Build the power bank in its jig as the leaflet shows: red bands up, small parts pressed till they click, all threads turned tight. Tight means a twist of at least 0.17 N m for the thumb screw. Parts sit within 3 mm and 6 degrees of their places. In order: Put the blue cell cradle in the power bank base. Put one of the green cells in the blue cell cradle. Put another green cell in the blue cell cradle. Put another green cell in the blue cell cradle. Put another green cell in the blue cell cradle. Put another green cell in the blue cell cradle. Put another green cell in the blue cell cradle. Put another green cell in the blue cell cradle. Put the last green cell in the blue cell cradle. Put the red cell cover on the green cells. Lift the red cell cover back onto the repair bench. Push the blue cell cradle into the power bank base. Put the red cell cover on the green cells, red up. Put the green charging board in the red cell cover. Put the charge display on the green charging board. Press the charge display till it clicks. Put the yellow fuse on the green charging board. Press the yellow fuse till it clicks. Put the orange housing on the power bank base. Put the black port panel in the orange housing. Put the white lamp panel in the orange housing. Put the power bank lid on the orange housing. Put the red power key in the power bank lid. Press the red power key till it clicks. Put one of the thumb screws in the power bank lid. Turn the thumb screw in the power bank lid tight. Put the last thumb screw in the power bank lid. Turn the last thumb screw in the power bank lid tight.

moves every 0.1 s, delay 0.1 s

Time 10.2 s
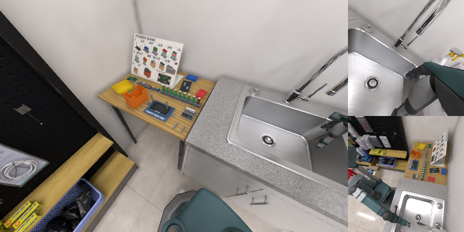C552 R644600305501600499574500567096t515488623i521606624m504606625e560531226 E548552

hold
E492499
E473498
E443495
E410493
E380490
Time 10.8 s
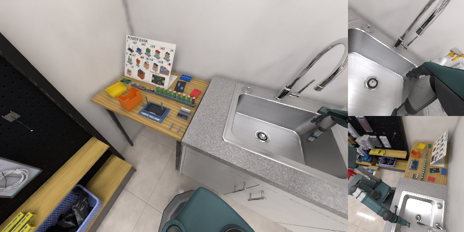C551 R640600313501600499571500571096t515488623i521606624m504606625e560531229 E545551

E357489
E342487
E337487
E342487
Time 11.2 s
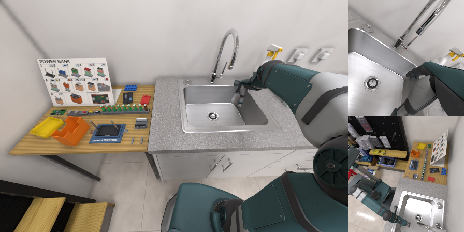C549 R573601375501600500521500598096t515488623i521606624m504606625e551532261 E512549

E356488
E379490
E409493
E444496
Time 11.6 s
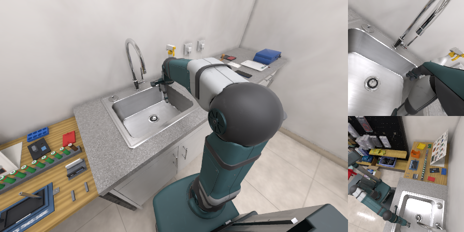C546 R475602390501600500460500592096t515488623i521606624m504606625e524533284 E476546

hold
hold
hold
hold
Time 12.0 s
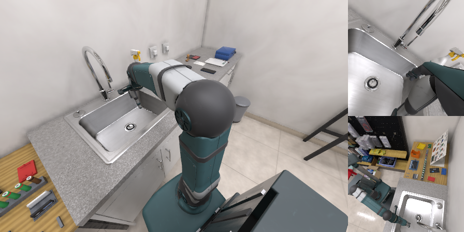C545 R445602382501600500443500582096t515488623i521606624m504606625e513533288 E465545

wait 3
R500496500e500496500
R500488500e500488500
R500479500e500481500
R500474500e500478499
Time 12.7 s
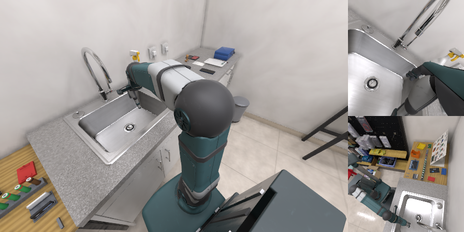C545 R445602381501600500443500582096t515488623i521606624m504606625e513533288 E465545

R500473500e500478499
R500476500e500478500
R500480500e500478500
R500487500e499480501
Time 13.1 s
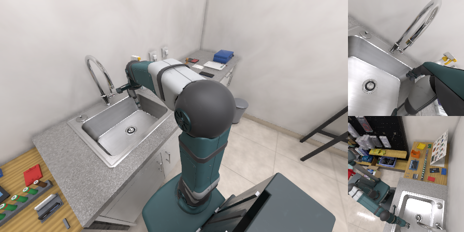C545 R445600381501600500443500582096t515488623i521606624m504606625e513533288 E465545

hold
hold
hold
hold
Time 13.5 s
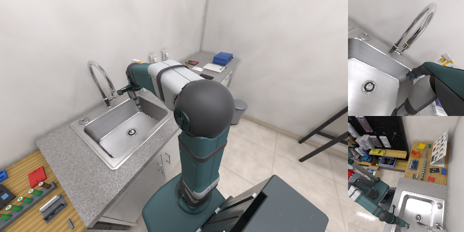C545 R445602381501600500443500582096t515488623i521606624m504606625e513533288 E465545

hold
B500500498
B500500493
B500500485
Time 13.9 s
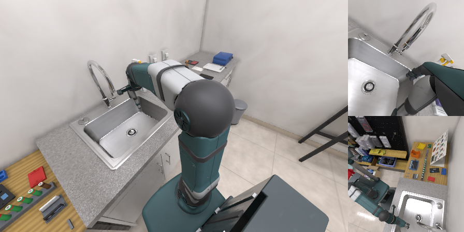C545 R445602381501600500443500582096t515488623i521606624m504606625e513533288 E465545

B500500476
R501500501 B500500467
B500500458
B500500450
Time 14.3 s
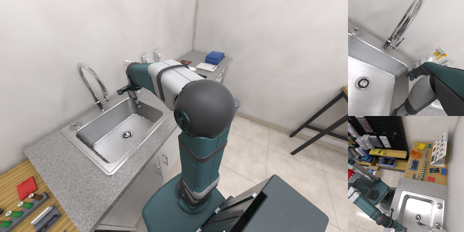C545 R445602382501600501443500582096t515488623i521606624m504606625e513533288 E465545

B500500443
R501500500 B500500437
B500500432
B500500426
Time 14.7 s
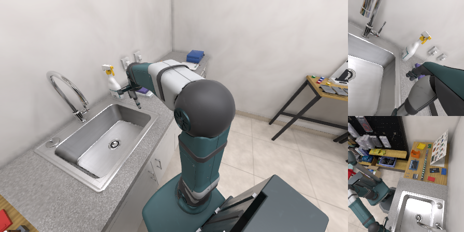C545 R445602382501600501443500582096t515488623i521606624m504606625e513533287 E465545

B500500421
R500500501 B500500417
B500500416
B500500413
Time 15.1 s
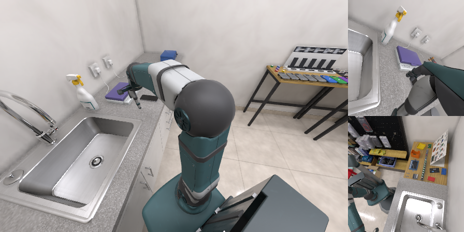C545 R445602382501600501443500582096t515488623i521606624m504606625e512533287 E465545

R501500500 B500500413
B500500412
B500500414
B500500415
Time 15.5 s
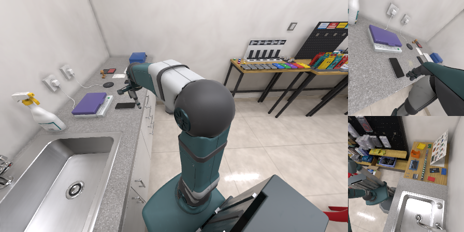C545 R445602382501600501443500582096t515488623i521606624m504606625e512533287 E465545

B500500419
B500500423
B500500427
B500500432
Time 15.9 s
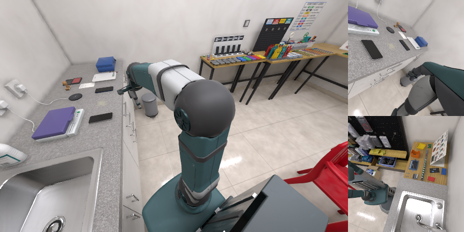C545 R445602382501600501443500582096t515488623i521606624m504606625e512533287 E465545

B500500439
R500500500 B500500446
B500500453
B500500461
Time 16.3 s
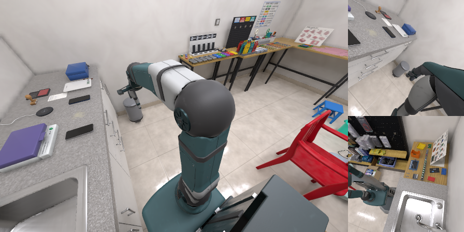C545 R445602382501600501443500582096t515488623i521606624m504606625e513533288 E465545

R500500500 B500500469
B500500478
B500500487
R499500499 B499500495
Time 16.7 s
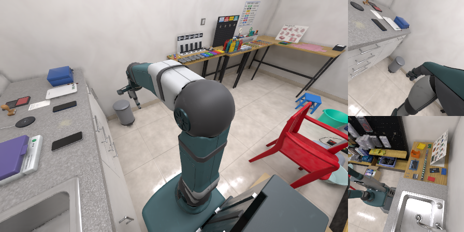C545 R445602382501600500443500582096t515488623i521606624m504606625e513533288 E465545

B493500499
B483500500
B472500501
B462500501
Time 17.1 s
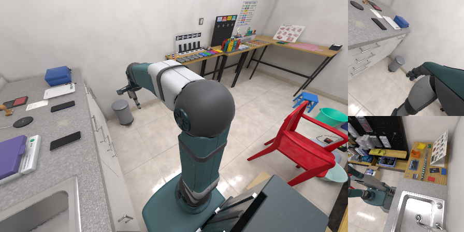C545 R445602381501600500443500582096t515488623i521606624m504606625e512533289 E465545

B453500500
B445500500
B438500500
R501499499 B433500500
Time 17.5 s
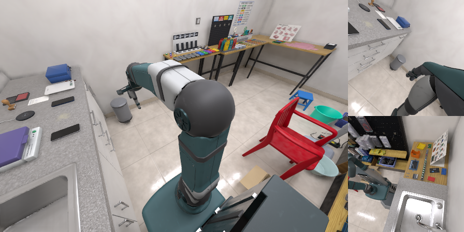C545 R445602381501600500443500582096t515488623i521606624m504606625e511533290 E465545

B430500499
B429500500
B428500500
B430500500
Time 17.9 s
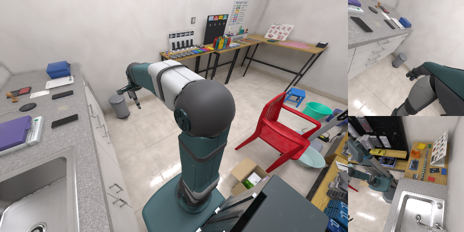C545 R445602381501600500443500582096t515488623i521606624m504606625e511533291 E465545

B434500499
B440500500
B447500500
B455500500
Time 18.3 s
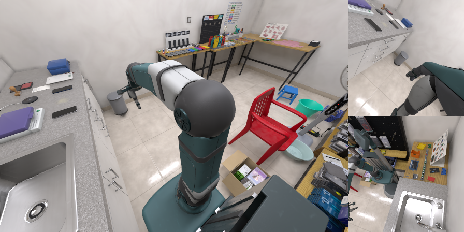C545 R445602381501600501443500582096t515488623i521606624m504606625e511533290 E465545

B465500500
B475500500
B485500500
hold
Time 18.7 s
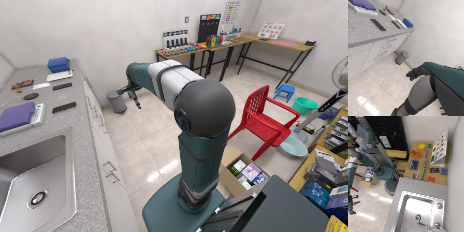C545 R445602381501600501443500582096t515488623i521606624m504606625e512533289 E465545

B500500504
B501500510
B500500516
B500500522
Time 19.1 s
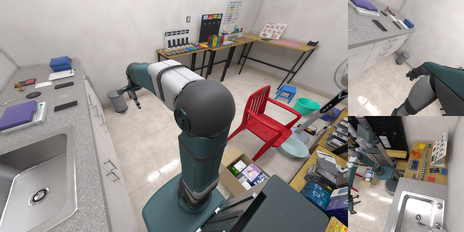C545 R445602381501600500443500582096t515488623i521606624m504606625e513533288 E465545

B500500527
R499500500 B500500533
B500500537
B500500543
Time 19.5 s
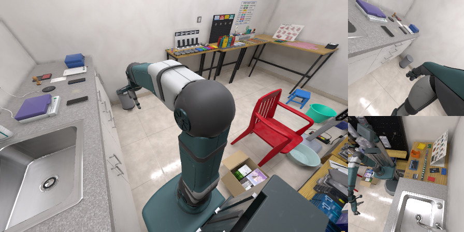C545 R445602381501600500443500582096t515488623i521606624m504606625e513533288 E465545

B500500548
B500500553
B500500557
B500500561
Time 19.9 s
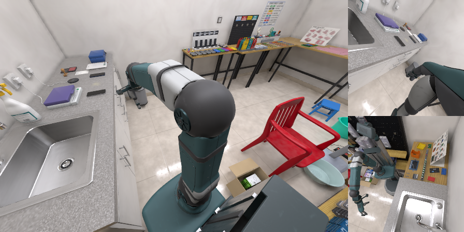C545 R444602381501600500443500582096t515488623i521606624m504606625e513533288 E465545

R499500500 B500500565
B500500569
B500500573
B500500576
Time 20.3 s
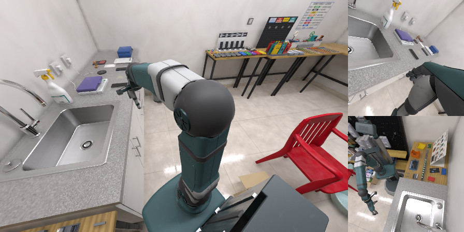C545 R444602381501600500443500582096t515488623i521606624m504606625e514533288 E465545

R500500499 B500500579
B500500582
B500500584
B500500586
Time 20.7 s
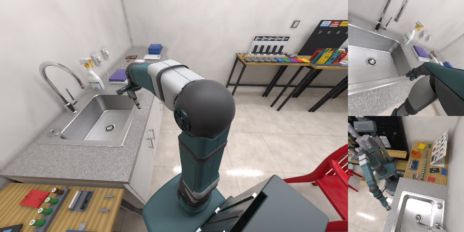C545 R444602381501600500443500582096t515488623i521606624m504606625e514533288 E465545

B500500588
B500500589
B500500591
B500500592
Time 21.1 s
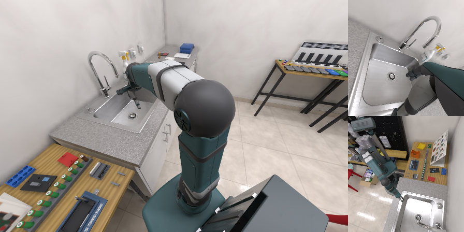C545 R444602381501600500443500582096t515488623i521606624m504606625e514533288 E465545

B500500592
B500500591
B500500591
B500500590
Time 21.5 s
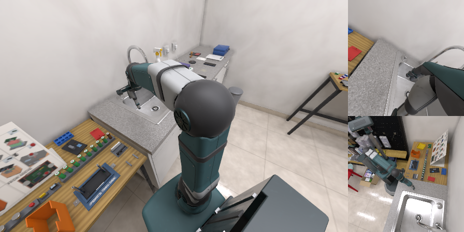C545 R444602381501600500443500582096t515488623i521606624m504606625e514533288 E465545

B500500589
B500500588
B500500586
B500500584
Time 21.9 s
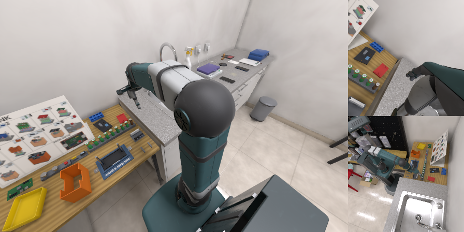C545 R444602381501600500443500582096t515488623i521606624m504606625e514533288 E465545

B500500581
B500500578
B500500575
B500500572
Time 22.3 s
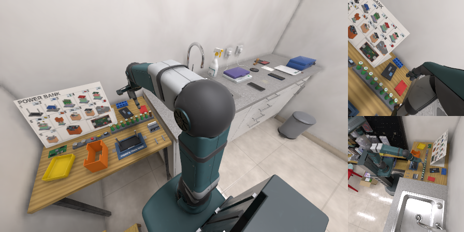C545 R444602381501600500443500582096t515488623i521606624m504606625e513533288 E465545

B500500568
B500500563
R500500500 B500500559
B500500555
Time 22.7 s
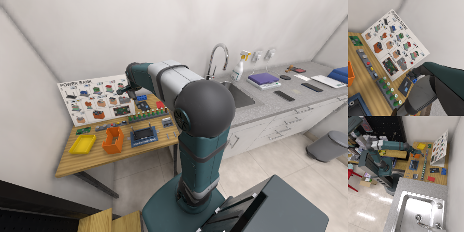C545 R444602381501600500443500582096t515488623i521606624m504606625e513533288 E465545

B500500551
B500500546
R500500500 B500500541
B500500535
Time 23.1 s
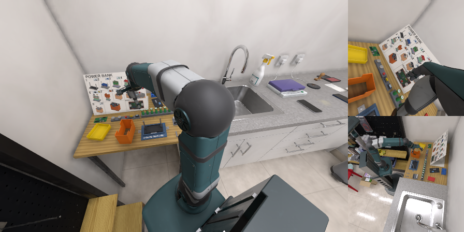C545 R444602381501600500443500582096t515488623i521606624m504606625e513533288 E465545

B500500530
R500500501 B500500524
B500500519
R501500500 B500500513
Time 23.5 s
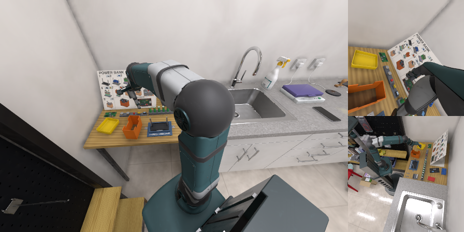C545 R444602381501600500443500582096t515488623i521606624m504606625e513533288 E465545

R501500500 B500500508
hold
hold
hold
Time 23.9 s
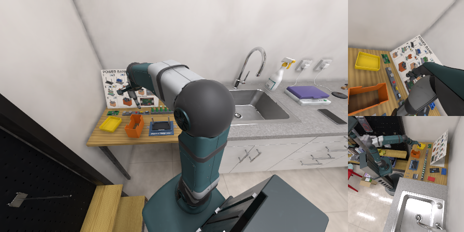C545 R445602381501600500443500582096t515488623i521606624m504606625e513533288 E465545

hold
Ri498500500m500487500
Ri496500500m500461491
Ri495500500m501444468
Rm502456454
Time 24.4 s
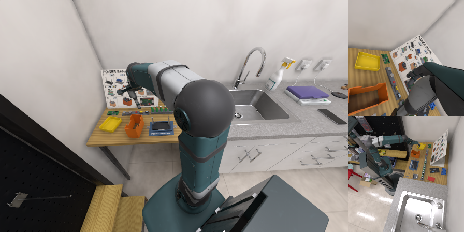C545 R445602381501600500443500582094t515488623i519605624m504588624e513533288 E465545

Ri498500500m502479461
Rm501495481
Rm500499494
hold
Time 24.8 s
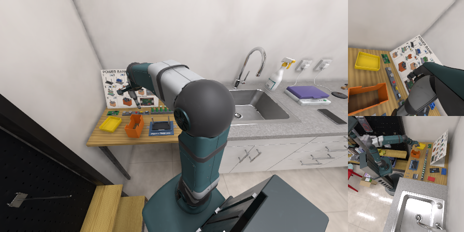C545 R445602381501600500443500582072t515488623i516605624m506544575e513533288 E465545

R500500502t500509501i500491501m500500499
R500500508500501500500t500512501i500489501
R502500517500503501500t500514501i500486501
R504501529501505501500t500512500i500487500
R506501539501506501500t500513500i500487500
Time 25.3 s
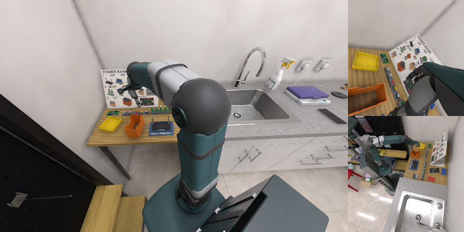C545 R445602385500600500444500583054t515500624i516593625m506544574e512534290 E465545

R508501546501507501500t500513500i500488500
R511501550501508501500t500512500i500488500
R514501552502508502500t500510500i500488500
R516501552502508502500t500509500i500488500
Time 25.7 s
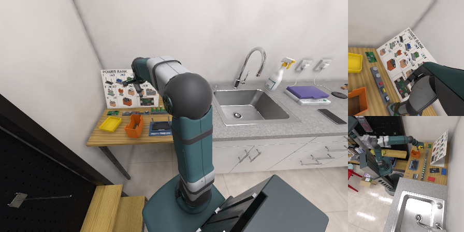C545 R447602402499600501453499588030t515515625i516577625m506544574e507536301 E465545

R519501551502508502500t500509500i500488500
R521501551502508501500t500510500i500495500
R524501552502508501500t500510500i500495500
R526501552502508501500t500506498i500492498m500500499
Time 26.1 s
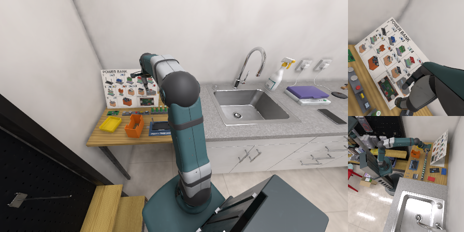C545 R454603423497600503463496593012t515527625i516563626m506544574e504542315 E465545

R528501551502508502500t500501500i500497500m500500501
R529504549502508502500t500506498i501494498m500500499
R529510545502507501500t502518494i503484493m500500497
R528519542502507501500t500499500i500500501m500501500
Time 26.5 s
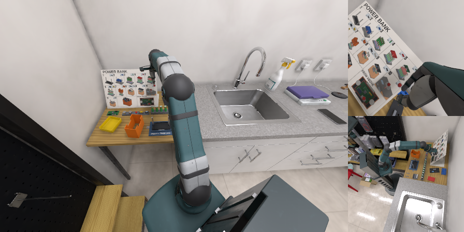C545 R464604444496600505474494596003t515533624i516558625m506543574e503551330 E465545

R527529537502506501500t501505499i501496499m500500499
R524537532502505501500t499494503i498508503m500500502
R524541530502505501500t499496502
R524542529502505501500
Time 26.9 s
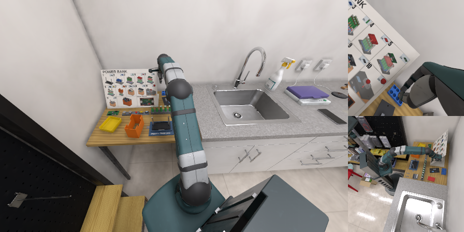C545 R474615459495600507483493598000t516539623i517553624m506544573e505562342 E465545

R525543529502505501500i500502500
R526543528501505500500
R526542527501505500500
R524540524501504500500
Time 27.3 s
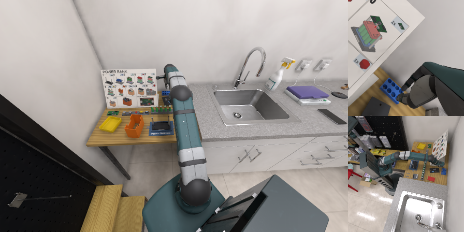C545 R484632472495600508490491599002t515534624i516559625m506544574e507574352 E465545

R519536518502503500500
R513530512502502500500
R507521506
R503512503500501500500
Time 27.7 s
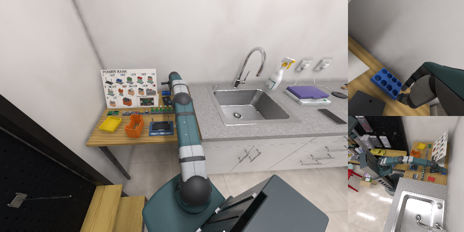C545 R492647479495599510494490599002t515534624i516559625m506544574e510587358 E465545

R501504501
R500501500
hold
hold
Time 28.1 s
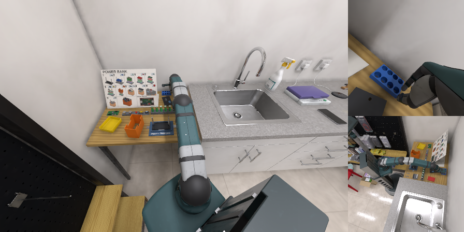C545 R493650480495599510495490599002t515534624i516559625m506544574e510589359 E465545

R498503499500500500500
R495507499
R494511499500499500500
R494514499
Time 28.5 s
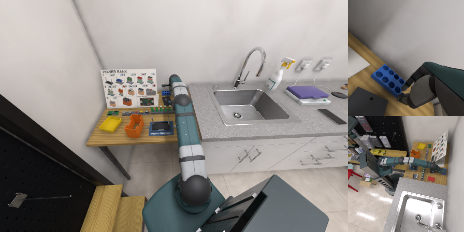C545 R492652480494599510495490599002t515534624i516559625m506544574e510589359 E465545

R496512499
R498508500
R500504500
hold
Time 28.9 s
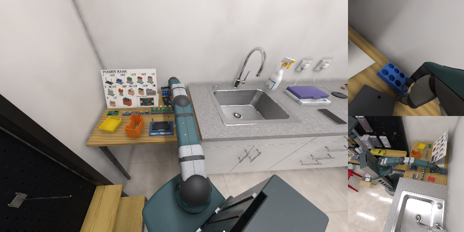C545 R490656480494599510494490599002t515534624i516559625m506544574e509591360 E465545

hold
hold
Rt500505500i500496500
hold
Rt500505500i500496500
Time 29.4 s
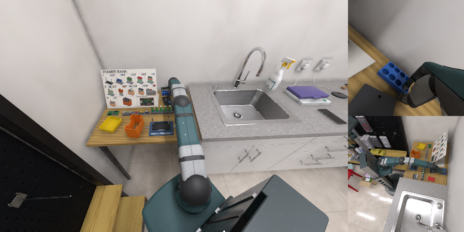C545 R490657480494599510494490599000t515536625i516557625m506544574e509591360 E465545

Rt500505500i500495500
Rt500505500i501495500
Rt500502499i500498499
Rt501506497i501495497m500500498
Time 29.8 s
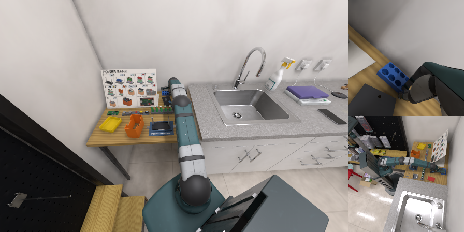C545 R490656480494599510494490599000t515540625i516554626m506544574e509591360 E465545

R500501500t501507497i501494497m500500497
Rt501507498i501493498m500500497
Rm500500497
Rm500500497
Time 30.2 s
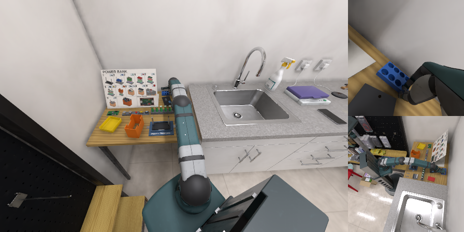C545 R490657480494599510494490599000t515541624i516554626m506544571e509591360 E465545

Rm500500497
hold
R502500499500501501500m500500497
R506500498500502501500
R512500496500504503500
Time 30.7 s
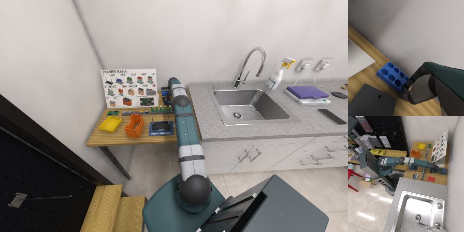C545 R490657480494599510495490599000t515541624i516554626m506544567e509591360 E465545

R518500494500507504500m500501498
R524500492500509505500
R527500491501510506500
R527500490501511506500
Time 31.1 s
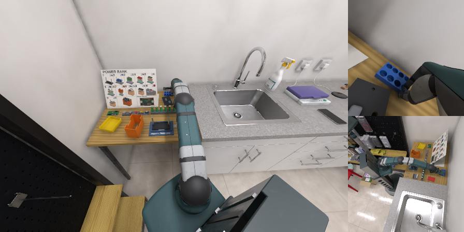C545 R497657477490599511504490599000t515541624i516554626m506545565e512585358 E465545

R524500488501510506500
R523500486501509506500
R521500484501509505500
R518500485500507504500
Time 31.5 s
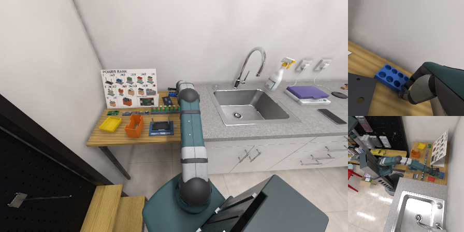C545 R507657473483597515519489597000t515541624i516554626m506545564e516577354 E465545

R513500489500505503500
R507500494500503502500
R503500498
hold
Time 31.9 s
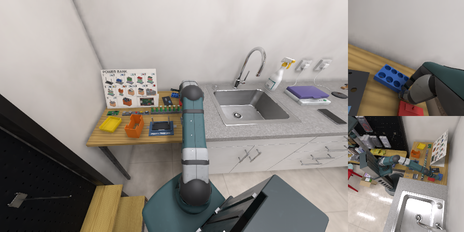C545 R512657468479596517527489596000t515541624i516554626m506545564e519572351 E465545

hold
R501500500t500503499i500497499
Rt500501500i500500501
Rt500498500i500502500
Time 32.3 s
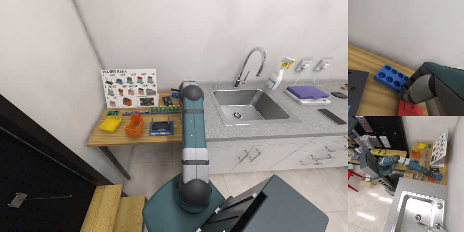C545 R512657468479596517528489595000t515541624i516554626m506545564e519572351 E465545

R499500500t500496500i499504500
Rt500493500i499506499m500500502
Rm500499505
Ri500503500m500500504
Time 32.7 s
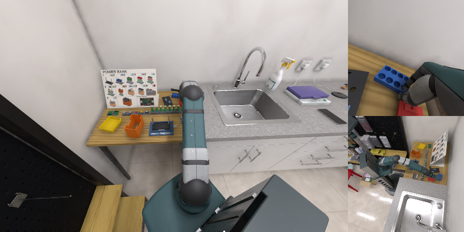C545 R512657468479596517528489596000t515538624i516557626m506545565e519572351 E465545

Ri500501500m500499506
Rm500499504
Rm500499504
Rm500500502
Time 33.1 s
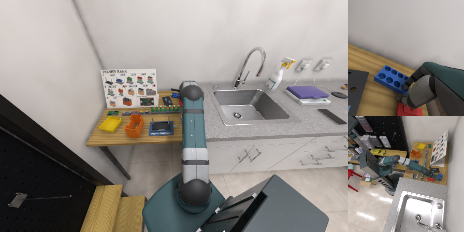C545 R512657468479596517528489596004t515533624i516561625m506544572e519572351 E465545

hold
hold
R500496500t501499500
R500492500
R500490500
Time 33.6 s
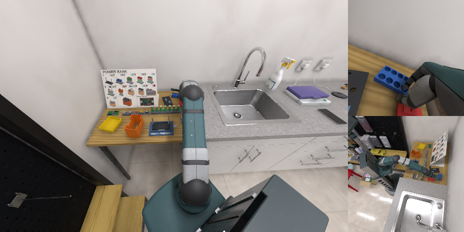C545 R512656468479596517528490596004t515533625i516560625m506544574e519572351 E465545

R500491500t500501500
R500494500
hold
hold
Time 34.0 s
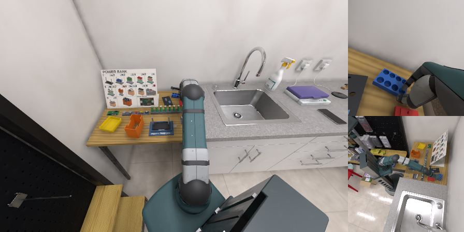C545 R512653468479596517528489596004t516533625i516560625m506544574e519570350 E465545

hold
R498497504499499500500t499488500i499512500
R496493509497499499500t499476500i499524500
R492489515494498499500t500473500i500526500
R490487518493497499500
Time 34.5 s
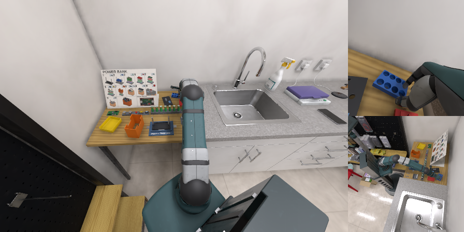C545 R512651470479597515527491596021t515523625i515572626m506544574e518572351 E465545

R491493516494498499500
R493500511496498499500i500502500
R496505506498499500500
R498506502
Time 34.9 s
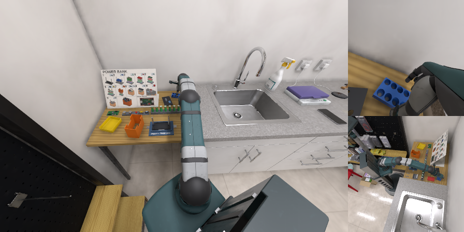C545 R508649475481598506524499597047t515504625i515589625m506544574e517582357 E465545

R500504500500500500500
hold
hold
R498503501
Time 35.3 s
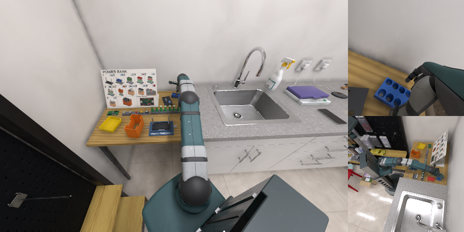C545 R508650476481598505523500597048t515504625i515589626m506544574e517584358 E465545

R496507501
R495512501500499500500
R495513501
R497511501
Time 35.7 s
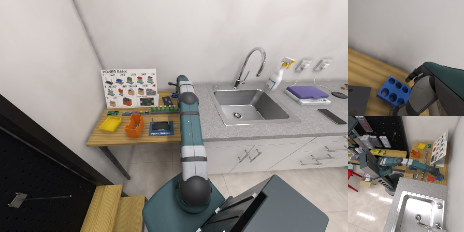C545 R507653476481598505523500597048t515504625i515589626m506544574e516585358 E465545

R499508501
hold
hold
hold
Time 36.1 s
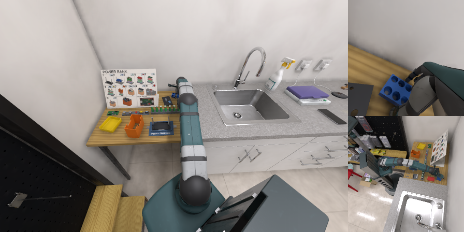C545 R506657477480598505522500597048t515504625i515589626m506544574e516587359 E465545

Rt500504500i500495500
hold
Rt500504500i500496500
Rt500503500i500495500
Rt500503500
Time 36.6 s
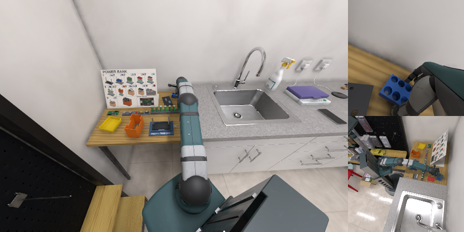C545 R506657477480598505522500597041t515508625i515584626m506544574e516587359 E465545

Rt500503500i500495500
Rt500503500i500495500
Rt499500500i500499500
Rt500504500i500496500m500500499
Rt501509499i501492499m500500497
Rt501511499i501490499
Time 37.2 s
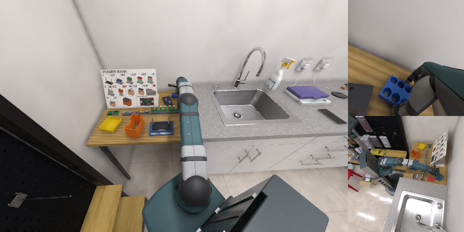C545 R506657477480598505522500597037t515510625i515580626m506544573e516587359 E465545

Rt501512499i501489499m500500497
Rm500500497
Ri500488498m500500497
Rm500500497
R500499500
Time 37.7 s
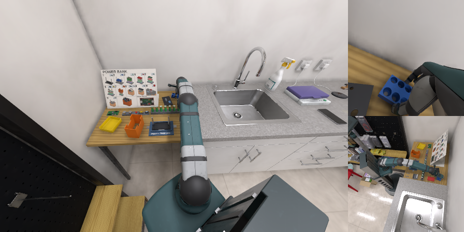C545 R506657477480598505522500597036t515511624i515579625m506544569e516587359 E465545

R500493500m500500497
R500484500
R500470500t500511499i502489499m500500497
R500458499
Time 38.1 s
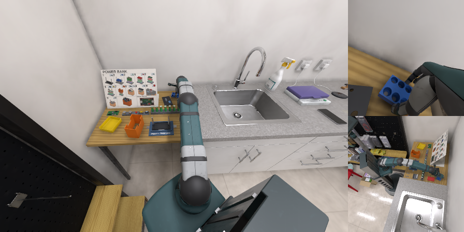C545 R506654477480598505522500597036t516511624i514579625m506544565e516586358 E465545

R500449499
R500446499t500512499m500501499
R499445499
R497448496
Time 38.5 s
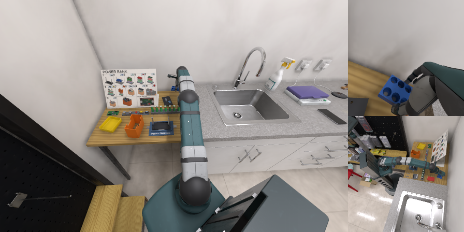C545 R506634476480598505522500597036t515511624i515579625m506544563e516581356 E465545

R491459486500499500500
R485471476500498500500
R479484463499497500500
R476493455499497500500
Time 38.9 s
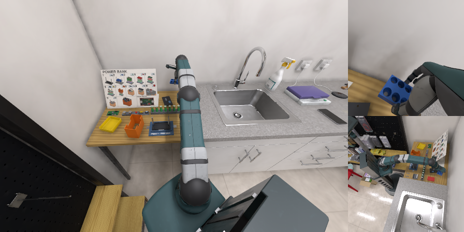C545 R503617471480598505521499598036t515511624i515579625m506545563e515572351 E465545

R476498450499496501500
R477499449500496501500
R478501449499496501500
R479501449499496501500
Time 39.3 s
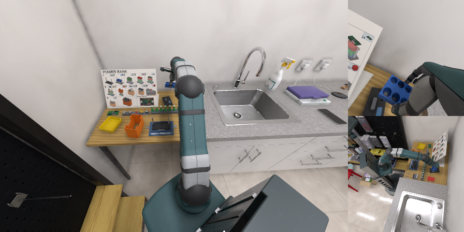C545 R493615452479598504516499599036t515511624i515579625m506545563e513552334 E465545

R481500449499496500500
R482500448499496500500
R483500448498496501500
R484500449498496501500
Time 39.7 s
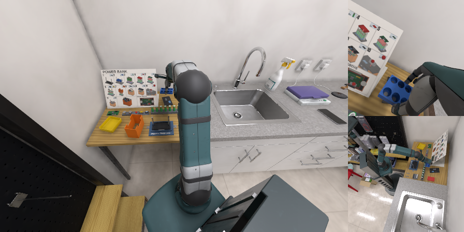C545 R486615431478598503511499599036t515511624i515579625m506545563e512541316 E465545

R486500449499496500500
R488500448499496500500
R490500448499497501500
R492501449498497501500
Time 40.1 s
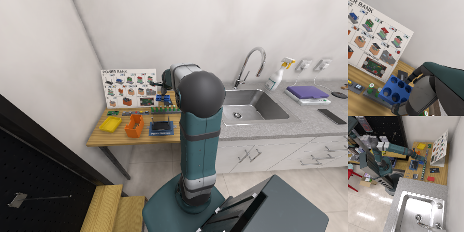C545 R481616409478597502505500600036t515511624i515579625m506545563e514535299 E465545

R494503452498497500500
R495508457499496500500
R496519467
R497531478499498500500
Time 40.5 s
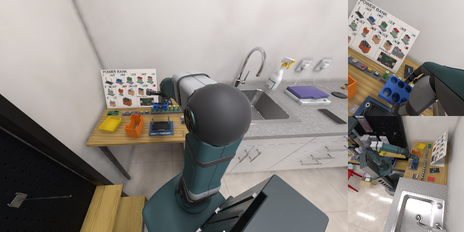C545 R479617389477597500501500600036t515511624i515579625m506545563e518533283 E465545

R498543489
R499549496
R499548500
R500542501
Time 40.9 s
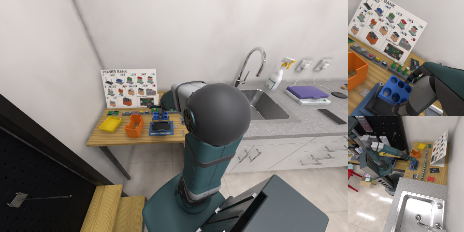C545 R478633383477597499499501600036t515511624i515579625m506545563e517533286 E465545

R500533500
R501525500
R500517500
R500510500
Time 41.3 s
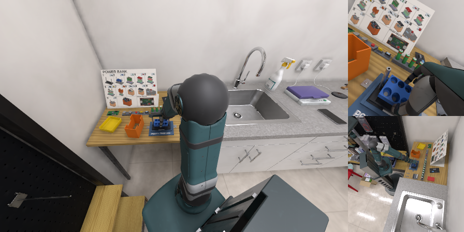C545 R478647383477597499499501600036t515511624i515579625m506545563e513534296 E465545

R500505500
hold
hold
hold
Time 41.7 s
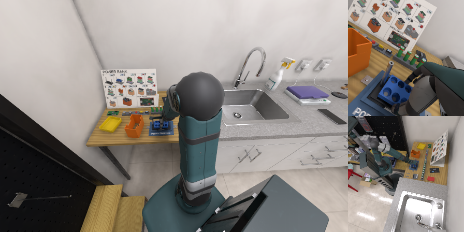C545 R478651383477597499499501600036t515511624i515579625m506545563e512535299 E465545

R500501500501500501500
R500502500502500501500
R500502499503500501500
R500502499502500501500
R500502500
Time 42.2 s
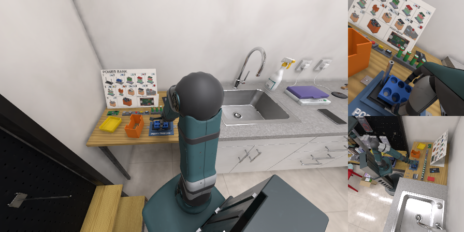C545 R478651383476597501499499600036t515511624i515579625m506545563e512535299 E465545

R500502500
R501502500
R502501499
hold
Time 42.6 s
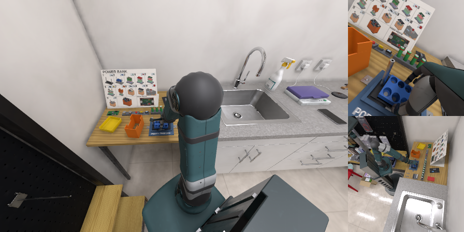C545 R478652383475597502500498600036t515511624i515579625m506545563e512535300 E465545

R501500499
R500501500
R500502500
R500502501499500500500
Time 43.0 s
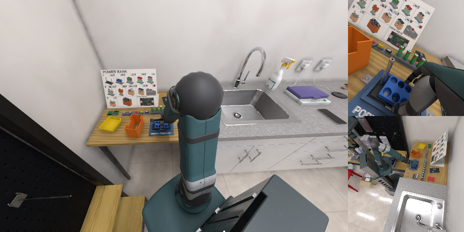C545 R478652383475597502500498600036t515511624i515579625m506545563e512535300 E465545

R500503501498500500500
R499503501497500500500
R499503501
R500502500499500500500t502511499
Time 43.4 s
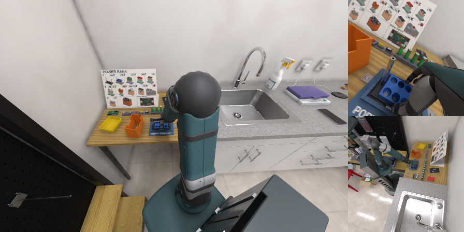C545 R478654383476597499500501600036t515511624i515579625m506545563e512536301 E465545

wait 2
Rt500506500i500495500
R500501500t499500500i499500500
R500501500499500500500t500498500i500502500
Rt500496500i500504500
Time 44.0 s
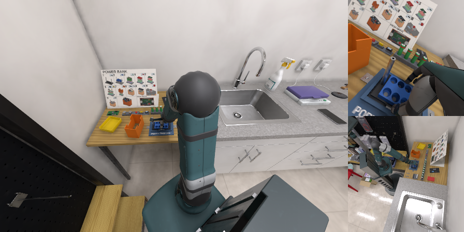C545 R478654384476597499500501600038t515510624i515580625m506545563e512536301 E465545

Rt500495500i500507500m500499503
Ri500507500m500499507
Rt500499500i500506500m500498507
Rt500501500i500504500m500500506
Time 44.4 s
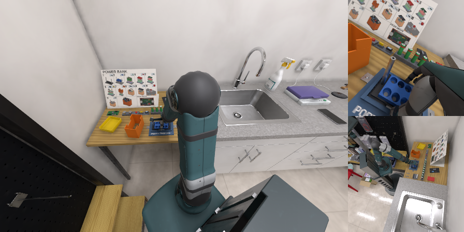C545 R478654383476597499500501600045t515505624i515587625m506544568e512536301 E465545

Rt500502500i500502500m500500505
R500499500i500499500
R501497500i500498500
R500494500i500498500
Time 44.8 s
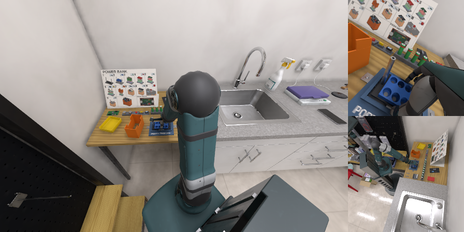C545 R478654383476597499500501600045t515506624i515589625m506543574e512536301 E465545

R500492500
R500491500i500499500
R500493500
hold
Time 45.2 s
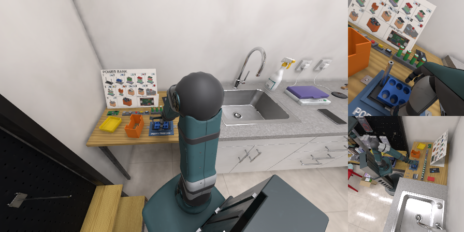C545 R478651383476597499500501600044t515507624i515587625m506543574e512535299 E465545

hold
hold
R498497505500499499500t500512500i500488500
R495494511501497498500
R490489521501494496500t500511500i500488500
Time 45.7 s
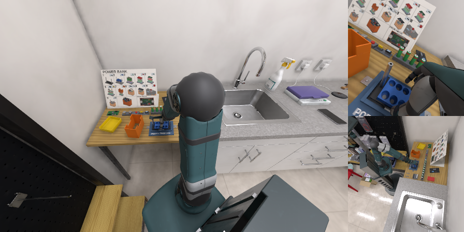C545 R478650383476597499500502600043t515507624i515586625m506543574e513535299 E465545

R485485529501492495500t500509500i500489500
R482482536501491494500t500508500i500495500
R480480539502490494500t500504500i500497500
R479480540502489494500t501507499i501490498m500500499
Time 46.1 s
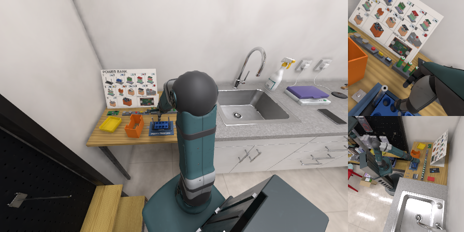C545 R473644395483599498489501599019t515523624i515569626m506543574e510537304 E465545

R479481539502489494500t500503500i500497500m500500501
R480483538502490494500t501511497i501489497m500500499
R481486535502491494500t500499500i500502500m500500501
R485494527502493496500i499504501
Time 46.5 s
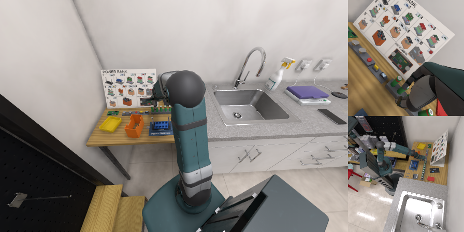C545 R465637411493600498475500597009t516529624i516563625m507543574e506541313 E465545

R489502519501495497500
R494506509
R498507503
R500505500
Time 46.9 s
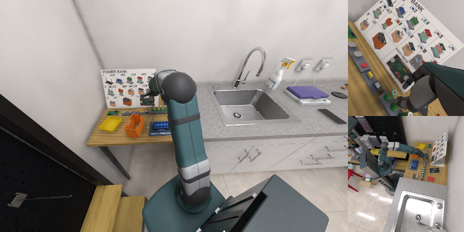C545 R460636420498600498467501594013t515527624i515566626m507543574e503545320 E465545

R500502500501500500500
hold
hold
R498503499500500500500
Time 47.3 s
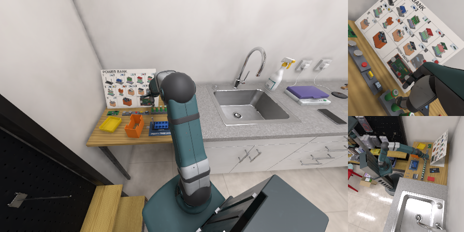C545 R460637420498600499467500594013t515527624i515566626m507543574e503545321 E465545

R496506499500499500500
R495511498
R495514498500499500500
R497513499
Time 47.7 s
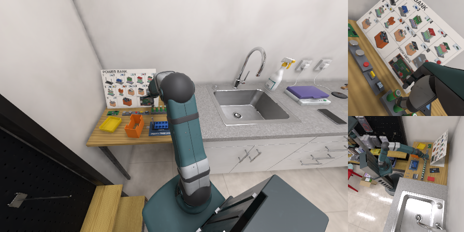C545 R459640419498600499466500594013t515527624i515566626m507543574e502546322 E465545

R498509500
R500504500
hold
hold
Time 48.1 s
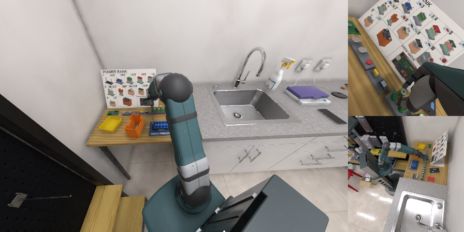C545 R458644419498600499466500594013t515527624i515566626m507543574e501547323 E465545

hold
Rt500504500i501494500
hold
Rt499504501i500494500
Rt499504500i500494500
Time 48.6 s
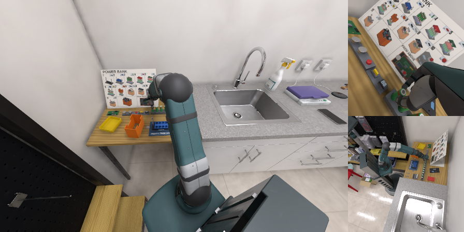C545 R458644419498600499466500594008t515530624i516562626m507543574e501547323 E465545

Rt500501499i500498499
Rt501504498i501494498m500500499
Rt502509497i502491496m500500497
Rt501509498i501492497
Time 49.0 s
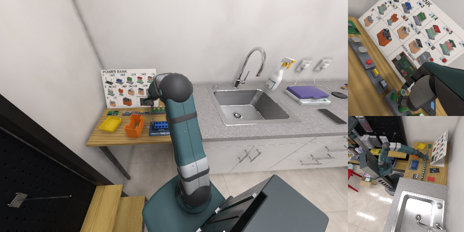C545 R458644419498600499466500594006t515530624i516559625m507543574e501547323 E465545

Rt501509498i501492498m500500497
Rm500500497
Rm500500497
Rm500500497
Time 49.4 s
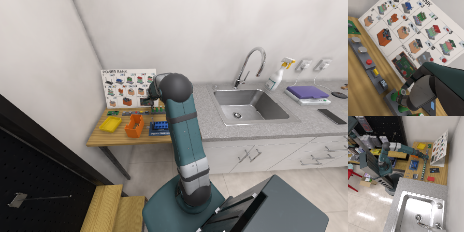C545 R458644419498600499466500594006t515531624i516559626m507543570e501547323 E465545

hold
R500497500m500500497
R500490500
R500479500m500500497
R500467500
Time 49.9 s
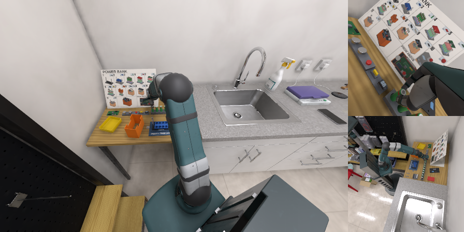C545 R458642419498600499466500594006t515531624i516559626m507544566e501546322 E465545

R502460498
R506459494500501500500m500501498
R513467487
R522478479500503500500
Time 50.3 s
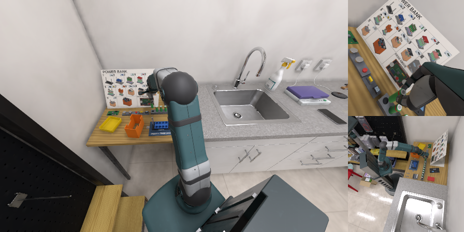C545 R459628418498600499466500594006t515531624i516559626m507544564e504542316 E465545

R530489471500504500500
R534496466499504500500
R533502463499504499500
R532508464499504500500
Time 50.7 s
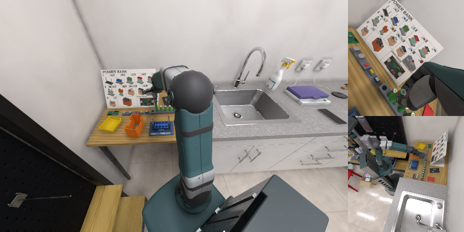C545 R470621407497600500470499596006t515531624i516559626m507545563e510536303 E465545

R530515466500504500500
R526523469500503500500
R521527474499503499500
R515527481
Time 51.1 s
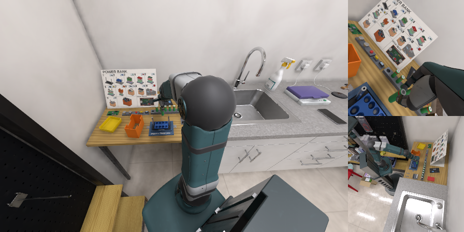C545 R481627393497600500476499597006t515531624i516559626m507545563e515533291 E465545

R509522489
R504515496
R502507500
R502503500
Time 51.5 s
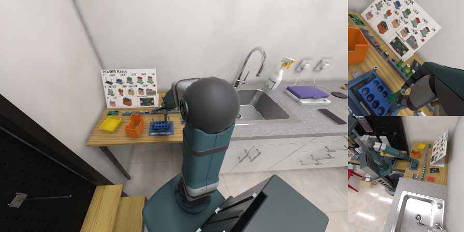C545 R486636388498600500477500597006t515531624i516559626m507545563e516533291 E465545

R501501500
R500500500
hold
hold
R500500501500502501500
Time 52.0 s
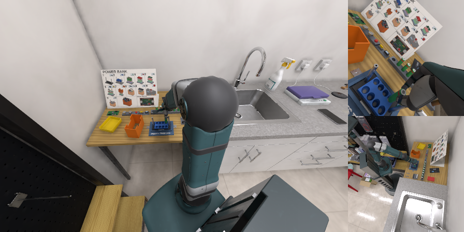C545 R486637388498600499477500597006t515531624i516559626m507545563e516533291 E465545

R499501501500503502500
R499502501
R500503500
R500503500501500500500
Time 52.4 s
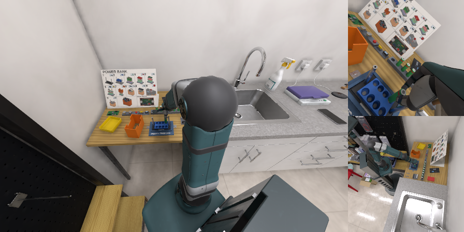C545 R486638388496600499480500598006t515531624i516559626m507545563e516534292 E465545

R500503500
R500503500
R500503500
hold
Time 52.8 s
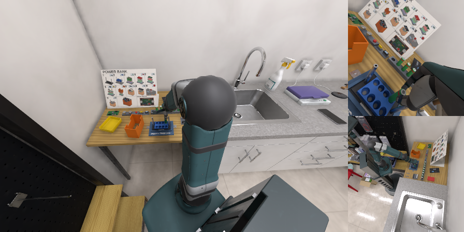C545 R486639388496600500480499598006t515531624i516559626m507545563e515534292 E465545

hold
hold
R500502500
R500504500499500500500
R500506500
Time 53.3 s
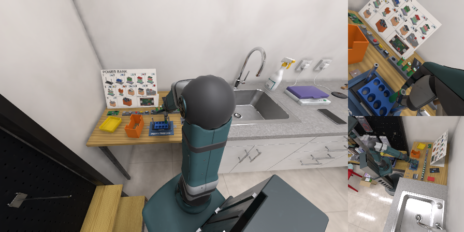C545 R486640388496600500480499598006t515531624i516559626m507545563e515534293 E465545

R500505500
R501503500
hold
hold
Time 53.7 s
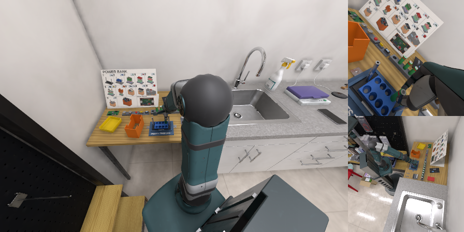C545 R486642388496600499480500598006t515531624i516559626m507545563e515534294 E465545

hold
Rt500504499i501496499
Rt500499500i500499500
Rt500498500i500502500
Rt500496500i499504500
Rt500496500i499504500
Rt500498500i499505500m500500501
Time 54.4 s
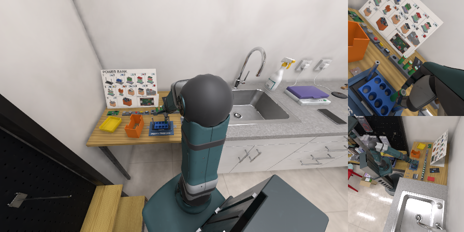C545 R486642388496600499480500598010t515528624i516561626m507545563e515534294 E465545

Rt500501500m500499505
Rt500501500m500499504
Rm499499507
hold
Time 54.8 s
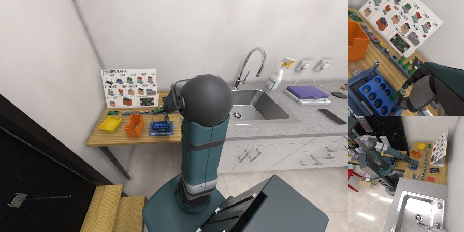C545 R486642388496600499480500598013t515527624i515567626m507544566e515534294 E465545

R500497500m500501504
R500493500m500500502
R499487502m500500502
R497482507500499500500m500500502
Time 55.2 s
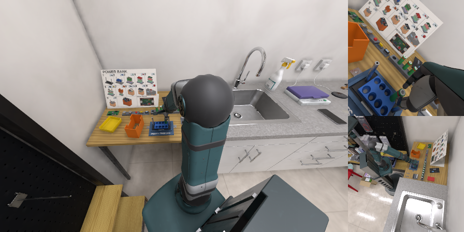C545 R486640388496600499480500598013t515527624i515567626m506543572e515534293 E465545

R492482516500498499500m500500502
R486487527500496498500
R481492537500495498500
R477496543501495498500
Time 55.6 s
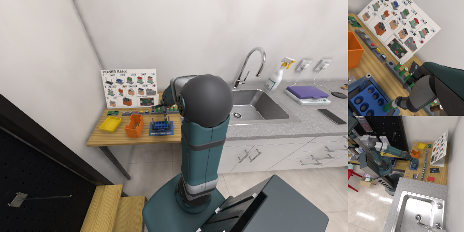C545 R483634394497600499477500597013t515527624i515567626m506543574e514534296 E465545

R476498544501494498500
R476500544501494498500
R478504538501495498500
R483508528501497499500
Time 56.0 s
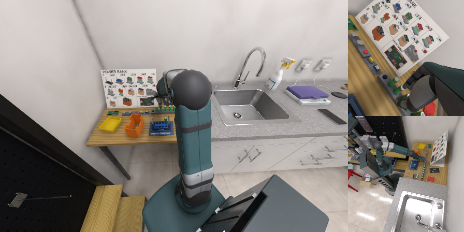C545 R474633412501600500469501595013t515527624i515567626m506543574e509539311 E465545

R489510517501498500500
R495510508501499500500
R499507503
R500503500
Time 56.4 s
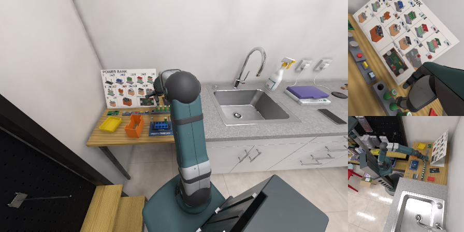C545 R469636420502600500466501594013t515527624i515567626m506543574e506544320 E465545

hold
hold
hold
R498503499
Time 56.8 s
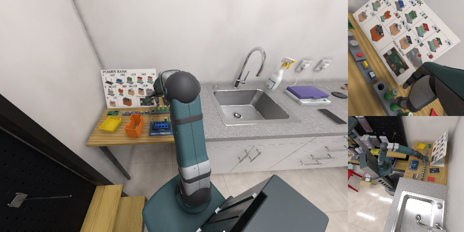C545 R468637420502600500466500594013t515527624i515567626m506543574e505544320 E465545

R495507498500499500500
R494512498
R495514498500499500500
R497513498500499500500
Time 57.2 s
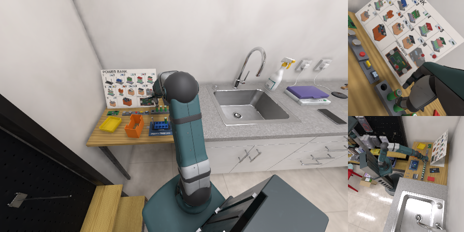C545 R467641420502600500465500594013t515527624i515567626m506543574e505545321 E465545

R498509499
hold
hold
hold
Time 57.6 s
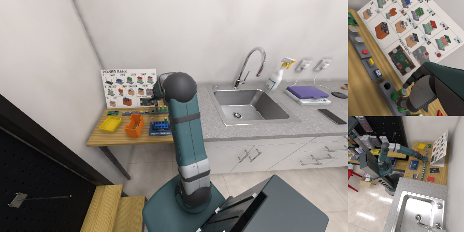C545 R466644419502600501464500593013t515527624i515567626m506543574e504546322 E465545

Rt500504500i501493499
hold
Rt500504500i501494500
Rt500503500i500496500
Rt500502499i500498499
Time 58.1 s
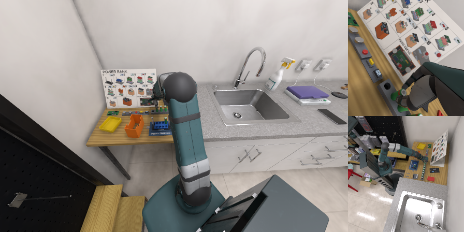C545 R466644419502600501464500593007t515530624i516561626m506543574e504546322 E465545

Rt501505499i501494498m500501498
Rt500508498i501492497m500500497
Rm500500497
Rt500509498i501492498m500500497
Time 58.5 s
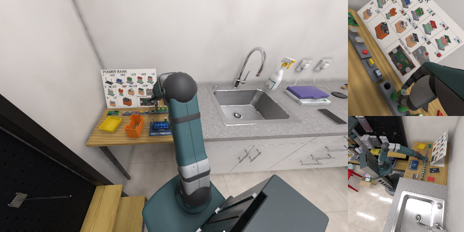C545 R466644419502600501464500593006t515531624i516560625m506544572e504546322 E465545

Rt501509498m500500497
Rm500500497
Rm500500497
hold
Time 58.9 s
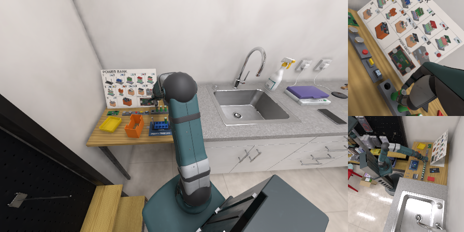C545 R466644419502600501464500593005t515532624i516560625m507544568e504546322 E465545

R500499500m500500497
R500496500
R500490500m500500497
R500484500
R502481497
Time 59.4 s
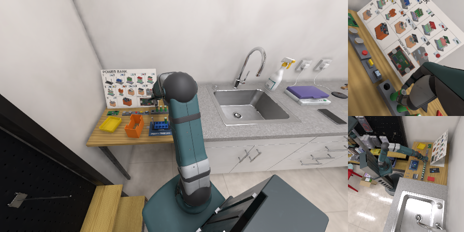C545 R466643419502600500464500593006t515532624i516560625m507544565e504545321 E465545

R504481492m500501499
R508484482
R513489471
R516494462500501500500
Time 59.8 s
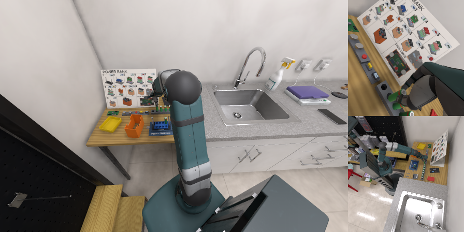C545 R468635416502600501464500593006t515532624i516560625m507545563e506542315 E465545

R518497457
R519499455
R518500457499501500500
R515503464499501500500
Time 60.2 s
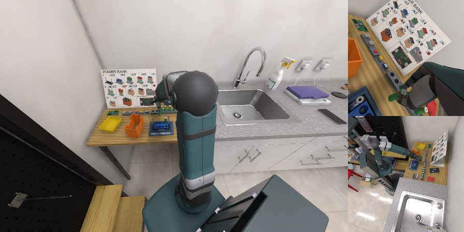C545 R475633399502600501465499594006t515532624i516560625m507545563e512536301 E465545

R511507473
R507509484
R504509493
R501506499
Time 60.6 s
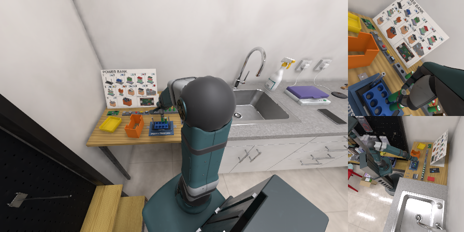C545 R480635387502600501466499594006t515532624i516560625m507545563e515533291 E465545

R500503500
hold
hold
hold
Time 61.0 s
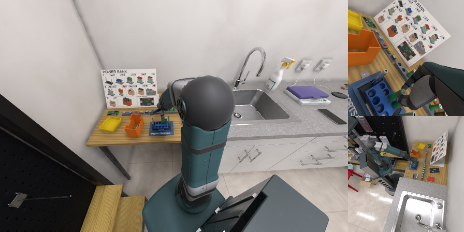C545 R480637387502600501466500594006t515532624i516560625m507545563e515534292 E465545

R500501501499501500500
R500502502
R500502502499501500500
R500502501
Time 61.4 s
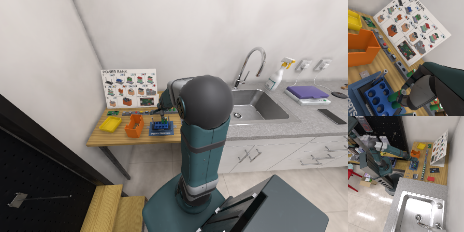C545 R480638387502600500467501594006t515532624i516560625m507545563e514534293 E465545

R500502500
R500503499
R500503500
R500503500
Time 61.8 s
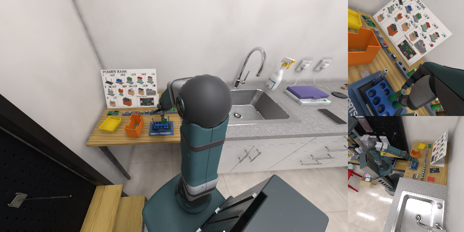C545 R480639387502600499467501594006t515532624i516560625m507545563e514534294 E465545

Rt502508498
hold
hold
R500502500
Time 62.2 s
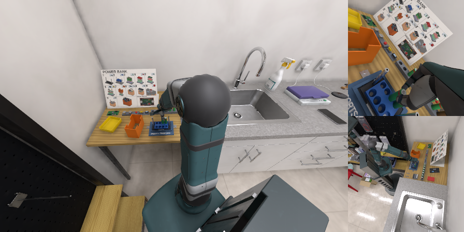C545 R480639387502600499467501594006t516532624i516560625m507545563e514534294 E465545

R500505500
R500506500
R500505500
R500503500
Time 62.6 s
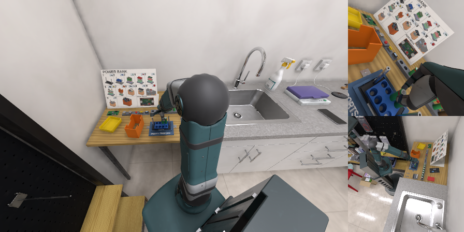C545 R480641387502600499467501594006t516532624i516560625m507545563e514534295 E465545

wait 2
Rt501504499i501496499
Rt500499500i500499500
Rt500498500i500502500
Rt500496500i499504500
Rt500496500i499504500
Rt500498500i500504500m500500501
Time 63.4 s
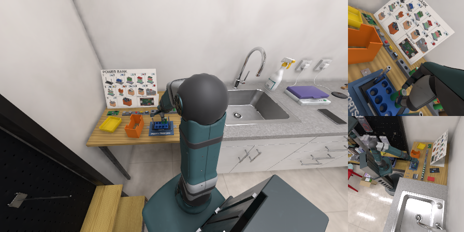C545 R480642387502600499467501594011t516528624i515563626m507545563e513534296 E465545

Rm500500502
Rm500499507
Rm500499504
R500499500m499499507
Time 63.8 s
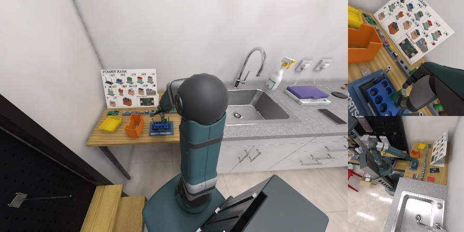C545 R480642387502600499467501594013t515527624i515566626m507544567e513534296 E465545

R500495501m499500505
R500489501m500500505
R499484506
R498482514
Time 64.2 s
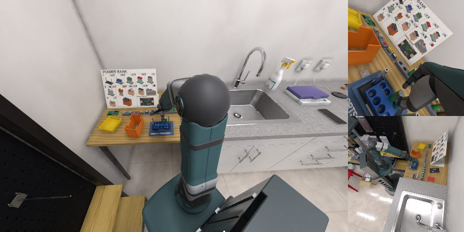C545 R480639388502600499467501594013t515527624i515566626m506543573e514534294 E465545

R497484528500501500500
R496490541501502500500
R495495551501502500500
R495499555501502500500
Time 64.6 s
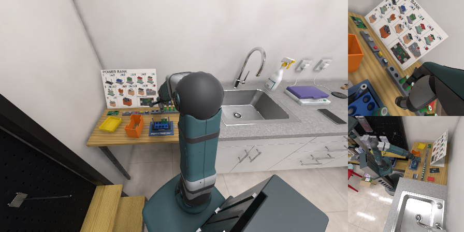C545 R478633401502600500469501595013t515527624i515566626m507543574e513535300 E465545

R497503549
R499507539501501500500
R500510524501501500500
R500510512
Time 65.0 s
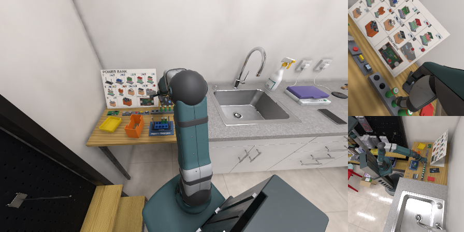C545 R477635419502600500471501596013t515527624i515566626m507543574e509541315 E465545

R500508504
hold
hold
hold
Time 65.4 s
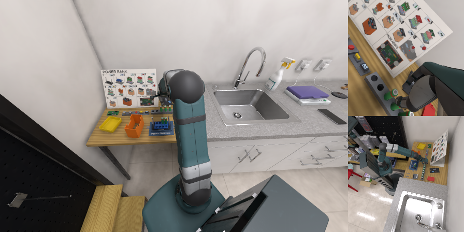C545 R477637421502600500471500596013t515527624i515566626m507543574e508543319 E465545

R498503499
R496507499500499500500
R494511498
R495514498500499500500
R497512499
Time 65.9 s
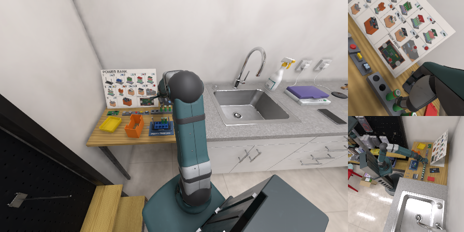C545 R476640420502600500470500595013t515527624i515566626m507543574e507544320 E465545

R499509500
hold
R500502499
hold
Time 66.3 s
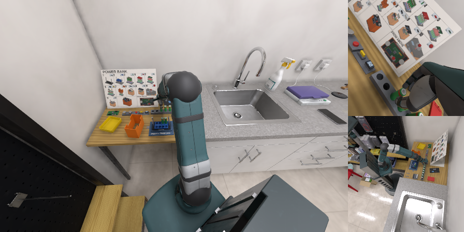C545 R475644420502600500470500595013t515527624i515566626m507543574e507545321 E465545

R500500500
Rt500505500i500494500
hold
Ri500494500
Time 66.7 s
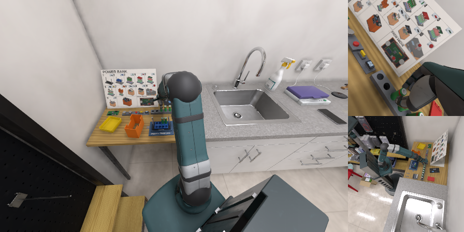C545 R475644420502600500470500595009t516529624i515564626m507543574e507545321 E465545

Rt500504500i501493500
Rt500502499i501496498
Rt500507498i501493497m500500498
Rt500510497i501491496m500500497
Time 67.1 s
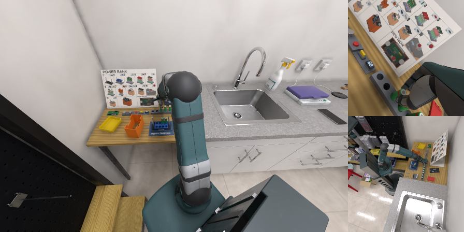C545 R475644420502600500470500595007t515530625i516560626m507543574e507545321 E465545

Rm500500497
Rt501509498i501492498m500500497
Rm500500497
Rm500500497
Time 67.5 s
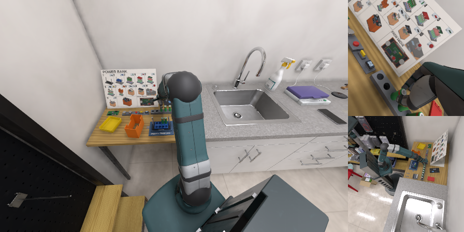C545 R475644420502600500470500595005t515531624i516560625m507544570e507545321 E465545

R500499500
R500496500m500500497
R500492500
R500485499m500500497
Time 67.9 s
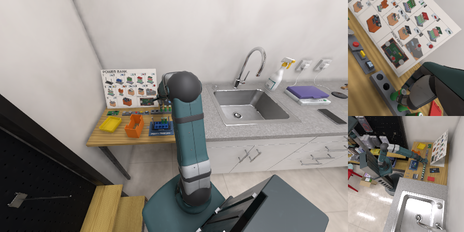C545 R475643420502600501470500595005t515532624i516560626m507544567e507544321 E465545

R500480497
R499479488500499500500m500501497
R498483477500498500500
R498489463500497500500
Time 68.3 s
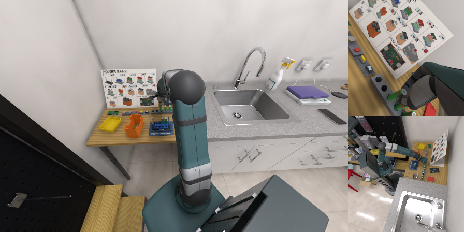C545 R474636417502600501469500595006t515532624i516560626m507545564e508542317 E465545

R498494453500497500500
R499498447500496500500
R500500448499496500500
R501505458
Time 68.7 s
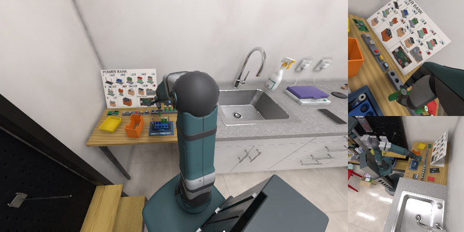C545 R474633398502600502464499593006t515532624i516560626m507545563e511536302 E465545

R501509470499498500500
R500510484
R499508493
hold
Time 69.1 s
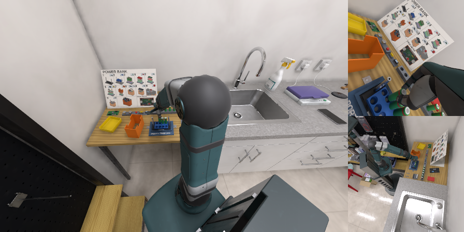C545 R475636387502600501462500593006t515532624i516560626m507545563e514534293 E465545

R499502500
hold
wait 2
R500501500499500500500
R500501501498500500500
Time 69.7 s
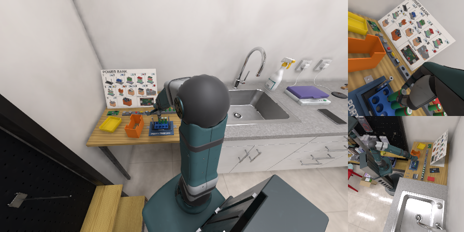C545 R475637387502600501462500593006t515532624i516560626m507545563e513534294 E465545

R500502501
R500502500499500500500t502509497
R500503500
R500503500
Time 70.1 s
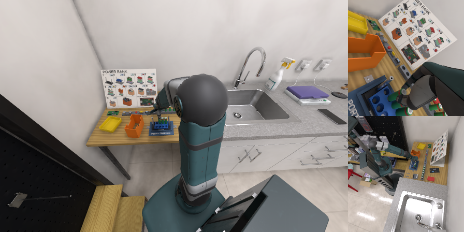C545 R475638387502600499462502593006t515532624i516560626m507545563e513534295 E465545

R500503500
R500503500
hold
hold
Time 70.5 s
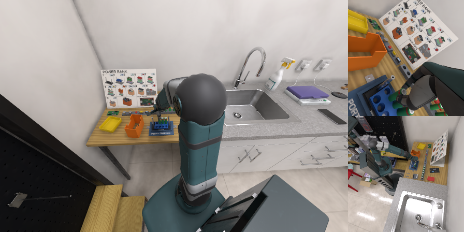C545 R475639387503600499462502593006t516532624i515560626m507545563e513534296 E465545

hold
R500502500501501501500
R501504500
R501506500500502501500
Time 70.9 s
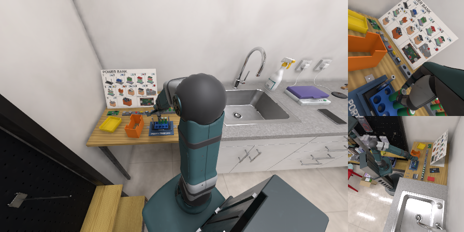C545 R474640387502600500463501593006t516532624i515560626m507545563e513534296 E465545

R501505499500502501500
hold
R500501500
hold
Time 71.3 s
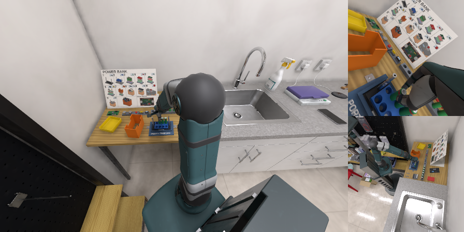C545 R475642387500600500465500594006t516532624i515560626m507545563e512535297 E465545

hold
Rt500506499i501493498
Rt500502499i500498499
Rt500499500i500501500
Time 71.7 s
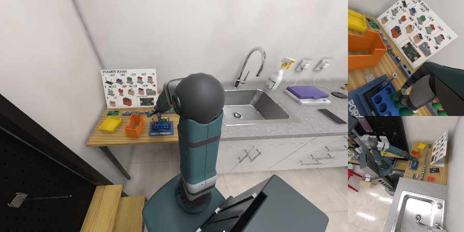C545 R475642387501600500465500594006t516531624i516560626m507545563e512535297 E465545

Rt500497500i499503500
Rt500496500i499504500
hold
Rt500499500i500504500m500499503
Rm500500504
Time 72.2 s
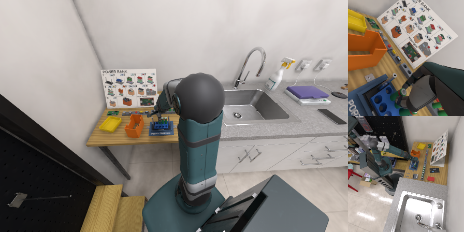C545 R475642387501600500465501594012t516528624i515564626m507545563e512535297 E465545

Rm500497505
Rm499499506
R500499500m499500504
R500495500i500499500m500501504
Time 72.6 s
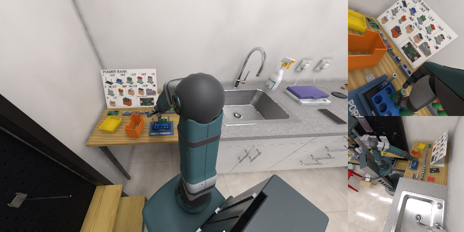C545 R475642387501600500465501594012t516528624i515567626m507542569e512535297 E465545

R500490500m500501503
R501485504501499499500m500500502
R501481511503496497500m500500502
R503483523505492494500
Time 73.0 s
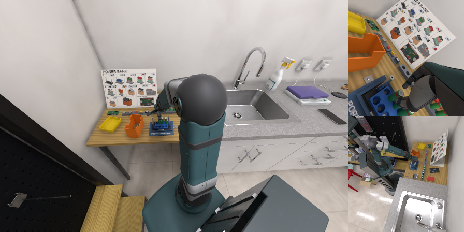C545 R475638388501600500464500593013t516528624i515567626m506543573e513534295 E465545

R505488533507488490500
R508493542509484487500
R511496546510483485500
R513498546511484485500
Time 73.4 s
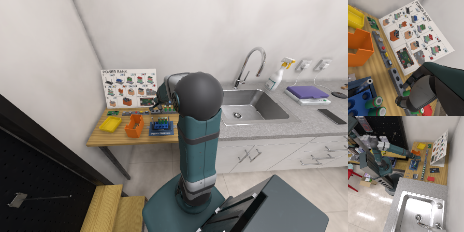C545 R477633400513599510449498586012t516528624i515567626m506543574e512535300 E465545

R515501543510485485500
R513505534508488488500
R510509524506492491500
R506510512503495495500
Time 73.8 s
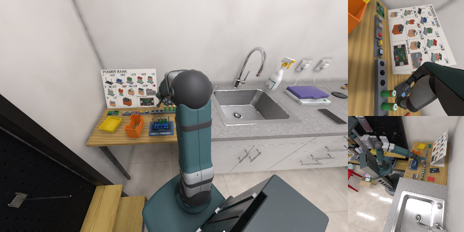C545 R483633418528592527432499574012t516528624i515567626m506543574e510539311 E465545

R502509505
R501506501501500500500
hold
hold
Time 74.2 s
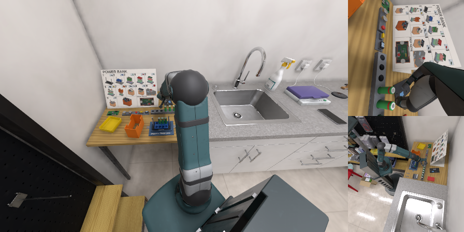C545 R484637422531590531429500571012t516528624i515567626m506543574e509541315 E465545

hold
R499503498
R497508497500499500500
R496513496
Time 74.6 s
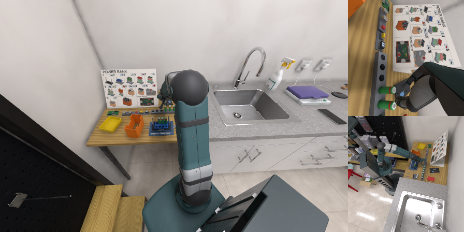C545 R484637421531590531429500571012t516528624i515567626m506543574e509541315 E465545

R497516496
R498514497
R499510499
hold
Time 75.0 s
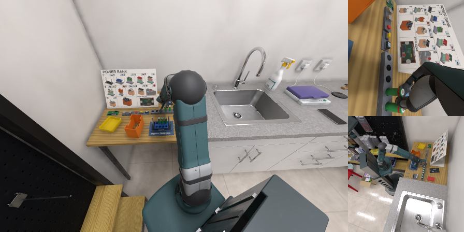C545 R483643420531590532429500570012t516528624i515567626m506543574e509542317 E465545

hold
hold
Rt499504501i500494500
hold
Rt500504500i501493500
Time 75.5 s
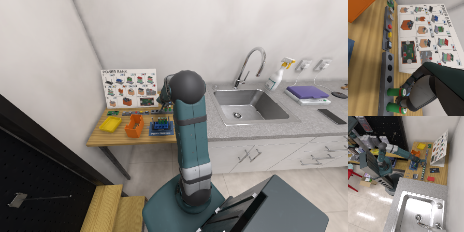C545 R483644420531590532429500570009t515529625i515564626m506543574e508542318 E465545

Rt500506500i501493500
Rt500504499i500496499
Rt501508498i501493497m500500498
Rt501511497i502490496m500500497
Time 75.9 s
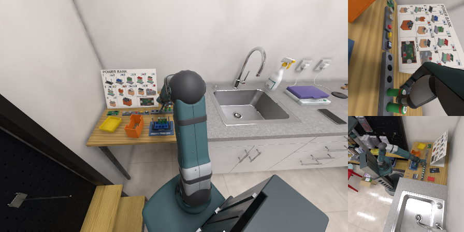C545 R483644420531590532429500570006t515531625i515560626m506543574e508542318 E465545

Rm500500497
Rt501511497i501489497m500500497
Rm500500497
Rm500500497
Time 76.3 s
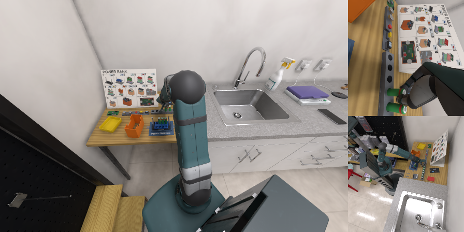C545 R483644420531590532429500570005t515532625i515560626m507543570e508542318 E465545

hold
R500497500m500500497
R500492500
R500484498m500500497
R500477496
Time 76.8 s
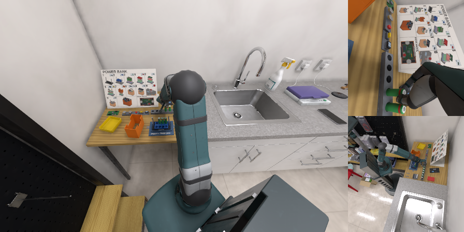C545 R483642420531590532429500570005t515532625i515560626m507544566e509542317 E465545

R500467491500499500500m500501498
R500460486
R500454481500499500500
R501452477
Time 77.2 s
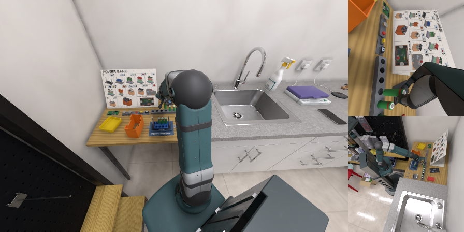C545 R483630417531590532428500569005t515532625i515560626m507545564e511538308 E465545

R501457472499499500500
R502466467499498500500
R503478460
R504489453500497500500
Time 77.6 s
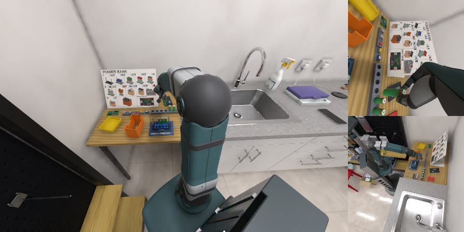C545 R483613406530590533427500568006t515532625i515560626m507545564e515534292 E465545

R504498449499497500500
R504505451499497500500
R504517461499498500500
R503528473
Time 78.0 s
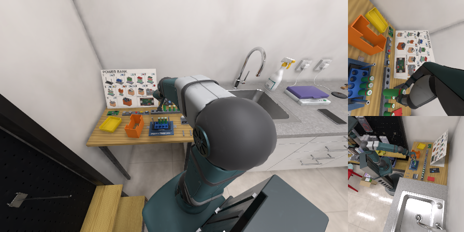C545 R485611386529590534424499565006t515532625i515560626m507545564e521533273 E465545

R502540487499499500500
R501547495
R500545499
R500537500
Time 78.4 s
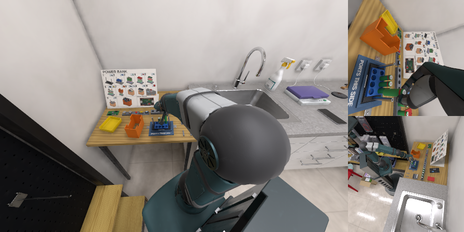C545 R486625379528590534423500564006t515532625i515560626m507545564e521533273 E465545

R500524499
R500513499
R499506500
hold
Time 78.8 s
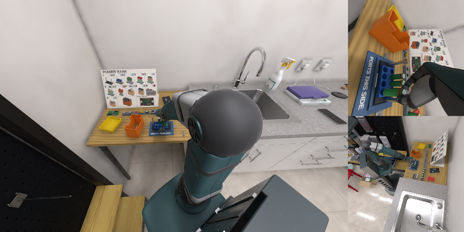C545 R486637378528590534423500564006t515532625i515560626m507545564e519533280 E465545

hold
hold
R500500500
R500501500
R500502500
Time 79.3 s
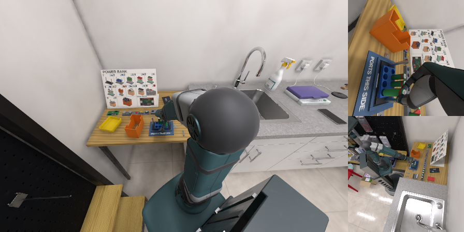C545 R486637379528590534423500564006t515532625i515560626m507545564e518533281 E465545

R500503500
R500503500
R500503500
R500503500
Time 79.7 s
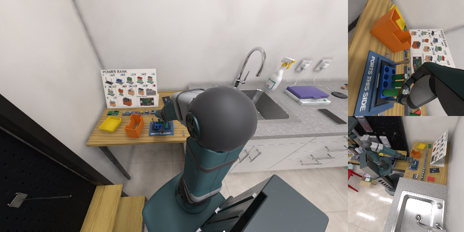C545 R486638379528590534423500564006t515532625i515560626m507545564e518533282 E465545

R500503500
hold
hold
hold
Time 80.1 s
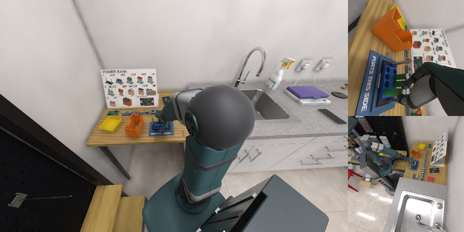C545 R486639379528590534423500564006t515532625i515560626m507545564e518533283 E465545

R500502500
R500504500
R501506500
R501505500
hold
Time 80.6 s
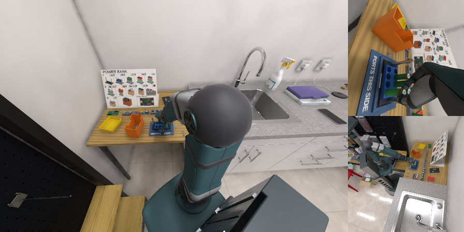C545 R486641379528590534423500564006t515532625i515560626m507545564e517533284 E465545

R500501500
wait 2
Rt501506499i501495499
Rt501500500i500499500
Rt500498500i500502500
Rt500496500i499504500
Rt500494499i499507499m500500502
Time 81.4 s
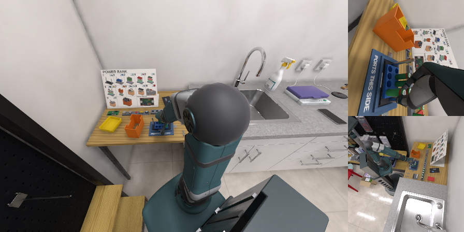C545 R486642379528590534423500564008t515530625i515562626m507545564e517533284 E465545

Rt501496499i500506499m500498504
Rt500499500i500503500m500497505
Rt500501500m500498505
Rt500501500i500499500
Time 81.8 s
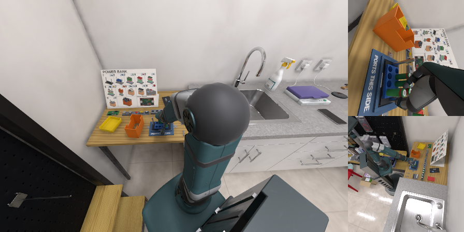C545 R486642379528590534423500564014t515526624i515568626m507542568e517533284 E465545

R500499500m500500502
R500495500m500500502
R500488500
R500477501m499501502
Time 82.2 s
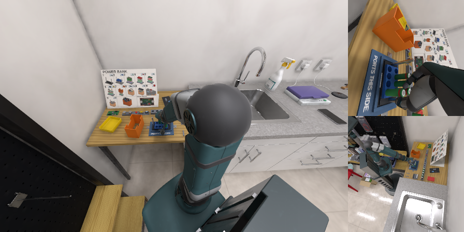C545 R486641379528590534423500564013t515527624i515567626m507542571e517533284 E465545

R500467503499501500500
R501465511499503501500
R502470523498506502500m500501501
R503481536497508503500m500501501
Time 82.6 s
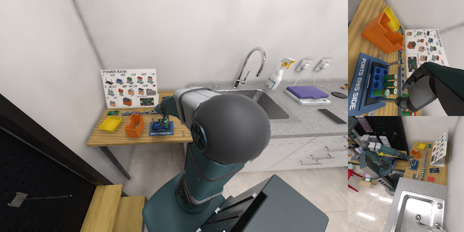C545 R486628382528590532425500566013t515527624i515567626m506542573e520533277 E465545

R505491547496510504500m500501501
R508499553496512505500
R510503554496512505500
R512508552497512505500
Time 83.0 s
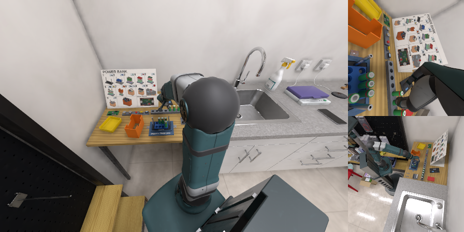C545 R487624398527593524434500575014t515527624i515567626m506543574e516533290 E465545

R514514549498511504500
R513520541498509504500
R510523531499507503500
R506521519500504502500
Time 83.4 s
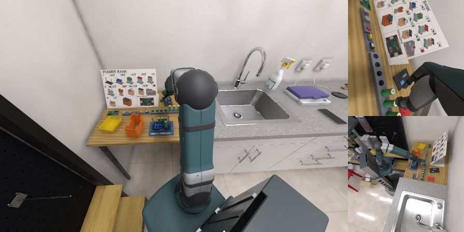C545 R492631418524596514448501585014t515527624i515567626m506543574e513538309 E465545

R503515509
R501509502
R501504500
hold
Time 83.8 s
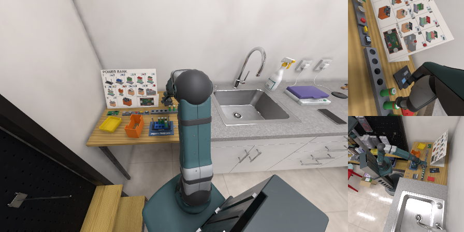C545 R493637422523596513450500587014t515527624i515567626m506543574e512541316 E465545

R500500500500500500500
hold
R499502499
R498505498
R496510498500499500500
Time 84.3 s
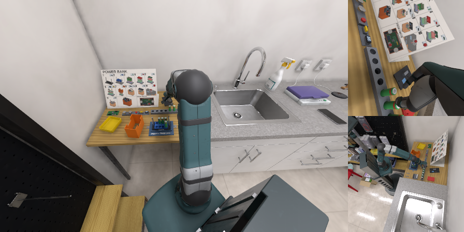C545 R493637422523596513450500587014t515527624i515567626m506543574e512541316 E465545

R495514497
R497515498
R499512499
R499507500
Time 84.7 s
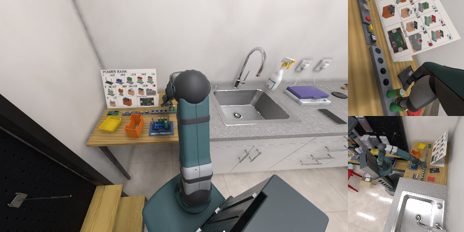C545 R492642421523596514449500586014t515527624i515567626m506543574e511542318 E465545

hold
hold
hold
Rt500505500i500494500
hold
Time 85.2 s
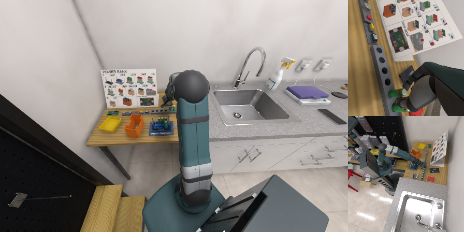C545 R491644421523596514449500586013t515527624i515567626m506543574e511543319 E465545

Rt500505500i500494500
Rt500504500i501494500
Rt500501499i500497499
Rt501505498i501493497m500500499
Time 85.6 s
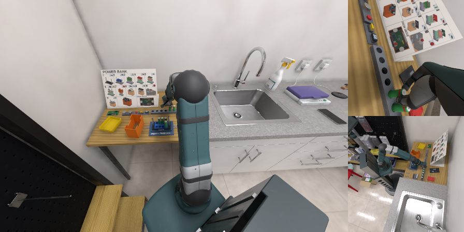C545 R491644421523596514449500586006t515531625i515561626m506543574e511543319 E465545

Rt501509497i501491496m500500497
Ri501492497
Rm500500497
Rm500500497
Rm500500497
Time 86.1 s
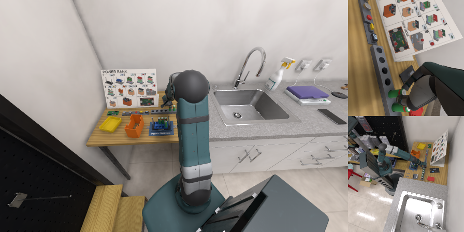C545 R491644421523596514449500586006t515531624i516560625m506544570e511543319 E465545

hold
Rm500500497
R500498500
R500495500m500500497
R500488499
R499480496m500500497
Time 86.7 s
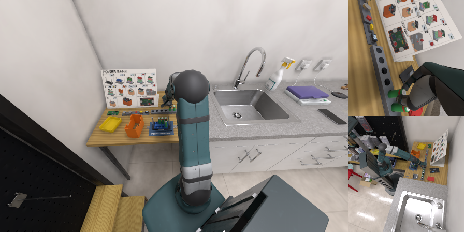C545 R491643421523596514449500586006t515531624i516560625m506544566e511542319 E465545

R497471492500499500500
R494464485500498500500
R491459478500497500500
R489458472500497500500
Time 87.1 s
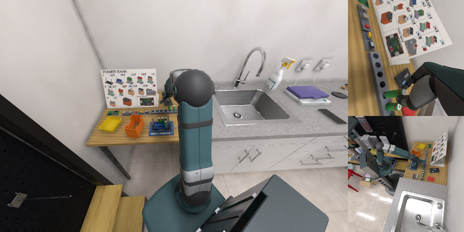C545 R491634419523596514448500586006t515531624i516560625m506544563e512539311 E465545

R488463467499496500500
R487473460499495500500
R487484454499494500500
R487493449500494500500
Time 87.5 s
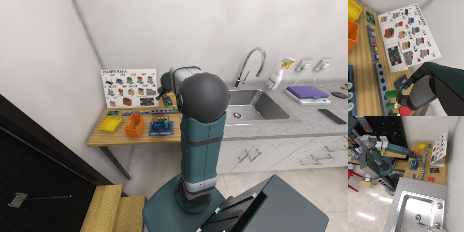C545 R486617404522596516443500582006t515531624i516560625m506544563e515534295 E465545

R489501449499494500500
R491509454499495500500
R493521465499496500500
R495534477499497500500
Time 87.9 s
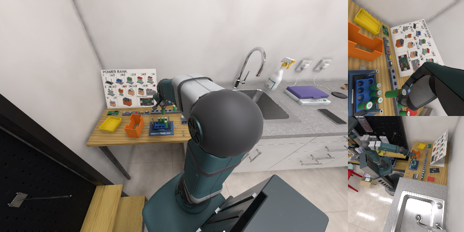C545 R482617385521596518437500577006t515531624i516560625m506544563e519533278 E465545

R496540488
R498540495
R499531499
R499519500
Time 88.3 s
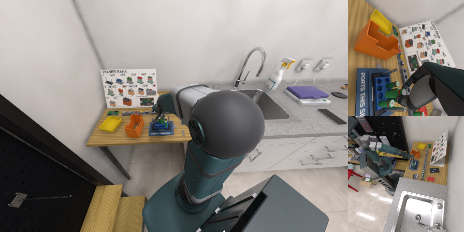C545 R481632378520596518434500575006t515532624i516560625m506544563e518533280 E465545

R499509500
hold
R500501500
hold
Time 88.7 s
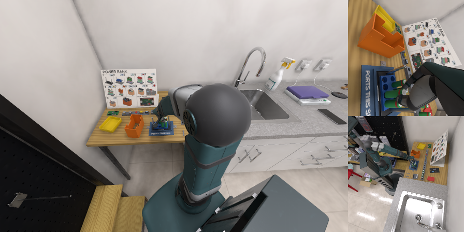C545 R480637378520596517434500575006t515531624i516560625m506544563e517533284 E465545

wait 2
R500500500500499499500
R500501501
R500502501500499499500
R500503500
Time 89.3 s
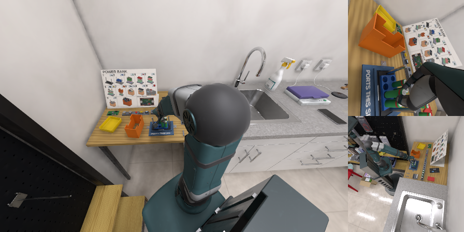C545 R480637378521596518434501575006t515531624i516560625m506544563e517533284 E465545

R500503500
R500503500
R500503500
R500503500
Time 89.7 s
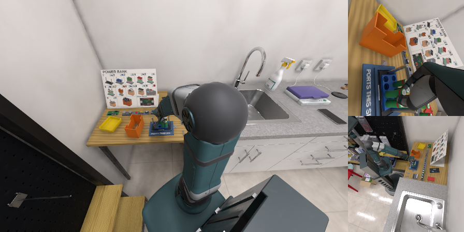C545 R480638378521596518433501575006t515531624i516560625m506544563e517533285 E465545

hold
hold
hold
R500502500
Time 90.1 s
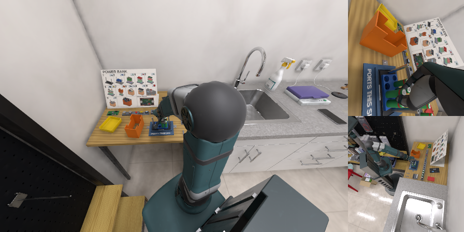C545 R480639378521596518433501575006t515531624i516560625m506544563e516533286 E465545

R500504500
R500506500499500500500
R500505500
R500503500
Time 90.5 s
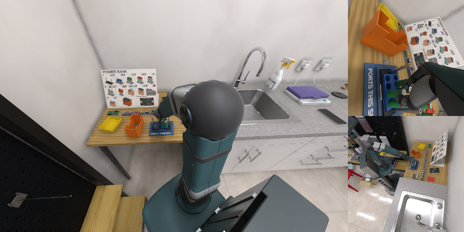C545 R480641378521596517433502575006t515531624i516560625m506544563e516533287 E465545

R500501500
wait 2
Rt500505499i500496499
Rt500499500i500499500
Rt500498500i500502500
Rt500497500i500503500
Rt500498500
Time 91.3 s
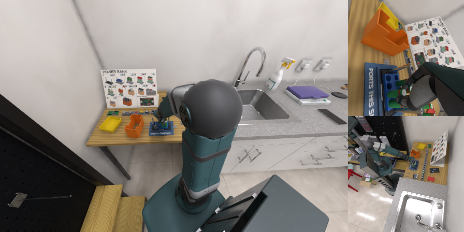C545 R480642379521596517433502575008t515530624i515561625m506544563e516533288 E465545

Ri500503500m500500501
Rm500498503
Rt500499500i500502500m500499507
Rm500500505
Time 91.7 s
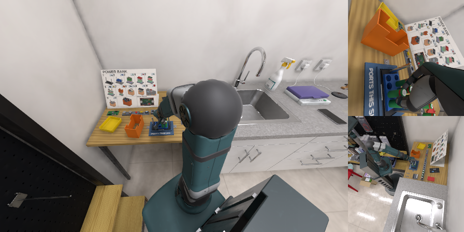C545 R480642378522596517433502575011t515528624i516565625m506543565e516533288 E465545

Rm500500504
R500496500m500500502
R500491500i499500500m500500502
R501483504500501500500m500500502
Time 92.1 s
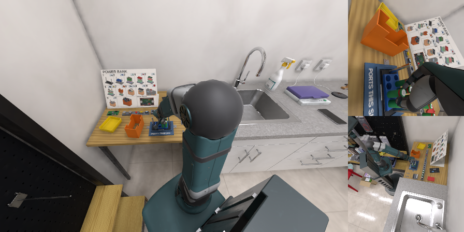C545 R480641378522596517433502575012t515528624i516566625m506542570e516533287 E465545

R503476510500503501500m500500502
R506472520499506502500m500500502
R510471531498509503500
R515476540498512503500m500501502
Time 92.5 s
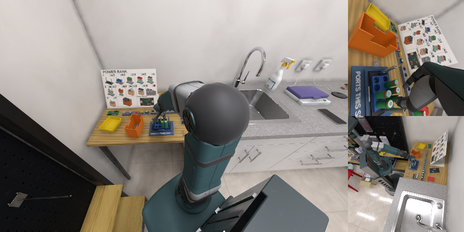C545 R482631384521597515438501578012t515527624i515566625m507542572e517533285 E465545

R520483546498514504500
R524491548499515504500
R527499550499515504500
R529508547499514504500
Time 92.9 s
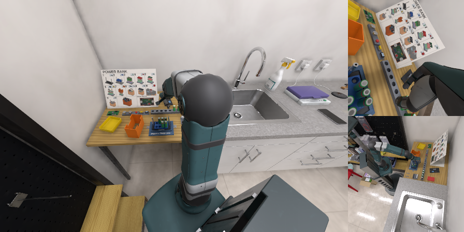C545 R489625402517598508454501589012t515527624i515566625m507543574e515534295 E465545

R530515544499514504500
R527520537500512504500
R522523528500509503500
R515521517501505501500
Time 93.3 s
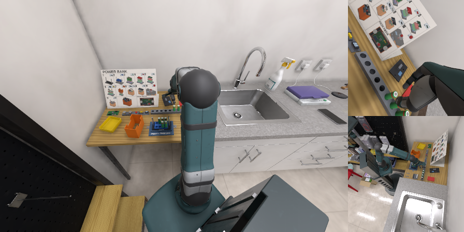C545 R499631419512599503471501596012t515527624i515566625m507543574e515539311 E465545

R507516508
R502510502
hold
R501501500500500500500
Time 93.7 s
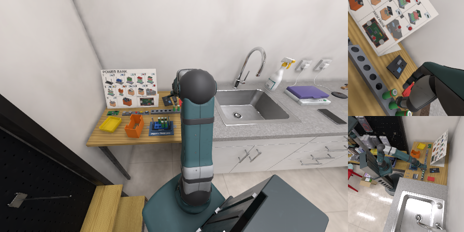C545 R502637422512599503474500597012t515527624i515566625m507543574e515541317 E465545

hold
hold
R498503499
R496507499
R495512499500499500500
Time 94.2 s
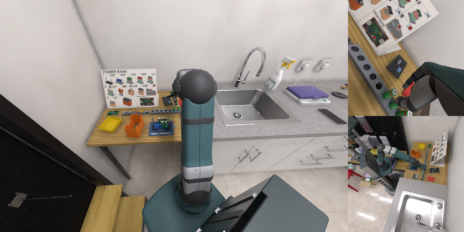C545 R502637422512599503474500597012t515527624i515566625m507543574e515541317 E465545

R495515499
R497513499500499500500
R498509499
hold
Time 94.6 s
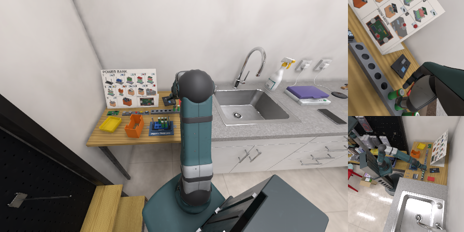C545 R500643422512599503473500596012t515527624i515566625m507543574e514543319 E465545

hold
hold
Rt500504500i500495500
hold
Ri501495500
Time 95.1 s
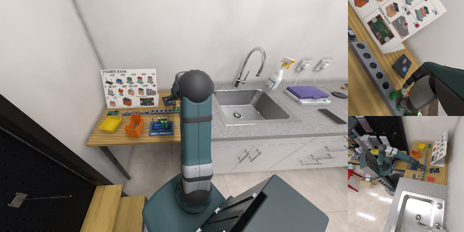C545 R500644422512599503473500596011t515528624i515565625m507543574e514543320 E465545

Rt500503500i501495500
Rt500499500i500499500
Rt500503499i500496498m500500499
Rt501508498i501492497m500500497
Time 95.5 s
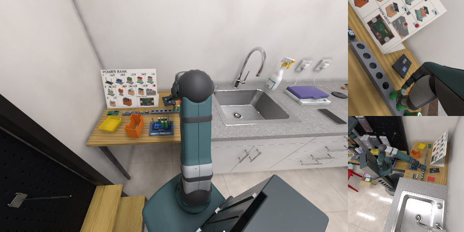C545 R500644422512599503473500596007t515530624i516561626m507543574e514543320 E465545

Rt501509498
Rm500500497
Ri501493498m500500497
Ri501492498m500500497
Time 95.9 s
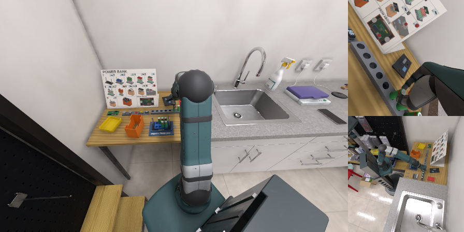C545 R500644422512599503473500596005t515532624i516560625m507543571e514543320 E465545

Rm500500497
hold
R500499500m500500497
R500495500
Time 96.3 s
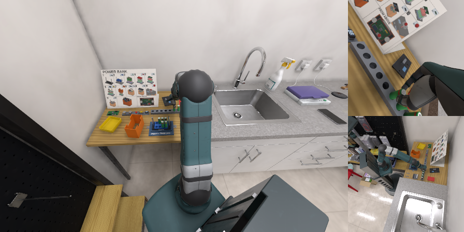C545 R500644422512599503473500596005t515531624i516560625m507544567e514543320 E465545

R500489499m500500497
R499481498
R495474494500499500500
R490467488500498500500m500501498
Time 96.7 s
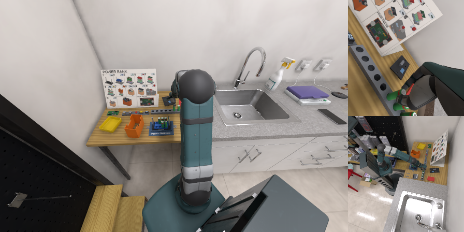C545 R500638421511599503473500596005t515531624i516560625m507544564e514542317 E465545

R485463482500496500500
R482460477500495500500
R479463473499495500500
R477469468499494500500
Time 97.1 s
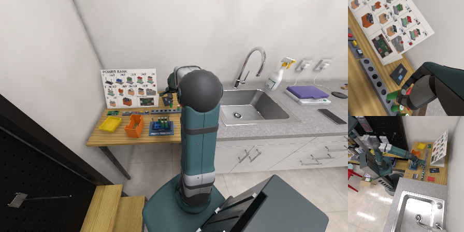C545 R494623413511599505467499595006t515531624i516560625m507545562e514537306 E465545

R475480464499493500500
R473489459500492500500
R474496455500492500500
R475499453499492500500
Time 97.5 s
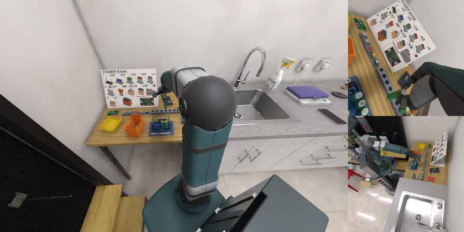C545 R484615398511599506458499591006t515531624i516560625m507545562e515534292 E465545

R478504456499492500500
R482512462499493500500
R487523472499495500500
R492534483
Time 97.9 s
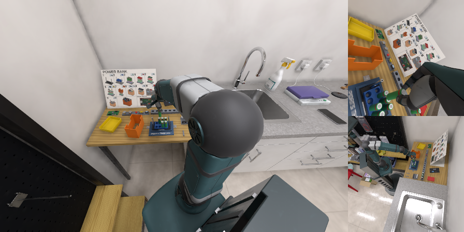C545 R477618381511599507449500586006t515531624i516560625m507545562e519533280 E465545

R495540492
R497539497
R498529499500500500500
R499517500
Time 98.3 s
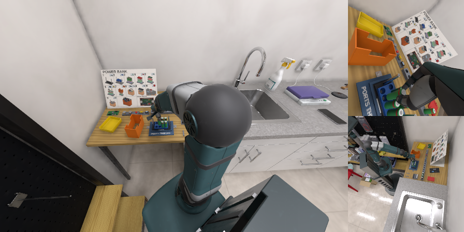C545 R475632378510599506447501585006t515531624i516560625m507545562e517533283 E465545

R500508500
R500503500
hold
hold
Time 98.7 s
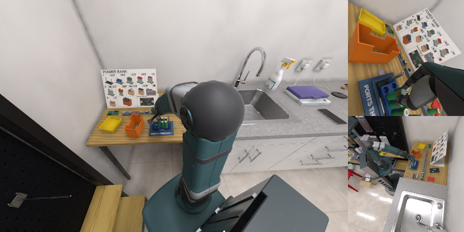C545 R475637378510599506447500585006t515531624i516560625m507545562e516533286 E465545

hold
R500501500
R500502501
R500502501
R500502501
R500503500
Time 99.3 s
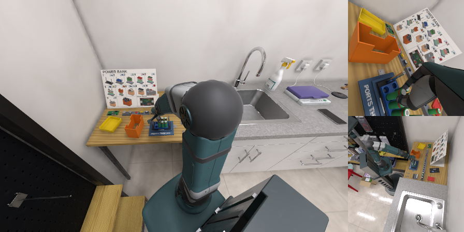C545 R475638378510599506447500585006t515531624i516560625m507545562e516533287 E465545

R500503500
R500503500
R500502500
hold
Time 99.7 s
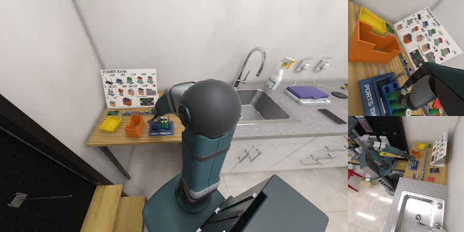C545 R475639378510599506447500585006t515531624i516560625m507545562e515533288 E465545

hold
R500503500499499499500
R500505500
R500506500
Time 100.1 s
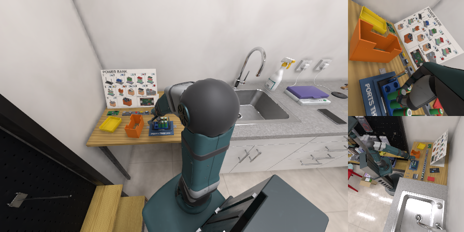C545 R475640378511599505447501585006t515531624i516560625m507545562e515533289 E465545

R500505500
R500503500
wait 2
Rt501504499i501497499
Rt499500500i500499500
Rt500498500i500502500
Rt500496500i499504500
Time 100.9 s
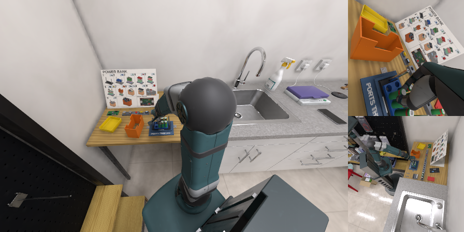C545 R475642379511599505447501585007t515531624i516560625m507545562e514533290 E465545

hold
Ri500504500m500500501
Rm500499505
Rm500497506
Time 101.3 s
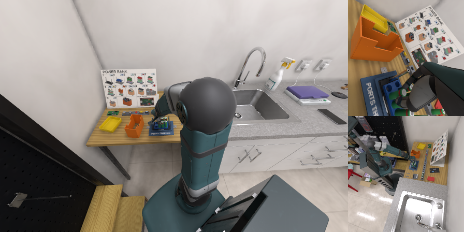C545 R475642378511599505447502585012t515527624i515565625m507545563e514533290 E465545

Rm499499507
R500499500
R500495500m500500503
R500490501m500500502
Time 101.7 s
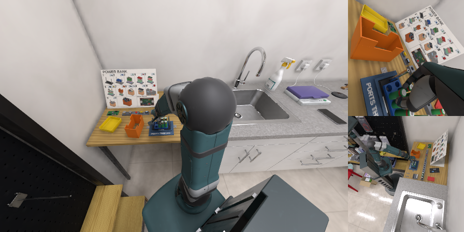C545 R475642378511599505447502585013t515527624i516566625m506543570e514533290 E465545

R503485505500502501500m500500502
R507482513499506502500
R513483524499512504500m500501502
R521489536498517506500
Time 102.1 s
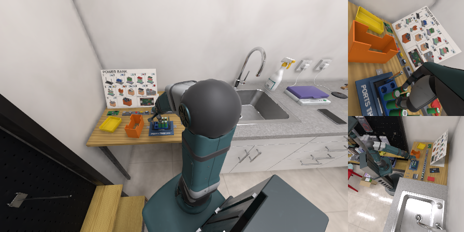C545 R476636381510599505450501587013t515527624i516566625m506543572e515533288 E465545

R529495543498521507500
R535499546499522508500
R539499546500523508500
R542499545500523508500
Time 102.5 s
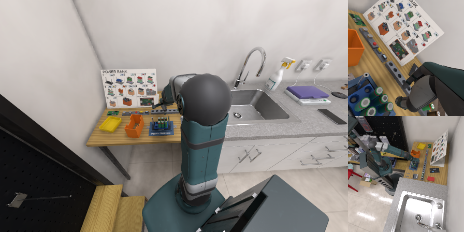C545 R485633397501600500475500597013t515527624i516566625m506543574e514534296 E465545

R544500543500522508500
R545502539501521508500
R542504532501518507500
R534508525501514505500
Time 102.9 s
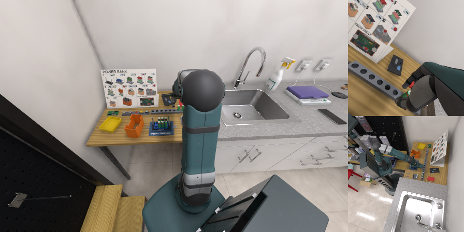C545 R501633414489599501506500600013t515527624i516566625m506543574e516538308 E465545

R523511516501509503500
R512511507
R506508502
R502504500500501500500
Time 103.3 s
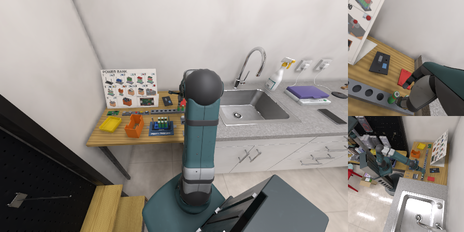C545 R510637421483599503520500598013t515527624i516566625m506543574e518540315 E465545

hold
R500500500500500500500
hold
R499501500
R497504500
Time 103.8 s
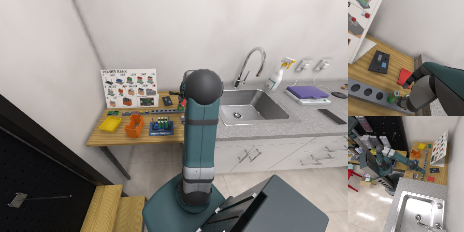C545 R511638422483599503521500598013t515527624i516566625m506543574e518541316 E465545

R495508501500499500500
R494512501
R496513501500499500500
R498510500
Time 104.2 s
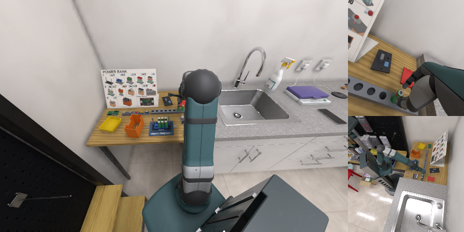C545 R509642422483599503520500598013t515527624i516566625m506543574e518541317 E465545

R500506500
R500503500
hold
hold
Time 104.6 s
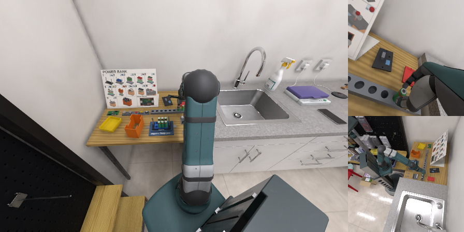C545 R509644422483599503519500598013t515527624i516566625m506543574e518542319 E465545

hold
Rt500504500i500495500
hold
Rt500504500i500495500
Rt500504500i500495500
Rt500501500i500499500
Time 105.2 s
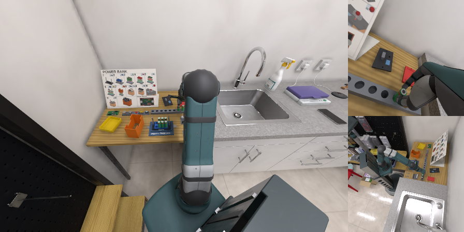C545 R509644422483599503519500598007t515530624i516562626m506543574e518542319 E465545

Rt500503499i500496498
Rt500507498i501492497m500500497
Rt501508497i502491497
Rt501509498m500500497
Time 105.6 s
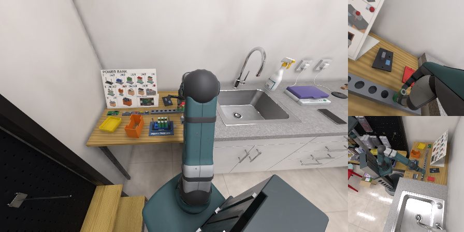C545 R509644422483599503519500598006t515531624i516560625m506544573e518542319 E465545

Ri501492498m500500497
Rm500500497
Rm500500497
hold
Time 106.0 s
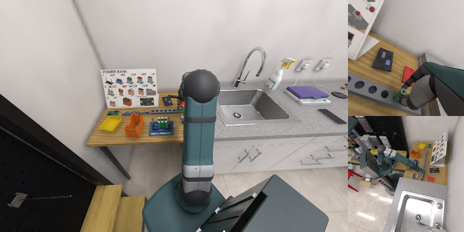C545 R509644422483599503519500598005t515532624i516560625m506544569e518542319 E465545

R500498500m500500497
R500495500
R499488499m500500497
R497481498
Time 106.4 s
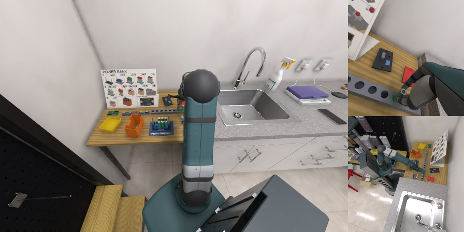C545 R509643422483599503519500598005t515532624i516560625m507544566e518542318 E465545

R493473495500498500500
R487466490500497500500m500501498
R480461485500496500500
R475459481500495500500
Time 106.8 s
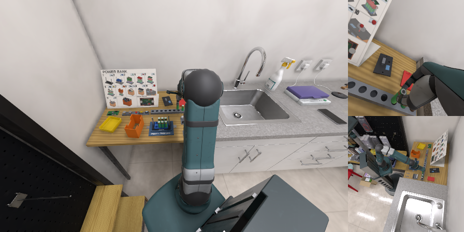C545 R506633420483599503517500598005t515532624i516560625m507544564e517539312 E465545

R472461479500494500500
R470465476500493500500
R468473472500492500500
R466484467499492500500
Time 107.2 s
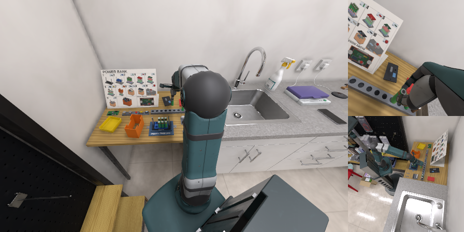C545 R496617411483599502509499600006t515532624i516560625m507545562e516535299 E465545

R463492463499491500500
R463497459499490500500
R465500458500490500500
R468502458500490500500
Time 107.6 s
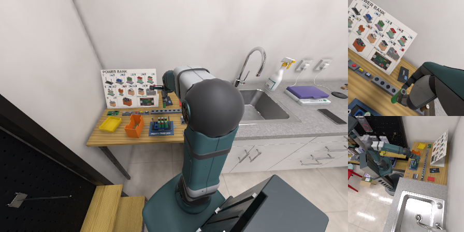C545 R482612396483599500496500600006t515532624i516560625m507545562e517533287 E465545

R472507461499491500500
R479516468499493501500
R485529478499496501500
R491541488
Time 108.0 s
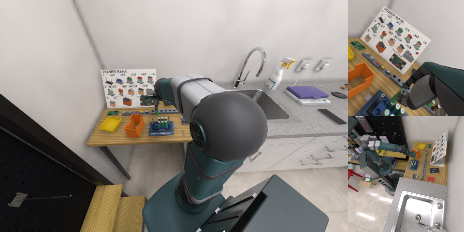C545 R473614383484599498485499599006t515532624i516560625m507545562e519533278 E465545

R495545495499499500500
R498541499500499500500
R499530500
R500518500
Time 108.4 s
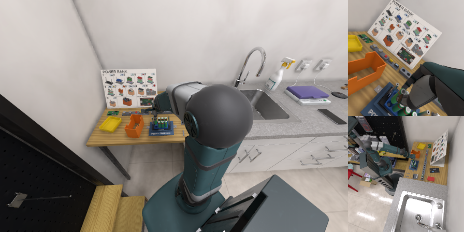C545 R470632378483599497482500598006t515532624i516560625m507545562e517533284 E465545

R500508499
R500503499
R500501500
hold
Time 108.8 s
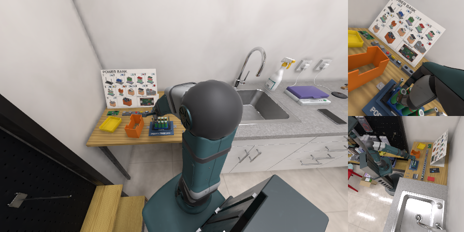C545 R470637378483599497482500598006t515532624i516560625m507545562e515533287 E465545

hold
hold
R501501501499500500500
R501501502498500499500
R500502501
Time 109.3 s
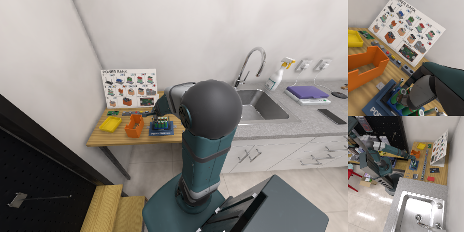C545 R470638378483599497482500598006t515532624i516560625m507545562e515533287 E465545

R500502500
R500503500
R500503500
R500503500
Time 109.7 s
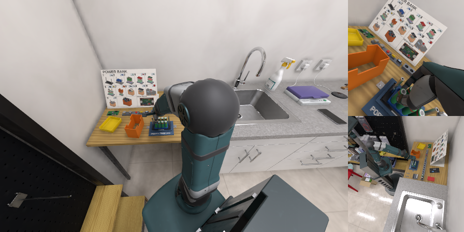C545 R470638378484599495482502598006t515532624i516560625m507545562e515533289 E465545

R500503500
hold
hold
hold
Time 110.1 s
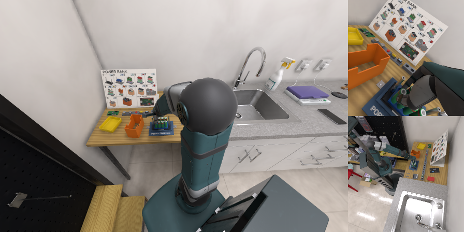C545 R470640378484599495482502598006t515532624i516560625m507545562e514533289 E465545

R500502500
R500504500
R500506500
R500505500
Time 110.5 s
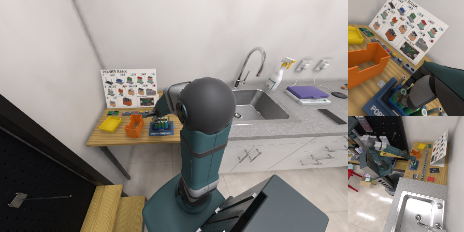C545 R470641378484599495482502598006t515532624i516560625m507545562e514533290 E465545

R500503500
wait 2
Rt500504499i501496499
Rt500499500i500499500
Rt500498500i500502500
Rt500496500i499504500
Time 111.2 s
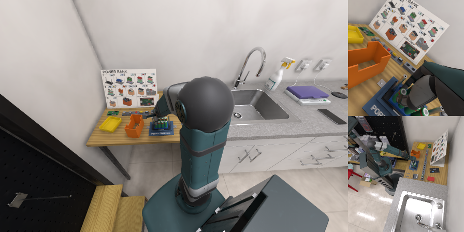C545 R470642378484599495482502598007t515531624i516561626m507545562e514533291 E465545

Rt500496500i499504500
Rt500498500i500504500m500500501
Rt500499500m500499505
Rm500499504
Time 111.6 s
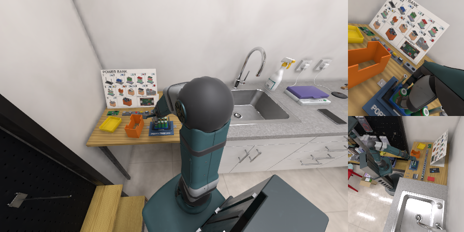C545 R470642378484599495482502598013t515527624i515566626m507545563e514534291 E465545

Rm500499507
hold
R500497500m500501504
R501492500m500500502
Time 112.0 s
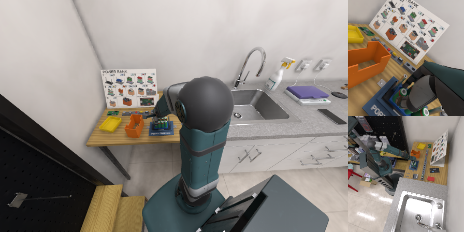C545 R470642378484599495482502598013t515527624i515567626m507543571e514533291 E465545

R502486502m499500502
R504481507501500499500m499500502
R510481515501501498500m500500502
R517483525502501496500
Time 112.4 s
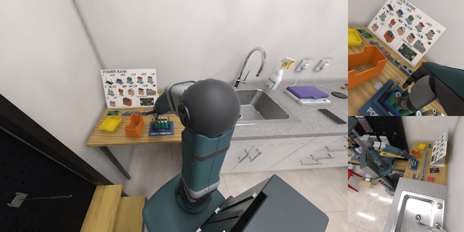C545 R471636380485599496482501598013t515527624i516567626m506544573e515533288 E465545

R523487533502501495500m500500501
R529491538502501494500
R533495538502501493500
R535498537502501493500
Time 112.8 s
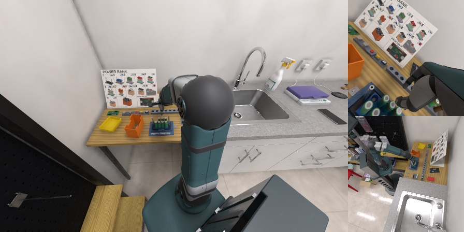C545 R481631394492600499483500599013t515527624i516567626m506543574e515534292 E465545

R537500535502501494500
R540500534502501494500
R542500533502501493500
R544500531501501493500
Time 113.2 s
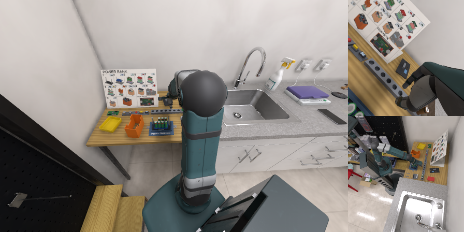C545 R496631408500600501484499599013t515527624i516567626m506543574e515536302 E465545

R544501529501501494500
R544503526501501494500
R537507521501501495500
R528512514500500496500
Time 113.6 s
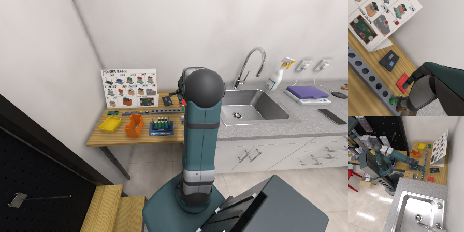C545 R513632420509600501486500599013t515527624i516567626m506543574e518539311 E465545

R518514508
R509512504501500499500
R503508501
hold
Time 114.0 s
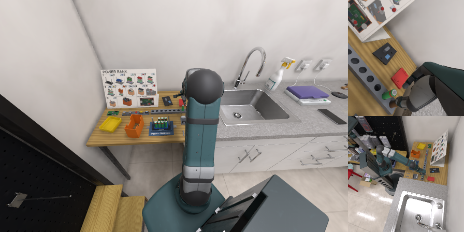C545 R519637423512599501486500599013t515527624i516567626m506543574e519541317 E465545

R501500500500500500500
R501500500
R500500500
R498502500
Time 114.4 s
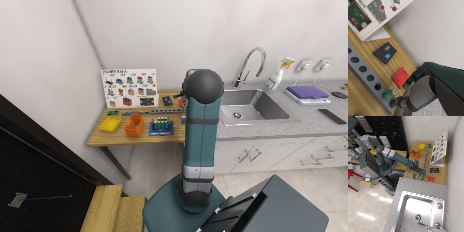C545 R519637423512599502486500599013t515527624i516567626m506543574e519541317 E465545

R497505499
R496509499500499500500
R495513499
R496515499500499500500
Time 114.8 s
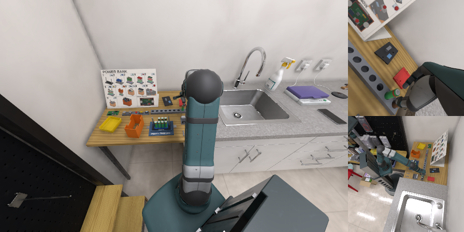C545 R518639423512599502485500599013t515527624i516567626m506543574e519542318 E465545

R498512500
R499507500
hold
hold
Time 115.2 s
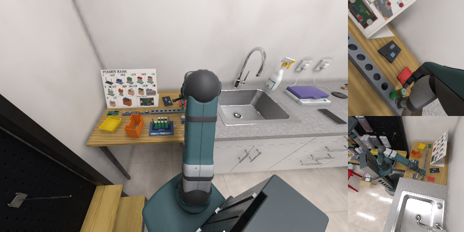C545 R517644423512599502485500599013t515527624i516567626m506543574e519543320 E465545

hold
Rt500505500i500494500
hold
Rt500505500i500494500
Rt500504500i500494500
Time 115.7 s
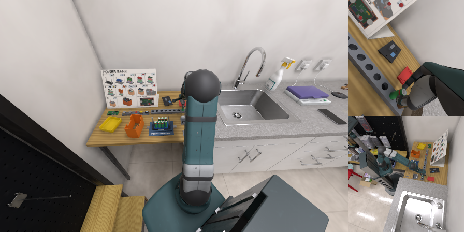C545 R517644423512599502485500599007t515531624i516562626m506543574e519543320 E465545

Rt500502499i500496499
Rt501506498i501493497m500500498
Rt501509497i502491496m500500497
Rm500500497
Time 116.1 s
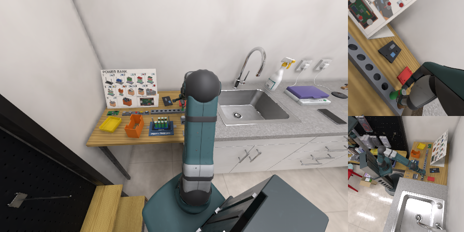C545 R517644423512599502485500599006t515531624i516560625m506544573e519543320 E465545

Rt500510498m500500497
Rt501509498i501491498m500500497
Rm500500497
hold
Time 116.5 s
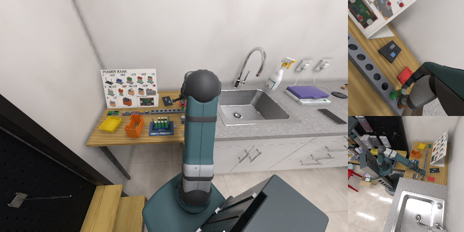C545 R517644423512599502485500599005t515532624i516560626m506544569e519543320 E465545

Rm500500497
R500498500
R500494500m500500497
R499487499
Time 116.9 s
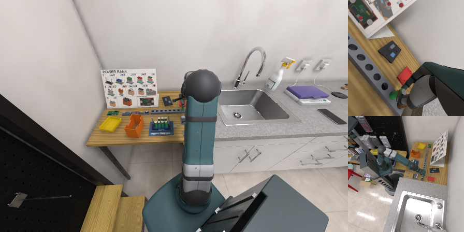C545 R517643423512599502485500599005t515532624i516560626m506544566e519543320 E465545

R497479498500499500500m500501497
R491471496500498500500
R484464493500497500500
R477458489500495500500
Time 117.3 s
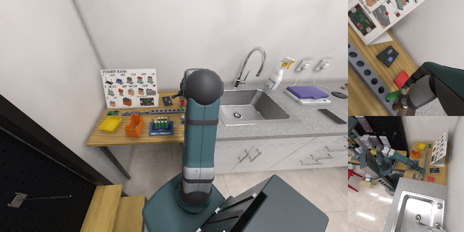C545 R515634421512599502483500599006t515532624i516560626m506545563e518541315 E465545

R472454486500494500500
R469456484499494500500
R466461481499493500500
R462471478500492500500
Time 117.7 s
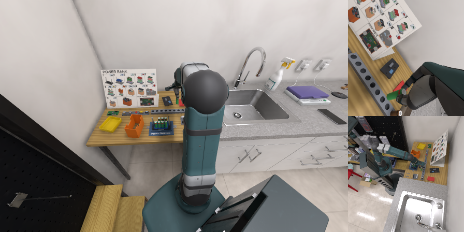C545 R504616416512599503475500597006t515532624i516560626m506545563e517536305 E465545

R457482472500490500500
R455492468499490500500
R454498465499489500500
R456501463499489500500
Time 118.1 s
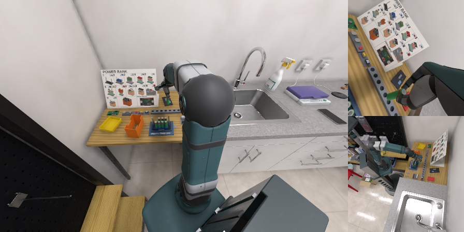C545 R487609404511599505462500592006t515532624i516560626m506545563e516534294 E465545

R458502462500489501500
R464509466500490501500
R472520472499492500500
R482534482499495500500
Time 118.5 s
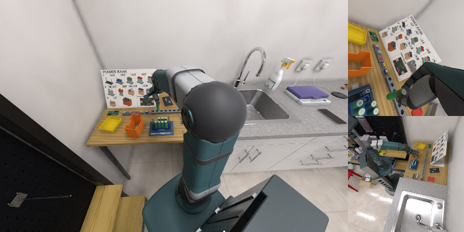C545 R473612390510599507448499586006t515532624i516560626m506545563e516533286 E465545

R490546491
R495548496
R497544498
R499533499
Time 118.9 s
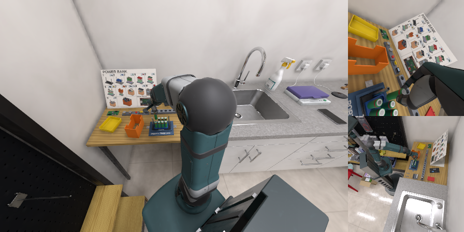C545 R469630386510599506446500584006t515532624i516560626m506545563e514533289 E465545

R500520499
R500509500
R500504500500500500500
hold
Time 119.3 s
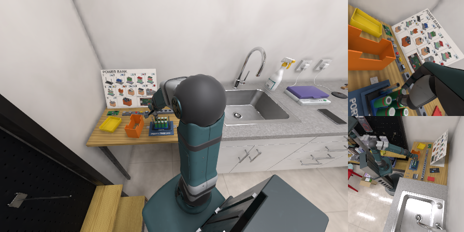C545 R469637386510599506446500584006t515532624i516560626m506545563e512534294 E465545

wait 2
R500500500
R500501501501499500500
R500502501
R500502500
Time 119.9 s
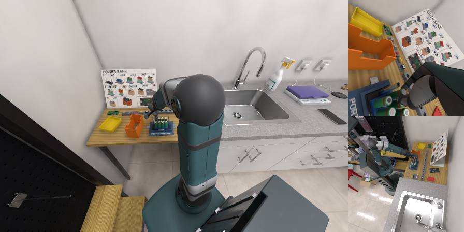C545 R469638387510599507445500584006t515532624i516560626m506545563e512534295 E465545

R500503500
R500503500
R500503500
R500502500
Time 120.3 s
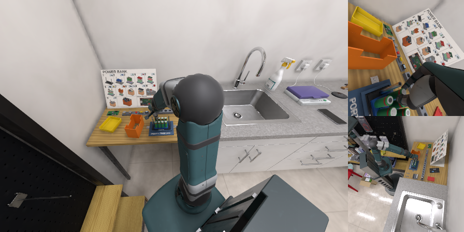C545 R469639387510599507445500584006t515532624i516560626m506545563e512534296 E465545

R500502500
hold
R500500500
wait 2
R500502500
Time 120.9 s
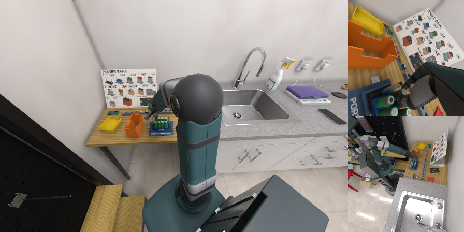C545 R469640387510599507445500584006t515532624i516560626m506545563e511535296 E465545

R500504500
R500505500
R500505500
hold
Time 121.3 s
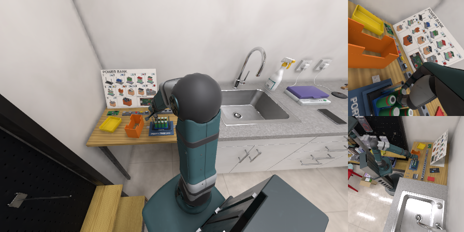C545 R469641387510599507445500584006t515532624i516560626m506545563e511535297 E465545

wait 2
Rt500505499i501495499
Rt500501500i500499500
Rt500498500i500502500
Rt500496500i499504500
Rt500490499i499511499m500500502
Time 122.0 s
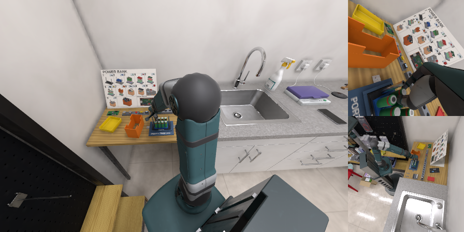C545 R469642387510599507445500584008t515530625i516562626m506545563e511535297 E465545

Rt500478500i500522499m500500504
Rt500470500i500530499m500499504
Rt501471500i501531499m500498508
Rt500479498m500499507
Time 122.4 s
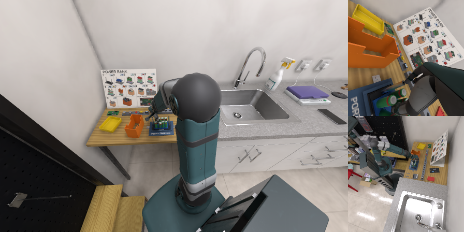C545 R469642387510599507445499584045t515507625i515590626m506544567e511535297 E465545

R502501499t499478495i500510498m500500505
Rt498480494m500501502
Rt499485494m500500501
R500500500500500500500t499491496
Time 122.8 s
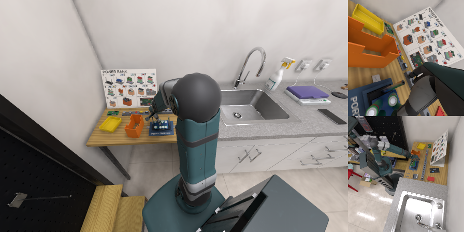C545 R469642387510599507445500584076t516484622i515606624m506544573e511535297 E465545

Rt499497498
Rt501503501
R499500500t500505502
R499497500t500506503
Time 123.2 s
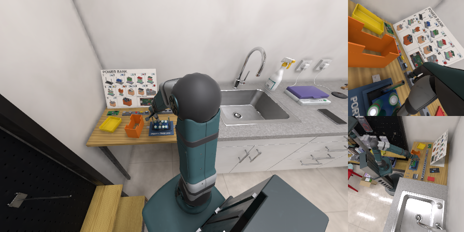C545 R469642387510599507445500584080t515480619i515606624m506543574e511535297 E465545

R500491500t500506503
R501486503500501500500t501506502
R504483509499503501500t501504501
R508486520499505501500t500501500
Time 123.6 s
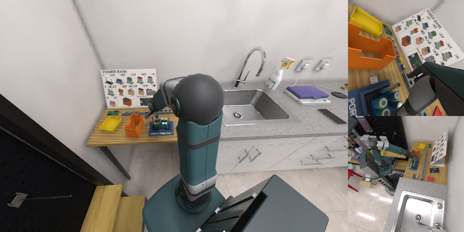C545 R469638388510599507446500584072t515488623i515606624m506543574e512534296 E465545

R513492532499508502500
R518499540499510502500t500499500
R523503545499511502500
R527505546500512502500
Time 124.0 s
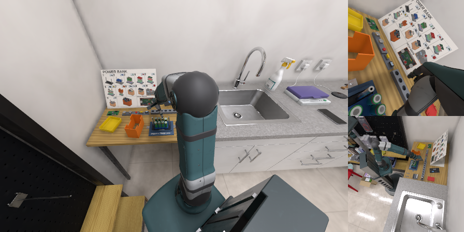C545 R475635401508600504457500590072t515488623i515606624m506543574e511536301 E465545

R530505546500512502500
R533505546500512502500
R535505545500512502500
R537506544500512502500
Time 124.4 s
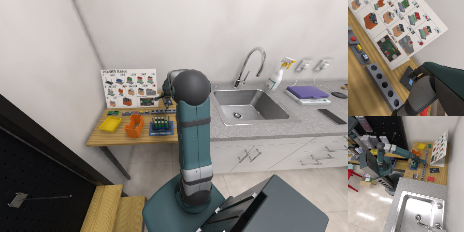C545 R486637419505600501472500596072t515488623i515606624m506543574e511541315 E465545

R539506542501512502500
R541507541501512502500
R542509539501511502500
R543511537500511502500
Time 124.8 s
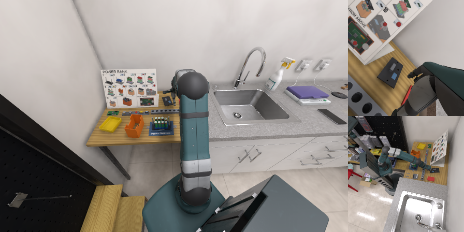C545 R501640437502600500489500599072t515488623i515606624m506543574e514548328 E465545

R542513534500510502500
R538514529501509502500
R530516521501507501500
R520516513501504501500
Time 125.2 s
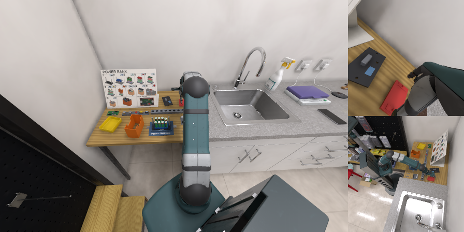C545 R516645449499600499502501600072t515488623i515606624m506543574e519557339 E465545

R510513506501502500500
R504508502
R502503500
hold
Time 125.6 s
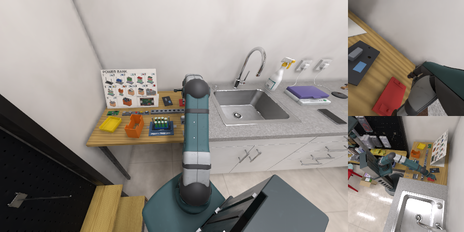C545 R520650452499600500505500600072t515488623i515606624m506543574e521561343 E465545

hold
hold
R498502499500498499500
R496504498500496498500
R494507498500495497500
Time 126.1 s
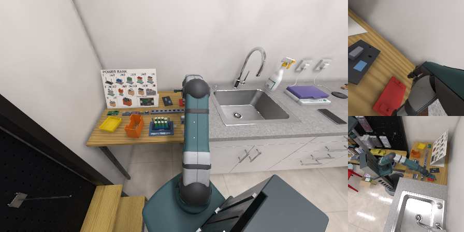C545 R520650452500600500503500600072t515488623i515606624m506543574e521561343 E465545

R494510498500495497500
R496513498500496498500
R498513499
R499511500
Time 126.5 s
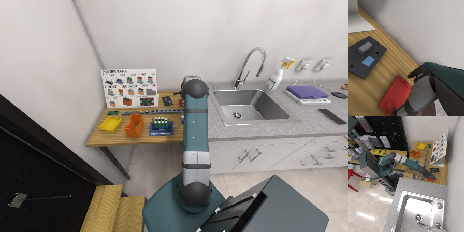C545 R518654451503600500498500600072t515488623i515606624m506543574e520561343 E465545

R499507500
R500503500500500500500
hold
hold
hold
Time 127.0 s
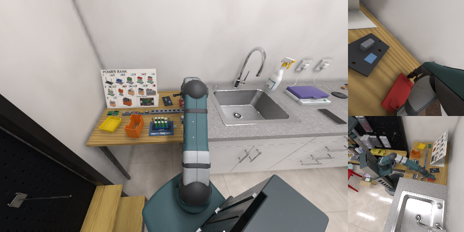C545 R518657451503600500497500600072t515488623i515606624m506543574e520563344 E465545

Rt500509501i500495501
hold
Rt500507501i500494501
Rt500504501i500493501
Rt500506501i500491502m500500497
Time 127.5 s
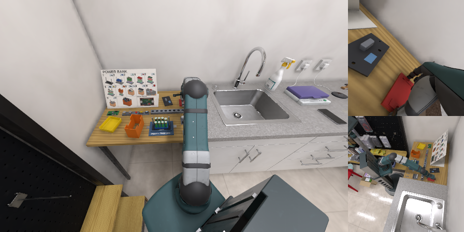C545 R518657451503600500497500600061t515496624i515600625m506543574e520563344 E465545

Rt500507501i500493501
Rt500508501i500494501m500500497
Rt500507501m500500497
Rm500500497
R499500500500499499500
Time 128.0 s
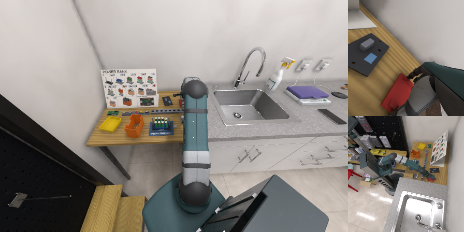C545 R518657451503600500497500600060t515496624i515599625m506543570e520563344 E465545

R499500500500497498500m500501498
R498500501501493495500
R497500502501489493500
R496500502501487491500
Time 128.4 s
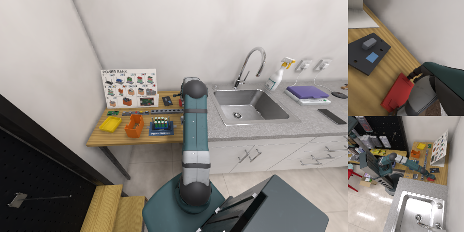C545 R518657451507600501492500600061t515496624i515599625m506544567e519563345 E465545

R496501502502485490500
R496501501503485489500
R495500501503485489500
R495500501504485489500
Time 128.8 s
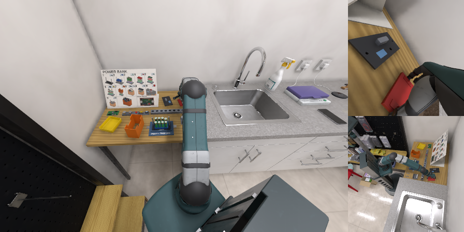C545 R517657452520598506473499596061t515496624i515599625m506544567e518563345 E465545

R495501501505485489500
R496501500505486489500
R496501500506486489500
R497501500507487489500
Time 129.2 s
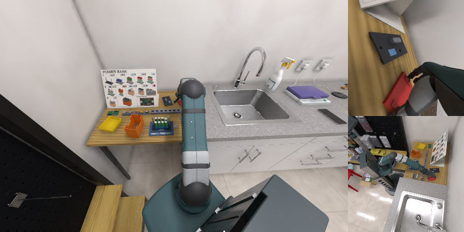C545 R515657453533593518453500588061t515496624i515599625m506544567e517562344 E465545

R497501500508487489500
R497501500509488489500
R497502500509489489500
R497502499507491491500
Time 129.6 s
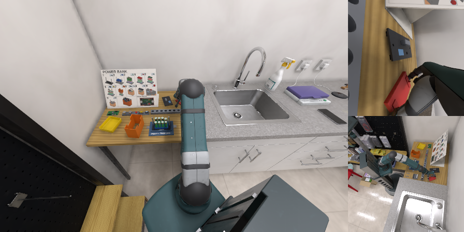C545 R514657454543583535438499578061t515496624i515599625m506544567e516561343 E465545

R498501499505494493500
R499500500503496496500
hold
hold
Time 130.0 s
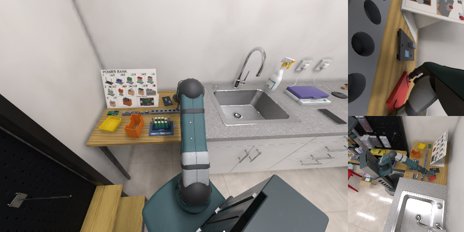C545 R514658454547576546430500572061t515496624i515599625m506544567e515560342 E465545

R500500500500500500500
hold
Rt500503501i500497501
Rt500499500i500499500
Rt500498500i500502500
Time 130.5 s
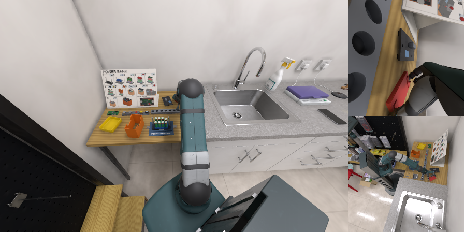C545 R514658454547575546430500571061t515496624i515599625m506544567e515560342 E465545

Rt500496500i500504500
Rt500495499i500505499m500500502
Rt500497500i500502500m500499504
Rm500499505
Rm500500504
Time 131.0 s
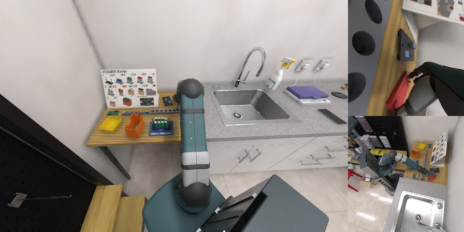C545 R514658454547575546430500571070t515490624i515604624m506544569e515560342 E465545

Rt500501500i500499500m500500503
hold
hold
Rm500500501
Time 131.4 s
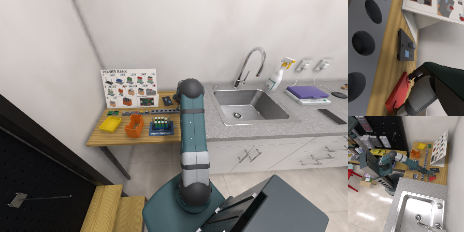C545 R514658454547575546430500571066t515491624i515600626m506544573e515560342 E465545

Ri500504499
Ri500505498
Ri500504499
hold
hold
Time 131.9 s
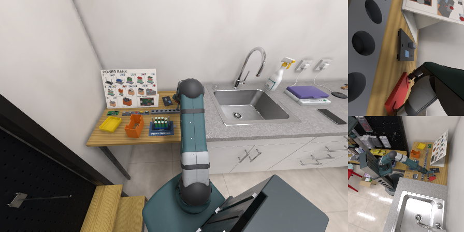C545 R514658454547575546430500571067t515491624i515601625m506544574e515560342 E465545

Ri500501500
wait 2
R500499500
R500497500
R500493500
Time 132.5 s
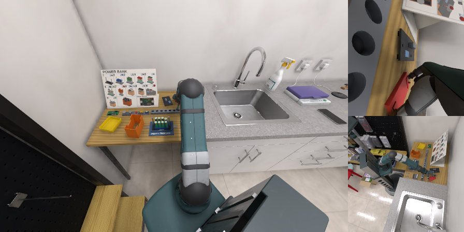C545 R514657454547575546430500571068t515491624i515603625m506544574e515560342 E465545

R500488500
R500485500
R500487500
R500491500
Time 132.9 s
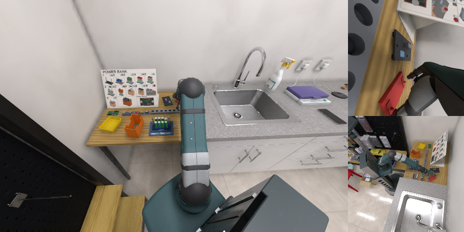C545 R514653454547575546430500571068t515491624i515603625m506544574e515559341 E465545

hold
hold
hold
R501497500500501501500t500513501i500487501
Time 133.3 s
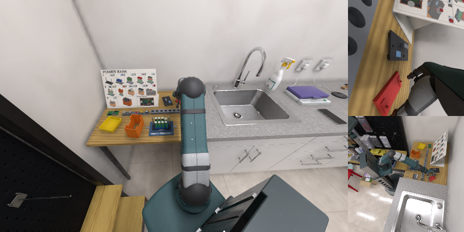C545 R514651454547575546430500571068t515491624i515603625m506544574e515558340 E465545

R501494500500503504500t500512503i500489503m500500499
R501491500499508509500t500505500i500497500m499500500
R502491501498512515500t500501499i500500499m499500500
R503493501497517520500t500499499i500496499m500500501
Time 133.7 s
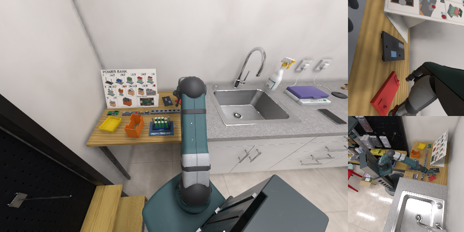C545 R514649454543580542436495576053t515501625i515594627m506544574e516557339 E465545

R504495501497520524500t500502499i500496498
R504496501497522525500t500510500i500496500m501500499
R505497500497523526500t501527498i501481500m500500497
R505498500497524526500t500499500i500501500m500500499
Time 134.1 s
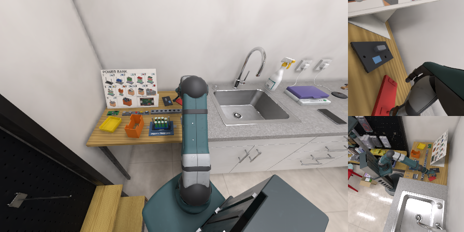C545 R515647454524593528464482592044t515507625i515588626m506544574e517556339 E465545

R505498500498524526500t500491500i500506499m500500501
R505498500498524525500
R505499499498524525500
R505499499498524525500
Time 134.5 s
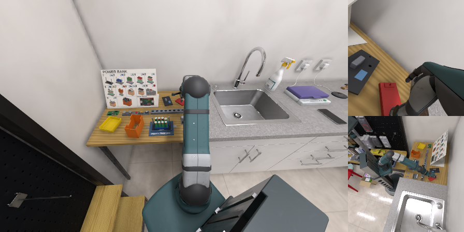C545 R516647453497598520505480598047t515504625i515590625m506544574e519556338 E465545

R505500498498524524500
R505501498498523524500
R505502498499522522500
R504506498499518518500
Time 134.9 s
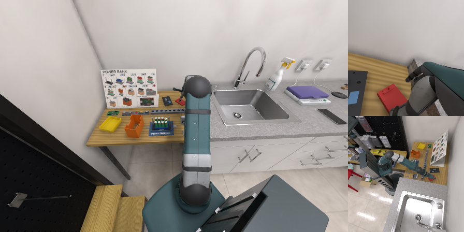C545 R516646453471593523542491590049t515503624i515590625m506544574e520556338 E465545

R503510498499513513500
R502512499499507507500
R502510500500503503500
R501506500
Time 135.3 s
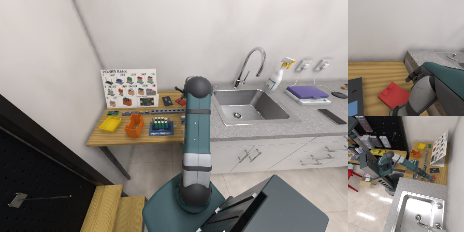C545 R517650452460587528557500582049t515503624i515590625m506544574e521557339 E465545

hold
hold
hold
R498502501
R496506502
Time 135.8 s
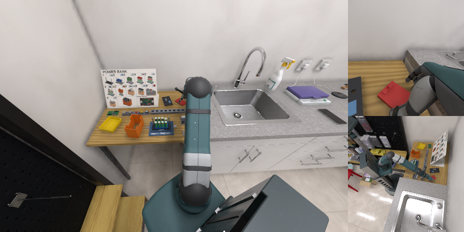C545 R517651453460587528558500582049t515503624i515590625m506544574e521557339 E465545

R495511503
R496514503500499500500
R498513502
R499510500
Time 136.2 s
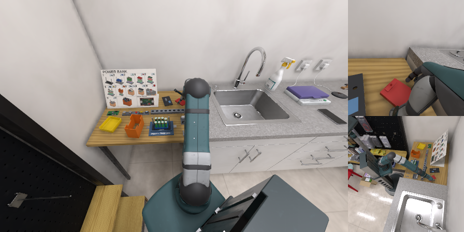C545 R515656454460587528557500582049t515503624i515590625m506544574e521560342 E465545

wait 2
Rt499500500
hold
Rt499506500i500494500
Rt499502500i500498500
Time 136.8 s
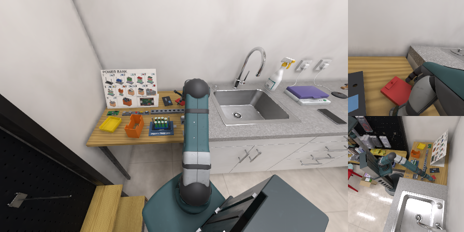C545 R515657454460587528557500582048t516504624i515590625m506544574e520561343 E465545

Rt500507500i500494500m500500499
Rt500511500i501491500m500500497
Rt500512500i501489500
Rt499512499i500490499m500500497
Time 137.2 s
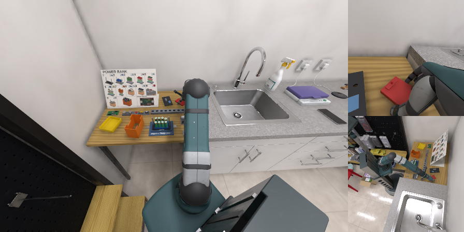C545 R515657454460587528557500582039t516509624i515583625m506544573e520561343 E465545

R502502500t499512499i500491499m500500497
Ri500490499m500500497
Rt499512499m500500497
Rm500500497
R501501501499499499500m500500497
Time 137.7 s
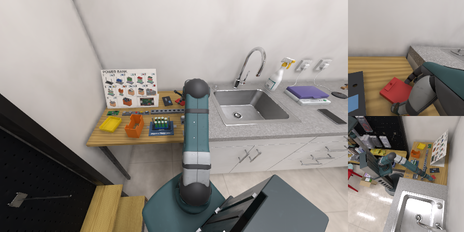C545 R515657454460587528557500582036t517512625i515580625m506544568e521561343 E465545

R501501501498497497500
R500501501497494494500m500500497
R499501501495491491500
R499501502494489490500
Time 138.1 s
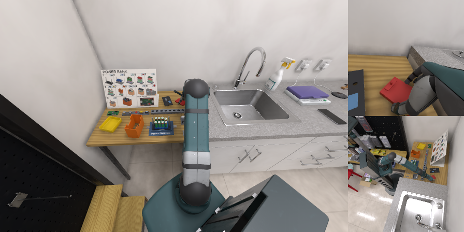C545 R515657454462589524553500585035t517512624i515581625m506544565e521561343 E465545

R499501502494488490500t498511499m500501499
R498501501495487490500
R497501501496487489500
R497501501497487490500
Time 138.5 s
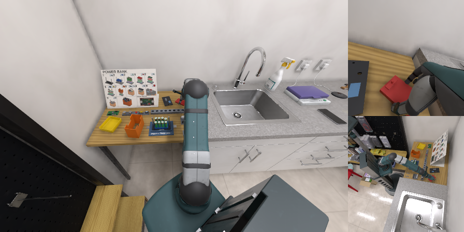C545 R515657454473595512539500592036t517512624i515581625m506545563e520563344 E465545

R497501501497487490500
R498501501497487490500
R498501501498487491500
R498501500499490493500
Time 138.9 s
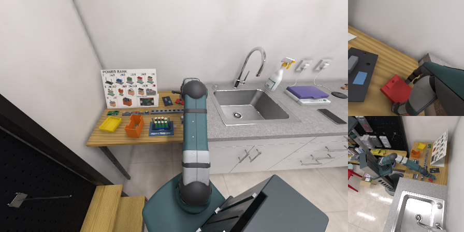C545 R515657454485599503521500598036t516512624i515581625m506545562e519564346 E465545

R499501500499494495500
R500501500500497498500
R500501500500499499500
hold
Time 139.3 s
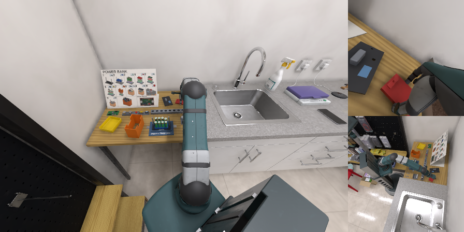C545 R515657454492600501511500599036t516512624i515581625m506545562e519565346 E465545

hold
Rt499508499i501492499
Rt500503500i501497500
Rt500499500i500501500
Rt500497500i499503500
Rt500495500i499504500
Rt500496500i500503500
Ri500503500
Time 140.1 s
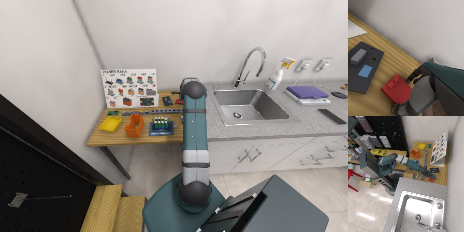C545 R515657454492600501511500599040t515510624i514584625m506545562e519565346 E465545

hold
Rt500498500i500502500
Rt501498500
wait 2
R500499500
R500499500500502501500
R501498500501505504500
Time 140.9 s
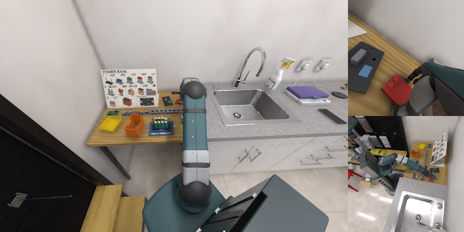C545 R515657454492600501511500599044t516506624i515587625m506545562e519565346 E465545

R502498499502509506500t499501500m500499505
R503499499502510507500i500499500m500499506
R502501498501510507500m500500507
R501501499501507505500m500500506
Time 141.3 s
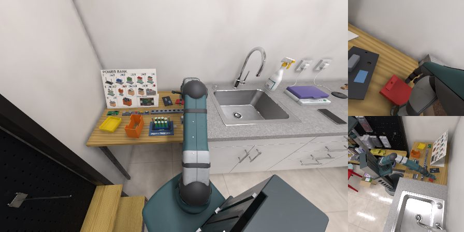C545 R515657454484599504523500597043t515507624i515587625m506544568e519564345 E465545

R501502499m500500505
hold
R501501500m500500502
hold
hold
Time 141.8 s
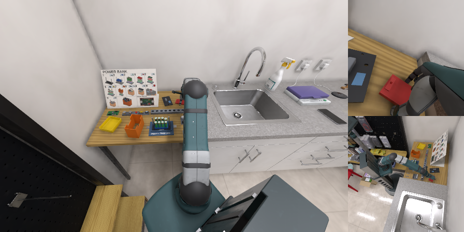C545 R515657453481598505527500596043t515507624i515586625m506544574e520563345 E465545

Rt500505500i501494500
hold
Ri500495500
Rt500504500i500495500
Rt500501500i500499500
Rt500505500i501495500m500500499
R499501500t500509499i501492499m500500497
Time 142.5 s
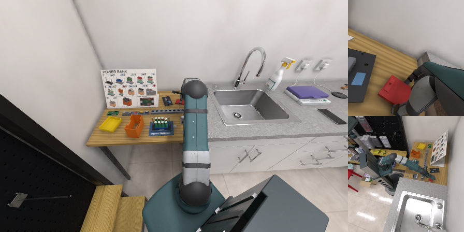C545 R515657453481598505527500596037t516510624i515580625m506544574e520563345 E465545

Rt500511499i501490499
Rt500512499i500489499m500500497
Rt501513499m500500497
Rt501512499m500500497
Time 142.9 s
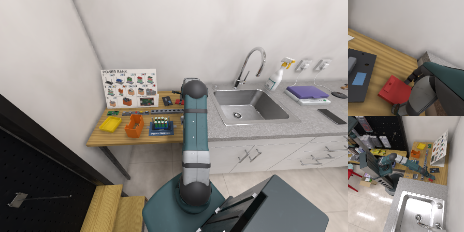C545 R515657453481598505527500596036t515510624i515579625m506544570e520563345 E465545

Rm500500497
hold
R500500501m500500497
R500497501
R500492500m500500497
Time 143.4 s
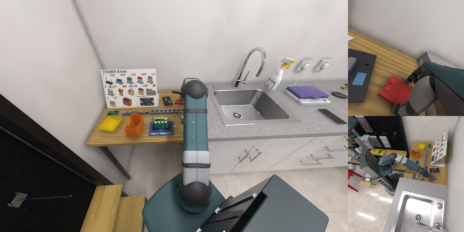C545 R515657453481598505527500596036t515511624i515579625m506544567e520563345 E465545

R497483496
R492475491500499500500
R486467485500498500500m500501499
R481462479500497500500
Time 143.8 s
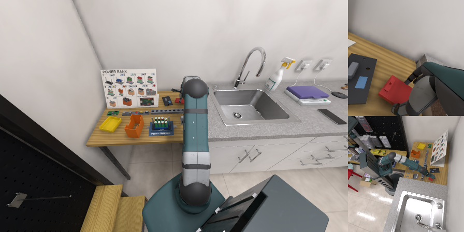C545 R514651452481598505526500596036t515511624i515579625m506544564e519560342 E465545

R479459475500497500500
R477458473500497500500
R477460471499496500500
R476463469499496500500
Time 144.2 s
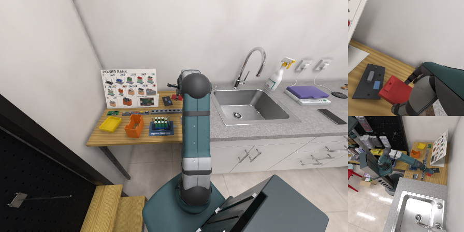C545 R506635442480598505522499598036t515511624i515579625m506545563e517549330 E465545

R475472465499496501500
R473481461499495501500
R472491457499494500500
R472496454499494500500
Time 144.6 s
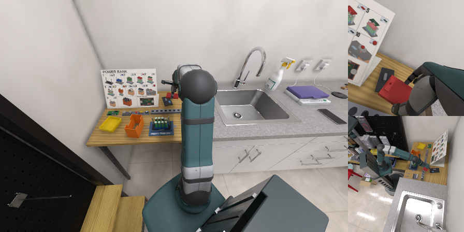C545 R496623428479598504516500599036t515511624i515579625m506545563e515541315 E465545

R474499452499494501500
R476500451499494501500
R478501450499494500500
R480501451499494500500
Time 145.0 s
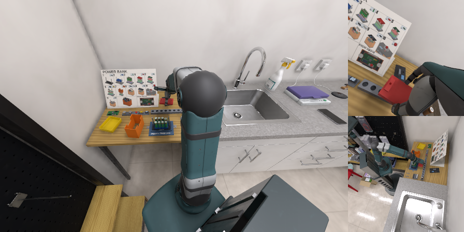C545 R486622408479598502508500600036t515511624i515579625m506545563e515535300 E465545

R483503454499494500500
R485507457499495501500
R489514467499496501500
R493521478
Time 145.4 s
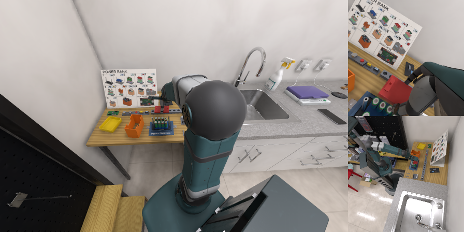C545 R480624390478598500500500600036t515511624i515579625m506545563e517533285 E465545

R496526490
R497525496499499500500
R498518499
R499511500
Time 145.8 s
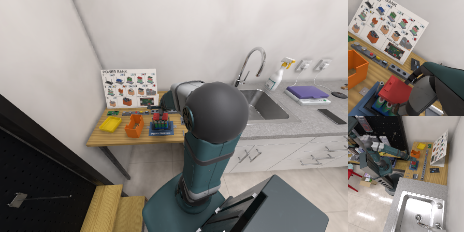C545 R478633383478598499497501600036t515511624i515579625m506545563e517533286 E465545

R500506500
hold
hold
hold
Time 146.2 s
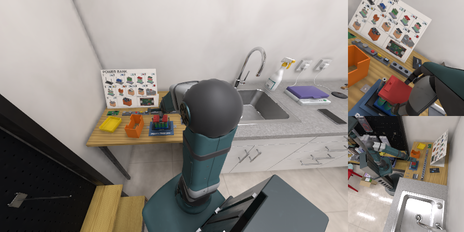C545 R478636383478598498497501600036t515511624i515579625m506545563e516533288 E465545

R501500499502499500500
R501501499503499500500t500511500i502488499
R501503499503499500500
R500504500
R500504500
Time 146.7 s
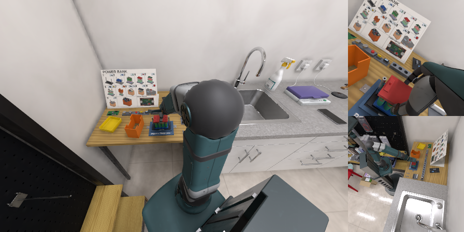C545 R478637383478598501496498600036t515511624i516579625m506545563e516533288 E465545

R500505499
R500506500
R500507500
R500507500
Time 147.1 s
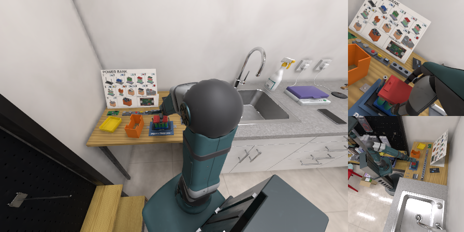C545 R478638383478598502496497600036t515510625i516578626m506545563e516533288 E465545

R500507500
R500505500
Rt501513498i500491498
Ri500491499
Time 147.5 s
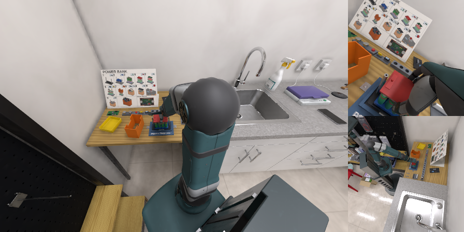C545 R478640383478598502496497600031t515514625i516574625m506545563e515533290 E465545

hold
hold
hold
Rt501508499i501493499
Rt500503500i500498500
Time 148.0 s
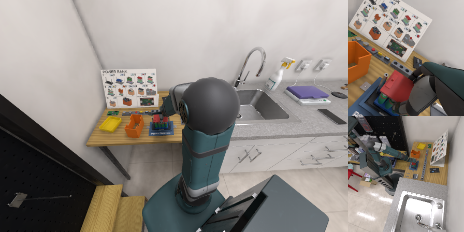C545 R478640383478598501496498600030t515514624i516574625m506545563e515533290 E465545

Rt500499500i500501500
Rt500497500i500503500
Rt500495500i500505500
Rt500488500i500515500m500499505
Rt500491500i500513500m500498507
Rt500497500i500507500m500499507
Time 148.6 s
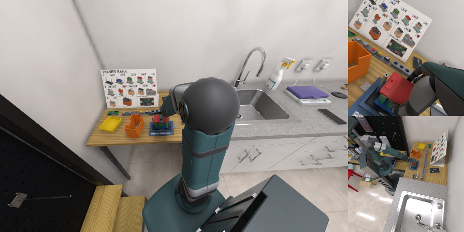C545 R478640383478598501496498600041t515507624i515582626m506544564e515533290 E465545

Rm500500506
hold
hold
R500498499502500500500m500500501
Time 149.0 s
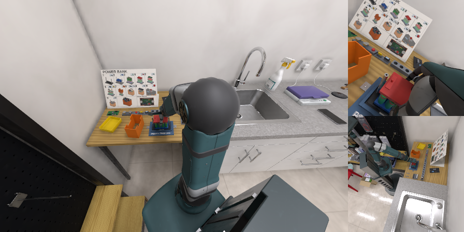C545 R478640383478598501496498600047t515504624i515590626m506543573e515533290 E465545

R500495498504499501500m500500501
R500493497505499501500
R499493498505499501500
R499496499
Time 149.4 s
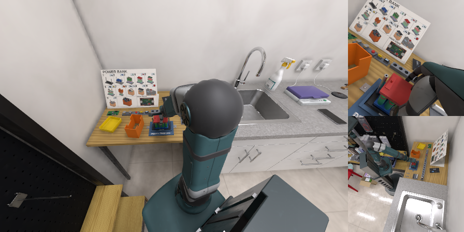C545 R478638383477597506495493600047t515504624i515590626m506543574e516533287 E465545

hold
R500499500
hold
Rt500505500i500496500
hold
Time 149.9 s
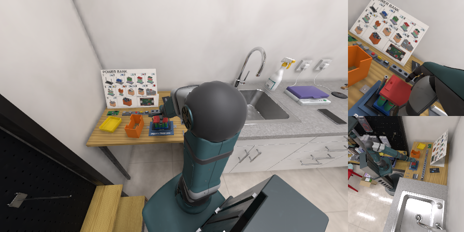C545 R478637382477597508494491599047t515504624i515590626m506543574e517533286 E465545

Rt500505500i500496500
Rt500504500i500496500
Rt500504500i500495500
Rt500504500i500495500
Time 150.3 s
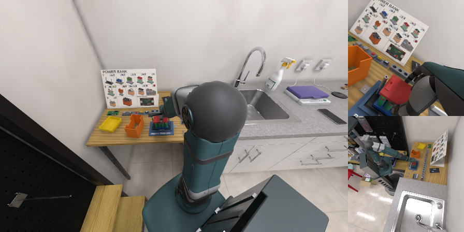C545 R478637382477597508494491599039t515510624i515584626m506543574e517533286 E465545

Ri500495500
Ri500497500
Rt501506500i501494500m500500498
Rt501510499i501490499m500500497
Rm500500497
Rt500511499i500489499m500500497
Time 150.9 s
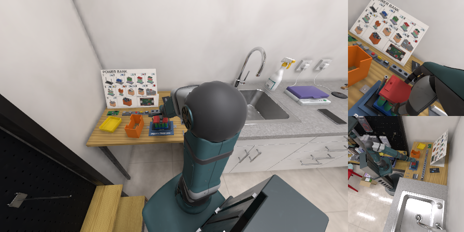C545 R478637382477597508494491599035t515512624i516581626m506543572e517533286 E465545

Rm500500497
Rm500500497
Rm500500497
hold
R500499500m500500497
R500497500
R500493500
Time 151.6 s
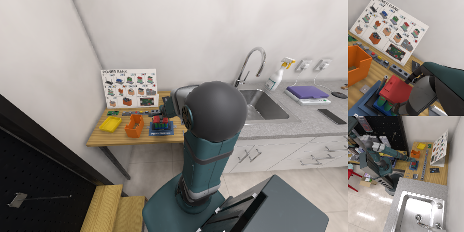C545 R478637382477597508494491599035t515512624i515580625m506543566e517533286 E465545

R500490500m500501498
R500489502
R501489506
R503489515498502499500
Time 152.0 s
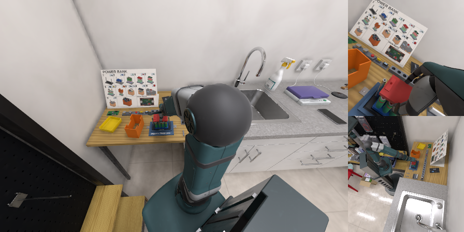C545 R478634383477597508494491599035t515512624i515580625m506544564e517533284 E465545

R504490523497503499500
R505491529496503499500
R506491532496503499500
R508492532496504499500
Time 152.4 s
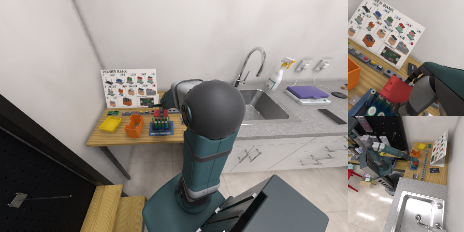C545 R479629391478597505498494600035t515512624i515580625m506544563e516533288 E465545

R509493530497504499500
R507494523498503499500
R506496515
R503498507
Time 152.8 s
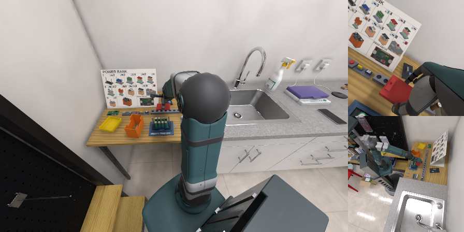C545 R482626402480598501502500600035t515512624i515580625m506544563e514535297 E465545

R502499502
R501499500500500500500
hold
R500500500
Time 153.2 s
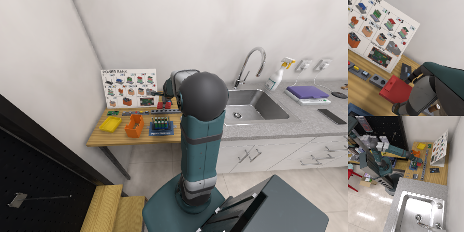C545 R483626404480598501503500600035t515512624i515580625m506544563e514535299 E465545

hold
R500497500
R500494501
R503493506500501500500
R506497513500502500500
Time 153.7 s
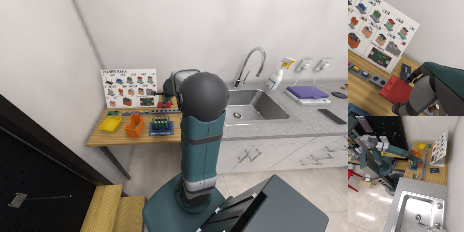C545 R483625404480598501503500600035t515512624i515580625m506544563e514535298 E465545

R512507523500504500500
R518516531500505500500
R522523536500506500500
R525525538500506500500
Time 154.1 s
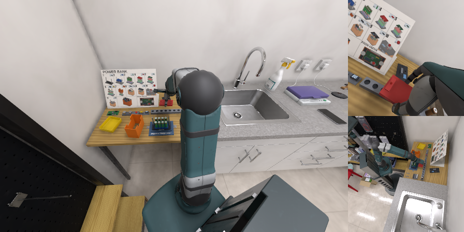C545 R487627413480598501508500600035t515512624i515580625m506544563e514537306 E465545

R528526537501506500500
R530526537501506500500
R531526536501506500500
R532526536501506500500
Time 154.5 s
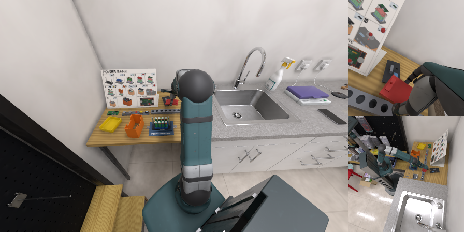C545 R496636426480598503515500599035t515512624i515580625m506544563e515544321 E465545

R533526533501506500500
R531526530501506500500
R524524522501504500500
R518522515500503500500
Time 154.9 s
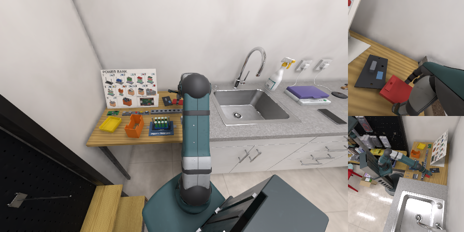C545 R509648442480598504524500597035t515512624i515580625m506544563e518553335 E465545

R510515507
R505510502
R501505500501500500500
hold
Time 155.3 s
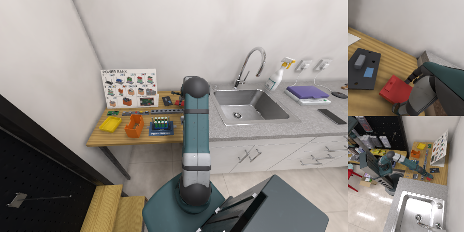C545 R514655446480598505527501596035t515512624i515580625m506544563e519558340 E465545

hold
hold
R500501500
R500503500
R500505500
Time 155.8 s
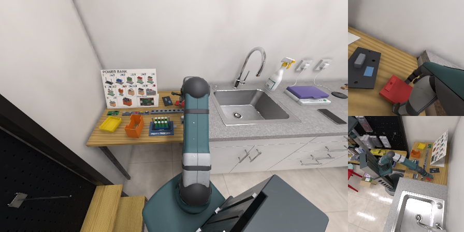C545 R514656446480598505527500596035t515512624i515580625m506544563e519558340 E465545

R500504500
R500502500
hold
hold
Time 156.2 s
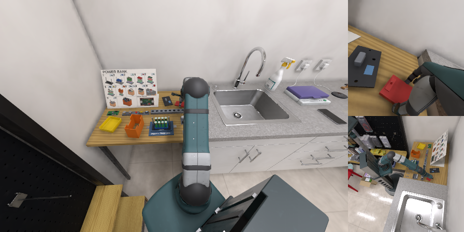C545 R514657446480598505527500596035t515512624i515580625m506544563e519558341 E465545

Rt500506500i501495500
Rt501500500i500499500
Rt500498500i500502500
Rt500496500i500504500
Rt500492500i500508500m500499503
Rt500491500i500508500m500500506
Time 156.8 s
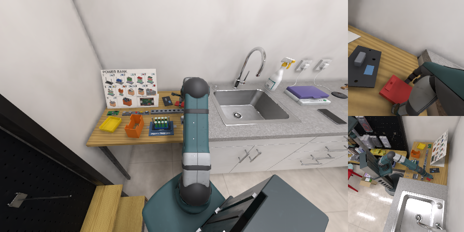C545 R514657446480598505527500596039t515510624i515584626m506544563e519558341 E465545

Rt500492500m500499507
Ri500501500m500500506
Rt500498500i500501500m500500506
Rt500511500i500491500m500500502
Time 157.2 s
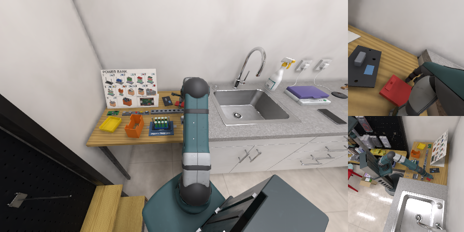C545 R514657446480598505527500596051t515501624i515590626m506543571e519558341 E465545

Rt501524499i502479499m500500498
R501501500t502536496i503467496
Rt501528495i502475495m500500497
Rt501522497i501482497m500500497
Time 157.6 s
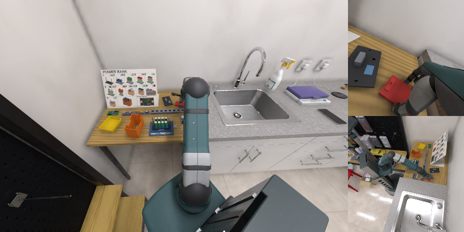C545 R514657446481598505527500596034t516512625i516579626m506543571e519558341 E465545

Rt499513499i500490499m500500497
Rt499504500i500498500m500500497
R501500501t499500500i500501500m500500497
R501499500m500501500
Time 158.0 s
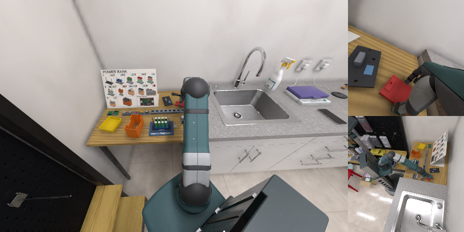C545 R514657446481598505527500596035t516512625i515581626m507544567e519558341 E465545

R500498500m500500503
R500493500m500500505
R500488500m500500504
R499486500m500500503
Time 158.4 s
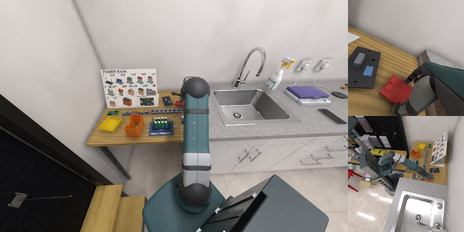C545 R514655446481598505527500596037t515511625i515582626m506544570e519558340 E465545

R499487500
R499491500
Rm500500501
R500499500
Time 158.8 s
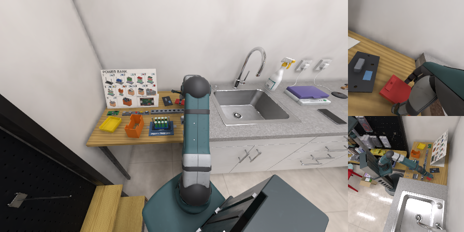C545 R514651446481598505527500596037t515511625i515582626m506544572e519556338 E465545

hold
hold
Ri500501500m500500501
Rt500496501i501507501m499500512
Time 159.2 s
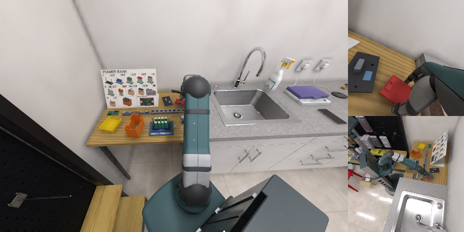C545 R514651446481598505527500596037t515511625i515582626m506544573e519556338 E465545

Rt500489501i501513501m498511533
Rt501485500i505518499m498539547
Rt500483498i505515498m499559537
Rt500487497i504509498m500550516
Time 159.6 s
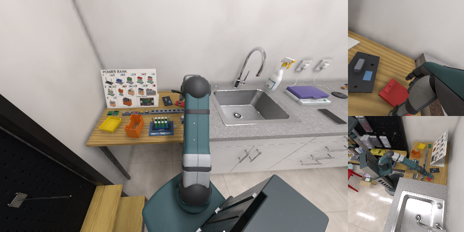C545 R514651446481598505527500596070t515498625i519600626m504567618e519556338 E465545

hold
Rm500509499
hold
hold
R495497495500499500500t500517502i500488501m500488500
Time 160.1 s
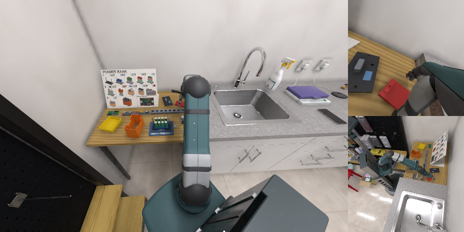C545 R514651446481598505527500596096t515488623i521605624m504606625e519556338 E465545

R489494489500498500500
R481489479500496500500i500488500m500488500
R474485470500495500500t500503500i500497500m500495500
R468482463499494500500t500502500i500496500m500495500
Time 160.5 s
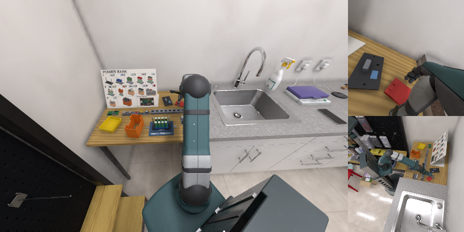C545 R511649443481598505525500597077t515502625i521594626m504595625e518553334 E465545

R465481459499493500500t500503500m500499500
R466483456499493500500t500515499i500490500m500496499
R467485453499493500500t500504500i500497500m500498500
R468486451499493500500t500496500i500502500
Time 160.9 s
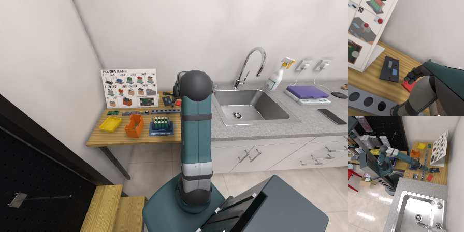C545 R497641425480598503515500599064t515509625i521586626m504590625e515543320 E465545

R470487450499493500500
R472487449498493500500
R474487449498492500500
R477488451499493500500
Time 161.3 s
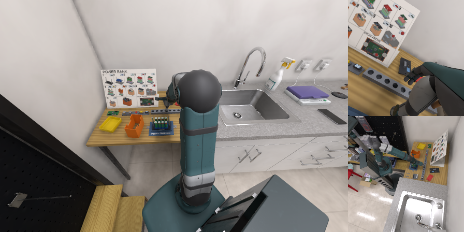C545 R486636405480598501505500600067t515506625i521588626m504588625e514536304 E465545

R481491454499493500500
R485498462499495500500
R489505473498496500500
R493509486
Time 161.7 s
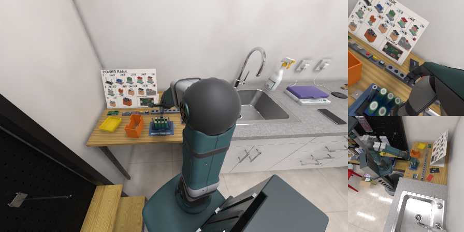C545 R479632387480598499496500600068t515506625i521588626m504588625e516533289 E465545

R496509494499499500500
hold
hold
R500500500
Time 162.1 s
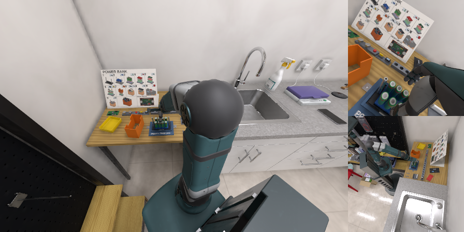C545 R478636383480598497494502600068t515506625i521588626m504588625e516533288 E465545

hold
R500501500
R500505500
R500511500
R500517500
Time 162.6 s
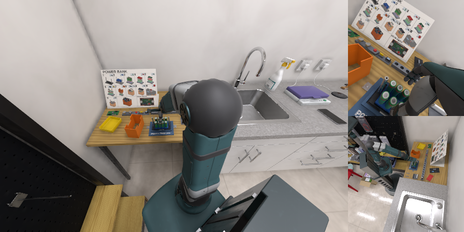C545 R478637383480598497494502600068t515506625i521588626m504588625e516533288 E465545

R500520500
R500522500
R500522500
R500520501
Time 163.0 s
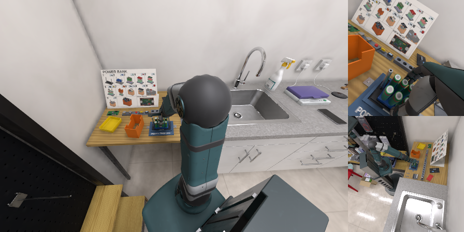C545 R477645383480598497494502600068t515506625i521588626m504588625e514534294 E465545

R500517500
R500512500
R500507500
R501503499
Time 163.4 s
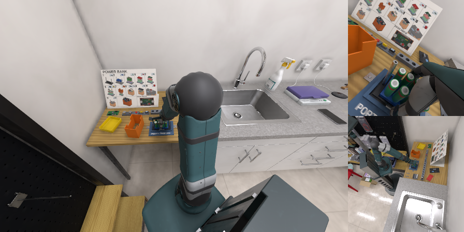C545 R477652383480598497494502600068t515506625i521588626m504588625e512535299 E465545

R501501498
R500500498
R500500498
R500500498
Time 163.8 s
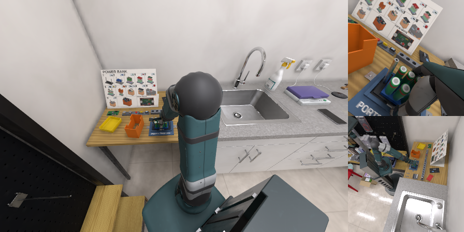C545 R478652382480598497494502600068t515506625i521588626m504588625e512535299 E465545

R500500497
R500500497
hold
hold
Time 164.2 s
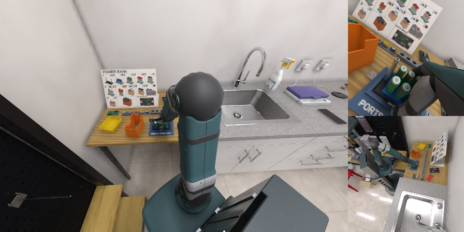C545 R478652381480598497494502600068t515506625i521589626m504589625e512535299 E465545

R500500499
Rm499499500
hold
hold
hold
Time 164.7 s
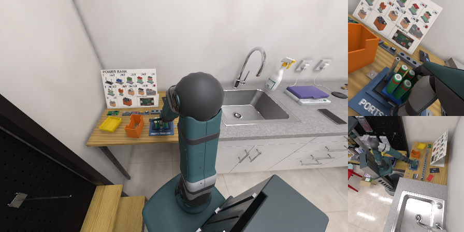C545 R478652381480598497494502600068t515506625i521589626m504589625e512535299 E465545

Rm500499500
hold
hold
Rm501498500
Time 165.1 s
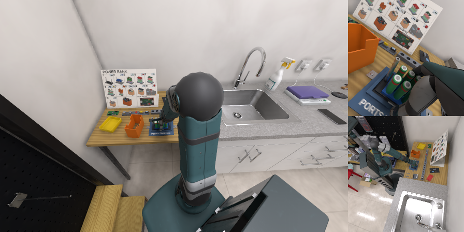C545 R478652381480598497494502600068t515505625i521589626m504589625e512535299 E465545

R501500501
R501500502
R500500503
R499500504
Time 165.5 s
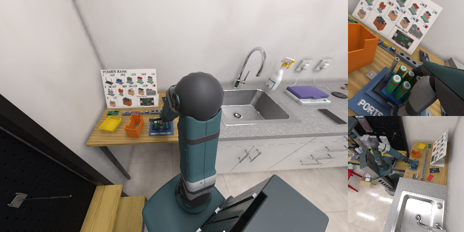C545 R478652381480598497494502600068t515505625i521589626m505588625e512535299 E465545

R499497504m500501500
R500491503
R501483501
R500475500
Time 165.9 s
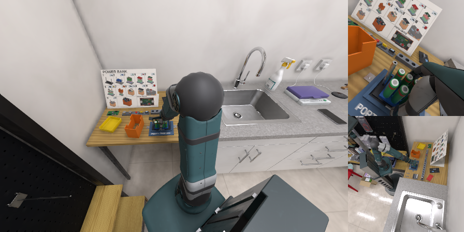C545 R478651383480598497494502600068t515505625i521589626m505588625e512535298 E465545

R500469500
R500466500
R500469500
R500475500
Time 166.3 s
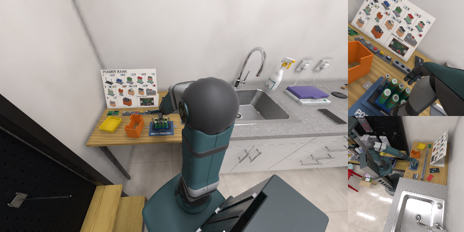C545 R478637383480598497494502600068t515505625i521589626m505588625e515533290 E465545

R500483500
R500492500
hold
hold
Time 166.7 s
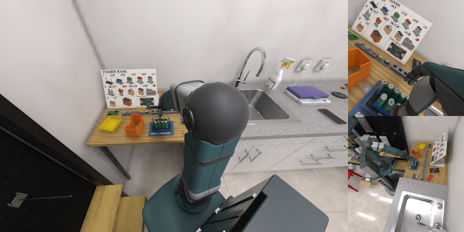C545 R478631383480598497494502600068t515505625i521589626m505588625e517533285 E465545

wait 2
Rt500497500i499504500m500490497
Rt500491500i497510500m500473486
Rt500486499i495513499m501459464
Rt500486498i495512498m501469457
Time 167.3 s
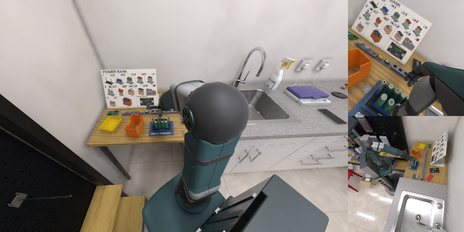C545 R478632383480598497494502600068t515502625i520594626m505575620e517533285 E465545

Rm501486471
Rm501497488
Rm501499494
hold
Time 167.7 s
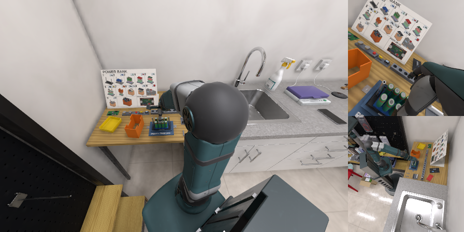C545 R478632383480598497494502600072t515488623i515606624m506544579e517533285 E465545

R500501502t500514502i500491502m500500497
R502502508500501500500t500516502i500488502
R505503517500503500500i500486501
R510506529500504500500i500493501m500500499
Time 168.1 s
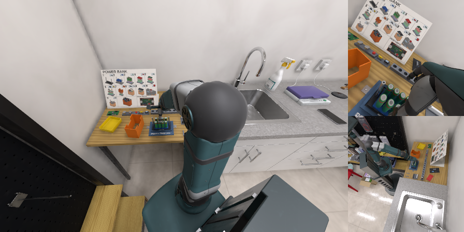C545 R478632384480598497495502600056t515499625i515597626m506544575e516533286 E465545

R514508539501506500500t500499500i500500499
R519510545501507500500t500506500i500494500
R523510548501507500500t501521499i501479499m500500497
R526510549501507500500t500499500i500498500m500500501
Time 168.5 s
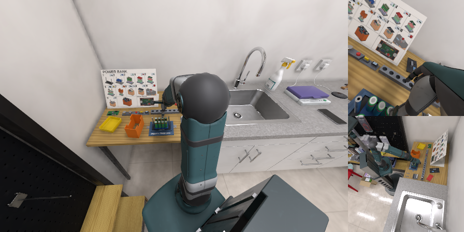C545 R483635398480598499502502600048t515504625i515590625m506544574e514535299 E465545

R529510549501508500500t500493499i500507499m500500501
R532511548501508500500i500511500
R534510547501508500500
R536510546501507500500
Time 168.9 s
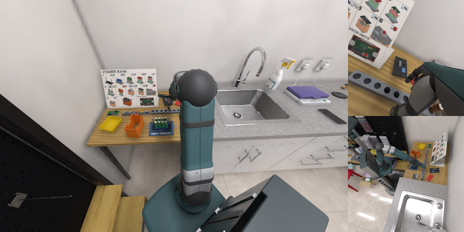C545 R493639418480598501513502599046t515505624i515588625m506544574e514541315 E465545

R538510544502507500500
R538511541502507500500
R535512536501506500500
R529514528501505500500
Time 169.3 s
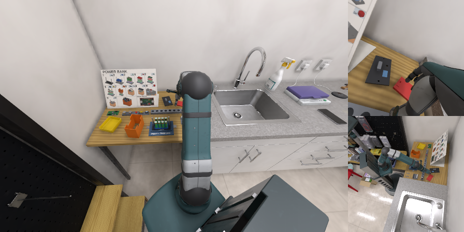C545 R507643437480598504523501597047t515504624i515589626m506544574e517549329 E465545

R521515519501503500500
R513513509
R506509503
R502504500501500500500
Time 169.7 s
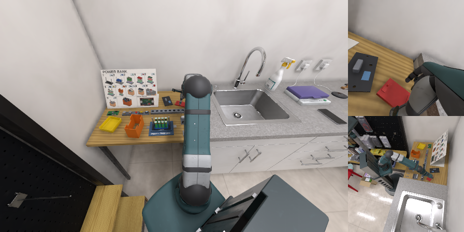C545 R516649445481598505528501596047t515504624i515589626m506544574e520555337 E465545

hold
hold
R498503502
R496507504
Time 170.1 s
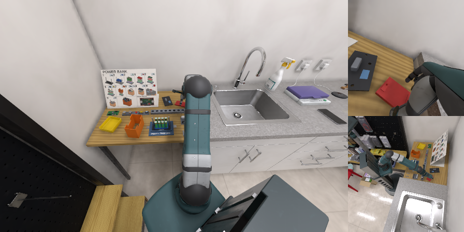C545 R516650445481598506528500596047t515504624i515589626m506544574e520555337 E465545

R496512504
R497515503500499500500
R498514501
R499510500
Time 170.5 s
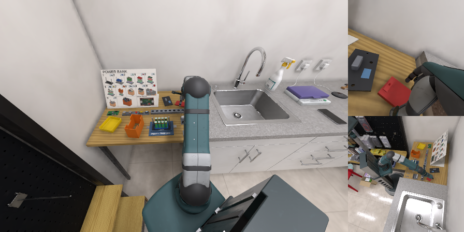C545 R515655447481598505527500596047t515504624i515589626m506544574e520558340 E465545

R500505500
hold
hold
Rt500506501i500496500
Rt500506500
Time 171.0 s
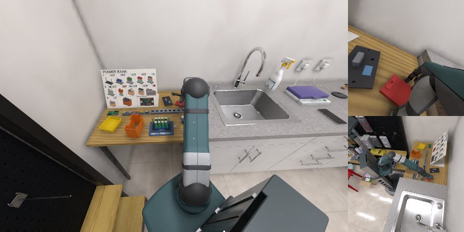C545 R515657447481598505527500596048t515504624i515589626m506544574e520559341 E465545

hold
Ri500496500
Rt500505500
R501501500i500496500
R500501500t500505500i500496500
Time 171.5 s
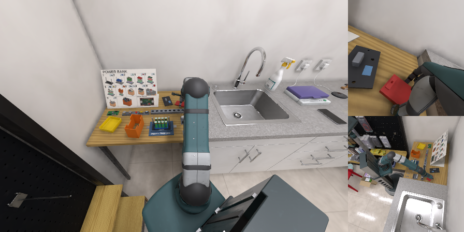C545 R515657447481598505527500596039t516510624i515584626m506544574e520559341 E465545

Rt499504500i499496500
R500501500t499500500i500499500
Rt500504500i500496500m500500499
Rt500508499i501492499m500500497
Rt500510499i501490499
Rm500500497
Rt500512499i501489499m500500497
Rm500500497
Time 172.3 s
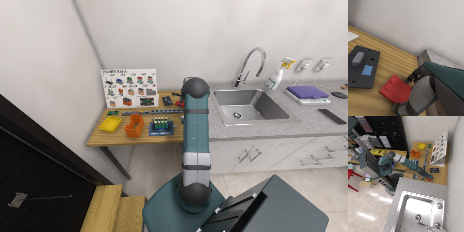C545 R515657447481598505527500596035t516512624i515581625m506544571e520559341 E465545

Rm500500497
hold
R500500500m500500497
R499497500
R499493499m500500497
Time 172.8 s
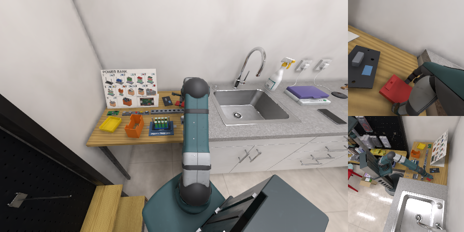C545 R515657447481598505527500596035t516512624i515581625m506544566e520559341 E465545

R496483496
R492474492500498500500
R485467485500497500500t501512499m500501499
R480463479500496500500
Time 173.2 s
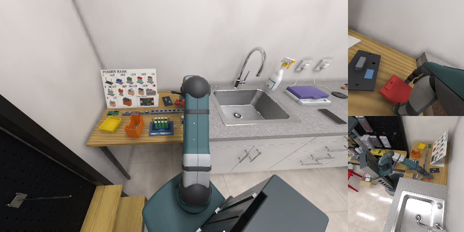C545 R513651445481598505526500597035t515512624i515581625m506544564e519556338 E465545

R477459475500495499500
R476459472499495499500
R475463470499495500500
R473469467500494500500
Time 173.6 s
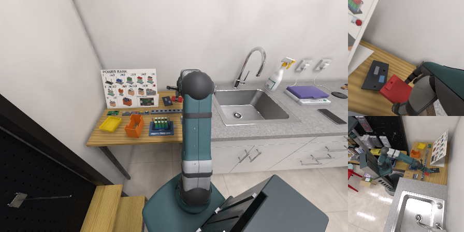C545 R505635435481598504520499598035t515513624i515581625m506545563e517546325 E465545

R472479462500493499500
R471488458499492499500
R471495456499492499500
R472498454499492499500
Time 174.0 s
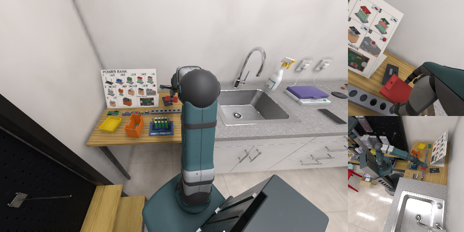C545 R494626420482598503511499599035t515513624i515581625m506545563e515538310 E465545

R473500451499492500500
R475500451499492500500
R478501452499492499500
R481503454499492499500
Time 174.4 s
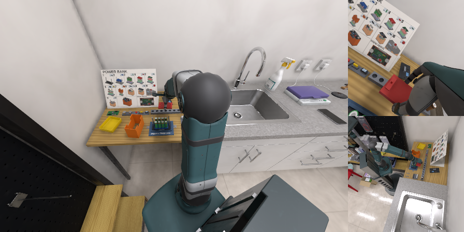C545 R484625401482598501500499600035t515513624i515581625m506545563e515534295 E465545

R485509461500494500500
R489515470500495500500
R493520483
R496521492
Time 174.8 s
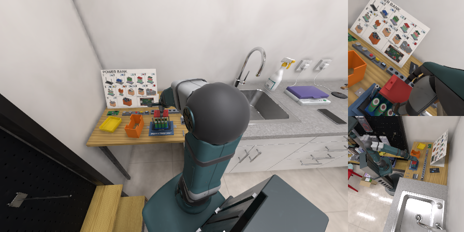C545 R479628385483599500490498600035t515513624i515581625m506545563e517533284 E465545

R498517498
R499511499499500500500
R499505500
Rt502512499i500489499
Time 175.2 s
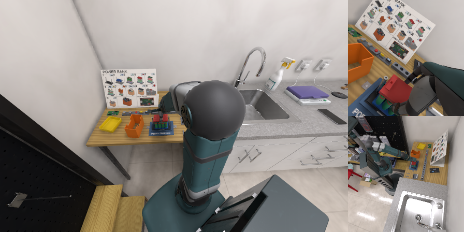C545 R478635383483599499489499599035t515513624i515581625m506545563e516533287 E465545

hold
R500500500
hold
hold
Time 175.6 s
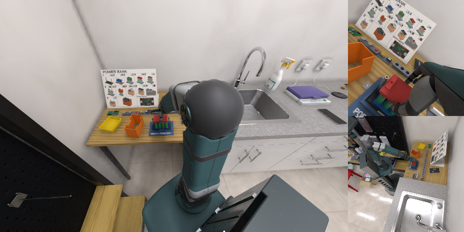C545 R478636383483599499489500599035t516513624i515581625m506545563e516533288 E465545

R500500500501499499500
R500501499501498499500
R500502499
R500503500
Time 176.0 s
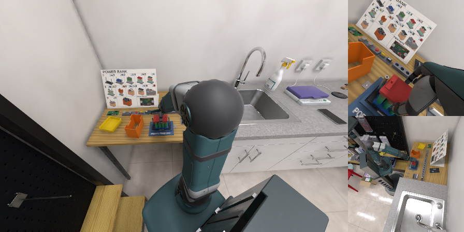C545 R478636383484599499488499599035t517513624i515581625m506545563e516533287 E465545

R500503500
R500504500
R501504500t500511499
R501504500501500500500
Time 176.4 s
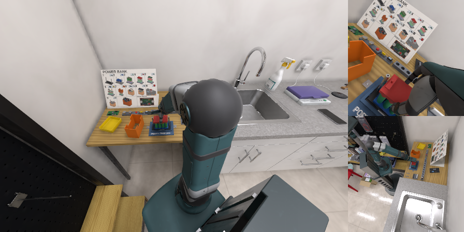C545 R478637383484599499488499599035t517513624i515581625m506545563e516533288 E465545

R500503500
R500503500
R500502500
R500501500
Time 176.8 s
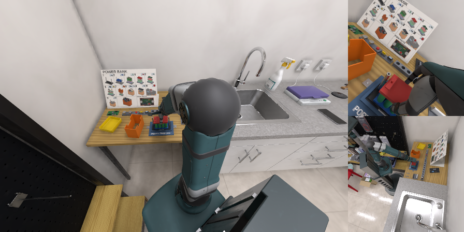C545 R478639383484599500488498599035t516513624i515581625m506545563e515533289 E465545

hold
hold
R500501500t499512499i502489499
hold
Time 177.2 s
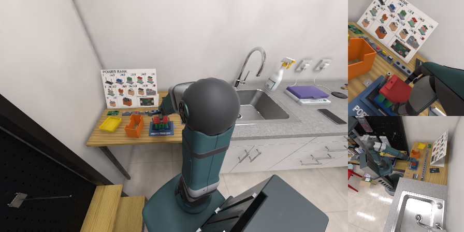C545 R478639383484599500488498599035t516513624i515581625m506545563e515533289 E465545

R500502500
R500502500499499499500
hold
R500501500500500500500
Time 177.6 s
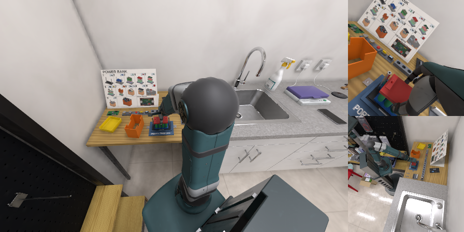C545 R478640383485599499487499599035t515513624i516581625m506545563e515533290 E465545

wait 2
Rt500508499i500491499
Rt500503500i500497500
Rt500499500i500501500
R500500500t500497500i500503500
Rt500495500i500505500
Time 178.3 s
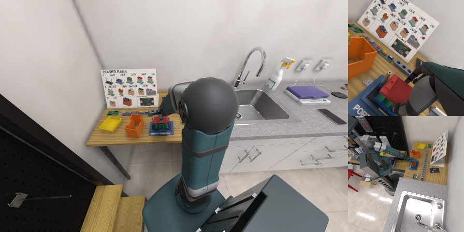C545 R478640383485599499487499599037t515511624i515582625m506545563e515533290 E465545

Rt500495500i500505500m500499505
Rt500497500i500503500m500498507
Rm500498507
Rm500500506
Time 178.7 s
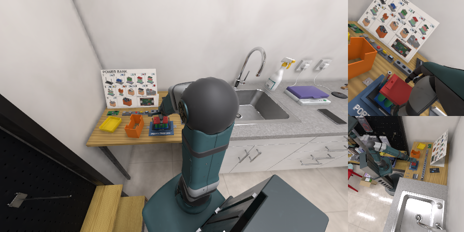C545 R478640382485599499487499599043t515507624i515587625m506543568e515533290 E465545

Rm500501504
R500498500m500501503
R500493500
R500488500
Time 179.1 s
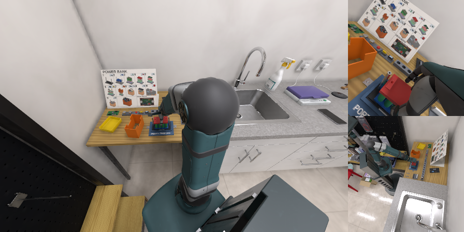C545 R478639382485599499487499599044t515507624i515587625m506543574e515533290 E465545

R500486500
R500487500
hold
R500497500
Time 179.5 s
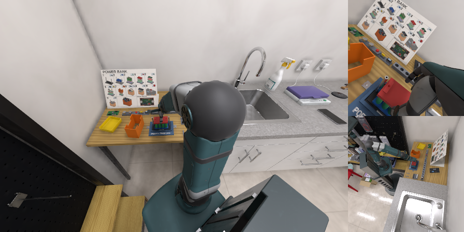C545 R478634383485599499487499599044t515507624i515587625m506544574e516533286 E465545

hold
hold
R500496500t500505500i500494500
R498492502i500490500
R492488506500500501500t500505500i500495500
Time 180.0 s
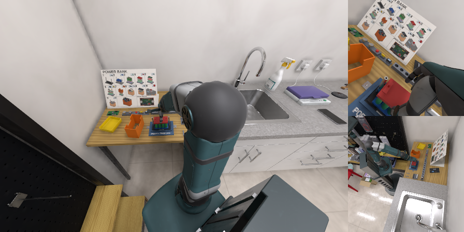C545 R478634382485599499487499599042t515508624i515586625m506544574e517533286 E465545

R485487512501500502500t500504500i500495500
R475491519501500503500t500504500
R467496525501500505500t500504500i500498500
R460499527501500505500i500496500
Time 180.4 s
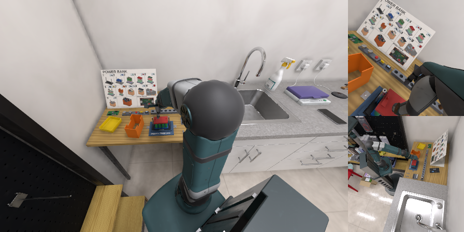C545 R472629387482598500487498599032t515513624i515578625m506544574e515533288 E465545

R456500527501499506500t501511499i501488498m500500498
R454500525501499506500t500501500i500501500m500500501
R453500524501500507500m500500501
R452500522501500507500
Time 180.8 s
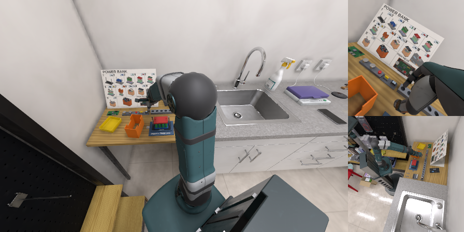C545 R455628398475597500486496599022t515521624i516571625m506543573e509536301 E465545

R450501521501499507500
R448501519501499507500
R447501518500499507500
R447502515500499507500
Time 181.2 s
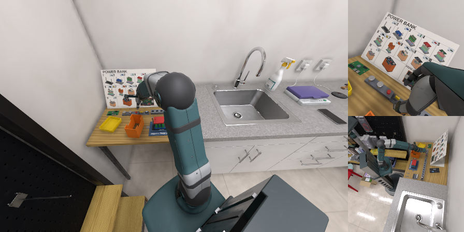C545 R434629407466594500486494599029t515517624i515577625m506544574e500541311 E465545

R447505513500499507500
R449512511500499507500
R450518510500499507500
R451523508500499506500
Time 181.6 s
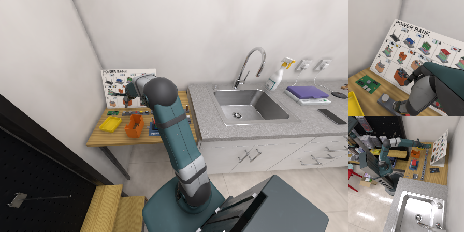C545 R413631413458591499485494599029t515517624i515577625m506544574e489549320 E465545

R452525506500499506500
R453526505500499506500
R455527504499499506500
R463527502499500505500
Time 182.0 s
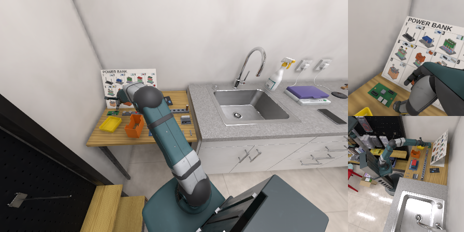C545 R393640416451587498484494599029t515517624i515577625m506544574e478561328 E465545

R474524501500500504500
R486518500
R494512500
R499506500
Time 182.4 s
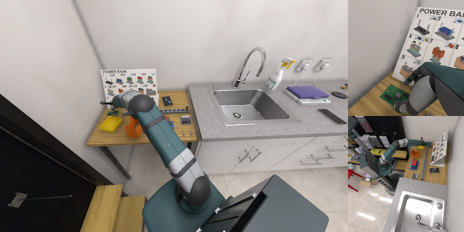C545 R381650416447585496484494598029t515517624i515577625m506544574e471571332 E465545

R500502500
R501501500500500500500
hold
R500500500
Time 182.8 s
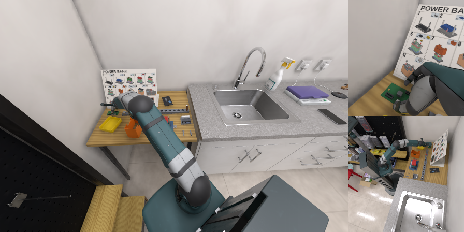C545 R381652416447585497484494598029t515517624i515577625m506544574e470572332 E465545

hold
R499501500
R499504500
R497507500
R496511499
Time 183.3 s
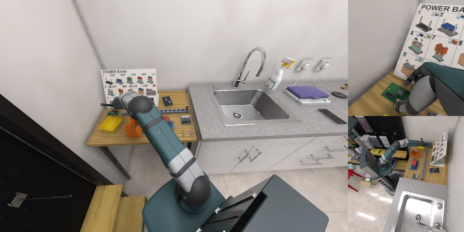C545 R381653416447585496484494598029t515517624i515577625m506544574e470572332 E465545

R496511499
R498509500500500500500
R500505500
R500502499
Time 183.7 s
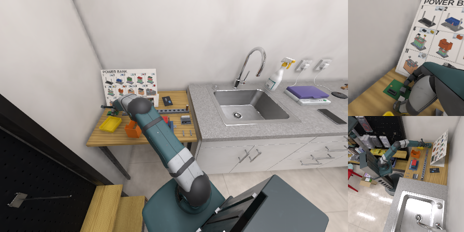C545 R379657416447585496483494598029t515517624i515577625m506544574e468575333 E465545

hold
R500501500
hold
Rt500505500i500495500
hold
Ri500495500
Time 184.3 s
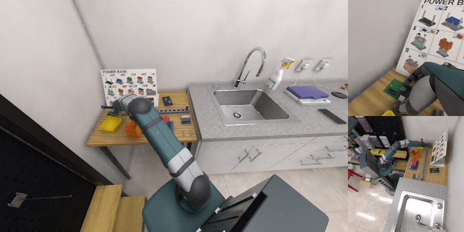C545 R379657416447585496483494598027t516517624i515576625m506544574e468575333 E465545

Rt499504500i500495500
Ri500495500
Rt499504500
R501501501t499502499i500497499m500500499
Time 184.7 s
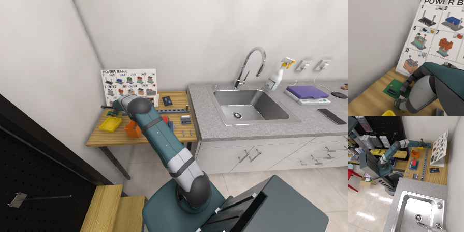C545 R379657416447585496483494598020t516522624i515570626m506544574e468575333 E465545

Rt499505499i500495499m500500497
hold
Ri500495499m500500497
Rm500500497
Rm500500497
Ri501495499m500500497
R500500501501499499500
R499500501501497497500
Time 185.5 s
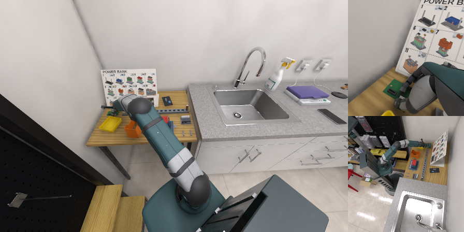C545 R379657416447585496483494598019t516522624i515569625m506544568e468575333 E465545

R499500501502495494500
R499500501503491490500t499504500i500497500
R498499500504489487500
R498499500504487486500
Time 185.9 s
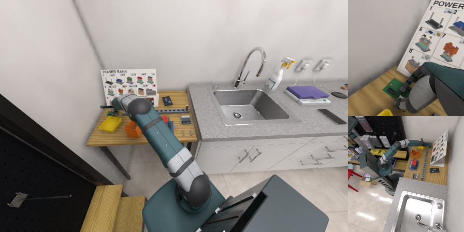C545 R379657416455589495476493597019t517522624i515569625m506544567e468576334 E465545

R498500500505486487500
R498500501506486487500
R498500501506486488500
R498500500506486489500
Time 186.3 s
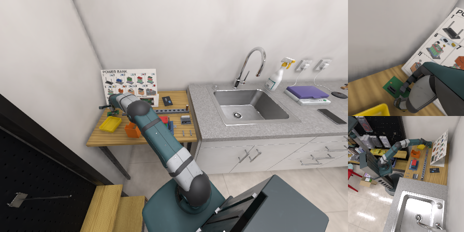C545 R379657416476597495454493589019t517523625i515570626m506544567e466579335 E465545

R499500500505488491500
R499501500504491494500
R499501500502495496500
hold
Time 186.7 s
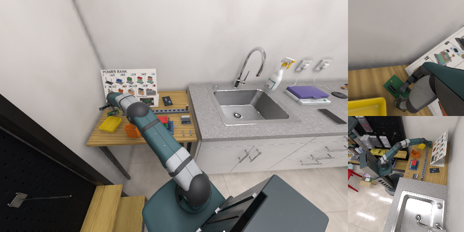C545 R379657417488599499441494580019t516522625i515570626m506544567e465582335 E465545

hold
Rt499503499m500500501
Rt499501500i500499500m500500501
Rt500499500i500501500m500500499
Rt500497500i500503500m500500499
Rt500495500i500505500
Rt500494500i500505500m500500503
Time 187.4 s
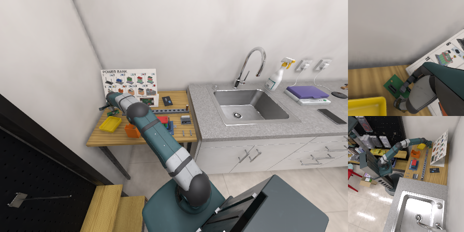C545 R379657416489599499440494580022t516521624i515572626m507544567e465583335 E465545

Rt499495500i500503500m500500505
R500500500t499496500m500500505
Ri500499500m500500504
hold
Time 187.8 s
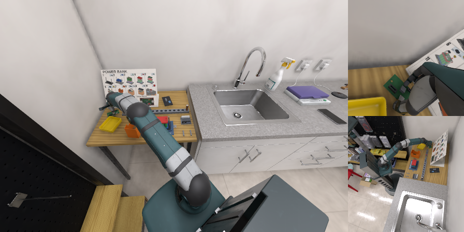C545 R379657416489599499440494580028t515517624i515576626m507543572e465583335 E465545

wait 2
R501500501t499500500
hold
R500499500
R500496500
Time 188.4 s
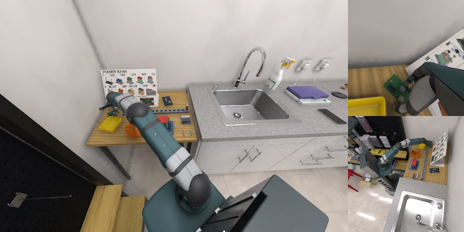C545 R380657417489599499440494580029t515516624i515575626m507543574e465583335 E465545

R500492500t500502500
R500490500
R500491500
R499495499
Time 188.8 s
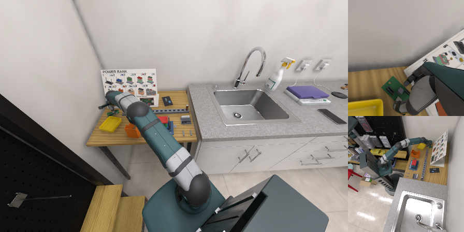C545 R380654417489599499440494580027t515517624i515575626m507543574e465582335 E465545

Rt500501500
hold
hold
R501496502498501499500t500503500i500495499
R502492503496503498500t501510498i501487497m500500499
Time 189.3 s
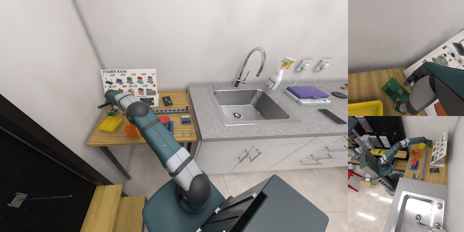C545 R379653416489599499440494580026t515518624i515575626m507543574e465581335 E465545

R502488506493505497500t501504499i501494499m500500501
R503487507491506496500t500499500i500503500
R502493506492505496500i499506501
R502501504494503497500
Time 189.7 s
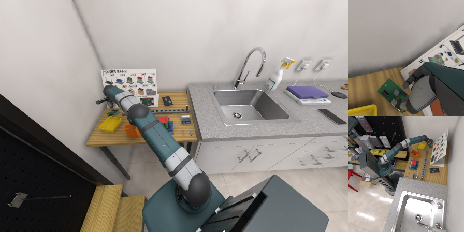C545 R380649418492599490444504583018t516523623i516568625m507543574e464587337 E465545

R502506501
R501506500
R500503500
hold
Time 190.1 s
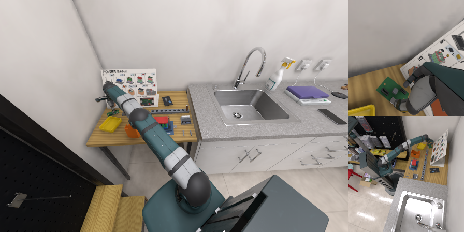C545 R381650419495599485447510584022t515521624i515572625m507543575e463594339 E465545

hold
hold
R499503499
R497507498
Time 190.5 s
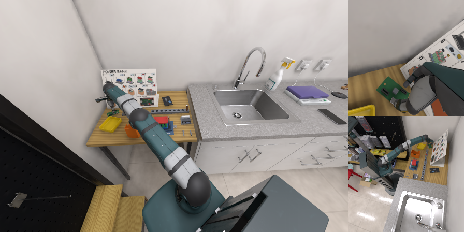C545 R381650419494599485447510584022t515521624i515572625m507543575e463595339 E465545

R496512497
R496513497500499500500
R497512498
R498508499
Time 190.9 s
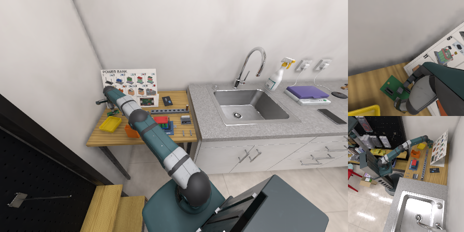C545 R379655418495599485446510584022t515521624i515572625m507543575e462596339 E465545

R500504500
R500501500
hold
hold
Rt500505500i500496500
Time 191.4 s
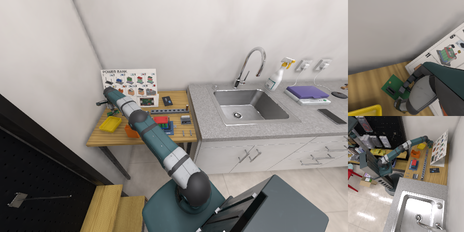C545 R379656418495599485446510584022t515521624i515572625m507543575e462597339 E465545

hold
Ri500496500
Rt500503500i500496500
Rt500503500i500496500
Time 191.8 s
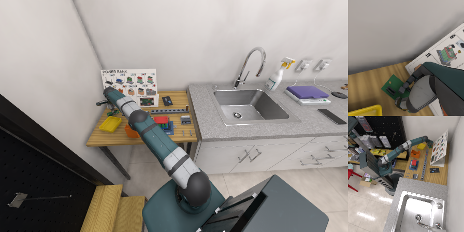C545 R379656418495599485446510584015t515525624i515567625m507543575e462597339 E465545

Rt500503500i500496500
Rt500504500i500501500
Rt500502500i501498500
Rt500505499i501493499m500500498
Rt500506498i501491498m500500497
Rt500508498i501491498m500500497
Rm500500497
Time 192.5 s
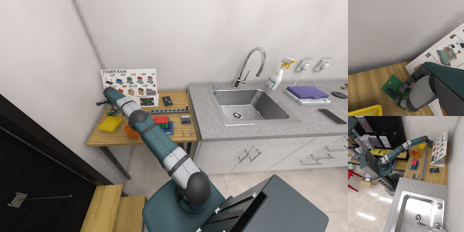C545 R379656418495599485446510584013t515527624i515565626m507543573e462597339 E465545

Rm500500497
Rm500500497
R501501501
Rt500504499i500496499
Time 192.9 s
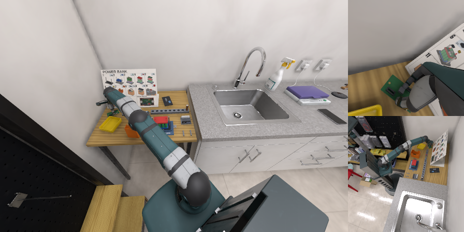C545 R379656418495599485446510584013t515526624i515565625m507544569e462597339 E465545

Rt500501500i500501500m500500501
Rt500498500i500502500
R500500500t500496500i500504500
Rt500494500i500507500m500500502
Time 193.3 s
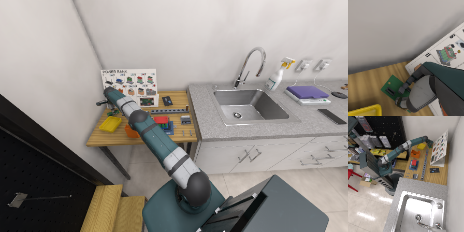C545 R379656418495599485446510584015t515526624i516566625m507544569e462597339 E465545

Rt500493500
Ri500505500m500500502
R499501500t500499500m499500503
Rt500502500i499502500
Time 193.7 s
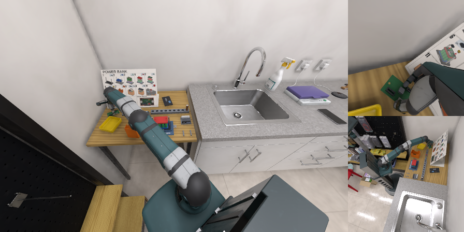C545 R379656418495599485446510584024t515519624i516572625m507543571e462597339 E465545

R500500500m500500502
R500498500
R500494500
R501488500i500499500
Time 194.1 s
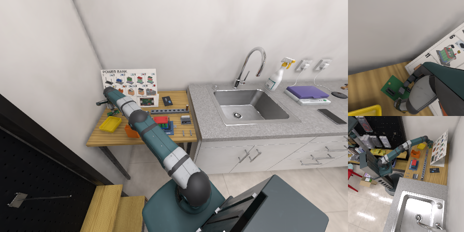C545 R379656418495599485446510584023t515521624i515574625m506543574e462597339 E465545

R503480501
R504481502500501500500
R505488502
R504497501i500499500
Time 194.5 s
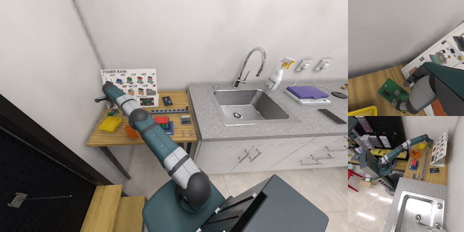C545 R380649418494599485447510584022t515521624i515573625m507543574e462595339 E465545

R503503501
R501505501
hold
hold
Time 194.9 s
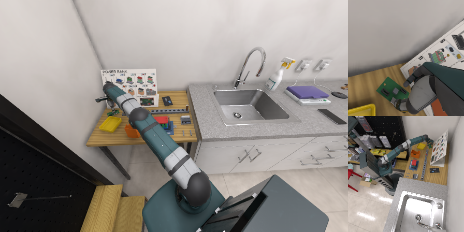C545 R381650418495599485447510584022t515521624i515573625m507543574e463593339 E465545

hold
R499503499
R498507498
R496512497
R496514498500499500500
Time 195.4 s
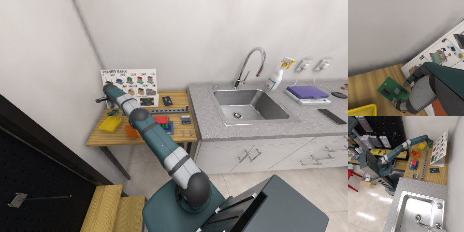C545 R381651418495599485447510584022t515521624i515573625m507543574e463594339 E465545

R497512499
R499508499
R500504499
hold
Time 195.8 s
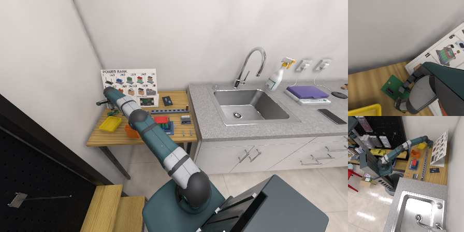C545 R379656418495599485446510584022t515521624i515573625m507543574e462596339 E465545

hold
Rt500505500i500495500
hold
Ri500495500
Rt500504500i500495500
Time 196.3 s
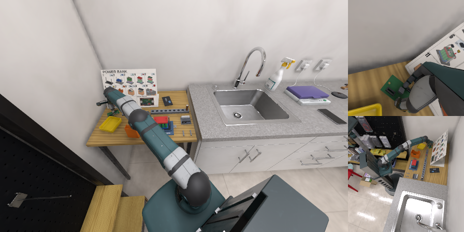C545 R379656417495599485446510584017t515524624i515569625m507543574e462596339 E465545

Rt500504500i500495500
Rt500504500i500495500
Rt500501500i500499500
Rt500505499i501495499
Rt500508498i501492498m500500497
hold
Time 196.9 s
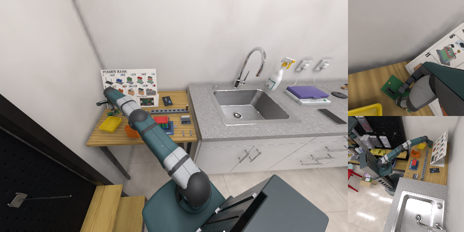C545 R379656417495599485446510584013t515526625i515566626m507543574e462596339 E465545

Rt500509498i501491498m500500497
Rm500500497
R500501501m500500497
hold
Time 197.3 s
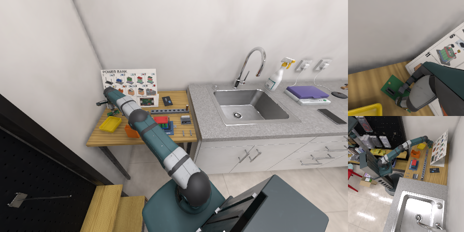C545 R379656417495599485446510584013t515526625i515565626m507544569e462596339 E465545

Rt501509498m500500497
hold
R501499500m500500497
R501496500
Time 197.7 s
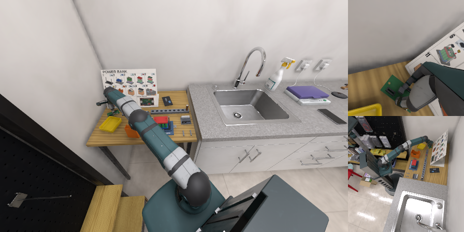C545 R379656418495599485446510584013t515526625i515565626m507544566e462596339 E465545

R504489500500501501500
R510480500m500501499
R521472499500502500500
R531468498500503500500
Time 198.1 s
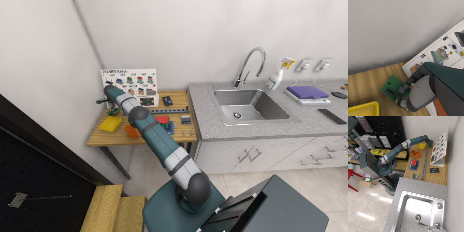C545 R382651417494599485447509584013t515526625i515564626m507544564e463591338 E465545

R539466497500505500500
R543465495499505500500
R545465495499505500500
R545466494499505500500
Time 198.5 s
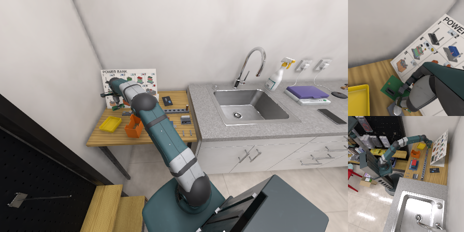C545 R398637416493599486453509588013t515526625i515564626m507545564e473570334 E465545

R546470492499505500500
R548476491499506500500
R551484489499506500500
R553492487499506500500
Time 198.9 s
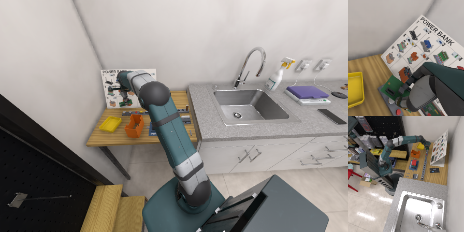C545 R417626412491599486461509591013t515526625i515564626m507545564e485554325 E465545

R554497484499507499500
R554499483499507500500
R553500481499507500500
R553500479499507500500
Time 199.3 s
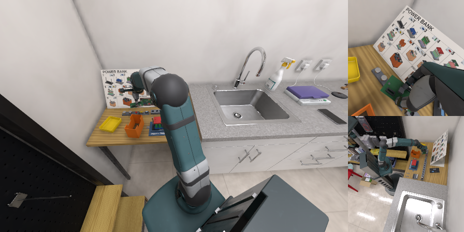C545 R438625405489599487470509595013t515526625i515564626m507545564e497543315 E465545

R551500477499507500500
R549500476499507500500
R548500475499507500500
R547500473499507500500
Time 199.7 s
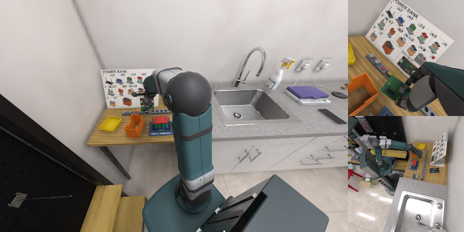C545 R459625395487598488480509598013t515526625i515564626m507545564e508536302 E465545

R543501473499507500500
R539504474499506499500
R531509480499505499500
R521515486499504500500
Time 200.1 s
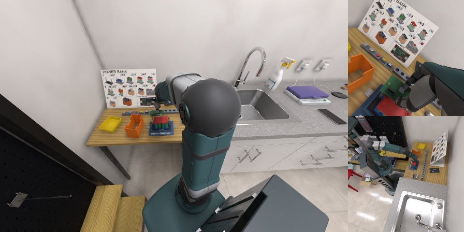C545 R473625386485598489488509599013t515526625i515564626m507545564e515533289 E465545

R512517493
R506513498
R502507501
R501504501
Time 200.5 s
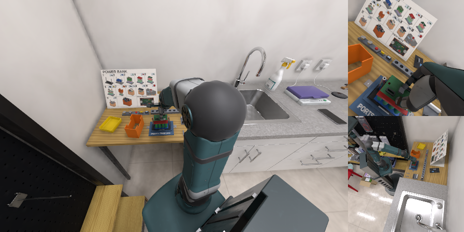C545 R479631381485598489492510599013t515526625i515564626m507545564e517533286 E465545

hold
hold
R500500500500500500500
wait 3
R499501500499499499500
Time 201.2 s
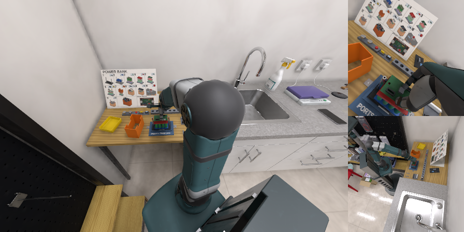C545 R479632382485598489492510599013t515526625i515564626m507545564e516533287 E465545

R499503500
R499504501
R500503500
R500503500
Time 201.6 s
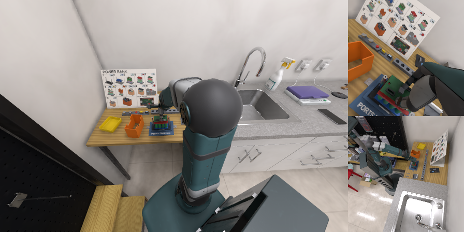C545 R479634382486598488491511599013t515526625i515564626m507545564e516533288 E465545

R500504500
R500504500
R500504500
R500503500
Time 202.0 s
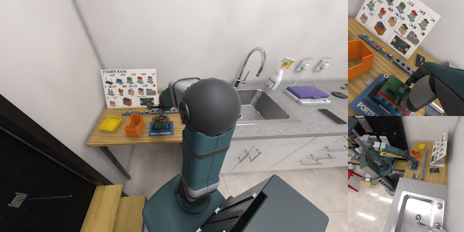C545 R479635382486598488491511599013t515526625i515564626m507545564e516533289 E465545

R500502500
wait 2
Rt501505499i500496499
Rt500499500i500499500
Rt500498500i500502500
Rt500496500i500505500
Rt500496500i500505500
Rt500496500
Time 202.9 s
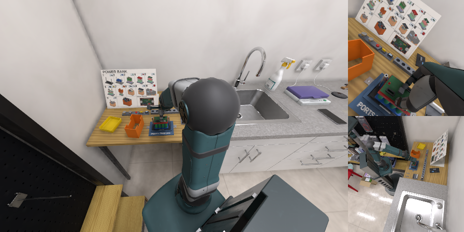C545 R479636382486598488491511599016t515524625i515566625m507545564e515533289 E465545

Rt500497500i500504500
Rt500499500
Rt500501500
R500500500i499503501
R500499500
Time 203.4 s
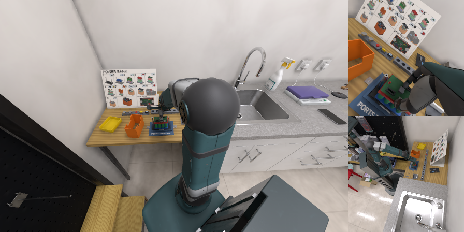C545 R479636382486598488491511599021t515521625i515569625m507545564e515533289 E465545

R500496500
R500494501
R500493500t500501500m500499503
R500495500i501499500m500500506
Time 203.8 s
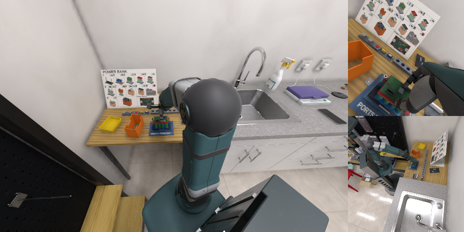C545 R479634382486598488491511599021t515522625i514571626m507544564e516533289 E465545

R500497500t500501500m500499507
Rt500501500m499500506
Ri500499499m499499503
Rm500500502
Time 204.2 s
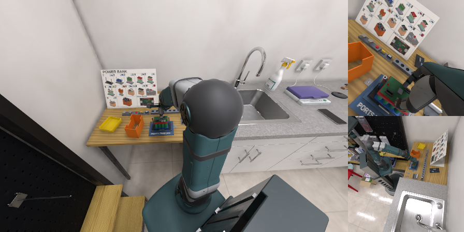C545 R479633382486598488491511599019t515523625i515571626m506543572e516533288 E465545

R498499503t500504499i500494499m500500502
R494497508501500501500t501515496i502484496m500500499
R487494517501499501500t500506499i500496499m500500501
R479490528502498501500t501516496i501488496m500500498
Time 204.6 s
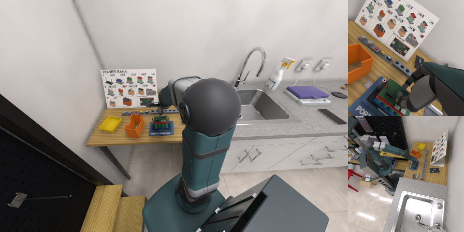C545 R477632384486598488491510599005t516532623i517560623m506543573e516533289 E465545

R472490537503497501500t500499501i500502501m500500501
R468493541504496502500t501509497i502490497m500500498
R466500541504497502500t499490503i498509503m500501502
R465508540504497502500i498509503
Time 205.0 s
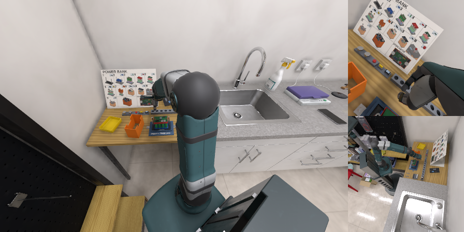C545 R466629399485598491487507599000t516539621i517555622m506543572e511535300 E465545

R467519536504497502500m500500502
R469529531504497502500
R474534525503498502500
R481535519
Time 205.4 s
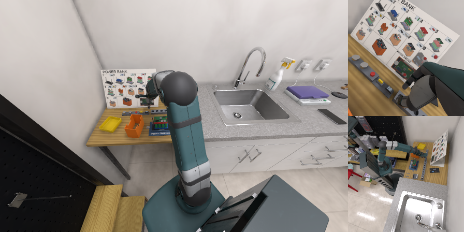C545 R453637413483598495482502598011t515528625i515565626m506544575e503542316 E465545

R488529512502499501500
R494519505
R498510501
hold
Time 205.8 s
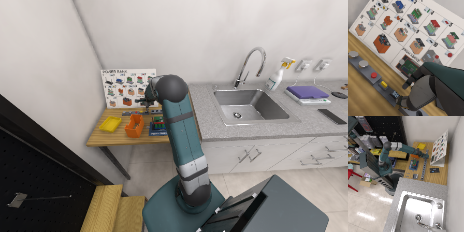C545 R448647418482598496481501598012t515528625i515565626m506543575e498548324 E465545

hold
hold
R499503499
R497507499500499500500
R495512499
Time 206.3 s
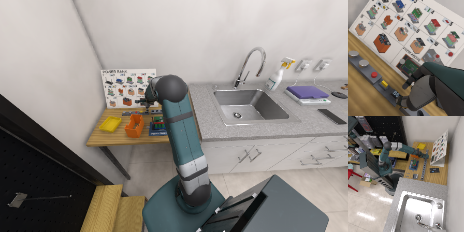C545 R448648418482598496481500598012t515528625i515565626m506543575e498549325 E465545

R495513500
R497511500
R499508500
R500504499
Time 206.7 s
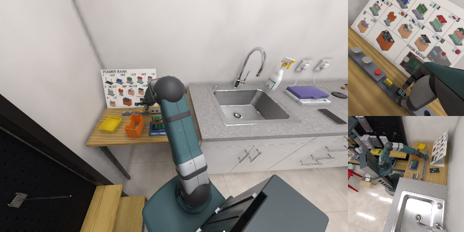C545 R447653417482598496480500598012t515528625i515565626m506543575e496551327 E465545

hold
hold
hold
Rt500506500i500495500
Rt501510498i501491498m500500499
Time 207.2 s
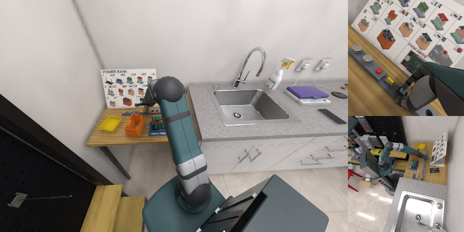C545 R446654417482598496480500598012t515528625i515565626m506543575e496551327 E465545

Rt500505500i500496500m499500500
Rt501511497i502490497m500500499
Rt501518493i503482493m500500497
Rt502518493i503481492
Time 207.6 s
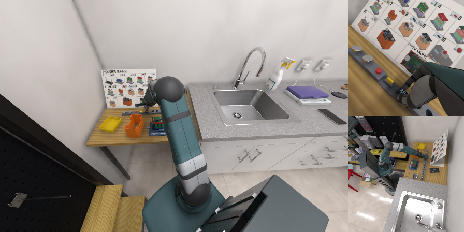C545 R446654417482598496480500598002t515534624i516560625m506543574e496551327 E465545

Rt501513495i502485494m500500497
Rt501512496i502487495m500500497
Rt501511496m500500497
Ri502488496m500500497
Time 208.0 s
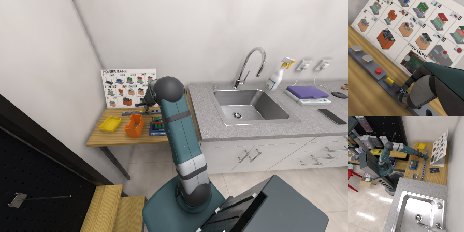C545 R446654417482598496480500598001t515535624i516559625m506544570e496551327 E465545

Rm500500497
Rm500500497
R499497500m500500497
R500492499
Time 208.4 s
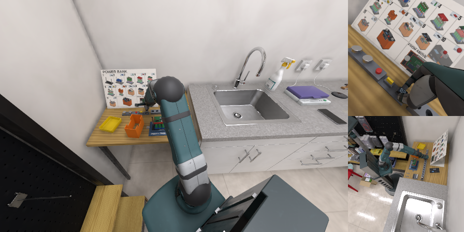C545 R446654417482598496480500598001t515535623i516559625m506544566e496551327 E465545

R502483496t501510497m500501498
R505474493501500500500
R509465487
R513460482502501501500
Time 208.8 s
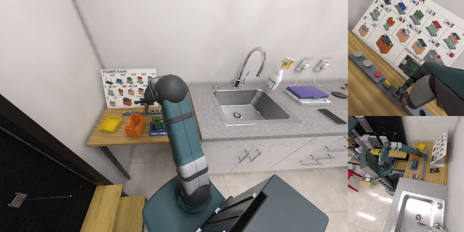C545 R448646415482598497480499598002t515535624i516559625m507545564e498548324 E465545

R517457478t502510497i502490496m500500499
R519460476502501501500
R521468471502501501500
R524478465502501501500t502513496i502487496
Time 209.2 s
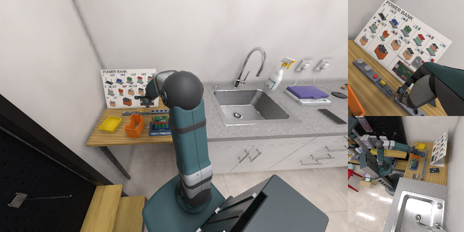C545 R455630406480598501482496598002t515535624i516559625m507545563e505539309 E465545

R527490459503502501500t502516494i502484494
R528499456503502501500t502517494
R527506457503502501500t502515495i503485494
R526510459503502501500t502513496i503486495
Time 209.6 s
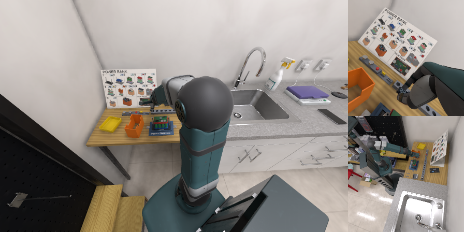C545 R466626390478597506484490598002t515535624i516559625m507545563e514534291 E465545

R520513467t502512496i502487495
R514515478501501500500i501488495
R507513489t502511496i501489496
R503509496
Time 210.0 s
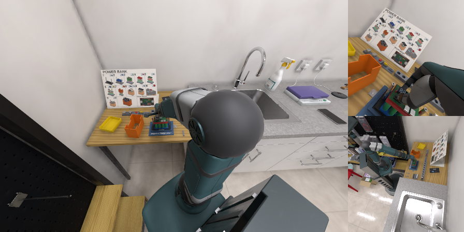C545 R473631378477597510486487598002t516535624i516559625m507545563e519533279 E465545

R501505499t502513496i502487496
Rt502515495i503485494
Rt502516495i503484494
Rt502514495i502485494
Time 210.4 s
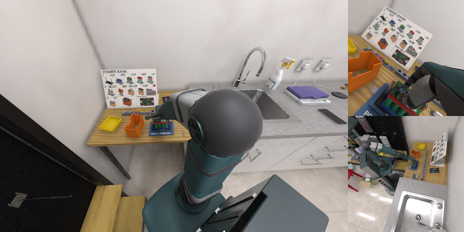C545 R473633377477597509486487598002t516535624i517559625m507545563e519533280 E465545

Ri501486495
Rt502513496i502487495
Rt502512496i502488496
R500501501500501501500t502511497i502489496
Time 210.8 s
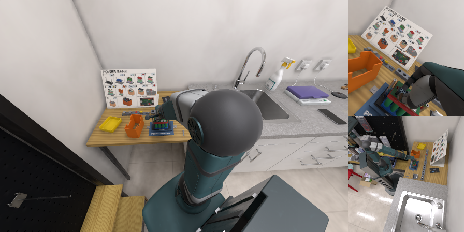C545 R473633377477597509486487598002t516535624i516559625m507545563e519533280 E465545

R500502501500502502500
R500503501499502502500t501510497i501490496
R500503501499502502500
R500503501t501510497i501491497
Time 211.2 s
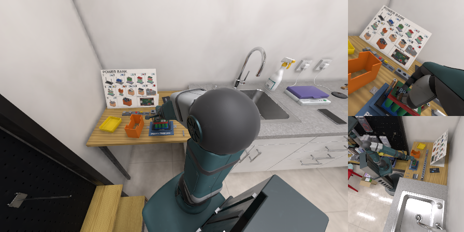C545 R473634378475596509489488599002t516535624i516559625m507545563e518533281 E465545

R501503501t502511496i502489496
Rt502513496i502487496
R502501499500500500500
Rt501514495i502486495
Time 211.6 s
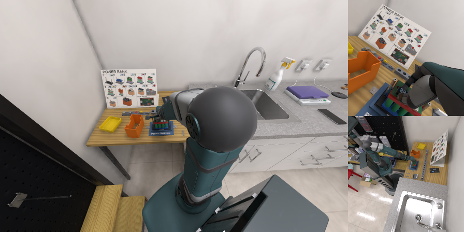C545 R473635378475596509490488599002t516535624i516559625m507545563e518533282 E465545

R501500499t501512496i502487495
R500500500497500499500t501510497i502489496
R499500501494500498500t501509498i501490497
R499501503491500497500i501491497
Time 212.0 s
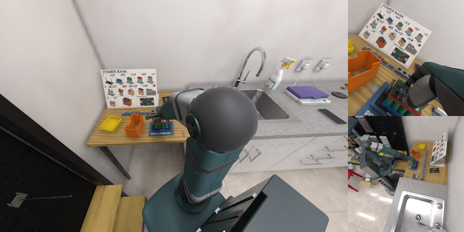C545 R474635377476597507490491599002t516535624i516559625m507545563e518533281 E465545

R499501503491500497500t501509497
R499500502494500498500t501506498i501493498
Rt501504499i501495499
Rt501504499i501496499m500500501
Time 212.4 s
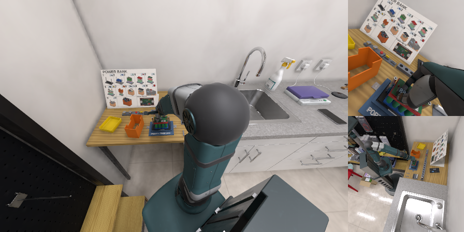C545 R474635378479598498490500600002t515535624i516559625m507545563e517533284 E465545

Rt501503499m500500502
Rt500502499i500497499
Rt500501500i500499500m500500499
Rt500499500i500501500
Rt500497500i500503500
Rt500495500i499505500
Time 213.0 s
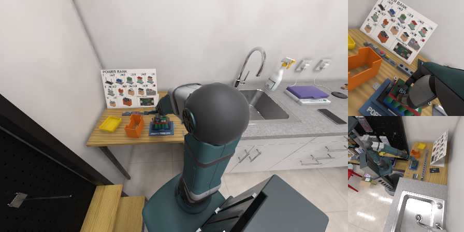C545 R473635378479598497490501600004t515533624i516560626m507545563e517533284 E465545

Rt500495500i499505500m500501503
Rm500499504
Rm500499508
Rm500499504
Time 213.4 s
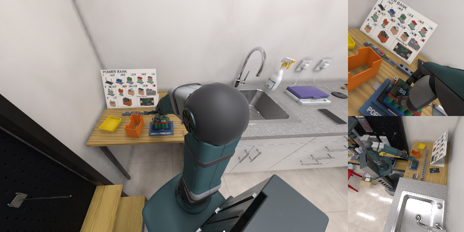C545 R473635378479598497490501600012t515528624i515566625m507545565e517533284 E465545

hold
R500499501m500500502
R500494500
R501490499
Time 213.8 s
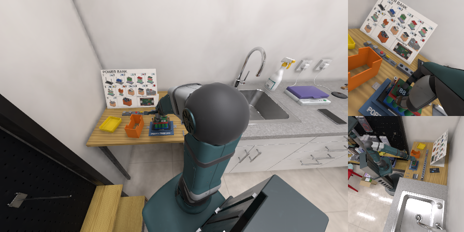C545 R473635378479598497490501600012t515528624i515566625m507544570e517533284 E465545

R501489493m499500502
R501492489500499500500m499500502
R501498488m500500502
R501503491m500500502
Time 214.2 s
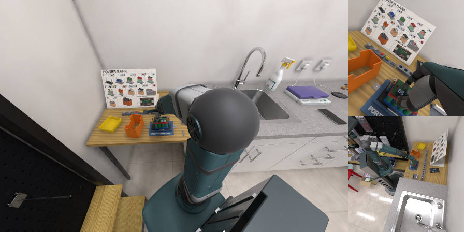C545 R474631376479598497490501599012t515528624i515566625m506543572e519533280 E465545

R500507495
R500508498
R500510499
R500512499
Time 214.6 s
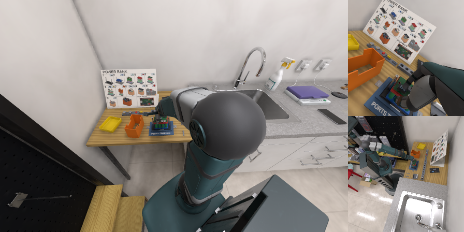C545 R474633374479598498489500599012t515528624i515566625m506543574e519533279 E465545

R499512498
R499509498
R499503498i499504501
R499497498i499505502
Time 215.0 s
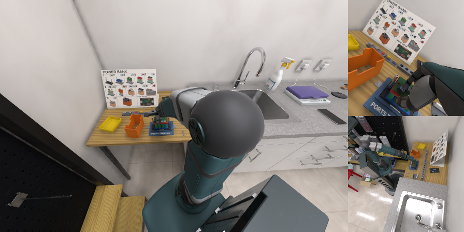C545 R474633374479598499489499599011t515528624i516563624m506543574e519533279 E465545

R499493499
R499491500
R500493500i500499500
hold
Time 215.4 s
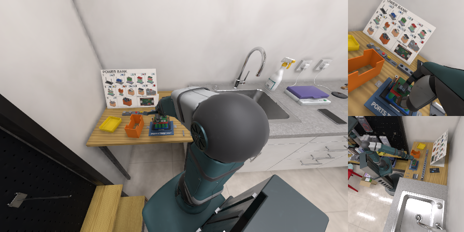C545 R474631373479598497489501599013t515528624i515568626m506543574e520533277 E465545

hold
Ri500499499
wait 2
R497498504t500504500i500496500
R494497510t500508498i501492498m500500499
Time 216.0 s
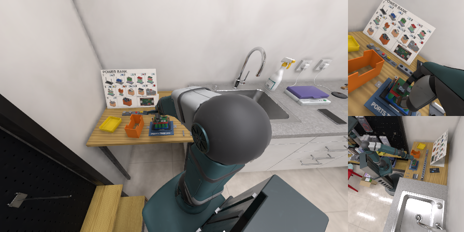C545 R474630373479598497489501599012t515528624i515566625m506543574e520533277 E465545

R487497520501499501500t500503500i500497500m500501500
R480497529t501510497i501491497m500500499
R472498537501499502500t500499501i500502501m500500501
R468500542501499502500t500508498i501492498m500500499
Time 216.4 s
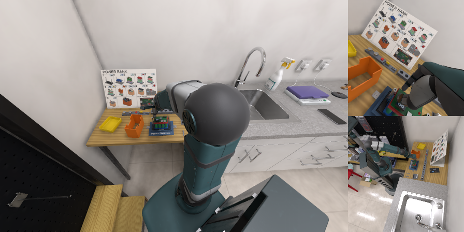C545 R468628383478598497488500599000t516536623i516557623m506544573e517533284 E465545

R466501544501499503500t499495502i499505502m500500501
R466503543
R467509541502499503500
R469517538i500502500
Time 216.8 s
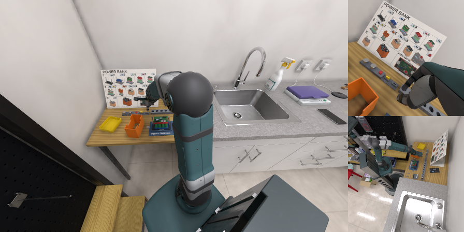C545 R454629400476597497487499599005t515533624i515561625m506544574e508536302 E465545

R471526534502500503500
R473532530
R479533523501500502500
R485529517
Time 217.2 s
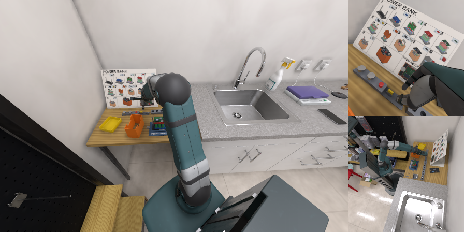C545 R442640414473596498486498599006t515532625i516562625m506544575e499544318 E465545

R492521509
R497514503
R500507500
R501502500501500500500
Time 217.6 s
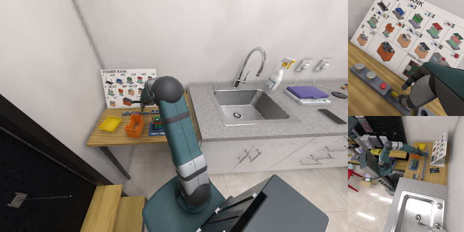C545 R439648417472596499486497599006t515532625i516562625m506544575e495550325 E465545

hold
hold
R497502499
R495506499500499500500
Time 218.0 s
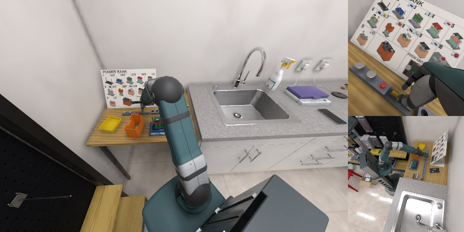C545 R439649417472596499486497599006t515532625i516562625m506544575e495550325 E465545

R495510499
R496513500
R498511500
R499508500
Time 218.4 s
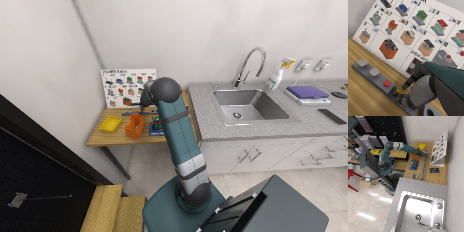C545 R437652417472596499485497599006t515532625i516562625m506544575e493552327 E465545

R499504499
hold
R500500500
hold
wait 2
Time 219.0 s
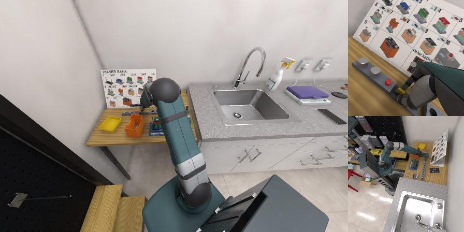C545 R437654417472596499485497599006t515532625i516562625m506544575e493552328 E465545

Rt500506500i500497501
hold
Ri500495500
Rt501505498i501494498m500500499
Rt501512496i502487496m500500497
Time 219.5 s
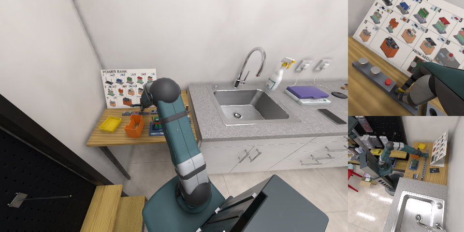C545 R437654417472596499485497599000t515537625i516558626m506544575e493552328 E465545

Rt501509497i502492497
Rt500509497i501492497m500500497
Rt501510497i501491497m500500497
Ri501490497m500500497
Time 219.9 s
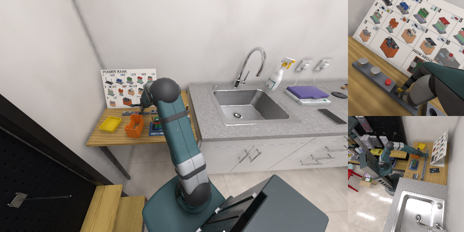C545 R437654417472596499485497599000t515539624i516555625m506544571e493552328 E465545

Rt502511496i502489496m500500497
Rt501513496i502487495m500500497
R500498500m500500497
R500495500t501511496i502489496m500500497
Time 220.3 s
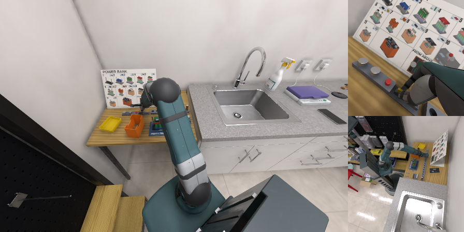C545 R437654417472596499485497599000t515540624i516555625m506544567e493552328 E465545

R504490498t501509497i501491497m500500497
R510486495501500500500t501506498i501494498
R519482491502501500500t501505498i501495498m500501499
R530481486503501499500t501503499i501496499
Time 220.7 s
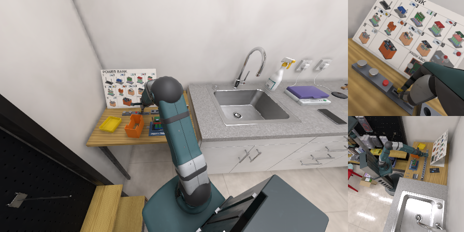C545 R440650415472596500485496599000t515539624i516555625m506544564e495550325 E465545

R538481481504502499500t501503499i501497499m500500502
R542481478504503499500t501506498i501494498
R543482475504503499500
R543482474505502498500m500500499
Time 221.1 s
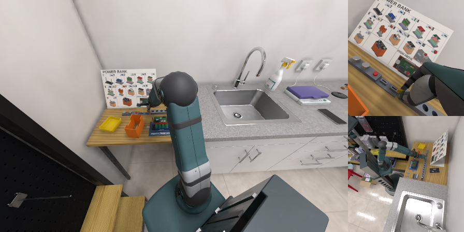C545 R455642408473596507489490599000t515539624i517556625m507544566e503542315 E465545

R542482473505502498500t501507498i501493498
R541482471504503498500i501492497m500500498
R539483470504503498500t501508498
R537484470504503497500t501507498i501493498
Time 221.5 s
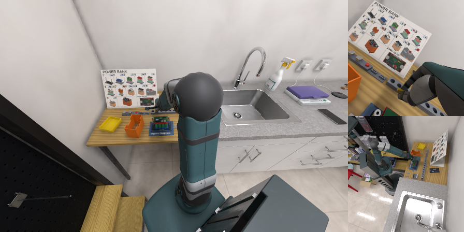C545 R472635396475596515492483598000t515539624i517555625m507544564e512535298 E465545

R531489474503503498500t501507498i501495498m500501499
R523497481502502498500t501506498
R515503489t501504499i500496499m500500501
R508506496500501499500i500496499m500499502
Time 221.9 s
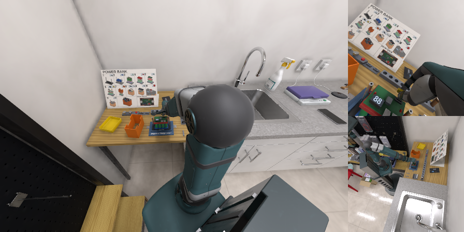C545 R483631387478596520495478597000t515539624i517556625m507545563e518533283 E465545

R503505499t501506498i501494498
R501503500t501505498i501495498
Rt501503499i501497499m500500501
Ri500497499m500500502
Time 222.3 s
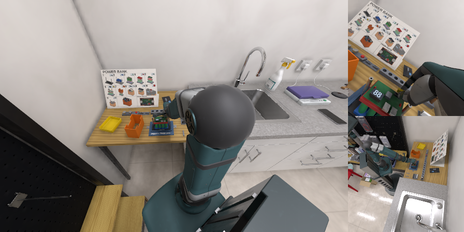C545 R485633386479596520495479598000t515539624i516556625m507544565e518533283 E465545

Rt501507498i501493498m500500501
Rt501509497i501492497m500500499
Rm500500498
R500501500t501507498m500500497
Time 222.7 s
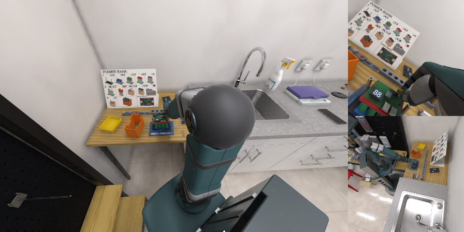C545 R485633386479596520495479598000t515539624i516555625m507544566e518533283 E465545

R500503501m500501498
R501504501500501501500t501509497i501491497
R501504500
R500503499
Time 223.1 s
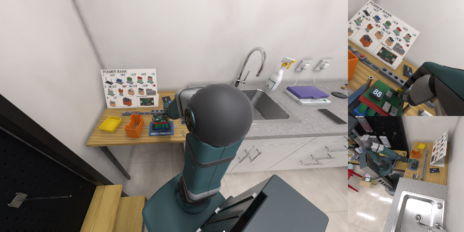C545 R485634387478596520496479598000t515539624i516555625m507545563e518533284 E465545

R498501499500499500500t501508497i501492497
hold
R499500499t501507498i501493498m500500499
R500500499498500500500t501508498
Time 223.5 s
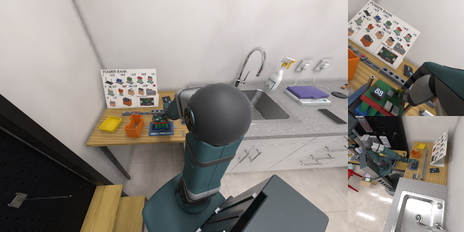C545 R484634386478596520496478598000t515539624i516555625m507545563e518533284 E465545

R500500501494500499500t501509497i501491497
R500501503490500497500t501508498i501492497
R499501504488500497500t501505499i501494498m500500501
R499501504490500498500t501503499i501496499m500499502
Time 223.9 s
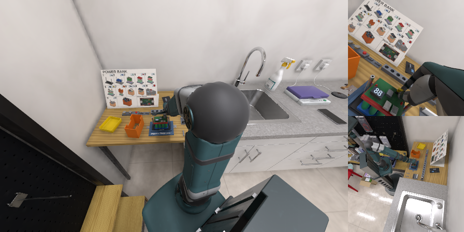C545 R484635386481598511495488599000t515539624i516555625m507545562e517533285 E465545

R500500502t501503499i501497499m500499503
R501500500498500499500t500502499i500498499m500499504
Rm500499504
R500500500500500500500t500501500i500499500m500500504
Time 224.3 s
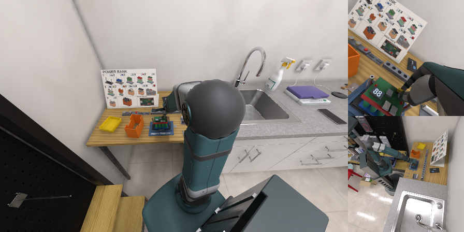C545 R484635387483598504495495600000t515539624i516556625m507544566e517533288 E465545

Rt501505499i501495499
Rt501506498i501493498m499500500
Rt500503499i500497499m500500499
Rt500499500i500501500
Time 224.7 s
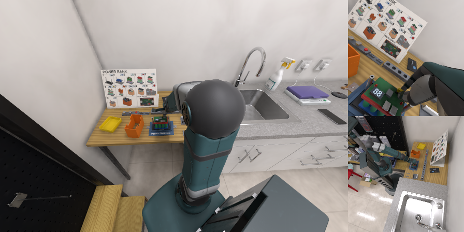C545 R484635387482598504495495600000t515539624i516556626m506544569e517533288 E465545

Rt500497500i500503500
Rt500495500i499505500
Rt500493500i499506500m500500502
Rt500495500m500499503
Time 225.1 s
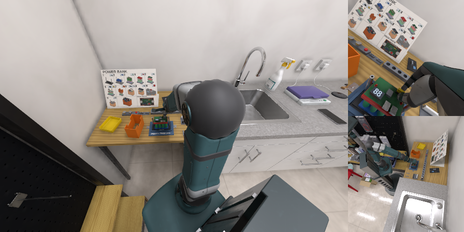C545 R484635387482598504495495600000t515536624i516558625m507544568e517533288 E465545

Ri500502500m500499504
Rm499500502
Rm499500502
hold
R500496500m500500502
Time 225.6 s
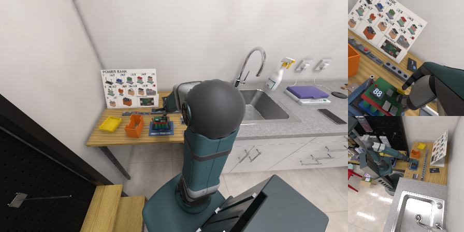C545 R484635387482598504495495600007t515531624i516562626m506543573e517533287 E465545

R500491500
R500489497
R499490492
R499495490500499500500
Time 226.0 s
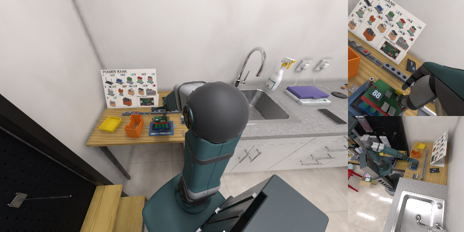C545 R484632386482598504495495600007t515531624i516562626m506543574e517533285 E465545

R499502492
R499507496
R500509498
R500510499
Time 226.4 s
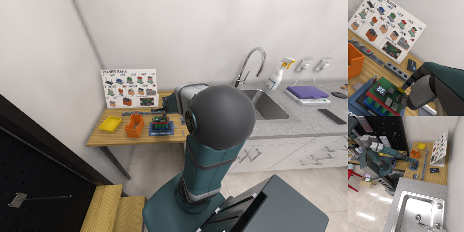C545 R484632383482598504495495600007t515531624i516562625m506543574e518533283 E465545

R500512499
R499512499
hold
R499506497i499501501
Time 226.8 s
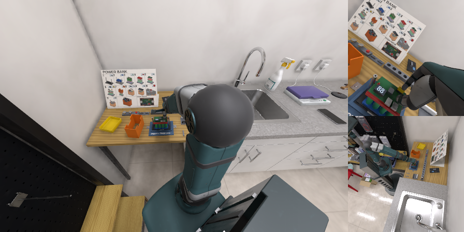C545 R484633384482598506495493600006t515531624i516562625m506543575e517533284 E465545

R499499497
R499495498
R500492500
R500492500
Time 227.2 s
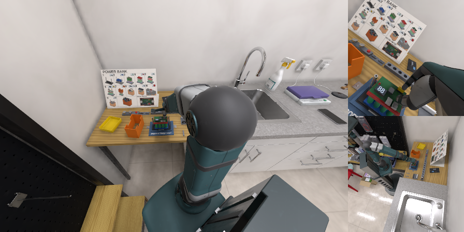C545 R484631383482598504494495600007t515531624i515563626m506543575e518533282 E465545

R500495500
hold
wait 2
Rt500498500i500503500m500500501
Rt500488502i500514502m499501512
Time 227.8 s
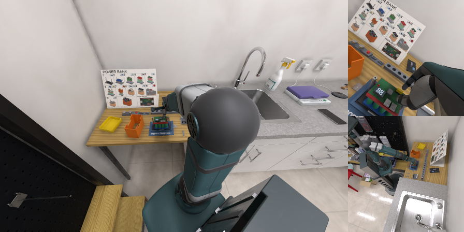C545 R484630383482598504495495600007t515531624i515563626m506543575e518533281 E465545

Rt500473502i502528501m498517536
Rt500465500i504534499m498540546
Rt500469496i504526496m499554533
Ri504515496m500545513
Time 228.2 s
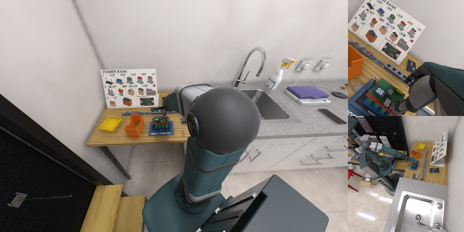C545 R484630383482598504495495600054t515506627i517591628m504559612e518533281 E465545

Rt500492498m500525501
Rm500511500
Rm500504500
hold
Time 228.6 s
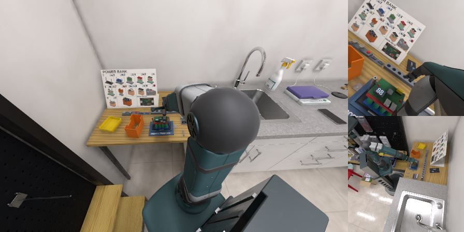C545 R484630383482598504495495600096t515488623i521601626m504605625e518533281 E465545

R497499500501498499500t500508502i501498500m500495500
R493499501501495497500
R486499501503489494500m500495500
R477498501505482491500t500503500m500495500
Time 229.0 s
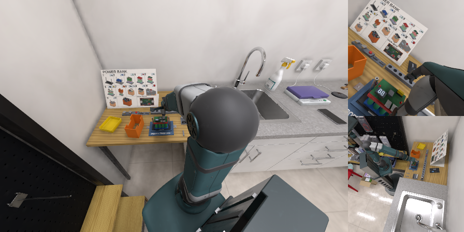C545 R482629383485599504489494599090t515494625i521596627m504602625e518533281 E465545

R469497500508476488500i500504498
R464497499509473487500t500499500i500507498m500499500
R462498497510472486500t500508501i500502499m500497500
R461498495511472486500t500500499i500504499m500499500
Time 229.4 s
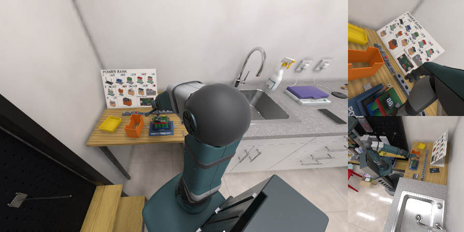C545 R471628384500599513455489589087t515496625i521597627m504598625e517533284 E465545

R460497494512472486500t500499499i500503498
R460497492512472486500i500504498m500501500
R460498491513472487500
R460498489513473487500
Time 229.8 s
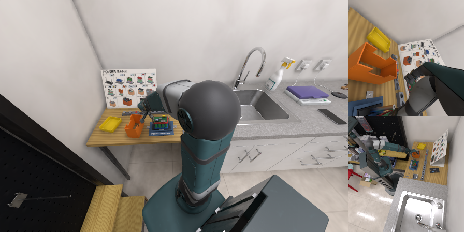C545 R456627382511594532422489561085t515497624i521596627m504597625e515533286 E465545

R460499488514473487500
R462500486514474488500i500502498
R467504487513478490500i500502498
R474508489510483493500i500503498
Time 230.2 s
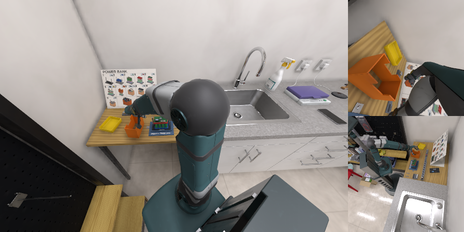C545 R441626379511583554404496527084t515497624i521594627m504597625e511533289 E465545

R483510492506489495500i500504498
R491510496503495498500i500504498
R497507498501498500500i501504498
R499504499i501504498
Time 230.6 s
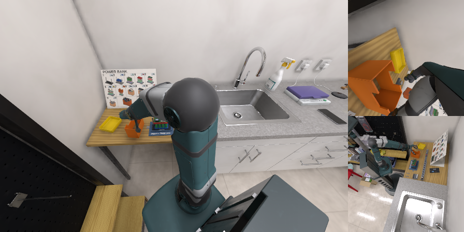C545 R435630377508578562401500513084t515497624i521594628m504597625e508534291 E465545

Ri500504498
R500500499500500500500i500504498
Ri500504498
R500502499i500504498
R500505498i500504498
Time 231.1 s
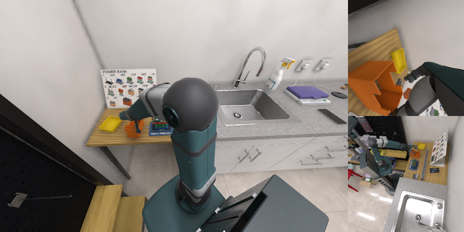C545 R435631376508578562401500513084t515497624i521593628m504597625e508534291 E465545

R499510496500499500500i500504498
R500514496i501504498
R500516497i501505498
R500517498i500505498
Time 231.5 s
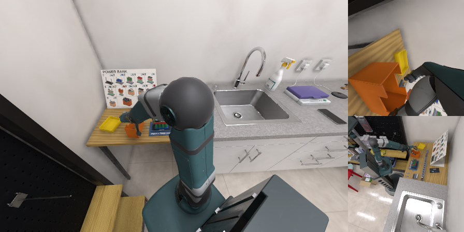C545 R435635375508578562401500512084t515497624i521593628m504597625e506535293 E465545

R500517499i500505498
R499516499i500504498
R500514499i500504498
R500511500i501505497
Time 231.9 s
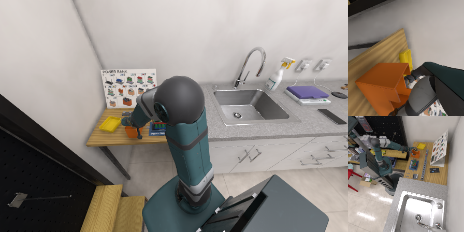C545 R435642374507578562401500512084t515497624i521594628m504597625e503536296 E465545

R500507500i501506496
Ri501505496
Ri500502499
Ri500499501
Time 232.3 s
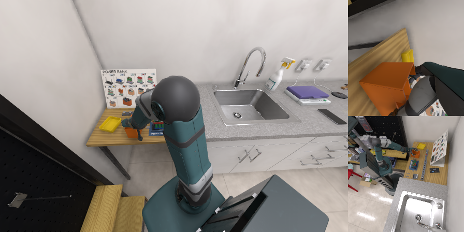C545 R435644374507578562401500512088t515496624i522599624m504597625e501536298 E465545

hold
Rt500507500i500491501m500489500
Ri500493500
Rt500506500i500494500m500495500
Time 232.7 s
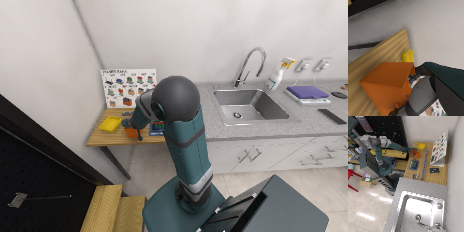C545 R435644374507578562401500512078t515500624i521593625m504591625e501536298 E465545

Rt500506500i500494500m500499500
Rt500508501m500498500
Rt500514501i499493501m500495500
Rt501519499i499490500m500493499
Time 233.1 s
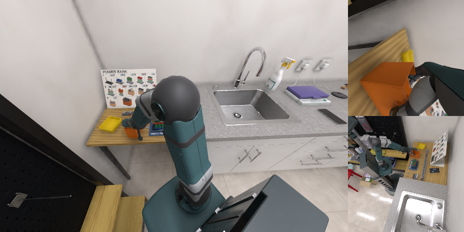C545 R435644374507578562401500512069t515505624i521588625m504589625e501536298 E465545

Rt501518499i499489500
Rt501518499i500488500m500491499
hold
Rm500492499
hold
R501500500
R501500500499501500500
R500500501497502501500
R499499502494505502500
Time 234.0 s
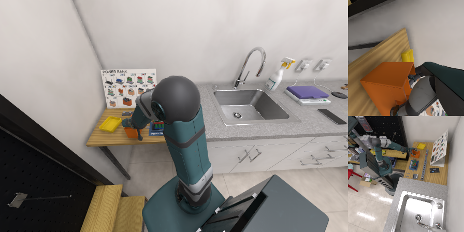C545 R435644374508579561401500513067t515506625i521587626m504588625e501536298 E465545

R498499502490508502500
R498499503488510503500
R498499503487511503500
R498499503487512504500
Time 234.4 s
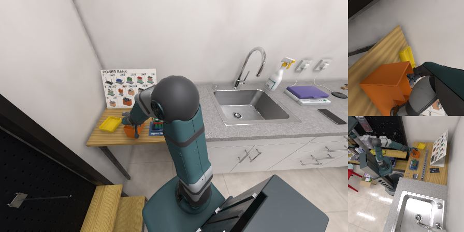C545 R434644375511587548403499524067t515506625i521587626m504588625e501537298 E465545

R497499503487513504500
R497499502488513505500
R498499502489514505500
R498499502489514505500
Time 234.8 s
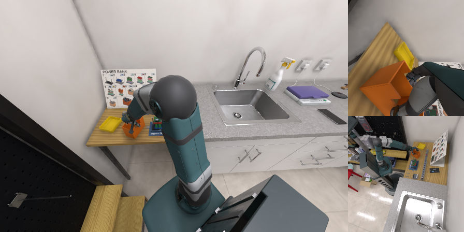C545 R433644375513594530409499542067t514506625i521587626m504588625e500537300 E465545

R498500503489514506500
R498500503490515506500
R499500502491515507500
R499500502492515507500
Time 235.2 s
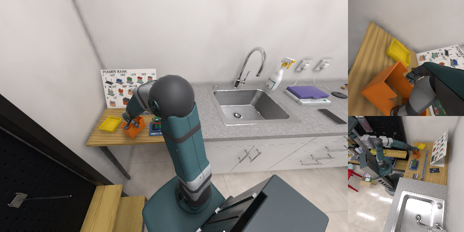C545 R433644376510599513420500560067t515506625i521587626m504588625e499538302 E465545

R499500501492515507500
R499500501492515508500
R499500501493515508500
R499500501494515509500
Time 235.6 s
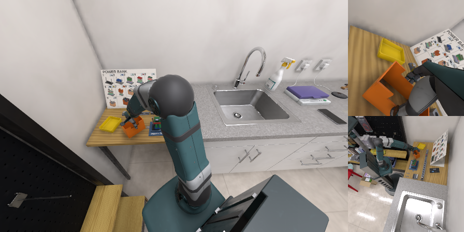C545 R432644376501600501435500576067t515506625i521587626m504588625e499538303 E465545

R499500501494515509500
R499500501494514509500
R499500501495514509500
R500501501496512508500
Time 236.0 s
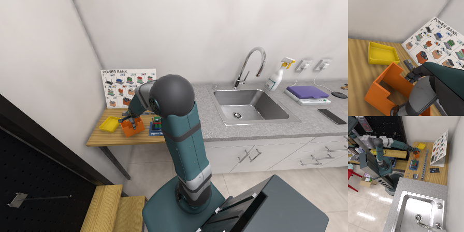C545 R431644376488599493452500587067t515506625i521587626m504588625e499538303 E465545

R500500500497508506500
R499500500498505503500
R499500500t503519499
hold
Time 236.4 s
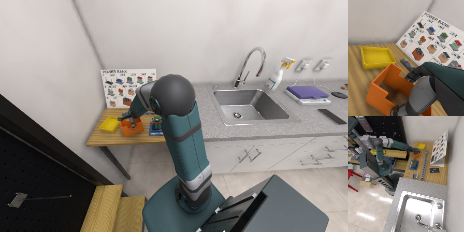C545 R431644377480597491461500592067t515506625i521587626m504588625e500538303 E465545

hold
Rt501514500i499492500m500495500
Rt500505500i500497500m500498500
Rt500499500i500501500m500501500
Rt500497500i500503500m500503500
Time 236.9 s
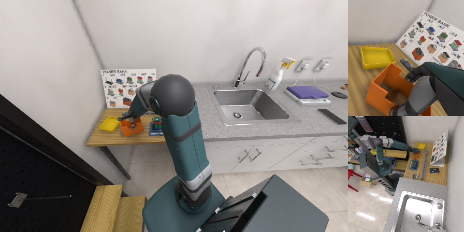C545 R431644377480598491461500592068t516505625i521587626m504588625e500538303 E465545

Rt500496500i500504500m500504500
hold
Ri500502500m500503500
hold
Ri500501500
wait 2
R500499499500499500500
R499498499501498499500i500501500
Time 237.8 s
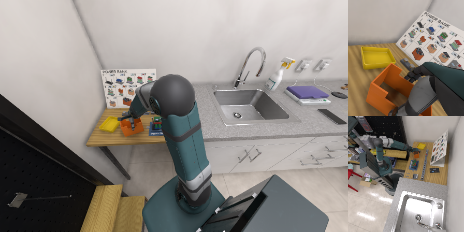C545 R431644377480597491461500592078t516500624i521593626m504594625e500538303 E465545

R498499499501497499500
R498501499501497498500
hold
hold
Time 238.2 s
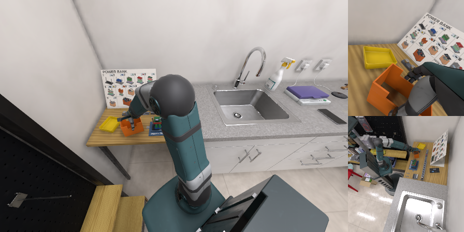C545 R430644376482598492458500591078t516500624i521593626m504594625e499538303 E465545

hold
Rt499505500i500497500m500495501
hold
Ri500497500m500495500
Rt500504500i500497500m500495500
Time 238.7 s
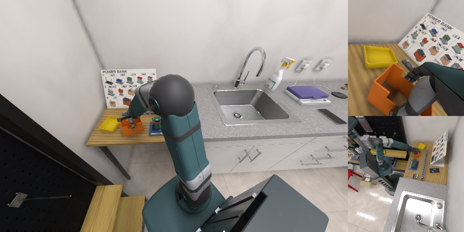C545 R430644376482598492458500591074t515503625i521592626m504591625e499538303 E465545

Rt500499500i500497500m500500499
Rt500499500i500496500m500501500
Rt500504500i500499500m500498500
Rt501513500i500496500m500495500
Rt501520499i500491500m500493499
Rt501520499i500489500
Rt501520499i500488500m500491499
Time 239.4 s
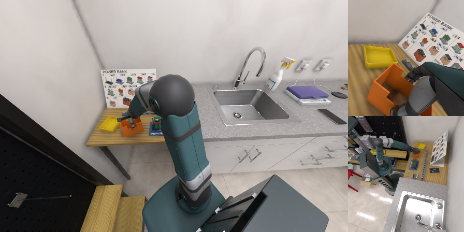C545 R430644376482598492458500591067t515506624i521588626m504588625e499538303 E465545

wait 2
R500496500
R501491501
R504482502500501500500
R509473503500502500500
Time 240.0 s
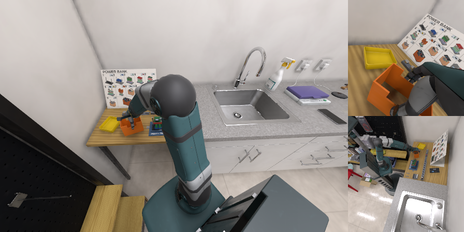C545 R431642376482598492458500591067t515506625i521588626m504588625e500538302 E465545

R516463504500503500500
R521456506500504500500
R525453507500505500500
R529455508500506500500
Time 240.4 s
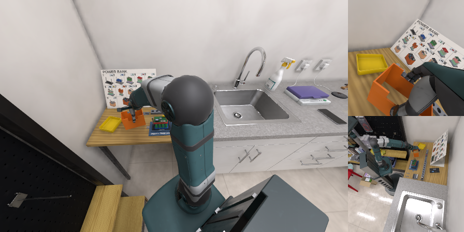C545 R437626378481598493463500593067t515506625i521588626m504588625e507535295 E465545

R535464508500507499500
R541474508500508499500
R548486508500510499500
R553495506500511499500
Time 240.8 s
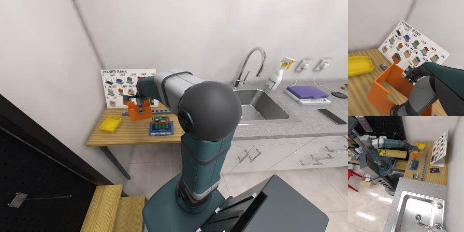C545 R452612381481598495473500596067t515506625i521588626m504588625e515533286 E465545

R554500504500511499500
R551502502500510499500
R541506501500508499500
R530510500500506499500
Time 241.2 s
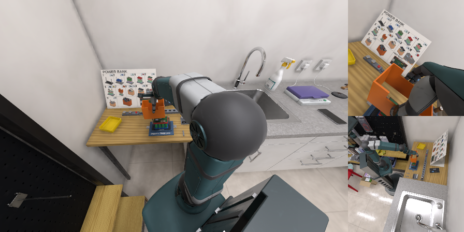C545 R472612382481598498487500599067t515506625i521588626m504588625e519533278 E465545

R518510501
R509508501t500520498m501492499
R504505501
R502503500500500500500
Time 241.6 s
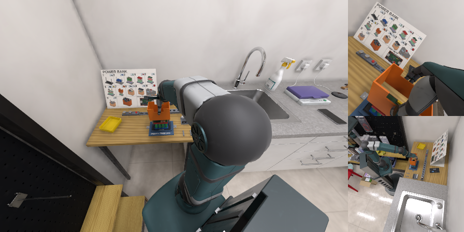C545 R478616382482598499491500600067t515506624i521588626m504588625e520533277 E465545

R501501500
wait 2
R500500500
R500501500500501500500
R500502500500501501500
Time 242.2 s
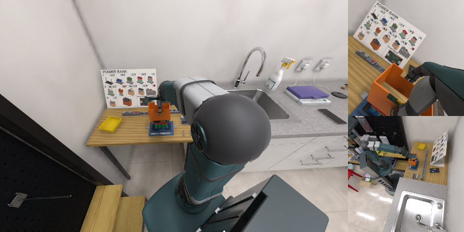C545 R478616383482598499491500600067t515506624i522588626m504588625e520533277 E465545

R501504500
R501508500500501501500
R500514501
R500520501
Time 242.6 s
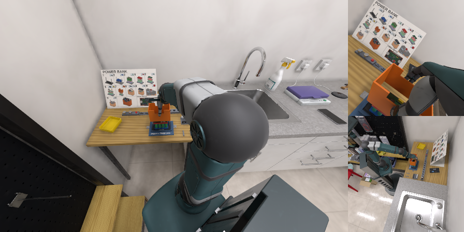C545 R478619383481598499493500600067t515506624i522588626m504588625e519533278 E465545

R500524500
R500526500
R500526500
R501525500
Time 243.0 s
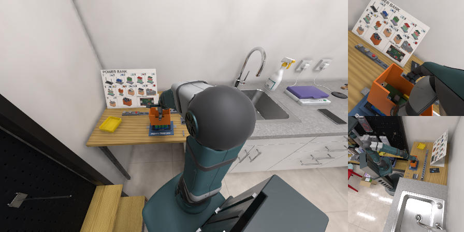C545 R478629383480598499493500600067t515506624i522588626m504588625e518533282 E465545

R501523500
R500517500
R500510500
R500504500
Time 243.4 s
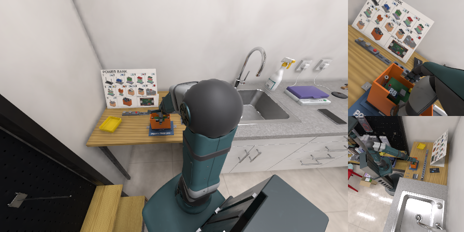C545 R478638383481598499493500600067t515506624i522588626m504588625e516533288 E465545

hold
R500500500
hold
Rt502519499i499488500
hold
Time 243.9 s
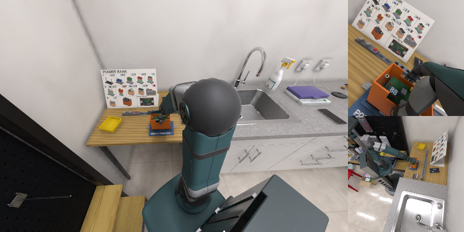C545 R478638383480598499493500600067t515506624i522588626m504588625e516533289 E465545

hold
R501501499501500500500
R501502498
R500502497502500501500
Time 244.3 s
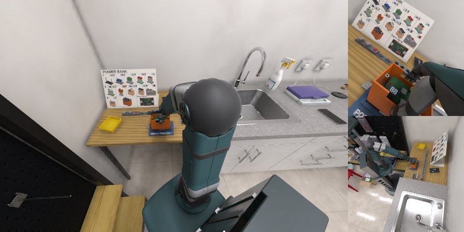C545 R478639382480598500493499600067t516506624i521588626m504588625e516533289 E465545

R500501498502500501500
R500502498
R500502500501500500500
hold
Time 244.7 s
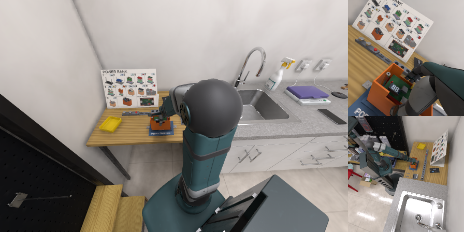C545 R478639382480598502493497600067t516506624i521588626m504588625e516533288 E465545

R500501501
R500501501
R500501501
R500501501499500499500
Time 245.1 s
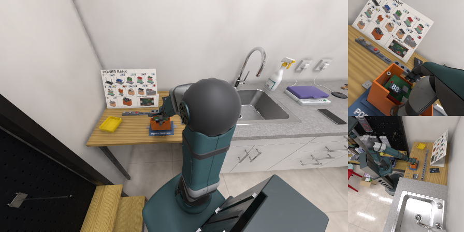C545 R478640382480598502493496600067t516506624i521588626m504588625e516533289 E465545

R499502502498500499500
R499502502497500499500t500520499
R500503502
hold
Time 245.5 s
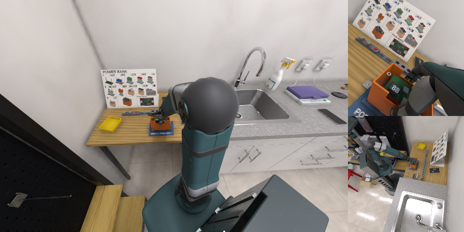C545 R478640383481598499493499600067t515506624i521587626m504587625e515533290 E465545

R501504501
hold
hold
R500500500
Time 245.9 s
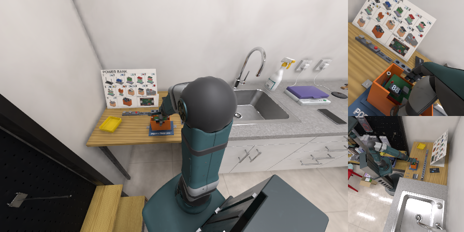C545 R478641383481598499493499600067t515506624i521587626m504587625e515533291 E465545

hold
R500500500
R500500500
R499500500
hold
R500501500
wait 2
R500501500
hold
Rt503520499
Rt502515500i500492500m500494500
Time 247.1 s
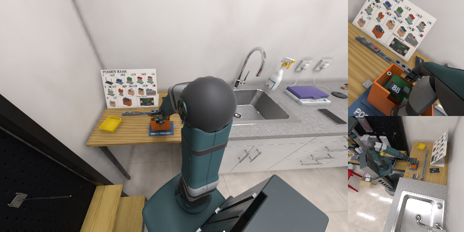C545 R477641383481598499493500600068t514505624i521588626m504588625e515533291 E465545

Rt501505500i500497500m500498500
Rt500499500i500501500m500501500
Rt500497500i500503500m500503500
Rt500495500i500505500m500505500
Rt500495500i500506500m500505500
Rt501497500i500502500m500503500
R500500501
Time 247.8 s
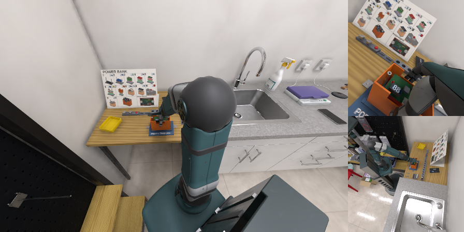C545 R478641383481598499493499600080t514499624i521594626m504594625e515533291 E465545

hold
hold
R500498500
R500494500
R500489500
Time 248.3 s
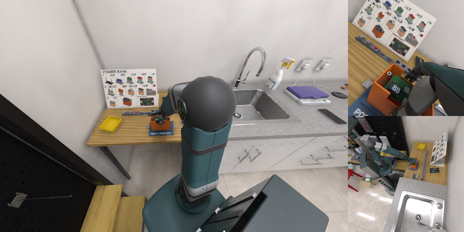C545 R478641383481598499493499600079t515499624i521593626m504594625e515533291 E465545

R501482500i500501500
R500477500
R500480500
R500486500
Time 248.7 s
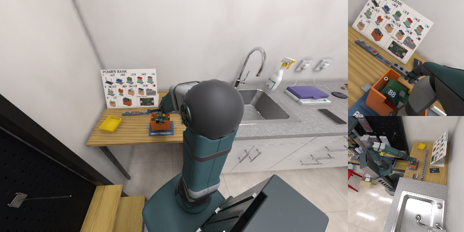C545 R478635383481598499493499600080t515499624i521594626m504594625e516533287 E465545

R500493500
hold
hold
R499500500
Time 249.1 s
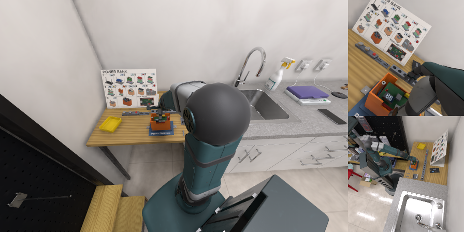C545 R478631383481598499493499600080t515499624i521594626m504594625e517533284 E465545

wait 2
Rm500499500
Rt500498500i498503500m500486497
Rt500493500i496508499m500467484
Rt500490499i495509498m501456463
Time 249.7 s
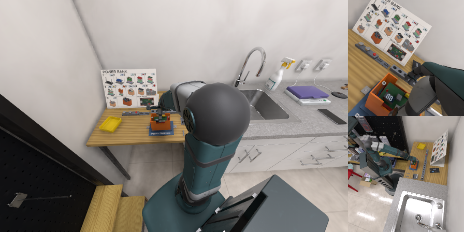C545 R477631383481598499493499600078t515498624i520597626m504584623e517533284 E465545

Rt500492499i496507498m502469458
Rm501485472
hold
Rt500499500m501498493
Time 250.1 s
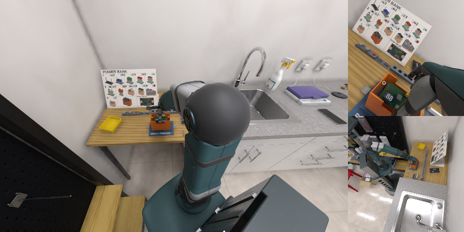C545 R477631383481598499493499600072t515488623i515605624m506544580e517533284 E465545

hold
Rt500501500i500498501
R502498500t500513502i500482502
R504496501500502500500t500514502i500483502
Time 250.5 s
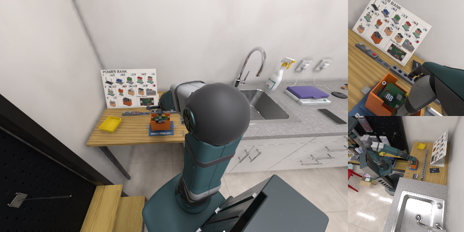C545 R477631383481598499493499600070t515488623i515604624m507543574e517533284 E465545

R513494504500505501500t500513501i500488500
R524493508500509502500i500491499
R536494511500514503500i500489500
R546497512500517504500t500502498i500488500
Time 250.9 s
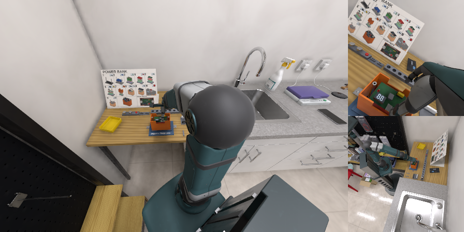C545 R484628385478598501502500600044t515504626i515584625m507543574e518533283 E465545

R552500511501519504500t500508499i500488500
R555502509501519504500t500510500i500489500
R555507507501519504500t500511500i500495500
R552515504501518504500t500511500i500496500
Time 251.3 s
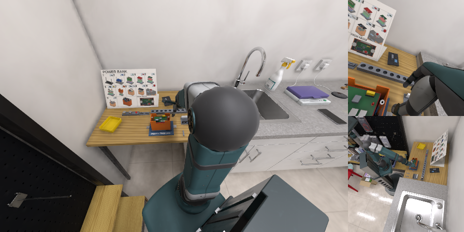C545 R504628390473596508528500596029t515512624i515569626m507543574e519533282 E465545

R548524502502517503500t500510500
R544531500502515503500t500499500
R537533499501512502500t501508498i501489497m500500499
R528532498501509501500t500505500i499500500m500501500
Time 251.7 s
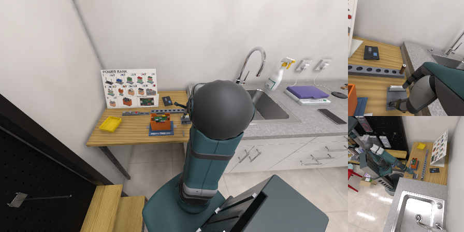C545 R521638391470594516549500587020t515520624i515566625m507543574e519533287 E465545

R518526498501505500500t500504500
R509517499i500503501
R504509499500501500500t500501500i500502500
Ri500501500
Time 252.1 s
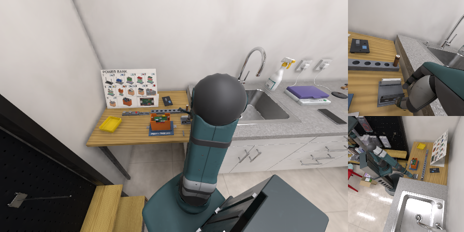C545 R527647391471594519554500584014t515526624i515565625m507544574e521534295 E465545

hold
hold
R500501500
R498503501500499500500
R497506502
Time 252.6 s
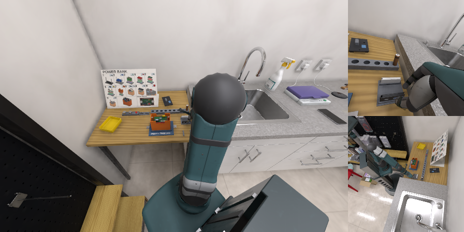C545 R527648390471594519554500584014t516526624i515566625m507544574e521534296 E465545

R496509503500499500500
R496512503500499500500
R497511502
R499508501
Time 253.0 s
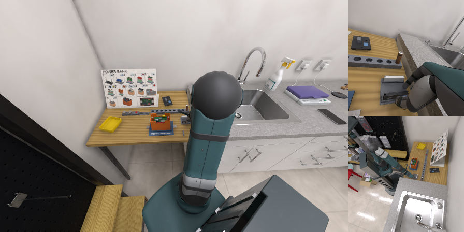C545 R525652391471594518553500585014t516526624i515566625m507544574e521535300 E465545

hold
hold
hold
Rt499504500i500495500
hold
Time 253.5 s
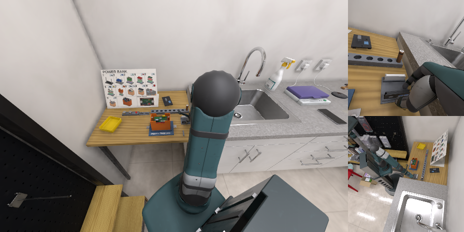C545 R525654392470594518553500585014t516527624i515566625m507544574e522536302 E465545

Rt500504500i501495500
Rt500504500i500495500
Ri500495500
Rt500504500i500495500
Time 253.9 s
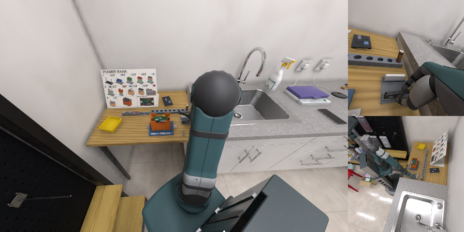C545 R525653392470594518553500585005t515532624i516560626m507544574e522536302 E465545

Rt500504500i501494500
Rt500501500i500498499
Rt501505498i501493497m500499499
Rt501510497i502489496m500500497
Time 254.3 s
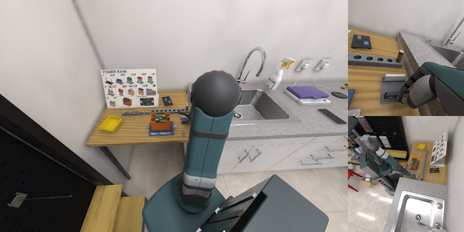C545 R525653392470594518553500585002t515533625i516557626m507544574e522536302 E465545

Rt501513496i502488496m500500497
Rt502512496m500500497
Rt502512496i502487495m500500497
Rm500500497
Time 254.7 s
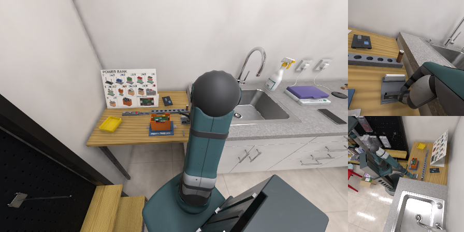C545 R525653392470594518553500585000t514535624i516555625m507544571e522536302 E465545

Rm500500497
hold
Rm500500497
R501498500
R501495500t503512496m500500497
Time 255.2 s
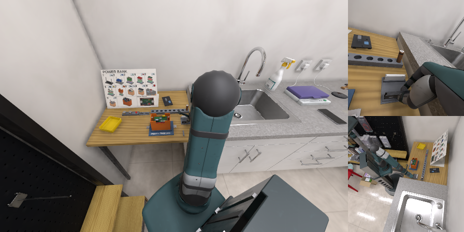C545 R525653392471594518553500585000t514535624i516555625m507544566e522536302 E465545

R498488499500499500500
R494479498500498500500
R488470498500497500500i502489496m500501499
R481462497500495500500
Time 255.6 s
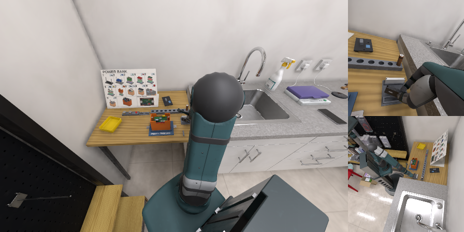C545 R524647391471594518551500586000t516536623i516553625m507544564e521535298 E465545

R475458496500494500500
R471457494500493500500
R466463492500492500500
R461472490500490500500
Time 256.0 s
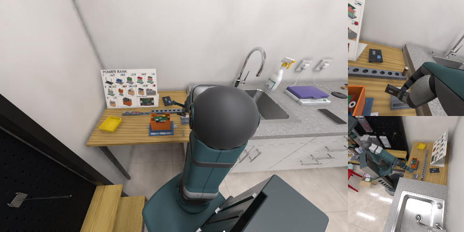C545 R514630389469594515544500590000t516538623i517552624m507545563e519533283 E465545

R456482487500488500500
R451490483499487500500
R450496479499487501500
R452500478500487501500
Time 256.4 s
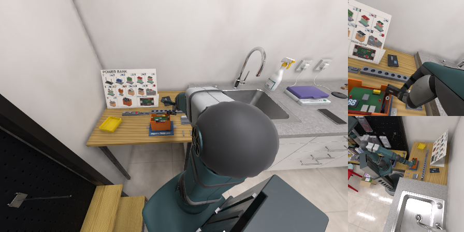C545 R497624383468594510528500596000t516538623i517553625m507545563e519533273 E465545

R459503479500488500500
R468507483500491500500
R479509489500494501500
R489509495
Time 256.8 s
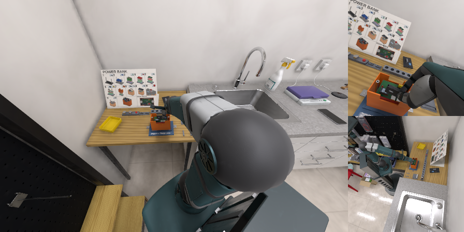C545 R483625375466594505514499599000t516537623i517553625m507545563e521533270 E465545

R495507498
hold
hold
hold
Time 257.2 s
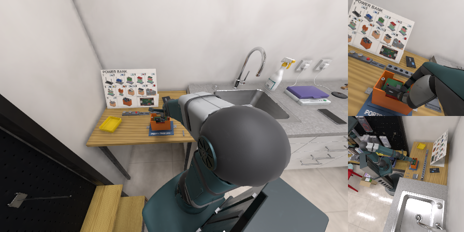C545 R481628374466594505512500599000t516537623i517554625m507545563e521533271 E465545

hold
R500501500505497499500
R500502500510494497500
R500501499508495498500
hold
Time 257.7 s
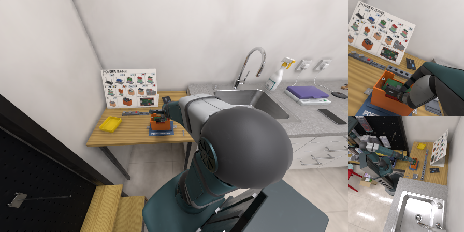C545 R481628374467594509508493599000t516537623i517554625m507545563e522533270 E465545

R500501501
R500502501500500500500
R500502501
R500502501
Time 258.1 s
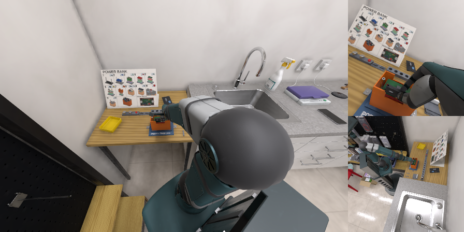C545 R481628374468594512507490599000t516537623i517554625m507545563e522533270 E465545

R500501500
hold
R500500499
R500501500
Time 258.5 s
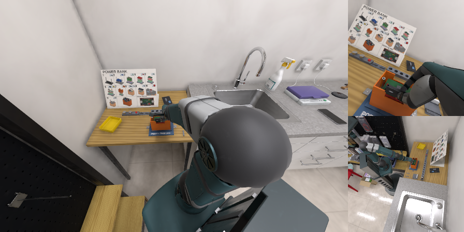C545 R481629374468594512507490599000t516537623i517554625m507545563e521533271 E465545

hold
R500502501
R500502500
R500503500
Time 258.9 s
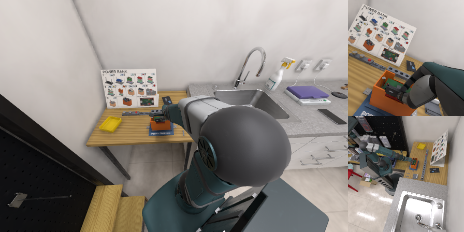C545 R481629375468594512507490599000t516537623i517554625m507545563e521533271 E465545

hold
hold
hold
R500498500
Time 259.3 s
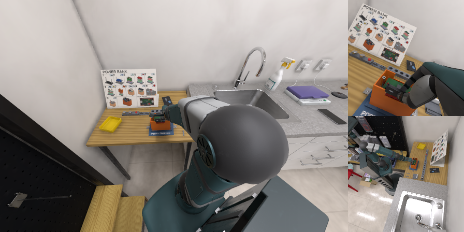C545 R481630375468594512507490599000t516537623i517554625m507545563e521533272 E465545

R500496500
R500495500
R500495500
hold
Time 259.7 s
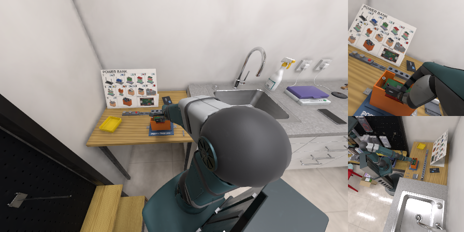C545 R481629374468594512507490599000t516537623i517554625m507545563e522533271 E465545

R500498500
hold
hold
hold
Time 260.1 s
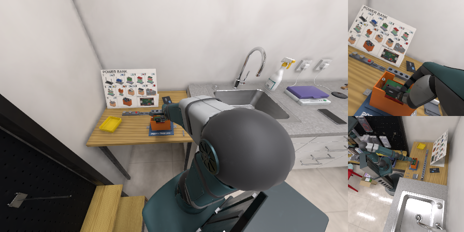C545 R481628374468594512507490599000t516537623i517554625m507545563e522533270 E465545

R500501500500499499500
hold
R500501500
R500501500
R500502500
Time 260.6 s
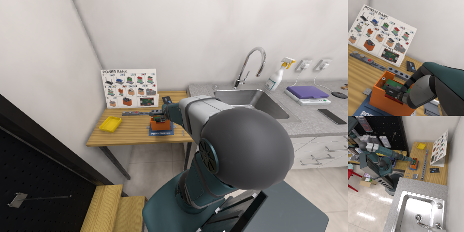C545 R481628374468594511506490599000t516537623i517554625m507545563e522533270 E465545

R500502501
Rt501510497i502488495
R500501501
R500502500
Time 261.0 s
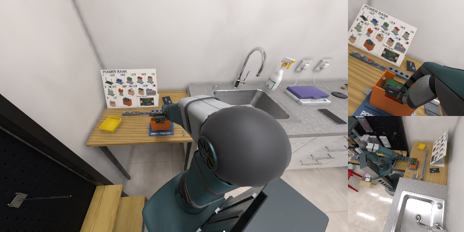C545 R481629375468594511506490599000t516536623i517554625m507545563e521533271 E465545

R500504500
hold
hold
hold
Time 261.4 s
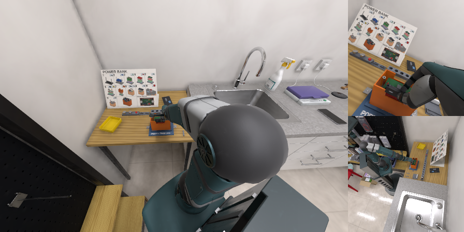C545 R481630375468594511506490599000t516536624i517553625m507545563e521533272 E465545

R500503499
R500506500
R500508500499499499500
R500509500
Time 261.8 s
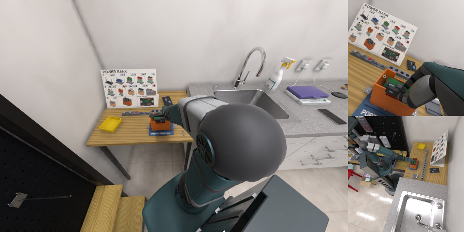C545 R481631375468594511506490599000t516536624i517553625m507545563e521533273 E465545

R500509500
R500508500499500500500
hold
hold
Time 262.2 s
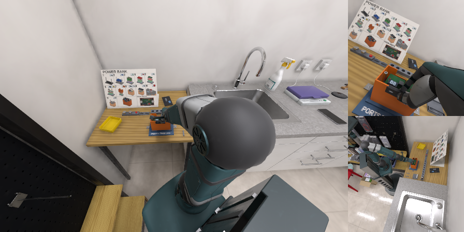C545 R481635375469595510505491599000t516536624i517553625m507545563e520533276 E465545

R500501500
hold
Rt501509497i501492497
Rt500503499i500497499
Rt500499500i500501500
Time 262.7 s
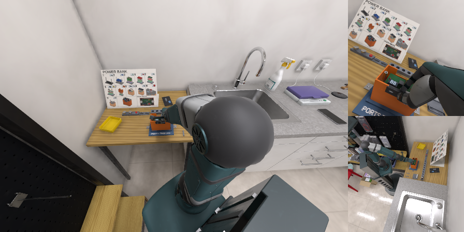C545 R481635375469595510505491599000t516536624i516553625m507545563e520533276 E465545

Rt500497500i500503500
Rt500495500i500505500
Rt500491500i499512500m500498503
Rt500494500i499513500m500499503
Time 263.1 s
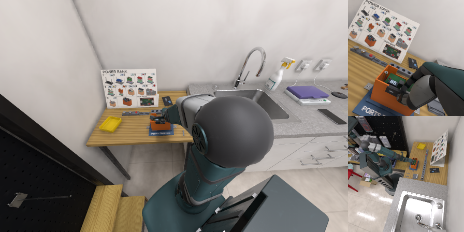C545 R481635375469595510505491600003t516533624i516556625m507545563e520533276 E465545

Rt500497501i499512500m499499507
Ri499503500
R501499501i500498500m500500506
R501497501m500500504
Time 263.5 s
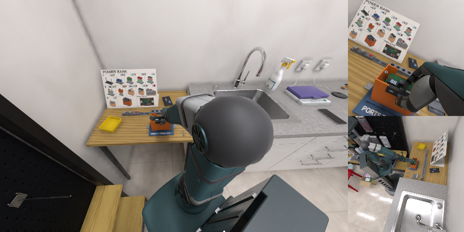C545 R481635375469595510505491600015t515527624i515570625m506543570e520533276 E465545

R501492501
R502487502500501500500
R507482508500503500500
R515481515499506501500
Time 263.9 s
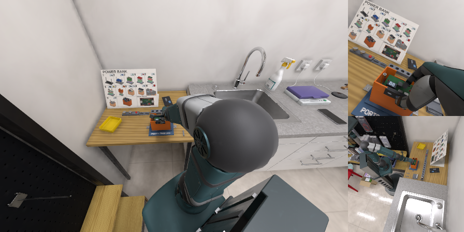C545 R481632375469595510506491599013t515527625i516567625m506543573e520533274 E465545

R526484525498510501500
R536489532498514502500m500500501
R544496535498516502500
R548501533498516502500
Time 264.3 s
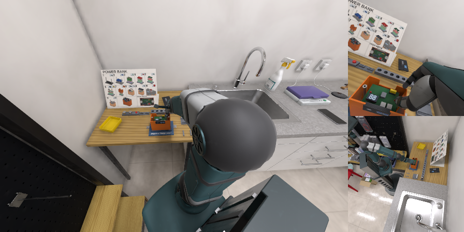C545 R490626384469594512519494598013t515527625i516567625m506543574e520533276 E465545

R548510529498515502500
R547520525498514501500
R543531521499512501500
R540538517499511501500
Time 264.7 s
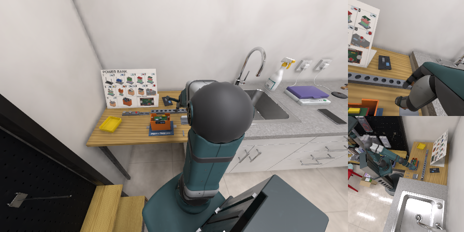C545 R508629396468594515539498592013t515527625i516567625m506543574e519533287 E465545

R532539512499508501500
R525535508500506500500
R515526504
R507516501500502500500
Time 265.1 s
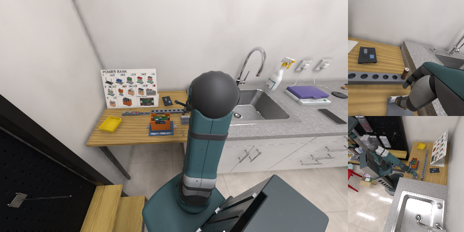C545 R520644402469593517549500587013t515527625i516567625m506543574e520536302 E465545

R503507500
hold
R501501499
hold
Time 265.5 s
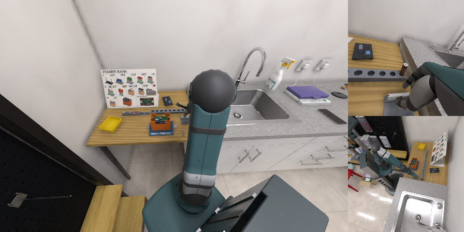C545 R522648403469593518551500586013t515527625i516567625m506543574e521537306 E465545

R500500500
R498502502
R497506502500499500500
R496510502
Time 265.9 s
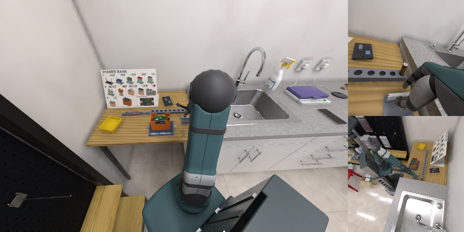C545 R522648403469593518551500586013t515527625i516567625m506543574e521537306 E465545

R496512502500499500500
R497511502
R499508501
R500504500
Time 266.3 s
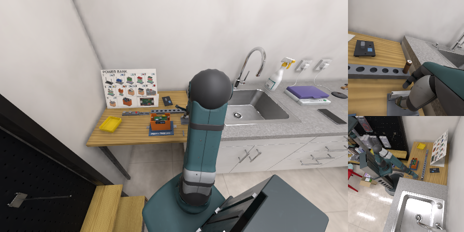C545 R521653404469593517550501587013t515527625i516567625m506543574e521538310 E465545

hold
hold
hold
Rt500506500i500497501
hold
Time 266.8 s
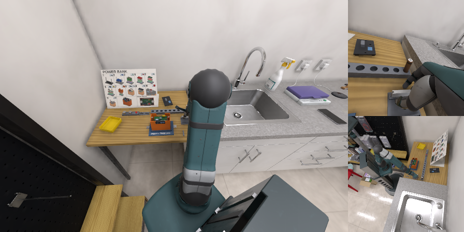C545 R521654404469593517550500587013t515527625i516567625m506543574e521539311 E465545

Rt500506499i500496500
Rt499506500i500494500
Ri500494500
Rt500504500i501494500
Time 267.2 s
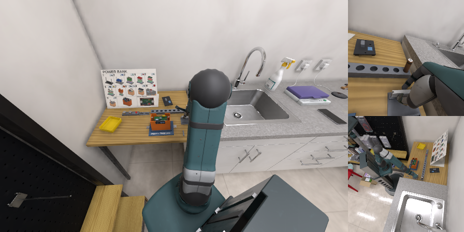C545 R521654404469593517550500587002t515535625i516561626m506543574e521539311 E465545

Rt500503500i500493500
Rt501505498i501495498
Rt501510496i501491496m500500497
Rt502514494i502487494
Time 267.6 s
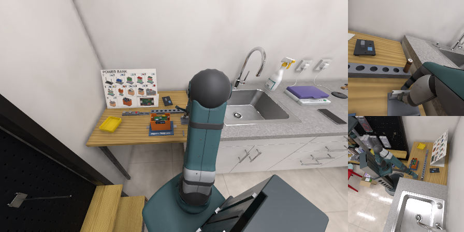C545 R521654404469593517550500587000t515536625i516558626m506543574e521539311 E465545

Rt502513495m500500497
Rt502512496m500500497
Rm500500497
Rm500500497
hold
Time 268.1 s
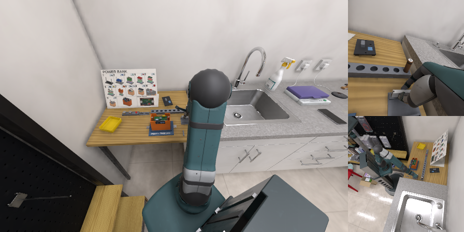C545 R520654404469593517550500587000t514538624i516557625m506543570e521539311 E465545

R500498500t503512496m500500497
R500494500
R497487499500499500500m500500497
R492478499501498500500
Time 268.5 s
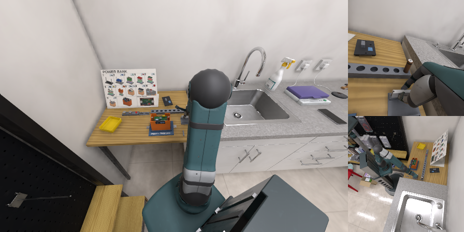C545 R520653404469593517550501587000t514538624i516557625m506544566e521538310 E465545

R484468498500496500500i502489496m500501498
R475461497500494500500
R467461495500492500500
R460464494500491500500
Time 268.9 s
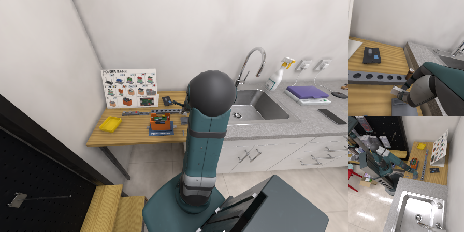C545 R514641403468593516545500589000t516538624i516556625m506544564e519535301 E465545

R454471491500489500500
R448478488500488500500
R446485485500488501500
R446489482499488501500
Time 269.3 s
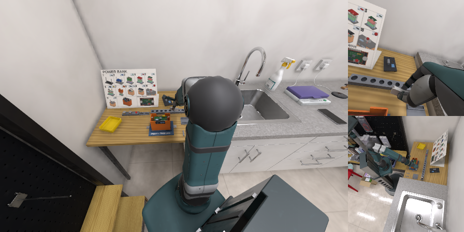C545 R497629399467594512531499595000t516538624i516556625m506545564e517533291 E465545

R453494483499489501500
R463499485500491500500
R475505490500494500500
R487507495
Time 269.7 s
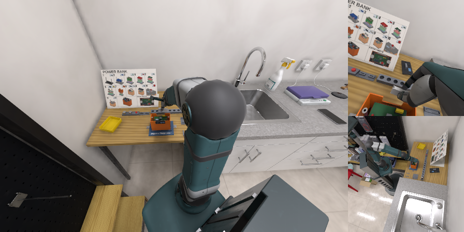C545 R480626392465594506517500599000t516538624i516556625m506545564e517533287 E465545

R495506498
R497504499500500501500t500511496m500500499
hold
hold
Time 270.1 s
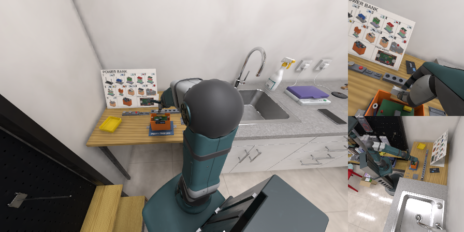C545 R476628391465593505514500599000t516538624i516556625m506545564e516533288 E465545

hold
R501500500501498498500
R502501499502496497500
R501501499502497497500
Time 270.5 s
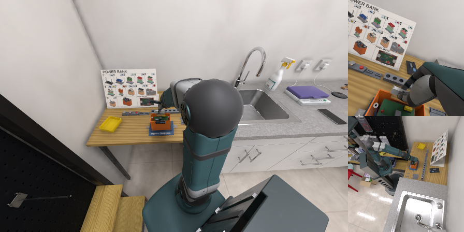C545 R476628391466594505512499599000t516538624i516556625m506545563e516533288 E465545

hold
R501500500
R501501501500500500500
hold
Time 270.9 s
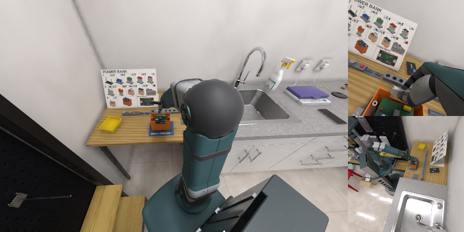C545 R477629391467594506510497599000t516538624i516556625m506545563e516533288 E465545

R500502501
R500502500t499511497
R500502499
hold
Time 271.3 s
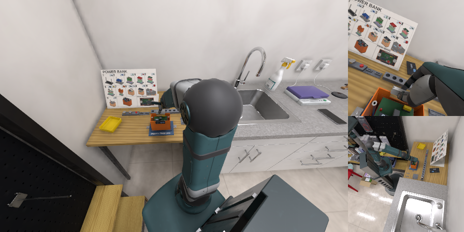C545 R477629391467594506510497599000t516538624i516556625m506545563e516533288 E465545

R500501500
R500501501
R500502501
R500502500
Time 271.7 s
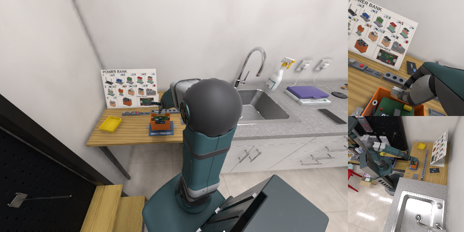C545 R477630391467594506510497599000t516539624i516556625m506545563e516533289 E465545

R500503500
hold
R500501500
hold
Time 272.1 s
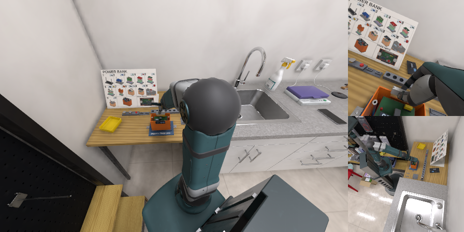C545 R477631391467594506510497599000t516539624i516556625m506545563e516533289 E465545

hold
R500503500
R500506500
R500508500499500500500
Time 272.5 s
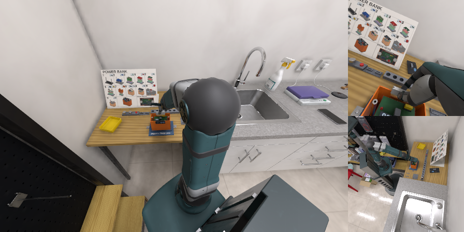C545 R477631391467594506510497599000t516539624i516556625m506545563e516533290 E465545

R500509500
R500508500499500500500
R500507500
R500504500
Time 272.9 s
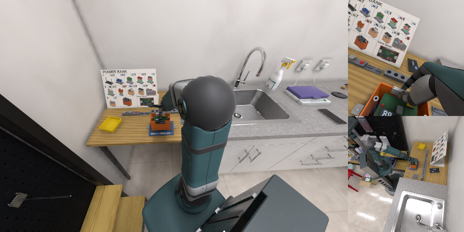C545 R477635391468594505511499599000t516539624i516556625m506545563e515534292 E465545

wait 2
Rt499508497i501491497
Rt500503499i501497499
Rt500499500i500501500
Rt500497500i500503500
Rt500495500i499505500
Rt500481500i499518500m500501503
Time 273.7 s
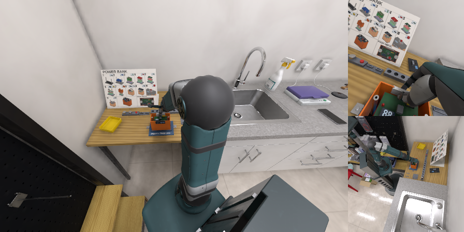C545 R477636391468594505511499599000t516537624i516559625m506545563e515534293 E465545

Rt499479500i499519500m500499504
Rt500485500i500513500m500499508
Rt499490500m500499508
Rt499492500i500501500
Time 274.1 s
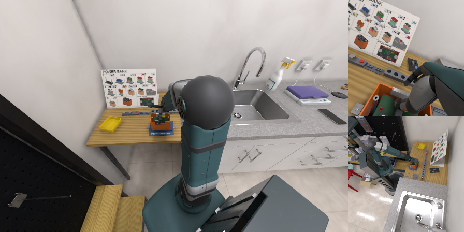C545 R477635391467594505511499599025t516520624i515577625m507544568e515534292 E465545

Rt499492500m500500503
Rt499492500
hold
R500501499t499493500
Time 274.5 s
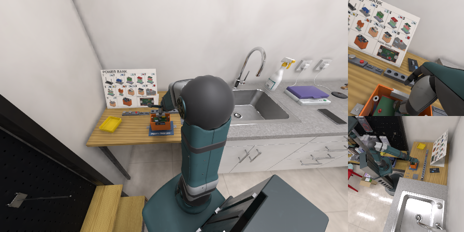C545 R477635391467594505511499599029t516517624i515578625m506544574e515534292 E465545

R500500499t499493501
R500495500t499493501
R500489501
R500485509500499498500
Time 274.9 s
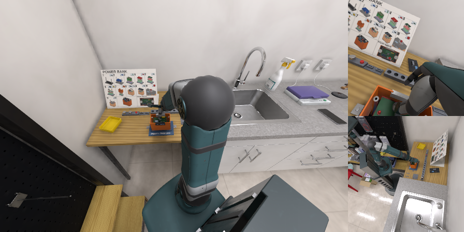C545 R476634391467594504511499599033t515513624i515578625m507544574e515534292 E465545

R500485520500497496500t500498500
R499492535501495494500t500503500
R500499546501493492500t501505500
R501504553501491490500
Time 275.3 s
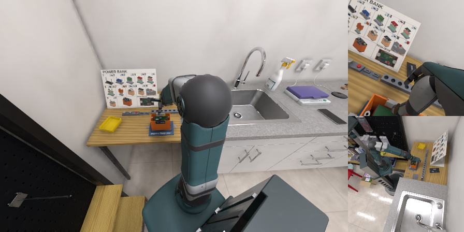C545 R476629399472596504506498600036t515510625i515578625m507544574e514534296 E465545

R503505556501491490500t500503500
R504506557501491490500
R506507557501491490500
R508510556501491490500
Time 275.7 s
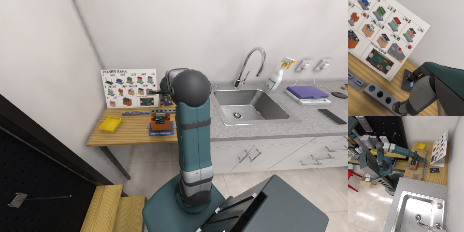C545 R477631421486599501493498600031t515515625i515578625m507544574e510541315 E465545

R509514555502491491500
R510518552502491491500
R511521548501492492500
R509523539501494494500
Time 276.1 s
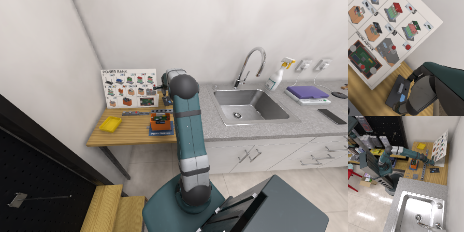C545 R481637443499600501480499598031t515515625i515578625m507544574e507554334 E465545

R507523528501495495500
R504518515
R502512506
R501506502
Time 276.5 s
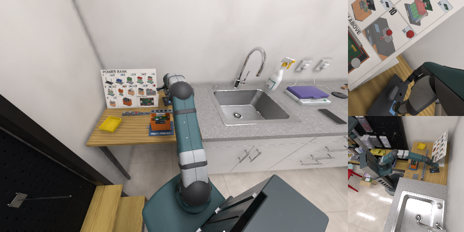C545 R484646455507600501473501596031t515515625i515578625m507544574e507565345 E465545

hold
hold
hold
R497503499
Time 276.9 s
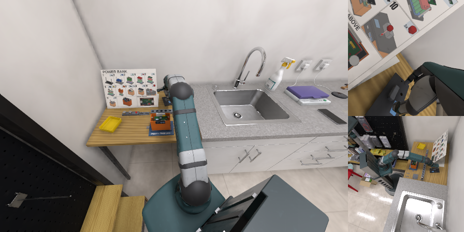C545 R484647456507600501473500596031t515515625i515578625m507544574e507566346 E465545

R495507499500499500500
R494512499
R495514499500499500500
R497512499
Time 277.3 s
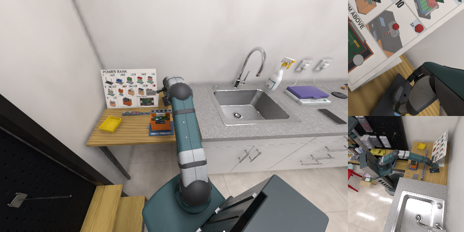C545 R482651456507600501472500596031t515515625i515578625m507544574e506567347 E465545

R499508500
R500505500
R500502500
hold
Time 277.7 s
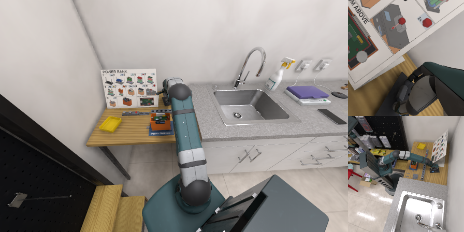C545 R482654456507600502472500596031t515515625i515578625m507544574e506568347 E465545

hold
Rt500510500i500490500
Rt500504500i500496500
Rt500503500i500497500
Rt500502500i500498500
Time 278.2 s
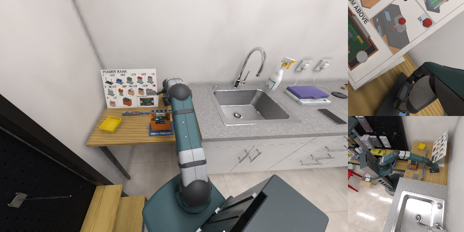C545 R482654456507600502472500596022t515521625i515572625m507544574e506568347 E465545

Rt500506499i500494499
Rt501511498i501489498m500500497
Rt501513497i502487497
Rm500500497
Rt501513497i502486497m500500497
Rm500500497
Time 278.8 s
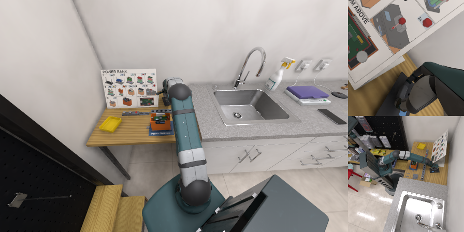C545 R482654456507600502472500596019t515523624i516571625m507544571e506568347 E465545

Rm500500497
hold
Ri501487497m500500497
R500500500500501501500
R501500500500503502500m500500497
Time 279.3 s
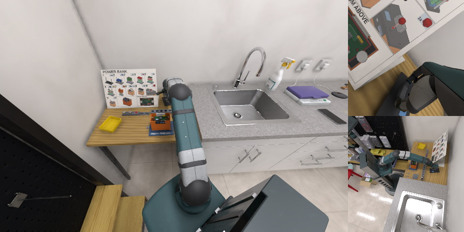C545 R482654456507600502472500596020t515523624i516570625m507544566e506568347 E465545

R502500499499506504500
R502500499499510507500
R502500499499514510500m500501499
R503500499499515511500
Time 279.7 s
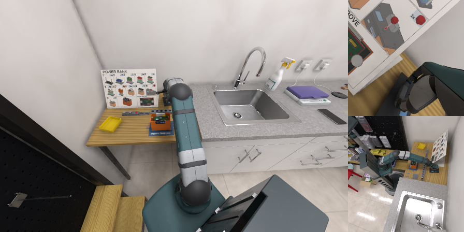C545 R482654455499600500483500599020t515523624i515570625m507544564e506568347 E465545

R503500498499515511500
R503500497499515511500
R503500497500515511500
R503501497501514511500
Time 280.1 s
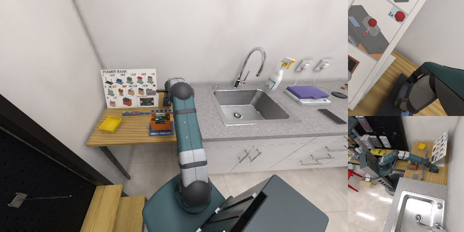C545 R483654454483599501505500600020t515523624i515570625m507545563e507566346 E465545

R503501498502514512500
R503500498503514512500
R503500497503514512500
R503501496504513512500
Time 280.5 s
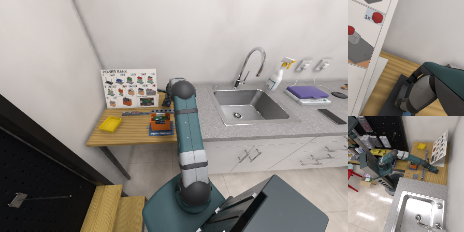C545 R483654454468594509525499597020t515523624i515570625m507545563e508563344 E465545

R503502496505513513500
R503502496506513513500
R503502497506512513500
R502501497506511512500
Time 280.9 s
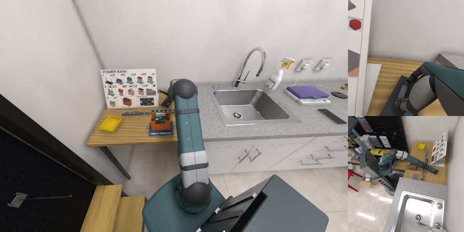C545 R484654453454586523543499590020t515523624i515570625m507545563e509561342 E465545

R502501497505508510500
R502501498504506508500
R501501499502504505500
hold
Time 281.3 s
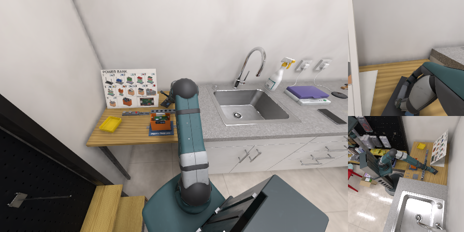C545 R484654452446577534553500585020t515523624i515570625m507545563e510560341 E465545

hold
Rt501510498i501490498
Rt500503500i500497500
Rt500499500i500501500
Rt500497500i500503500
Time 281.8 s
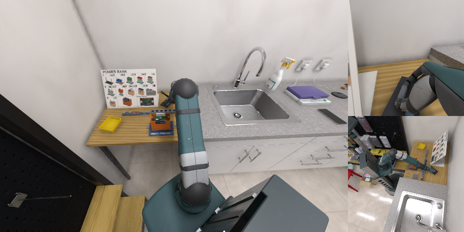C545 R484654452446577534553500585021t515522624i515571625m507545563e510560341 E465545

Rt500497500i500503500
hold
Rm500499504
Ri500501500m500499507
Rm500499507
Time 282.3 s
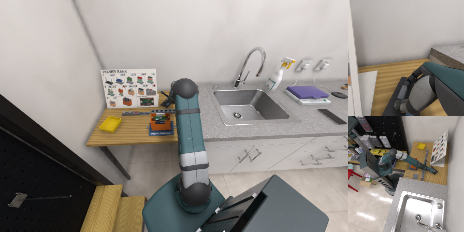C545 R484654452446577534553500585026t514519624i515574625m507544564e510560341 E465545

Rm500500506
Rm500500504
hold
Rm500500502
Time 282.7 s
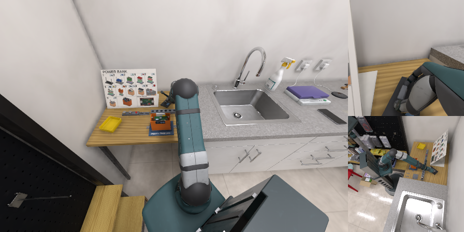C545 R484654452446577534553500585026t514519624i515575625m507543573e510560341 E465545

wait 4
R500499500
R500494500
R500490500
R500488500
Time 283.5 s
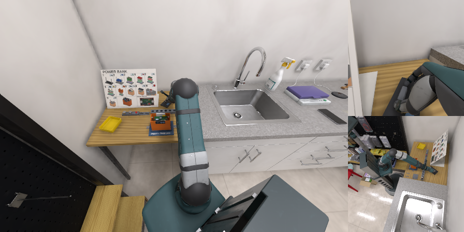C545 R484653452446577534553500585026t514519624i515575625m507543574e510559341 E465545

R500489500
R500493500
R500497500
hold
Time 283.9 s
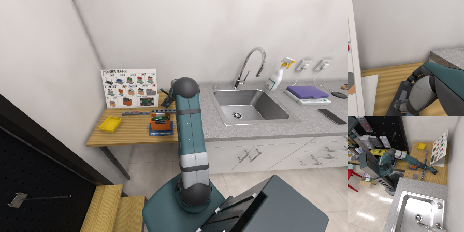C545 R484649452446577534553500585026t514519624i515575625m507543574e510557339 E465545

hold
R500499500501497497500t501505500i500495500
R499498501501494493500
R499496501502490487500t500505500i500495500
R498495501503485482500t500503499i500496499
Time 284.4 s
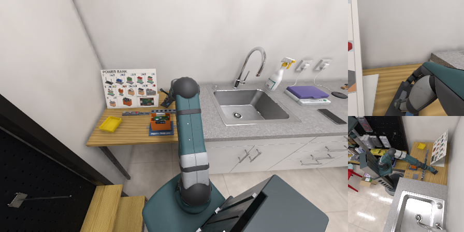C545 R484649452448579533550497587021t515522625i515571626m507543574e510557339 E465545

R498494501504482478500t501514497i502486497m500500498
R498494501504480476500t501505499i501494499m500500499
R498494501505479475500t501514496i502486496m500500498
R497494501505479475500t499494502i498507502m499500501
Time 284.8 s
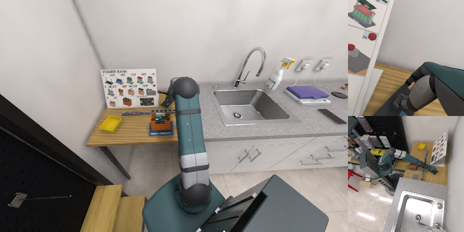C545 R484647452466590526524481595006t516532623i517561624m507543573e510557338 E465545

R497494501505479475500t499493502i498508502
R497494500504480475500
R496495499505480475500
R496495499505479475500
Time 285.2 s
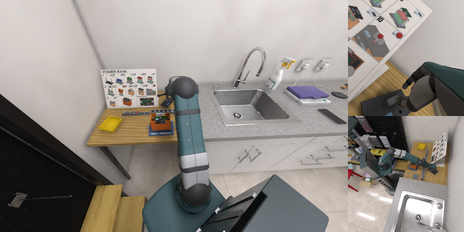C545 R484645453493596527487472595013t515527624i515566625m506543574e509556338 E465545

R497496499505479475500i500501500
R498496499505480475500
R498497499505480476500
R498499499505481477500
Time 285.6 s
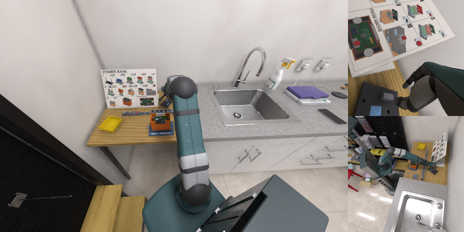C545 R484643453518592536451477584014t515526624i515567625m506543574e507556337 E465545

R498504499504485481500
R499509499503489487500
R500511499502494493500
R500509500
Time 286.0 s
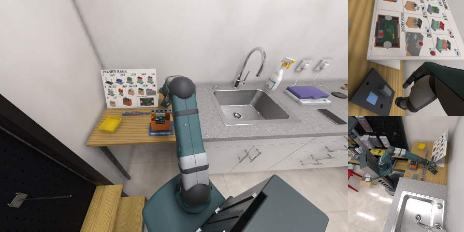C545 R484644453532582547429488569014t515526624i515567625m506543574e506556337 E465545

R500505500
hold
hold
R500500500
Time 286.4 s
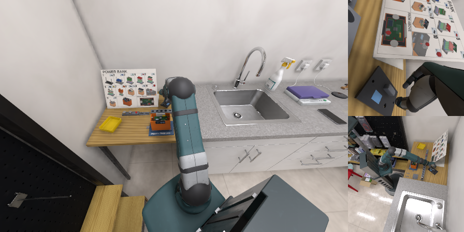C545 R484646453533581548427489568014t515526624i515567625m506543574e506557338 E465545

R500501500
R499504499
R498508498
R497514497
R497517497500499500500
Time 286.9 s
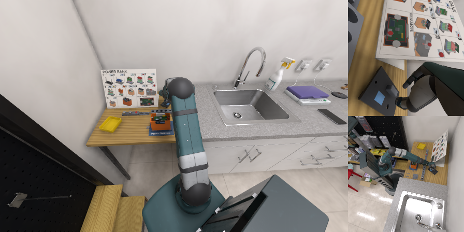C545 R484648453533581548427489568014t515526624i515567625m506543574e506557338 E465545

R498515498
R500510499
R500505499
hold
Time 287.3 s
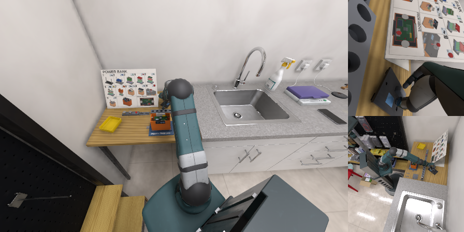C545 R483654452533581549427489567014t515526624i515567625m506543574e505559340 E465545

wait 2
Rt500505500i500496500
hold
Rt500505500i500496500
Rt500504500i500496500
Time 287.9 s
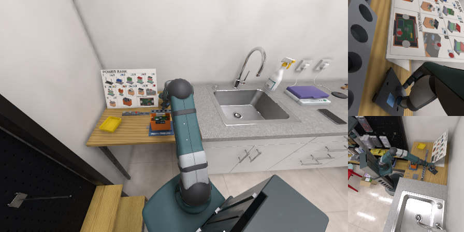C545 R483654452533581548427489567010t515530624i515565625m506543574e505559340 E465545

Rt500504500i500496500
Rt500502499i500498499
Rt501508498i501492498m500500498
Rt501514495i502486495m501500497
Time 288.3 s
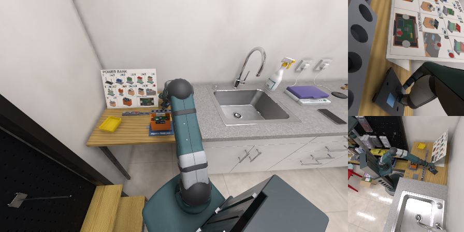C545 R483654452533581548427489567004t515533624i516561625m506543574e505559340 E465545

Rt502517494i503484494m501500497
Rm500500497
Ri502484494m500500497
Ri502484494m500500497
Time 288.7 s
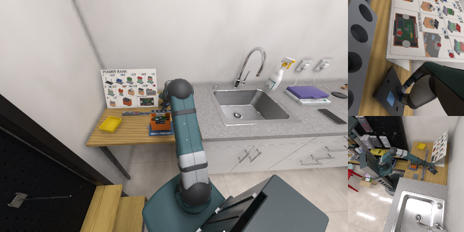C545 R483654452533581548427489567001t516536623i517559625m507543571e505559340 E465545

Rm500500497
hold
Rm500500497
R500500501499501501500
R501499501497502502500m500500497
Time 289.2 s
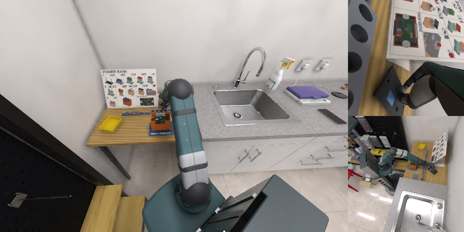C545 R483654452533581548427489567001t516536623i516559625m507544566e505559340 E465545

R501499501495505505500
R501499502493508508500
R502499503492511510500m500501499
R502498503491512511500
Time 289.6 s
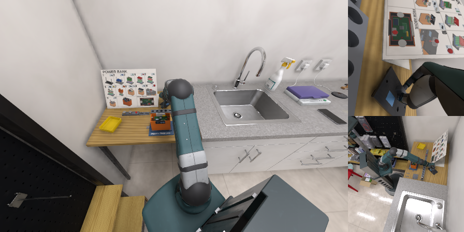C545 R483654452531585543431489571001t516536624i516559625m507544563e505560341 E465545

R502498503491513512500
R502499503492514512500
R502500502493514512500
R502500502494514512500
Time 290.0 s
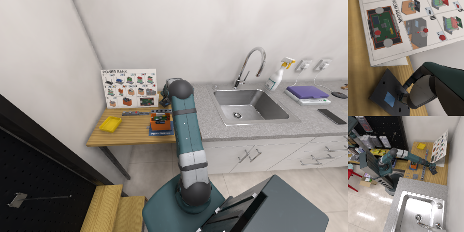C545 R484654453521595525448489585001t515536623i516559625m507545563e506561342 E465545

R503499502495515512500
R503499502495515513500
R503499501496515513500
R503500501497515512500
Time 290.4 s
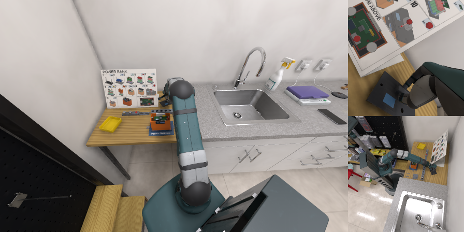C545 R484654453508599514469489594001t515536623i516559625m507545563e507562343 E465545

R503500501498515512500
R503500501498515513500
R503500500499515513500
R503500499500515513500
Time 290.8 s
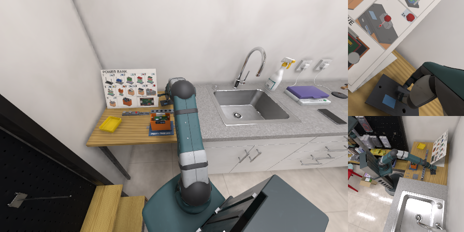C545 R485654453492599510492489599001t514536623i516559625m507545563e508562343 E465545

R504500499501514513500
R504501499502513513500
R503501500502511511500
R502501499501508508500
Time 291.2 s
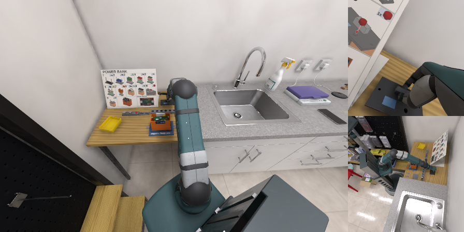C545 R486654453476596514514489598001t514536623i516559625m507545563e509561342 E465545

R501500499500505505500
R500500500500502502500
hold
hold
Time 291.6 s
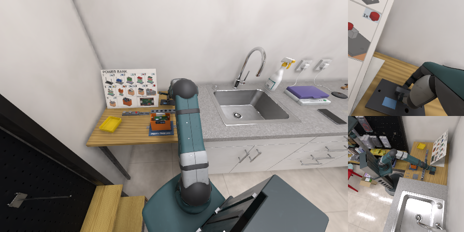C545 R486654453470594517523490597001t514536623i516559625m507545563e510561342 E465545

hold
Rt502508498i501492498
Rt499500500i500499500
Rt500498500i500502500
Rt500498500i500502500
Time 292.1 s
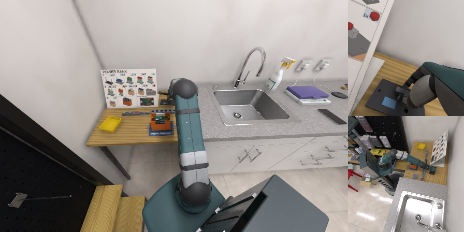C545 R486654453470594517523490597003t514535624i516560625m507545563e510561342 E465545

hold
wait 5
R500499500499499499500
R500498500497498498500
R500498501494495495500
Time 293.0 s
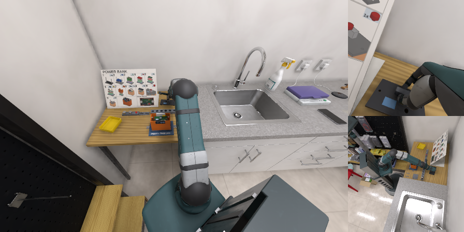C545 R486654453470594517522490597005t514533624i516562625m507545563e510561342 E465545

R499499503491493492500t500499500m500500501
R499500502492494493500t500498500
R499501501495496496500
R500501500m500500502
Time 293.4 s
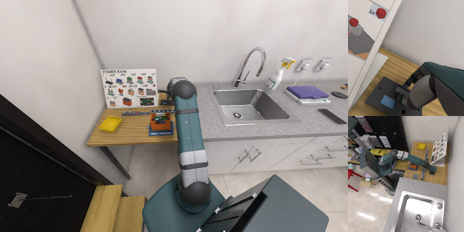C545 R486653453477597506515497599006t514533624i516562625m507545563e509563344 E465545

Rt501499500i499501500m500499505
Rt501498501m500499504
Ri499501500m500497505
Rt501504500i501495500m499500507
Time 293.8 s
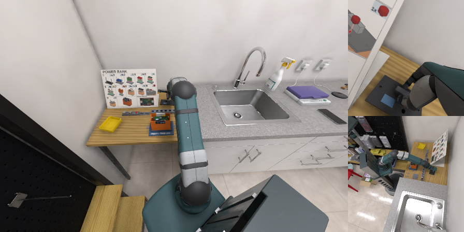C545 R486654453479598503512500599008t514531624i515563625m507544567e509564345 E465545

Ri501495500
Rt501505500i501495500
Rt500499500i500498500
Rt501506498i501493497m500500499
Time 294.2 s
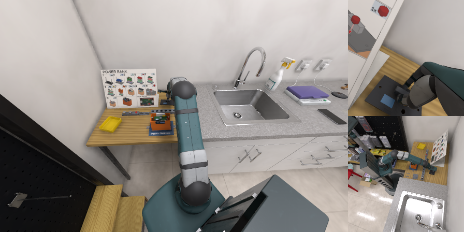C545 R486654453479598503512500599004t515533624i516560626m506543574e509564345 E465545

Rt501513496i502486495m501500497
Rt502518493i503483493
Rm500500497
Rt502517494m500500497
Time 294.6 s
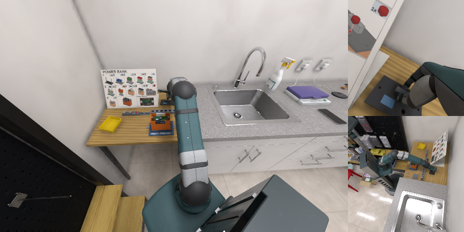C545 R486654453479598503512500599001t515534624i517558625m507544571e509564345 E465545

Rm500500497
Rm500500497
R500499500
R500493500m500500497
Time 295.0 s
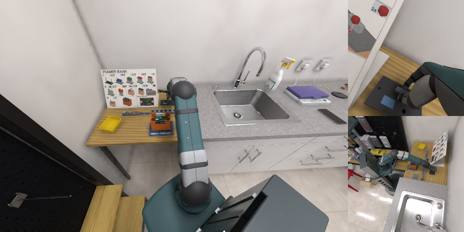C545 R486654453479598503512500599001t515535624i517558625m506544568e509564345 E465545

R500485500
R500472500m500500497
R500461499
R499456494
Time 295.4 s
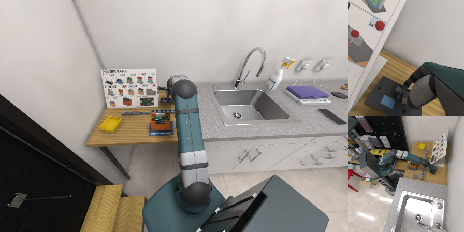C545 R486646453479598503513500599001t515535624i517558625m507544564e509562343 E465545

R496458487m500501499
R493468475499499501500
R491478464
R489487455499498501500
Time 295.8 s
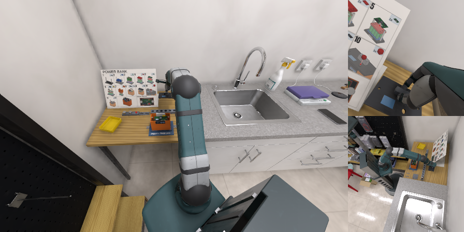C545 R484631446478598503512500599002t515535624i517558625m507545563e510554335 E465545

R488491450499498501500
R489493448499498501500
R491493448499499502500t503517495
R493493448499499502500
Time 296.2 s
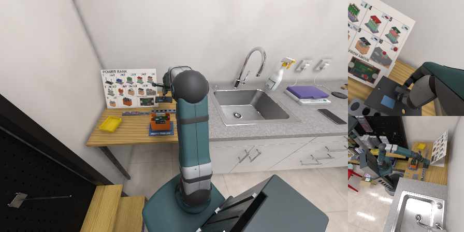C545 R481627426476597502509500600002t515535624i517558625m507545563e511543319 E465545

R494493448498498501500
R495493448498498501500
R495493448
R497495450499499501500
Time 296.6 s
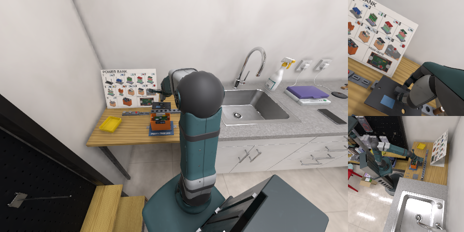C545 R479624407475597501508501600002t515535624i517558625m507545563e513535301 E465545

R498497454499499501500
R498501464499499501500
R499506475
R499508487t504517494
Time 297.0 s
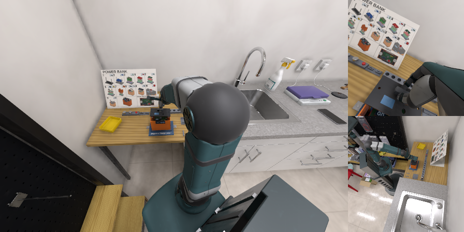C545 R478623388473596500506502600002t515535624i517558625m507545563e517533285 E465545

R499507495
R499504499499500500500
R499502500
hold
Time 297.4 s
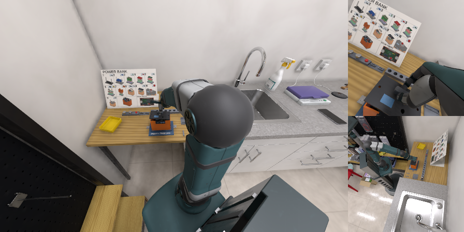C545 R478626386472596499506503600002t516535624i517558625m507545563e518533283 E465545

hold
hold
R500501500501498499500
R500501500503497498500
R499502499503496498500
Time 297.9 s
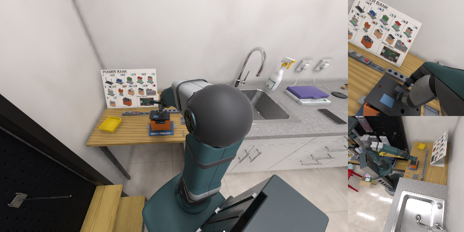C545 R478626386473596499504502600002t516535624i517558625m507545563e517533283 E465545

R499502499503496498500
hold
R500502500
R501501500
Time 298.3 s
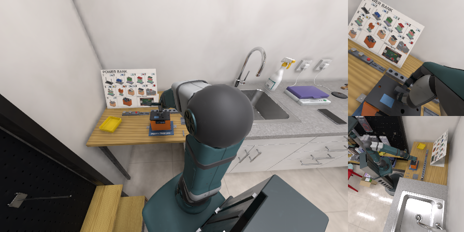C545 R478627385476597502500498600002t516535624i517558625m507545563e518533283 E465545

R502501499
hold
hold
R500501500
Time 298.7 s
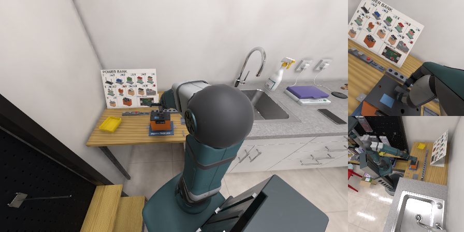C545 R479627385476597502500498600002t516535624i517558625m507545563e518533283 E465545

R500502500
R500503501499500500500
R499504501498500499500
R499504501497500499500
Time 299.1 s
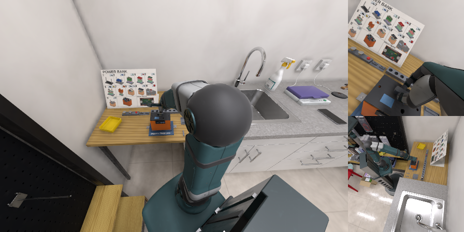C545 R478628385476597501500499600002t516535624i517558625m507545563e517533284 E465545

R499504501
R500503501
hold
hold
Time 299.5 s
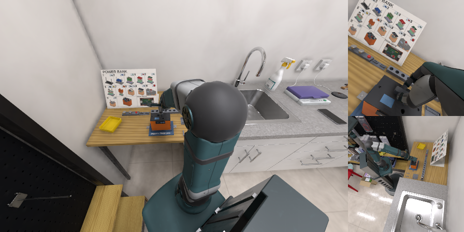C545 R478630386476597499500501600002t517535624i517558625m507545563e517533286 E465545

Rt501509497i500492497
Rt499500500i500499500
Rt500498500i500502500
Rt500496500i500504500
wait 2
Rt500498500i500502500m500499505
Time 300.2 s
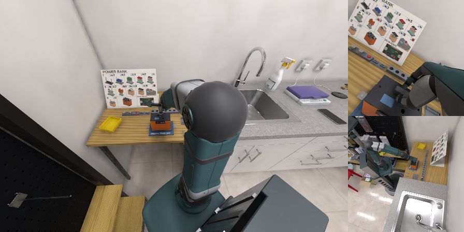C545 R478630386476597499500501600008t516531624i517562625m507545563e517533286 E465545

Ri499502500m500500506
Rt499499500m500500506
Rm500500502
R500498500i499501500m500500502
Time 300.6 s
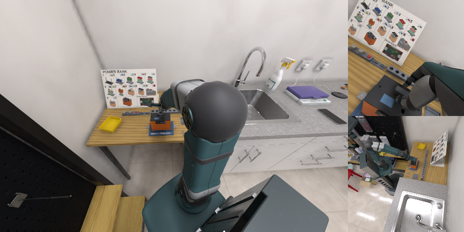C545 R478630386476597499500501600010t516529624i516564625m507544569e517533286 E465545

R500497500m500500502
R500494500
R500489500m500500502
R500486500m500500502
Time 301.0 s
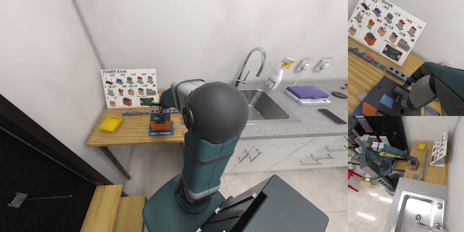C545 R478629386476597499500501600011t515529624i515565625m507544571e517533285 E465545

R500487500
R500491500499500500500m500500502
hold
hold
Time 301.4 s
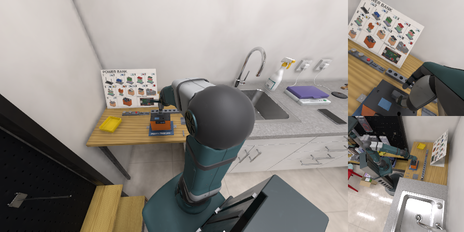C545 R478624386477597498500502600011t515529624i515565625m507544573e518533283 E465545

hold
Rt500499501i500502501
Rt500490502i499512502
Rt499476502i499525502
Rt500467499i500532498
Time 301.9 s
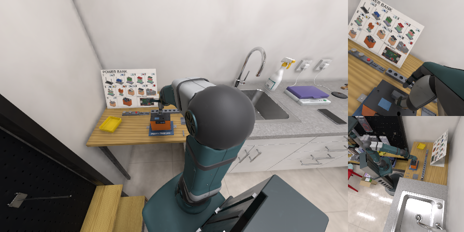C545 R478624386477597498500502600021t515523626i515574627m507544574e518533283 E465545

Rt500470497i501527496
hold
hold
hold
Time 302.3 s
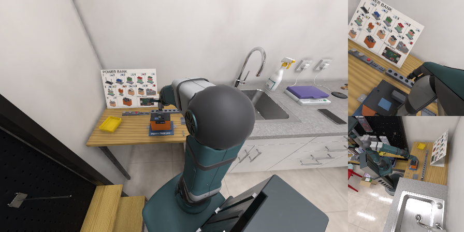C545 R478624386477597498500502600069t515490624i515603625m507544574e518533283 E465545

hold
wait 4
R495502504500500501500t501515501i500488501
R489505509501500502500t501516500i500487501
R480511518501501504500t500513497i500488498
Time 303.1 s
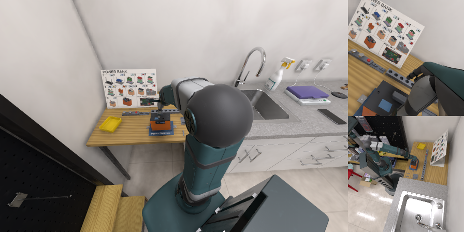C545 R477624387476597498500502600058t515497624i515596626m507544574e517533284 E465545

R472515524501502505500t500509492i500489488
R464518528501502507500t500512484i500488483
R459519529502502508500t501511486i501490486
R456520528502501508500t500511491i501491494
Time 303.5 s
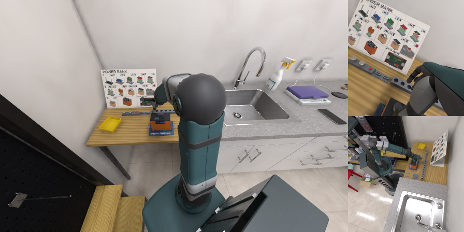C545 R465630397468595500503501600033t516514612i516579611m507544574e513534296 E465545

R455520528502501508500t500510497i501490499
R454520526501501508500t501505499i501495500
R453522524501502509500t501507499i501494499
R453523522501501509500t500500499i501496498m500500499
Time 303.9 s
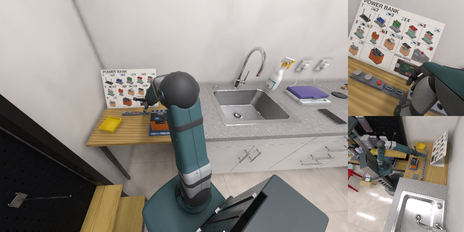C545 R446638408459591501504500600018t517524607i517569608m507544574e503540311 E465545

R456525519501501508500t500499500i500497500m499500500
R464525514501501506500t500501500
R474523510501501505500t501503500
R485518505t500505499i501494498m500500499
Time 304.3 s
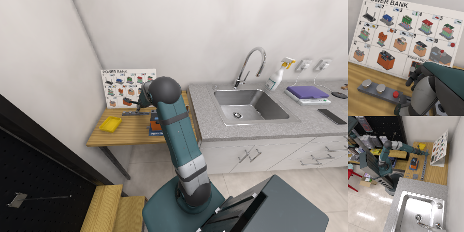C545 R429648415450587503505500600015t517526606i517566608m506544574e493549323 E465545

R494513502t501511496i502489495m500500497
Rt500501500i500501500m500500501
R500502500500500500500t500497501m500500502
hold
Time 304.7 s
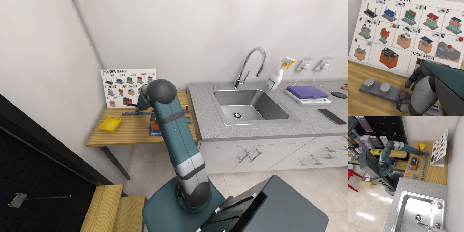C545 R427653416449586503506500600004t518533604i519559605m506544572e490553327 E465545

R500500500
hold
R498502500
R497506500
R496510500
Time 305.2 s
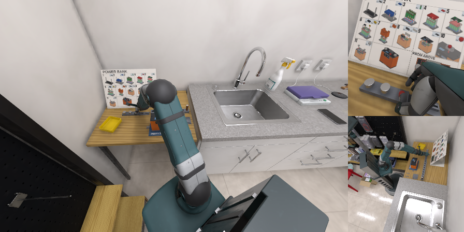C545 R426653416449586503505500600012t518528606i518566607m506544574e490554327 E465545

R496512500500499500500
R497510500
R499507500
hold
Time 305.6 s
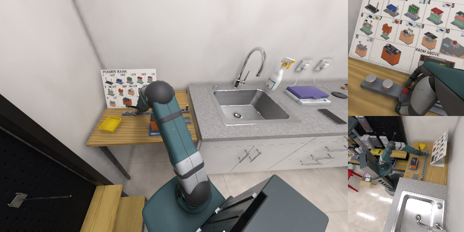C545 R425657416449586502505500600012t518528606i518566607m506544574e488556329 E465545

R499501500
hold
hold
Rt500505500i500495500
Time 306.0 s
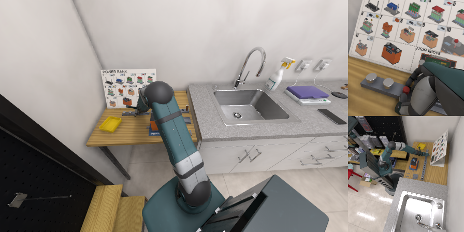C545 R425658416449586502505500600012t518528606i518566607m506544574e488556330 E465545

hold
Ri500495500
Ri501495500
Rt500502500i501495500
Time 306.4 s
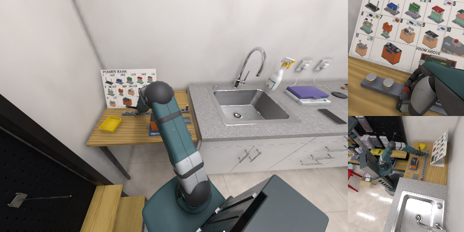C545 R425658416449586502505500600005t518532606i518561608m506544574e488556330 E465545

Rt500498499i500499499
Rt500500499i500498498m500500497
hold
Rm500500497
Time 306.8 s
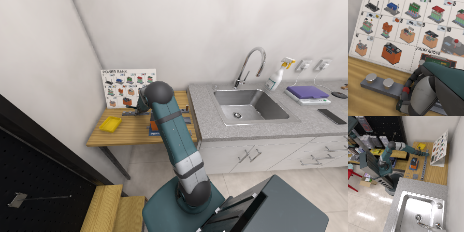C545 R424658416449586502505500600005t517532606i518560608m506544573e488556330 E465545

Rm500500497
Rm500500497
hold
Rt500501500i500497499m500500498
Rt500502500i500496499
R501496500m500501498
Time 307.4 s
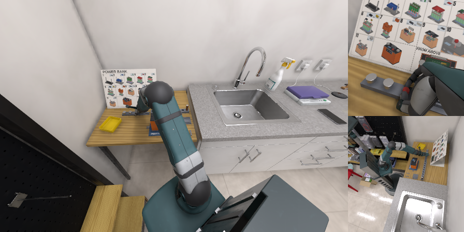C545 R424658416449586502505500600004t517532606i518560608m506544568e488556330 E465545

R502492499i501495498m500501498
R505482497500501500500i501496498
R510473495t500501499i500497498
R518464493500502500500m500499501
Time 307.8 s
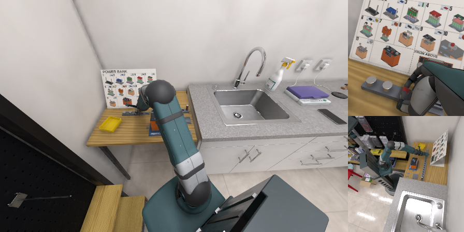C545 R426653415449586503505500600005t518533606i518559608m506545566e489554328 E465545

R524459490500503500500
R528455488500503500500m500499502
R530455486500503500500
R532459484500504500500
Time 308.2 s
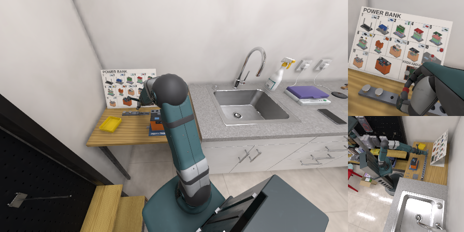C545 R436636411449586505509500600004t518533606i518559608m506543567e497545318 E465545

R535466481499504500500m500501500
R539477477499505499500t500502499m500501499
R543488474499505499500t500503499i501496499m500501498
R545495471500506500500
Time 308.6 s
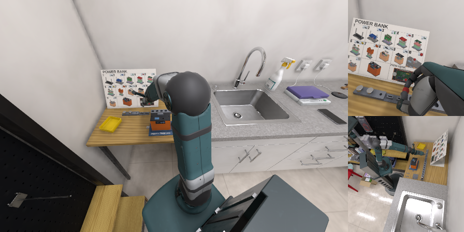C545 R451624403449586508516500599004t518533606i518559608m506544567e507537303 E465545

R545498468500506500500m500500498
R545500466499506499500
R544501465499506499500
R539505467499506500500
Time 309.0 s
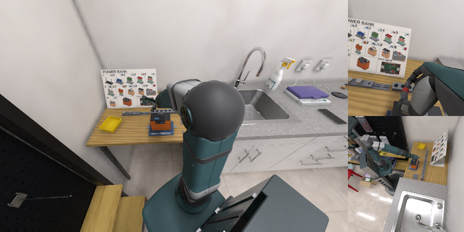C545 R469623390450586513524500597004t518533606i519559608m506544565e516533287 E465545

R532510471499506500500
R523517480
R515520488500502499500
R507518495
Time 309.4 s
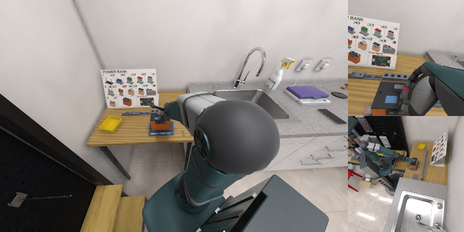C545 R480628379451586516531500595004t518533606i519559608m506544565e520533274 E465545

R503512499t500501499
R501506500i500497498m500500502
hold
R501501500m500500502
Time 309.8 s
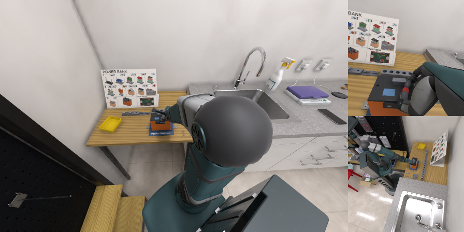C545 R481632378451586516531500595004t518533606i518559608m506544566e520533276 E465545

R500500500
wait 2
R500501500
R501503501
hold
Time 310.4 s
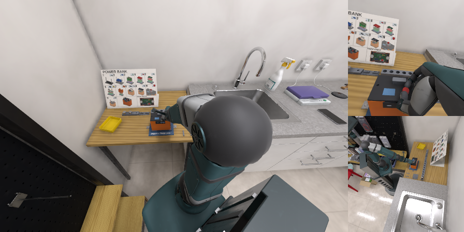C545 R481632378451586516531500595004t518533606i518559608m506544567e520533276 E465545

R500502501
hold
R500502501
R501503500
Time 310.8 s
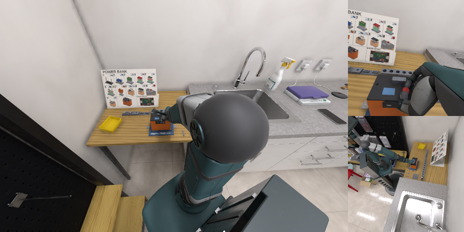C545 R481633379451586516531500595004t518533606i518559608m506544567e519533277 E465545

R501504500
R500502499
hold
R500500500
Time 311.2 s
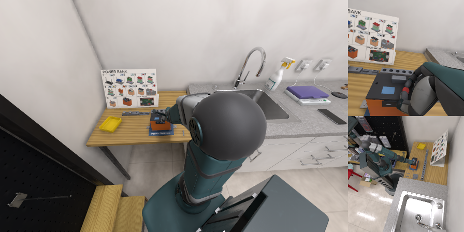C545 R482634379451586516531500595004t518533606i518560608m506544567e519533278 E465545

hold
Ri501497499m500500501
Rt500501500i500499500
Rt500499500i500501500m500500499
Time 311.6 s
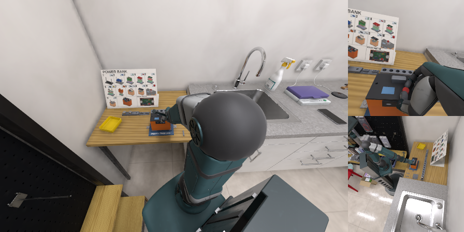C545 R482634379451586516531500595004t518533606i518560608m506544567e519533278 E465545

Rt500496501i499503500m500500499
Rt500495500i500505500
Ri500504500
Rt500499500i500503500m500500504
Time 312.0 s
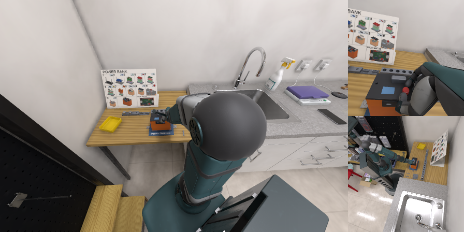C545 R482634379451586516531500595010t518529607i518564609m506544567e519533278 E465545

Rm500499505
hold
Rm500500501
R500499500i500500499
R500495500
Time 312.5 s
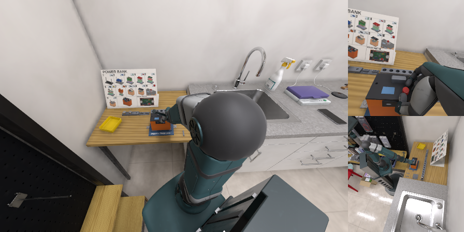C545 R482634379451586516531500595011t518528607i518566608m506543571e519533278 E465545

R500489500m500500501
R500482500m500500502
R500477500m500500502
R500479500m500500502
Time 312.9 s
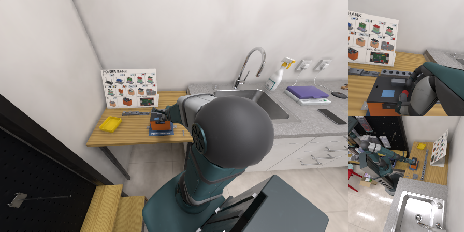C545 R482630379451586516531500595011t518528607i518565608m506543572e520533275 E465545

R500485500
R500493500
R500497500
hold
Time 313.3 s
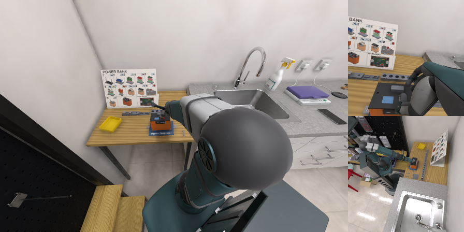C545 R482624379451586516531500595011t518528607i518566608m506543574e521533270 E465545

hold
hold
Rt500497504i499504506
Rt500487513i497516515
Rt500474517i497530516
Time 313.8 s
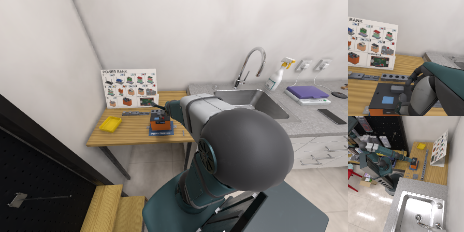C545 R482623379451586516531500595015t518526610i517569612m506543574e521533270 E465545

Rt499467512i499533508
Rt500474503
Rt498487499
Rt498494499
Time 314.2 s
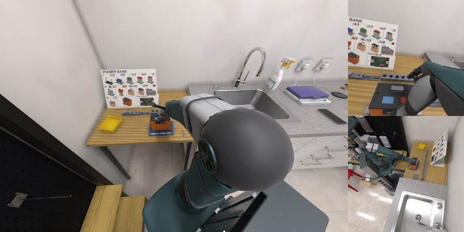C545 R482623379451586516531500595067t517492624i515605624m506543574e521533270 E465545

hold
hold
R500499499500498498500t500505501i500491501
R501499497500495494500t500513501
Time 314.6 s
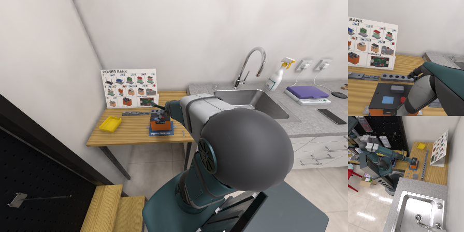C545 R482623379452586516531500595071t515488623i515605624m506543574e521533270 E465545

R502498494500490489500t500513501i500492501
R502497492499486485500t500505501
R502497490499482483500t500504501i500489502m500500499
R503498489499480481500t500496498i500497500m500500501
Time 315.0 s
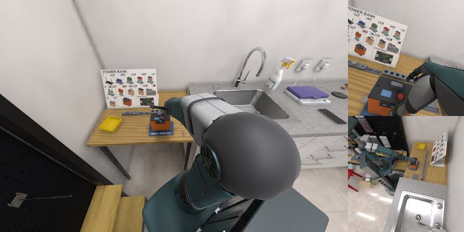C545 R483623376464593509515496599054t516500626i515594626m506543574e522533268 E465545

R503499488500479481500t500499499m500500501
R502502488500479482500
R502505489499480484500t499502500
R502506490499481485500t500509501i501489501m500500499
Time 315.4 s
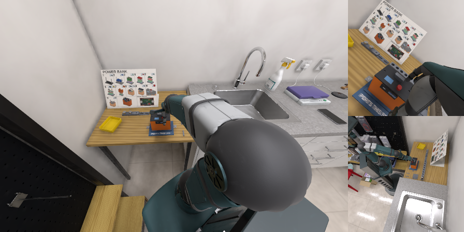C545 R485623371488599502484496599054t516499625i515592625m506543575e523534266 E465545

R501505492499486489500t500522500i501476499m500500497
R500504495500491493500t500501500i500498500m500500499
R500502498500495497500t499493499i499512500m500500501
Rt500489499
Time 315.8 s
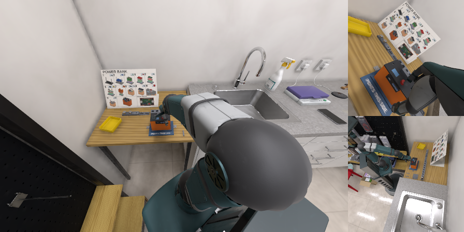C545 R486625368502600501466500594038t515510626i516580626m506543573e523534266 E465545

Ri500507499
hold
R500501500
R500502500
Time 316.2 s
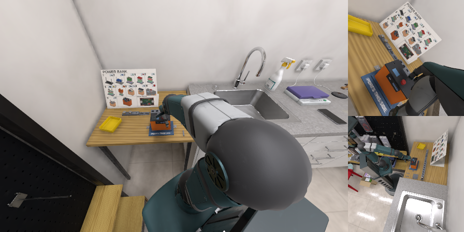C545 R486625368502600501466500594050t515502625i515591625m506543574e523534266 E465545

R500505500
R500508500
R500510500
R500511500
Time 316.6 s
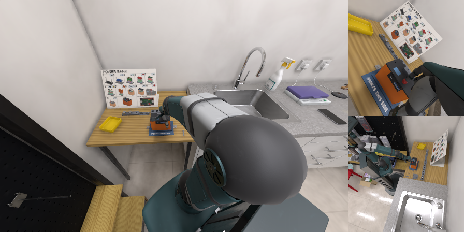C545 R486628368502600501466500594051t515502625i515592625m506544574e523534267 E465545

R500511499
R500513499
R500515500
R501516500
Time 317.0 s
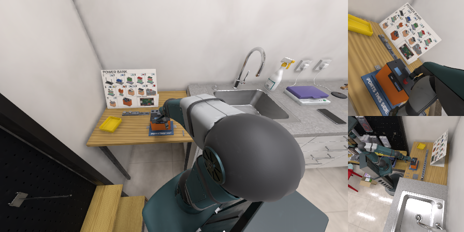C545 R486629368501600504466496594051t515502625i514592625m506544574e522533268 E465545

R501517501
R502519501i502500502
R502520501
R502521500
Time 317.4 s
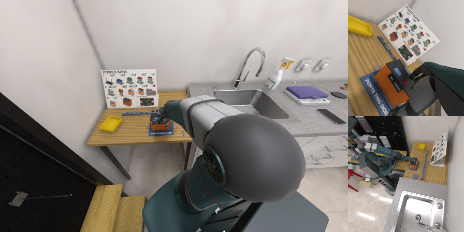C545 R485629369500600507466493594051t515502625i514591625m506544574e522533269 E465545

R502523500
Ri503501501
R501521501i503500500
R501515502
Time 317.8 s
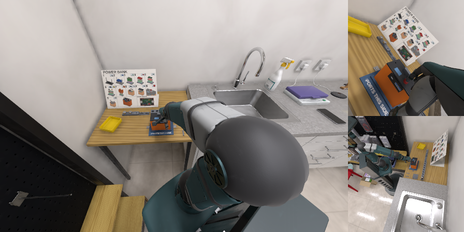C545 R485629369499600509466491594052t515502625i514594626m506544574e522534268 E465545

R501507502
R502497500i503495501
R501491499
R500488500i502495501
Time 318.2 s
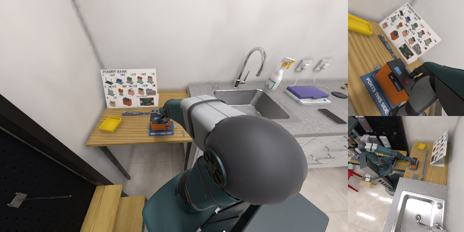C545 R486629368501600504466497594052t515502625i516594625m506544574e523534267 E465545

R500489500i500498500
R500494500i498501500
R500498500
R500499500
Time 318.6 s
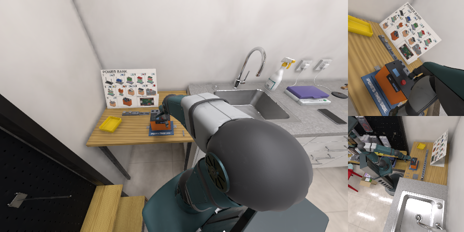C545 R486625368502600501466500594051t515502625i516591626m506544574e523534266 E465545

hold
hold
hold
R500497502t500511500i500490500
R498493504500499500500
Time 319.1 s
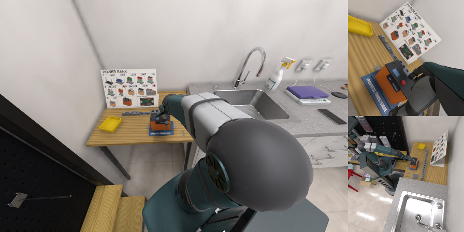C545 R486625368502600501466500594050t515502625i515591626m506544574e523534266 E465545

R491490510500497499500t500511500i500490500
R484489518501495498500t500510500i500489500
R474493529501492498500t500509500i500490500
R466497535502490497500t500507500
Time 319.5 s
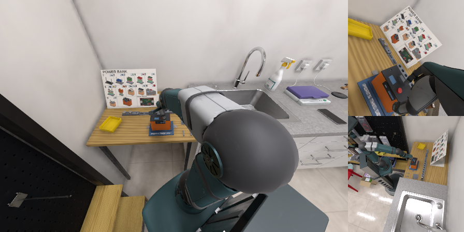C545 R482621373504600502461500592028t515517625i515576626m506544574e522533269 E465545

R460500537502489497500t500502500
R456500537502489497500i500496499
R454500535503489498500t500501500i500499500
R453501534503489498500
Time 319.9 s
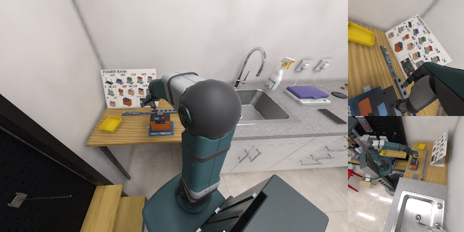C545 R466620389508600504447501585022t515521625i516571625m506543574e515533287 E465545

R451501533503489498500
R450502531503489498500
R451508529503489498500
R452514526503490498500
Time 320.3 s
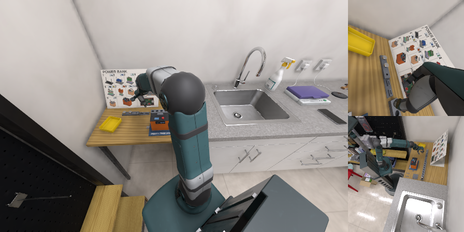C545 R447621402511599509435500576021t516522625i516572626m506543574e505537304 E465545

R454523523503491498500
R455530520503491499500
R458534518503492499500
R459535516503492499500
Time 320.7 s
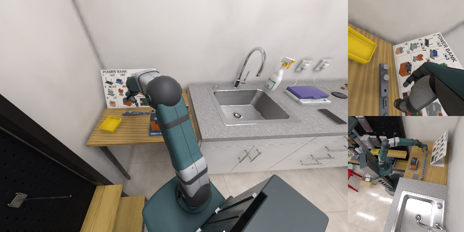C545 R428631412513598514426501567021t516522625i516572626m506543574e493546318 E465545

R467534513502494499500
R475530509502496499500
R486522504501497500500
R494514501
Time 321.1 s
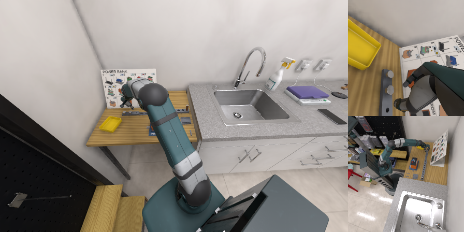C545 R417643417514598516421501561021t516522625i516572626m506543574e484557327 E465545

R498506499
hold
R500500500
hold
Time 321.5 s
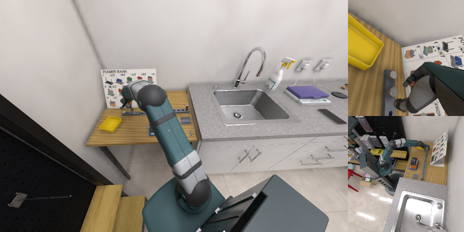C545 R415646417514598517420500560021t516522625i516572626m506543574e482559329 E465545

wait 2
R499503498
R498507497
R497513496500499500500
R497516496
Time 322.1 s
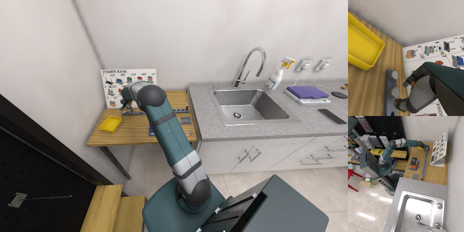C545 R415648416513598517420500560021t516522625i516572626m506543574e482559329 E465545

R498514497
R500509499
R500504500
hold
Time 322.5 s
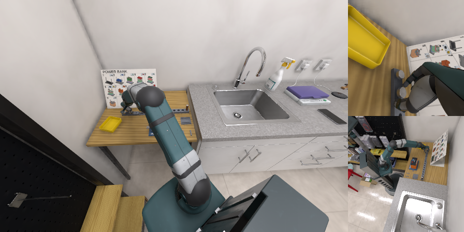C545 R414653415513598517420500560021t516522625i516572626m506543574e480560330 E465545

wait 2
Rt500506500i500493500
hold
Rt500506499i500498499
R500500499t500505500i500500499
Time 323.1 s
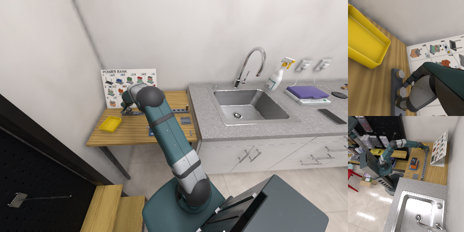C545 R414653415513598517420500560016t516526625i515570626m506543574e480561330 E465545

Rt499504500
Rt500504500
Rt500505500
Rt500502499i500497499
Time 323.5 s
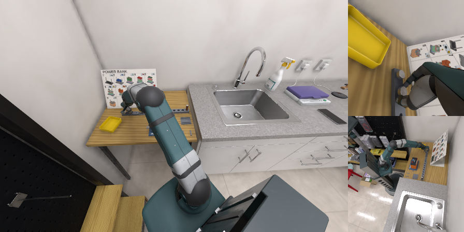C545 R414653415513598517420500560012t515530625i515570625m506544574e480561330 E465545

Rt501507498i501492499m500500498
Rt501511496i501488497m500500497
Rt501512496i501488497m500500497
Rt501513496m500500497
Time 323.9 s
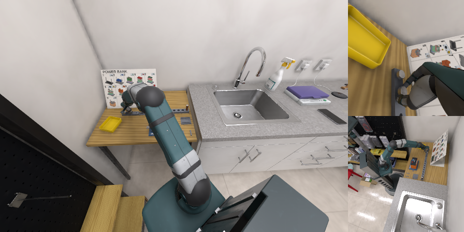C545 R414653415513598517420500559008t515532624i515567625m506544572e480561330 E465545

Rm500500497
Ri502489497m500500497
R501500501m500500497
hold
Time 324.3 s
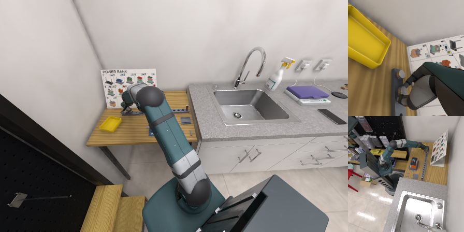C545 R414653415513598517420500559008t515532624i515567625m506544568e480561330 E465545

R500500500m500500497
hold
Rm500500497
hold
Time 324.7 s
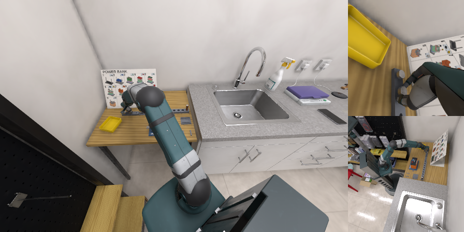C545 R414653415513598517420500560008t515532624i516567625m506544564e480561330 E465545

R499500500
Rm500501499
hold
R499500499
R499499499
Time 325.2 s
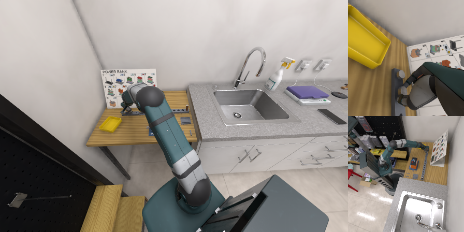C545 R414653415513598517420500559008t515532624i516566625m506545563e480561330 E465545

R499496500
R500492500
R505485498
R511480494500501500500
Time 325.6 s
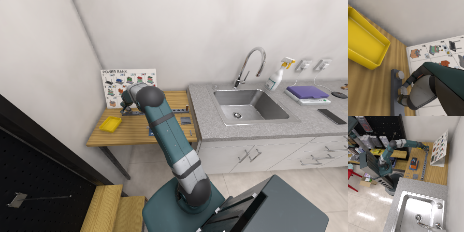C545 R414652415513598517420500559008t514532624i516566625m506545563e481560329 E465545

R523478488500502500500
R533477483500503500500
R541476478500504500500
R546476475500504500500t503512496
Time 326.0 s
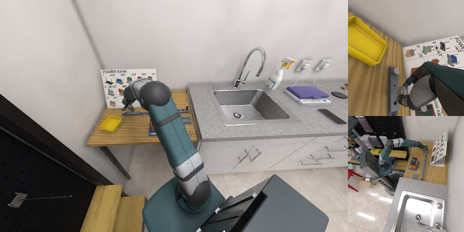C545 R422643411513598517421500561008t514532624i516566625m506545563e487552323 E465545

R547477472499504499500
R546478471499504499500
R545478470499504499500
R544477469499505500500
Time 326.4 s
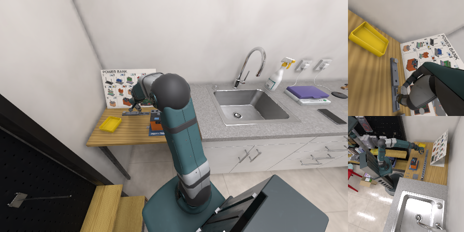C545 R441634399514598517425500566008t516533624i516567625m506545563e500540309 E465545

R543478469499505500500
R540481470499504499500
R532489475499503499500
R522497482
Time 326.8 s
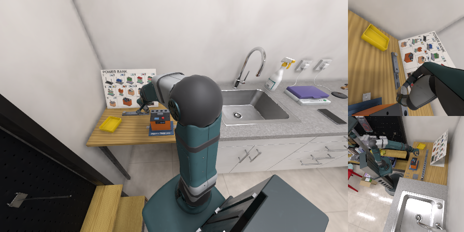C545 R456626388514598516429499570008t516533624i516567625m506545563e512534292 E465545

R512503491
R506505497
R502505500
R501503500
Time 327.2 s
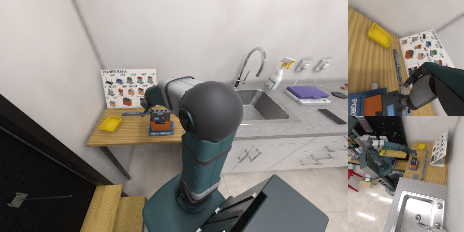C545 R463625382516598515430500572008t516533624i516567625m506545563e515533286 E465545

R501501500500500500500
R500500500
Rt500512497
hold
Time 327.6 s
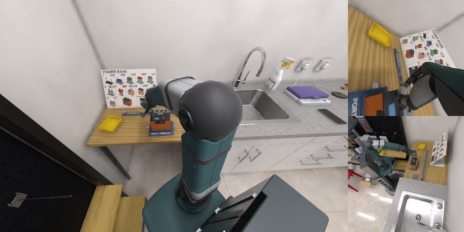C545 R464626382516598515430500572008t516533624i516567625m506545563e515533286 E465545

hold
hold
R501500500
hold
hold
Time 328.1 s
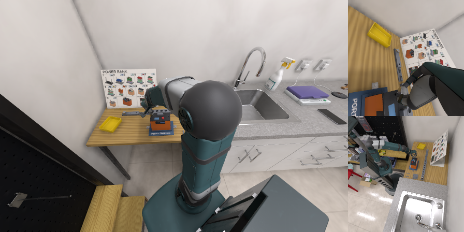C545 R464626382516598515430500572008t515532624i516567625m506545563e515533286 E465545

hold
R501500499500502501500
R503501498500503502500
hold
hold
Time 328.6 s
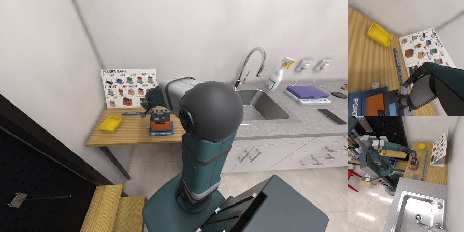C545 R464626381515598515432499573008t515532624i516567625m506545563e515533286 E465545

R500501500
R500503500
hold
R500502501
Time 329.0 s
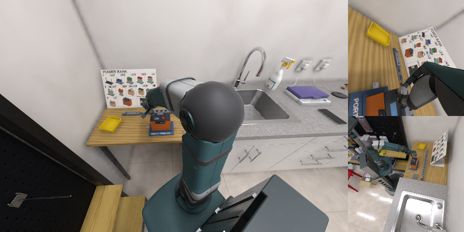C545 R464627381514598515432499573008t515532624i516567625m506545563e515533286 E465545

R500501501
R500502501
R500502501
R500503500
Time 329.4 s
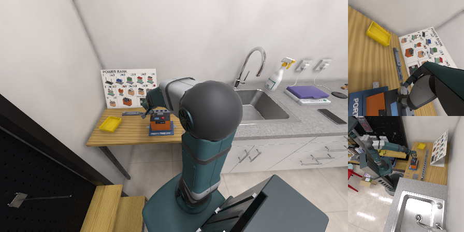C545 R464627381514598515432499573008t515532624i516567625m506545563e515533286 E465545

hold
R500501499t502512496
hold
hold
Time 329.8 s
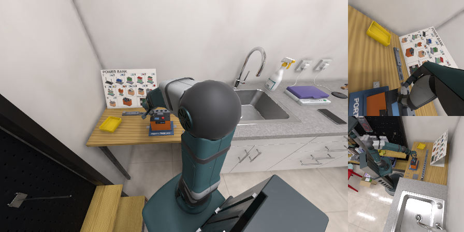C545 R464628381514598515432499573008t515532624i516567625m506545563e515533287 E465545

R500501500
R500503500
R500504500
R500503500
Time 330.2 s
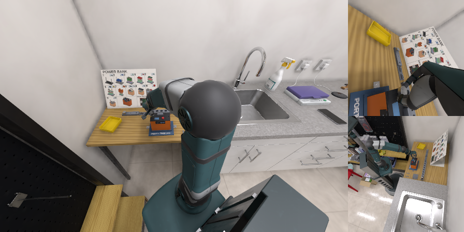C545 R464629381514598515432499573008t515533624i516567625m506545563e515533287 E465545

hold
hold
R500500502494514508500
R501499504487528516500
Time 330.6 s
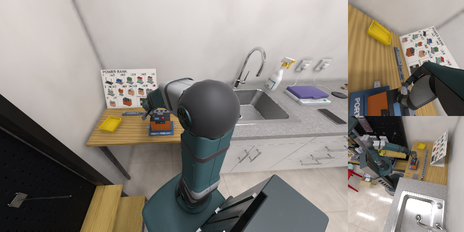C545 R464629381514598515432499573008t515532624i516566625m506545563e515533287 E465545

R503499505486538523500
R505500503489542528500
R506500501493543532500
R507501499497540534500
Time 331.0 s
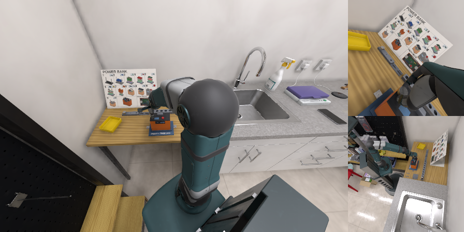C545 R464629382487599497474499597009t514532624i516566625m506545563e515533288 E465545

R506502498501534533500
R506502498504526529500
R505502499504515518500t504513497
R503500500502506507500
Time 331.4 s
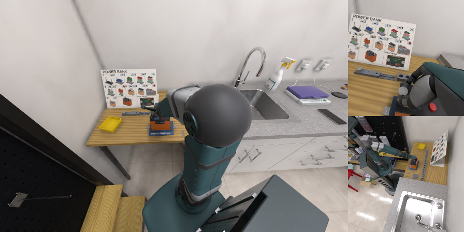C545 R465630382445583513523500597009t514532624i516566625m506545563e517533283 E465545

hold
hold
R498499502498490487500t502510497i501492498
R496497504496478474500t500503499i500497499
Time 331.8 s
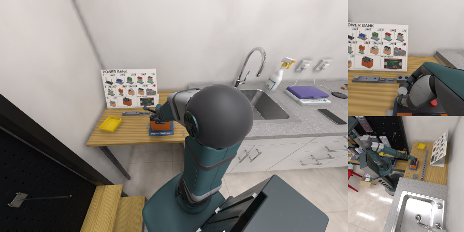C545 R465630382441579517528500596009t515532625i516566625m506545563e517533283 E465545

R494497504497468466500t499499500i500501500
R494497503500463465500t499498500i500503500
R494498501504459467500
R494499499509457469500i500501500
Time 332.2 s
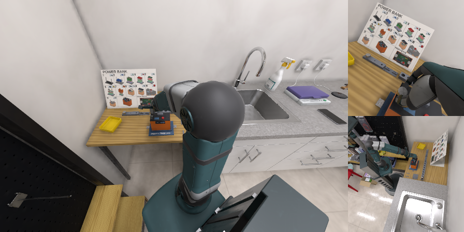C545 R465629382476597498488499599012t516529625i516567625m506545563e516533287 E465545

R493500497513456472500i500497500
R494501495517457474500
R496501494523458477500
R497502493527461479500
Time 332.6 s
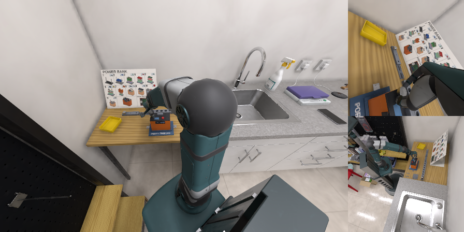C545 R464629382514598514433500574012t515528625i516566625m506545563e514533288 E465545

R499502493528468482500
R500503494526475486500
R500502496517486493500
Ri501498500
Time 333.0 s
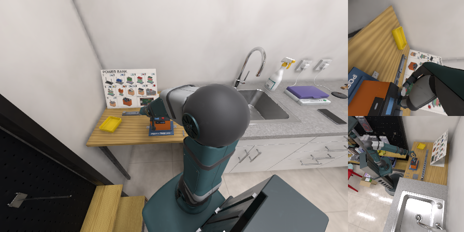C545 R464629381521579558406500535012t515528625i516566625m506545563e517533283 E465545

hold
hold
R500500500499500500500t500504499i499499500m500499511
R499500501t501509498i500494499m500499509
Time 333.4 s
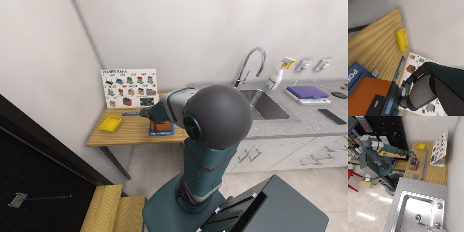C545 R464629381520575563405500531012t515528625i516566625m506545563e517533283 E465545

R500500502498501500500t501513496i501489497m500500503
R500500502495504502500t501513496m500500497
R500499504486512507500t500514496i501489497
R499498505477521511500m500500497
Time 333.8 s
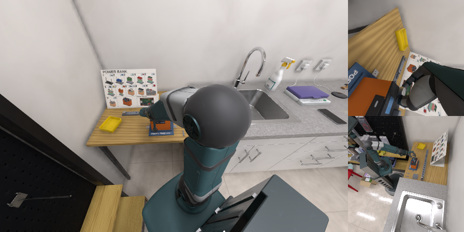C545 R464630381521577560406500533009t516530624i516564625m507544569e517533283 E465545

R500497506472530516500t501513497m500500497
R501497507473537520500m500500497
R503498506477541523500
R505499505482542524500t503514496m500501498
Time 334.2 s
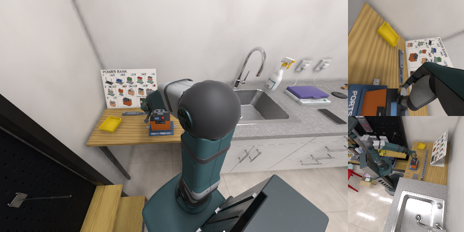C545 R464629382520594526421500561009t514530624i515564625m507544566e514533288 E465545

R505500503486542526500
R506501502490542528500
R506501500494541531500
R506502499498538533500
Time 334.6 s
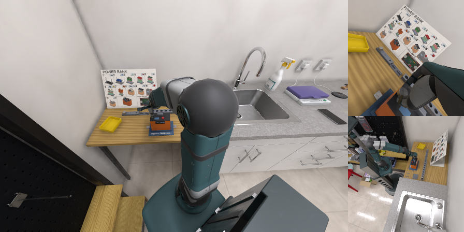C545 R464629382485599497476500597009t514530624i515564625m507544563e515533288 E465545

R506503498502532532500
R505503497504525529500
R503502498503514518500
R502501500
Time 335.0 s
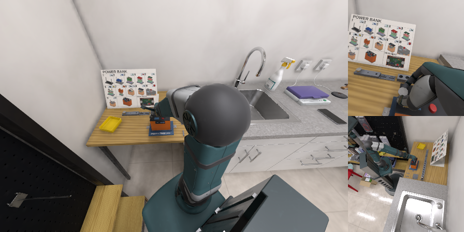C545 R465629382445583513523500597009t514531624i515565625m507544563e517533283 E465545

R501500501500501501500
hold
hold
R499499502498490487500t502510498i502491498
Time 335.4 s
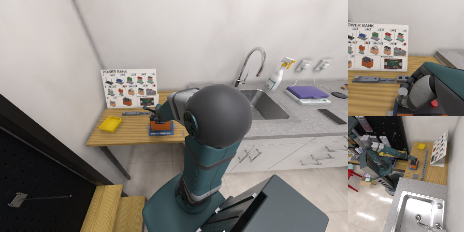C545 R465629382441579517528500596009t514531624i515565625m507544563e517533283 E465545

R497498504496478474500t501503499i501497499
R495497504497468466500t499499500i499501500
R494498502500463466500t498498499i499504500
R493498500505459467500
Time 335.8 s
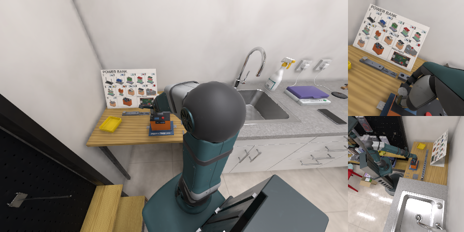C545 R465629382470595500495499600012t516528625i515565625m507544563e516533286 E465545

R493499499509457470500t499499500
R494500498513457472500i500499500
R495501495517457474500
R496501494523458476500t500499500i500499500m500499505
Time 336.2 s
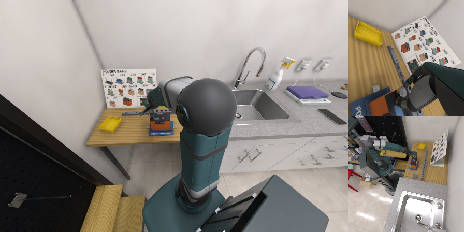C545 R464629382511599509439499579014t514527624i515568625m507544563e514533289 E465545

R497502493527461479500t501499500i500501500m500500506
R498503493528468483500m500500504
R499503494526476487500t501499500m500500502
R500501496517486492500m500500502
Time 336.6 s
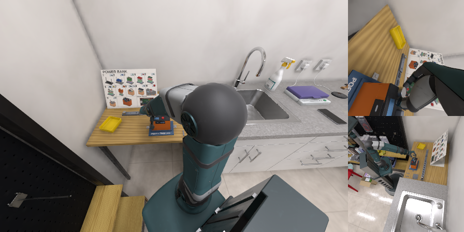C545 R464630382522582553408499538015t515526624i515568625m507544568e516533284 E465545

hold
Rm500500502
Rm499500502
Rt500505500i500496500m499500504
hold
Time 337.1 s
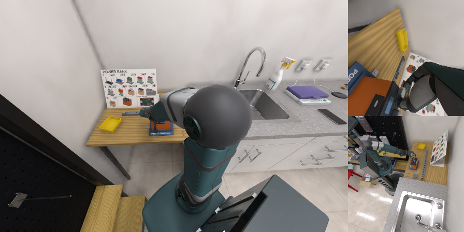C545 R464629381520575563405500531016t515525624i515568625m507544571e517533283 E465545

R500500501499501500500t500505500i500496500
R500500501498502501500t500501500i500499500
R499500502495504502500t501505499i501495499m500500499
R500499504486512506500t501510497i502490497m500500497
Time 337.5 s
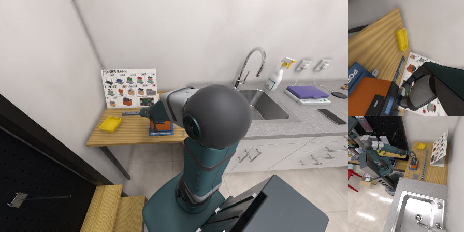C545 R464629381521576562405500532011t515529625i515566625m506544574e517533283 E465545

R500498505477521511500t501513496i502488497
R501498506473530517500m500500497
R502498506474536520500t502513496i501489497m500500497
R503498506477540523500m500500497
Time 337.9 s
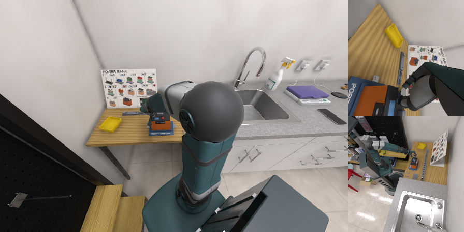C545 R464629382521592532417499556009t514530624i516564625m506544571e515533286 E465545

R503499505481542524500m500500497
R504500503486542526500
R505500502490542528500m500500497
R506501500494541531500
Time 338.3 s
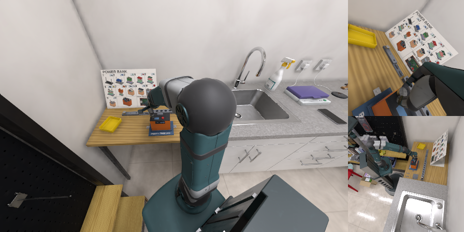C545 R464629382495600498462500593009t514530624i516564625m506544567e514533289 E465545

R506502499498538533500t504513497m500500497
R506503497502532532500
R505503497505525529500
R503502498504514518500m500501499
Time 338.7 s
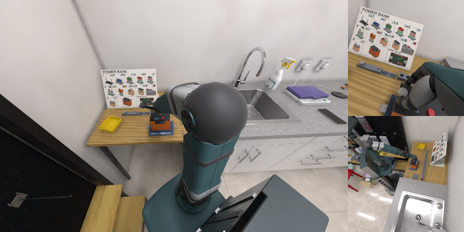C545 R464629382453588507515500599009t514530624i515564625m506544564e516533284 E465545

R502501499502505507500
hold
hold
R501500501
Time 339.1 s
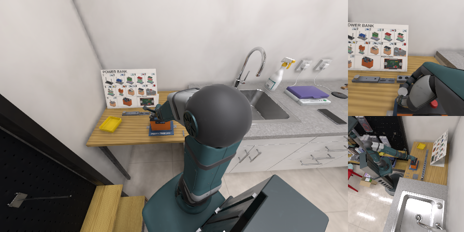C545 R465630382441579517528500596009t515530624i515564625m506545563e517533283 E465545

hold
R499499501499495493500t501507498i500494498
R497498503496485481500t500501500i500501500
R495497503496474471500t499498500i500502500
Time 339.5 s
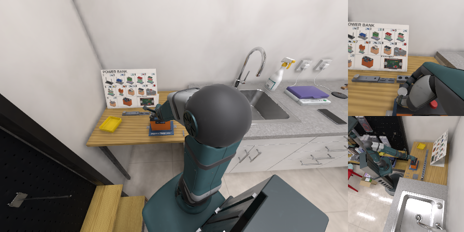C545 R465630382443581515525499597010t515530624i515564625m506545563e517533283 E465545

R494497503498466466500t499497500i500503500
R494498502503461466500
R494499500507458469500i500501500
R494499497511457471500
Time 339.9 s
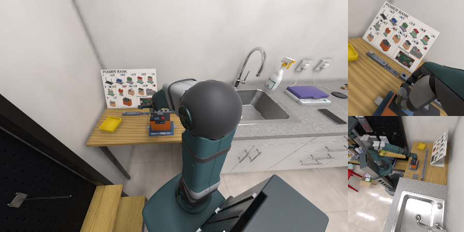C545 R465629383482598497481499598015t515526625i515567625m506545563e515533288 E465545

R494500495515457474500t500499500m500499504
R495501495520458476500m500500506
R497502494525459477500i500501500m500500506
R498502493528464480500m500500503
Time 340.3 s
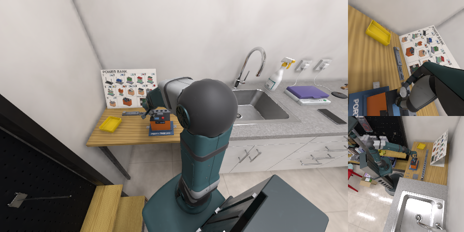C545 R464629382517597519428499569015t515526624i515567625m506544566e514533288 E465545

R499503493528471485500m500500502
R499503495522481490500m500500502
R500502498511491495500m500500502
Rm500500502
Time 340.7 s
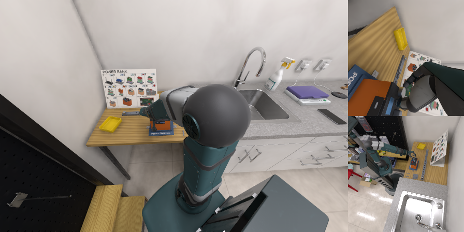C545 R464630381521577561406500533016t515525624i515569625m506544570e517533283 E465545

Rm500500502
Rm500500502
Rt500505500i500496500m500500503
Rm500500502
R500500501498501501500t500505500i500496500
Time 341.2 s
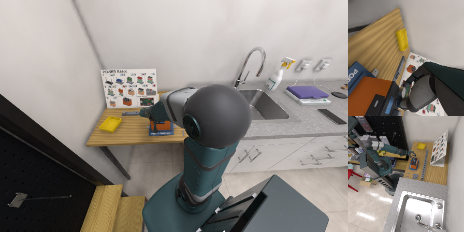C545 R464630381521575563405500531014t515526624i515568625m506544573e517533283 E465545

R500499501497502501500t500501500
R500499502491507504500t501505499i501496499m500500499
R500498504481517509500t501510497i501491498m500500497
R500497506474526514500t501514496i501488497
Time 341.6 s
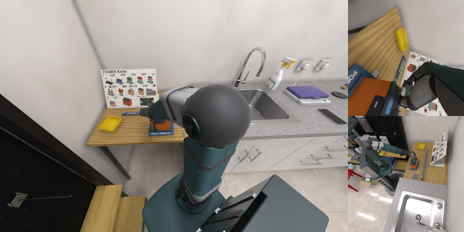C545 R464630382521579557406500535011t515529625i515565625m506544574e516533283 E465545

R500497507472534518500m500500497
R502498506475538521500t502514496i502488496m500500497
R503498505480541523500i502489497m500500497
R504499504484542526500m500500497
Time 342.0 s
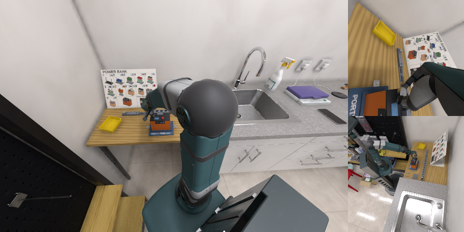C545 R464629382515598515431500572009t514529624i515563625m507544570e514533288 E465545

R505500502488542528500t504514496m500500497
R506501501492541530500
R507501499496540532500m500500497
R506502498500535533500
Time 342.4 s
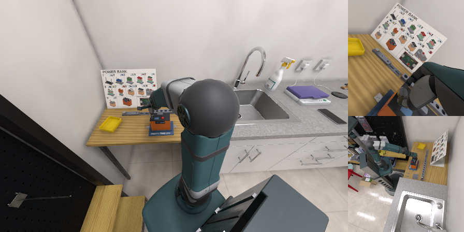C545 R464629382479598497484500599009t513530624i516564625m507544566e515533287 E465545

R505503498504529531500
R504502498504519523500m500501498
R503501499503509512500
hold
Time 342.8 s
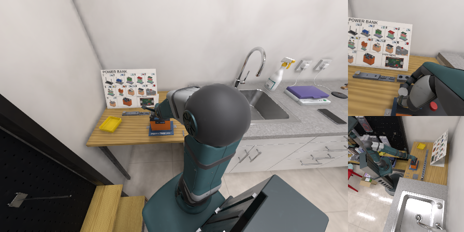C545 R465629382443581515525500597009t514530624i516564625m507544564e517533284 E465545

Rt504511497i501490497
Rt503507498i500494498
R499499501499495493500t501504499i500497499
R497498503496485480500t499501500i501500500
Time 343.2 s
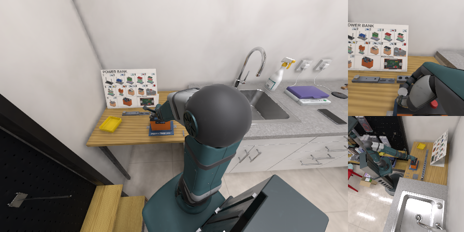C545 R465630382441579517528500596010t515530624i515564625m507545563e517533283 E465545

R496498503496474470500t499499500i500502500
R494498503499466466500t499497500i500504500
R494498501503461467500i500503500
R494498500506458469500
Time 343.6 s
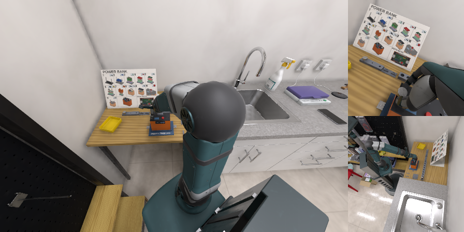C545 R465630382470595500495499600014t514527625i515567625m507545563e516533286 E465545

R494499498511457471500m500500501
R495500496515457473500m500499505
R495501494520458476500t501499500m500498507
R496502493525460478500m500499507
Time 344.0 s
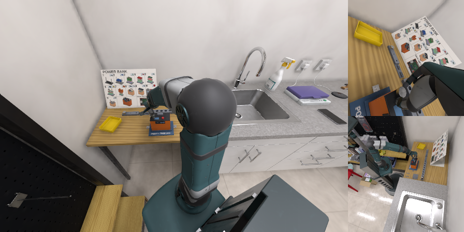C545 R464629382511599509439499579015t514526624i516568625m507544564e514533289 E465545

R498503493528464480500m500500506
R499503494528471484500m500500502
R499502495522481490500m500500502
R500502497511491495500m499500502
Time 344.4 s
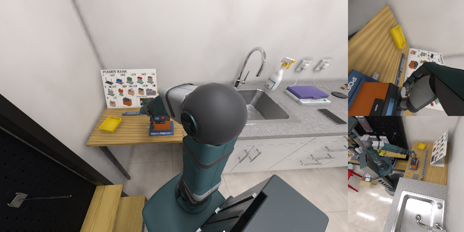C545 R464629382522582553408500538016t515525624i516568625m507543572e516533284 E465545

hold
hold
hold
Rt500505500i499496500
hold
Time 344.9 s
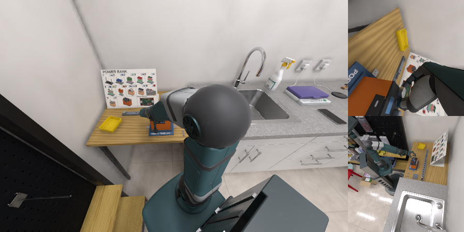C545 R464630381521575563405500531016t515525624i516568625m506543574e517533283 E465545

R500499501498502501500t500505500i500495500
R500499501495504502500t500502499i500497499
R500498503486512506500t500507498i501493498m500501498
R500498505477521511500t501512496i502489496m501500497
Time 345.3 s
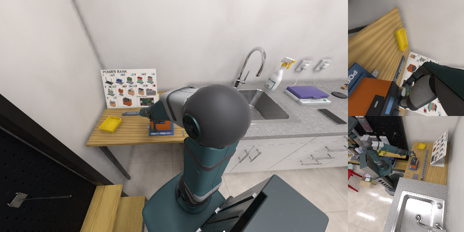C545 R464630381521577560406500533011t515528625i515565626m506543574e517533283 E465545

R501497507473531517500t502513497i502488497m501500497
R502497506474536520500m500500497
R503498505477540522500m500500497
R504499504481541524500m500500497
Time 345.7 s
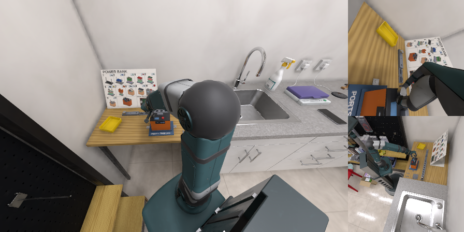C545 R464629382518596521426499567009t514530624i516564625m507543570e514533287 E465545

R505500503486542527500m500500497
R505500501490542529500
R506501500494541531500m500500497
R507502499498538533500
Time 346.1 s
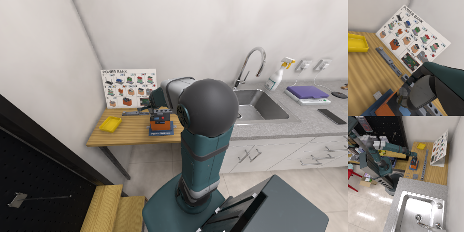C545 R464629382484599497477499597009t514530624i516564625m507544567e515533288 E465545

R506503498502532532500
R505503497504525528500t504512496m500501498
R503502498503514517500
hold
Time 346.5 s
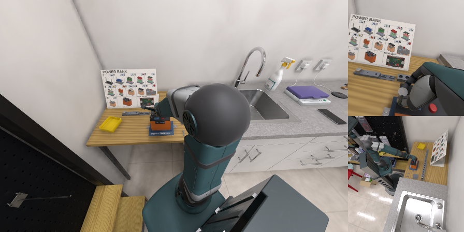C545 R465630382445582513523500597009t514530624i516564625m507544564e517533284 E465545

R501500500500501501500t503510498i501490497m500501499
Rt504509498i501491497
Rt503508498i500492498
R500499501500498498500t502505499i500496499
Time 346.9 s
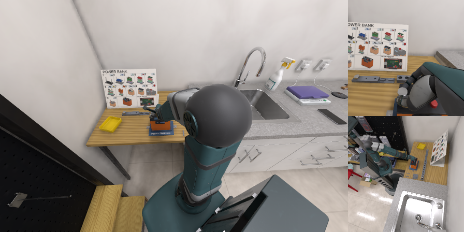C545 R465630382441579517528500596010t515530624i516564625m507545562e517533283 E465545

R498498502498490487500t500502500i500499500
R496498503496479475500t499499500i500501500
R495498503497470468500t499497500i500503500
R494498502500463466500i501503500
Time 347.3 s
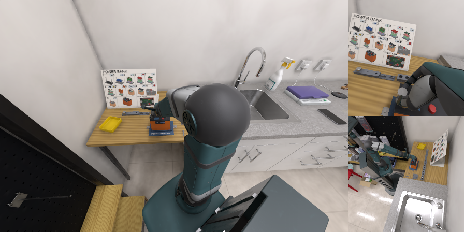C545 R465630382454589507514499599012t516528625i515565625m507545562e517533284 E465545

R494498501505459468500i501502500
R494499499509457470500m500499503
R494499497513457473500i499500500m500498507
R494500495517457474500t500499500m500498507
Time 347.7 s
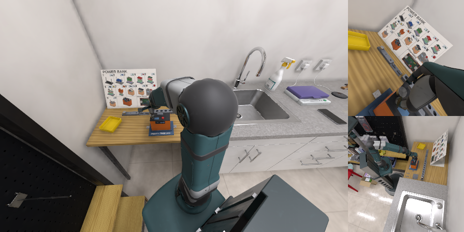C545 R465629382493600498466499594016t515526624i516568625m507545562e514533289 E465545

R496501494523458477500m500499507
R498502493527461479500
R499503493528468483500m500501503
R499503494526476487500
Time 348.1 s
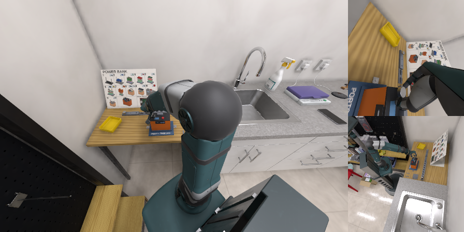C545 R464629382522590537415499552015t515525624i515568625m507543572e515533285 E465545

R499502496517486492500m499501502
hold
Rm500500501
hold
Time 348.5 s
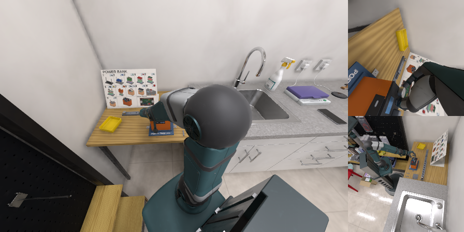C545 R464630381520575563405500531016t515525624i515568625m506544574e517533283 E465545

Rt500505500i500495500
R500500501
R500500501499501500500t500505500i500495500
R500500501498502501500t501504499i501496499
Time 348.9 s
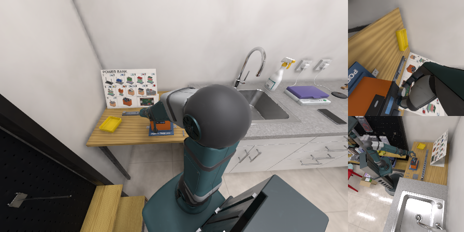C545 R464630381521575563405500531011t515528625i515565626m507544574e517533283 E465545

R500500502495504502500t501508497i502492497m500500497
R500499504486512506500t501513496i502488496
R501498505477521511500m500500497
R501497506473530517500m500500497
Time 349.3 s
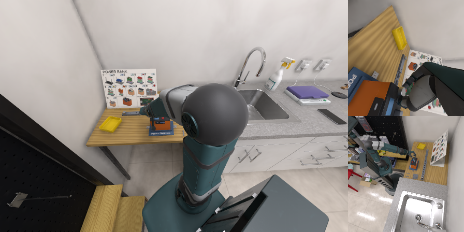C545 R464630382522584549409500542010t515529624i516564625m507544572e516533284 E465545

R502497506474536520500t501510498i501491498m500500497
R503498505477540523500t502506499i501495499m500500497
R503499504481542524500t502505499i500496499m500500497
R504500503486542526500m500500497
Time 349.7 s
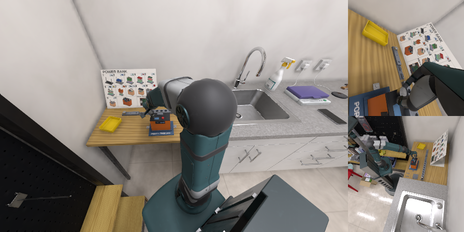C545 R464629382508599507442499582010t514529624i516564625m507544568e514533288 E465545

R506500502490542528500t503507498i501494498m500500497
R506501500494541531500t503508498i501493498
R507502499498539533500t503510498i501492498m500501498
R506502497502532532500t503511497i501491497m500501498
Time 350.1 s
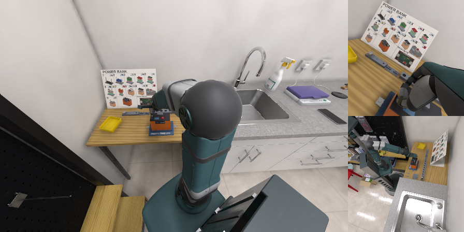C545 R464629382468595500498500600010t514529624i515564625m507544565e515533287 E465545

R505502497505525528500t503512497i501489497
R504502498504514518500i502488497
hold
R501500500500501501500
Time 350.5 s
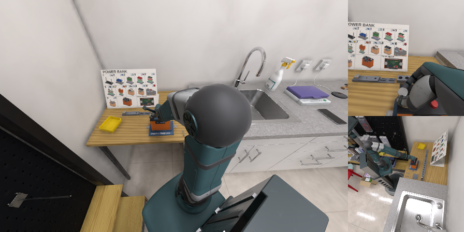C545 R465630382441579517527500596010t515530624i515564625m507545563e517533283 E465545

hold
R500500501499498498500t502509498i501491498
R499499502498490487500t500503499i500497499
R497498503496479475500t500499500i500501500
R495497503497469467500t499497500i500504500
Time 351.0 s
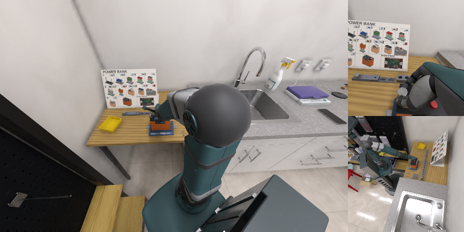C545 R465630382443581515526500597010t515529624i516564625m507545563e517533284 E465545

R494497502500463466500t499498500i500503500
R493498501505460468500
R493499499509457470500m500500501
R494500497513457472500t500499500m500499505
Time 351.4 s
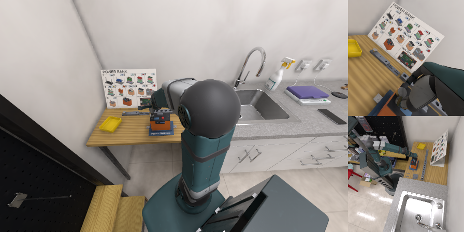C545 R465629382482598497481499598015t515527624i516567625m507545563e515533288 E465545

R495501495517457474500m500499506
R496501494523459477500i500501500m500499507
R497502493527461479500m500500502
R499502493528468482500m499500502
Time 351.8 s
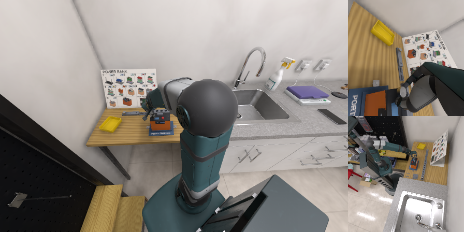C545 R464630382519595525423499563015t515526624i515568625m507544569e515533287 E465545

R500503494526476487500m499500502
R500502496517486493500m500499503
Rm500500502
Rm500500502
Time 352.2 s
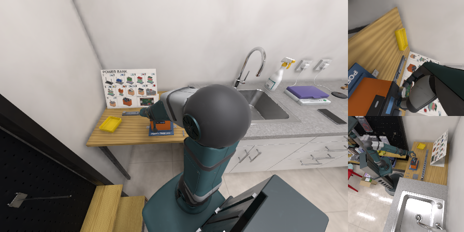C545 R464630381521577561406500533015t515526624i516569625m506543571e517533283 E465545

Rm500501502
Rt500505500i499496500
R499500501
R499500501499500500500i500495500
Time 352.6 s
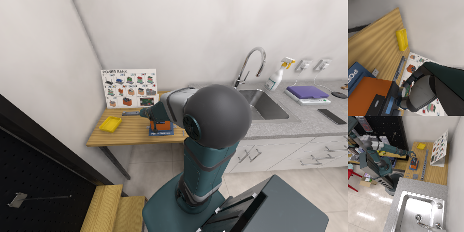C545 R464630381520575563405500531012t515528624i515567625m506544574e517533283 E465545

R500500501498501500500t500502500i500498500
R500499501495504502500t500507498i501494498m500500498
R500498504486512507500t501512497i502490497m500500497
R500498505477521512500t501513496i502489496m500500497
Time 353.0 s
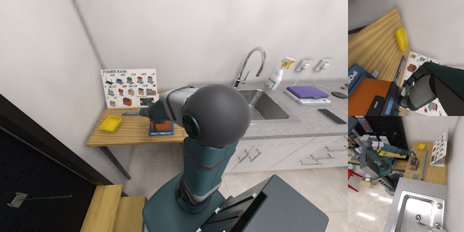C545 R464630381521579558406500535010t515529624i515564625m506544573e516533283 E465545

R500497506473530516500i502488497m500500497
R501497506473536520500t502513496i501489497m500500497
R503498506477540522500m500500497
R504499505481542524500m500500497
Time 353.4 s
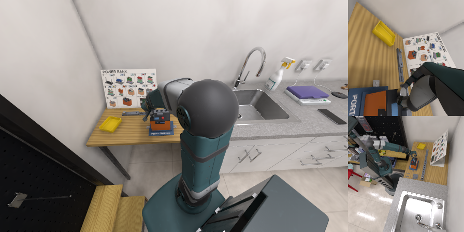C545 R464629382515598515431499572009t514529624i516563625m507544569e514533288 E465545

R505500503486542526500
R506500501490542529500t504514496m500500497
R506501500495541531500
R507502499498538533500t504513497m500500497
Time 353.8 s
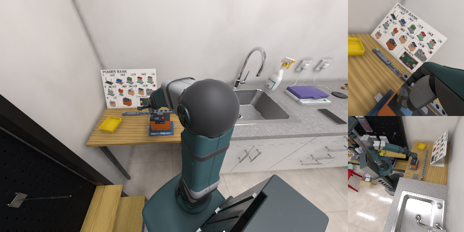C545 R464629382479598497484500599009t514530624i515564625m507544566e515533288 E465545

R506503498502532532500
R505503497504525528500
R503502498503514518500m500501499
hold
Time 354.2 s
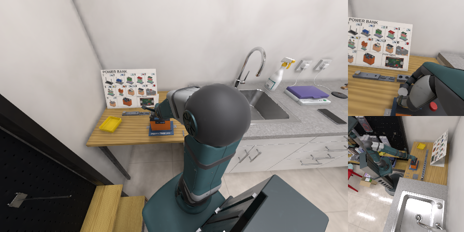C545 R465630382443580515526500597009t515530624i515564625m507544564e517533284 E465545

R501500500501501501500t503511497i502490497
Rt503507498i501494498
Rt502505499i500496499
R500500501499498498500t501504499i500497499m500500501
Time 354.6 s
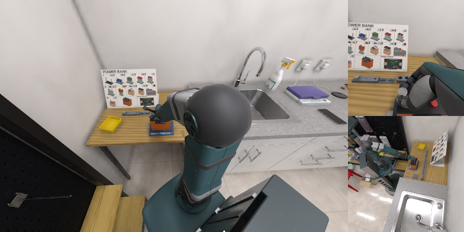C545 R465630382441579517528500596010t515530624i515564625m507545563e517533283 E465545

R498499502497490487500t500502500i500499500m500500501
R496498503496479475500t500499500i501501500m500500499
R495497503497469468500t500498500i501503500m500500499
R494498502500463466500i500502500
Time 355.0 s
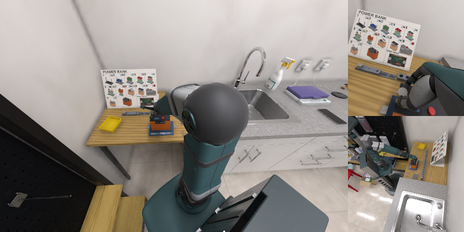C545 R465630382459591504508499600013t516528625i516566625m507545563e517533285 E465545

R494498501505460468500
R494499499509458470500
R494499497514457473500i500499500
R495501495518457474500t499499500m500500501
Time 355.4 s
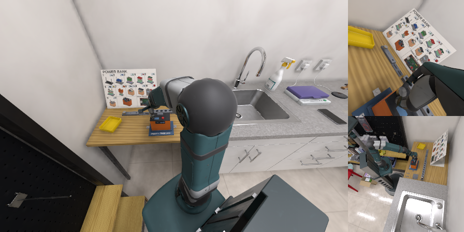C545 R464629382498600500459499591014t516527624i515567625m507545563e514533289 E465545

R496502494523458476500i500501500m500499505
R497502493526461479500m500498507
R498502493528468483500t500499500m500499507
R500503494526476487500m500500502
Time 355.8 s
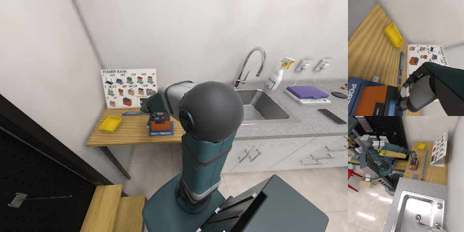C545 R464630382522588543412500547015t515526624i515568625m507543568e515533286 E465545

R500502497517486492500m500500502
Rm500500502
hold
Rm499500502
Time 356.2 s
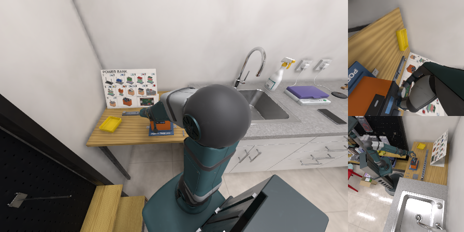C545 R464630381521575563405500531015t515526624i515568625m507543572e517533283 E465545

Rt500505500i500496500m499500503
hold
R500500500499501501500t500505500i500496500
R500500500498502501500t500501500i500499500
R500499501495504502500t501506499i501495499m500501499
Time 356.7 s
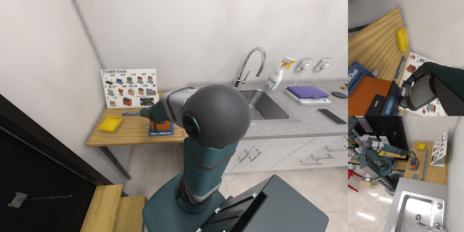C545 R464630381521575562405500531011t515529625i515566625m506543574e517533283 E465545

R499498503486512506500t501511497i501490497m500500497
R500498505477521511500t501513496i501488496
R500497506473530516500m500500497
R501497506473536520500t502514496i501488497m500500497
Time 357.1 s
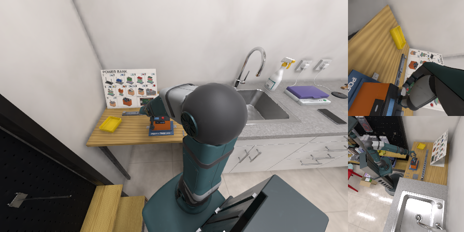C545 R464630382522587544411499546009t514530624i515564625m506543572e515533285 E465545

R503498506477540523500t503513497i502490498m500500497
R504499505481542524500t504514496i502489497m500500497
R505499503486542526500m500500497
R505500501490542528500m500500497
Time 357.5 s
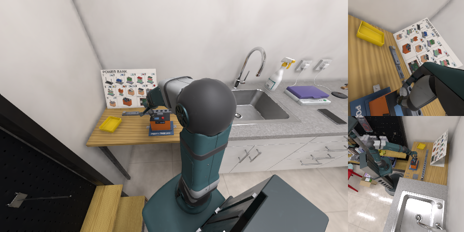C545 R464629382505600503449500586009t513529624i516564625m506543568e514533289 E465545

R506501499495541531500m500500497
R507502499499538533500
R506503498502532532500m500501498
R505503497504525529500
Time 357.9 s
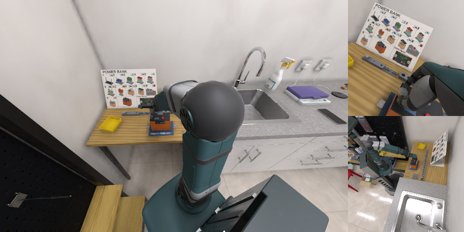C545 R464629382462593502504499600009t514530624i516564625m506544565e516533286 E465545

R503502498503514518500
R502501500502505507500
hold
R501500501500500500500
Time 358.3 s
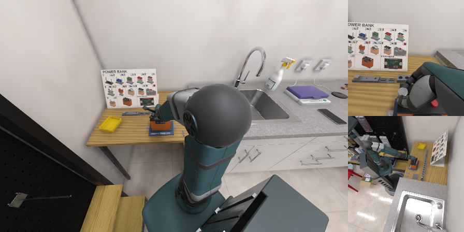C545 R465630382441579517528500596009t514531624i516564625m506544564e517533284 E465545

R500500501499499498500t503510498i501491498
R498499502498490487500t500503499i500497499
R497498503496479475500t500499500i500501500
R495497503497469467500t499497500i500503500
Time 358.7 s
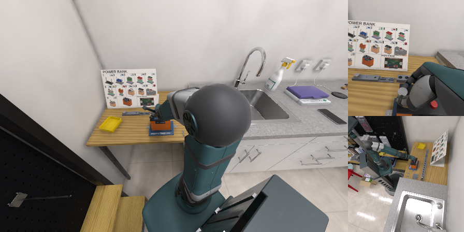C545 R465630382445583513523499597010t515530624i516564625m506544563e517533284 E465545

R494498502500463466500
R494498501505459468500i500502500
R494499499509457470500i501500500
R494499497513457473500t500499500i500501500m500499504
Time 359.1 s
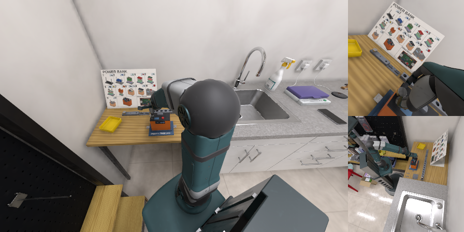C545 R465630382488599497473499596014t514527624i516567625m506544563e515533288 E465545

R494501495517457475500m500499506
R496501494523458477500m500499507
R497502493527461479500t501499500m500500505
R499502493528468483500m500500504
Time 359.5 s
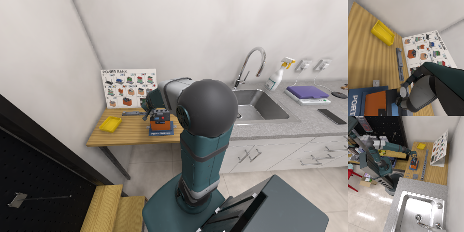C545 R464630382519595525422499563015t514526624i516568625m506543569e515533287 E465545

R500503494526476487500
R500502497516486493500m500500502
R500501499506495497500
Rm500501501
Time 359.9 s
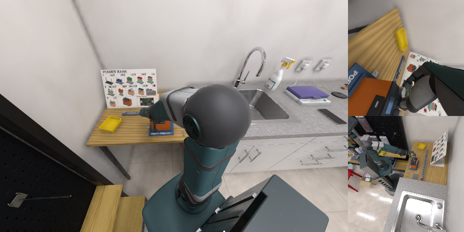C545 R464630381521576562405500532015t515525624i516569625m506543573e517533283 E465545

R500500500500500500500
Rt500505500i500496500
hold
R500500500499501501500t500505500i500496500
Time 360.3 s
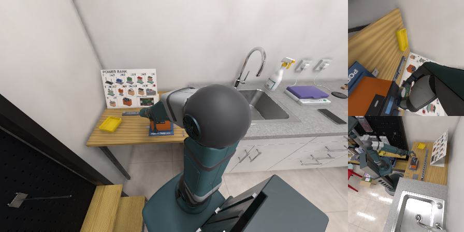C545 R464630381521575563405500531013t515528624i516567625m506544574e517533283 E465545

R500500500498502501500t500501500i500499500
R500500501495504502500t500505499i500495499m500500499
R500499503486512506500t501510497i501490497m500500497
R500498505477521511500t501513496i501488496
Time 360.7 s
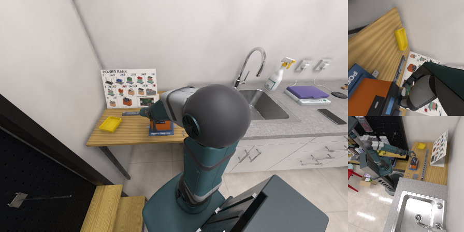C545 R464630381521579558406500535010t515529625i515565625m506544573e517533283 E465545

R500497507473530516500m500500497
R501497506473536520500t503513497i502488497m500500497
R503498506477540523500m500500497
R504499504481542524500t503514496m500500497
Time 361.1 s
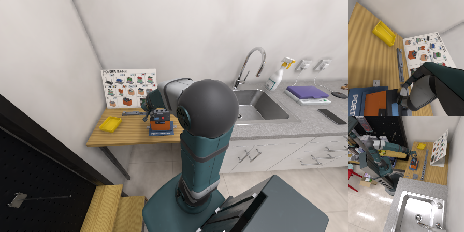C545 R464629382515598515431500572009t514530624i516564625m506544569e514533288 E465545

R505500503486542526500
R506500502490542528500m500500497
R506501500495541531500
R506502499498538533500t504513496m500500497
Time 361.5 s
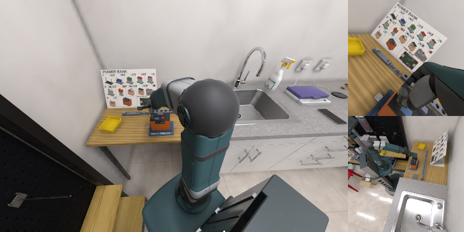C545 R464629382479598497484500599009t514530624i516564625m506544566e515533288 E465545

R506503497502532532500
R505503497504525529500
R504502498504514518500m500501499
hold
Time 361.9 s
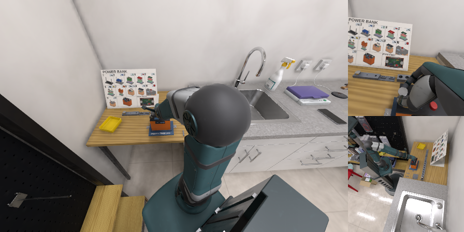C545 R465630382442580515526500597009t514531624i516564625m507544564e517533284 E465545

hold
R501500501500500500500
R500499501499499498500t502509498i500491497
R498498502497490487500t500503499i500497499
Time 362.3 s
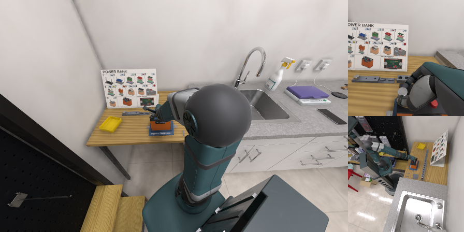C545 R465630382441579517527500596010t515530624i516564625m506545563e517533284 E465545

R496497503496479475500t500499500i501501500
R495497503498469468500t500498500i501504501
R494498502501463466500t499498500i500503500
R494498500505459468500i500502500
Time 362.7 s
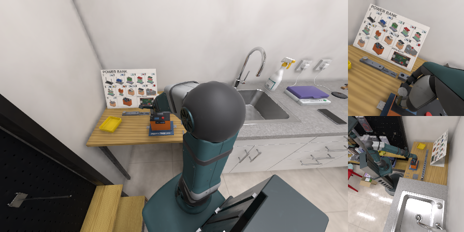C545 R465630382470595500495499600014t515527624i516567626m507545563e516533286 E465545

R494499499508458470500
R494499497513457473500m500499502
R494501495518457475500t500499500i499500500m500499505
R496502494523459477500m500498507
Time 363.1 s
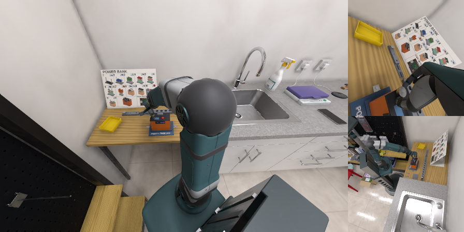C545 R464629382511599509439499579014t515527624i516568625m507544564e514533289 E465545

R498502493527461479500m500499507
R499502494528468482500m500500505
R499503494526475486500m500501503
R499502496516486492500m500500502
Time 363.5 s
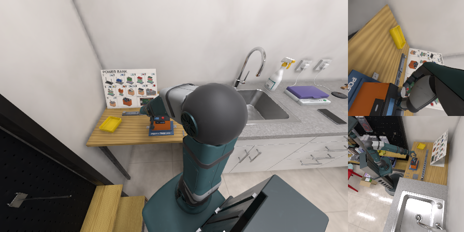C545 R464630382522582553408499539015t515526624i515568625m507543572e516533284 E465545

Rm500500502
R500500500501500500500
hold
hold
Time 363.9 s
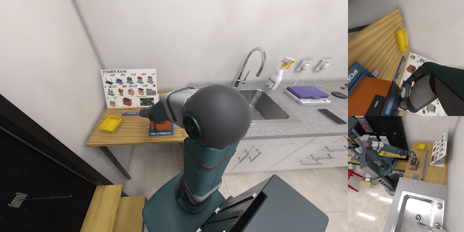C545 R464630381520575563405500531015t515526624i515568625m507543574e517533283 E465545

Rt501505500i500495500
R500500501499501500500
R500500501498502501500i500495500
R500500501495504502500t500502499i500496499
R500499503486512506500t500507498i501492497m500500498
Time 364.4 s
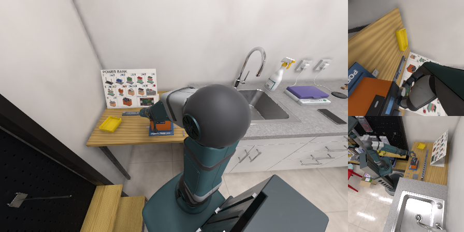C545 R464630381521576562405500532011t515529625i515565626m507543574e517533283 E465545

R501498505477521511500t501512497i502487496m500500497
R501497506473530516500t502512497m500500497
R502497506474536520500t502512497m500500497
R503498506477540523500m500500497
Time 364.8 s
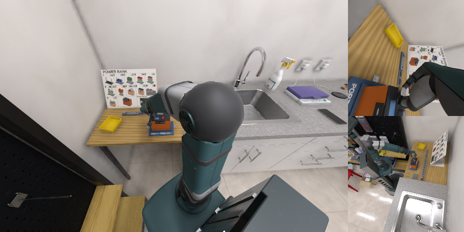C545 R464630382521592532417499556009t514530624i515564625m507543572e515533286 E465545

R504499504481542524500m500500497
R505500503486542526500m500500497
R506500501490542528500
R506501499494541531500t503512497m500500497
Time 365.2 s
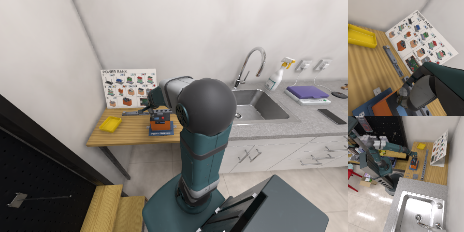C545 R464630382495600499462500593009t514530624i515563625m507543568e514533289 E465545

R507502498498539533500
R506503497502532532500m500500497
R505503497504524528500
R503502498504514518500
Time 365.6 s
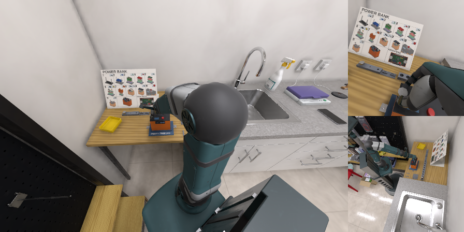C545 R464630382452588508515500599009t514530624i515564625m507544565e517533284 E465545

Rt503512497m500501499
R501500500
hold
hold
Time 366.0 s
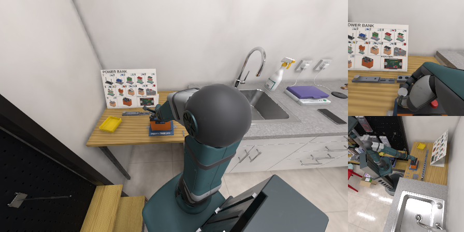C545 R465630382441579517527500596009t514530624i515564625m507544563e517533283 E465545

hold
R498499502497490487500t501506498i501494498
R496498503495479474500t499500500i500500501
R495497503497469467500t500498500i500502500
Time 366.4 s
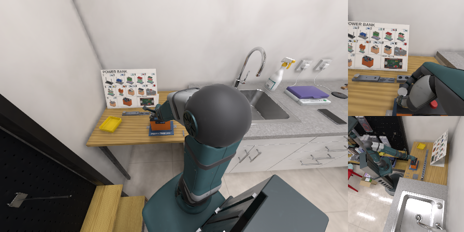C545 R465630382445583513523499597010t515529624i515564625m507544563e517533284 E465545

R494498502501463466500t499497500i500504500
R493498501505459468500
R493499499509457470500
R495499497514457472500t500499500m500499505
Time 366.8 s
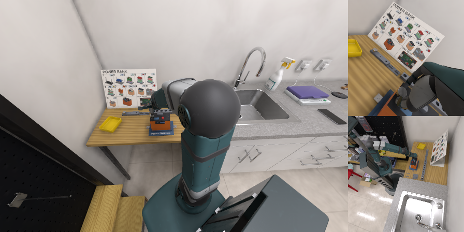C545 R464630382487599497473499596015t515526624i515567626m507544563e515533288 E465545

R496500495518458475500m500499506
R496501494522459477500m499500506
R496503493526461478500m499500506
R498503493528467482500m500500502
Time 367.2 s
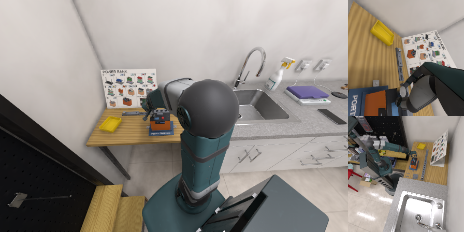C545 R464630382519595525423499563016t515525624i515568626m507543569e515533287 E465545

R500503494526475487500m500500502
R500501496517486493500m500500502
hold
Rm500500502
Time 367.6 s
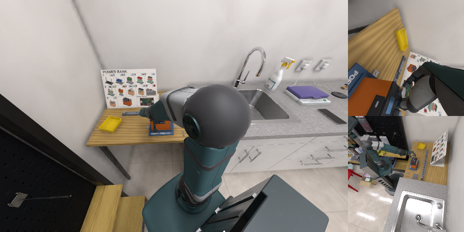C545 R464630381521576562405500531016t515525624i515569626m506543572e517533283 E465545

hold
Rt501505500i500494500
hold
R500501501499501500500i500495500
R500500501498502501500i500496499
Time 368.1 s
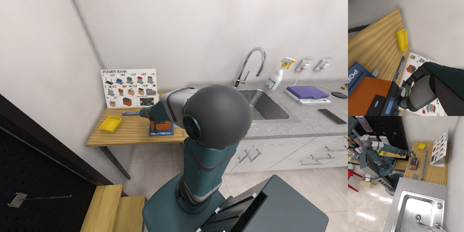C545 R464630381520575563405500531011t515528624i515565626m506543574e517533283 E465545

R500500502495504502500t501507498i501492497m500500498
R500499504486512506500t501512497i502487496m500500497
R501498505477521511500t501512496m500500497
R501497506473530517500t501513496i502487496m500500497
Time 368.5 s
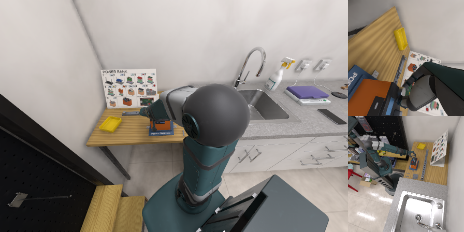C545 R464630382522582554408499538009t515529624i515564625m506543572e516533284 E465545

R502498506473536520500m500500497
R503498506477540522500t502512497m500500497
R504499504481541524500m500500497
R505500503486542527500
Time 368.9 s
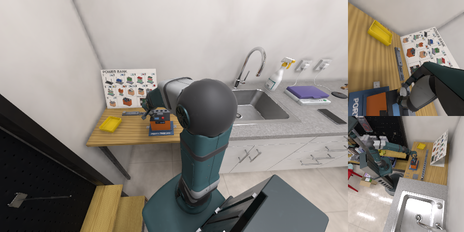C545 R464630382512599511436500577009t514529624i516563625m507543569e514533289 E465545

R506500501490542529500m500500497
R506501499494541531500
R506502498498538533500
R506503498502532532500t504513497m500501498
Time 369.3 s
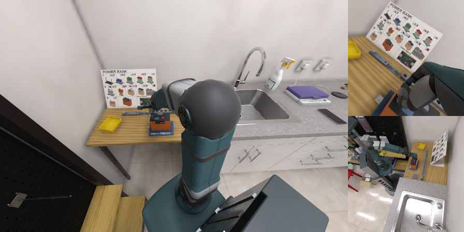C545 R464630382479598497484499599009t513529624i516563625m507544566e515533287 E465545

R505503497504525528500
R503502498504514518500
hold
hold
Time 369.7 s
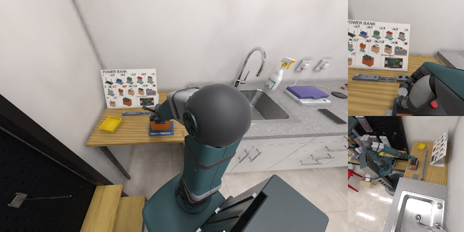C545 R465630382441579516527500596009t514530624i516563625m507544563e517533283 E465545

R500500500500500500500
hold
R500500500499498498500t503510498i501491498
R498499501498490487500t501503499i500497499
R497498503496479475500t500499500i500501500
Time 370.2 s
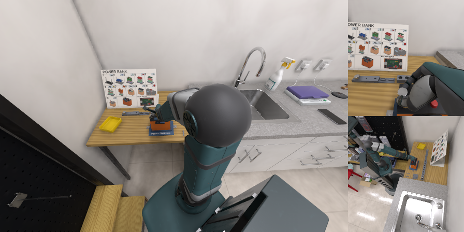C545 R465630382441579516527500596010t515530624i515564625m507544563e517533283 E465545

R495498503497469467500t499497500i500503500
R494498502500463466500t499497500
R493498501505460468500
R493498499509458470500m500499503
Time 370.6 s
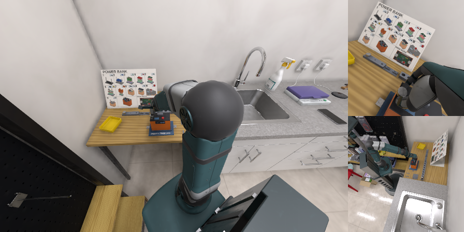C545 R465630382476597498488499599014t515527624i515567625m507544563e515533287 E465545

R494499497514457472500i500501500m500500506
R495501495518457474500m500499507
R497502494523459477500t501500500
R498502493526461479500m499501503
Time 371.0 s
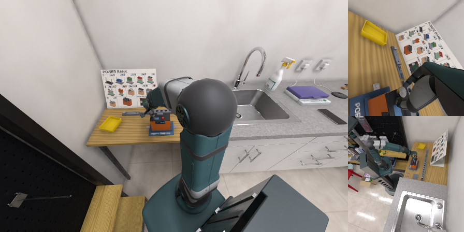C545 R464630382514598514433499574015t514526624i515568625m507544569e514533288 E465545

R499502493528468482500m500500502
R499503494526475487500m500500502
R499502497517486493500m500500502
Rm500500502
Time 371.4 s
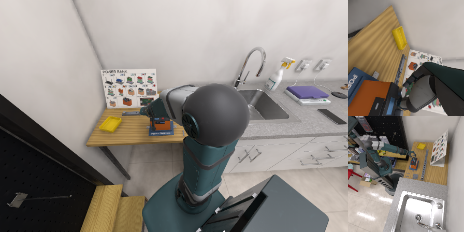C545 R464630381522582553408499539015t515526624i515568625m506543572e516533283 E465545

R500500500
hold
Rt500505500i500495500
hold
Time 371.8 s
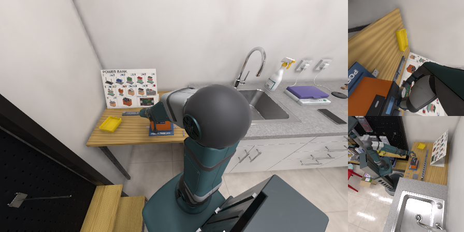C545 R464630381520575563405500531015t515526624i515568625m507543574e517533283 E465545

R499500501499500500500t500505500i500495500
R500500501498501500500t500502499i500497499
R500499501495504502500t500508498i501492498m500500498
R500498503486512507500t501513496i502488496m500500497
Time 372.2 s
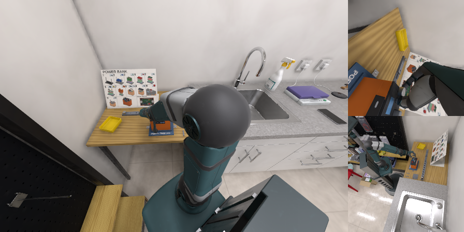C545 R464630381521576561405500532011t515529624i515565626m507543574e517533283 E465545

R500498505477521511500m500500497
R501497506472530516500t502513496i502487496m500500497
R502497506473536520500m500500497
R503498505477540523500m500500497
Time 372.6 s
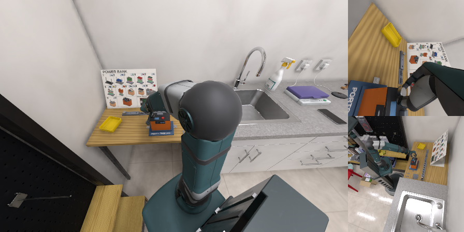C545 R464630382520595526421499562009t514530624i516563625m507543570e515533286 E465545

R504499504481542524500m500500497
R505500503486542526500
R506500502490542528500t503513497m500500497
R506501500495541531500
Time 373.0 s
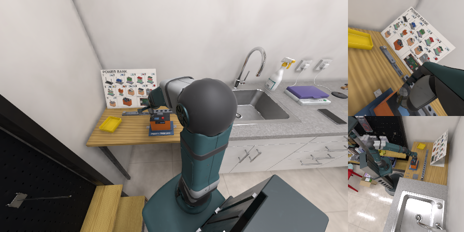C545 R464630382490599497469500595009t514530624i516563625m507544567e514533289 E465545

R506502499498538533500
R506503497502532532500m500501498
R505503497504525529500
R504502498504514518500
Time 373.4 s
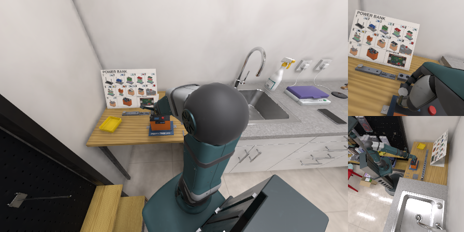C545 R464630382449585510519500598009t514530624i516564625m507544564e516533284 E465545

R502501499502505507500
hold
R500500500500500500500
R500500501499499498500t503510498i501491498
R498499502497490487500t501503499i500497499
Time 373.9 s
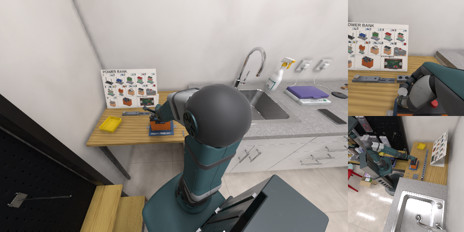C545 R465630382441579517527500596009t515530624i516564625m507545563e517533283 E465545

R497498503496479475500t500499500i500501500
R495497503498469468500t499497500i500503500
R494498502501463466500i500503500
R493498500505459468500
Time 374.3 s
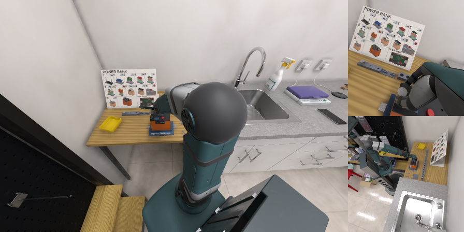C545 R465630382464593502502499600013t515527625i515566625m507545563e516533286 E465545

R494499499509458470500
R495499497513457472500t500499500m500499505
R495501495517457474500m500500506
R495501494523459477500i500501500m500500506
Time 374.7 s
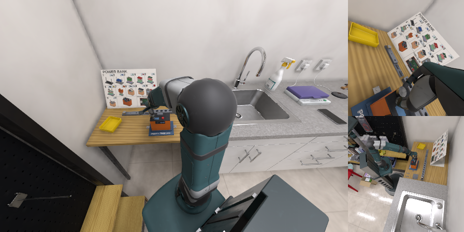C545 R464630382507600506445499583015t515526624i515567625m507544564e514533289 E465545

R497502493527461479500m500500502
R499502493528468483500m499500502
R500503494526475487500m499500502
R499502496517486492500
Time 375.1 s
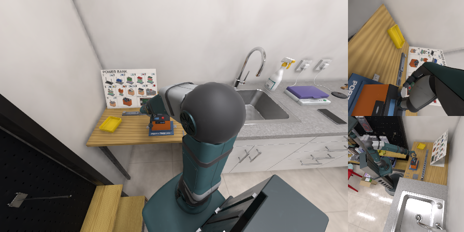C545 R464630381522585548410499543015t515526624i515568625m507544570e516533284 E465545

Rm500500502
Rm500500502
Rm500500502
R500500500t501505500i500496500m500500502
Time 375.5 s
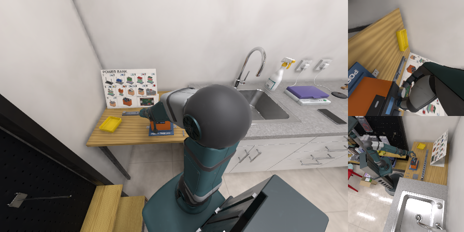C545 R464630381520575563405500531016t515526624i515569625m506544572e517533283 E465545

R500500501
R500500501499501500500t501505500i500495500
R500500501498502501500t500501500i500499500
R500500502495504502500t500506498i500495498m500500499
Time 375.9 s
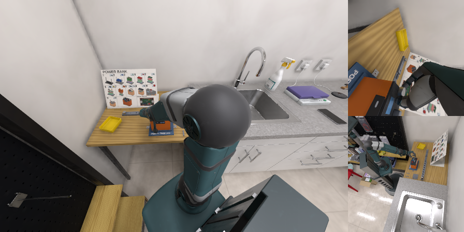C545 R464630381521576562405500531011t515529625i515565626m506543574e517533283 E465545

R500499504486512506500t501511497i501490497m500500497
R500498505477521511500t501513496i501488497
R500497506473530517500m500500497
R502497506474536520500t502513496i502489497m500500497
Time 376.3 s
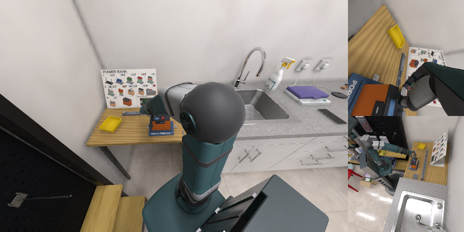C545 R464630382522590538414499551009t514530624i515564625m506544571e516533285 E465545

R503498506477540522500m500500497
R504499505481542524500m500500497
R505500503486542527500
R506500501490542529500m500500497
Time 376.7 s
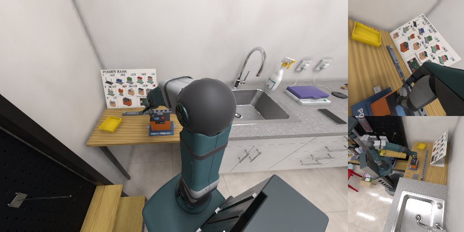C545 R464630382500600500455500590009t514530624i516563625m506544567e514533289 E465545

R506501500494541531500
R506502499498538533500t504513497m500500497
R506503498502532532500
R505503497504525528500
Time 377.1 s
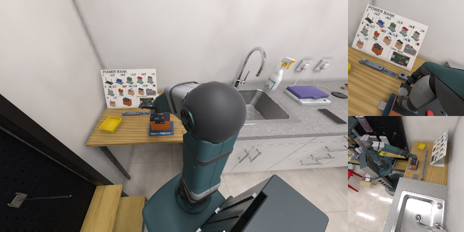C545 R464630382457590505510500599009t513530624i516564625m506544564e516533286 E465545

R503502498503514518500t504513497m500501499
R502501500502505507500
hold
hold
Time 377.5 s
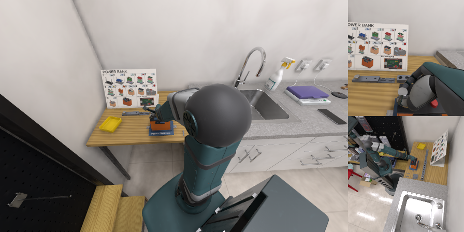C545 R465630382441579517528500596009t515530624i516564625m506545563e517533284 E465545

R498499502497490487500t503509498i501492498
R496498504495479474500t501503499i500497499
R495497504497469466500t499499500i500501500
R494498502501463466500t498497500i500504500
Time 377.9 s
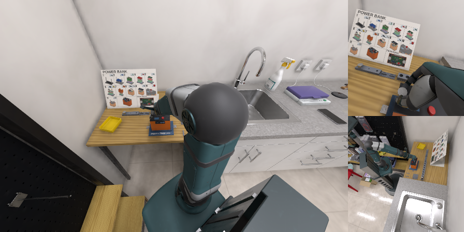C545 R465630382459591504509500600011t516528625i516564625m506545563e516533285 E465545

R493498500505459468500
R493499499509457470500t499499500i500502500
R494500497513457472500t500499500m500499503
R495501495517457474500m500500506
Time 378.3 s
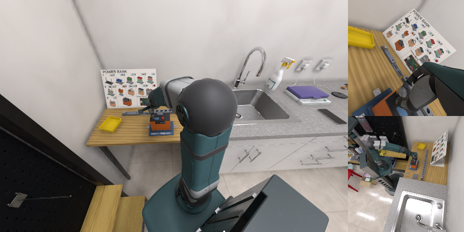C545 R464630382503600502452499588015t514526625i516568625m506545563e514533289 E465545

R497501494523458476500m500500506
R497502493527461479500t501499500m500500506
R498503493528468483500m500500502
R499503494526475487500i499500500m500500502
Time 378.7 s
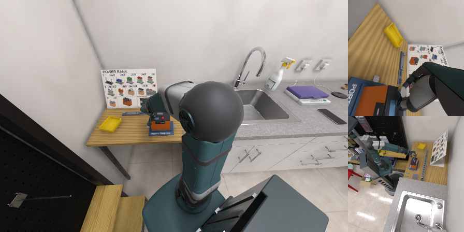C545 R464630382522588543412499547015t515526625i516568625m506544571e515533286 E465545

R500501496517486492500m500500502
hold
Rm500500502
R500501501500500500500m500500502
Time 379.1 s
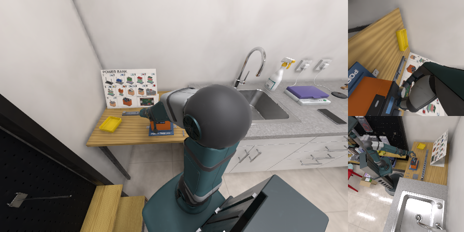C545 R464630381520575563405500531016t515525625i515568625m506544572e517533283 E465545

R500500500
R500500500t500506500i500496500
hold
R500500501499501500500i500496500
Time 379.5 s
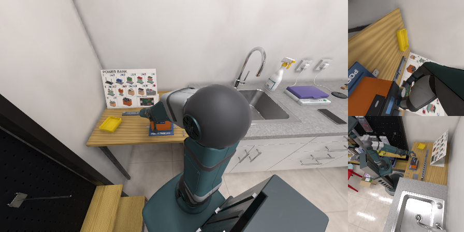C545 R464630381520575563405500531012t515528625i515566625m507544574e517533283 E465545

R500500501498502501500t500502499i500498499
R500500501495504502500t500507498i501494498m500500498
R500499503486512506500t501512496i502489497m500500497
R500498505477521511500t501513496i502488497m500500497
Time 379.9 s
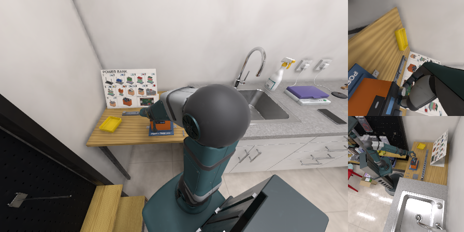C545 R464630381521579558406500535010t515530624i515565625m507544573e516533283 E465545

R500497507473530517500m500500497
R501497506473536520500m500500497
R503498505477540522500t502513497m500500497
R504499504481542524500i501490497m500500497
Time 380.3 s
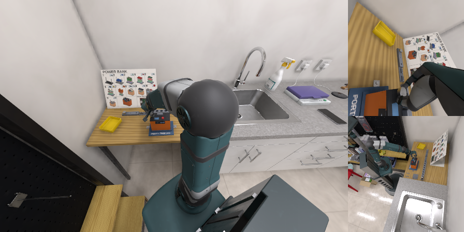C545 R464630382515598515431500572009t514530624i516564625m507544569e514533288 E465545

R505500503486542526500
R506500502490542528500t504513496m500500497
R506501500494541531500
R506502499498538533500m500500497
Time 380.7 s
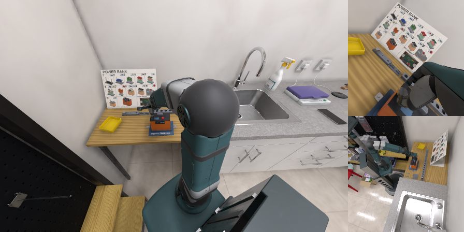C545 R464630382479598497484500599009t514530624i515564625m507544566e515533288 E465545

R506503498502532532500
R505503498505525528500
R503502498504514518500
hold
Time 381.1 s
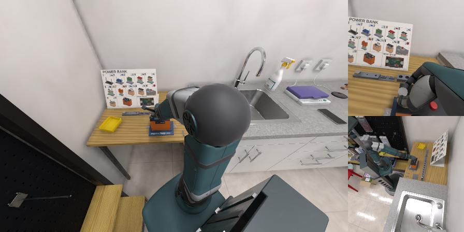C545 R465630382443580515525500597009t515530624i515564625m507544563e517533284 E465545

R501500500500501501500
R501500501
R500500501500499498500t502509498i501492498m500501499
R498499502498490487500t500503499i500497499m500501500
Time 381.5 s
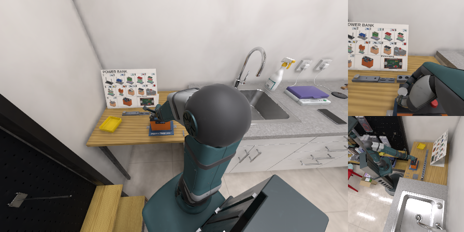C545 R465630382441579517527500596009t515530624i515564625m507544563e517533284 E465545

R496498503496479475500t500499500i500501500m500499500
R495497503497470467500t499498500i500503500m500499501
R494497502500463466500
R494498501505459468500
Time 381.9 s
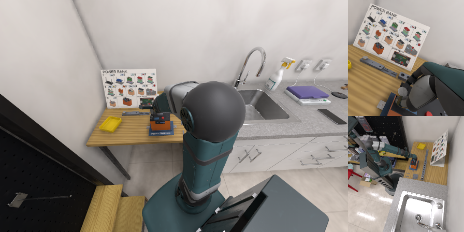C545 R465630382470595500495499600013t515528624i515567625m507544563e516533286 E465545

R494499499509458470500i500499500
R494500497513457473500i500499500
R494501495517457475500
R496502494523459477500t500499500m500500502
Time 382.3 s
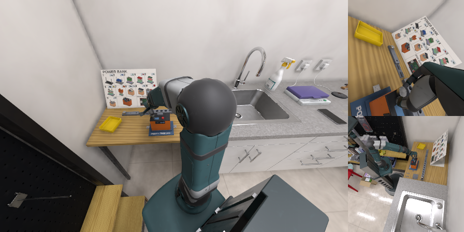C545 R464630382511599509439499579013t515527624i515567625m507544564e514533289 E465545

R498502493527461479500
R499502493528468482500m500500502
R499503494526475487500
R499502496517486493500
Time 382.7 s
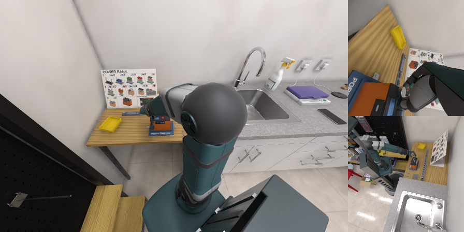C545 R464630381522582553408499539014t515527624i515567625m507544566e516533284 E465545

Rt500499500i500501500m500500502
Rm500500504
Rm500500505
Rt501505500i500497500m499500506
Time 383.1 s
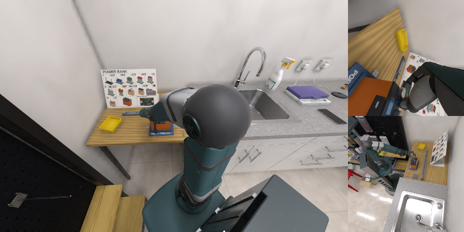C545 R464630381520575563405500531015t514526624i515568625m507543569e517533283 E465545

R501500501t501505500m499500505
R500500501499500500500i500496500
R500500501498501500500t500499500i500501500
R500499502495504502500t500504499i500496499m500500499
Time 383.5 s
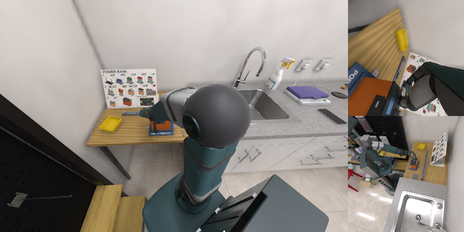C545 R464630381520576562405500531011t515528624i515566625m506543574e516533283 E465545

R500498504486512507500t501510498i501491498m500500497
R500497505477521511500t501513497i502488497
R501497506473530516500m500500497
R502498506473536520500t502514496i502489497m500500497
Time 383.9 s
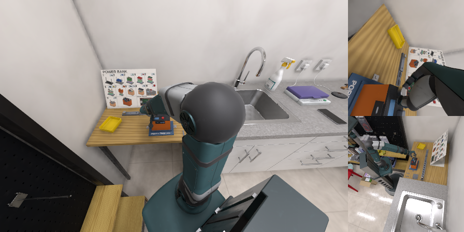C545 R464630382522590538414499551009t515530624i516564625m506543571e516533285 E465545

R503499506477540523500i501489497m500500497
R504499504481542524500m500500497
R505500503486542526500m500500497
R505501502490542528500
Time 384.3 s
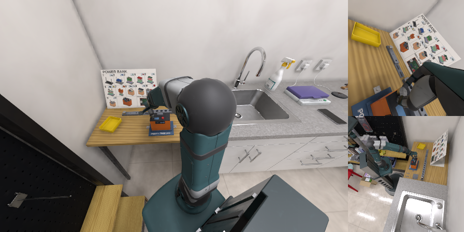C545 R464630382500600500456500590009t514530624i515564625m506543568e514533289 E465545

R506501500494541531500m500500497
R506502499498538533500
R506503498502532532500
R505503497504525528500t504513497m500501498
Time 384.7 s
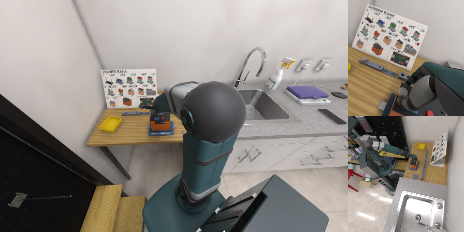C545 R464630382457590505510500599009t513530624i515564625m506543564e516533286 E465545

R503502498504514518500
hold
R501500500500501501500
hold
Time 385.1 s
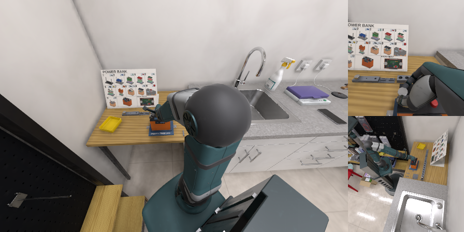C545 R465630382441579517527500596009t514531624i515564625m506544563e517533284 E465545

hold
R501500501
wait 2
R501500501
hold
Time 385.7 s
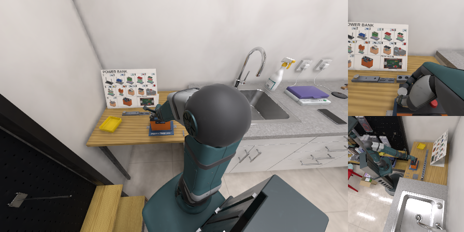C545 R465630382441579517528500596009t515530624i515564625m506544563e517533284 E465545

hold
R498499502498490487500t502510497i501492498
R496498504496478474500t500503499i500497499
R494497504497469467500t499499500i500501500
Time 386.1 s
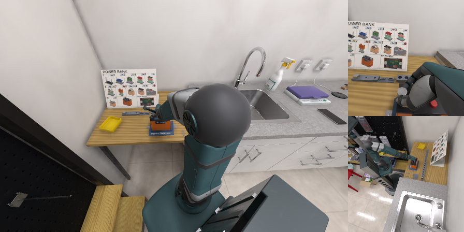C545 R465630382445583514523499597010t516530625i515564625m506544563e517533284 E465545

R494498503500463466500t499498500i500504500
R494498501505459467500t499498500i500504500
R494499499509457470500i500502500
R493499496513457472500
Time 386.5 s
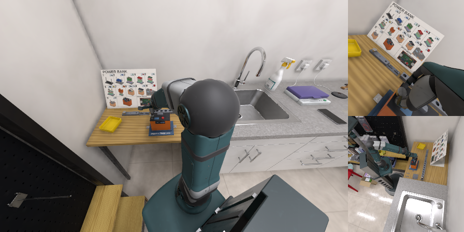C545 R465630383487599498474499596015t516526625i515567625m506544563e515533288 E465545

R494501495517457474500t500498500m500499502
R496502494523458476500t500499499m500499506
R497502493527461479500i500501500m500498507
R499502493528468483500m500500506
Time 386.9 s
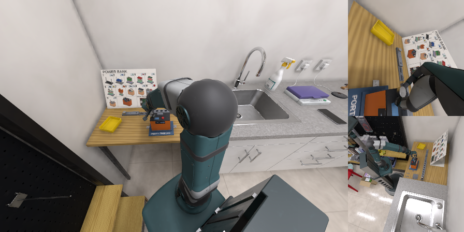C545 R464630382519595525422499563015t515525625i515567625m506543565e514533287 E465545

R500503494526476487500m500501504
R500502496516486492500m500501504
R500501498506495497500m500500502
Rm500500502
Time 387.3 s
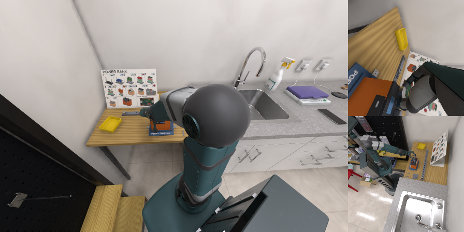C545 R464630381521576562405500532016t516525624i515569625m506543572e516533283 E465545

hold
hold
hold
R499500500
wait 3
Rt500503500i500496500
R500500501499501500500
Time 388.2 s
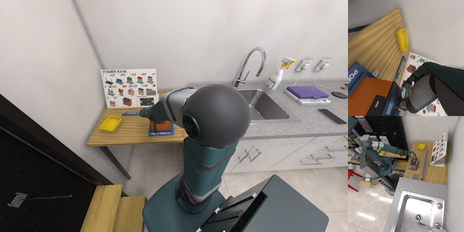C545 R464630381520575563405500531016t516525624i515569625m506543574e516533283 E465545

R500500501498502501500i500496500
R500499501495504502500t499503500i500496500
R500498503486512506500t500499500i500499500
R500498505477521511500t500504499i500495498m500500499
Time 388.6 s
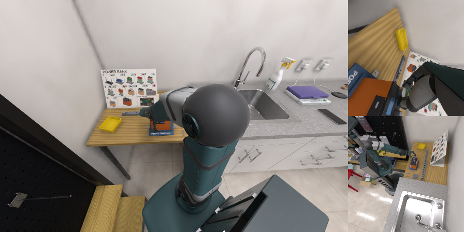C545 R464630381521578559406500534012t515528624i515565625m506543574e516533284 E465545

R501498506473530516500t501509498i501490497m500500497
R502497506474536520500t501511497i502489496
R503498505477540522500i502490497m500500497
R504498504481542524500t502511497i502489497m500500497
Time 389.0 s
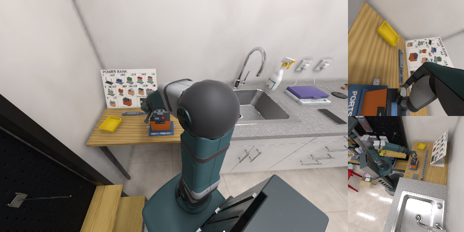C545 R464630382518596521426499567010t515529624i515563625m506543571e514533288 E465545

R505499503486542526500m500500497
R506500501490542528500m500500497
R506501499495541531500
R506502498499538533500m500500497
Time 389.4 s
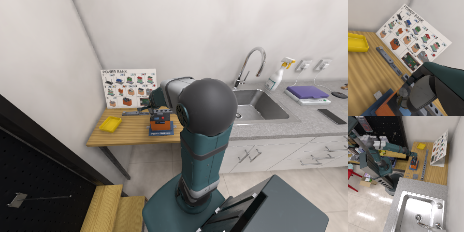C545 R464630382485599496477500597010t514529624i516563625m507543568e514533288 E465545

R506502498502532532500
R505502497504525528500
R504502498504514518500t504511498m500501498
R502501499502505507500t503507499i500493498
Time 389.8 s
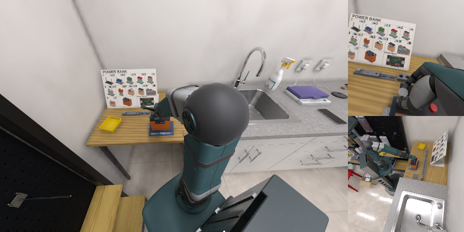C545 R464630382445583513523500597009t514529623i516563625m507543565e517533284 E465545

R501500500500501501500t503508498i501492498
Rt502504499i500496499m500501499
R501500501500499498500t501503499i500497499
R499499502498490487500t500501500i500499500m500500501
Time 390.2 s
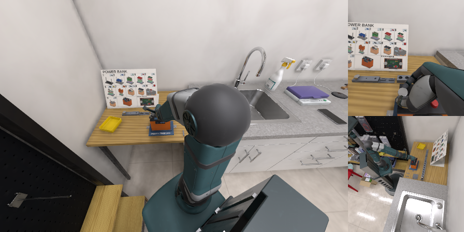C545 R465630382441579517528500596011t516529624i516564625m507545563e517533284 E465545

R497498503496479475500t499500500i500501500m500499501
R495497502497469467500t499499500i500502500
R494497502500463466500i500502500
R493498501505459467500
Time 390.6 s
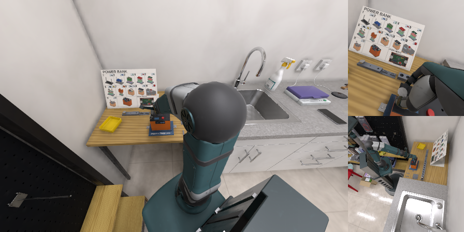C545 R465630382464593502502499600013t516527624i515565625m507544564e516533286 E465545

R494499499509457470500
R495499497513457473500
R495500495517457475500
R495502494523459477500t500499500i500501500m500499504
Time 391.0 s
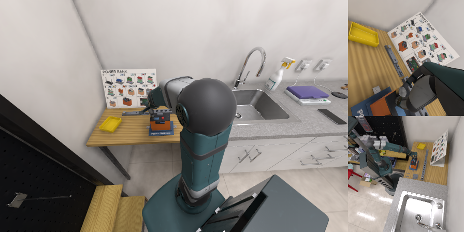C545 R464630382507600506445499583014t515526624i515566625m507544564e514533289 E465545

R497503493527461479500m500499505
R499502493528468482500i500501500m500500506
R500503494526475487500i500501500m500500505
R499502496517486493500m500500505
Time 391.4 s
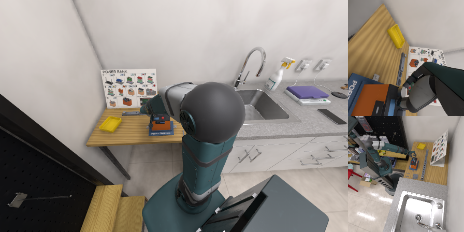C545 R464630382522585548409499542015t515526624i515567625m507543569e516533285 E465545

Rm500500502
Rm499500502
hold
Rt500504500i500497500
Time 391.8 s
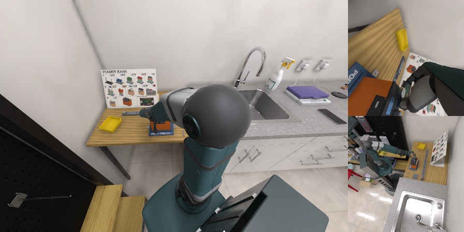C545 R464630381520575563405500531015t515526624i516568625m506543573e517533283 E465545

hold
R500500501499501500500t500504500i500496500
R500500501497502500500t500499500i500496500
R500499502495504502500t500502500i500499500
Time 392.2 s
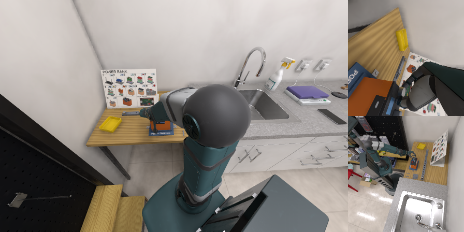C545 R464630381520576562405500532011t516528624i516565625m506543574e516533283 E465545

R500498503486512506500t500507498i500495498m500501499
R501498505477521511500t501513497i501491497m501500497
R501497507473530516500t501513497i501489497
R502497506474536520500m500500497
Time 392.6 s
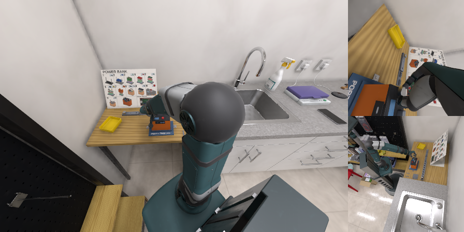C545 R464630382522590538414500551009t515530624i516564625m506543572e516533285 E465545

R503498506477540523500m500500497
R504499505481542525500m500500497
R505500503486542527500m500500497
R505500502490542528500
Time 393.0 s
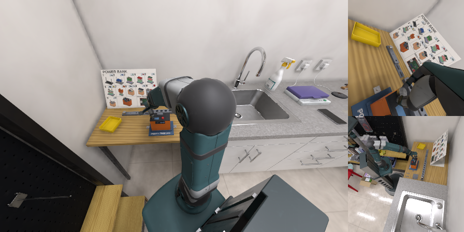C545 R464630382500600500456500590009t514529624i515564625m507543568e514533289 E465545

R506501500494540531500t503513496m500500497
R506502499498538533500
R506503498502532532500
R505503498504525529500m500501498
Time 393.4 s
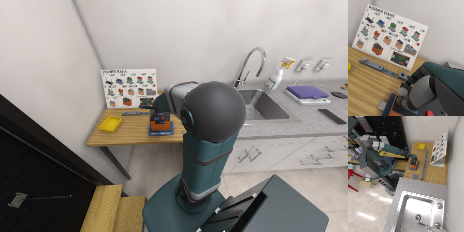C545 R464630382457590505510500599009t514530624i515564625m507543565e516533286 E465545

R503502498503514518500
hold
R501500500500501501500
hold
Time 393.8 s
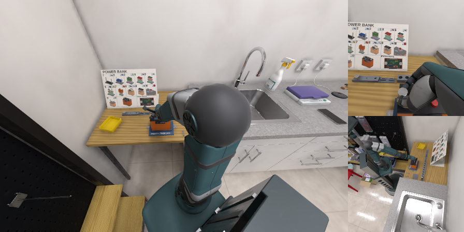C545 R465630382441579517527500596009t514530624i515564625m507544563e517533284 E465545

R500500501500498498500t503509498i502492498
R499499502498490487500t501503499i501497499
R497498503496479475500t500499500i500501500
R494497504497469467500t499497500i499503500
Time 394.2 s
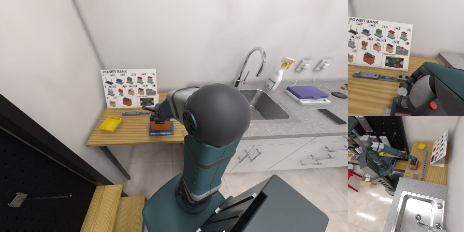C545 R465630382449585511519499598011t515529624i516564625m507544563e517533284 E465545

R494497503500463466500
R494498500505459468500
R494499498509457470500
R494500497513457473500m500500502
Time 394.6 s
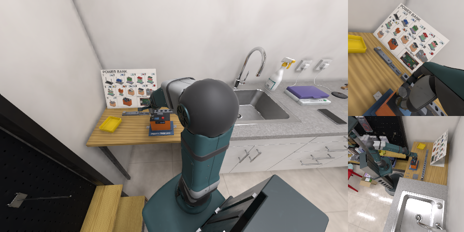C545 R465630382488599497473499596015t514526624i515567625m507544563e515533288 E465545

R495501496517458475500t500499500m500499506
R496502494523459477500i500501500m500500506
R497502493527461479500m500498504
R498502493528468482500m500499504
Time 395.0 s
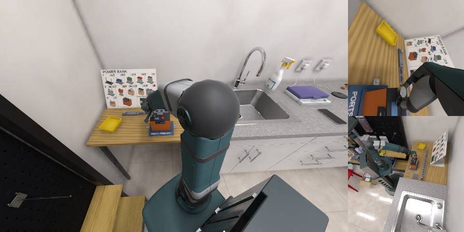C545 R464630382521593531418499558015t514526624i515568625m507544569e514533287 E465545

R500503494526475487500t501500500
R500502496517486493500
Rm499501502
hold
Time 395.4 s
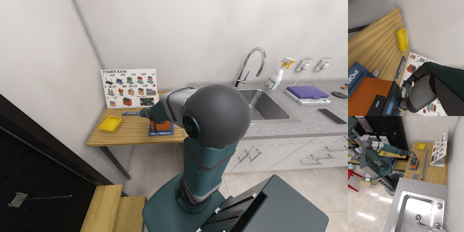C545 R464630381520575563405500531015t515526624i515568625m507542572e516533283 E465545

Rm500501502
Rt500504500i500496500
hold
R500500501499500500500t500504500i500496500
R500500501498501500500t500501500i500499500
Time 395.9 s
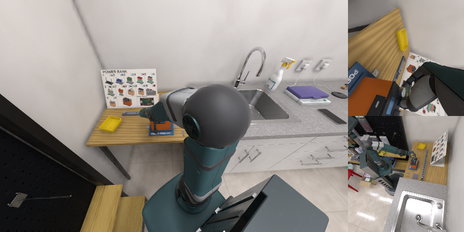C545 R464630381520575563405500531012t515528624i515566625m507543574e517533283 E465545

R500499502495504502500t500505499i501494499m500500499
R500498503486512507500t501510497i502490497m500500497
R500498505477522512500t501512496i502488496
R501497507472530516500t501513496i501488496m500500497
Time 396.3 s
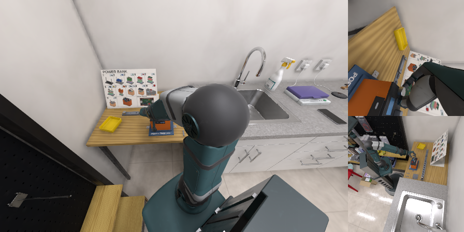C545 R464630382522581554408499538010t515529624i516564625m507544573e516533284 E465545

R502497506473536519500m500500497
R503498505477540522500t502513497m500500497
R504499504482542525500i502489497m500500497
R505499503486542527500
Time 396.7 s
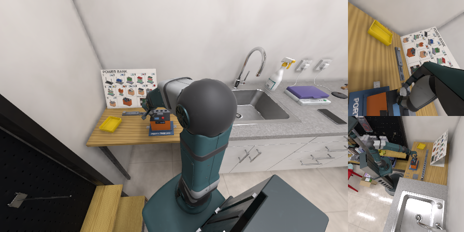C545 R464630382512599510437500577009t514530624i515563625m507544569e514533289 E465545

R506500501490542528500m500500497
R506501500494540531500
R506502499498538533500t504512497m500500497
R506503498502532532500
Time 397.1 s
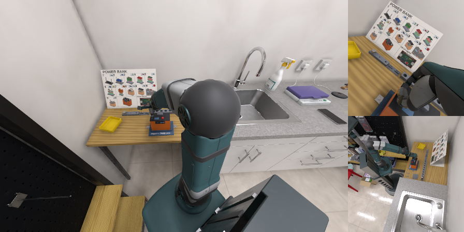C545 R464630382473596498491500600009t513530624i516564625m507544565e515533287 E465545

R505503497504525528500
R503502498504514518500m500501499
hold
hold
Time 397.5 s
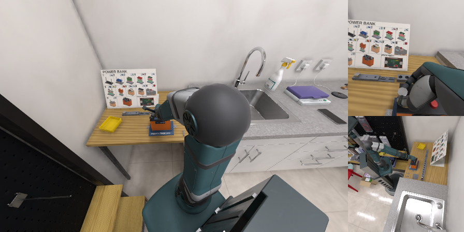C545 R465630382441579516527500596009t515530624i516564625m507544563e517533284 E465545

R500500500500500500500
hold
R500500501500499498500t503509498i501491498
R498499502498490487500t501503499i500497499
R497498503496479475500t500499500i500501500
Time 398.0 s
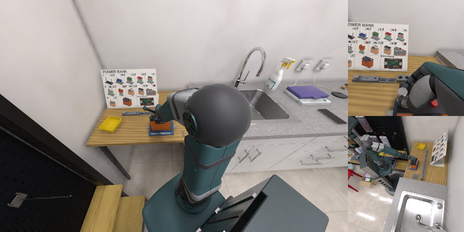C545 R465630382441579517527500596010t515530624i516564625m507545563e517533284 E465545

R495497503497470467500t499497500i500503500
R494498502500463466500
R493498501505459468500t499499500
R493499499509457470500t500499500m500500502
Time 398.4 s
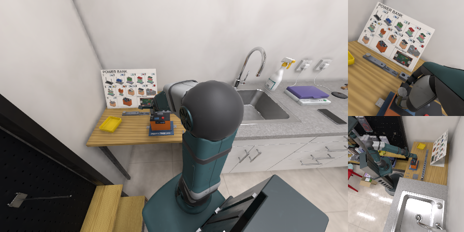C545 R465630382476597498488499599014t515527624i515567625m507545563e515533287 E465545

R495499497513457472500m500499506
R496501495517458474500
R496501494523459477500i500501500m499500506
R497502493527461479500m499500505
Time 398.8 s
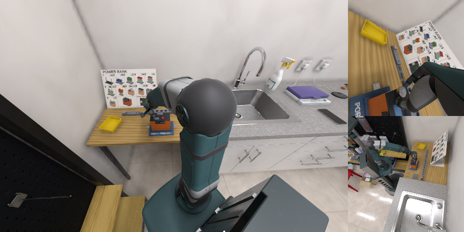C545 R464630382514598514433500574014t515526624i515567625m507544568e514533288 E465545

R498502493528468483500m500499504
R499503494526475487500t500499500m500500502
R499502496517486492500m500500502
hold
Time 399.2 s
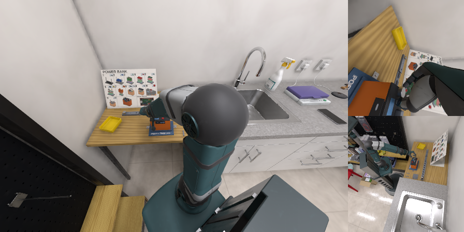C545 R464630381521579557406499535015t515526624i516568625m506543573e516533284 E465545

R500500500
R500500500500500500500
hold
Rt501505500i500496500
R500500501
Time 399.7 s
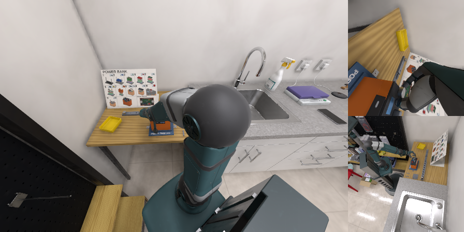C545 R464630381520575563405500531015t515525624i516568625m506543574e517533283 E465545

R500500501499501500500i499496500
R500500501497502501500t500501500i499500500
R500500501495504502500t500505499i500495499m500500499
R500499503486512507500t501510497i502490497m500500497
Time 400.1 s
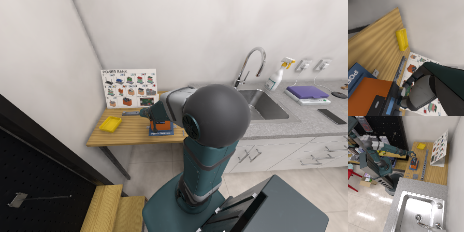C545 R464630381521577561405500532011t515528625i515566625m506543574e516533283 E465545

R500498505477521511500t501513496i502488496
R501497507473530516500m500500497
R502497506474536520500t502513497i502489497m500500497
R503498505477540523500m500500497
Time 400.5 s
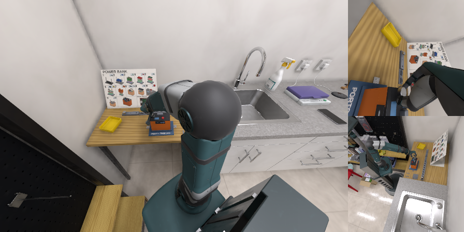C545 R464630382520594527421499561009t514530624i516564625m506543570e515533286 E465545

R504499504481542524500i501489497m500500497
R505500503486542526500
R506500502490542528500m500500497
R506501500494541531500
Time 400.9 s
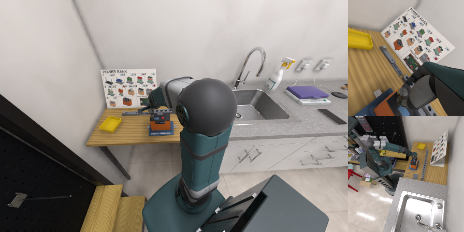C545 R464630382490599497469499595009t514530624i515564625m506543567e514533289 E465545

R507502499498539533500t504512497m500500497
R506503498502532532500
R505503497504525528500
R503502498503514518500m500501499
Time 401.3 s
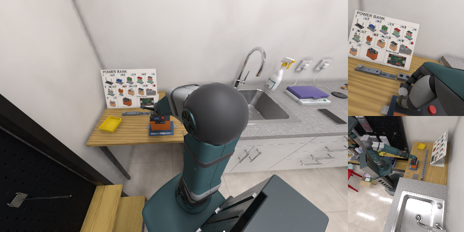C545 R464630382448585511519500598009t514530624i515564625m507543564e516533285 E465545

hold
hold
hold
R498499502498490487500t501506499i501494499
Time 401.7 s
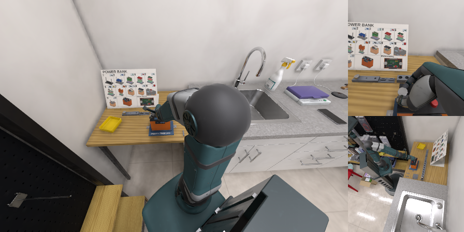C545 R465630382441579517528500596009t515530624i515564625m507544563e517533284 E465545

R496498503496478474500t499500500i500500501
R494497503497469466500t499498500i500502500
R494498502500463466500t499498500i500503500
R494498501505459468500i500502499
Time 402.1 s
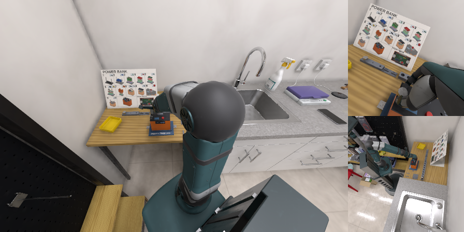C545 R465630382470595499495499600012t515528625i515566625m507544563e516533286 E465545

R494499499509458470500i500501500
R495499497514457473500i500499500
R495501496518457475500t500498500i500499500m500500501
R496502494523459477500i500501500m500499505
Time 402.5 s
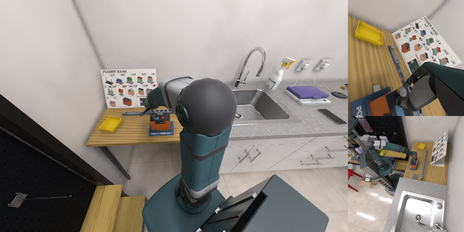C545 R464630382511599510439499579014t515527625i515567625m507544563e514533289 E465545

R498502493526461478500i500501500m500498507
R499502493528468482500m500500506
R500503494526476487500m500500504
R499502496516486493500m500501504
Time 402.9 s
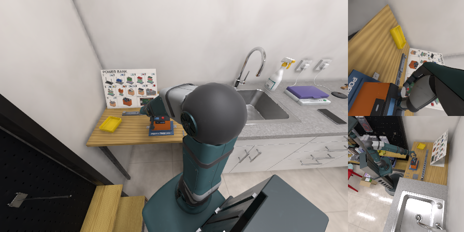C545 R464630382522582553408499539015t515525625i515568625m507543570e516533284 E465545

R499501498506495497500m500500502
Rm500500502
R500500500500500500500
Rt500506500i500496500m500501502
R500500501
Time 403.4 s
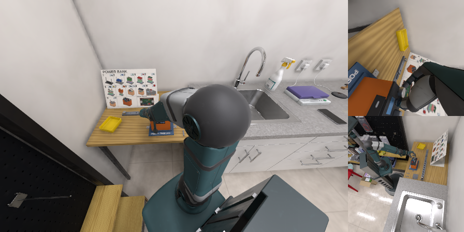C545 R464630381520575563405500531015t515525625i515568625m507543573e517533283 E465545

R500500501499501500500i500496500
R500500501498502501500t501503499
R500500501495504502500t501508497i501493498m500500498
R500499503486512506500t501513496i502488496m500500497
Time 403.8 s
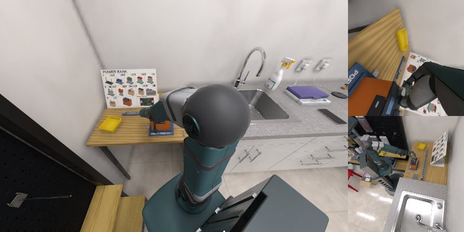C545 R464630381521576562405500532011t515529625i515565626m507544574e516533283 E465545

R500498505477521511500m500500497
R501497506473530517500t502513497i502488497m500500497
R502497506473536520500m500500497
R503498506477540523500m500500497
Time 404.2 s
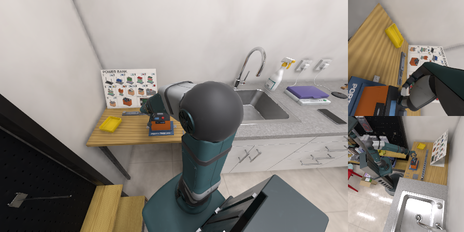C545 R464630382521592532417499556009t514530624i516564625m507544571e515533286 E465545

R504499505481542524500t503513496m500500497
R505500503486542526500
R506501502490542528500t504513496m500500497
R506501500495541531500
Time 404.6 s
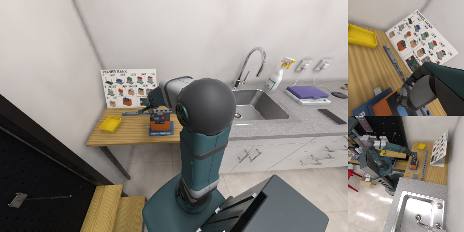C545 R464630382495600498462500593009t513530624i516564625m507544567e514533289 E465545

R506502499498538533500m500500497
R506503497502532532500
R505503497504525528500
R504502498503514518500i501488496m500501499
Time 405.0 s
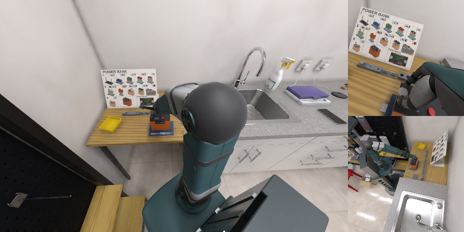C545 R464630382453588508515499599009t513531624i516564625m507544564e516533284 E465545

hold
R501500500500501501500
R501500500
R501500501500499498500t503509498i501491498
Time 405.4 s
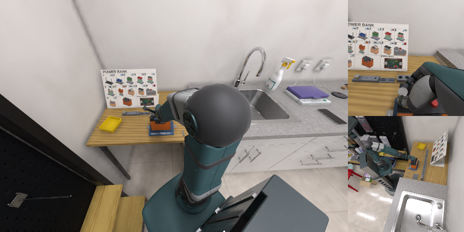C545 R465630382441579517527500596009t514531624i515564625m507545563e517533284 E465545

R499499502498490487500t501503499i500497499
R497498503496479474500t500499500i500501500
R495498503497468467500t499497500i500503500
R494498502501462465500
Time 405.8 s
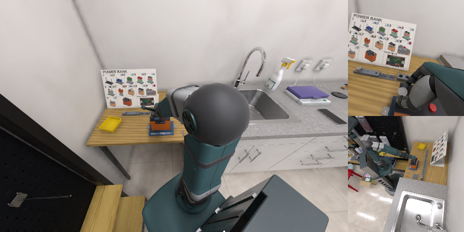C545 R465630382454589507513499599011t515529624i515565625m507545563e516533285 E465545

R493498501506458467500i500502500
R493499499510456470500
R494499497514456472500t500499500m500499504
R495501495518457474500m500499505
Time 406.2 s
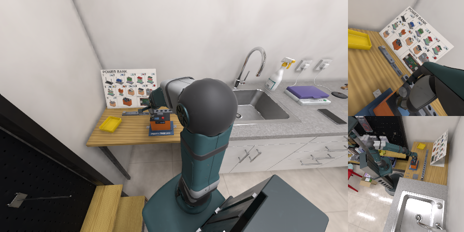C545 R464630382499600501457499590015t514527624i515568625m507545563e514533289 E465545

R496501494520462479500m499499507
R497501494519470484500t501499500m499499506
R498500497512483491500m500500505
R499501499505493496500m500500502
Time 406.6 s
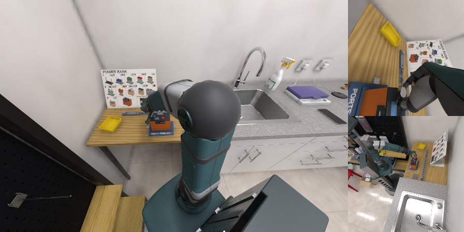C545 R464630382521592533416500555015t514526624i515568625m506543570e515533286 E465545

Rm500500502
hold
Rt500504500i500495500
hold
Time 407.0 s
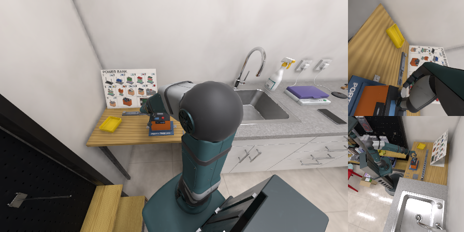C545 R464630382522589539413500550015t515526624i515568625m506543574e515533286 E465545

R500500500499501501500t500504500i500495500
R501499500498503501500t500501500i500498500
R501499501496505503500t501506498i501493498m500500499
R501499503489515509500t501511497i502488496m500500497
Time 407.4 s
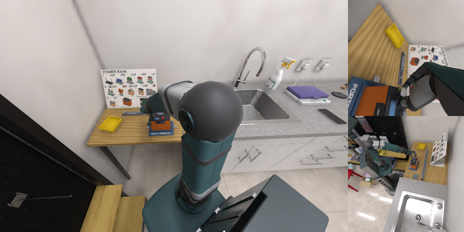C545 R464630382522591536414500552011t515528624i515565626m506543574e515533286 E465545

R502499504483527515500t501512497i502487496
R504499505480537521500t502512497m500500497
R505499504481542525500m500500497
R506500503485544528500m500500497
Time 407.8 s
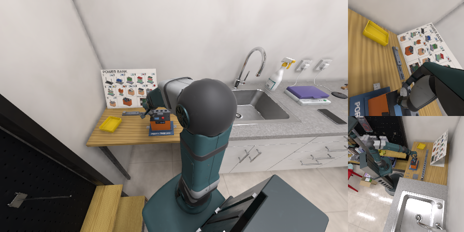C545 R464630382508599507442499582009t513530624i516564625m506543570e514533288 E465545

R507501502489543529500t504512497m500500497
R507501500494538528500
R507501499498531525500t505512497m500500497
R504501499500518516500
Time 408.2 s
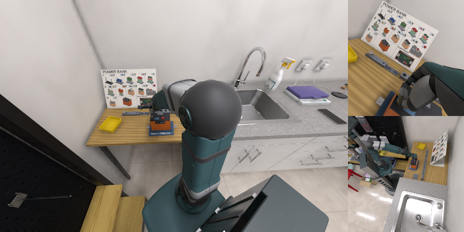C545 R464630382469595499496500600009t513530624i516564625m507543567e515533287 E465545

R502501499500507506500
R501500500m500501498
hold
Rt504509498i501491498
R500500500500497497500t501503499i500497499m500499501
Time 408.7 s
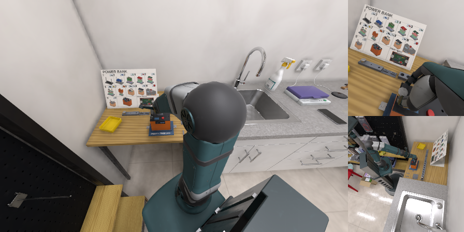C545 R464630382460592503507500600009t514530624i516564625m507544564e516533285 E465545

R499500501500491492500t500499500i500501500
R497499501501482484500t500497500i500503500
R496499501502472477500
R495499500506464473500
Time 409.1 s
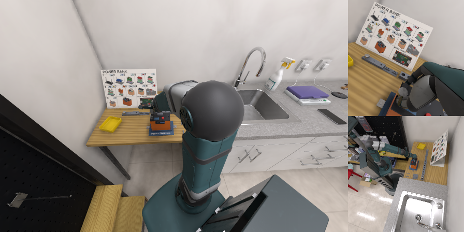C545 R464630382471596499494499600012t514528624i516566625m507543564e515533287 E465545

R495499499510460473500t500499500m500500503
R495499497515458474500t501499500m500500506
R495501495518458475500i499501500m500500506
R497501495520463479500m500500506
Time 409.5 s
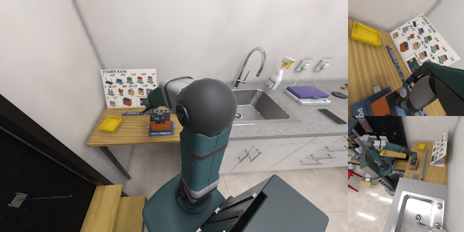C545 R464630382509599507442499582014t514527624i516567626m507543568e514533289 E465545

R498501495519471484500m500500502
R499501497512483491500m500500502
R499501498t501499501m500501502
hold
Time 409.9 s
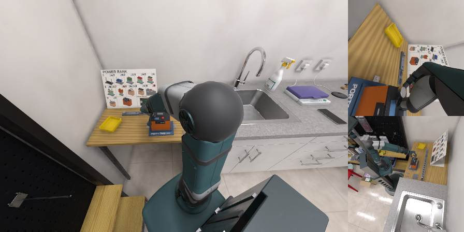C545 R464630382522590538414500551015t514526624i515568626m507543572e515533286 E465545

hold
Rt500506500i500495500
R500500501
Rt500506500i500494500
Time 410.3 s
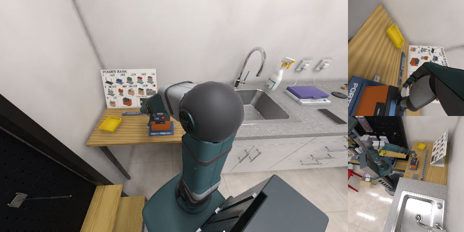C545 R464630381522590538413500550012t515528625i515566626m507544574e515533286 E465545

Rt500505498i501495498
Rt501514495i502486495m500500497
R501500501499502501500t502522492i504479492
R501499502495506503500t502523492i504479492m500500497
R501499502491512506500i503478492m500500497
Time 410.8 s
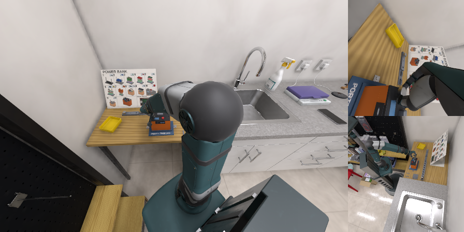C545 R464630382522590538414500551009t516530624i516564625m507544572e515533286 E465545

R501499503489516508500m500500497
R501499503489518509500m500500497
R502499503490517509500i504479492m500500497
R502499502492515508500
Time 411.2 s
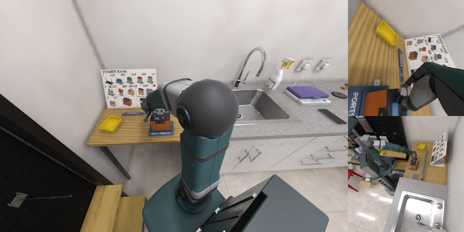C545 R464630382518596520426500567009t513530624i515563625m507544568e514533288 E465545

R502499501495509505500t506523492m500500497
hold
Rm500500497
R501499500500500500500
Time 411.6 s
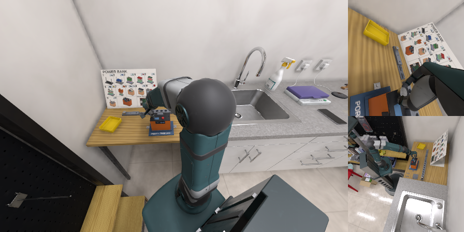C545 R464630382513599511436500577008t512530624i517563625m507544565e514533289 E465545

hold
Rt508523492m500501499
R501499500499503502500
R501499501496508505500
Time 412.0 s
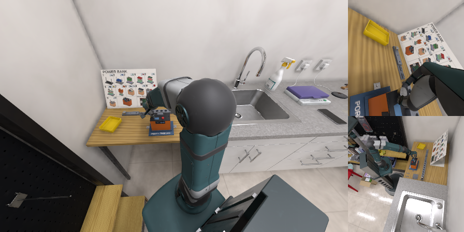C545 R464630382513599511436500577009t513530624i517563625m507545563e514533289 E465545

R502499501494513507500
R503500502494516509500t509524492i502480493
R503500501494517510500
R503500501495515509500
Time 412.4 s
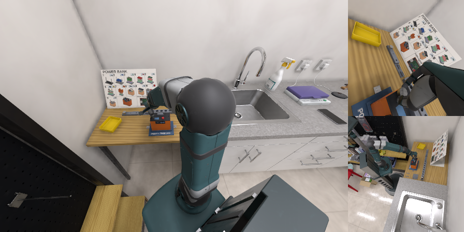C545 R464630382503600502451500587009t514530624i517563625m507545562e514533289 E465545

R502500501497510506500
R501500501499505503500
R502500501
hold
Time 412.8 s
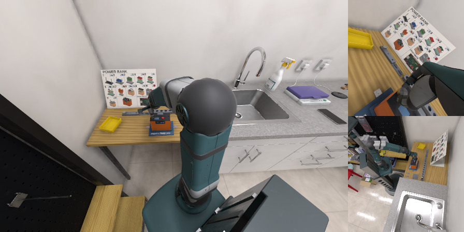C545 R464630382496600498462500593009t514531624i517564625m507545562e514533289 E465545

hold
hold
R500500500501497498500t505517494i501484494
R499500500502492495500t502506499i500494499
R498500499505484490500t500499500i501501500
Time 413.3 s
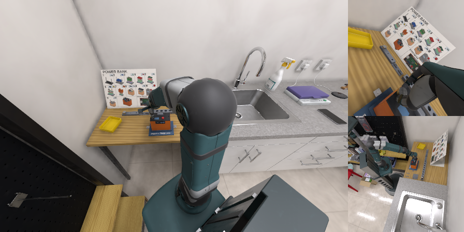C545 R464630382496600498462500592009t515531624i517564625m507545562e514533289 E465545

R498500498508477486500t500497500i501503500
R498501497513471483500t500497500i501503500
R497501496516469482500i500502500
R497501496517471484500
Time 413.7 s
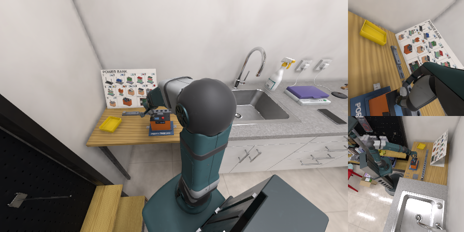C545 R464630382513598512435500576014t516528624i517567625m507545562e514533289 E465545

R498501496516477487500i500499500
R499501497510487493500t500498500m500499504
Ri499500500m500499507
Rm500498507
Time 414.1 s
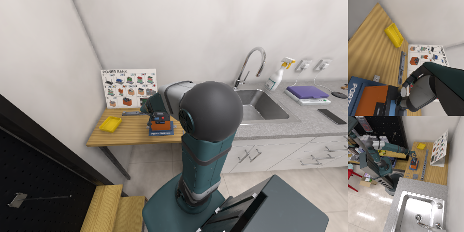C545 R464630382522590538414500551015t516526625i517567625m507545563e515533286 E465545

R499500500500500500500m500500505
R500500500t500506500i499496500m499500506
hold
R501500501t500506500i500495500
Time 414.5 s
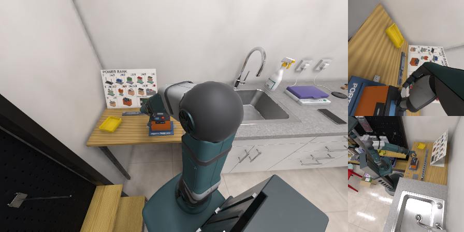C545 R464630382522590538414500550014t515526625i516567625m507543572e515533286 E465545

Rt500504499i500495499
Rt501512496i502487496m500500497
Rt501519493i503480493
R501500501499502501500t501512496i502488496m500500497
R501499502495507503500t500509497i501491497m500500497
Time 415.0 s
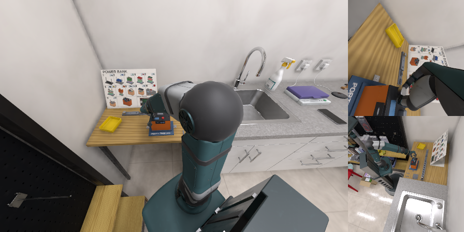C545 R464630382522590538414500551008t516530624i515564625m506543572e515533286 E465545

R501499503491512506500m500500497
R501499503489516508500m500500497
R502498503488518509500t502512497i502489497m500500497
R502499503490517509500t503515496i502487496m500500497
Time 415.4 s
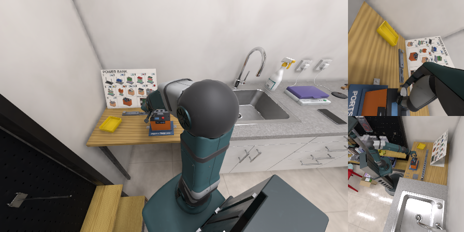C545 R464630382519596523424500565009t514529624i515564625m506544568e514533288 E465545

R502499502492515508500t504517495i502485495m500500497
R502499501496509505500t505520494i502483494m500500497
Rt506522493i503481493
R501499500t507523492i503480493m500501498
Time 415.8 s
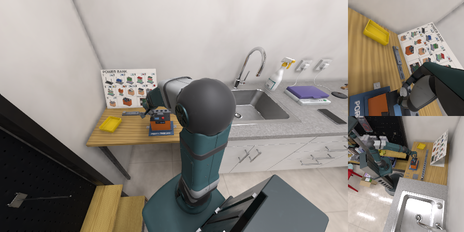C545 R464630382513599511436500577009t513530624i516563625m506544564e514533289 E465545

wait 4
R501499500
hold
hold
R501499501497506503500
R502499501495512506500t508522492
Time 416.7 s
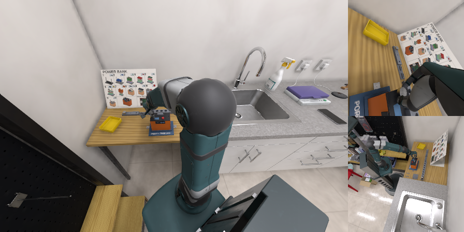C545 R464630382512599511436500577009t513530624i516563625m506545563e514533289 E465545

R502499501494515509500
R503499501494517510500
R503499501495516509500
R503499501496513508500
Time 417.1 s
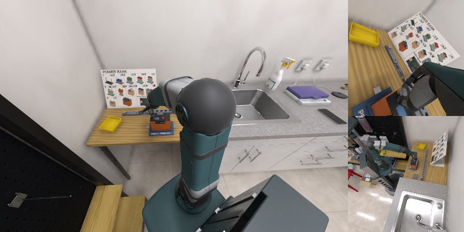C545 R464630382501600501455500589009t513530624i517563625m506545563e514533289 E465545

R502499501498508505500t509522492
R502499501
hold
hold
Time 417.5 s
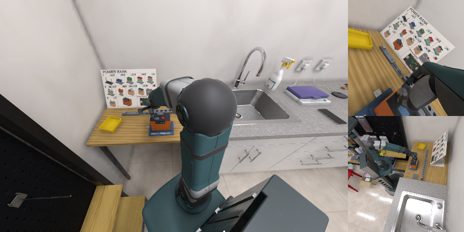C545 R464630382495600498463500593009t513530624i517563625m506545563e514533289 E465545

R501499500501497498500t507517495i501485495
R500499500502492495500t502506499i500495499
R499500499505484490500t499499500i500501500
R498500498508476486500t500497500i501503500
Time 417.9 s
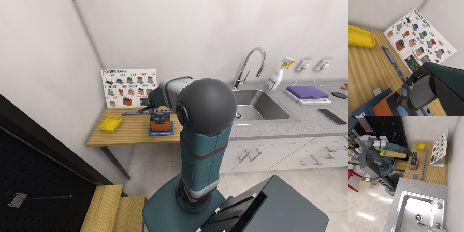C545 R464630382500600501456500590010t513529624i516564625m506545563e514533289 E465545

R498500497512471483500
R498501496516468482500
R498501495517471484500
R498501496516477488500t500499500m500500501
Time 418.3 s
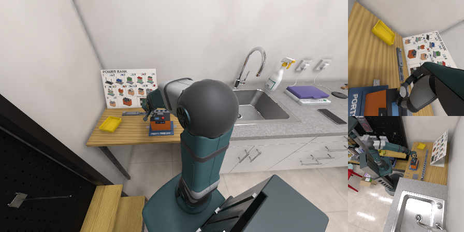C545 R464630382519595524423500564014t513527624i517567625m506545563e514533288 E465545

R499501497510486493500
Rt500499500
Ri499500500m500499503
hold
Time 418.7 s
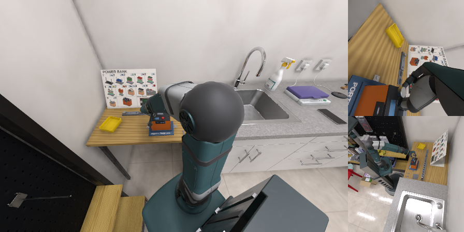C545 R464630382522590539413500550015t513526624i517567625m506545564e515533285 E465545

hold
hold
R499500500t501499500m500500502
Ri499501500m500499503
Rt501499500m500498504
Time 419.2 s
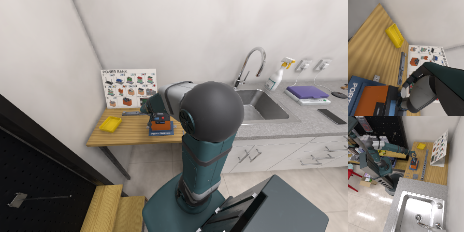C545 R464630382522590538414500550015t514526624i516567625m506543567e515533286 E465545

Rm500499504
Rt501500500
hold
R501501501t501504500i500495500m500502503
hold
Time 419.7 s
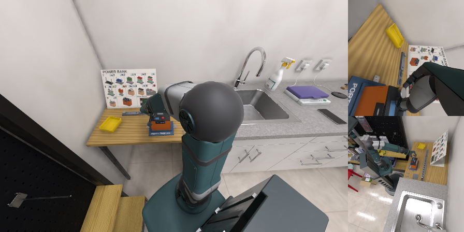C545 R464630382522590538414500550015t515525624i515568625m506542572e515533286 E465545

R501500501500500500500t500504500i500495500
Rt500500501i500499500
Rt500507498i501491497m500500499
R501500501499501500500t501515495i502483494m500500497
R501500501497504502500t502522492i504477491
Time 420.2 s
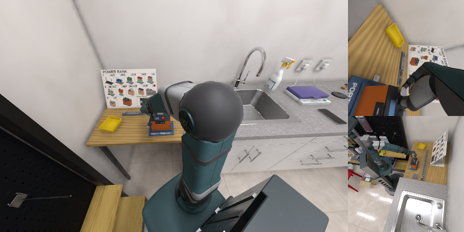C545 R464630382522590538414500550011t515529624i515565626m506544574e515533286 E465545

R501499501493509505500m500500497
R501499502490514508500i504478492m500500497
R501499503488517509500m500500497
R502499503489518509500t504521493m500500497
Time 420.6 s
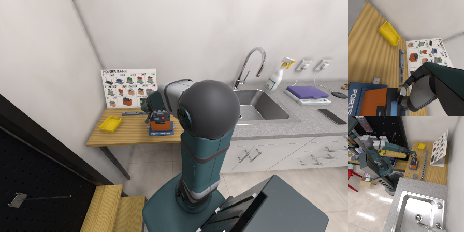C545 R464630382520595525422499563009t514530624i517563625m506544569e515533287 E465545

R502499502491516509500
R502499501494512506500m500500497
R501499501497506503500
Rt508522492m500500497
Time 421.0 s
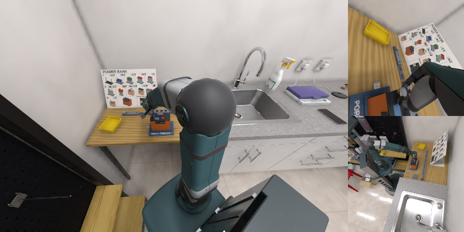C545 R464630382513599511436500577009t512530624i517562625m506544566e514533289 E465545

R502500500
hold
R501500500t509522492m500501499
R501499501498503501500
R502499501496508504500
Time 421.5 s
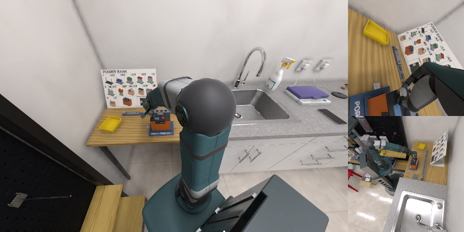C545 R464630382512599511436500577009t512530624i517562625m506545563e514533289 E465545

R503500502495514508500
R503500501494517510500
R503500501494516510500t510522492i502480492
R503500501495514508500
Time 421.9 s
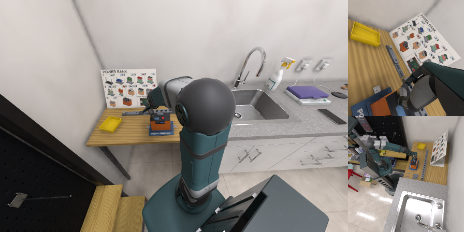C545 R464630382503600502452500588009t512530623i517562625m506545563e514533289 E465545

R503500501497511506500
hold
Rt512522492
R501500500
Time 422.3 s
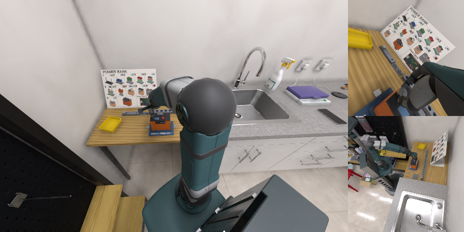C545 R464630382495600498463500593009t512530623i518562625m506545563e514533289 E465545

hold
hold
R500500500501497498500t509517495i501484495
R499500499502492495500t503506499i500495499
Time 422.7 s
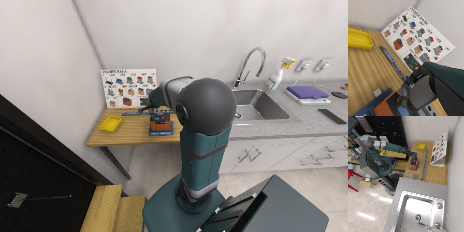C545 R464630382496600498462500593009t513530624i518562625m506545563e514533289 E465545

R498500498505484490500t500499500i500501500
R497500498508477486500t500497500i501503500
R498501497513471483500
R498501496516469482500i500501500
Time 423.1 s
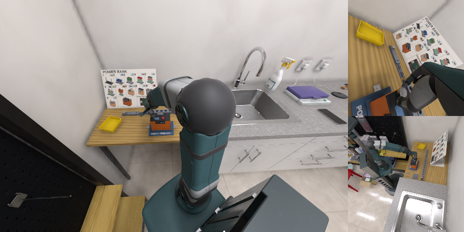C545 R464630382511599508440500580013t513527624i518566625m506545563e514533289 E465545

R498501495517471484500
R498501496516477487500
R500501498510487493500
R500500499
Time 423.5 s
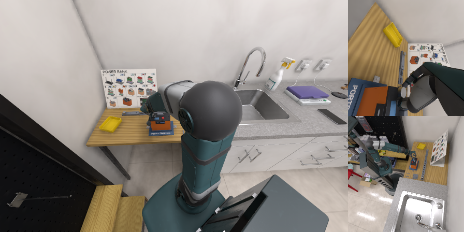C545 R464630382522590537414500552014t513527624i518567626m506545563e515533286 E465545

hold
R499500500500500500500
R500500500t502504501i498496500m500499511
hold
R501500501t501504501i498500500
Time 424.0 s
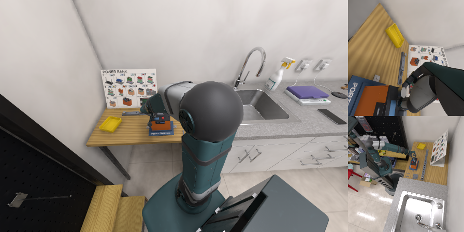C545 R464630382522590538414500550013t514527624i517566626m507544566e515533286 E465545

Rt501504499i500495498
Rt502513496i502485495m500500498
Rt502521492i503478492m500500497
R500499500499502501500t502522492i504477492m500500497
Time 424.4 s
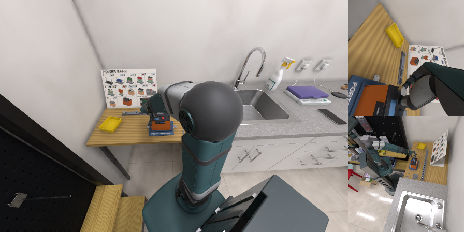C545 R464630382522590538414500550009t515530624i515564625m507544573e515533286 E465545

R500499501495506504500t502522492i504477492m500500497
R500499502491512506500m500500497
R500499502488516508500m500500497
R501498503488518509500t504523492m500500497
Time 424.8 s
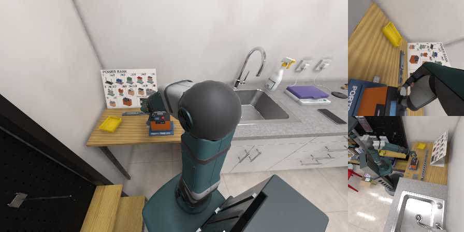C545 R464630382521593531418500557009t513530624i516563625m507544569e515533287 E465545

R502499503490517509500
R502499502493515508500m500500497
R502499501496509505500
Rt508524492i503479492m500500497
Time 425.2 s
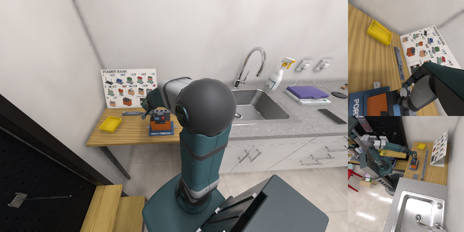C545 R464630382514598513434500575009t510530624i516562625m507544566e514533289 E465545

hold
R502499500
R502499500499501500500
R502499501497506503500
R502499501495511506500
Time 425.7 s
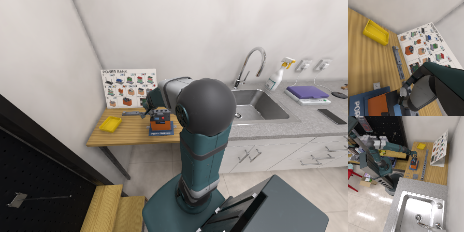C545 R464630382513599511436500577008t510530624i515562625m507544563e514533289 E465545

R503499501494515509500
R503499501494517510500t510524492i504480493m500501500
R503499501495516509500
R502500501496513508500
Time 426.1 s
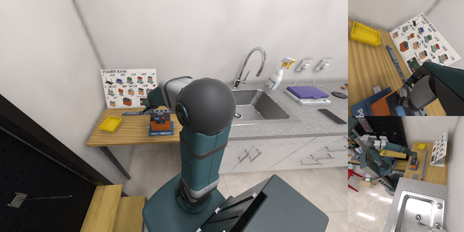C545 R464630382502600502452500588008t508530624i516562625m507544563e514533289 E465545

Rt512522492i501481492
R501500500499503501500
Rt514520493i501483493
Rt513522493i502481493
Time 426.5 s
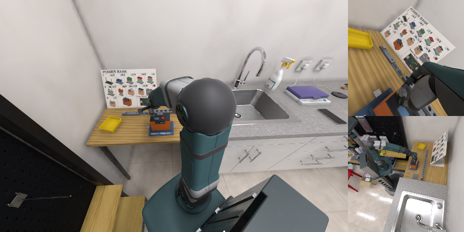C545 R464630382495600498463500593007t509531623i516562625m507545563e514533289 E465545

Rt510517495i502485495
R499499499501496498500t503506499i500495499
R498499498502492495500t499499500i500501500
R497500498505484490500t499497500i500503500
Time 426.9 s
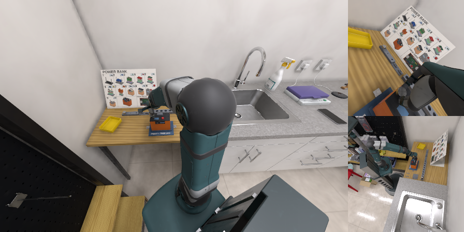C545 R464630382496600498461500592008t509531624i516563625m507545563e514533289 E465545

R497500497509476486500t500496500i500503500
R497500497513470483500
R498501496516468482500
R498502496517471484500t502498500m500499504
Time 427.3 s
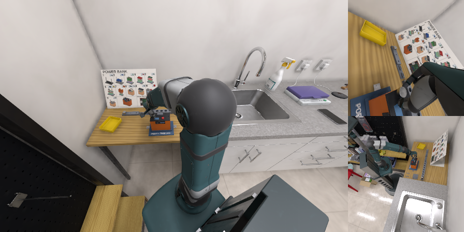C545 R464630382513598512435499576014t509527624i516566625m507545563e514533288 E465545

R499501496516477487500t504499501i500501500m500499507
R499500497510486493500
Rt503500500m500500502
Rt502500500m499500502
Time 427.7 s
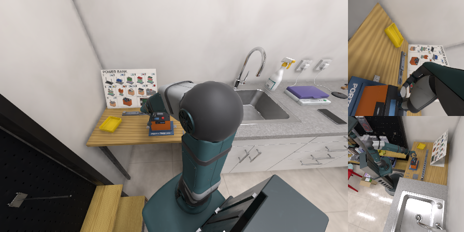C545 R464630382522590538414500551015t512525624i516568625m507544569e515533286 E465545

R500500500t502500500
R500500500500500500500t502505500i500495500m500500505
Rm500500504
R501500501t501505500i500495500
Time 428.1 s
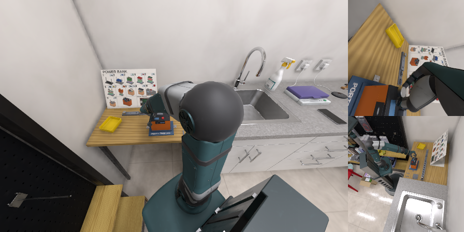C545 R464630382522590538413500550012t515528624i516566626m506544573e515533286 E465545

Rt501503499i500496499
Rt501511497i501487496m500500498
R500500500t502519493i503479492m500500497
R500500500498502501500t502522492i504477491m500500497
R501499501495507504500i504477491m500500497
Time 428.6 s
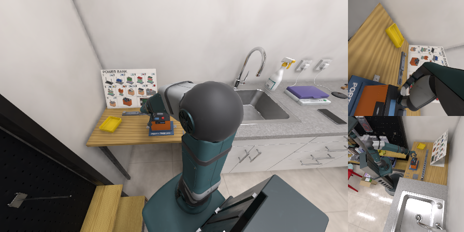C545 R464630382522590538414500550008t515531624i515564625m506544572e515533286 E465545

R500499502491512506500m500500497
R500499502489516508500m500500497
R501499503488518509500i504478492m500500497
R502499502490517509500
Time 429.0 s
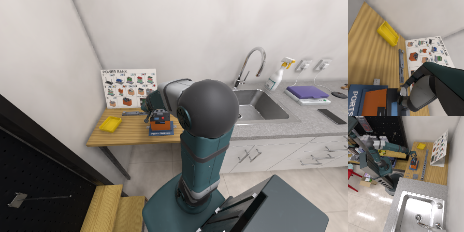C545 R464630382519596522424500565009t512530624i515563625m506544568e514533287 E465545

R502499502492515508500t506523492m500500497
R502499501496509505500
Rt508523492m500500497
hold
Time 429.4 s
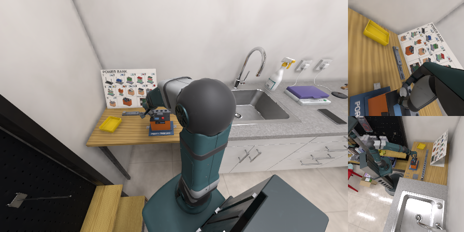C545 R464630382512599511436500577008t511530624i516562625m506544565e514533289 E465545

hold
R502500500497506503500t509523492m500501499
R502499501495511506500
R502499501494515509500
R503500501494517510500
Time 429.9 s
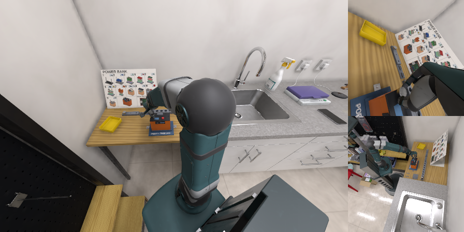C545 R464630382509599507442500581008t511530624i517562625m506545563e514533289 E465545

R503500501494516509500t511523492i502480492
R503500501495513508500
R502500500498508505500
Rt513523492
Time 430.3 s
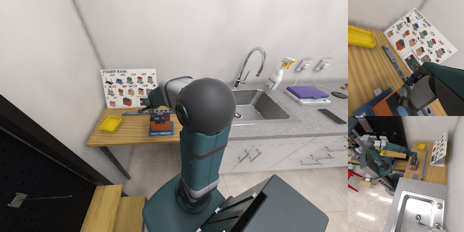C545 R464630382498600499458500591008t509531623i516562625m506545563e514533289 E465545

hold
R500500500
hold
Rt510517495i503485495
Rt503506499i501495499
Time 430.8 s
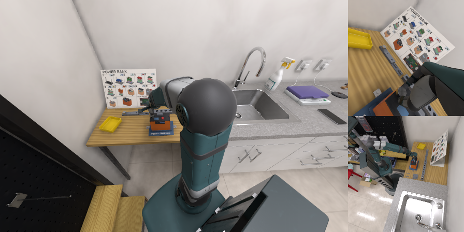C545 R464630382495600499463500593008t511531623i515562625m506545563e514533289 E465545

Rt500499500i500501500
Rt500497500i499503500
Rt501495500i500504500
Rt503492500i500507500m500499505
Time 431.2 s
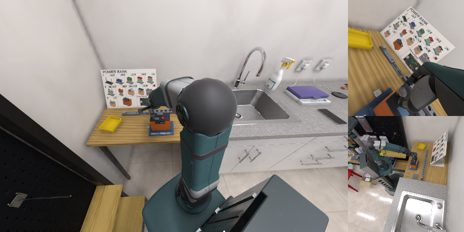C545 R464630382495600498463500593012t510528624i515565625m506545563e514533289 E465545

R501500500t504494501m500499506
Rm500500506
Ri500501500m500500506
Rm500500505
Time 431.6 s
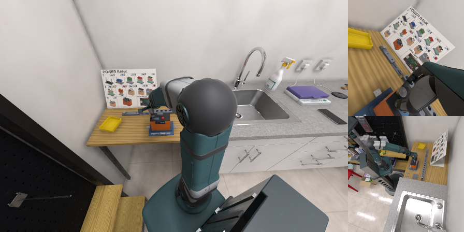C545 R464630382495600498463500593022t514521624i515572625m506544569e514533289 E465545

R500499500t501501500
R500494500m500500502
R499489501
R495486504500499499500
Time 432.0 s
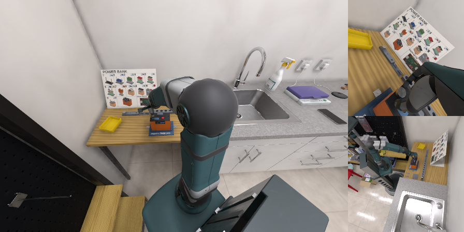C545 R465629382495600498463500593021t515522624i515572625m507544574e514533288 E465545

R489486509500497499500
R479492517501493498500
R470499523502490496500
R462506527503488496500
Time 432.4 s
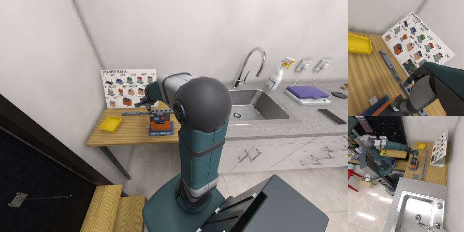C545 R458624387498600499457500590021t515522624i515572625m507544574e513534291 E465545

R458510528504487496500
R455512528504487496500
R453513527504487496500
R452513525504487496500
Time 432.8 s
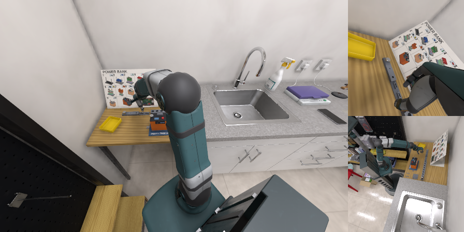C545 R442628399505600503441500581021t515522624i515572625m507544574e503538305 E465545

R452513524505487496500
R452514522505487496500
R452517521505488497500
R452519519504488497500
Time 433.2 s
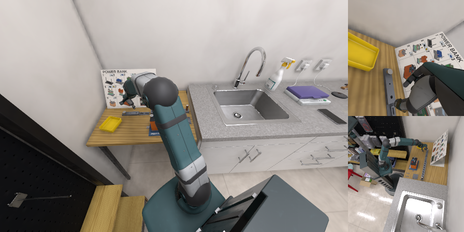C545 R423634409510599510427500569021t515522624i515572625m507544574e491547319 E465545

R456521516504489497500
R464522512504491498500
R474522508503494499500
R485517504502497500500
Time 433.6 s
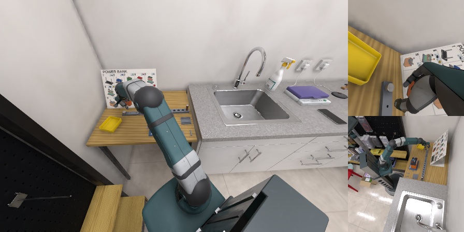C545 R407642415512598516418501558021t515522624i515572625m507544574e480560328 E465545

R494512502
hold
R500502499500500500500
hold
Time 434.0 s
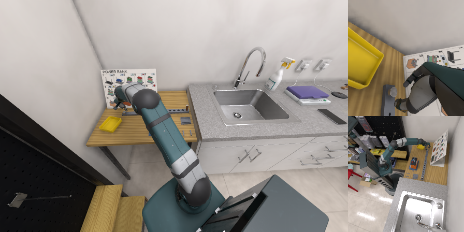C545 R404647416512598518417500556021t515522624i515572625m507544574e477564330 E465545

hold
R499504498
R499508497500499500500
R498513496
R497514496
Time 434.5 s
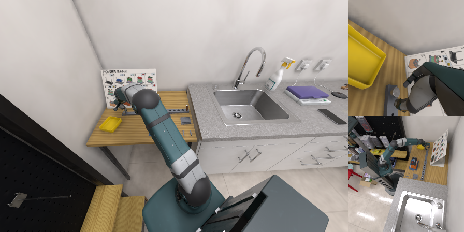C545 R404649415512598518417500556021t515522624i515572625m507544574e476564330 E465545

R498513497
R499509498
R500505499
hold
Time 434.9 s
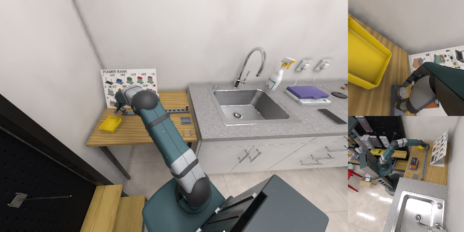C545 R403653414512598518417500556021t515522624i515572625m507544574e475565331 E465545

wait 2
Rt501505500i500496500
hold
Rt500505500i499496500
Rt500505500i500495500
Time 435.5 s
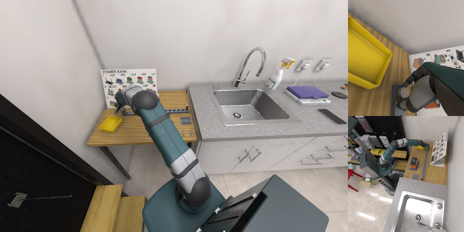C545 R403654414512598518417500556016t515526624i515570625m507544574e475565331 E465545

R500500500t500504500i500495500
Rt500505500i500495500
Rt500501500i500498500
Rt500506498i501494498m500500499
Rt501511497i502489497m500500497
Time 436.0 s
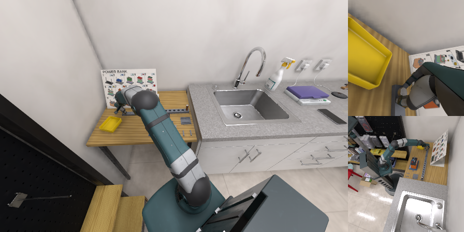C545 R403653414512598518417500556011t515529625i515566626m507544574e475565331 E465545

Rt501514496i502487496
Rt501513496m500500497
Rt501514496m500500497
Ri502487496m500500497
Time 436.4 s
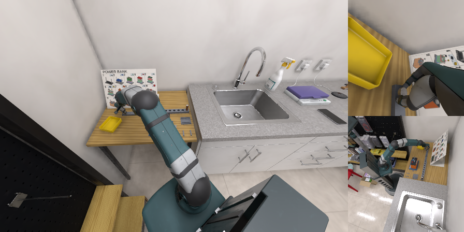C545 R403654414512598518417500556009t515530624i515564625m507544571e475565331 E465545

Rm500500497
hold
R500498500m500500497
R500495500
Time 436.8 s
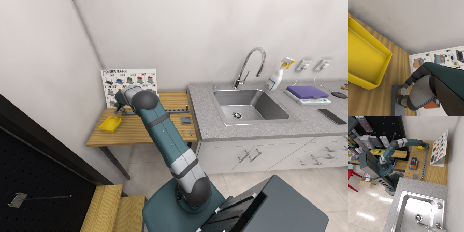C545 R403653414512598518417500556009t515530624i516564625m507544567e475565331 E465545

R502489500m500500497
R506482500
R514475499500501500500
R524470499500503500500m500501499
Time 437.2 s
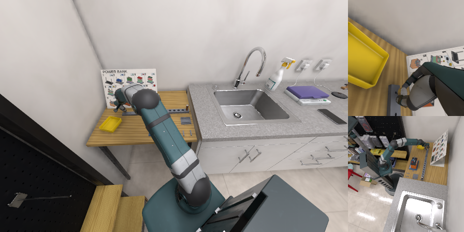C545 R404648414512598518417500556009t515530624i516564625m507544564e476563330 E465545

R533468498500504500500
R539467497500505500500
R542467495500505500500
R543467495500505500500
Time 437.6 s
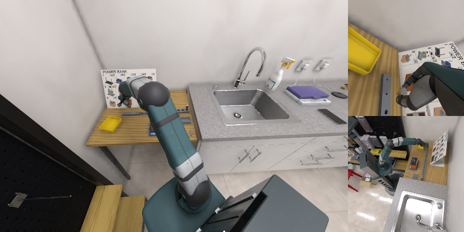C545 R418635413513598518420499561009t515530624i516564625m507545563e485554324 E465545

R544471493499506499500
R546477492499506499500
R549485490499506499500
R551492487500507500500
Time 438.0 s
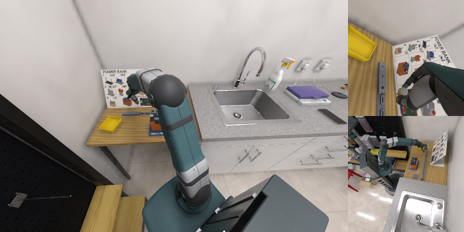C545 R436624410514598516426500567009t515530624i516564625m507545563e496544315 E465545

R552497485500507500500
R552499484499507499500
R551500482499507499500
R550500480499508500500
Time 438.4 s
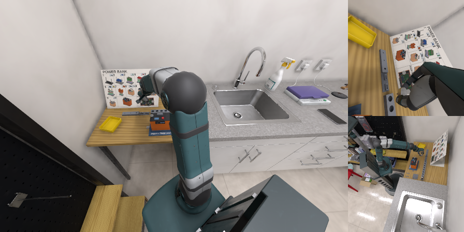C545 R456623403516598515433500574009t515530624i516564625m507545563e506537305 E465545

R549499477500508500500
R548498475500507499500t502513496
R547498473499507499500
R544498473499508499500
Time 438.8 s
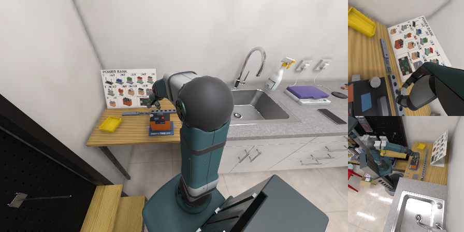C545 R476622393517598514441499581009t515530624i516564625m507545563e514534292 E465545

R538501476499507499500
R528506482499505499500
R518509489499503499500
R509508495
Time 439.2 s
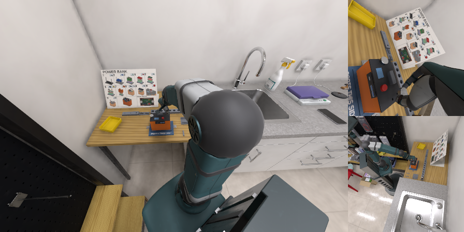C545 R489624384518598511448500585009t516530624i516564625m507545563e519533279 E465545

R504506499
hold
hold
hold
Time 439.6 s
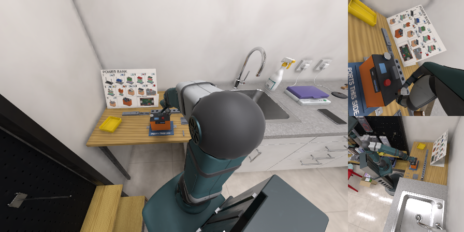C545 R490626383519598511448500586009t516530624i516564625m507545563e519533279 E465545

R501501500501501501500
R500502499
R500502499
R500503500
hold
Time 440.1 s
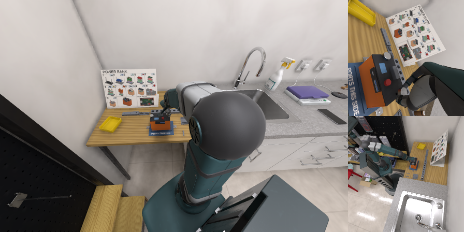C545 R490626383518598512449499586009t516530624i516564625m507545563e519533279 E465545

R500502501
R500502501
hold
R500502500
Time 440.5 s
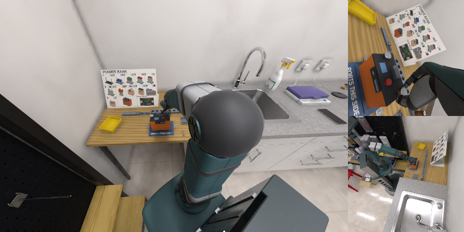C545 R490627383518598512449499586009t516530624i516564625m507545563e519533279 E465545

R500502499
R500502500
R500501500
hold
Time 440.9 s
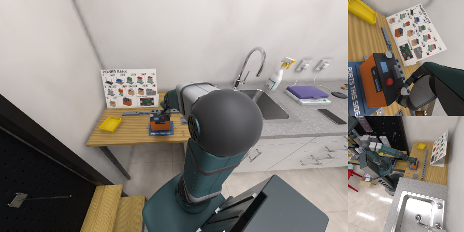C545 R490628383518598511449499586009t516530624i516564625m507545563e519533280 E465545

hold
R500501500
R500503500
R500504500
R500504500
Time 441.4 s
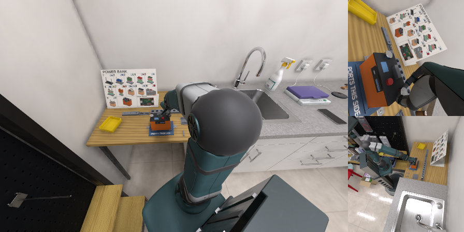C545 R490629383518598512449499586009t516530624i516564625m507545563e519533280 E465545

hold
R500501499
hold
hold
R502500501496514509500
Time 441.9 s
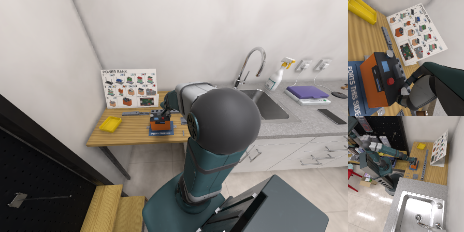C545 R490630383518598512449499586009t516531624i516564625m507545563e518533281 E465545

R504499502492528519500
R505499502491538526500
R506500500495541529500
R506501498500542532500
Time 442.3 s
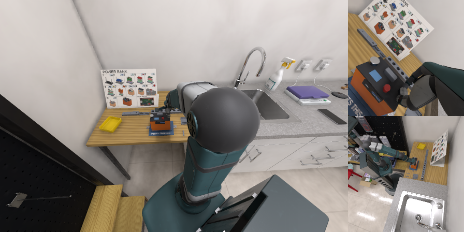C545 R491629383493600500488499599009t515531624i516564625m507545563e518533281 E465545

R507501497504540532500
R506502496507533531500
R505502496509526526500
R504502497507515516500
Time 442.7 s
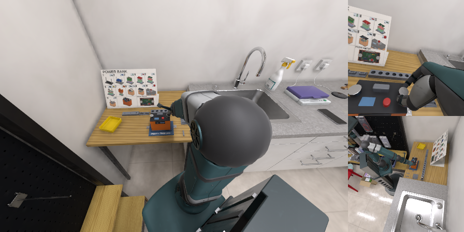C545 R491630383454587520539500592009t515531624i516565625m507545563e519533276 E465545

hold
R502500499501501501500
hold
R500499499499498498500t502509498i501490497
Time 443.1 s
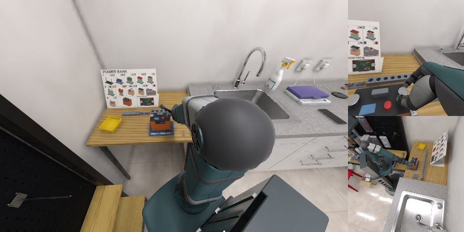C545 R492630383448581528547500588009t516531624i516565625m507545563e520533275 E465545

R499499502495488487500t500503499i500497499
R497498503491476474500t500499500i500501500
R495497503491465466500t499497500i500503500
R494497503494458464500
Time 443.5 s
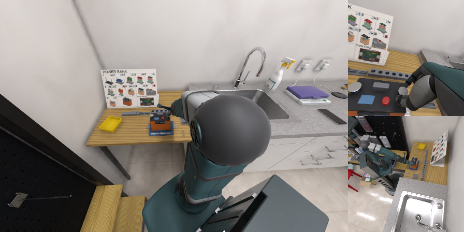C545 R491630383464593511527499596011t517529624i516566625m507545563e519533276 E465545

R494498502500454465500
R493499499505453467500t499498500m500500502
R493500497511453469500m500499505
R494501495516455470500m500500506
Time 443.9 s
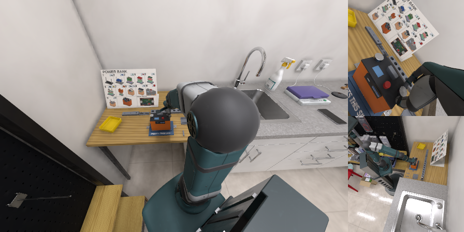C545 R491629383505600503470499595014t516527624i516568625m507545564e518533281 E465545

R496502494519461474500t500499500m499500506
R497502494519470479500t500499500m499500505
R498502497513483488500m500499504
R498501499505493495500m500499503
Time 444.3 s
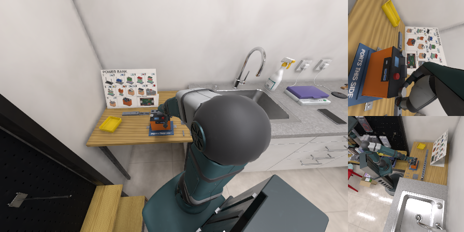C545 R491629383532586541422500562015t515526624i516568625m506544572e520533277 E465545

R499500500
hold
Rt500504500i500496500
hold
R500500501499501501500t500504500i500495500
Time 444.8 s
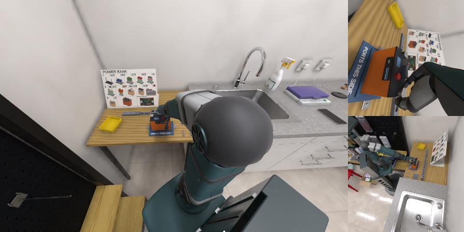C545 R490629382533584543420500560014t515527624i516568625m506543574e520533276 E465545

R501500501498502502500t500501500i500498500
R501500502496505504500t500505498i500494498m500500499
R502499503490515511500t501510497i501490497m500500497
R502498505483526518500t501512497i502488496
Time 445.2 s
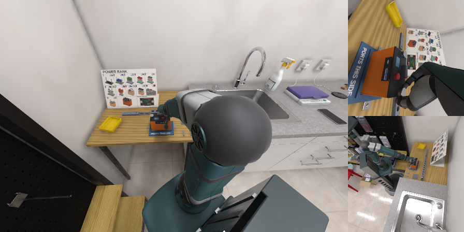C545 R491629383532586539422500563010t515529624i516565625m506543574e520533277 E465545

R504498505481536525500m500500497
R505498505483542528500i501488497m500500497
R506499503488545530500t502512497m500500497
R507500501493546532500m500500497
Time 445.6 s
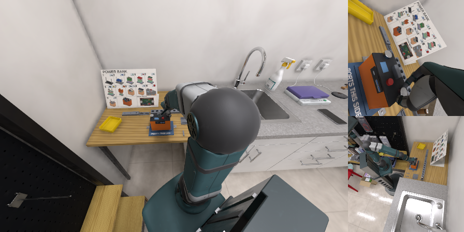C545 R491629383512599506459499591009t515530624i516564625m506543570e518533281 E465545

R507501499499545534500
R507502497504543535500m500500497
R506503496508536533500
R505503496509528528500m500500497
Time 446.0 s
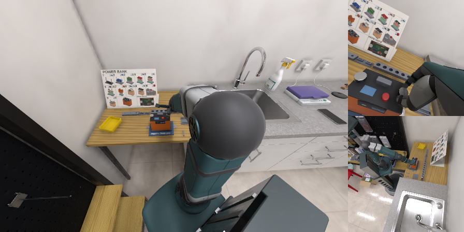C545 R491629383467594508523499597008t515531624i515564625m506543566e519533278 E465545

R504502497507516517500
R502501498
Rt501511497m500501499
hold
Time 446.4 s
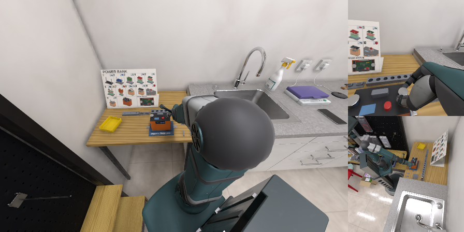C545 R492630383448581528547500588009t516530624i515564625m506543564e520533275 E465545

R501500500499498497500t500508498i501491497
R499499501495488486500t500503499i500497499
R497498503490476475500t500499500i500501500m500499501
R495497503491465467500t499497500i500503500
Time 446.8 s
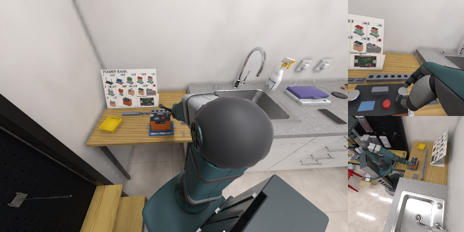C545 R492630383456588519538499593010t517530624i515565625m506544563e520533276 E465545

R494498503494458464500t499497500i500503500
R493498501500454465500
R493499499505453467500m500500501
R493500497511453468500m500500505
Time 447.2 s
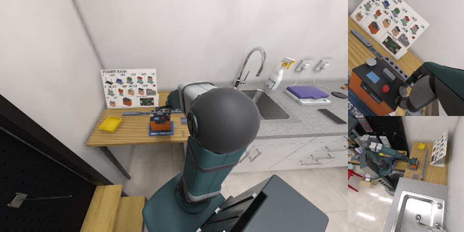C545 R491629383499600501479499598014t516527624i515568625m506543564e518533281 E465545

R494501495516455470500t499499500m500500506
R495502495519461474500m500500506
R497502494519469479500m500500502
R498502496513482487500m500500502
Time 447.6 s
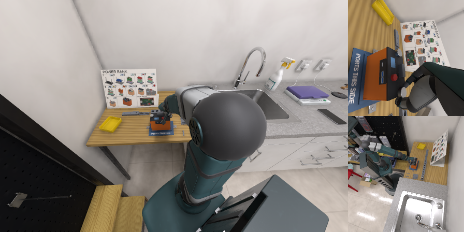C545 R491630383530590533427500568015t515526624i515569625m506543570e519533278 E465545

Rm500500502
hold
Rm500500502
Rt500504500i500495500m500501502
hold
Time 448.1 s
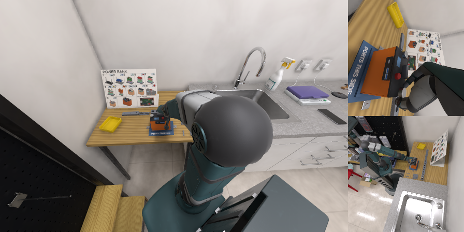C545 R491630383533584543420500560015t515526624i515569625m507543572e520533276 E465545

R500499501499501501500t500504500i500495500
R501499501498502502500t500501500i500498499
R501499502496505504500t501506499i501493498m500500499
R502499503490515511500t501511497i502489497m500500497
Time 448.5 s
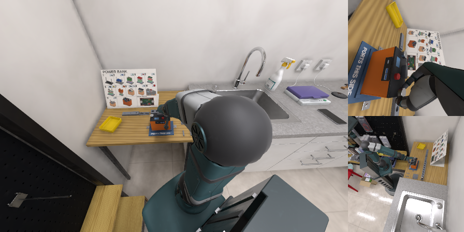C545 R491629383532585541421500562011t515528624i515565626m507544574e520533276 E465545

R503498505483526518500t501512496i502487496
R504498505481536525500t501512496m500500497
R505499505483542528500t501512497i501487496m500500497
R506499503488545530500m500500497
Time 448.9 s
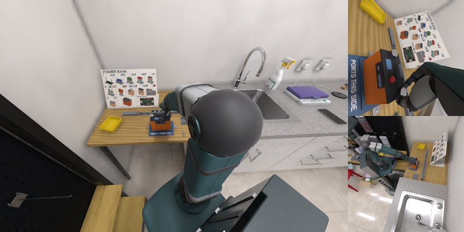C545 R491629383520597514446499584009t515530624i516564625m507544571e519533280 E465545

R507500501493546532500m500500497
R507501499499545533500
R507502497504543534500m500500497
R506503496508536533500
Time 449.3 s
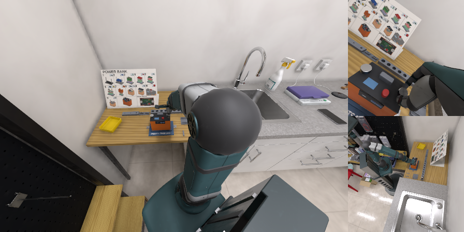C545 R491629383479598502508499600009t515530624i515564625m507544567e519533280 E465545

R506503496510528528500m500500497
R504502496507516517500
R502501498503506507500
Rm500501499
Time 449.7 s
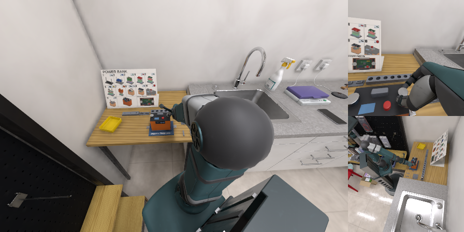C545 R492630383449582527547500589009t515530624i515564625m507544564e520533275 E465545

hold
hold
R499499501495488486500t501509498i502491498
R497498503490475473500t500503499i500497499
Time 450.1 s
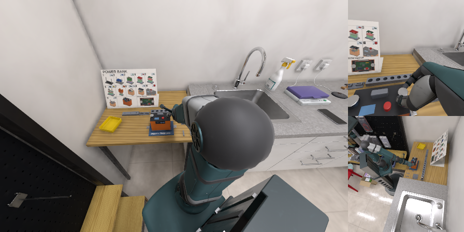C545 R492630383449582527547500588010t516530624i515564625m507545563e520533275 E465545

R495497503490464466500t499499500i500501500
R494498502494458464500t498497500i499503500
R494498500500454465500
R493499499505452466500i500501500
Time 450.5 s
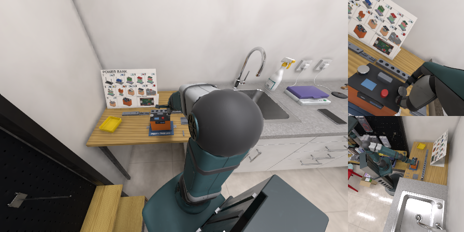C545 R492629383487599500496499600014t516527624i515566625m507545563e519533280 E465545

R492500497511452468500t500499500
R493502495516455470500
R495502494520461474500
R497502494519469479500
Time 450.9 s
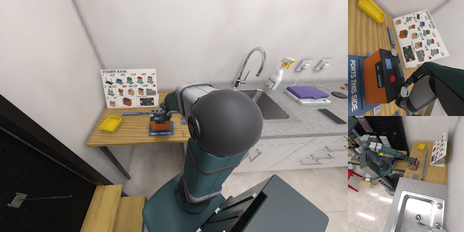C545 R491630383526594523436499577015t515526624i515567625m507545563e519533280 E465545

R498501497513482487500
hold
R499500500
Rm500499505
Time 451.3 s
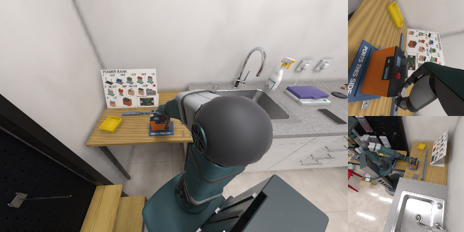C545 R491630383533584543420500560015t515526624i515567625m507545563e520533276 E465545

Rt500499500i500501500m500499506
R500500500m499500506
Rt500505500i500495500m499500507
R501500501t500505500i500495500
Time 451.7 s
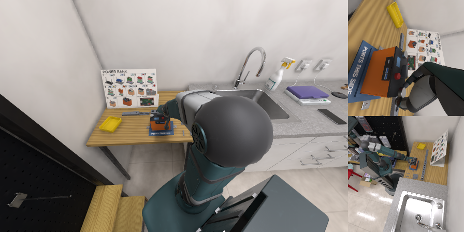C545 R491630383533584543420500561015t515526624i515568625m506544569e520533276 E465545

R501500501499502501500t500505500i500495500
R500500501497503502500t500502499i501497499
R501499502492509507500t500507498i501492498m500500498
R502499504486520514500t501512496i502487496m500500497
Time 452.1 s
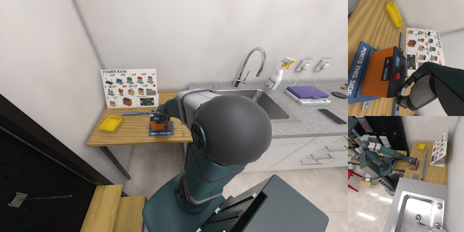C545 R491629383532586539422500563011t515529624i515565626m506544574e520533277 E465545

R503498505482532522500m500500497
R504498505482540527500t502513497i502487496m500500497
R505499504486544529500m500500497
R506500502491545531500m500500497
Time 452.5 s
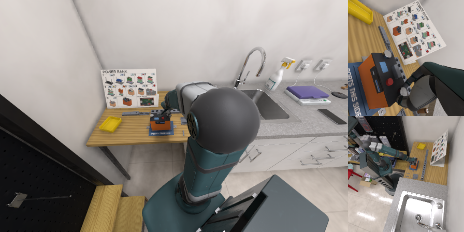C545 R491629383512599506460499592009t514530624i516564625m506544570e518533281 E465545

R506501500496545533500m500500497
R506501498501545534500
R506502497506540534500m500500497
R505503496509533531500
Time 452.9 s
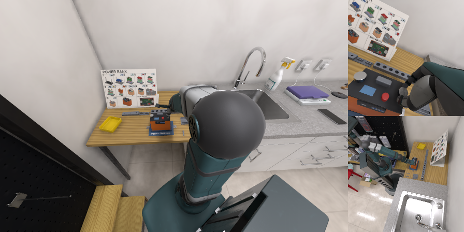C545 R491629383467594508523500597009t514530624i516564625m506544566e519533279 E465545

R504502496509522523500t504512496m500500497
R503501498505510512500
R501500499502503503500
hold
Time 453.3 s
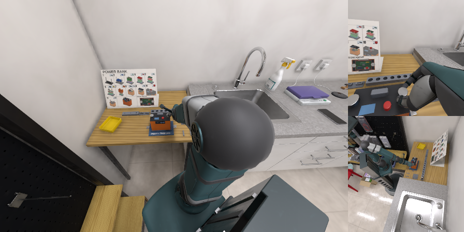C545 R492630383448581527547501588009t515530624i516564625m506544563e520533275 E465545

hold
R499499502495488487500t502506499i501494499
R497497503490475474500t499500500i500499500
R495497504491465466500t499498500i500502500
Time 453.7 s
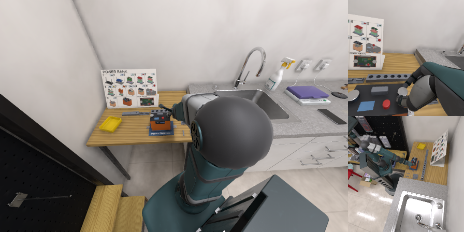C545 R492630383456588519538499593010t516529624i516564625m506544563e519533276 E465545

R494498503494458465500t499498500i500503500
R493499501500454465500
R493500499505453467500
R494500497511454469500t500499500m500500503
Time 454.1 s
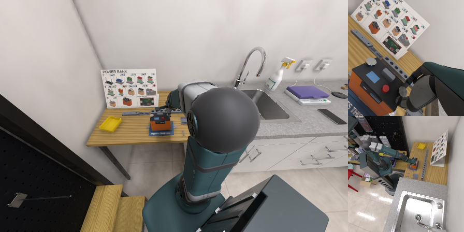C545 R491629383499600501479499598014t515527624i516567626m506544563e518533281 E465545

R495501495516455470500m500500506
R496502494519461473500t500498500i499501500m500500507
R496502494519469479500m500500506
R497501496513482488500m500499504
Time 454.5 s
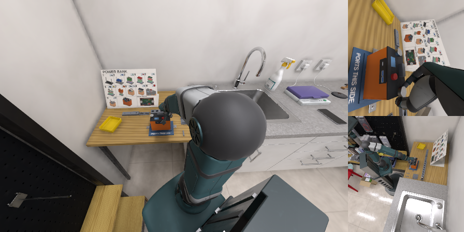C545 R491630383529592528431499572015t515526624i516568626m506544568e519533278 E465545

Rm500500502
Rm500500502
R500500501500500500500
Rm500500502
R500500500
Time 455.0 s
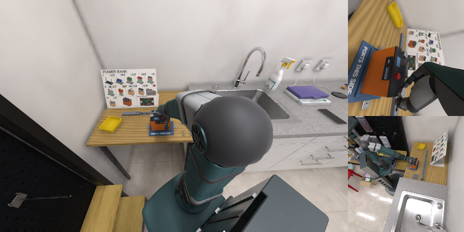C545 R491630383533584543420500561016t515525624i515569626m506543573e520533276 E465545

Rt500504500i500494500
hold
R500500501499501501500t500504500i500495500
R500500501498502502500t500499500i500497499
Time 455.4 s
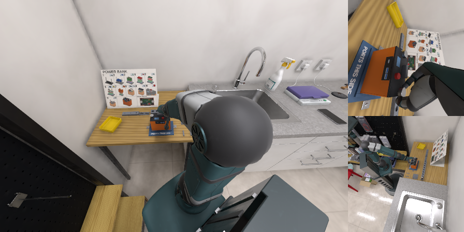C545 R491630383533584543420500561011t515528624i515565626m506543574e520533276 E465545

R501500501496505504500t501504499i501493498m500500499
R502499503489515510500t501510498i502489497m500500497
R503498505483526518500t501513497i502486496
R504498505481536525500m500500497
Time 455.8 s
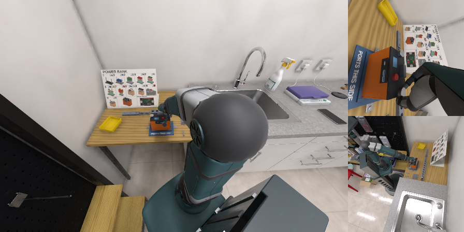C545 R491629383529591529430499572009t515529624i516564626m506543572e519533278 E465545

R505499504483542528500t502513497i502486496m500500497
R506500503488545530500m500500497
R507500501493546532500m500500497
R507501499499545533500m500500497
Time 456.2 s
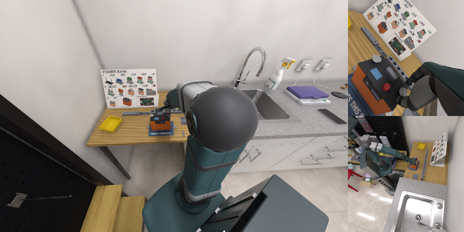C545 R491629384496600500483500599009t514529624i516563626m506543569e518533282 E465545

R506502497504543535500
R505503496508536533500m500500497
R505503496510528528500
R503502497507516517500
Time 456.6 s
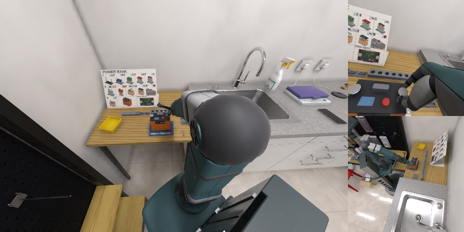C545 R491630383455587519539500592009t514530624i516563626m507543565e519533277 E465545

R502501498504506507500t503512497i501487496m500501498
R501500499501501501500
hold
hold
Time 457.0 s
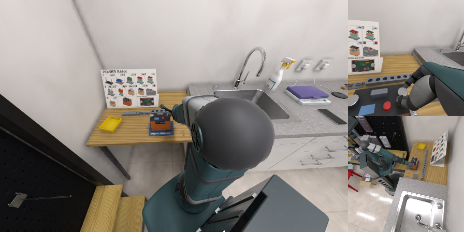C545 R492630383448581528548500588010t515529624i515563626m507544563e520533275 E465545

R499499502495488487500t501508498i501491498
R497498503490475474500t500503499i500497499
R495498503490464466500t499499500i500501500
R494498502494458465500t499497500i500503500
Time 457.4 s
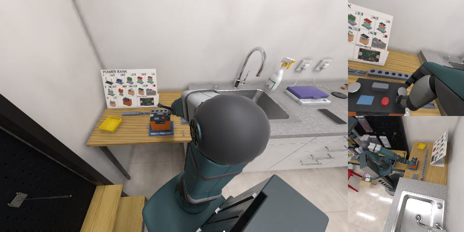C545 R492630383465593511527499596011t516529625i515564626m507544563e519533277 E465545

R493498501500454465500t499496500i500504500
R493499500505453467500
R493500497511453469500i500502500m500500501
R494501495516455470500m500499505
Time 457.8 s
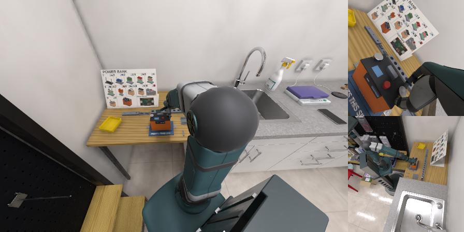C545 R492629383510599505463500593017t515525625i515568626m507544563e518533281 E465545

R495502494520461474500m500500506
R496502495520470479500t500501500m500500506
R498502496513482487500i500499500m500500504
Rm500501503
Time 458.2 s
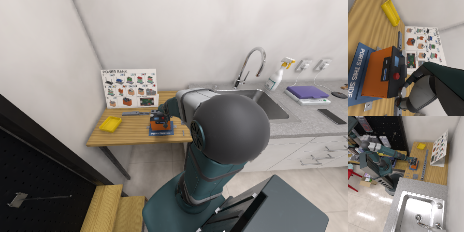C545 R491630383532585541422499563017t515525625i515569626m507544569e519533277 E465545

R499500500m500500502
Rm500500502
Rm499500502
hold
Rt500505500i500494500m500500502
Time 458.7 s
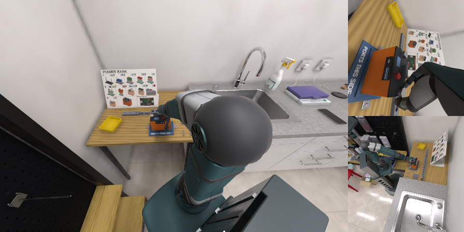C545 R491630383533584543420500561016t515526625i515568626m506544573e520533276 E465545

R500500501
R500500501499501501500t500503500i500497500
R500500501497503502500t500504499i501494498m500500499
R502499502493510507500t501510497i502490497m500500497
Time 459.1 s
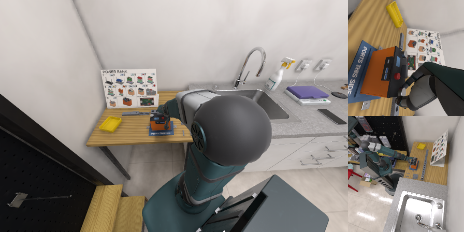C545 R491630383532585542421500561011t515528625i515565626m506544574e520533277 E465545

R502499504486521515500t501514496i502487496
R503498505482531522500t501513496m500500497
R504498505482539527500i502486496m500500497
R505499504485544529500m500500497
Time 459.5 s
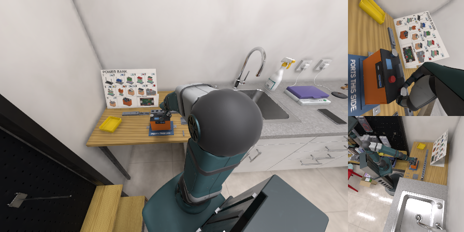C545 R491630383520597515446499584009t515530624i516564625m507544571e519533280 E465545

R506499502490546531500m500500497
R506500500496545533500
R507501498501545534500t504514497i501487496m500500497
R507502497506540534500
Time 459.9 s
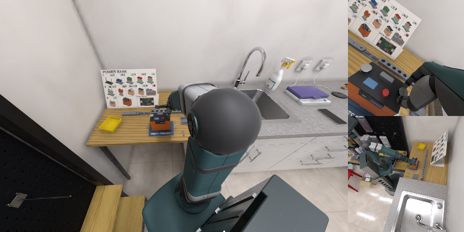C545 R491630383478598502508499600009t513530624i516563626m507544567e518533280 E465545

R506503496510532531500m500500497
R504502496509522523500
R503502498505511512500
Rt502512496m500501498
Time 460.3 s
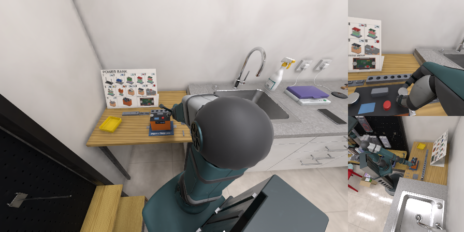C545 R492630383449581527547501588009t515530624i515564626m507544564e519533275 E465545

Rt502511497i502489497
Rt501512496i502488496
R499499501497494492500t501506498i501494498
R498498502492482480500t499500500i499500500m500499501
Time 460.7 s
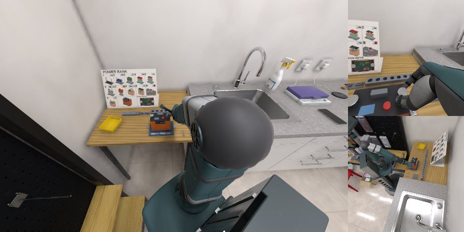C545 R492630383448581527547500588010t516529624i516563625m507545562e520533275 E465545

R496497503490470470500t499498500i499502500
R494497503492462466500t499496500i500504500
R493498502497456465500i500504500
R493499500502454466500
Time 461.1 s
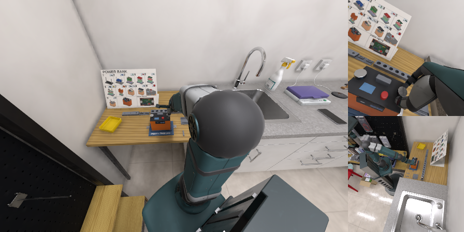C545 R492630383481598502504499600015t516526624i515567625m507544563e519533279 E465545

R493500498508453467500i500501500m500500504
R494501496514453469500t499500500m500500506
R495502495518457471500m500500506
R496502494520465476500m500500502
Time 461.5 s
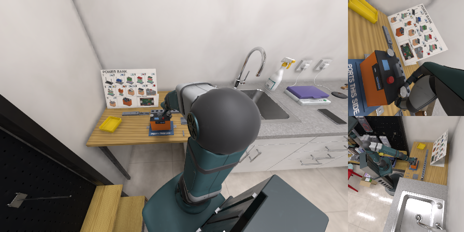C545 R491630383523596518441499581017t516525624i515569625m507544568e518533281 E465545

R497502495516476483500m499500502
R498500498509488492500m499500502
R499500500
Rm500500502
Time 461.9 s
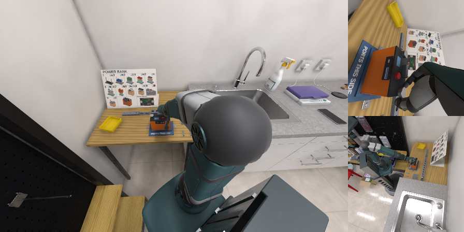C545 R491630383533584543420500560017t515525624i515569626m506544571e520533277 E465545

Rm500500502
Rt500505500i500494500m500500503
hold
R500500501499501501500t500505500i500494500
R500500501497503502500t500502499i500497499
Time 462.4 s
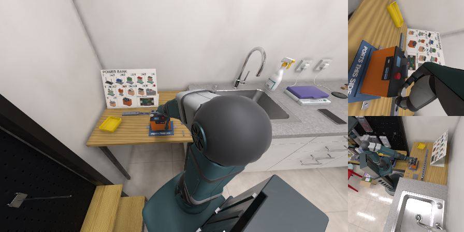C545 R491630383533584543420500561012t515528624i515565626m506543574e520533276 E465545

R501499502492510507500t500507498i501493498m500500498
R502499504486521515500t501512496i502488496m500500497
R503498505482532522500t502512497i502488496m500500497
R505498505482539527500t502513497i502487496m500500497
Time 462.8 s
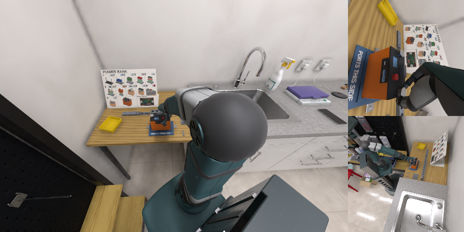C545 R491630383528591529430499572010t514529624i515564625m506544572e519533279 E465545

R505499504486544529500m500500497
R506499502490545531500m500500497
R506500500496545532500m500500497
R506501498501544534500
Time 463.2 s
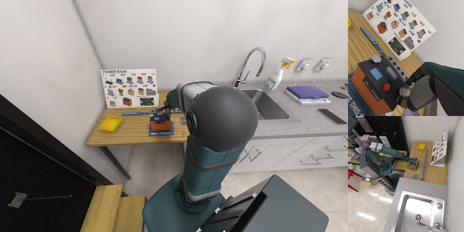C545 R491630384496600500484499599010t514529624i516563625m506544569e518533282 E465545

R506502496506540534500t504513497m500500497
R506503496510533532500
R505502496509522523500m500500497
R503501497505510512500
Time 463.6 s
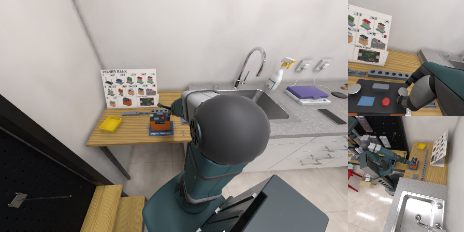C545 R491630383455587519539500592009t514529624i516563625m506544565e519533276 E465545

hold
Rm500501499
R501500500500500500500
R499499501497494493500t501506498i501494498
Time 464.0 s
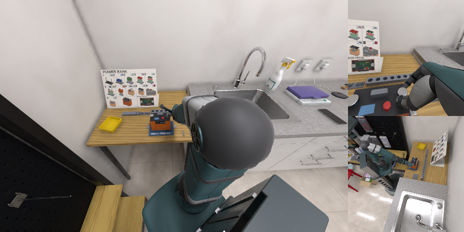C545 R492630383448581528547500588009t515529624i516563625m506544563e520533275 E465545

R498498502492482480500t499500500i500501500m500499501
R496497503490470470500t500498500i500502500
R494497503492461466500t499497500i500503500
R493498502497456465500
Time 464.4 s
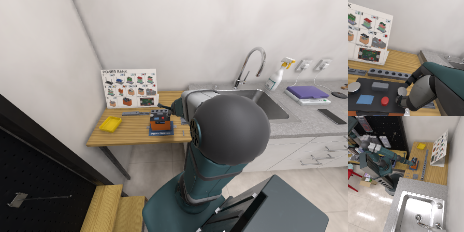C545 R492630383465593510527499596012t516528625i516565625m506544564e519533278 E465545

R493499501503454466500
R494500498509453468500t500499500m500500504
R494501496514453469500i500501500m500500506
R494502494518458472500m500500506
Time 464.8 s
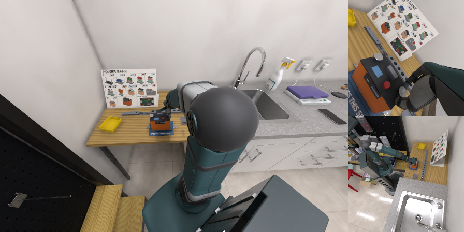C545 R491630383510599505463499593015t515526624i516567625m506543565e518533281 E465545

R496502494520465476500m500500505
R497502495516476483500m500500505
R499501498508488491500m500500502
Rm500500502
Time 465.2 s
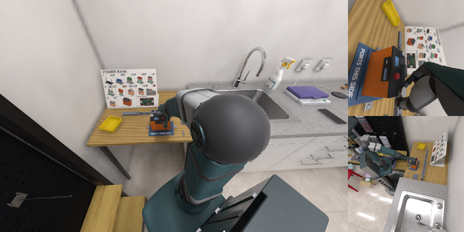C545 R491630383532586540422499563015t515525624i516568625m506543572e520533277 E465545

R499500500500500500500
hold
Rt500505500i500496500
R500500501
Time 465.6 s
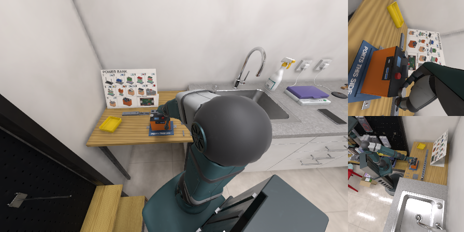C545 R491630383533584543420500561015t515525624i516568625m506543574e520533276 E465545

R500500501499501501500t500505500i500496500
R500499501498503502500t500501500i499500500
R501499502493510507500t500506498i500495498m500500499
R502499504486521515500t500511497i501490497m500500497
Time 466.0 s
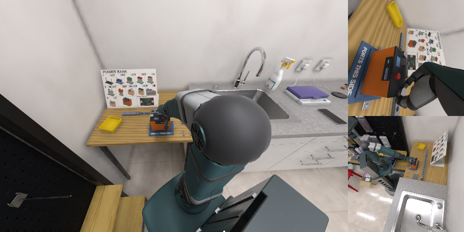C545 R491630383532585541421500562011t515528625i516566626m506543574e520533277 E465545

R503498506481532522500t501513496i502488497
R504498505482539527500m500500497
R505499504486544529500m500500497
R506499502490546531500m500500497
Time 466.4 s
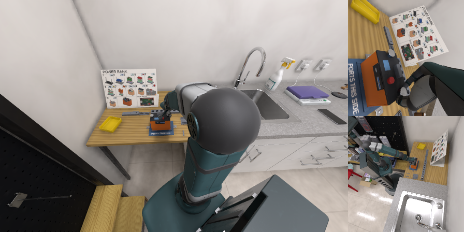C545 R491630383516598510452499588009t514530624i516564625m507543571e518533281 E465545

R506500500496546533500m500500497
R507501498501545534500
R507502497506540534500t504512497m500500497
R506503497509533531500
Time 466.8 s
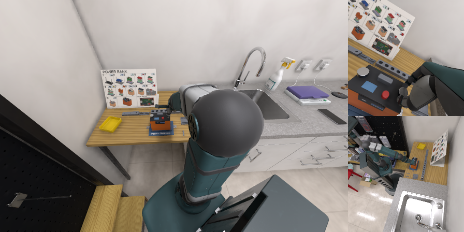C545 R491630383478598502508499600009t514530624i516564625m507543568e519533279 E465545

R505502497509522523500m500500497
R503501498505510511500t502508498i500492498m500501498
Rt501506498i500494498
R501500500500500500500t501508498i501492498m500501499
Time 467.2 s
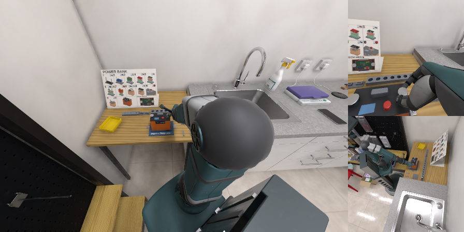C545 R492630383448581528547500588009t516530624i516564625m507544564e520533275 E465545

Rt501510497i501491497m500501499
R500499501497494493500t500505499i500496499
R498498503492482480500t499500500i499500500m500499501
R496497504490470470500t500498500i500503500m500499501
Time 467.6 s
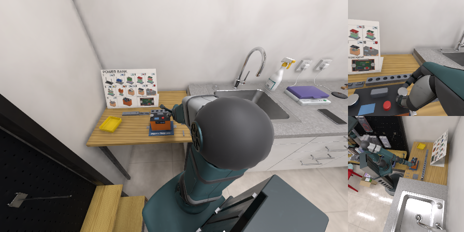C545 R492630383450583526545500589010t516530624i516564625m507545563e520533275 E465545

R495498503492461465500t499498500i500503500
R494498502497456464500
R493499500502453466500t500499500
R492500498508453467500t500499500m500499504
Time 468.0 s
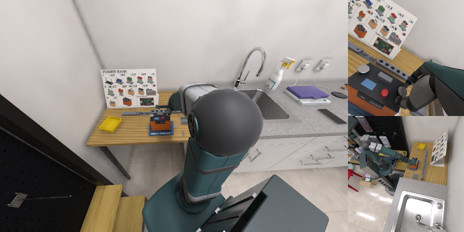C545 R492630383481598502504499600014t516527624i515567625m507544564e519533280 E465545

R493501496514453469500t500498500m500500506
R495501495518458472500m500500506
R496501495520465476500m500500505
R497502495516476483500m500500505
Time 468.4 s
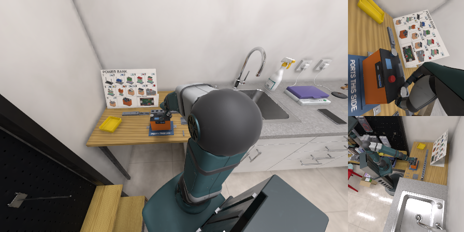C545 R491630383526594523436499577015t516526624i515568625m507543569e519533279 E465545

R499501497508489492500m500500502
R499500499502497498500m499500502
hold
R500500500500500500500
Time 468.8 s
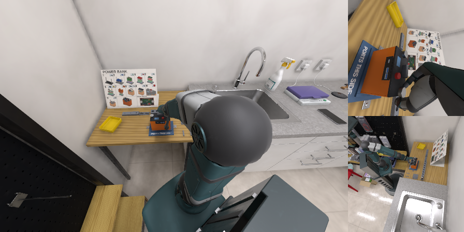C545 R491630383533584543421500561015t516525624i515568625m506543573e520533276 E465545

hold
R500500501t500505500i500496500
hold
R500500501499502501500i500496500
R501500501498503502500t500502500i500499500
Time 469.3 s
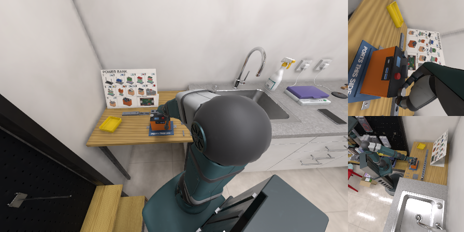C545 R491630383533584543421500561011t516528624i515565625m506543574e520533277 E465545

R501500502493509507500t500506498i501494498m500501499
R502499504485520514500t500511497i501489497m500500497
R503498506481532522500t501512496i501488496
R504498505482540527500t502512497m500500497
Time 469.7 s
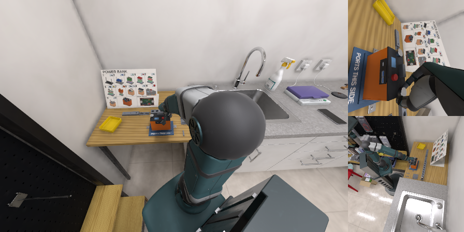C545 R491630383529591529430499572010t515529624i516564625m506544573e519533279 E465545

R505498504486544530500t502513497i502489497m500500497
R506499502491546531500m500500497
R506500500496546533500m500500497
R506501498501544534500
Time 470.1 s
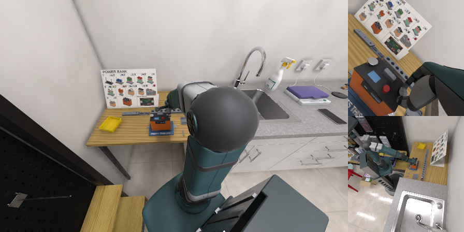C545 R491630384490599500492499600009t513530624i516564625m506543568e518533281 E465545

R506502497506539534500t504512497m500500497
R505503496510533531500
R504502497509522523500t505512497m500500497
R503502498505510512500
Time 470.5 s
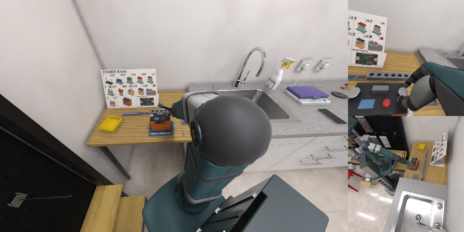C545 R491630383452584523543500590009t514530624i516564625m506543565e519533276 E465545

R501501499502503503500
Rm500501499
R500500500
R499499501497494493500t501506499i500494499
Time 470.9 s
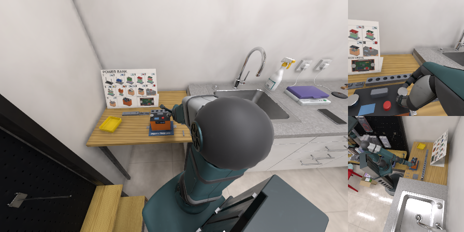C545 R492630383448581528547500588009t515530624i516564625m506544563e519533275 E465545

R498498503492482481500t499500500i500499500m500499501
R496497504490470470500t500498500i500502500
R495498504492462466500t500497500i501503500
R494498502497456465500
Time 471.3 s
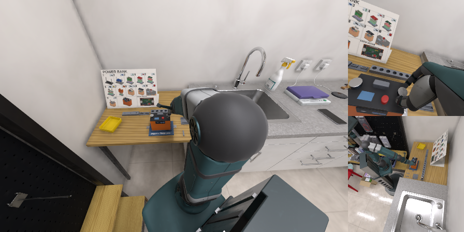C545 R492630383470595507520499598012t515528625i516566625m506543564e519533278 E465545

R493499500503453466500i500501500
R493500498508453468500t500499500m500500502
R494501496514454469500i499500500m500500506
R495502495518458472500m500500506
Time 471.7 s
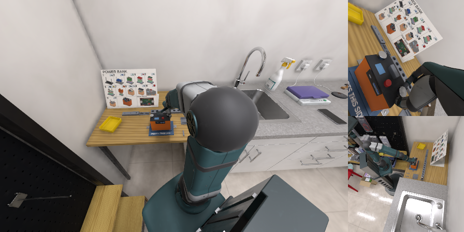C545 R491630384515599508455499589014t515526625i516567625m506543565e518533281 E465545

R496502494520465476500m500500503
R497502495516476483500i500501500m500500502
R498501498509488492500m500500502
Rm500500502
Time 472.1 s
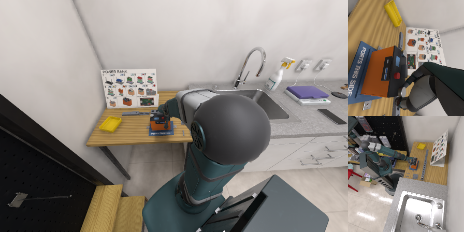C545 R491630383533585542421500561015t515526625i515568625m506543570e520533277 E465545

R500500500500500500500m500500502
Rm500500502
R500499500t500506500i500495500m500501503
hold
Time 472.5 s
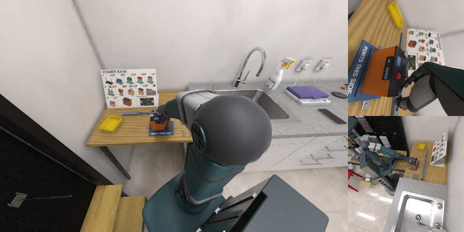C545 R491630383533584543421500561015t515526625i516569625m506543573e520533277 E465545

R499500501499501501500i500495500
R500500501497503502500t500503499i500497499
R501499502492509507500t501508498i501493498m500500498
R501499504486520515500t501513496i501489497m500500497
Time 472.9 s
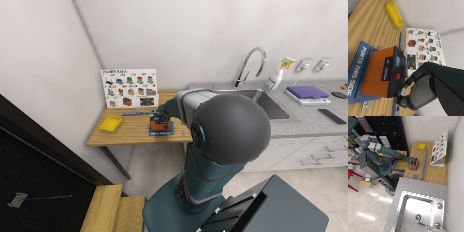C545 R491630383532586539423500563011t515529625i516565625m506544574e520533277 E465545

R502498505482531522500t501513496i501488497m500500497
R504498505482540527500t502515496i501488497m500500497
R505499504485544530500m500500497
R506499502490546531500i502488496m500500497
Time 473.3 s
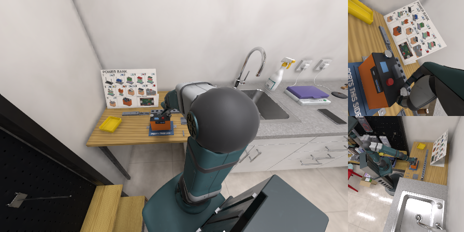C545 R491630383512599506460499592009t514530624i515564625m506544570e518533281 E465545

R507500500496546533500t504514496m500500497
R507502499501545534500
R506502497506540534500m500500497
R505503496510533531500
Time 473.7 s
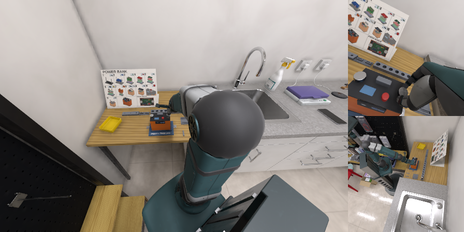C545 R491630384467594508523500597009t514530624i515564625m506544567e519533279 E465545

R504502496509522523500m500500497
R503501498505510512500
R502500500502503503500
R501500500m500501499
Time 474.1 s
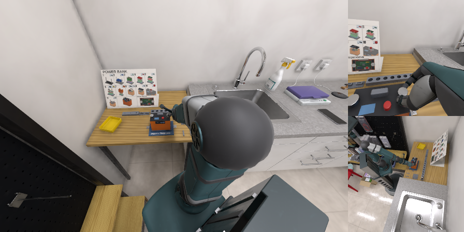C545 R492630383448581527547501588009t515530624i515564625m507544564e520533275 E465545

R501500500
R500499501497494493500t501507498i501494498
R498498503492482481500t499500500i500500501m500499501
R496497504490470470500t499498500i500502500
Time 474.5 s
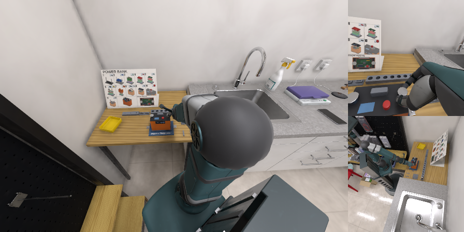C545 R492630383452585522542500591010t516529624i515564625m507545563e519533276 E465545

R494497504492461465500t499497500i500503500
R494498502497456465500
R493499500503454466500i500501500
R493500498508453468500t500499500m500500501
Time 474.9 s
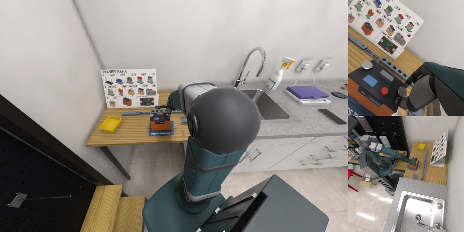C545 R492630383494600500487499599015t515526625i515567625m507544564e519533281 E465545

R493501496514453469500m500499505
R495502494518458472500i500501500m500500506
R497502494520465476500m500500503
R497502495516476483500m500500502
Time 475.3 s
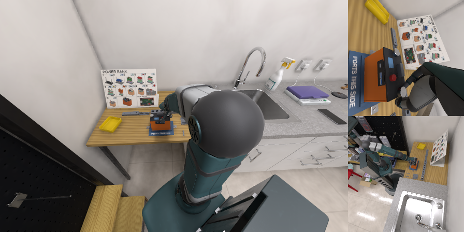C545 R491630383528592528431499572015t515526625i515568625m507543569e519533279 E465545

R498501498509488492500m500500502
hold
R500500500500500500500m500500502
Rm500500502
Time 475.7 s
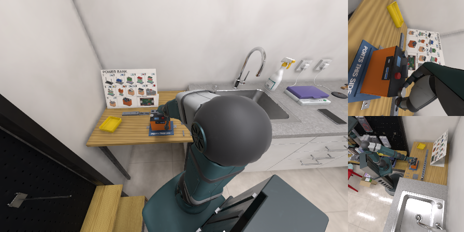C545 R491630383533584543420500561015t515526625i515568625m507543571e520533276 E465545

Rt500506500i500495500m499500503
hold
R500500501499501501500i500495500
R500500501497503502500t500503499i500497499
R500499503493509507500t501508498i501492498m500500498
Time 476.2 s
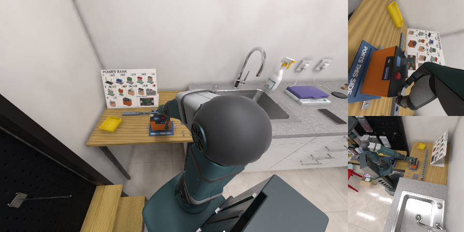C545 R491630383533584542421500561010t515529625i515566626m506543574e520533277 E465545

R502498504486521515500t502513496i502488496m501500497
R503498505481532522500m501500497
R504498505481540527500t502514496i501488497m500500497
R505499504486543529500m500500497
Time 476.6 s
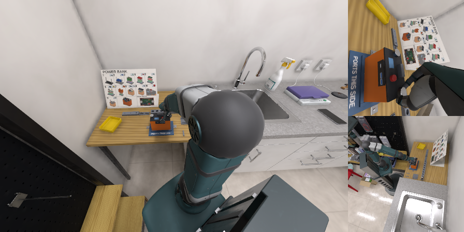C545 R491630383523595519440499580009t515530624i516564625m507543571e519533280 E465545

R506499502491545531500m500500497
R506500500496545532500i502488496m500500497
R507502499501545535500
R506502497506540534500t504514496m500500497
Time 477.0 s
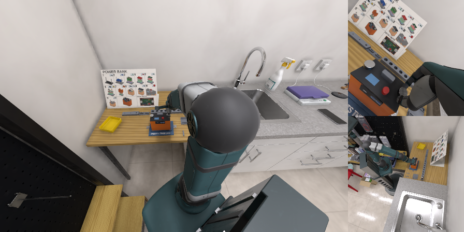C545 R491630383485599500499499600009t513530624i515564625m507543568e518533280 E465545

R505503496510533531500
R504502497509522523500
R503501498505511512500m500501498
hold
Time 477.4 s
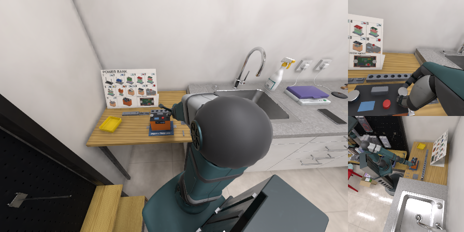C545 R492630383450583525545500589009t514530624i515564625m507543565e519533276 E465545

hold
hold
hold
R498499502495488487500t501507498i501494498
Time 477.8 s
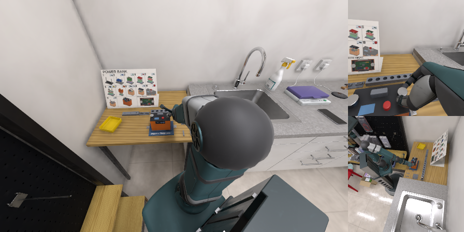C545 R492630383448581528548501588009t515530624i515564625m507544563e520533275 E465545

R496497504490475474500t499500500i500500501
R495497505491464466500t499498500i500502500
R494498503495458465500t499497500i500503500
R494499501500455465500
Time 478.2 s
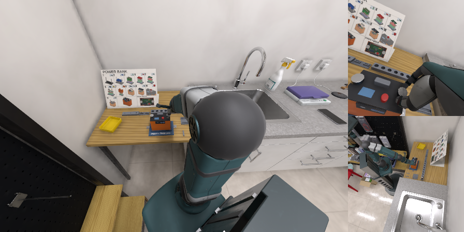C545 R492630384476597504512499599013t515527625i515566625m507544563e519533279 E465545

R493500499505453467500i500501500
R493500497511453468500t500499500m500499504
R494501495516455470500i500501500m500499507
R496502494519461474500m500499507
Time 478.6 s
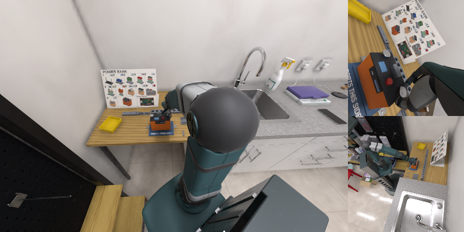C545 R491630383519597513448499585015t514526624i515567625m507544565e518533281 E465545

R497502494519470479500m500500505
R498502496513482487500m499501504
Rm500500502
Rm500500502
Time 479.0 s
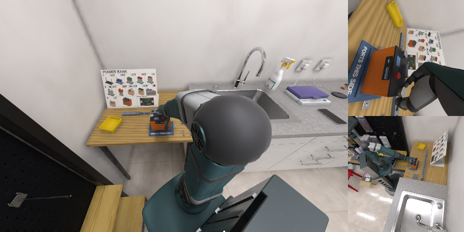C545 R491630383533584543420500560015t514526624i515569625m506543572e520533277 E465545

hold
Rt501505500i500495500
hold
R499500501499501501500t501505500i500495500
R500499501498502502500t500502499i500497499
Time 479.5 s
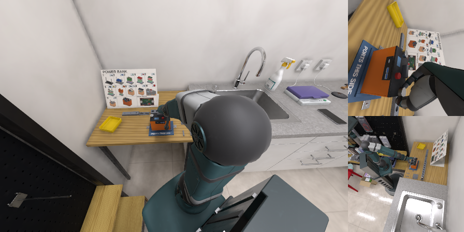C545 R491630383533584543420500560011t515529625i515566626m507543574e520533277 E465545

R500499502496505504500t501507498i501493498m500500498
R501499503489515511500t501513496i501489496m500500497
R502498505483526518500t501513496m500500497
R503498505481536525500t502514496i502489497m500500497
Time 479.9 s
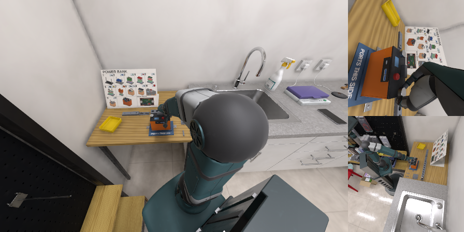C545 R491630383530589533427499568010t514529624i515564625m507543572e519533278 E465545

R505498504484542528500m500500497
R506499503488545530500m500500497
R506500502493546532500m500500497
R506501499499545534500
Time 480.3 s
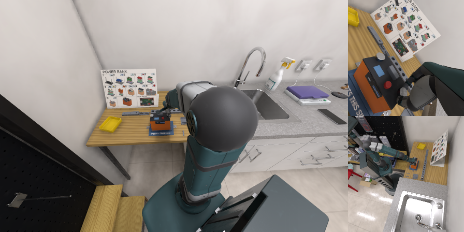C545 R491630383501600501475499597009t514530624i516564625m507543568e518533282 E465545

R507501497504543535500t504513497m500500497
R506502496508536533500
R505503496509528528500
R504502497507516517500m500501498
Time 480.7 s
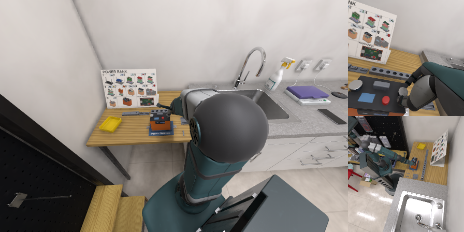C545 R491630383458589516534500594009t514530624i516564625m507543565e519533277 E465545

R502501499t503510497i500490497
R501500500501501501500t503512497i501488497m500501499
Rt502510497i501490497
R501500500499498498500t502507498i501494498
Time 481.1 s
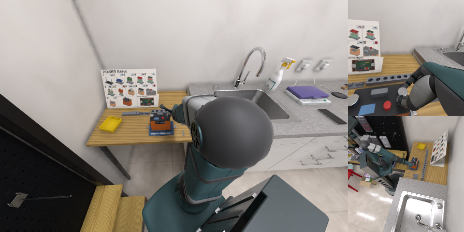C545 R492630383448581528547500588010t515530624i515564625m507544563e519533276 E465545

R499499502495489487500t500502499i500498499
R497497504490476475500t500499500i500501500
R495497504491465467500t499497500i500503500
R494498503494459465500i500503500
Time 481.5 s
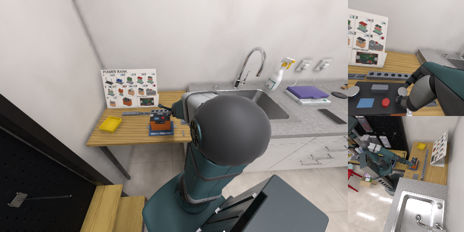C545 R492630384460591514532499595012t516528624i515565625m507545563e519533277 E465545

R493498501500455465500
R493499499505453467500t500499500m500499504
R493500497511453468500m500499506
R494502495516455470500m500500506
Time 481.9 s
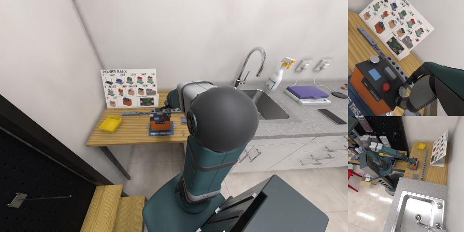C545 R491630384505600502471499596015t515526624i515568625m507544564e518533282 E465545

R496502494519461474500m500500503
R497502494519470479500m500500502
R498501497513482488500m499500502
hold
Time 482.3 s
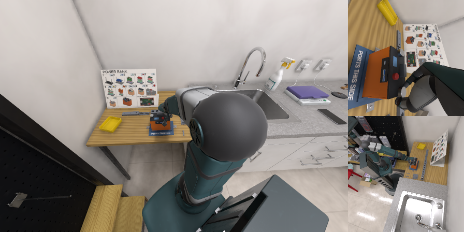C545 R491630383531587537424500565015t515526624i515568625m507544570e519533278 E465545

Rm500500502
R500500500500500500500m500500502
Rm500500502
Rm500500502
Rt500505500i500496500m500500502
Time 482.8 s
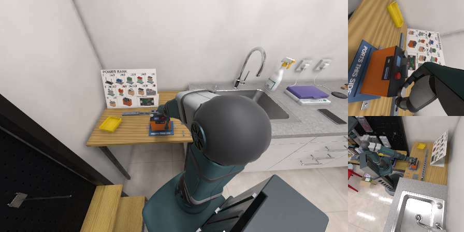C545 R491630383533584543420500560015t515526624i515568625m506543573e520533277 E465545

hold
R500501500499501501500i500496500
R500500501498502502500t500500499i500501500
R500500501496505504500t500505499i500496499m500500499
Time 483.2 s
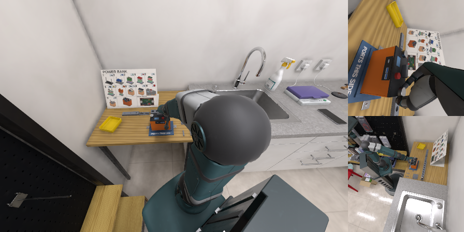C545 R491630383532585542421500561011t515529624i515566625m506543574e520533277 E465545

R501499503489515511500t501510497i501491497m500500497
R502498504483526518500t501513497i501488497
R503498505481536524500t502512497i502489497m500500497
R504499505483542528500m500500497
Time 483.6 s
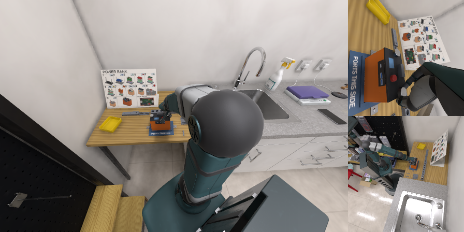C545 R491630383524595519440499580009t514530624i515564625m506543571e519533279 E465545

R505499503488545530500m500500497
R506500501493546532500t503512497m500500497
R506501499499545534500t504512497m500500497
R507502498504543534500
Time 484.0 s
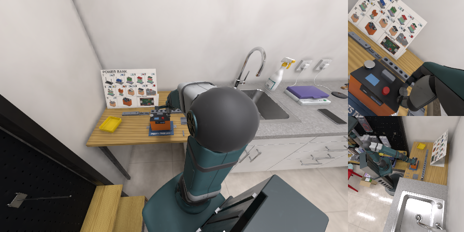C545 R491630383484599500500500600009t513530624i516564625m506544568e518533281 E465545

R506502496508536532500m500500497
R505503496510528528500
R504502497508516517500
R502501499504506507500m500501498
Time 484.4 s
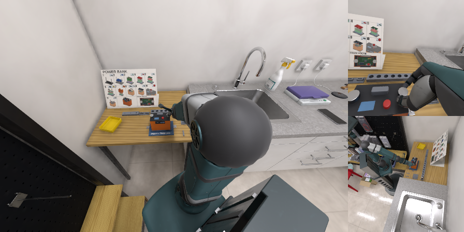C545 R491630383450583525545501589009t515530624i516564625m507544564e519533276 E465545

R501500500
R501500500500500500500
hold
hold
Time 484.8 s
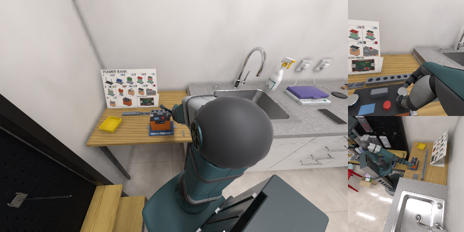C545 R492630383448581528547500588010t515530624i516564625m506545563e519533276 E465545

R499498502495488487500t501506499i500495499
R497497504490475474500t499500500i500500501
R495497504490465466500t499498500i500502500
R494498503494459465500i500502500
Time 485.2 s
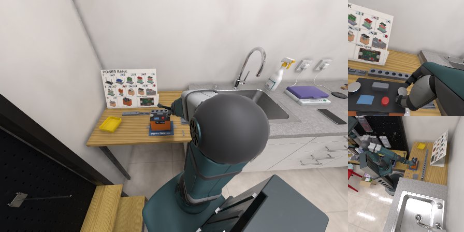C545 R492630384465593511527499596012t516528625i516565626m506545563e519533277 E465545

R493499501500454465500
R493500499505453467500
R493500497511453468500i500499500
R494501495516455470500
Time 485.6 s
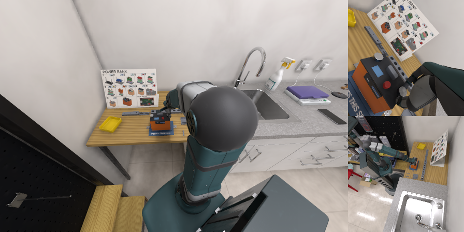C545 R491630384510599505463499593013t515528624i516567625m506545563e518533282 E465545

R495502494519461474500
R497502494519470479500
R498502496513483488500
R499500499506493495500i501499499
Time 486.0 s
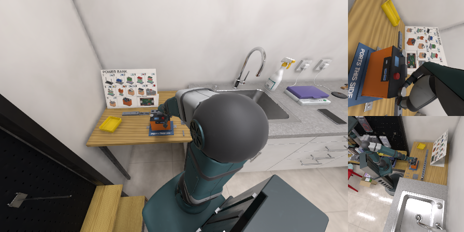C545 R491630383531588537424500565013t515528624i516566625m506545563e519533278 E465545

hold
R500500500
Rt500504500i499498500m500499512
R500500500t500501500i499503501
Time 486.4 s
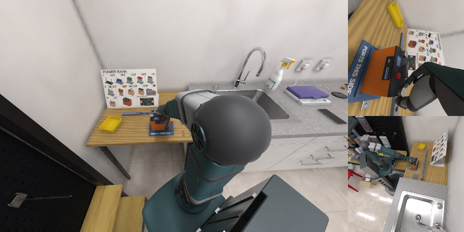C545 R491630383533584544420500560013t515528624i516566625m507544563e520533277 E465545

R500500501499501501500t501505499i500498500m500500508
R500500502498502502500t501509497i501493498m500501498
R500500502496505504500t501512496i501489497m500500497
R501499503489515511500m500500497
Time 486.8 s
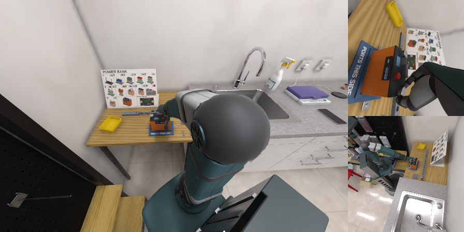C545 R491630383532585541422500562010t515530624i516565625m507544572e519533277 E465545

R502498505483526518500t501513497i501491498m500500497
R503497506481536525500t502512497m500500497
R504498505483542528500m500500497
R505499503488545530500m500500497
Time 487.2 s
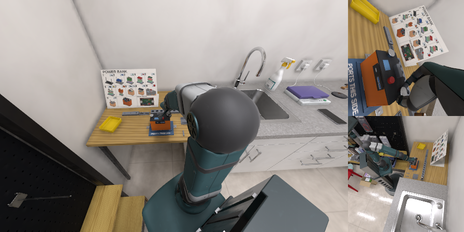C545 R491630384516598510453499588009t514530624i516565625m507544568e518533281 E465545

R506500501493546532500
R506501499499545534500m500500497
R507502498504543535500
R506502497508537533500
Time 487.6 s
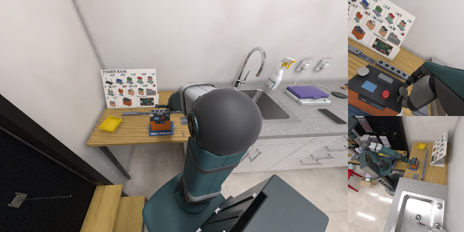C545 R491630384473596505515499599009t513531624i516565625m507544564e518533280 E465545

R506503496510528528500t504512497m500501499
R504502497507516517500
R502501499503506507500
hold
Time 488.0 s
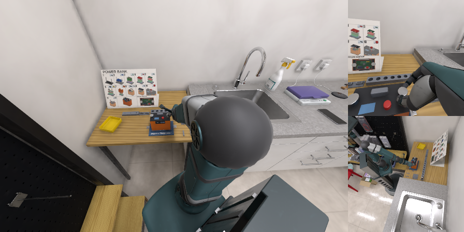C545 R492630383449582527546500589009t515531624i516565625m507545563e519533276 E465545

hold
R499499503495488487500t502509498i501493498
R497497505490475474500t500503499i500497499
R495497505490465466500t499499500i500501500
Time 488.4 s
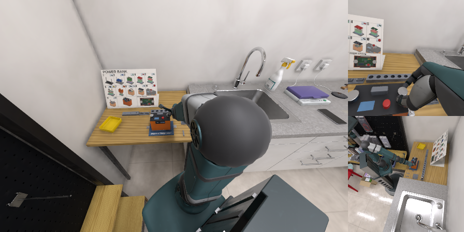C545 R492630384456587519538499592010t516530624i516565625m507545563e519533276 E465545

R494498503494458464500t499498499i500503500
R494499501500454465500
R494499499505453466500t499500500
R494500497511453468500i500499500
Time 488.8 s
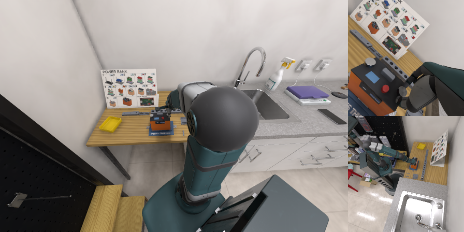C545 R491630384499600501479499598014t515528624i516567625m507545563e518533281 E465545

R494501495516455470500t500499500i500499500m500500502
R495502494519461474500t500498500i499500500m500499506
R496502494519470479500
R498502496513482487500
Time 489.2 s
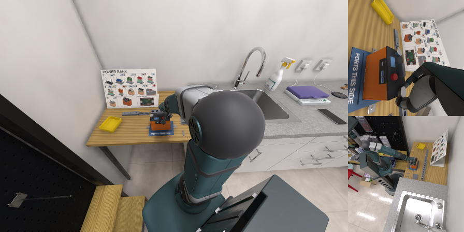C545 R491630383530590533427499569014t515526624i515567625m507544567e519533279 E465545

hold
hold
hold
Rt500504500i500497500m499500506
R499500501499501501500
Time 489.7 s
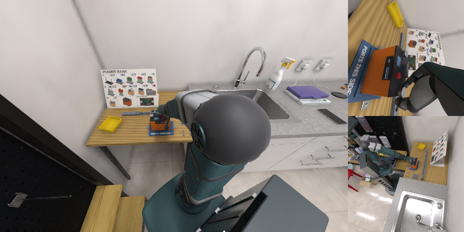C545 R491630383533584543420500561015t515526624i515568625m507544569e520533277 E465545

R499500501498502501500i500497500
R500499502496505503500t500499500i500501500
R501498503489515511500t501505499i501496499m500500499
R502498505483526518500t501510498i501491498m500500497
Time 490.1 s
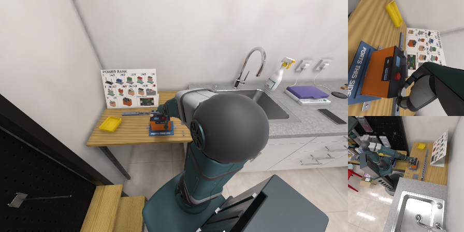C545 R490630383532586540422500563012t515528624i515566625m506543574e519533278 E465545

R503498505481536525500t501512497i501489497
R505499504483542528500t502512497m500500497
R506499503488545530500t502513496i501490497m500500497
R507500502493546532500t503512497m500500497
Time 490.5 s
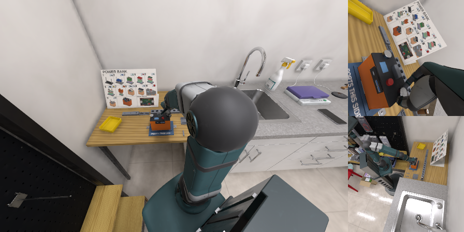C545 R491630384512599506460499592009t514530624i515564625m506543571e518533282 E465545

R506501499499545534500m500500497
R507502498504543534500m500500497
R506502496508536533500
R505503496510528528500i502489497m500500497
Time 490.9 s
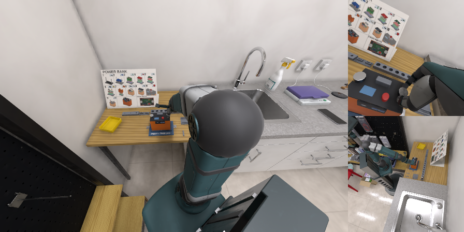C545 R491630384467594508523500597009t514530624i515564625m506544567e519533279 E465545

R504502497507516517500
R502501499503506507500
Rm500501498
hold
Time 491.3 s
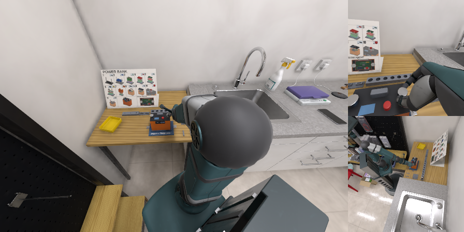C545 R492630383448581528547500588009t515530624i516564625m506544564e519533276 E465545

R500500501499498497500t502509498i501492498
R499499503495488487500t500503499i500497499m500500501
R497498504490476475500t500499500i500501500m500499501
R495497504491465467500t499498500i500503500
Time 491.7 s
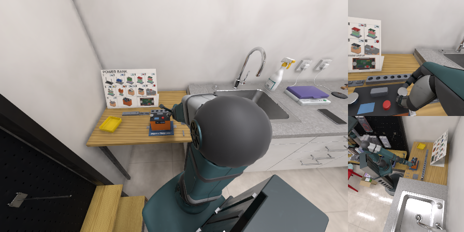C545 R492630384452585523542499591010t515529624i516564625m506545563e519533277 E465545

R494498503494459465500i500502500
R494498501500455465500
R493499499505453467500i500499500
R493500497511453468500
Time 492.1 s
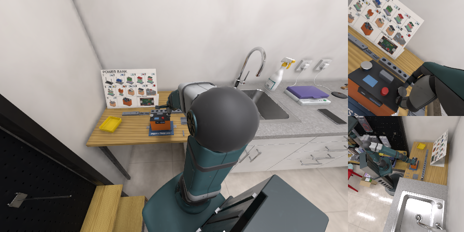C545 R491630384493600500487499599013t515527624i516566625m506544564e518533282 E465545

R494502495516455470500t500499500m500500501
R495502494520461474500
R497502494520469479500
R498501496513482487500
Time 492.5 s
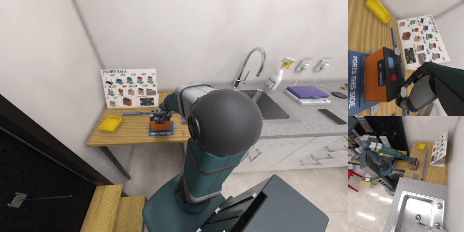C545 R491630383528592528431499572013t515527624i516566625m506544565e519533279 E465545

hold
hold
hold
Rt501505500i500497500m500500510
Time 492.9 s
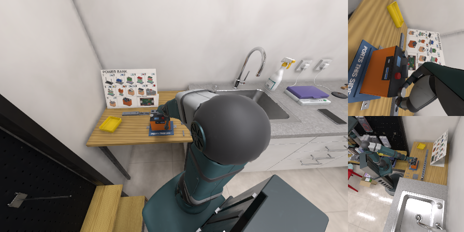C545 R490630383533584543420500560014t514526624i516566625m506544565e520533277 E465545

R500500501499501501500
R500500501498502502500i500500501
R500500501496505504500t500504499i500497499m500501501
R501499503489515511500t501508498i501492498m500500497
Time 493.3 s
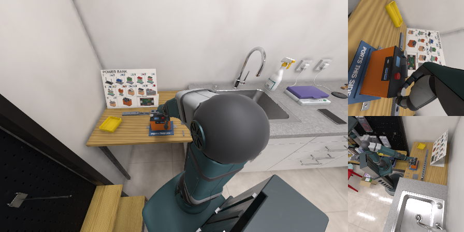C545 R490630383532585541422500562011t515529625i516566626m506543574e519533277 E465545

R502499505483526518500t502512496i502489496
R503498506481536525500m500500497
R505499505483542528500t503514496i501489497m500500497
R505499503488545530500m500500497
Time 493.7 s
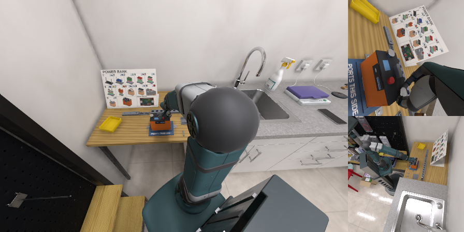C545 R490630384516598510453499588009t514529624i516563624m506544571e518533281 E465545

R506500501493546532500m500500497
R506501499499545534500m500500497
R507502498504543535500
R506502496508536533500t504513497m500500497
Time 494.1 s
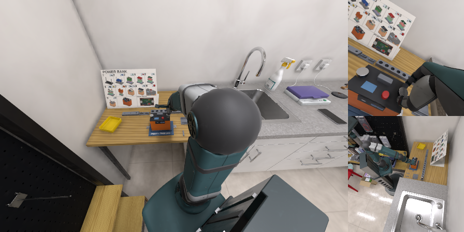C545 R491630384473596505515499599009t513530624i515564625m506544567e518533280 E465545

R505503496510528528500
R504502497507516517500
R502501499503506507500m500501498
hold
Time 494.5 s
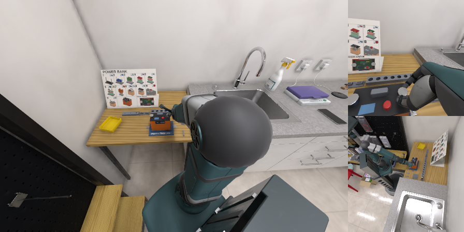C545 R492630383448581527547501588009t515530624i515564625m507544564e519533276 E465545

R501500500
R500500501499498498500t502509498i501491498
R498499502495489487500t500503499i500497499
R497498504491476475500t500499500i500501500
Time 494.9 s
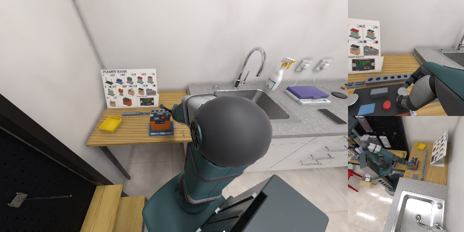C545 R492630384450583525545500589010t515530624i515564625m507545563e519533276 E465545

R495498504491465467500t499497500i500503500
R494498503494458465500t499498500
R494498501500455466500i500502500
R494499499505453467500t499499500i500501500m500500501
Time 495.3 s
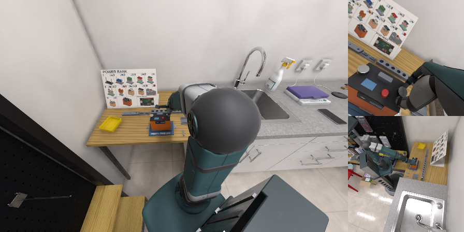C545 R491630384488599500496499600014t515527624i515567625m507545563e518533281 E465545

R494500497511453468500t500499500m500499505
R494501495516455470500m500498507
R495502494520461474500t500499500m500499507
R496502495520470479500m500499504
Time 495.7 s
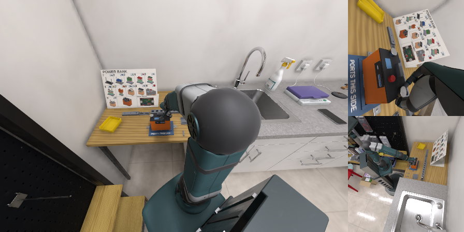C545 R491630384526594523436499577014t515526624i515568625m507543569e518533280 E465545

R498502497513482487500m500500502
Rm500500502
Rm500500502
hold
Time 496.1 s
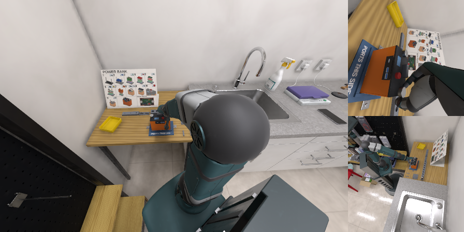C545 R491630383533584543420500561015t515526624i515568625m507543572e519533277 E465545

Rt500505500i500496500m500501502
hold
R500500500499501501500t500505500i500496500
R500499500498502502500t500502499
R500499501496505503500t501507498i501493498m500500498
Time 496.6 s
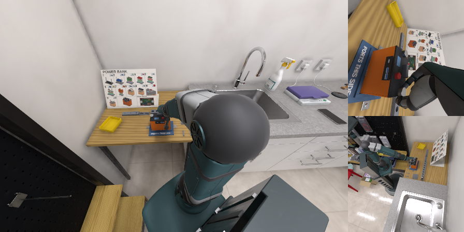C545 R490630383532584543421500561011t515529625i515566626m507543574e519533277 E465545

R501499503489514510500t502512497i502489497m500500497
R502498505483526518500t502512496i502488496m500500497
R503498505481536525500t502513496i502488496m500500497
R504499504484542528500m500500497
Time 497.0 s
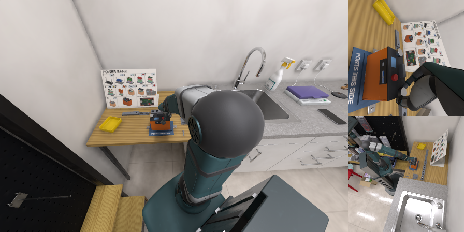C545 R490630384526593524434499576009t514530624i516564625m507544571e519533280 E465545

R505499503488545531500i501489497m500500497
R506500501493546532500m500500497
R506500499499545534500
R507501498504543534500t505513497m500500497
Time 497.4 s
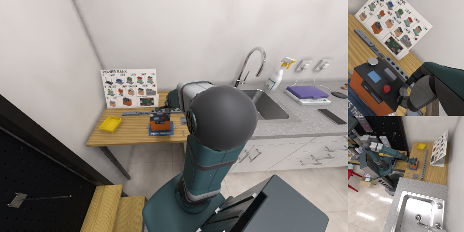C545 R491630384490599500491500600009t513530624i515564625m507544568e518533282 E465545

R506502497508536533500
R505503496510528528500m500500497
R504502497507516517500
R502501499503506507500
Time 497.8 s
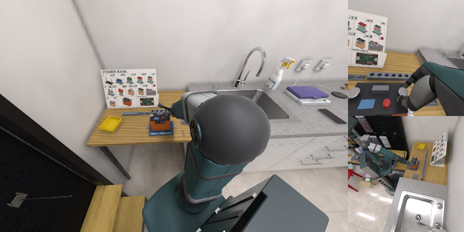C545 R491630384455587519539500592009t514530624i515564625m507544565e519533276 E465545

Rt502512497m500501499
hold
R500500501499498498500t501510498i501491498
R499499502495488487500t500503499i500497499
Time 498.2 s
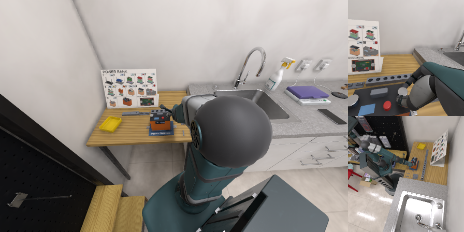C545 R492630383448581528547500588009t515530624i515564625m507545563e519533276 E465545

R497498503491476475500t500499500i500501500m500499501
R495498504491465467500t500497500i500503500
R494498503494458465500i500503500
R494498501500455465500
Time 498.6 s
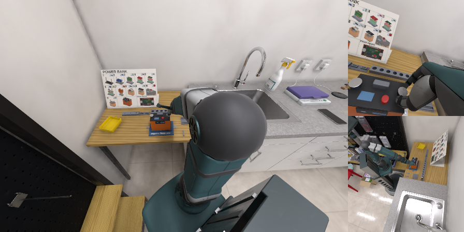C545 R491630384470595507519499598012t516528624i515566625m507544563e519533279 E465545

R493499499505453467500
R494500497511453468500t499499500m500500505
R494502495516455470500m500500506
R495502494519461474500m499500506
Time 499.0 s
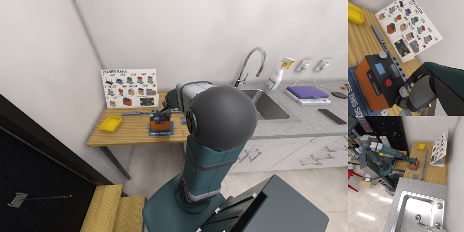C545 R491630384515598508455499589014t515526624i515568625m507543565e518533282 E465545

R496502495520470479500t500499500m499500502
R498501497513483488500m500500502
R499500499505493495500m500500502
hold
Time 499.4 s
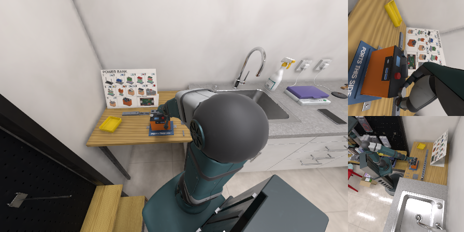C545 R491630383532585542421499561015t515526624i515568625m506543570e519533277 E465545

Rm500500502
Rt500505500i500496500m500500503
hold
R500500500499501501500t500505500i500495500
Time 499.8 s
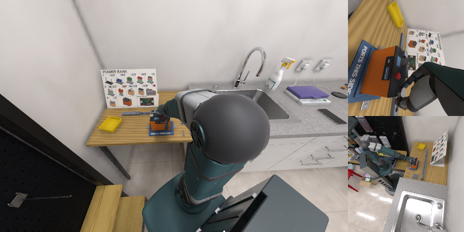C545 R490630383533584543420500560012t515528624i515566625m506543573e519533277 E465545

R500500500498502502500t500502499i500498499
R500500501496505504500t501507498i501494498m500501498
R501499503489515511500t502512497i502489497m500500497
R502498505483526518500t502513497i502489497m500500497
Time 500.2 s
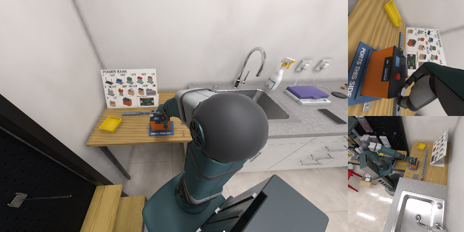C545 R490630383531587537424499565010t514529624i515564625m506544573e519533278 E465545

R503498505481536525500i501489497m500500497
R504499504483542528500t502513496i501489497m500500497
R505499503488545530500t503513496m500500497
R507500502493546532500m500500497
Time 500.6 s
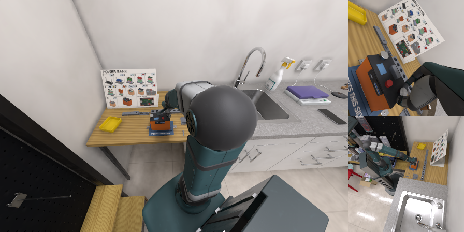C545 R490630384507600503467500594009t513530624i515564625m507544569e518533282 E465545

R507501499499545533500
R507502497504543534500m500500497
R506503496508536533500
R505503496510528528500m500500497
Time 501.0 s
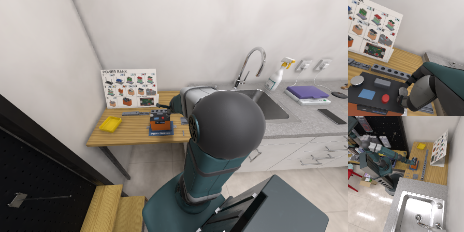C545 R491630384462592511529500596009t514530624i515564625m507544566e519533279 E465545

R503502497507516518500
R502501499503506507500
R501500500501501501500t503512497m500501499
R501500500
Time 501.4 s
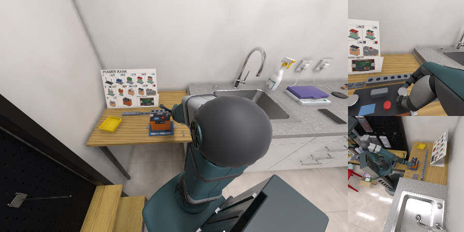C545 R491630383448581527547501588009t514530624i515564625m507544563e519533276 E465545

hold
R500500501499498498500t502509498i502491498
R498499502495488487500t500503499i500497499
R497498504491476475500t500499500i500501500
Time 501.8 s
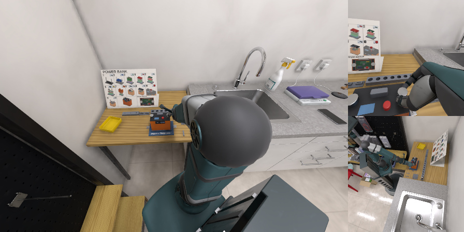C545 R492630384450583525545500589010t515529624i516564625m507545563e519533276 E465545

R495497504491466467500t499497500i500503500
R494498503494459465500i500503500
R494499501500455465500
R493499499505453467500m500499502
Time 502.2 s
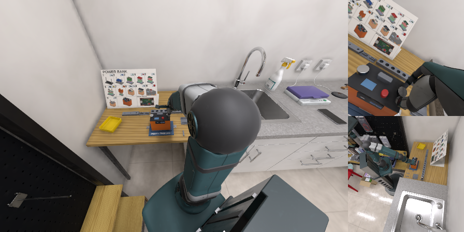C545 R491630384487599500496499600014t515527624i515567625m507545563e518533281 E465545

R493500497511453468500t500499500m500499506
R494501495516455470500m500498507
R495502494519461474500m500500506
R496502494520469478500m499500505
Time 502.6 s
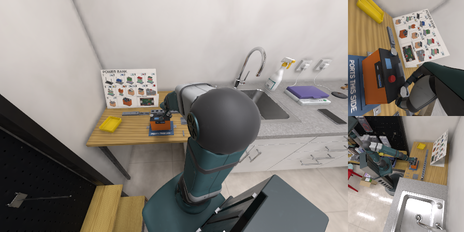C545 R491630384526594523436499577014t515526624i515568625m507543569e518533281 E465545

R498502497513482487500m499501503
Rm500500502
R499500500m500501502
hold
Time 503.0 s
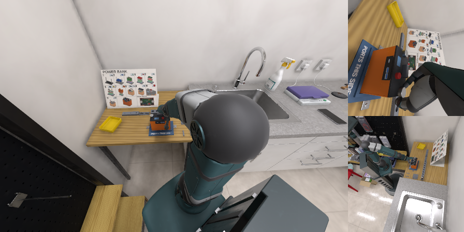C545 R490630383533584543420500560015t515526624i515568625m506543573e519533277 E465545

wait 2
Rt500504500i500496500
R500500501500501501500
R501500501498502501500t500504500i500496500
R501499501496505503500t500502500i500498500
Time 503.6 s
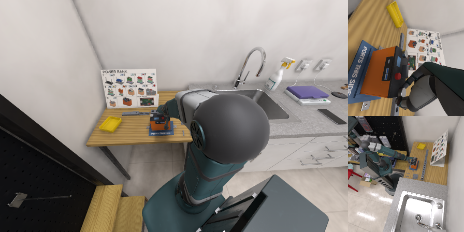C545 R490630383532584543421500561012t515528624i515565625m506544574e519533277 E465545

R501499503489515511500t501506498i501494498m500500498
R502498505483526519500t501511497i502489497m500500497
R504498506481536525500t502512496i502488496m500500497
R505498504483542528500t502513497m500500497
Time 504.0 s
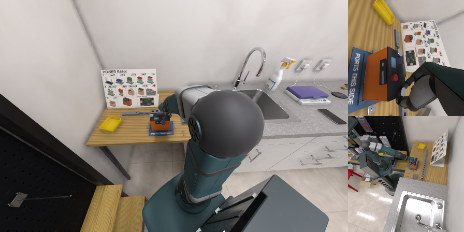C545 R490630384526594524435499576010t515529624i516564625m506544572e519533280 E465545

R506499503488545531500i501489497m500500497
R506500501493546532500m500500497
R506501499499545533500m500500497
R507502498504543534500
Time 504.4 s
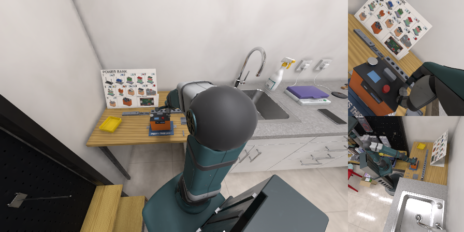C545 R491630384490599500492500600010t514530624i516564625m506544569e518533282 E465545

R506502496508536533500t504512497m500500497
R505503496510528528500
R503502497507516517500m500500497
R502501499503506507500
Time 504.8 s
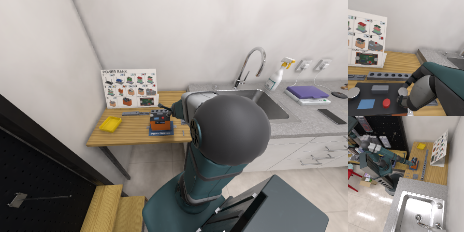C545 R491630384452585523543500590009t514530624i515564625m506544565e519533276 E465545

hold
hold
R498499502495488486500t501509498i501491498m500501499
R497498504490475474500t500503499i500497499m500501500
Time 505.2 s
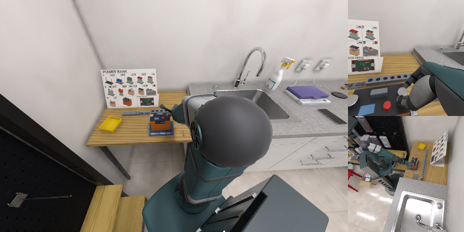C545 R492630383448581528548501588010t515530624i516564625m506544563e519533276 E465545

R495497504490465466500t499499500i500501500m500500501
R494498503494459465500t499497500i500503500m500499501
R493499501500455466500i500503500
R493500499506453467500
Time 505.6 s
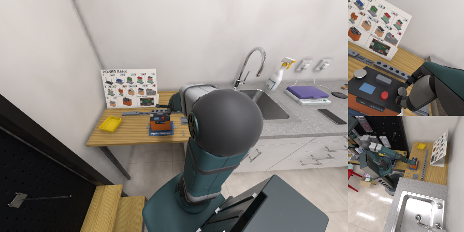C545 R492630384482598501504499600013t516527624i515566625m506544564e518533281 E465545

R494500497512453468500t500499500m500500502
R494501495516455470500m500499505
R495502494519461473500t500499500
R496502495519469478500m500500502
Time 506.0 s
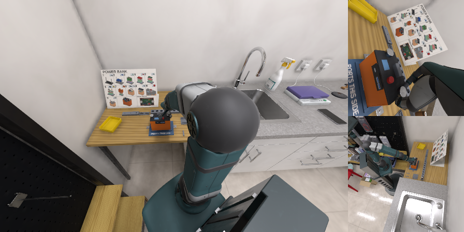C545 R491630384523596518441499581015t515526624i515568625m507544566e518533280 E465545

R498501497513482487500m500500502
Rm500500502
Rm500500502
Rm500500502
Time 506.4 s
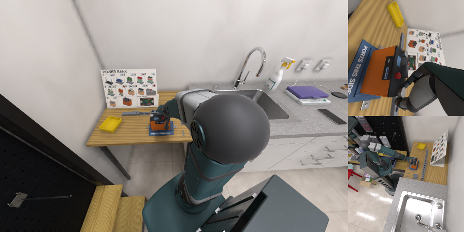C545 R491630383533584543420500560015t515526624i515568625m507543569e519533277 E465545

Rt500505500i500496500m500501504
hold
R500500500499501501500t500505500i500496500
R500500500498502502500t500503499
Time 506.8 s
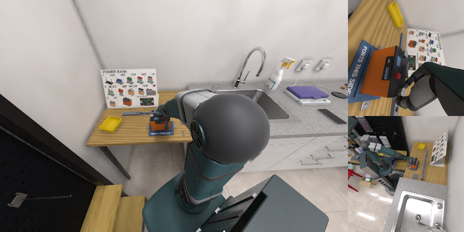C545 R490630383533584543420500561011t515528625i515565625m507544573e519533277 E465545

R500500501496505504500t501507498i501493498m500500498
R501499503489515511500t501512496i502489496m500500497
R502498505483526518500t502513496i502489496m500500497
R503498505481536525500t502513497i501488497m500500497
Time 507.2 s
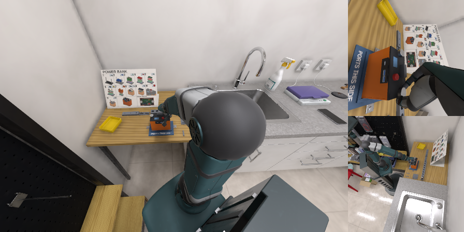C545 R490630383528591529430499572010t514529624i516564625m507544571e519533279 E465545

R504499504483542528500i501489497m500500497
R505499503488545531500m500500497
R507500502493546532500t504514497m500500497
R507501499499545533500
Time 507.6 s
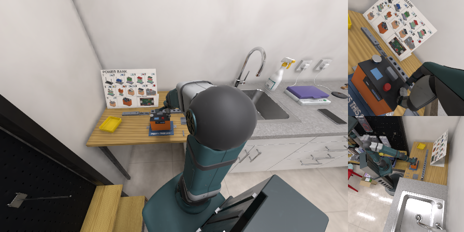C545 R491630384496600500483499599010t513529624i515563625m507544568e518533282 E465545

R507502497504543534500m500500497
R506503496508536533500
R505503496510528529500m500500497
R504503498507516518500
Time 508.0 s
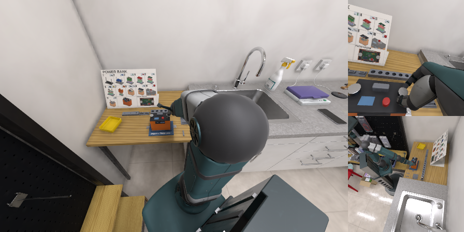C545 R491630384455587519539500592009t514530624i515564625m507544564e519533277 E465545

R502502499503506507500
hold
R501500500
R501500501499498497500t502509497i502491497m500501500
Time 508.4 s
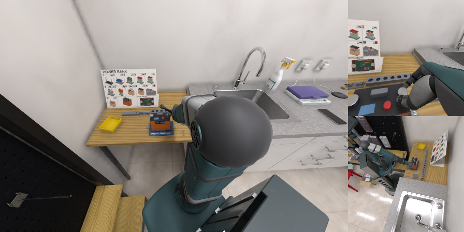C545 R492630383448581528547501588009t515530625i515564625m507544563e519533276 E465545

R499499502495488487500t500503499i500497499m500501500
R497498504491476475500t500499500i500501500m500499500
R495498504491465467500t499497500i500504500m500499500
R494498503494458465500
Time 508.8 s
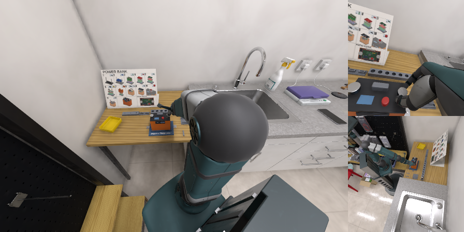C545 R492630384465593511526499596012t517528625i515565625m507544563e519533278 E465545

R494499501500455465500
R493500499505453467500t498499500i499500500
R493500497511453468500t500498500m500500505
R494501495516455470500t499498500
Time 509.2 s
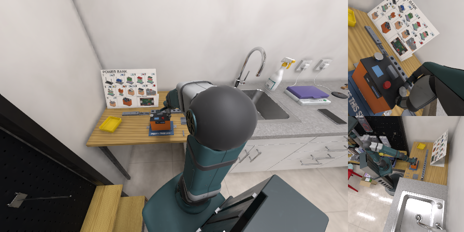C545 R491630384510599505462500593014t515526624i515568625m507544563e518533282 E465545

R495502494520461474500
R496502494520470479500m500499503
R498502496513482487500i500500501m499499504
hold
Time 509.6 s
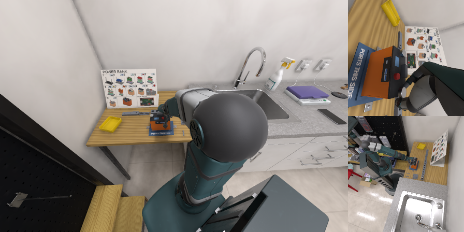C545 R491630383532585541422499563016t515525624i515568625m507543569e519533278 E465545

hold
Rm500500502
Rt500506500i500494500m500501503
R500500501m500501503
R500500501499501501500t500505500
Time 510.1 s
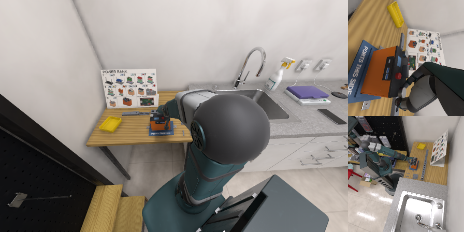C545 R490630383533584543420500560014t515526625i515567626m506543572e519533277 E465545

R500499501498502502500t501503499i501494498
R501499501496505504500t501508498i502489497m500500498
R502499503489515511500t501510497i502488496m500500497
R503498505483526518500t500509497i501491497m500500497
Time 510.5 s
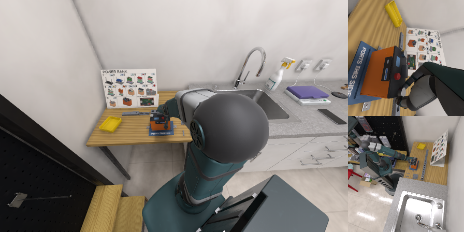C545 R490630383532586540423500563010t515528625i515564626m506543574e519533278 E465545

R504498505481536525500t501505498i501494498m500500497
R505498504484542528500m500500497
R506499503488545530500t502506499m500500497
R506500501493546532500t502507499m500500497
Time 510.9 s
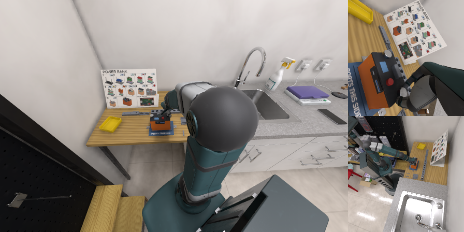C545 R491630384512599506460499592010t514528624i516563625m506544570e518533282 E465545

R506501499499545533500t503508498i501493498m500500497
R507502497504543534500t503510498i501492498m500500497
R506502496508536533500t503511497i501490497m500500497
R505503496510528528500t503511497i501489497m500501498
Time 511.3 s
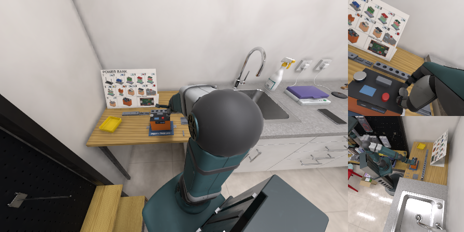C545 R491630384467594508522499597010t514529624i516563625m506544566e519533279 E465545

R504502498507516517500t503512497i501487496m500501498
hold
hold
R501500500500500500500
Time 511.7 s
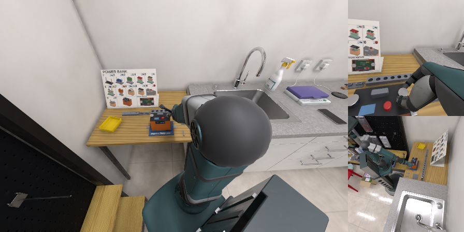C545 R492630384448581527547500588010t515529624i515563625m506545563e519533276 E465545

hold
R501500500499499498500t501510498i501491498
R499499501495491489500t500503499i500497499
R498498502491481479500t500499500i500501500
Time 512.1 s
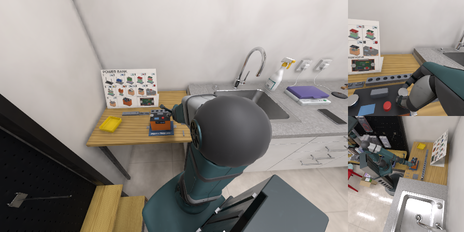C545 R492630384449581527547500588010t516529624i515562625m507545563e519533276 E465545

R496498503491471472500t500497500i500503500
R495498502493466470500i500503500
R494498502497463471500t499498500
R494499501501461472500t499499500
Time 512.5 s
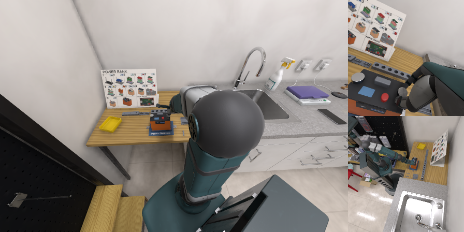C545 R492630384471595506519500598014t516526624i515565625m507545563e519533280 E465545

R494499499506460473500t499500500i500501500m500499503
R494500497509461474500i500502500m500499507
R495501496511465477500m500498505
R496501497511472482500m500500506
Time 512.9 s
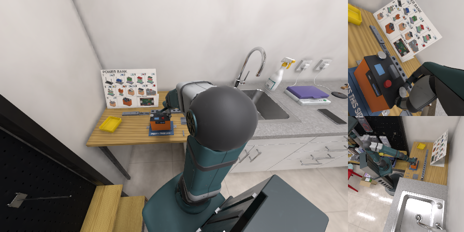C545 R491630384513599507458499591015t515525624i515567625m507544566e518533282 E465545

R497500498507484490500m500500505
R498500499502494496500m500501504
hold
Rm500500501
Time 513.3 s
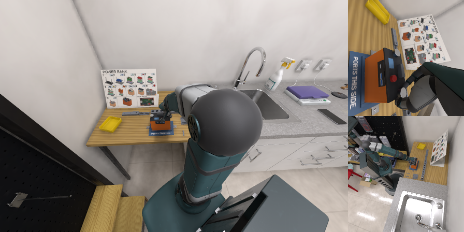C545 R491630383526594522435500576016t515525624i515569625m507543573e519533280 E465545

Rt500505500i500495500m500500501
hold
R500500500500501501500i500495500
R500500500499502501500t500502499i500498499
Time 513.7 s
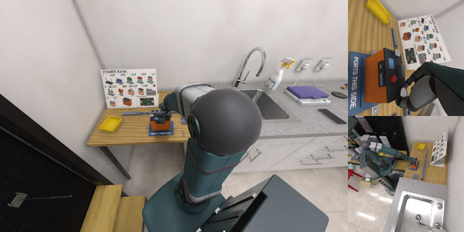C545 R490630383526594522435500576012t515528624i515565625m507543574e519533280 E465545

R501500501498505503500t501507498i501494498m500500498
R502500502494514509500t501512497i502490497m500500497
R502499503491524516500t501512497i501489497m500500497
R503499503490532521500t502512497m500500497
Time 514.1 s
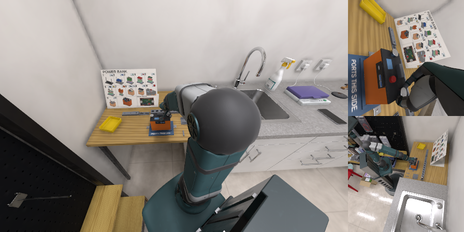C545 R491630383522596516443500582010t515529624i516564625m507543572e518533281 E465545

R505499503491536524500t503513497i501489497m500500497
R506500501494538526500m500500497
R506500500497537526500m500500497
R505501499501533525500
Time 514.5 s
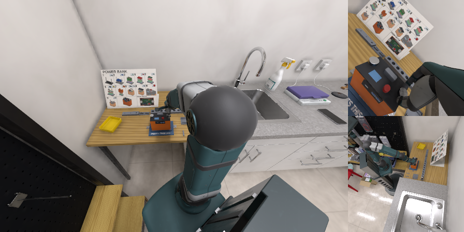C545 R491630384492600499488500599009t513529624i515563625m507544568e518533282 E465545

R505501498503527521500t504512497m500500497
R504501499502516513500t504510497i501491497m500500497
Rt504511497i502489497
R502500500t504512497i502488497m500501498
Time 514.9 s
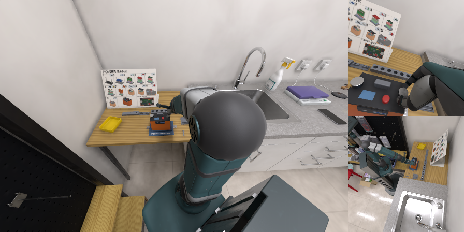C545 R491630384465593509526500597009t514530624i515564625m507544565e519533278 E465545

hold
hold
hold
R500500500499497497500t501506498i500494498
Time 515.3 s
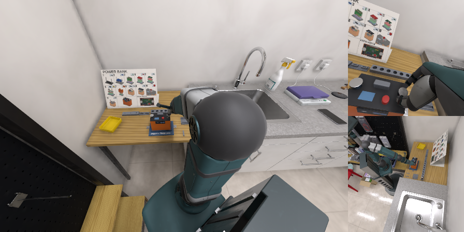C545 R491630383465593509527500596010t515530624i516563625m507545563e519533278 E465545

R500500500498491492500t499500500i500501500
R498499501498482485500t500498500i500502500
R497499501498473479500t500497500i501503500
R495499501501465474500i500502500
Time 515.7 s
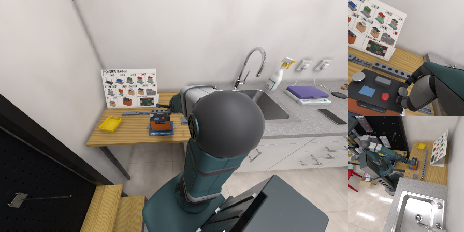C545 R492630383474597504514500599012t515528624i516566625m507545563e519533280 E465545

R494500500504460472500
R494500498508459472500m500499505
R494501496512460473500m500499506
R495501496515464477500m499500506
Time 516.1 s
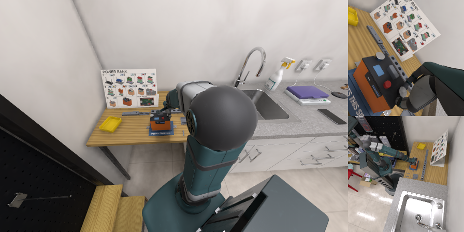C545 R491630383511599505461499592015t515526624i516567625m507544564e518533282 E465545

R496501496514471481500i499501500m499500505
R498501497509484489500m500499503
R499501499504494496500m500500502
Rm500500502
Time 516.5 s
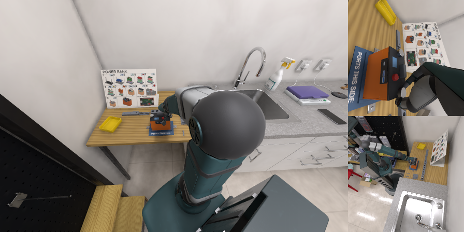C545 R491630383530590531428500569015t515526624i515568625m506543571e519533279 E465545

Rm500500502
Rt500504500i500494500m500500502
R501500500
Rt500504500i501494500
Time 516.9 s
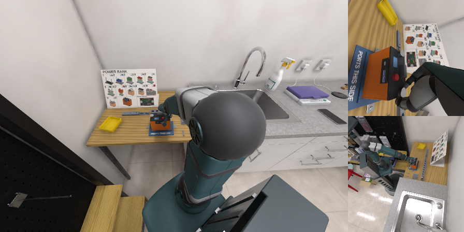C545 R491630383530590532427499569012t515527624i515566626m506543573e519533278 E465545

Rt501504499i501495498
R501500500t501513496i502487495m500500498
R501500500499501500500t502521493i503479492m500500497
R501500500498502501500t502522493i504478492m500500497
R501499501496506504500t502521493m500500497
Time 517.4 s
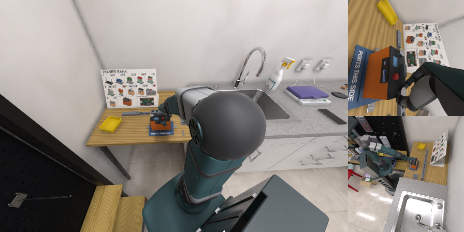C545 R491630383530590531428500569009t515530624i515563625m506543572e519533278 E465545

R501499502493511508500m500500497
R501499503491516511500m500500497
R501499502491518512500m500500497
R502499502492517511500
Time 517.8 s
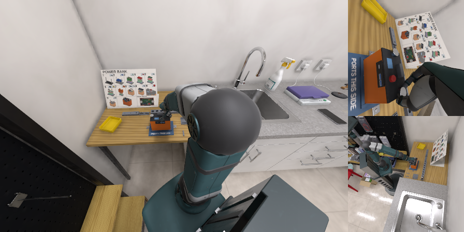C545 R491630384523596517441499581009t514529624i517563625m507543568e518533280 E465545

R502499501494514509500t505522492m500500497
R502500501497509505500
hold
Rt508522492m500501498
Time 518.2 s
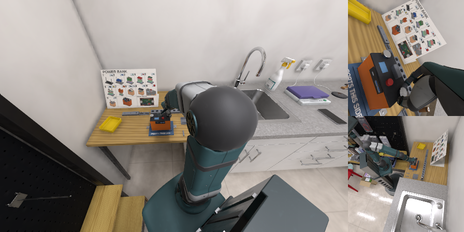C545 R491630384515599508455500589008t512530624i518562625m507543565e518533282 E465545

hold
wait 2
R502500501498506503500t509522492i501480492m500501500
R502499501496512507500
R503499501496516510500
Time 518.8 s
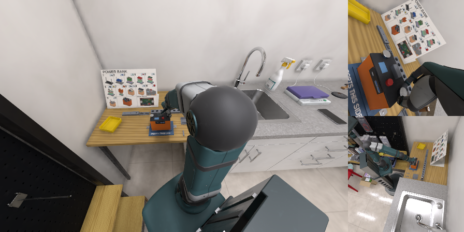C545 R491630384513599507458500591009t512530624i517562625m507545563e518533282 E465545

R503499501496517511500
R503500501497515510500
R503500501498513508500
R502499500499508505500
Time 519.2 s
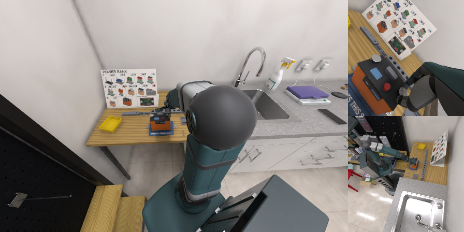C545 R491630384500600500478500598010t515529624i515562625m507545563e518533282 E465545

hold
hold
R499500499501497498500t505517495i502485495
R498500499501492495500t502506499i501495499
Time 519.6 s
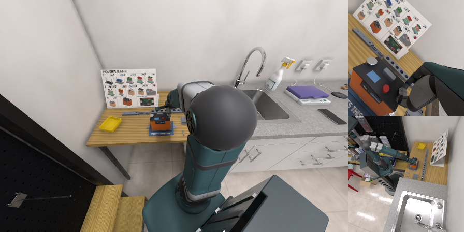C545 R491630384495600499485500599010t515529624i515562625m507545563e518533282 E465545

R498500499503483489500t500499500i500501500
R497500498505476484500t500497500i500503500
R496500497509471481500
R496501496511468480500t499498500
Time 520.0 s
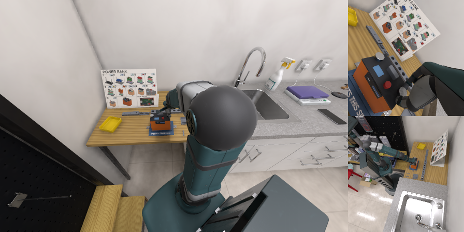C545 R491630383509600504464500593013t516528624i515565625m507545563e518533282 E465545

R497501496513471481500
R497501497512477484500m500500501
R498501498508487491500
R499501499503495497500m500500502
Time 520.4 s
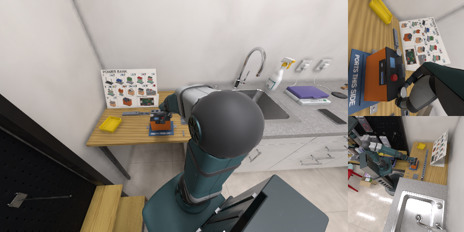C545 R491630383529592528431500572015t515526624i515567625m507545563e519533279 E465545

R500500500i500501500m500497504
R500500500500500500500m500499504
Rt500504500i500496500m500499509
R501500500i500496500
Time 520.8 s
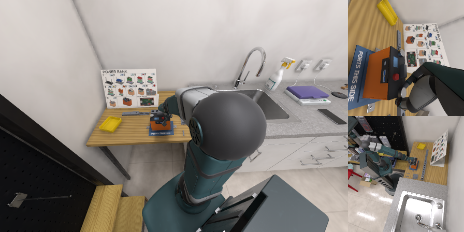C545 R491630383530590532427500569015t515526624i515567625m507543567e519533278 E465545

Rt500504500i500496500
hold
Rt501511497i502488496m500501498
R501500501t502519494i503480493m500500497
R501500501499502501500t502521492i504478491m500500497
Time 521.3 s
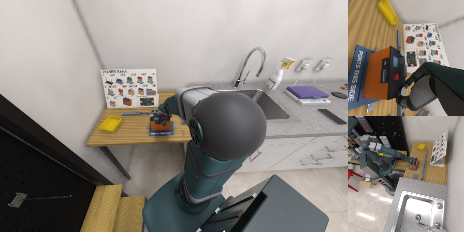C545 R491630383530590532427500569009t515530624i515564625m507544573e519533278 E465545

R501499501496507505500t502521493i504478492m500500497
R501499502493512508500m500500497
R502499502491516511500t502521493m500500497
R502499502490518512500m500500497
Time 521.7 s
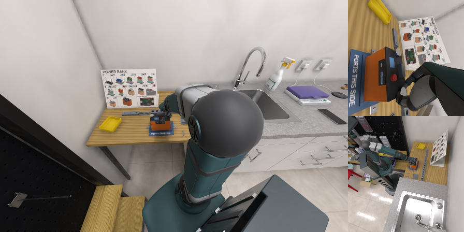C545 R491630383526594523436499577008t514530624i517563625m507544569e519533279 E465545

R502499502492517511500
R502499502494514509500t506522492m500500497
R502499501497508505500
Rm500500497
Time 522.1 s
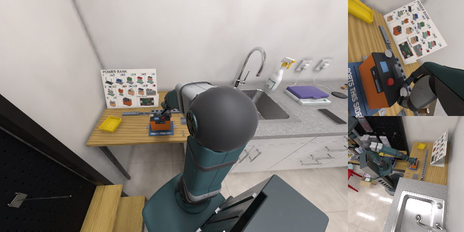C545 R491630383515599508454500589008t511530624i518562625m507544566e518533282 E465545

R502500500500501500500
Rt509523492m500501498
R501500500499501501500
R502499500498506503500
R503499501497511507500
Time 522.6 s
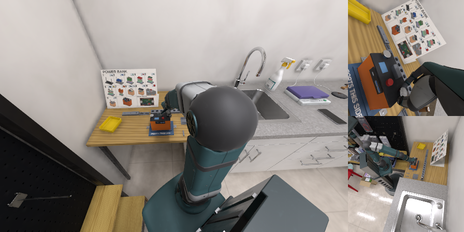C545 R491630383514599508456500590009t512530624i518562625m507544563e518533282 E465545

R504500501496515510500t509523492
R503500501496517511500
R503500501497516510500
R503500500498513508500t510523492
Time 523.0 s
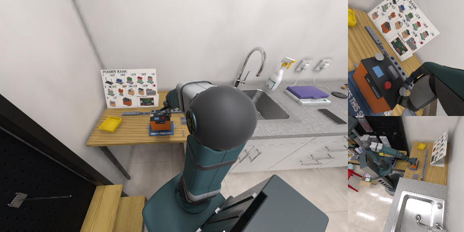C545 R491630384503600501473500596009t512530624i518563625m507545563e518533282 E465545

R502500500499508505500
hold
Rt511523492
hold
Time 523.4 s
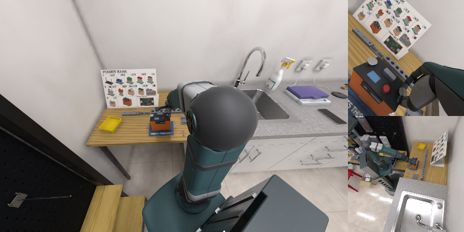C545 R491630384495600499485500599009t513530624i518563625m507545563e518533282 E465545

Rt509518495i501484495
R499500500500497498500t502506499i499495499
R498500499501492495500t499499500i500501500
R498500499503483489500t499497500i500503500
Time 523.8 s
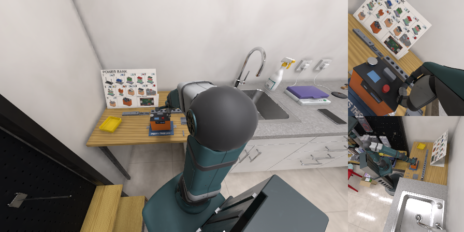C545 R491630384496600499484500599010t514530624i517563625m507545563e518533282 E465545

R497500498505476484500i501502500
R497501498508471481500
R496501497511469480500
R497501496513471481500
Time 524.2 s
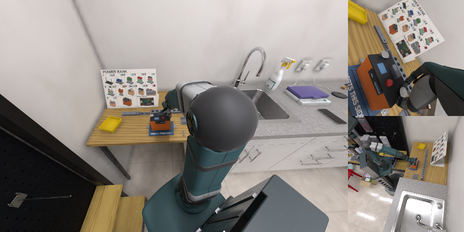C545 R491630383515598508454500589014t513527624i518566625m507545563e518533281 E465545

R497502496513476484500
R499502498508486491500
R500501499
hold
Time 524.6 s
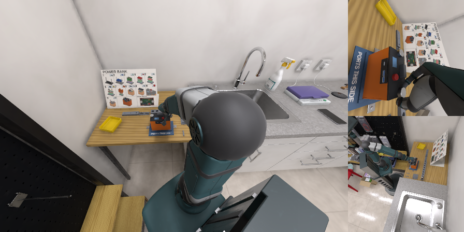C545 R491630383530590532428500569014t513527624i518566625m507545562e519533278 E465545

hold
R500501500500500500500t502506500i497497500m499499512
R501501501
Ri498498500
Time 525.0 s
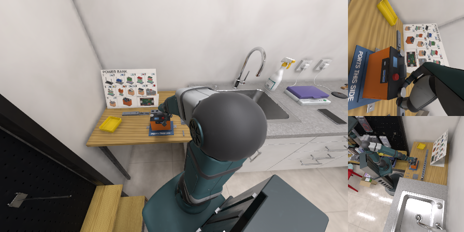C545 R491630383530590532427500569012t513528624i517566626m506544566e519533278 E465545

Rt502508498i501492498m500501501
R500500501499501501500t502514496i503485495m500500497
R500500501499502501500t501509497i502489496
R501500501496506504500i501490497m500500497
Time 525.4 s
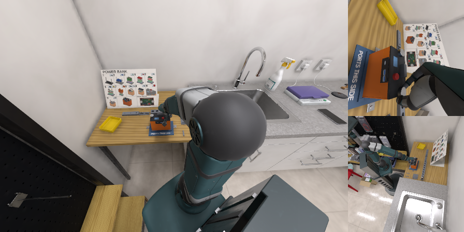C545 R491630383530590532428500569009t514530624i516565625m506544572e519533278 E465545

R501499502493512508500m500500497
R501499502491516511500m500500497
R501499502491518512500
R502499502492517511500t502511497i501490497m500500497
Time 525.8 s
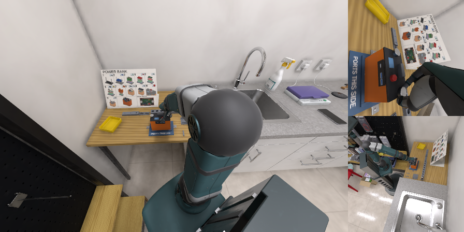C545 R491630383525595520438499579009t513530624i516564625m506544569e519533280 E465545

R502499502494514509500t504514496i502488496m500500497
R502499501497509505500t505516495i502486495m500500497
Rt506519495i502484495m500501497
Rt506521494i502482494
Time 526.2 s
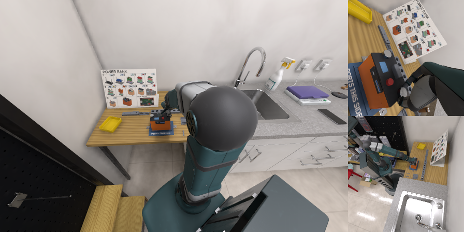C545 R491630383515598508454500589009t511530624i516563625m506544565e518533282 E465545

R501500500500500500500t506523493i502480493
R501500500500501501500
R502500501498506504500t507522492
R503499501497511507500
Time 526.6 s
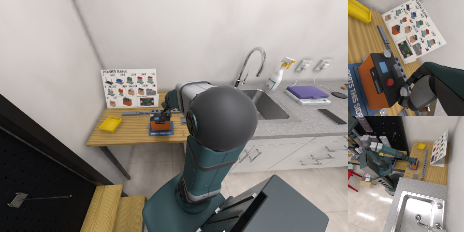C545 R491630383514599507456500590009t510531624i515563625m506545563e518533282 E465545

R503500501496515509500
R503500501496517511500
R504500501497516510500
R504500501498513508500
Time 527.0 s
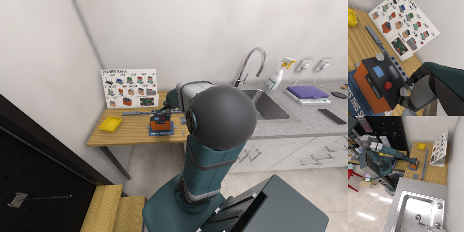C545 R491630383503600501473500596008t510531624i515563625m506545563e518533282 E465545

R503500501499508505500
hold
R501500500
R500500500
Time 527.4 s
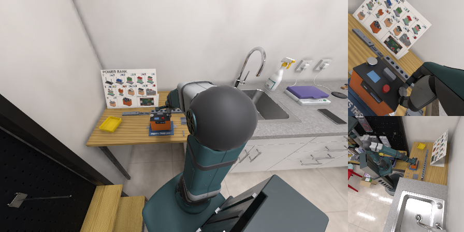C545 R491630384495600499485500599008t510531623i515563625m506545563e518533282 E465545

R500500500500499500500t507517495i503485495
R499500500500496498500t503506499i501495499
R498500499501492495500t500499500i500501500
R497500499503484490500t500497500i499503500
R497500498505476485500t500497500
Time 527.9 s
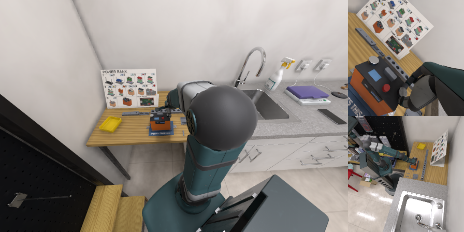C545 R491630383499600500480500598010t509530624i516565625m506545563e518533282 E465545

R496501498509470481500
R496501497511468479500
R497501496513471481500t502498500m500500502
R498501496512477485500t503498500m500501503
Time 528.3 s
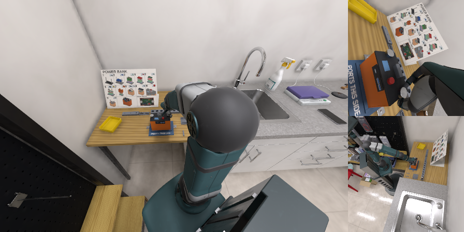C545 R491630383518598512449499586013t509527624i515567625m506545563e518533281 E465545

R499501497508487491500t504499500i500501500m500499504
R500500499503495497500m500497505
R500500501m500498505
R500500501500500500500t501500500m500499504
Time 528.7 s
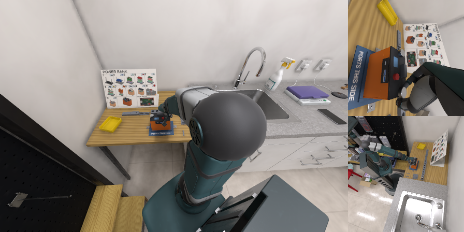C545 R491630383530590532427500569015t513526624i515568625m506543567e519533278 E465545

Rt502504500i500496500m500502505
hold
Ri500496500m500501503
Rt500498500i501500500
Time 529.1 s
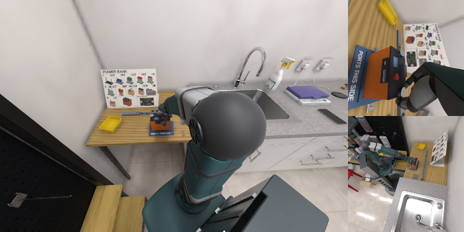C545 R491630383530590532427500569012t515528624i515566625m506543573e519533278 E465545

Rt501506499i501492498m500500499
Rt502516496i503484495m500500497
R500500500499502501500t502522493i503478492
R501499501496507505500m500500497
R501499502493512508500t502521493i503478492m500500497
R501499503491516510500m500500497
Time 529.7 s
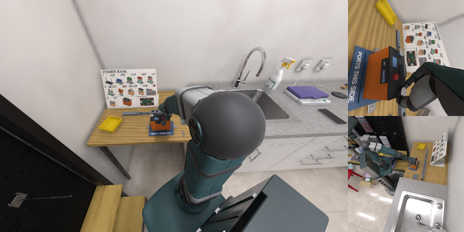C545 R491630383529591529430499572008t515530624i515563625m506543571e519533279 E465545

R502499503491518512500m500500497
R503499502492517511500
R503499502494515509500t506522492m500500497
R503499501497509505500
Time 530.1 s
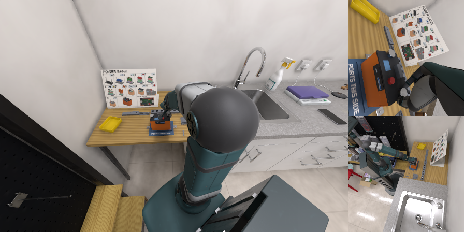C545 R491630383519598511449500586008t511530624i515562625m507544567e518533281 E465545

Rt508522493i503480493m500500497
R502500500500501500500
hold
R502500500500501500500t509523492m500501499
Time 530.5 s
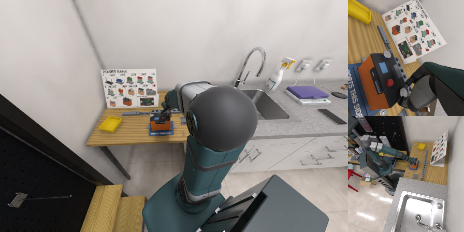C545 R491630383514599507455500589009t511529624i515562625m507544564e518533282 E465545

R503500501498506503500
R504500501497511507500
R504500501496515510500
R503500501496517511500
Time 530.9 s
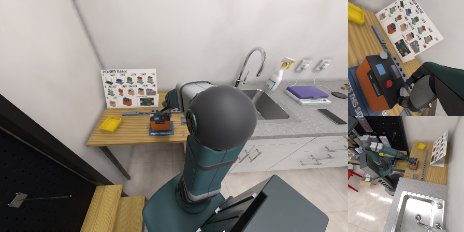C545 R491630384510599505462500593009t511529624i515562625m507545563e518533282 E465545

R502500500497516510500
R502500500498513508500t511522492
R502500500499508505500
hold
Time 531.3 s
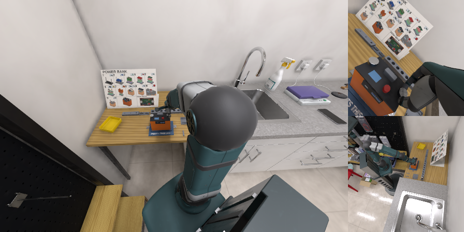C545 R491630384495600499484500599009t510530623i515562625m507545563e518533282 E465545

hold
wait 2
R502500500t512523493i503481493
hold
hold
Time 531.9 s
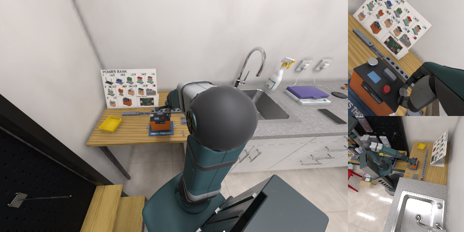C545 R491630384495600499485500599009t511530623i515563625m507545563e518533282 E465545

R502501500
hold
hold
R501501500500497498500t506512497i502490497
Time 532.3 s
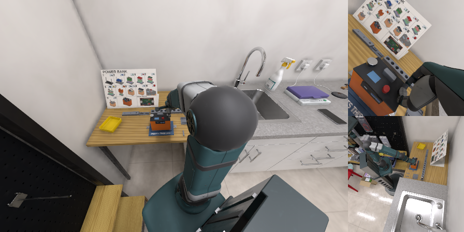C545 R491630384495600499485500599009t513530624i515563625m507545563e518533282 E465545

R500501499501492494500t499500500i500499500
R499501499503484489500t500498500i500502500
R498501498505476484500t500496500i500503500
R497501498508471481500i500503500
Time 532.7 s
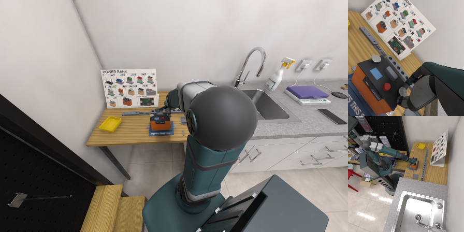C545 R491630383503600501473500596011t512528624i515565625m507545563e518533282 E465545

R496501497511469479500
R497501496513471481500i500501500
R497501496513477484500t500499500
R498501498508486491500
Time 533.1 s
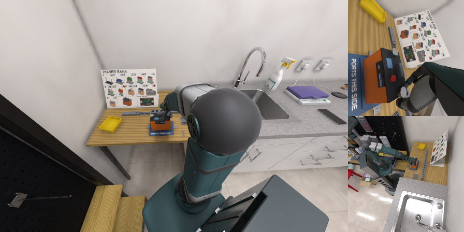C545 R491630383524595518440500580016t513526624i515567625m507545563e519533280 E465545

Rm500500502
R499500500t501499500m500499503
R499500500500500500500t501500500m500499504
R500500500t503505500i500496500m499499509
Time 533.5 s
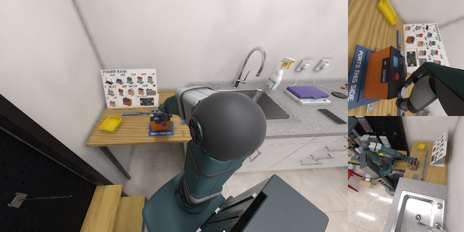C545 R491630383530590532427500569016t513525624i515568625m507544565e519533278 E465545

Rt502505500
R501500500t501504500i500495500
Rt501500500i500499500
Rt501508498i501491497m500501500
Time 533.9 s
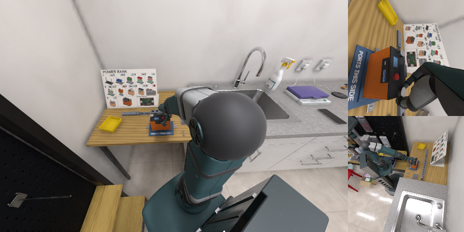C545 R491630383530590532427500569011t515528624i515565626m506543573e519533278 E465545

R501500501500501500500t502516495i503482494m500500497
R501500501499502501500t502519494i503480493
R501499501496507504500t501511497i502488496m500500497
R501499502493512508500t500508498i501491497m500500497
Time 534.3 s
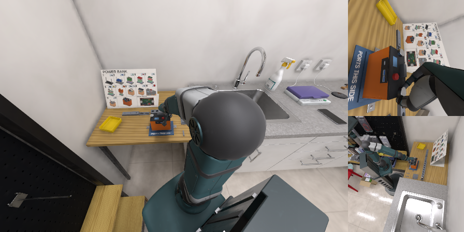C545 R491630383530590531429500570009t515530624i516564625m506543571e519533279 E465545

R502499502491516511500t501508498m500500497
R502499502491518512500t502510497i501490497m500500497
R502499502492517511500t503511497i501488497m500500497
R503499502494514509500t504514496i502486496m500500497
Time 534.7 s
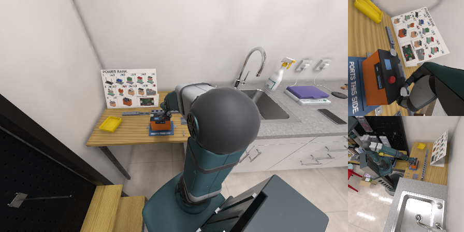C545 R491630383520597513446500584009t513529624i516564625m506543567e518533281 E465545

R502499501497509505500t504516495i502484495m500500497
Rt505519494i503482494m500501498
Rt506521493i503480493m500501498
R502500500500500500500m500501499
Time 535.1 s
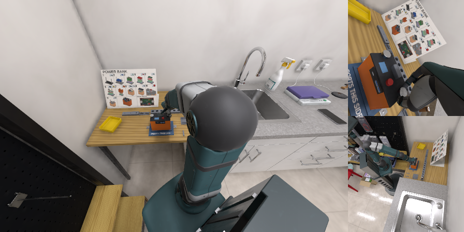C545 R491630383515599508455500589009t513530624i517563625m506544563e518533282 E465545

R501500500500501500500
R501500500498506503500t506521493
R502500501497511507500
R502500501496515510500
R503500500496517511500
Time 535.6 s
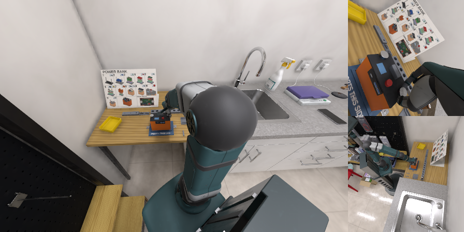C545 R491630384510599505462500593009t512530624i518563625m506545563e518533282 E465545

R503500500497516510500t509522493
R503500500498513508500
R503500500499508505500t512521493
hold
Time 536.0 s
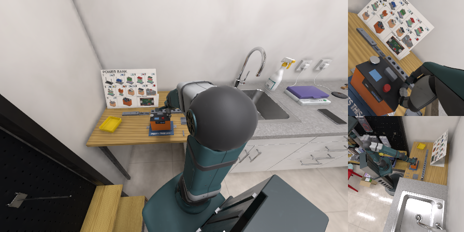C545 R491630383497600500482500598008t510531623i518563625m506545563e518533282 E465545

hold
R501500500500497497500t510516495i500485494
R500500499501492494500t504506499i500495499
R498500499503484489500t499499500i500501500
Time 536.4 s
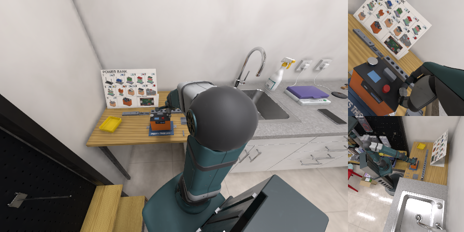C545 R491630384496600499483500599008t510530623i518563625m506545563e518533282 E465545

R497500498505477485500t499497500i501503500
R497501498508471481500
R497501497511468479500
R497501496513471481500
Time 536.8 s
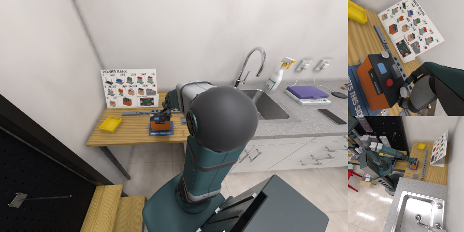C545 R491630383515598509454499589013t510528624i518566625m506545563e518533281 E465545

R497502496512477484500
R498501498508486491500
R499501499
Ri501499500
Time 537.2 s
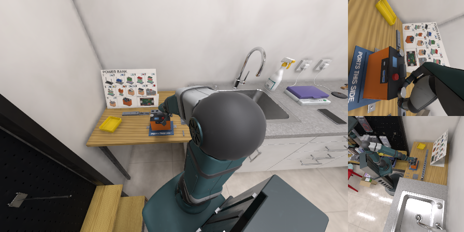C545 R491630383530590532428500569013t510528623i518567625m506545563e519533278 E465545

hold
Rt505504501i497498501m500499511
R501501500
R501501501i498500500
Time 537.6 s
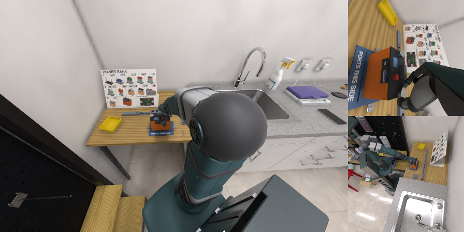C545 R491630383530590532427500569011t512529624i516566626m506543569e519533278 E465545

Rt502507498i501492497m500500502
R501500501t502515495i503484494m500500497
R501500501500501500500t502519493i503481493
R501500501499502501500t500512497i501489497m500500497
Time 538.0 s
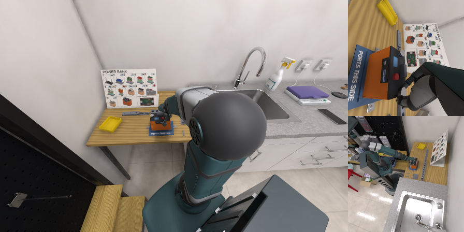C545 R491630383530590532427500569009t514530624i516564625m506544572e519533278 E465545

R501500501496506504500t499508498i500492498m500500497
R501499502493512508500m500500497
R502499503491516511500t500511497i501489497m500500497
R502499503491518512500t501514496i502486496m500500497
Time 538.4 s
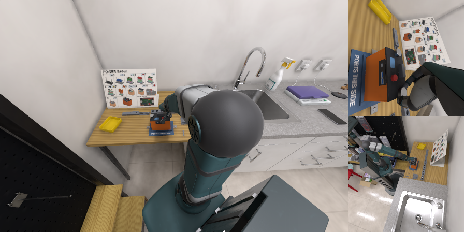C545 R491630383526594522436499577009t512530624i516564625m506544568e519533279 E465545

R503499503492517511500t502516495i502484495m500500497
R503499502494514509500t503518494i502482494m500500497
R502500501497509505500t505520493i503481493m500501498
Rt506521493i503480493m500501498
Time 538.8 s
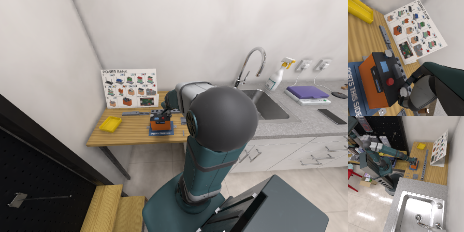C545 R491630383515598508454500589008t509531624i516563625m506544564e518533282 E465545

Rm500501499
Rt505515496i501487496
R501500500499501500500t505510498i500492498
R502500500498506504500t505509498i500493498
R502500501497511507500t505511497i500490497
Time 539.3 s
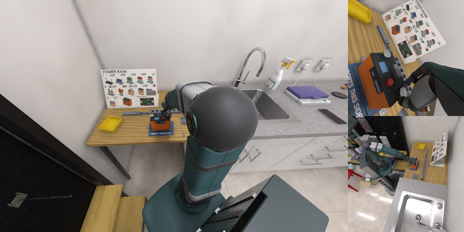C545 R491630383515599507456500590009t510530624i517563625m506545563e518533282 E465545

R503500501496515510500t505514496i501488496
R503500501496516511500t505516495i501485495
R503500501497515510500t506518494i502483494
R503500500498513508500t508520493i502481493
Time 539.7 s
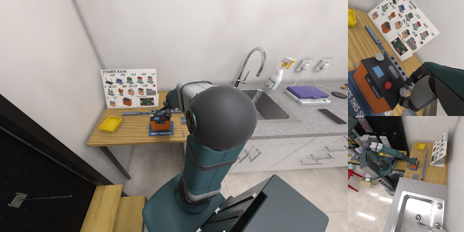C545 R491630384503600501473500596008t508531623i517563625m506545563e518533282 E465545

R503500500499508505500t509521493i502480492
hold
hold
Rt507515496i502485495
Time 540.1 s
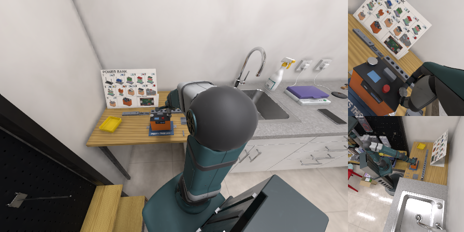C545 R491630384495600499485500599008t507531623i515563625m506545563e518533282 E465545

Rt502505499i501495499
Rt500499500i500501500
Rt500497500i500503500
Rt500496500i500503500
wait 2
Rt504498500m500499505
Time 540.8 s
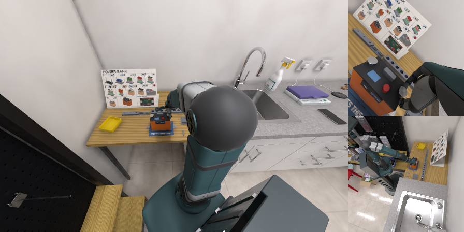C545 R492630384495600499485500599014t507527623i516567625m506545563e518533282 E465545

Rt506498501i500501500m500498507
Rt506498501m500498507
R500499500i500501500m500500505
R500496500t503499500m500501504
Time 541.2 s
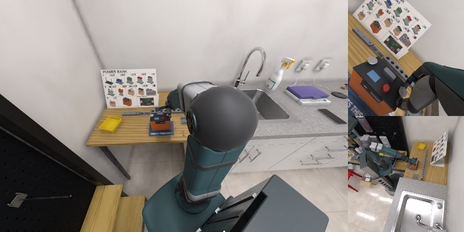C545 R492630384495600499485500599016t513525624i516568625m506543570e518533282 E465545

R499491500i500501500m500500502
R497484498500499500500t501500500m500500502
R493477495500497499500
R486472489500493498500
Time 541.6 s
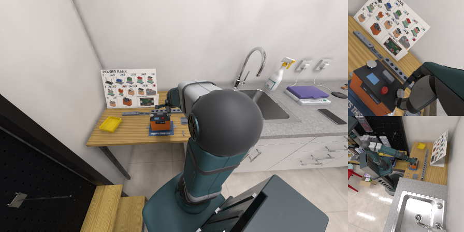C545 R491625383495600499484500599017t515524624i516569625m506543573e519533280 E465545

R479471483501489497500
R475472479501487497500
R474475477501486496500
R479482482500489497500
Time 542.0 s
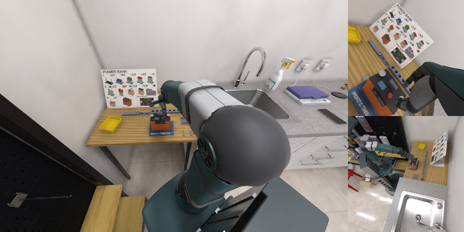C545 R483614376500600500469500595017t515525624i516570625m506543574e521533271 E465545

R486489488500493498500
R491494494
R495497497500498500500
hold
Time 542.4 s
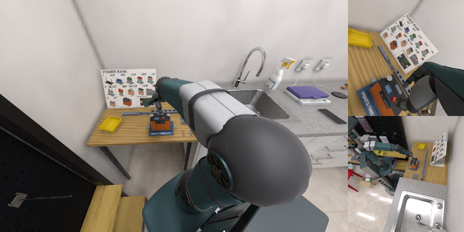C545 R478609372502600501460500592017t515525624i516570625m506543574e524534267 E465545

hold
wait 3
R499500500
hold
R499500500
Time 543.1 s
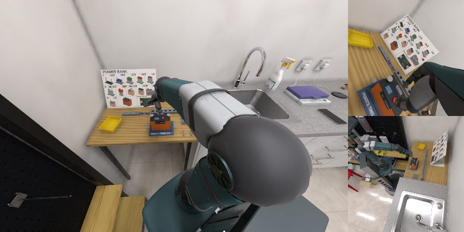C545 R478609372502600501460500592017t515525624i516570625m506543574e524534267 E465545

hold
hold
hold
hold
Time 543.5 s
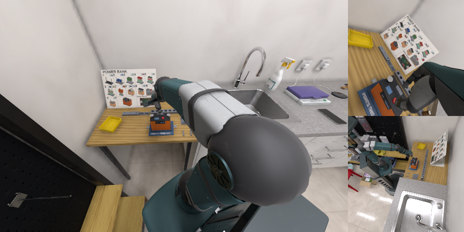C545 R478609372502600501460500592017t515525624i516570625m506543574e524534267 E465545

hold
hold
hold
hold
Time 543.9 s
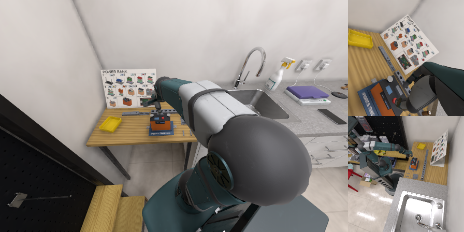C545 R478609372502600501460500592017t515525624i516570625m506543574e524534267 E465545

done
